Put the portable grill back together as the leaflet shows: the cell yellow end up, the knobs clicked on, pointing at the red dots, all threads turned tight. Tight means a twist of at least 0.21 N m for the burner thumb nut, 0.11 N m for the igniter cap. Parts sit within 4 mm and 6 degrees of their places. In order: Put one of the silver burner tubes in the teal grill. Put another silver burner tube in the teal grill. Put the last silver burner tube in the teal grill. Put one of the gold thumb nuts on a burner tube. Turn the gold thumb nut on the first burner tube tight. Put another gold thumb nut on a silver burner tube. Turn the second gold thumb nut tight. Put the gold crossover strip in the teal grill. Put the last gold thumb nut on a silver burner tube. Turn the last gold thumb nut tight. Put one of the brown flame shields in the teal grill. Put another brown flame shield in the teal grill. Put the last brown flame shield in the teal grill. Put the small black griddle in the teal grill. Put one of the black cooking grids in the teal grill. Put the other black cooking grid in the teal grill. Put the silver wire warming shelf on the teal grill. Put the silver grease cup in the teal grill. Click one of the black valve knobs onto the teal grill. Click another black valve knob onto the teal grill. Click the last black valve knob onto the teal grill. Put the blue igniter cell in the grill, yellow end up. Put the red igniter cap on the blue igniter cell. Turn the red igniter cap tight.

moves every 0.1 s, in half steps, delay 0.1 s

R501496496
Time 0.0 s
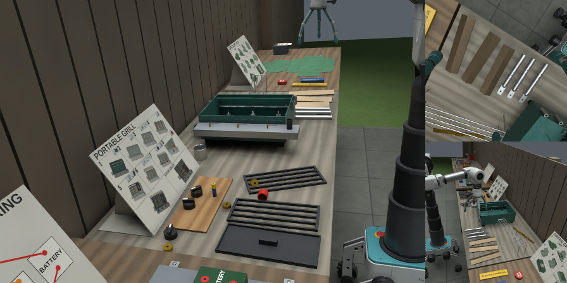C525 R622591707500600500470500405175t500404700i583548700m417548700e710529684

R501498496
R499500498501502502500
R494504498503504505500
R490508499504508507500
R484512498506510510500
R478516498506514514500
R472522496507516519500
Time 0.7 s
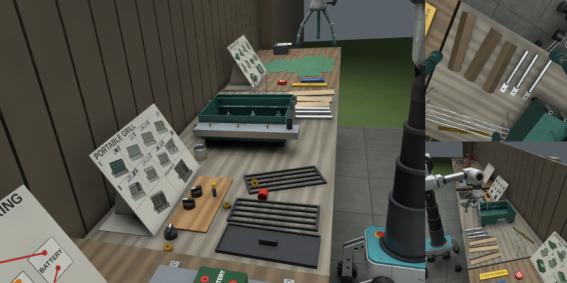C525 R620593707497600502466501406175t500404700i583548700m417548700e711529684

R468524495506520522500
R461526491507522529500
R454526487506524533500
R448528477502524538500
R445526468497524541500
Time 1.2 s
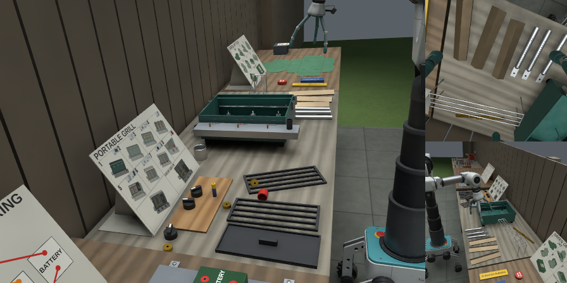C525 R611598707481598508453498412175t500404700i583548700m417548700e715529682

R439524456492524545500
R435518443487524548500
R433512428479524552500
R433502413472524557500
R434492401463522558500
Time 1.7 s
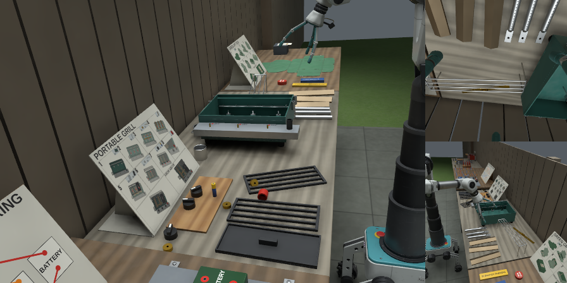C525 R595603698453588509442476422175t500404700i583548700m417548700e721530680

R436478393454518560500
R435458391452512561500
R435436397453504564500e535600472
R434410407463494567500e527598476
R430382414478482573500e515586483
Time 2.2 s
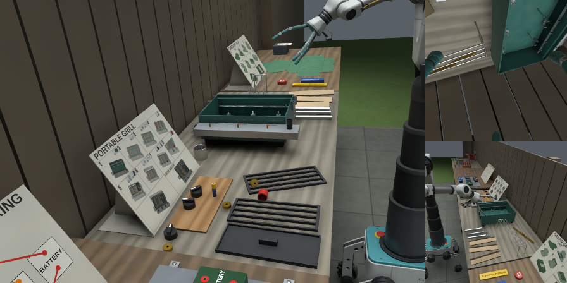C525 R579597677421562495451434443175t500404700i583548700m417548700e726532677

R422350408496468582500e490552499
R428336407523454581500e469506516
R447346400550442576500e451476528
R464358382570432575500e437462534
R485382361585422575500e421456538
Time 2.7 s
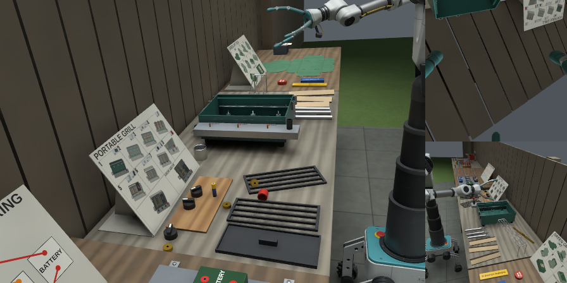C525 R564565659405516474505424435175t500404700i583548700m417548700e724542677

R509418341592414573500
R536464333593406569500
R561506338591402562500
R586544356586398555500
R601572383582396548500
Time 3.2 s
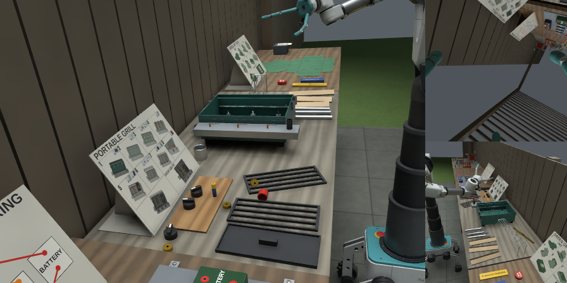C525 R568548625433505426574493433175t500404700i583548700m417548700e706533685

R611588412578396540500
R613590444575398535500
R609584474573402530500
R598570498569408527500
R584556519568416525500e445478503
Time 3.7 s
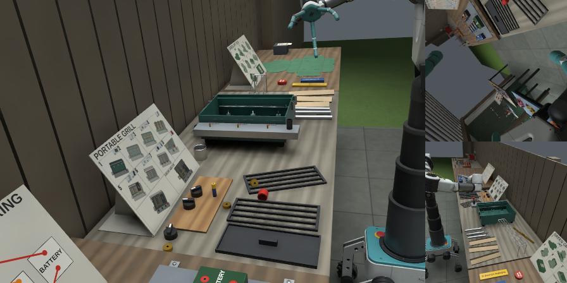C525 R594568606491543410592538509175t500404700i583548700m417548700e688527688

R566538531565426526500e456482500
R549522541565434528500e467480499
R533508546562442530500e472476496
R519496551560450531500e484478498
R509486550556456530500e490482499
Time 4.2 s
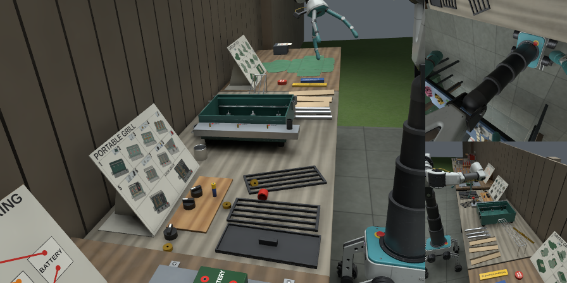C525 R610579615519581444562534570175t500404700i583548700m417548700e679522688

R499478549552464529500
R494476546546470527500
R489472540541478524500
R488472534535482522500
R490472528530486519500
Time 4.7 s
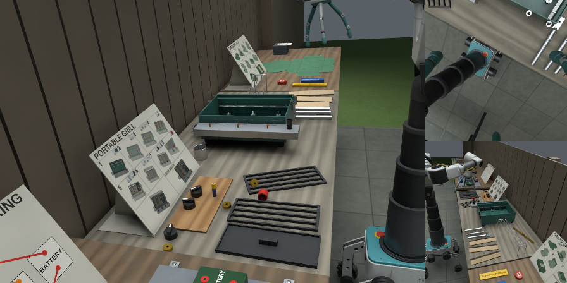C525 R610577628510598482535514593175t500404700i583548700m417548700e676517688

R492478523525490515500e506498500
R494482515518492511500e504502499
R496488507511496507500e508508502
hold
hold
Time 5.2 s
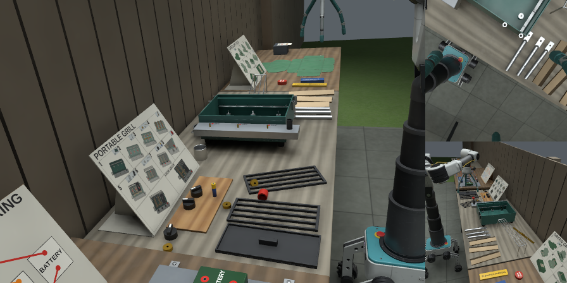C525 R607573635500600499527501596175t500404700i583548700m417548700e676516687

hold
hold
hold
hold
R502496494
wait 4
R501500496
R501508496e504526501
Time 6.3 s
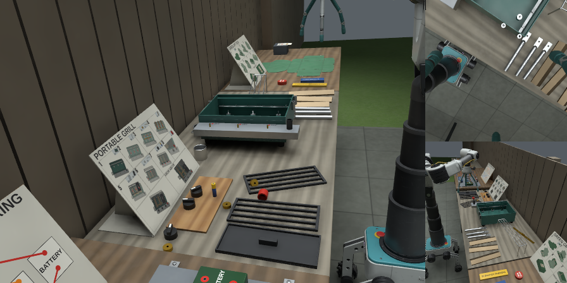C525 R607572635500600500527500596175t500404700i583548700m417548700e676516687

R501520496e501548502
R503536497e498568501
R503548497e498578501
R503560497e499586502
R501566496e499588502
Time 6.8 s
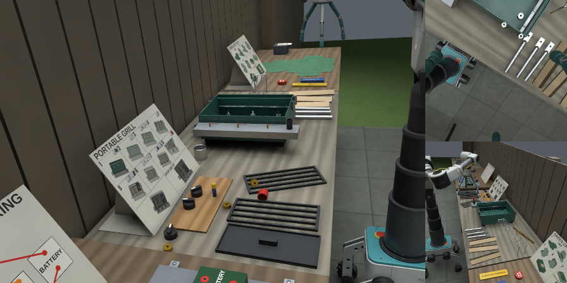C525 R607579634500600500527500596175t500404700i583548700m417548700e674525688

R501564496e501586502
R501562498e501582502
R501552496e503572503
R503550497e503566503
R501546496e501562502
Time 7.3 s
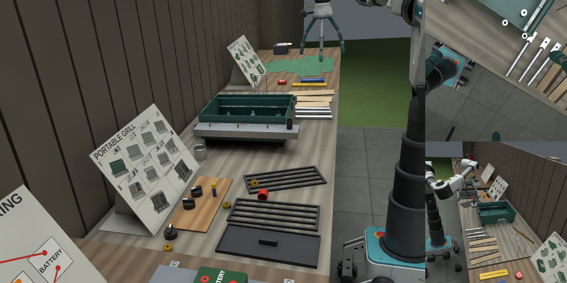C525 R607593634500600500527500596175t500404700i583548700m417548700e673542688

R501552496e501568502
R501552496e499570502
R501558496e499574502
R501556498e499574504
R501556498e499574504
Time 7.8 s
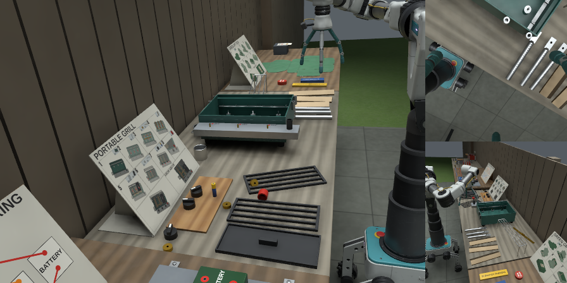C525 R607605634500600500527500596175t500404700i583548700m417548700e671556689

R501556498e499576504
R501554496e497576503
R503552497e495576503
R503542497e493572504
R503530497e493560502
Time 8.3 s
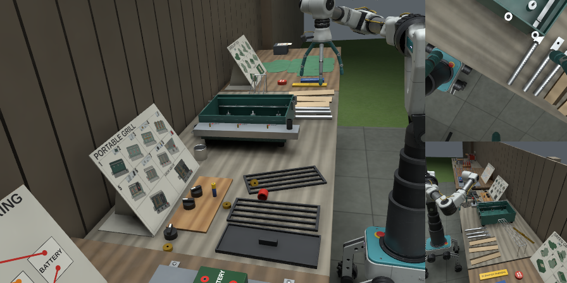C525 R607617634500600500527500596175t500404700i583548700m417548700e669573689

Re496542501
R501504496
hold
hold
hold
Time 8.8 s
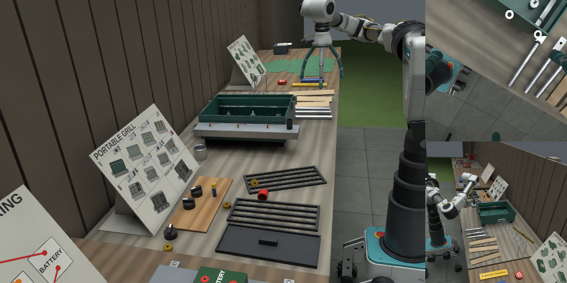C525 R607619634500600500527500596175t500404700i583548700m417548700e667581690

hold
Re516488502
Re522470502
Re528466504
Re527462501
Re527466501
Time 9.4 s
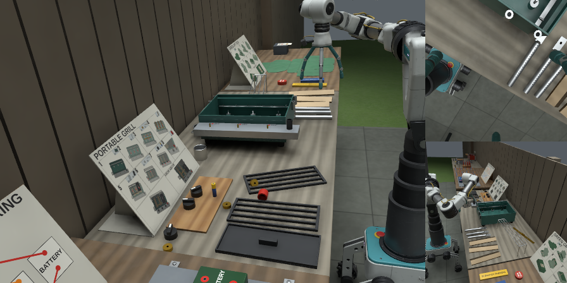C525 R607620634500600500527500596175t500404700i583548700m417548700e668577690

Re525468501
Re523470500
Re521470500
hold
hold
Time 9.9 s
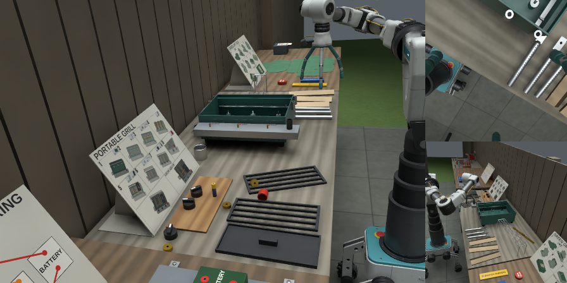C525 R607620634500600500527500596175t500404700i583548700m417548700e671571690

hold
hold
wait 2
R500500506
R500506516t500503500i498499500m502499500
R495522532t500508500i493496500m507496500
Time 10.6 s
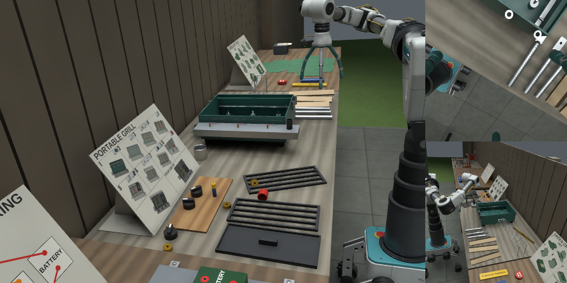C525 R607620635500600500527500596175t500404700i583548700m417548700e672570690

R494540544t500512500i490494500m510494500
R492554552t500511500i490494500m510494500
R492562558502500501500t500511500i490495500m510495500
R492564560t500511500i490495500m510495500
R492566558t500511500i491495500m509495500
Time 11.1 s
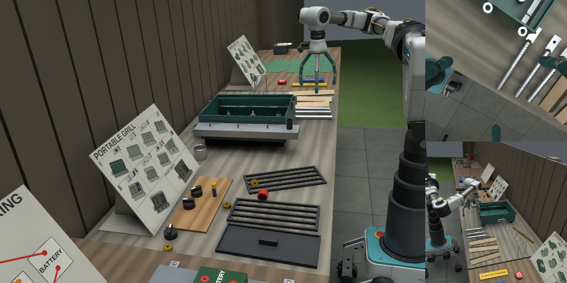C525 R605630646500600500527500596143t500422700i567539700m433539700e679573690

R491566554t500511500i491494500m509494500
R494566546t500511500i491494500m509494500
R495560534t500511500i490494500m510494500
R497556524t500511500i490494500m510494500
R498554514t500511500i490494500m510494500
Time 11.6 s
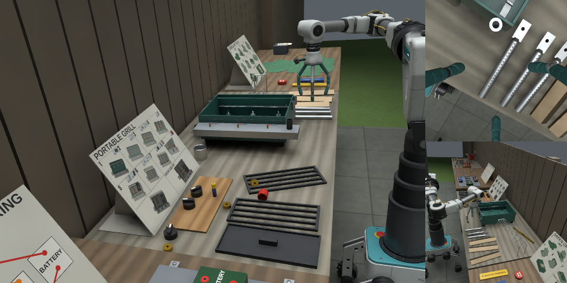C525 R604644656501600500527500596106t500441700i552530700m448530700e685576690

R500552508t500512500i490494500m510494500
R499548502t500512500i490494500m510494500
R501540498t500512500i490494500m510494500
R501526496t500512500i489494500m511494500
Rt500512500i489494500m511494500
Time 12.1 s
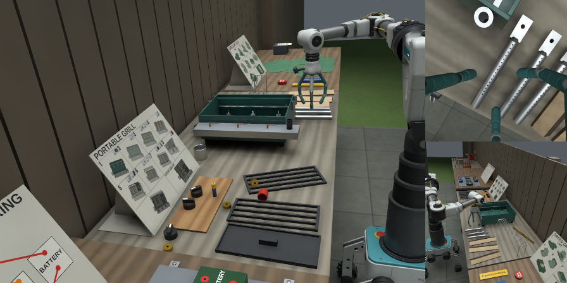C525 R603655658500600500527500596068t500461700i536520700m464520700e686578690

Rt500506500i495498500m505497500
Rt500503500i495497500m505497500
Rt500507498i492495498m508495498
Rt500501500i498499500m502499500
R501480498502506501500
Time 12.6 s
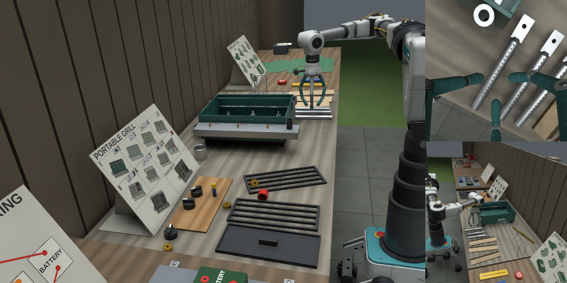C525 R603656658500600500527500596040t500474699i523513699m477513699e686579690

R501452498502514501500
R501440496504534501500t500505500i496497500m505498500
R502452494504562499500i495497500m505497500
R500476494506584500500t500506500i495497500m505497500
R500492494508596500500t500504499i495497499m505497499
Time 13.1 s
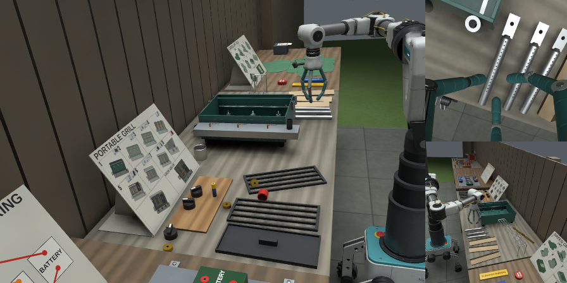C525 R603648658500600502549498587036t500476700i521512700m479512700e686578690

R500500494508598500500t500513496i484491494m516491494e487492503
R502502492510600503500t500501500i499500500m501500500
R500502494509600505500
R502502492509600505500
R502502494511600507500m497501501
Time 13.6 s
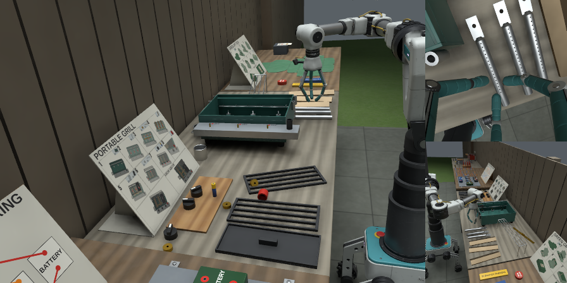C525 R603648657502600507595496532027t500480699i517510699m483510699e682577690

R502502492511600507500t500499500i501500500
R500502492510600509500
R500502494510600509500
R500502494511600511500
R502502494511600511500
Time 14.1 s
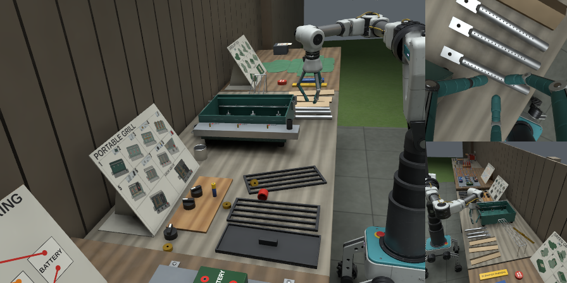C525 R603649657504599512592501460030t500479699i519511699m482510700e679577690

R502502492513600512500
R502500494513600514500
R500502492512598516500e486498498
R500502494512598516500e491496502
R502502494512598518500
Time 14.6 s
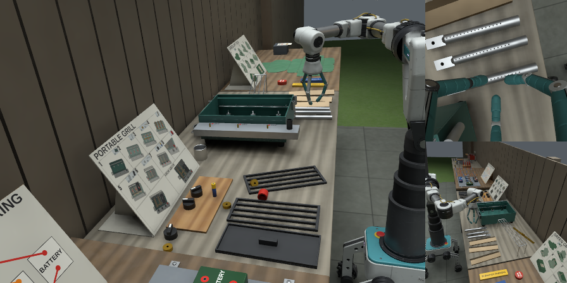C525 R603650656505598518541514410030t500479699i519511699m482510700e675578690

R502502494514598518500
R502510494512586516500
R502526494509566513500
R502532494506542508500
R501522496
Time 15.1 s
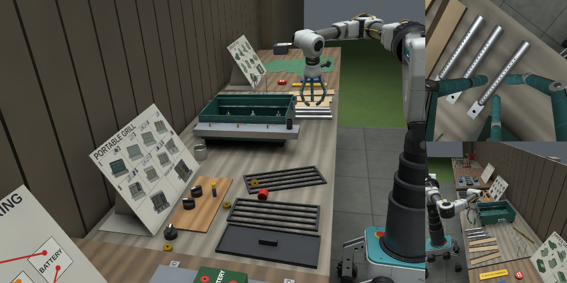C525 R603653656507597522479523405030t500479699i519511699m482510700e671578690

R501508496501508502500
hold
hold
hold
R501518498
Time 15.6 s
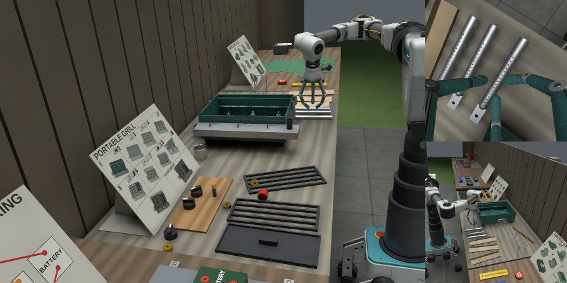C525 R603655656507597523473524407030t500479699i519511699m482510700e671579690

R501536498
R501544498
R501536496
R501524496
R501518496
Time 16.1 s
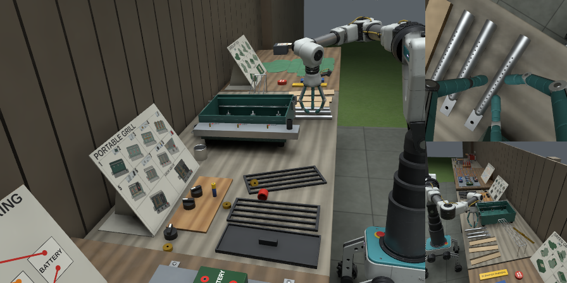C525 R603662656507597523473524407030t500479699i519511699m482510700e670581690

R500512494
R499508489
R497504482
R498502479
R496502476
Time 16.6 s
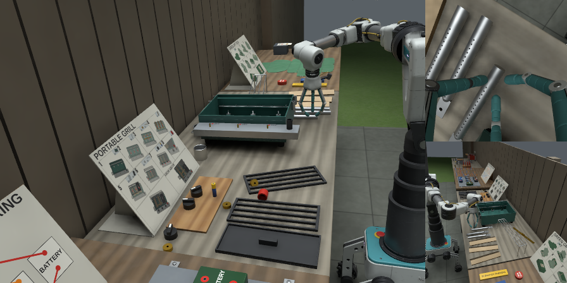C525 R603665654507597523473524407030t500479699i519511699m482510700e669582690

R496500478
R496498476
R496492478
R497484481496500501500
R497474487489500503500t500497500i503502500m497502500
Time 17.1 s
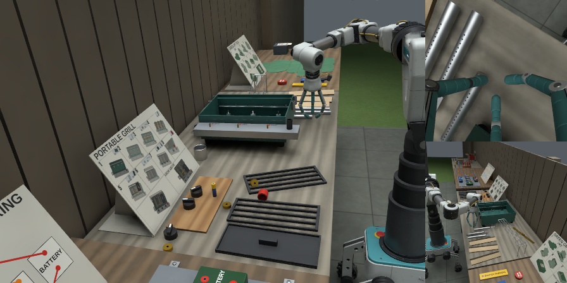C525 R602665650507597523473524407030t500479699i519511699m482510700e665583689

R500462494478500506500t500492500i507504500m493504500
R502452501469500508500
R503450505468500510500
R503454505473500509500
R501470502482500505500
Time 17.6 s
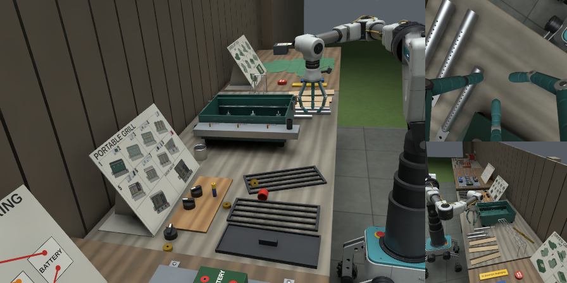C525 R601657648502600506473506404046t500471699i525515699m475514700e674581690

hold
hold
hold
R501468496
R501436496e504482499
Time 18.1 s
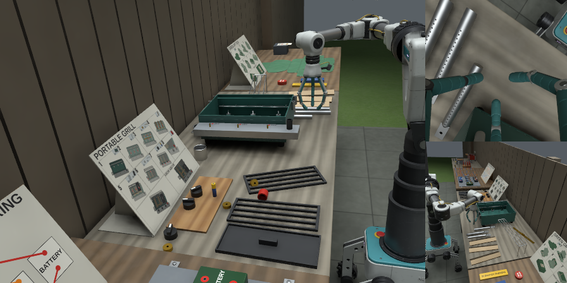C525 R601654649500600500473500404046t500471699i525515699m475514700e679580690

R498406499499500502500
R495394505498500501500
R475402524491500502500
R452422547485500502500t500502500i498499500m502499500
R429466570480500505500t500505499i493496498m507496498
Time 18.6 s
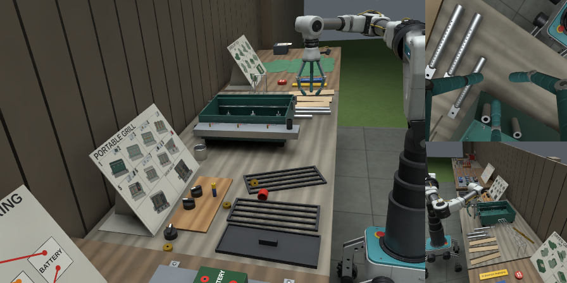C525 R599636651499600497473497404046t500471699i525515699m475514700e679576690

R420510580478500506500t500502500i498499500m501499500
R430550572479502507500
R448570554486502506500
R468580533493502504500m499501500
R483584516497500503500
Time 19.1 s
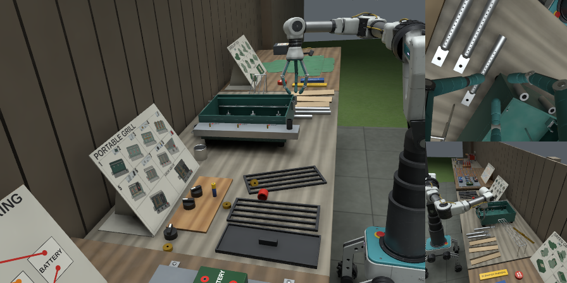C525 R584641664496598482472482406041t500473699i523513699m476513700e675578690

R492582506e502512501
R498574499
R501548498
hold
hold
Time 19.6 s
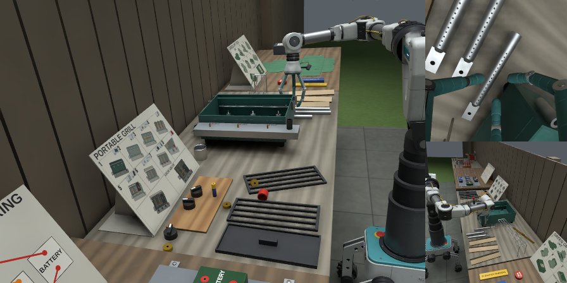C525 R582656666495598481473481406041t500473699i523513699m476514699e674581690

hold
hold
R502516494
R501534490
R499550487
R497554487
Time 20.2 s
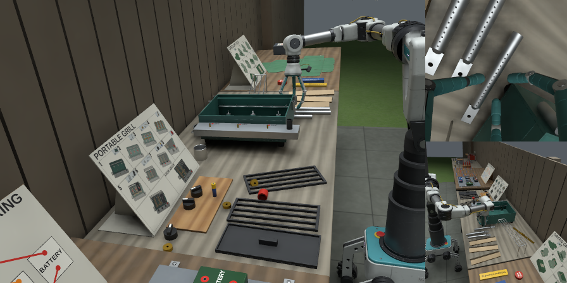C525 R583659665495598481473481406041t500473699i523513699m476514699e674582690

R499550487
R499544487
R500526492
hold
hold
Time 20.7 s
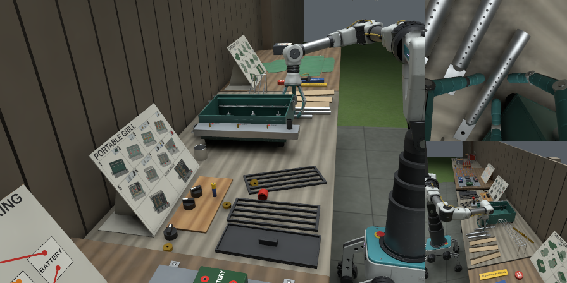C525 R582670663495598481473481406041t500473699i523513699m476514699e673584690

Rt500502500i498499500m502499500
Rt500505500i496498500m504498500
Ri496498500m504498500
Rt500504500i496498500m504498500
R501498498t500504500i496497500m504497500
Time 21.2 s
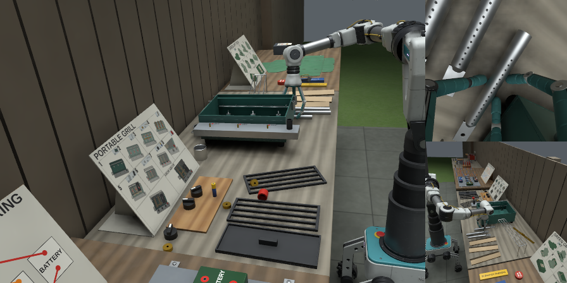C525 R582670663495598481473481406033t500478699i520512699m480512699e673584690

Rt500499500i496497500m504497500
R501498496502500501500t500499500i496497500m504497500
Ri495497500m505497500
Ri500499500m505497500
Rm505497500
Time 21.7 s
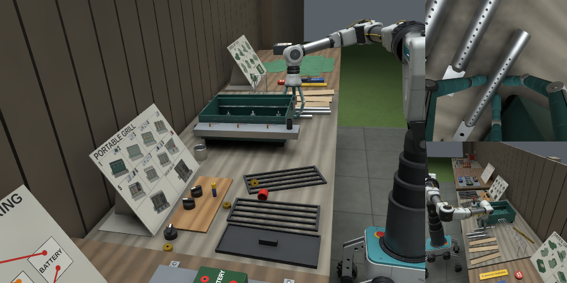C525 R582670663495598482473481406027t500477700i515509700m485509700e673584690

Rm505496500
Rm506496499
Rm506495499
Rm506495499
Rm506495499
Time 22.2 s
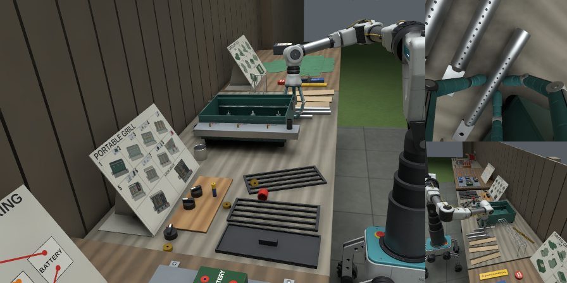C525 R582670663495598482473481406024t500476700i516509700m490508701e673584690

Rm506494499
Ri499499499m503496498
Rt500506498i493496498m507493496
Rt500510497i489494496m512490494
R501498498t500512497i488493496m513490494
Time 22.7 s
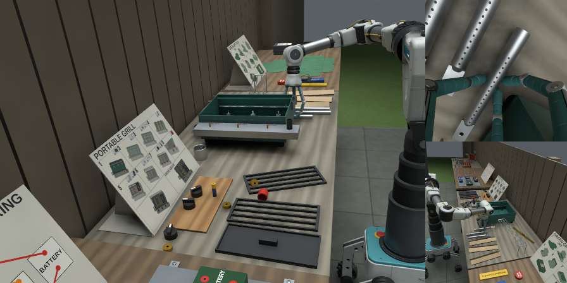C525 R582670663495598482473481406021t500476700i514508699m493507700e673584690

Rt500512497i494495498m511490495
Rt500511497i498496499m507489496
Ri498495499m506488496
hold
Rm505487496
hold
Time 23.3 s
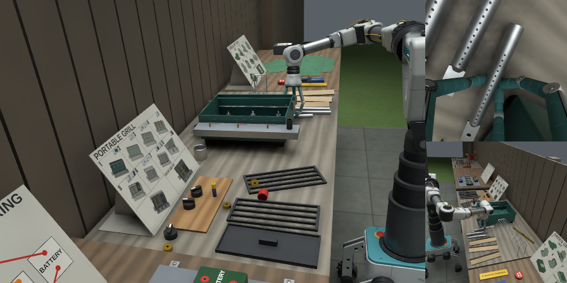C525 R582670663495598482473481406015t500476699i509506698m498507699e673584690

hold
R502480501m504486496
R503462505
R504448507
R505448505i499496499m504486496
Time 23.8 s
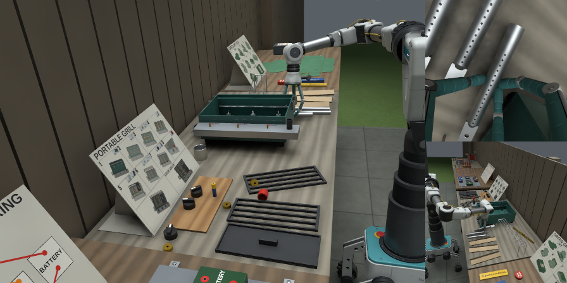C525 R582667664495598482473481406014t500475699i508505698m497505699e673584690

R503464503
hold
R502492499t500513497i500496499
hold
hold
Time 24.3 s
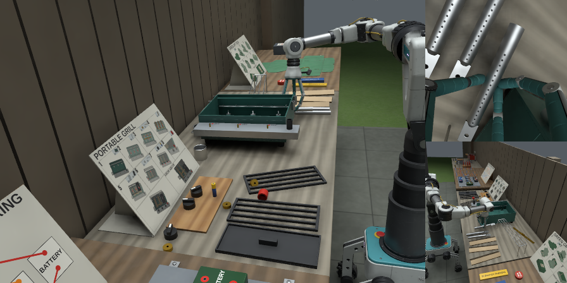C525 R582662665495598482473481406014t500475700i509505697m497505699e674582690

R501464496
R501430496i500495499m503487496
R499394496500498500500
R499380496500496500500
R494378492501484502500e485472500
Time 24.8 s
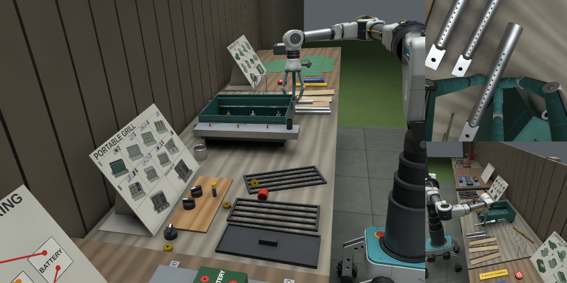C525 R582650665495598482473481406014t500475700i509504697m498505699e675581690

R488384490503474505500
R485406487505462505500
R481432485505456505500
R479456486505452505500
R480470484504452507500
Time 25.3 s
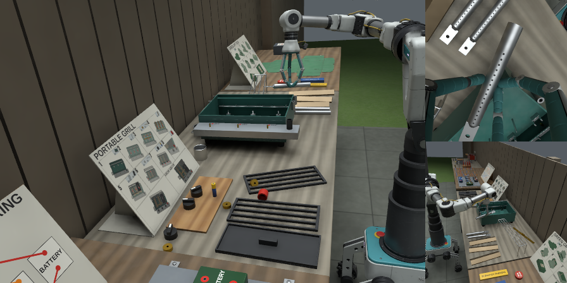C525 R579630663495598483496483402014t500475700i509504697m498505699e670576690

R481482485504452507500
R481490485504452507500t500514496i501496500m502488497
R479496486504452507500
R479498486504452507500
R480500484504452507500
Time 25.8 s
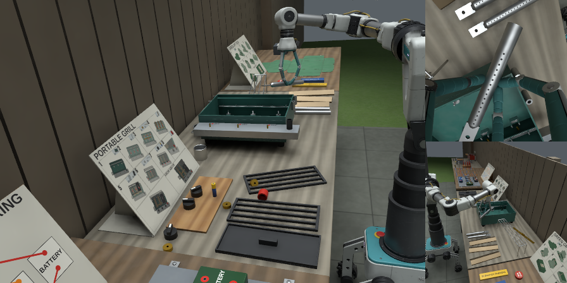C525 R575628661496599484532486406015t500475700i510504698m498505699e663575689

R480500484504454507500
R480500484504454507500
R480500484504454507500e478496496
R481500485504452507500
R480500484505452505500
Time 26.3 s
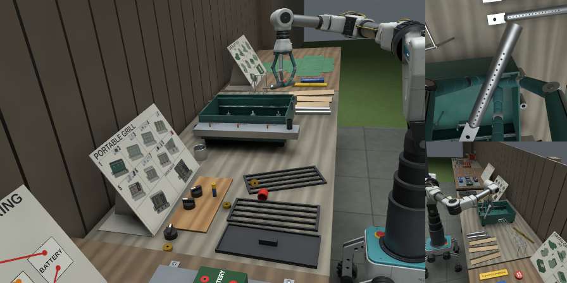C525 R570628658496599486562491422015t500475700i510504698m498505699e658576688

R479500486505452505500
R479500486505452505500
R480500484504452507500
R481498485504452507500
R481500485502452507500
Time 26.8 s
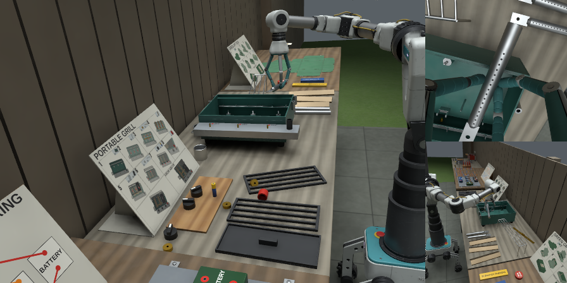C525 R565629656497599487586496449015t500475700i510504698m498505699e652575687

R480500484503452505500
R480500484503452505500
R480498484505452505500
R479498486505452505500
R481500485505452505500
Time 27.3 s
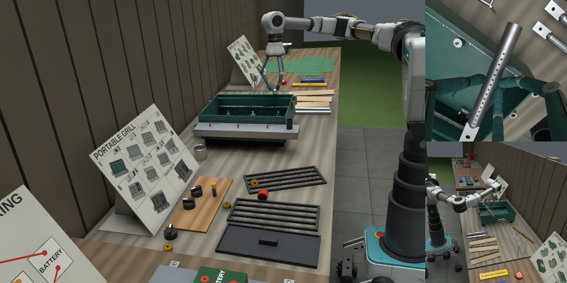C525 R561630653498599489598500482015t500475700i510504698m498505699e647576686

R480500484503452505500
R481500485503452505500
R479500486503452505500
R481500485503452505500e481494493
R480500484503454505500
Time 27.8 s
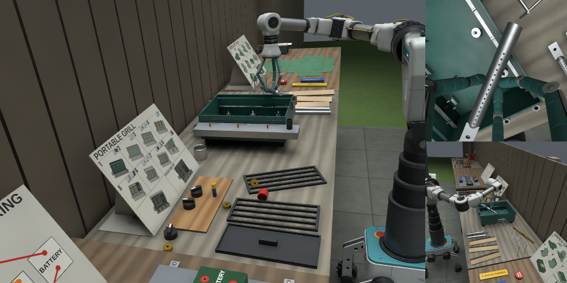C525 R556630651498599490598504518015t500475700i510504698m498505699e641576684

R481498485503456505500
R486498490503468503500
Ri499495499
hold
hold
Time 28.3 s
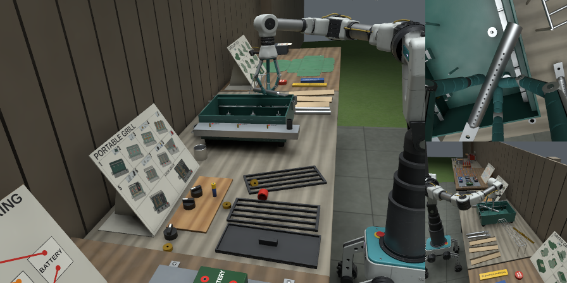C525 R553631649499600491591505542015t500475700i510504698m498505699e637575682

hold
R494498492499484502500
R487498488501468502500
R481500485503456503500
R480500484503452503500
R481500485503452503500
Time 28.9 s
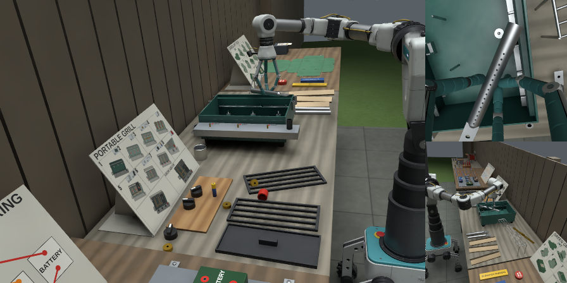C525 R551631648499600492584506554015t500475700i509504698m498505699e635575681

R481500485503452505500
R481500486503452505500
R479500486503452505500
R480500484501452502500
R480500484501452502500
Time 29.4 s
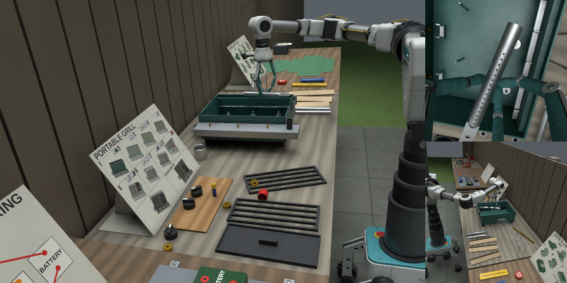C525 R547632645499600493559506580015t500475700i509504698m498505699e630575679

R480498484501452502500
R481498486503452503500
R481500485503452503500
R481500485503452503500
R480500484503452503500
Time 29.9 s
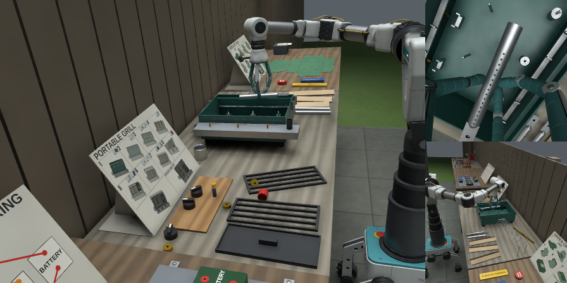C525 R542632643499600494527506596015t500475700i509504698m498505699e625575676

R480500484501452502500
R480500484501452502500
R481500486502452501500
R480500484502452501500
R479498486501452502500
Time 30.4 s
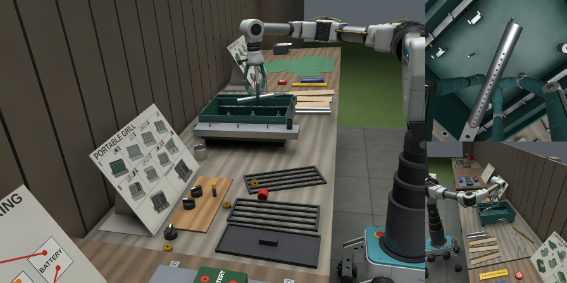C525 R537633640500600496492504600015t500475700i509504698m498505699e620575673

R480498484501452502500
R481500486503452503500
R481500485504452501500
R480500484502452501500
R480500484502452501500
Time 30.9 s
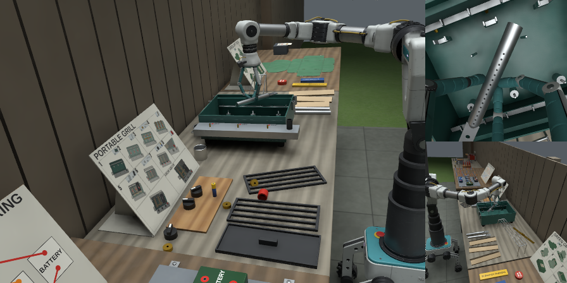C525 R533634638500600497457503590015t500475700i509504698m498505699e616575669

R479500486502452501500
R481500485502452501500
R481500485502452501500
R481502485502452501500
R479506486502452501500
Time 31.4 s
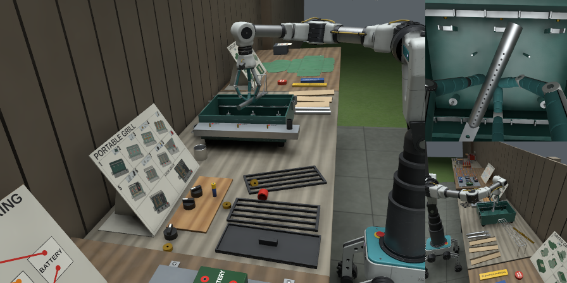C525 R528635635501600498428502570015t500475700i509504698m498505699e611574665

R481522486500452500500
R483542487500456500500
R488560490500468500500
R494566492
R499550496
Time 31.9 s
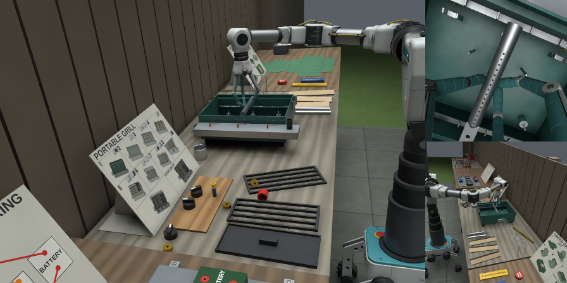C525 R524641633502600499410502543015t500475700i509504698m498505699e607577662

R501524496
hold
hold
R501516498
R498532499498504499500
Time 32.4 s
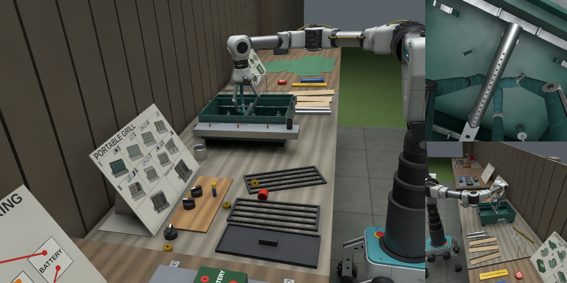C525 R524648633501600499409502540015t500475700i509504698m498505699e607580662

R498542499
R498534499498504499500
R501528498
R502520499
R503512497
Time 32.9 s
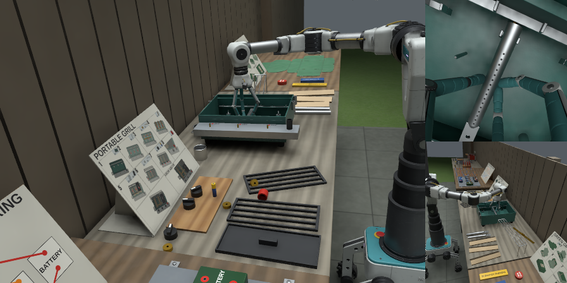C525 R523655633502600498409503542015t500475700i509504698m498505699e607584661

R503504497
hold
hold
R501506498
R501512498
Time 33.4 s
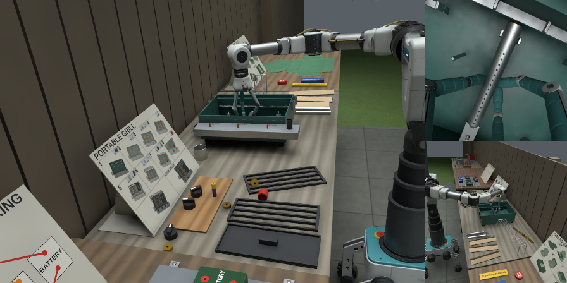C525 R523657633502600498409502542015t500475700i509504698m498505699e607585661

hold
hold
hold
hold
R502498499t500507498i500498500m501494499
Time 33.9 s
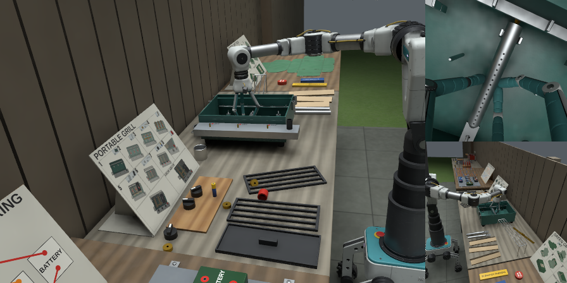C525 R523659633502600498409503542015t500475700i509504698m498505699e607586661

Rt500501500i500500501m500500501
Rt500499500i501500500m499500500
Rt500498500i502500500m498500500
Ri503501499m497500499
R501498496t500498500i503501500m497501500
Rt500493500i511507501m486506500
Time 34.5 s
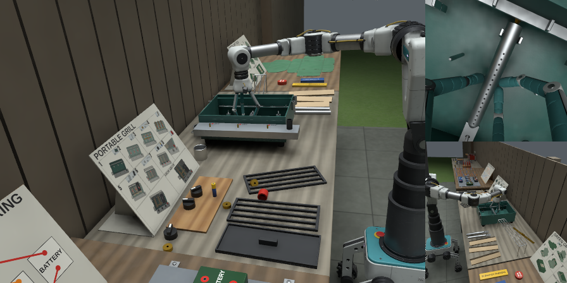C525 R523659633502600498409503542019t500472700i511505698m496507699e607586661

Ri511507501m480508500
Rt500497500m484506500
Rt500502500i503503501
Rt500504500
Rt500504500i501501501
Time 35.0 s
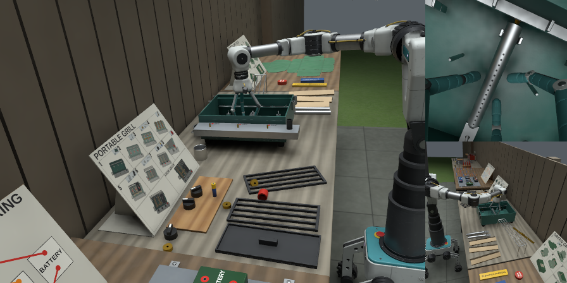C525 R523659633502600498410503542046t500467700i523513699m476514699e607586661

Rt500504500m500499501
hold
hold
hold
R502466499t500498500i501501500m499501500
R502432499
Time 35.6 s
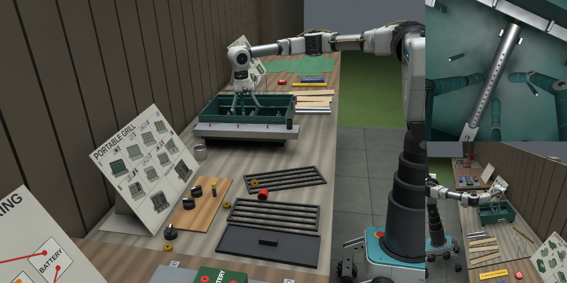C525 R523659633502600498409503542043t500472700i524514700m476514700e607586661

R501396498t500499500
R503384497
R503386497503500503500
R503400497e501448498
R503432497503500503500
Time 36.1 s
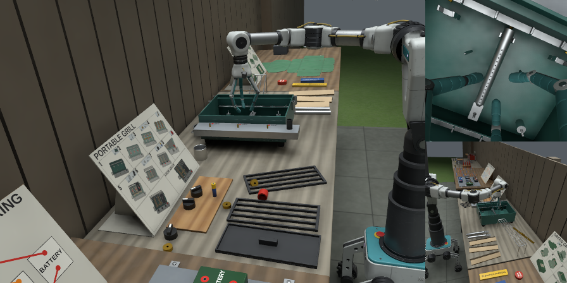C525 R523641633501600498409502542046t500471700i525515700m475515700e607577661

hold
R501490496
hold
hold
hold
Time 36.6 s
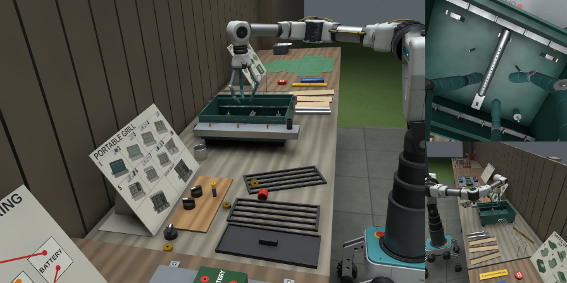C525 R523633633500600500409500542046t500471700i525515700m475515700e607572661

B501503498
B503511493
B506524486
R500496492502500501500 B509537478
B512548472
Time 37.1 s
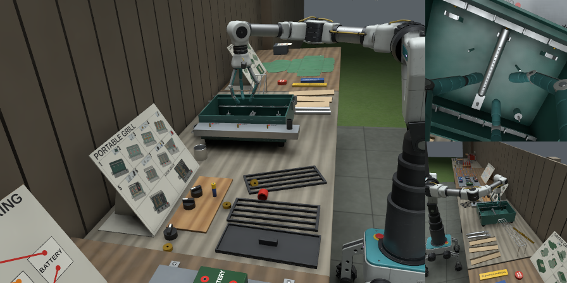C525 R523633633500600499411500545046t500471700i525515700m475515700e607572658

B514556467
B515560464
B516562462
B517562461
B516559463
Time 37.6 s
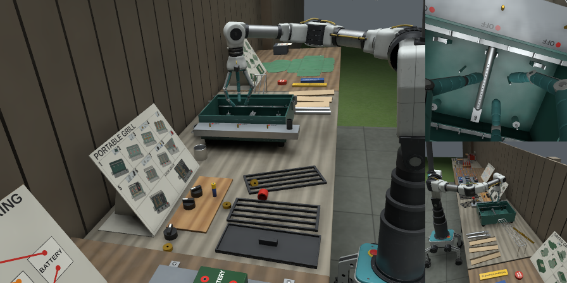C525 R517632622500600500417499556046t500471700i525515700m475515700e604572640

B514554467
R504498501 B512546472
B510536478
B506524485
B503512493
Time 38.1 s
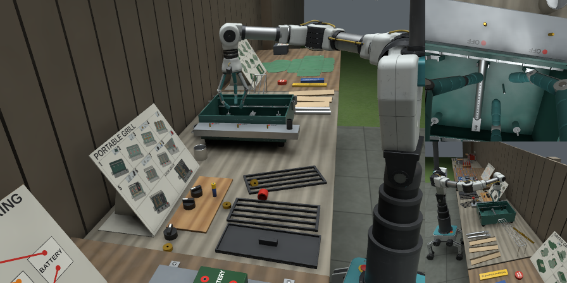C525 R512632617500600500423500564046t500471700i525515700m475515700e602572625

hold
hold
hold
hold
hold
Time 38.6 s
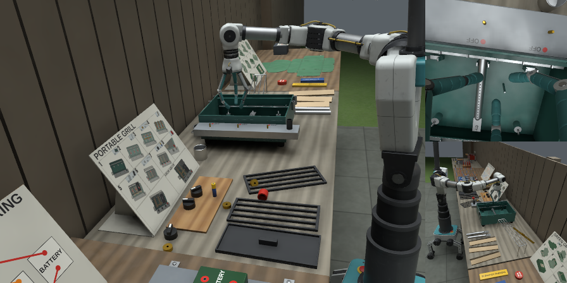C525 R513633618500600500424500565046t500471700i525515700m475515700e601572623

hold
hold
hold
hold
R510468503500504500500
R523444513500508500500
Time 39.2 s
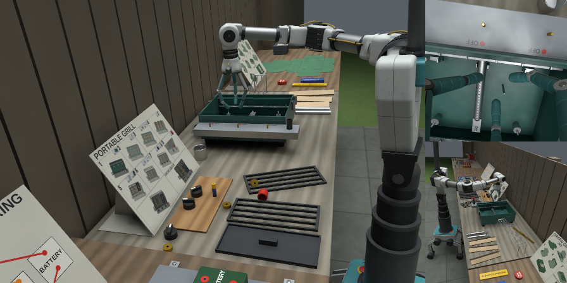C525 R512632617500600500424500565046t500471700i525515700m475515700e601572623

R558444539498520501500
R593472563496530501500
R618496584494540500500
R627510589494544500500
R627512589494546498500
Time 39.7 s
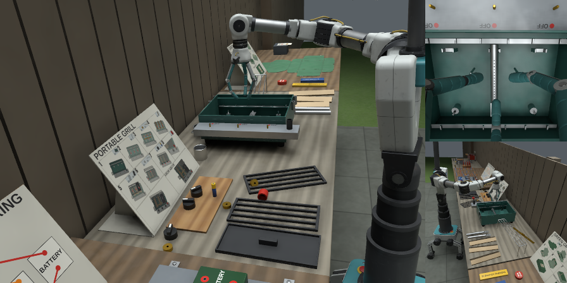C525 R525625627499600498435500576046t500471700i525515700m475515700e614570629

R627514587494546498500
R627512589494544498500
R627514589494544498500
R629512590494544498500
R627514589495546496500
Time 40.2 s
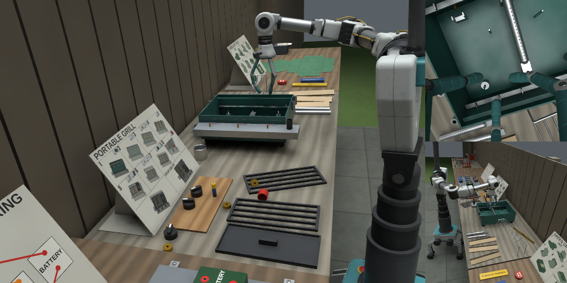C525 R552629646497600494463504593046t500471700i525515700m475515700e640574635

R627512589495544496500
R627512589495544496500
R629514590495544496500
R629514590495546496500
R627518589495544496500
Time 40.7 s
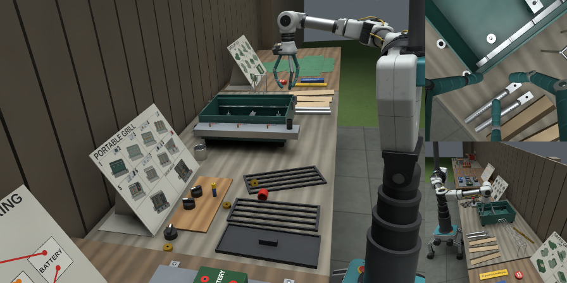C525 R579632665497600491496509599046t500471700i525515700m475515700e662576635

R622524585495544496500
R606542573495538496500
R584558556497530497500e528504495
R558574537497520497500e516512496
R537580525501512498500e506514500
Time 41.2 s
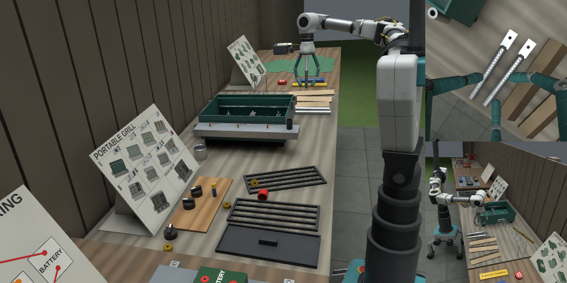C525 R603640682496599487525514596046t500471700i525515700m475515700e674577633

R520582512
R510576503
R504550499500502500500
R501524496
hold
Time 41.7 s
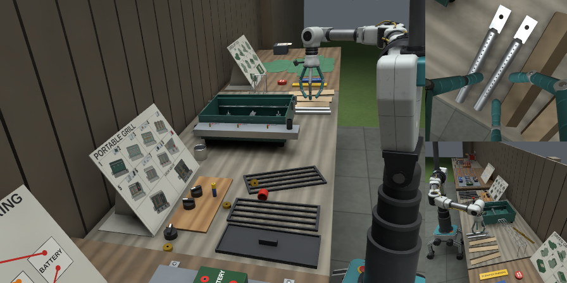C525 R609656686496599487531514594046t500471700i525515700m475515700e676580632

hold
hold
hold
R501516498502498501500
R502536501
R502552501
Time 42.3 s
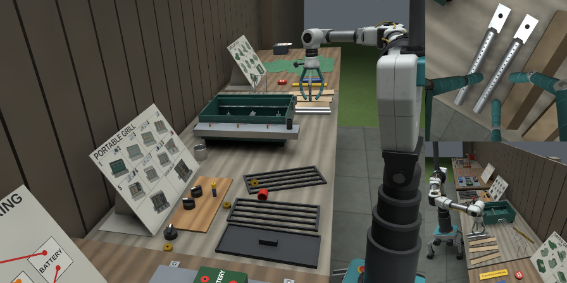C525 R608658686496599487531514594046t500471700i525515700m475515700e676581632

R501554498
R499550496
R498542493
R500526494
hold
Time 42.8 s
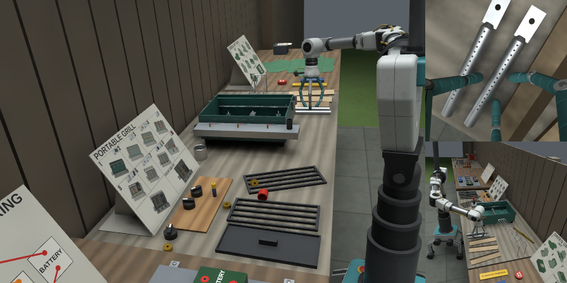C525 R608669686496599487530514594046t500471700i525515700m475515700e674583632

hold
Rt500503500i497498500m503498500
Rt500506500i495497500m505497500
hold
Rt500506500i495497500m505497500
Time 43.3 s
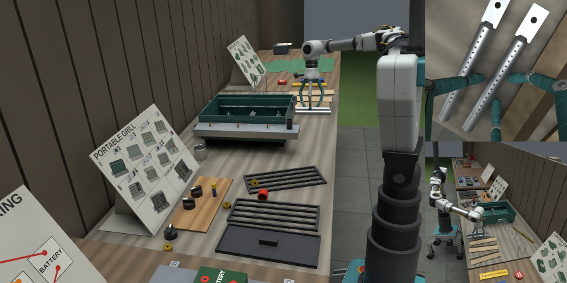C525 R608671686496599487530514594039t500474700i522513700m477513700e675584632

Rt500506500i495497500m505497500
Rt500506500i495497500m505497500
Rt500500499i495497500m501499500
Rt500500499i495496499
Ri494496499
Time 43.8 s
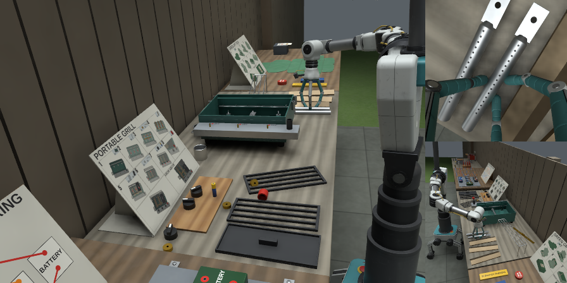C525 R608671686496599487530514594029t500479700i517511700m482511700e675584632

Rt500501500i495496500
Ri495496500
Ri499498500
Rt500506498i494495497m506496498
Rt500510497i490492495m512493496
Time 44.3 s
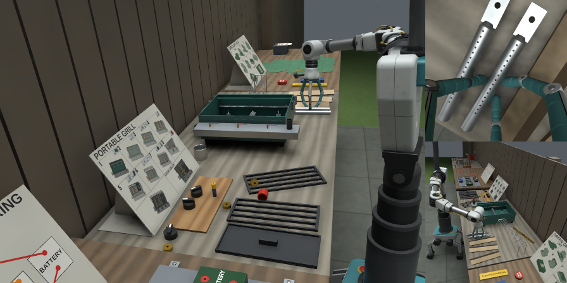C525 R608671686496599487530513594027t500477700i513509701m482510700e675584632

Rt500512497i488491495m512493496
Rt500511497i491491496m507494497
Ri492492496m506494497
hold
hold
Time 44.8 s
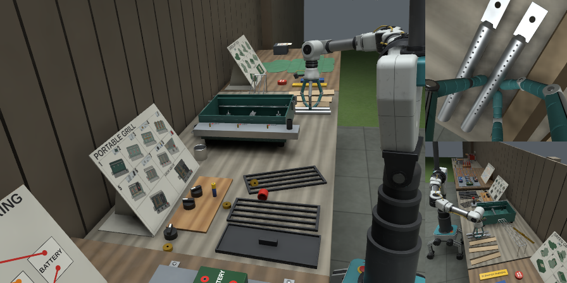C525 R608671686496599487530514594018t500478699i508508698m490509698e675584632

hold
hold
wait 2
R499464498
R499432498
R499398496
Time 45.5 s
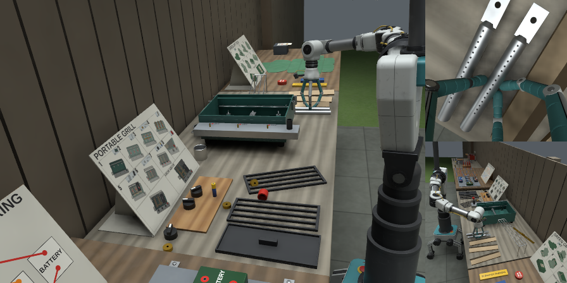C525 R608670686496599487530514594017t500478699i506509698m491508697e675584632

R498386491500502500500
R492380485501506498500
R484382477501514498500
R471392461501524496500
R461408446501534496500
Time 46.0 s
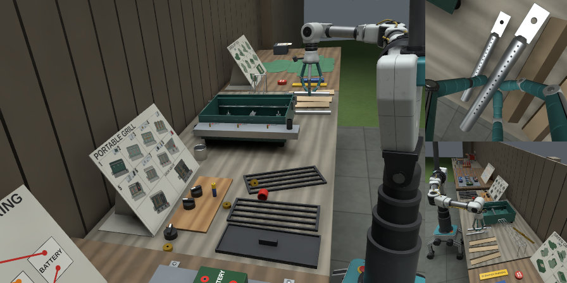C525 R607648685496599488533513593017t500478699i506509698m491508697e676579632

R454430435502542494500
R450452432502544494500
R448470432502546494500e489490503
R446480431501546496500
R446484431501546496500
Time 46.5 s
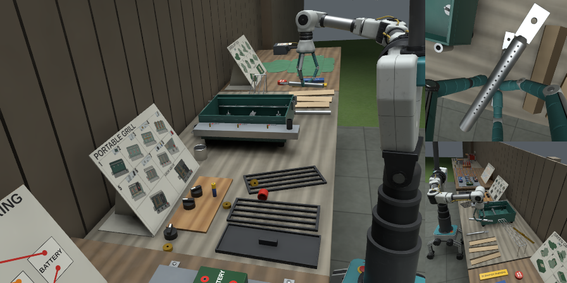C525 R597634673496599491559510580017t500478699i506509698m491508697e675576632

R447486429501546498500
R449488430501546498500
R449488430501546498500
R448486432501546498500
R446486431502546499500i495491497
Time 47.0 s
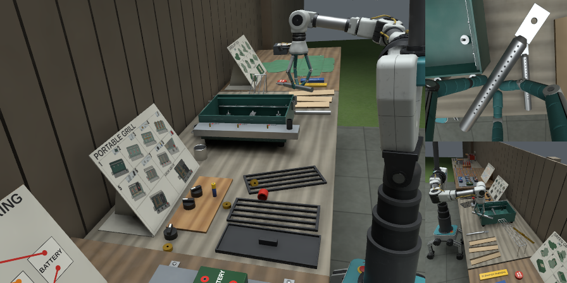C525 R586632659495600493583508556017t500478699i506509698m491508697e672575633

R448486432502546499500
R449486430502546499500
R448486432501546498500
R448488432501546498500
R448488432501546498500e453492506
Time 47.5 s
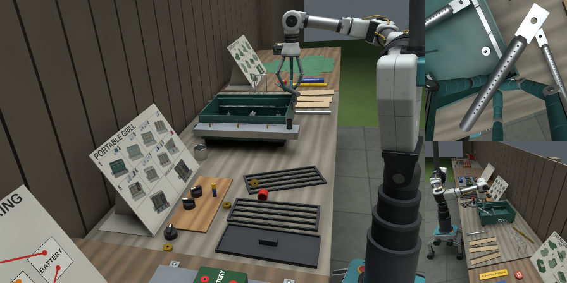C525 R575629645495600497597506525017t500478699i506508698m491508697e664575635

R449488430502544499500
R449490430502544501500
R448498432502546501500
R450516434502544501500
R454538440502540501500
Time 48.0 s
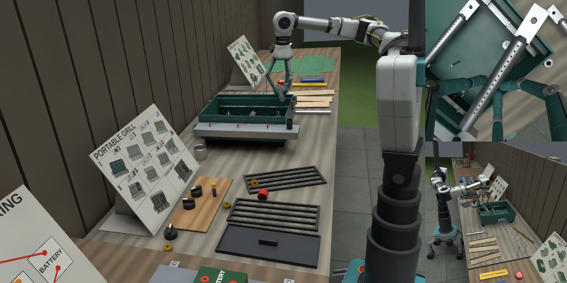C525 R563628631495600499600505492017t500478699i506508698m491508697e653574636

R466560451502532501500
R478574467502522501500
R487578480499512502500
R494574490
R499550496
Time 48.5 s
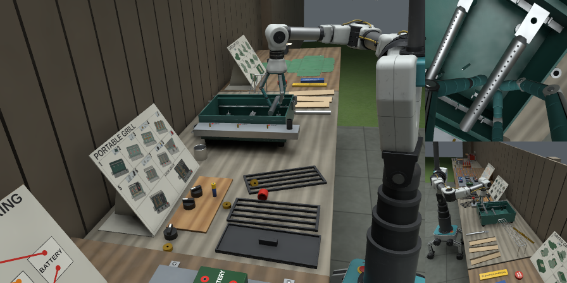C525 R556641623495600502595505471017t500478699i506508698m491508697e646578636

hold
R501504496
hold
hold
hold
R501514496502500499500
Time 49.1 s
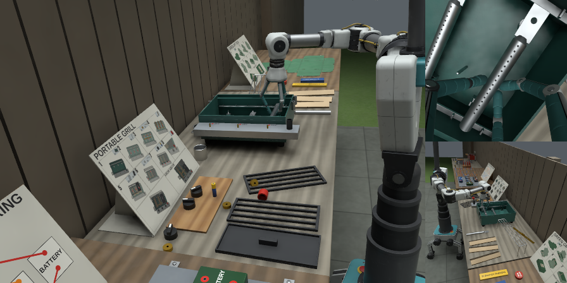C525 R556647622495600501595505470017t500478699i506508698m491508697e647580636

R503532497502498499500i495490497e504508499
R503542497e504510499
R501536496502498501500e506510500
R501530496e506510500
R501522498e506508500
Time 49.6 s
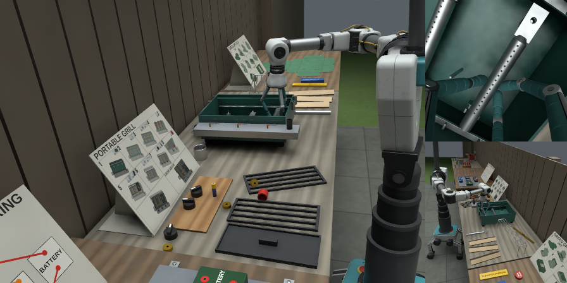C525 R556654622495600502596505471017t500478699i506508698m491508697e647581636

R501512498
hold
hold
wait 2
R501504496
R501512496
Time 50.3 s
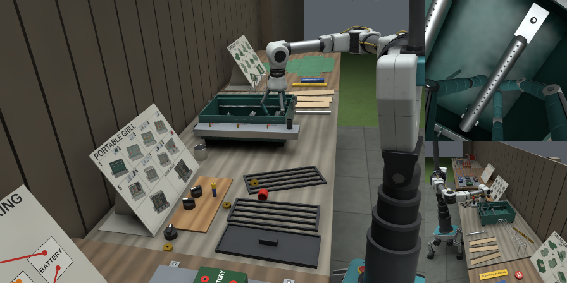C525 R556657622495600503596505471017t500478699i506508698m491508697e647582636

hold
hold
hold
R501498498
hold
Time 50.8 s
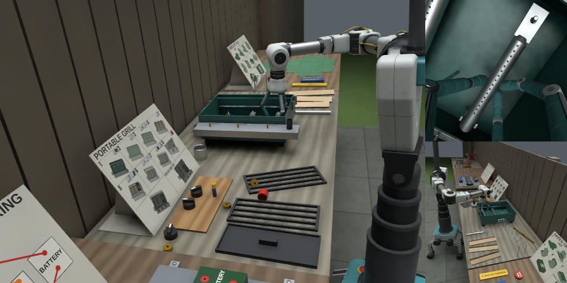C525 R556659622495600502596505471017t500478699i506508698m491508697e647583636

hold
hold
hold
R501500498
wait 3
Rt500505499i498495499m502497500
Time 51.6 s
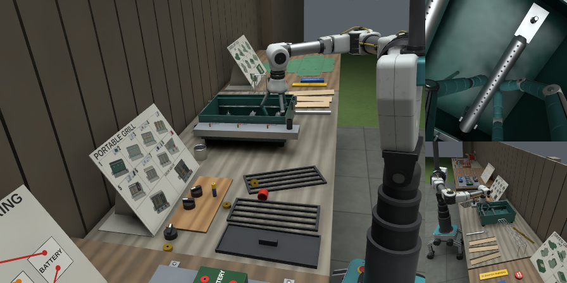C525 R556659622495600503596505471017t500478699i506508698m491508697e647583636

Rt500499500i500500501m500500501
Ri501500500m499500500
Rt500499500i501500499m498500499
Rt500498500i502501499m498501499
Rt500497500i503501500m497501500
Rt500494500i512504501m491503501
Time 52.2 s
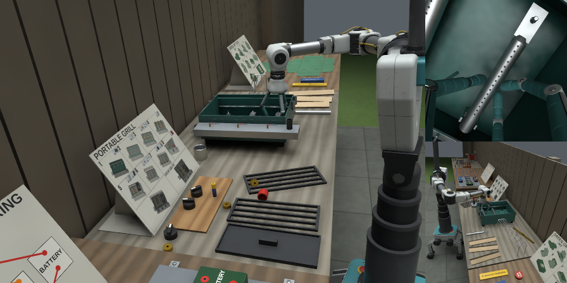C525 R556659622495600503596505471021t500476700i508510697m490510697e647583636

Rt500497500i513504502m490503502
Rt500501500i510502501
Rm496501501
Ri502500500
Rm498500501
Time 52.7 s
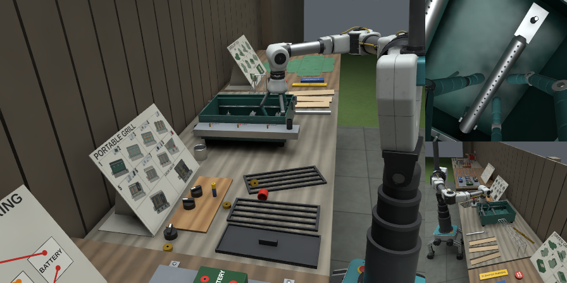C525 R556659622495600503596505471039t500474700i522513699m478513699e647583636

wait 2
R501466498
R502434499500498500500
R507400504500492500500
R517390513498486499500
R533390532498470499500
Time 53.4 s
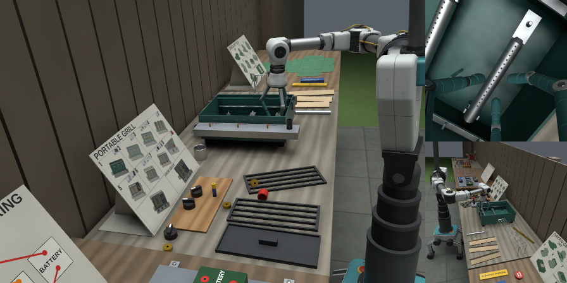C525 R556651623495600502596506472040t500474700i522513699m477513700e647581636

R552400552498454499500t500497500i503501501m498502500
R574424577496434499500
R590448593496420499500i503501500
R602470605496410499500
R605480608496404501500
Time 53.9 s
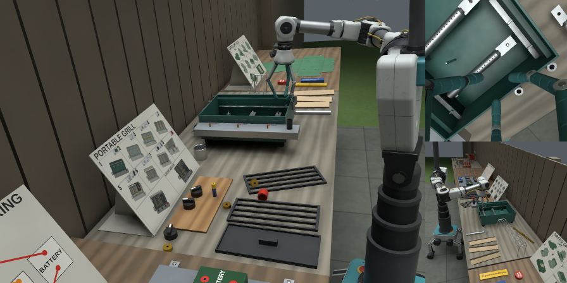C525 R568632635495600498600505508045t500471700i525514700m475515700e659576635

R607484608495402503500
R605486610495402505500
R605490610496404507500
R602500605496406507500
R589520591498418508500
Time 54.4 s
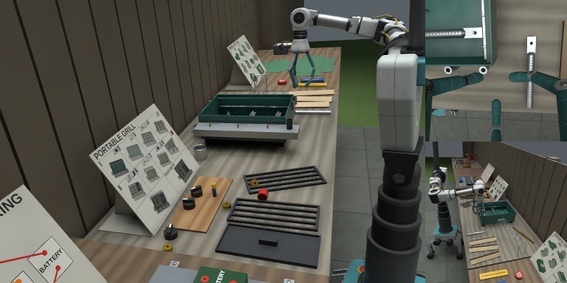C525 R590629658496600491571509570046t500471700i526515699m475515700e674576632

R572542572498434506500
R551564549499454504500
R533578532499468504500
R518586517499482502500
R511588507501490502500
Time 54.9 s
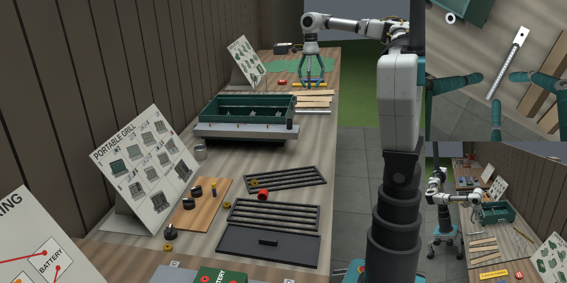C525 R605639673496599486532514594046t500471700i526515699m475515700e680577631

R506584502502496501500
R502574499
R501550498e495504503
hold
R499504498
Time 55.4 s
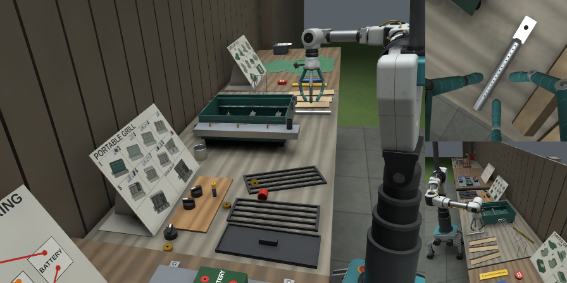C525 R606656674497599486527514595046t500471700i526515699m475515700e681580630

hold
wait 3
R501496496
hold
hold
R501514496
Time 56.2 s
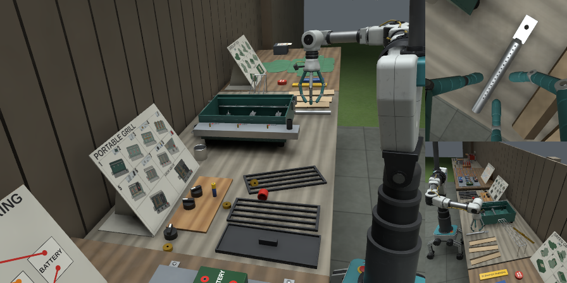C525 R606657674496599487527514595046t500471700i526515699m475515700e681580630

R501534496
R501552496
R501556496
R501550496
R500542494
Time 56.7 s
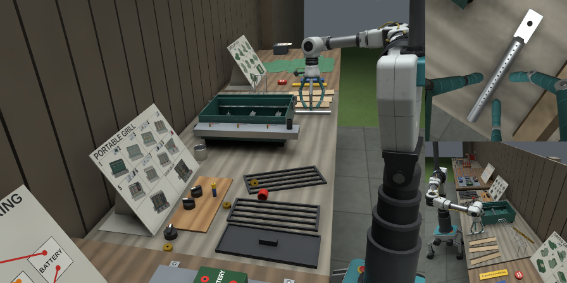C525 R606666674497599486527514595046t500471700i526515699m475515700e680581631

R500526494
hold
hold
Rt500503500i498499500m503498500
Rt500505500i496498500m505497500
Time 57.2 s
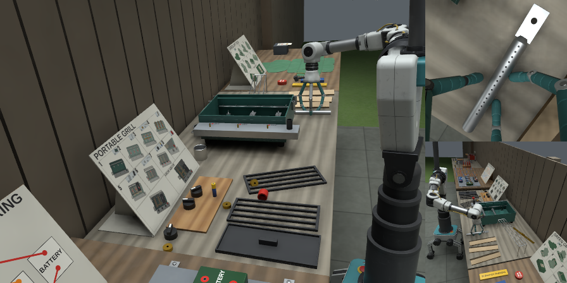C525 R606671674496599487527514595046t500471700i526515699m475515700e680582631

Rt500505500i496498500m505497500
Rt500505500i496498500m505497500
Rt500505500i496498500m505497500
Rt500505500i496498500m505497500
Rt500501500i496497500m501499499
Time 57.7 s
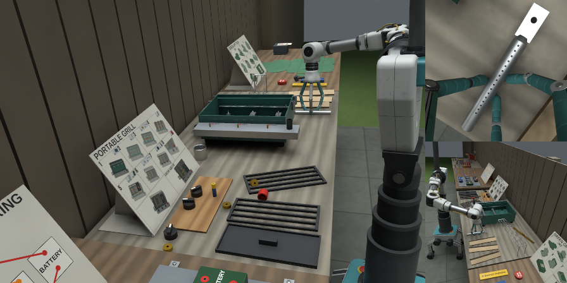C525 R606671674496599487527514595031t500478700i520512699m482511700e680582631

Ri496497500
Ri496497500
Ri495497500
Rt500501499i495496499m499499500
Ri495496499
Ri495496499
Rt500501500
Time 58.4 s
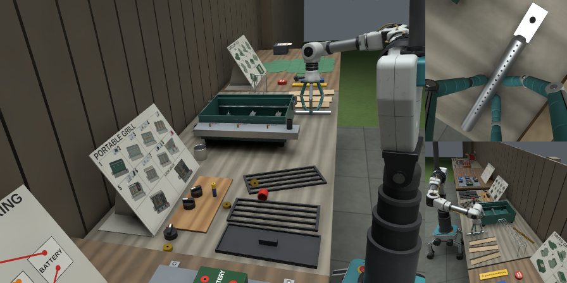C525 R606671674496599487527514595028t500477700i514510700m482510699e680582631

Ri495496499
Ri495495499
Rt500501500
Ri495495499
hold
Ri495495499
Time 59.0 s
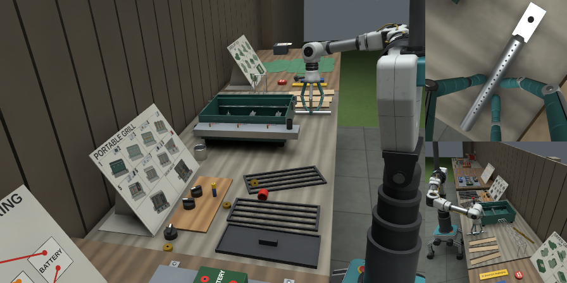C525 R606671674496599487527514595025t500475700i509507700m482510699e680582631

hold
Ri495495499
Ri495495499
Ri494495499
Rt500505499i496495498m503499500
R501498496t500509497i491492495m508496497
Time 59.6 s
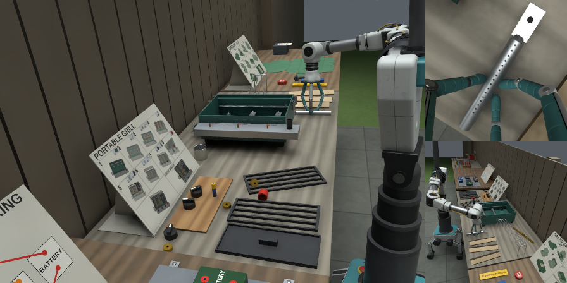C525 R606671674496599487527514595024t500475700i506506701m482510699e680582631

Rt500513496i487490493m512493496
Rm509495497
Ri491488495m504496499
Ri495487496
Ri496487496
hold
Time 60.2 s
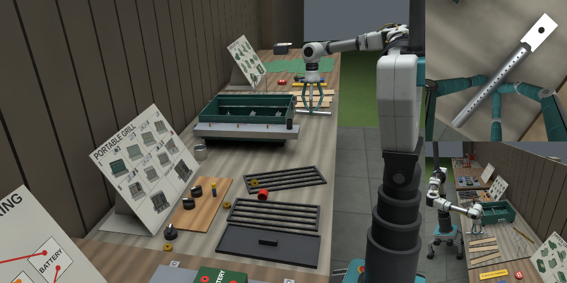C525 R606671674496599487527514595015t500477699i501507699m490506697e680582631

hold
Rt500505498i498493498m501499499
Rt500501500i499500500m499500500
Rt500499500i501501500
Rt500499500i502501500m498501500
Rt500498500m498501500
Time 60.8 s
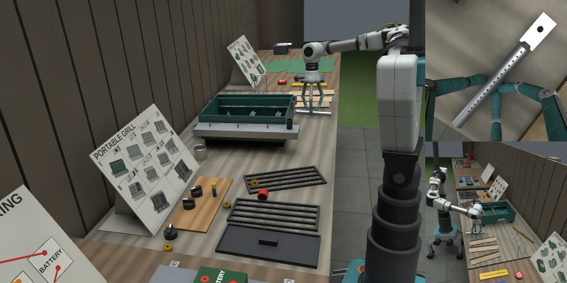C525 R606671674496599487527514595018t500475700i502509699m489507697e680582631

Rt500498500i503501500m497502500
Rt500492500i513504500m491505501
Ri520506501m489506502
Rt500496500i518505501m491505502
Rt500501500m495503501
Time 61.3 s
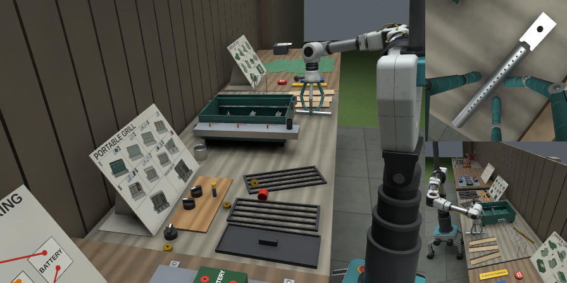C525 R606671674496599487527514595042t500467700i519514699m478513699e680582631

Rt500503500
Rt500503500i502500500m498501500
Rt500502500
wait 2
R502478501
R502460501502500499500
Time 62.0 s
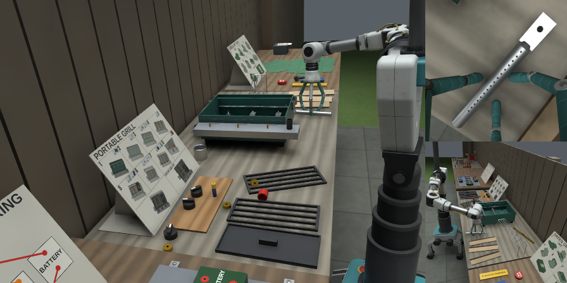C525 R606671674496599487527514595046t500470699i525515700m474515699e680582631

R501442498511500497500
R498436493518500497500
R499440489520500495500
R499448489518500495500
R500466494514500495500
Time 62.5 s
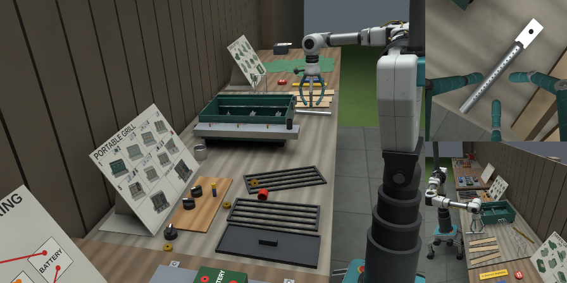C525 R606660674498600496528504596047t500470699i525515700m474515699e683580630

R499482496
hold
hold
hold
R503512497493508502500
R505530497486516505500
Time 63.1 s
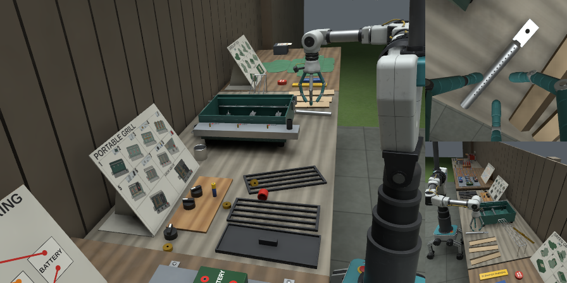C525 R606657674500600500528500596047t500470699i525515700m474515699e684579629

R507548496479524507500
R507554496479526509500
R506556493484520506500
R502548492
R500532494
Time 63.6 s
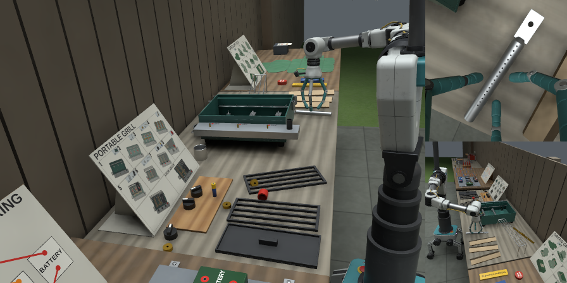C525 R607666673495599488541513590047t500470699i525515700m474515699e683581630

hold
R501502496
Rt500503500i498498500m502499500
Rt500505500i496497500m504498500
Rt500505500
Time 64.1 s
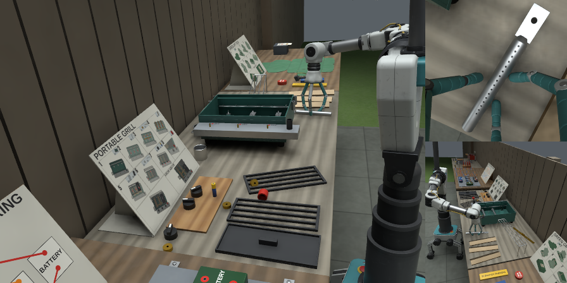C525 R607671672494599487542514589046t500471699i525515699m475515699e683582630

Rt500505500i496498500m503498500
Rt500505500i495498500m503498500
Rt500505500m503498500
Rt500505500i496498500m503498500
Rt500499500i496497500m503498500
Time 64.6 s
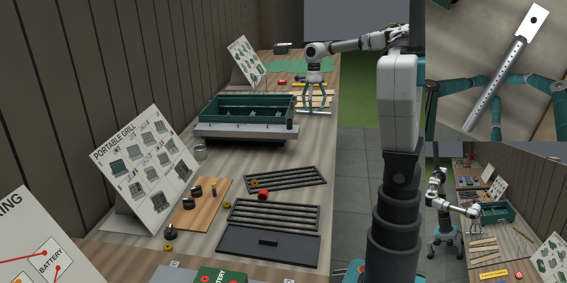C525 R607671672494599487542514590031t500479700i519512700m480512699e683582630

R501498498t500499500i495497500m504497501
Rm504497500
Ri500499500m504497500
Rm505496499
Rm505496499
Rm505496500
Rm505496500
Rm505496499
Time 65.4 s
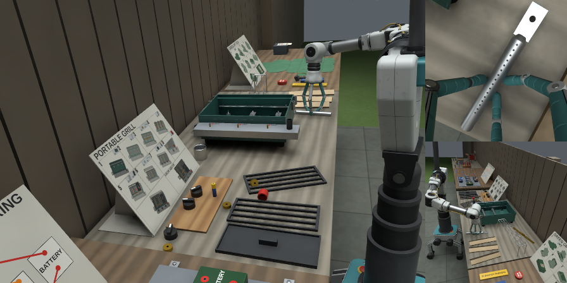C525 R607671672495599487542514590027t500477700i517510700m486509700e683582630

Rt500502499m506495499
Rm506495499
Rt500507498i494497498m506495497
Rt500511497i489494496m510493495
Rt500513496i488493495m512491494
Ri493494498m508491496
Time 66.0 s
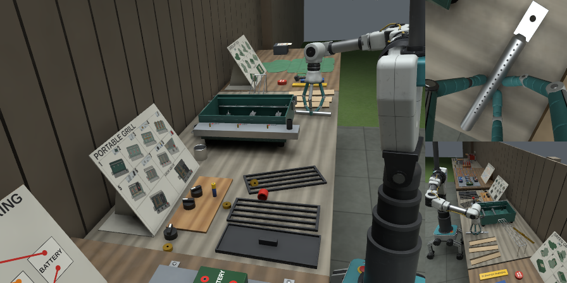C525 R607671672495599487542514590020t500477700i512508698m492508699e683582630

Ri494494498m508491496
Rt500511497m508491496
hold
hold
R501464496
R501430496
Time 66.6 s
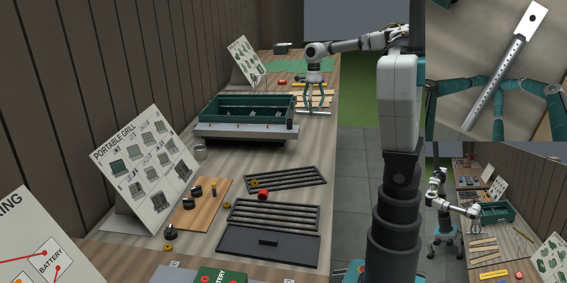C525 R607671672494599487542514589016t500478699i508508698m495508698e683582630

R501394498
R499378496m505490497
R495372495498502499500
R489372493498504499500
R474376489500510500500
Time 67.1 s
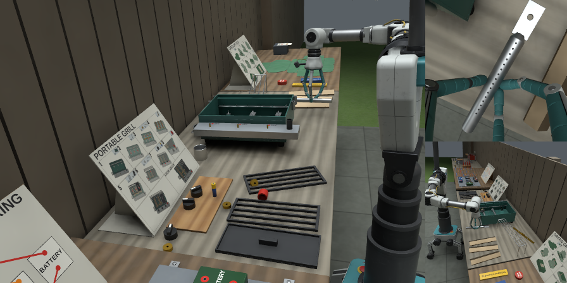C525 R607652672494599487543514589016t500478699i508508698m495508698e684579629

R453386483501518498500e458480515
R423410472501528496500e441480519
R399436466502538494500i496493498
R385466460502544494500
R379486458503546497500
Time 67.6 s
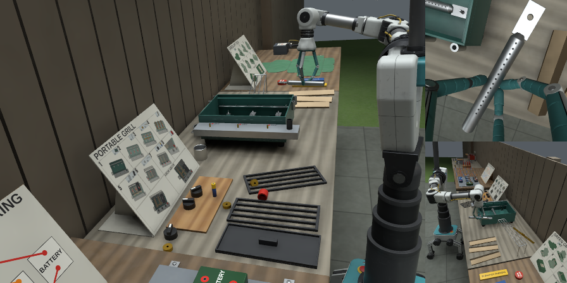C525 R595630669494599488556513582016t500478699i508508698m495508698e675575632

R377498458502548499500m504489497
R377504458502548499500
R377506458502548499500
R377508458502548499500
R377506456502548499500
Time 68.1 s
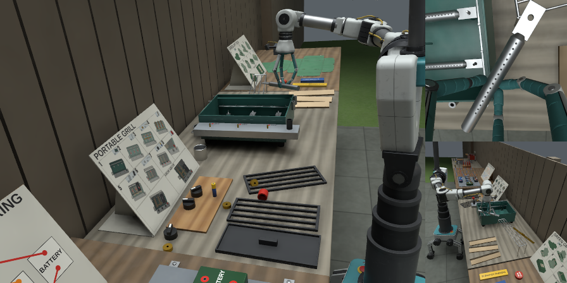C525 R569630661493599492581510558016t500478699i508508698m495508698e656575636

R377506456502548499500
R377506456502548501500
R377506458502548501500
R377504458502548501500
R377504458502548501500i497493498m504489497
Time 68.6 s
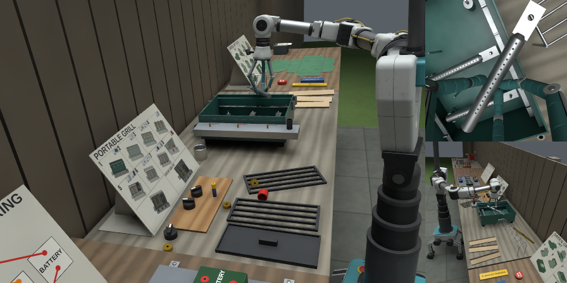C525 R542632653492600496596508526016t500478699i508508698m495507698e633575635

R377504458503548503500
R377506458503548503500
R379506458503548503500
R381510459501546502500
R394526462501540502500
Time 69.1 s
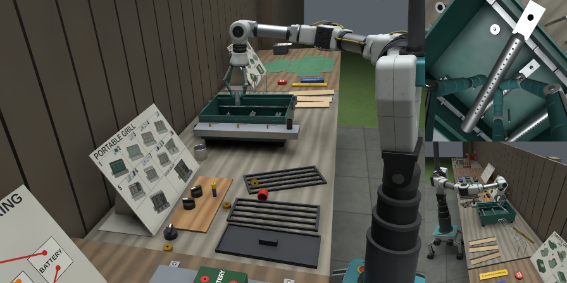C525 R516634646491600500599509491016t500477699i508507697m495507698e609574627

R415546468501532502500
R448564479503522503500
R474568489
R493548496i498493498m503489498
hold
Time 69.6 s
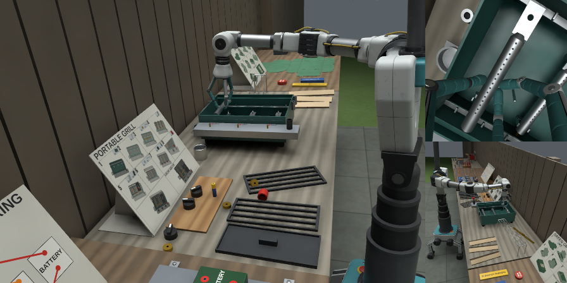C525 R499644640491600502595510469016t500477699i508507697m495507698e593577618

R501504496
hold
hold
hold
R504514495500502500500
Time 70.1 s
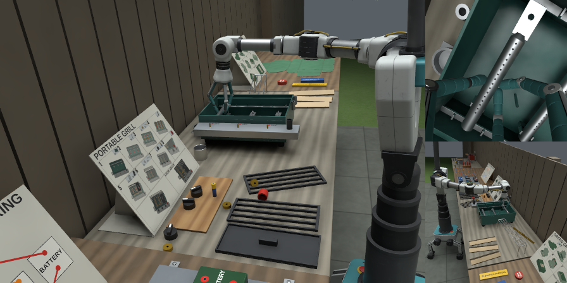C525 R498648640490599503595510469016t500477699i508507697m494507699e593579618

R504532495498502499500
R504540495
R501536496498502499500
R502526494
R502522494
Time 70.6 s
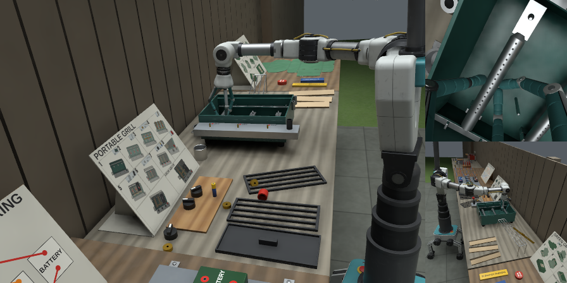C525 R499654640490600502594510468016t500477699i508507697m494507699e593582618

hold
hold
hold
R503496497
hold
hold
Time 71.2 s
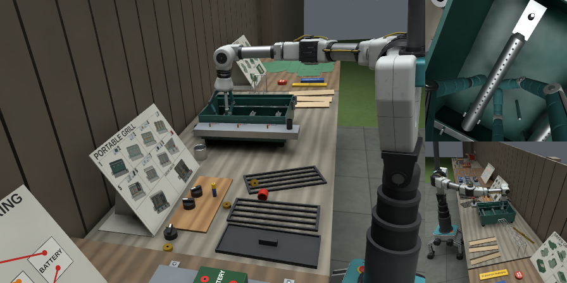C525 R499657640491600502594510468016t500477699i508507697m494507699e593584618

R501504496
R501510496
R501512496
hold
hold
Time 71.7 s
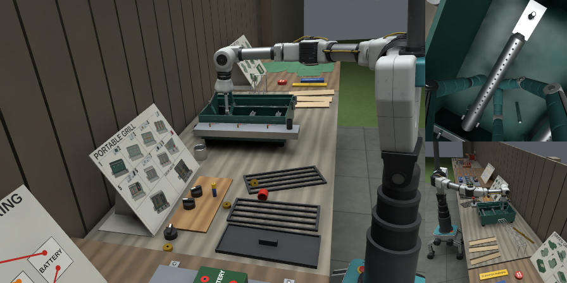C525 R499659640491600502594510468016t500477699i508507697m494507699e593584618

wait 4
R502498499i499493498m502489497
hold
hold
Rt500506499i499497500m501494499
Rt500501500i500500501m500500501
R501498496t500499500i501501500m499501500
Rt500499500i502501500m498501500
R501500496t500498500i503501500
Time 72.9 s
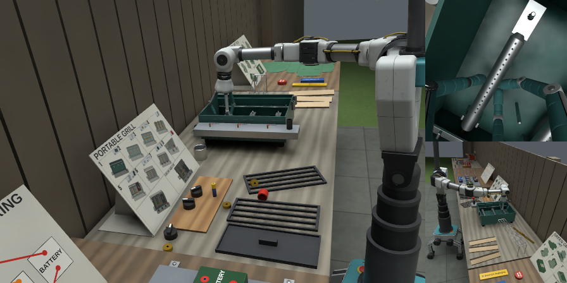C525 R499659640490600502594510468018t500475700i508508698m494508699e593585618

Rt500498500i503501500m497501500
Rt500494500i510504501m489504501
Rt500496499i510504501m486505500
Rt500499499i508503501m489504500
Rt500503500i504502501
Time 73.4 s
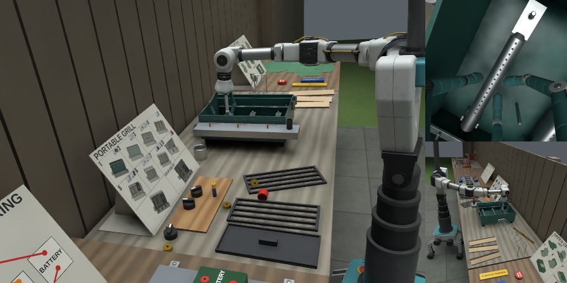C525 R499659640490600502594510468036t500470699i518511698m483512699e593585618

Rt500504501
Rm499500500
Rt500501500i501500500
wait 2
R501464496t500498500i502501500m498501500
R501428496
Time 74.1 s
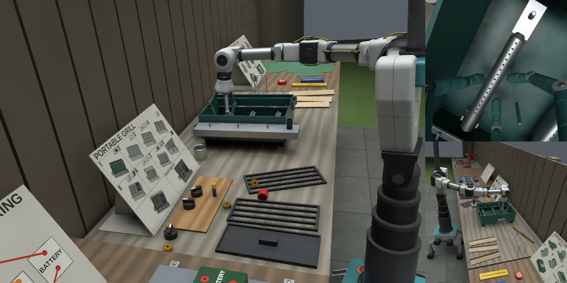C525 R499659640490600502594510468040t500474700i523513699m478514699e593585618

R502392494
R501378488
R502378471
R500388448t500502500i499499500m501499500
R500414409501502498500t500504499i495497499m504497499
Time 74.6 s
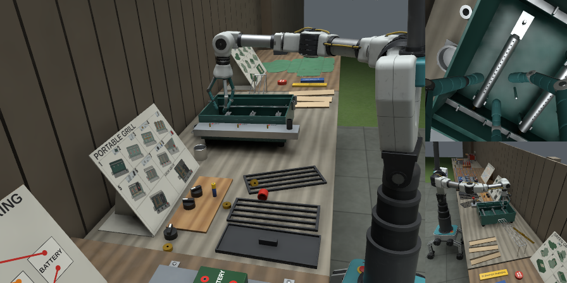C525 R499640639490599502594510468044t500472700i524514699m476515699e594575618

R499442375t500501500i499499500m501499500
R500478351501504496500
R499504340
R499522338501504496500e472508480
R499528338499504496500
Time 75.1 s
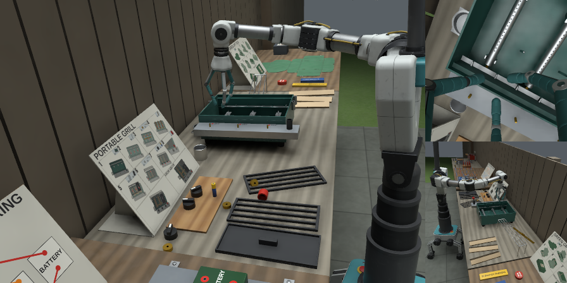C525 R498629614491600503594509466040t500473700i523513699m477513699e593571618

R499528338
R500530336499502496500
R498530335
R498530335501504496500
R499528338
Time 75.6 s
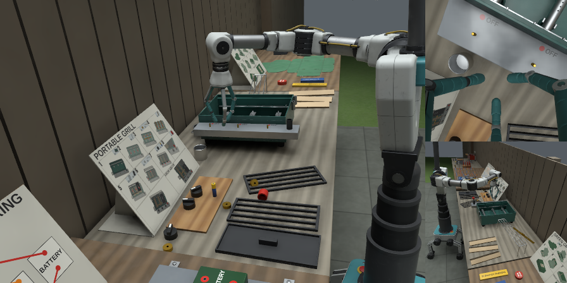C525 R498636580494600504593507464040t500473700i523513699m477513699e584573611

R499528338501504498500
R499528338499504498500
R500528336499504498500
R497528337
R499528338501502498500
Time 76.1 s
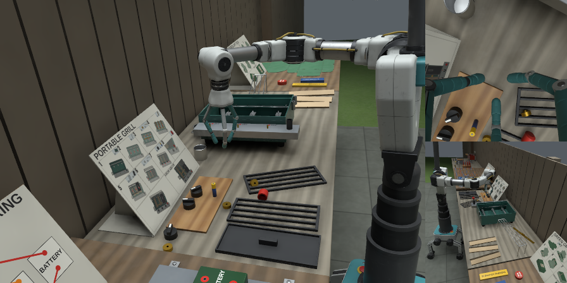C525 R497642546496600504592505461040t500473700i523513699m477513699e571576596

R499530338501504498500
R499530338501504498500
R499528338501504498500
R499530346
R501538378501502498500
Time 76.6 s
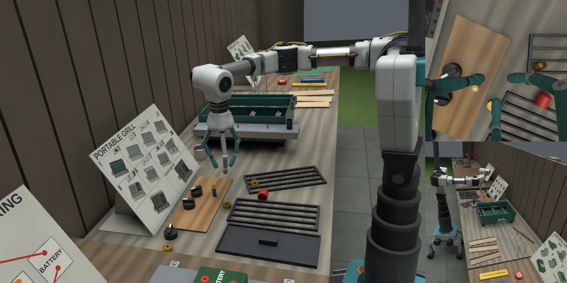C525 R496649512498600505591504459040t500473700i523513699m477513699e559579573

R500546419
R500536461
R500518484
hold
hold
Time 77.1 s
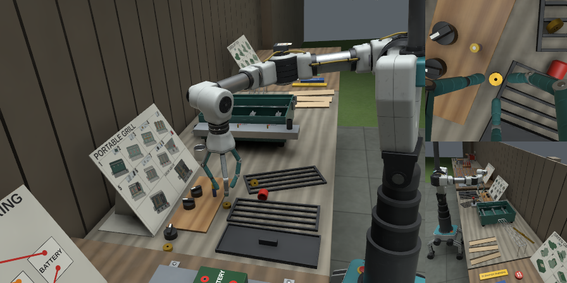C525 R496657494500600505591503458040t500473700i523513699m477513699e555583558

hold
hold
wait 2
R501498502
hold
hold
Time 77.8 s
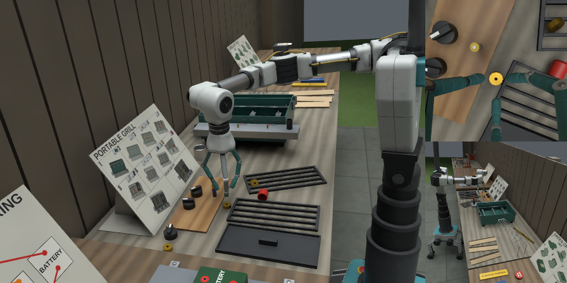C525 R496657495499600505591503458040t500473700i523513699m477513699e555583559

hold
hold
R504522495500492500500t500501500i499500500m501499500
R505544491500486500500t500506499i493496499m506496499
R505560489500484500500t500502500i498499500m501499500
R503556490502488501500t500503500i497498500m503499500
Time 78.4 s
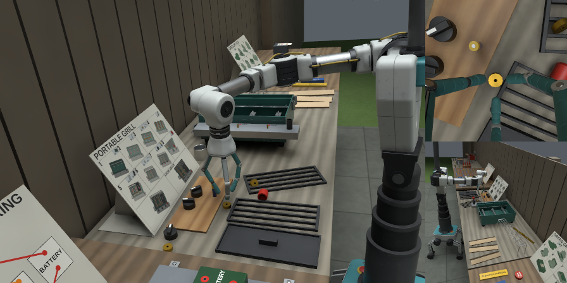C525 R496661494499600505593503463032t500477699i519511699m480511699e555585559

R502546494t500498501i502502501m498501501
R501536498t500502500i499500500m501499500
R501524498499498502500t500504499i496498499m503498499
R502514499t500508497i490494497m509495497
Rt500501500i499499500m501500500
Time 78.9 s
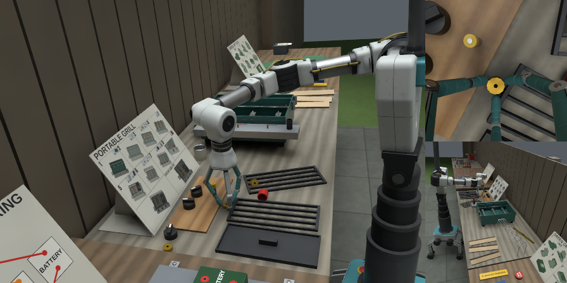C525 R496670493498600505594503467027t500480699i517510699m482510698e555590557

Rt500497501i503501501
Ri504502501m497502502
Rt500501501i499500501m500500502
Rt500504501i497499501m502499501
Rt500505500i496498500m504498500
Rt500501500i495497500m505498500
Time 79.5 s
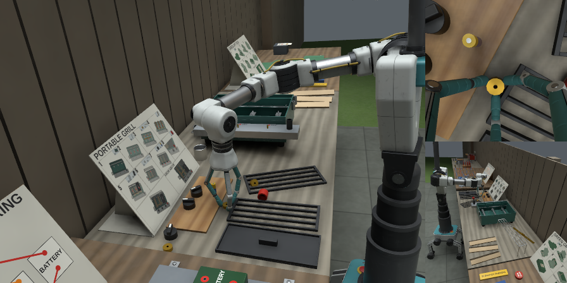C525 R496670493498600505594504467024t500481700i516509700m484509700e555590557

Rt500505498i495498498m505498498
Rt500509497i491495496m509495496
Rt500513495i486492494m514492494
Ri486491495
Rt500512497
Rm514491495
hold
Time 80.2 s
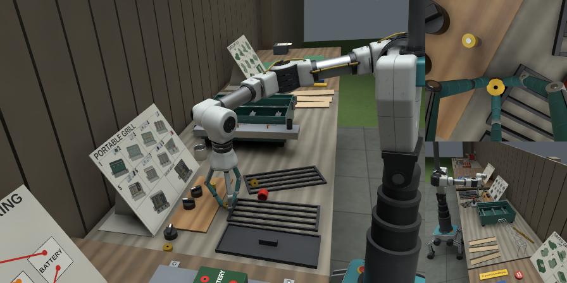C525 R496671493498600505594504467022t500483699i514509699m485509699e555590557

hold
R501466502
R502432507500502500500
R507402529500504500500
R513396551500506500500
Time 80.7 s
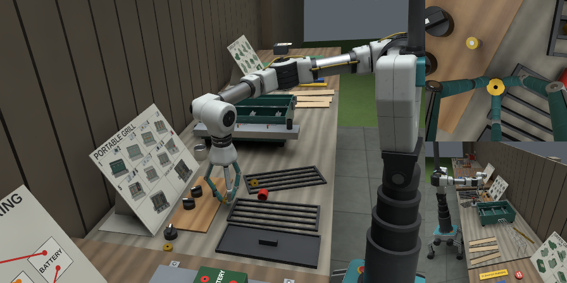C525 R496664494498600505594504466022t500483699i514509699m485509699e555588558

R521412591500510500500
R527430620500512500500
R533450642501516498500
R535458651501516498500
R536464653501516498500
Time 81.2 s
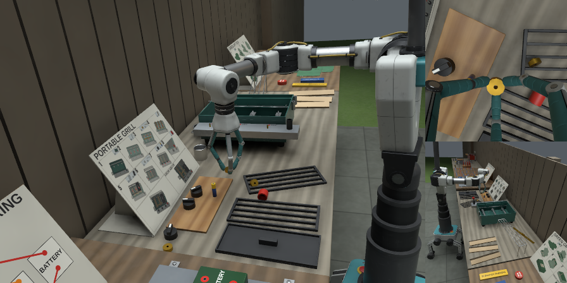C525 R501648516498600505591504459021t500483699i514509699m485509699e560579577

R535464651501516498500
R535466651501516498500
R535466651501516498500i487490495m513490495
R535466651501516498500
R536466649500518500500
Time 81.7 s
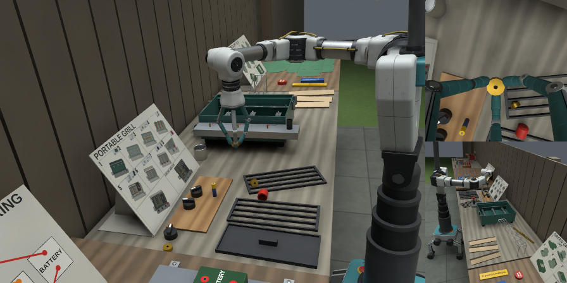C525 R509641549499600505586503448022t500482700i514509699m485508699e575576601

R534466648500518500500
R534466648501516498500
R533464650501516498500
R533466650501516498500
R535466651502516501500
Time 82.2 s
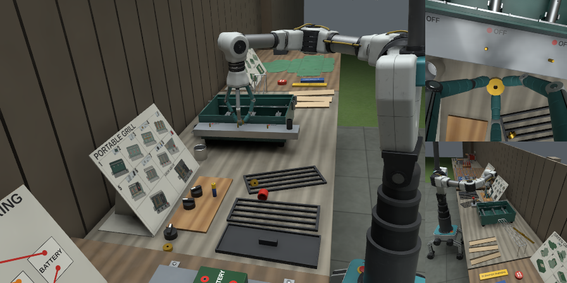C525 R516634581500600504578503438022t500482700i514508699m485508699e593573618

R536466649502516501500
R534464648502516501500
R534464648502518499500
R533464650502518499500
R535466651502516499500
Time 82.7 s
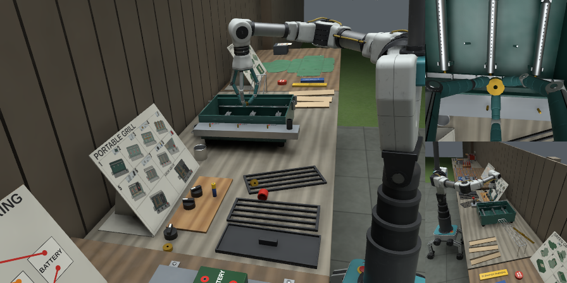C525 R524628614501600505570503429022t500482700i514508699m485508699e609570627

R533468650502516501500
R534474648502516501500
R533494638500516500500
R529520620502514501500
R522548591502510501500
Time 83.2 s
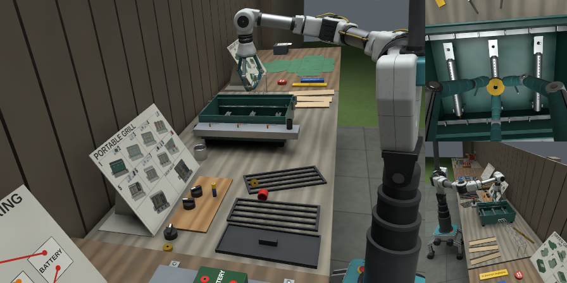C525 R531623646501600504561502421022t500482700i514508699m485508699e617568630

R515568564502506501500
R509582536502504501500
R505588518
R505588505
R502578501
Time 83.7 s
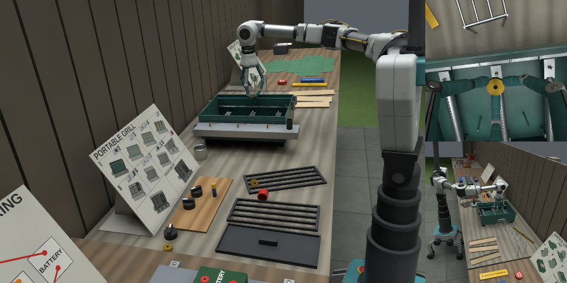C525 R534640657502600504558503418022t500482700i514508699m485508699e619574631

R501552498
hold
hold
hold
hold
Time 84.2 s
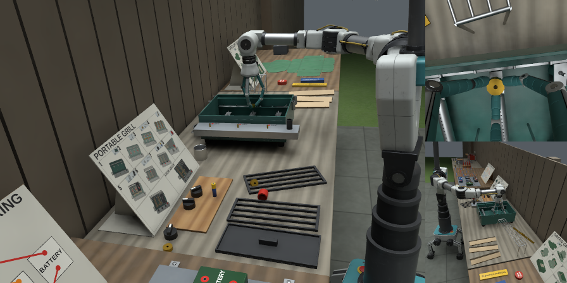C525 R534648658501600505558503418022t500482700i514508699m485508699e619578631

R501498496
hold
R502496494
R500496494
Ri488489495m512490495
hold
R501496496
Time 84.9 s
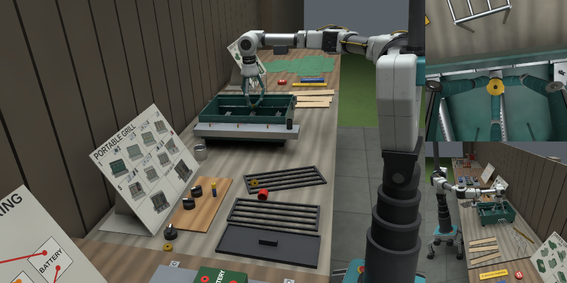C525 R534649657501600505558503418022t500482700i515508699m485508699e619578631

hold
hold
R504506495504500501500
R504514493506500502500
R504514493
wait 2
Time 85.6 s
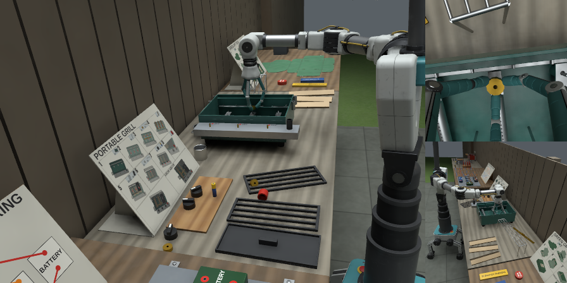C525 R534651657501600507558505419022t500482700i515508699m485508699e621579632

hold
R501496496
hold
hold
R501496498
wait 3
R501504496502500499500
R499512496
R499520496
R499518498
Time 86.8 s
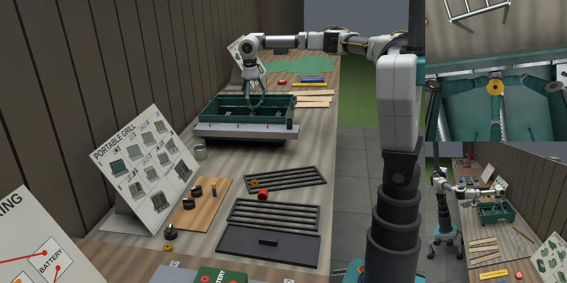C525 R534652657501600508558506419022t500482700i515508699m485508699e621580631

R501512498
hold
hold
hold
Rt500509497i490492496m509492496
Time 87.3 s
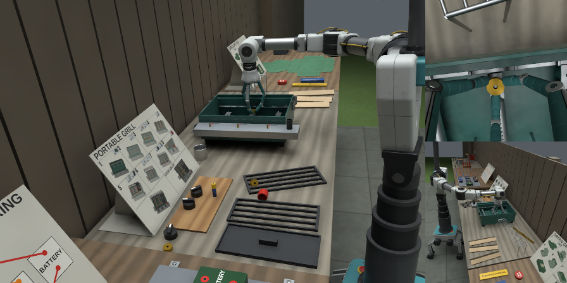C525 R534655657501600508558506419022t500482700i515508699m485508699e620581631

Rt500503499i497497499m503497499
Rt500499500i501500500m499500500
Rt500499500i501501500m499501500
Rt500498500i502501500m499501500
Rt500498500i502501500m498501500
Rt500497500i503501500m497501500
hold
R503494497m499501500
R509482496502496501500
R518470497502492499500t500504500i497499500m503499500
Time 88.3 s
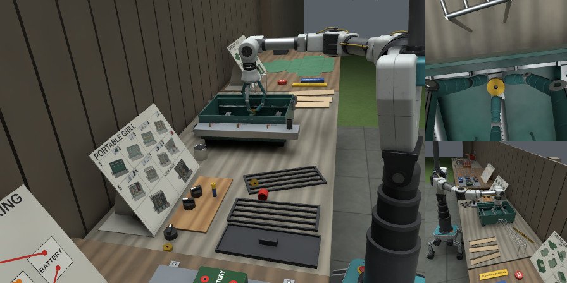C525 R534655657501600508558506419032t500477700i519511700m481511699e620581631

R530470496501484496500t500506500i495498500m504498500
R539480494502478494500t500506500i495498500m504498500
R534490497502482494500t500506500i495497500m504498500
Rt500506500i496497500m504498500
Rt500506500i496497500m504498500
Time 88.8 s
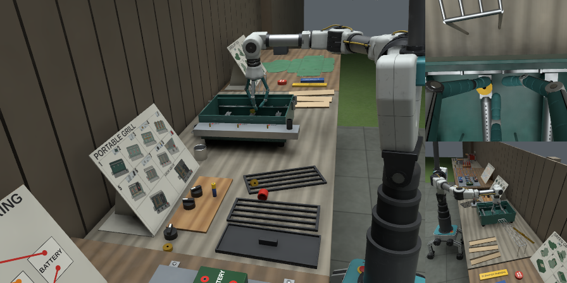C525 R540651657503599510566505425019t500485700i514508700m485509699e626579633

Rt500505500i495497500m504498500
Rm504497500
Rt500502499i498499499m502499499
Rt500500499i499500500m502499500
Rt500499500
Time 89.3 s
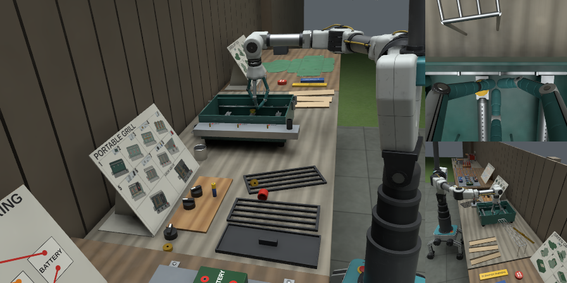C525 R540650657503599510567505426005t500492699i507504699m492505699e626579633

R501506496
R499522496
R497528489
R494520478
R488506468
R479500463
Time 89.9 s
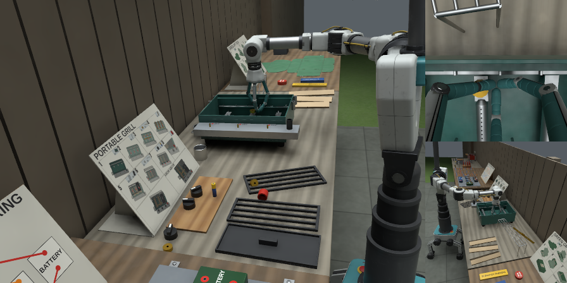C525 R540654656503599510567505426004t500492699i507504700m492505699e626580633

R466500466
R460500479
R461500491t500495502
R464498503t500494503
R466498509t500493503
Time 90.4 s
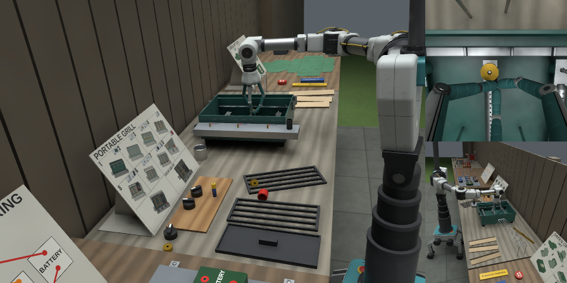C525 R533654651503599510567505426003t500493699i507505700m493505699e620581631

R467498516t500499500m498499501
R474498520t500501499m498499501
R482496528t500502499i501498500
R494498536i502494500
R506498539i503494500
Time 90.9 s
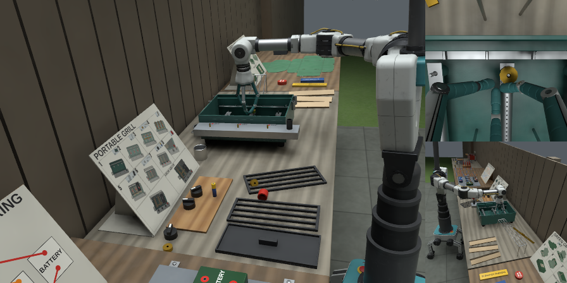C525 R527655655504600509567504426007t500491700i501511699m492504700e613581629

R511492534i507495501m501501500
R511480522i510495502
R512470510i513496503
R514470494i508500502
R536478483i500502500
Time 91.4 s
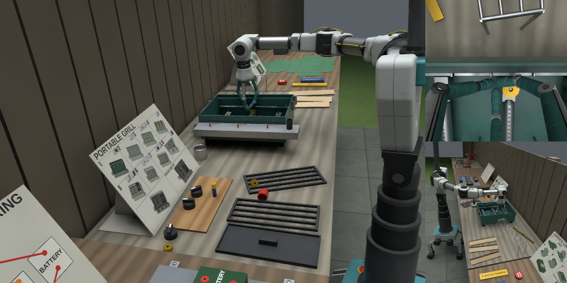C525 R529652661503599510567505426006t500491700i510501700m492504700e612580629

R570490474i497503500
R580506474
R555524482
R519528483
R496520476e496504499
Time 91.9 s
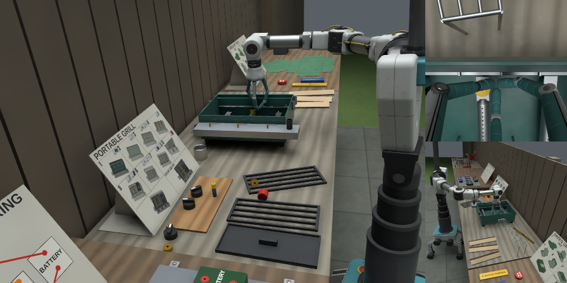C525 R540653657503599510567506426005t500491700i508504700m492504700e626580633

R488506468
R479498463
R466498466
R460498479t500496502
R461498491t500495502
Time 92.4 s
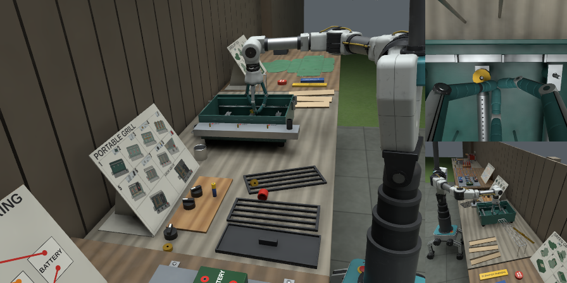C525 R537654652503599510567505426002t500495698i508504700m493505700e624580632

R462498502t500494502
R464498511t500493502
R467498516t500498500
R473498513t500501500m497500501
Rt500502499
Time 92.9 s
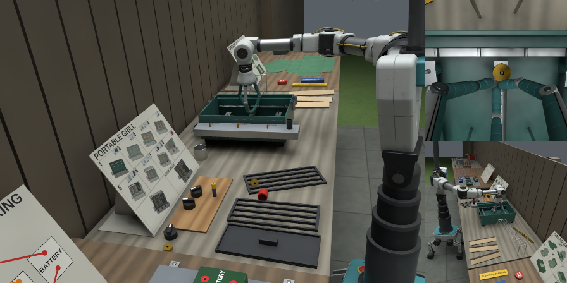C525 R529655653504599509567504426006t500489700i507508700m494504699e615580630

Ri501494499
Ri502493499
Ri502492499
Ri504492499
Ri505491500
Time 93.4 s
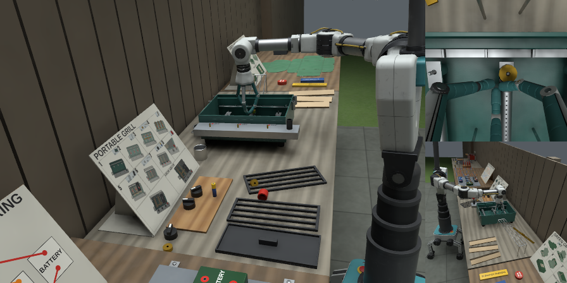C525 R528655654503599510567505426005t500491699i504508699m492504700e613580629

R499496510i505491500
R497496524i506492501m501500500
R503496534i507494501
R511498536t500501500i508497502
R513490527i509499502
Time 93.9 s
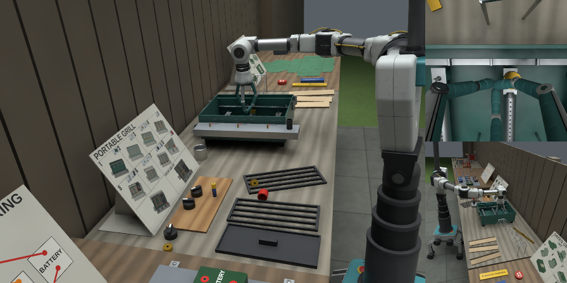C525 R527655657503599509567505426002t500490700i504499698m493504700e612580628

R510478517i509501503
R506470502i499504501
R513470491i498504500
R543482481i497504499
R576492473i498502499
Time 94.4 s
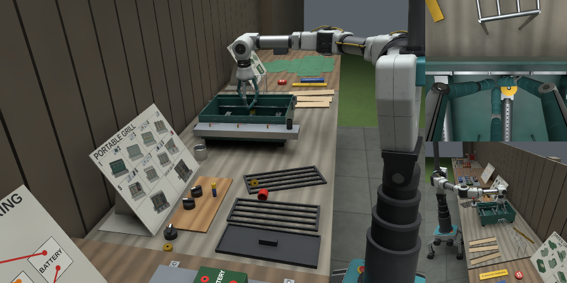C525 R529651660503599510567505426005t500492699i509503700m493504700e613578629

R577510476
R548526482
R514528481
R495518474
R486502467
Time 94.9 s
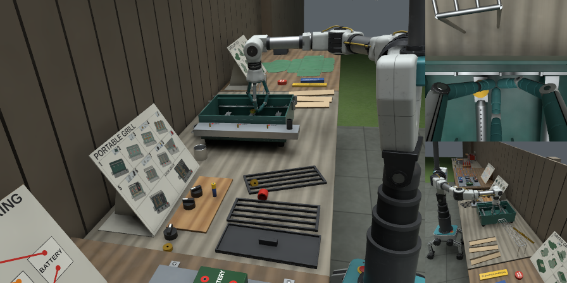C525 R540655656503599510567505426003t500493699i508504699m493504700e626580633

R477498463
R465498470t500497501
R459498482
R460496495t500495502
R462498504t500494502
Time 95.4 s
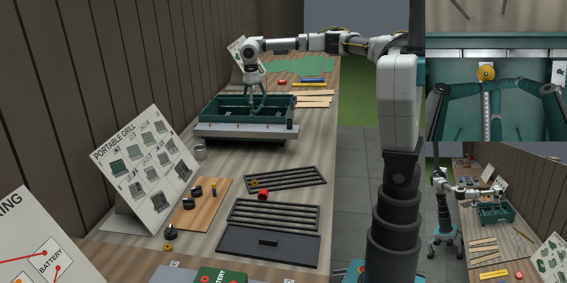C525 R535655651503599510567505426002t500495698i508505699m493504700e622580632

R466498511
R469500516t500500499m497500500
R475498522t500502499
R483498531i501497500
R496498536i502494500
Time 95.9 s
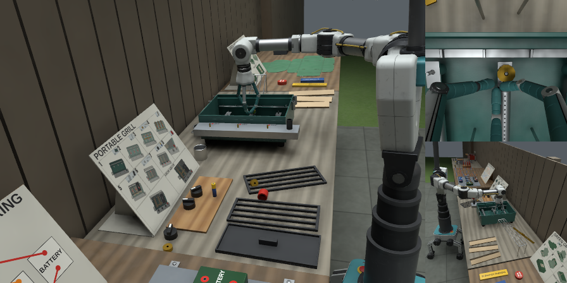C525 R528655654504600509567504426007t500491699i504511699m493504699e614580629

R508500539i503493500
R512490532i507495502
R511478522i510495503
R513470506i513497504
R515472492i506499501
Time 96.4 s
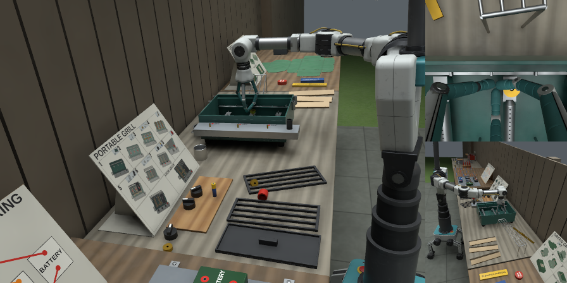C525 R528653661503599510567505426004t500491699i507502700m492505699e612580628

R543482481i499502499
R576492473i497503499
R579498476
R552498483
hold
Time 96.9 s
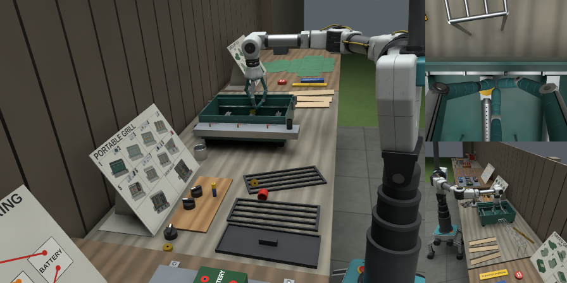C525 R539651657503599510567506426005t500491699i508504699m492505699e624579633

R502498494
hold
hold
R499514498
R497528495
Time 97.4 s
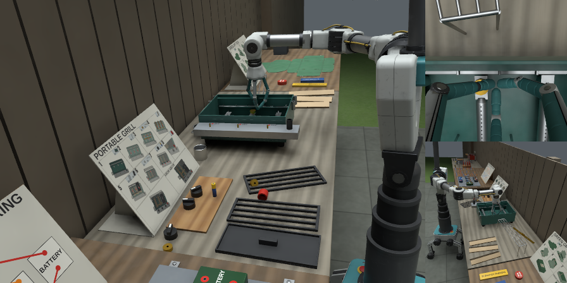C525 R540651657503599510567505426005t500491699i508504699m492505699e626579633

R496526484
R493512473
R484500467
R473498463t500499501
R464496473
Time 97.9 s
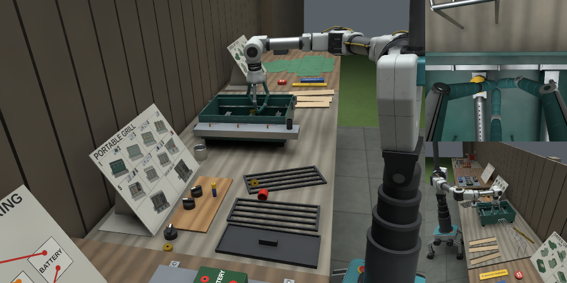C525 R539655653503599510567505426003t500495698i508504699m492505699e625581633

R461496485t500495502
R463496498t500495502
R463498506t500494502
R467498514
R470500517t500501499
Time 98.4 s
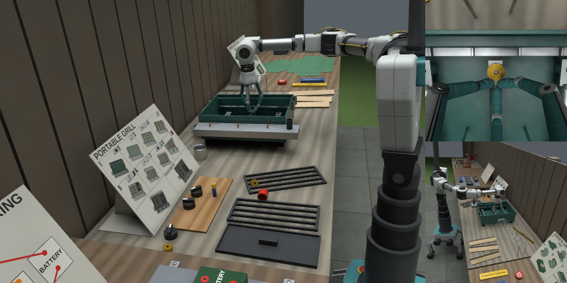C525 R531654652504599510567505426005t500490700i507505699m494504699e618581631

R479500525m498500501
R485500531i501495500m500500501
R500500537i502493500
R510500538i505494501
R512488530i508495502
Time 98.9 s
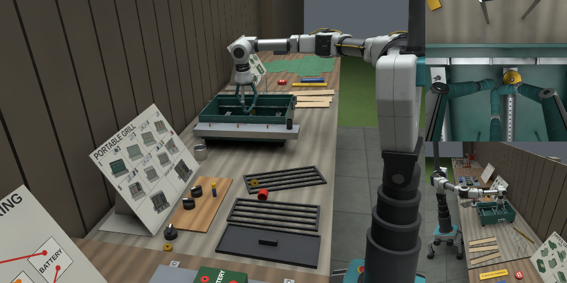C525 R527655657503600509567505426004t500491699i499507698m491503700e612581628

R510476517i512495503
R512468501i513498504m503500499
R520472487i503501501
R554484478i498503499
R580494472i497503499
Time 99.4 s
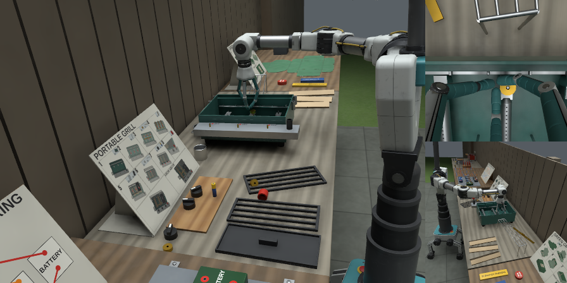C525 R530651660503599510567505426006t500491699i510502700m493504700e614579629

R572500478
R541498486i499501500
R512498493
hold
hold
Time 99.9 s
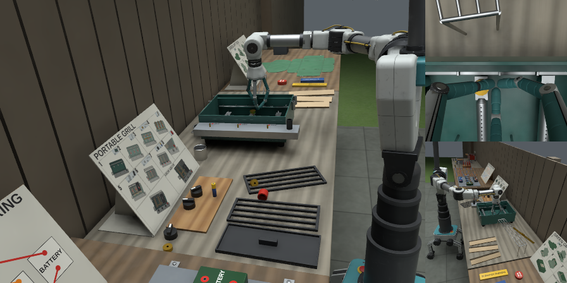C525 R540651657503599510567505426005t500491699i507504699m493504700e626579633

hold
R473496472
R449498453e452496487
R448510455
R470520475
R482520497
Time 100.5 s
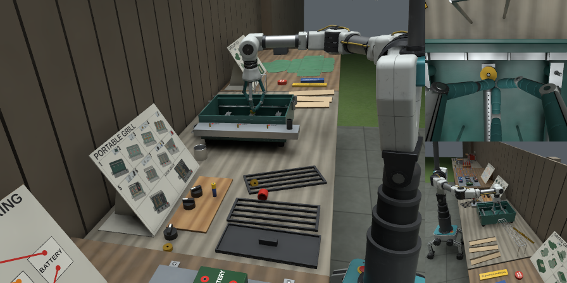C525 R534652651503599510567505426005t500491699i507504699m493504700e620579632

R481512509
R473504515
R470502517
R477500525m499501500
R485498531i501494500
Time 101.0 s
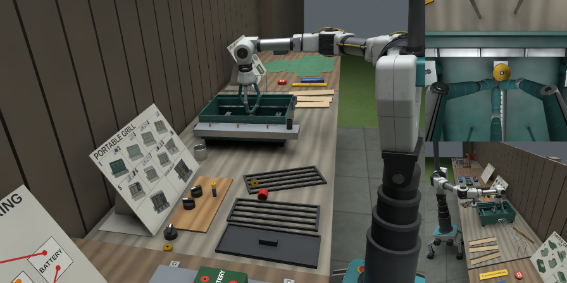C525 R529655653504599509567504426006t500491699i506509700m493504700e615580630

R500500537i502493500
R510498538i505493500
R513488528i508494501
R510476517i511496502
R510470501t500501500i512499503
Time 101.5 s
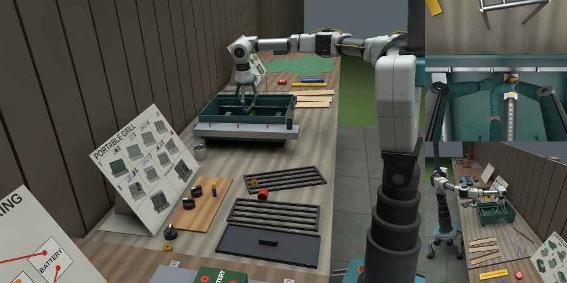C525 R528655660503599509567505426002t500491699i501502697m490504700e612580629

R515474483i502501501
R525484453i498503500
R532494430
R523510438i498501500
R512522466
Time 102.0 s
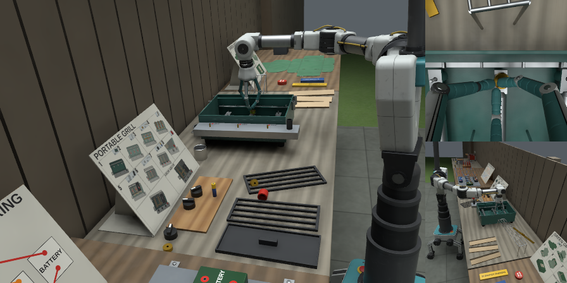C525 R532651655503599510567506426005t500492699i508504699m492505700e618578631

R494522492
R479512507
R472502513
R470500517
R477500525m499500501
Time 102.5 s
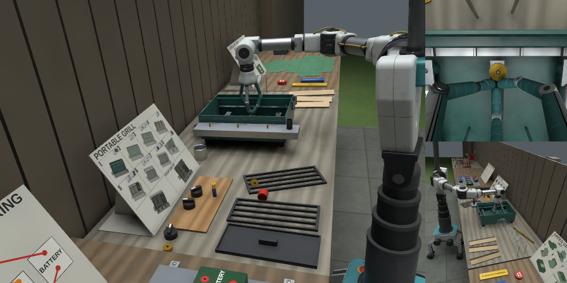C525 R530654652503599510567505426004t500492699i507505700m494504699e616580630

R487500532
R500502537
R511502536
R511492528i508495501
R508480517i510497502m502500499
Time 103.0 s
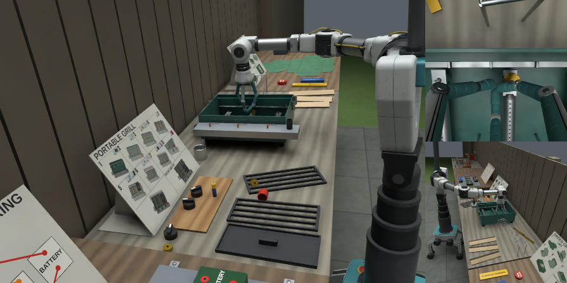C525 R527655658503600509567505426002t500492699i501504697m491504700e612580628

R510474503i510499503
R515472483i500502501
R525484453i497503500
R530494429
R523512438
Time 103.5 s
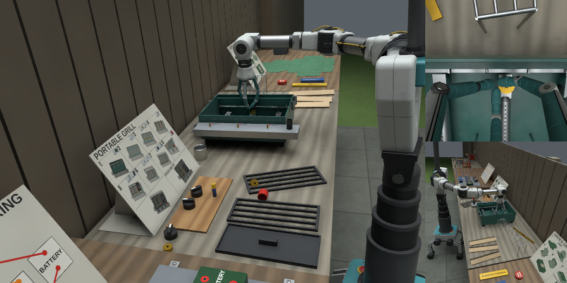C525 R530651658503599510567505426005t500492699i509504700m493504699e615578630

R512522464
R494520492
R481512507
R472502513
R471500515
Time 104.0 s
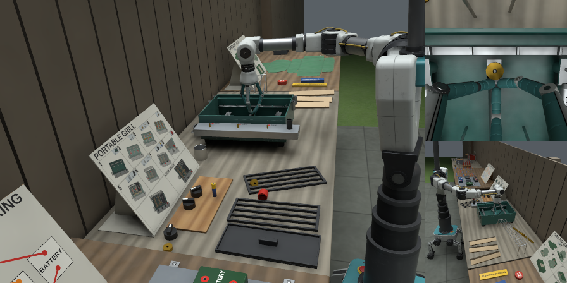C525 R532654652503599510567505426004t500492699i508504700m494504699e618580631

R478500511
R490498508i501497500
Ri502494500
Ri502493500
Ri503492500
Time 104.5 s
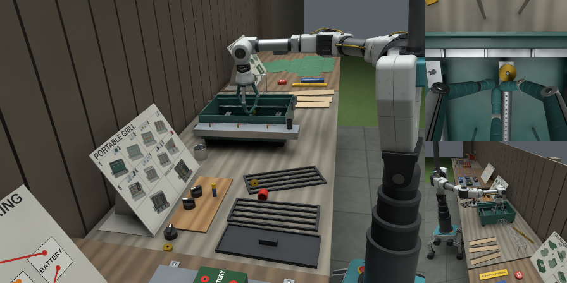C525 R528655653504599509567505426005t500492699i505510700m493504699e613580629

Ri504491500
R500498506i505490500
R499498518
R500498529i506491500
R506500537i508491500
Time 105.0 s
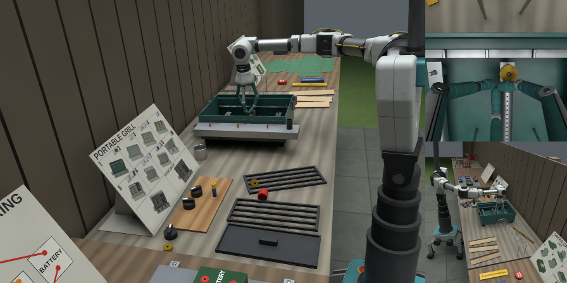C525 R527655654503599509567505426003t500492699i503506699m492504699e613580629

R511498534i508495501
R509486521i508498502
R504474507i500503501
R510468494i499504500
R519476476i497505500
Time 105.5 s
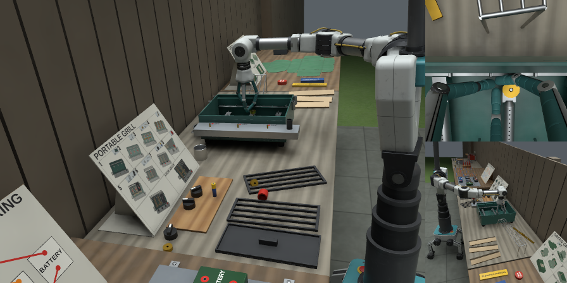C525 R528653661503599510567505426006t500492699i511499700m493504699e612580629

R528488443
R530500429
R522516444
R507522475
R488518499
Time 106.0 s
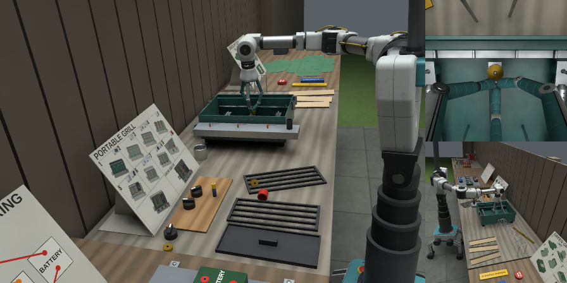C525 R533652651503599510567506426004t500492699i508504700m493504699e619579631

R475508510
R471502515
R472502519
R480500528
R490500535
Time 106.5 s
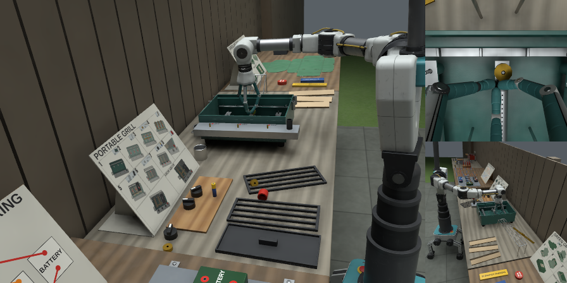C525 R529655653504599509567505426005t500492699i505508700m493504699e614581629

R502502538i501493499
R508498538i503489500
R506486531i507484500
R507476521i511480502
R512470510i516476502
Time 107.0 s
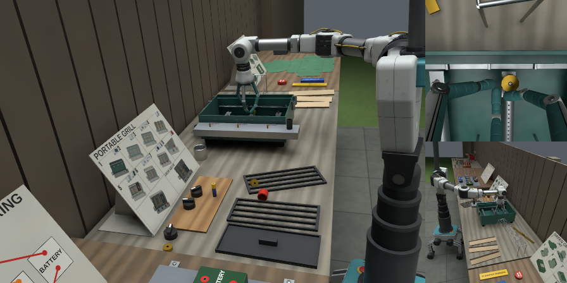C525 R528655658504600509567504426014t500492699i494523697m493504699e612581628

R533474494i514483502
R565488476i502499500
R580500472i498504500
R564516478
R529524485i499503500
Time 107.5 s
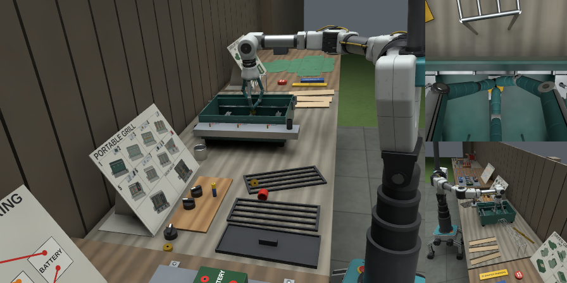C525 R537651658503599510567506426004t500492699i509501699m493504699e622579632

R498520485
R484508481
R481498478
R480498476
R478498475
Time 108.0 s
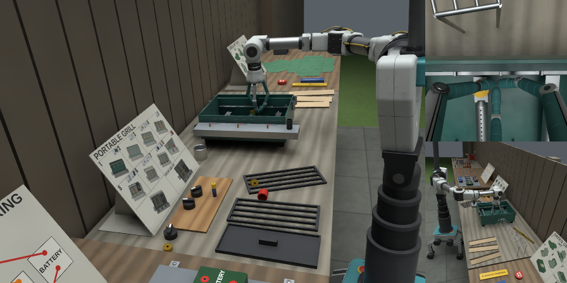C525 R540655656504599510567505426004t500492699i508504699m493504699e625581633

R483498479
R493498488
R499492496t500499501
R502480499e512490503
R502472499t500499501
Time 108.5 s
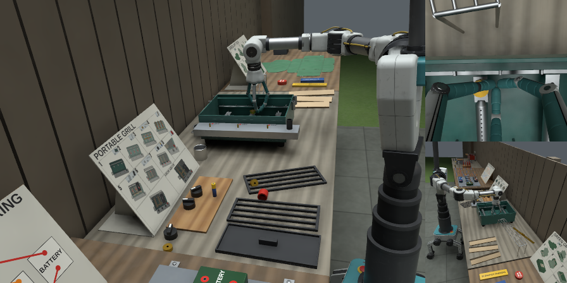C525 R540655656504599510566505425004t500492699i508504699m493504699e625581633

R502472499
R504484499
hold
Rt500500499
hold
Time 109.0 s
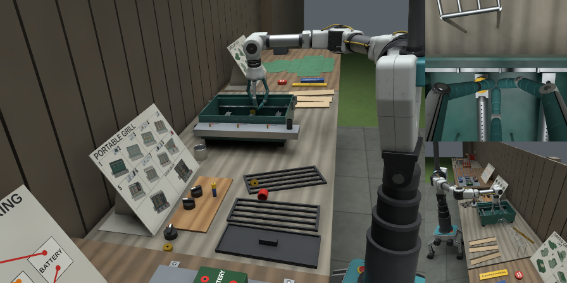C525 R540651656503599510567505426004t500491700i508504699m493504699e626578633

hold
hold
R488498499500496500500t500495500i504502500m495503500
R475498499501492498500t500490500i509505500m490506500
R463498500501490498500t500487500i512507500m488507500
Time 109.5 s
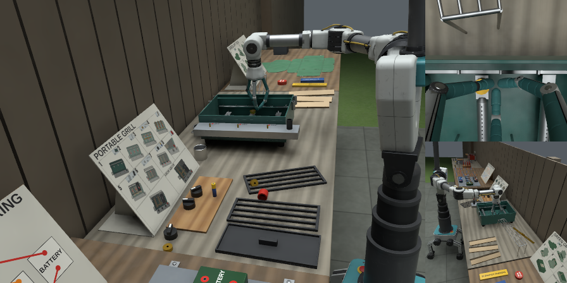C525 R539651656503599510568505427010t500488699i510505699m490506699e626579633

R463498500502490499500
R475498499502492501500
hold
hold
hold
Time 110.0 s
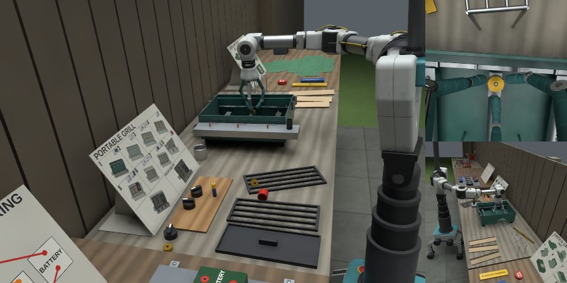C525 R534652657503599510572505431034t500477699i520512699m480511699e619578631

R501506496500496500500
R501516496501490498500
R501522496501488498500t500501500i498499500m502499500
R501520498501490498500i499500500m501500500
R501510498500494500500i499499500m502499500
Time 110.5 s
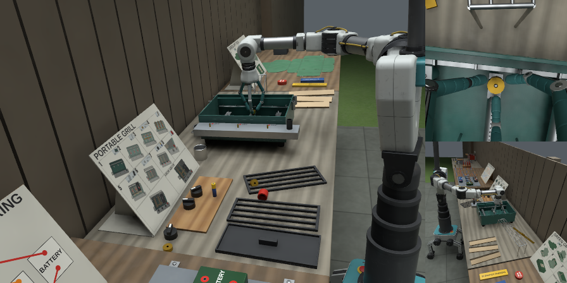C525 R534654657504599511576504435032t500478699i519511699m481511699e619579631

Ri501500500m499500500
Ri502499500
Ri503499501
R501500498i504499501m497501501
hold
Rt500504500i498496500m503498500
Ri497496500
Rt500504500m503498500
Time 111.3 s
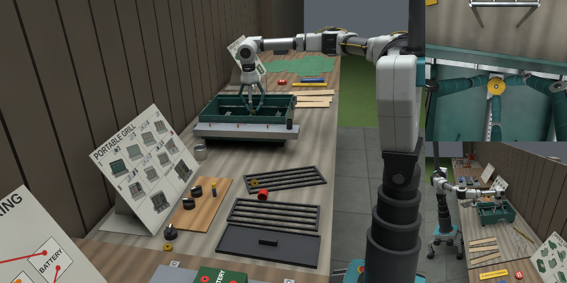C525 R534655657504599511577504436028t500479699i517512699m483510699e619580631

Rt500499500i502499500m503498500
Rt500505499i495495498m505497499
Rt500516495i481487493m518490493
Rt500526490i468480485m530483485
Rt500528488i465478482m534480482
Rt500520493i475483489m525486489
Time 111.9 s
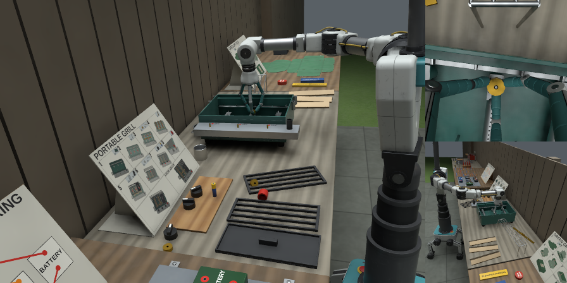C525 R534656657503599511577504436021t500483698i513511699m486508699e619580631

Ri477481489m526485489
Rt500520493i476480488m526485488
Rt500521492i475480487m527484487
Ri474480487
Rt500522492i473480487m528483487
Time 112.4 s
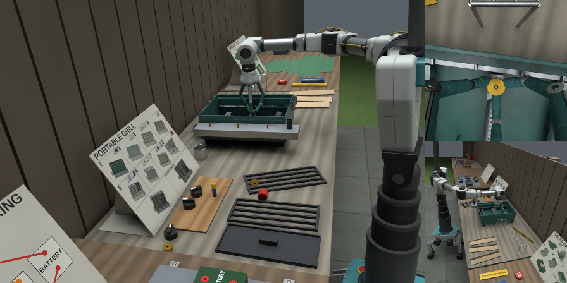C525 R534656657503599510577504436021t500483698i513511699m486508698e619580631

Rt500523491i472479486m529483486
R501496496500508500500t500524491
R499496496501516502500i471478485m530482485
R499498496501524502500t500525491m531482485
R499496496501526502500t500525490i469478484m531481484
R497496495501526502500m530480485
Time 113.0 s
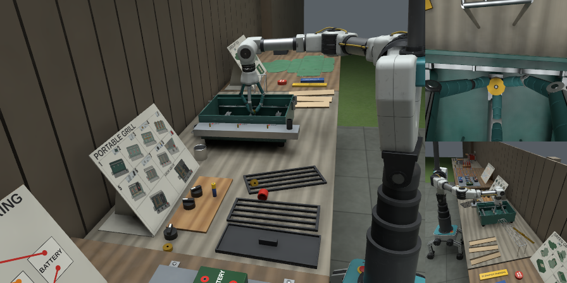C525 R534656657504599511570505429020t500483698i515509699m488509698e619580631

R497496495501526504500i468480484m528479485
R497496495501526504500t500522492i470483486m523481488
R497496495501526504500t500520493i472485488m519482490
R497496495501518502500t500523492i468484486m522479488
Rt500525490i464483483m525477485
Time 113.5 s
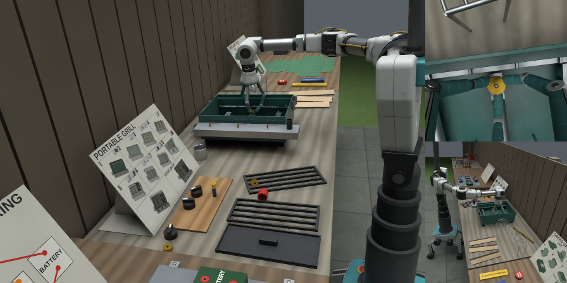C525 R533656657503599510555507417020t500483698i517508699m490510698e619581631

Rt500527490i461483482m526476485
Rm525475485
hold
hold
R499496496499508502500
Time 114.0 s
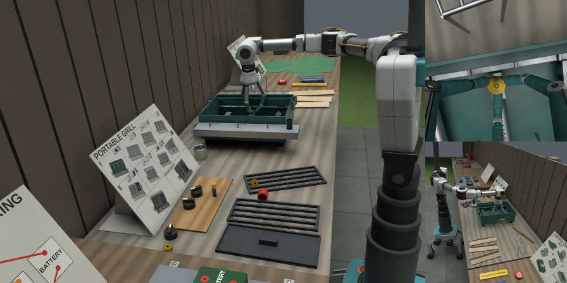C525 R533656657504599511553507416020t500483698i516509699m490509698e618581631

R497496495501516502500i462482482m525474485
R497496497501524502500
R497496497501524502500
R497496497501526502500t501526490i462483482m524473485
R497496497501526504500
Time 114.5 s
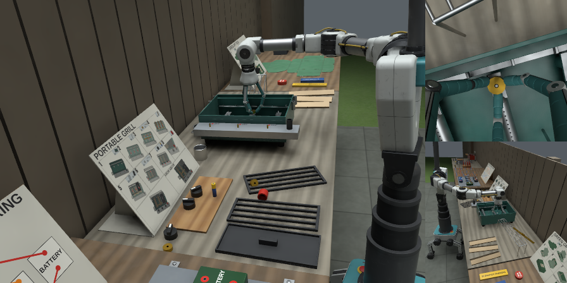C525 R533656657504599510542508410020t500483698i516509699m490509698e618581631

R495496496501526504500t501527490m523472485
R495496496501524504500
R495496496501516502500
Rt501526490i461484482m521471485
hold
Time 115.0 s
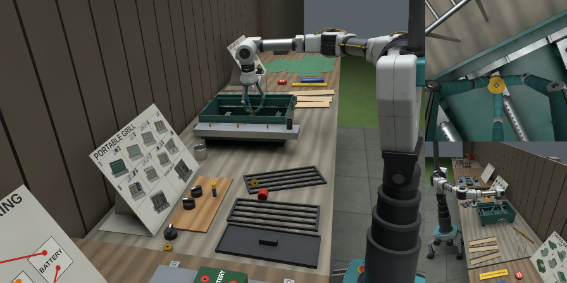C525 R533656657504599510528509404020t500483698i516509699m491509698e618581631

R497496497
R497496497501502502500t501527490m520470485
Rt501527490i460484482
Rt501527490m520469485
Rt501527490
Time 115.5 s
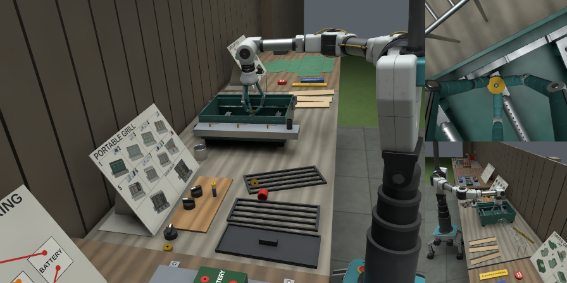C525 R533656657504599510527509404019t500483698i515509699m491509698e618581631

Rt501514496i479492493m512487494
Rt500501500i500499500m501500500
Rt500499500i501500500m499500500
Rt500498500i500500499m498500500
Rt500498500i499501500m497500500
Rt500498500i500501500m497501500
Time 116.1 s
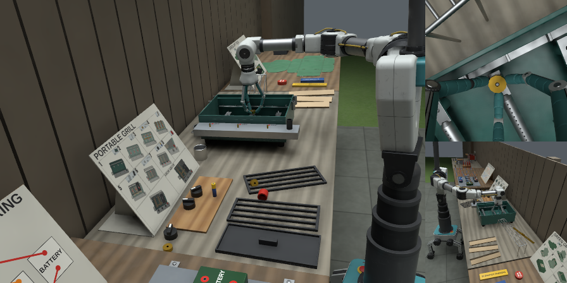C525 R532656657503599510526509404025t500481699i520511700m490511698e618581631

Rt500495500i502502500m492503501
Rt500494500m492502501
Rt500494501m493501501
Rt500495501
R504496499499490498500t500495501m498500500
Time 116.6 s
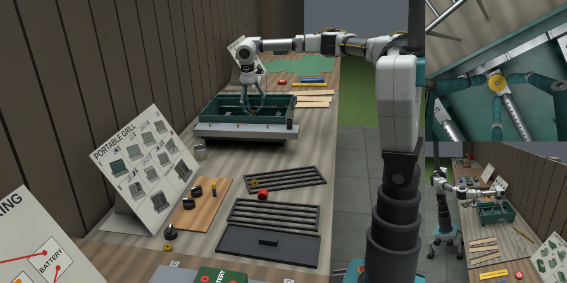C525 R532656656503599511526510404036t500476699i522513700m480513699e618581631

R504494499499472496500t500495501
R506490500497456495500t500495501m499500500
R506488500498448493500t500495501
R506488502498442493500
R506492502498436493500
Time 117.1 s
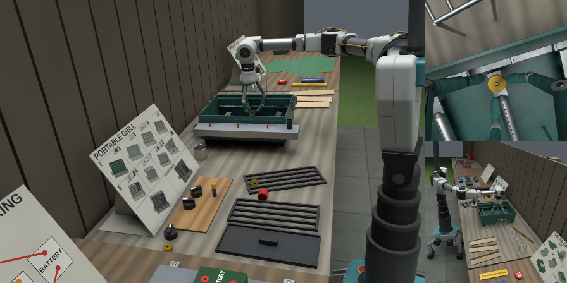C525 R533655656503599510546508411039t500473700i522513700m478512699e618580631

R504498499500440494500t500501500i499499500
R504506499499454496500t500510497i490494497m509495497
R503508497499472498500t500503499i498499500m502499500
Rt500501500i499499500m501500500
Rt500510498i488493496m511494497
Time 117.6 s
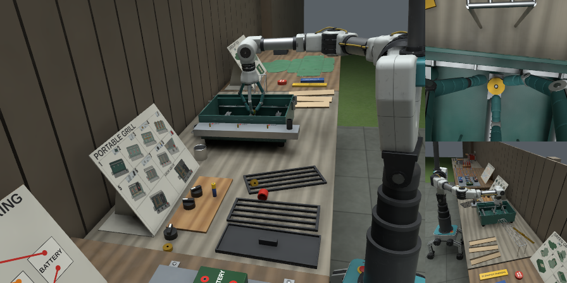C525 R534655657504599511576504435028t500477698i516510698m483510698e619580631

R501500498t500521493i476485490m524486490
Rt500520493i475485489m524486490
Rt500496502i506503502m494504502
Rt500497502i500499500m500501501
Rt500507498i487491495m513493496
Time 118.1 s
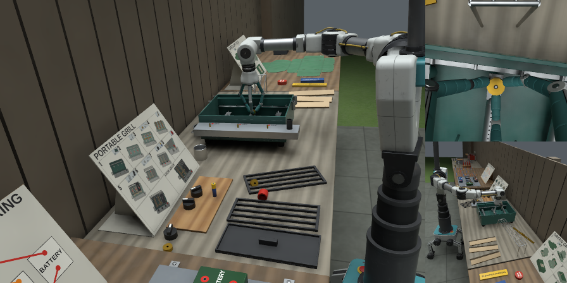C525 R534656657504599510577504436022t500482697i515509698m485508698e619581631

Rt500520493i474484489m527485489
Rt500525490i467480484m533481484
Rt500523491i467480484
Rm532483485
Rt500522492
hold
Ri466480484m532484485
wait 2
R501496498502508501500
R501496496501516502500
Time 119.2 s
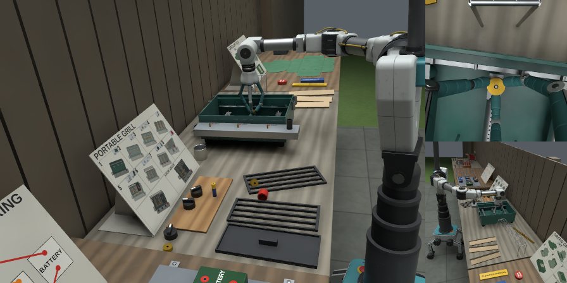C525 R534656657504599510577504436020t500483697i514509698m486507698e619581631

R499496496501524502500
R499496496501526502500
R499496496501526502500i464482483
R499496496503526503500
R499496496503528505500i463484482m528482485
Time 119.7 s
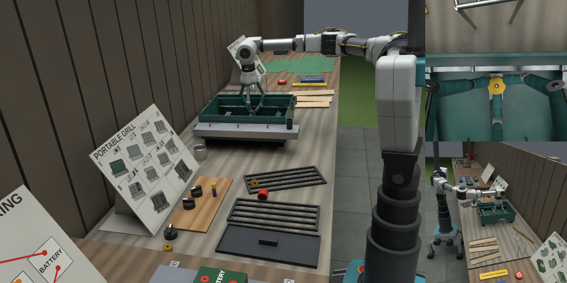C525 R533656657504599510565505424020t500483697i517507699m489509698e618581631

R499496496501526504500
R499496498501518502500i461486483m526480486
Rt500521492i460488482m525479486
hold
R501496496i458489482m523478487
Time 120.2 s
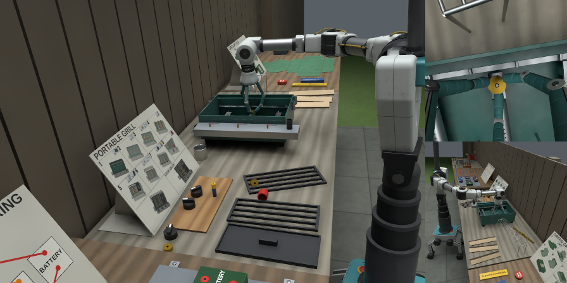C525 R533656657504599511554507416021t500483697i519506699m491510697e618581631

R501496496499502502500
Rt501521493i458490482m523477487
hold
R501496496500506500500t501521493i457491482
R499496496501514502500
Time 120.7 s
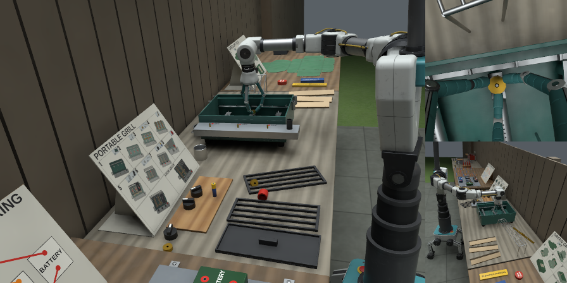C525 R533656657503599510554507416021t500483697i518507699m491509697e618581631

R499496498501522502500t501521492i457492481m523477486
R497496497501526502500
R497496497501526502500t501521493i456492481m522476487
R497496495501526504500t501521493
R497496495501526504500t501521493i455493481
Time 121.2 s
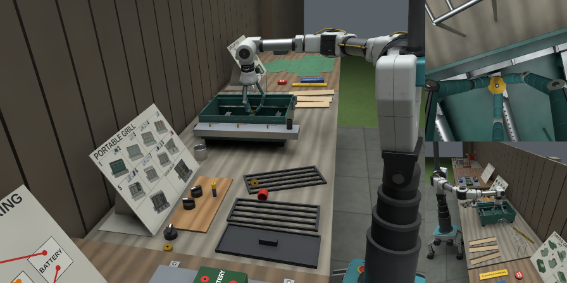C525 R533656657504599510541508409021t500483697i518507699m490509697e618581631

R497496495501526504500t501521493m522475487
R497496495501522502500t502521493i454494481
R497496495501516502500t502521492i454494480m521475486
Rt502521492i454495480
Rt502521493i453495480m520474487
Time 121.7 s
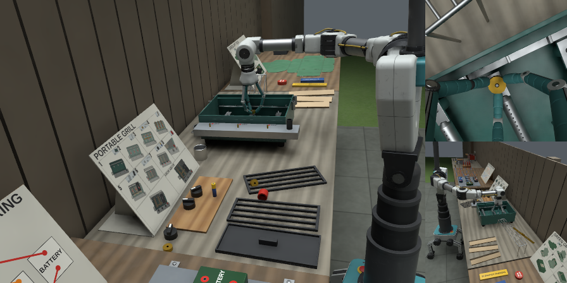C525 R533656657504599510528509404021t500483697i518507699m491509697e617581630

Rt502520493i453496480
Rt502520493
Rt502515495i464491486m518484491
Rt501505499i487499497m506494498
Rt500499500i500501500m500501500
Rt500499500i500501500m499500500
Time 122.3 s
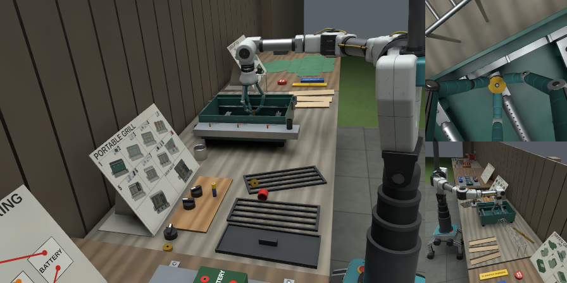C525 R533656657504599510527509404021t500483698i519507699m490509697e617581630

Rt500498500i500502500m498500500
Rt500498500i500502500m497501500
Rt500498500i500502500
Ri499502500m498501500
hold
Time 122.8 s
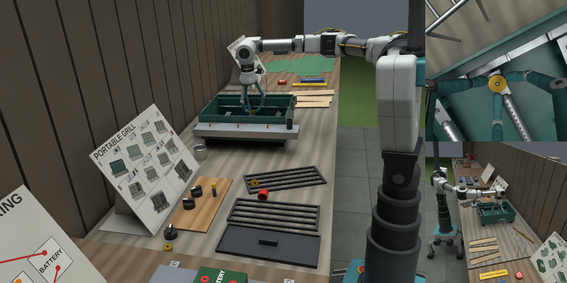C525 R532656656504599510526509404028t500479698i523509699m487510698e617581630

Ri499501499
R501498498500496500500
R502494499501480498500
R505492497499462496500
R507488498499450496500
R507488498497446495500m498501500
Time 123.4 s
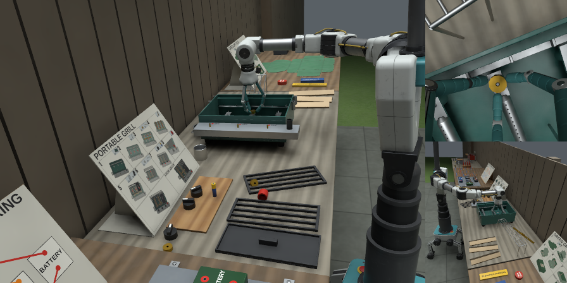C525 R533655657503599511539509408029t500479698i522510698m486511698e618581631

R506490500498440493500t500498501i500501501m494502501
R506494500498438493500t500499502i499502501m495500502
R504502499500448494500t500500501i497500500m500497501
R502508499499462496500t500509497i487494496m513492496
R502508499t500502500i498499500m501499500
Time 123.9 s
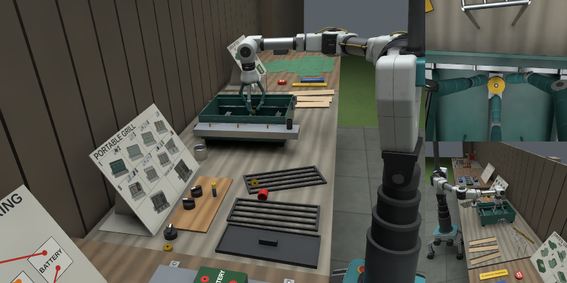C525 R534655657503599511573505432030t500478699i520511699m483510699e619580631

Rt500497501m495503501
R502502499500498500500t500496502i504502502m494504502
Rm497502501
Ri504501502m497502501
Ri505500502
Rt500506500i498497501m503498501
Ri496496500
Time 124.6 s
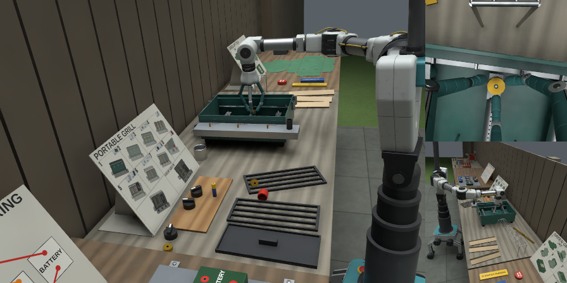C525 R534655657504599510577504436030t500477700i517512700m483510699e619581631

Rt500506499i495496499m504498500
R501498498t500503499i499498499m502499499
Rt500513495i486490494m515491494
Rt500523491i473483487m528484487
Rt500530487i464477481m536479481
Rt500529488i466477482
Rm534478482
Rt500528489
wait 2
R501496496502508501500
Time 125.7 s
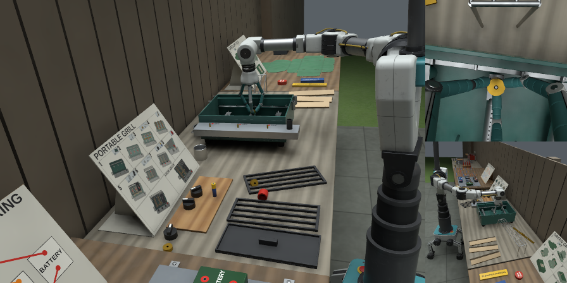C525 R534656657504599510577504436020t500484699i513510699m487509699e619581631

R499496496501518502500
R499496496501524502500
R499496496501526502500t500525491i470479485m529479486
R499496496501526502500t500527490i467478483m530477484e494496498
R497496495501526502500t500528489i464478482m531475483
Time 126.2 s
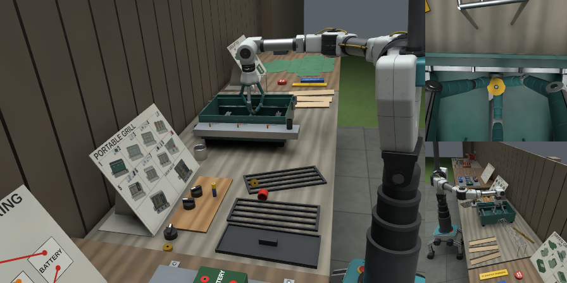C525 R533656657504599510568505426020t500484699i515509699m489510699e619581631

R497496495501526504500i463480481m529475483
R497496495501526504500i462481482
R499496496501518502500m526473484
Ri460483481m525472484
hold
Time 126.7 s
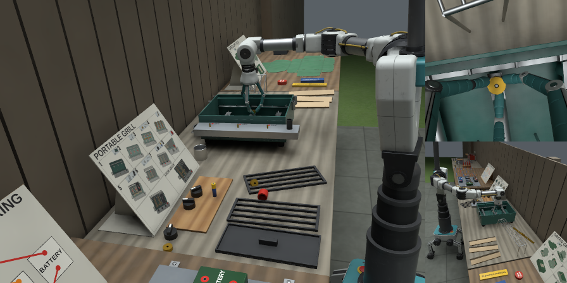C525 R533656657504599510554507416020t500483699i517506700m491511698e618581631

Ri459485481m523471484
hold
Ri458486481m523469484
R499496498501506502500
R499496498501514502500t501528489i458487481m522468484
R497496497501522504500
R497496497501526504500t501528489i457488481m521467484
R497496497501528504500
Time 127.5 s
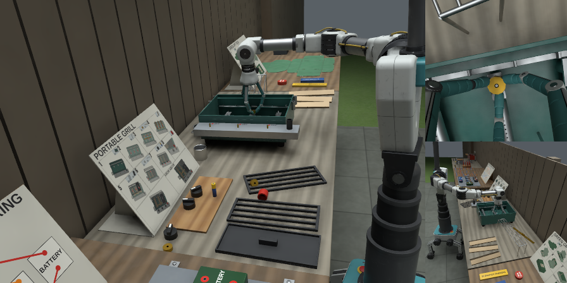C525 R533656657504599511550508413020t500483699i517507700m491511698e618581631

R497496497501528502500t501528489i455490480m519465484
R497496497501528502500t501528489m519464484
R497496497501528502500t501528489i454491480m519463484
R498496493501522504500t501526490m520493492
Rt501523491m526502490
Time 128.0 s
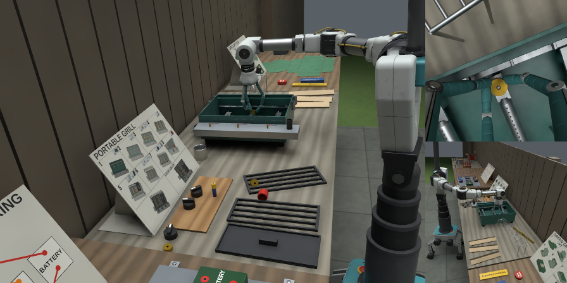C525 R533656658504599511532509406020t500486698i517509700m493486693e618581631

R497496489499508502500t502522492
Rt502521491i453489479
Rt502521492i453490479
Rt502520492i452490479
Rt501515494i466486486m519499492
Rt500505498i487497497m507500498
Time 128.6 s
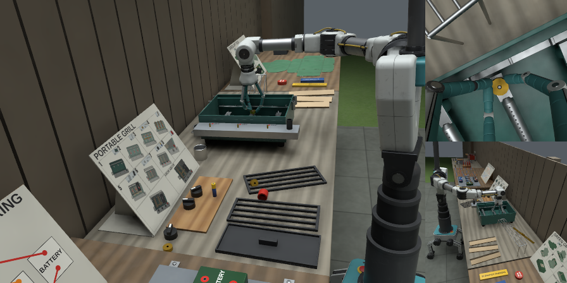C525 R533656658504599512528511405018t500488698i518509700m494489693e617580630

Rt500499500i500501500m500501500
Ri500502500m499501500
Rt500500499i500503500m499502501
Rt500500499m499503500
R502498494t500496500i502504500m494507502
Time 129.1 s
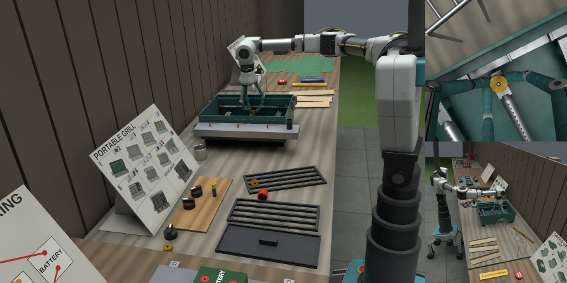C525 R532656657504599511527510404024t500483698i523509700m491489694e617581630

Rt500490501i504506499m487513504
Rt500489501i504506499m488518505
Rt500495501i500502499m493515503
Rt500498501i497498500m497509502
Rt500498501
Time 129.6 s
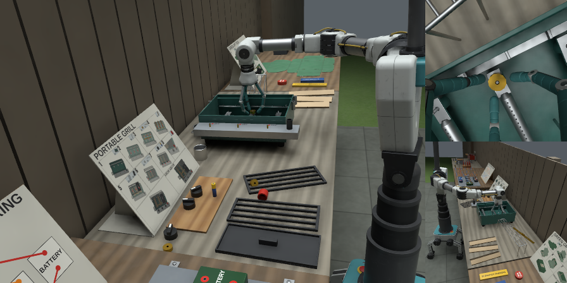C525 R532656656503599511527510404040t500475699i526515699m479510699e617581630

Rm499502501
hold
Rt500497501m500501500
Rt500496501
hold
R502494499
R502484499500500500500
R504478499498490499500t500501500i498499499m502499499
R505476497499472498500t500507498i491495497m509495497
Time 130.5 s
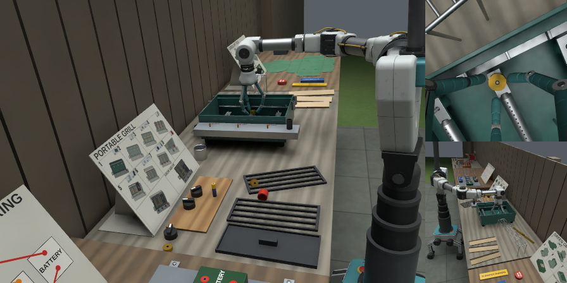C525 R532655656504599511527510404040t500475700i523513700m477513700e618581631

R504474495497452495500t500516495i481489494m519489494
R503468488497436495500t500522493i475486491m525486491
R502464486499432496500t500499500i505503503m492505503
R504476487500438494500t500487504
R504490495499456496500m485509505
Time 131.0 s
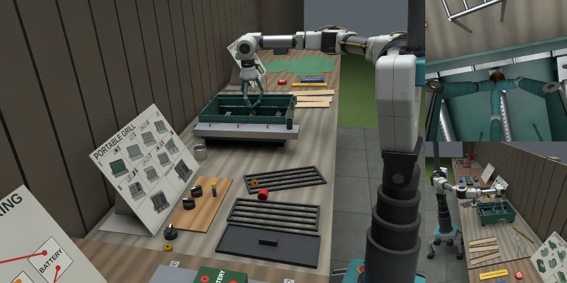C525 R533650656503599510557506418004t500489696i507503695m494503694e619578631

R501492496499476498500
hold
R501496496
hold
hold
hold
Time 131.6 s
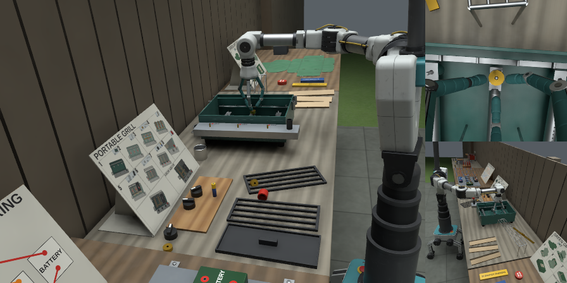C525 R533649655503599510572504431034t500477699i520512700m480512699e619578631

R503508505502498501500
R506516510502498499500
R506516510
hold
R502500501
hold
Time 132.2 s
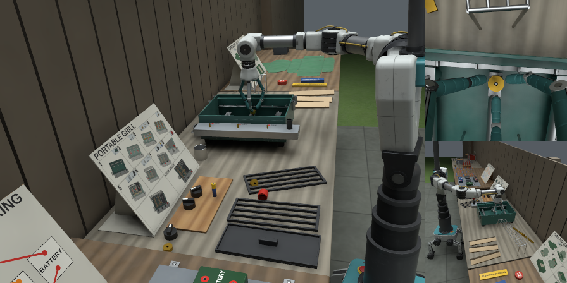C525 R534652657504599510573505431034t500477699i520512700m480512699e619579631

hold
hold
R501506496500496500500
R501514496500490500500i499499500m501500500
R501520496501488498500t500501500i499500500
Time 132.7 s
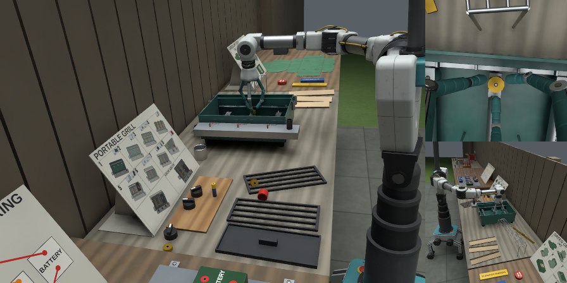C525 R534652657504599511573505432034t500477699i520512700m480512699e619579631

R501518498501490498500
hold
R501504498i502499500
hold
Ri503498500
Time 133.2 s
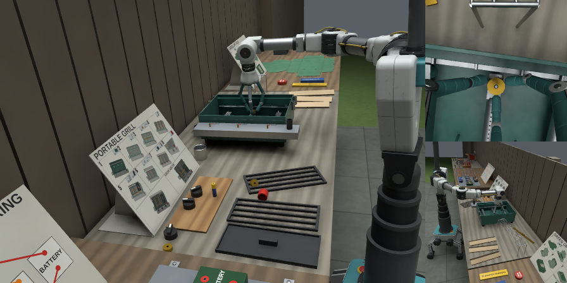C525 R534655657504599511577504436030t500478699i517512699m482511699e619580631

Ri504498500m498501501
hold
Rt500504501i498496501m503498501
Rt500504501i498497501
Rt500505500i497497500m504498500
Rt500502500i501499500m501499500
Rt500512496i487491495m513492495
Rt500522491i474483488m526484488
Rt500530487i464477481m536479481
Rt500521492i475482488m527484488
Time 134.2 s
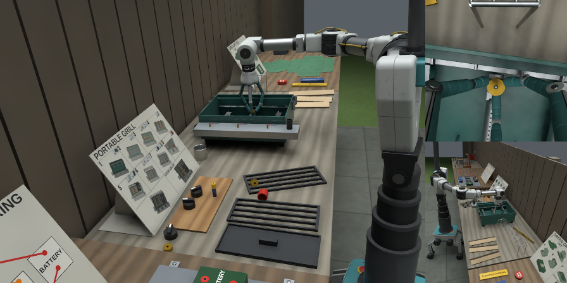C525 R534656657504599511577504436021t500483699i514510699m486509699e619581631

Rt500520493i477483489m525485489
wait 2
R501496496501508502500
R501496496501516502500
R499496496501524502500
R499496496501526502500
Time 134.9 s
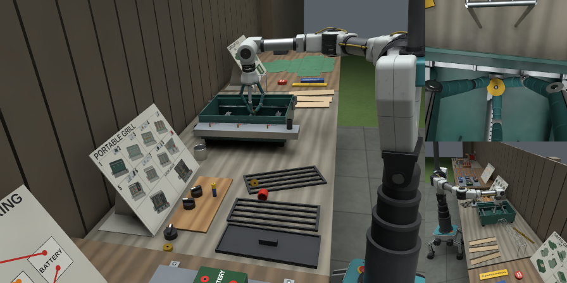C525 R534656657503599511573505432020t500483699i514510699m487510699e619581631

R499496496501526502500m523483489
R499496496501526504500
R499496496501526504500t500523492i470484487m524479488
R499496498501526502500t500525490i465483484m526477485
R499496498501518502500t500528488i461482481m528474483
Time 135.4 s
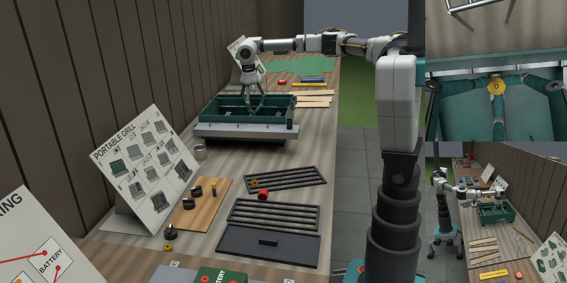C525 R533656657503599511559507420020t500483699i516507699m490511698e619581631

Rt500528489
Ri461484482m526472484
Rm525471484
Ri460485482
hold
R499496496500506500500i460486482m524470484
R499496496501514502500
R499496498501522502500t501527489i459487481m523468483
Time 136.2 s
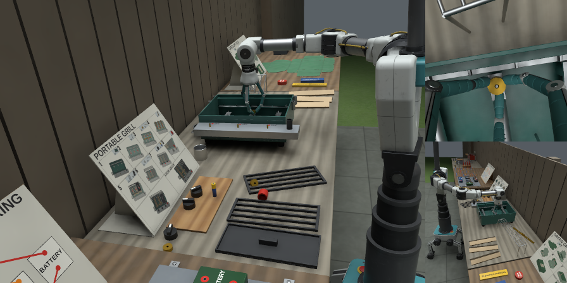C525 R533656657504599511554507416020t500484699i516508699m491511698e618581631

R499496498501526502500
R497496497501526502500t501527489i458488481m522467484
R497496497501526502500
R497496497501528504500t501527489i456490481m520465484
R497496497501528504500t501527489i455492480m518464484
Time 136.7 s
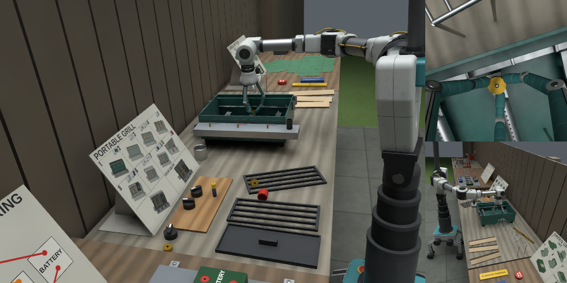C525 R533656657504599511540508409020t500484698i518506699m493512698e618581631

R499494498501524504500t501527489i454493480m517462484
Rt501527489i453494480
Rt502527489i453495480m516461484
Rt502527489i452495480m515460484
Rt502527489i452495480
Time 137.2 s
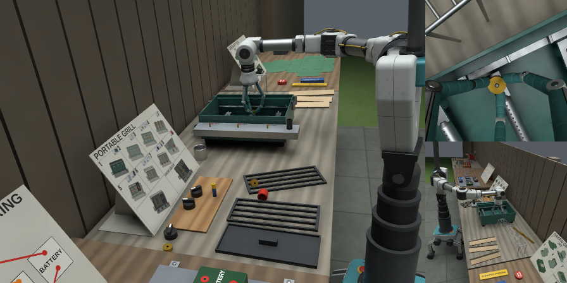C525 R533656657504599510528509404020t500484698i518506699m493512698e618581631

Rt502527490
Rt501521493i465489486m516472488
Rt501507498i487498497m505491498
Rt500499500i501500500m499500500
R499496498t500499500i500501500m498500500
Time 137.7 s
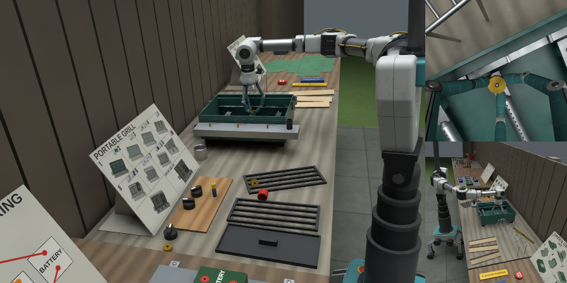C525 R533656657503599510528509404022t500483699i519508700m494513698e618581631

Rt500498500i500501500m497500500
Rt500498500i500501500m498500500
Rt500494500i502503499m493502500
Rt500492500i502504499m490500501
Rt500491500i501504499m490499501
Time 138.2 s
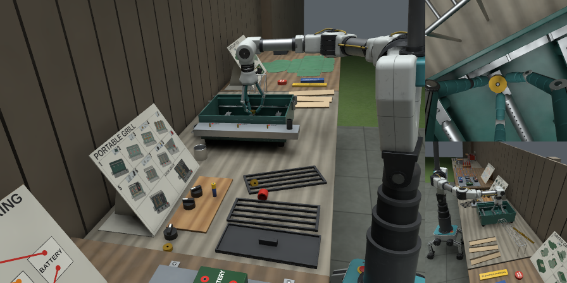C525 R532656657503599511527509404031t500479699i523511700m487515698e618581631

Rt500492501i500501500m492499501
R502498501501498498500t500493501i499500500m496499500
R504496501499482498500
R506492502499464496500t500494501
R506488502497456495500t500494502
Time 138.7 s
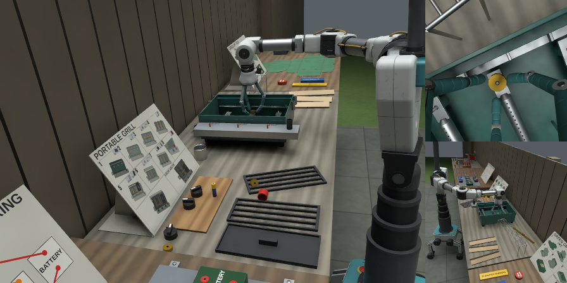C525 R532655656504599511532509406039t500475699i523513699m478513699e617581630

R506484500499456496500
R504484499499460496500
R504486499499466496500
R504488499499478498500t500499500
R502492499t500501500
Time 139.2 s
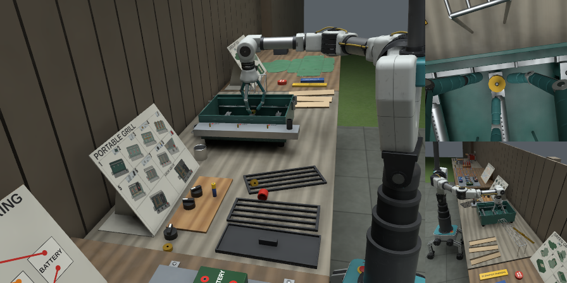C525 R533653657503599511558507419042t500469700i522513699m478513699e619580631

R501496498500496500500t500505499
R501496498
hold
Rt500501500
R501484496t500501500
R501460496
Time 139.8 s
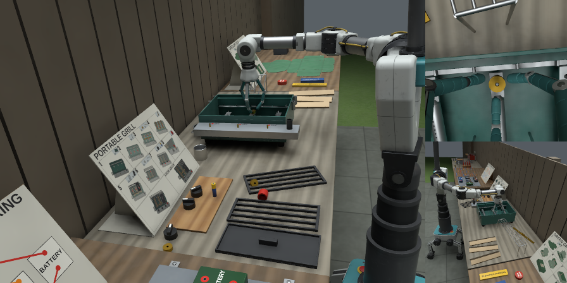C525 R533653657503599511561507421039t500474700i522513699m478513699e619580631

R501432496
R501410496
R503398497498500499500
R501394498491500502500
R502404501486500505500t500499500
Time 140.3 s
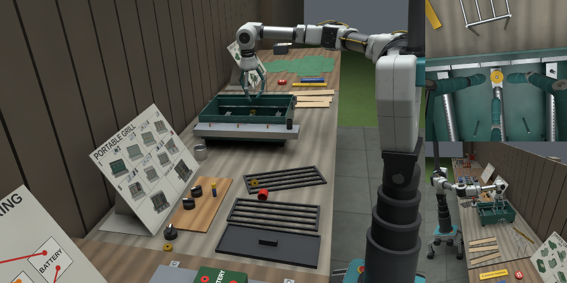C525 R533637657503599510561506421039t500475699i522513699m478513699e619574631

R502422501482500505500
R502450501484500504500
R501472498
hold
hold
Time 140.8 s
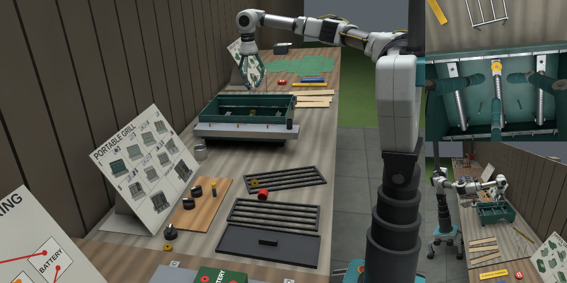C525 R533625657500600500561500421039t500474700i522513699m478513699e617569630

hold
B499501501
B492504507
R501496496 B478508517
B463513528
B452517537
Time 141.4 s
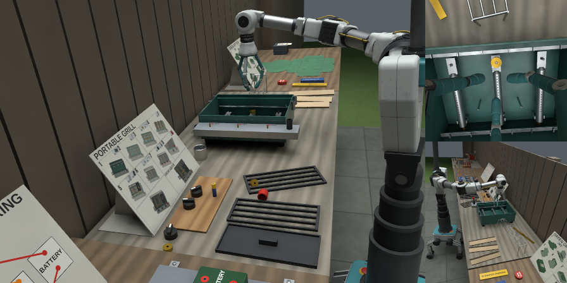C525 R532626652500600499562499422039t500474700i522513699m478513699e616569626

B448519541
B449518540
B455515534
B467510525
B483505514
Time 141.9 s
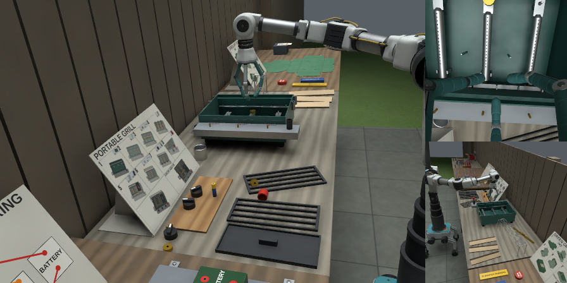C525 R528624615500600501573500431039t500474700i522513699m478513699e615569602

B496501508
B503501513
B506503525
B508506538
B510508549
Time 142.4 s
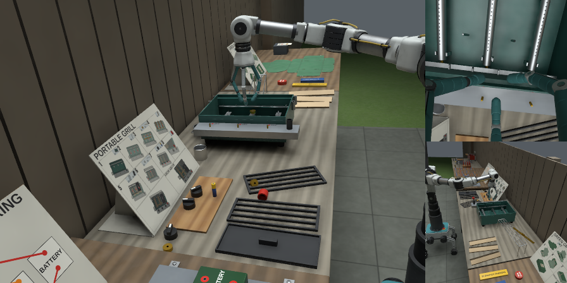C525 R522625606500600499577500436039t500474700i522513699m478513699e610569598

B511509559
B512510567
B513510574
B514511578
B515511580
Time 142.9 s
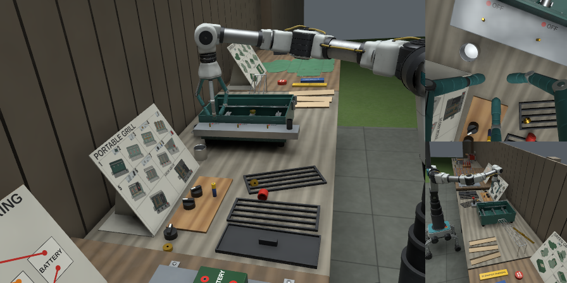C525 R487625570500600500589500454039t500474700i522513699m478513699e574569581

B515511579
B514510577
B513510573
B512509566
B511508558
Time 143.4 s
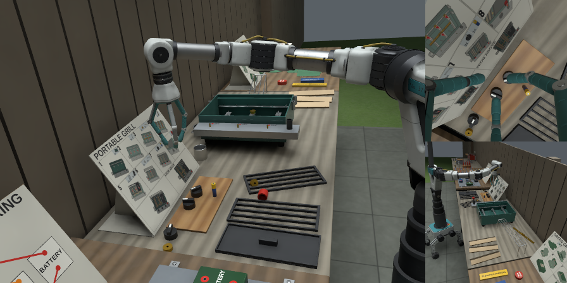C525 R456625516500600500598500481039t500474700i522513699m478513699e536569552

B509507548
B507505537
B504503524
B502501512
hold
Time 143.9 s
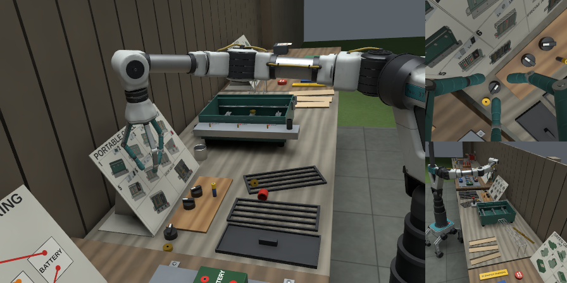C525 R445625482500600501600500497039t500474700i522513699m478513699e519569530

hold
hold
hold
hold
R509504482502514501500
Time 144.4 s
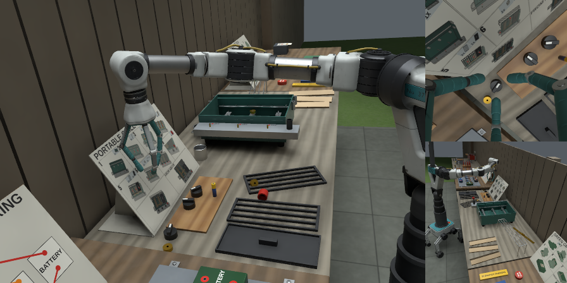C525 R444625481500600500600500497039t500474700i522513699m478513699e518569530

R515516463502530501500
R523542434504552501500
R526566412504570499500
R533584397504582499500
R534594391504588501500
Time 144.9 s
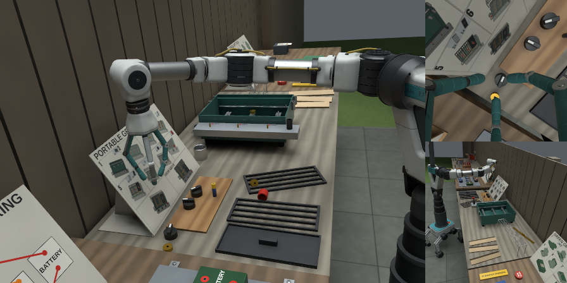C525 R447631473500600502596500472039t500474700i522513699m478513699e517572526

R536592394505586504500
R533588401505580504500
R525580426504560501500
R517568455502538501500
R507544481
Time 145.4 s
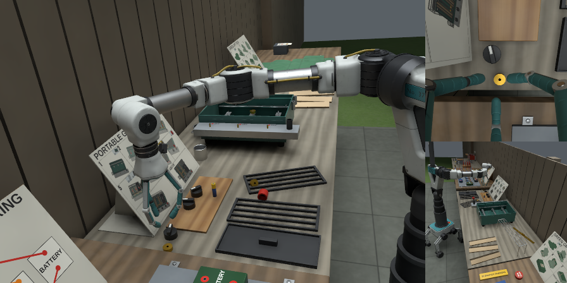C525 R453651452502600505564503424039t500474700i522513699m478513699e514581513

hold
R502504499
hold
hold
hold
R502504499498480499500
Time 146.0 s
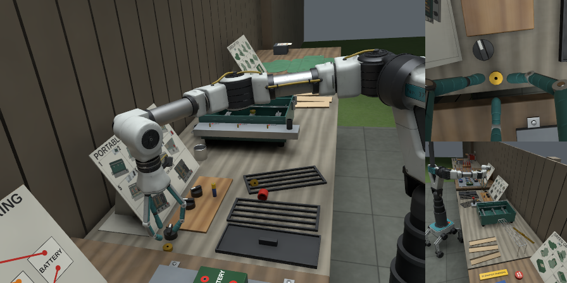C525 R454657449502600505558503419039t500474700i522513699m478513699e513584511

R503510497498456499500
R503518497498430501500
R505522497499416502500
R504526499499410502500
R504526499500408500500
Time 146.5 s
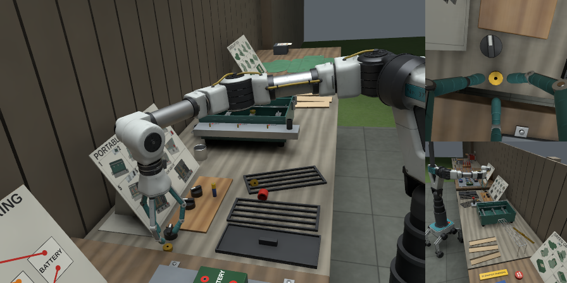C525 R454659449500600505582503443039t500474700i522513699m478513699e514585512

R503526497500408500500
R503526497500414500500
R502534499499438502500
R502540501499464502500t500503500i498499500m501499500
R502532501500484500500t500505500i496498500m503498500
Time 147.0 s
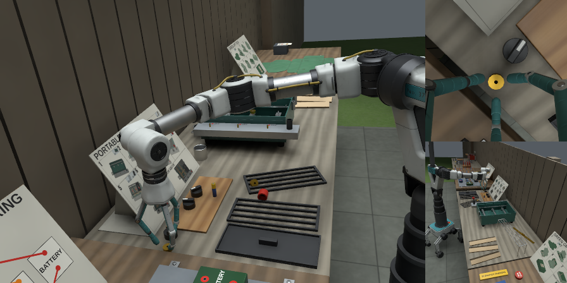C525 R454666449497600504600503502039t500474700i522513699m478513699e514588514

Rt500505500
Rt500505500i496498500m503498500
Rt500505500i496498500m503498500
Rt500505500i496498500m503498500
Rt500501500i496498500m503498501
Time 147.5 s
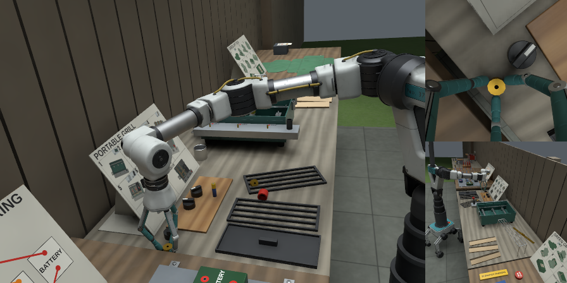C525 R454670449497600503600503509027t500481700i517510699m482510699e514590514

Rt500499500i501500500m503498501
Rt500504499i497498499m503499499
Rt500509498i491495497m508496497
Rt500510497i489494496m509495496
Rt500508497
hold
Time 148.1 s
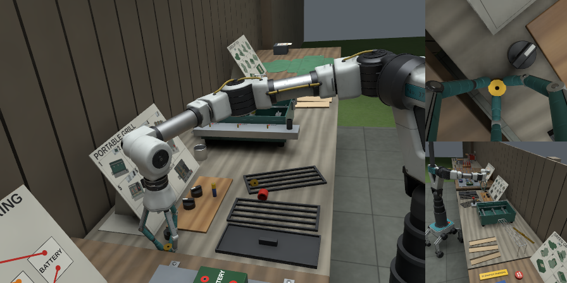C525 R454670449497600503600503509022t500484699i516509699m484510699e514590514

Rt500506498m509494497
hold
hold
R502466499
R502432499
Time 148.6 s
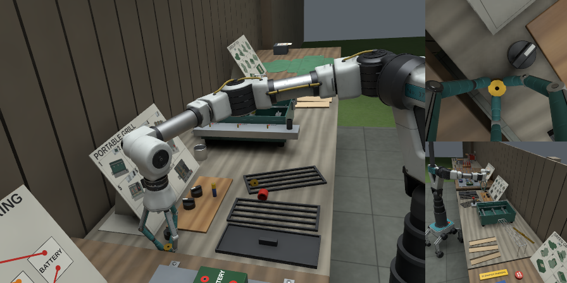C525 R454670449497600503600503509022t500484699i515509699m484509699e514590514

R502396499
R504382499
R509376498
R515376500
R537382500
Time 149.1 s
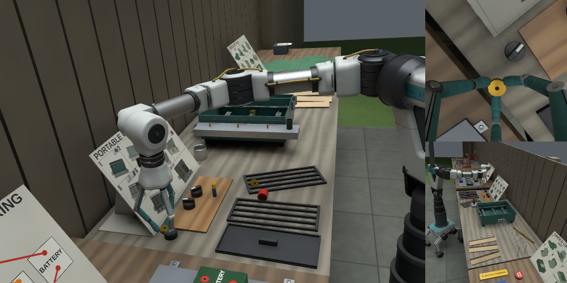C525 R454652449497600503600503509022t500484699i515509699m484509699e514581515

R560394500i490496497m510495497
R587416501499500498500
R603436504497500497500
R615454505497500495500t500508498i489494496m511494496
R617462503497500495500t500509498i488493496m513493496
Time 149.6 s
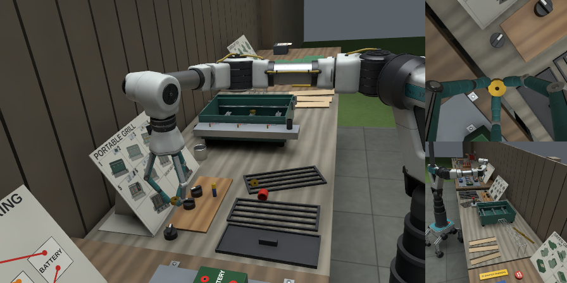C525 R467631449497600502600503509022t500484699i515510699m484509699e515573522

R610468501497500495500t500510497i486492495m514492495e514492541
R593474501497500495500
R562482501
R533490501
Rt500506498i490495497m510495497
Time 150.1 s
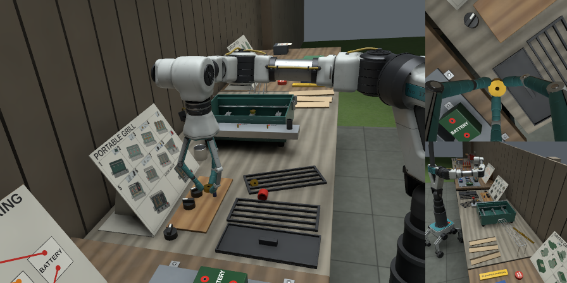C525 R487625450499600500600501509022t500485699i515510699m484509699e518571531

hold
hold
B500498500
B498493497
B496484493
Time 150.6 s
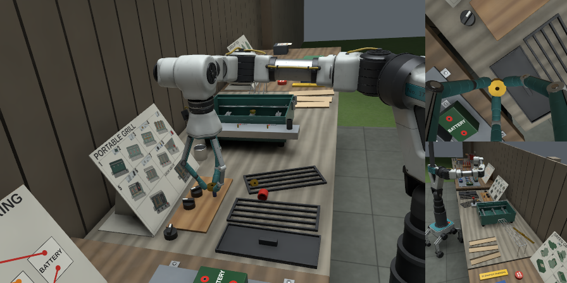C525 R489625450500600500600500509022t500485699i515510699m484510699e518571531

R503498505 B493475489
B491467486
B489460483
B487453480
B484448477
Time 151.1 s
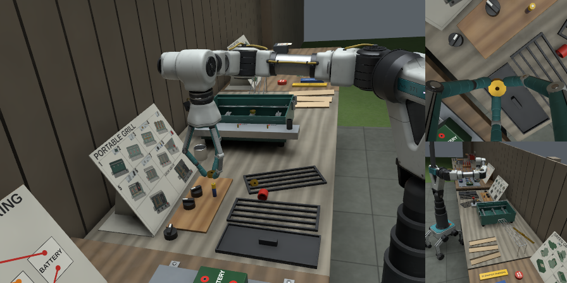C525 R488625469500600500600500505022t500485699i515510699m484510699e522572551

Ri490495497m511495496 B482443474
B481438472
B481434471
B480432470
B479431469
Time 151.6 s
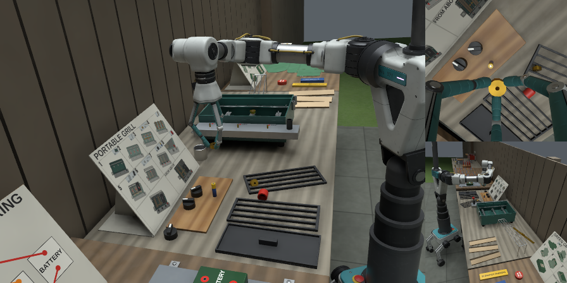C525 R490625516500600500600500495022t500485699i515510699m484510699e531572593

B478430468
B479430469
B479432470
B480435471
B481438472
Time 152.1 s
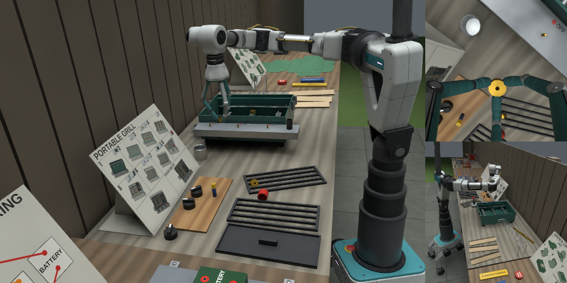C525 R498625570500600500599500484022t500485699i515510699m484510699e548572642

B483443474
B485448477
B487455480
Rt499505498i490496496m511494496 B489461483
B491469486
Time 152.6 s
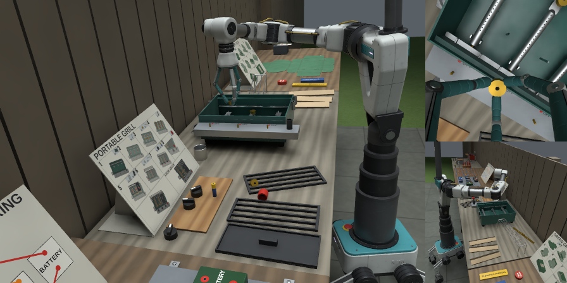C525 R509625613500600500597500475022t500485699i515510699m484510699e564571679

B493477489
B496485493
hold
hold
hold
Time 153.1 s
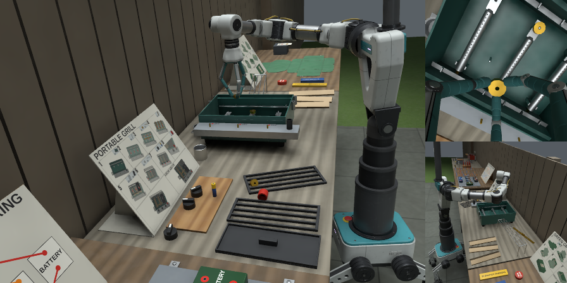C525 R514625628500600500596500472022t500484699i515510699m484510699e571571692

hold
hold
hold
hold
hold
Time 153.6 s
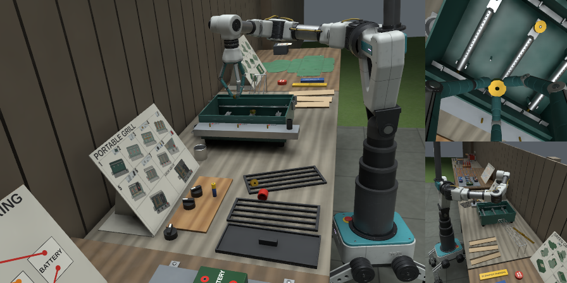C525 R514625627500600500596500472022t500484699i515510699m484510699e571571692

hold
hold
R497500520502510501500
R490508543502522501500
R479526577502538499500
R472546602504550499500
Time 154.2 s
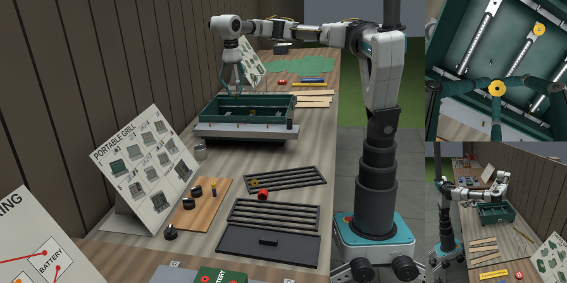C525 R513625630500600501594500467022t500484699i515510699m484510699e573572694

R468560618504558499500
R468566624506562502500
R468564622506562502500
R470562614506558502500
R477562585506542502500
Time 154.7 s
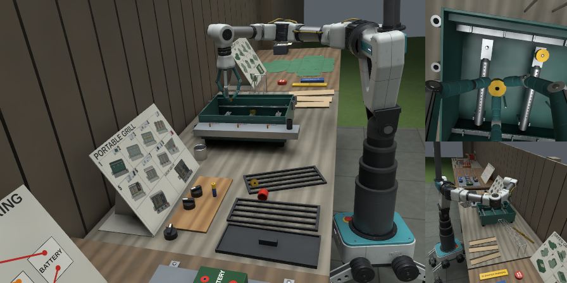C525 R507637655501600503574501432022t500484699i515510699m484510699e580577701

R486558552504526501500
R496540522t499506499i489496497m513495496
R500518506
hold
hold
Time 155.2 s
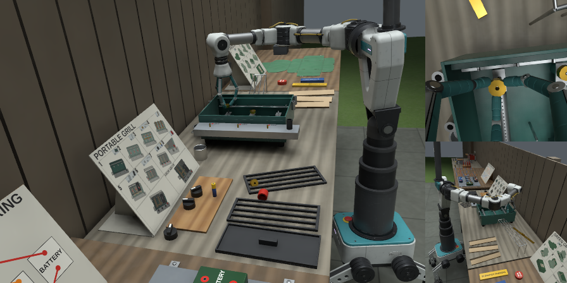C525 R504648667502600505559503419022t500485699i515510699m484510699e582580703

hold
R507506498499490504500
R511512499499482504500
R511512499499482504500m511494496
hold
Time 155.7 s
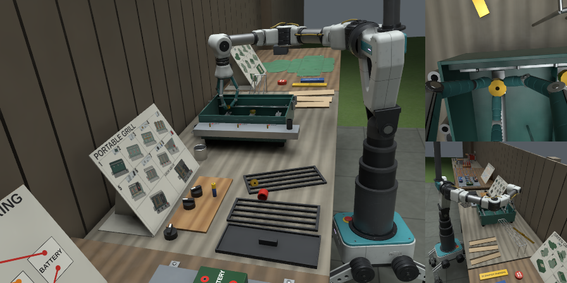C525 R504650667500600504563503423022t500485699i515510699m484510699e584581704

hold
hold
hold
R502506499498500499500
R502516499496500499500
R504520499
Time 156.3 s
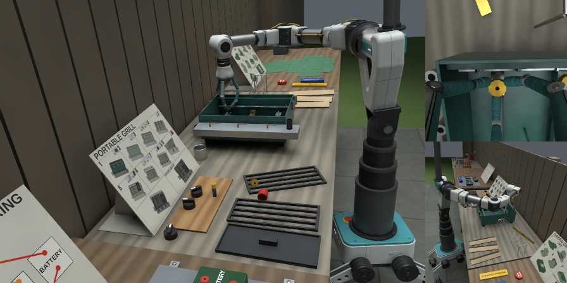C525 R505651667500600504566503425022t500485699i515510699m484510699e585582704

R502520499
hold
hold
hold
R502498499
hold
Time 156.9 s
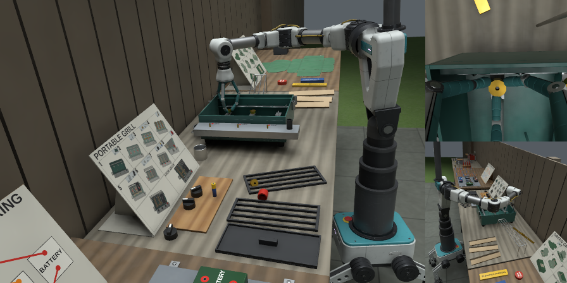C525 R505655667500600502566502425022t500485699i515510699m484510699e585583705

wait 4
R502500501
hold
hold
Rt500502499i495497498m506497498
Rt500499500i500499500m501500500
Ri501500500m499500500
Rt500498500i502501500m499500500
Rt500498500i502501500m499501500
Rt500497500i503501500m498501500
Rt500493501i507502501m496502500
Rt500494500i509502501
Rt500496500i510502501m499500500
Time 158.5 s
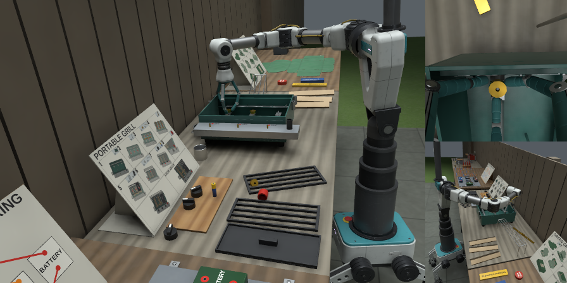C525 R505655667500600502566502425033t500478699i517513699m479513699e585583705

Rt500497500i508500501
R504488499501498502500i506499501
R509474498503498503500
R519468497508498510500t500504500i498496500m504498500
R533474493516498519500i496496500
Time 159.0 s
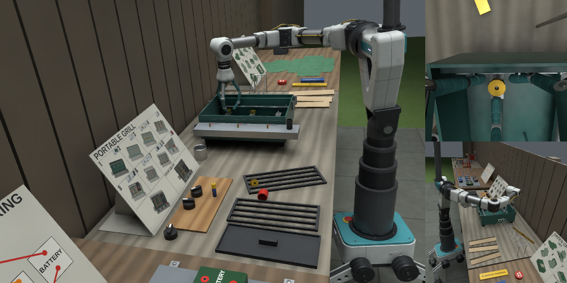C525 R505653667499600504566503425040t500475699i524516700m479512699e585583705

R542486489520498524500t500504500i496496500m504497500
R544494485520496524500t500504500i496497500m504497500e540488528
R532496488514498516500t500504500i496497500m504498500
R519498493508498508500t500504500i496497500m504498500
Rt500504500i496497500m504498500
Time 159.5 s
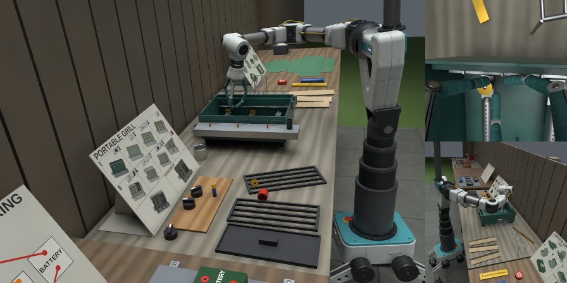C525 R512651666484597516565523428022t500483699i516510700m486508699e593580710

R503498497t500504500i495497500m504498500
Rt500504500i495497500m504498500
Rt500504500i495497500m504498500
Rt500501500i498499499m502499499
Rt500501500i498499499m502499499
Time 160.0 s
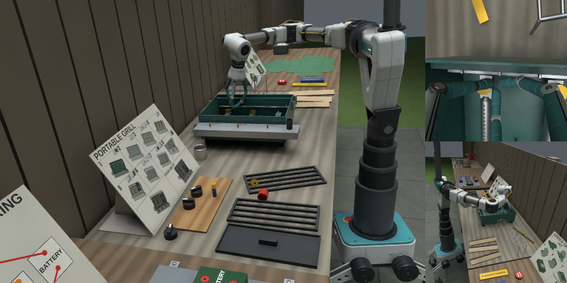C525 R512651666483597516566523428007t500490699i509505700m492505699e593580710

R502500499m501499500
R501514498i498499500
R499526496
R496524484
R493512471t500501500m501499500
R487502465
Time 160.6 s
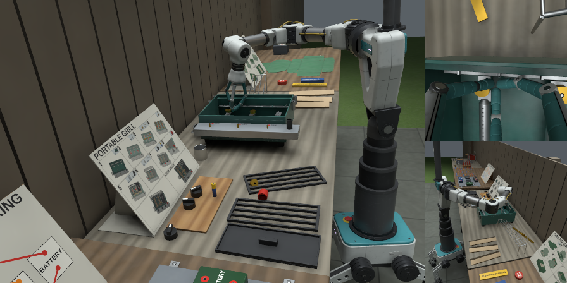C525 R511654666484597516566523428004t500490699i507504699m493504699e592581710

R475498462
R465498476i501500500m499501500
R464498488t500497502i501500501
R465496501
R465498507t500495502
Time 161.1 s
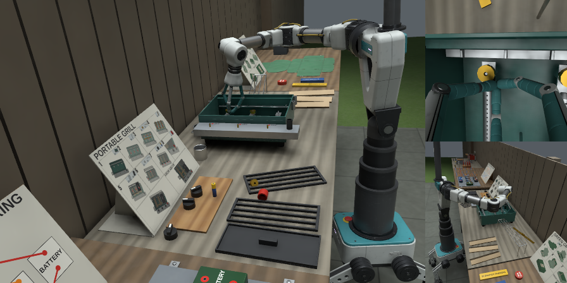C525 R507655660484597516566523428002t500495698i507504699m493505699e586582706

R467496514
R470494519t500499500m498500501
R478492527t500501500
R487494534i501495499
R500498539i501493499
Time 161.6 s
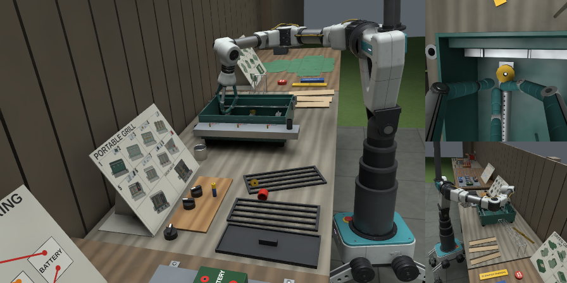C525 R500654663484597516566523428008t500490700i505512700m493504699e584582704

R510500540
R512490530i509494502
R510480517i512495503
R513472504i514496503
R522474489i504500501
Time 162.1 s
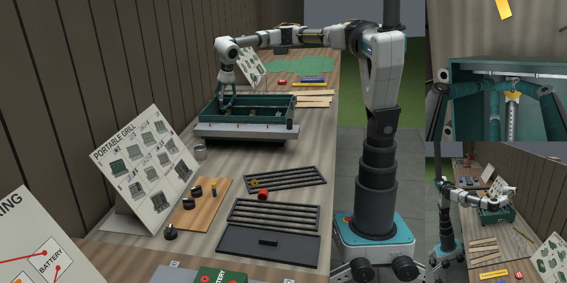C525 R500653670483597516565523428004t500491700i506503699m491504700e587582706

R554486478i499503500
R580496472i497503500e540494528
R572514478
R540528484
R509528482
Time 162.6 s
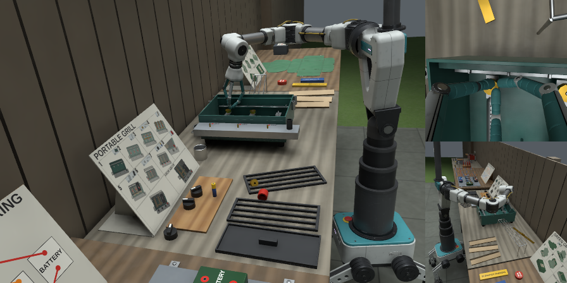C525 R510651666483597517565524428005t500491700i508504700m492504700e592580710

R493516473
R484502467
R475498464t500499500
R466496474
R462496487t500496501
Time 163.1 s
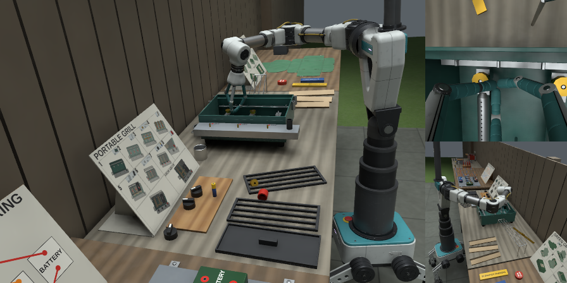C525 R510655662484597517565523428003t500495699i508504700m492504700e589582708

R465496501t500495501
R464496509t500494502
R467496514
R470494517
R480494513t500501500
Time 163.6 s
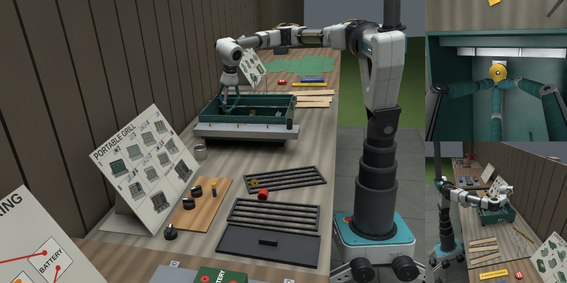C525 R502654661484597516566523428005t500490700i507506700m494504699e584582704

Rt500502499i502495500
Ri504494500
hold
R501498502i505493500
Ri506492500
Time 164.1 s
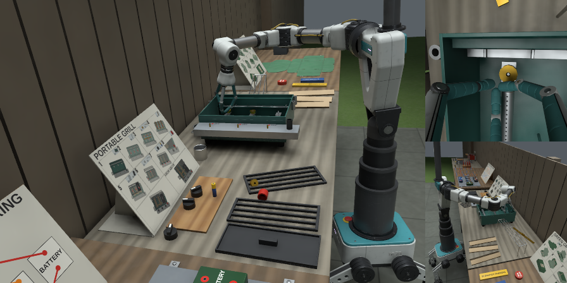C525 R499654663484597516566523428005t500491699i504508699m493504699e583582704

R502498507i507491500
R499496518
R500496531i508492501
R508498538i509494502
R514498533t500501500i509498502
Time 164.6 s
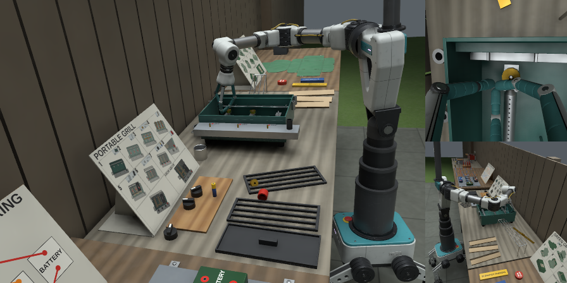C525 R499654665483597516566523428002t500491699i504500698m492504700e584582704

R513488522i509500503
R506476510i498505500
R509474496i498504500
R527478487i497504500
R561488475i498502500
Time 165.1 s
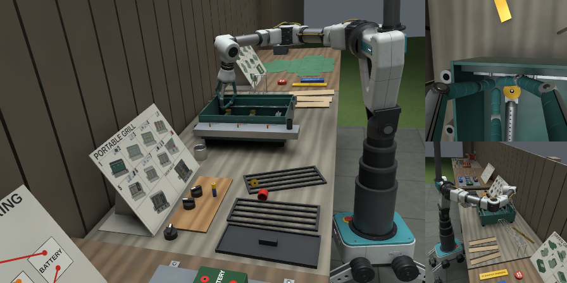C525 R500652670483597516566523428005t500492699i509502700m492504700e587581706

R582500475
R565518481
R531528486e512504508
R504526478
R493512471
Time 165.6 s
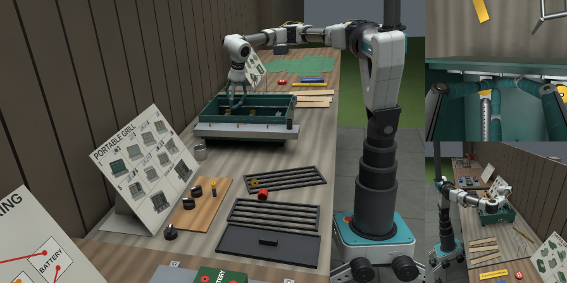C525 R511653666483597517566524428005t500492699i508505700m492504700e593581710

R484500467
R473496470t500498501
R464496480t500497501
R463496490t500496502
R463496500t500495502
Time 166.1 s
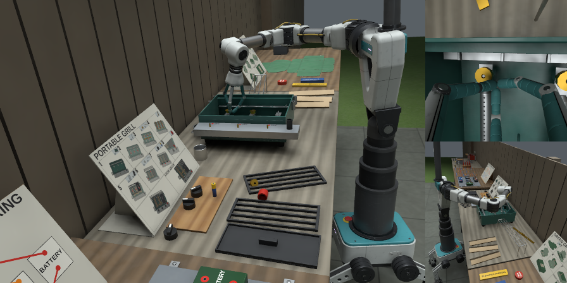C525 R508655661484597516566523428002t500495698i507505700m492504700e587581706

R464496509t500494502
R467496516
R472494519t500501500
R478494527t500502499
R488496536i501494499
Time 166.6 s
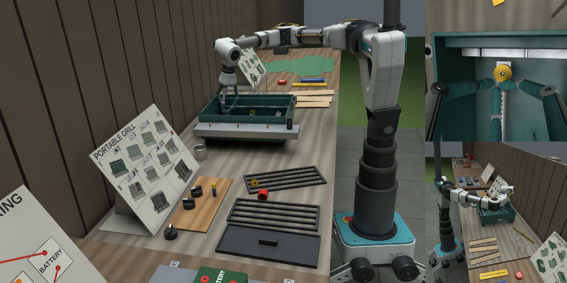C525 R501654662484597516566523428007t500490700i506509700m493504699e584582704

R501500540i501492499
R512498539i507489500
R513488528i509494502
R510478515i512496503
R511472499i507500502
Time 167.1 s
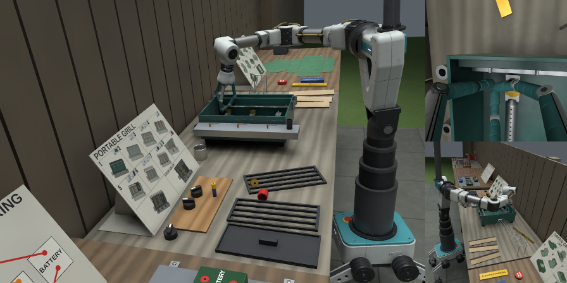C525 R500654669483597516566523428003t500491700i504502698m491504700e587581706

R527478485i501502500
R561488475i498503500
R582496473
R567498481
R536498489
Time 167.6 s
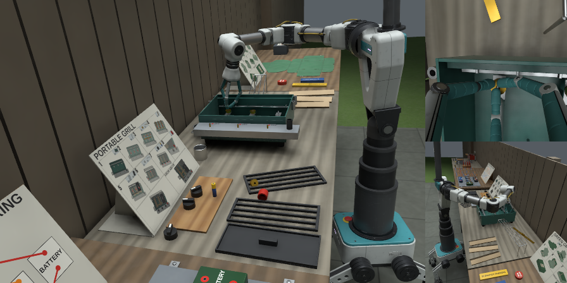C525 R508651667483597517566524428005t500491699i508504699m492504700e591580709

hold
hold
hold
R501514498
R497528495
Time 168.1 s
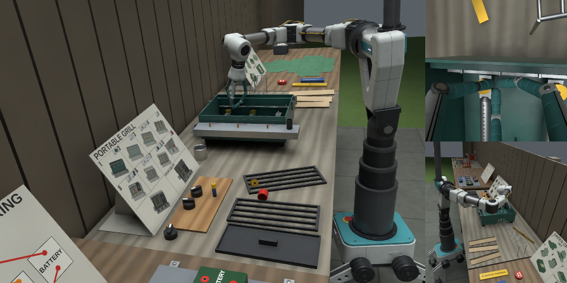C525 R512651666483597516566523428005t500491699i508504699m492504700e593580710

R496528484
R493516473
R487502465
R477498464t500499501
R467496476e470496479
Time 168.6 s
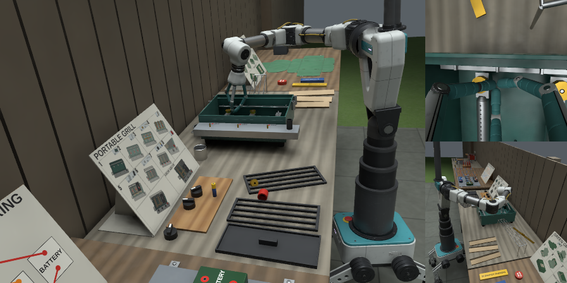C525 R511655663484597516565523428003t500494698i508504699m492504700e590582709

R463494490t500496502
R463494500
R465496507
R467496514t500496501
R470496517t500500499
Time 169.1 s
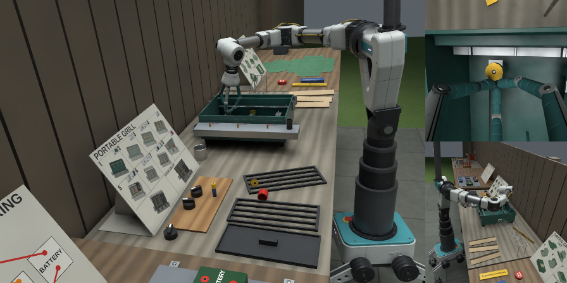C525 R504655661484597517566523428004t500491700i508504700m495504699e585582705

R479496525t500501499
R487496534
R500500539t500501500i502493500
R510500540i504493500
R514490531i508495502
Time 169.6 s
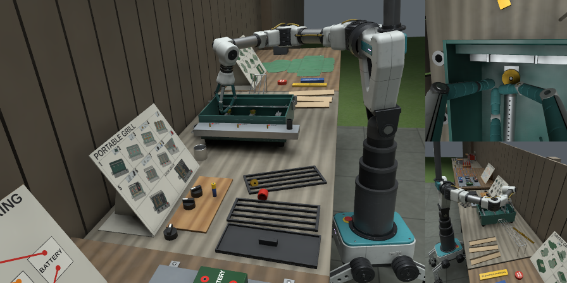C525 R499654665483597516566523428005t500491699i499509698m491503699e584582704

R512480518i512495503
R514472502i513498503
R522476487i503501501
R554486478i498503500
R580498472i497503500
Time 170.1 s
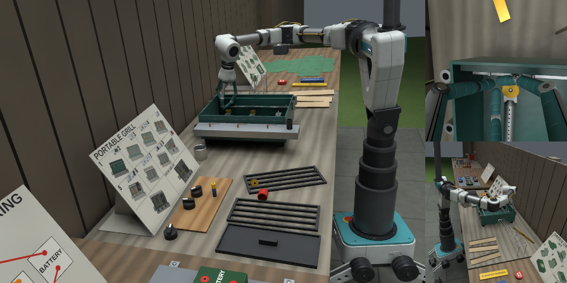C525 R501651669483597516566523428006t500492700i511501700m492504700e588581707

R570514480
R539528486
R507528481
R495516472
R486500467
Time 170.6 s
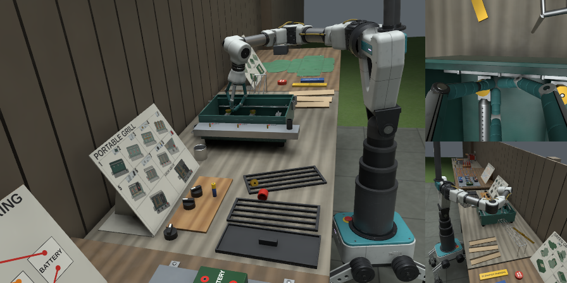C525 R512655665483597517566523428005t500492699i508504700m492504700e592582710

R474496466e468494479
R465494476t500497501e470494479
R462494487
R465494501t500495502
R465496507
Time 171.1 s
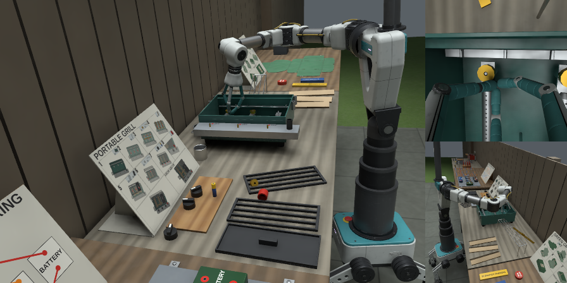C525 R507655660484597517566523428004t500494699i508504700m492504700e586581706

R467496514t500496501
R470498519t500499500
R478498527t500501499i500498499
R487496534t500502499
R500498539
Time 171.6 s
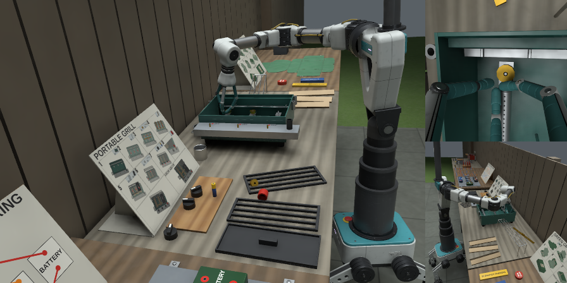C525 R500655663484597516566523428007t500490700i504510699m493504699e584582704

R510500538t500501500i506494501
R512490530i509495502
R510480515i512496503
R512472501i512499503
R522474487i502501501m501500500
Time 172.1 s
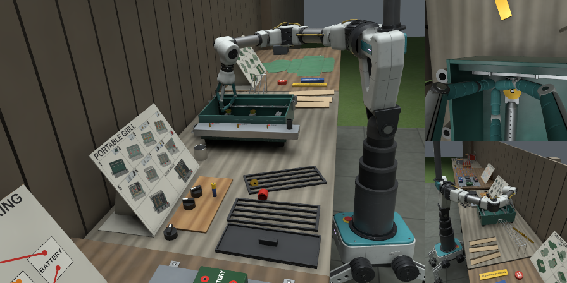C525 R500654670483597516565523428004t500491699i507502699m492504700e587581706

R554486478i497503500
R582494473
R574500479
hold
hold
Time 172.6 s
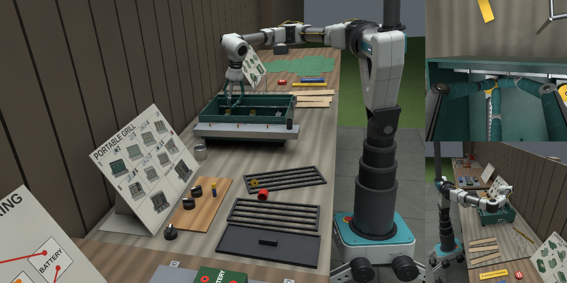C525 R511651666483597517565524428004t500492699i508504700m493504700e592580710

hold
hold
hold
R474496474
R453498454
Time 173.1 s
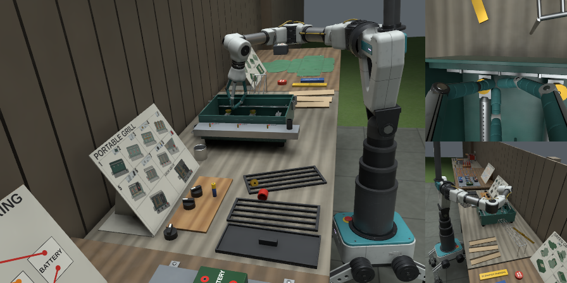C525 R512651666483597516566523428004t500492699i508504700m493504700e593581710

R453508454
R471520476
R484520500
R480510511
R473502515
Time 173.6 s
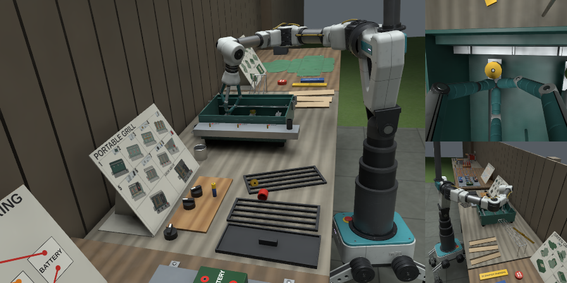C525 R505654660484597517566523428004t500492699i508504700m493504700e585582705

R472498519
R478496527e500494500
R486496536
R500498539i502493500
R510500540i505492500
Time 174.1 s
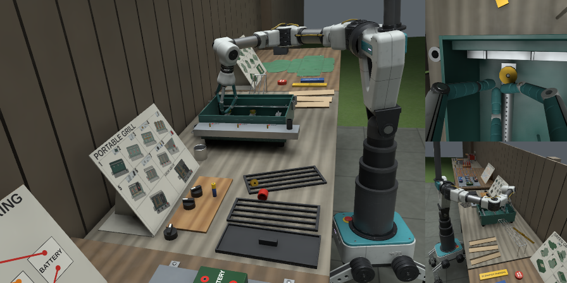C525 R499654664484597516566523428007t500492699i501513699m493504700e584582704

R514490533i510493501
R511478520i513495503
R515474504i515496503
R519476484i505499501
R525486453i499501500
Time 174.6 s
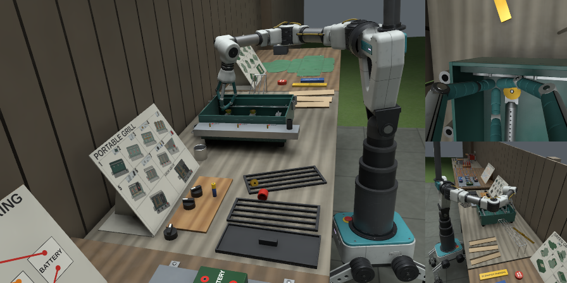C525 R500652670483597516565523428005t500492699i509503700m492504700e587581707

R530496427i497502500
R524510436
R514522464
R495520496
R481512509
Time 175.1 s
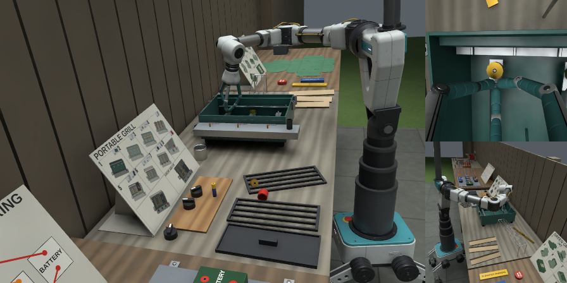C525 R505653660483597517566524428004t500492699i507504699m492504700e585581705

R473502515
R472498519
R478496527
R486496536
R500498539
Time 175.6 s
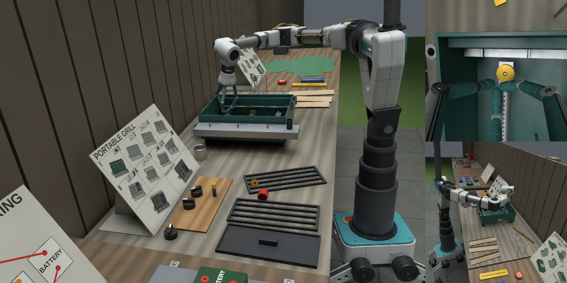C525 R500654663484597516566523428006t500492699i504510699m493504700e584582704

R510500540i507489500
R512490532i511489502
R511480522i516491503
R514474508i517495504
R515476492i502501501
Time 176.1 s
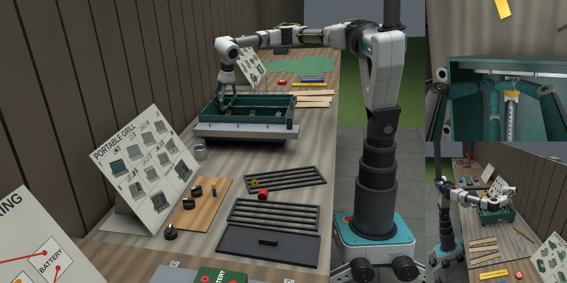C525 R500653669484597516565523428004t500491699i507501699m492504700e587582706

Ri498503500
Ri497503500
R504494495
R503496497
hold
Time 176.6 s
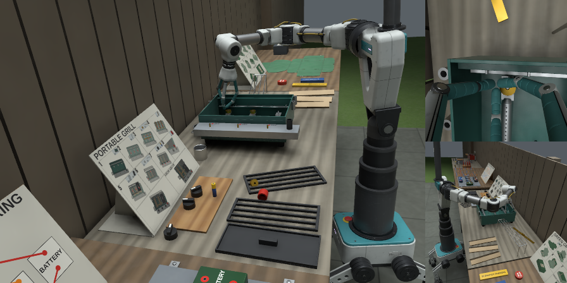C525 R502651669483597516566523428005t500492699i508504700m492504700e588581707

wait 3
R501496496
hold
hold
R513498462e493496496
R524502434
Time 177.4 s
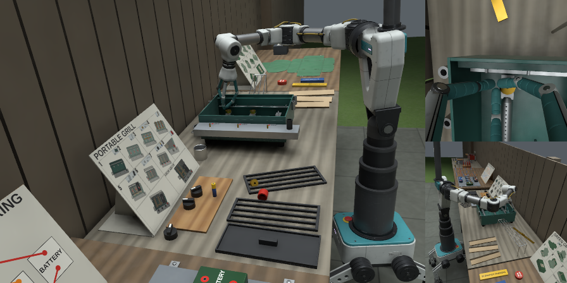C525 R502651668483597516566523428005t500492699i508504700m492504700e588581707

R524514436
R513524466
R495520496
R481510509
R473500515
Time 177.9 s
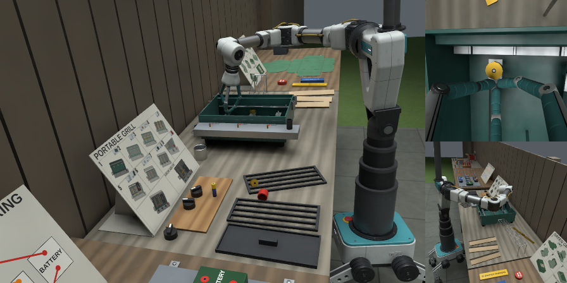C525 R504654660483597517566523428004t500492699i508504700m493504699e585581705

R472498519
R478498527
R487498534i502495499
R498500539i501492499
R505500541i502488499
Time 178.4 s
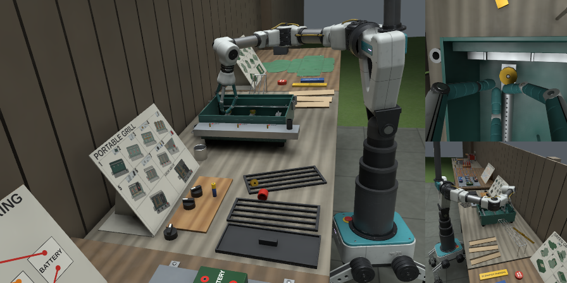C525 R500654664484597516566522428010t500492699i503518699m493504700e584582704

R504492537i505484500
R503482528i509479501
R507476519i513475502
R521474508i516471501
R554480498i517468500
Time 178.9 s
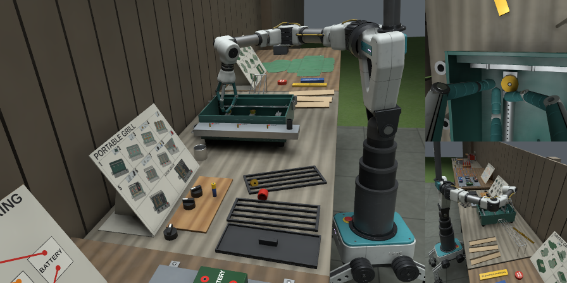C525 R500652668483597516565523428005t500492699i500510699m493504700e587581706

R581500477i503497500
R573516477i499504501
R542524483
R510524486i500506501
R490512485i498505500
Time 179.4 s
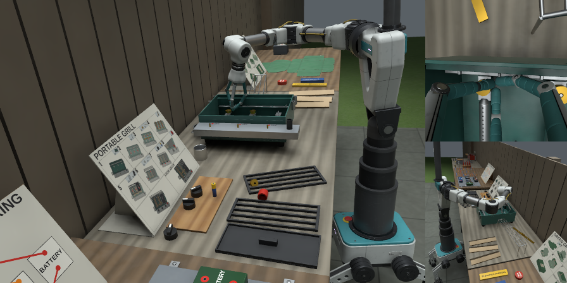C525 R512654666483597517566524428004t500492699i509500700m493504700e593581710

R484502481
R483498479i499501500
hold
Rt500499501
R493498488t500498501
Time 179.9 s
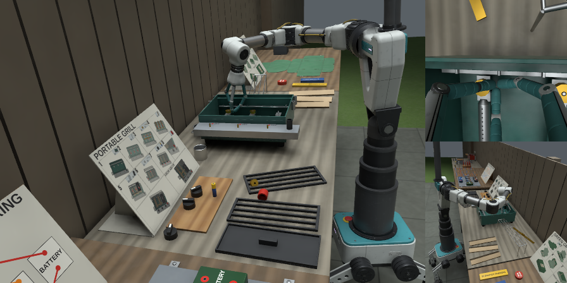C525 R511655665485597517565523427003t500493699i507504700m493504700e590582709

R501496496
R504484499
R506472502t500498501e521488514
R506472502t500498501e516486511
hold
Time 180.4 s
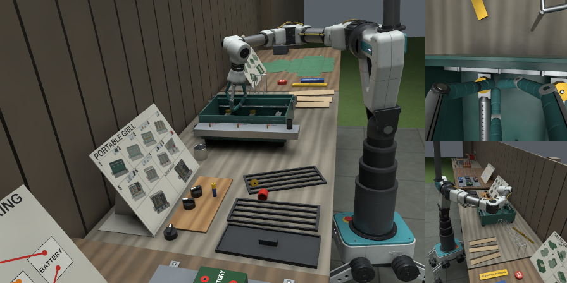C525 R511653665483597517565523428004t500491700i507504700m493504700e591582709

R504494501t500501500
hold
hold
hold
hold
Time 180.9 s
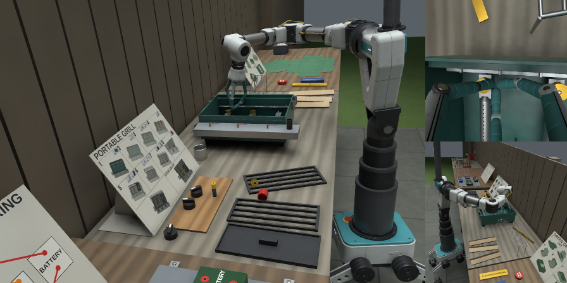C525 R512652666484597516566523428004t500492700i507504700m493504700e592580710

R485496500498498491500t500498500i502501500m498501500
R470496502497494481500t500492500i507504500m493504500
R458496501495490474500t500487500i511506500m489506500
R460496501495490474500t500488500i511506500m489506500
R473496501497494482500
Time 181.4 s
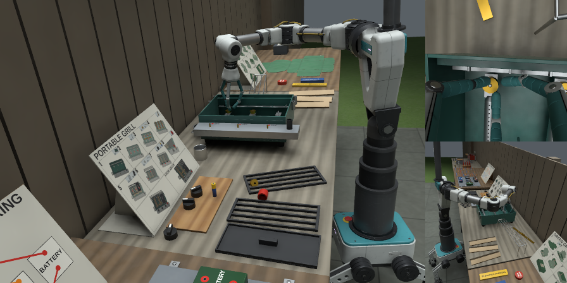C525 R507652666494599514570514430024t500481700i516509700m484509700e587580707

hold
hold
R502496499500500500500
hold
hold
R503508497500494500500
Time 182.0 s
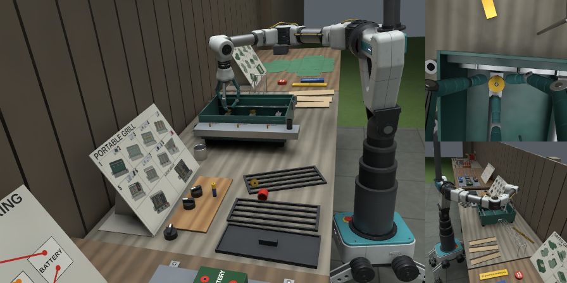C525 R505651666499599512572509431034t500476700i520512700m479512700e582580703

R503518497501490498500t500501500i499499500m501500500
R503522497501488498500
R501518498501490498500
R501510498500494500500
hold
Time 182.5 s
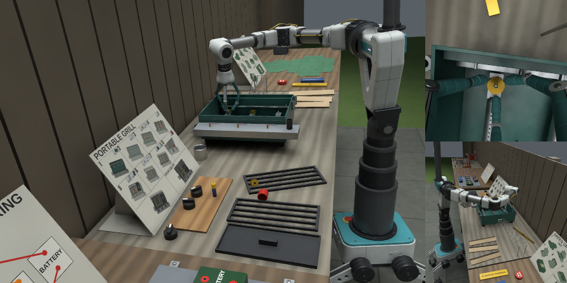C525 R505655666500599512577508436031t500477700i518512699m481511699e582581703

Ri502499500
R502502501i503499500
hold
Ri504499501m497501501
Rt500506500i498497501m503498501
hold
Rt500506499i497496500m504498500
Rt500506498i495495498m506496498
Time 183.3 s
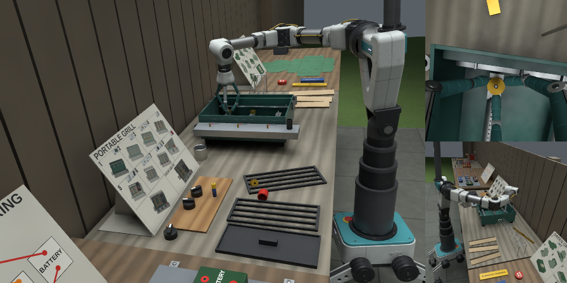C525 R505655666500599512577508436025t500481700i515511700m484509700e582582702

Rt500517494i481487492m519489492
Rt500526489i469480484m532481484
Rt500529488i465478482m536480482
hold
Ri466477482m535482483
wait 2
R503498497499508502500
R503498497499516502500
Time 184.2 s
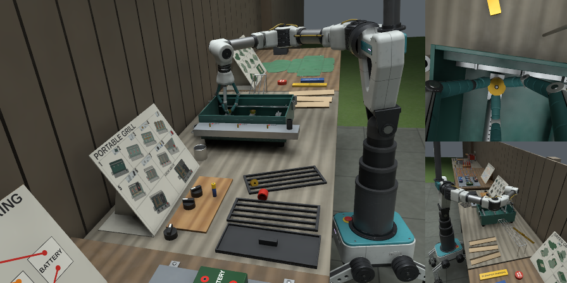C525 R505656666500599512577508436020t500484699i514510699m486507699e582582703

R503498497501524504500
R501498496501526504500
R501498496501528504500
R501498496499528502500i464480482
R501496496499526502500
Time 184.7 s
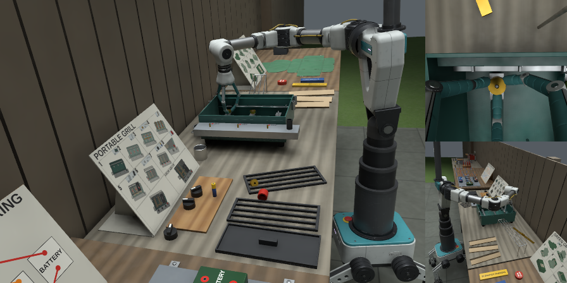C525 R505656666499599512565510424020t500484699i517508699m489509698e582582702

R501496496499524502500i462482482m530480484
R501496496501518504500
Ri460484482m528478485
hold
R503496497500502500500i459485481m527478485
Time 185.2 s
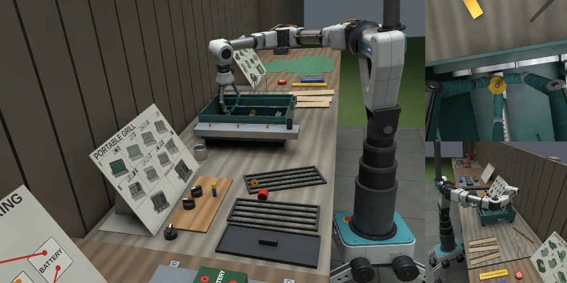C525 R504656666499599512554511416020t500484699i518507699m490510698e582583702

hold
hold
R501496496499508502500t501527489i458486481m527477485
R501498496499516502500
R501498496499524504500
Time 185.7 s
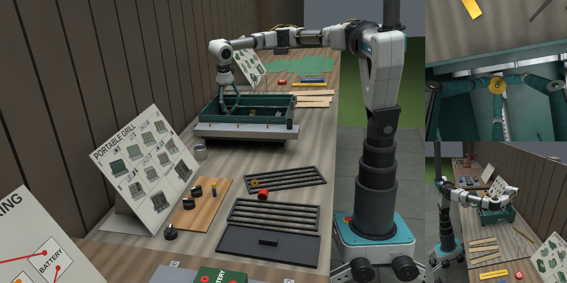C525 R504656666500599512552511415020t500484699i517508699m490509698e582583702

R499496496501526504500
R499496496501526504500
R499496496501526504500t501527489i457487481m526476485
R499496496499526504500
R499496496499526504500t501527489i456489480
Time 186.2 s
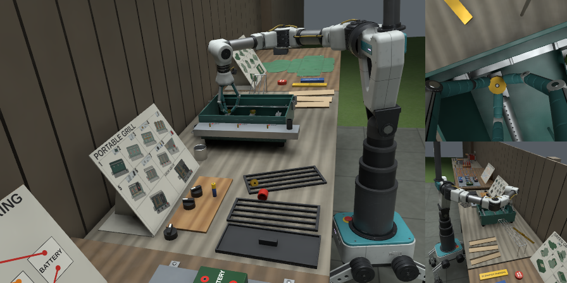C525 R504656666500599512536512407020t500484699i518508699m490509698e581583702

Rt501527489m525475485
Rt501527489i455490480
R499496496t502527489m524475485
R499496496501504502500t502527489
Rt502527489i454491480
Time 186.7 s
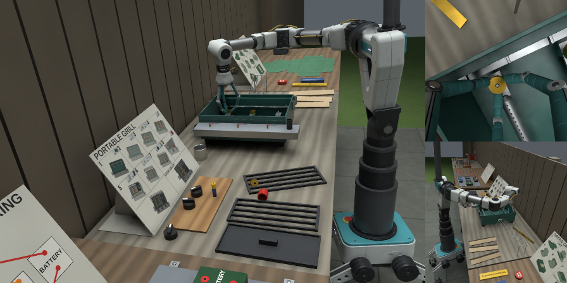C525 R504656666500599512528511405020t500484699i518508699m490509698e581583702

Rt502527489m524474485
R499496496499502502500t502527489
Rt501514495i477493492m513487494
Rt500501500i500500501m500501500
Rt500499500i500501500
Rt500499500i500502500m498501500
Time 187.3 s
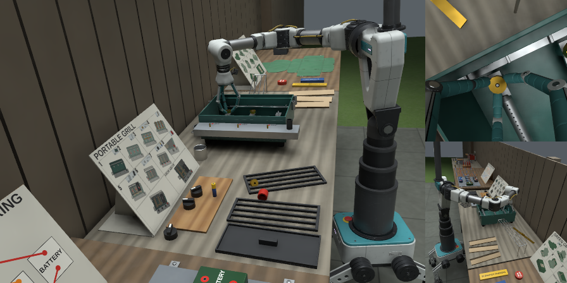C525 R504656666500599512527512404022t500483699i520507699m490509698e581583702

R501498496t500499499i500502499m498501500
Rt500498499i500502499m497501500
Rt500494500i502504500m492503501
Rt500493501i502505500m492502501
Rt500496501i501503500m493502501
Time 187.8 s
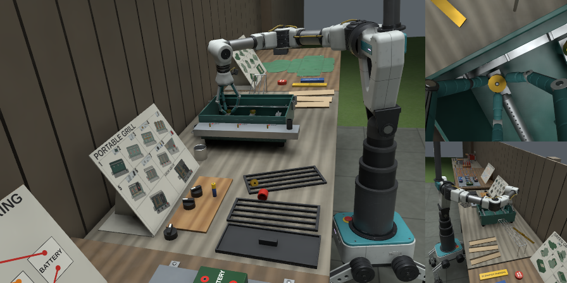C525 R504656665499599512527512404030t500479698i523511699m485511699e581583702

Ri499500500
R504496501501490498500i498499500m498500500
R504492499501472496500t500498500
R506490500502456494500t500498501
R506488500500448494500t500498501e507490506
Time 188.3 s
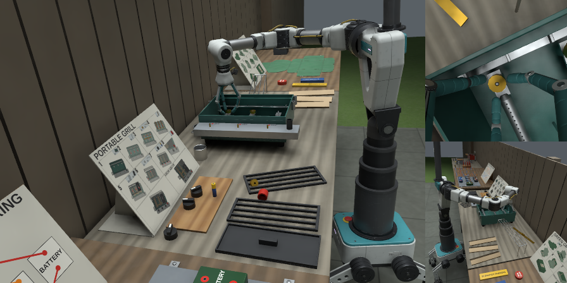C525 R504655666500599512532512406037t500476699i522513699m478513699e581583702

R508490500500442494500
R508492500500438494500t500501499
R506500500500440494500t500503499i499499500m501500500
R504506499502454494500t500510497i490494497m510494497
R502508499501472496500t500501500i499499500m502499500
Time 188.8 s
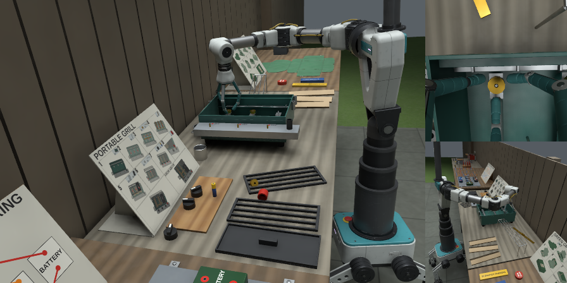C525 R505654666499599512568509427037t500475699i522513699m478512699e582581703

R502506499501486498500t500505499i493496498m507496498
Rt500497502i504501502m497502502
hold
Ri506501502
Ri506501502
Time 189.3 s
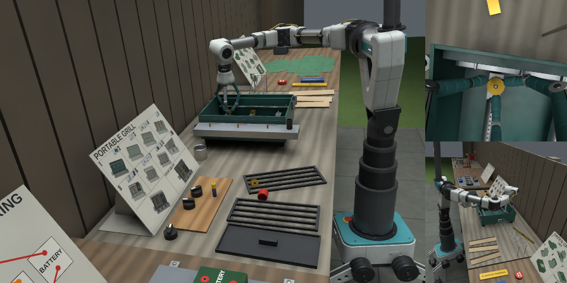C525 R505655666500599512577508437028t500478700i516511699m483510699e582582703

Rt500504499i504500501m501499500
Rt500506500i503499501m503498501
hold
Rt500499500i502499500m504498500
Rt500506498i496495499m506496498
Rt500517494i482488493m519489492
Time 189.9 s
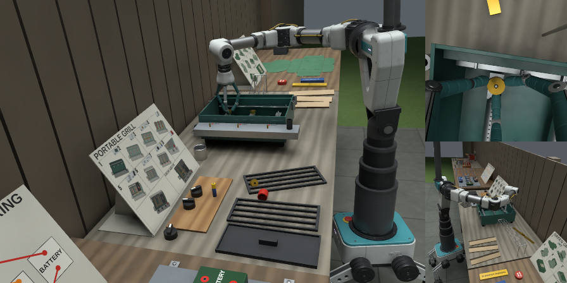C525 R505655666500599512577508437025t500480700i516511699m485509700e582582703

Rt500527489i471481486m531482484
Rt500530488i468479483m536479481
Ri469479484
Ri470478485
Rt500528489m534478482
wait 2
R501498498501510502500
R501498496501518502500
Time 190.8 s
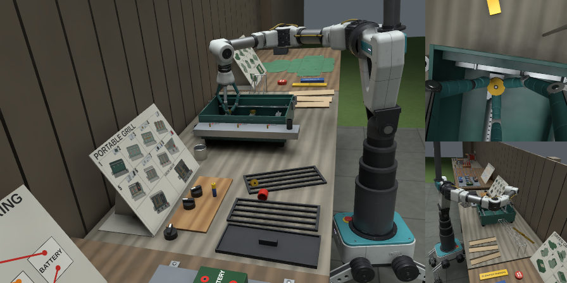C525 R505656666499599512577508437020t500483699i513511698m487508699e583582703

R501496496501524502500
R499496496499526502500t500525491i473480487m530480485
R499496496499526504500t500520493i479485491m522483489
R499498496501526504500t500523492i474483488m524480487
R499498498501526504500t500526490i469482485m527477485
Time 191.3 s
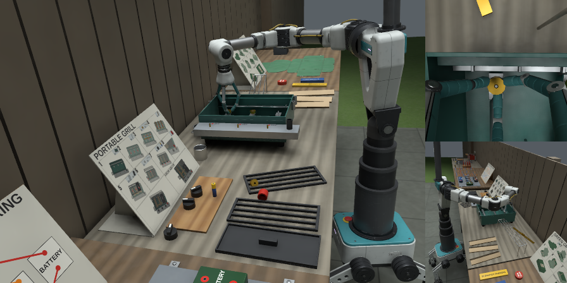C525 R505656666500599512566509426020t500483699i516509699m489510699e582582702

R499498498501526504500t500528489i464481483m529474483
Ri463483483m527474484
R501496498499510502500i463484483m526473484
Ri462485483m525472484
Rm524471484
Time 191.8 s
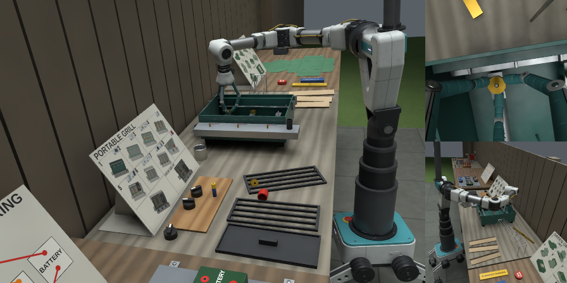C525 R504656666499599512554510417020t500483699i517507699m491511698e582583702

hold
Ri461486483m524470484
R501496498501506502500
R501496498501514502500i461487483m523469484
R499496498501520502500
R499498498499524504500t501528489i460488482m522467483
R499496498499526504500
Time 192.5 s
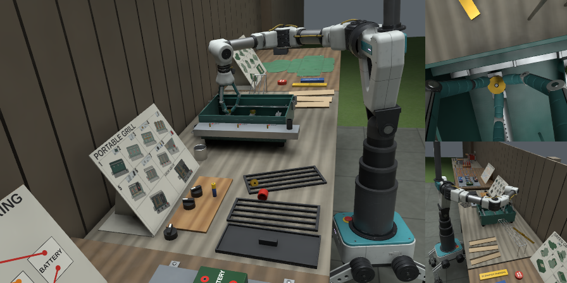C525 R504656666500599512549511414020t500483699i517507699m492511698e582583702

R499496498499528504500t501528489i459490482m520466484
R498496499501528504500
R498496499501528504500t501528489i458491482m519465484
R498496499501524504500
Rt501528489i457492482m518463484
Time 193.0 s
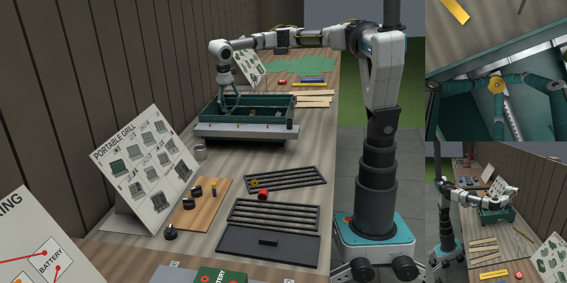C525 R504656666500599512533511406020t500483699i518507699m492510698e581583702

Rt501528489
Rt501528489m517462483
Rt502528489
Rt502528489
Rt501522492i468491487m518474488
Rt500507498i489497497m505491497
Rt500499500i501500500m499500500
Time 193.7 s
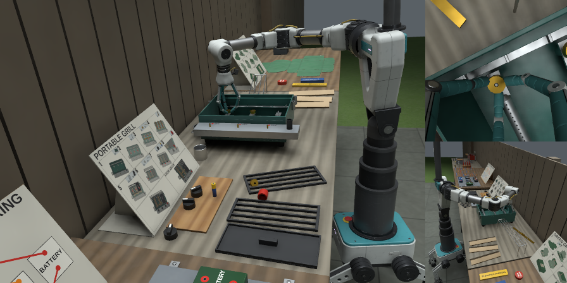C525 R504656666500599512528512405020t500483699i516510699m492510698e581583702

Rm498500500
Rt500498500i500501500m497499500
Rt500498500i500501500m497500500
Rt500494500i502503500m493502500
Ri503503500m490502501
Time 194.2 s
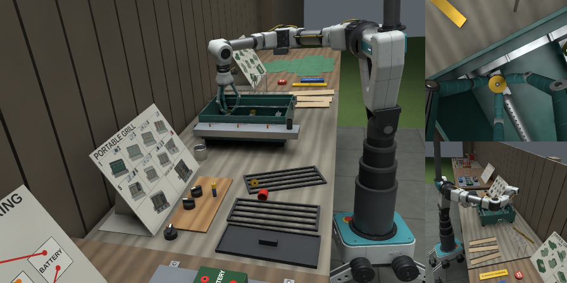C525 R504656666499599512527512404026t500480699i521511699m489511698e581583702

Ri503503500
R502498499t500497501i501500500m495500501
R502498499500498500500t500497501i499499500
R504496499501482498500
R506492500499464496500t500497501m499500500
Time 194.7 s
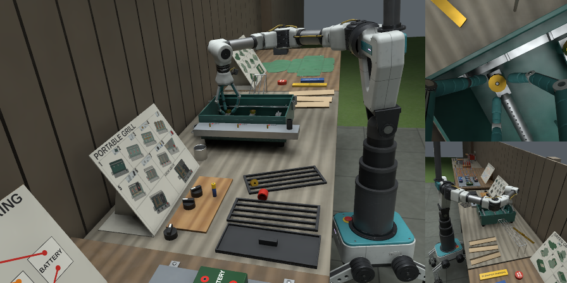C525 R504656666499599512527512404037t500476699i523513699m479513700e581583702

R506488500500454494500t500497501
R506484500500456494500t500497501
R505484497501460496500
R505484497501466496500t500499500
R505488497501478498500t500502499
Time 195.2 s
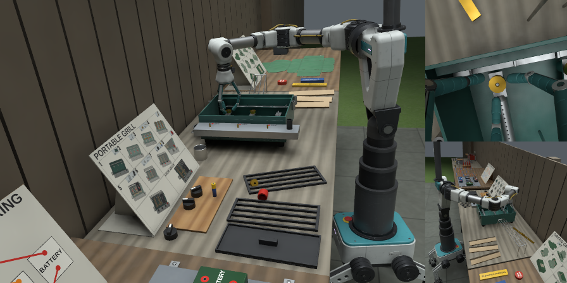C525 R504654666500599512552511415040t500473700i522513699m478513700e582582702

hold
hold
hold
R502466499e498482499
R502436501500498500500
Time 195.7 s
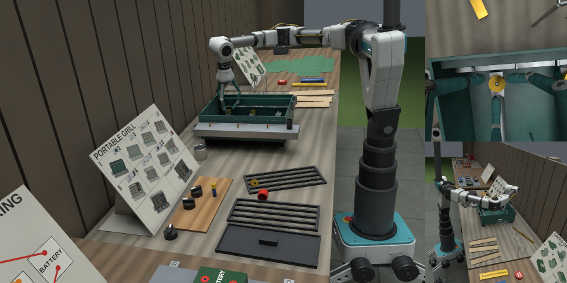C525 R505653666499599512560510421038t500474699i522513699m478513700e582582702

R501404511500494500500
R504396524499488498500t500502500i498499500m502499500
R505406555497476497500t500505499i493496498m507496498
R507428589495462495500t500501500i498499500m501499500
R509466619495452495500
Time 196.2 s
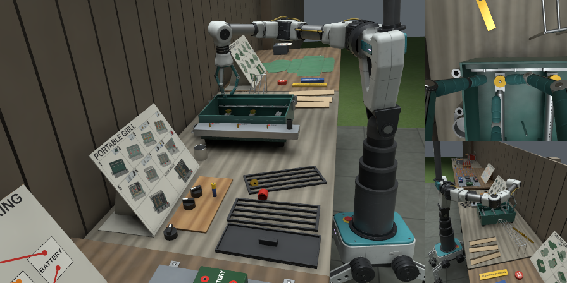C525 R505634672499599511568509427030t500478699i518510698m482510699e583574704

R510498636493444494500t500499501
R510522644493440494500
R511532646493438496500
R511536646494438498500
R510536646494438498500
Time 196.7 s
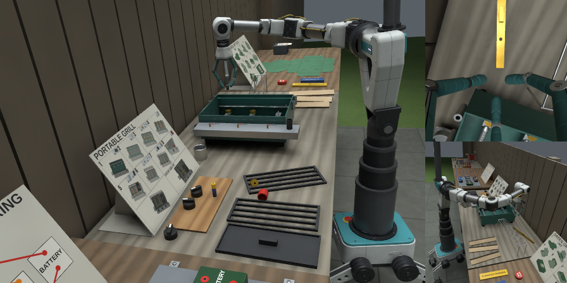C525 R507636701500600505592502460033t500477700i520511699m480512700e593575711

R510536644494438498500
R508540635496442499500
R508552608498452501500
R508564577498464501500
R505572543
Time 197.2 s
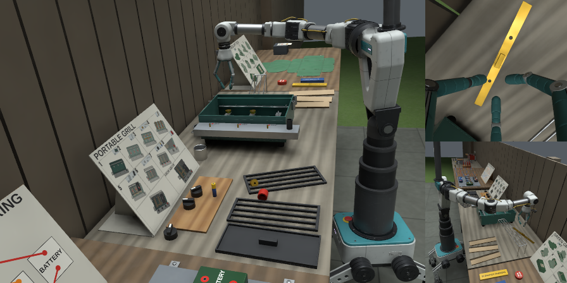C525 R508646729500600500600500500033t500477700i520511699m480512700e597577713

R503568519
R503546503502496501500
R504522499
hold
hold
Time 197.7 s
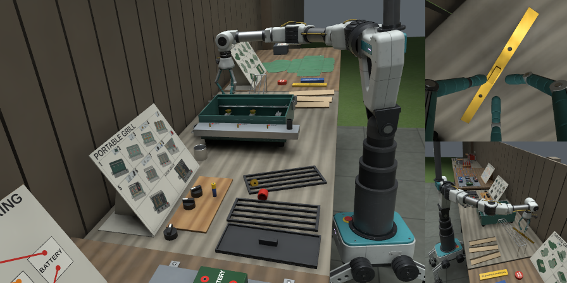C525 R509657733500600500600500507033t500477700i520511699m480512700e596582712

hold
R503516497499502502500
R504536495
R504552495500504500500
R504554495
R504550495
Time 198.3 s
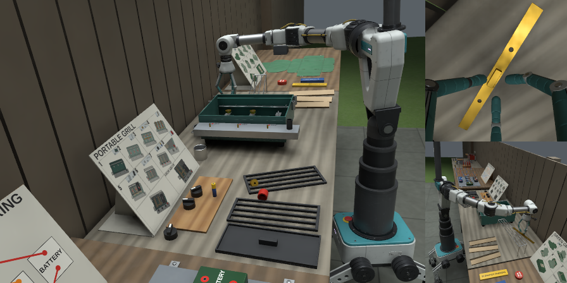C525 R509663733500600500600500506033t500477700i520511699m480512700e597584712

R503542497
R503526497
R501510496501500502500
hold
Rt500503500i498499500m503499500
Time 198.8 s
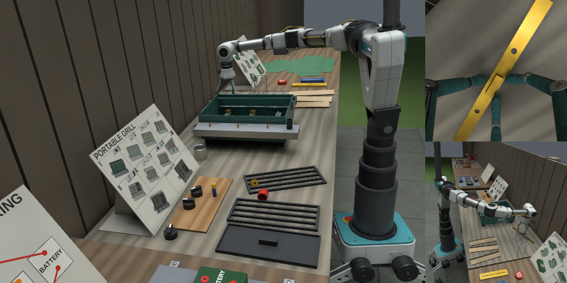C525 R509671732500600500600500505033t500477700i520511699m480512700e596587712

Rt500506500i496498500m504498500
R502498499i496498500m504497500
Rt500506500i496498500m504497500
Rt500506500i496497500m504497500
Rt500506500i500499500m505497500
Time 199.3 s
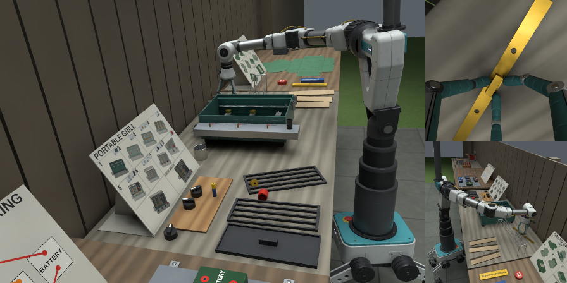C525 R509671733499600500600501505023t500484700i515510700m484510700e597587712

Rt500501500m505496500
Rt500500499m506495499
Rm506494499
Rm506494499
Rm506494499
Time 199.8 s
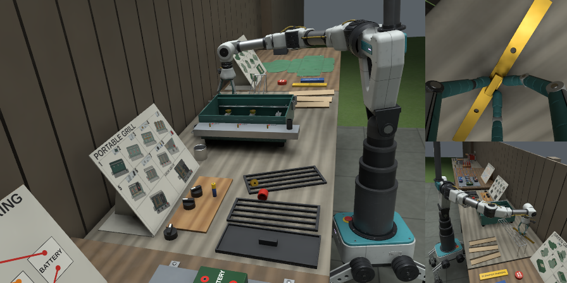C525 R509671733499600500600501505019t500483700i516509700m490508701e597587712

Rm506494499
Rt500504499i496498499m506494497
Rt500513496i485492495m515488492
Rt500521492i476486489m525482486
Rt500524491i477485489m525481486
hold
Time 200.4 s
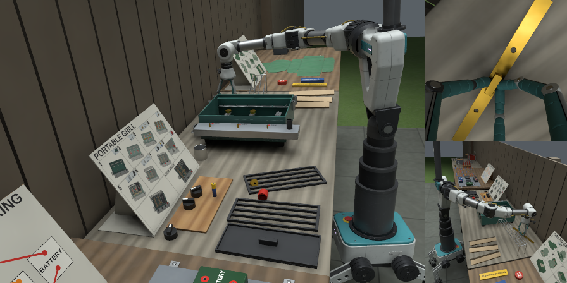C525 R509671733499600500600500505008t500485699i505504696m498509698e597587712

hold
hold
R503464497
R503432497e493472502
R503396497
R503380497
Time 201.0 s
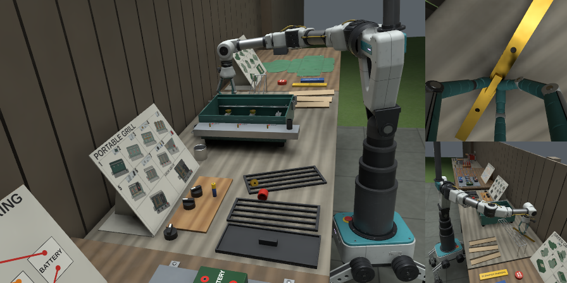C525 R509667733500600500600500505008t500485699i505504696m499509698e597586712

R502372492
R503372488500496500500
R506378472500492500500
R509386453500484500500
R515406423498476499500
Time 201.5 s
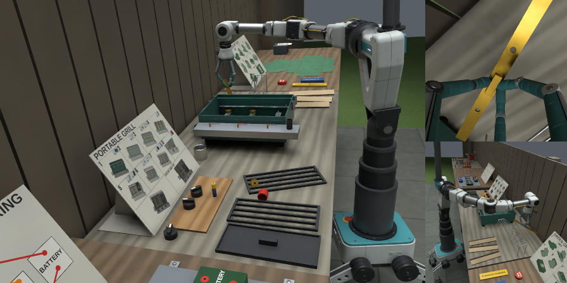C525 R509642731499600500600501507008t500485699i505504696m499509698e598576713

R519430395499466498500
R522460375501460498500
R523484365500456500500
R523498363500454500500
R523504363498454499500e502504501
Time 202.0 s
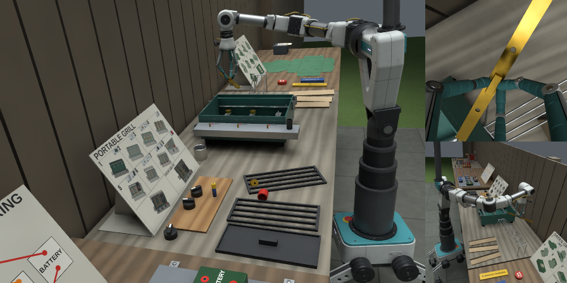C525 R512628710499600501595501530008t500485699i505504696m499509698e601573715

R524506361498454499500
R524506361498456499500m519479487
R524506361498456499500
R524506361498454499500
R524506361498454499500
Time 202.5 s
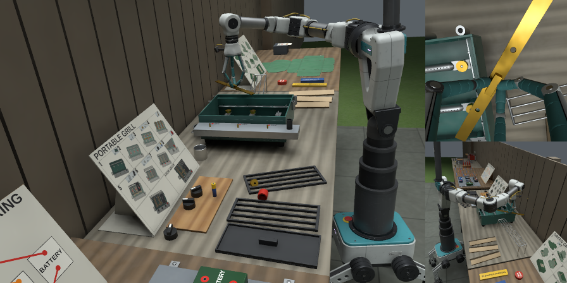C525 R516630681499600500580501560008t500485699i505504696m499509698e599574714

R524506361498454501500
R523506363498456501500
R523506363498454501500e449502465
R523506363498454499500e445500460
R523510365500456500500
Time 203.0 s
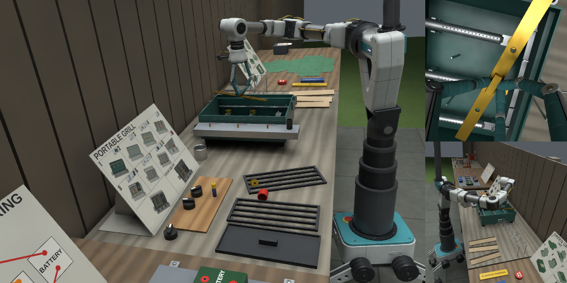C525 R521632652498600499556502583008t500485699i505504696m499509698e589575708

R520528383500462500500
R517548407499470502500
R512564443498482501500
R508568471498490499500
R503548488
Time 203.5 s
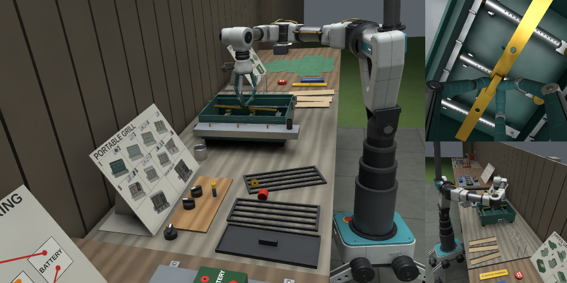C525 R524640629498600499532502595008t500485699i505504696m499509698e579577700

hold
R501504498499500502500
hold
hold
hold
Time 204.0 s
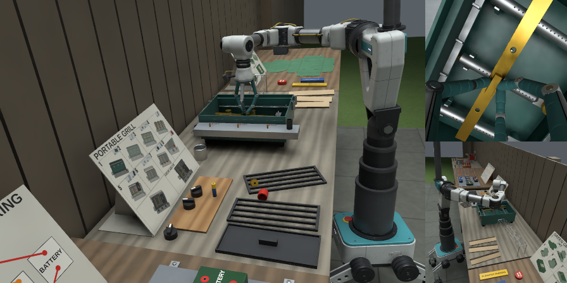C525 R524646628498600498530502595008t500485699i505504696m499509698e579580700

R502508499495502495500
R504520499492504492500
R502528499
R502528499
R503522497498502499500
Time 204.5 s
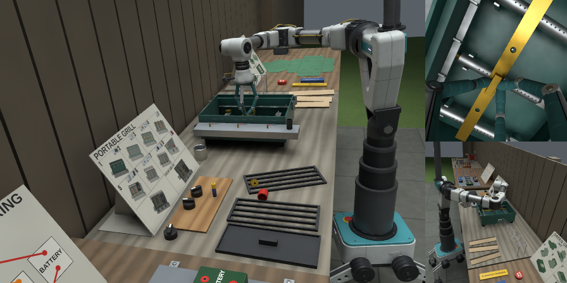C525 R524649628502600495532504595008t500485699i505504696m499509698e580582700

R503518497m519478487
hold
R501504498
hold
hold
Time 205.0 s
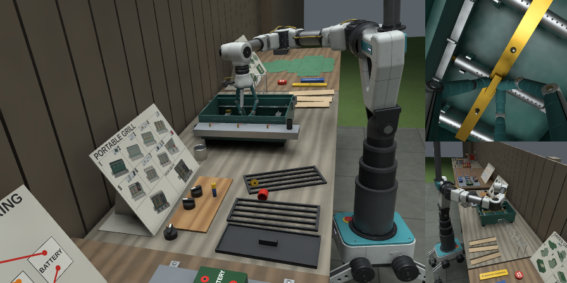C525 R525653628502600494533505594008t500485699i505504696m499509698e580584700

hold
Rt500517494i487492494m515485491
Rt500506498i495497498m505494497
Rt500499500i501500500m499500500
Rt500498500i501501500m499501500
Rt500498500i501501500m499501500
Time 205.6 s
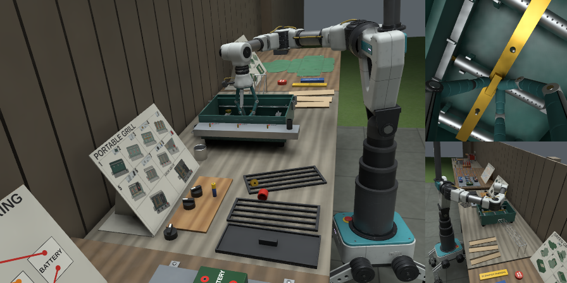C525 R524653628502600494533505594011t500483699i507505696m497509699e580584700

Rt500498500i502501500m499501500
Rt500495500i506503501m494502500
Ri510505502m488502500
Rt500498500i508504502m488501500
Rt500501500i505502502m491500501
Rm496499501
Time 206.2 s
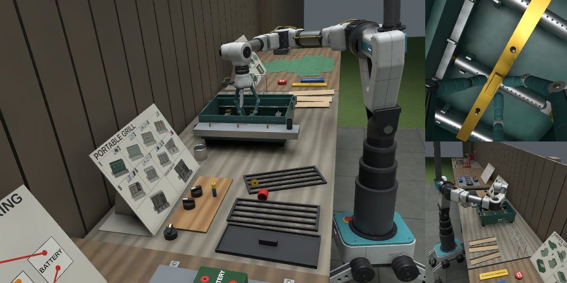C525 R524653628502600494533505594027t500477699i516510698m486512699e580584700

hold
Ri501500500
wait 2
R502474499
R502448499
R502420499
R503404497e496458499
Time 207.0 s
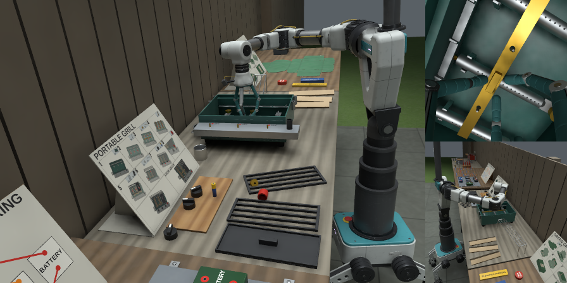C525 R524650628502600494533505594030t500479699i519511699m482511700e580583700

R503398497502500501500
R501398496506500502500t500497500i503502500m497501500
R503410497510500503500t500496500m496502500
R504426495512500503500
R504454495
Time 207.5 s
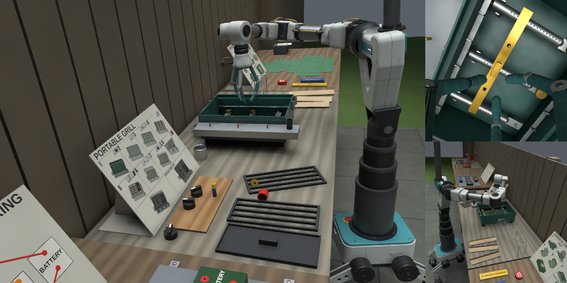C525 R524630628501600496533503594035t500476699i521512699m480512700e578574699

hold
hold
hold
hold
hold
B498506494
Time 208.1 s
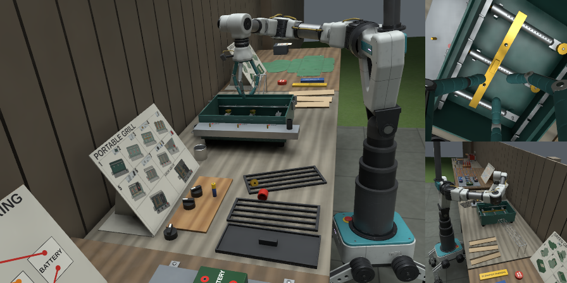C525 R525625628500600500533500594038t500475699i522513699m478513700e577571697

B495517485
R504496495 B491530474
B487542464
B485552455
B484558449
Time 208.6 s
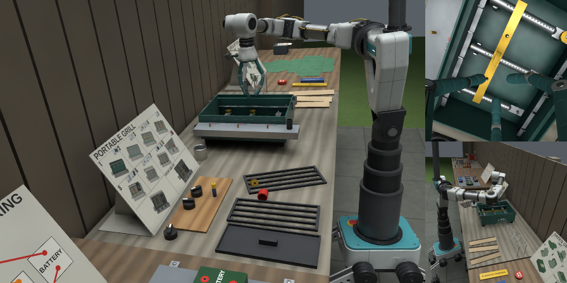C525 R531625627500600499539501592038t500475699i522513699m478513700e587571690

B483562445
B482563443
B482562444
B483558448
B485551454
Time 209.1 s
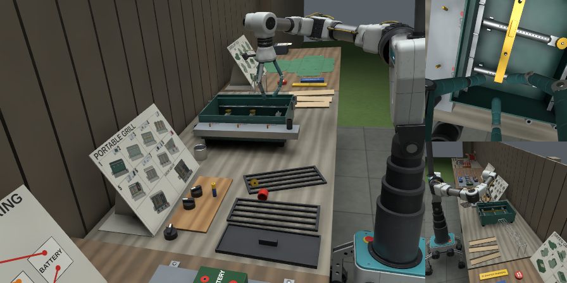C525 R548625615500600500556500583038t500475699i522513699m478513700e616571668

B488543461
B491532471
B494520482
hold
hold
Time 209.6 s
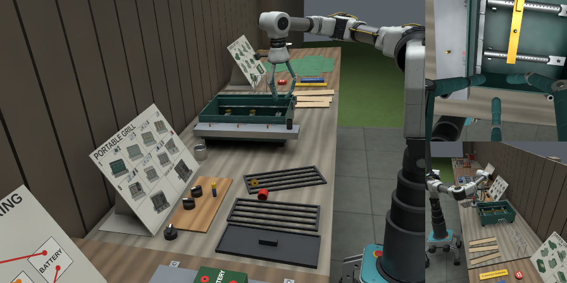C525 R558625606500600500567500575038t500475699i522513699m478513700e634571652

hold
hold
hold
hold
hold
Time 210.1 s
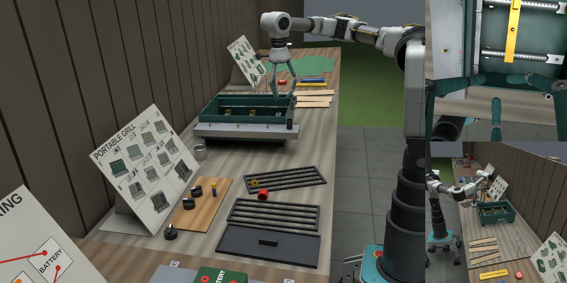C525 R559625608500600499567501575038t500475699i522513699m478513700e634571652

hold
hold
hold
R492496477502488501500
R482498453504472501500
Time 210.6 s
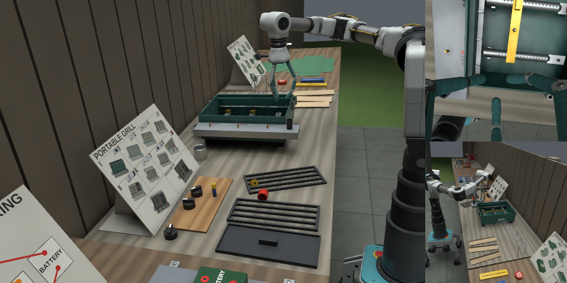C525 R558625607500600500566500575038t500475699i522513699m478513700e633571651

R467510416508452500500
R456524390511436499500
R449536370513424497500
R445540362513418497500
R445542360514416495500
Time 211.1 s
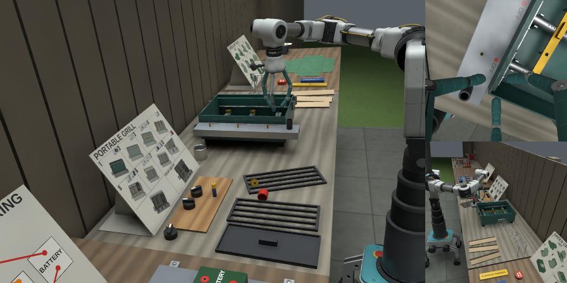C525 R550629588500600506531494595038t500475699i522513699m478513700e618571644

R445542360512416493500
R445542360512416493500
R445542360513416491500
R445542360513416491500
R445542360513416489500
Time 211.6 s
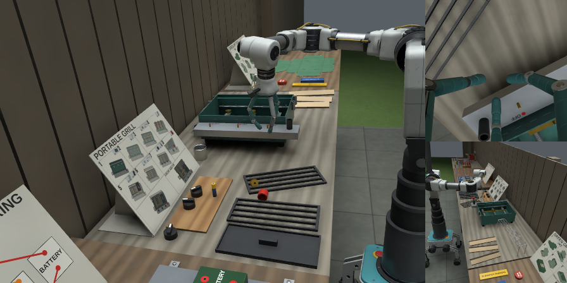C525 R538638560499599516470485594038t500475699i522513699m478513700e593572622

R443542360514418487500
R445542362513418485500
R446540367513420485500
R451540377513426485500
R465546407509444490500
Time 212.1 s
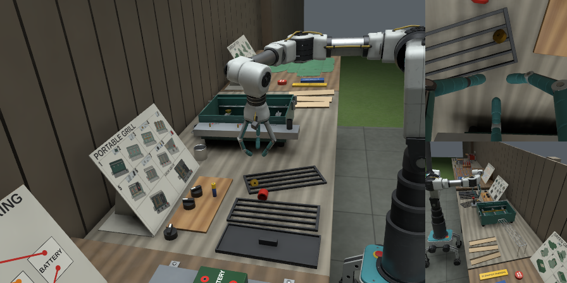C525 R525648532499597524420484558038t500475699i522513699m478513700e576574591

R479548440506466493500
R491538473502484499500
hold
hold
hold
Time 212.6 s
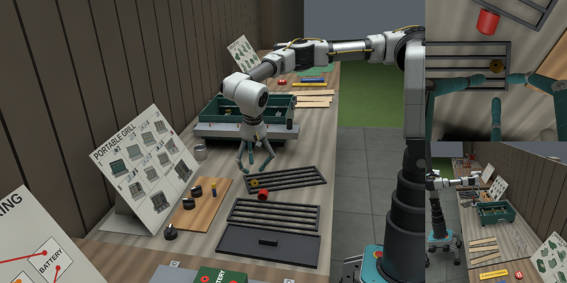C525 R521655522498596528409486540038t500475699i522513699m478513700e572577575

hold
hold
hold
R506502493507494506500
R510506488515488513500
R514512479524484519500
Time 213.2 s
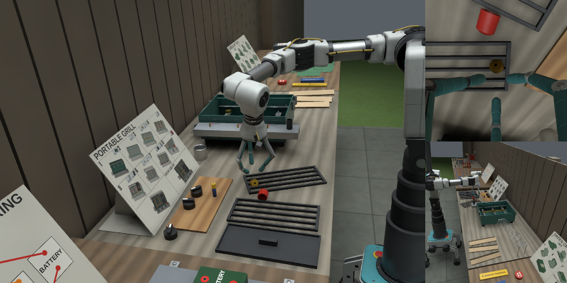C525 R521656522496596528409485539038t500475699i522513699m478513700e572577576

R517514476530482521500
R519518476532480521500
R519518476533480522500
R517518476533482522500
R517518476533482522500e499526435
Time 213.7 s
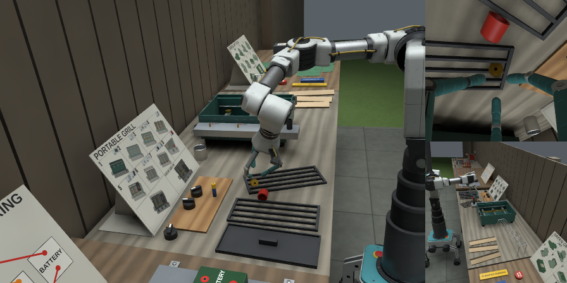C525 R523658519478587545409466522038t500475699i522513699m478513700e572574566

R517516478532484519500e502572457
R515514481527486516500e506606479
Re507590491
hold
R502498499503500503500
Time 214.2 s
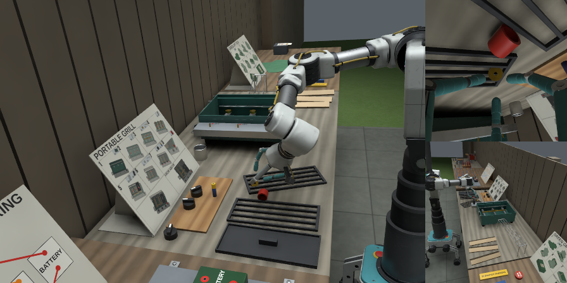C525 R525661516463572559412452503038t500475699i522513699m478513700e572587557

hold
hold
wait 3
R502500501
hold
hold
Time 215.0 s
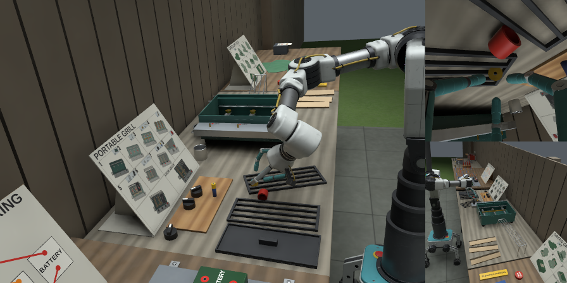C525 R525661516462571560413451503038t500475699i522513699m478513700e572589557

R497510512497496497500
R492520523495494496500
R488526530495494496500
R488526530495496496500
R488522522
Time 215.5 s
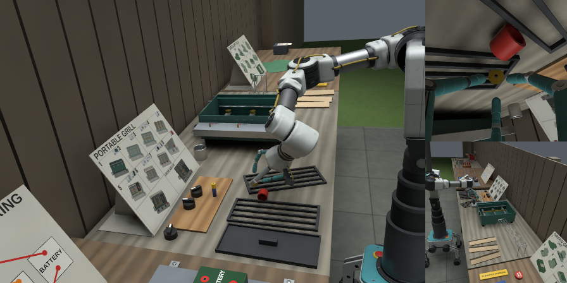C525 R523664518462573557412452501038t500475699i522513699m478513700e572590561

R489520518
R493514511
R498506506
hold
Rt500502500i499499500m503498499
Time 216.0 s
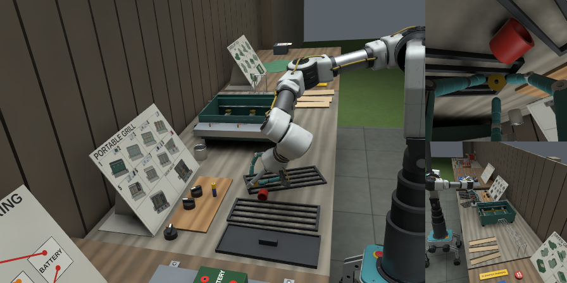C525 R521668522462574556412453501037t500475699i521512699m478513700e573591564

Rt500504500i497498500m505497499
Rt500504500m504497500
Rt500504500i497498500m503498500
Rt500504500i501500500m503498500
Rt500501500m504498500
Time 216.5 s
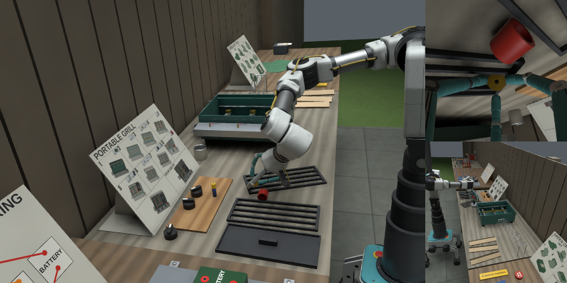C525 R521668522462574556412453501030t500479699i519511699m483510699e573591565

Rt500499500
Rm503498500
Rm504498500
hold
Rm503498500
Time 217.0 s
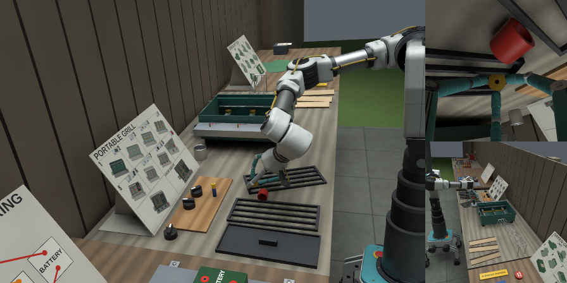C525 R521668522462574556412453501026t500479699i520512699m489507699e573591565

Rm503498500
Rm504498500
Rt500502499i497498499m502498499
Rt500507498i492495498m507496497
hold
Ri492495498m508496497
Rt500506498i492495497m509495496
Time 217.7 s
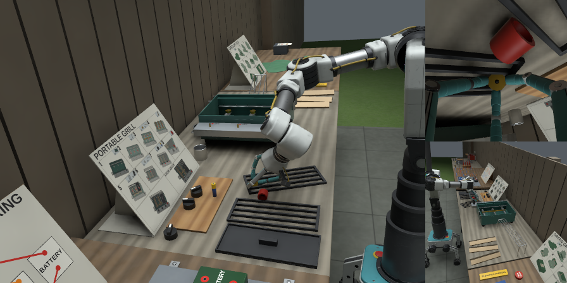C525 R521668522462574556412453501021t500481699i518511699m491505699e573591565

hold
hold
R502490501
R502480501
R500472500498500499500t500506499
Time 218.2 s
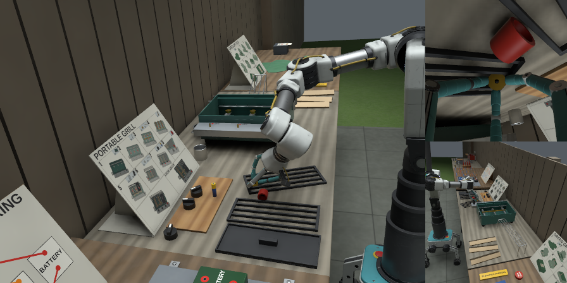C525 R521668522462574556412453501020t500481698i518511699m492504698e573591565

R500468500495500496500i491494497m507498498
R499462502488500490500
R499456502479500486500e499462541
R499454504476500483500e499462548
R499458504477500485500
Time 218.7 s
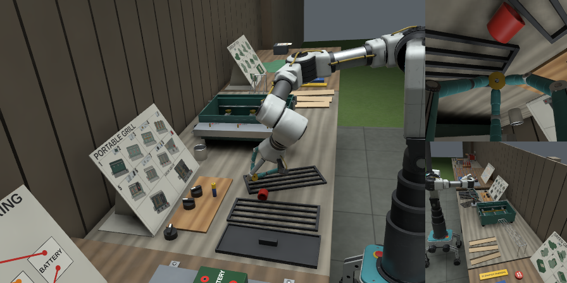C525 R521661522466580549409459505019t500481699i518511699m493504698e572587569

R500472500484500489500
Rm507499498
hold
hold
hold
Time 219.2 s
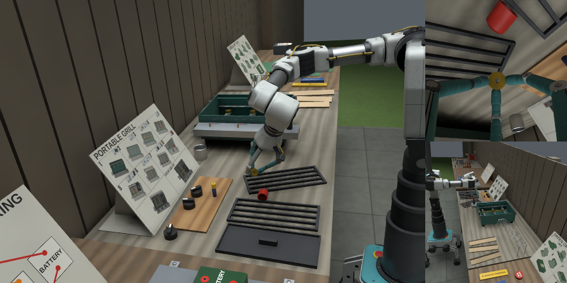C525 R521657522471586542407465508019t500482699i518511699m493504698e572583574

R502468507498504501500e500466508
R506440516495514505500e502440521
R514430541486536513500e506420539
R522444564478560519500e514422562
R526460586475578524500e522442585
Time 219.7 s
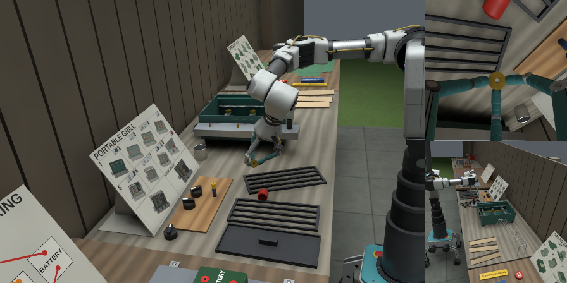C525 R522649526472587541410461521019t500482699i518511699m493504698e573575577

R528468595472584526500i491493497e527456590
R529472597473588524500m506499498e532466594
R529472597475588524500
R529474597477590525500
R529474597479590523500
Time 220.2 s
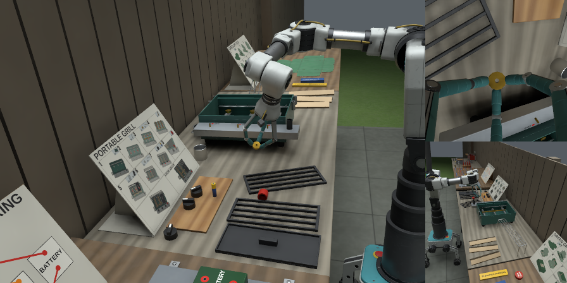C525 R529643546481590538449457575019t500481699i518511699m493505698e579564596

R528474595481590524500e546478583
R528474595482592522500e549472578
R528474595483592522500e551480576
R528474595486592521500
R528476595488592520500
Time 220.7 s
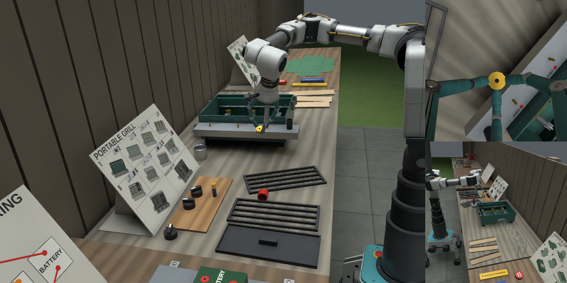C525 R535638567489593535515467593019t500481699i518511699m493505698e589561614

R526474594490592520500
R528474593490594520500e556490561
R528474595493594519500e561476558
R528474595495594519500m505498499e562476554
R528474595497594518500e562484552
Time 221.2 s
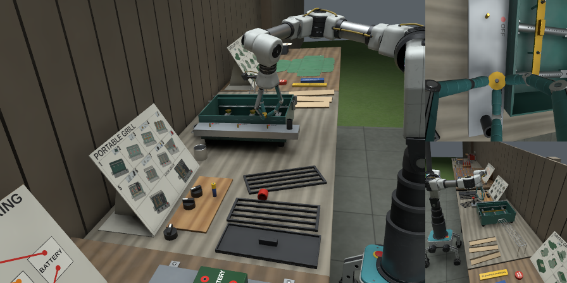C525 R542633587499595532575480563019t500481699i518511699m493505698e601560629

R528474593500594516500
R528474595500594516500
R526474594502594515500
R528474595502594515500e554496538
R528474595505592514500e556478530
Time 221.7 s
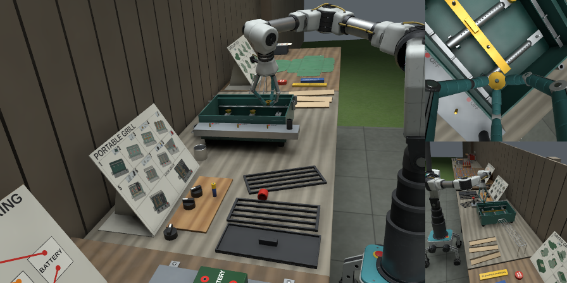C525 R548628608508596528600492499019t500481699i518511699m493505699e613557639

R528474595506592514500e555476528
R528474595509594513500e549482524
R528476593511594513500e546492523
R528478595513594512500e537488516
R526484592514592510500e536480512
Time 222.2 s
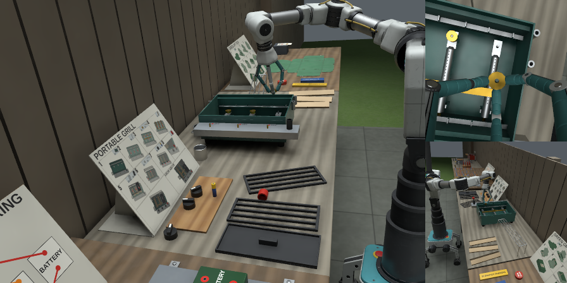C525 R555624628516596524577503436019t500481699i518511699m493505699e624554644

R525504588514588510500e532492513
R522530577514578508500e523508513
R518556561513560506500
R514574541509540505500
R507586521505522504500
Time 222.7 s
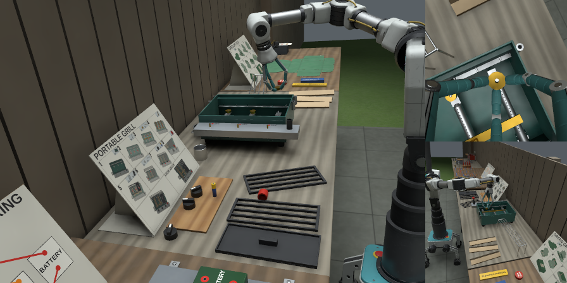C525 R560629645524595521529514405019t500481699i518511699m493505699e630553647

R504588507503512503500m504498498
R504586501
R502576499
R502552499500500500500
hold
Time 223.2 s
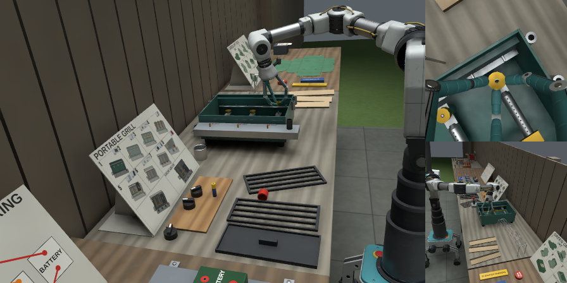C525 R561647648524595521521516404019t500481699i518511699m493504699e630561649

hold
hold
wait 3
R500496494
hold
Ri490493496
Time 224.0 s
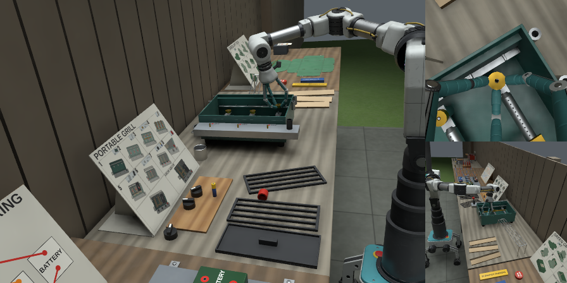C525 R561649648524595521521516404019t500481699i518511699m493504699e629563649

hold
hold
R500506494
R498514491
hold
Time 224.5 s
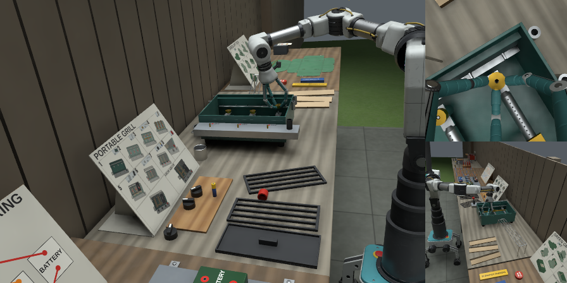C525 R560649647524595521521516404019t500481699i517511698m492504699e629563649

R500506494
Rt500507498i492492497m504499499
hold
hold
R501494498
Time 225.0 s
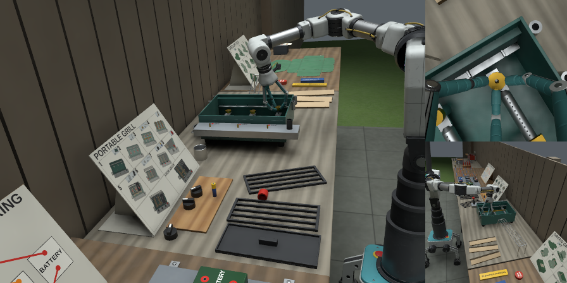C525 R560651646524595521521516404019t500481699i517511698m492504699e628564648

R501490498
hold
hold
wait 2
R502504499
R502510499
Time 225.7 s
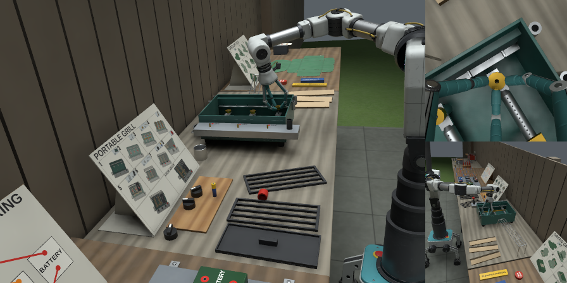C525 R560650647524595521521516404019t500481699i517511698m492504699e628564648

R502516499
R501518498
R501516496
R501514496i491491497m505500499
Rt500508497i490490496m506499498
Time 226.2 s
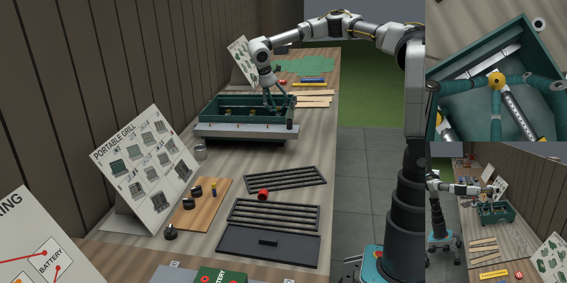C525 R560653646524595521521516404019t500481699i518510698m493504698e628565648

R502510499t500510497i488490496m506498498
Ri487490496m506497498
Ri488490496m505497498
hold
hold
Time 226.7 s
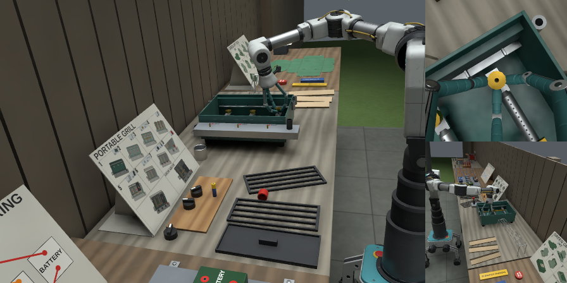C525 R560654646524595521521516404018t500482698i518510698m495504698e628565648

R502494499
R502484499
R502480499t501510497i488491496m504497499
R501478498t501508497i489491496m502497499
Rt500506498i491492497m501498499
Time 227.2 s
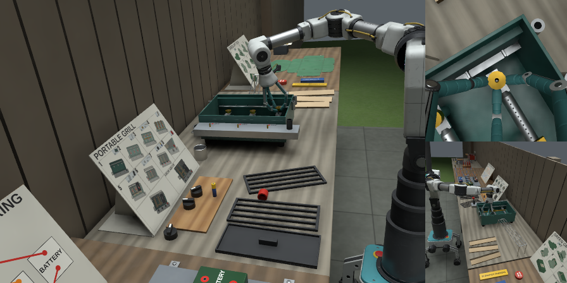C525 R560652647524595521521516404018t500482698i518510698m494505699e628565649

Rm501498499
hold
hold
R501506496
R501514496e494504498
R501520496
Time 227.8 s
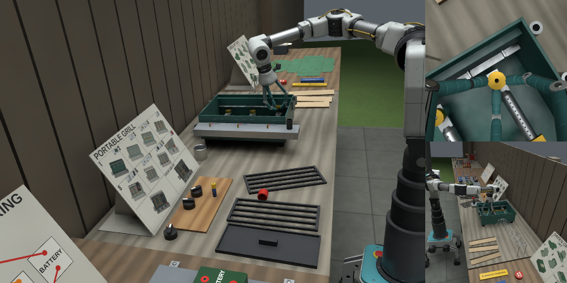C525 R560651647524595521521516404019t500481698i518511698m493504698e628564649

R501518496
R501512496
hold
Rt501509498i490491496m503498499
R501506498t501510498i488490496m504497499
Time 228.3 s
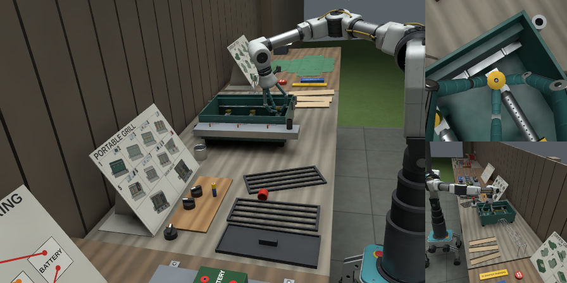C525 R560654646524595521521516404018t500481698i518510698m494504698e628565648

Rt501511498m504497499
Rt501511497
R501498498t501510497
R501486498t501510497
R501478498
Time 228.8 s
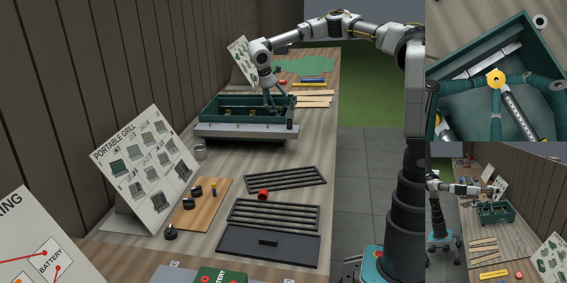C525 R560654646525595521521516404017t500481698i518509698m495503698e627565648

R501476496t501508498i489490496m501499499
Rt501507498i492492497m500499499
R503490497
hold
Ri492491497
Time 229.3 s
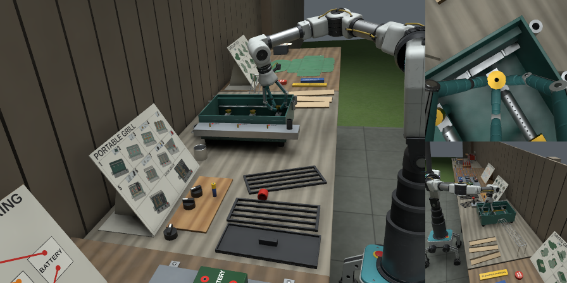C525 R560651646524595521521516404018t500481698i517511698m493504698e628564648

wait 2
R499506498
R499514498
R499522496
R501520496
R501512496
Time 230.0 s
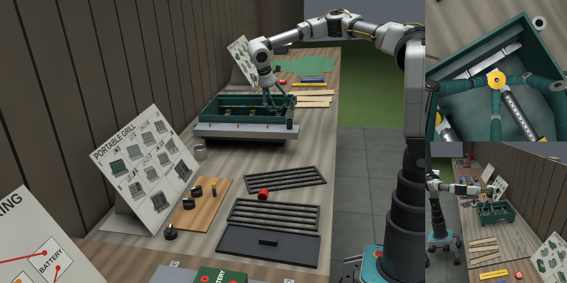C525 R560654646525595521521516404018t500481698i517511698m493504698e628565648

hold
hold
hold
Rt500505499i494493498m501500500
Rt500502500i498498500
Rt500499500i501500500m499500500
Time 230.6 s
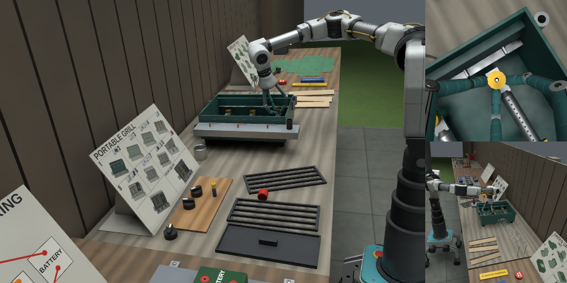C525 R560655646524595521521516404019t500481698i518511699m493504699e627565648

Rt500499500i501500500m499500500
Rt500498500i501501500m498501500
Rt500498500i502501500m497502500
Rt500495500i505502500m494504500
Rt500495500m489507500
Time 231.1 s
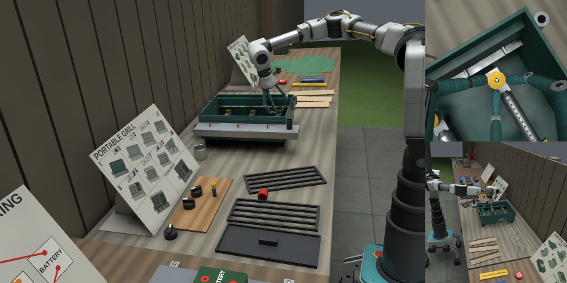C525 R560655646524595521521516404025t500478699i520512699m490505699e627565648

Rt500497501i502501501m489507501
Rt500500501i499499501
R501496498m494503501
R502484499501498498500i499499500m494503501
R506472500497492497500t500503500i497498500m501499501
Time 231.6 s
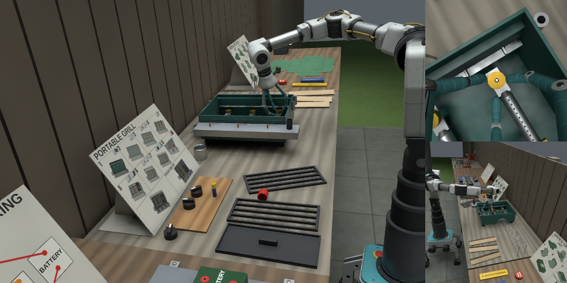C525 R560655646524595521521516404038t500475700i522513700m478513699e627565648

R516470500485476496500t500505500i495497500m504498500
R528478504472458494500t500505500i495497500m505497500
R537488508465444492500t500505500i495497500m505497500
R541492509462438494500t500505500i495497500m505497500
R535494508466444495500t500505500i495497500m505497500
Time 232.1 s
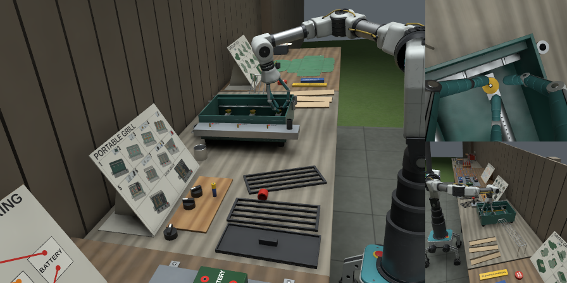C525 R564651647524596512545500411024t500482700i516509700m483510700e633565651

R528494506473456499500t500505500i495497500m505497500
R516496502484474500500t500505500i495497500m505497500
Rt500505500i495498500m505497500
R503498497498496499500t500502499i497499499m502499499
Rt500502499i497498499m502499499
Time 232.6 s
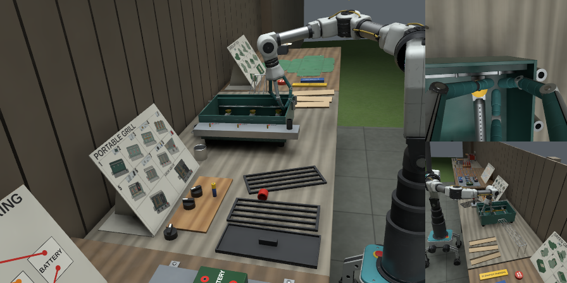C525 R569651648523597503565487426007t500490700i508505700m491505700e640567653

Rt500501500i500499500m501499500
hold
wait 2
R499512498
R497526497
R495524486e488506497
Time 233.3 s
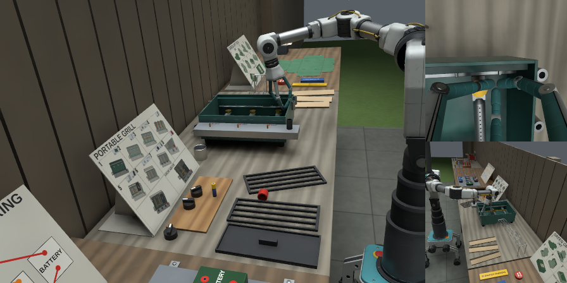C525 R569652648523597503566487426004t500491699i507504700m492504699e640567653

R493508473
R485496465
R473496463t500498501
R460498472i500502500
R456498486t500494502
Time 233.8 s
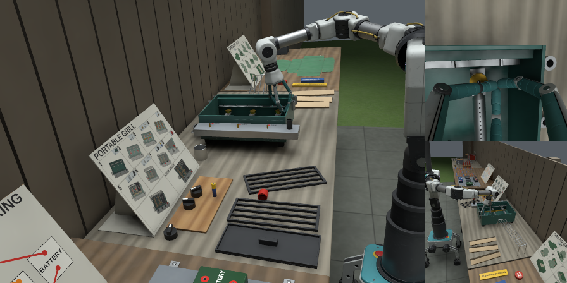C525 R567654643524597503566487426002t500496698i508504700m492504700e637567652

R459498499t500492503
R463500506t500492503i500499500
R465502513t500492503
R470500519t500498500
R479500525t500502499
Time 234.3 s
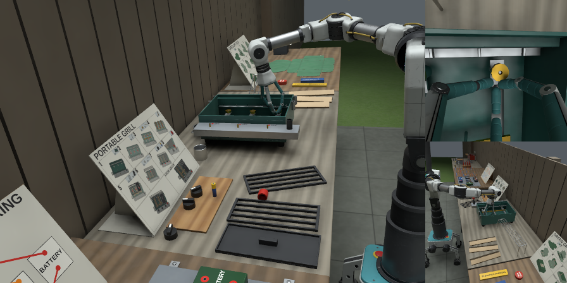C525 R558655644523597503566487426007t500488701i507507700m493504699e629568649

R487498534t500503498i501495499
R500500537
R511498536t500501500i505494501
R511488526i506496502m501501500
R508476515i509497503
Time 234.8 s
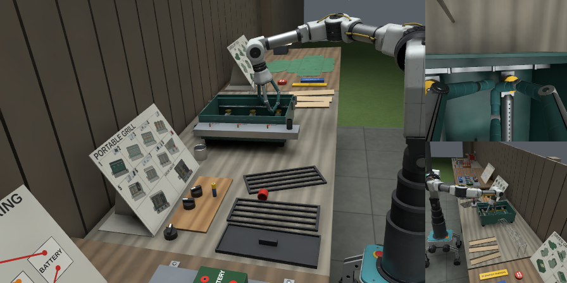C525 R556655650523597503566487426002t500491700i504502698m492504700e628569649

R506468500
R518472486i500502500
R552484477i498503500
R580498472
R570514478i499501500
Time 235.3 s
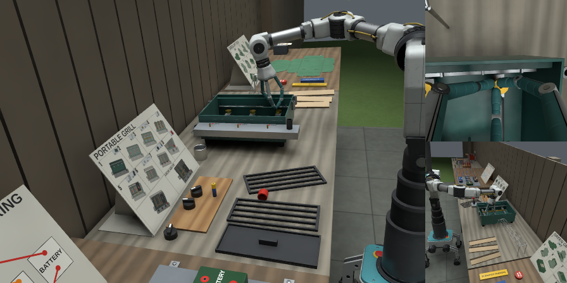C525 R561650650523597504566487426005t500491700i508503700m493504700e632567650

R540528484
R507522481
R493508473e485502496
R483496464e479492492
R471496461e468498489
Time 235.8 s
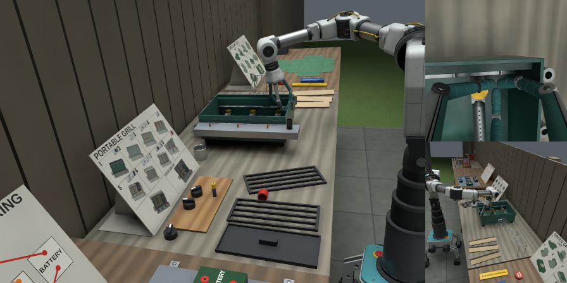C525 R569654647523597504565487425004t500492699i508503700m493504700e639568653

R459496470i500502500e460504487
R454496485e464502486
R459498499t500493502e466502487
R463500506t500493502e470504488
R467502514
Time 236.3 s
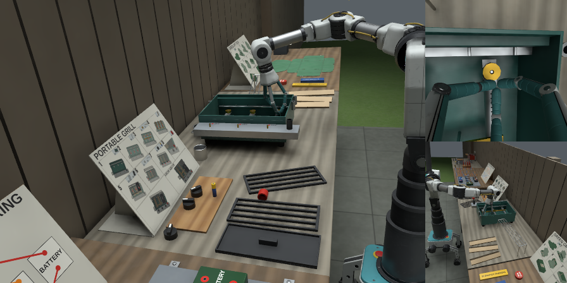C525 R561654642523597504566487426004t500491700i508505700m494505699e632567650

R470500517t500501500
R480498513m498500501
Rt500502499i501495499m499500500
Ri501493499
Ri502492500
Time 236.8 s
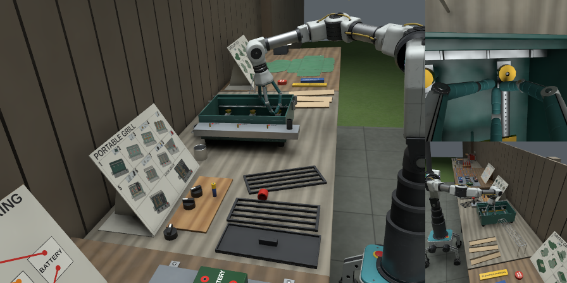C525 R556655645523597503566487426005t500492699i505509699m493504700e627568649

Ri504492500
hold
R501500504i505494500
R498500514i504498501
R499500525i504499501
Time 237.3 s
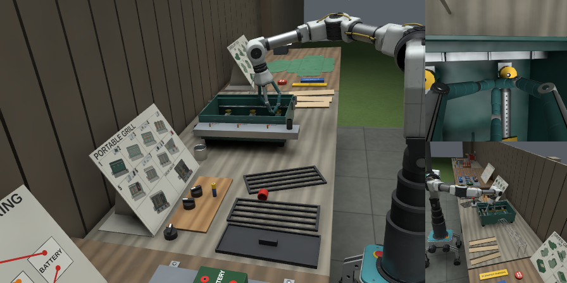C525 R556655646523597503566487426003t500491699i506501698m492504699e627568649

R506500533i504500502
R512494530i504501502
R511484522i505501502
R506472508i501502500
R508468494i498503499
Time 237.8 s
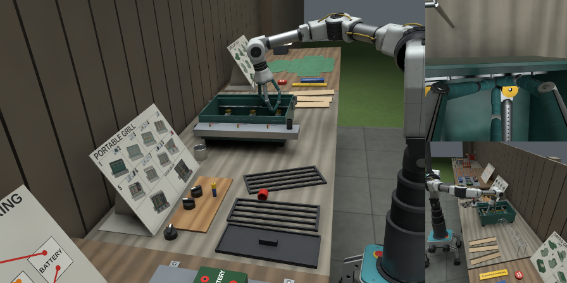C525 R557654652523597503566487426005t500492699i510502700m492504699e629568649

R528476483
R563488476
R580502474
R562520480
R528528483
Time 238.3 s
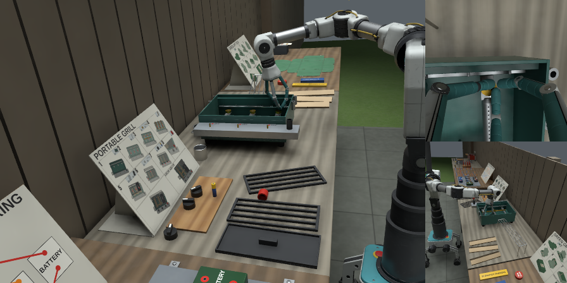C525 R566651648523597504566488426005t500492699i508504699m492504699e637566652

R502520478
R492504471
R481496464t500498501
R468498464
R457498474t500495502i500502501
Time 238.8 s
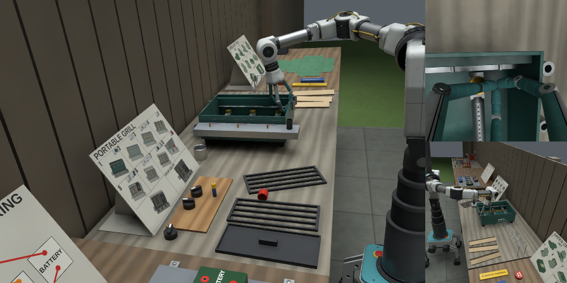C525 R568654644524597503565487426002t500496698i508504699m492505699e638568653

R457498490t500494502
R462500502t500493502
R466500511i499499500
R467500516t500498501
R472500519t500502500
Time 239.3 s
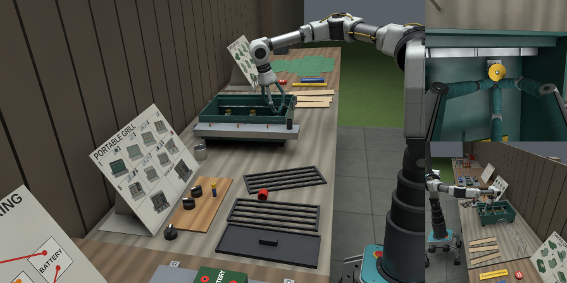C525 R559654643523597503566487426006t500489700i507506700m494504699e630569650

R478500527e482498491
R490500535t500502499i502494499
R504500538i503493499
R512496532i506494500
R511484522i507497502
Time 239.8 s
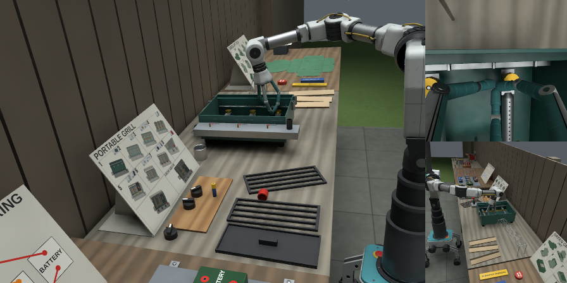C525 R556655649523597503566487426002t500492699i504503698m492504699e627568649

R506472508
R509470496i501501501
R527476485i498502500
R563488476i498502500
R580494472
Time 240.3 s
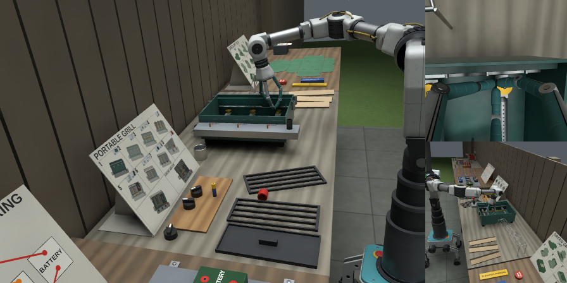C525 R559651651523597504566487426005t500492699i508503700m492504699e630567650

R565498481
R532498488
hold
hold
hold
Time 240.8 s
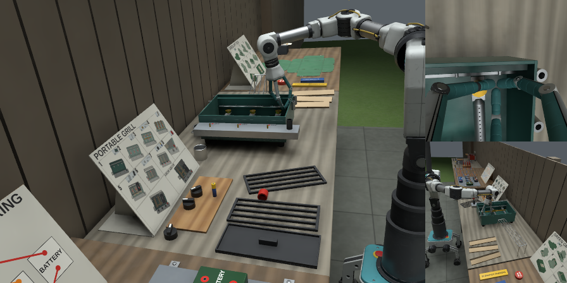C525 R569651648523597504566487426004t500492699i507504700m492504699e640566653

R501514498
R497528495
R496526484
R493510473
R487496465
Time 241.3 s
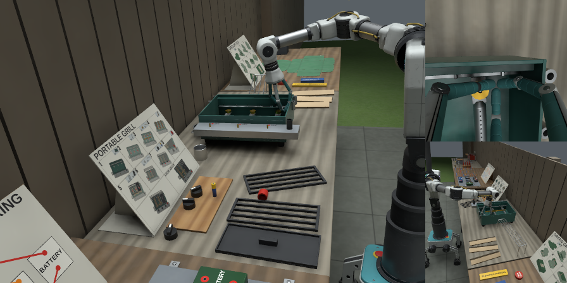C525 R568655647523597504565487426004t500492699i507504700m492504699e639568653

R473496463
R460496470t500497501i500502500
R456496486t500495502
R461496500t500493502
R465500507t500493502i500499500
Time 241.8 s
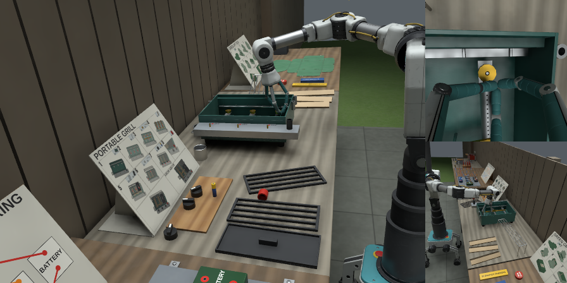C525 R563654642523597504566487426002t500496698i507505700m492505699e634568651

R467500514
R470502517t500501500
R479502525
R487502532
R500502537
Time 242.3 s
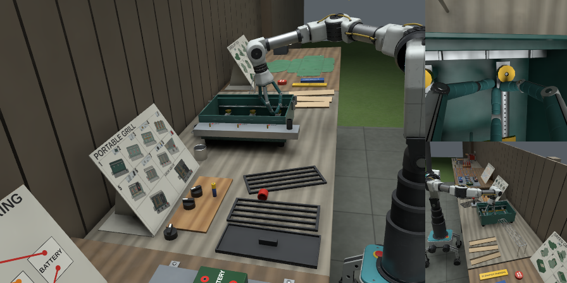C525 R556655645523597503566486426006t500491700i503510699m493504699e628569649

R511500536i505494501
R511488528i507494502
R508476517i509496502
R510472501i507499502
R520474487i500502500e517486507
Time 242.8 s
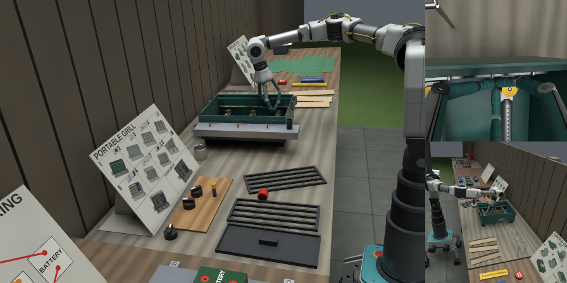C525 R557653652523597503566487426005t500491700i509501700m492504699e629569649

R554484478i498503500e545488519
R580494472e572490526
R572498478
hold
R512498493
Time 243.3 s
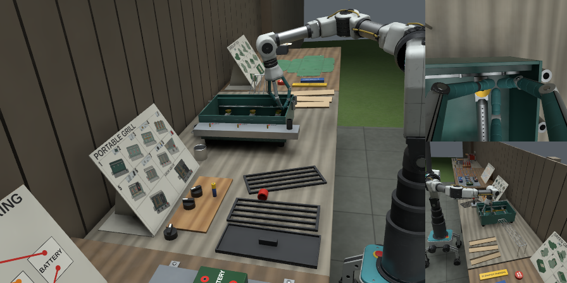C525 R568651648522597504566488426005t500491700i508504700m492504699e639566653

hold
hold
hold
R473496472
R449498451
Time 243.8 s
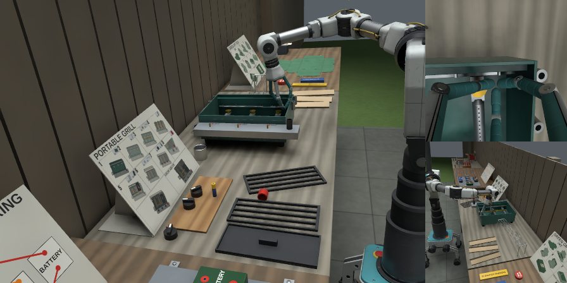C525 R569651648523597503566487426005t500491700i508504700m492504699e640566653

R451510453
R470522475
R484520498500500500500
R479510509
R471502515
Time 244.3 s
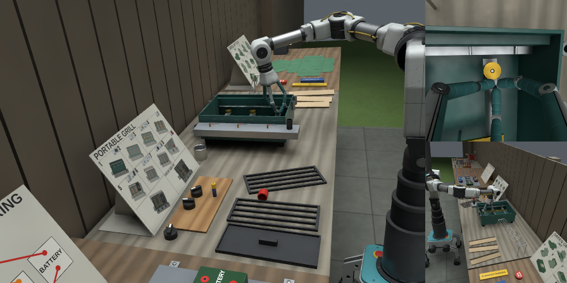C525 R561654642523597503566487426005t500491700i508504700m493506699e632567650

R470504519
R479504525
R489504532
R500502537i502494500
R511500536i505495501
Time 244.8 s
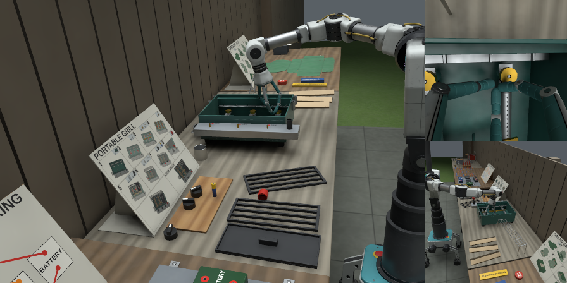C525 R556655647523597503566486426004t500491700i502508698m492504699e627569648

R511488526i507495501
R508476515i508498502
R510472501i505500502m501500500
R515474483i499502500
R525484453i498502500
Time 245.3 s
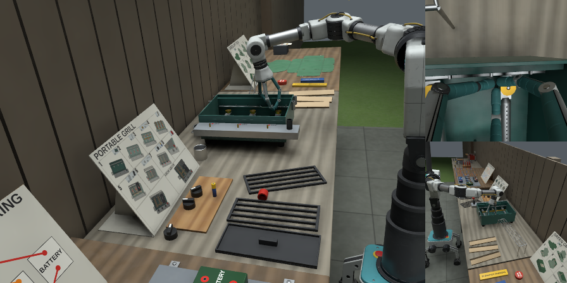C525 R557652651523597503566487426006t500491700i510502700m492504699e629568649

R530496429
R523510438
R512522466
R493520494
R479512507
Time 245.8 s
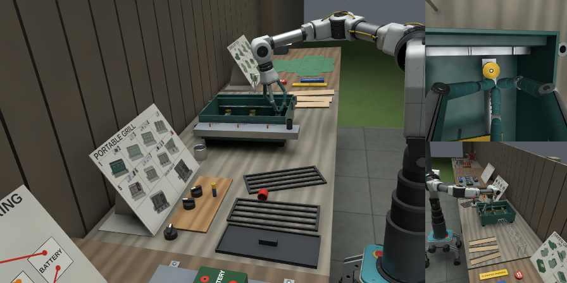C525 R561653642523597504566487426005t500491700i508504700m492504700e632567651

R472504513
R472502517
R479502525
R487502534
R500502537
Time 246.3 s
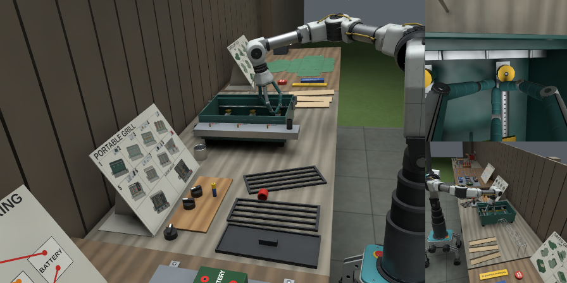C525 R556655645524597503566486426005t500491700i504509699m493504699e628569649

R511500536i505495501e507498504
R511490526i507495501
R508478515i508497502
R510472501
R517474484i500502500
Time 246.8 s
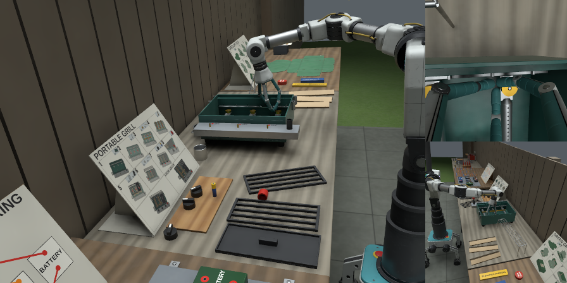C525 R557653652523597503566487426005t500491700i509501700m492504700e628568649

R525484453i498503500
R530496429
R523510438
R512522466
R493520494
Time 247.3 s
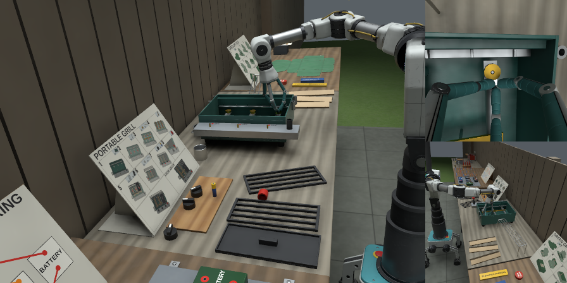C525 R561652642523597504566487426005t500491700i508504700m492504700e632567651

R479512507
R472504513
R473502515
R480500511
hold
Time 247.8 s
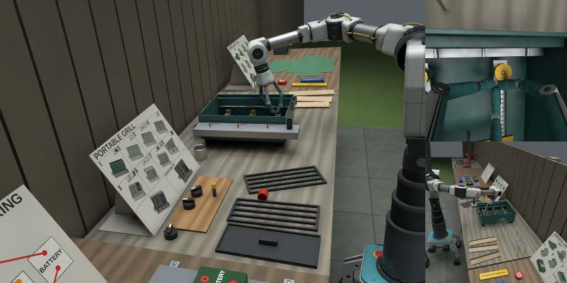C525 R557655644524597503566486426005t500491700i506508700m493504699e628568649

R497498503i501495500
Ri502494499
Ri502493499
Ri503493500
R501498502i503496500
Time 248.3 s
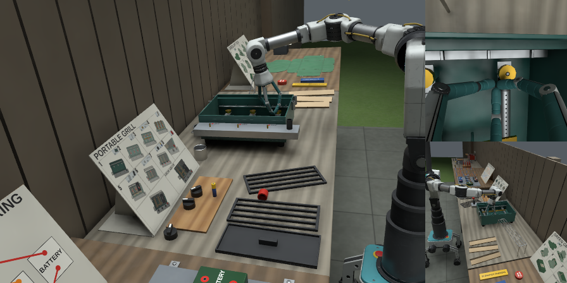C525 R556655645523597503566487426003t500491700i506503699m493504699e627569649

R499500512i503498501
R499502525i503499501
R506502533i503500501
R512498532i504501502
R510486524i506501502
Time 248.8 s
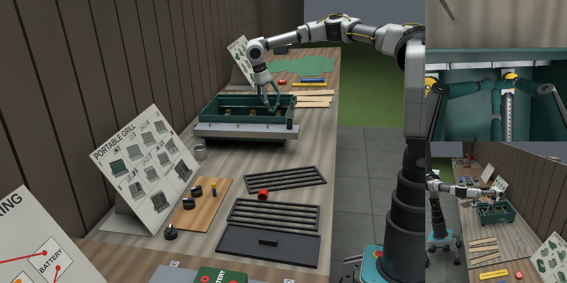C525 R556655649523597503566487426002t500491700i504501698m493504700e627569649

R508474510i506502503
R507468496i500502500
R517474478i498502500
R527488447i497501499
R530500427e519494507
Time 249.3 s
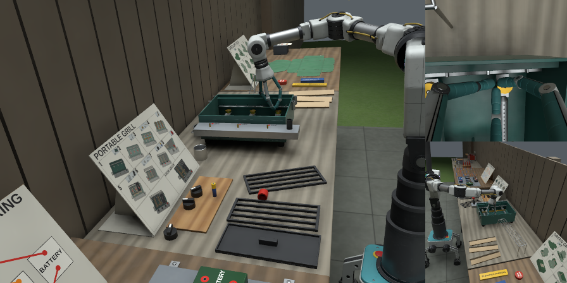C525 R558651650523597503566487426005t500491700i509504700m493504700e630567650

R522514442
R508520471
R490518497
R479510509
R471502515
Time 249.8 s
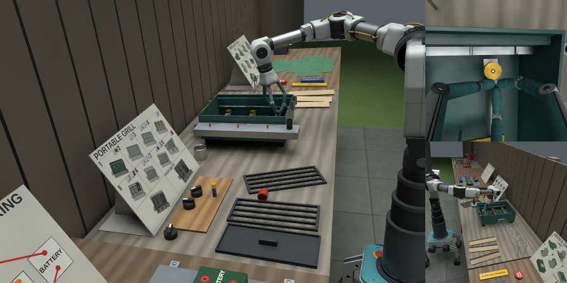C525 R561654642523597504566487426004t500491700i507504700m494505699e631567650

R472502519
R478504527
R489504532
R503504536i503495500
R511500534i505495501
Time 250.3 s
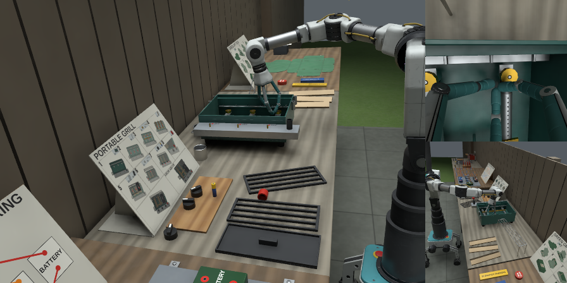C525 R556655647523597503566486426004t500491700i503507698m492504700e627568648

R511488526i507495502
R508476515i509498503
R511470497
R525474484i499502500
R561486475
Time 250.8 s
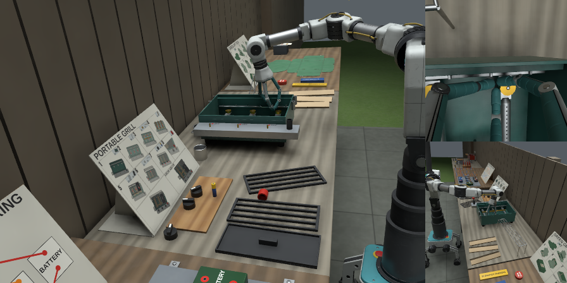C525 R557652651523597503566487426006t500491700i510502700m492504700e629568649

R580496472
R567512481i499501500
R533522486
R500520485
R486510482
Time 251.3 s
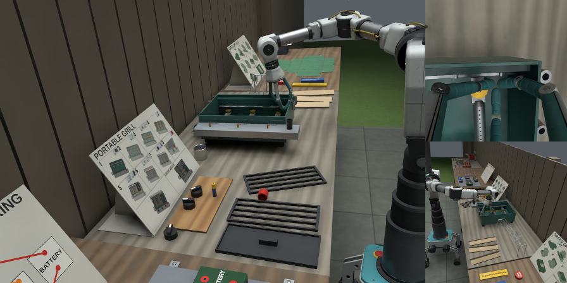C525 R569654648523597504566487426005t500491700i508505700m492504700e640567653

R483500479
R480500476
R478500475
R483498481t500499500i499500499
R497500497t500495502
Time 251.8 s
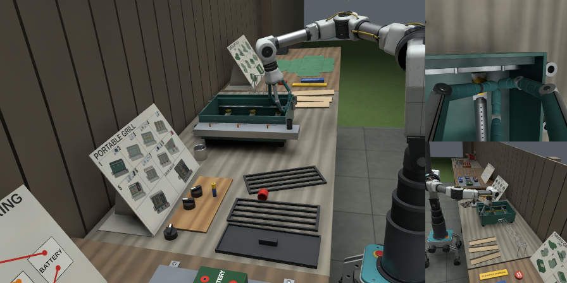C525 R567654645524597504565487425002t500497698i508505700m492505700e637568652

R513498514t500493502e517498507
R520484518t500492503e523494508
R518476517t500492503i500499500e521488506
R510478509t500493502
Rt500500499
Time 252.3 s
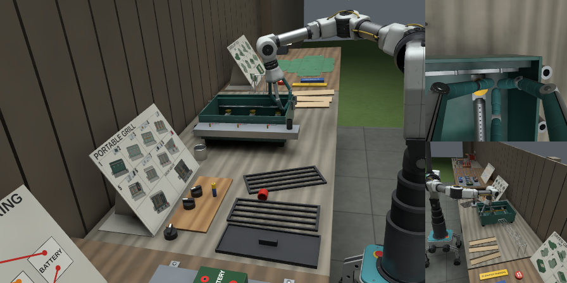C525 R568652647523597503566487426006t500489701i507504699m492504700e639567653

Rt500503499
hold
hold
R490496497504496509500t500499500i501501500m499500500
R480498499505490518500t500493500i506504500m494503500
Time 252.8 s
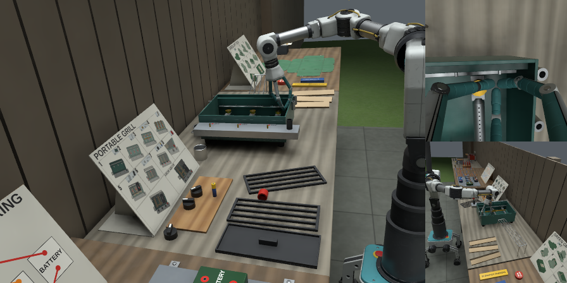C525 R569651647523597503566487426005t500491700i508504699m492504700e640566653

R471498498508488525500t500488500i511506500m490506500
R474498497508488523500t500488500i511506500m489507500
R480498497506492516500
hold
hold
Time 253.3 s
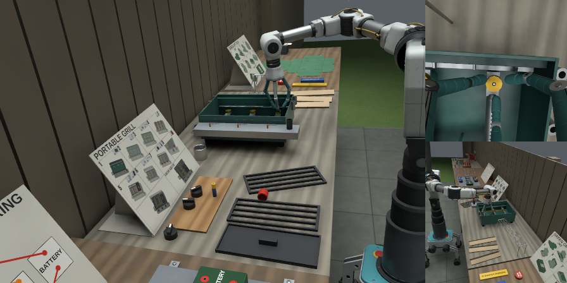C525 R562651648509599509572500431033t500477700i520511699m480512700e643566654

hold
hold
R501508498500494500500
R501518498500490500500t500501500i499500500m501499500
R501524498500488500500
R501520498500490500500
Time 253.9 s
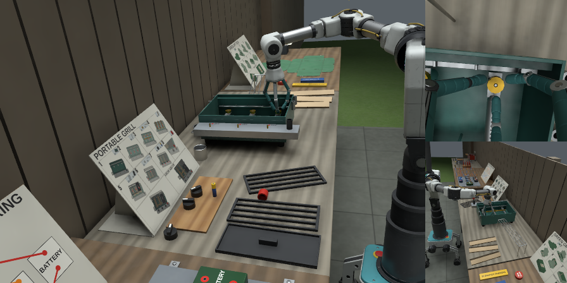C525 R562654648508599510575500433033t500477700i520512699m480512700e643566654

hold
R502504499
hold
R502502499i502499501m497502501
Ri503498501
Ri504498501
Rt500506500i497496500m503498501
hold
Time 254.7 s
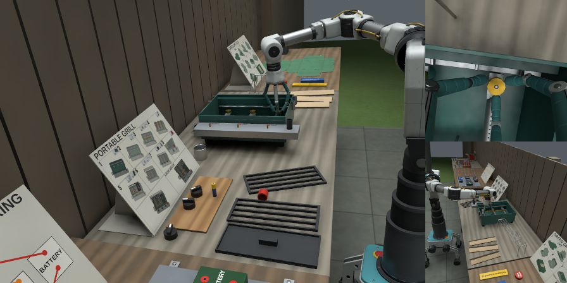C525 R562655648508599510577500436029t500478700i517512700m483510699e643567654

Rt500506500i496496500m504498500
Rt500506498i494495498m507496498
Rt500516493i480487491m520488491
Rt500526489i468480484m533481484
Rt500528488i465478482m536480481
Rm535480482
Rt500527489
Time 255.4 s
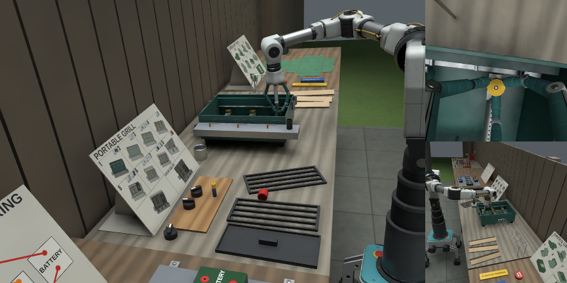C525 R562656648508599510577500436021t500484698i514510699m486508699e643568654

hold
Ri467478483
hold
R501498498500500500500
R501498496500508500500
R499498496501516502500
R499498496501524502500
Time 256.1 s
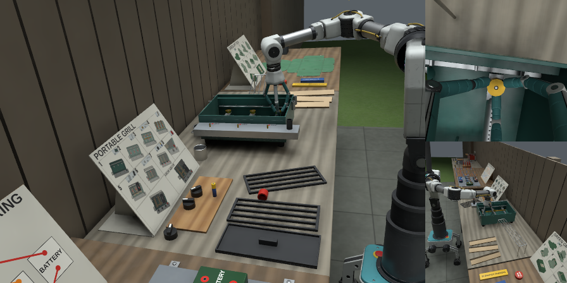C525 R562656648508599509576500435020t500484698i513511699m486509699e643568654

R499498496503526503500
R499498496503526503500
R497498495503526503500t500527490i466478482m532477483
R497498495501526502500
R497498495501526502500i464481482m529476483
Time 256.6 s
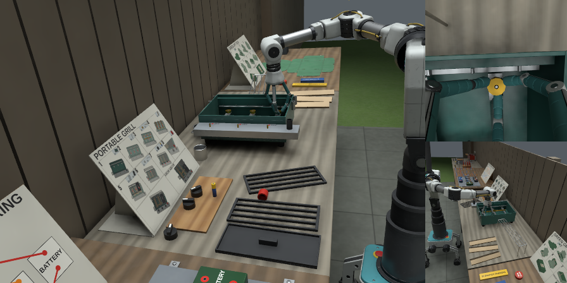C525 R562656648508599510563503423020t500484698i516508699m489510698e643568654

hold
Ri462483482m526474484
hold
Ri461484482m525473485
hold
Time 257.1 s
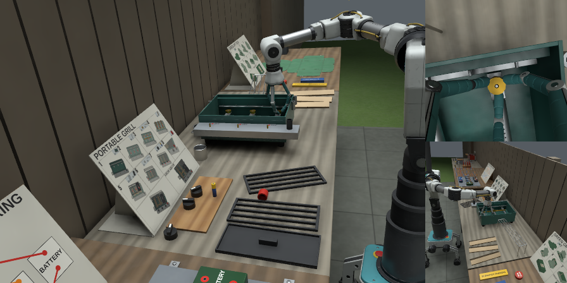C525 R562656648508599509554504416020t500484698i517507699m491510698e643568654

Ri460485482m524472485
R499496498501506502500
R499496498501514502500i460484481
R499496498501520502500m524471484
R497496497501524502500
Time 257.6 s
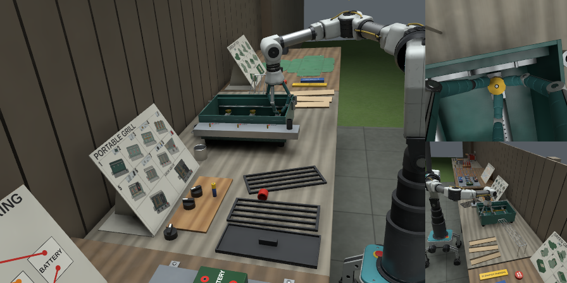C525 R562656648508599509552504414020t500484698i515509699m490510698e643568654

R497496497501524502500
R497496497503526503500
R495496496503526503500t501527490m523470484
R495496496503526503500e496498499
R495496496501522502500
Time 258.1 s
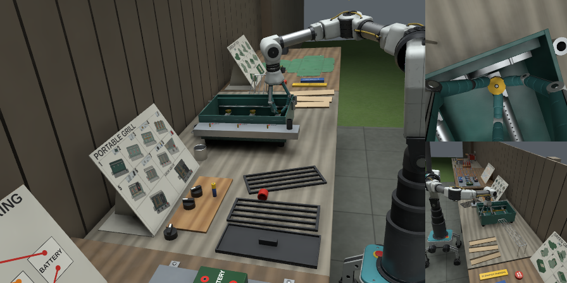C525 R562656648508599509536506407020t500483698i515509699m490510698e642568654

Rt501527490m522469485
hold
hold
Rt501528489m520469485
hold
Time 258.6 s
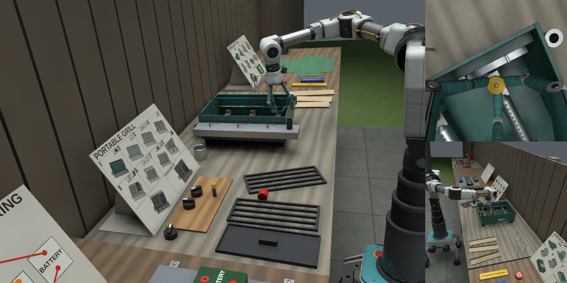C525 R561656647509599509527507404019t500483699i515509699m490509698e642568654

Rt501526490i463484482m522472486
Rt501513496i481492493m511488495
Rt500501500i500500501m500501500
Rt500499500i501500500m499500500
Rt500498500i500501500m498500500
Rt500498500i500501499m498500500
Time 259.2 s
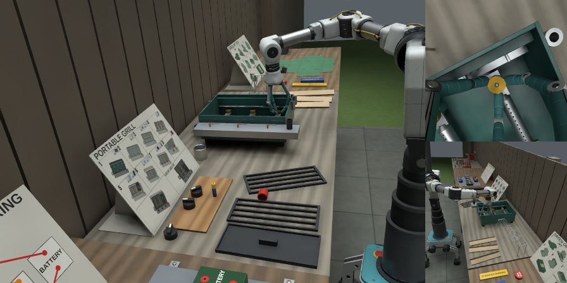C525 R561656647508599509527507404023t500481699i518510700m490511698e642568654

Rt500497500i500501499m497501500
Rt500494500i503502499m492503500
Rt500492500m492502501
Rt500492500m493501501
Rt500493501
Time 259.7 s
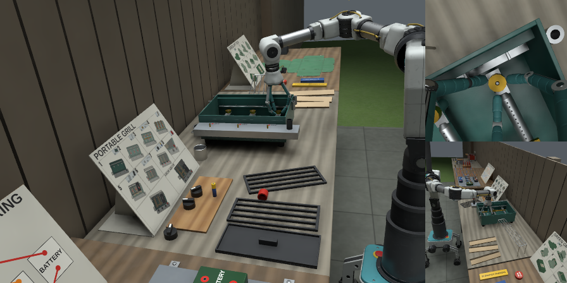C525 R561656647508599509527507404034t500477699i522513699m482512698e642568654

R504496501500488500500t500494501
R506494502499470498500i500499500
R508490502497454497500t500494501
R506488502495448495500t500494502
R506490502495442495500t500494502
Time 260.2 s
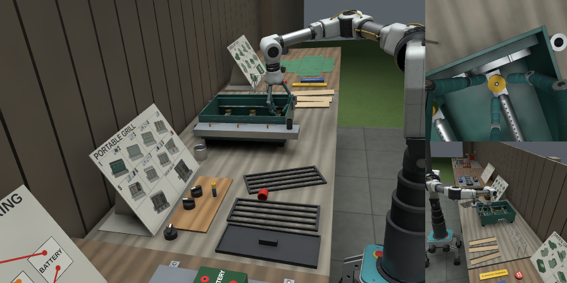C525 R561655647508599510539506408038t500474699i522513699m478511699e643568654

R506494502494436492500i500501500e502500501
R506502502495442495500t500505500i497499501m502500501
R504506499497456495500t500511497i491495498m509495498
R503508497499474498500t500521493i479487492m522488492
Rt500502500i501500500m499501500
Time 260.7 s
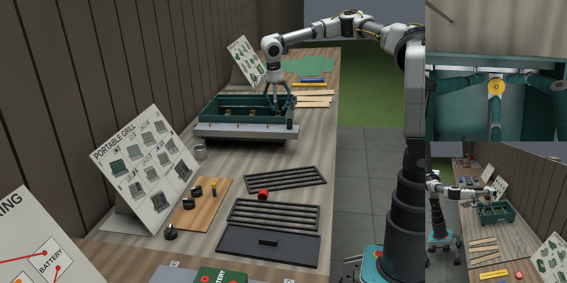C525 R562655648508599509573501432032t500476699i519511699m482510699e644568654

R501502498t500496503
R501500498500498500500t500495503i506503503m495504502
Rt500498501i505503503
Ri506502502m496503502
Rt500505499i500499500m500500501
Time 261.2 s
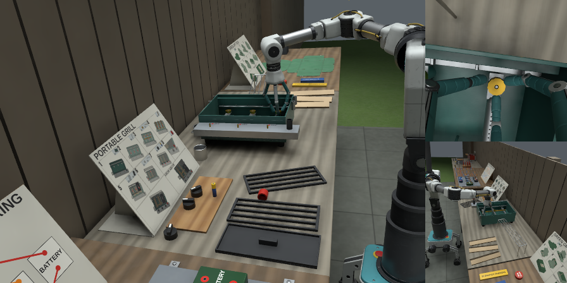C525 R562655648508599510577500436030t500477700i517511699m483510699e643568654

Rt500507499i496496500m502498501
Rm503498501
R502500499t500501500i500499500m500499500
Rt500511496i487491494m514492494
Rt500522492i474484488m527485488
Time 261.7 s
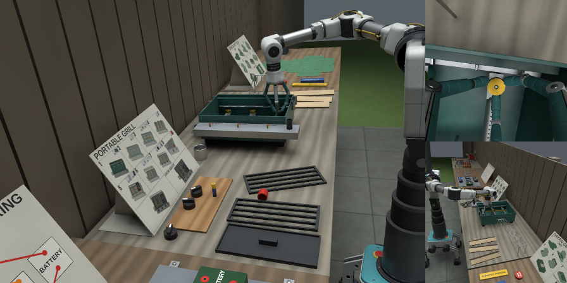C525 R562655648508599509577500436024t500482700i515510700m484509700e643568654

Rt500528488i465479482m535481482
Rt500524491i469481485m531483486
Rt500526489i466479482m534482483
Rt500526490m534482484
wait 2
R503498497502510501500
R503498497501518502500
R501498496501524502500
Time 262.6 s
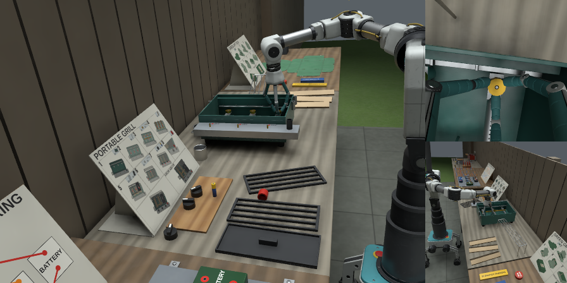C525 R562656648508599510575501434020t500484698i515509699m486508698e643568654

R501498496501526502500
R501498496501528502500i464481482m532482484
R501498496503528503500
R499498496503528503500i462483482
R499498496503526503500m529479485
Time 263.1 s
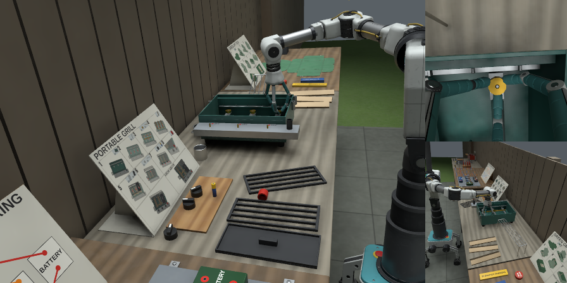C525 R562656648507599509562503422020t500484698i517507699m489510698e643568654

R501498496502520501500i460485482
Rt500525490i459486482m526478486
R501496496500504500500
Ri458488481m525477485
hold
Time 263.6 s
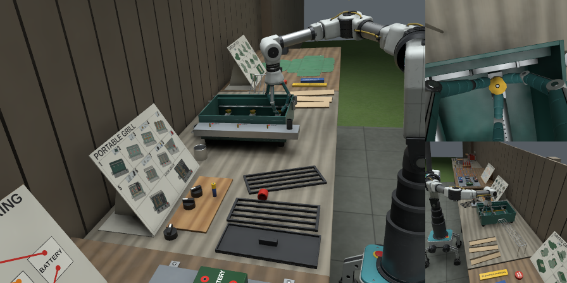C525 R561656648508599510554504416020t500484698i518507699m490510698e643568654

Rt501525490i458489481m525476485
R501498496500506500500
R501498496501514502500
R501496496501522502500t501525490i457489481m525476486e496498499
R499496496501524502500
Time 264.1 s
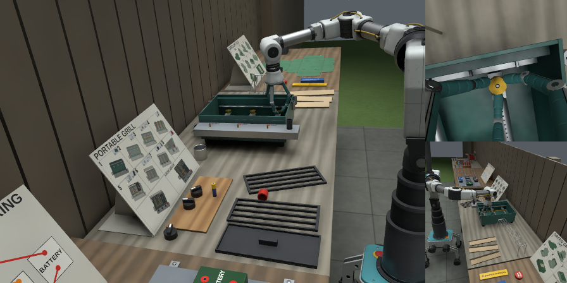C525 R561656648508599509551504414020t500484698i518507699m490510698e643568654

R499496496501526502500t501525490i456491481m524475486
R499498496503526503500
R499498496503528503500t501525491i455492481m523474486
R499498496503528503500t501525490
R499496496501524502500t501525490i454493480m522473486
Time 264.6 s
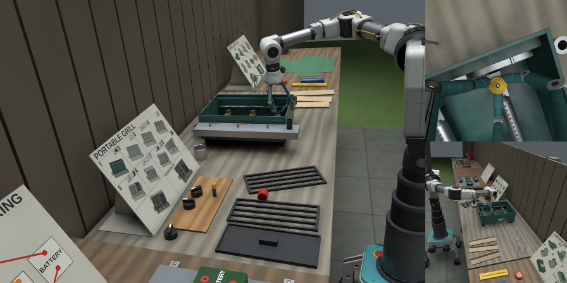C525 R561656648508599510535506406020t500484698i519507699m490509698e642568654

Rt501525490i453493480
Rt502525490i453494480
Rt502525491i452495480
Rt502525490m521473486
Rt502525490i451496479
Rt501519493i463491485m516479490
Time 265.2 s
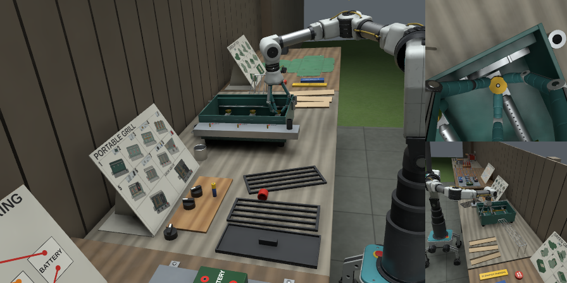C525 R561656648508599509528507404020t500485698i519507699m490509698e642568654

Rt500506498i487498497m506493498
Rt500499500i500501500m500501500
Rt500499500i500502500m499501500
R501498496t500499500i500502500m498501500
Rt500499500i500502500m497501500
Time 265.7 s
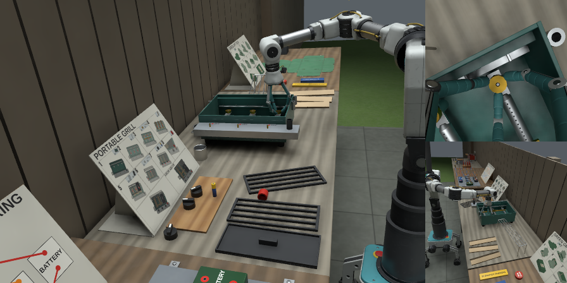C525 R561656648508599509527507404025t500482698i523507700m489510698e642568654

Rt500495500i502504500m493503501
Rt500493501i501506500m492502501
Rt500492501m493501501
Rt500493501i498502500
R502498501500498500500t500493501i498500500m497500501
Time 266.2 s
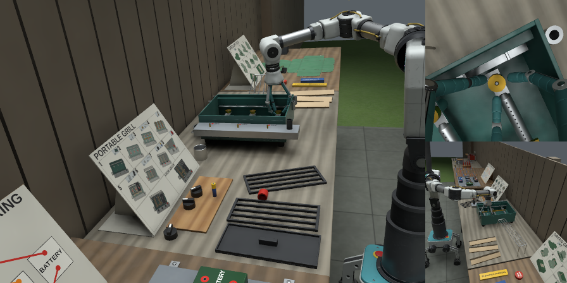C525 R561656647508599509527507404036t500477699i524513700m480512699e642568654

R503496503498482499500
R505492504497464497500t500494501
R506488502497456497500m498501500
R504486501497456495500m500502500
R502484501497460495500
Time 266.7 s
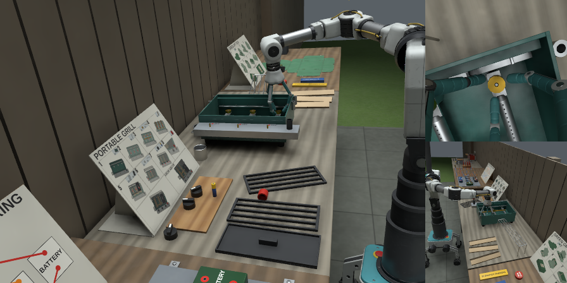C525 R562655647507599510544505411038t500474699i522513700m478511699e643568654

R502486501497466495500t500496501
R502488499499478498500
Rt500499501
Rt500501500
Rt500503500
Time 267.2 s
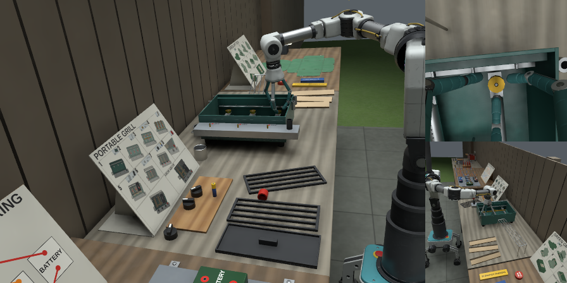C525 R562653648508599510560503420041t500470700i522513700m478513700e643567654

Rt500504499
Rt500503499
R501480496e504488499
R501450498500498500500t500501500
R504418501500494500500
R510396509498488499500
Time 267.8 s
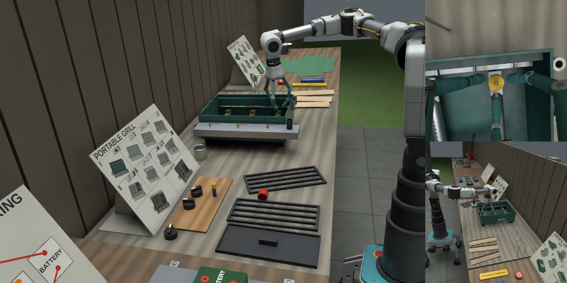C525 R562648648508599510561503421038t500474699i522513700m478513700e644565654

R522394525496472499500t500494500i505503500m495503500
R535404545495450496500t500489500i510506500m490505500
R549430561493430496500t500485500i514508500m486507500
R560464575491416495500t500484500i514508500m485508500
R564490584491408495500t500486500i512507500m488507500
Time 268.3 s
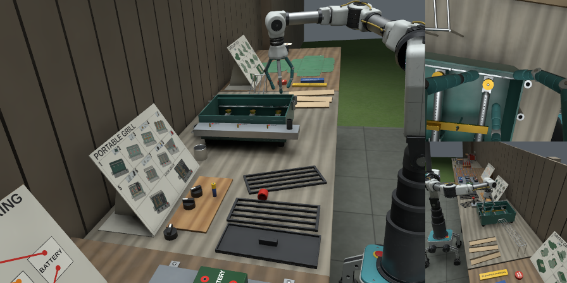C525 R568630656506599508582499443066t500460700i534520700m466519700e651560655

R565506587491404495500t500492500
R565512587493404496500
R566514585492404498500
R568512585494404498500
R566512585494402498500
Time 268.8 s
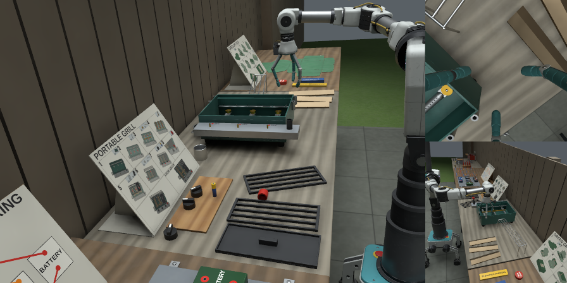C525 R582632675504600505599495510087t500450700i543525700m457525700e666564657

R566512585494402498500
R566512585494402500500
R566514585494404500500
R568518585496404501500
R561530579498410501500
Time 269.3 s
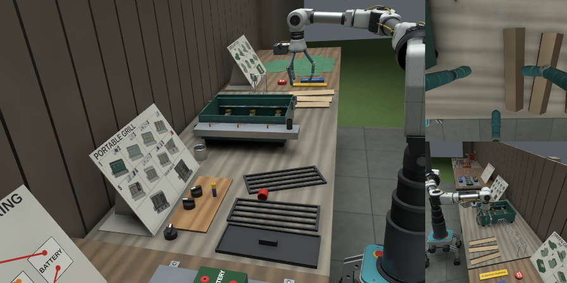C525 R596635693502600502569498572088t500450700i543525700m457525700e676568657

R552550566498422501500e518512501
R539568548499442502500
R526580532499462502500
R514582516499478502500
R509580507
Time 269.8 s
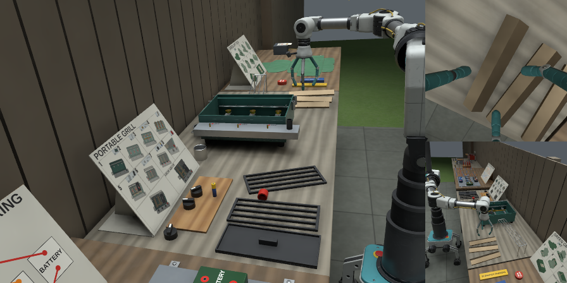C525 R605648705500600500529500596088t500450700i544525700m457525700e681571657

R504564499
R503536497502498501500
R501512496
hold
hold
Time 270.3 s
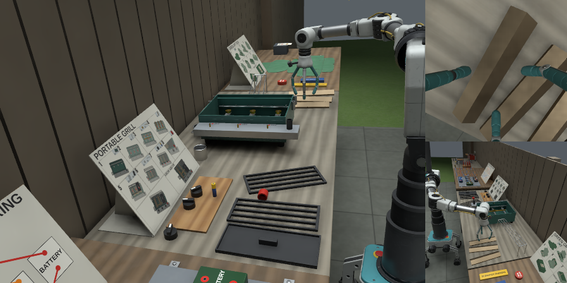C525 R605658706500600500525500597088t500450700i544525700m457525700e681574657

R501516496
R501536496
R501552496
R501554496500500500500
R501550496
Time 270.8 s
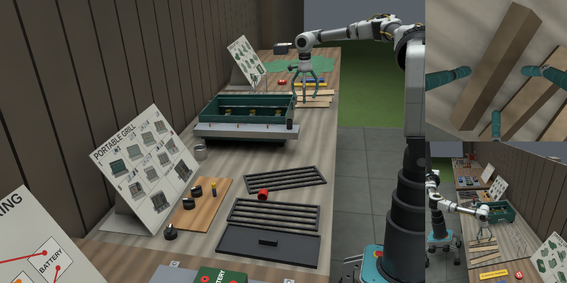C525 R605665706500600500525500597088t500450700i544525700m457525700e680576657

R501542496
R501526496500500500500
R501512496
hold
Rt500503500i498498500m502499500
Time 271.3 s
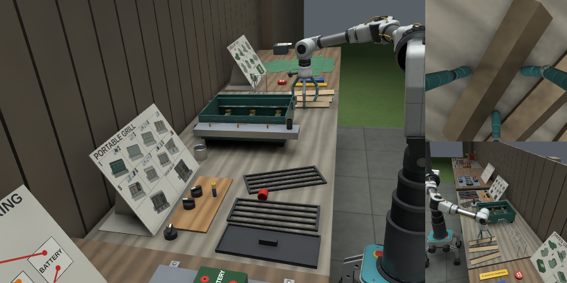C525 R605671706500600500525500597088t500450700i543525699m457525699e678578657

Rt500505500i496497500m504497500
hold
Rt500505500i496497500
Rt500505500i496497500m505498500
Rt500505500i496497500
Rt500499500i496497500m504498500
Ri496497500m504497500
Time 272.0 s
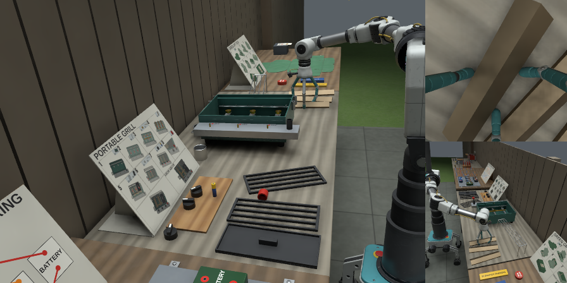C525 R605671706500600500525500597078t500455700i540523699m460523699e678578657

Rt500499500
Ri496498500m504498500
Ri496498500m504498500
Ri496498500m504498500
Ri500500501m504498500
hold
Rm504498500
Rm504497500
Rt500503500i496498500
Rt500509499i489494499m510494499
Rt500515498i482490497m517490497
Rt500515498i483490497m517489497
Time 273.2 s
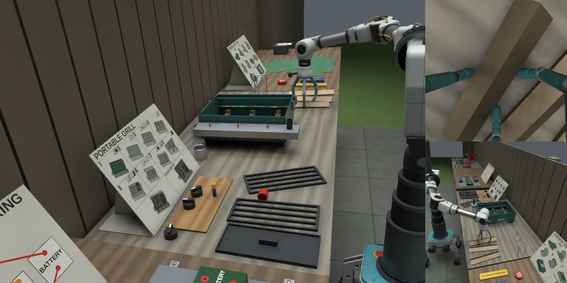C525 R605671706500600500525500597070t500456699i534521699m466521699e678578657

Rt500518497i487488497m514488497
Ri493488498m508487498
Ri494487498
Ri495486498m507486498
hold
Ri496486498m506485498
hold
R501482496m504485498
R501452496i497486499
R501414496
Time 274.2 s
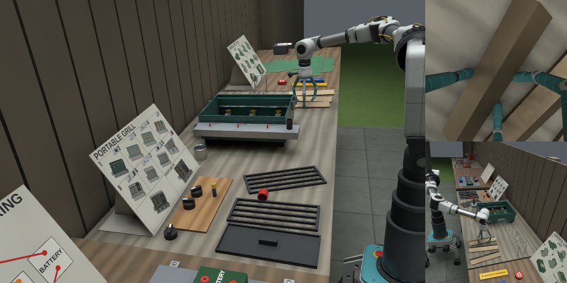C525 R605671706500600500525500597062t500455699i528519698m472519699e678578657

R500384494500502500500i498486499m503485498e509470498
R496374484500506500500e502466501
R489372474500512500500
R479384457500522500500
R469398440501534498500
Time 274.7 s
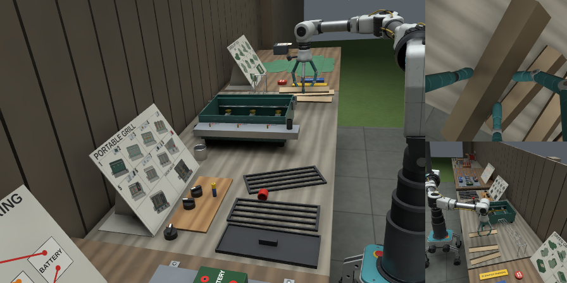C525 R604648704500600500529500596062t500455699i529518699m472518699e681572657

R459422424501542498500
R454446417500546500500
R453468414500548500500
R453478414498548499500
R453484414498550499500
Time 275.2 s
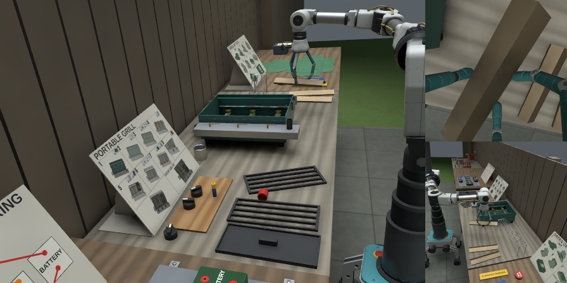C525 R595635688500600501557499582062t500455699i529518699m472518699e680568657

R453486414498550499500
R453486414500548500500
R454484412499548502500
R454486412499548502500
R454486412498548501500
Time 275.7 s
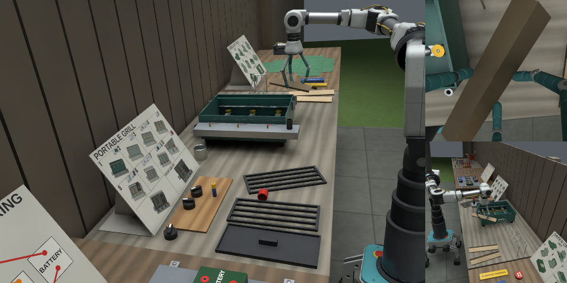C525 R584632671500600500583500556062t500455699i529518699m472518699e673567657

R453486414498548499500
R453486414498548499500
R453486414500548500500
R455486415500550500500
R453486414500550500500
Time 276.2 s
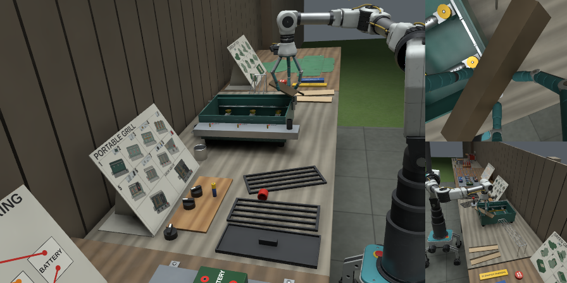C525 R574630653500600500597500524062t500455699i529518699m472518699e664565657

R453486414500550500500
R453486414499548502500
R453484414499548502500
R456496417499546502500
R459518424500542500500
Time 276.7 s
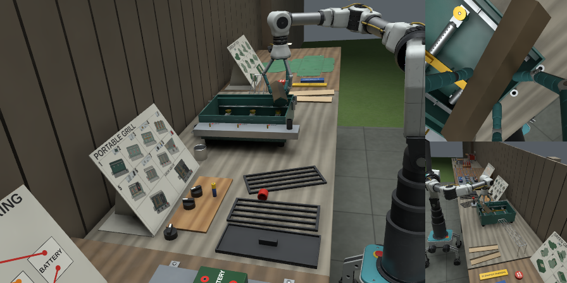C525 R564628636500600500599500488062t500455699i529518699m472518699e652563656

R469544440500534500500
R481564464e477488494
R493558481e495488496
R500534494499504502500
hold
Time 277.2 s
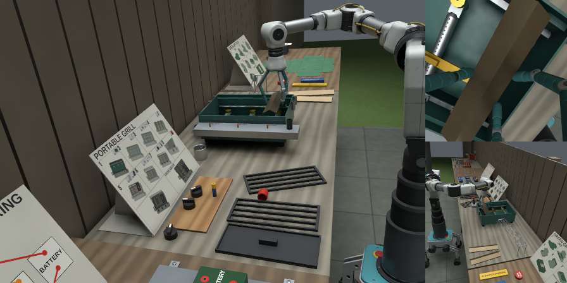C525 R558638626500600500595500470062t500455699i529518699m472518699e643561653

hold
hold
R504508495502500499500
R505518495
R505526495
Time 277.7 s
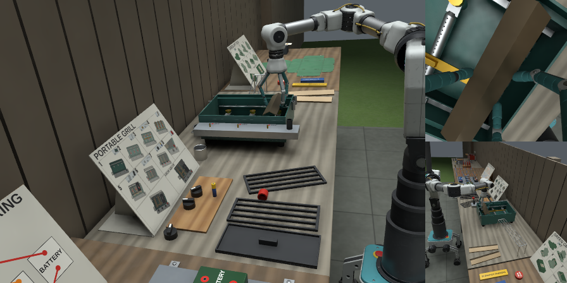C525 R559640626500600500595500469062t500455699i529518699m472518699e643561653

R503524497502500499500
R501524496
R501524496
R501524496
R501524496
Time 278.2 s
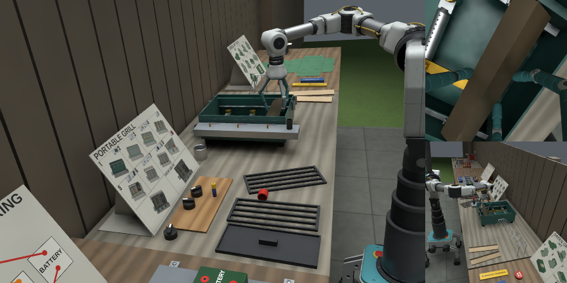C525 R559646626501600501595499469062t500455699i529518699m472518699e642563653

R501520498
R501516498
R501508498
hold
hold
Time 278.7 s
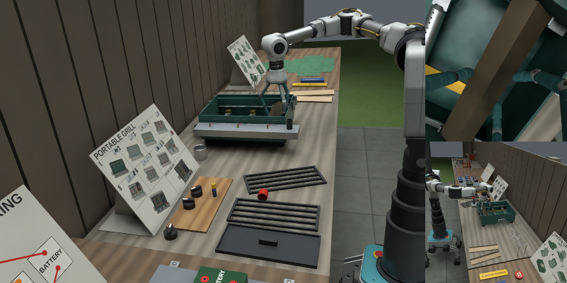C525 R559650626501600501595499469062t500455699i529518699m472518699e642565654

R501500496t500514499i497492499m504492499
Rt500505500i499497500m501496500
Rt500499500i501500500m499500500
Rt500499500i501500500m498500500
Rt500499500i502501500m497501500
Rt500498500i503501500m497501500
Rt500495500i507503500m493503500
Rt500493500i512506500m488505501
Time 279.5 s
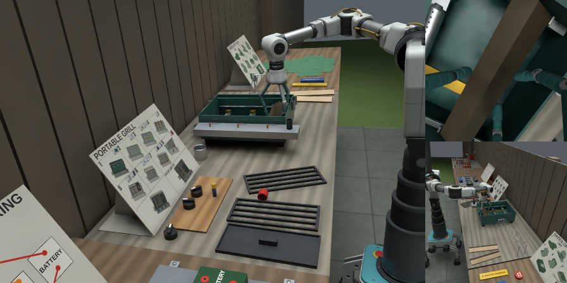C525 R559651626501600501595499469069t500451699i532520699m470520699e642566654

Rt500496500i510505500m489504501
Rt500501500
Rt500504500i502500500
R498494499t500504500
R496492499
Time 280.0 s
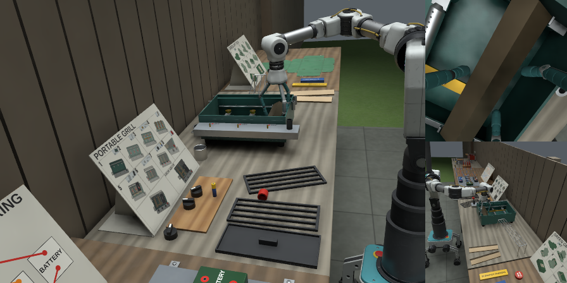C525 R559651626501600501595499469087t500449699i543525699m458524700e642566654

R494492498
Rt500501500
hold
hold
R502464499
R504430501500498500500
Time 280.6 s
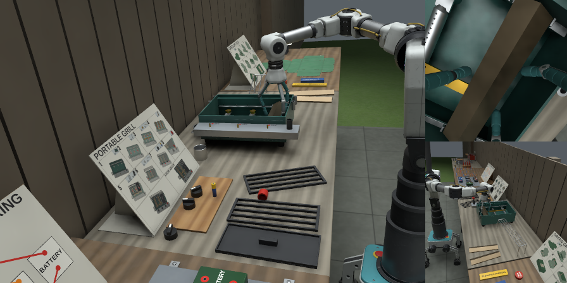C525 R558650626501600501595499469086t500451699i543525699m458524700e641565653

R509398511500494500500e522464502
R518390526500488500500t500499500i501501500m499501500e531464502
R534404557500476500500e550474508
R551426587500462500500e569488513
R567464612501450498500
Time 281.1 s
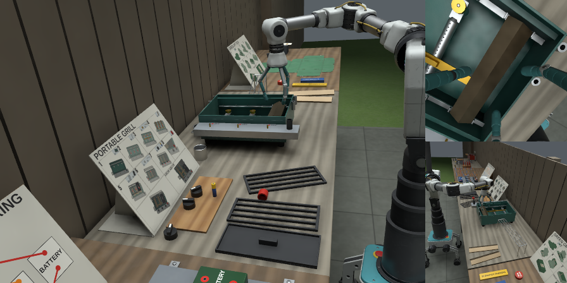C525 R560632630500600501597500476087t500450699i543525699m457525700e646559654

R575496627501444498500
R577518633501442498500
R579526636498442499500
R579528634500440500500
R580528632500440500500
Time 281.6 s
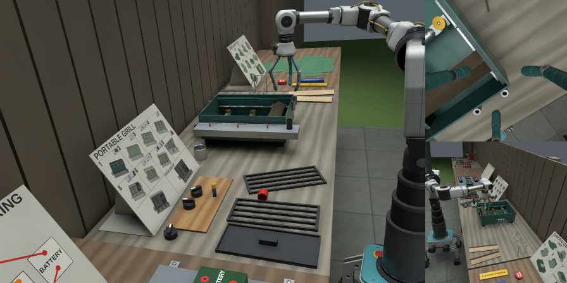C525 R575630657501600501599499514088t500450699i544525699m457525700e664563657

R577528633502440501500e558522501
R577526633502440501500e548518501
R579528634502440501500e539514500
R579528634502440501500e529514500
R579528634500440500500
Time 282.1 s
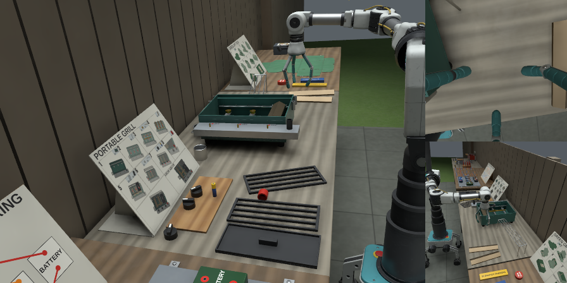C525 R592637686500600500583500555088t500450699i544525699m457525700e677568657

R577526633502440501500
R578528631502440499500
R574530628502442501500
R564544607502452501500
R548558580502464501500
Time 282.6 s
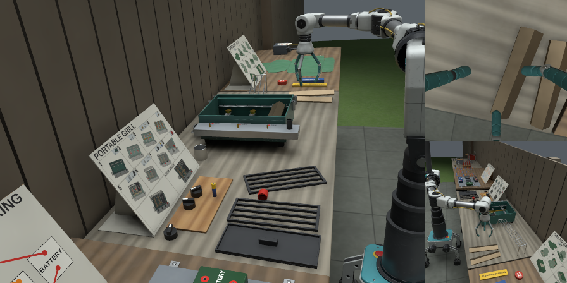C525 R609644715500600499552501585088t500450699i544525699m457525700e678571657

R529570545504478499500
R515570521504488499500
R505548505
R502524499502498501500
hold
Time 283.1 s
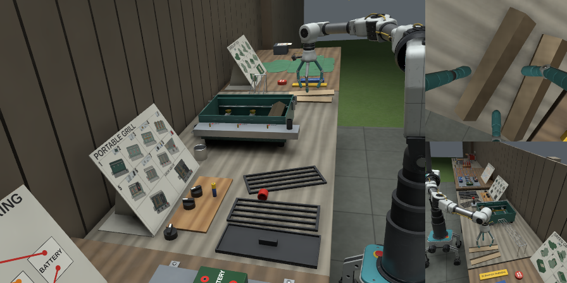C525 R615658726500600500537500593088t500450699i544525699m457525700e674575658

hold
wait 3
R500494494
hold
hold
hold
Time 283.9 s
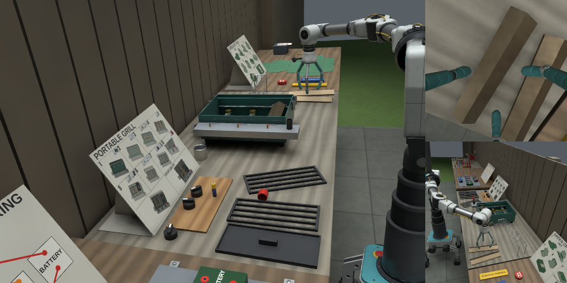C525 R615658726500600500537500593088t500450699i544525699m457525700e674575658

hold
R503516497
R504536495
R504552495
R504554495
R503550497
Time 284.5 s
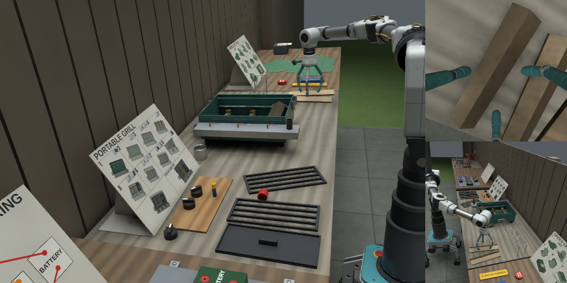C525 R615663726500600500537500593088t500450699i544525699m457525700e674577658

R501542496500500500500
R501526496
hold
hold
Rt500503500i498498500m502498500
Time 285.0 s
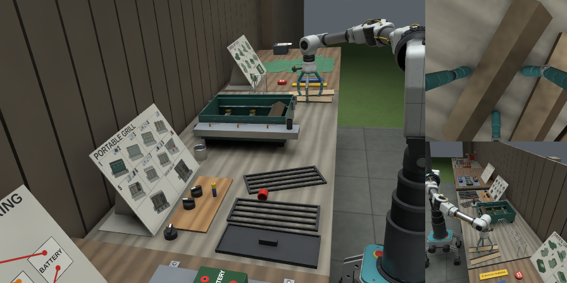C525 R615671726500600500537500593088t500450699i543525699m457525699e672580658

Rt500505500i496497500m504497500
Rt500505500
Rt500505500i496498500
Rt500501500i496498500m504498500
Ri496498500
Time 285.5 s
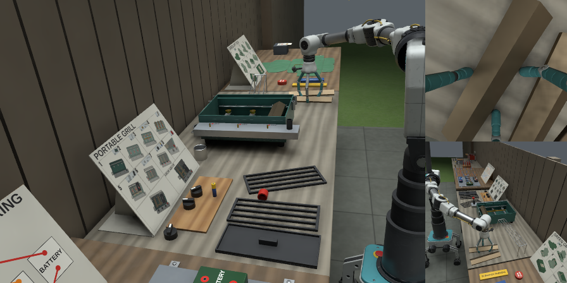C525 R615671726500600500537500593082t500454699i541523699m458524699e672580658

Rt500499500i496498500m504498500
Ri496498500m504498500
Ri496498500
Ri496498500m504498500
Rm504498500
Ri496498500
Rm504498500
Ri500500501
hold
Rm504498500
hold
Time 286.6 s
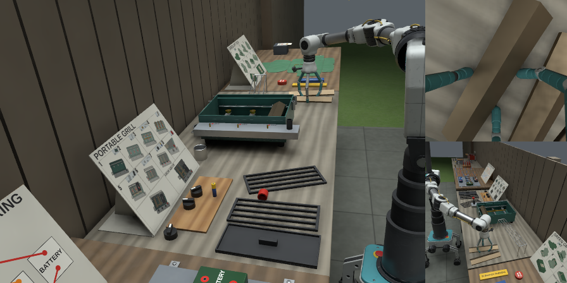C525 R616671726500600501537500593074t500453699i536521699m464521699e672580658

Rm504497500
hold
Rm500499500
Rt500506499i493496499m506496499
Rt500512499i486492498m513492498
Rt500515498i481489496m518489496
Rt500515498i486490497m514489497
Rt500517498i491488498m510488498
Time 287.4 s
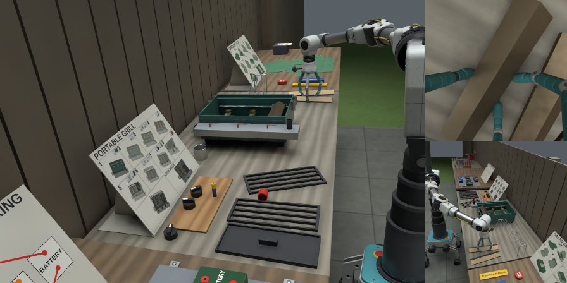C525 R615672726500600500537500593060t500455699i526519698m475519698e672580658

Ri494488498m507487498
Ri495487498m507486498
hold
Ri496486498m505485498
R502482494
R502452494
R502416494i497487499m504486498e501470502
R500388494
R493376488500504500500i498487498m503485497
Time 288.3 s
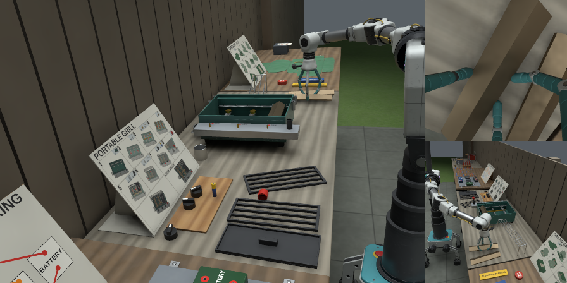C525 R616666726500600500537500593059t500454699i526517698m475517698e674578658

R486376477500508500500
R469384460500516500500
R452396441500526500500m502487498
R434418424498534499500
R421444410498540499500
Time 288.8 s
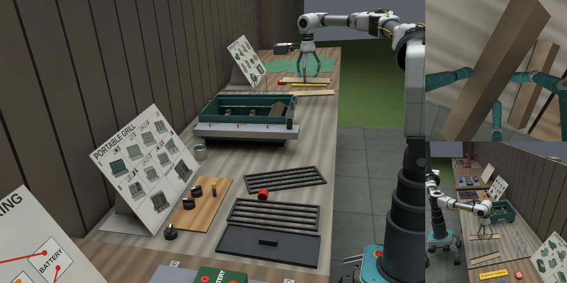C525 R611642721499600501544500590060t500453699i526516699m474516698e676570657

R413464401498544499500
R410478396500548500500
R408482396500548500500
R408484396500548500500
R408486396498548499500
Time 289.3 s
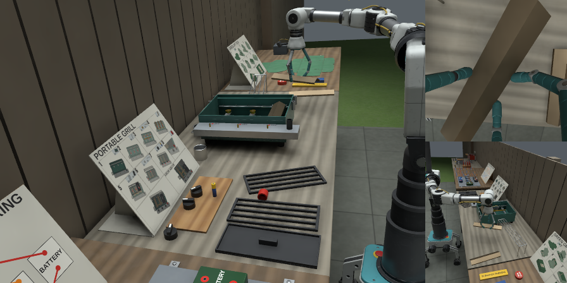C525 R593634702500600501570499571060t500453699i526516699m474516698e671567657

R408486396498548499500
R408486396498546501500
R408484398499546502500
R410484398499548502500
R410484398500548500500
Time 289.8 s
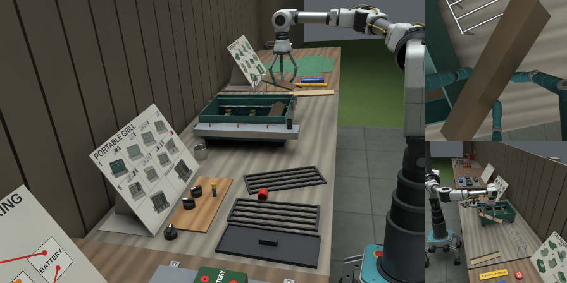C525 R573632680500600500590500543060t500453699i526516699m474516698e659565657

R410484396500548500500
R408486396500546500500e419464478
R408486396499546502500
R410484398499548502500
R410484396499548502500
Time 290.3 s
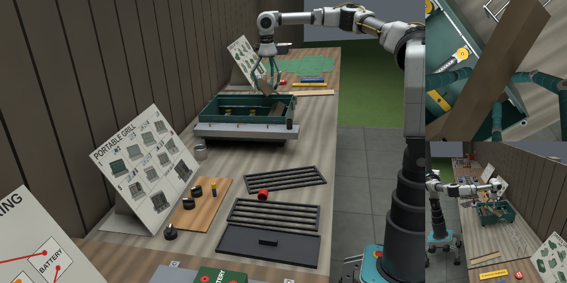C525 R553630659501600500600499510060t500453699i526516699m474516698e642560653

R410486398500548500500
R416498404500544500500
R429520418500538500500
R450546441499526502500
R470562465501516502500
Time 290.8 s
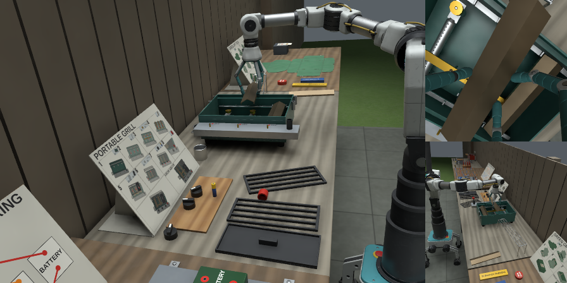C525 R534629639501600500597499476060t500453699i526516699m474516698e623558645

R488558484e487520496
R498534493e494514500
Re498508501
hold
hold
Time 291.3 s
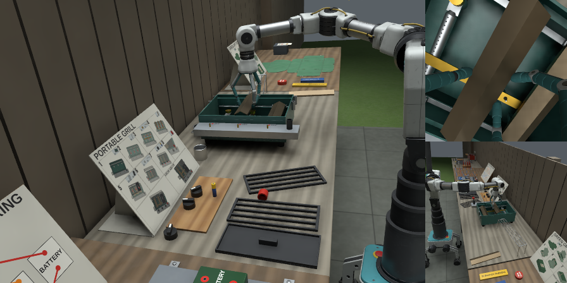C525 R530639635500600500595500470060t500453699i526516699m474516698e619562643

hold
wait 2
R502498499
hold
hold
R505506497
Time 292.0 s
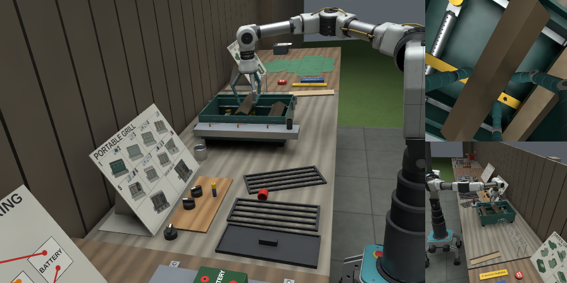C525 R530639635500600500595500470060t500453699i526516699m474516698e619562643

R507516496501502502500
R507524496
R504526495
R501524496
R501524496t500520497i499488498m503487498
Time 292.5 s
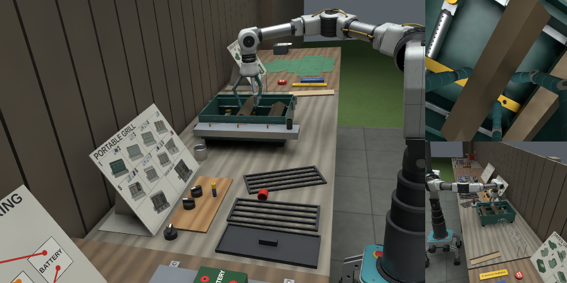C525 R531643635499600501595501469060t500453699i526516699m474516698e620563644

R501524496
R503524497
R501520498
R501516498
R501508498
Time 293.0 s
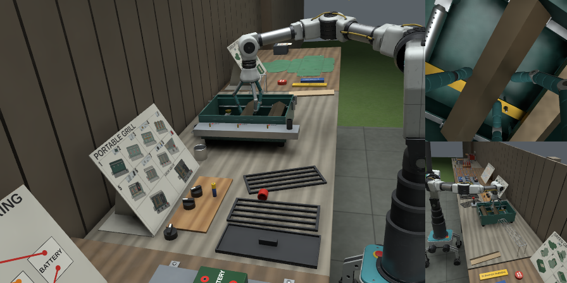C525 R531649635499600501595501469060t500453699i527516698m475517698e620566645

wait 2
Rt500515498i498493499m503492499
Rt500505500i500497500m501497500
Rt500499500i501500500m499500500
Rt500499500i501500500m498500500
Rt500499500i502501500m498500500
Rt500498500i503501500m497501500
Rt500495500i508503500m492503500
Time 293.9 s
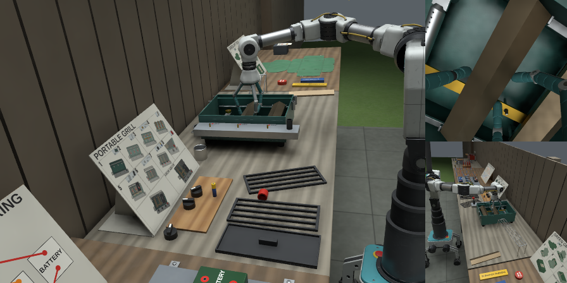C525 R531650635499600501595501469063t500451699i528518698m473518698e620567645

Rt500493500i514507501m483508501
Rt500496500i512506501m487506501
Rt500501500
Rt500503500
R499496498t500504500
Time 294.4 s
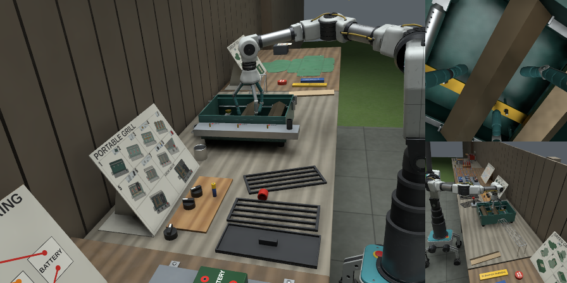C525 R531650635499600501595501469089t500445699i542525699m458525699e620567645

R496492499t500504500
hold
hold
hold
hold
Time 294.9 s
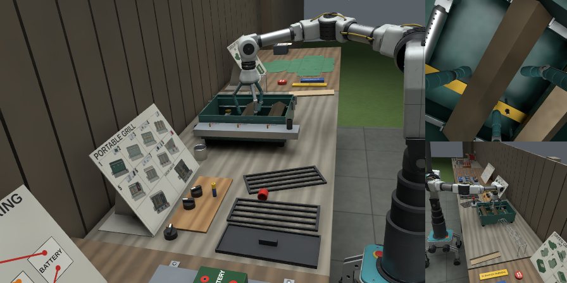C525 R530650635499600501595501469086t500450699i543525699m458525699e619567644

R501468498
R501436498
R501404498
R501392496t500499500i501500500m499500500e496452491
R501392496499500498500
R501406496m499500500
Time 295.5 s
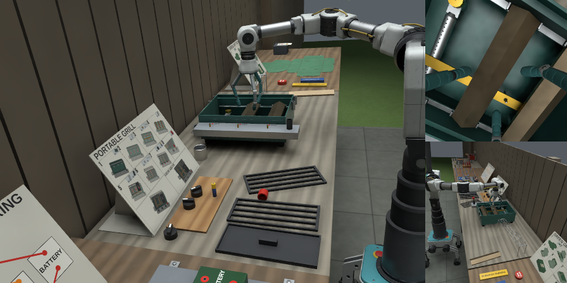C525 R530637636499600501595501469086t500450699i543525699m458525699e620561644

R501438496
hold
hold
hold
hold
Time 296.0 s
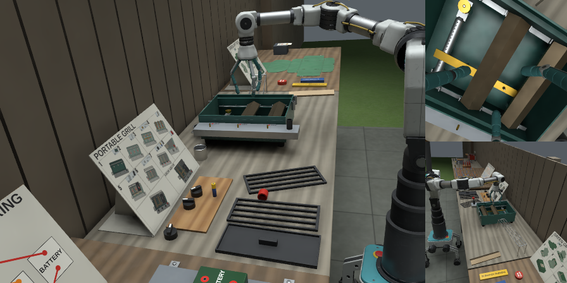C525 R530625635500600500595500469087t500449699i543525699m457525699e619555642

B503498498
B513491492
B525481484
R500502506 B536472476
B543466472
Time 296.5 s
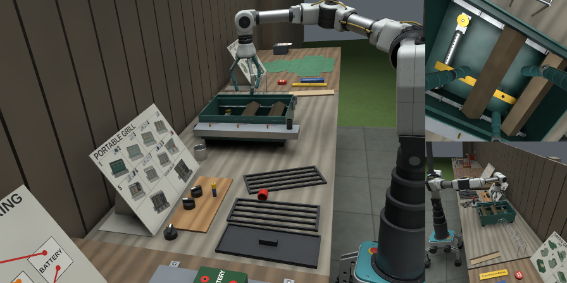C525 R529625645500600501594500466087t500449699i543525699m457525699e619555648

B545465471
B540469473
B532477479
B520486487
hold
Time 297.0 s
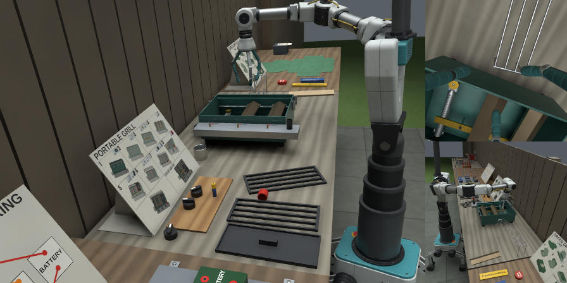C525 R533625682500600499590500457087t500449699i543525699m457525699e622556675

hold
hold
hold
hold
hold
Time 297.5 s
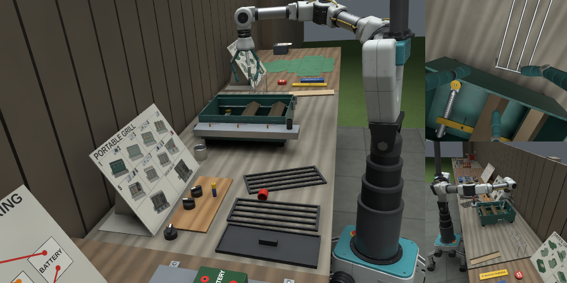C525 R531625681500600500590500457087t500449699i543525699m457525699e621555677

hold
hold
hold
hold
R522496512500488500500
R545498531500474500500
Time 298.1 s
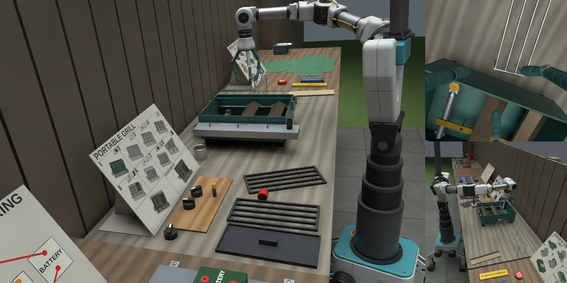C525 R532625682500600500590500457087t500449699i543525699m457525699e622555677

R578508557500456500500
R603522572500442500500
R618534584500434500500
R625540588500430500500
R625540588500428500500
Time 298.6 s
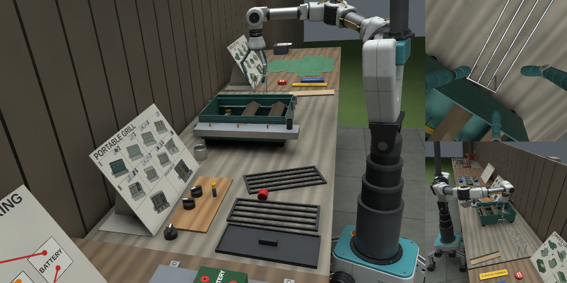C525 R548628694500600500599500487087t500449699i543525699m457525699e637558683

R625540588500428500500e605526519
R622538590500428500500
R622536590500428500500
R624538590501428498500
R624540590502428499500
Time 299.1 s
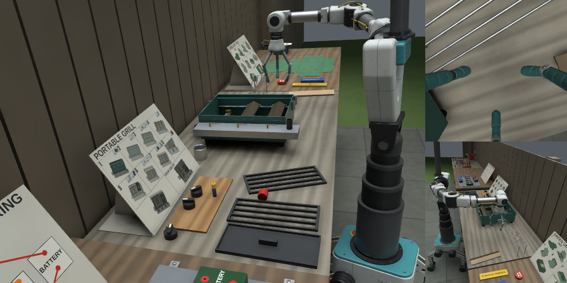C525 R574637713499600500592501539087t500449699i543525699m457525699e661564687

R624538590502428501500
R625538588502428501500
R625538588500428500500
R625538588501428498500
R621538587501430498500
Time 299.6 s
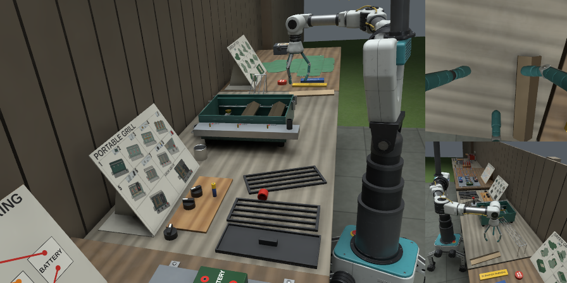C525 R601646733499600500560501580087t500449699i543525699m457525699e678571686

R614538583502434501500
R589544562502448501500
R558548539502466501500
R529536516502482499500
Re493500502
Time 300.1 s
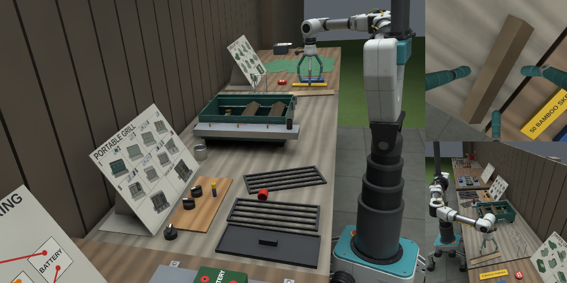C525 R623656749499600499521501598087t500449699i543525699m457525699e685575684

hold
hold
hold
hold
R501516496
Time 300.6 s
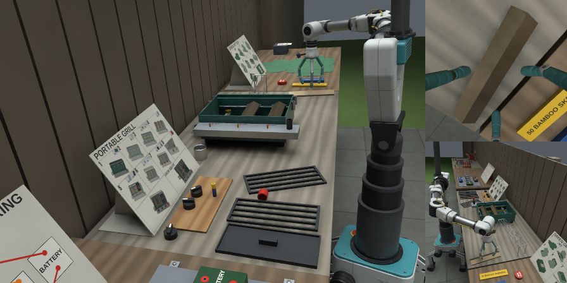C525 R624658750500600500518500598087t500449699i543525699m457525699e685574684

R501534496
R501552496
R499556498
R499550496500500500500
R499542496
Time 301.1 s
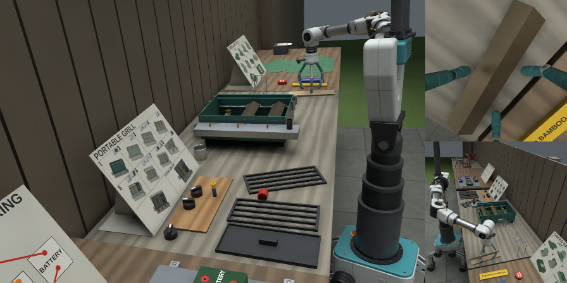C525 R624667750500600500518500598087t500449699i543525699m457525699e684576685

R501526496
hold
hold
Rt500503500i497499500m502499500
Rt500505500i496498500m504497500
hold
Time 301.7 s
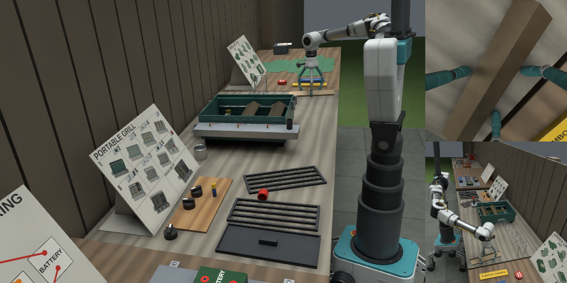C525 R624671750500600500518500598087t500450699i543525699m457525699e683578685

Rt500505500i496497500
Rt500505500i496497500m504498500
Rt500505500i496498500
Rt500499500i496498500m504498500
Rt500499500m504498500
Ri496498500
hold
Ri496498500m504498500
hold
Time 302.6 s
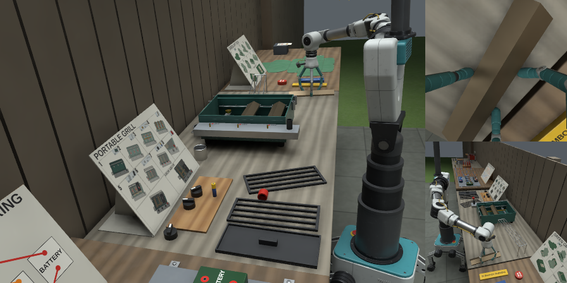C525 R624671750500600500518500598076t500454699i537522699m462522699e683578685

hold
Ri500500501m504498500
hold
hold
Rm504497500
hold
hold
hold
Rm504497500
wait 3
Rt500501500i498499500m501499500
Rt500507499i491495499m508495499
Rt500513498i485491497m515491497
Rt500515498i482490497m519489496
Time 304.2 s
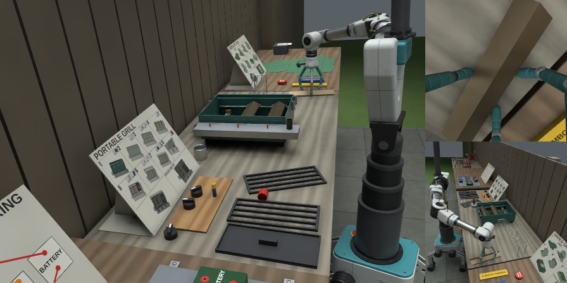C525 R624671750500600500518500598072t500454699i536521699m466520699e683578685

Rt500515498i488490498m513489497
Rt500517498i492489498m508487498
Ri494488498m506486498
Ri495487498m505485498
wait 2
R501468496i496487498m504485498
R501436496
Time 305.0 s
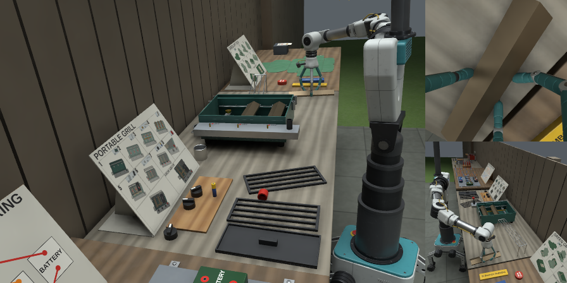C525 R624672750500600500518500598060t500455699i527519698m475519698e683578685

R497398495i497487499m503485498
R496380491500502500500
R486374484500506500500i499487499m503485498
R474378474498510499500
R454392456501518498500e484470504
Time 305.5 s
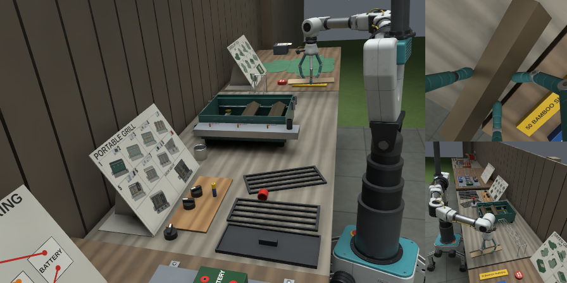C525 R623651749500600500520500598060t500454699i527517699m474517698e686574684

R434408438501526498500e478470506
R417434423501534498500
R406456412498538499500
R399476408498540499500
R398484405498542499500
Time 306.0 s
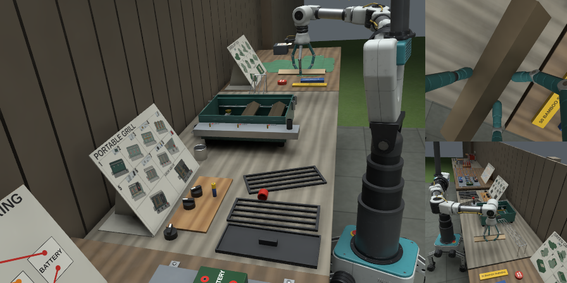C525 R607636736500600500540500592060t500454699i528517699m475517698e682568685

R398488405500542500500
R398486405499542502500e444488507
R398486405499542502500e438484506
R398488405499542502500e430482506
R397488407500542500500
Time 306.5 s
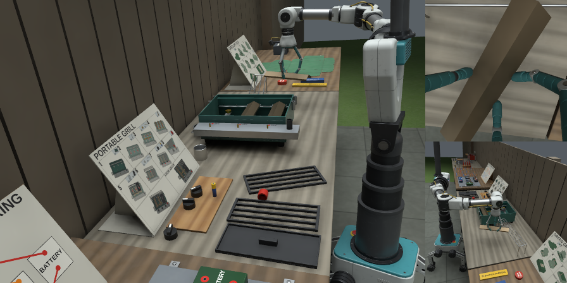C525 R585634716500600500566500575060t500454699i528517699m475517698e670565686

R397488407500542500500
R397486407499542502500i488492497m512491497
R398486405499542502500
R398486405499542502500
R398488405499540502500i493490498m508487497
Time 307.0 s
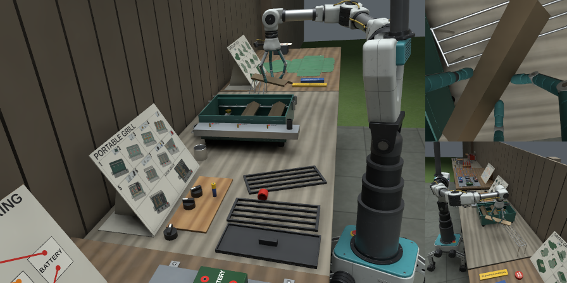C525 R562632697500600500586500551057t500455699i524518698m478519698e653562686

R398488405499540502500e404484480
R398488405499542502500i495489498m507486497e397482474
R397486407499542502500e399484468
R397488407499542502500e396490463
R397488407499542502500e396490457
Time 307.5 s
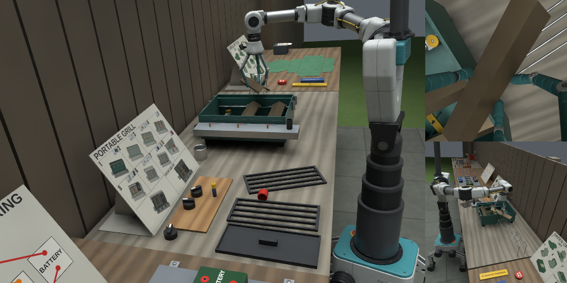C525 R540630678500600500597500523057t500455699i524518698m477519698e631558682

R399488406502542501500m506485497e392492449
R399486406502542501500e396492442
R398486405501540502500i496489498
R397486407499540502500
R401492408499540502500
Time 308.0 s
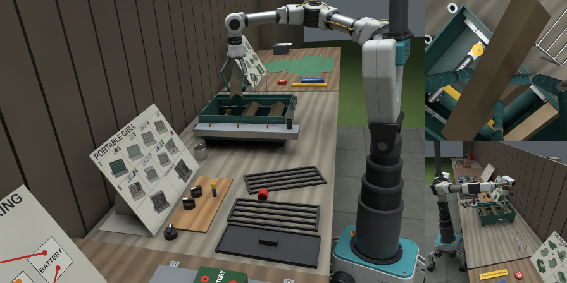C525 R518628659500600500600500492057t500455699i524518698m477518698e609556670

R413514418499536502500
R429536433501530502500i497489498m505485497
R456558457501518502500
R479564478
R494548492
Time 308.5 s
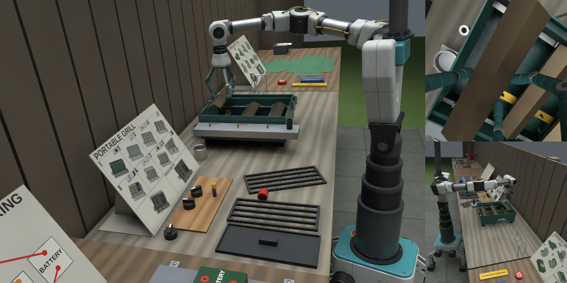C525 R501634645500600500596500471057t500454699i524518698m477518698e591559657

Ri498488498m505485497
R501504496500500500500
hold
hold
Ri499489498m504485497
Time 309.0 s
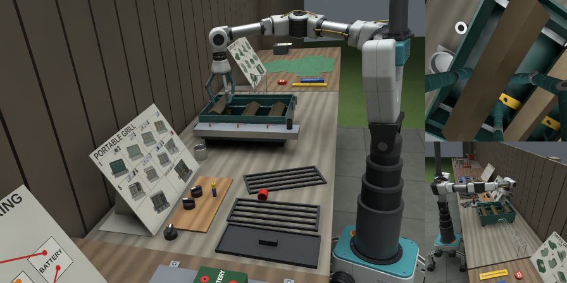C525 R501639644500600500595500470057t500454699i524517698m477518698e590562656

hold
hold
R502496499
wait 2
R505504495502504501500
R506514493504506501500
R506524493i500488498m503485497
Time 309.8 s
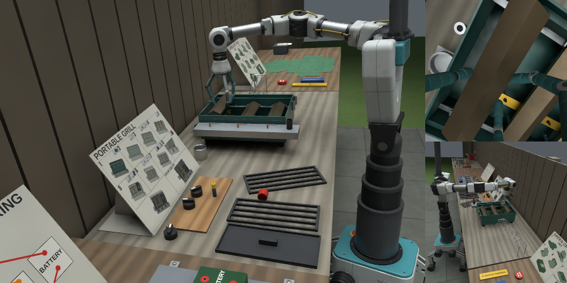C525 R501640645500600501595500469057t500454699i525517698m477518698e590562657

R503526497
R502526499
R501524498
R503524497
R501524496
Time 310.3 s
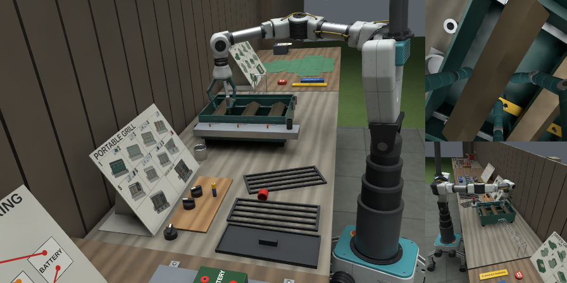C525 R502646644500600502595501468057t500453699i525516698m478517698e591565657

R501520496
R501516496
R501508496
hold
hold
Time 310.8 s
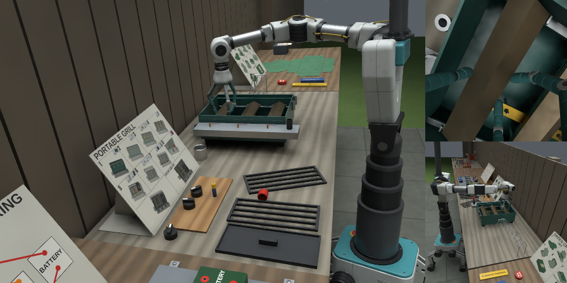C525 R502650644500600502595501468057t500453699i525516698m478517698e590567657

hold
R501498498t500512499i499494500m502493499
Rt500502500i500499500m500499500
Rt500499500i501500500m499500500
Rt500498500i502500500m498500500
Rt500498500i503500500m498500500
Rt500498500i503501500m497501500
Rt500494500i511505501m488504501
Rt500494500i515507501m482507501
Rt500497500m486505501
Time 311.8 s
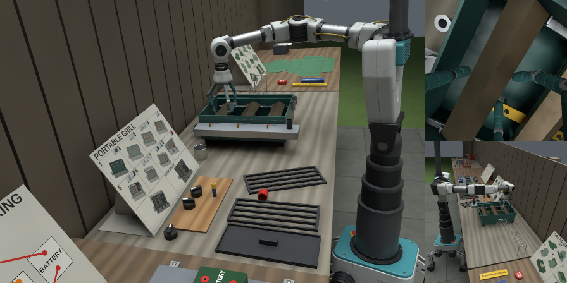C525 R502650644499600502595501468069t500448699i531519699m472520698e590567657

Rt500502500m493502500
Rt500504500
R499494498t500504500m499500500
R496492499t500503500
Rt500502500
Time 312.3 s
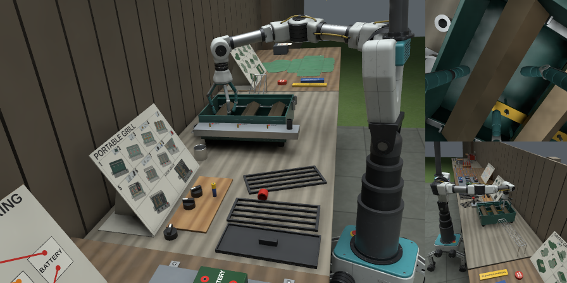C525 R502650644500600502595501468087t500448699i542525699m458525699e590567657

hold
hold
R501468498
R501436498
R499404496
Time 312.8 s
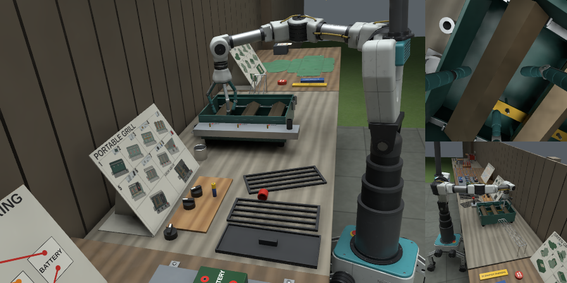C525 R501648645500600502595501468086t500450699i542525699m458525699e590567657

R501390496t500503500i498498500m502498500
R501394496498500499500t500508500i493496500m507495500
R501406498496500499500t500512500i490494500m510494500
R501438498t500512500i490494500m510494500
Rt500512500i490494500m510494500
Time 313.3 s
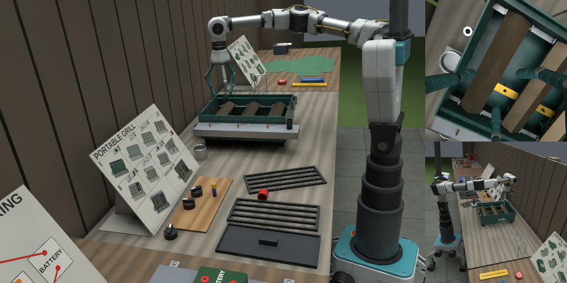C525 R501627645499600500595501468066t500461700i534520699m466520699e590557655

R501490496t500512500i490494500m510494500
Rt500501500i498499500m501499500
Rt500506499i493496499m507496499
Rt500503500i498499500m502499500
Rt500504500i496498500m504498500 B499501502
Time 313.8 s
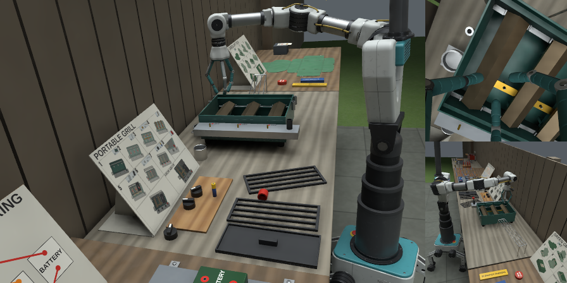C525 R501625644500600500595500468041t500474699i523513699m477513699e590556655

Rt500503499i496498499m504498499 B493507511
Rt500501500i500500501m500500501 B483518525
Rt500502500i498499500m502499500 B473529539
R497494482t500499501i501501501m499501501 B465537551
B459542560
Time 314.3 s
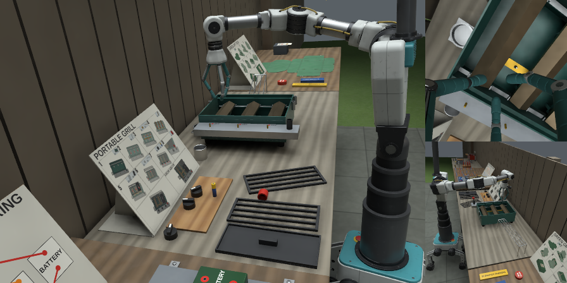C525 R496625622500600499597500476034t500477699i521512699m480512699e584556642

B456544565
B456543565
B458541562
B462536555
B470529544
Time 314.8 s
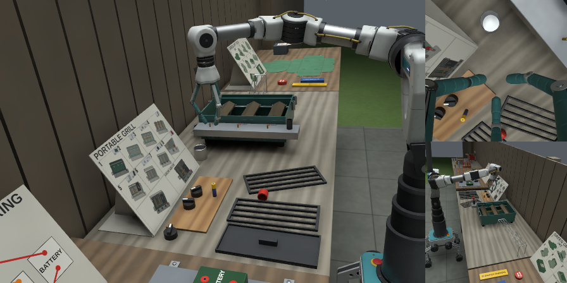C525 R490625554500600500600500498036t500476700i521512700m479512700e572556596

B479520531
B490511516
hold
hold
hold
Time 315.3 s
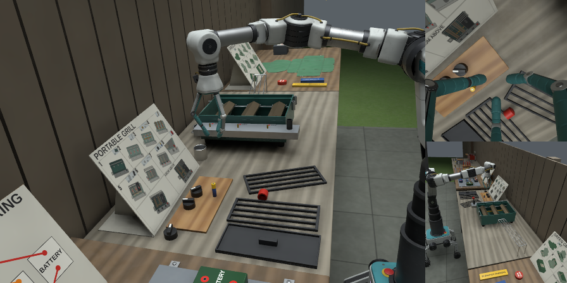C525 R491625533500600500600500506036t500476700i521512700m479512700e570556578

hold
hold
hold
hold
hold
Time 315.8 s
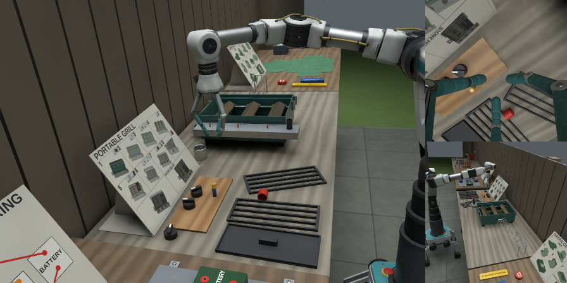C525 R491625534500600500600500506036t500476700i521512700m479512700e570556577

hold
R511498476500492500500
R520500450500482500500
R533512412500468500500
R542526387500458500500
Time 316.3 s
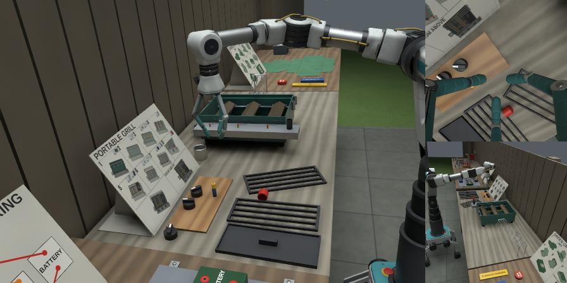C525 R493625529500600500599500512036t500476700i521512700m479512700e570556576

R548538372500450500500
R551542367500448500500
R552544365500448500500
R552544363500448500500
R552544363500448500500
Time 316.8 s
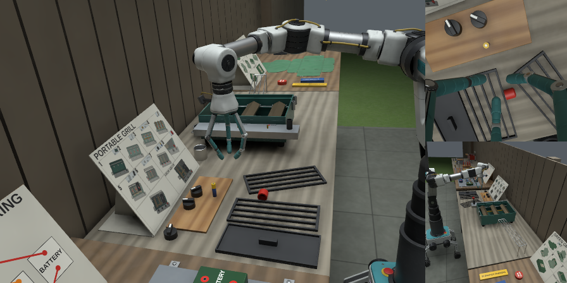C525 R503633503500600500589500546036t500476700i521512700m479512700e566559567

R552542365500448500500
R552544365500448500500
R552544365499448502500
R552544363498448501500
R552542365498450499500
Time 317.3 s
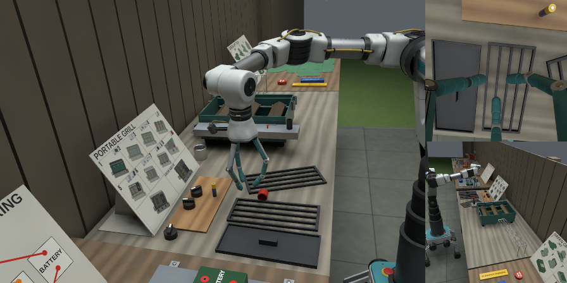C525 R513643474500600500565500576036t500476700i521512700m479512700e563564549

R549542368500450500500
R547542376500454500500
R536548406499464502500
R525550440499478502500
R511538474
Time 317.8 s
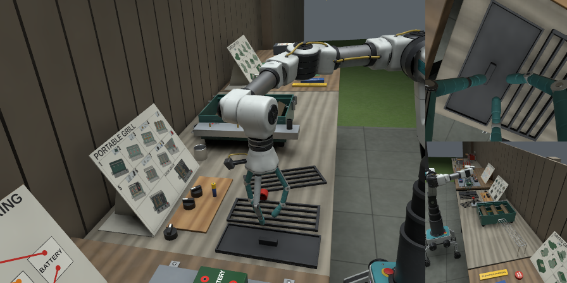C525 R522653449500600500536500593036t500476700i521512700m479512700e564570528

R505518489
R502504499498498499500
hold
R502498501
hold
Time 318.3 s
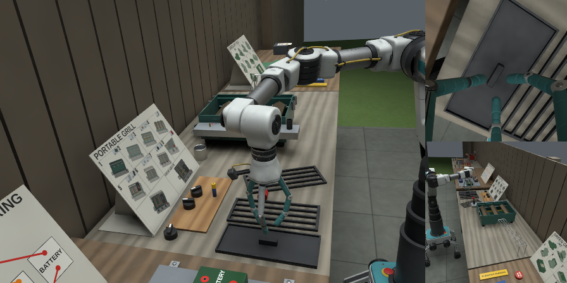C525 R523657446500600500533500594036t500476700i521512700m479512700e564574525

R502514501
R503542503
R503566505
R503572503
R504558501
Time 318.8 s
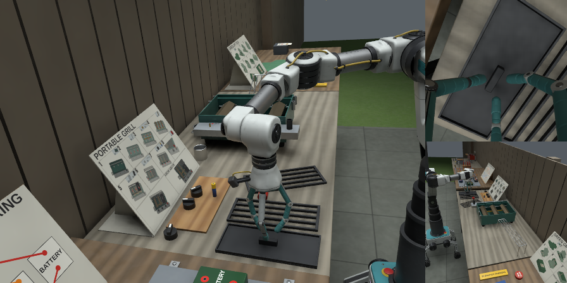C525 R523664447500600500533500594036t500476700i521512700m479512700e564577525

R502532501
R502512501
hold
Rt500505500i495497500m504497500
hold
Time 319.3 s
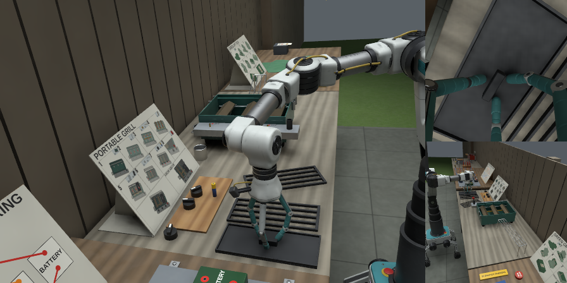C525 R523670447500600500533500594036t500476700i521512700m479512700e564581525

Rt500505500i495497500m504497500
Rt500505500i495497500m505498500
Rt500505500i495497500m505498500
Rt500501500i495497500m505498500
Ri499499500m504497500
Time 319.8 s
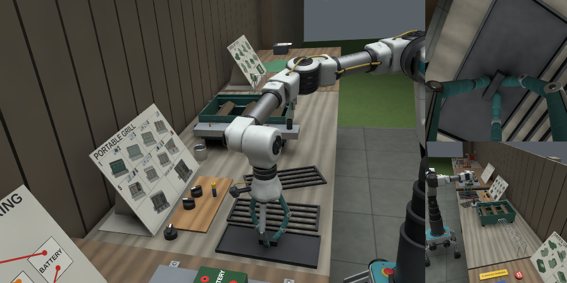C525 R523670447500600500533500594019t500483700i513508700m487508700e564581525

Rm505497500
Rm505496500
Rm505496499
Rm506495499
Rm506495499
Rm506495499
Rt500508498i491494497m509493496
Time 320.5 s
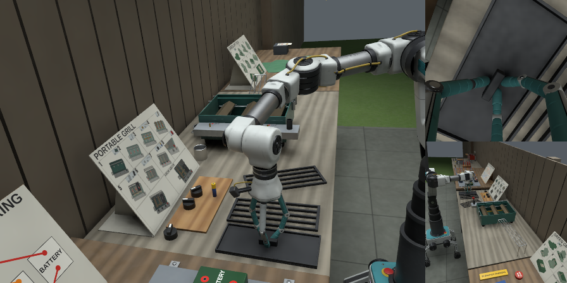C525 R523670447500600500533500594015t500482700i512508700m493506701e564581525

Rt500520492i476486489m523484487
Rt500532486i465479480m535476477
Rt500534484i468478480m535474476
Rt500533485m534474477
Rt500531486i470477481m533473477
hold
hold
Ri471477482m532472477
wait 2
Ri471476482m532471477
R500496500
hold
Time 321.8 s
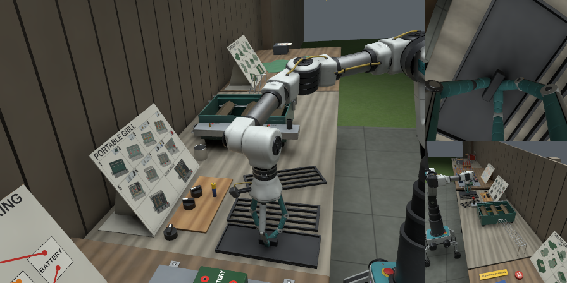C525 R523670447500600500533500594006t500485698i505505697m498505699e564581525

Rt500532486i472476482m531470477
R501496498
hold
R500478500i473476483
R501448502
R505416514500504500500
R510394532499510502500i473477483m529470478
R516392563499516502500
R518410592500522500500e493438602
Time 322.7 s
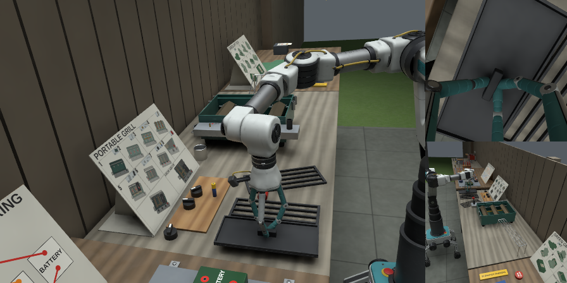C525 R523661449500600500535500594006t500483699i507503698m499504698e563575528

R522432616500528500500i473479484m526470479e497452624
R525452627500532500500e504460630
R528462632500532500500e511470634
R528466632501532498500e517472625
R528468632501532498500t500535485i474479484m525469478e526474625
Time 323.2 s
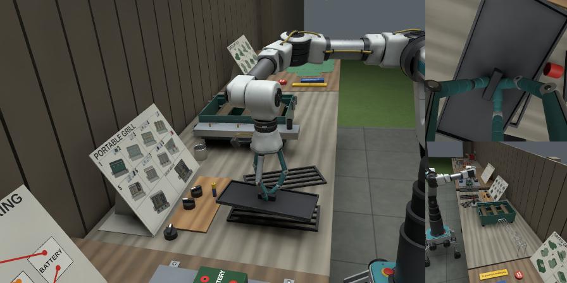C525 R527648472499600500553501585006t500483699i507503698m499503698e563565554

R526468630501532498500e532480623
R526468630500532500500e539480621
R527468628500532500500i474479485m524468479e546484619
R527468628500532500500e553480614
R527468628501532498500e560484612
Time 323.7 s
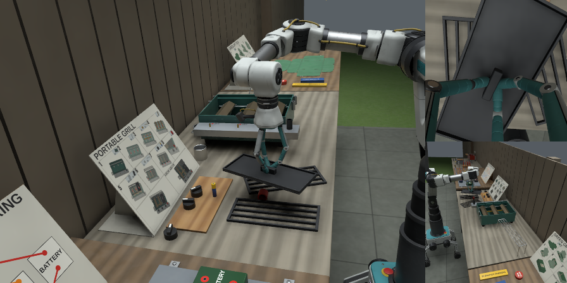C525 R533643500499600500571501570006t500483699i507503698m499503698e571560581

R525466627501532498500e564484605
R525468627501532498500i475480485m523467479e568490600
R525468627502532501500e575490597
R527468626502532501500e580496595
R527466626502532501500e583500589
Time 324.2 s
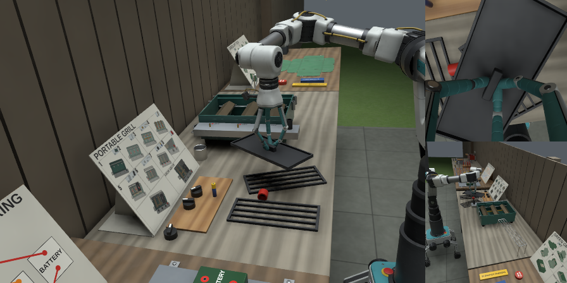C525 R538638528500600500586501551006t500483699i507503698m499503698e585557604

R527466628500532500500i476480486m522466479e589498583
R525466627500532500500e592502579
R527468628500532500500e592504571
R525468627500532500500e592510565
R525466627502532501500e594506559
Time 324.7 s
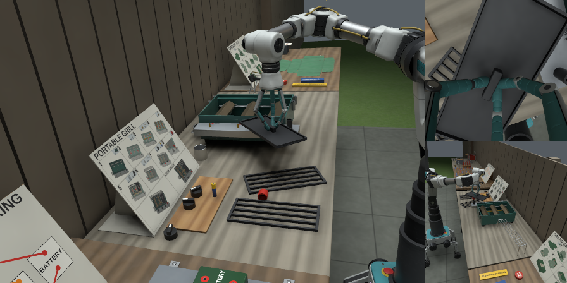C525 R543633556499600499596501530006t500483699i507503698m499503698e604557622

R527466626502532501500e591510552
R527466626502532501500e589510545
R527466626500532500500i477479486m522466480e586514540
R525468627500532500500e584514536
R525466627500532500500e581514531
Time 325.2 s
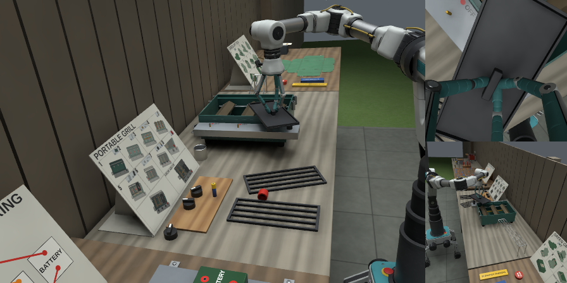C525 R548628584499600500600501506006t500482699i507503698m499503698e623559633

R526468625502532501500e572512524
R527466626502532501500
R526466625502532501500
R524480617502530501500
R522504601502526501500
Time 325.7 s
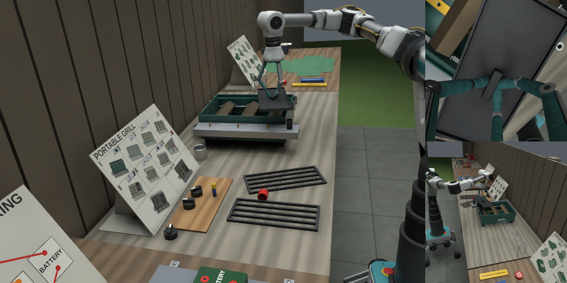C525 R554623612499600499598500482006t500482699i507502698m499503699e639562638

R517532573502520501500i478479486m521467480
R510552540
R505548514
R502528501
hold
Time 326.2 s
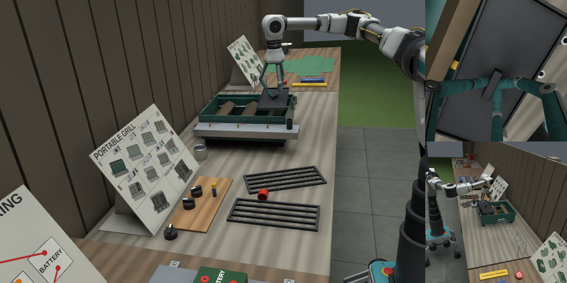C525 R557631627500600499595500469006t500482699i507502698m499503698e645567640

Ri479478486
R504488495
hold
hold
hold
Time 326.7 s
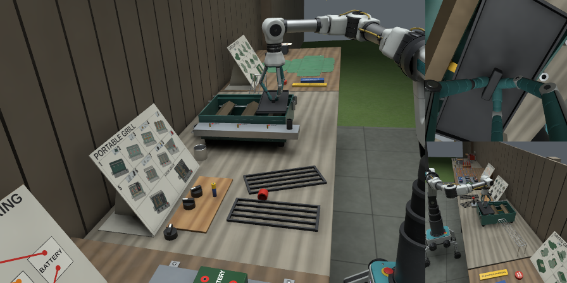C525 R557633627500600500595500470006t500482699i507502698m499503698e645567640

R502488494t500536484m520468481
R502488492
hold
hold
Ri480477486
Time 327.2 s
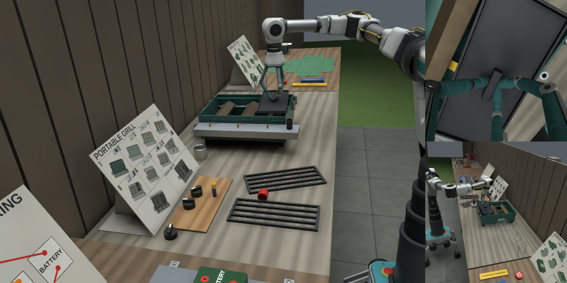C525 R557633627499600500595500470006t500482699i507502698m499503698e645567640

hold
hold
R505498495500510500500
R508506494501518498500
R508506494501518498500
hold
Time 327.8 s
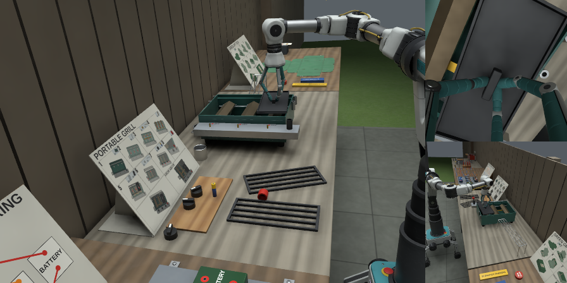C525 R557634626500600500594500465006t500482699i507502698m499503698e645567640

hold
Rt500537484i480477487m520469482
hold
hold
R501496496500502500500
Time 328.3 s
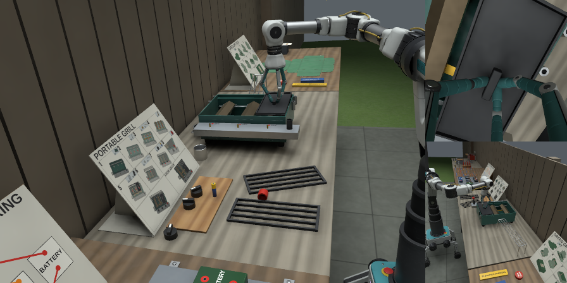C525 R557635626501600500592499461006t500482699i507502698m499502698e645568640

R501502496
R501508496
R503510497499502502500
R504508495i480476487m519470483
R504506495e501500502
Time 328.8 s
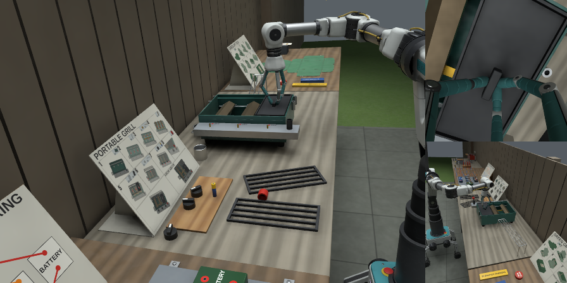C525 R557638626501600499592499460006t500482699i507502698m499502698e645568640

Re499498502
R501494496
hold
hold
R503498497t500519493i489488494m511488493
Rt500499500i500500501m500499500
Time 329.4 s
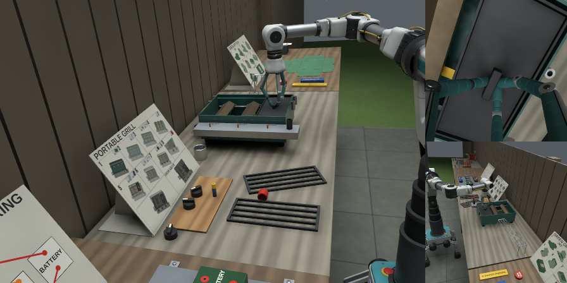C525 R557640626501600499592499460006t500482699i507502698m499502698e645568640

Ri501500500m499500500
R502498499t500499500i501500500m499500500
Rt500499499i502501499m498500499
Rt500498500m498501500
Rt500492500i511507500m487506500
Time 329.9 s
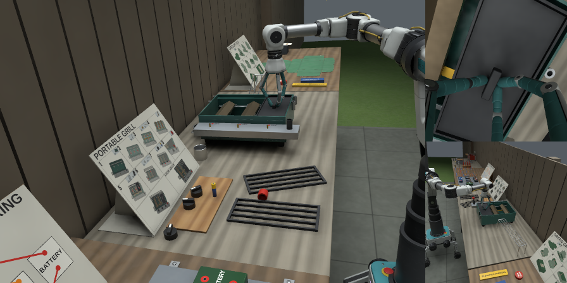C525 R557640626500600499592499460012t500478699i510503698m497504698e645568640

Ri510508501m480509501
Rt500496501m485507501
Rt500501501m494503501
Rt500504500
Rt500504500m501499500
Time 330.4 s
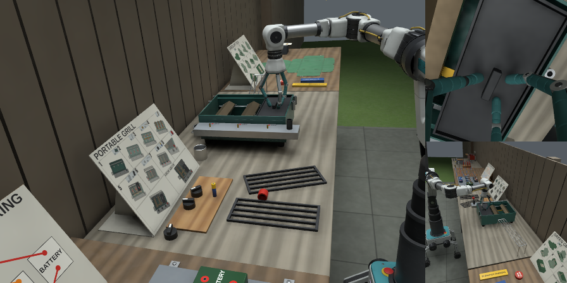C525 R557640626500600499592499460037t500472700i520511699m479513700e645568640

hold
Rt500504499i495497499m506496498
Rt500501500i500501501m500499500
Rm499501500
Ri503502501
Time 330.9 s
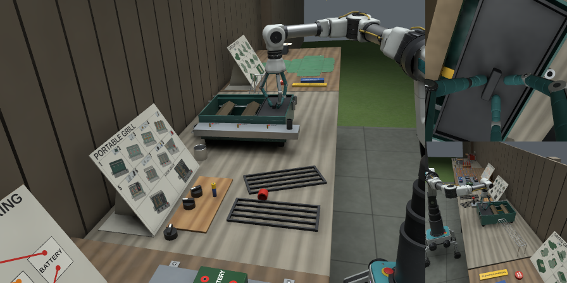C525 R557640626500600499592499460031t500477699i518511699m482510699e645568640

Ri502501500m499501500
Ri502501500
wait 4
R502500499
hold
hold
R501470490501502498500i501500500
R499444475501508498500t500497500i503501500m497501500
R494438432500518500500t500492500i508504500m492504500
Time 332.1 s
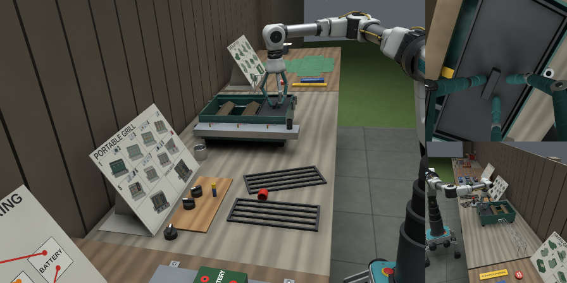C525 R557638626501600499591499459035t500476700i521512699m480512699e645568640

R491454392502530501500t500487500i511507500m488507500e467476491
R489476360502540501500t500485500i514508500m486508500e450474486
R488486349500544500500t500484500i514508500m485509500e442474484
R487492345500546500500t500484500i515509500m485509500e433476479
R489492345498546499500t500489500i510506500m490506500e424474473
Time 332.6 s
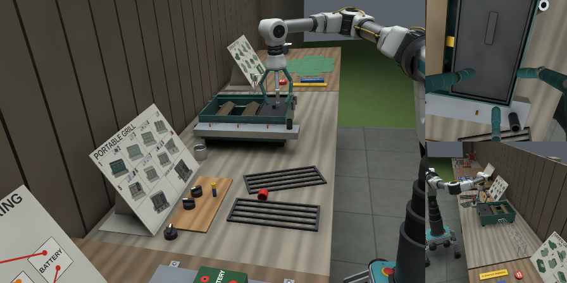C525 R555631602500600500579500438079t500454700i539523700m460523700e637563638

R489494345500546500500
R487494345498546499500
R489494345500546500500
R489494343498546499500e405470445
R487494345500546500500e404466436
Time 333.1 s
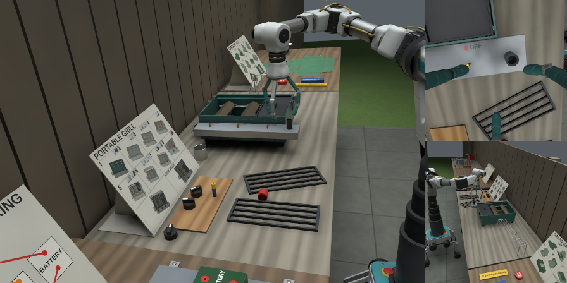C525 R551630569501600501554500416096t500446700i547527700m453527700e618557630

R487494345498546501500e406468428
R489502345499546502500e404476420
R490512350498544501500e411480417
R493532369498538499500e419498424
R491550396498530499500e433510434
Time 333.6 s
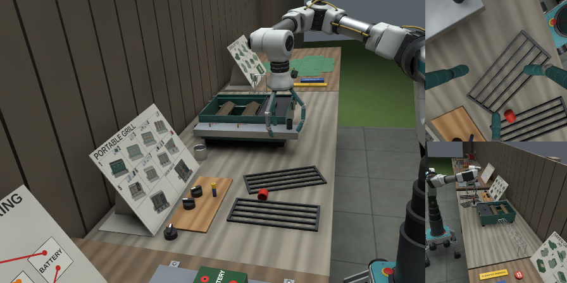C525 R548631537500600501523500403096t500446700i547527700m453527700e596550613

R496568426500522500500
R497578451499516502500
R500584471
R500586484
R503586490
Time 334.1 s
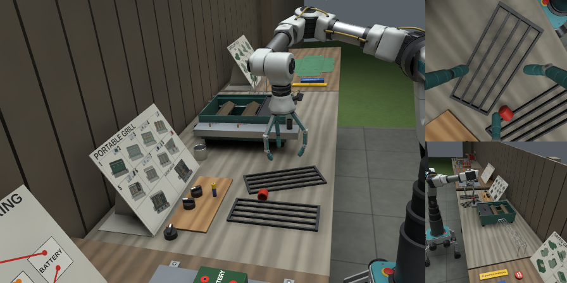C525 R547646524500600501509500400096t500446700i547527700m453527700e584553602

R502576494
R503550497
R502524499
hold
hold
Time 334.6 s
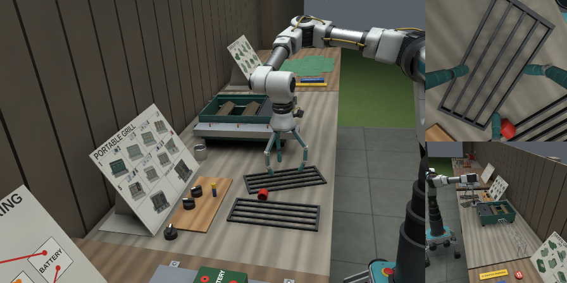C525 R547658523500600500510500400096t500446700i547527700m453527700e582561601

hold
R502518499
R502538499500502500500
R502554499
R502556499
R503552497
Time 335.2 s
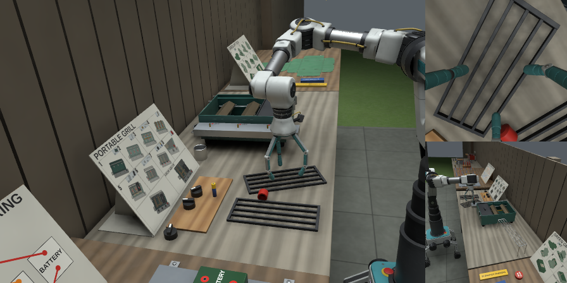C525 R547664523500600500509500400096t500446700i547527700m453527700e581564601

R503544497e495522496
R503528497e497512497
hold
Rt500503500i497499500m502499500
Rt500505500i495498500m505498500
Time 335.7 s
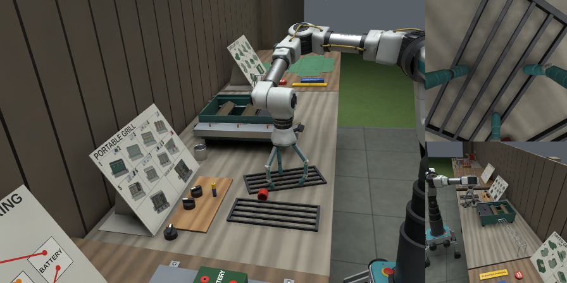C525 R547671523500600500509500400095t500446700i547527699m453527699e580567600

hold
Rt500505500
Rt500505500i496497500m505497500
Ri496497501
Rt500500501i495497501
Rt500499500m504497501
Rm504498501
Rm504498501
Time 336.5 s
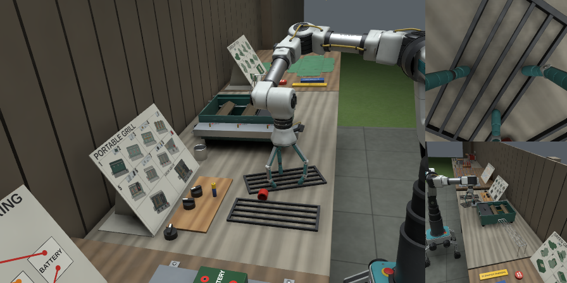C525 R547671523500600500509500400087t500448700i544525699m459523699e580567599

Rm505498500
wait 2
Ri495498500m504498500
Rm504498500
hold
R502506501i496498500
Ri496498500m504498500
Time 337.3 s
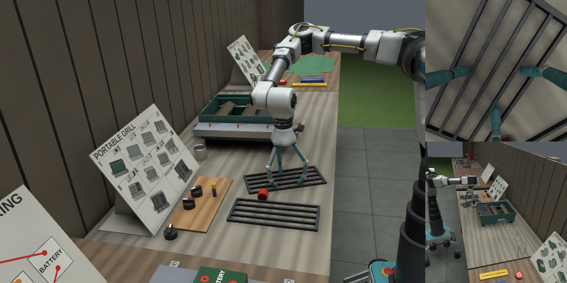C525 R547671523500600500509500400083t500447699i542524699m463522699e580567600

hold
Ri496497500m500500501
hold
Ri496498500
Ri496498500
hold
Ri496498500
Ri496498500
hold
Ri496498500
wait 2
Ri496498500
hold
Rt500503500i497498500m503498500
Rt500510499i489493498m511493498
Rt500517498i481489496m520488496
Rt500518498i480487496m521487496
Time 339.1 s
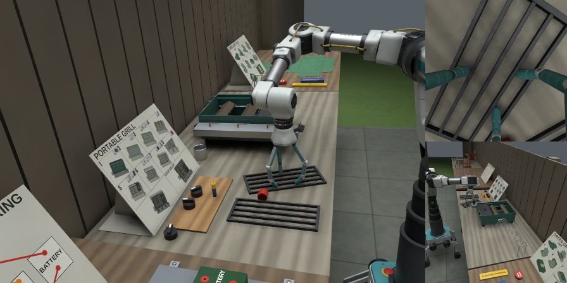C525 R547671523500600500509500400075t500449699i534520699m465521699e580567600

Rt500520498i484486497m516486497
Rt500521498i490485497m510485497
Ri492484497m508485497
Ri493483497m508484497
Rm507483497
hold
Ri494482498m506483498
R502488501
R502458501i496482498m504483498
R502422501
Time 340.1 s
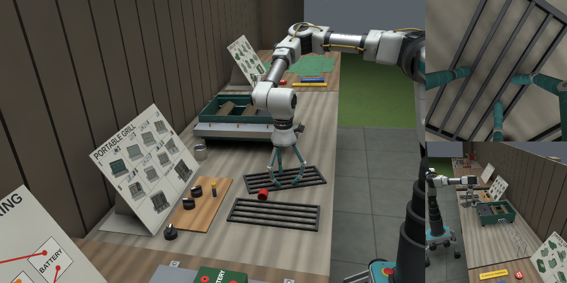C525 R547671523500600500509500400062t500449699i524518698m475518698e580567599

R501386496
R501368496i497483496m503483497
R502366501502498501500e523436513
R501372513502494501500e530440519
R498378529501490498500e537446525
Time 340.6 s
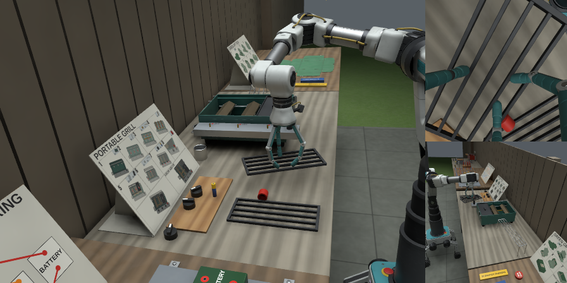C525 R547651524500600500509500400063t500448699i525516698m474517699e583557602

R493392554501482498500
R487410584501474498500
R485436608502468501500
R482462624502464501500
R481482630502460501500
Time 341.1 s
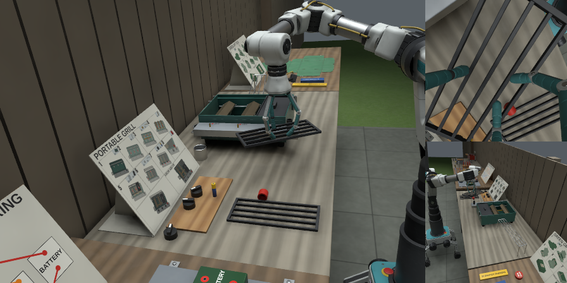C525 R545630537500600500523499403063t500447699i525516698m474516699e594550611

R480492633502460501500
R482496634502458501500e568520556
R482496632502460501500
R482496632502458501500
R480496631502460501500
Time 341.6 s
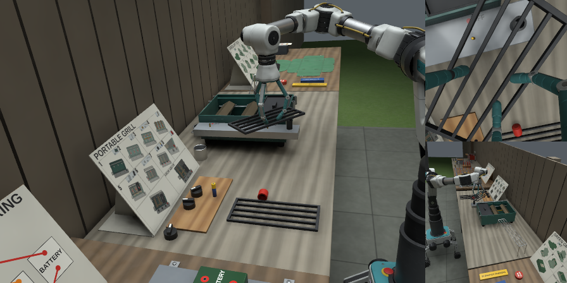C525 R541629565500600499550499413063t500447699i525516698m474516699e608554624

R480496633502458501500
R480494631502460501500
R482494632502458501500e536512520
R482494632501460502500
R482494634503458503500
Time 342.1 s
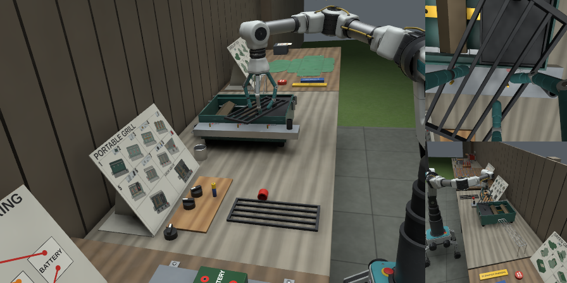C525 R536629594501600499574499432063t500447699i525516698m474516699e618559630

R482492632503458503500
R480494631504458501500
R480494631502460501500
R483504614502466501500
R490520582501474502500
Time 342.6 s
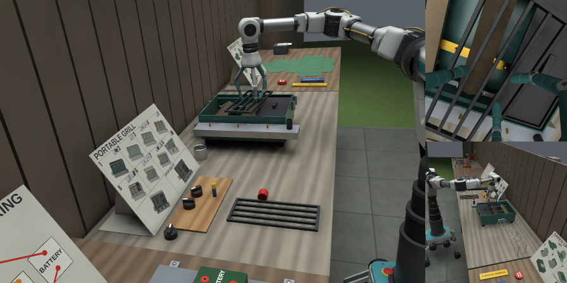C525 R532630623501600499590499457063t500447699i525516698m474516699e621561632

R495524546501484502500
R499516518
hold
hold
hold
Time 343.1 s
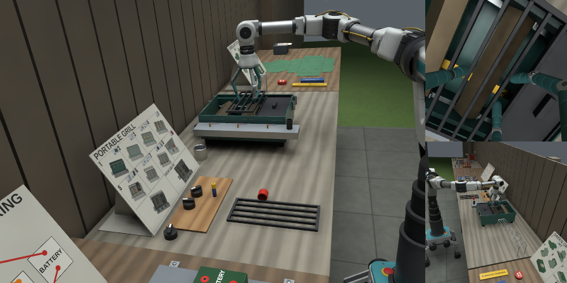C525 R530634635501600499595499469063t500447699i525516698m474516699e620564632

hold
R505502495501500502500e501500502
R510508494501498502500e507502504
hold
R507500496
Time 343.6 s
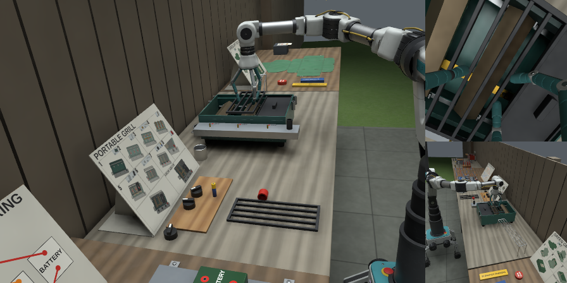C525 R531635635500600500595500469063t500447699i525516698m474516699e621564632

hold
hold
hold
R501502496
R501514496499502502500
R501520496
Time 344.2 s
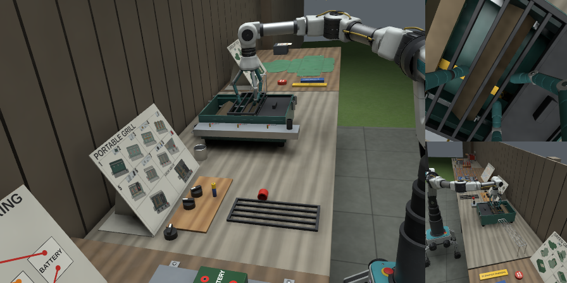C525 R531636635500600500595500469063t500447699i525516698m474516699e622564633

R503518497
R503508497
R503500497
hold
hold
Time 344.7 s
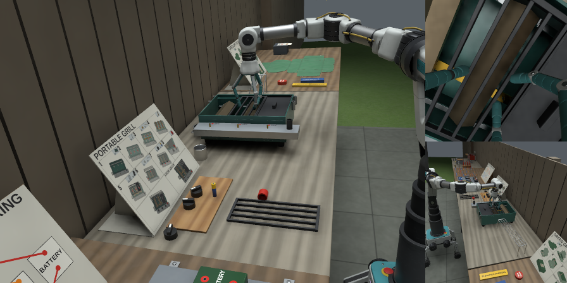C525 R531641635500600499595500469063t500447699i525516698m474516699e622566633

R503496497500500500500t500518498i496492498m505491498
Rt500506500i499496500m501496500
Rt500499500i501500500m499500500
Rt500499500m498500500
Rt500499500i502500500m498500500
R501498498t500498500i503501500m497501500
Rt500495500i508503500m493503500
Rt500491500i519509500m481509500
Rt500495500i518509501m482508500
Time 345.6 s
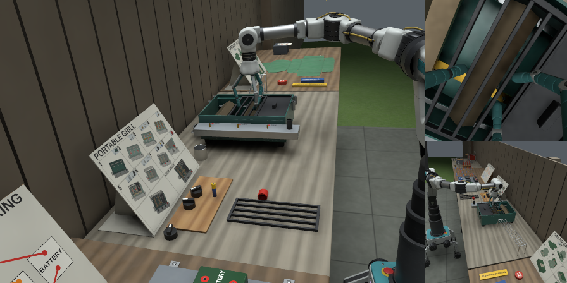C525 R531641635499600499595500469072t500442699i529519698m470519699e621566633

Rt500499500i512506501m489505500
Rt500503500
R501494498t500504500
R498490499t500505500
R496490499t500505500
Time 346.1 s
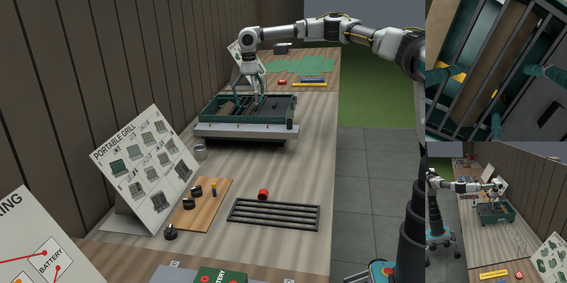C525 R531641635500600499595500469099t500440699i547527700m453527699e621566633

Rt500504500
Rt500503500
hold
hold
R503466497
R503436497
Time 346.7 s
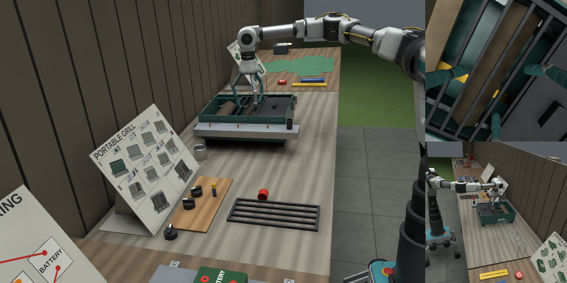C525 R530640635500600499595500469096t500446699i547527700m453527699e621565633

R501412496
R503412497502500499500
R501438496
R501466496
hold
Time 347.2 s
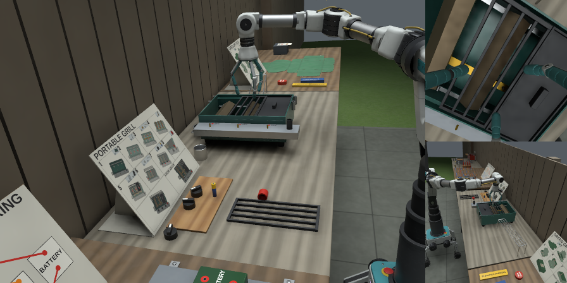C525 R530625635500600500595500469096t500446699i547527700m453527699e620561632

R502494499
hold
hold
B502498500
B508490500
B518478500
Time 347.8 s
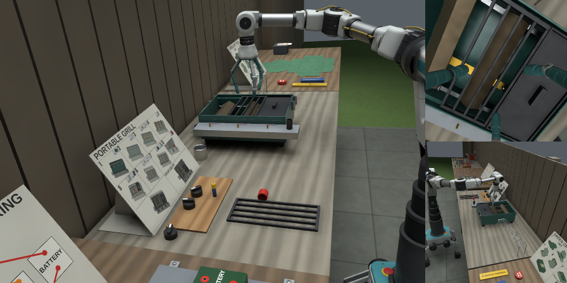C525 R530624635500600500595500469096t500446699i547527700m453527699e620560632

B526466501
B532457501
B536452501
B538452500
B536455500
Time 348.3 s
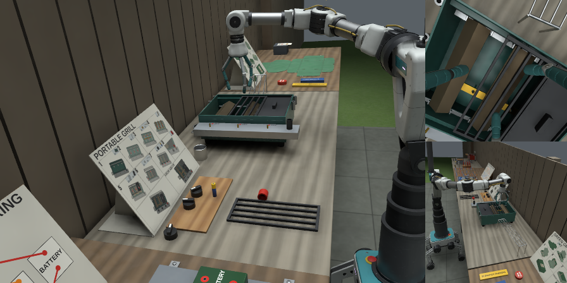C525 R520624655500600500595500469096t500446699i547527700m453527699e609561652

B532461501
B525470501
B516481500
B507492500
hold
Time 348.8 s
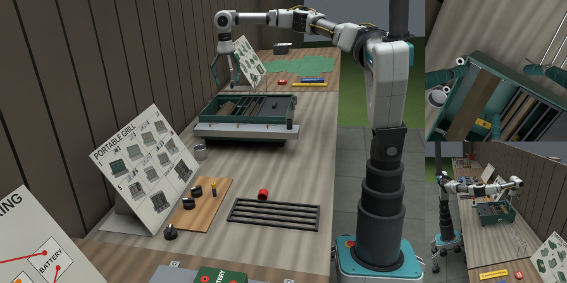C525 R508625677500600500595500469096t500446699i547527700m453527699e598560673

hold
hold
hold
hold
hold
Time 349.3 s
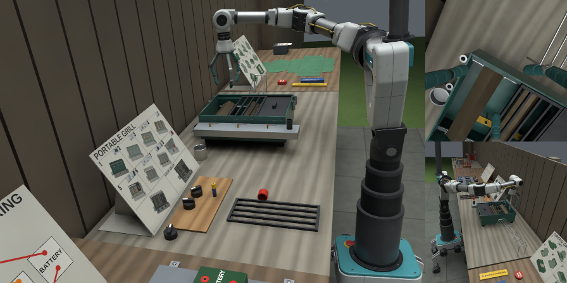C525 R508624675500600501595500469096t500446699i547527700m453527699e597560673

hold
hold
hold
R507492469500494500500
R510490434500486500500
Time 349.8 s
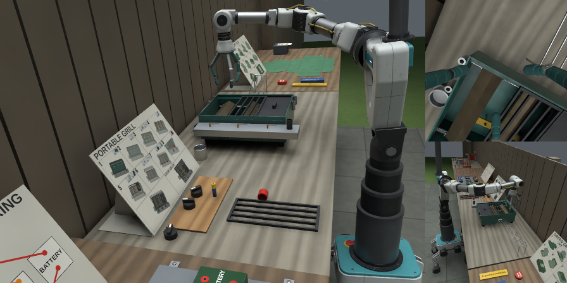C525 R508625676500600500595500469096t500446699i547527700m453527699e598560673

R516496390500476500500
R520504360500468500500
R523514342500464500500
R522516336500462500500e482498491
R522516336498462499500
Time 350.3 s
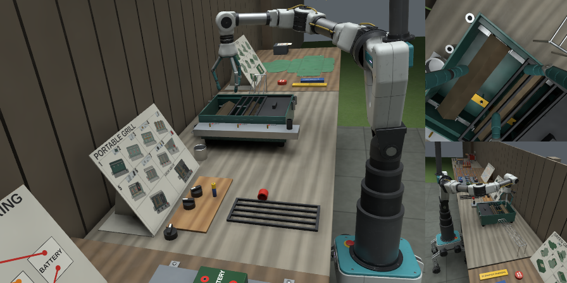C525 R511625655500600501599500486096t500446699i547527700m453527699e598560673

R522516336498462499500
R522518336498462499500
R522518336498462499500e446498469
R522518336498462499500e442492463
R524516337498462499500
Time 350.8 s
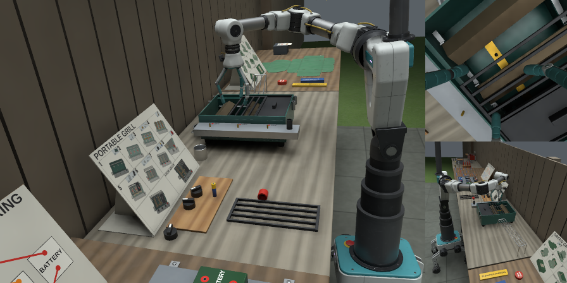C525 R515630620500600501599500514096t500446699i547527700m453527699e589559668

R524516339498462499500
R524516339498462499500
R522516338498464499500
R522518336498464499500e420498422
R522518336498462499500
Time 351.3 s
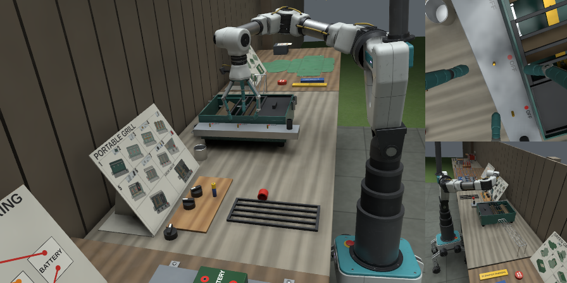C525 R519633586500600500591500541096t500446699i547527700m453527699e573557656

R522518336500462500500
R524518337500462500500
R524518337499462502500
R524518339498462501500e435506381
R524516339498462501500
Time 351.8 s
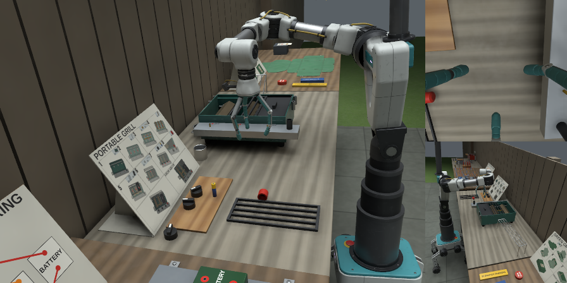C525 R523638552500600501577499564096t500446699i547527700m453527699e555557633

R524518339498464499500
R522518336498464499500
R522518336498462501500
R522518336498462501500
R524518339499462502500
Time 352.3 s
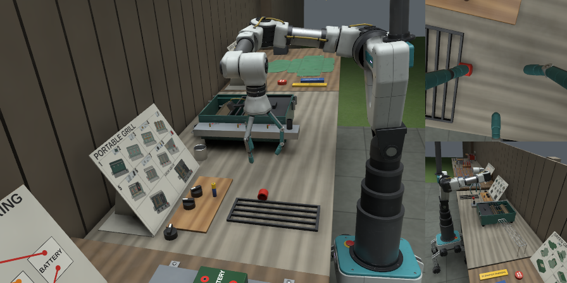C525 R528642517501600500556499583096t500446699i547527700m453527699e543560603

R523522342499464502500
R521536365499468502500
R517554395498476501500
R509570436498486501500
R505572468
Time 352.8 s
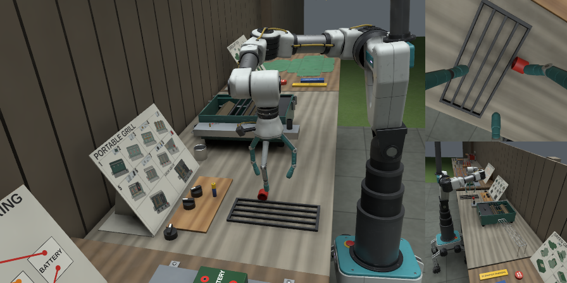C525 R532649486500600501534499594096t500446699i547527700m453527699e542565574

R503552488
hold
hold
hold
hold
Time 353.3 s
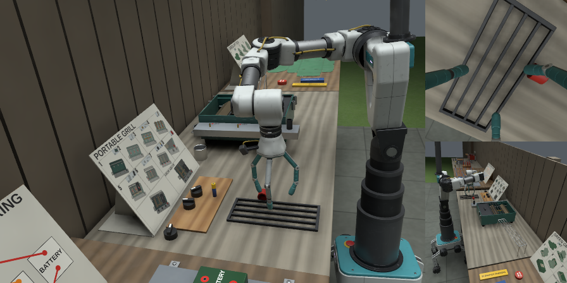C525 R532659482500600500531500595096t500446699i547527700m453527699e542571570

R502498501
hold
R503498505
hold
hold
hold
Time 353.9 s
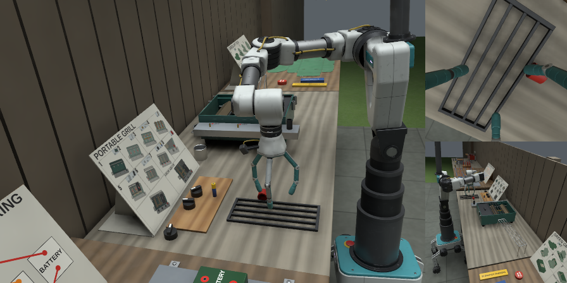C525 R532659483500600500531500595096t500446699i547527700m453527699e542571570

hold
R502518501500498500500
R502538501
R502554501
R502558501502500501500
R502552501
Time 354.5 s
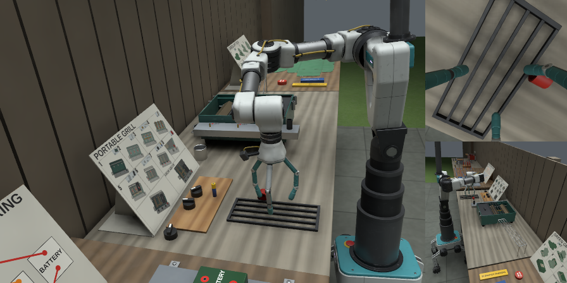C525 R532665483500600500531500595096t500446699i547527700m453527699e542574570

R502544499
R502530499
hold
Ri500499500
Rt500503500i497498500m503498501
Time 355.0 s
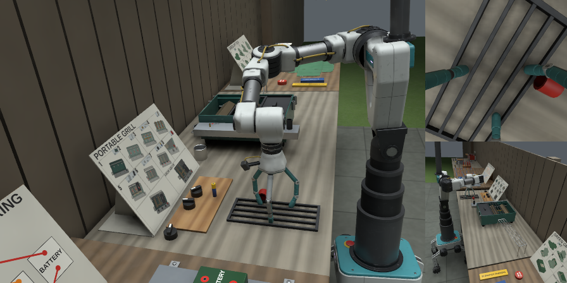C525 R532671483500600500531500595096t500446699i547528699m453527699e542578569

Rt500505500i496497500m505497500
Rm505497501
Rt500505501i495497501
Rt500505501m505497501
Rt500501500i495497500
Ri496497500
Ri496497500
Ri496498500m504497500
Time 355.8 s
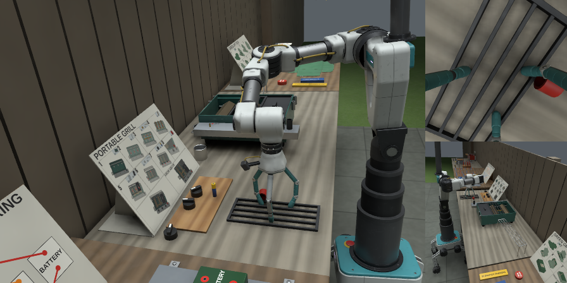C525 R532671483500600500531500595089t500449699i543525699m456526699e542578569

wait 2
Ri496498500m504497500
Ri496497500
Rm505498500
Ri496498501
Ri496498501m505498501
Rm504497501
Ri496498500m504497500
hold
Rm504498500
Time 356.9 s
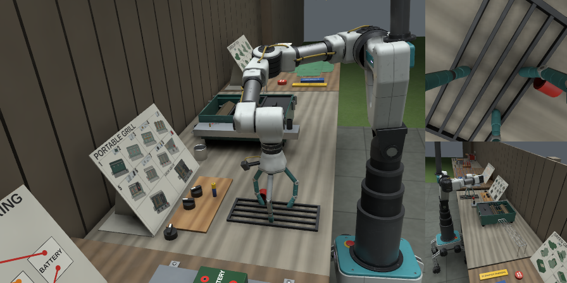C525 R532671483500600501531499595083t500449699i540523699m459523699e542578569

Ri496498500m504498500
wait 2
Ri496497500
Rm504498501
hold
Rt500503500i497498500m503498500
Rt500510499i489494499m511494499
Rt500517498i481489497m520489497
Rt500519498i479487496m521488496
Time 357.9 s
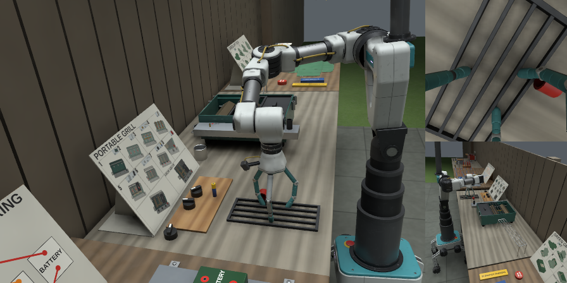C525 R532672483500600500531500595075t500450699i535521699m465521699e542578569

Rt500522497i483486496m517486496
Ri489484497m510485498
Ri491484497m507484498
Ri492483497m506483498
hold
Ri493482498m505483498
hold
R502488499i494482498m504483498
R501458498i495482498m503483498
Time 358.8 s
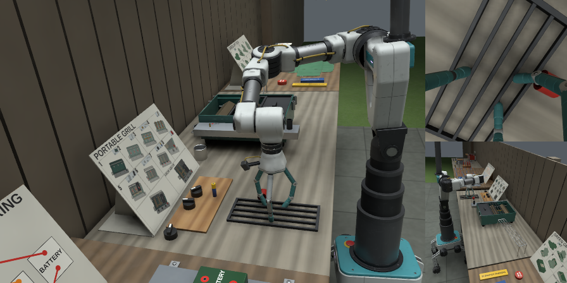C525 R532672483500600500531500595064t500451699i527520698m473520698e542578569

R501424498
R502390501i496482497m503483498
R502376509500502500500
R498374522500506500500
R492384543500512500500
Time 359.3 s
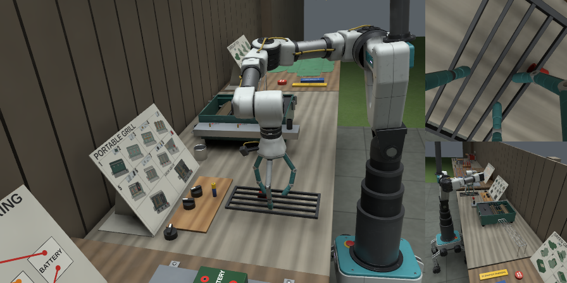C525 R532657483500600501531500595065t500449699i527519699m472518699e542570571

R489398570500518500500e500440575
R485420593500526500500e501452596
R481442613500532500500e503464615
R478464625500536500500e506480620
R476478630500536500500e512488624
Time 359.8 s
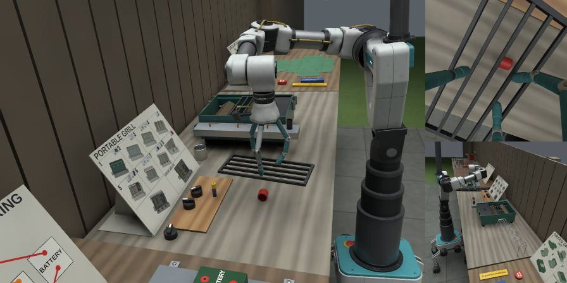C525 R529638498500600500544500590065t500449699i527518699m472518699e542558586

R476486632501536498500e518492623
R478490631501536498500e525492621
R478490631500536500500e531496621
R479488629500536500500e536496616
R477488629500538500500e542496611
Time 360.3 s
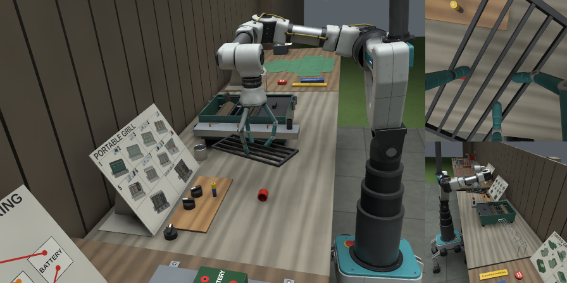C525 R524635527500600500566500575065t500449699i527518699m472518699e546556612

R475488628500538500500
R475488628502538501500
R477488629502536501500
R477488629502536501500
R476488630500536500500
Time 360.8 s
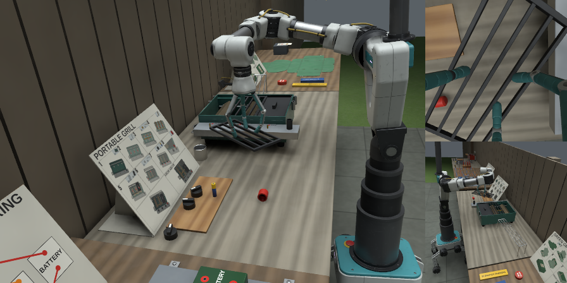C525 R519634555500600500584500554065t500449699i527518699m472518699e556556635

R476488630500536500500
R476488630500536500500
R477488629502536501500e559500566
R477488629502538501500
R477488627502538501500
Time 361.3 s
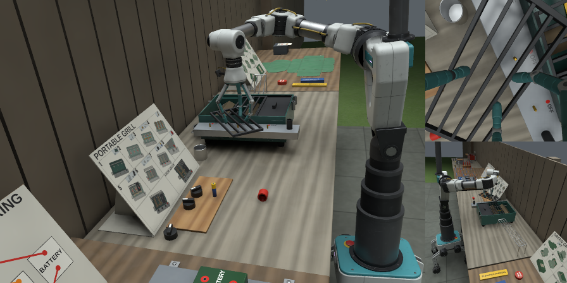C525 R513633583500600500596500529065t500449699i527518699m472518699e569558652

R477486629502538501500
R477488629502536501500
R475486628502536501500
R477488629501536502500
R477486629501536502500e539506532
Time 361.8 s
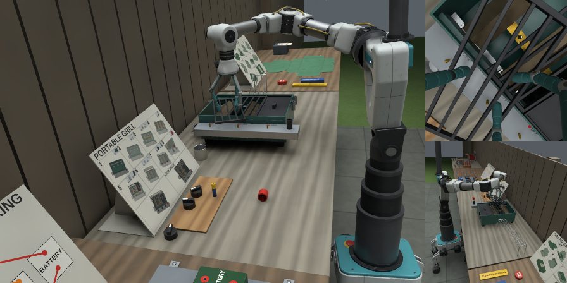C525 R508631611501600500600499502065t500449699i527518699m472518699e580559663

R477488629501536502500e537502525
R477486629502536501500
R480498611502532501500
R486514579502524501500
R494522544501514502500
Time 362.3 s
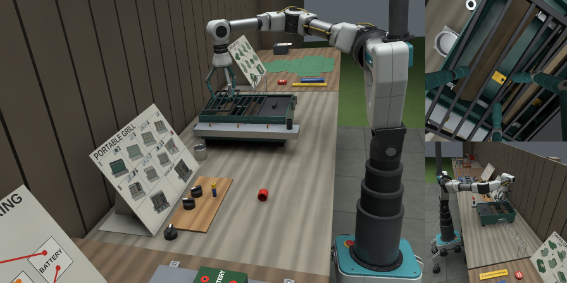C525 R503630639501600500597499476065t500449699i527518699m472518699e587560667

R497516518
hold
hold
hold
hold
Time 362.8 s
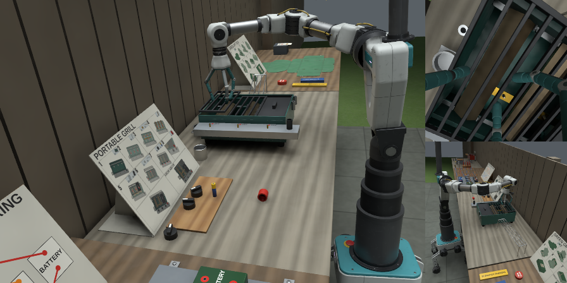C525 R502634645500600500595500470065t500449699i527518699m472518699e588562668

hold
R504492495
R504490493
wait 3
R504502495499500498500
R504508495
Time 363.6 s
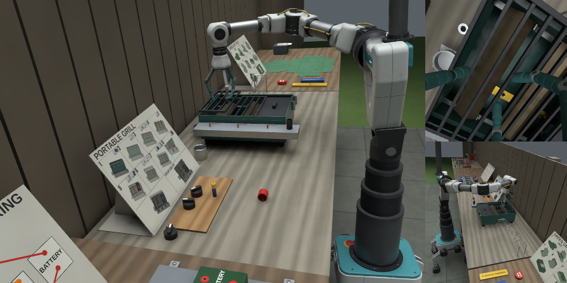C525 R502634644500600500595500470065t500449699i527518699m472518699e588562668

R504508495499498498500
hold
hold
hold
R502500499
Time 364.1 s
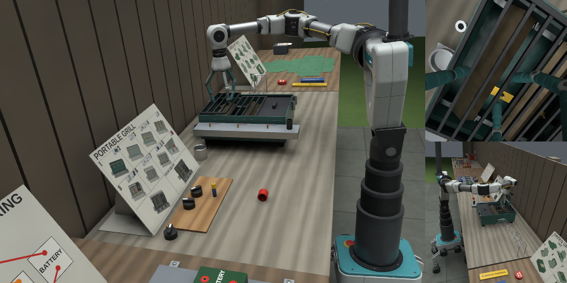C525 R502636644502600499596498471065t500449699i527518699m472518699e587563668

R504506499
R504512499
R505514497
R503512497
R501510496499502502500
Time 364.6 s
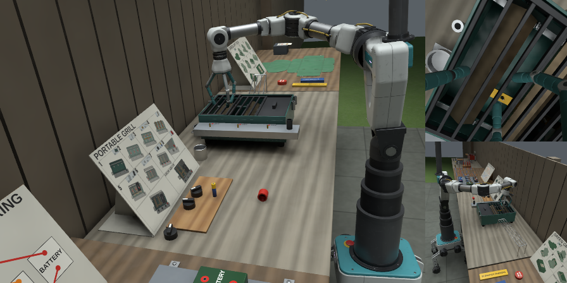C525 R502639644502600499596498471065t500449699i527518699m472518699e588564668

hold
hold
R503494497
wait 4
R502494499
hold
hold
R502498499t500512500i497493499m502493499
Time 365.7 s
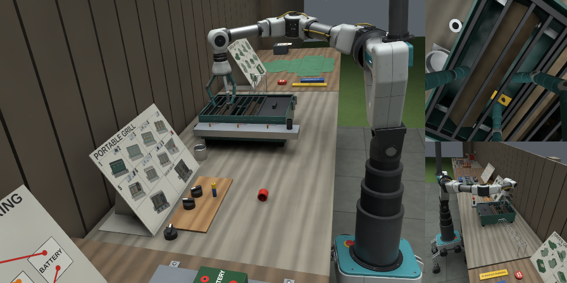C525 R502641644501600499595499470065t500449699i527518699m472518699e588565669

Rt500499500i500500501m500499500
Ri501500500m499500500
Rt500499500i502500500m498500500
Rt500499500i503500500m497501500
Rt500498500i503501500m497501500
Rt500492500i513505500m487506500
R503498497t500494500i518507500m485507500
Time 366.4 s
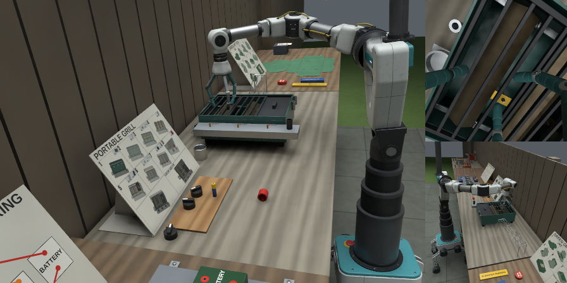C525 R502641644501600499595499470072t500446699i530520699m470520699e588565669

Rt500498500i513505500m489505500
Rt500503500i505502500
R501496498t500504500
R496492499t500505500
Rt500505500
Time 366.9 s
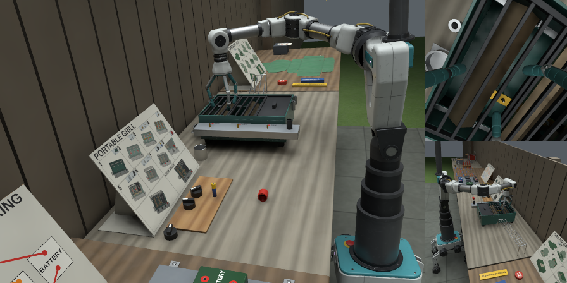C525 R502641644501600499595499470095t500443699i545526699m456526699e588565669

R496492499
hold
hold
hold
R507468506
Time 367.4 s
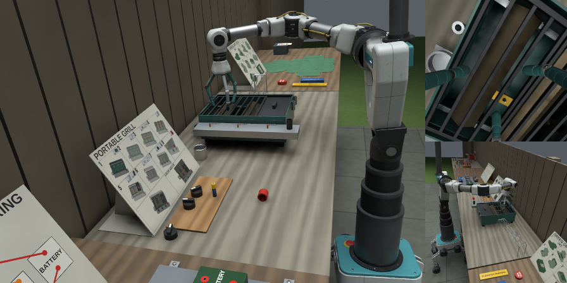C525 R502640645501600499595499470092t500447699i545526699m456526699e587565668

R516442519500498500500t500503500i498498500m502498500
R535436555t500509500i493496500m507495500
R556452590502496501500t500512500i490494500m510494500e565490535
R573474620502494501500t500512500i490494500m510494500e584502542
R578484631t500512500i490494500m510494500e587506539
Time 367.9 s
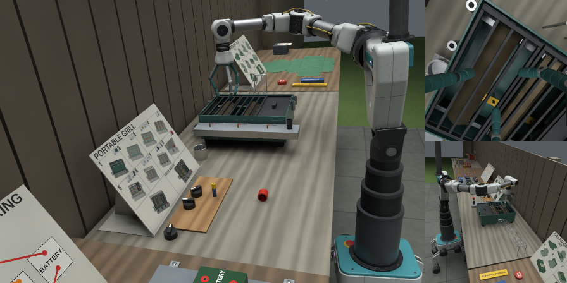C525 R508631655501600499596499472072t500458699i537521699m464521699e593562671

R579488634500494500500t500502500i497499500m503499500
R577490633500494500500t500507499i490495498m510494498
R578490631500494500500t500503500i497498500m503498500
R578490630502494501500t500504499i495497499m505497499
R580490632502494499500t500510498i488493497m512493497
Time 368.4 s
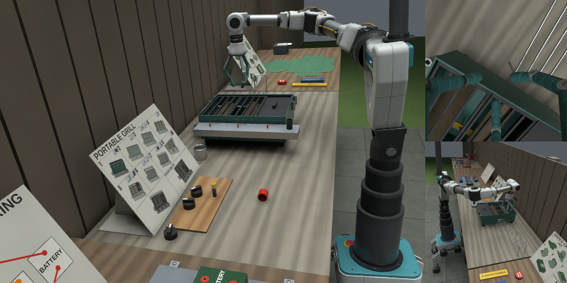C525 R524629684500600499597500476049t500469699i527516699m474515699e612564679

R580490632502494501500t500499501i500500501m499501501
R578490631502494501500
R578490631502494501500i507504502e536504504
R578490630t500499500e526500503
R574494624502496501500
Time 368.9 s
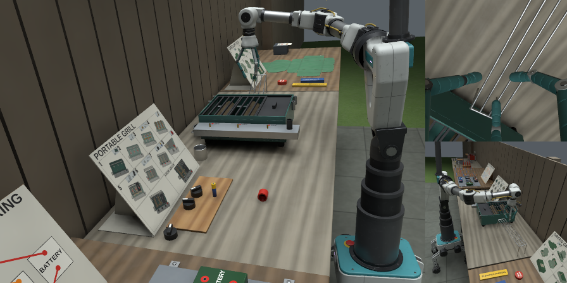C525 R541628713500600499598500480049t500468700i527515700m474515700e623567681

R559510595502496501500m499500500
R541526563
R521524529
hold
hold
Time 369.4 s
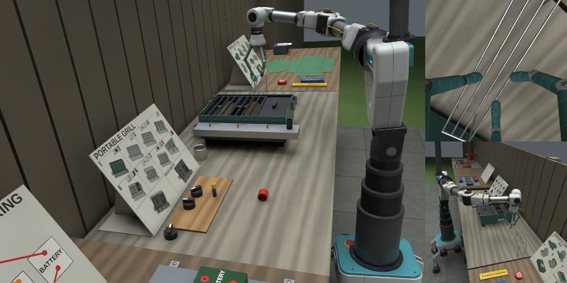C525 R550631729500600499598500482050t500469699i527516699m473515700e627568682

hold
R501498496
hold
R501508496
R501526496
R501544498502498499500
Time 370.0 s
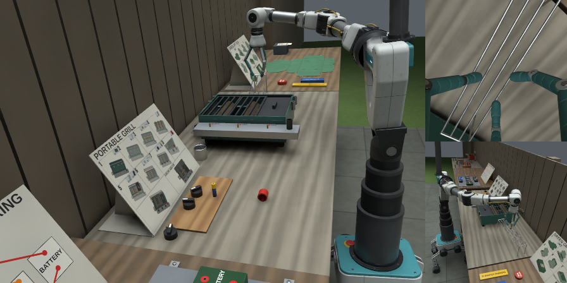C525 R550632729500600500598500482050t500469699i527516699m473515700e627568682

R502554499
R502554499
R502548499
R502538499t500501500i498499500m503499500
R503524497t500506499i493496498m508496498
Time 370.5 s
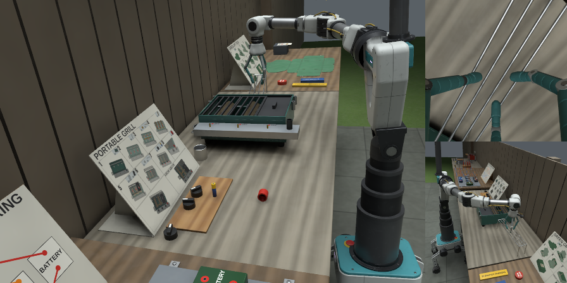C525 R550643730501600501599500483050t500469699i527516699m473515700e627571682

R503514497t500505500i496498500m504498500
R503506497t500501500i498499500m502499500
R501506496t500504499i494496499m506496499
R501506496t500508498i490494497m511493497
R501506496t500507499i492495498m508495498
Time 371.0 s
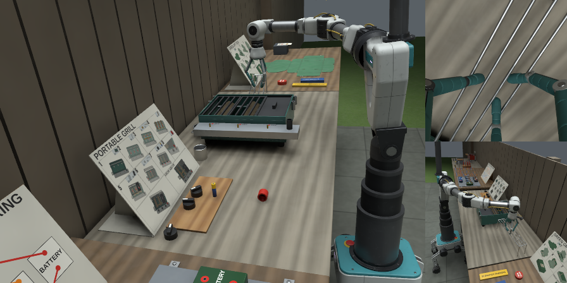C525 R550647730500600501599500483037t500474699i521512699m479512699e627572682

R501506496t500506499i494496498m506496498
R501504496t500506499i495496499m505496499
R501506496t500506499i495496499m505496499
R503504497t500506499
R503506497t500506499i496496499m504496499
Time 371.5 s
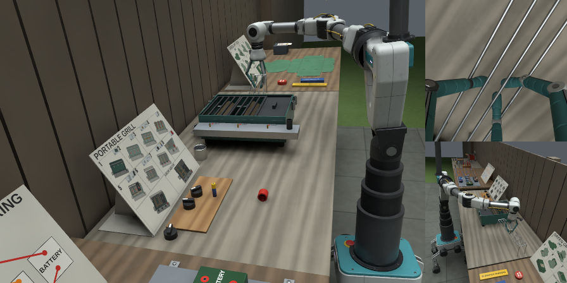C525 R550649730500600501599500483018t500481698i512508697m489508697e627573682

R503506497t500506499
R503506497i497497499m503497499
R503506497t500505500i497497500m503497500
R503506497i497498500m503498500
R503506497t500505499i497498500m503498500
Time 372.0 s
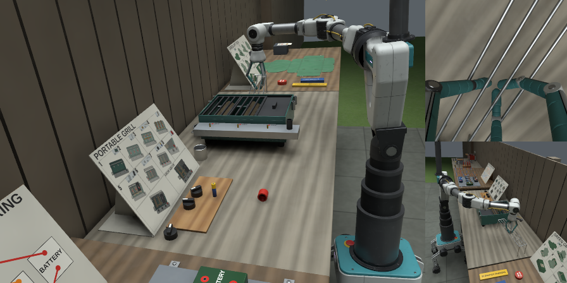C525 R550651730500600501599500483007t500486698i507504696m494504696e627573682

R501506496t500506499i496498500m504498500
Rm504498499
R503500497t500504499i496498499m504498499
Rt500504499i495498498m505498498
hold
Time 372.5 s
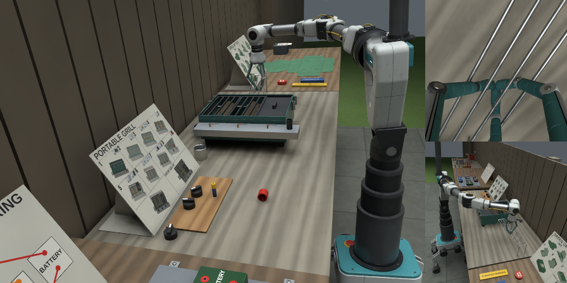C525 R550653730500600501599500483000t500491697i505502697m495502697e627574682

Ri495498499
hold
hold
Rt500504499i495498498m506497498
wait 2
R503464497t500500501i500501501m501501501
R501430496t500495502i502502502m498502502
R501396496i499500502m501500502
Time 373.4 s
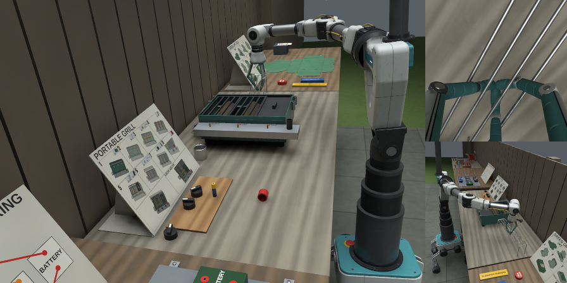C525 R550652730501600501599499483000t500492698i505502698m495502698e627574682

R500378494m502498501
R500368492500498500500i496497500m504497500
R499366487500494500500t500504499i496497498m504497498e477458492
R497370472500486500500t500509497i491494495m509494495e481454493
R493378457501478498500t500510497i490493495m510493495e484460491
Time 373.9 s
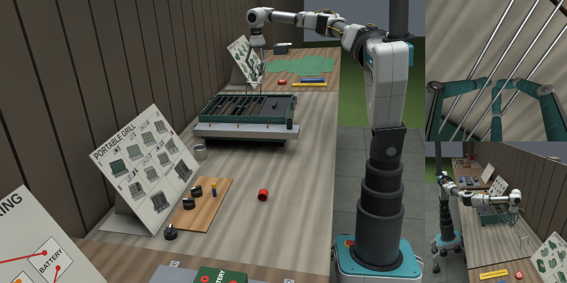C525 R550629730500600501599500484006t500485700i506504700m495504700e626568682

R490400437502468499500e491472495
R486424423502460499500i491494496
R484450415502454499500t500508497
R485468413501452498500
R485482413501452498500
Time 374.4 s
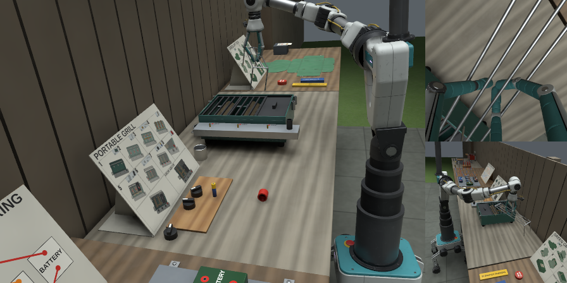C525 R547610718500600502600500508003t500488699i505503699m496503699e626562681

R485488413501452498500
R485490413501452498500
R483490412501452498500
R483492412501452498500
R485492413501452498500
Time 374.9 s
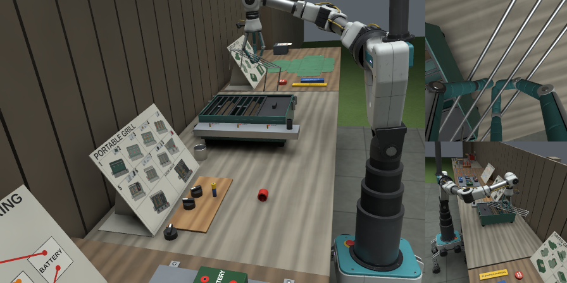C525 R543608700501600504591498542002t500488699i505503699m496503699e626562681

R485492413501454498500
R485490413499454498500e485488496
R485490413499452498500
R484490415501452496500
R485490413501452496500
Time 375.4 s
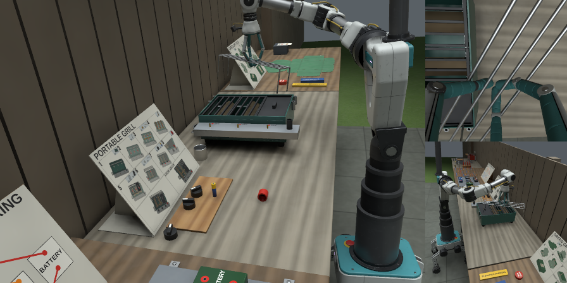C525 R539607682501600505571496571002t500488699i504503699m496503699e624561681

R483492412501452496500
R483492412499452498500
R484494417499454498500
R488508432499464498500
R493524450501474498500
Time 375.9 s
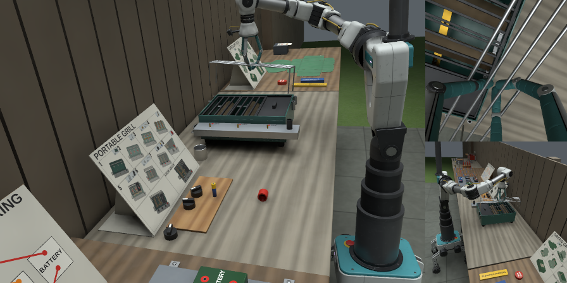C525 R535606664502600506542494591002t500488699i505503699m496503699e617558679

R497524472500486500500
hold
R502500494
hold
hold
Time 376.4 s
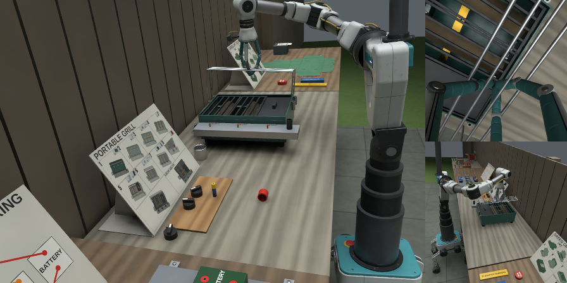C525 R534610658502600507530493595002t500488699i505503699m496503699e615559679

R503502497506500493500
R505508497513498489500
R503514497521498485500
R504514495520498487500e468482487
R505508497515500490500e481490493
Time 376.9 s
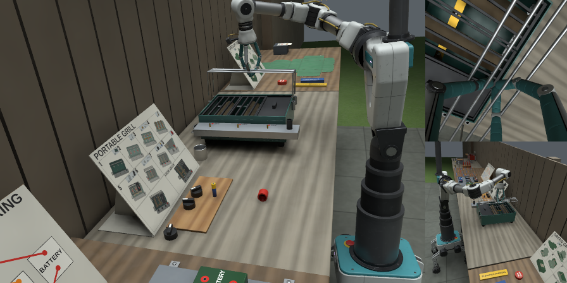C525 R534612659507599512529486595002t500488699i505503699m496503699e612558678

Re491492495
R503496497
hold
hold
hold
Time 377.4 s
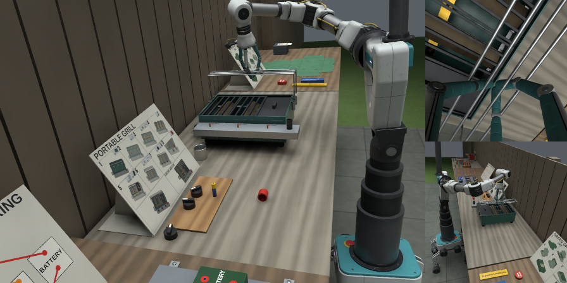C525 R535614659511598519528479593002t500488699i505503699m496503699e609556676

R503502497502498501500
R501508496
R501514496502498499500
R501514498502500499500
R501514496
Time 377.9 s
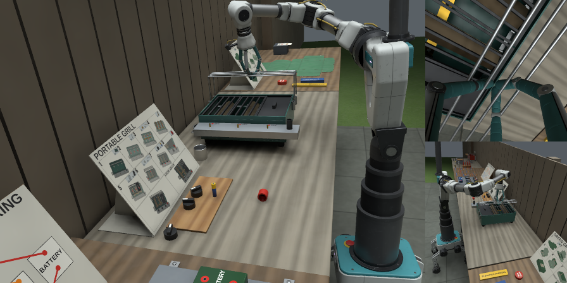C525 R535615659511597520528478594002t500488699i505503699m496503699e609556676

R501514496
R503514497
R502516499
R502514499
Rm510496496
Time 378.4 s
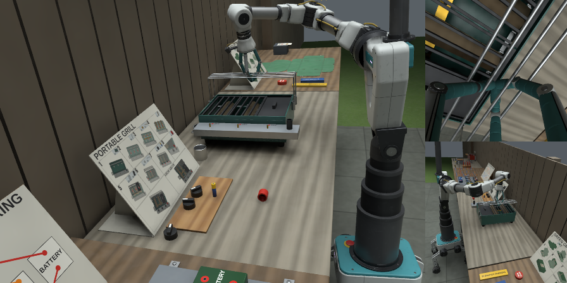C525 R535618659511597520528477593000t500493697i505501699m496501699e609557677

R501508498
R501504498i490496496
hold
hold
R502494499
R502486499
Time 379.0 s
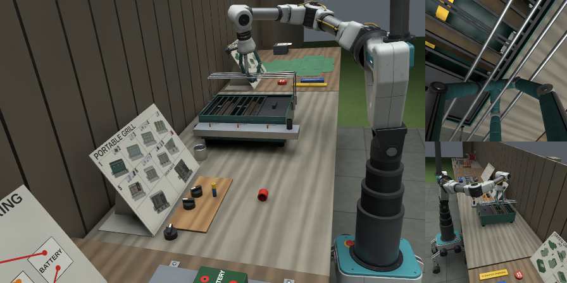C525 R535619659511597520528478594000t500493697i504502699m496501699e609558677

R502478499
R501472496t500504499
Rm510496496
R503484497
R503492497
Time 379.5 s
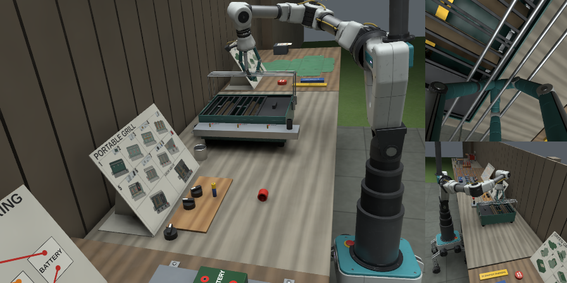C525 R535616659512597521527477593000t500491698i504501699m496501699e608557676

hold
hold
R499500498
R496506499498498501500
R496512499
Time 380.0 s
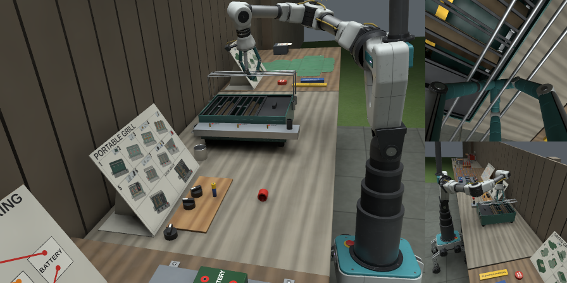C525 R535616659512597521527477593000t500491698i504501699m496501699e608557676

R501516498
R503516497
R503514497
R501508498i490496496
hold
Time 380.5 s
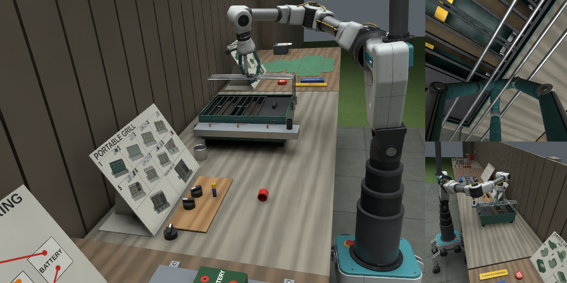C525 R534620659511597520527478594000t500492698i504501699m496501699e609558677

R501498496
hold
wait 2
R503500497493502504500
R503506497485502510500
R504512499475502514500
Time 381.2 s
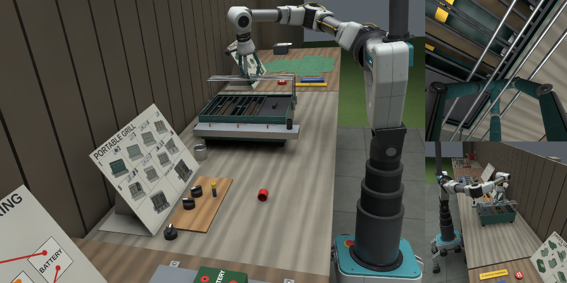C525 R534621659510598518527480594000t500492698i504501699m496501699e609559677

R506514500473502515500
R504514499475502514500
R505514497480502511500
R503514497488502507500
R503514497
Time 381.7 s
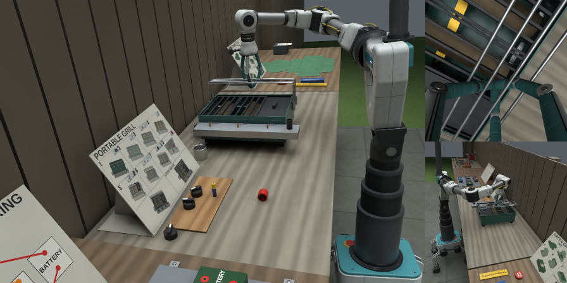C525 R534626658501600501530498595000t500491698i504501699m496501699e618564680

R501508496
hold
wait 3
R503494497t500503500i495498498m506498498
R503490497t500499501i501502500m499502500
R503488497t500497501i505504500m495505500
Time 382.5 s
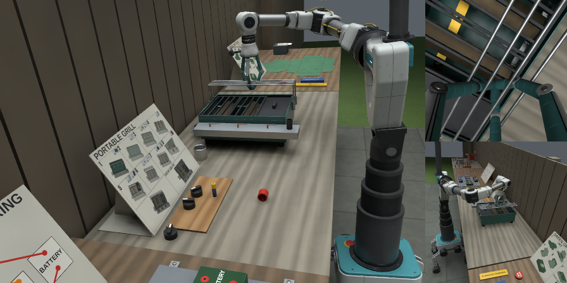C525 R534627658500600500530500595000t500491698i505501699m496501699e619566681

R502486499t500494501i508506501m492506500
R501486498t500498500i504503500m496502500
R501486498t500494500i506504500m494503500
R501488498t500496500i503501500m497502500
R502488499t500492499i506503500m494504500
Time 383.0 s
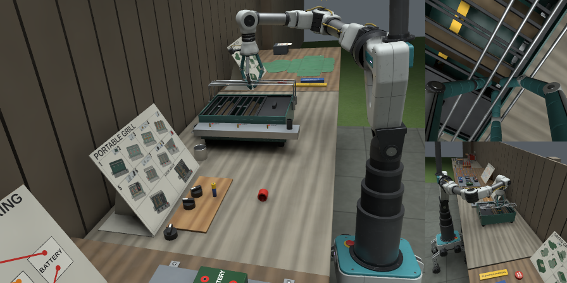C525 R534625658500600500530500595016t500484700i512507699m488507699e619565680

R503488497t500497499i503502500m497502500
R503488497t500496500i505503500m495503500
R501488496i504502500m496502500
R501488498t500496500i505503500m495503500
R501488498t500498500
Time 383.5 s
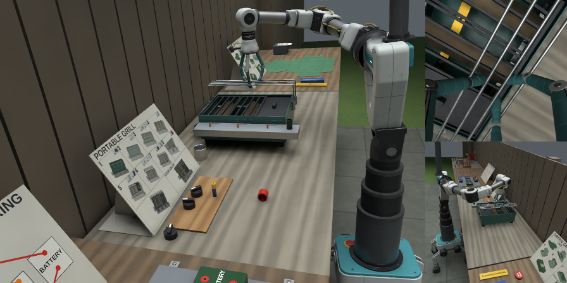C525 R534624658500600500530500595033t500477699i519511699m481511699e619565680

R502488499t500496500i504503500m496502500
R503488497
R503488497t500495500i504502500m495502500
R501486498
R501484498i502501500
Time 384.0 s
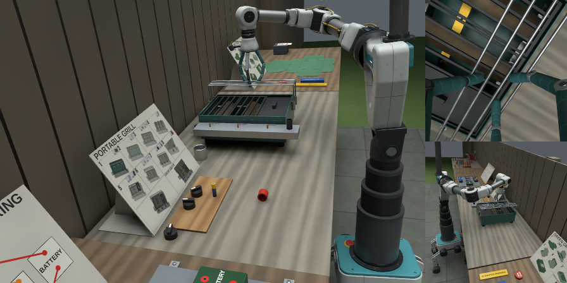C525 R534622658500600500530500595045t500471699i525515699m475514699e619564680

R501482496
Re504490499
R503492497
hold
hold
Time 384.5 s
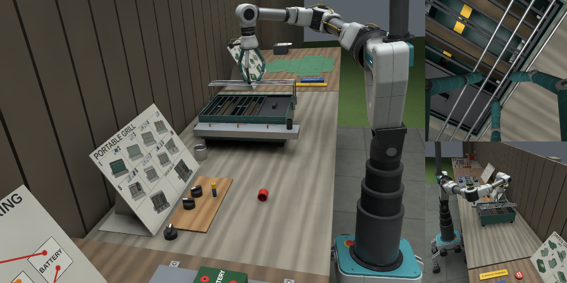C525 R534619658500600500530500595050t500469699i527516699m472515699e619562680

hold
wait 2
R501478498
R501460498t500497500i503502500m498502500
R501446496t500492500i507504500m493504500
R503446497m494504500
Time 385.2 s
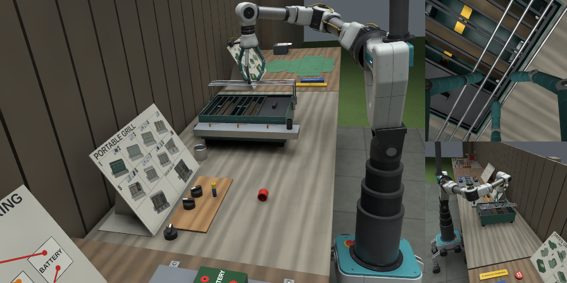C525 R534617658500600500530500595051t500468699i528516699m472516699e619562680

R503462497
hold
hold
hold
hold
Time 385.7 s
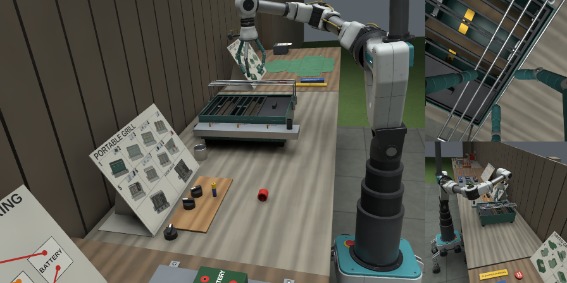C525 R534610658500600500530500595065t500461699i534519699m466519699e618560679

B501502504
B503509516
B505518532
B507528547
B508536560
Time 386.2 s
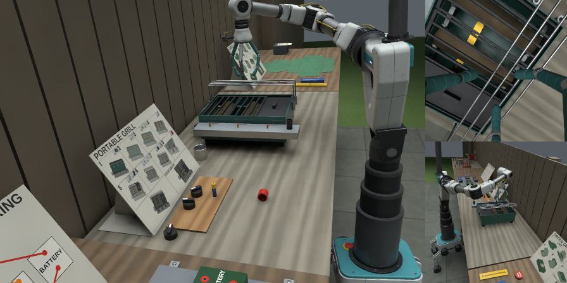C525 R524611648500600499524501597065t500461699i534519699m466520699e609560675

B509541568
B510542571
B510539569
B508534562
B507528550
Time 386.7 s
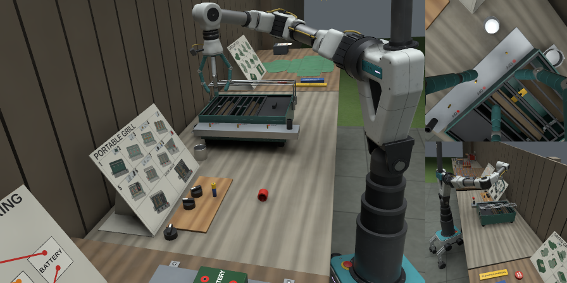C525 R493610595500600500500500600065t500461699i534519699m466520699e569559644

B505520535
B503510519
hold
hold
hold
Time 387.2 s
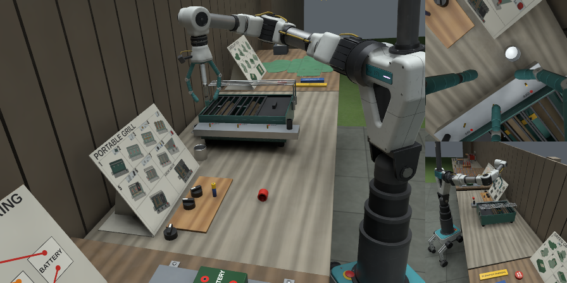C525 R485610576500600500491500600065t500461699i534519699m466520699e554560628

hold
hold
hold
hold
hold
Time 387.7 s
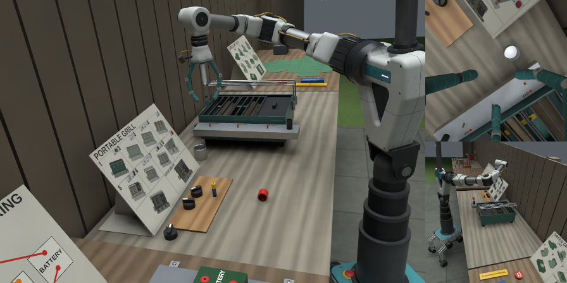C525 R485610577500600500491500600065t500461699i534519699m466520699e554560628

hold
R490512506504512499500
R475530514509526498500
R456566525513544497500
R445596533517552498500
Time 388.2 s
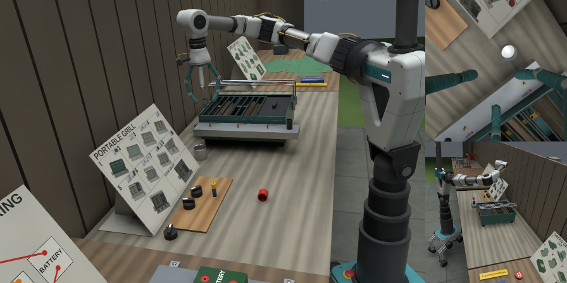C525 R483613578501600502500498600065t500461699i534519699m466520699e553560627

R450612530516548500500
R463612523512538501500
R477604514508524502500
R490598508506514502500e492524498
R497590503e494524498
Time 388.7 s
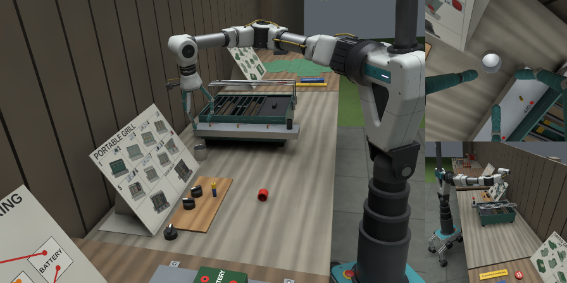C525 R474636584504599511529488595065t500461699i534519699m466520699e547564624

R501580498e496518499
R502554499499500502500
hold
hold
hold
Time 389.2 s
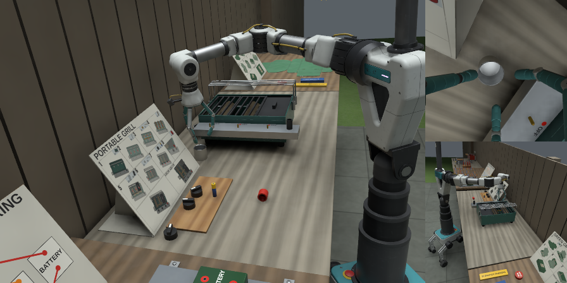C525 R473649585504599512530488594065t500461699i534519699m466520699e546568623

hold
hold
hold
R501496496
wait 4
R502514494500488500500
R502530492500474500500
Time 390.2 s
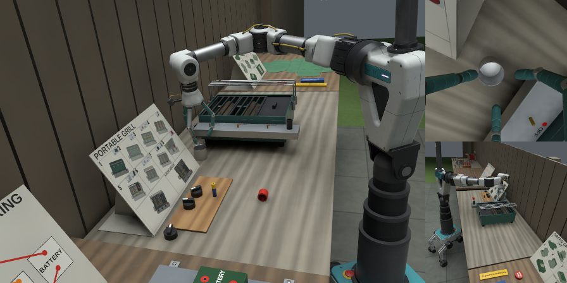C525 R473649585504599512530488594065t500461699i534519699m466520699e546568623

R501548488500462500500
R501554490500458500500
R502552494500470500500
R502548499500482500500
R502530501
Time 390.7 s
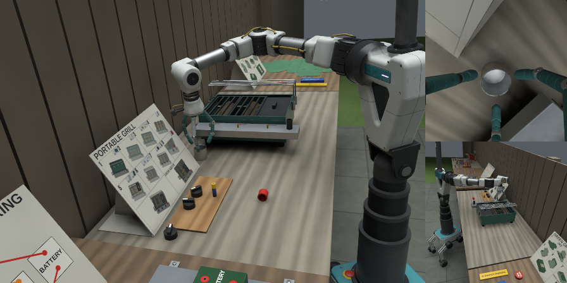C525 R473659583502599512508488599065t500461699i534519699m466520699e545570623

hold
R502502499
Rt500502500i498499500m502499500
Rt500505500i496498500m504498500
hold
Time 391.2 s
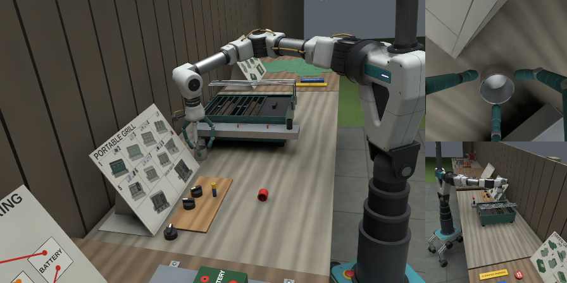C525 R473663583501599512505488599063t500462699i533519699m467519699e545572623

R502496499t500505500i496498500m504497500
Rt500505500i496497500m504497500
Ri496497500m504497500
Rt500504500i496497500m504498500
Rt500501500i499500500m501500500
Rt500506499i493496498m508496498
Rt500511497i486492496m514492496
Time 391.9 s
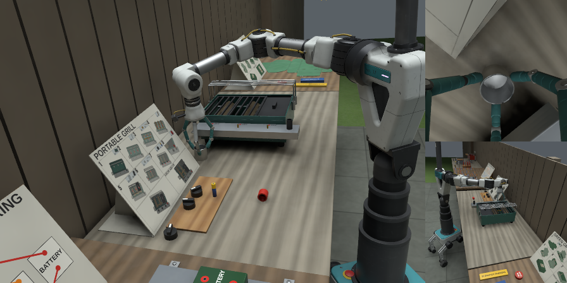C525 R473663583501599512505488599049t500470700i527516700m473515700e545572623

Rt500514496i482489494m518489494
Ri482490495
Rt500512497
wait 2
R502464499
R502432499
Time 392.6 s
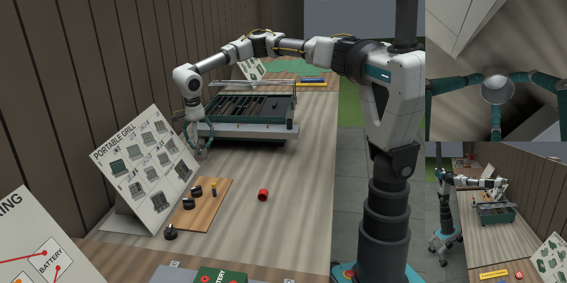C525 R473663583501599512505488599046t500472699i526515699m474515699e545572623

R502396499499502502500
R504382501500504500500
R501376511500512500500e509466505
R500378523500522500500e512466503
R499388548498544501500e518470509
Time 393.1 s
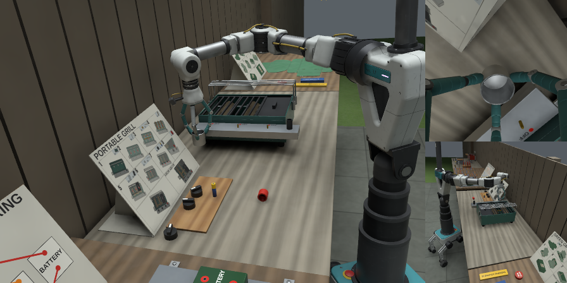C525 R473644584501599512508488599046t500472699i526515699m474515699e547567624

R499402570497564503500
R497426593497582503500
R496450603498592501500
R495466607498596501500
R495474607498598501500
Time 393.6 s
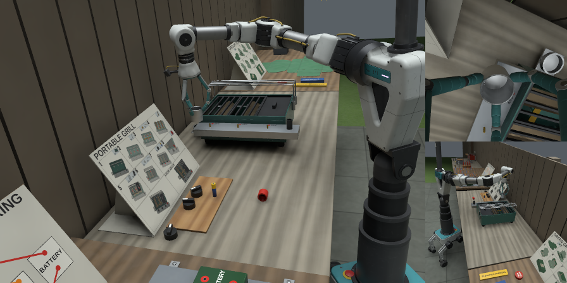C525 R472625599504600508551491585046t500472699i526515699m474515699e552563627

R495476607500598500500
R497478607501598498500
R495480607501598496500
R495486607501596496500
R498506599503590497500e481496486
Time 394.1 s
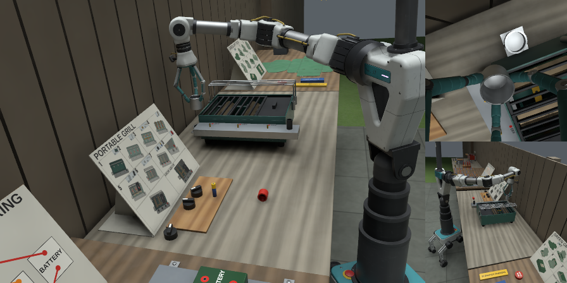C525 R471621622509600502595491530046t500472699i526515699m474515699e553563628

R498530589505582497500
R500556568505562497500
R500574546503542497500
R501586525502524499500
R501590511502512501500
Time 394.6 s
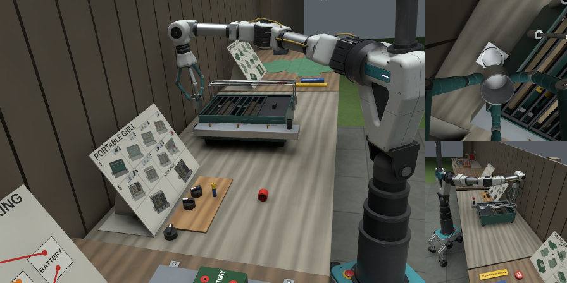C525 R470629639512599498596488475046t500472699i526515699m474515699e551565627

R503586505502506501500
R504576501
R503550497
R505524497i482491495
hold
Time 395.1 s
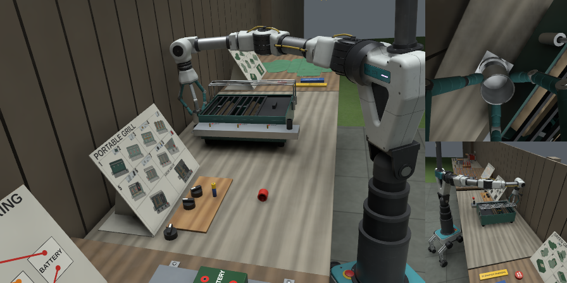C525 R470646641513599498594487469046t500472699i526515699m474515699e550571627

R505496497499500502500
hold
hold
R503510497499500502500
R505524497501500504500
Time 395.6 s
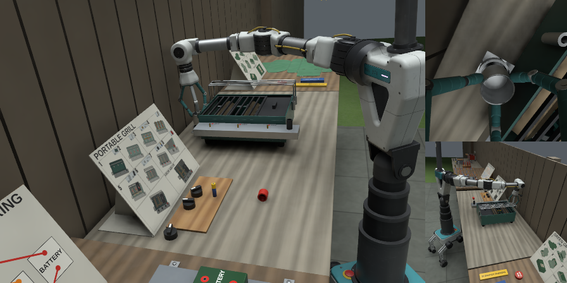C525 R470647641512599498594488469046t500472699i526515699m474515699e551571628

R505532497
R507530498
R504524499499500502500
R505518497
R502510499
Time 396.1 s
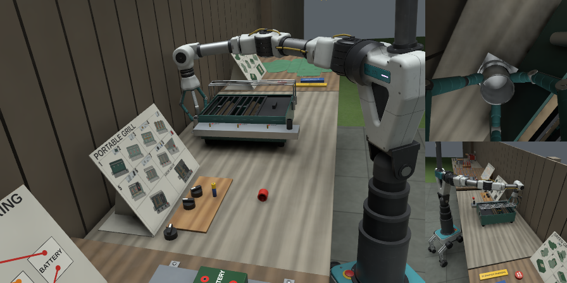C525 R470653641510599498595490469046t500472699i526515699m474515699e552574629

hold
R503498497
hold
hold
Rm518490495
Rt500509498i487493497m514493497
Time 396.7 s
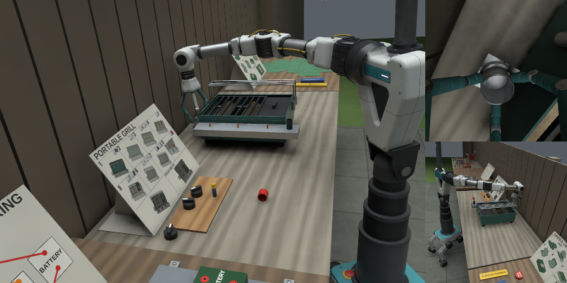C525 R470655641510600498595490470046t500472699i526515699m474515699e552574629

Rt500503499i495498499m505497499
Rt500499500i501500500m499500500
Rt500499500i501501500m499500500
Rt500498500i501501500m499501500
Rt500498500i502501500m498501500
Rt500495500i504502500m496503500
Rt500495500i504502500m496502500
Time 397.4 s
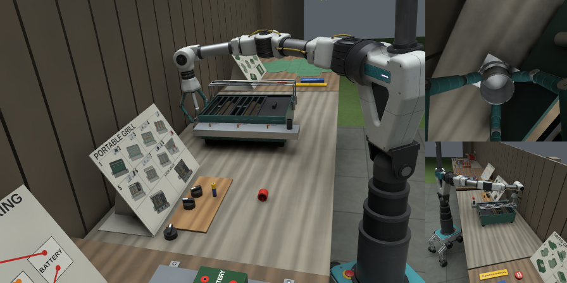C525 R470655641510600498595490470053t500468699i528517699m471516699e552574629

hold
Rt500498500
Rt500499501
Rt500499501
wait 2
R503464497
R504430495
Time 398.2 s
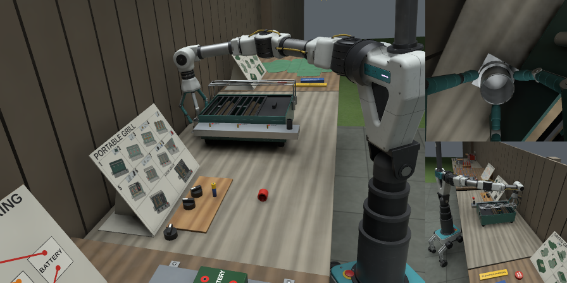C525 R470655641510600498595490470061t500463700i532519699m468518699e552574629

R505398483
R508390465500502500500t500503500i498499500m502499500
R511400430502504501500t500505500i496498500m504498500e506468502
R514420398502508501500t500505500m504498500
R517452370502510501500t500504500i496498500m504498500
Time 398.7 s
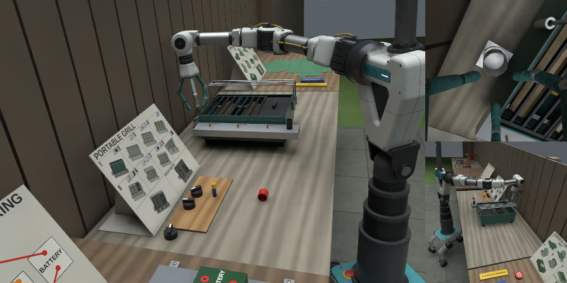C525 R471636634509600498594491468055t500467700i529517699m471517699e554569630

R520482352500510500500t500505499i495497499m505497499
R520504346500510500500t500501500i499499500m501499500
R521514342499512502500
R521516342499512502500m499501501
R519516341499512502500
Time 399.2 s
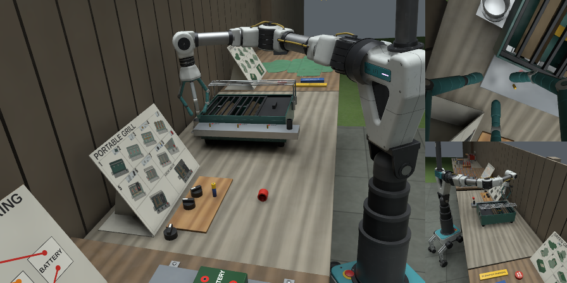C525 R474634603507600499592493461048t500470700i526515699m474515699e555568630

R515516340499512502500
R513518340499512502500e450484461
R507518340499512502500e445480452
R502516341499512502500e437480441
R498516342499512502500
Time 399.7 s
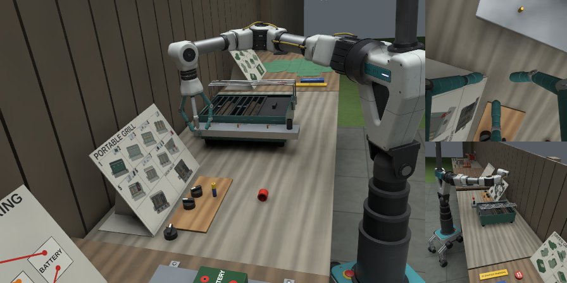C525 R476638569506600499588495453048t500470700i526515699m473515700e546566623

R494516343499512502500
R489518343499512502500
R484518342499512502500
R479518343499512504500
R475518344501512504500e433500384
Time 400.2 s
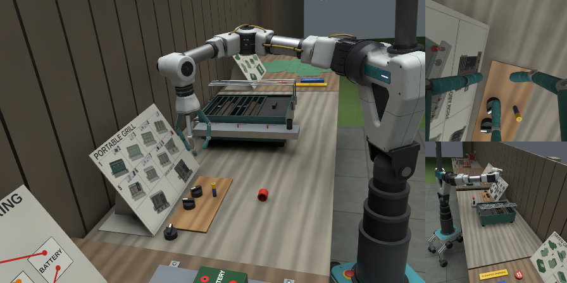C525 R472642536505600499583496445048t500470700i526515699m473515700e530564605

R470518344501512504500e438502377
R466518345501512502500e444504366
R462518346499512504500
R461516348499512504500
R461516348499512504500
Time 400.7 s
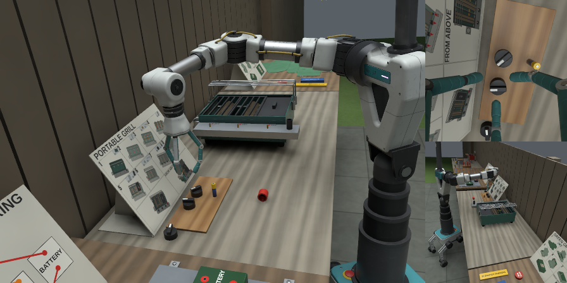C525 R464647503503600500578498438048t500470700i526515699m473515700e516564578

R461516348501512504500
R461518348501512504500
R463520355501510504500
R473530389499508504500
R481538426
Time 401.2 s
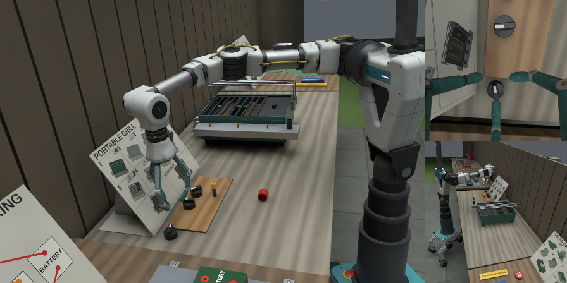C525 R455651472502600500573499431048t500470700i526515699m473515700e512570543

R491532466499504504500
hold
hold
hold
hold
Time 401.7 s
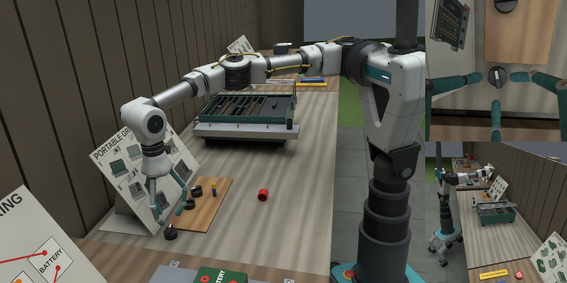C525 R453656465501600500571499430048t500470700i526515699m473515700e513574532

hold
R503516497499492502500t500498500i502501501m498501500
R505536495499484502500
R508552494501478502500m499501500
R506556493502480501500
R506552493502486501500
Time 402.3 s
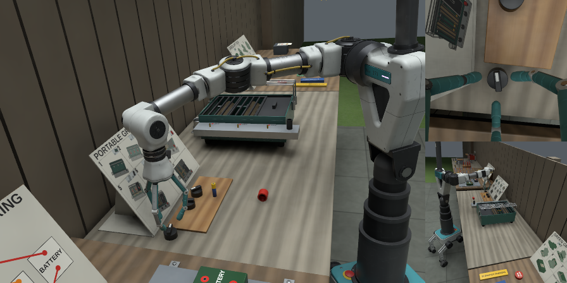C525 R453661465500600500576500435052t500468700i528516700m472516700e513577531

R505546495500492500500
R502528499
hold
R502500501499500502500
Rt500503500i497498500m503498500
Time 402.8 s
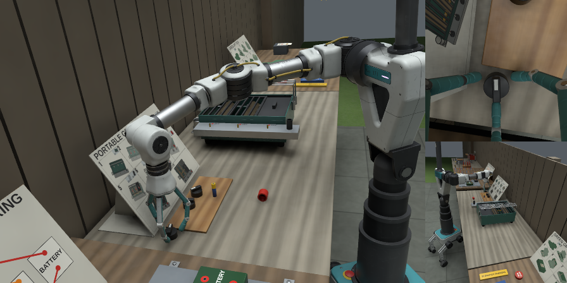C525 R454670464500600500580500440052t500468700i528516700m472516700e513582530

Rt500505500i495497500m505497500
R502498499t500505500i495497500
Rt500505500i495497500m505497500
Rt500505500i495497500m505497500
Rt500505500i495497500m505497500
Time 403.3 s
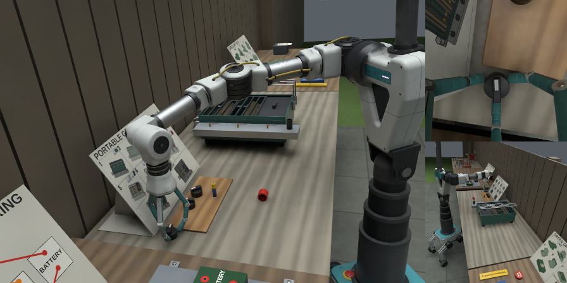C525 R454670464499600500580501440039t500474700i522513700m478513700e513582530

Rt500501499i498499499m501499499
Rt500510497i487492495m513493495
Rt500519493i475486490m524486490
Rt500525491i467481486m532482486
hold
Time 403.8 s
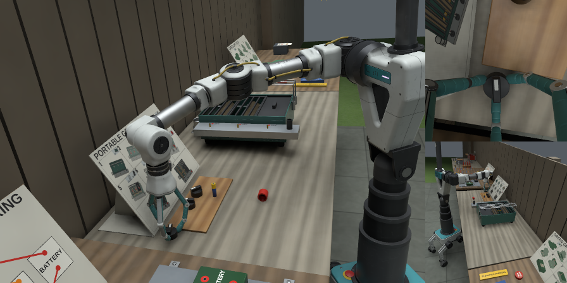C525 R454670464499600500580500440033t500478699i520512700m480511699e513582530

Rt500522493i468480486
Rm531483487
hold
hold
R506466510
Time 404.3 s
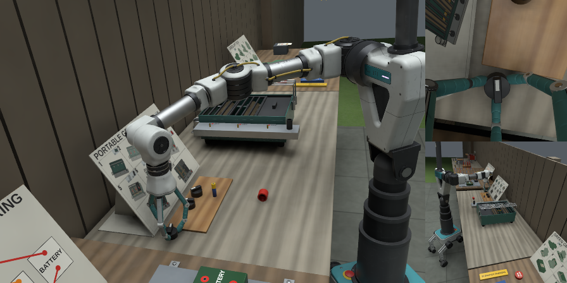C525 R454670464499600500580500440032t500479698i520512700m481511699e513582530

R508438525
R515424566500502500500
R526436607500504500500
R532450640501506498500
R535458651499506498500m531484487e509458664
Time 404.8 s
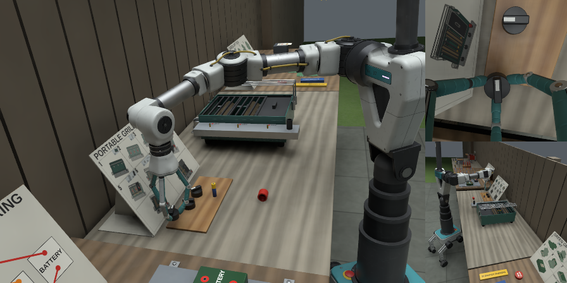C525 R456659476499600500579501439032t500479698i520512700m481511699e511574543

R536462653499506498500e519464657
R536464653499506498500
R536466653501506498500
R536466653501506498500
R536466653501506498500
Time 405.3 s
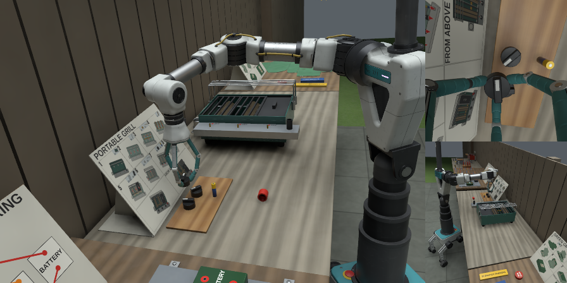C525 R463652509499600499576500435032t500479698i520512700m481512699e516566578

R536464653501506498500
R536464653501506498500
R535464653501506498500
R535464653501506498500
R535464653501506498500e584502600
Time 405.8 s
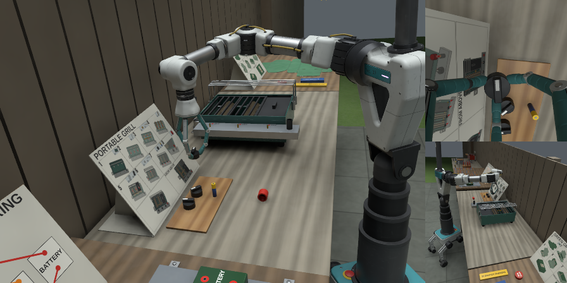C525 R471645542499600498573499432032t500479698i520512700m481512699e530564606

R535464653501506498500i467481485m532485487e587502592
R535464653501506498500
R536464653501506498500
R536466653501506498500
R535466651501506498500
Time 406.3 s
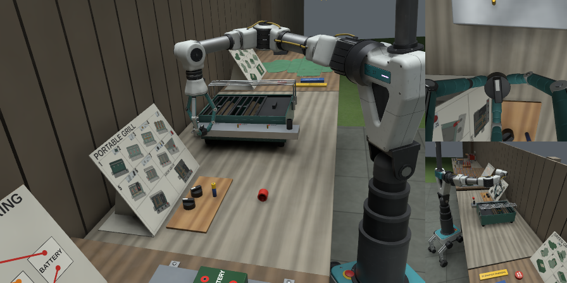C525 R478638575500600498570498429032t500479698i520512699m481512699e550566626

R533470644501506498500
R527490613
R520510576
R512518539502502501500
hold
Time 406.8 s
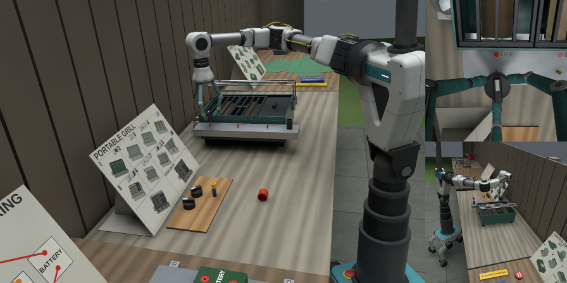C525 R484635600501600497568497427032t500479698i520512700m481512699e565570636

hold
hold
Rt500521494i466482485
hold
R503502497501502498500
R502514499499504498500
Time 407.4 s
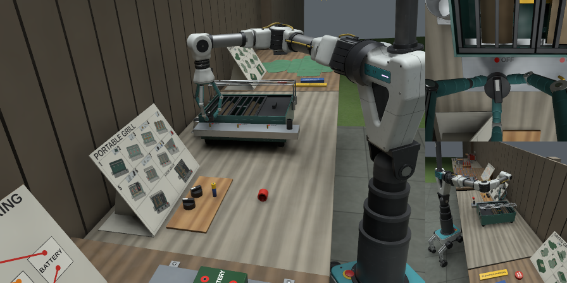C525 R484637602500600498567498426032t500479698i520512700m481512699e567571637

R502518499
R502514501498504499500
hold
R502498499
hold
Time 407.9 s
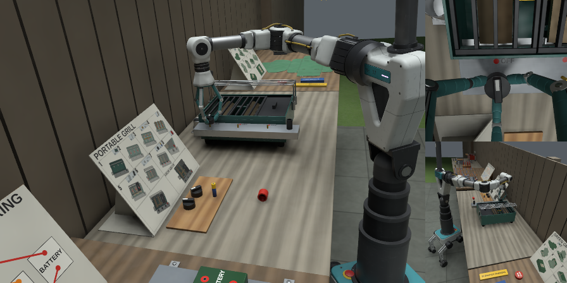C525 R484640602501600497566497425032t500479698i520512700m481512699e566571637

hold
R502504499
R502512499499500502500
R502514499
hold
hold
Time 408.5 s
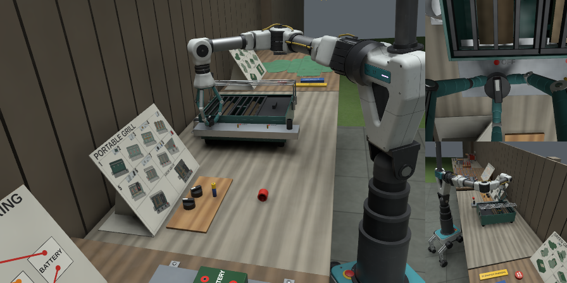C525 R484642602501600496566497425032t500479698i520512700m481512699e567572637

hold
R502504499
R502512499i465482484
R502518499
R503520497
R503520497
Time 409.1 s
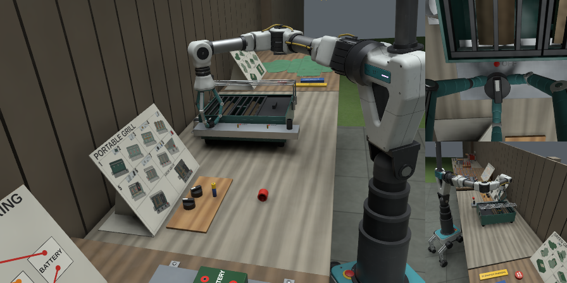C525 R484644602501600496566497425031t500479698i520512699m481512699e567572637

R502528499
R502528499
Rt500523492i468481487m529482487
R501512498
R501500498
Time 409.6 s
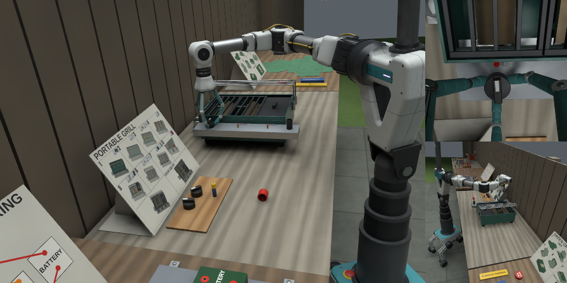C525 R484645602500600496565498424031t500479698i521512698m482511698e567573637

R502492499
R502488499
R502488499
hold
hold
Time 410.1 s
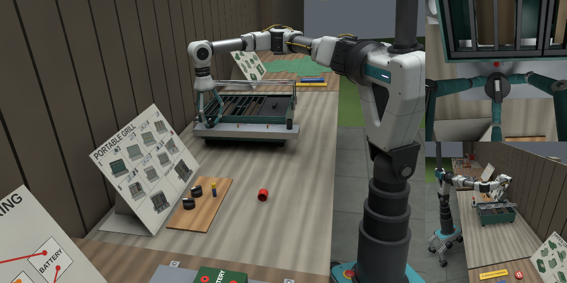C525 R484644602501600497566497425031t500480698i521512699m482512698e567573637

R503492497
R503496497t500517495i475485491m523486491
Rt500506499i491495498m508495498
Rt500499500i500501500m499500500
Ri501501500m499500500
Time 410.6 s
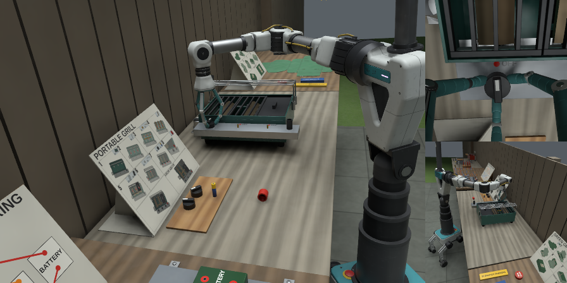C525 R484644602501600496565497424034t500478698i522513699m481512699e567573637

Rt500499500i501501500m499501500
R502498499t500498500i501501500m498501500
Rt500495500i503502500m496502500
Rt500494501i504502500m495502500
Ri502501500
Rt500497501m498501500
Rm499501500
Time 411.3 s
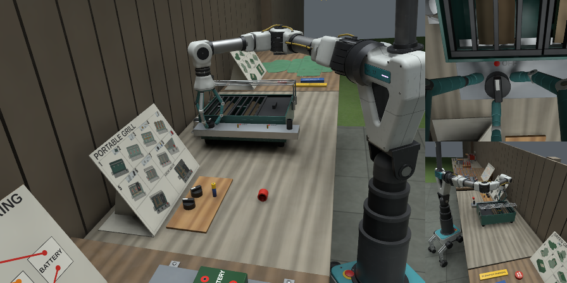C525 R484644602500600496566497425047t500470699i527516699m474515699e567573637

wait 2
R502468499
R502438499m499500500
R501406496
R503390497
R503382497
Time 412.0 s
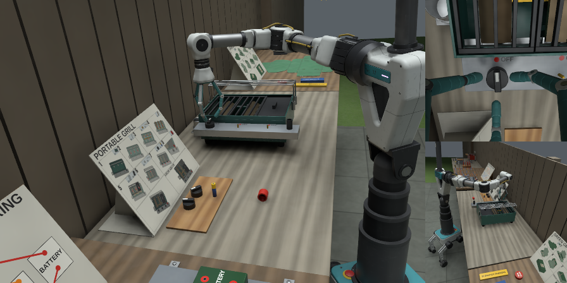C525 R484634602500600496566497425049t500469700i527515699m473516699e567572637

R502382499502500499500t500498500i502501500m499501500e487464488
R503392497506500500500e485462487
R503408497508500500500e485466487
R503440497e488480490
hold
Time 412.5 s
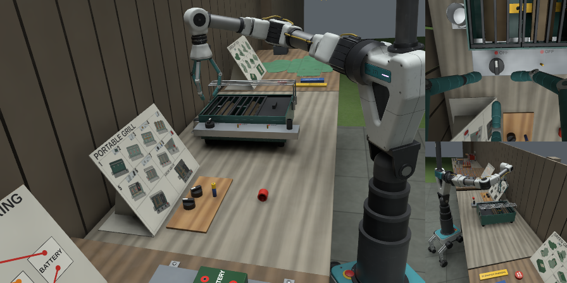C525 R484612602500600499565499424052t500468700i528516699m472516699e564565635

hold
hold
hold
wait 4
B500500496
B500501484
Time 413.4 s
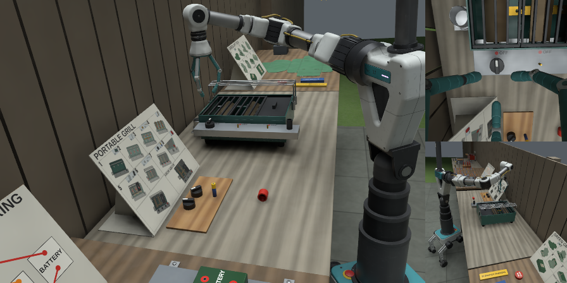C525 R484610602500600500565500424052t500468700i528516699m472516699e563563634

R504498499 B500501468
B501501452
B501501440
B501501432
B500501430
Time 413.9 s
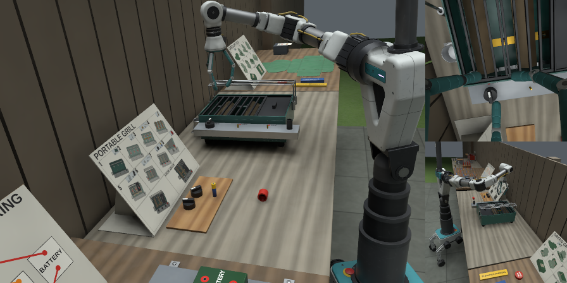C525 R501610623500600500553500415052t500468700i528516699m472516699e580564641

B500502432
B500502439
B500501451
B500500466
B500500483
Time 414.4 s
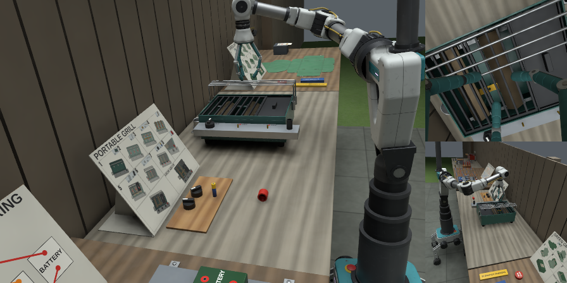C525 R530610646500600500534500406052t500468700i528516699m472516699e613563648

hold
hold
hold
hold
R494496478500488500500
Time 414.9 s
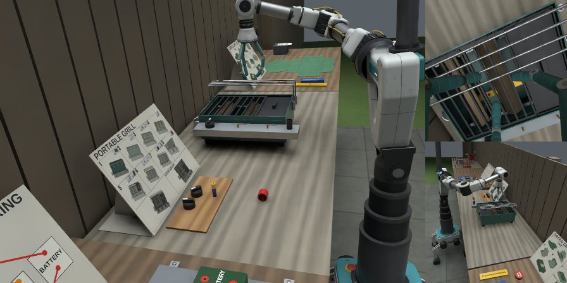C525 R532610648500600500532500405052t500468700i528516699m472516699e617563648

R482498452500472500500
R465508416500450500500
R452522389500434500500
R444532371499424502500
R443538362499418502500e434488484
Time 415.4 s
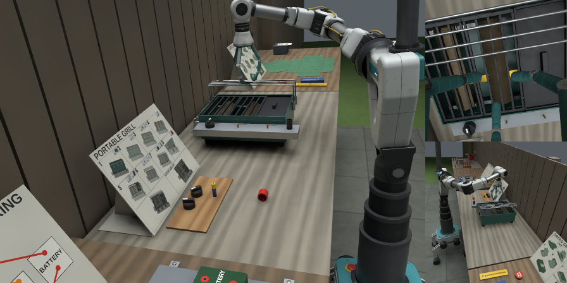C525 R526612635501600500558500419052t500468700i528516699m472516699e612562647

R443540360499416502500
R443540360500416500500
R441540359500416500500
R441540359498416501500
R441540359498416501500e406498457
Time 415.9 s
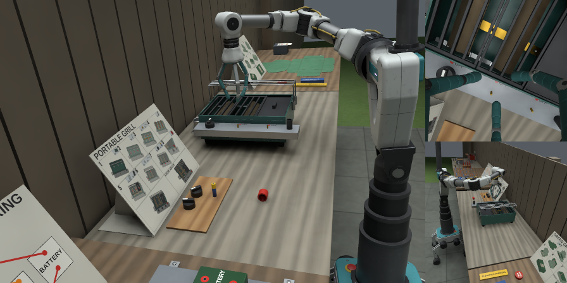C525 R512621605501600501595500468052t500468700i528516699m472516699e594559642

R443540362498418501500e404500451
R443540362499418502500e400502441
R441540361499416502500e398508434
R441540361499416502500e401512429
R441540361498416501500e402516421
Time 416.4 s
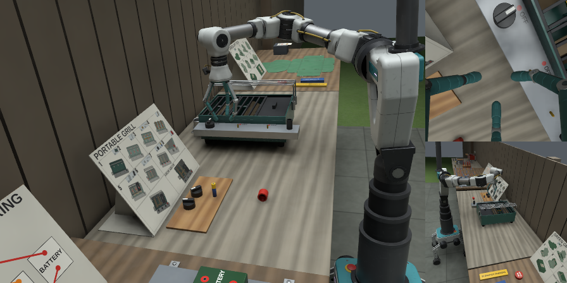C525 R499630576500600500596499529052t500468700i528516699m472516699e572559631

R443540360498416501500e404520413
R443540360499416502500e411520409
R441540359499416502500
R441540361499416502500
R441540361499416502500
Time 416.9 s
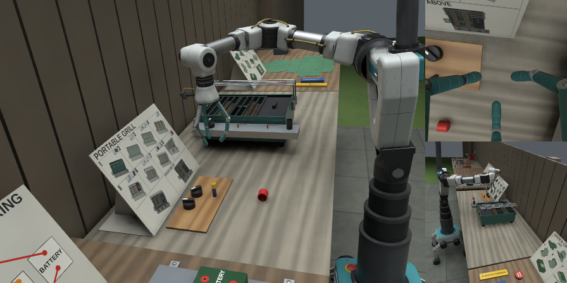C525 R486639547501600500561499579052t500468700i528516699m472516699e551562611

R443540362499418502500
R444538364499420502500
R447538375499424502500
R462544406499442502500
R477546440499462502500
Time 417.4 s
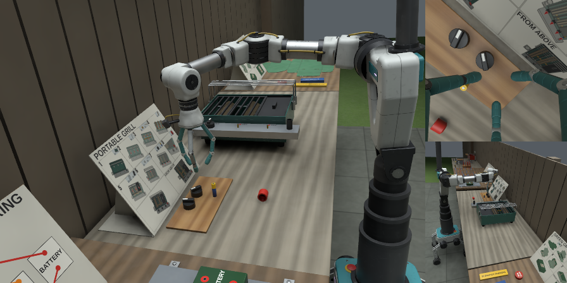C525 R473648519501600500507500600052t500468700i528516699m472516699e536569585

R491536473
R497518489
hold
R503500497499500502500
R502498499
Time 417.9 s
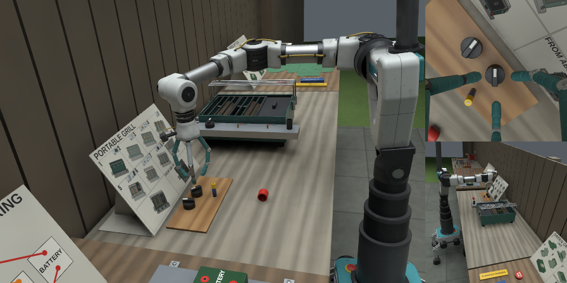C525 R471654514501600500495500600052t500468700i528516699m472516699e533573577

hold
R502508499
R503526497500502500500
R504544495
R502554494500504500500
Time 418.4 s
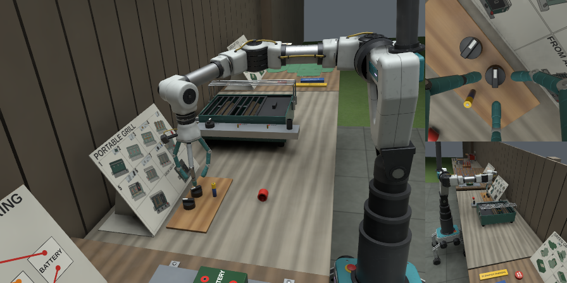C525 R471657514500600500495500600052t500468700i528516699m472516699e533574577

R502554494
R503550497
R503536497
hold
hold
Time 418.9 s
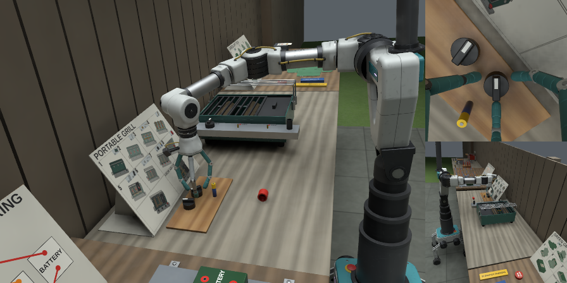C525 R471667513500600500497500600052t500468700i528516699m472516699e533580576

hold
Rt500505500i496497500m504498500
hold
Rt500505500i496498500m504498500
Rt500505500i496498500m503497500
Rt500505500i496498500m503497500
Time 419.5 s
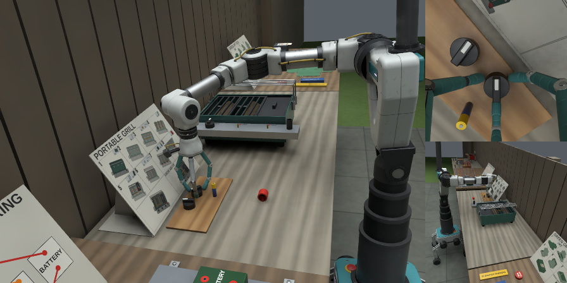C525 R471668513500600500497500600043t500473699i524514699m476514699e533580576

Rt500505500i496498500m503498500
Rt500501500i499500500m504498500
Rt500508497i489494496m510494497
Rt500517494i477486491m522488492
Rt500518494i477486491m522488492
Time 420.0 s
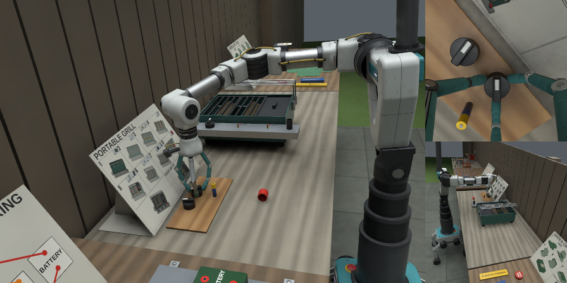C525 R471668513500600500497500600035t500478699i521513699m479512699e533580576

Rt500516495i478487492m521488492
Ri477486492
Rm521488492
Rt500516495i476485491m522488492
Rt500517495
Ri475485490m523487491
Rt500518495i474484490m524487491
Rt500518494
R502498501t500519494i473483489m525486490
Rm526486490
Ri472483489
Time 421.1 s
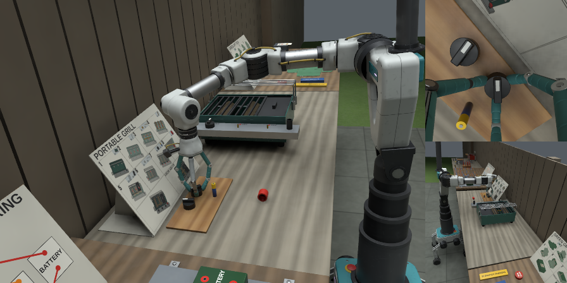C525 R471668513500600500497500600032t500480698i520512699m480511699e533580576

Rt500520493i471482488m527485489
hold
Rt500521493i470482487m528485488
Ri469481487m529484488
R502494501499502502500t500521493
R510482515499514502500
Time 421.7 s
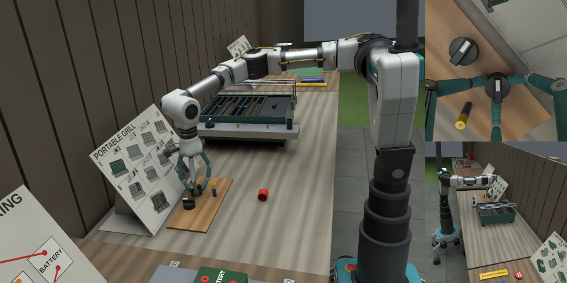C525 R471668514500600500497500600032t500480698i521512699m481511698e533580576

R520468534500532500500
R535458562500556500500e520468570
R545454585498576499500
R553452600498590499500
R558452607499594498500
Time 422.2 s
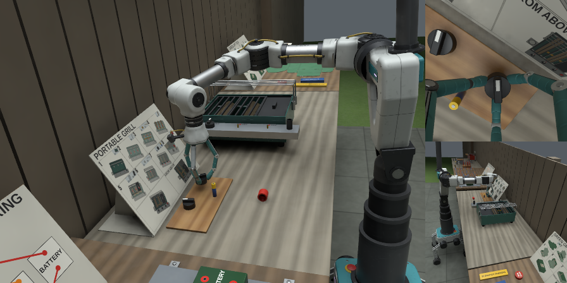C525 R477661525499600499531501595032t500480698i521512699m481511698e537575588

R558452605499596498500
R558452605499598498500
R558450605499598498500
R558450607499598498500e574470591
R556450607499596498500
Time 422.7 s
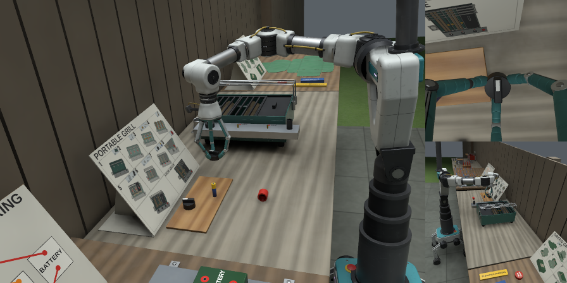C525 R489651548498600498585502552032t500480698i521512699m481511698e550569611

R556452605499596496500m530485487
R556452605497596495500
R556452605497598495500
R558452605499598496500
R558450605499596496500
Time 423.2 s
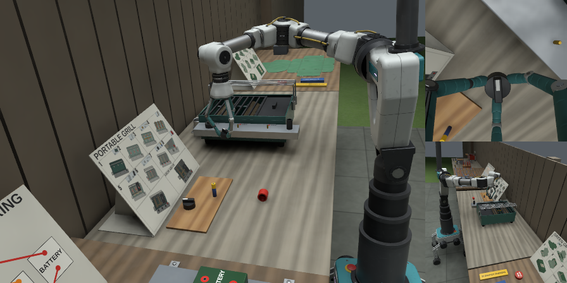C525 R501641571499600497599501483032t500480698i521512699m482512698e568564628

R557452603499594496500
R552458597499588496500
R540482573499568498500
R527508547501546498500i468483487m528484488e546504523
R513518520e522502510
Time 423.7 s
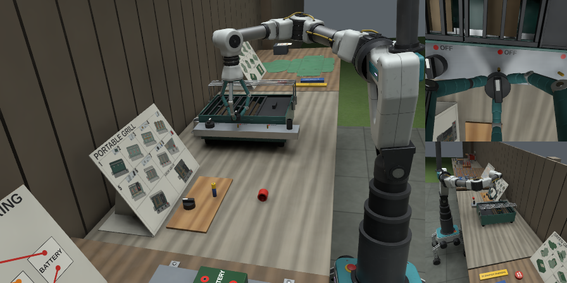C525 R512634591498600496570498429032t500480698i521512699m482512698e587563640

R505510505501510498500
R502500499
R502498499
hold
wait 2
R501508498
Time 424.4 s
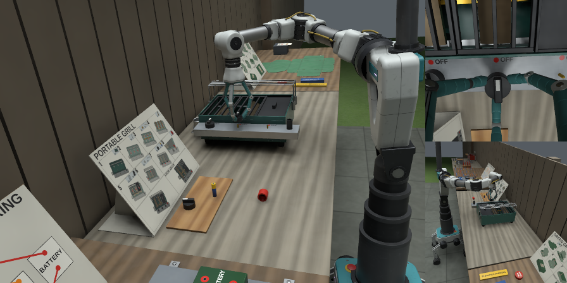C525 R513636593499600496565498424031t500480698i521512699m481511698e590563641

R501518498
R501518498
hold
R501502496t501520494m529485488
hold
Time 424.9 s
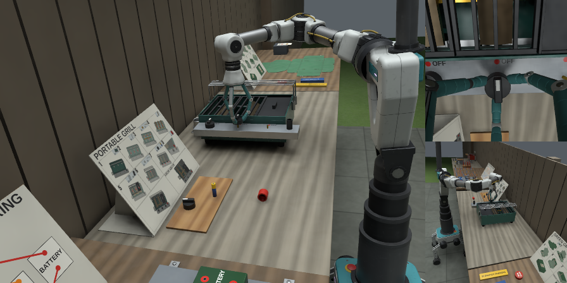C525 R512639593499600496565498424031t500480698i521512699m481511698e589564641

hold
hold
R503506497500502500500
R503514497
hold
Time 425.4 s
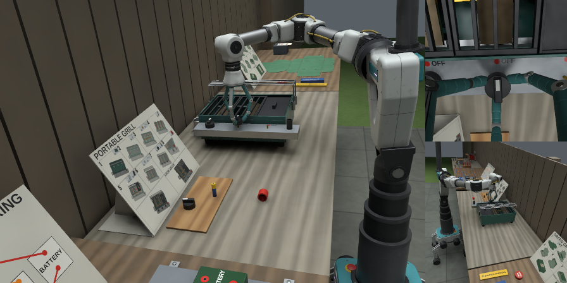C525 R512640593499600496564498424032t500480698i521512699m481512698e589564641

R501506498
hold
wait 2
R501506496
R501512496
R503518497
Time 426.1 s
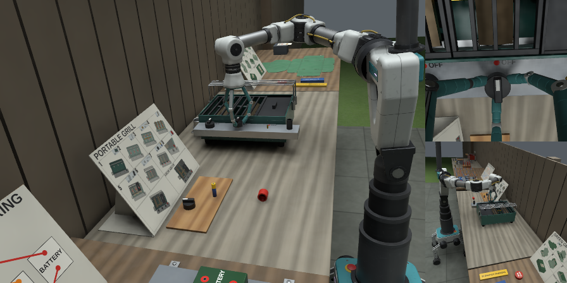C525 R512642593499600496564497423032t500480698i521512699m481512698e589565641

R501518498
R502522499
R502528499
R502530499
R501526498t500522492i469482488m527483489
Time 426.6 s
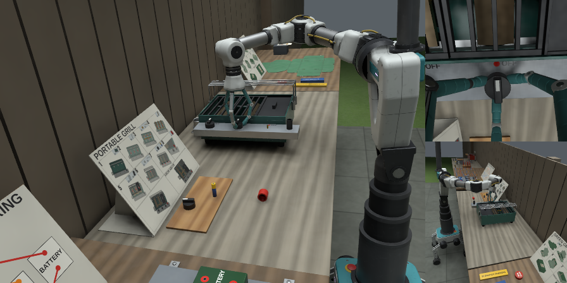C525 R512644593499600496564498423031t500480698i521512698m482511698e589566641

R501514498
R501502498
R502494499
R502488499
hold
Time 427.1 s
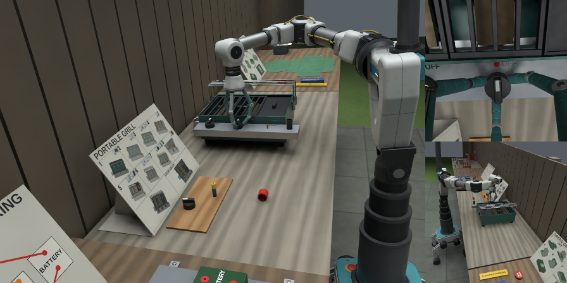C525 R512644593499600496564497423031t500480697i521512698m482511698e589566641

R503490497499502502500
hold
hold
R501490496
hold
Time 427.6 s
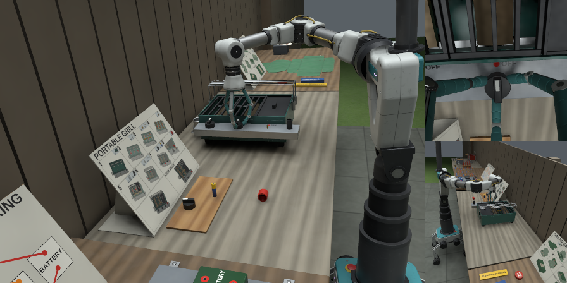C525 R512644593499600496564497423032t500480698i521512699m481511698e589566641

R501492496
R501496496
R501498496t500511497i484491495m515491495
Rt500500501i499500500m500500501
Rt500499500i501501500m499500500
Rt500499500i501501500m498500500
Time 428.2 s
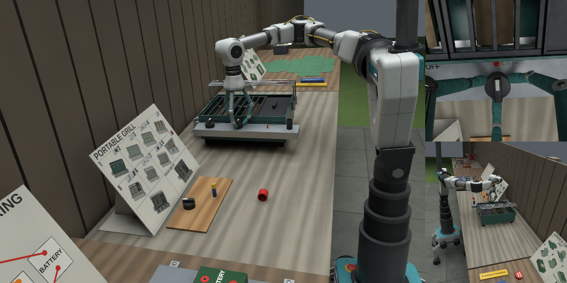C525 R512644593499600496564497423035t500478699i523512699m481513699e589566641

Rt500499499i501501500m498500499
Rt500498500i501501500m498501500
Rt500496500i502502500m497502500
Rt500497500
Rt500497500m497502500
R502498499t500497501m497501500
Rt500497501
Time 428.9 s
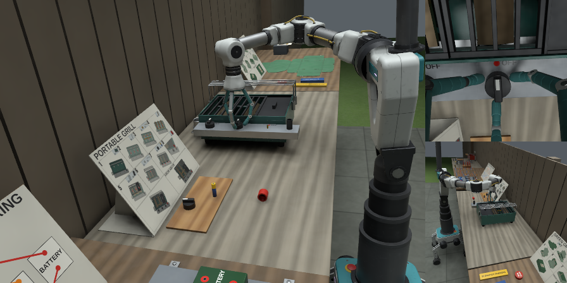C525 R512644593499600496564498423046t500472698i526515699m475515699e589566641

R502498499m498501501
Rt500498501
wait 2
R501474498
R501450498e502480501
R501422496
R503410497502500499500t500501500m501499500
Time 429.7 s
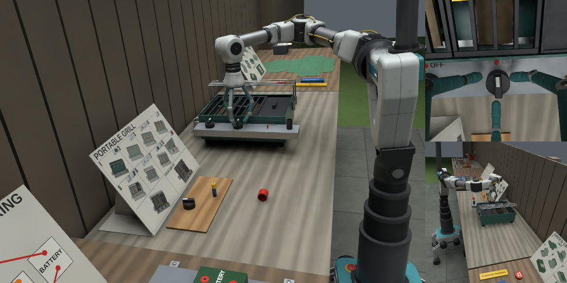C525 R512639593499600496563498423049t500469700i526515699m473516700e590565641

R501414496504500499500
R501428496509500498500
R502456494
hold
R503492497
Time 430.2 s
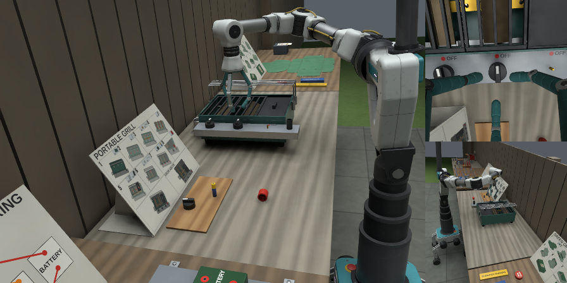C525 R512625593499600499563500423048t500470700i526515699m474515700e588559640

hold
hold
hold
B497503502
B489513508
B478524516
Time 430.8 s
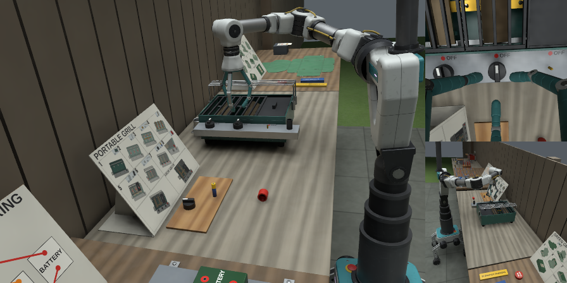C525 R513625592500600499564500423048t500470700i526515699m474515700e588558639

B471533522
B470534523
B476527519
B487514511
B497504510
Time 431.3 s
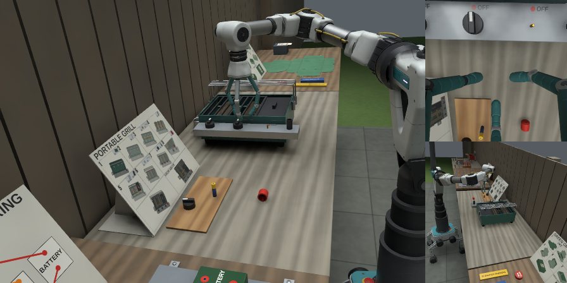C525 R517624563500600501569501428048t500470700i526515699m474515700e588558619

R500506521498500499500 B504502520
B507507538
B510514553
B511519563
B512520566
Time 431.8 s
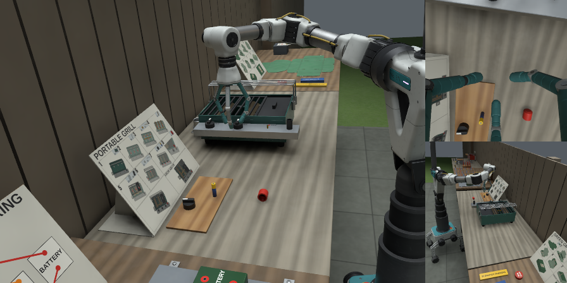C525 R505625549500600499578500437048t500470700i526515699m474515700e574559610

B511517562
B509513551
B506508535
B503503517
hold
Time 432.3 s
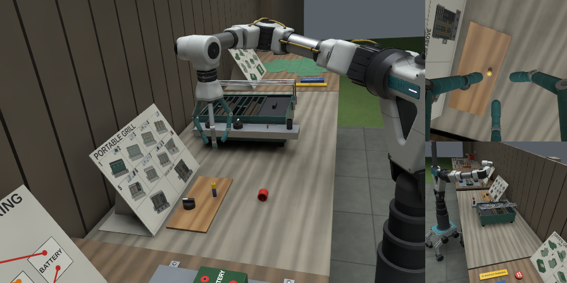C525 R491625513500600501588500452048t500470700i526515699m474515700e544558586

hold
hold
hold
hold
hold
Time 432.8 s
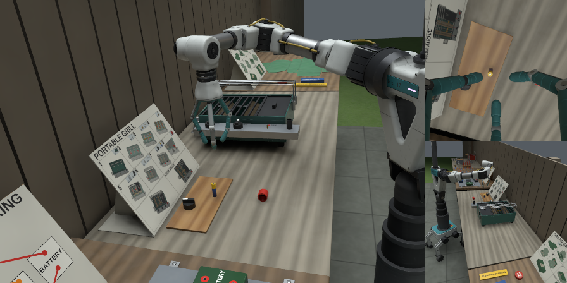C525 R491625515500600500588500452048t500470700i526515699m474515700e544559586

hold
hold
hold
R490502491501482498500
R478510482499462496500
R461530468498436491500
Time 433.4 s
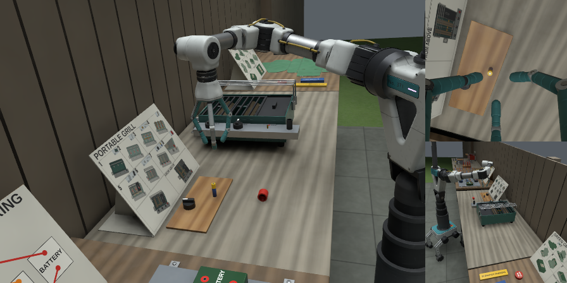C525 R491625514500600500589500454048t500470700i526515699m474515700e543558585

R449550461496416491500
R441562457494406490500
R440566454492402490500
R440566454490402491500e447534429
R438568454488400490500e452534427
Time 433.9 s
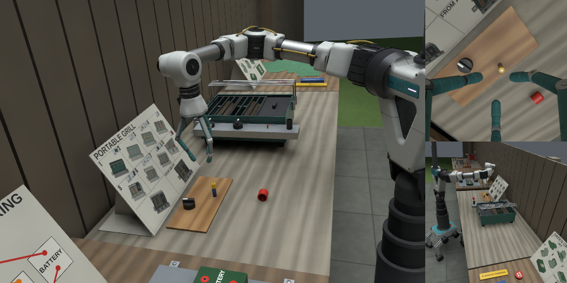C525 R480635507508600499599492510048t500470700i526515699m474515700e533563574

R440568454486402492500
R443566457484406491500
R457566467487426494500
R473562478490450497500
R489544489
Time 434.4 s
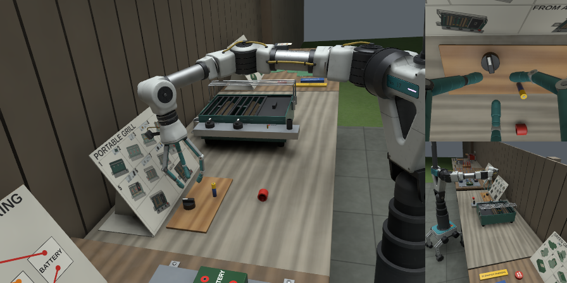C525 R468650498517598498569489571048t500470700i526515699m474515700e523571558

R497522495498490501500
hold
hold
hold
hold
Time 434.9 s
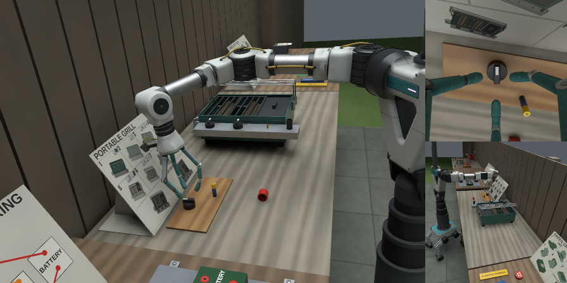C525 R466656496518598498561491579048t500470700i526515699m474515700e522574555

R504510499502502509500t500498500i502501501m498501500
R506522500503504518500
R508536500505506526500i501501500
R508544500505508528500
R507548498502506521500
R504546499
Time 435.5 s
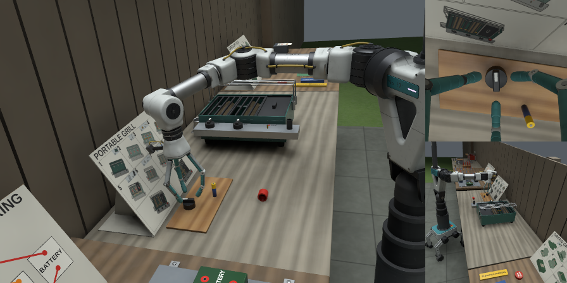C525 R466661497505600500564497577052t500468700i528516700m472516700e524575560

R504532499
hold
R502502499
Rt500504500i498498500m503499500
Rt500506500i496497500m505497500
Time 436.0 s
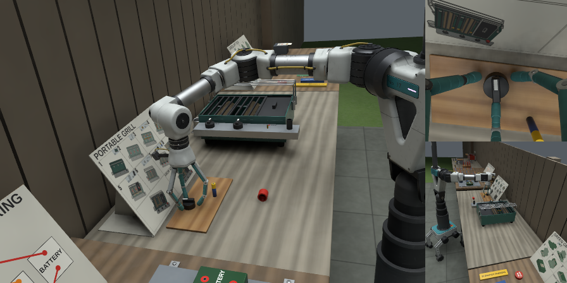C525 R466668497500600500565500576052t500468700i528516699m472516700e525577562

Rt500506500
Rt500506500i496498500m505497500
Rt500506500i496498500m505497500
Rt500506500i496498500m505497500
Rt500502500i499500500m501499500
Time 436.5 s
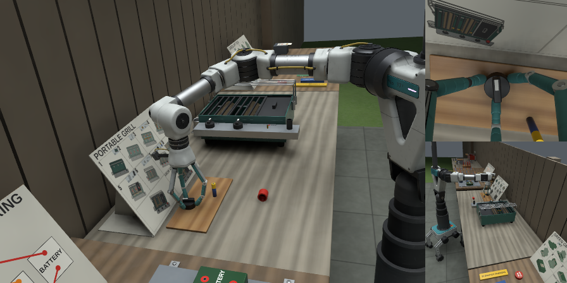C525 R466668497500600500565500576037t500477700i522513699m478512700e525577561

Rt500510496i488493496m512493495
Rt500519493i476486491m524486490
Rt500525490i468481486m532481486
Rm531482487
Rt500523492
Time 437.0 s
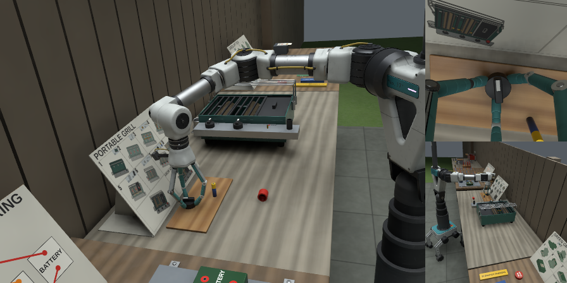C525 R466668497500600500565500576031t500481698i521513699m481511699e525577561

Rt500515496i477485491m522487492
Rt500514496i478485492
Rm522488492
Ri477486491
hold
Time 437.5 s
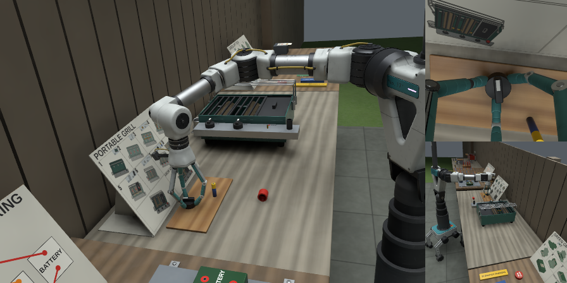C525 R466668497500600500565500576032t500480699i522513699m481511699e525577561

R502482499
R502452499
R502420499
R502394499
R504384499e505448504
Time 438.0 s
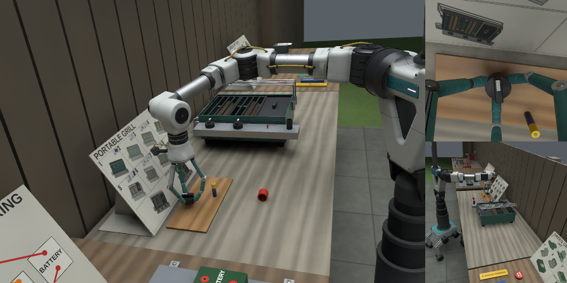C525 R466662497500600500565500576032t500480699i521513699m481512699e525575562

R502378499
R502384499
R503394497
R502418499
R502452499
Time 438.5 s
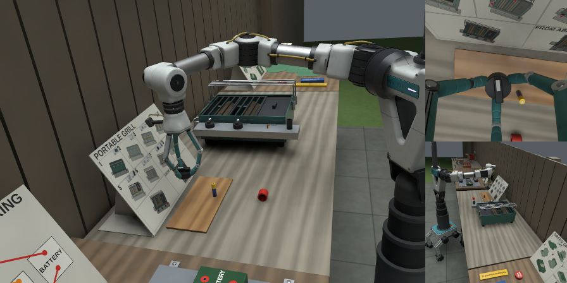C525 R466638497500600500565500576032t500480699i521513699m481512699e526564563

hold
hold
hold
hold
hold
Ri476487491m522489492
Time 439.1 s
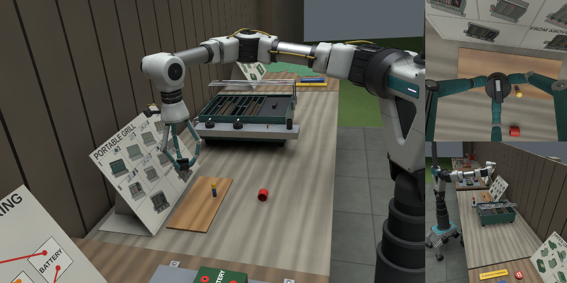C525 R466632497500600500565500576032t500481699i521513699m481512699e526562562

R503496497
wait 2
R503498497499500502500 B499499496
R502498499 B495494484
B490487468
B484480453
B480476440
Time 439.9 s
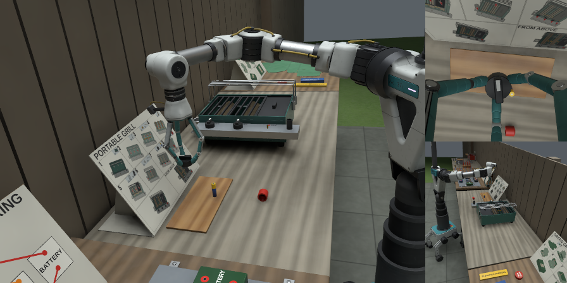C525 R469632505500600501568500573032t500481699i521513699m481512699e532562570

R503498505 B477474432
B476473430
B477475432
B480478439
B484482451
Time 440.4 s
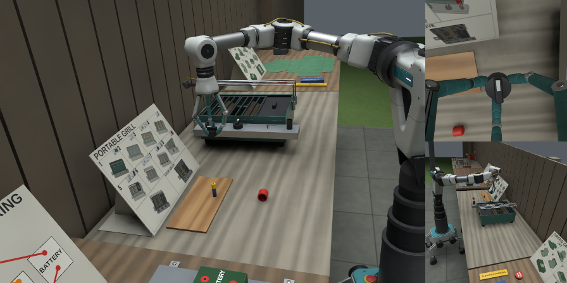C525 R491632560500600499584501555032t500481699i521513699m481512699e568562606

B489487466
B494494483
hold
R498498491502500499500
hold
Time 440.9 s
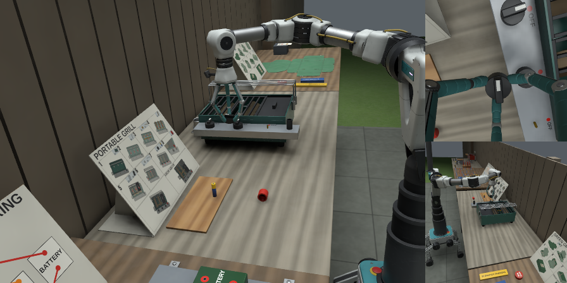C525 R505632580499600500589501546032t500481699i521513699m481512699e585561618

Rt501514496i475486490m523490492
hold
R503498503
hold
hold
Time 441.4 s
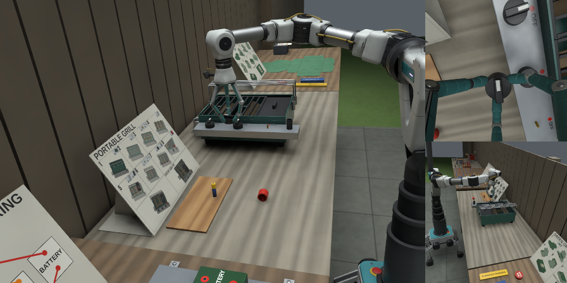C525 R504632580500600500589500546032t500481699i521513699m481512699e585561618

hold
R519490499500518500500
R537484502500540500500
R561484504498566499500
R577492507498584499500
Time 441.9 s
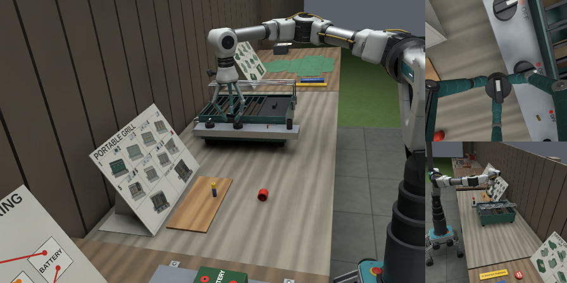C525 R508631580500600500594500533032t500481699i521513699m481512699e587561619

R587500507499594498500
R589502508499598498500t501516495i471486488m525487490
R589500508499600496500t501519494i468484487m528485489e567500543
R589500508499600496500t501521493i466482485m531484487e568500540
R589502508499600496500t501521493e570502538
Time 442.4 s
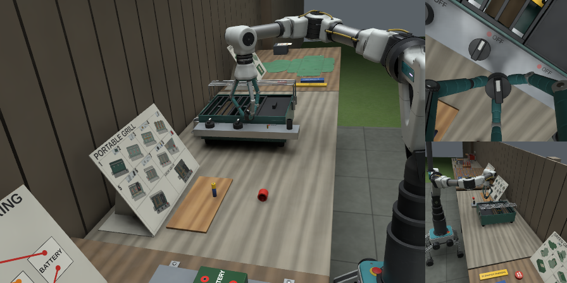C525 R526631582500600499594499466031t500481698i521513699m481511699e600561628

R585504507499596496500t501521493m532485487
R569518505499576496500i467482486
R547530503499552496500
R525528501499528498500
R511516499t501513497i476487491m523490492
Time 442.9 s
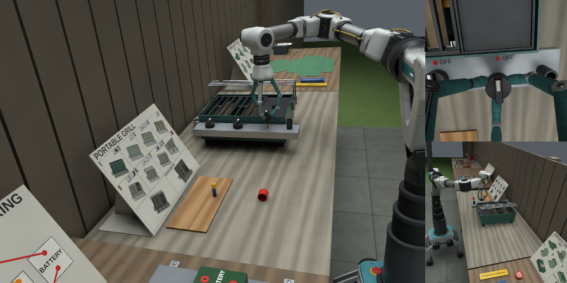C525 R540635584501600498560497420031t500481698i521513699m481512699e612563635

Rt501513497
Rt501513497i474486490
Rt501514496m522490492
hold
R501504498
R501514498
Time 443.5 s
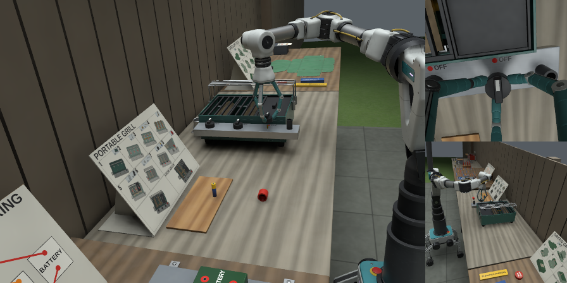C525 R541636584502600497558497418032t500480699i521513699m481512699e614564635

R501518498499500502500
R501512498
hold
hold
hold
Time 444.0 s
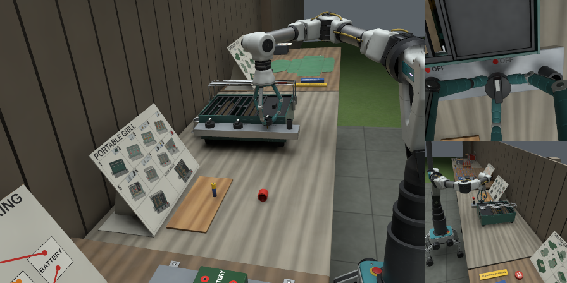C525 R541639584501600497558497418032t500480699i521513699m481512699e614565636

R503502497
R503508497499500502500
R503512497
R502512499
R501508498
hold
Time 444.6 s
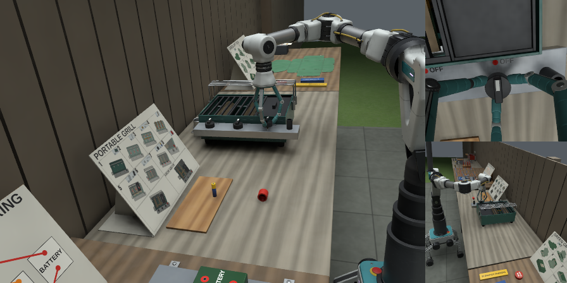C525 R541641584500600496558497418032t500480699i521513699m481512699e614566636

hold
Rt501514496i474485489m522491493
hold
hold
R503504497
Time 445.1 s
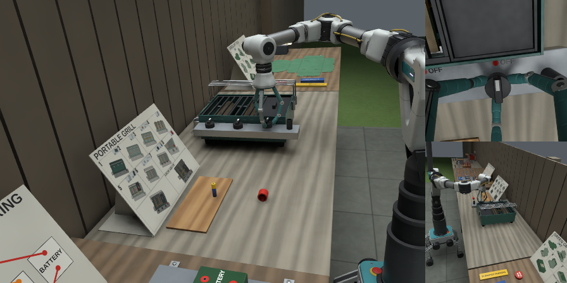C525 R541642584500600496558497419032t500480699i521512699m481512699e614566636

R503512497
R503518497
R501520498
R501522498
R501530498t501516495i471485488m525489491
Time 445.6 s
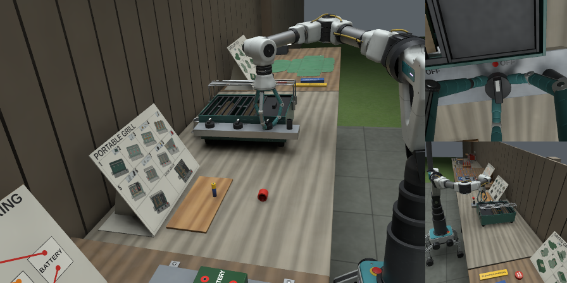C525 R541644584500600497558497418032t500480699i521512698m481512699e614567636

R501530498t501518494i468483487m528487489
Rt500524491i469482489m529482488
R501514498
R502500499
R502492499
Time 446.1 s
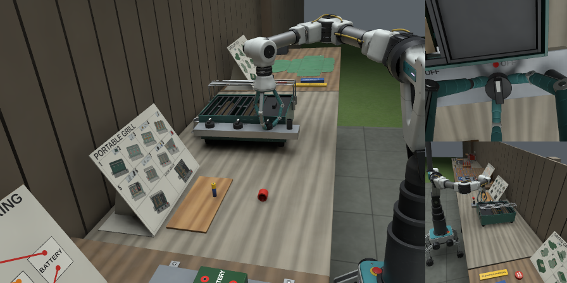C525 R541645584499600497558498418031t500481698i522513698m482511698e614567636

R503488497
hold
R503490497t500519494i473484491m526484490
Rt500522493i470482489m528483488
Rt500523492i469482488m530482487
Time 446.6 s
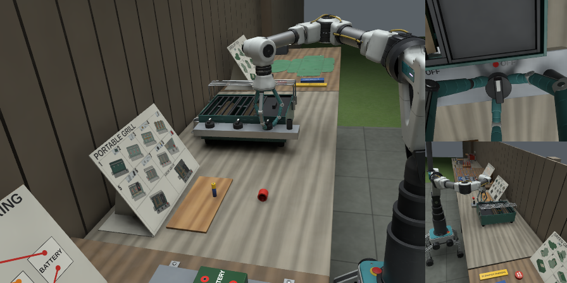C525 R541644584500600496558497419031t500481698i522513699m482511699e614567636

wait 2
R503494497
R503498497t500518494i476486491m523487491
Rt500506499i492495498m508495498
Rt500499500i500501500m499500500
Rt500499500i501501500m499501500
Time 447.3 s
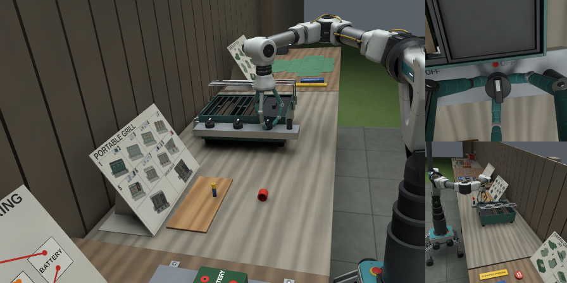C525 R541644584500600496558497419033t500480699i522513699m481512699e614567636

R501500498t500499500i501501500m499501500
Rt500499500i502501500m499501500
Rt500494500i505503500m495503500
Rt500492500m495503500
Ri502501500m496502500
Ri499499500
Rm499500500
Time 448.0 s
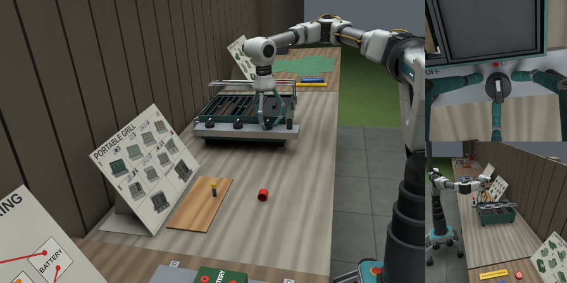C525 R541644584500600496558497419049t500470699i528516699m474516699e614567636

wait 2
R502464494e504482501
R495432488
R479410465500498500500
R461416439502496501500t500501500i498499500m502498500
R438448408t500507500i493496500m507496500
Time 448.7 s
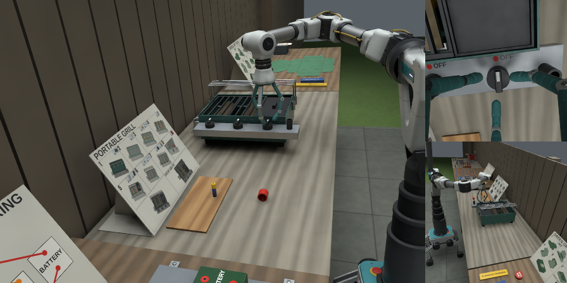C525 R540636582500600496558497419048t500470699i527515699m474515699e613563635

R422482385502494501500t500511500i490495500m509495500
R413508372t500505499i493496498m508496498
R410520367502494501500t500499500i500500501m501499500e380490409
R410522367502494501500t500499501i501500501m500500501
R412524368t500510498i489494497m511494497
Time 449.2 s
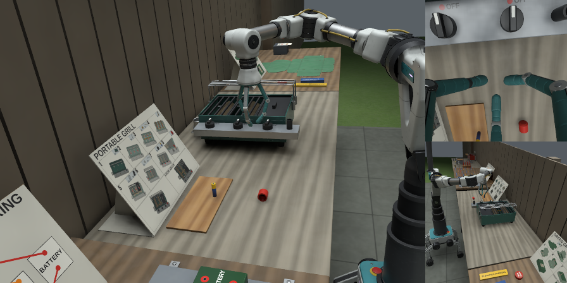C525 R523631560501600498561498421029t500477698i518510698m483510698e589558620

R412524370501494502500t500500501i498499500m501499500
R410524369501494502500t500500501i499500500m501499500
R410522369501494502500i504503502m494503502
R412524368501494502500i502501501
R412524370
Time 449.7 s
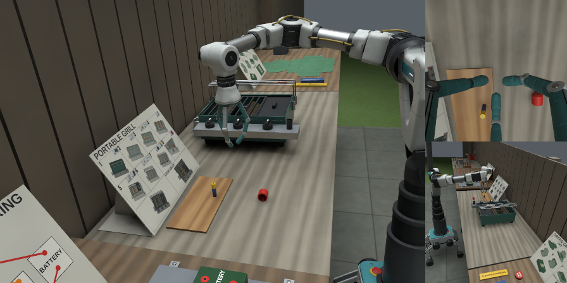C525 R504637533501600499564499423024t500480700i515509699m485508699e567560595

R416526375501494502500
R435534403
R460542435
R481534470
hold
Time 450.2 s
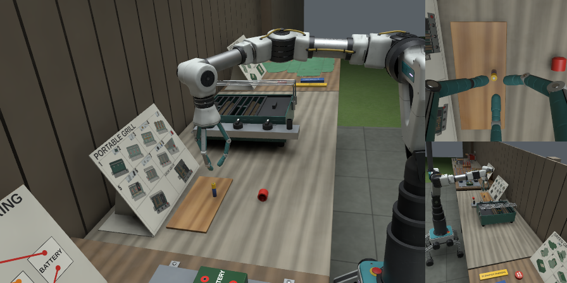C525 R487644509502600500567499426026t500480700i517510700m483510699e555566567

R499502498
hold
hold
R502518499
R502536501501500502500
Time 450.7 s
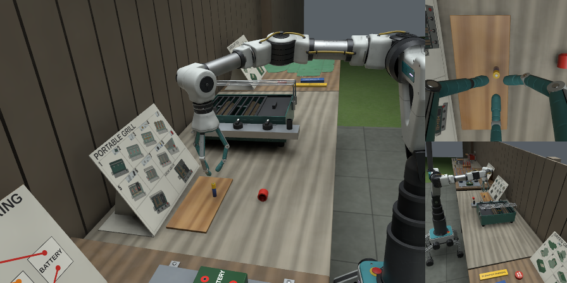C525 R486646508501600500567500426026t500480700i517510700m483510699e554567566

R504552501
R502554501
R502550499
R502544499
R502528499
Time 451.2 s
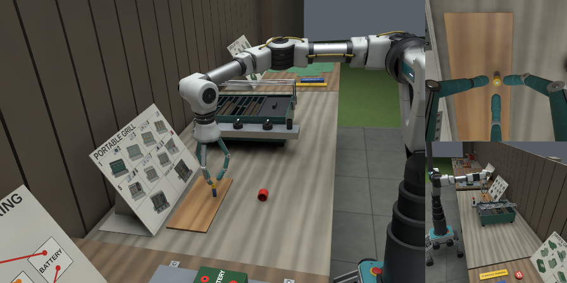C525 R486656509500600501567501426026t500480700i517510700m483510699e554572566

hold
R503502497
Rt500503500i497498500m502499500
Rt500505500i495497500m504498500
Rt500505500
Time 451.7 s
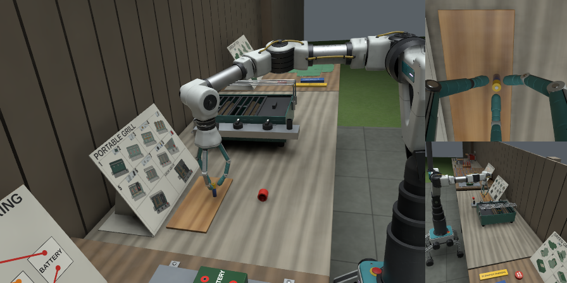C525 R486660509500600501567501426025t500481700i516509700m483509699e554574566

Rt500505500i495497500m504498500
Rt500505500i495497500m504498500
Rt500505500i495497500m504498500
Rt500501500i499499500m500499500
Rt500505498i493496497m506496498
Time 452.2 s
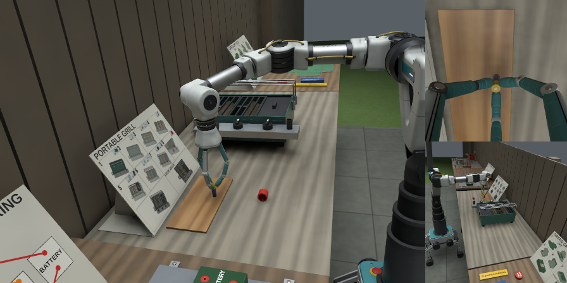C525 R486660509500600501567501426012t500488700i510506700m489507700e554574566

Rt500509496i488493494m511493495
Rt500512495i485491493m515492494
Rt500511496i486492494
hold
Rt500510497
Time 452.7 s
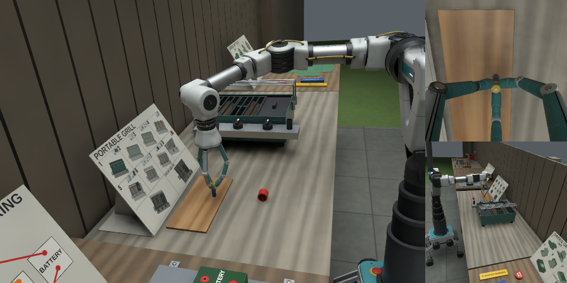C525 R486660509500600501567501426009t500490699i508505699m489507699e554574566

Rm514491494
hold
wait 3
R502498501
hold
hold
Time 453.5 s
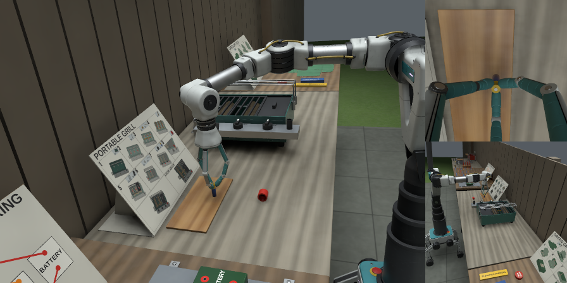C525 R486660509500600501567501426009t500490699i508505699m489506699e554574566

hold
hold
R522480517
R547460540
R576442569e536452610
R598438587498500499500e551448630
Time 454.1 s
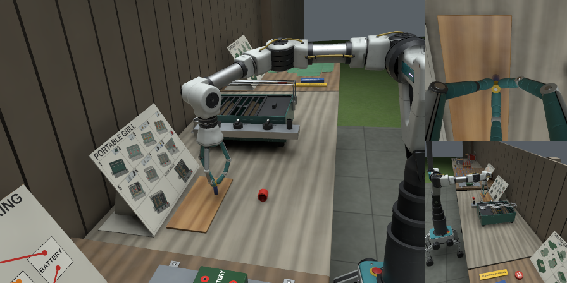C525 R489658511499600501567501426009t500490699i508505699m489506699e555572571

R610438599
R615438602
R615438602499500498500
R615438602
R615438602
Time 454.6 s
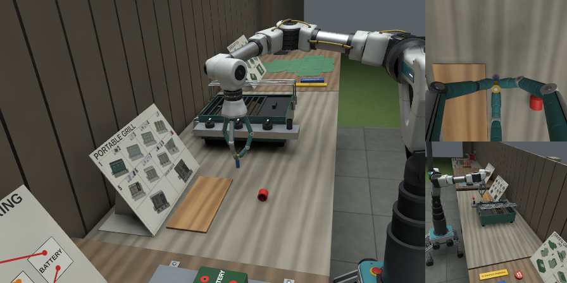C525 R511645532498600500567501426009t500490699i508505699m489506699e569561600

R615438602
R615438600
R615438602499500498500e625488595
R615438602
R617438603
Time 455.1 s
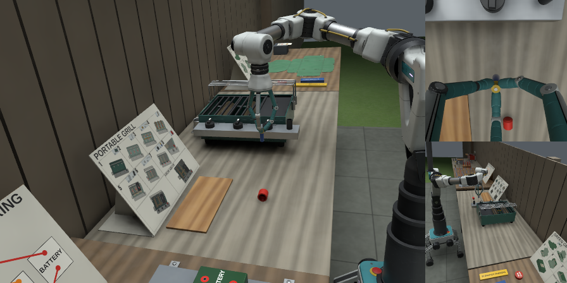C525 R535632554498600499567500426009t500490699i508505699m489506699e593557623

R615440600
R608444596
R587470576
R560498552
R532512526501498498500
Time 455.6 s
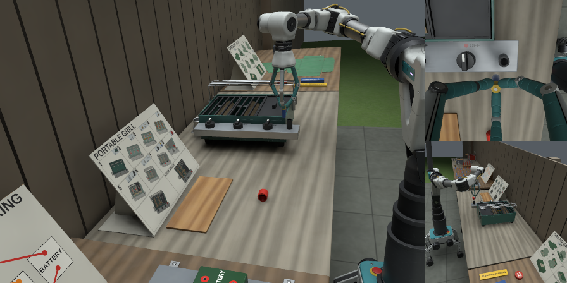C525 R558621575498600498567500426009t500490699i508505699m489506699e622560638

hold
R504500501501500498500
hold
hold
R501498496
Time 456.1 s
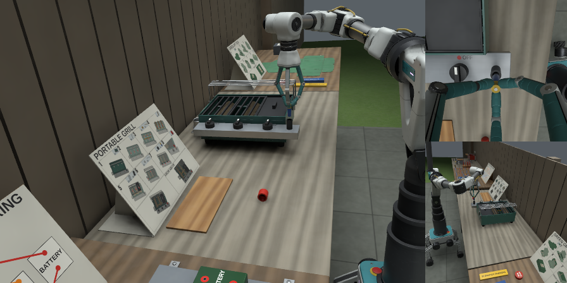C525 R562623578499600498567499426009t500490699i508505699m489506699e627562639

R501504496
R501514496499500502500
R501518496
hold
hold
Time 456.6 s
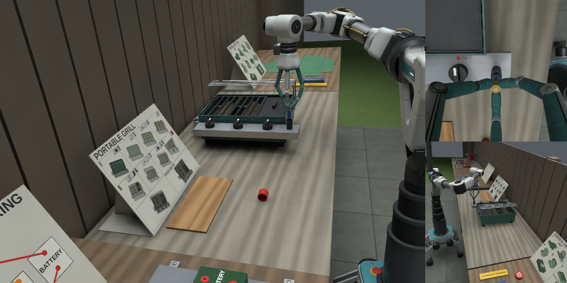C525 R562625578499600498567499426009t500490699i508505699m489506699e627563639

hold
hold
R502506499
R502514499t499509497i487492495m515492494
hold
hold
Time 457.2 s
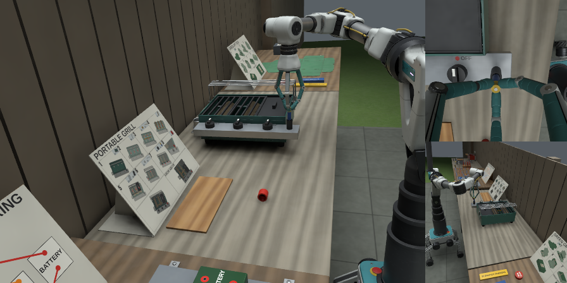C525 R562627578499600497567499426009t500490699i508505699m489506699e628563640

R501500496
hold
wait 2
R501510498
R501522498
R502534499
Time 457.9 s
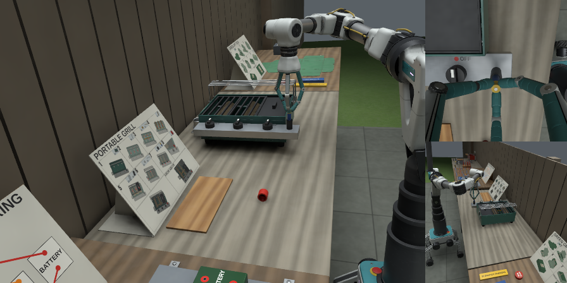C525 R562628578499600497567499426009t500490699i509505700m490507699e628564640

R503534497
R503528497e512506503
R501520498i487493494m514491493
R501510498
hold
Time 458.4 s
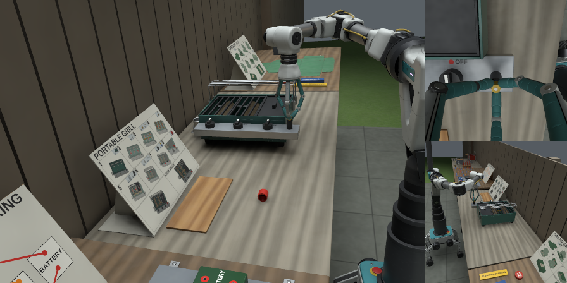C525 R562635578499600497567499426009t500490699i509505699m490507699e628565640

hold
hold
Rt500505499i493497498m507495498
Rt500501500i500500501m500500501
Rt500499500i501501500m499501500
Rt500499499i502501499m499501499
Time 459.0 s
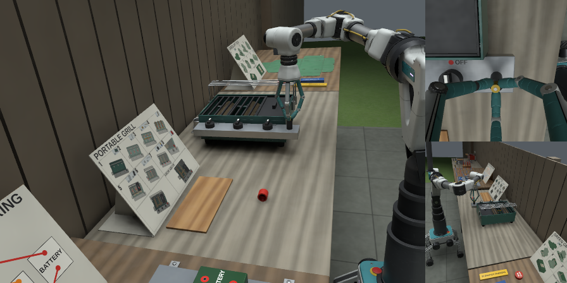C525 R562635578499600497567499426010t500489700i509505699m488507699e628565640

Rt500498500i502501500m499501499
Rt500497500i503501500m498501500
Rt500495500i505503500m496502500
Rm497501500
Ri503502500m499500500
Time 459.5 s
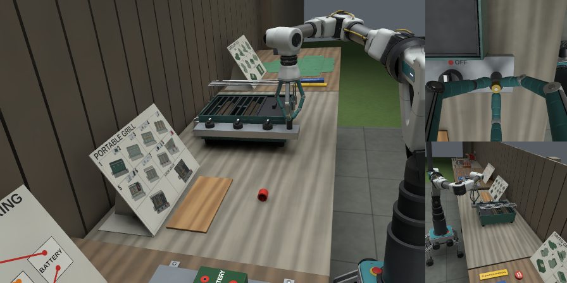C525 R562636578499600497567499426019t500484699i513507699m485509699e628565640

Rt500499500
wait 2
R501474496
R501452496t500496500i503502500m497502500
R501436496502498499500t500491500i508505500m492505500
R501440496507498498500t500488500i511506500m489507500
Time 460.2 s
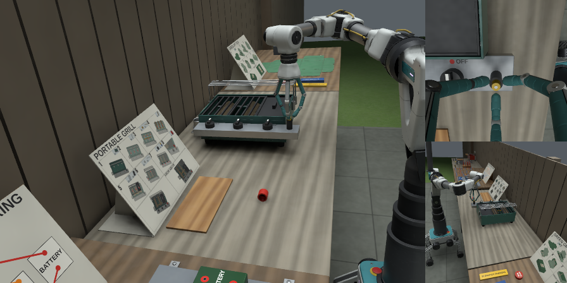C525 R562633578499600497567499426025t500481699i516510699m484509699e628565640

R501458496
hold
hold
hold
hold
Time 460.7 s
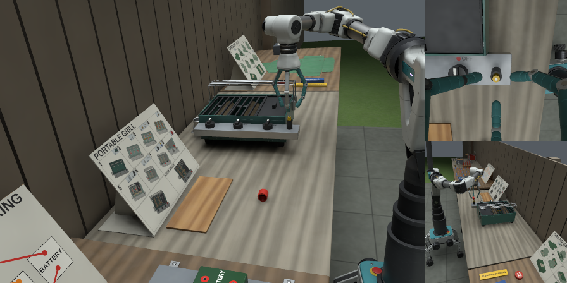C525 R562625578500600500568500426050t500469699i527516699m473516699e626562639

hold
B498506496
B494517490
B490530483
B486542476
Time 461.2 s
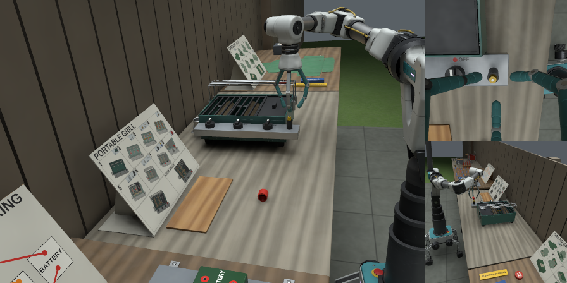C525 R565625577500600499566500425050t500469699i527516699m473516699e628562636

B484551471
B482558467
B480561464
B479562463
B480561464
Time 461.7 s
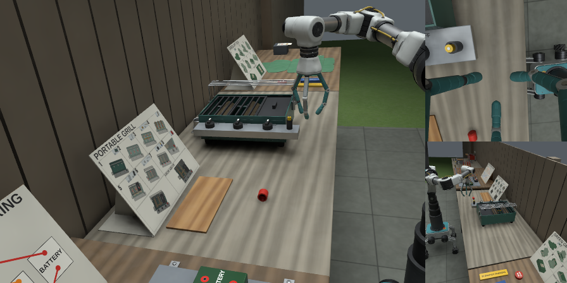C525 R577625554500600501557500418050t500469699i527516699m473516699e644561609

B482557466
B484550470
B486541475
B489531481
B494519489
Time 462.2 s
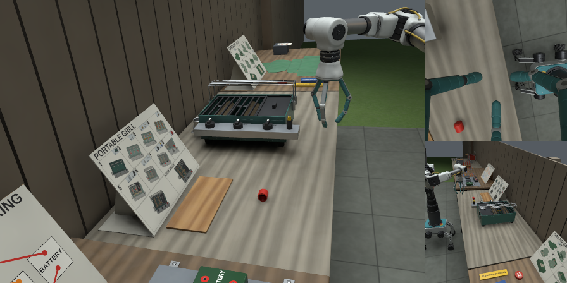C525 R587625533500600501548500412050t500469699i527516699m473516699e662562580

hold
hold
hold
hold
hold
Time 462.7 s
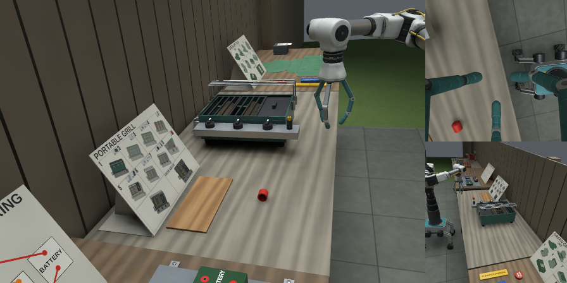C525 R588625533500600500547500412050t500469699i527516699m473516699e666562575

hold
hold
R500496494
hold
hold
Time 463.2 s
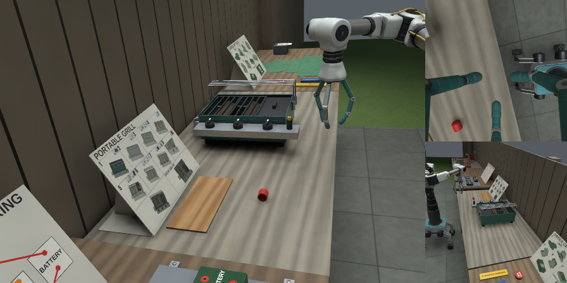C525 R588625532500600500547500412050t500469699i527516699m473516699e664562574

R480500488500488500500
R458504478498472501500
R423520462495452503500
R399538453493436504500
R382552445493426504500
R375556443492420506500e383514480
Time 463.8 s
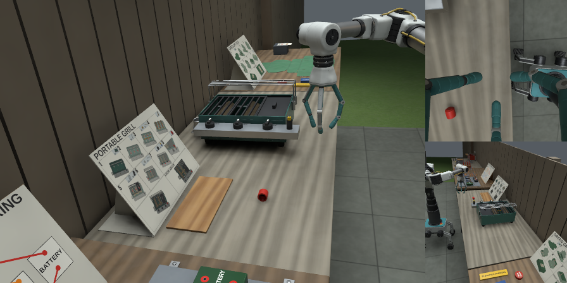C525 R577628527499600498566499425050t500469699i527516699m473516699e653561574

R371558440492420508500e385518474
R371558440493420511500e388524469
R371558440492420512500e390534463
R373558440492418514500e395538459
R377556443492420514500
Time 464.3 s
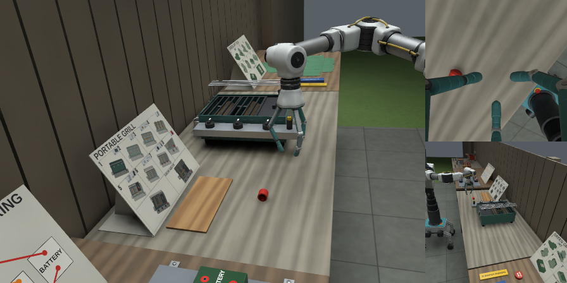C525 R550640515499600491597499474050t500469699i527516699m473516699e626564568

R386556448494428515500
R414556460496446513500
R445554474497466510500
R476538489
R493520496499494504500
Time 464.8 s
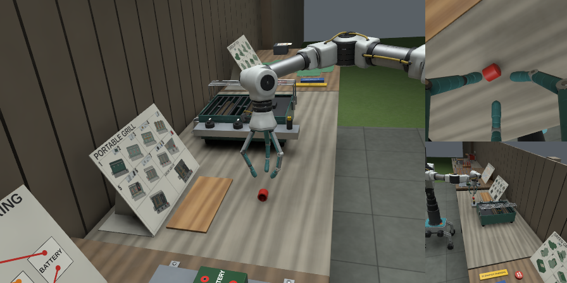C525 R528653505497599485597506521050t500469699i527516699m473516699e608573559

R499504498
hold
hold
hold
R503522497
R503544497
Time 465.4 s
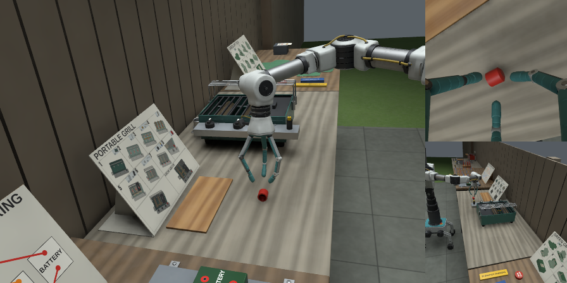C525 R526656505496599485597508524050t500469699i527516699m473516699e607574558

R505558497498500499500
R503552497
R503546497
R501538496
R501526498
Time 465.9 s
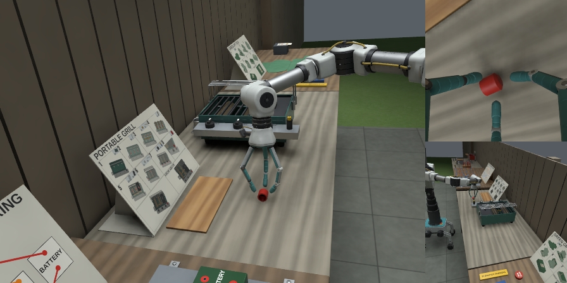C525 R527666504496599484597508524050t500469699i527516699m473516699e607580558

R501512498
R501502498
Rt500502500i498499500m501499500
Rt500504500i496498500m503498500
Rt500504500
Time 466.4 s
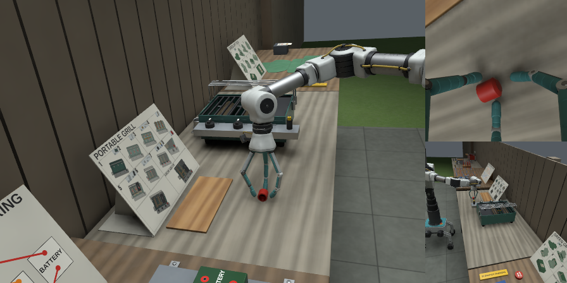C525 R527669504496599484597508524049t500469699i527515699m473516699e607582558

Rt500504500i496498500m503498500
Rt500504500i496498500m503498500
Rt500504500m503498500
Rt500504500i497498500m503498500
Rt500504500i497498500m503498500
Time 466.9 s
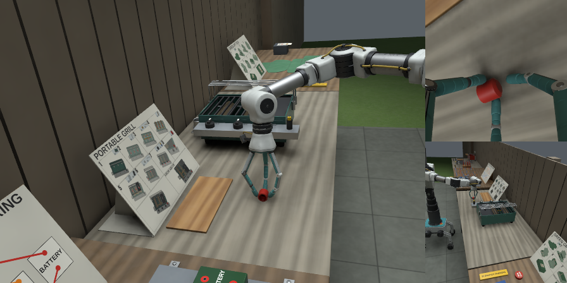C525 R527670504496599484597508524036t500476699i521512699m478513699e607582558

Rt500499500i497498500m499500500
Ri497498500
Ri497498500m499500500
Ri497498500
Ri497498500
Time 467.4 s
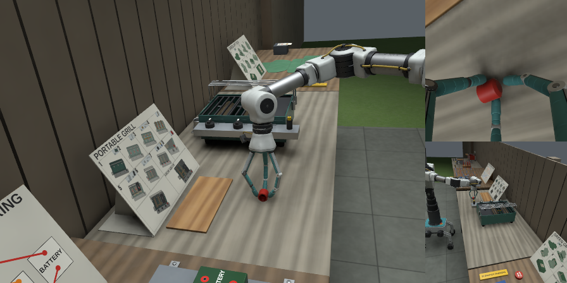C525 R527669504496599484597508524033t500476699i516509699m477513699e607582558

Ri497498500
Ri497498500
Ri497498500
Ri497498500
Ri497498500
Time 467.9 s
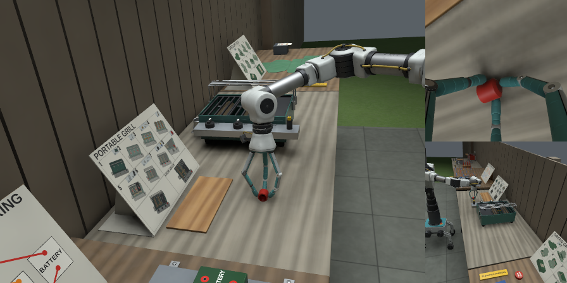C525 R527669504496599484597508524029t500476699i511506699m477513699e607582558

Ri497498500
Ri496498500
hold
Ri496498500
Ri496498500
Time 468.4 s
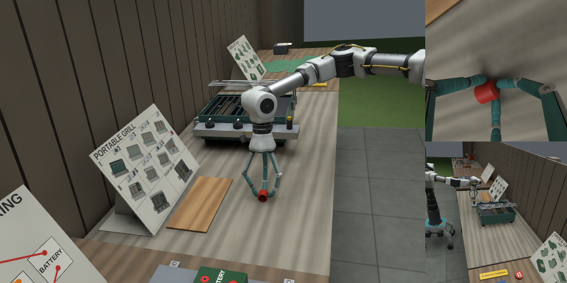C525 R527669504496599484597508524026t500476699i506503699m477513699e607582558

Rt500502500i499500500m502499500
Rt500506498i495497497m508496498
Rt500504500i498499500m504498500
Rt500502499i497499499m502498499
Rt500506499i492496497m507494498
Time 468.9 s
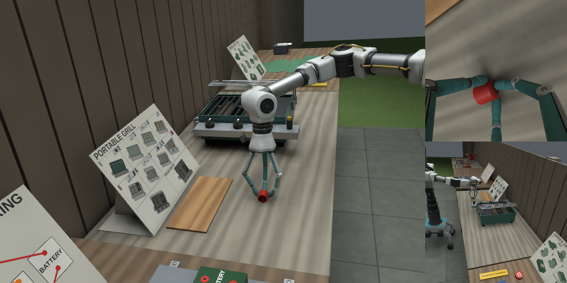C525 R527669504496599484597508524021t500478699i503502699m479513699e607582558

Rt500510497i487492494m513491496
hold
Ri489493495m514492496
Rt500506498i494497497m509494497
hold
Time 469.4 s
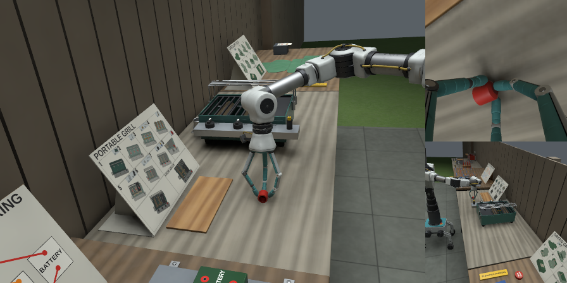C525 R527669504496599484597508524019t500478699i501501698m479512699e607582558

hold
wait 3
R499498496
hold
hold
hold
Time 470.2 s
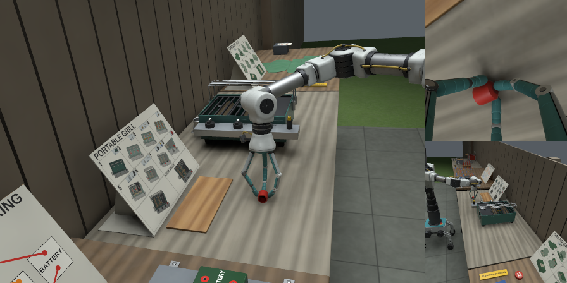C525 R527670504496599484597508524019t500478699i502501698m479512699e607582558

Ri493497497m508493497
hold
hold
R502470501502498501500
R501440504504492501500
R496412515510474503500
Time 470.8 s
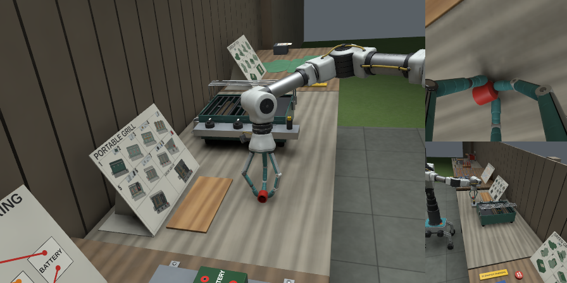C525 R527669504496599484597508524019t500478699i502501698m479512699e607581558

R494406528516454500500
R489408539523438500500e483440485
R490420543523434498500
R492454535519448497500
R496490522513466497500
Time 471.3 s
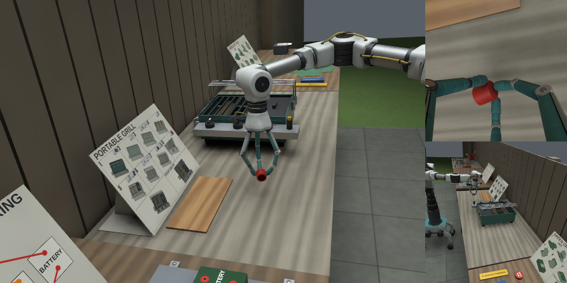C525 R525651511498600494584505554019t500478699i502501698m479512699e605570556

R497510510
hold
R501502498502498501500
hold
R501498496
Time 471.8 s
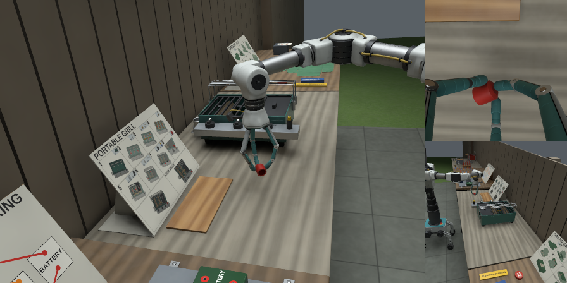C525 R525650515500600500575500566019t500478699i502501698m479512699e604569555

hold
R501496496506500502500
R502498494517500505500
R503498490529500506500
R504498487539500509500
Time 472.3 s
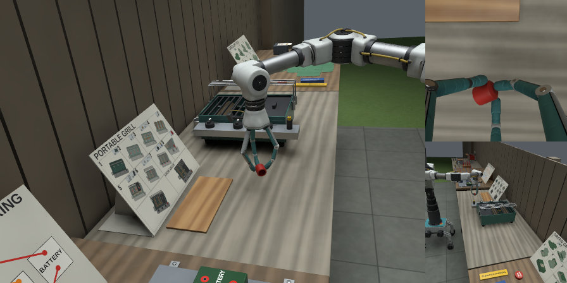C525 R525650515499600503575499567019t500478699i502501698m479512699e603568555

R504498487545500508500t500506499i494496498m509492497
R504500487547500509500
R503500488547500511500t500507498i492495497m510492496
R503500488547500511500t500508498
R503502490547500511500t500509498i491496496m512492496
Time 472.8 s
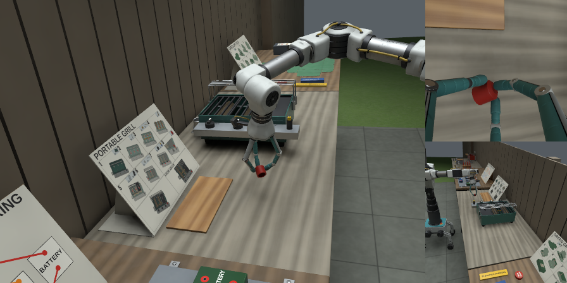C525 R525650515493594533575483564019t500478699i502500699m479511699e595561546

R503502488545500508500t500508498i494497497m509493497
R503502488545500508500t500507498
R503504490547500509500
R503504490547500511500
R501506490547500511500
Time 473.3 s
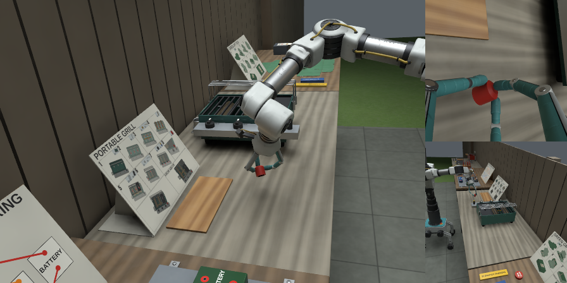C525 R525650515487577563577468555019t500478699i502500698m479511699e585557533

R503504490547500511500
R502506492547500511500e455518415
R502506492547500511500
R502510492545500510500
R502518492539500509500i495497498
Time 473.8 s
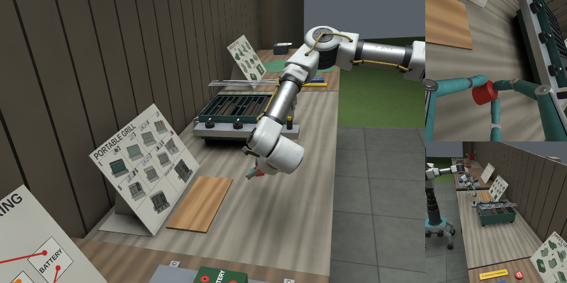C525 R524650515482550585580457542019t500478699i502500698m479511699e575560515

R502534494529500506500
R501546496520500503500
R502554499
R502552499
R501546498
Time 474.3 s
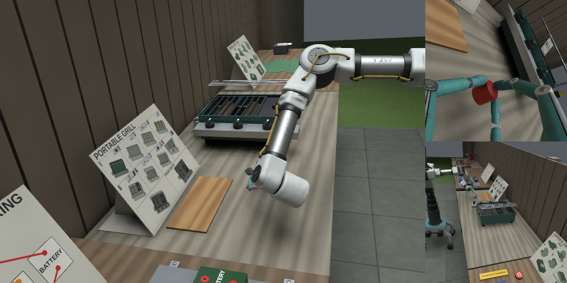C525 R524656515481531593582452533019t500478699i502500699m479511699e569571503

R501538496
R501526498
R502516499
R501506498
hold
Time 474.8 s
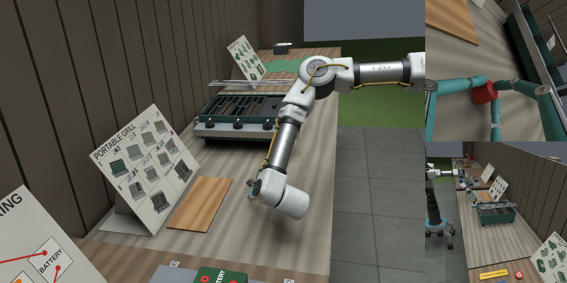C525 R525664515481531593582452533019t500478699i502500699m479511699e569577502

hold
hold
Rt500505499i496498498m507495498
Rt500502500i499499500m502498500
Rt500499500i501500500m499500500
Rt500499500i501501500m499500500
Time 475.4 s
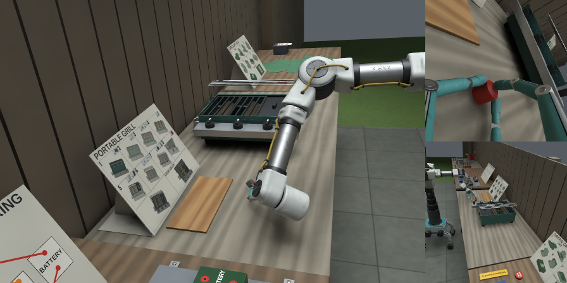C525 R524665515481531593582452533021t500477699i503501699m478512699e569577501

Rt500498500i502501500m498501500
Rt500498500i502501500m498501500
Rt500494500i506504500m495503500
Rt500489500i516509500m491506500
Rt500489500i521513500m491506500
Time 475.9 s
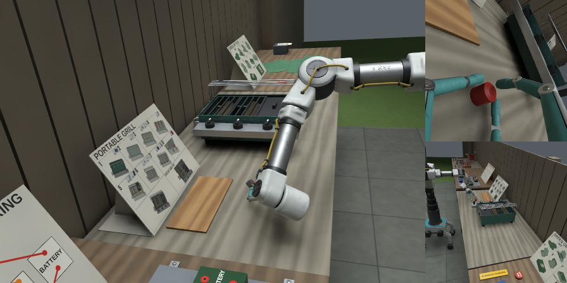C525 R524665515481531593582452533032t500471699i508504699m474515699e569577502

Rt500495500i519511500m495503500
Rt500501500m499500500
Rm502499500
R504496495m503498500
R505488481
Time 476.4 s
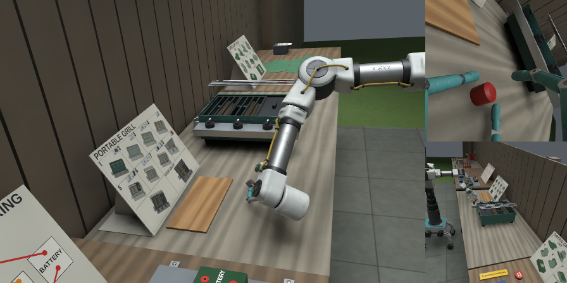C525 R524665515481531593582452533058t500465699i530517699m468518699e569577502

R508478463
R510470449m501500500
R512464447
R510450457
R508434471498500499500
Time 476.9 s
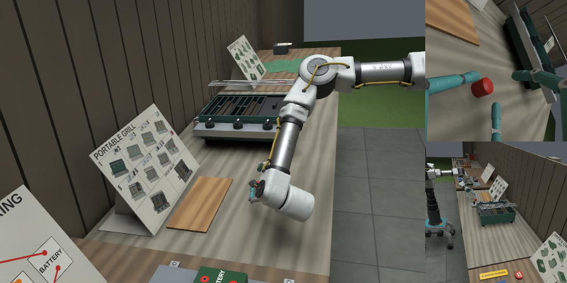C525 R526660508480531593581452533056t500465699i530517699m470517699e568575498

R504424487494498490500
R503424497489494480500t500502500i498499500m502499500e514422525
R500446508481488464500t500505500i496498500m504498500e521422543
R499470512474480451500m504498500
R498490516468474443500t500500501i500500501m500499500
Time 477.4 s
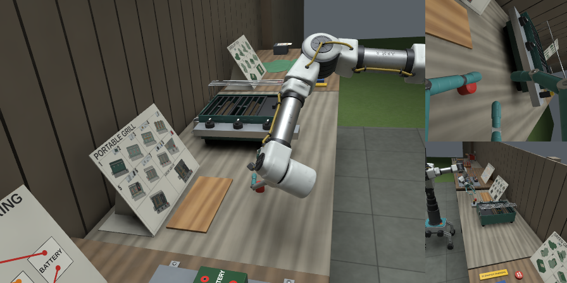C525 R527647506481541589573445541050t500469699i527516699m473516699e570562501

R497498518466470443500t500504499i495497499m506496499
R497500520464466444500t500502500i498499500m502499500
R497500518463464446500t500504499i496498499m504498499
R497500520462460448500t500500501i501501501m499501501
R495500519464456451500
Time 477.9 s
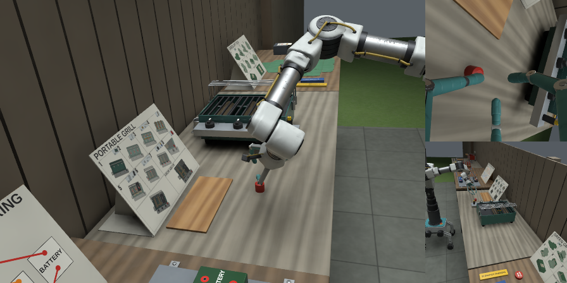C525 R526649509485569571534436569041t500473699i523514699m477513699e578553519

R497502520463454454500
R497500520462452458500
R497502520461450462500
R497502520460448464500
R496504522459446468500
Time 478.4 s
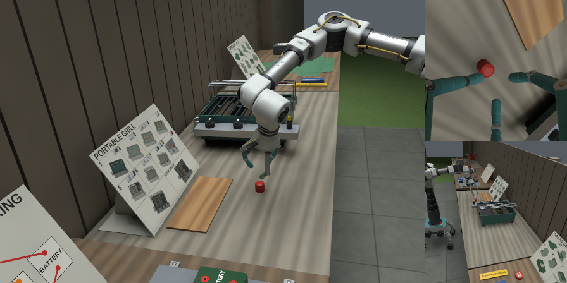C525 R526651512491589544488455589044t500472700i525515700m476514700e589553537

R494504521458444472500
R496506522457442476500
R496506522458442480500
R497506520463450485500
R498504516467458491500
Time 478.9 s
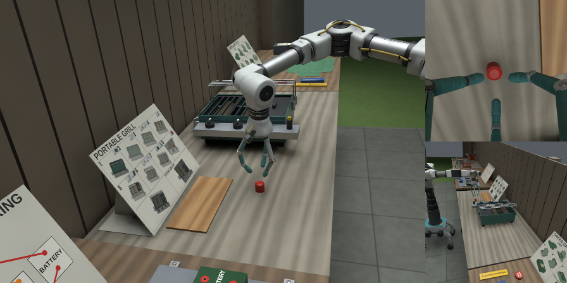C525 R525654514498599512446489583044t500472700i525515700m476514700e600561551

R498502508479474494500
hold
R501498496498496499500
R501498496
hold
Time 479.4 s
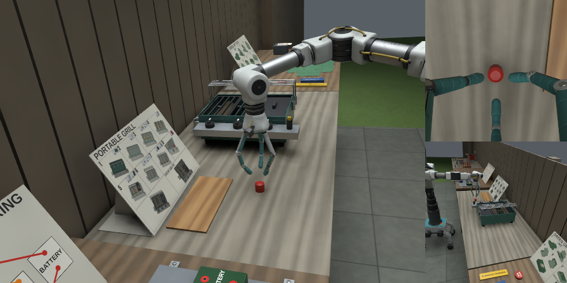C525 R525654515500600500434500575044t500472700i525515700m476514700e603566555

hold
R501516496
R502536492
R502554492
R500556492
R500550494
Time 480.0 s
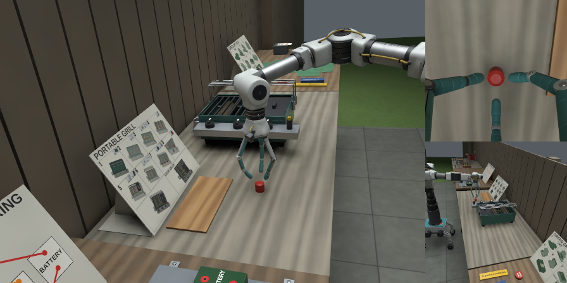C525 R525659515500600500434500575044t500472700i525515700m476514700e603569554

R501542496
R501528498
hold
hold
Rt500504500i497498500m503498500
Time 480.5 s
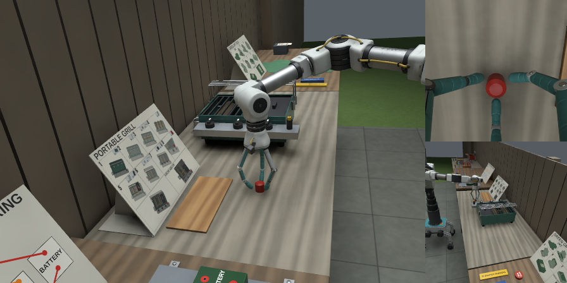C525 R525668514500600500434500575044t500472700i525515700m476514700e602573554

Rt500506500i495497500m505497500
Rt500506500m505497500
Rt500506500i495497500m505497500
Rt500506500i495497500m505497500
Rt500506500i495497500m505497500
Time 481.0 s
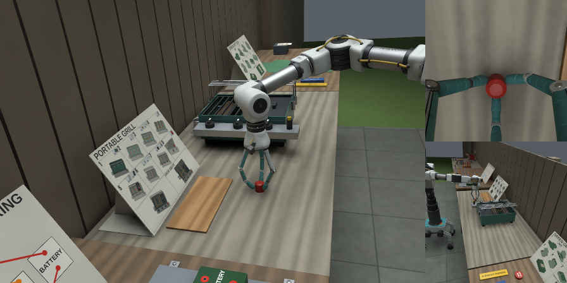C525 R525668515500600500434500575030t500479700i519511700m481511700e602573554

Rt500505498i495497498m505497498
Rt500511496i487492495m513492495
Rt500516493i480488491m521487491
Rt500517494i479487491m522487491
hold
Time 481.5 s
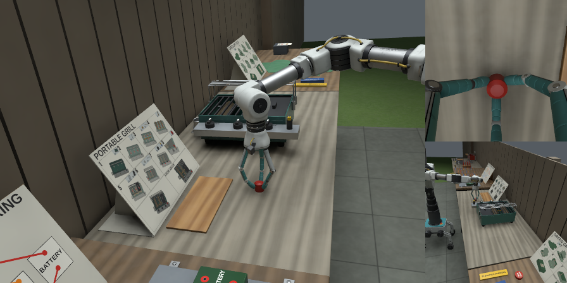C525 R525668515500600500434500575026t500482699i517510699m483510700e602573554

Rm522487491
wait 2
R512476516
R525454538e536474527
R542432567502500501500
R557424588
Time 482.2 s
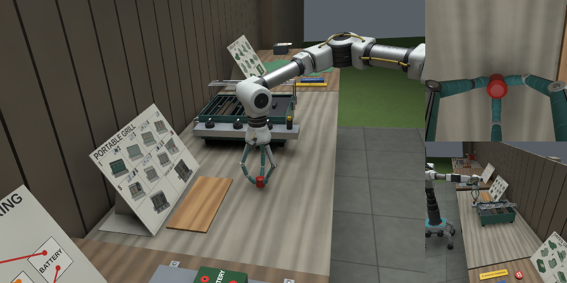C525 R527664518500600500434500575025t500483699i517510699m483510700e604572556

R564420601
R566418607
R566418607
R564418607e592470536
R564416607502500499500e587472530
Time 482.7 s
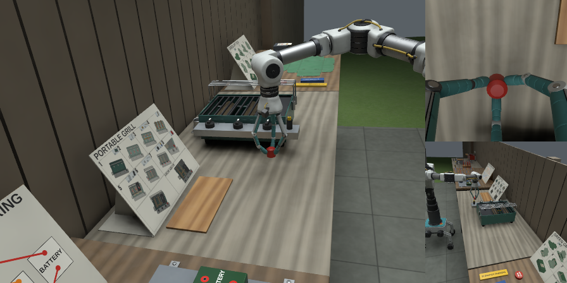C525 R540647541499600501434499575025t500483699i517510699m483510700e623564566

R564416607i479488492m522486491e584476525
R566420605e579488522
R564418607e580486518
R564418605
R562424600502498499500
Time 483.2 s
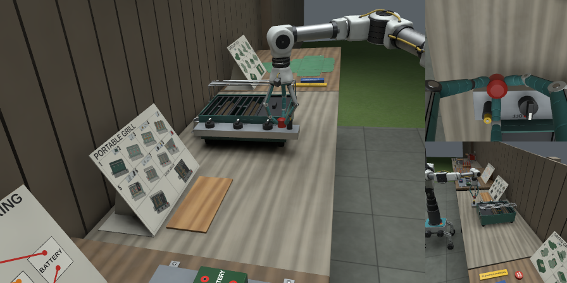C525 R554630564499600501434499575025t500483699i517511699m483510700e642560572

R549456578
R533490553
R516508525
R506506508
R502500499
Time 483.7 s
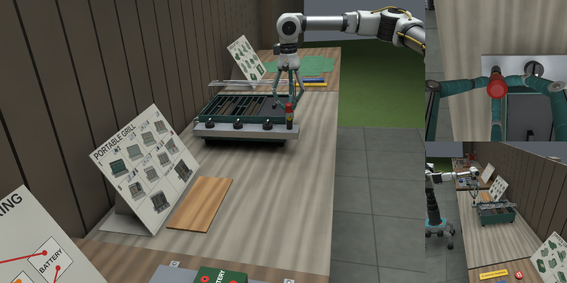C525 R562625578500600502433499574025t500483699i517511699m483510700e651559573

hold
hold
hold
R501516496501502502500
R500532494503502503500t500515496m522487491
R502540494
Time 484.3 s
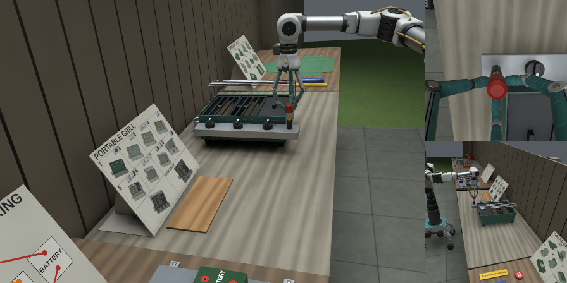C525 R562625578500600502433498575025t500483699i517511699m483510700e651559573

R502536494
R501528496
R501522496
R501512496
hold
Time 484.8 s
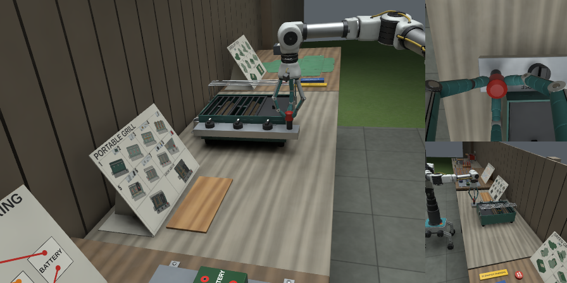C525 R562633578499600503434497575025t500482699i517510699m483510699e652562574

hold
R499500496500544500500e496496499
R499500496500588500500
R499500496500624500500
R499500498500634500500
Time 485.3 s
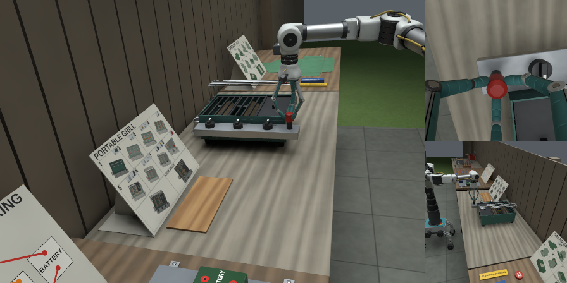C525 R562634577500600503450497587025t500482699i517510699m483510699e652562574

R497500497500636500500e487496496
R499498498500638500500
R499498498500638500500
R499498498500638500500
R499500498500636500500e492496498
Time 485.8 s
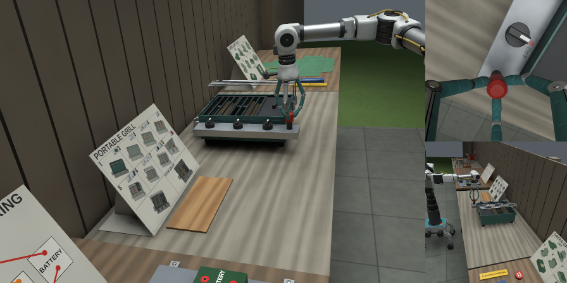C525 R562634577503600502546497589025t500483699i517510699m483511699e649561573

R501500498500636500500
R501498498501638498500
R501498498501638498500i478489491m522486490
R501500498500638500500e500500500
R502498499500636500500
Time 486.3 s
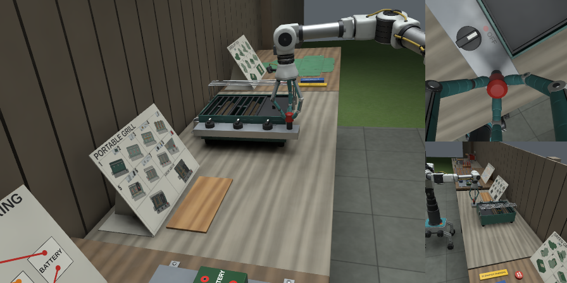C525 R562634578503600499600497509025t500483699i518510699m484511699e648560573

R502498499500636500500m520485491
R502498499500638500500
R502498499500638500500e510498501
R503498497500638500500
R503498497500636500500
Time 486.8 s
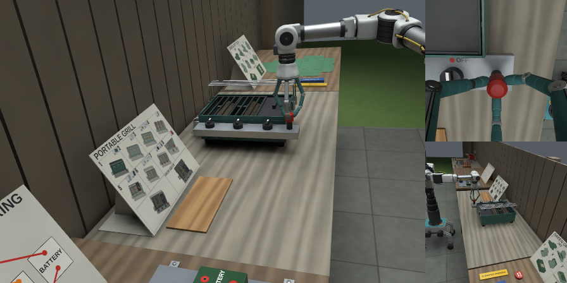C525 R562634578501600497561497421025t500482699i517510699m484510699e651560573

R503498497500636500500
R503498497500636500500i477490492e508496500
R503498497498638499500
R502498494498638499500
R502498494498638499500
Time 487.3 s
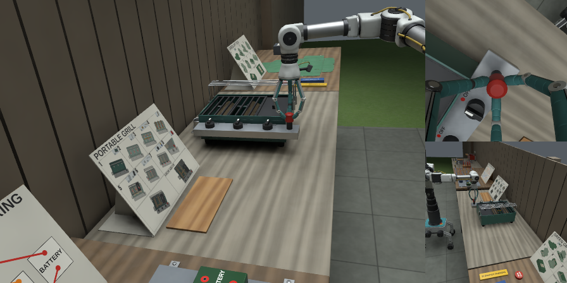C525 R562634578498600498466497406025t500482699i517510699m484510699e653558573

R502498494500636500500e504494499
R502498494500630500500
R501498496500592500500
R501498496500550500500
Ri479489492m522488491
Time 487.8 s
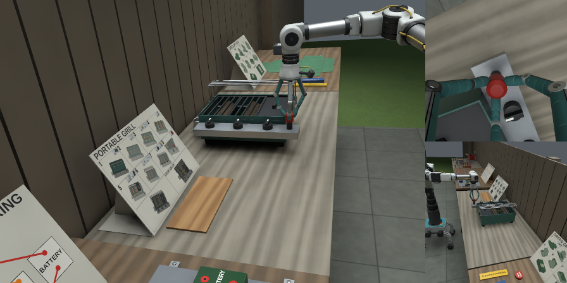C525 R562634578497600500404497472025t500482699i516511699m483509699e654557573

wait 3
Rt500508497i489494496m511493496
Rt500501500i500500501m500500501
Rt500499500i501500500m499500500
Rt500499500i501501500m499501500
Rt500498500i501501499m499501499
Rt500498500i502501500m498501500
Rt500494500i504502500m496502500
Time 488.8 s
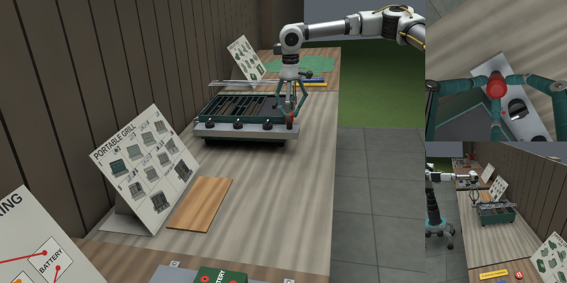C525 R562634578497600500402497479031t500479700i519512699m481511699e654557573

Rt500495500m497501500
hold
hold
R501498498500476500500i500499500
R501498498500432500500
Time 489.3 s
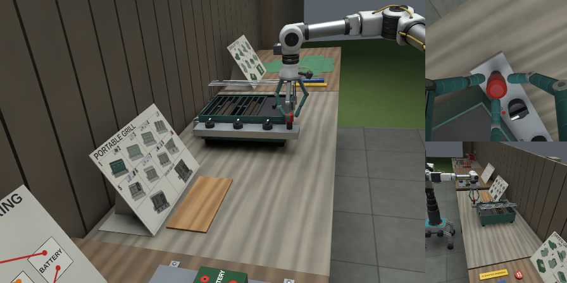C525 R562634578497600500402497479039t500474700i523514699m477512699e654557573

R501498498500394500500e498508501
R501498498500372500500
R499496498499364502500
R498496499499362502500e494506500
R498498499500362500500
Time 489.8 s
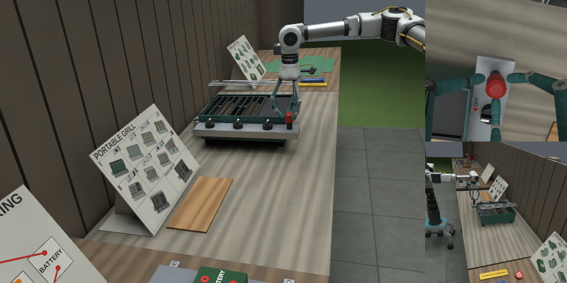C525 R562634578497600498447496415039t500474700i523513699m477512699e653558574

R499498498502362501500
R499498496502362501500
R499496496500362500500
R499496496500364500500e488502499
R499496496500364500500
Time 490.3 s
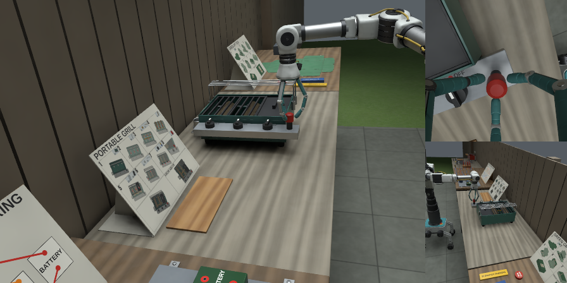C525 R562634578501600496544496410039t500474700i523513699m477512699e651560573

R499498496500362500500
R501498496500362500500
R499498496500362500500
R500496494499362502500e496500499
R502498494499362502500
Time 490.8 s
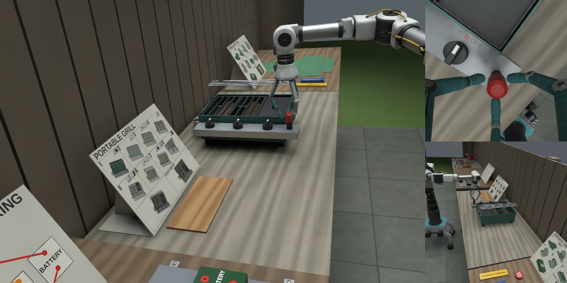C525 R562634578504600498599496489039t500474700i523513699m477512699e649560573

R502496494499362502500
R504498495502364501500
R504496495500364500500
R504496495500362500500
R503496497500362500500e508506502
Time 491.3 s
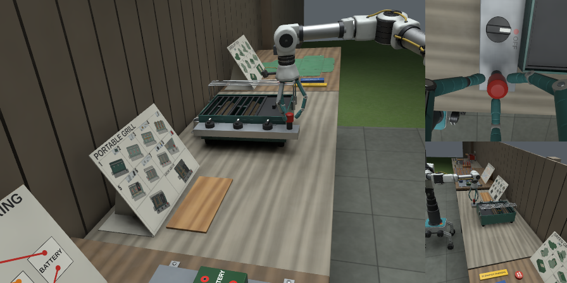C525 R562634577503600502562497578039t500474700i523513699m477512699e649561573

R503498497500362500500
R503498497500362500500
R503498497500362500500e514504502
R504498499500364500500
R502496499500364500500
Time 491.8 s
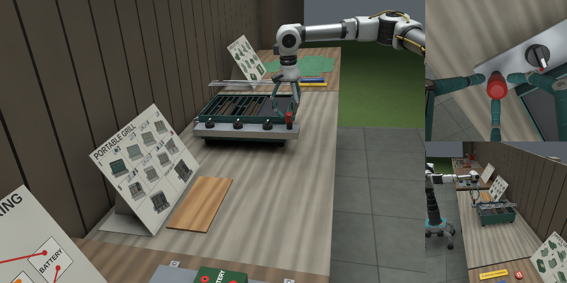C525 R562634577500600503466497594039t500474700i523513699m477512699e651562574

R502496499500362500500
R502498499500386500500t500505500i496498500m504498500
R502498499500430500500
R503498497500470500500t500505500i496498500m504498500
R501496496t500505500i496498500m504498500
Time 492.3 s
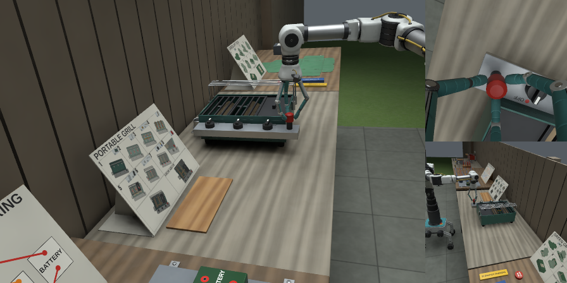C525 R562634578498600502409497542031t500479700i519511699m481511699e653563574

Rt500505500i496498500m505498500
Rt500501499i499499499m502499499
Rt500507497i491495497m510495496
Rt500513495i483490494m518490493
Rt500517495i479488492m522488492
Rt500516495m521488492
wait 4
R501494496
hold
hold
R499494496500544500500e499492498
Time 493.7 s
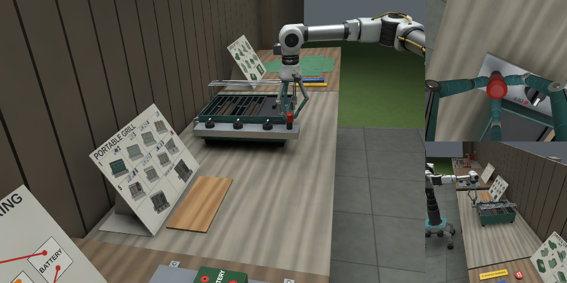C525 R562634578498600502409497540026t500482699i517510699m483510699e653563574

R499494496500590500500
R498494493500624500500
R498494493500634500500
R497494495500638500500
R499494496502638501500e488492497
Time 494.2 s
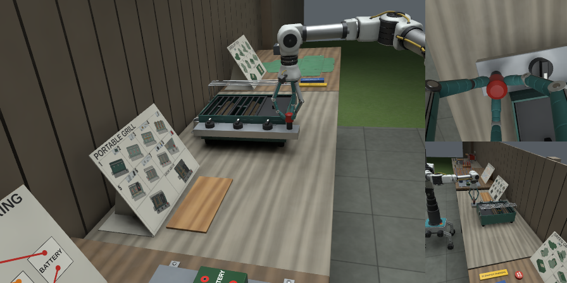C525 R562634577500600503456497590026t500482699i517510699m483510699e652562574

R499494496502638501500
R499494496502638501500
R499494498500638500500
R499494498500638500500i479489492m520486492e490496497
R499494498500638500500
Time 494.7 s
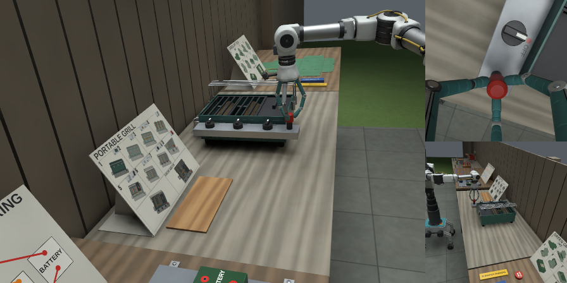C525 R562634577503600502553497585026t500482699i517510699m483511699e649561574

R501494498500638500500t500512496i482491493m517488493
R501494498500638500500t500510497i484492494m515489494
R501494496500638500500t500512496i482490493m517488493e500500500
R501494496500638500500t500510497i484492494m515490494
R501494496500638500500
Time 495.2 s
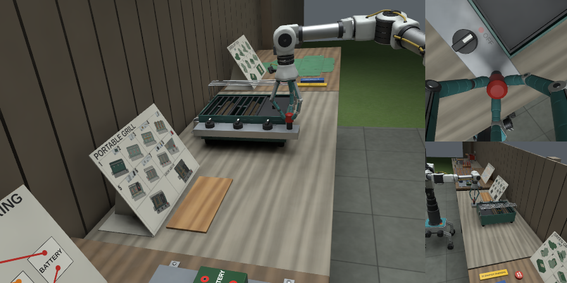C525 R562634578503600498600497500026t500482699i517510699m483510699e649560573

R501494496500638500500t500512496i481491493m517489493e508496500
R503494497500638500500t500514496i479489492m519487493
R503494497500638500500t500515495i478489491m519487492
R503494497500638500500
R503494497500638500500
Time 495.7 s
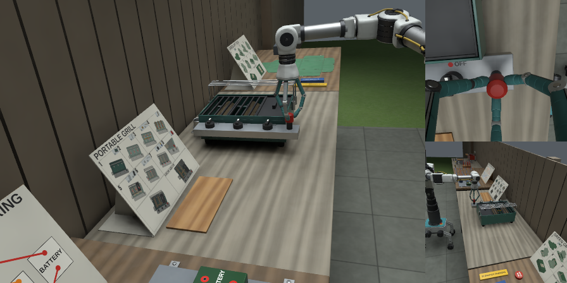C525 R562635578500600496553497415026t500482699i518510699m483510699e650559573

R502494494500638500500e508496500
R502494494500638500500
R502494494500638500500
R502494494500638500500
R502494494500638500500e504494499
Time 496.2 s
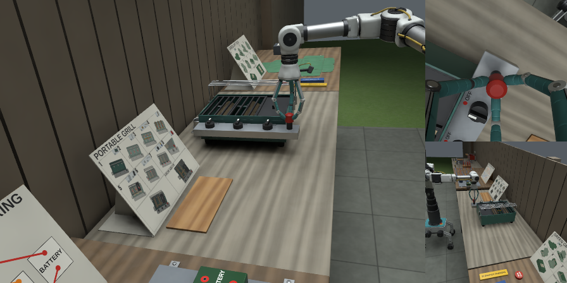C525 R562635578497600498456497410026t500482699i517509699m483509699e653559574

R502494494500638500500
R502494494500630500500
R502494494500592500500
R501494496500550500500
hold
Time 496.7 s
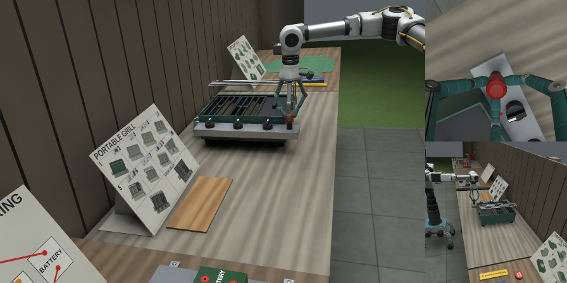C525 R562635578497600500403497476026t500482699i517510699m482509699e654557573

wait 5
R501492496
hold
hold
Rt500508498i489495497m510494497
Rt500500499i500500501m501500500
Rt500499500i501500500m499500500
Rt500499500i501501500m499501500
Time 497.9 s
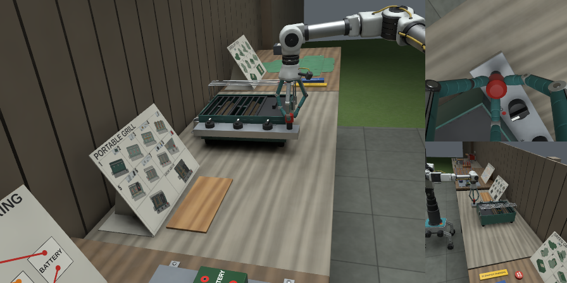C525 R562635578497600500402497480027t500481699i517510699m482510700e654557573

Rt500499500i501501499m499501499
Rt500498500i502501500m498501500
Rt500497500i502501500m498501500
Rm498501500
Rt500498500i502501500m499501500
Rt500498500m499501500
R501498498500476500500
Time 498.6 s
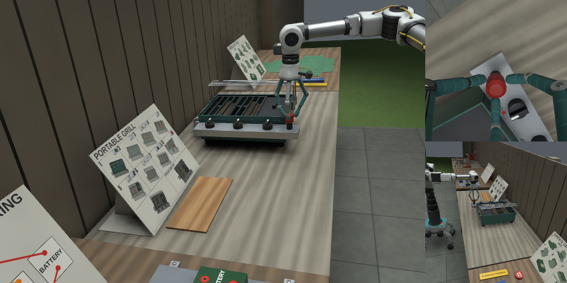C525 R562634578497600500402497480036t500476699i521512699m478512699e654557573

R501496498500432500500e502502501
R501496498500392500500m500501500
R501496498500370500500
R501498498500364500500
R498498499500364500500e494506500
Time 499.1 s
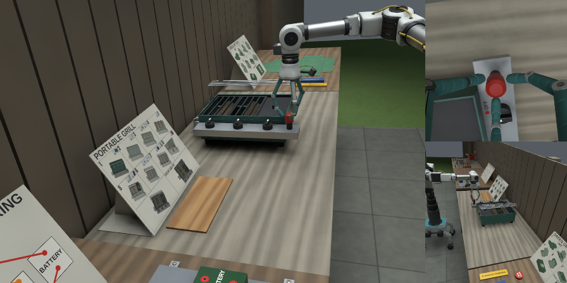C525 R562634578497600499424497435038t500474699i522512699m478513699e654558573

R498498499500362500500
R499496498499362502500
R499498496499362502500
R499498498501362502500
R499498496502362501500e486502498
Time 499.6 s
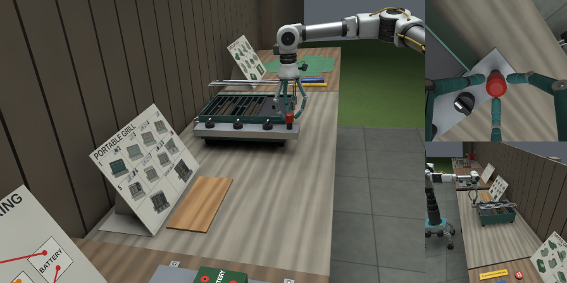C525 R562634578499600496514496401038t500474699i522512699m478513699e652559573

R499496496502362501500
R499496496500362500500
R501496496500362500500
R502498494500362500500
R500496494500362500500e496500499
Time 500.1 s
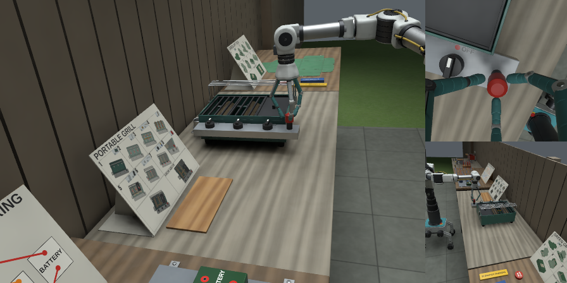C525 R562634578503600497592497460038t500474699i522512699m478513699e649560573

R502498494500362500500
R502496494500362500500
R504498495500362500500
R504498495500362500500
R503496497500362500500e508506502
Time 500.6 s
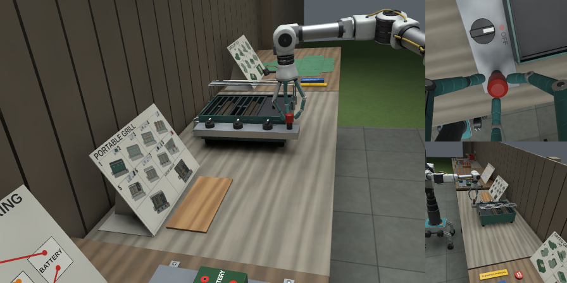C525 R562634577504600501582497556038t500474699i522512699m478513699e648560573

R503496497500362500500
R503496497499362502500
R503498497499362502500e514504502
R503498497500364500500
R502496499500364500500
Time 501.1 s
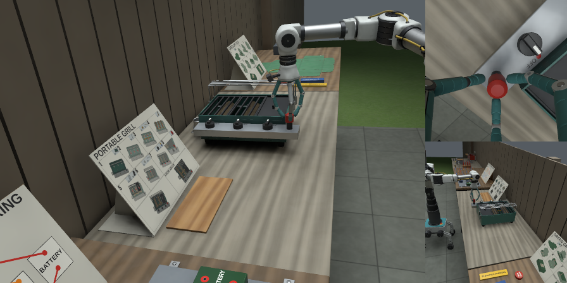C525 R562634577501600503495497600038t500474699i522512699m478513699e651562574

R503496497500362500500
R504496499500362500500
R504498499500386500500t500504500i496498500m504498500e510508503
R502496499500430500500
Rt500504500m504498500
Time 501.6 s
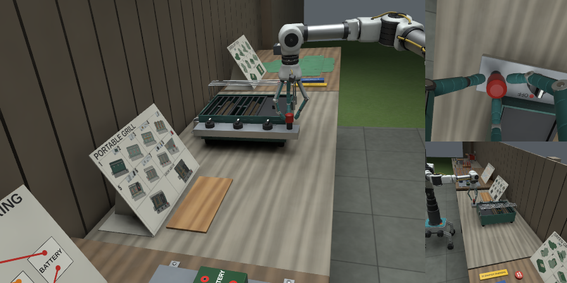C525 R562634578498600503414497552036t500475699i521512699m479513699e653563574

R501498496t500504500i496498500m504497500
Rt500504500m500499500
Rt500504500i501500500
Rt500505498i493496497m509496497
Rt500510496i486491494m517491494
Rt500512496i482489494m520488493
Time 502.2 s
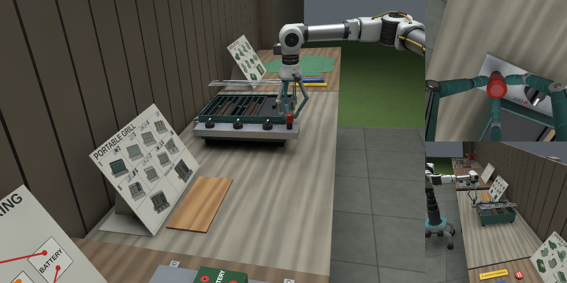C525 R562634578498600502408497540028t500481699i517510699m481511699e653563574

Rt500512496i482490494
Rt500513496m519489493
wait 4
R501498496
hold
Ri481491493
hold
Rm520488493
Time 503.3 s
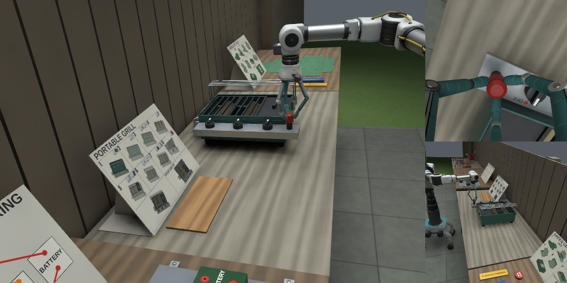C525 R562634578498600502408497540026t500482698i517510699m482510699e653563574

Rt500513496i480490493
Rt500514496m521488492
R501498496500524500500m522488492
R499498496500566500500
R499498496500606500500
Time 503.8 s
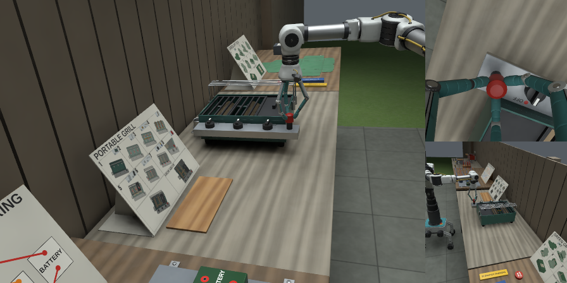C525 R562634577498600502409497542026t500482698i516510699m482510699e653563574

R499498496500628500500e488494497
R499498496500636500500
R499498496500638500500
R499498496500638500500
R499498498500638500500i479489492e487496496
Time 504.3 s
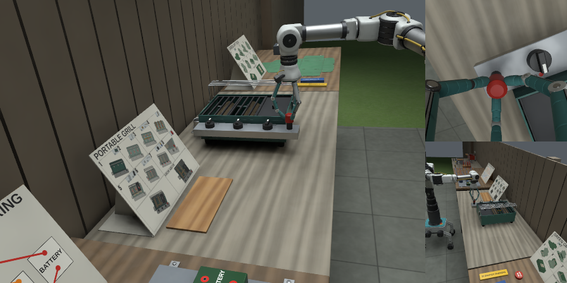C525 R562634577500600503474497597026t500482698i517510699m482511699e651562574

R499498498500638500500
R499498498500638500500
R501498498500638500500
R501498498501638498500
R501498498501638498500e497494497
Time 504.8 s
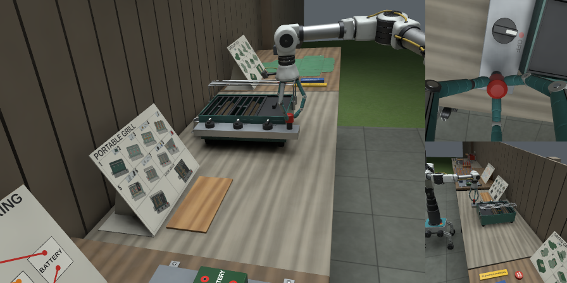C525 R562634577503600501568497573026t500483698i517510699m483511699e649561574

R501498496500638500500
R501498496500638500500
R503498497500638500500i478491492
R502498499500638500500e504500501
R503498497500638500500
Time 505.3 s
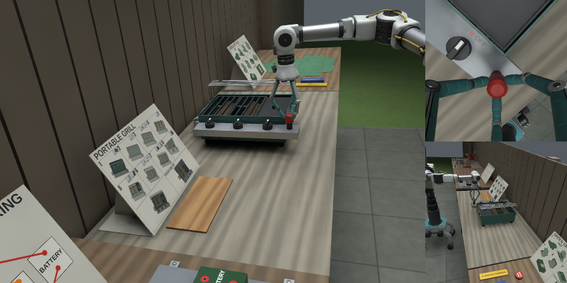C525 R562634578503600498598497480026t500482699i518510699m484511699e649560573

R503498497500638500500
R503498497500638500500e510498501
R501498496500638500500
R504498495500638500500
R504498495500638500500
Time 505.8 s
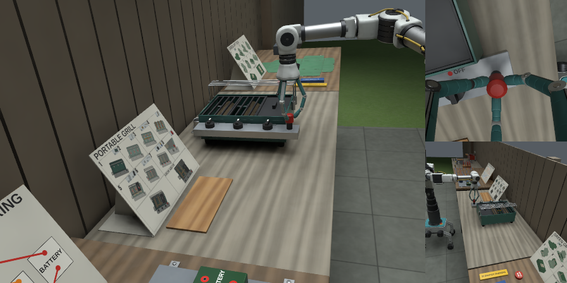C525 R562635578500600497535497406026t500482699i517510699m483510699e651559573

R502498494500638500500e510498501
R502498494500638500500
R502498494500638500500
R502498494500638500500e504492499
R502498494500638500500
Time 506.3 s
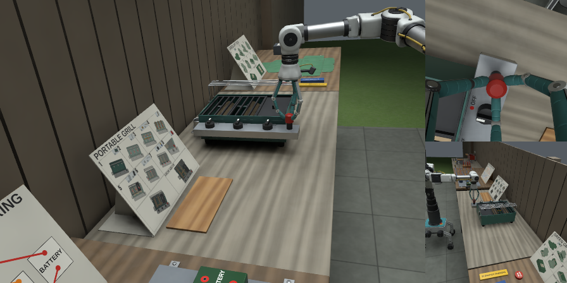C525 R562635578497600498439497421026t500482699i517510699m483510699e653559574

R502498494500614500500
R500498494500570500500
hold
hold
hold
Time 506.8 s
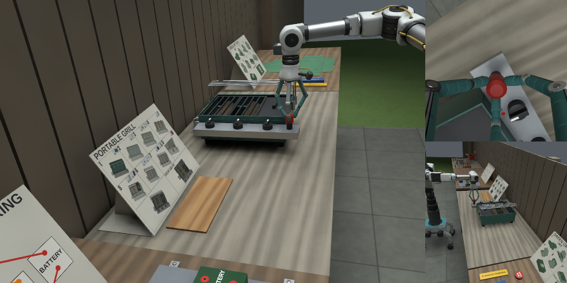C525 R562635578497600501402497479026t500482699i516510699m482510699e654557573

hold
Rt500507498i489496497m511494497
Rt500501500i500500501m500500501
Rt500499500i501500500m499500500
R501498498t500499500i501501500m499501500
Rt500498499i502501499m499501499
Rt500498500i502502500m498502500
Rt500497500i502502500m498502500
Ri502501500
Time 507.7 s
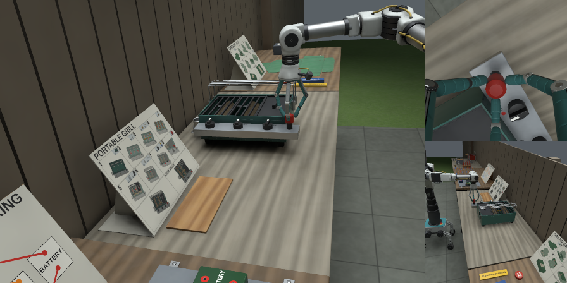C525 R562635578497600500402497480033t500478699i519512699m479512700e654557573

R501498496500478500500t500498500i502501500
R501498498500436500500
R501496498500396500500t500499501i501500501
R500496500499374502500e498508501
R500496500499366502500t500499500i501500500
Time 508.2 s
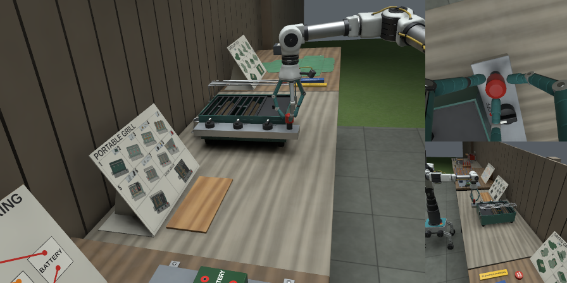C525 R562635578497600499417497444038t500475699i522513699m478512700e653558573

R501498498499366502500
R499498498502364501500
R499498498502366501500e490504499
R499496498502364501500
R499496498500366500500
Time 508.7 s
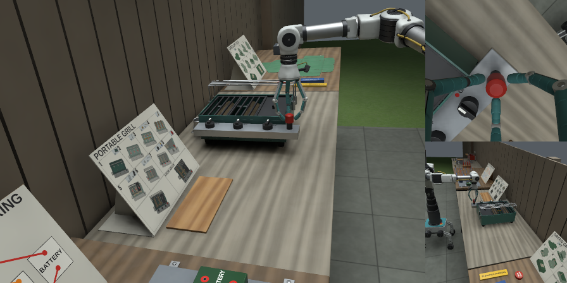C525 R562635578499600497501497400039t500474699i522513699m478512700e652559574

R499496496500366500500
R499498496500366500500
R500498494500364500500e492506500
R499498496500364500500
R500496494500366500500
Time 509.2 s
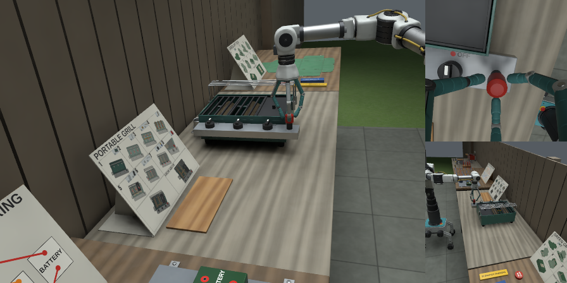C525 R562635578502600497584496446039t500474699i522513699m478512700e650560573

R502498494500366500500e498502499
R502498494499366502500
R501496496499366502500
R502496494500388500500t500504500i496498500m505497500
R501496496500430500500
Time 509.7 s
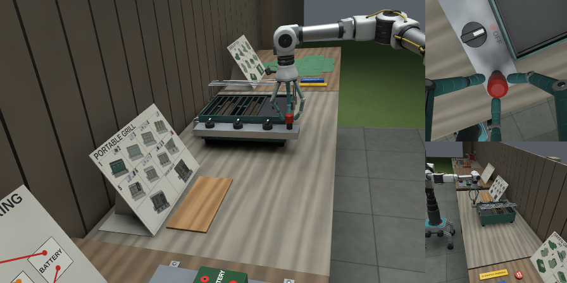C525 R562635577504600500591497540039t500474699i522513699m478512700e649561573

R501496496t500504500i496498500m505497500
Rt500504500i501500500m501500500
Rt500504500
Rt500504500
Rt500504500
Rt500503499i494496499m507496498
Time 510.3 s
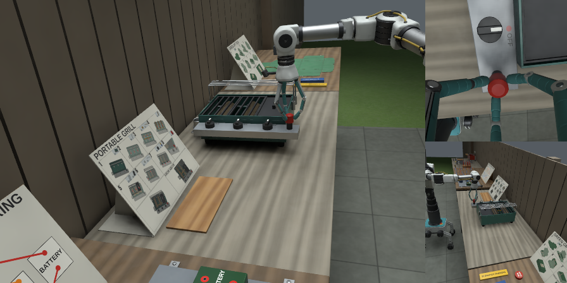C525 R562635577503600500581497559029t500482699i521512699m482510700e649561573

Rt500506498i490494497m512493496
Rt500507498i489494497m512493496
Rt500508497i488494496m514493495
Rt500510496i486493495m516492494
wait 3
R501496498502542501500e496498499
R500496500502584501500
R500496500500618500500
R502496501500626500500
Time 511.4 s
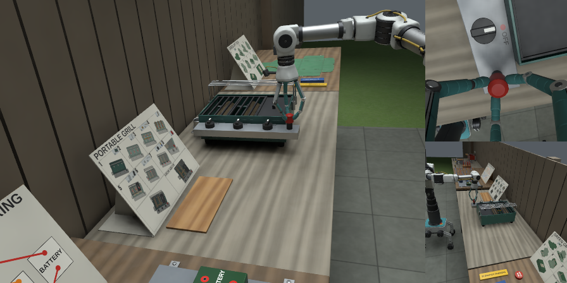C525 R562635577504600500591497542026t500483698i519511699m483509699e648561573

R502496501500630500500t500511497i484493495m517491494e506496500
R502496499500630500500i485493495m516492494
R502496499500630500500t500512496i483492494m518491493
R504496499500630500500t500511497i485494496m516492495
R505496497500628500500t500513497i483493495m517491494e512498501
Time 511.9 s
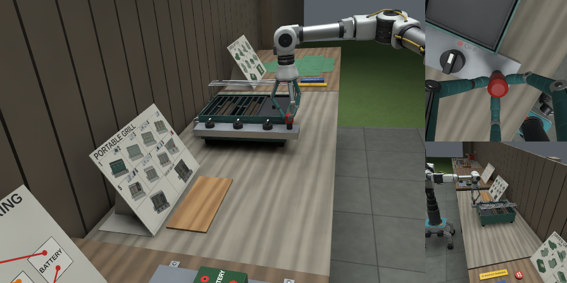C525 R561635578502600497587497451026t500483698i519510699m484508699e649560573

R505496497500628500500t500514496i481492494m520490493
R505496495500630500500t500515495i480491493m521490492
R505498495501630498500
R505498495501630498500i479492493e508498500
R506496493500622500500m519488492
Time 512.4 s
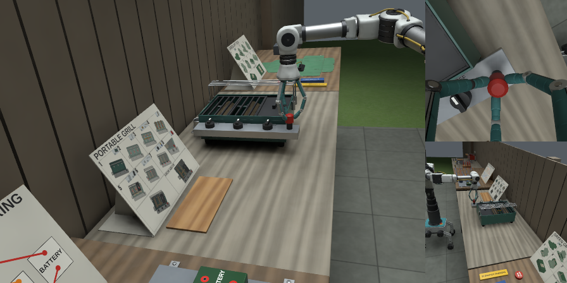C525 R561635578499600497511497401026t500483699i520509699m484509699e652560574

R506496493500588500500i477495493m518486492
Ri475499493m516482492
R502496492498516499500i475500493m515480492
hold
Ri474502493m514478492
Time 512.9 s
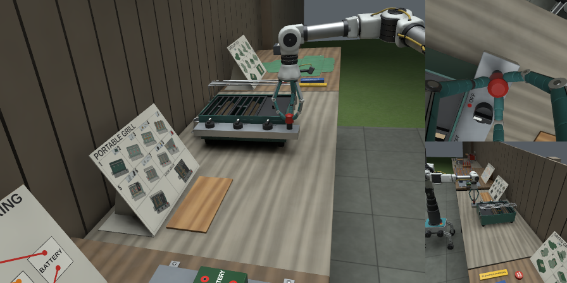C525 R562635578497600498456497410026t500483698i521506699m487513699e653559574

hold
R502496492500514500500i474503493m514476491
R503496490500538500500
R505496491500548500500i474504493m513475491
R504496493500536500500
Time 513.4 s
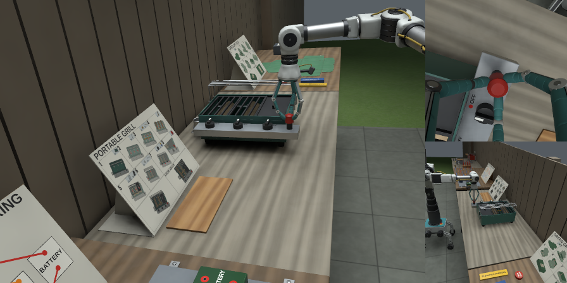C525 R562635578497600498449497414026t500483699i520507699m486512699e653559574

Ri476505494m512474492
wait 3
Rt500508498i490500498m508489497
Rt500501500i500500501m500500501
Rt500499500i501501500m499500500
Rt500499500m498500500
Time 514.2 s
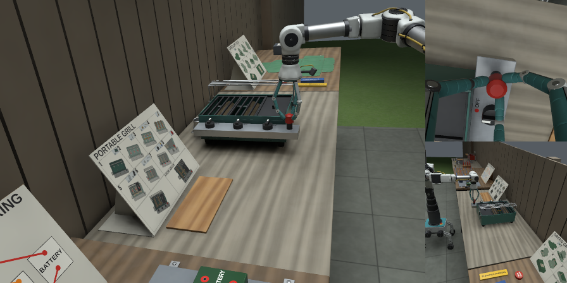C525 R562635578497600498437497423027t500481699i520505699m486515700e654559574

Rt500499499i501502499m498500499
R501498496t500498500i502502500m497501500
Rt500495500i503505501m494501500
Rm494499500
Ri501504501m496498500
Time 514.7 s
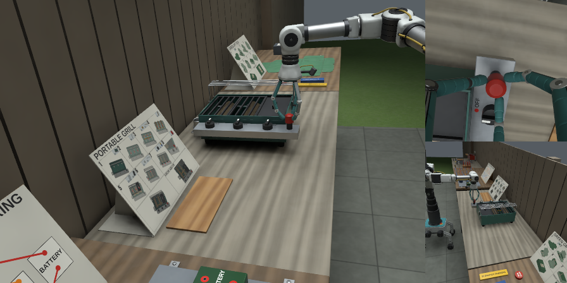C525 R562635578497600498436497423035t500477699i522509699m482516700e654559574

Ri500502500
Rm499499500
Ri500501500
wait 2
R501468496t500494501i505503500m495502500e499488498
R504438493t500488501i510506500m490505500e499478496
R510410478t500484500i514508500m486508500e508468494
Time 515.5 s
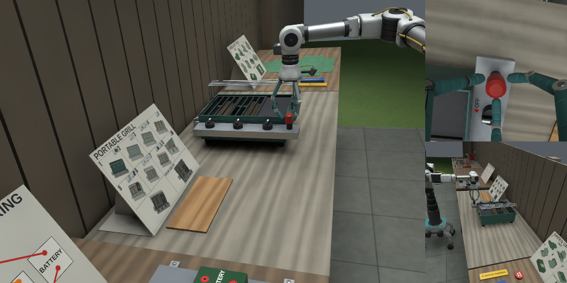C525 R562634578497600498436497423043t500472699i524514700m476514700e654559574

R521404462
R532404445
R541412435
R541422435
R535438441
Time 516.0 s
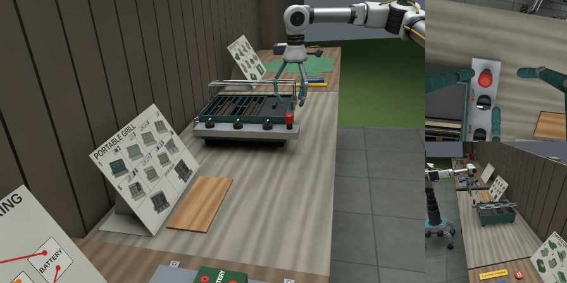C525 R566615570496600499436496423075t500456699i538522699m462522700e658552572

R521458460
hold
hold
hold
hold
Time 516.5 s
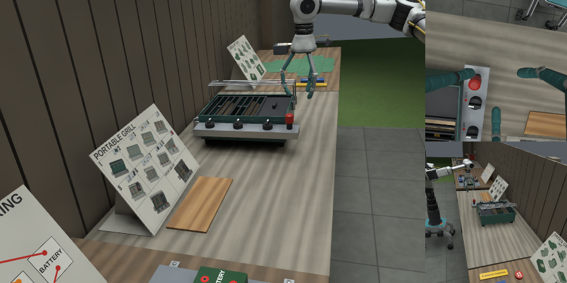C525 R571607563497600499436497423075t500456699i538522699m462522700e661551572

hold
hold
hold
hold
hold
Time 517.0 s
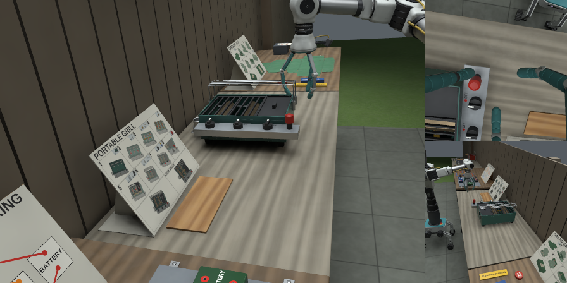C525 R571607563497600498436497423075t500456699i538522699m462522700e660551572

hold
hold
hold
hold
hold
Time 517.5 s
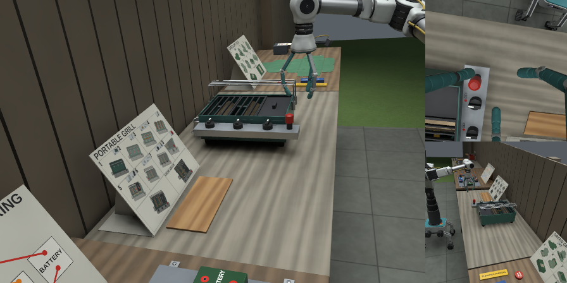C525 R571607563497600498436497423075t500456699i538522699m462522700e660551572

done
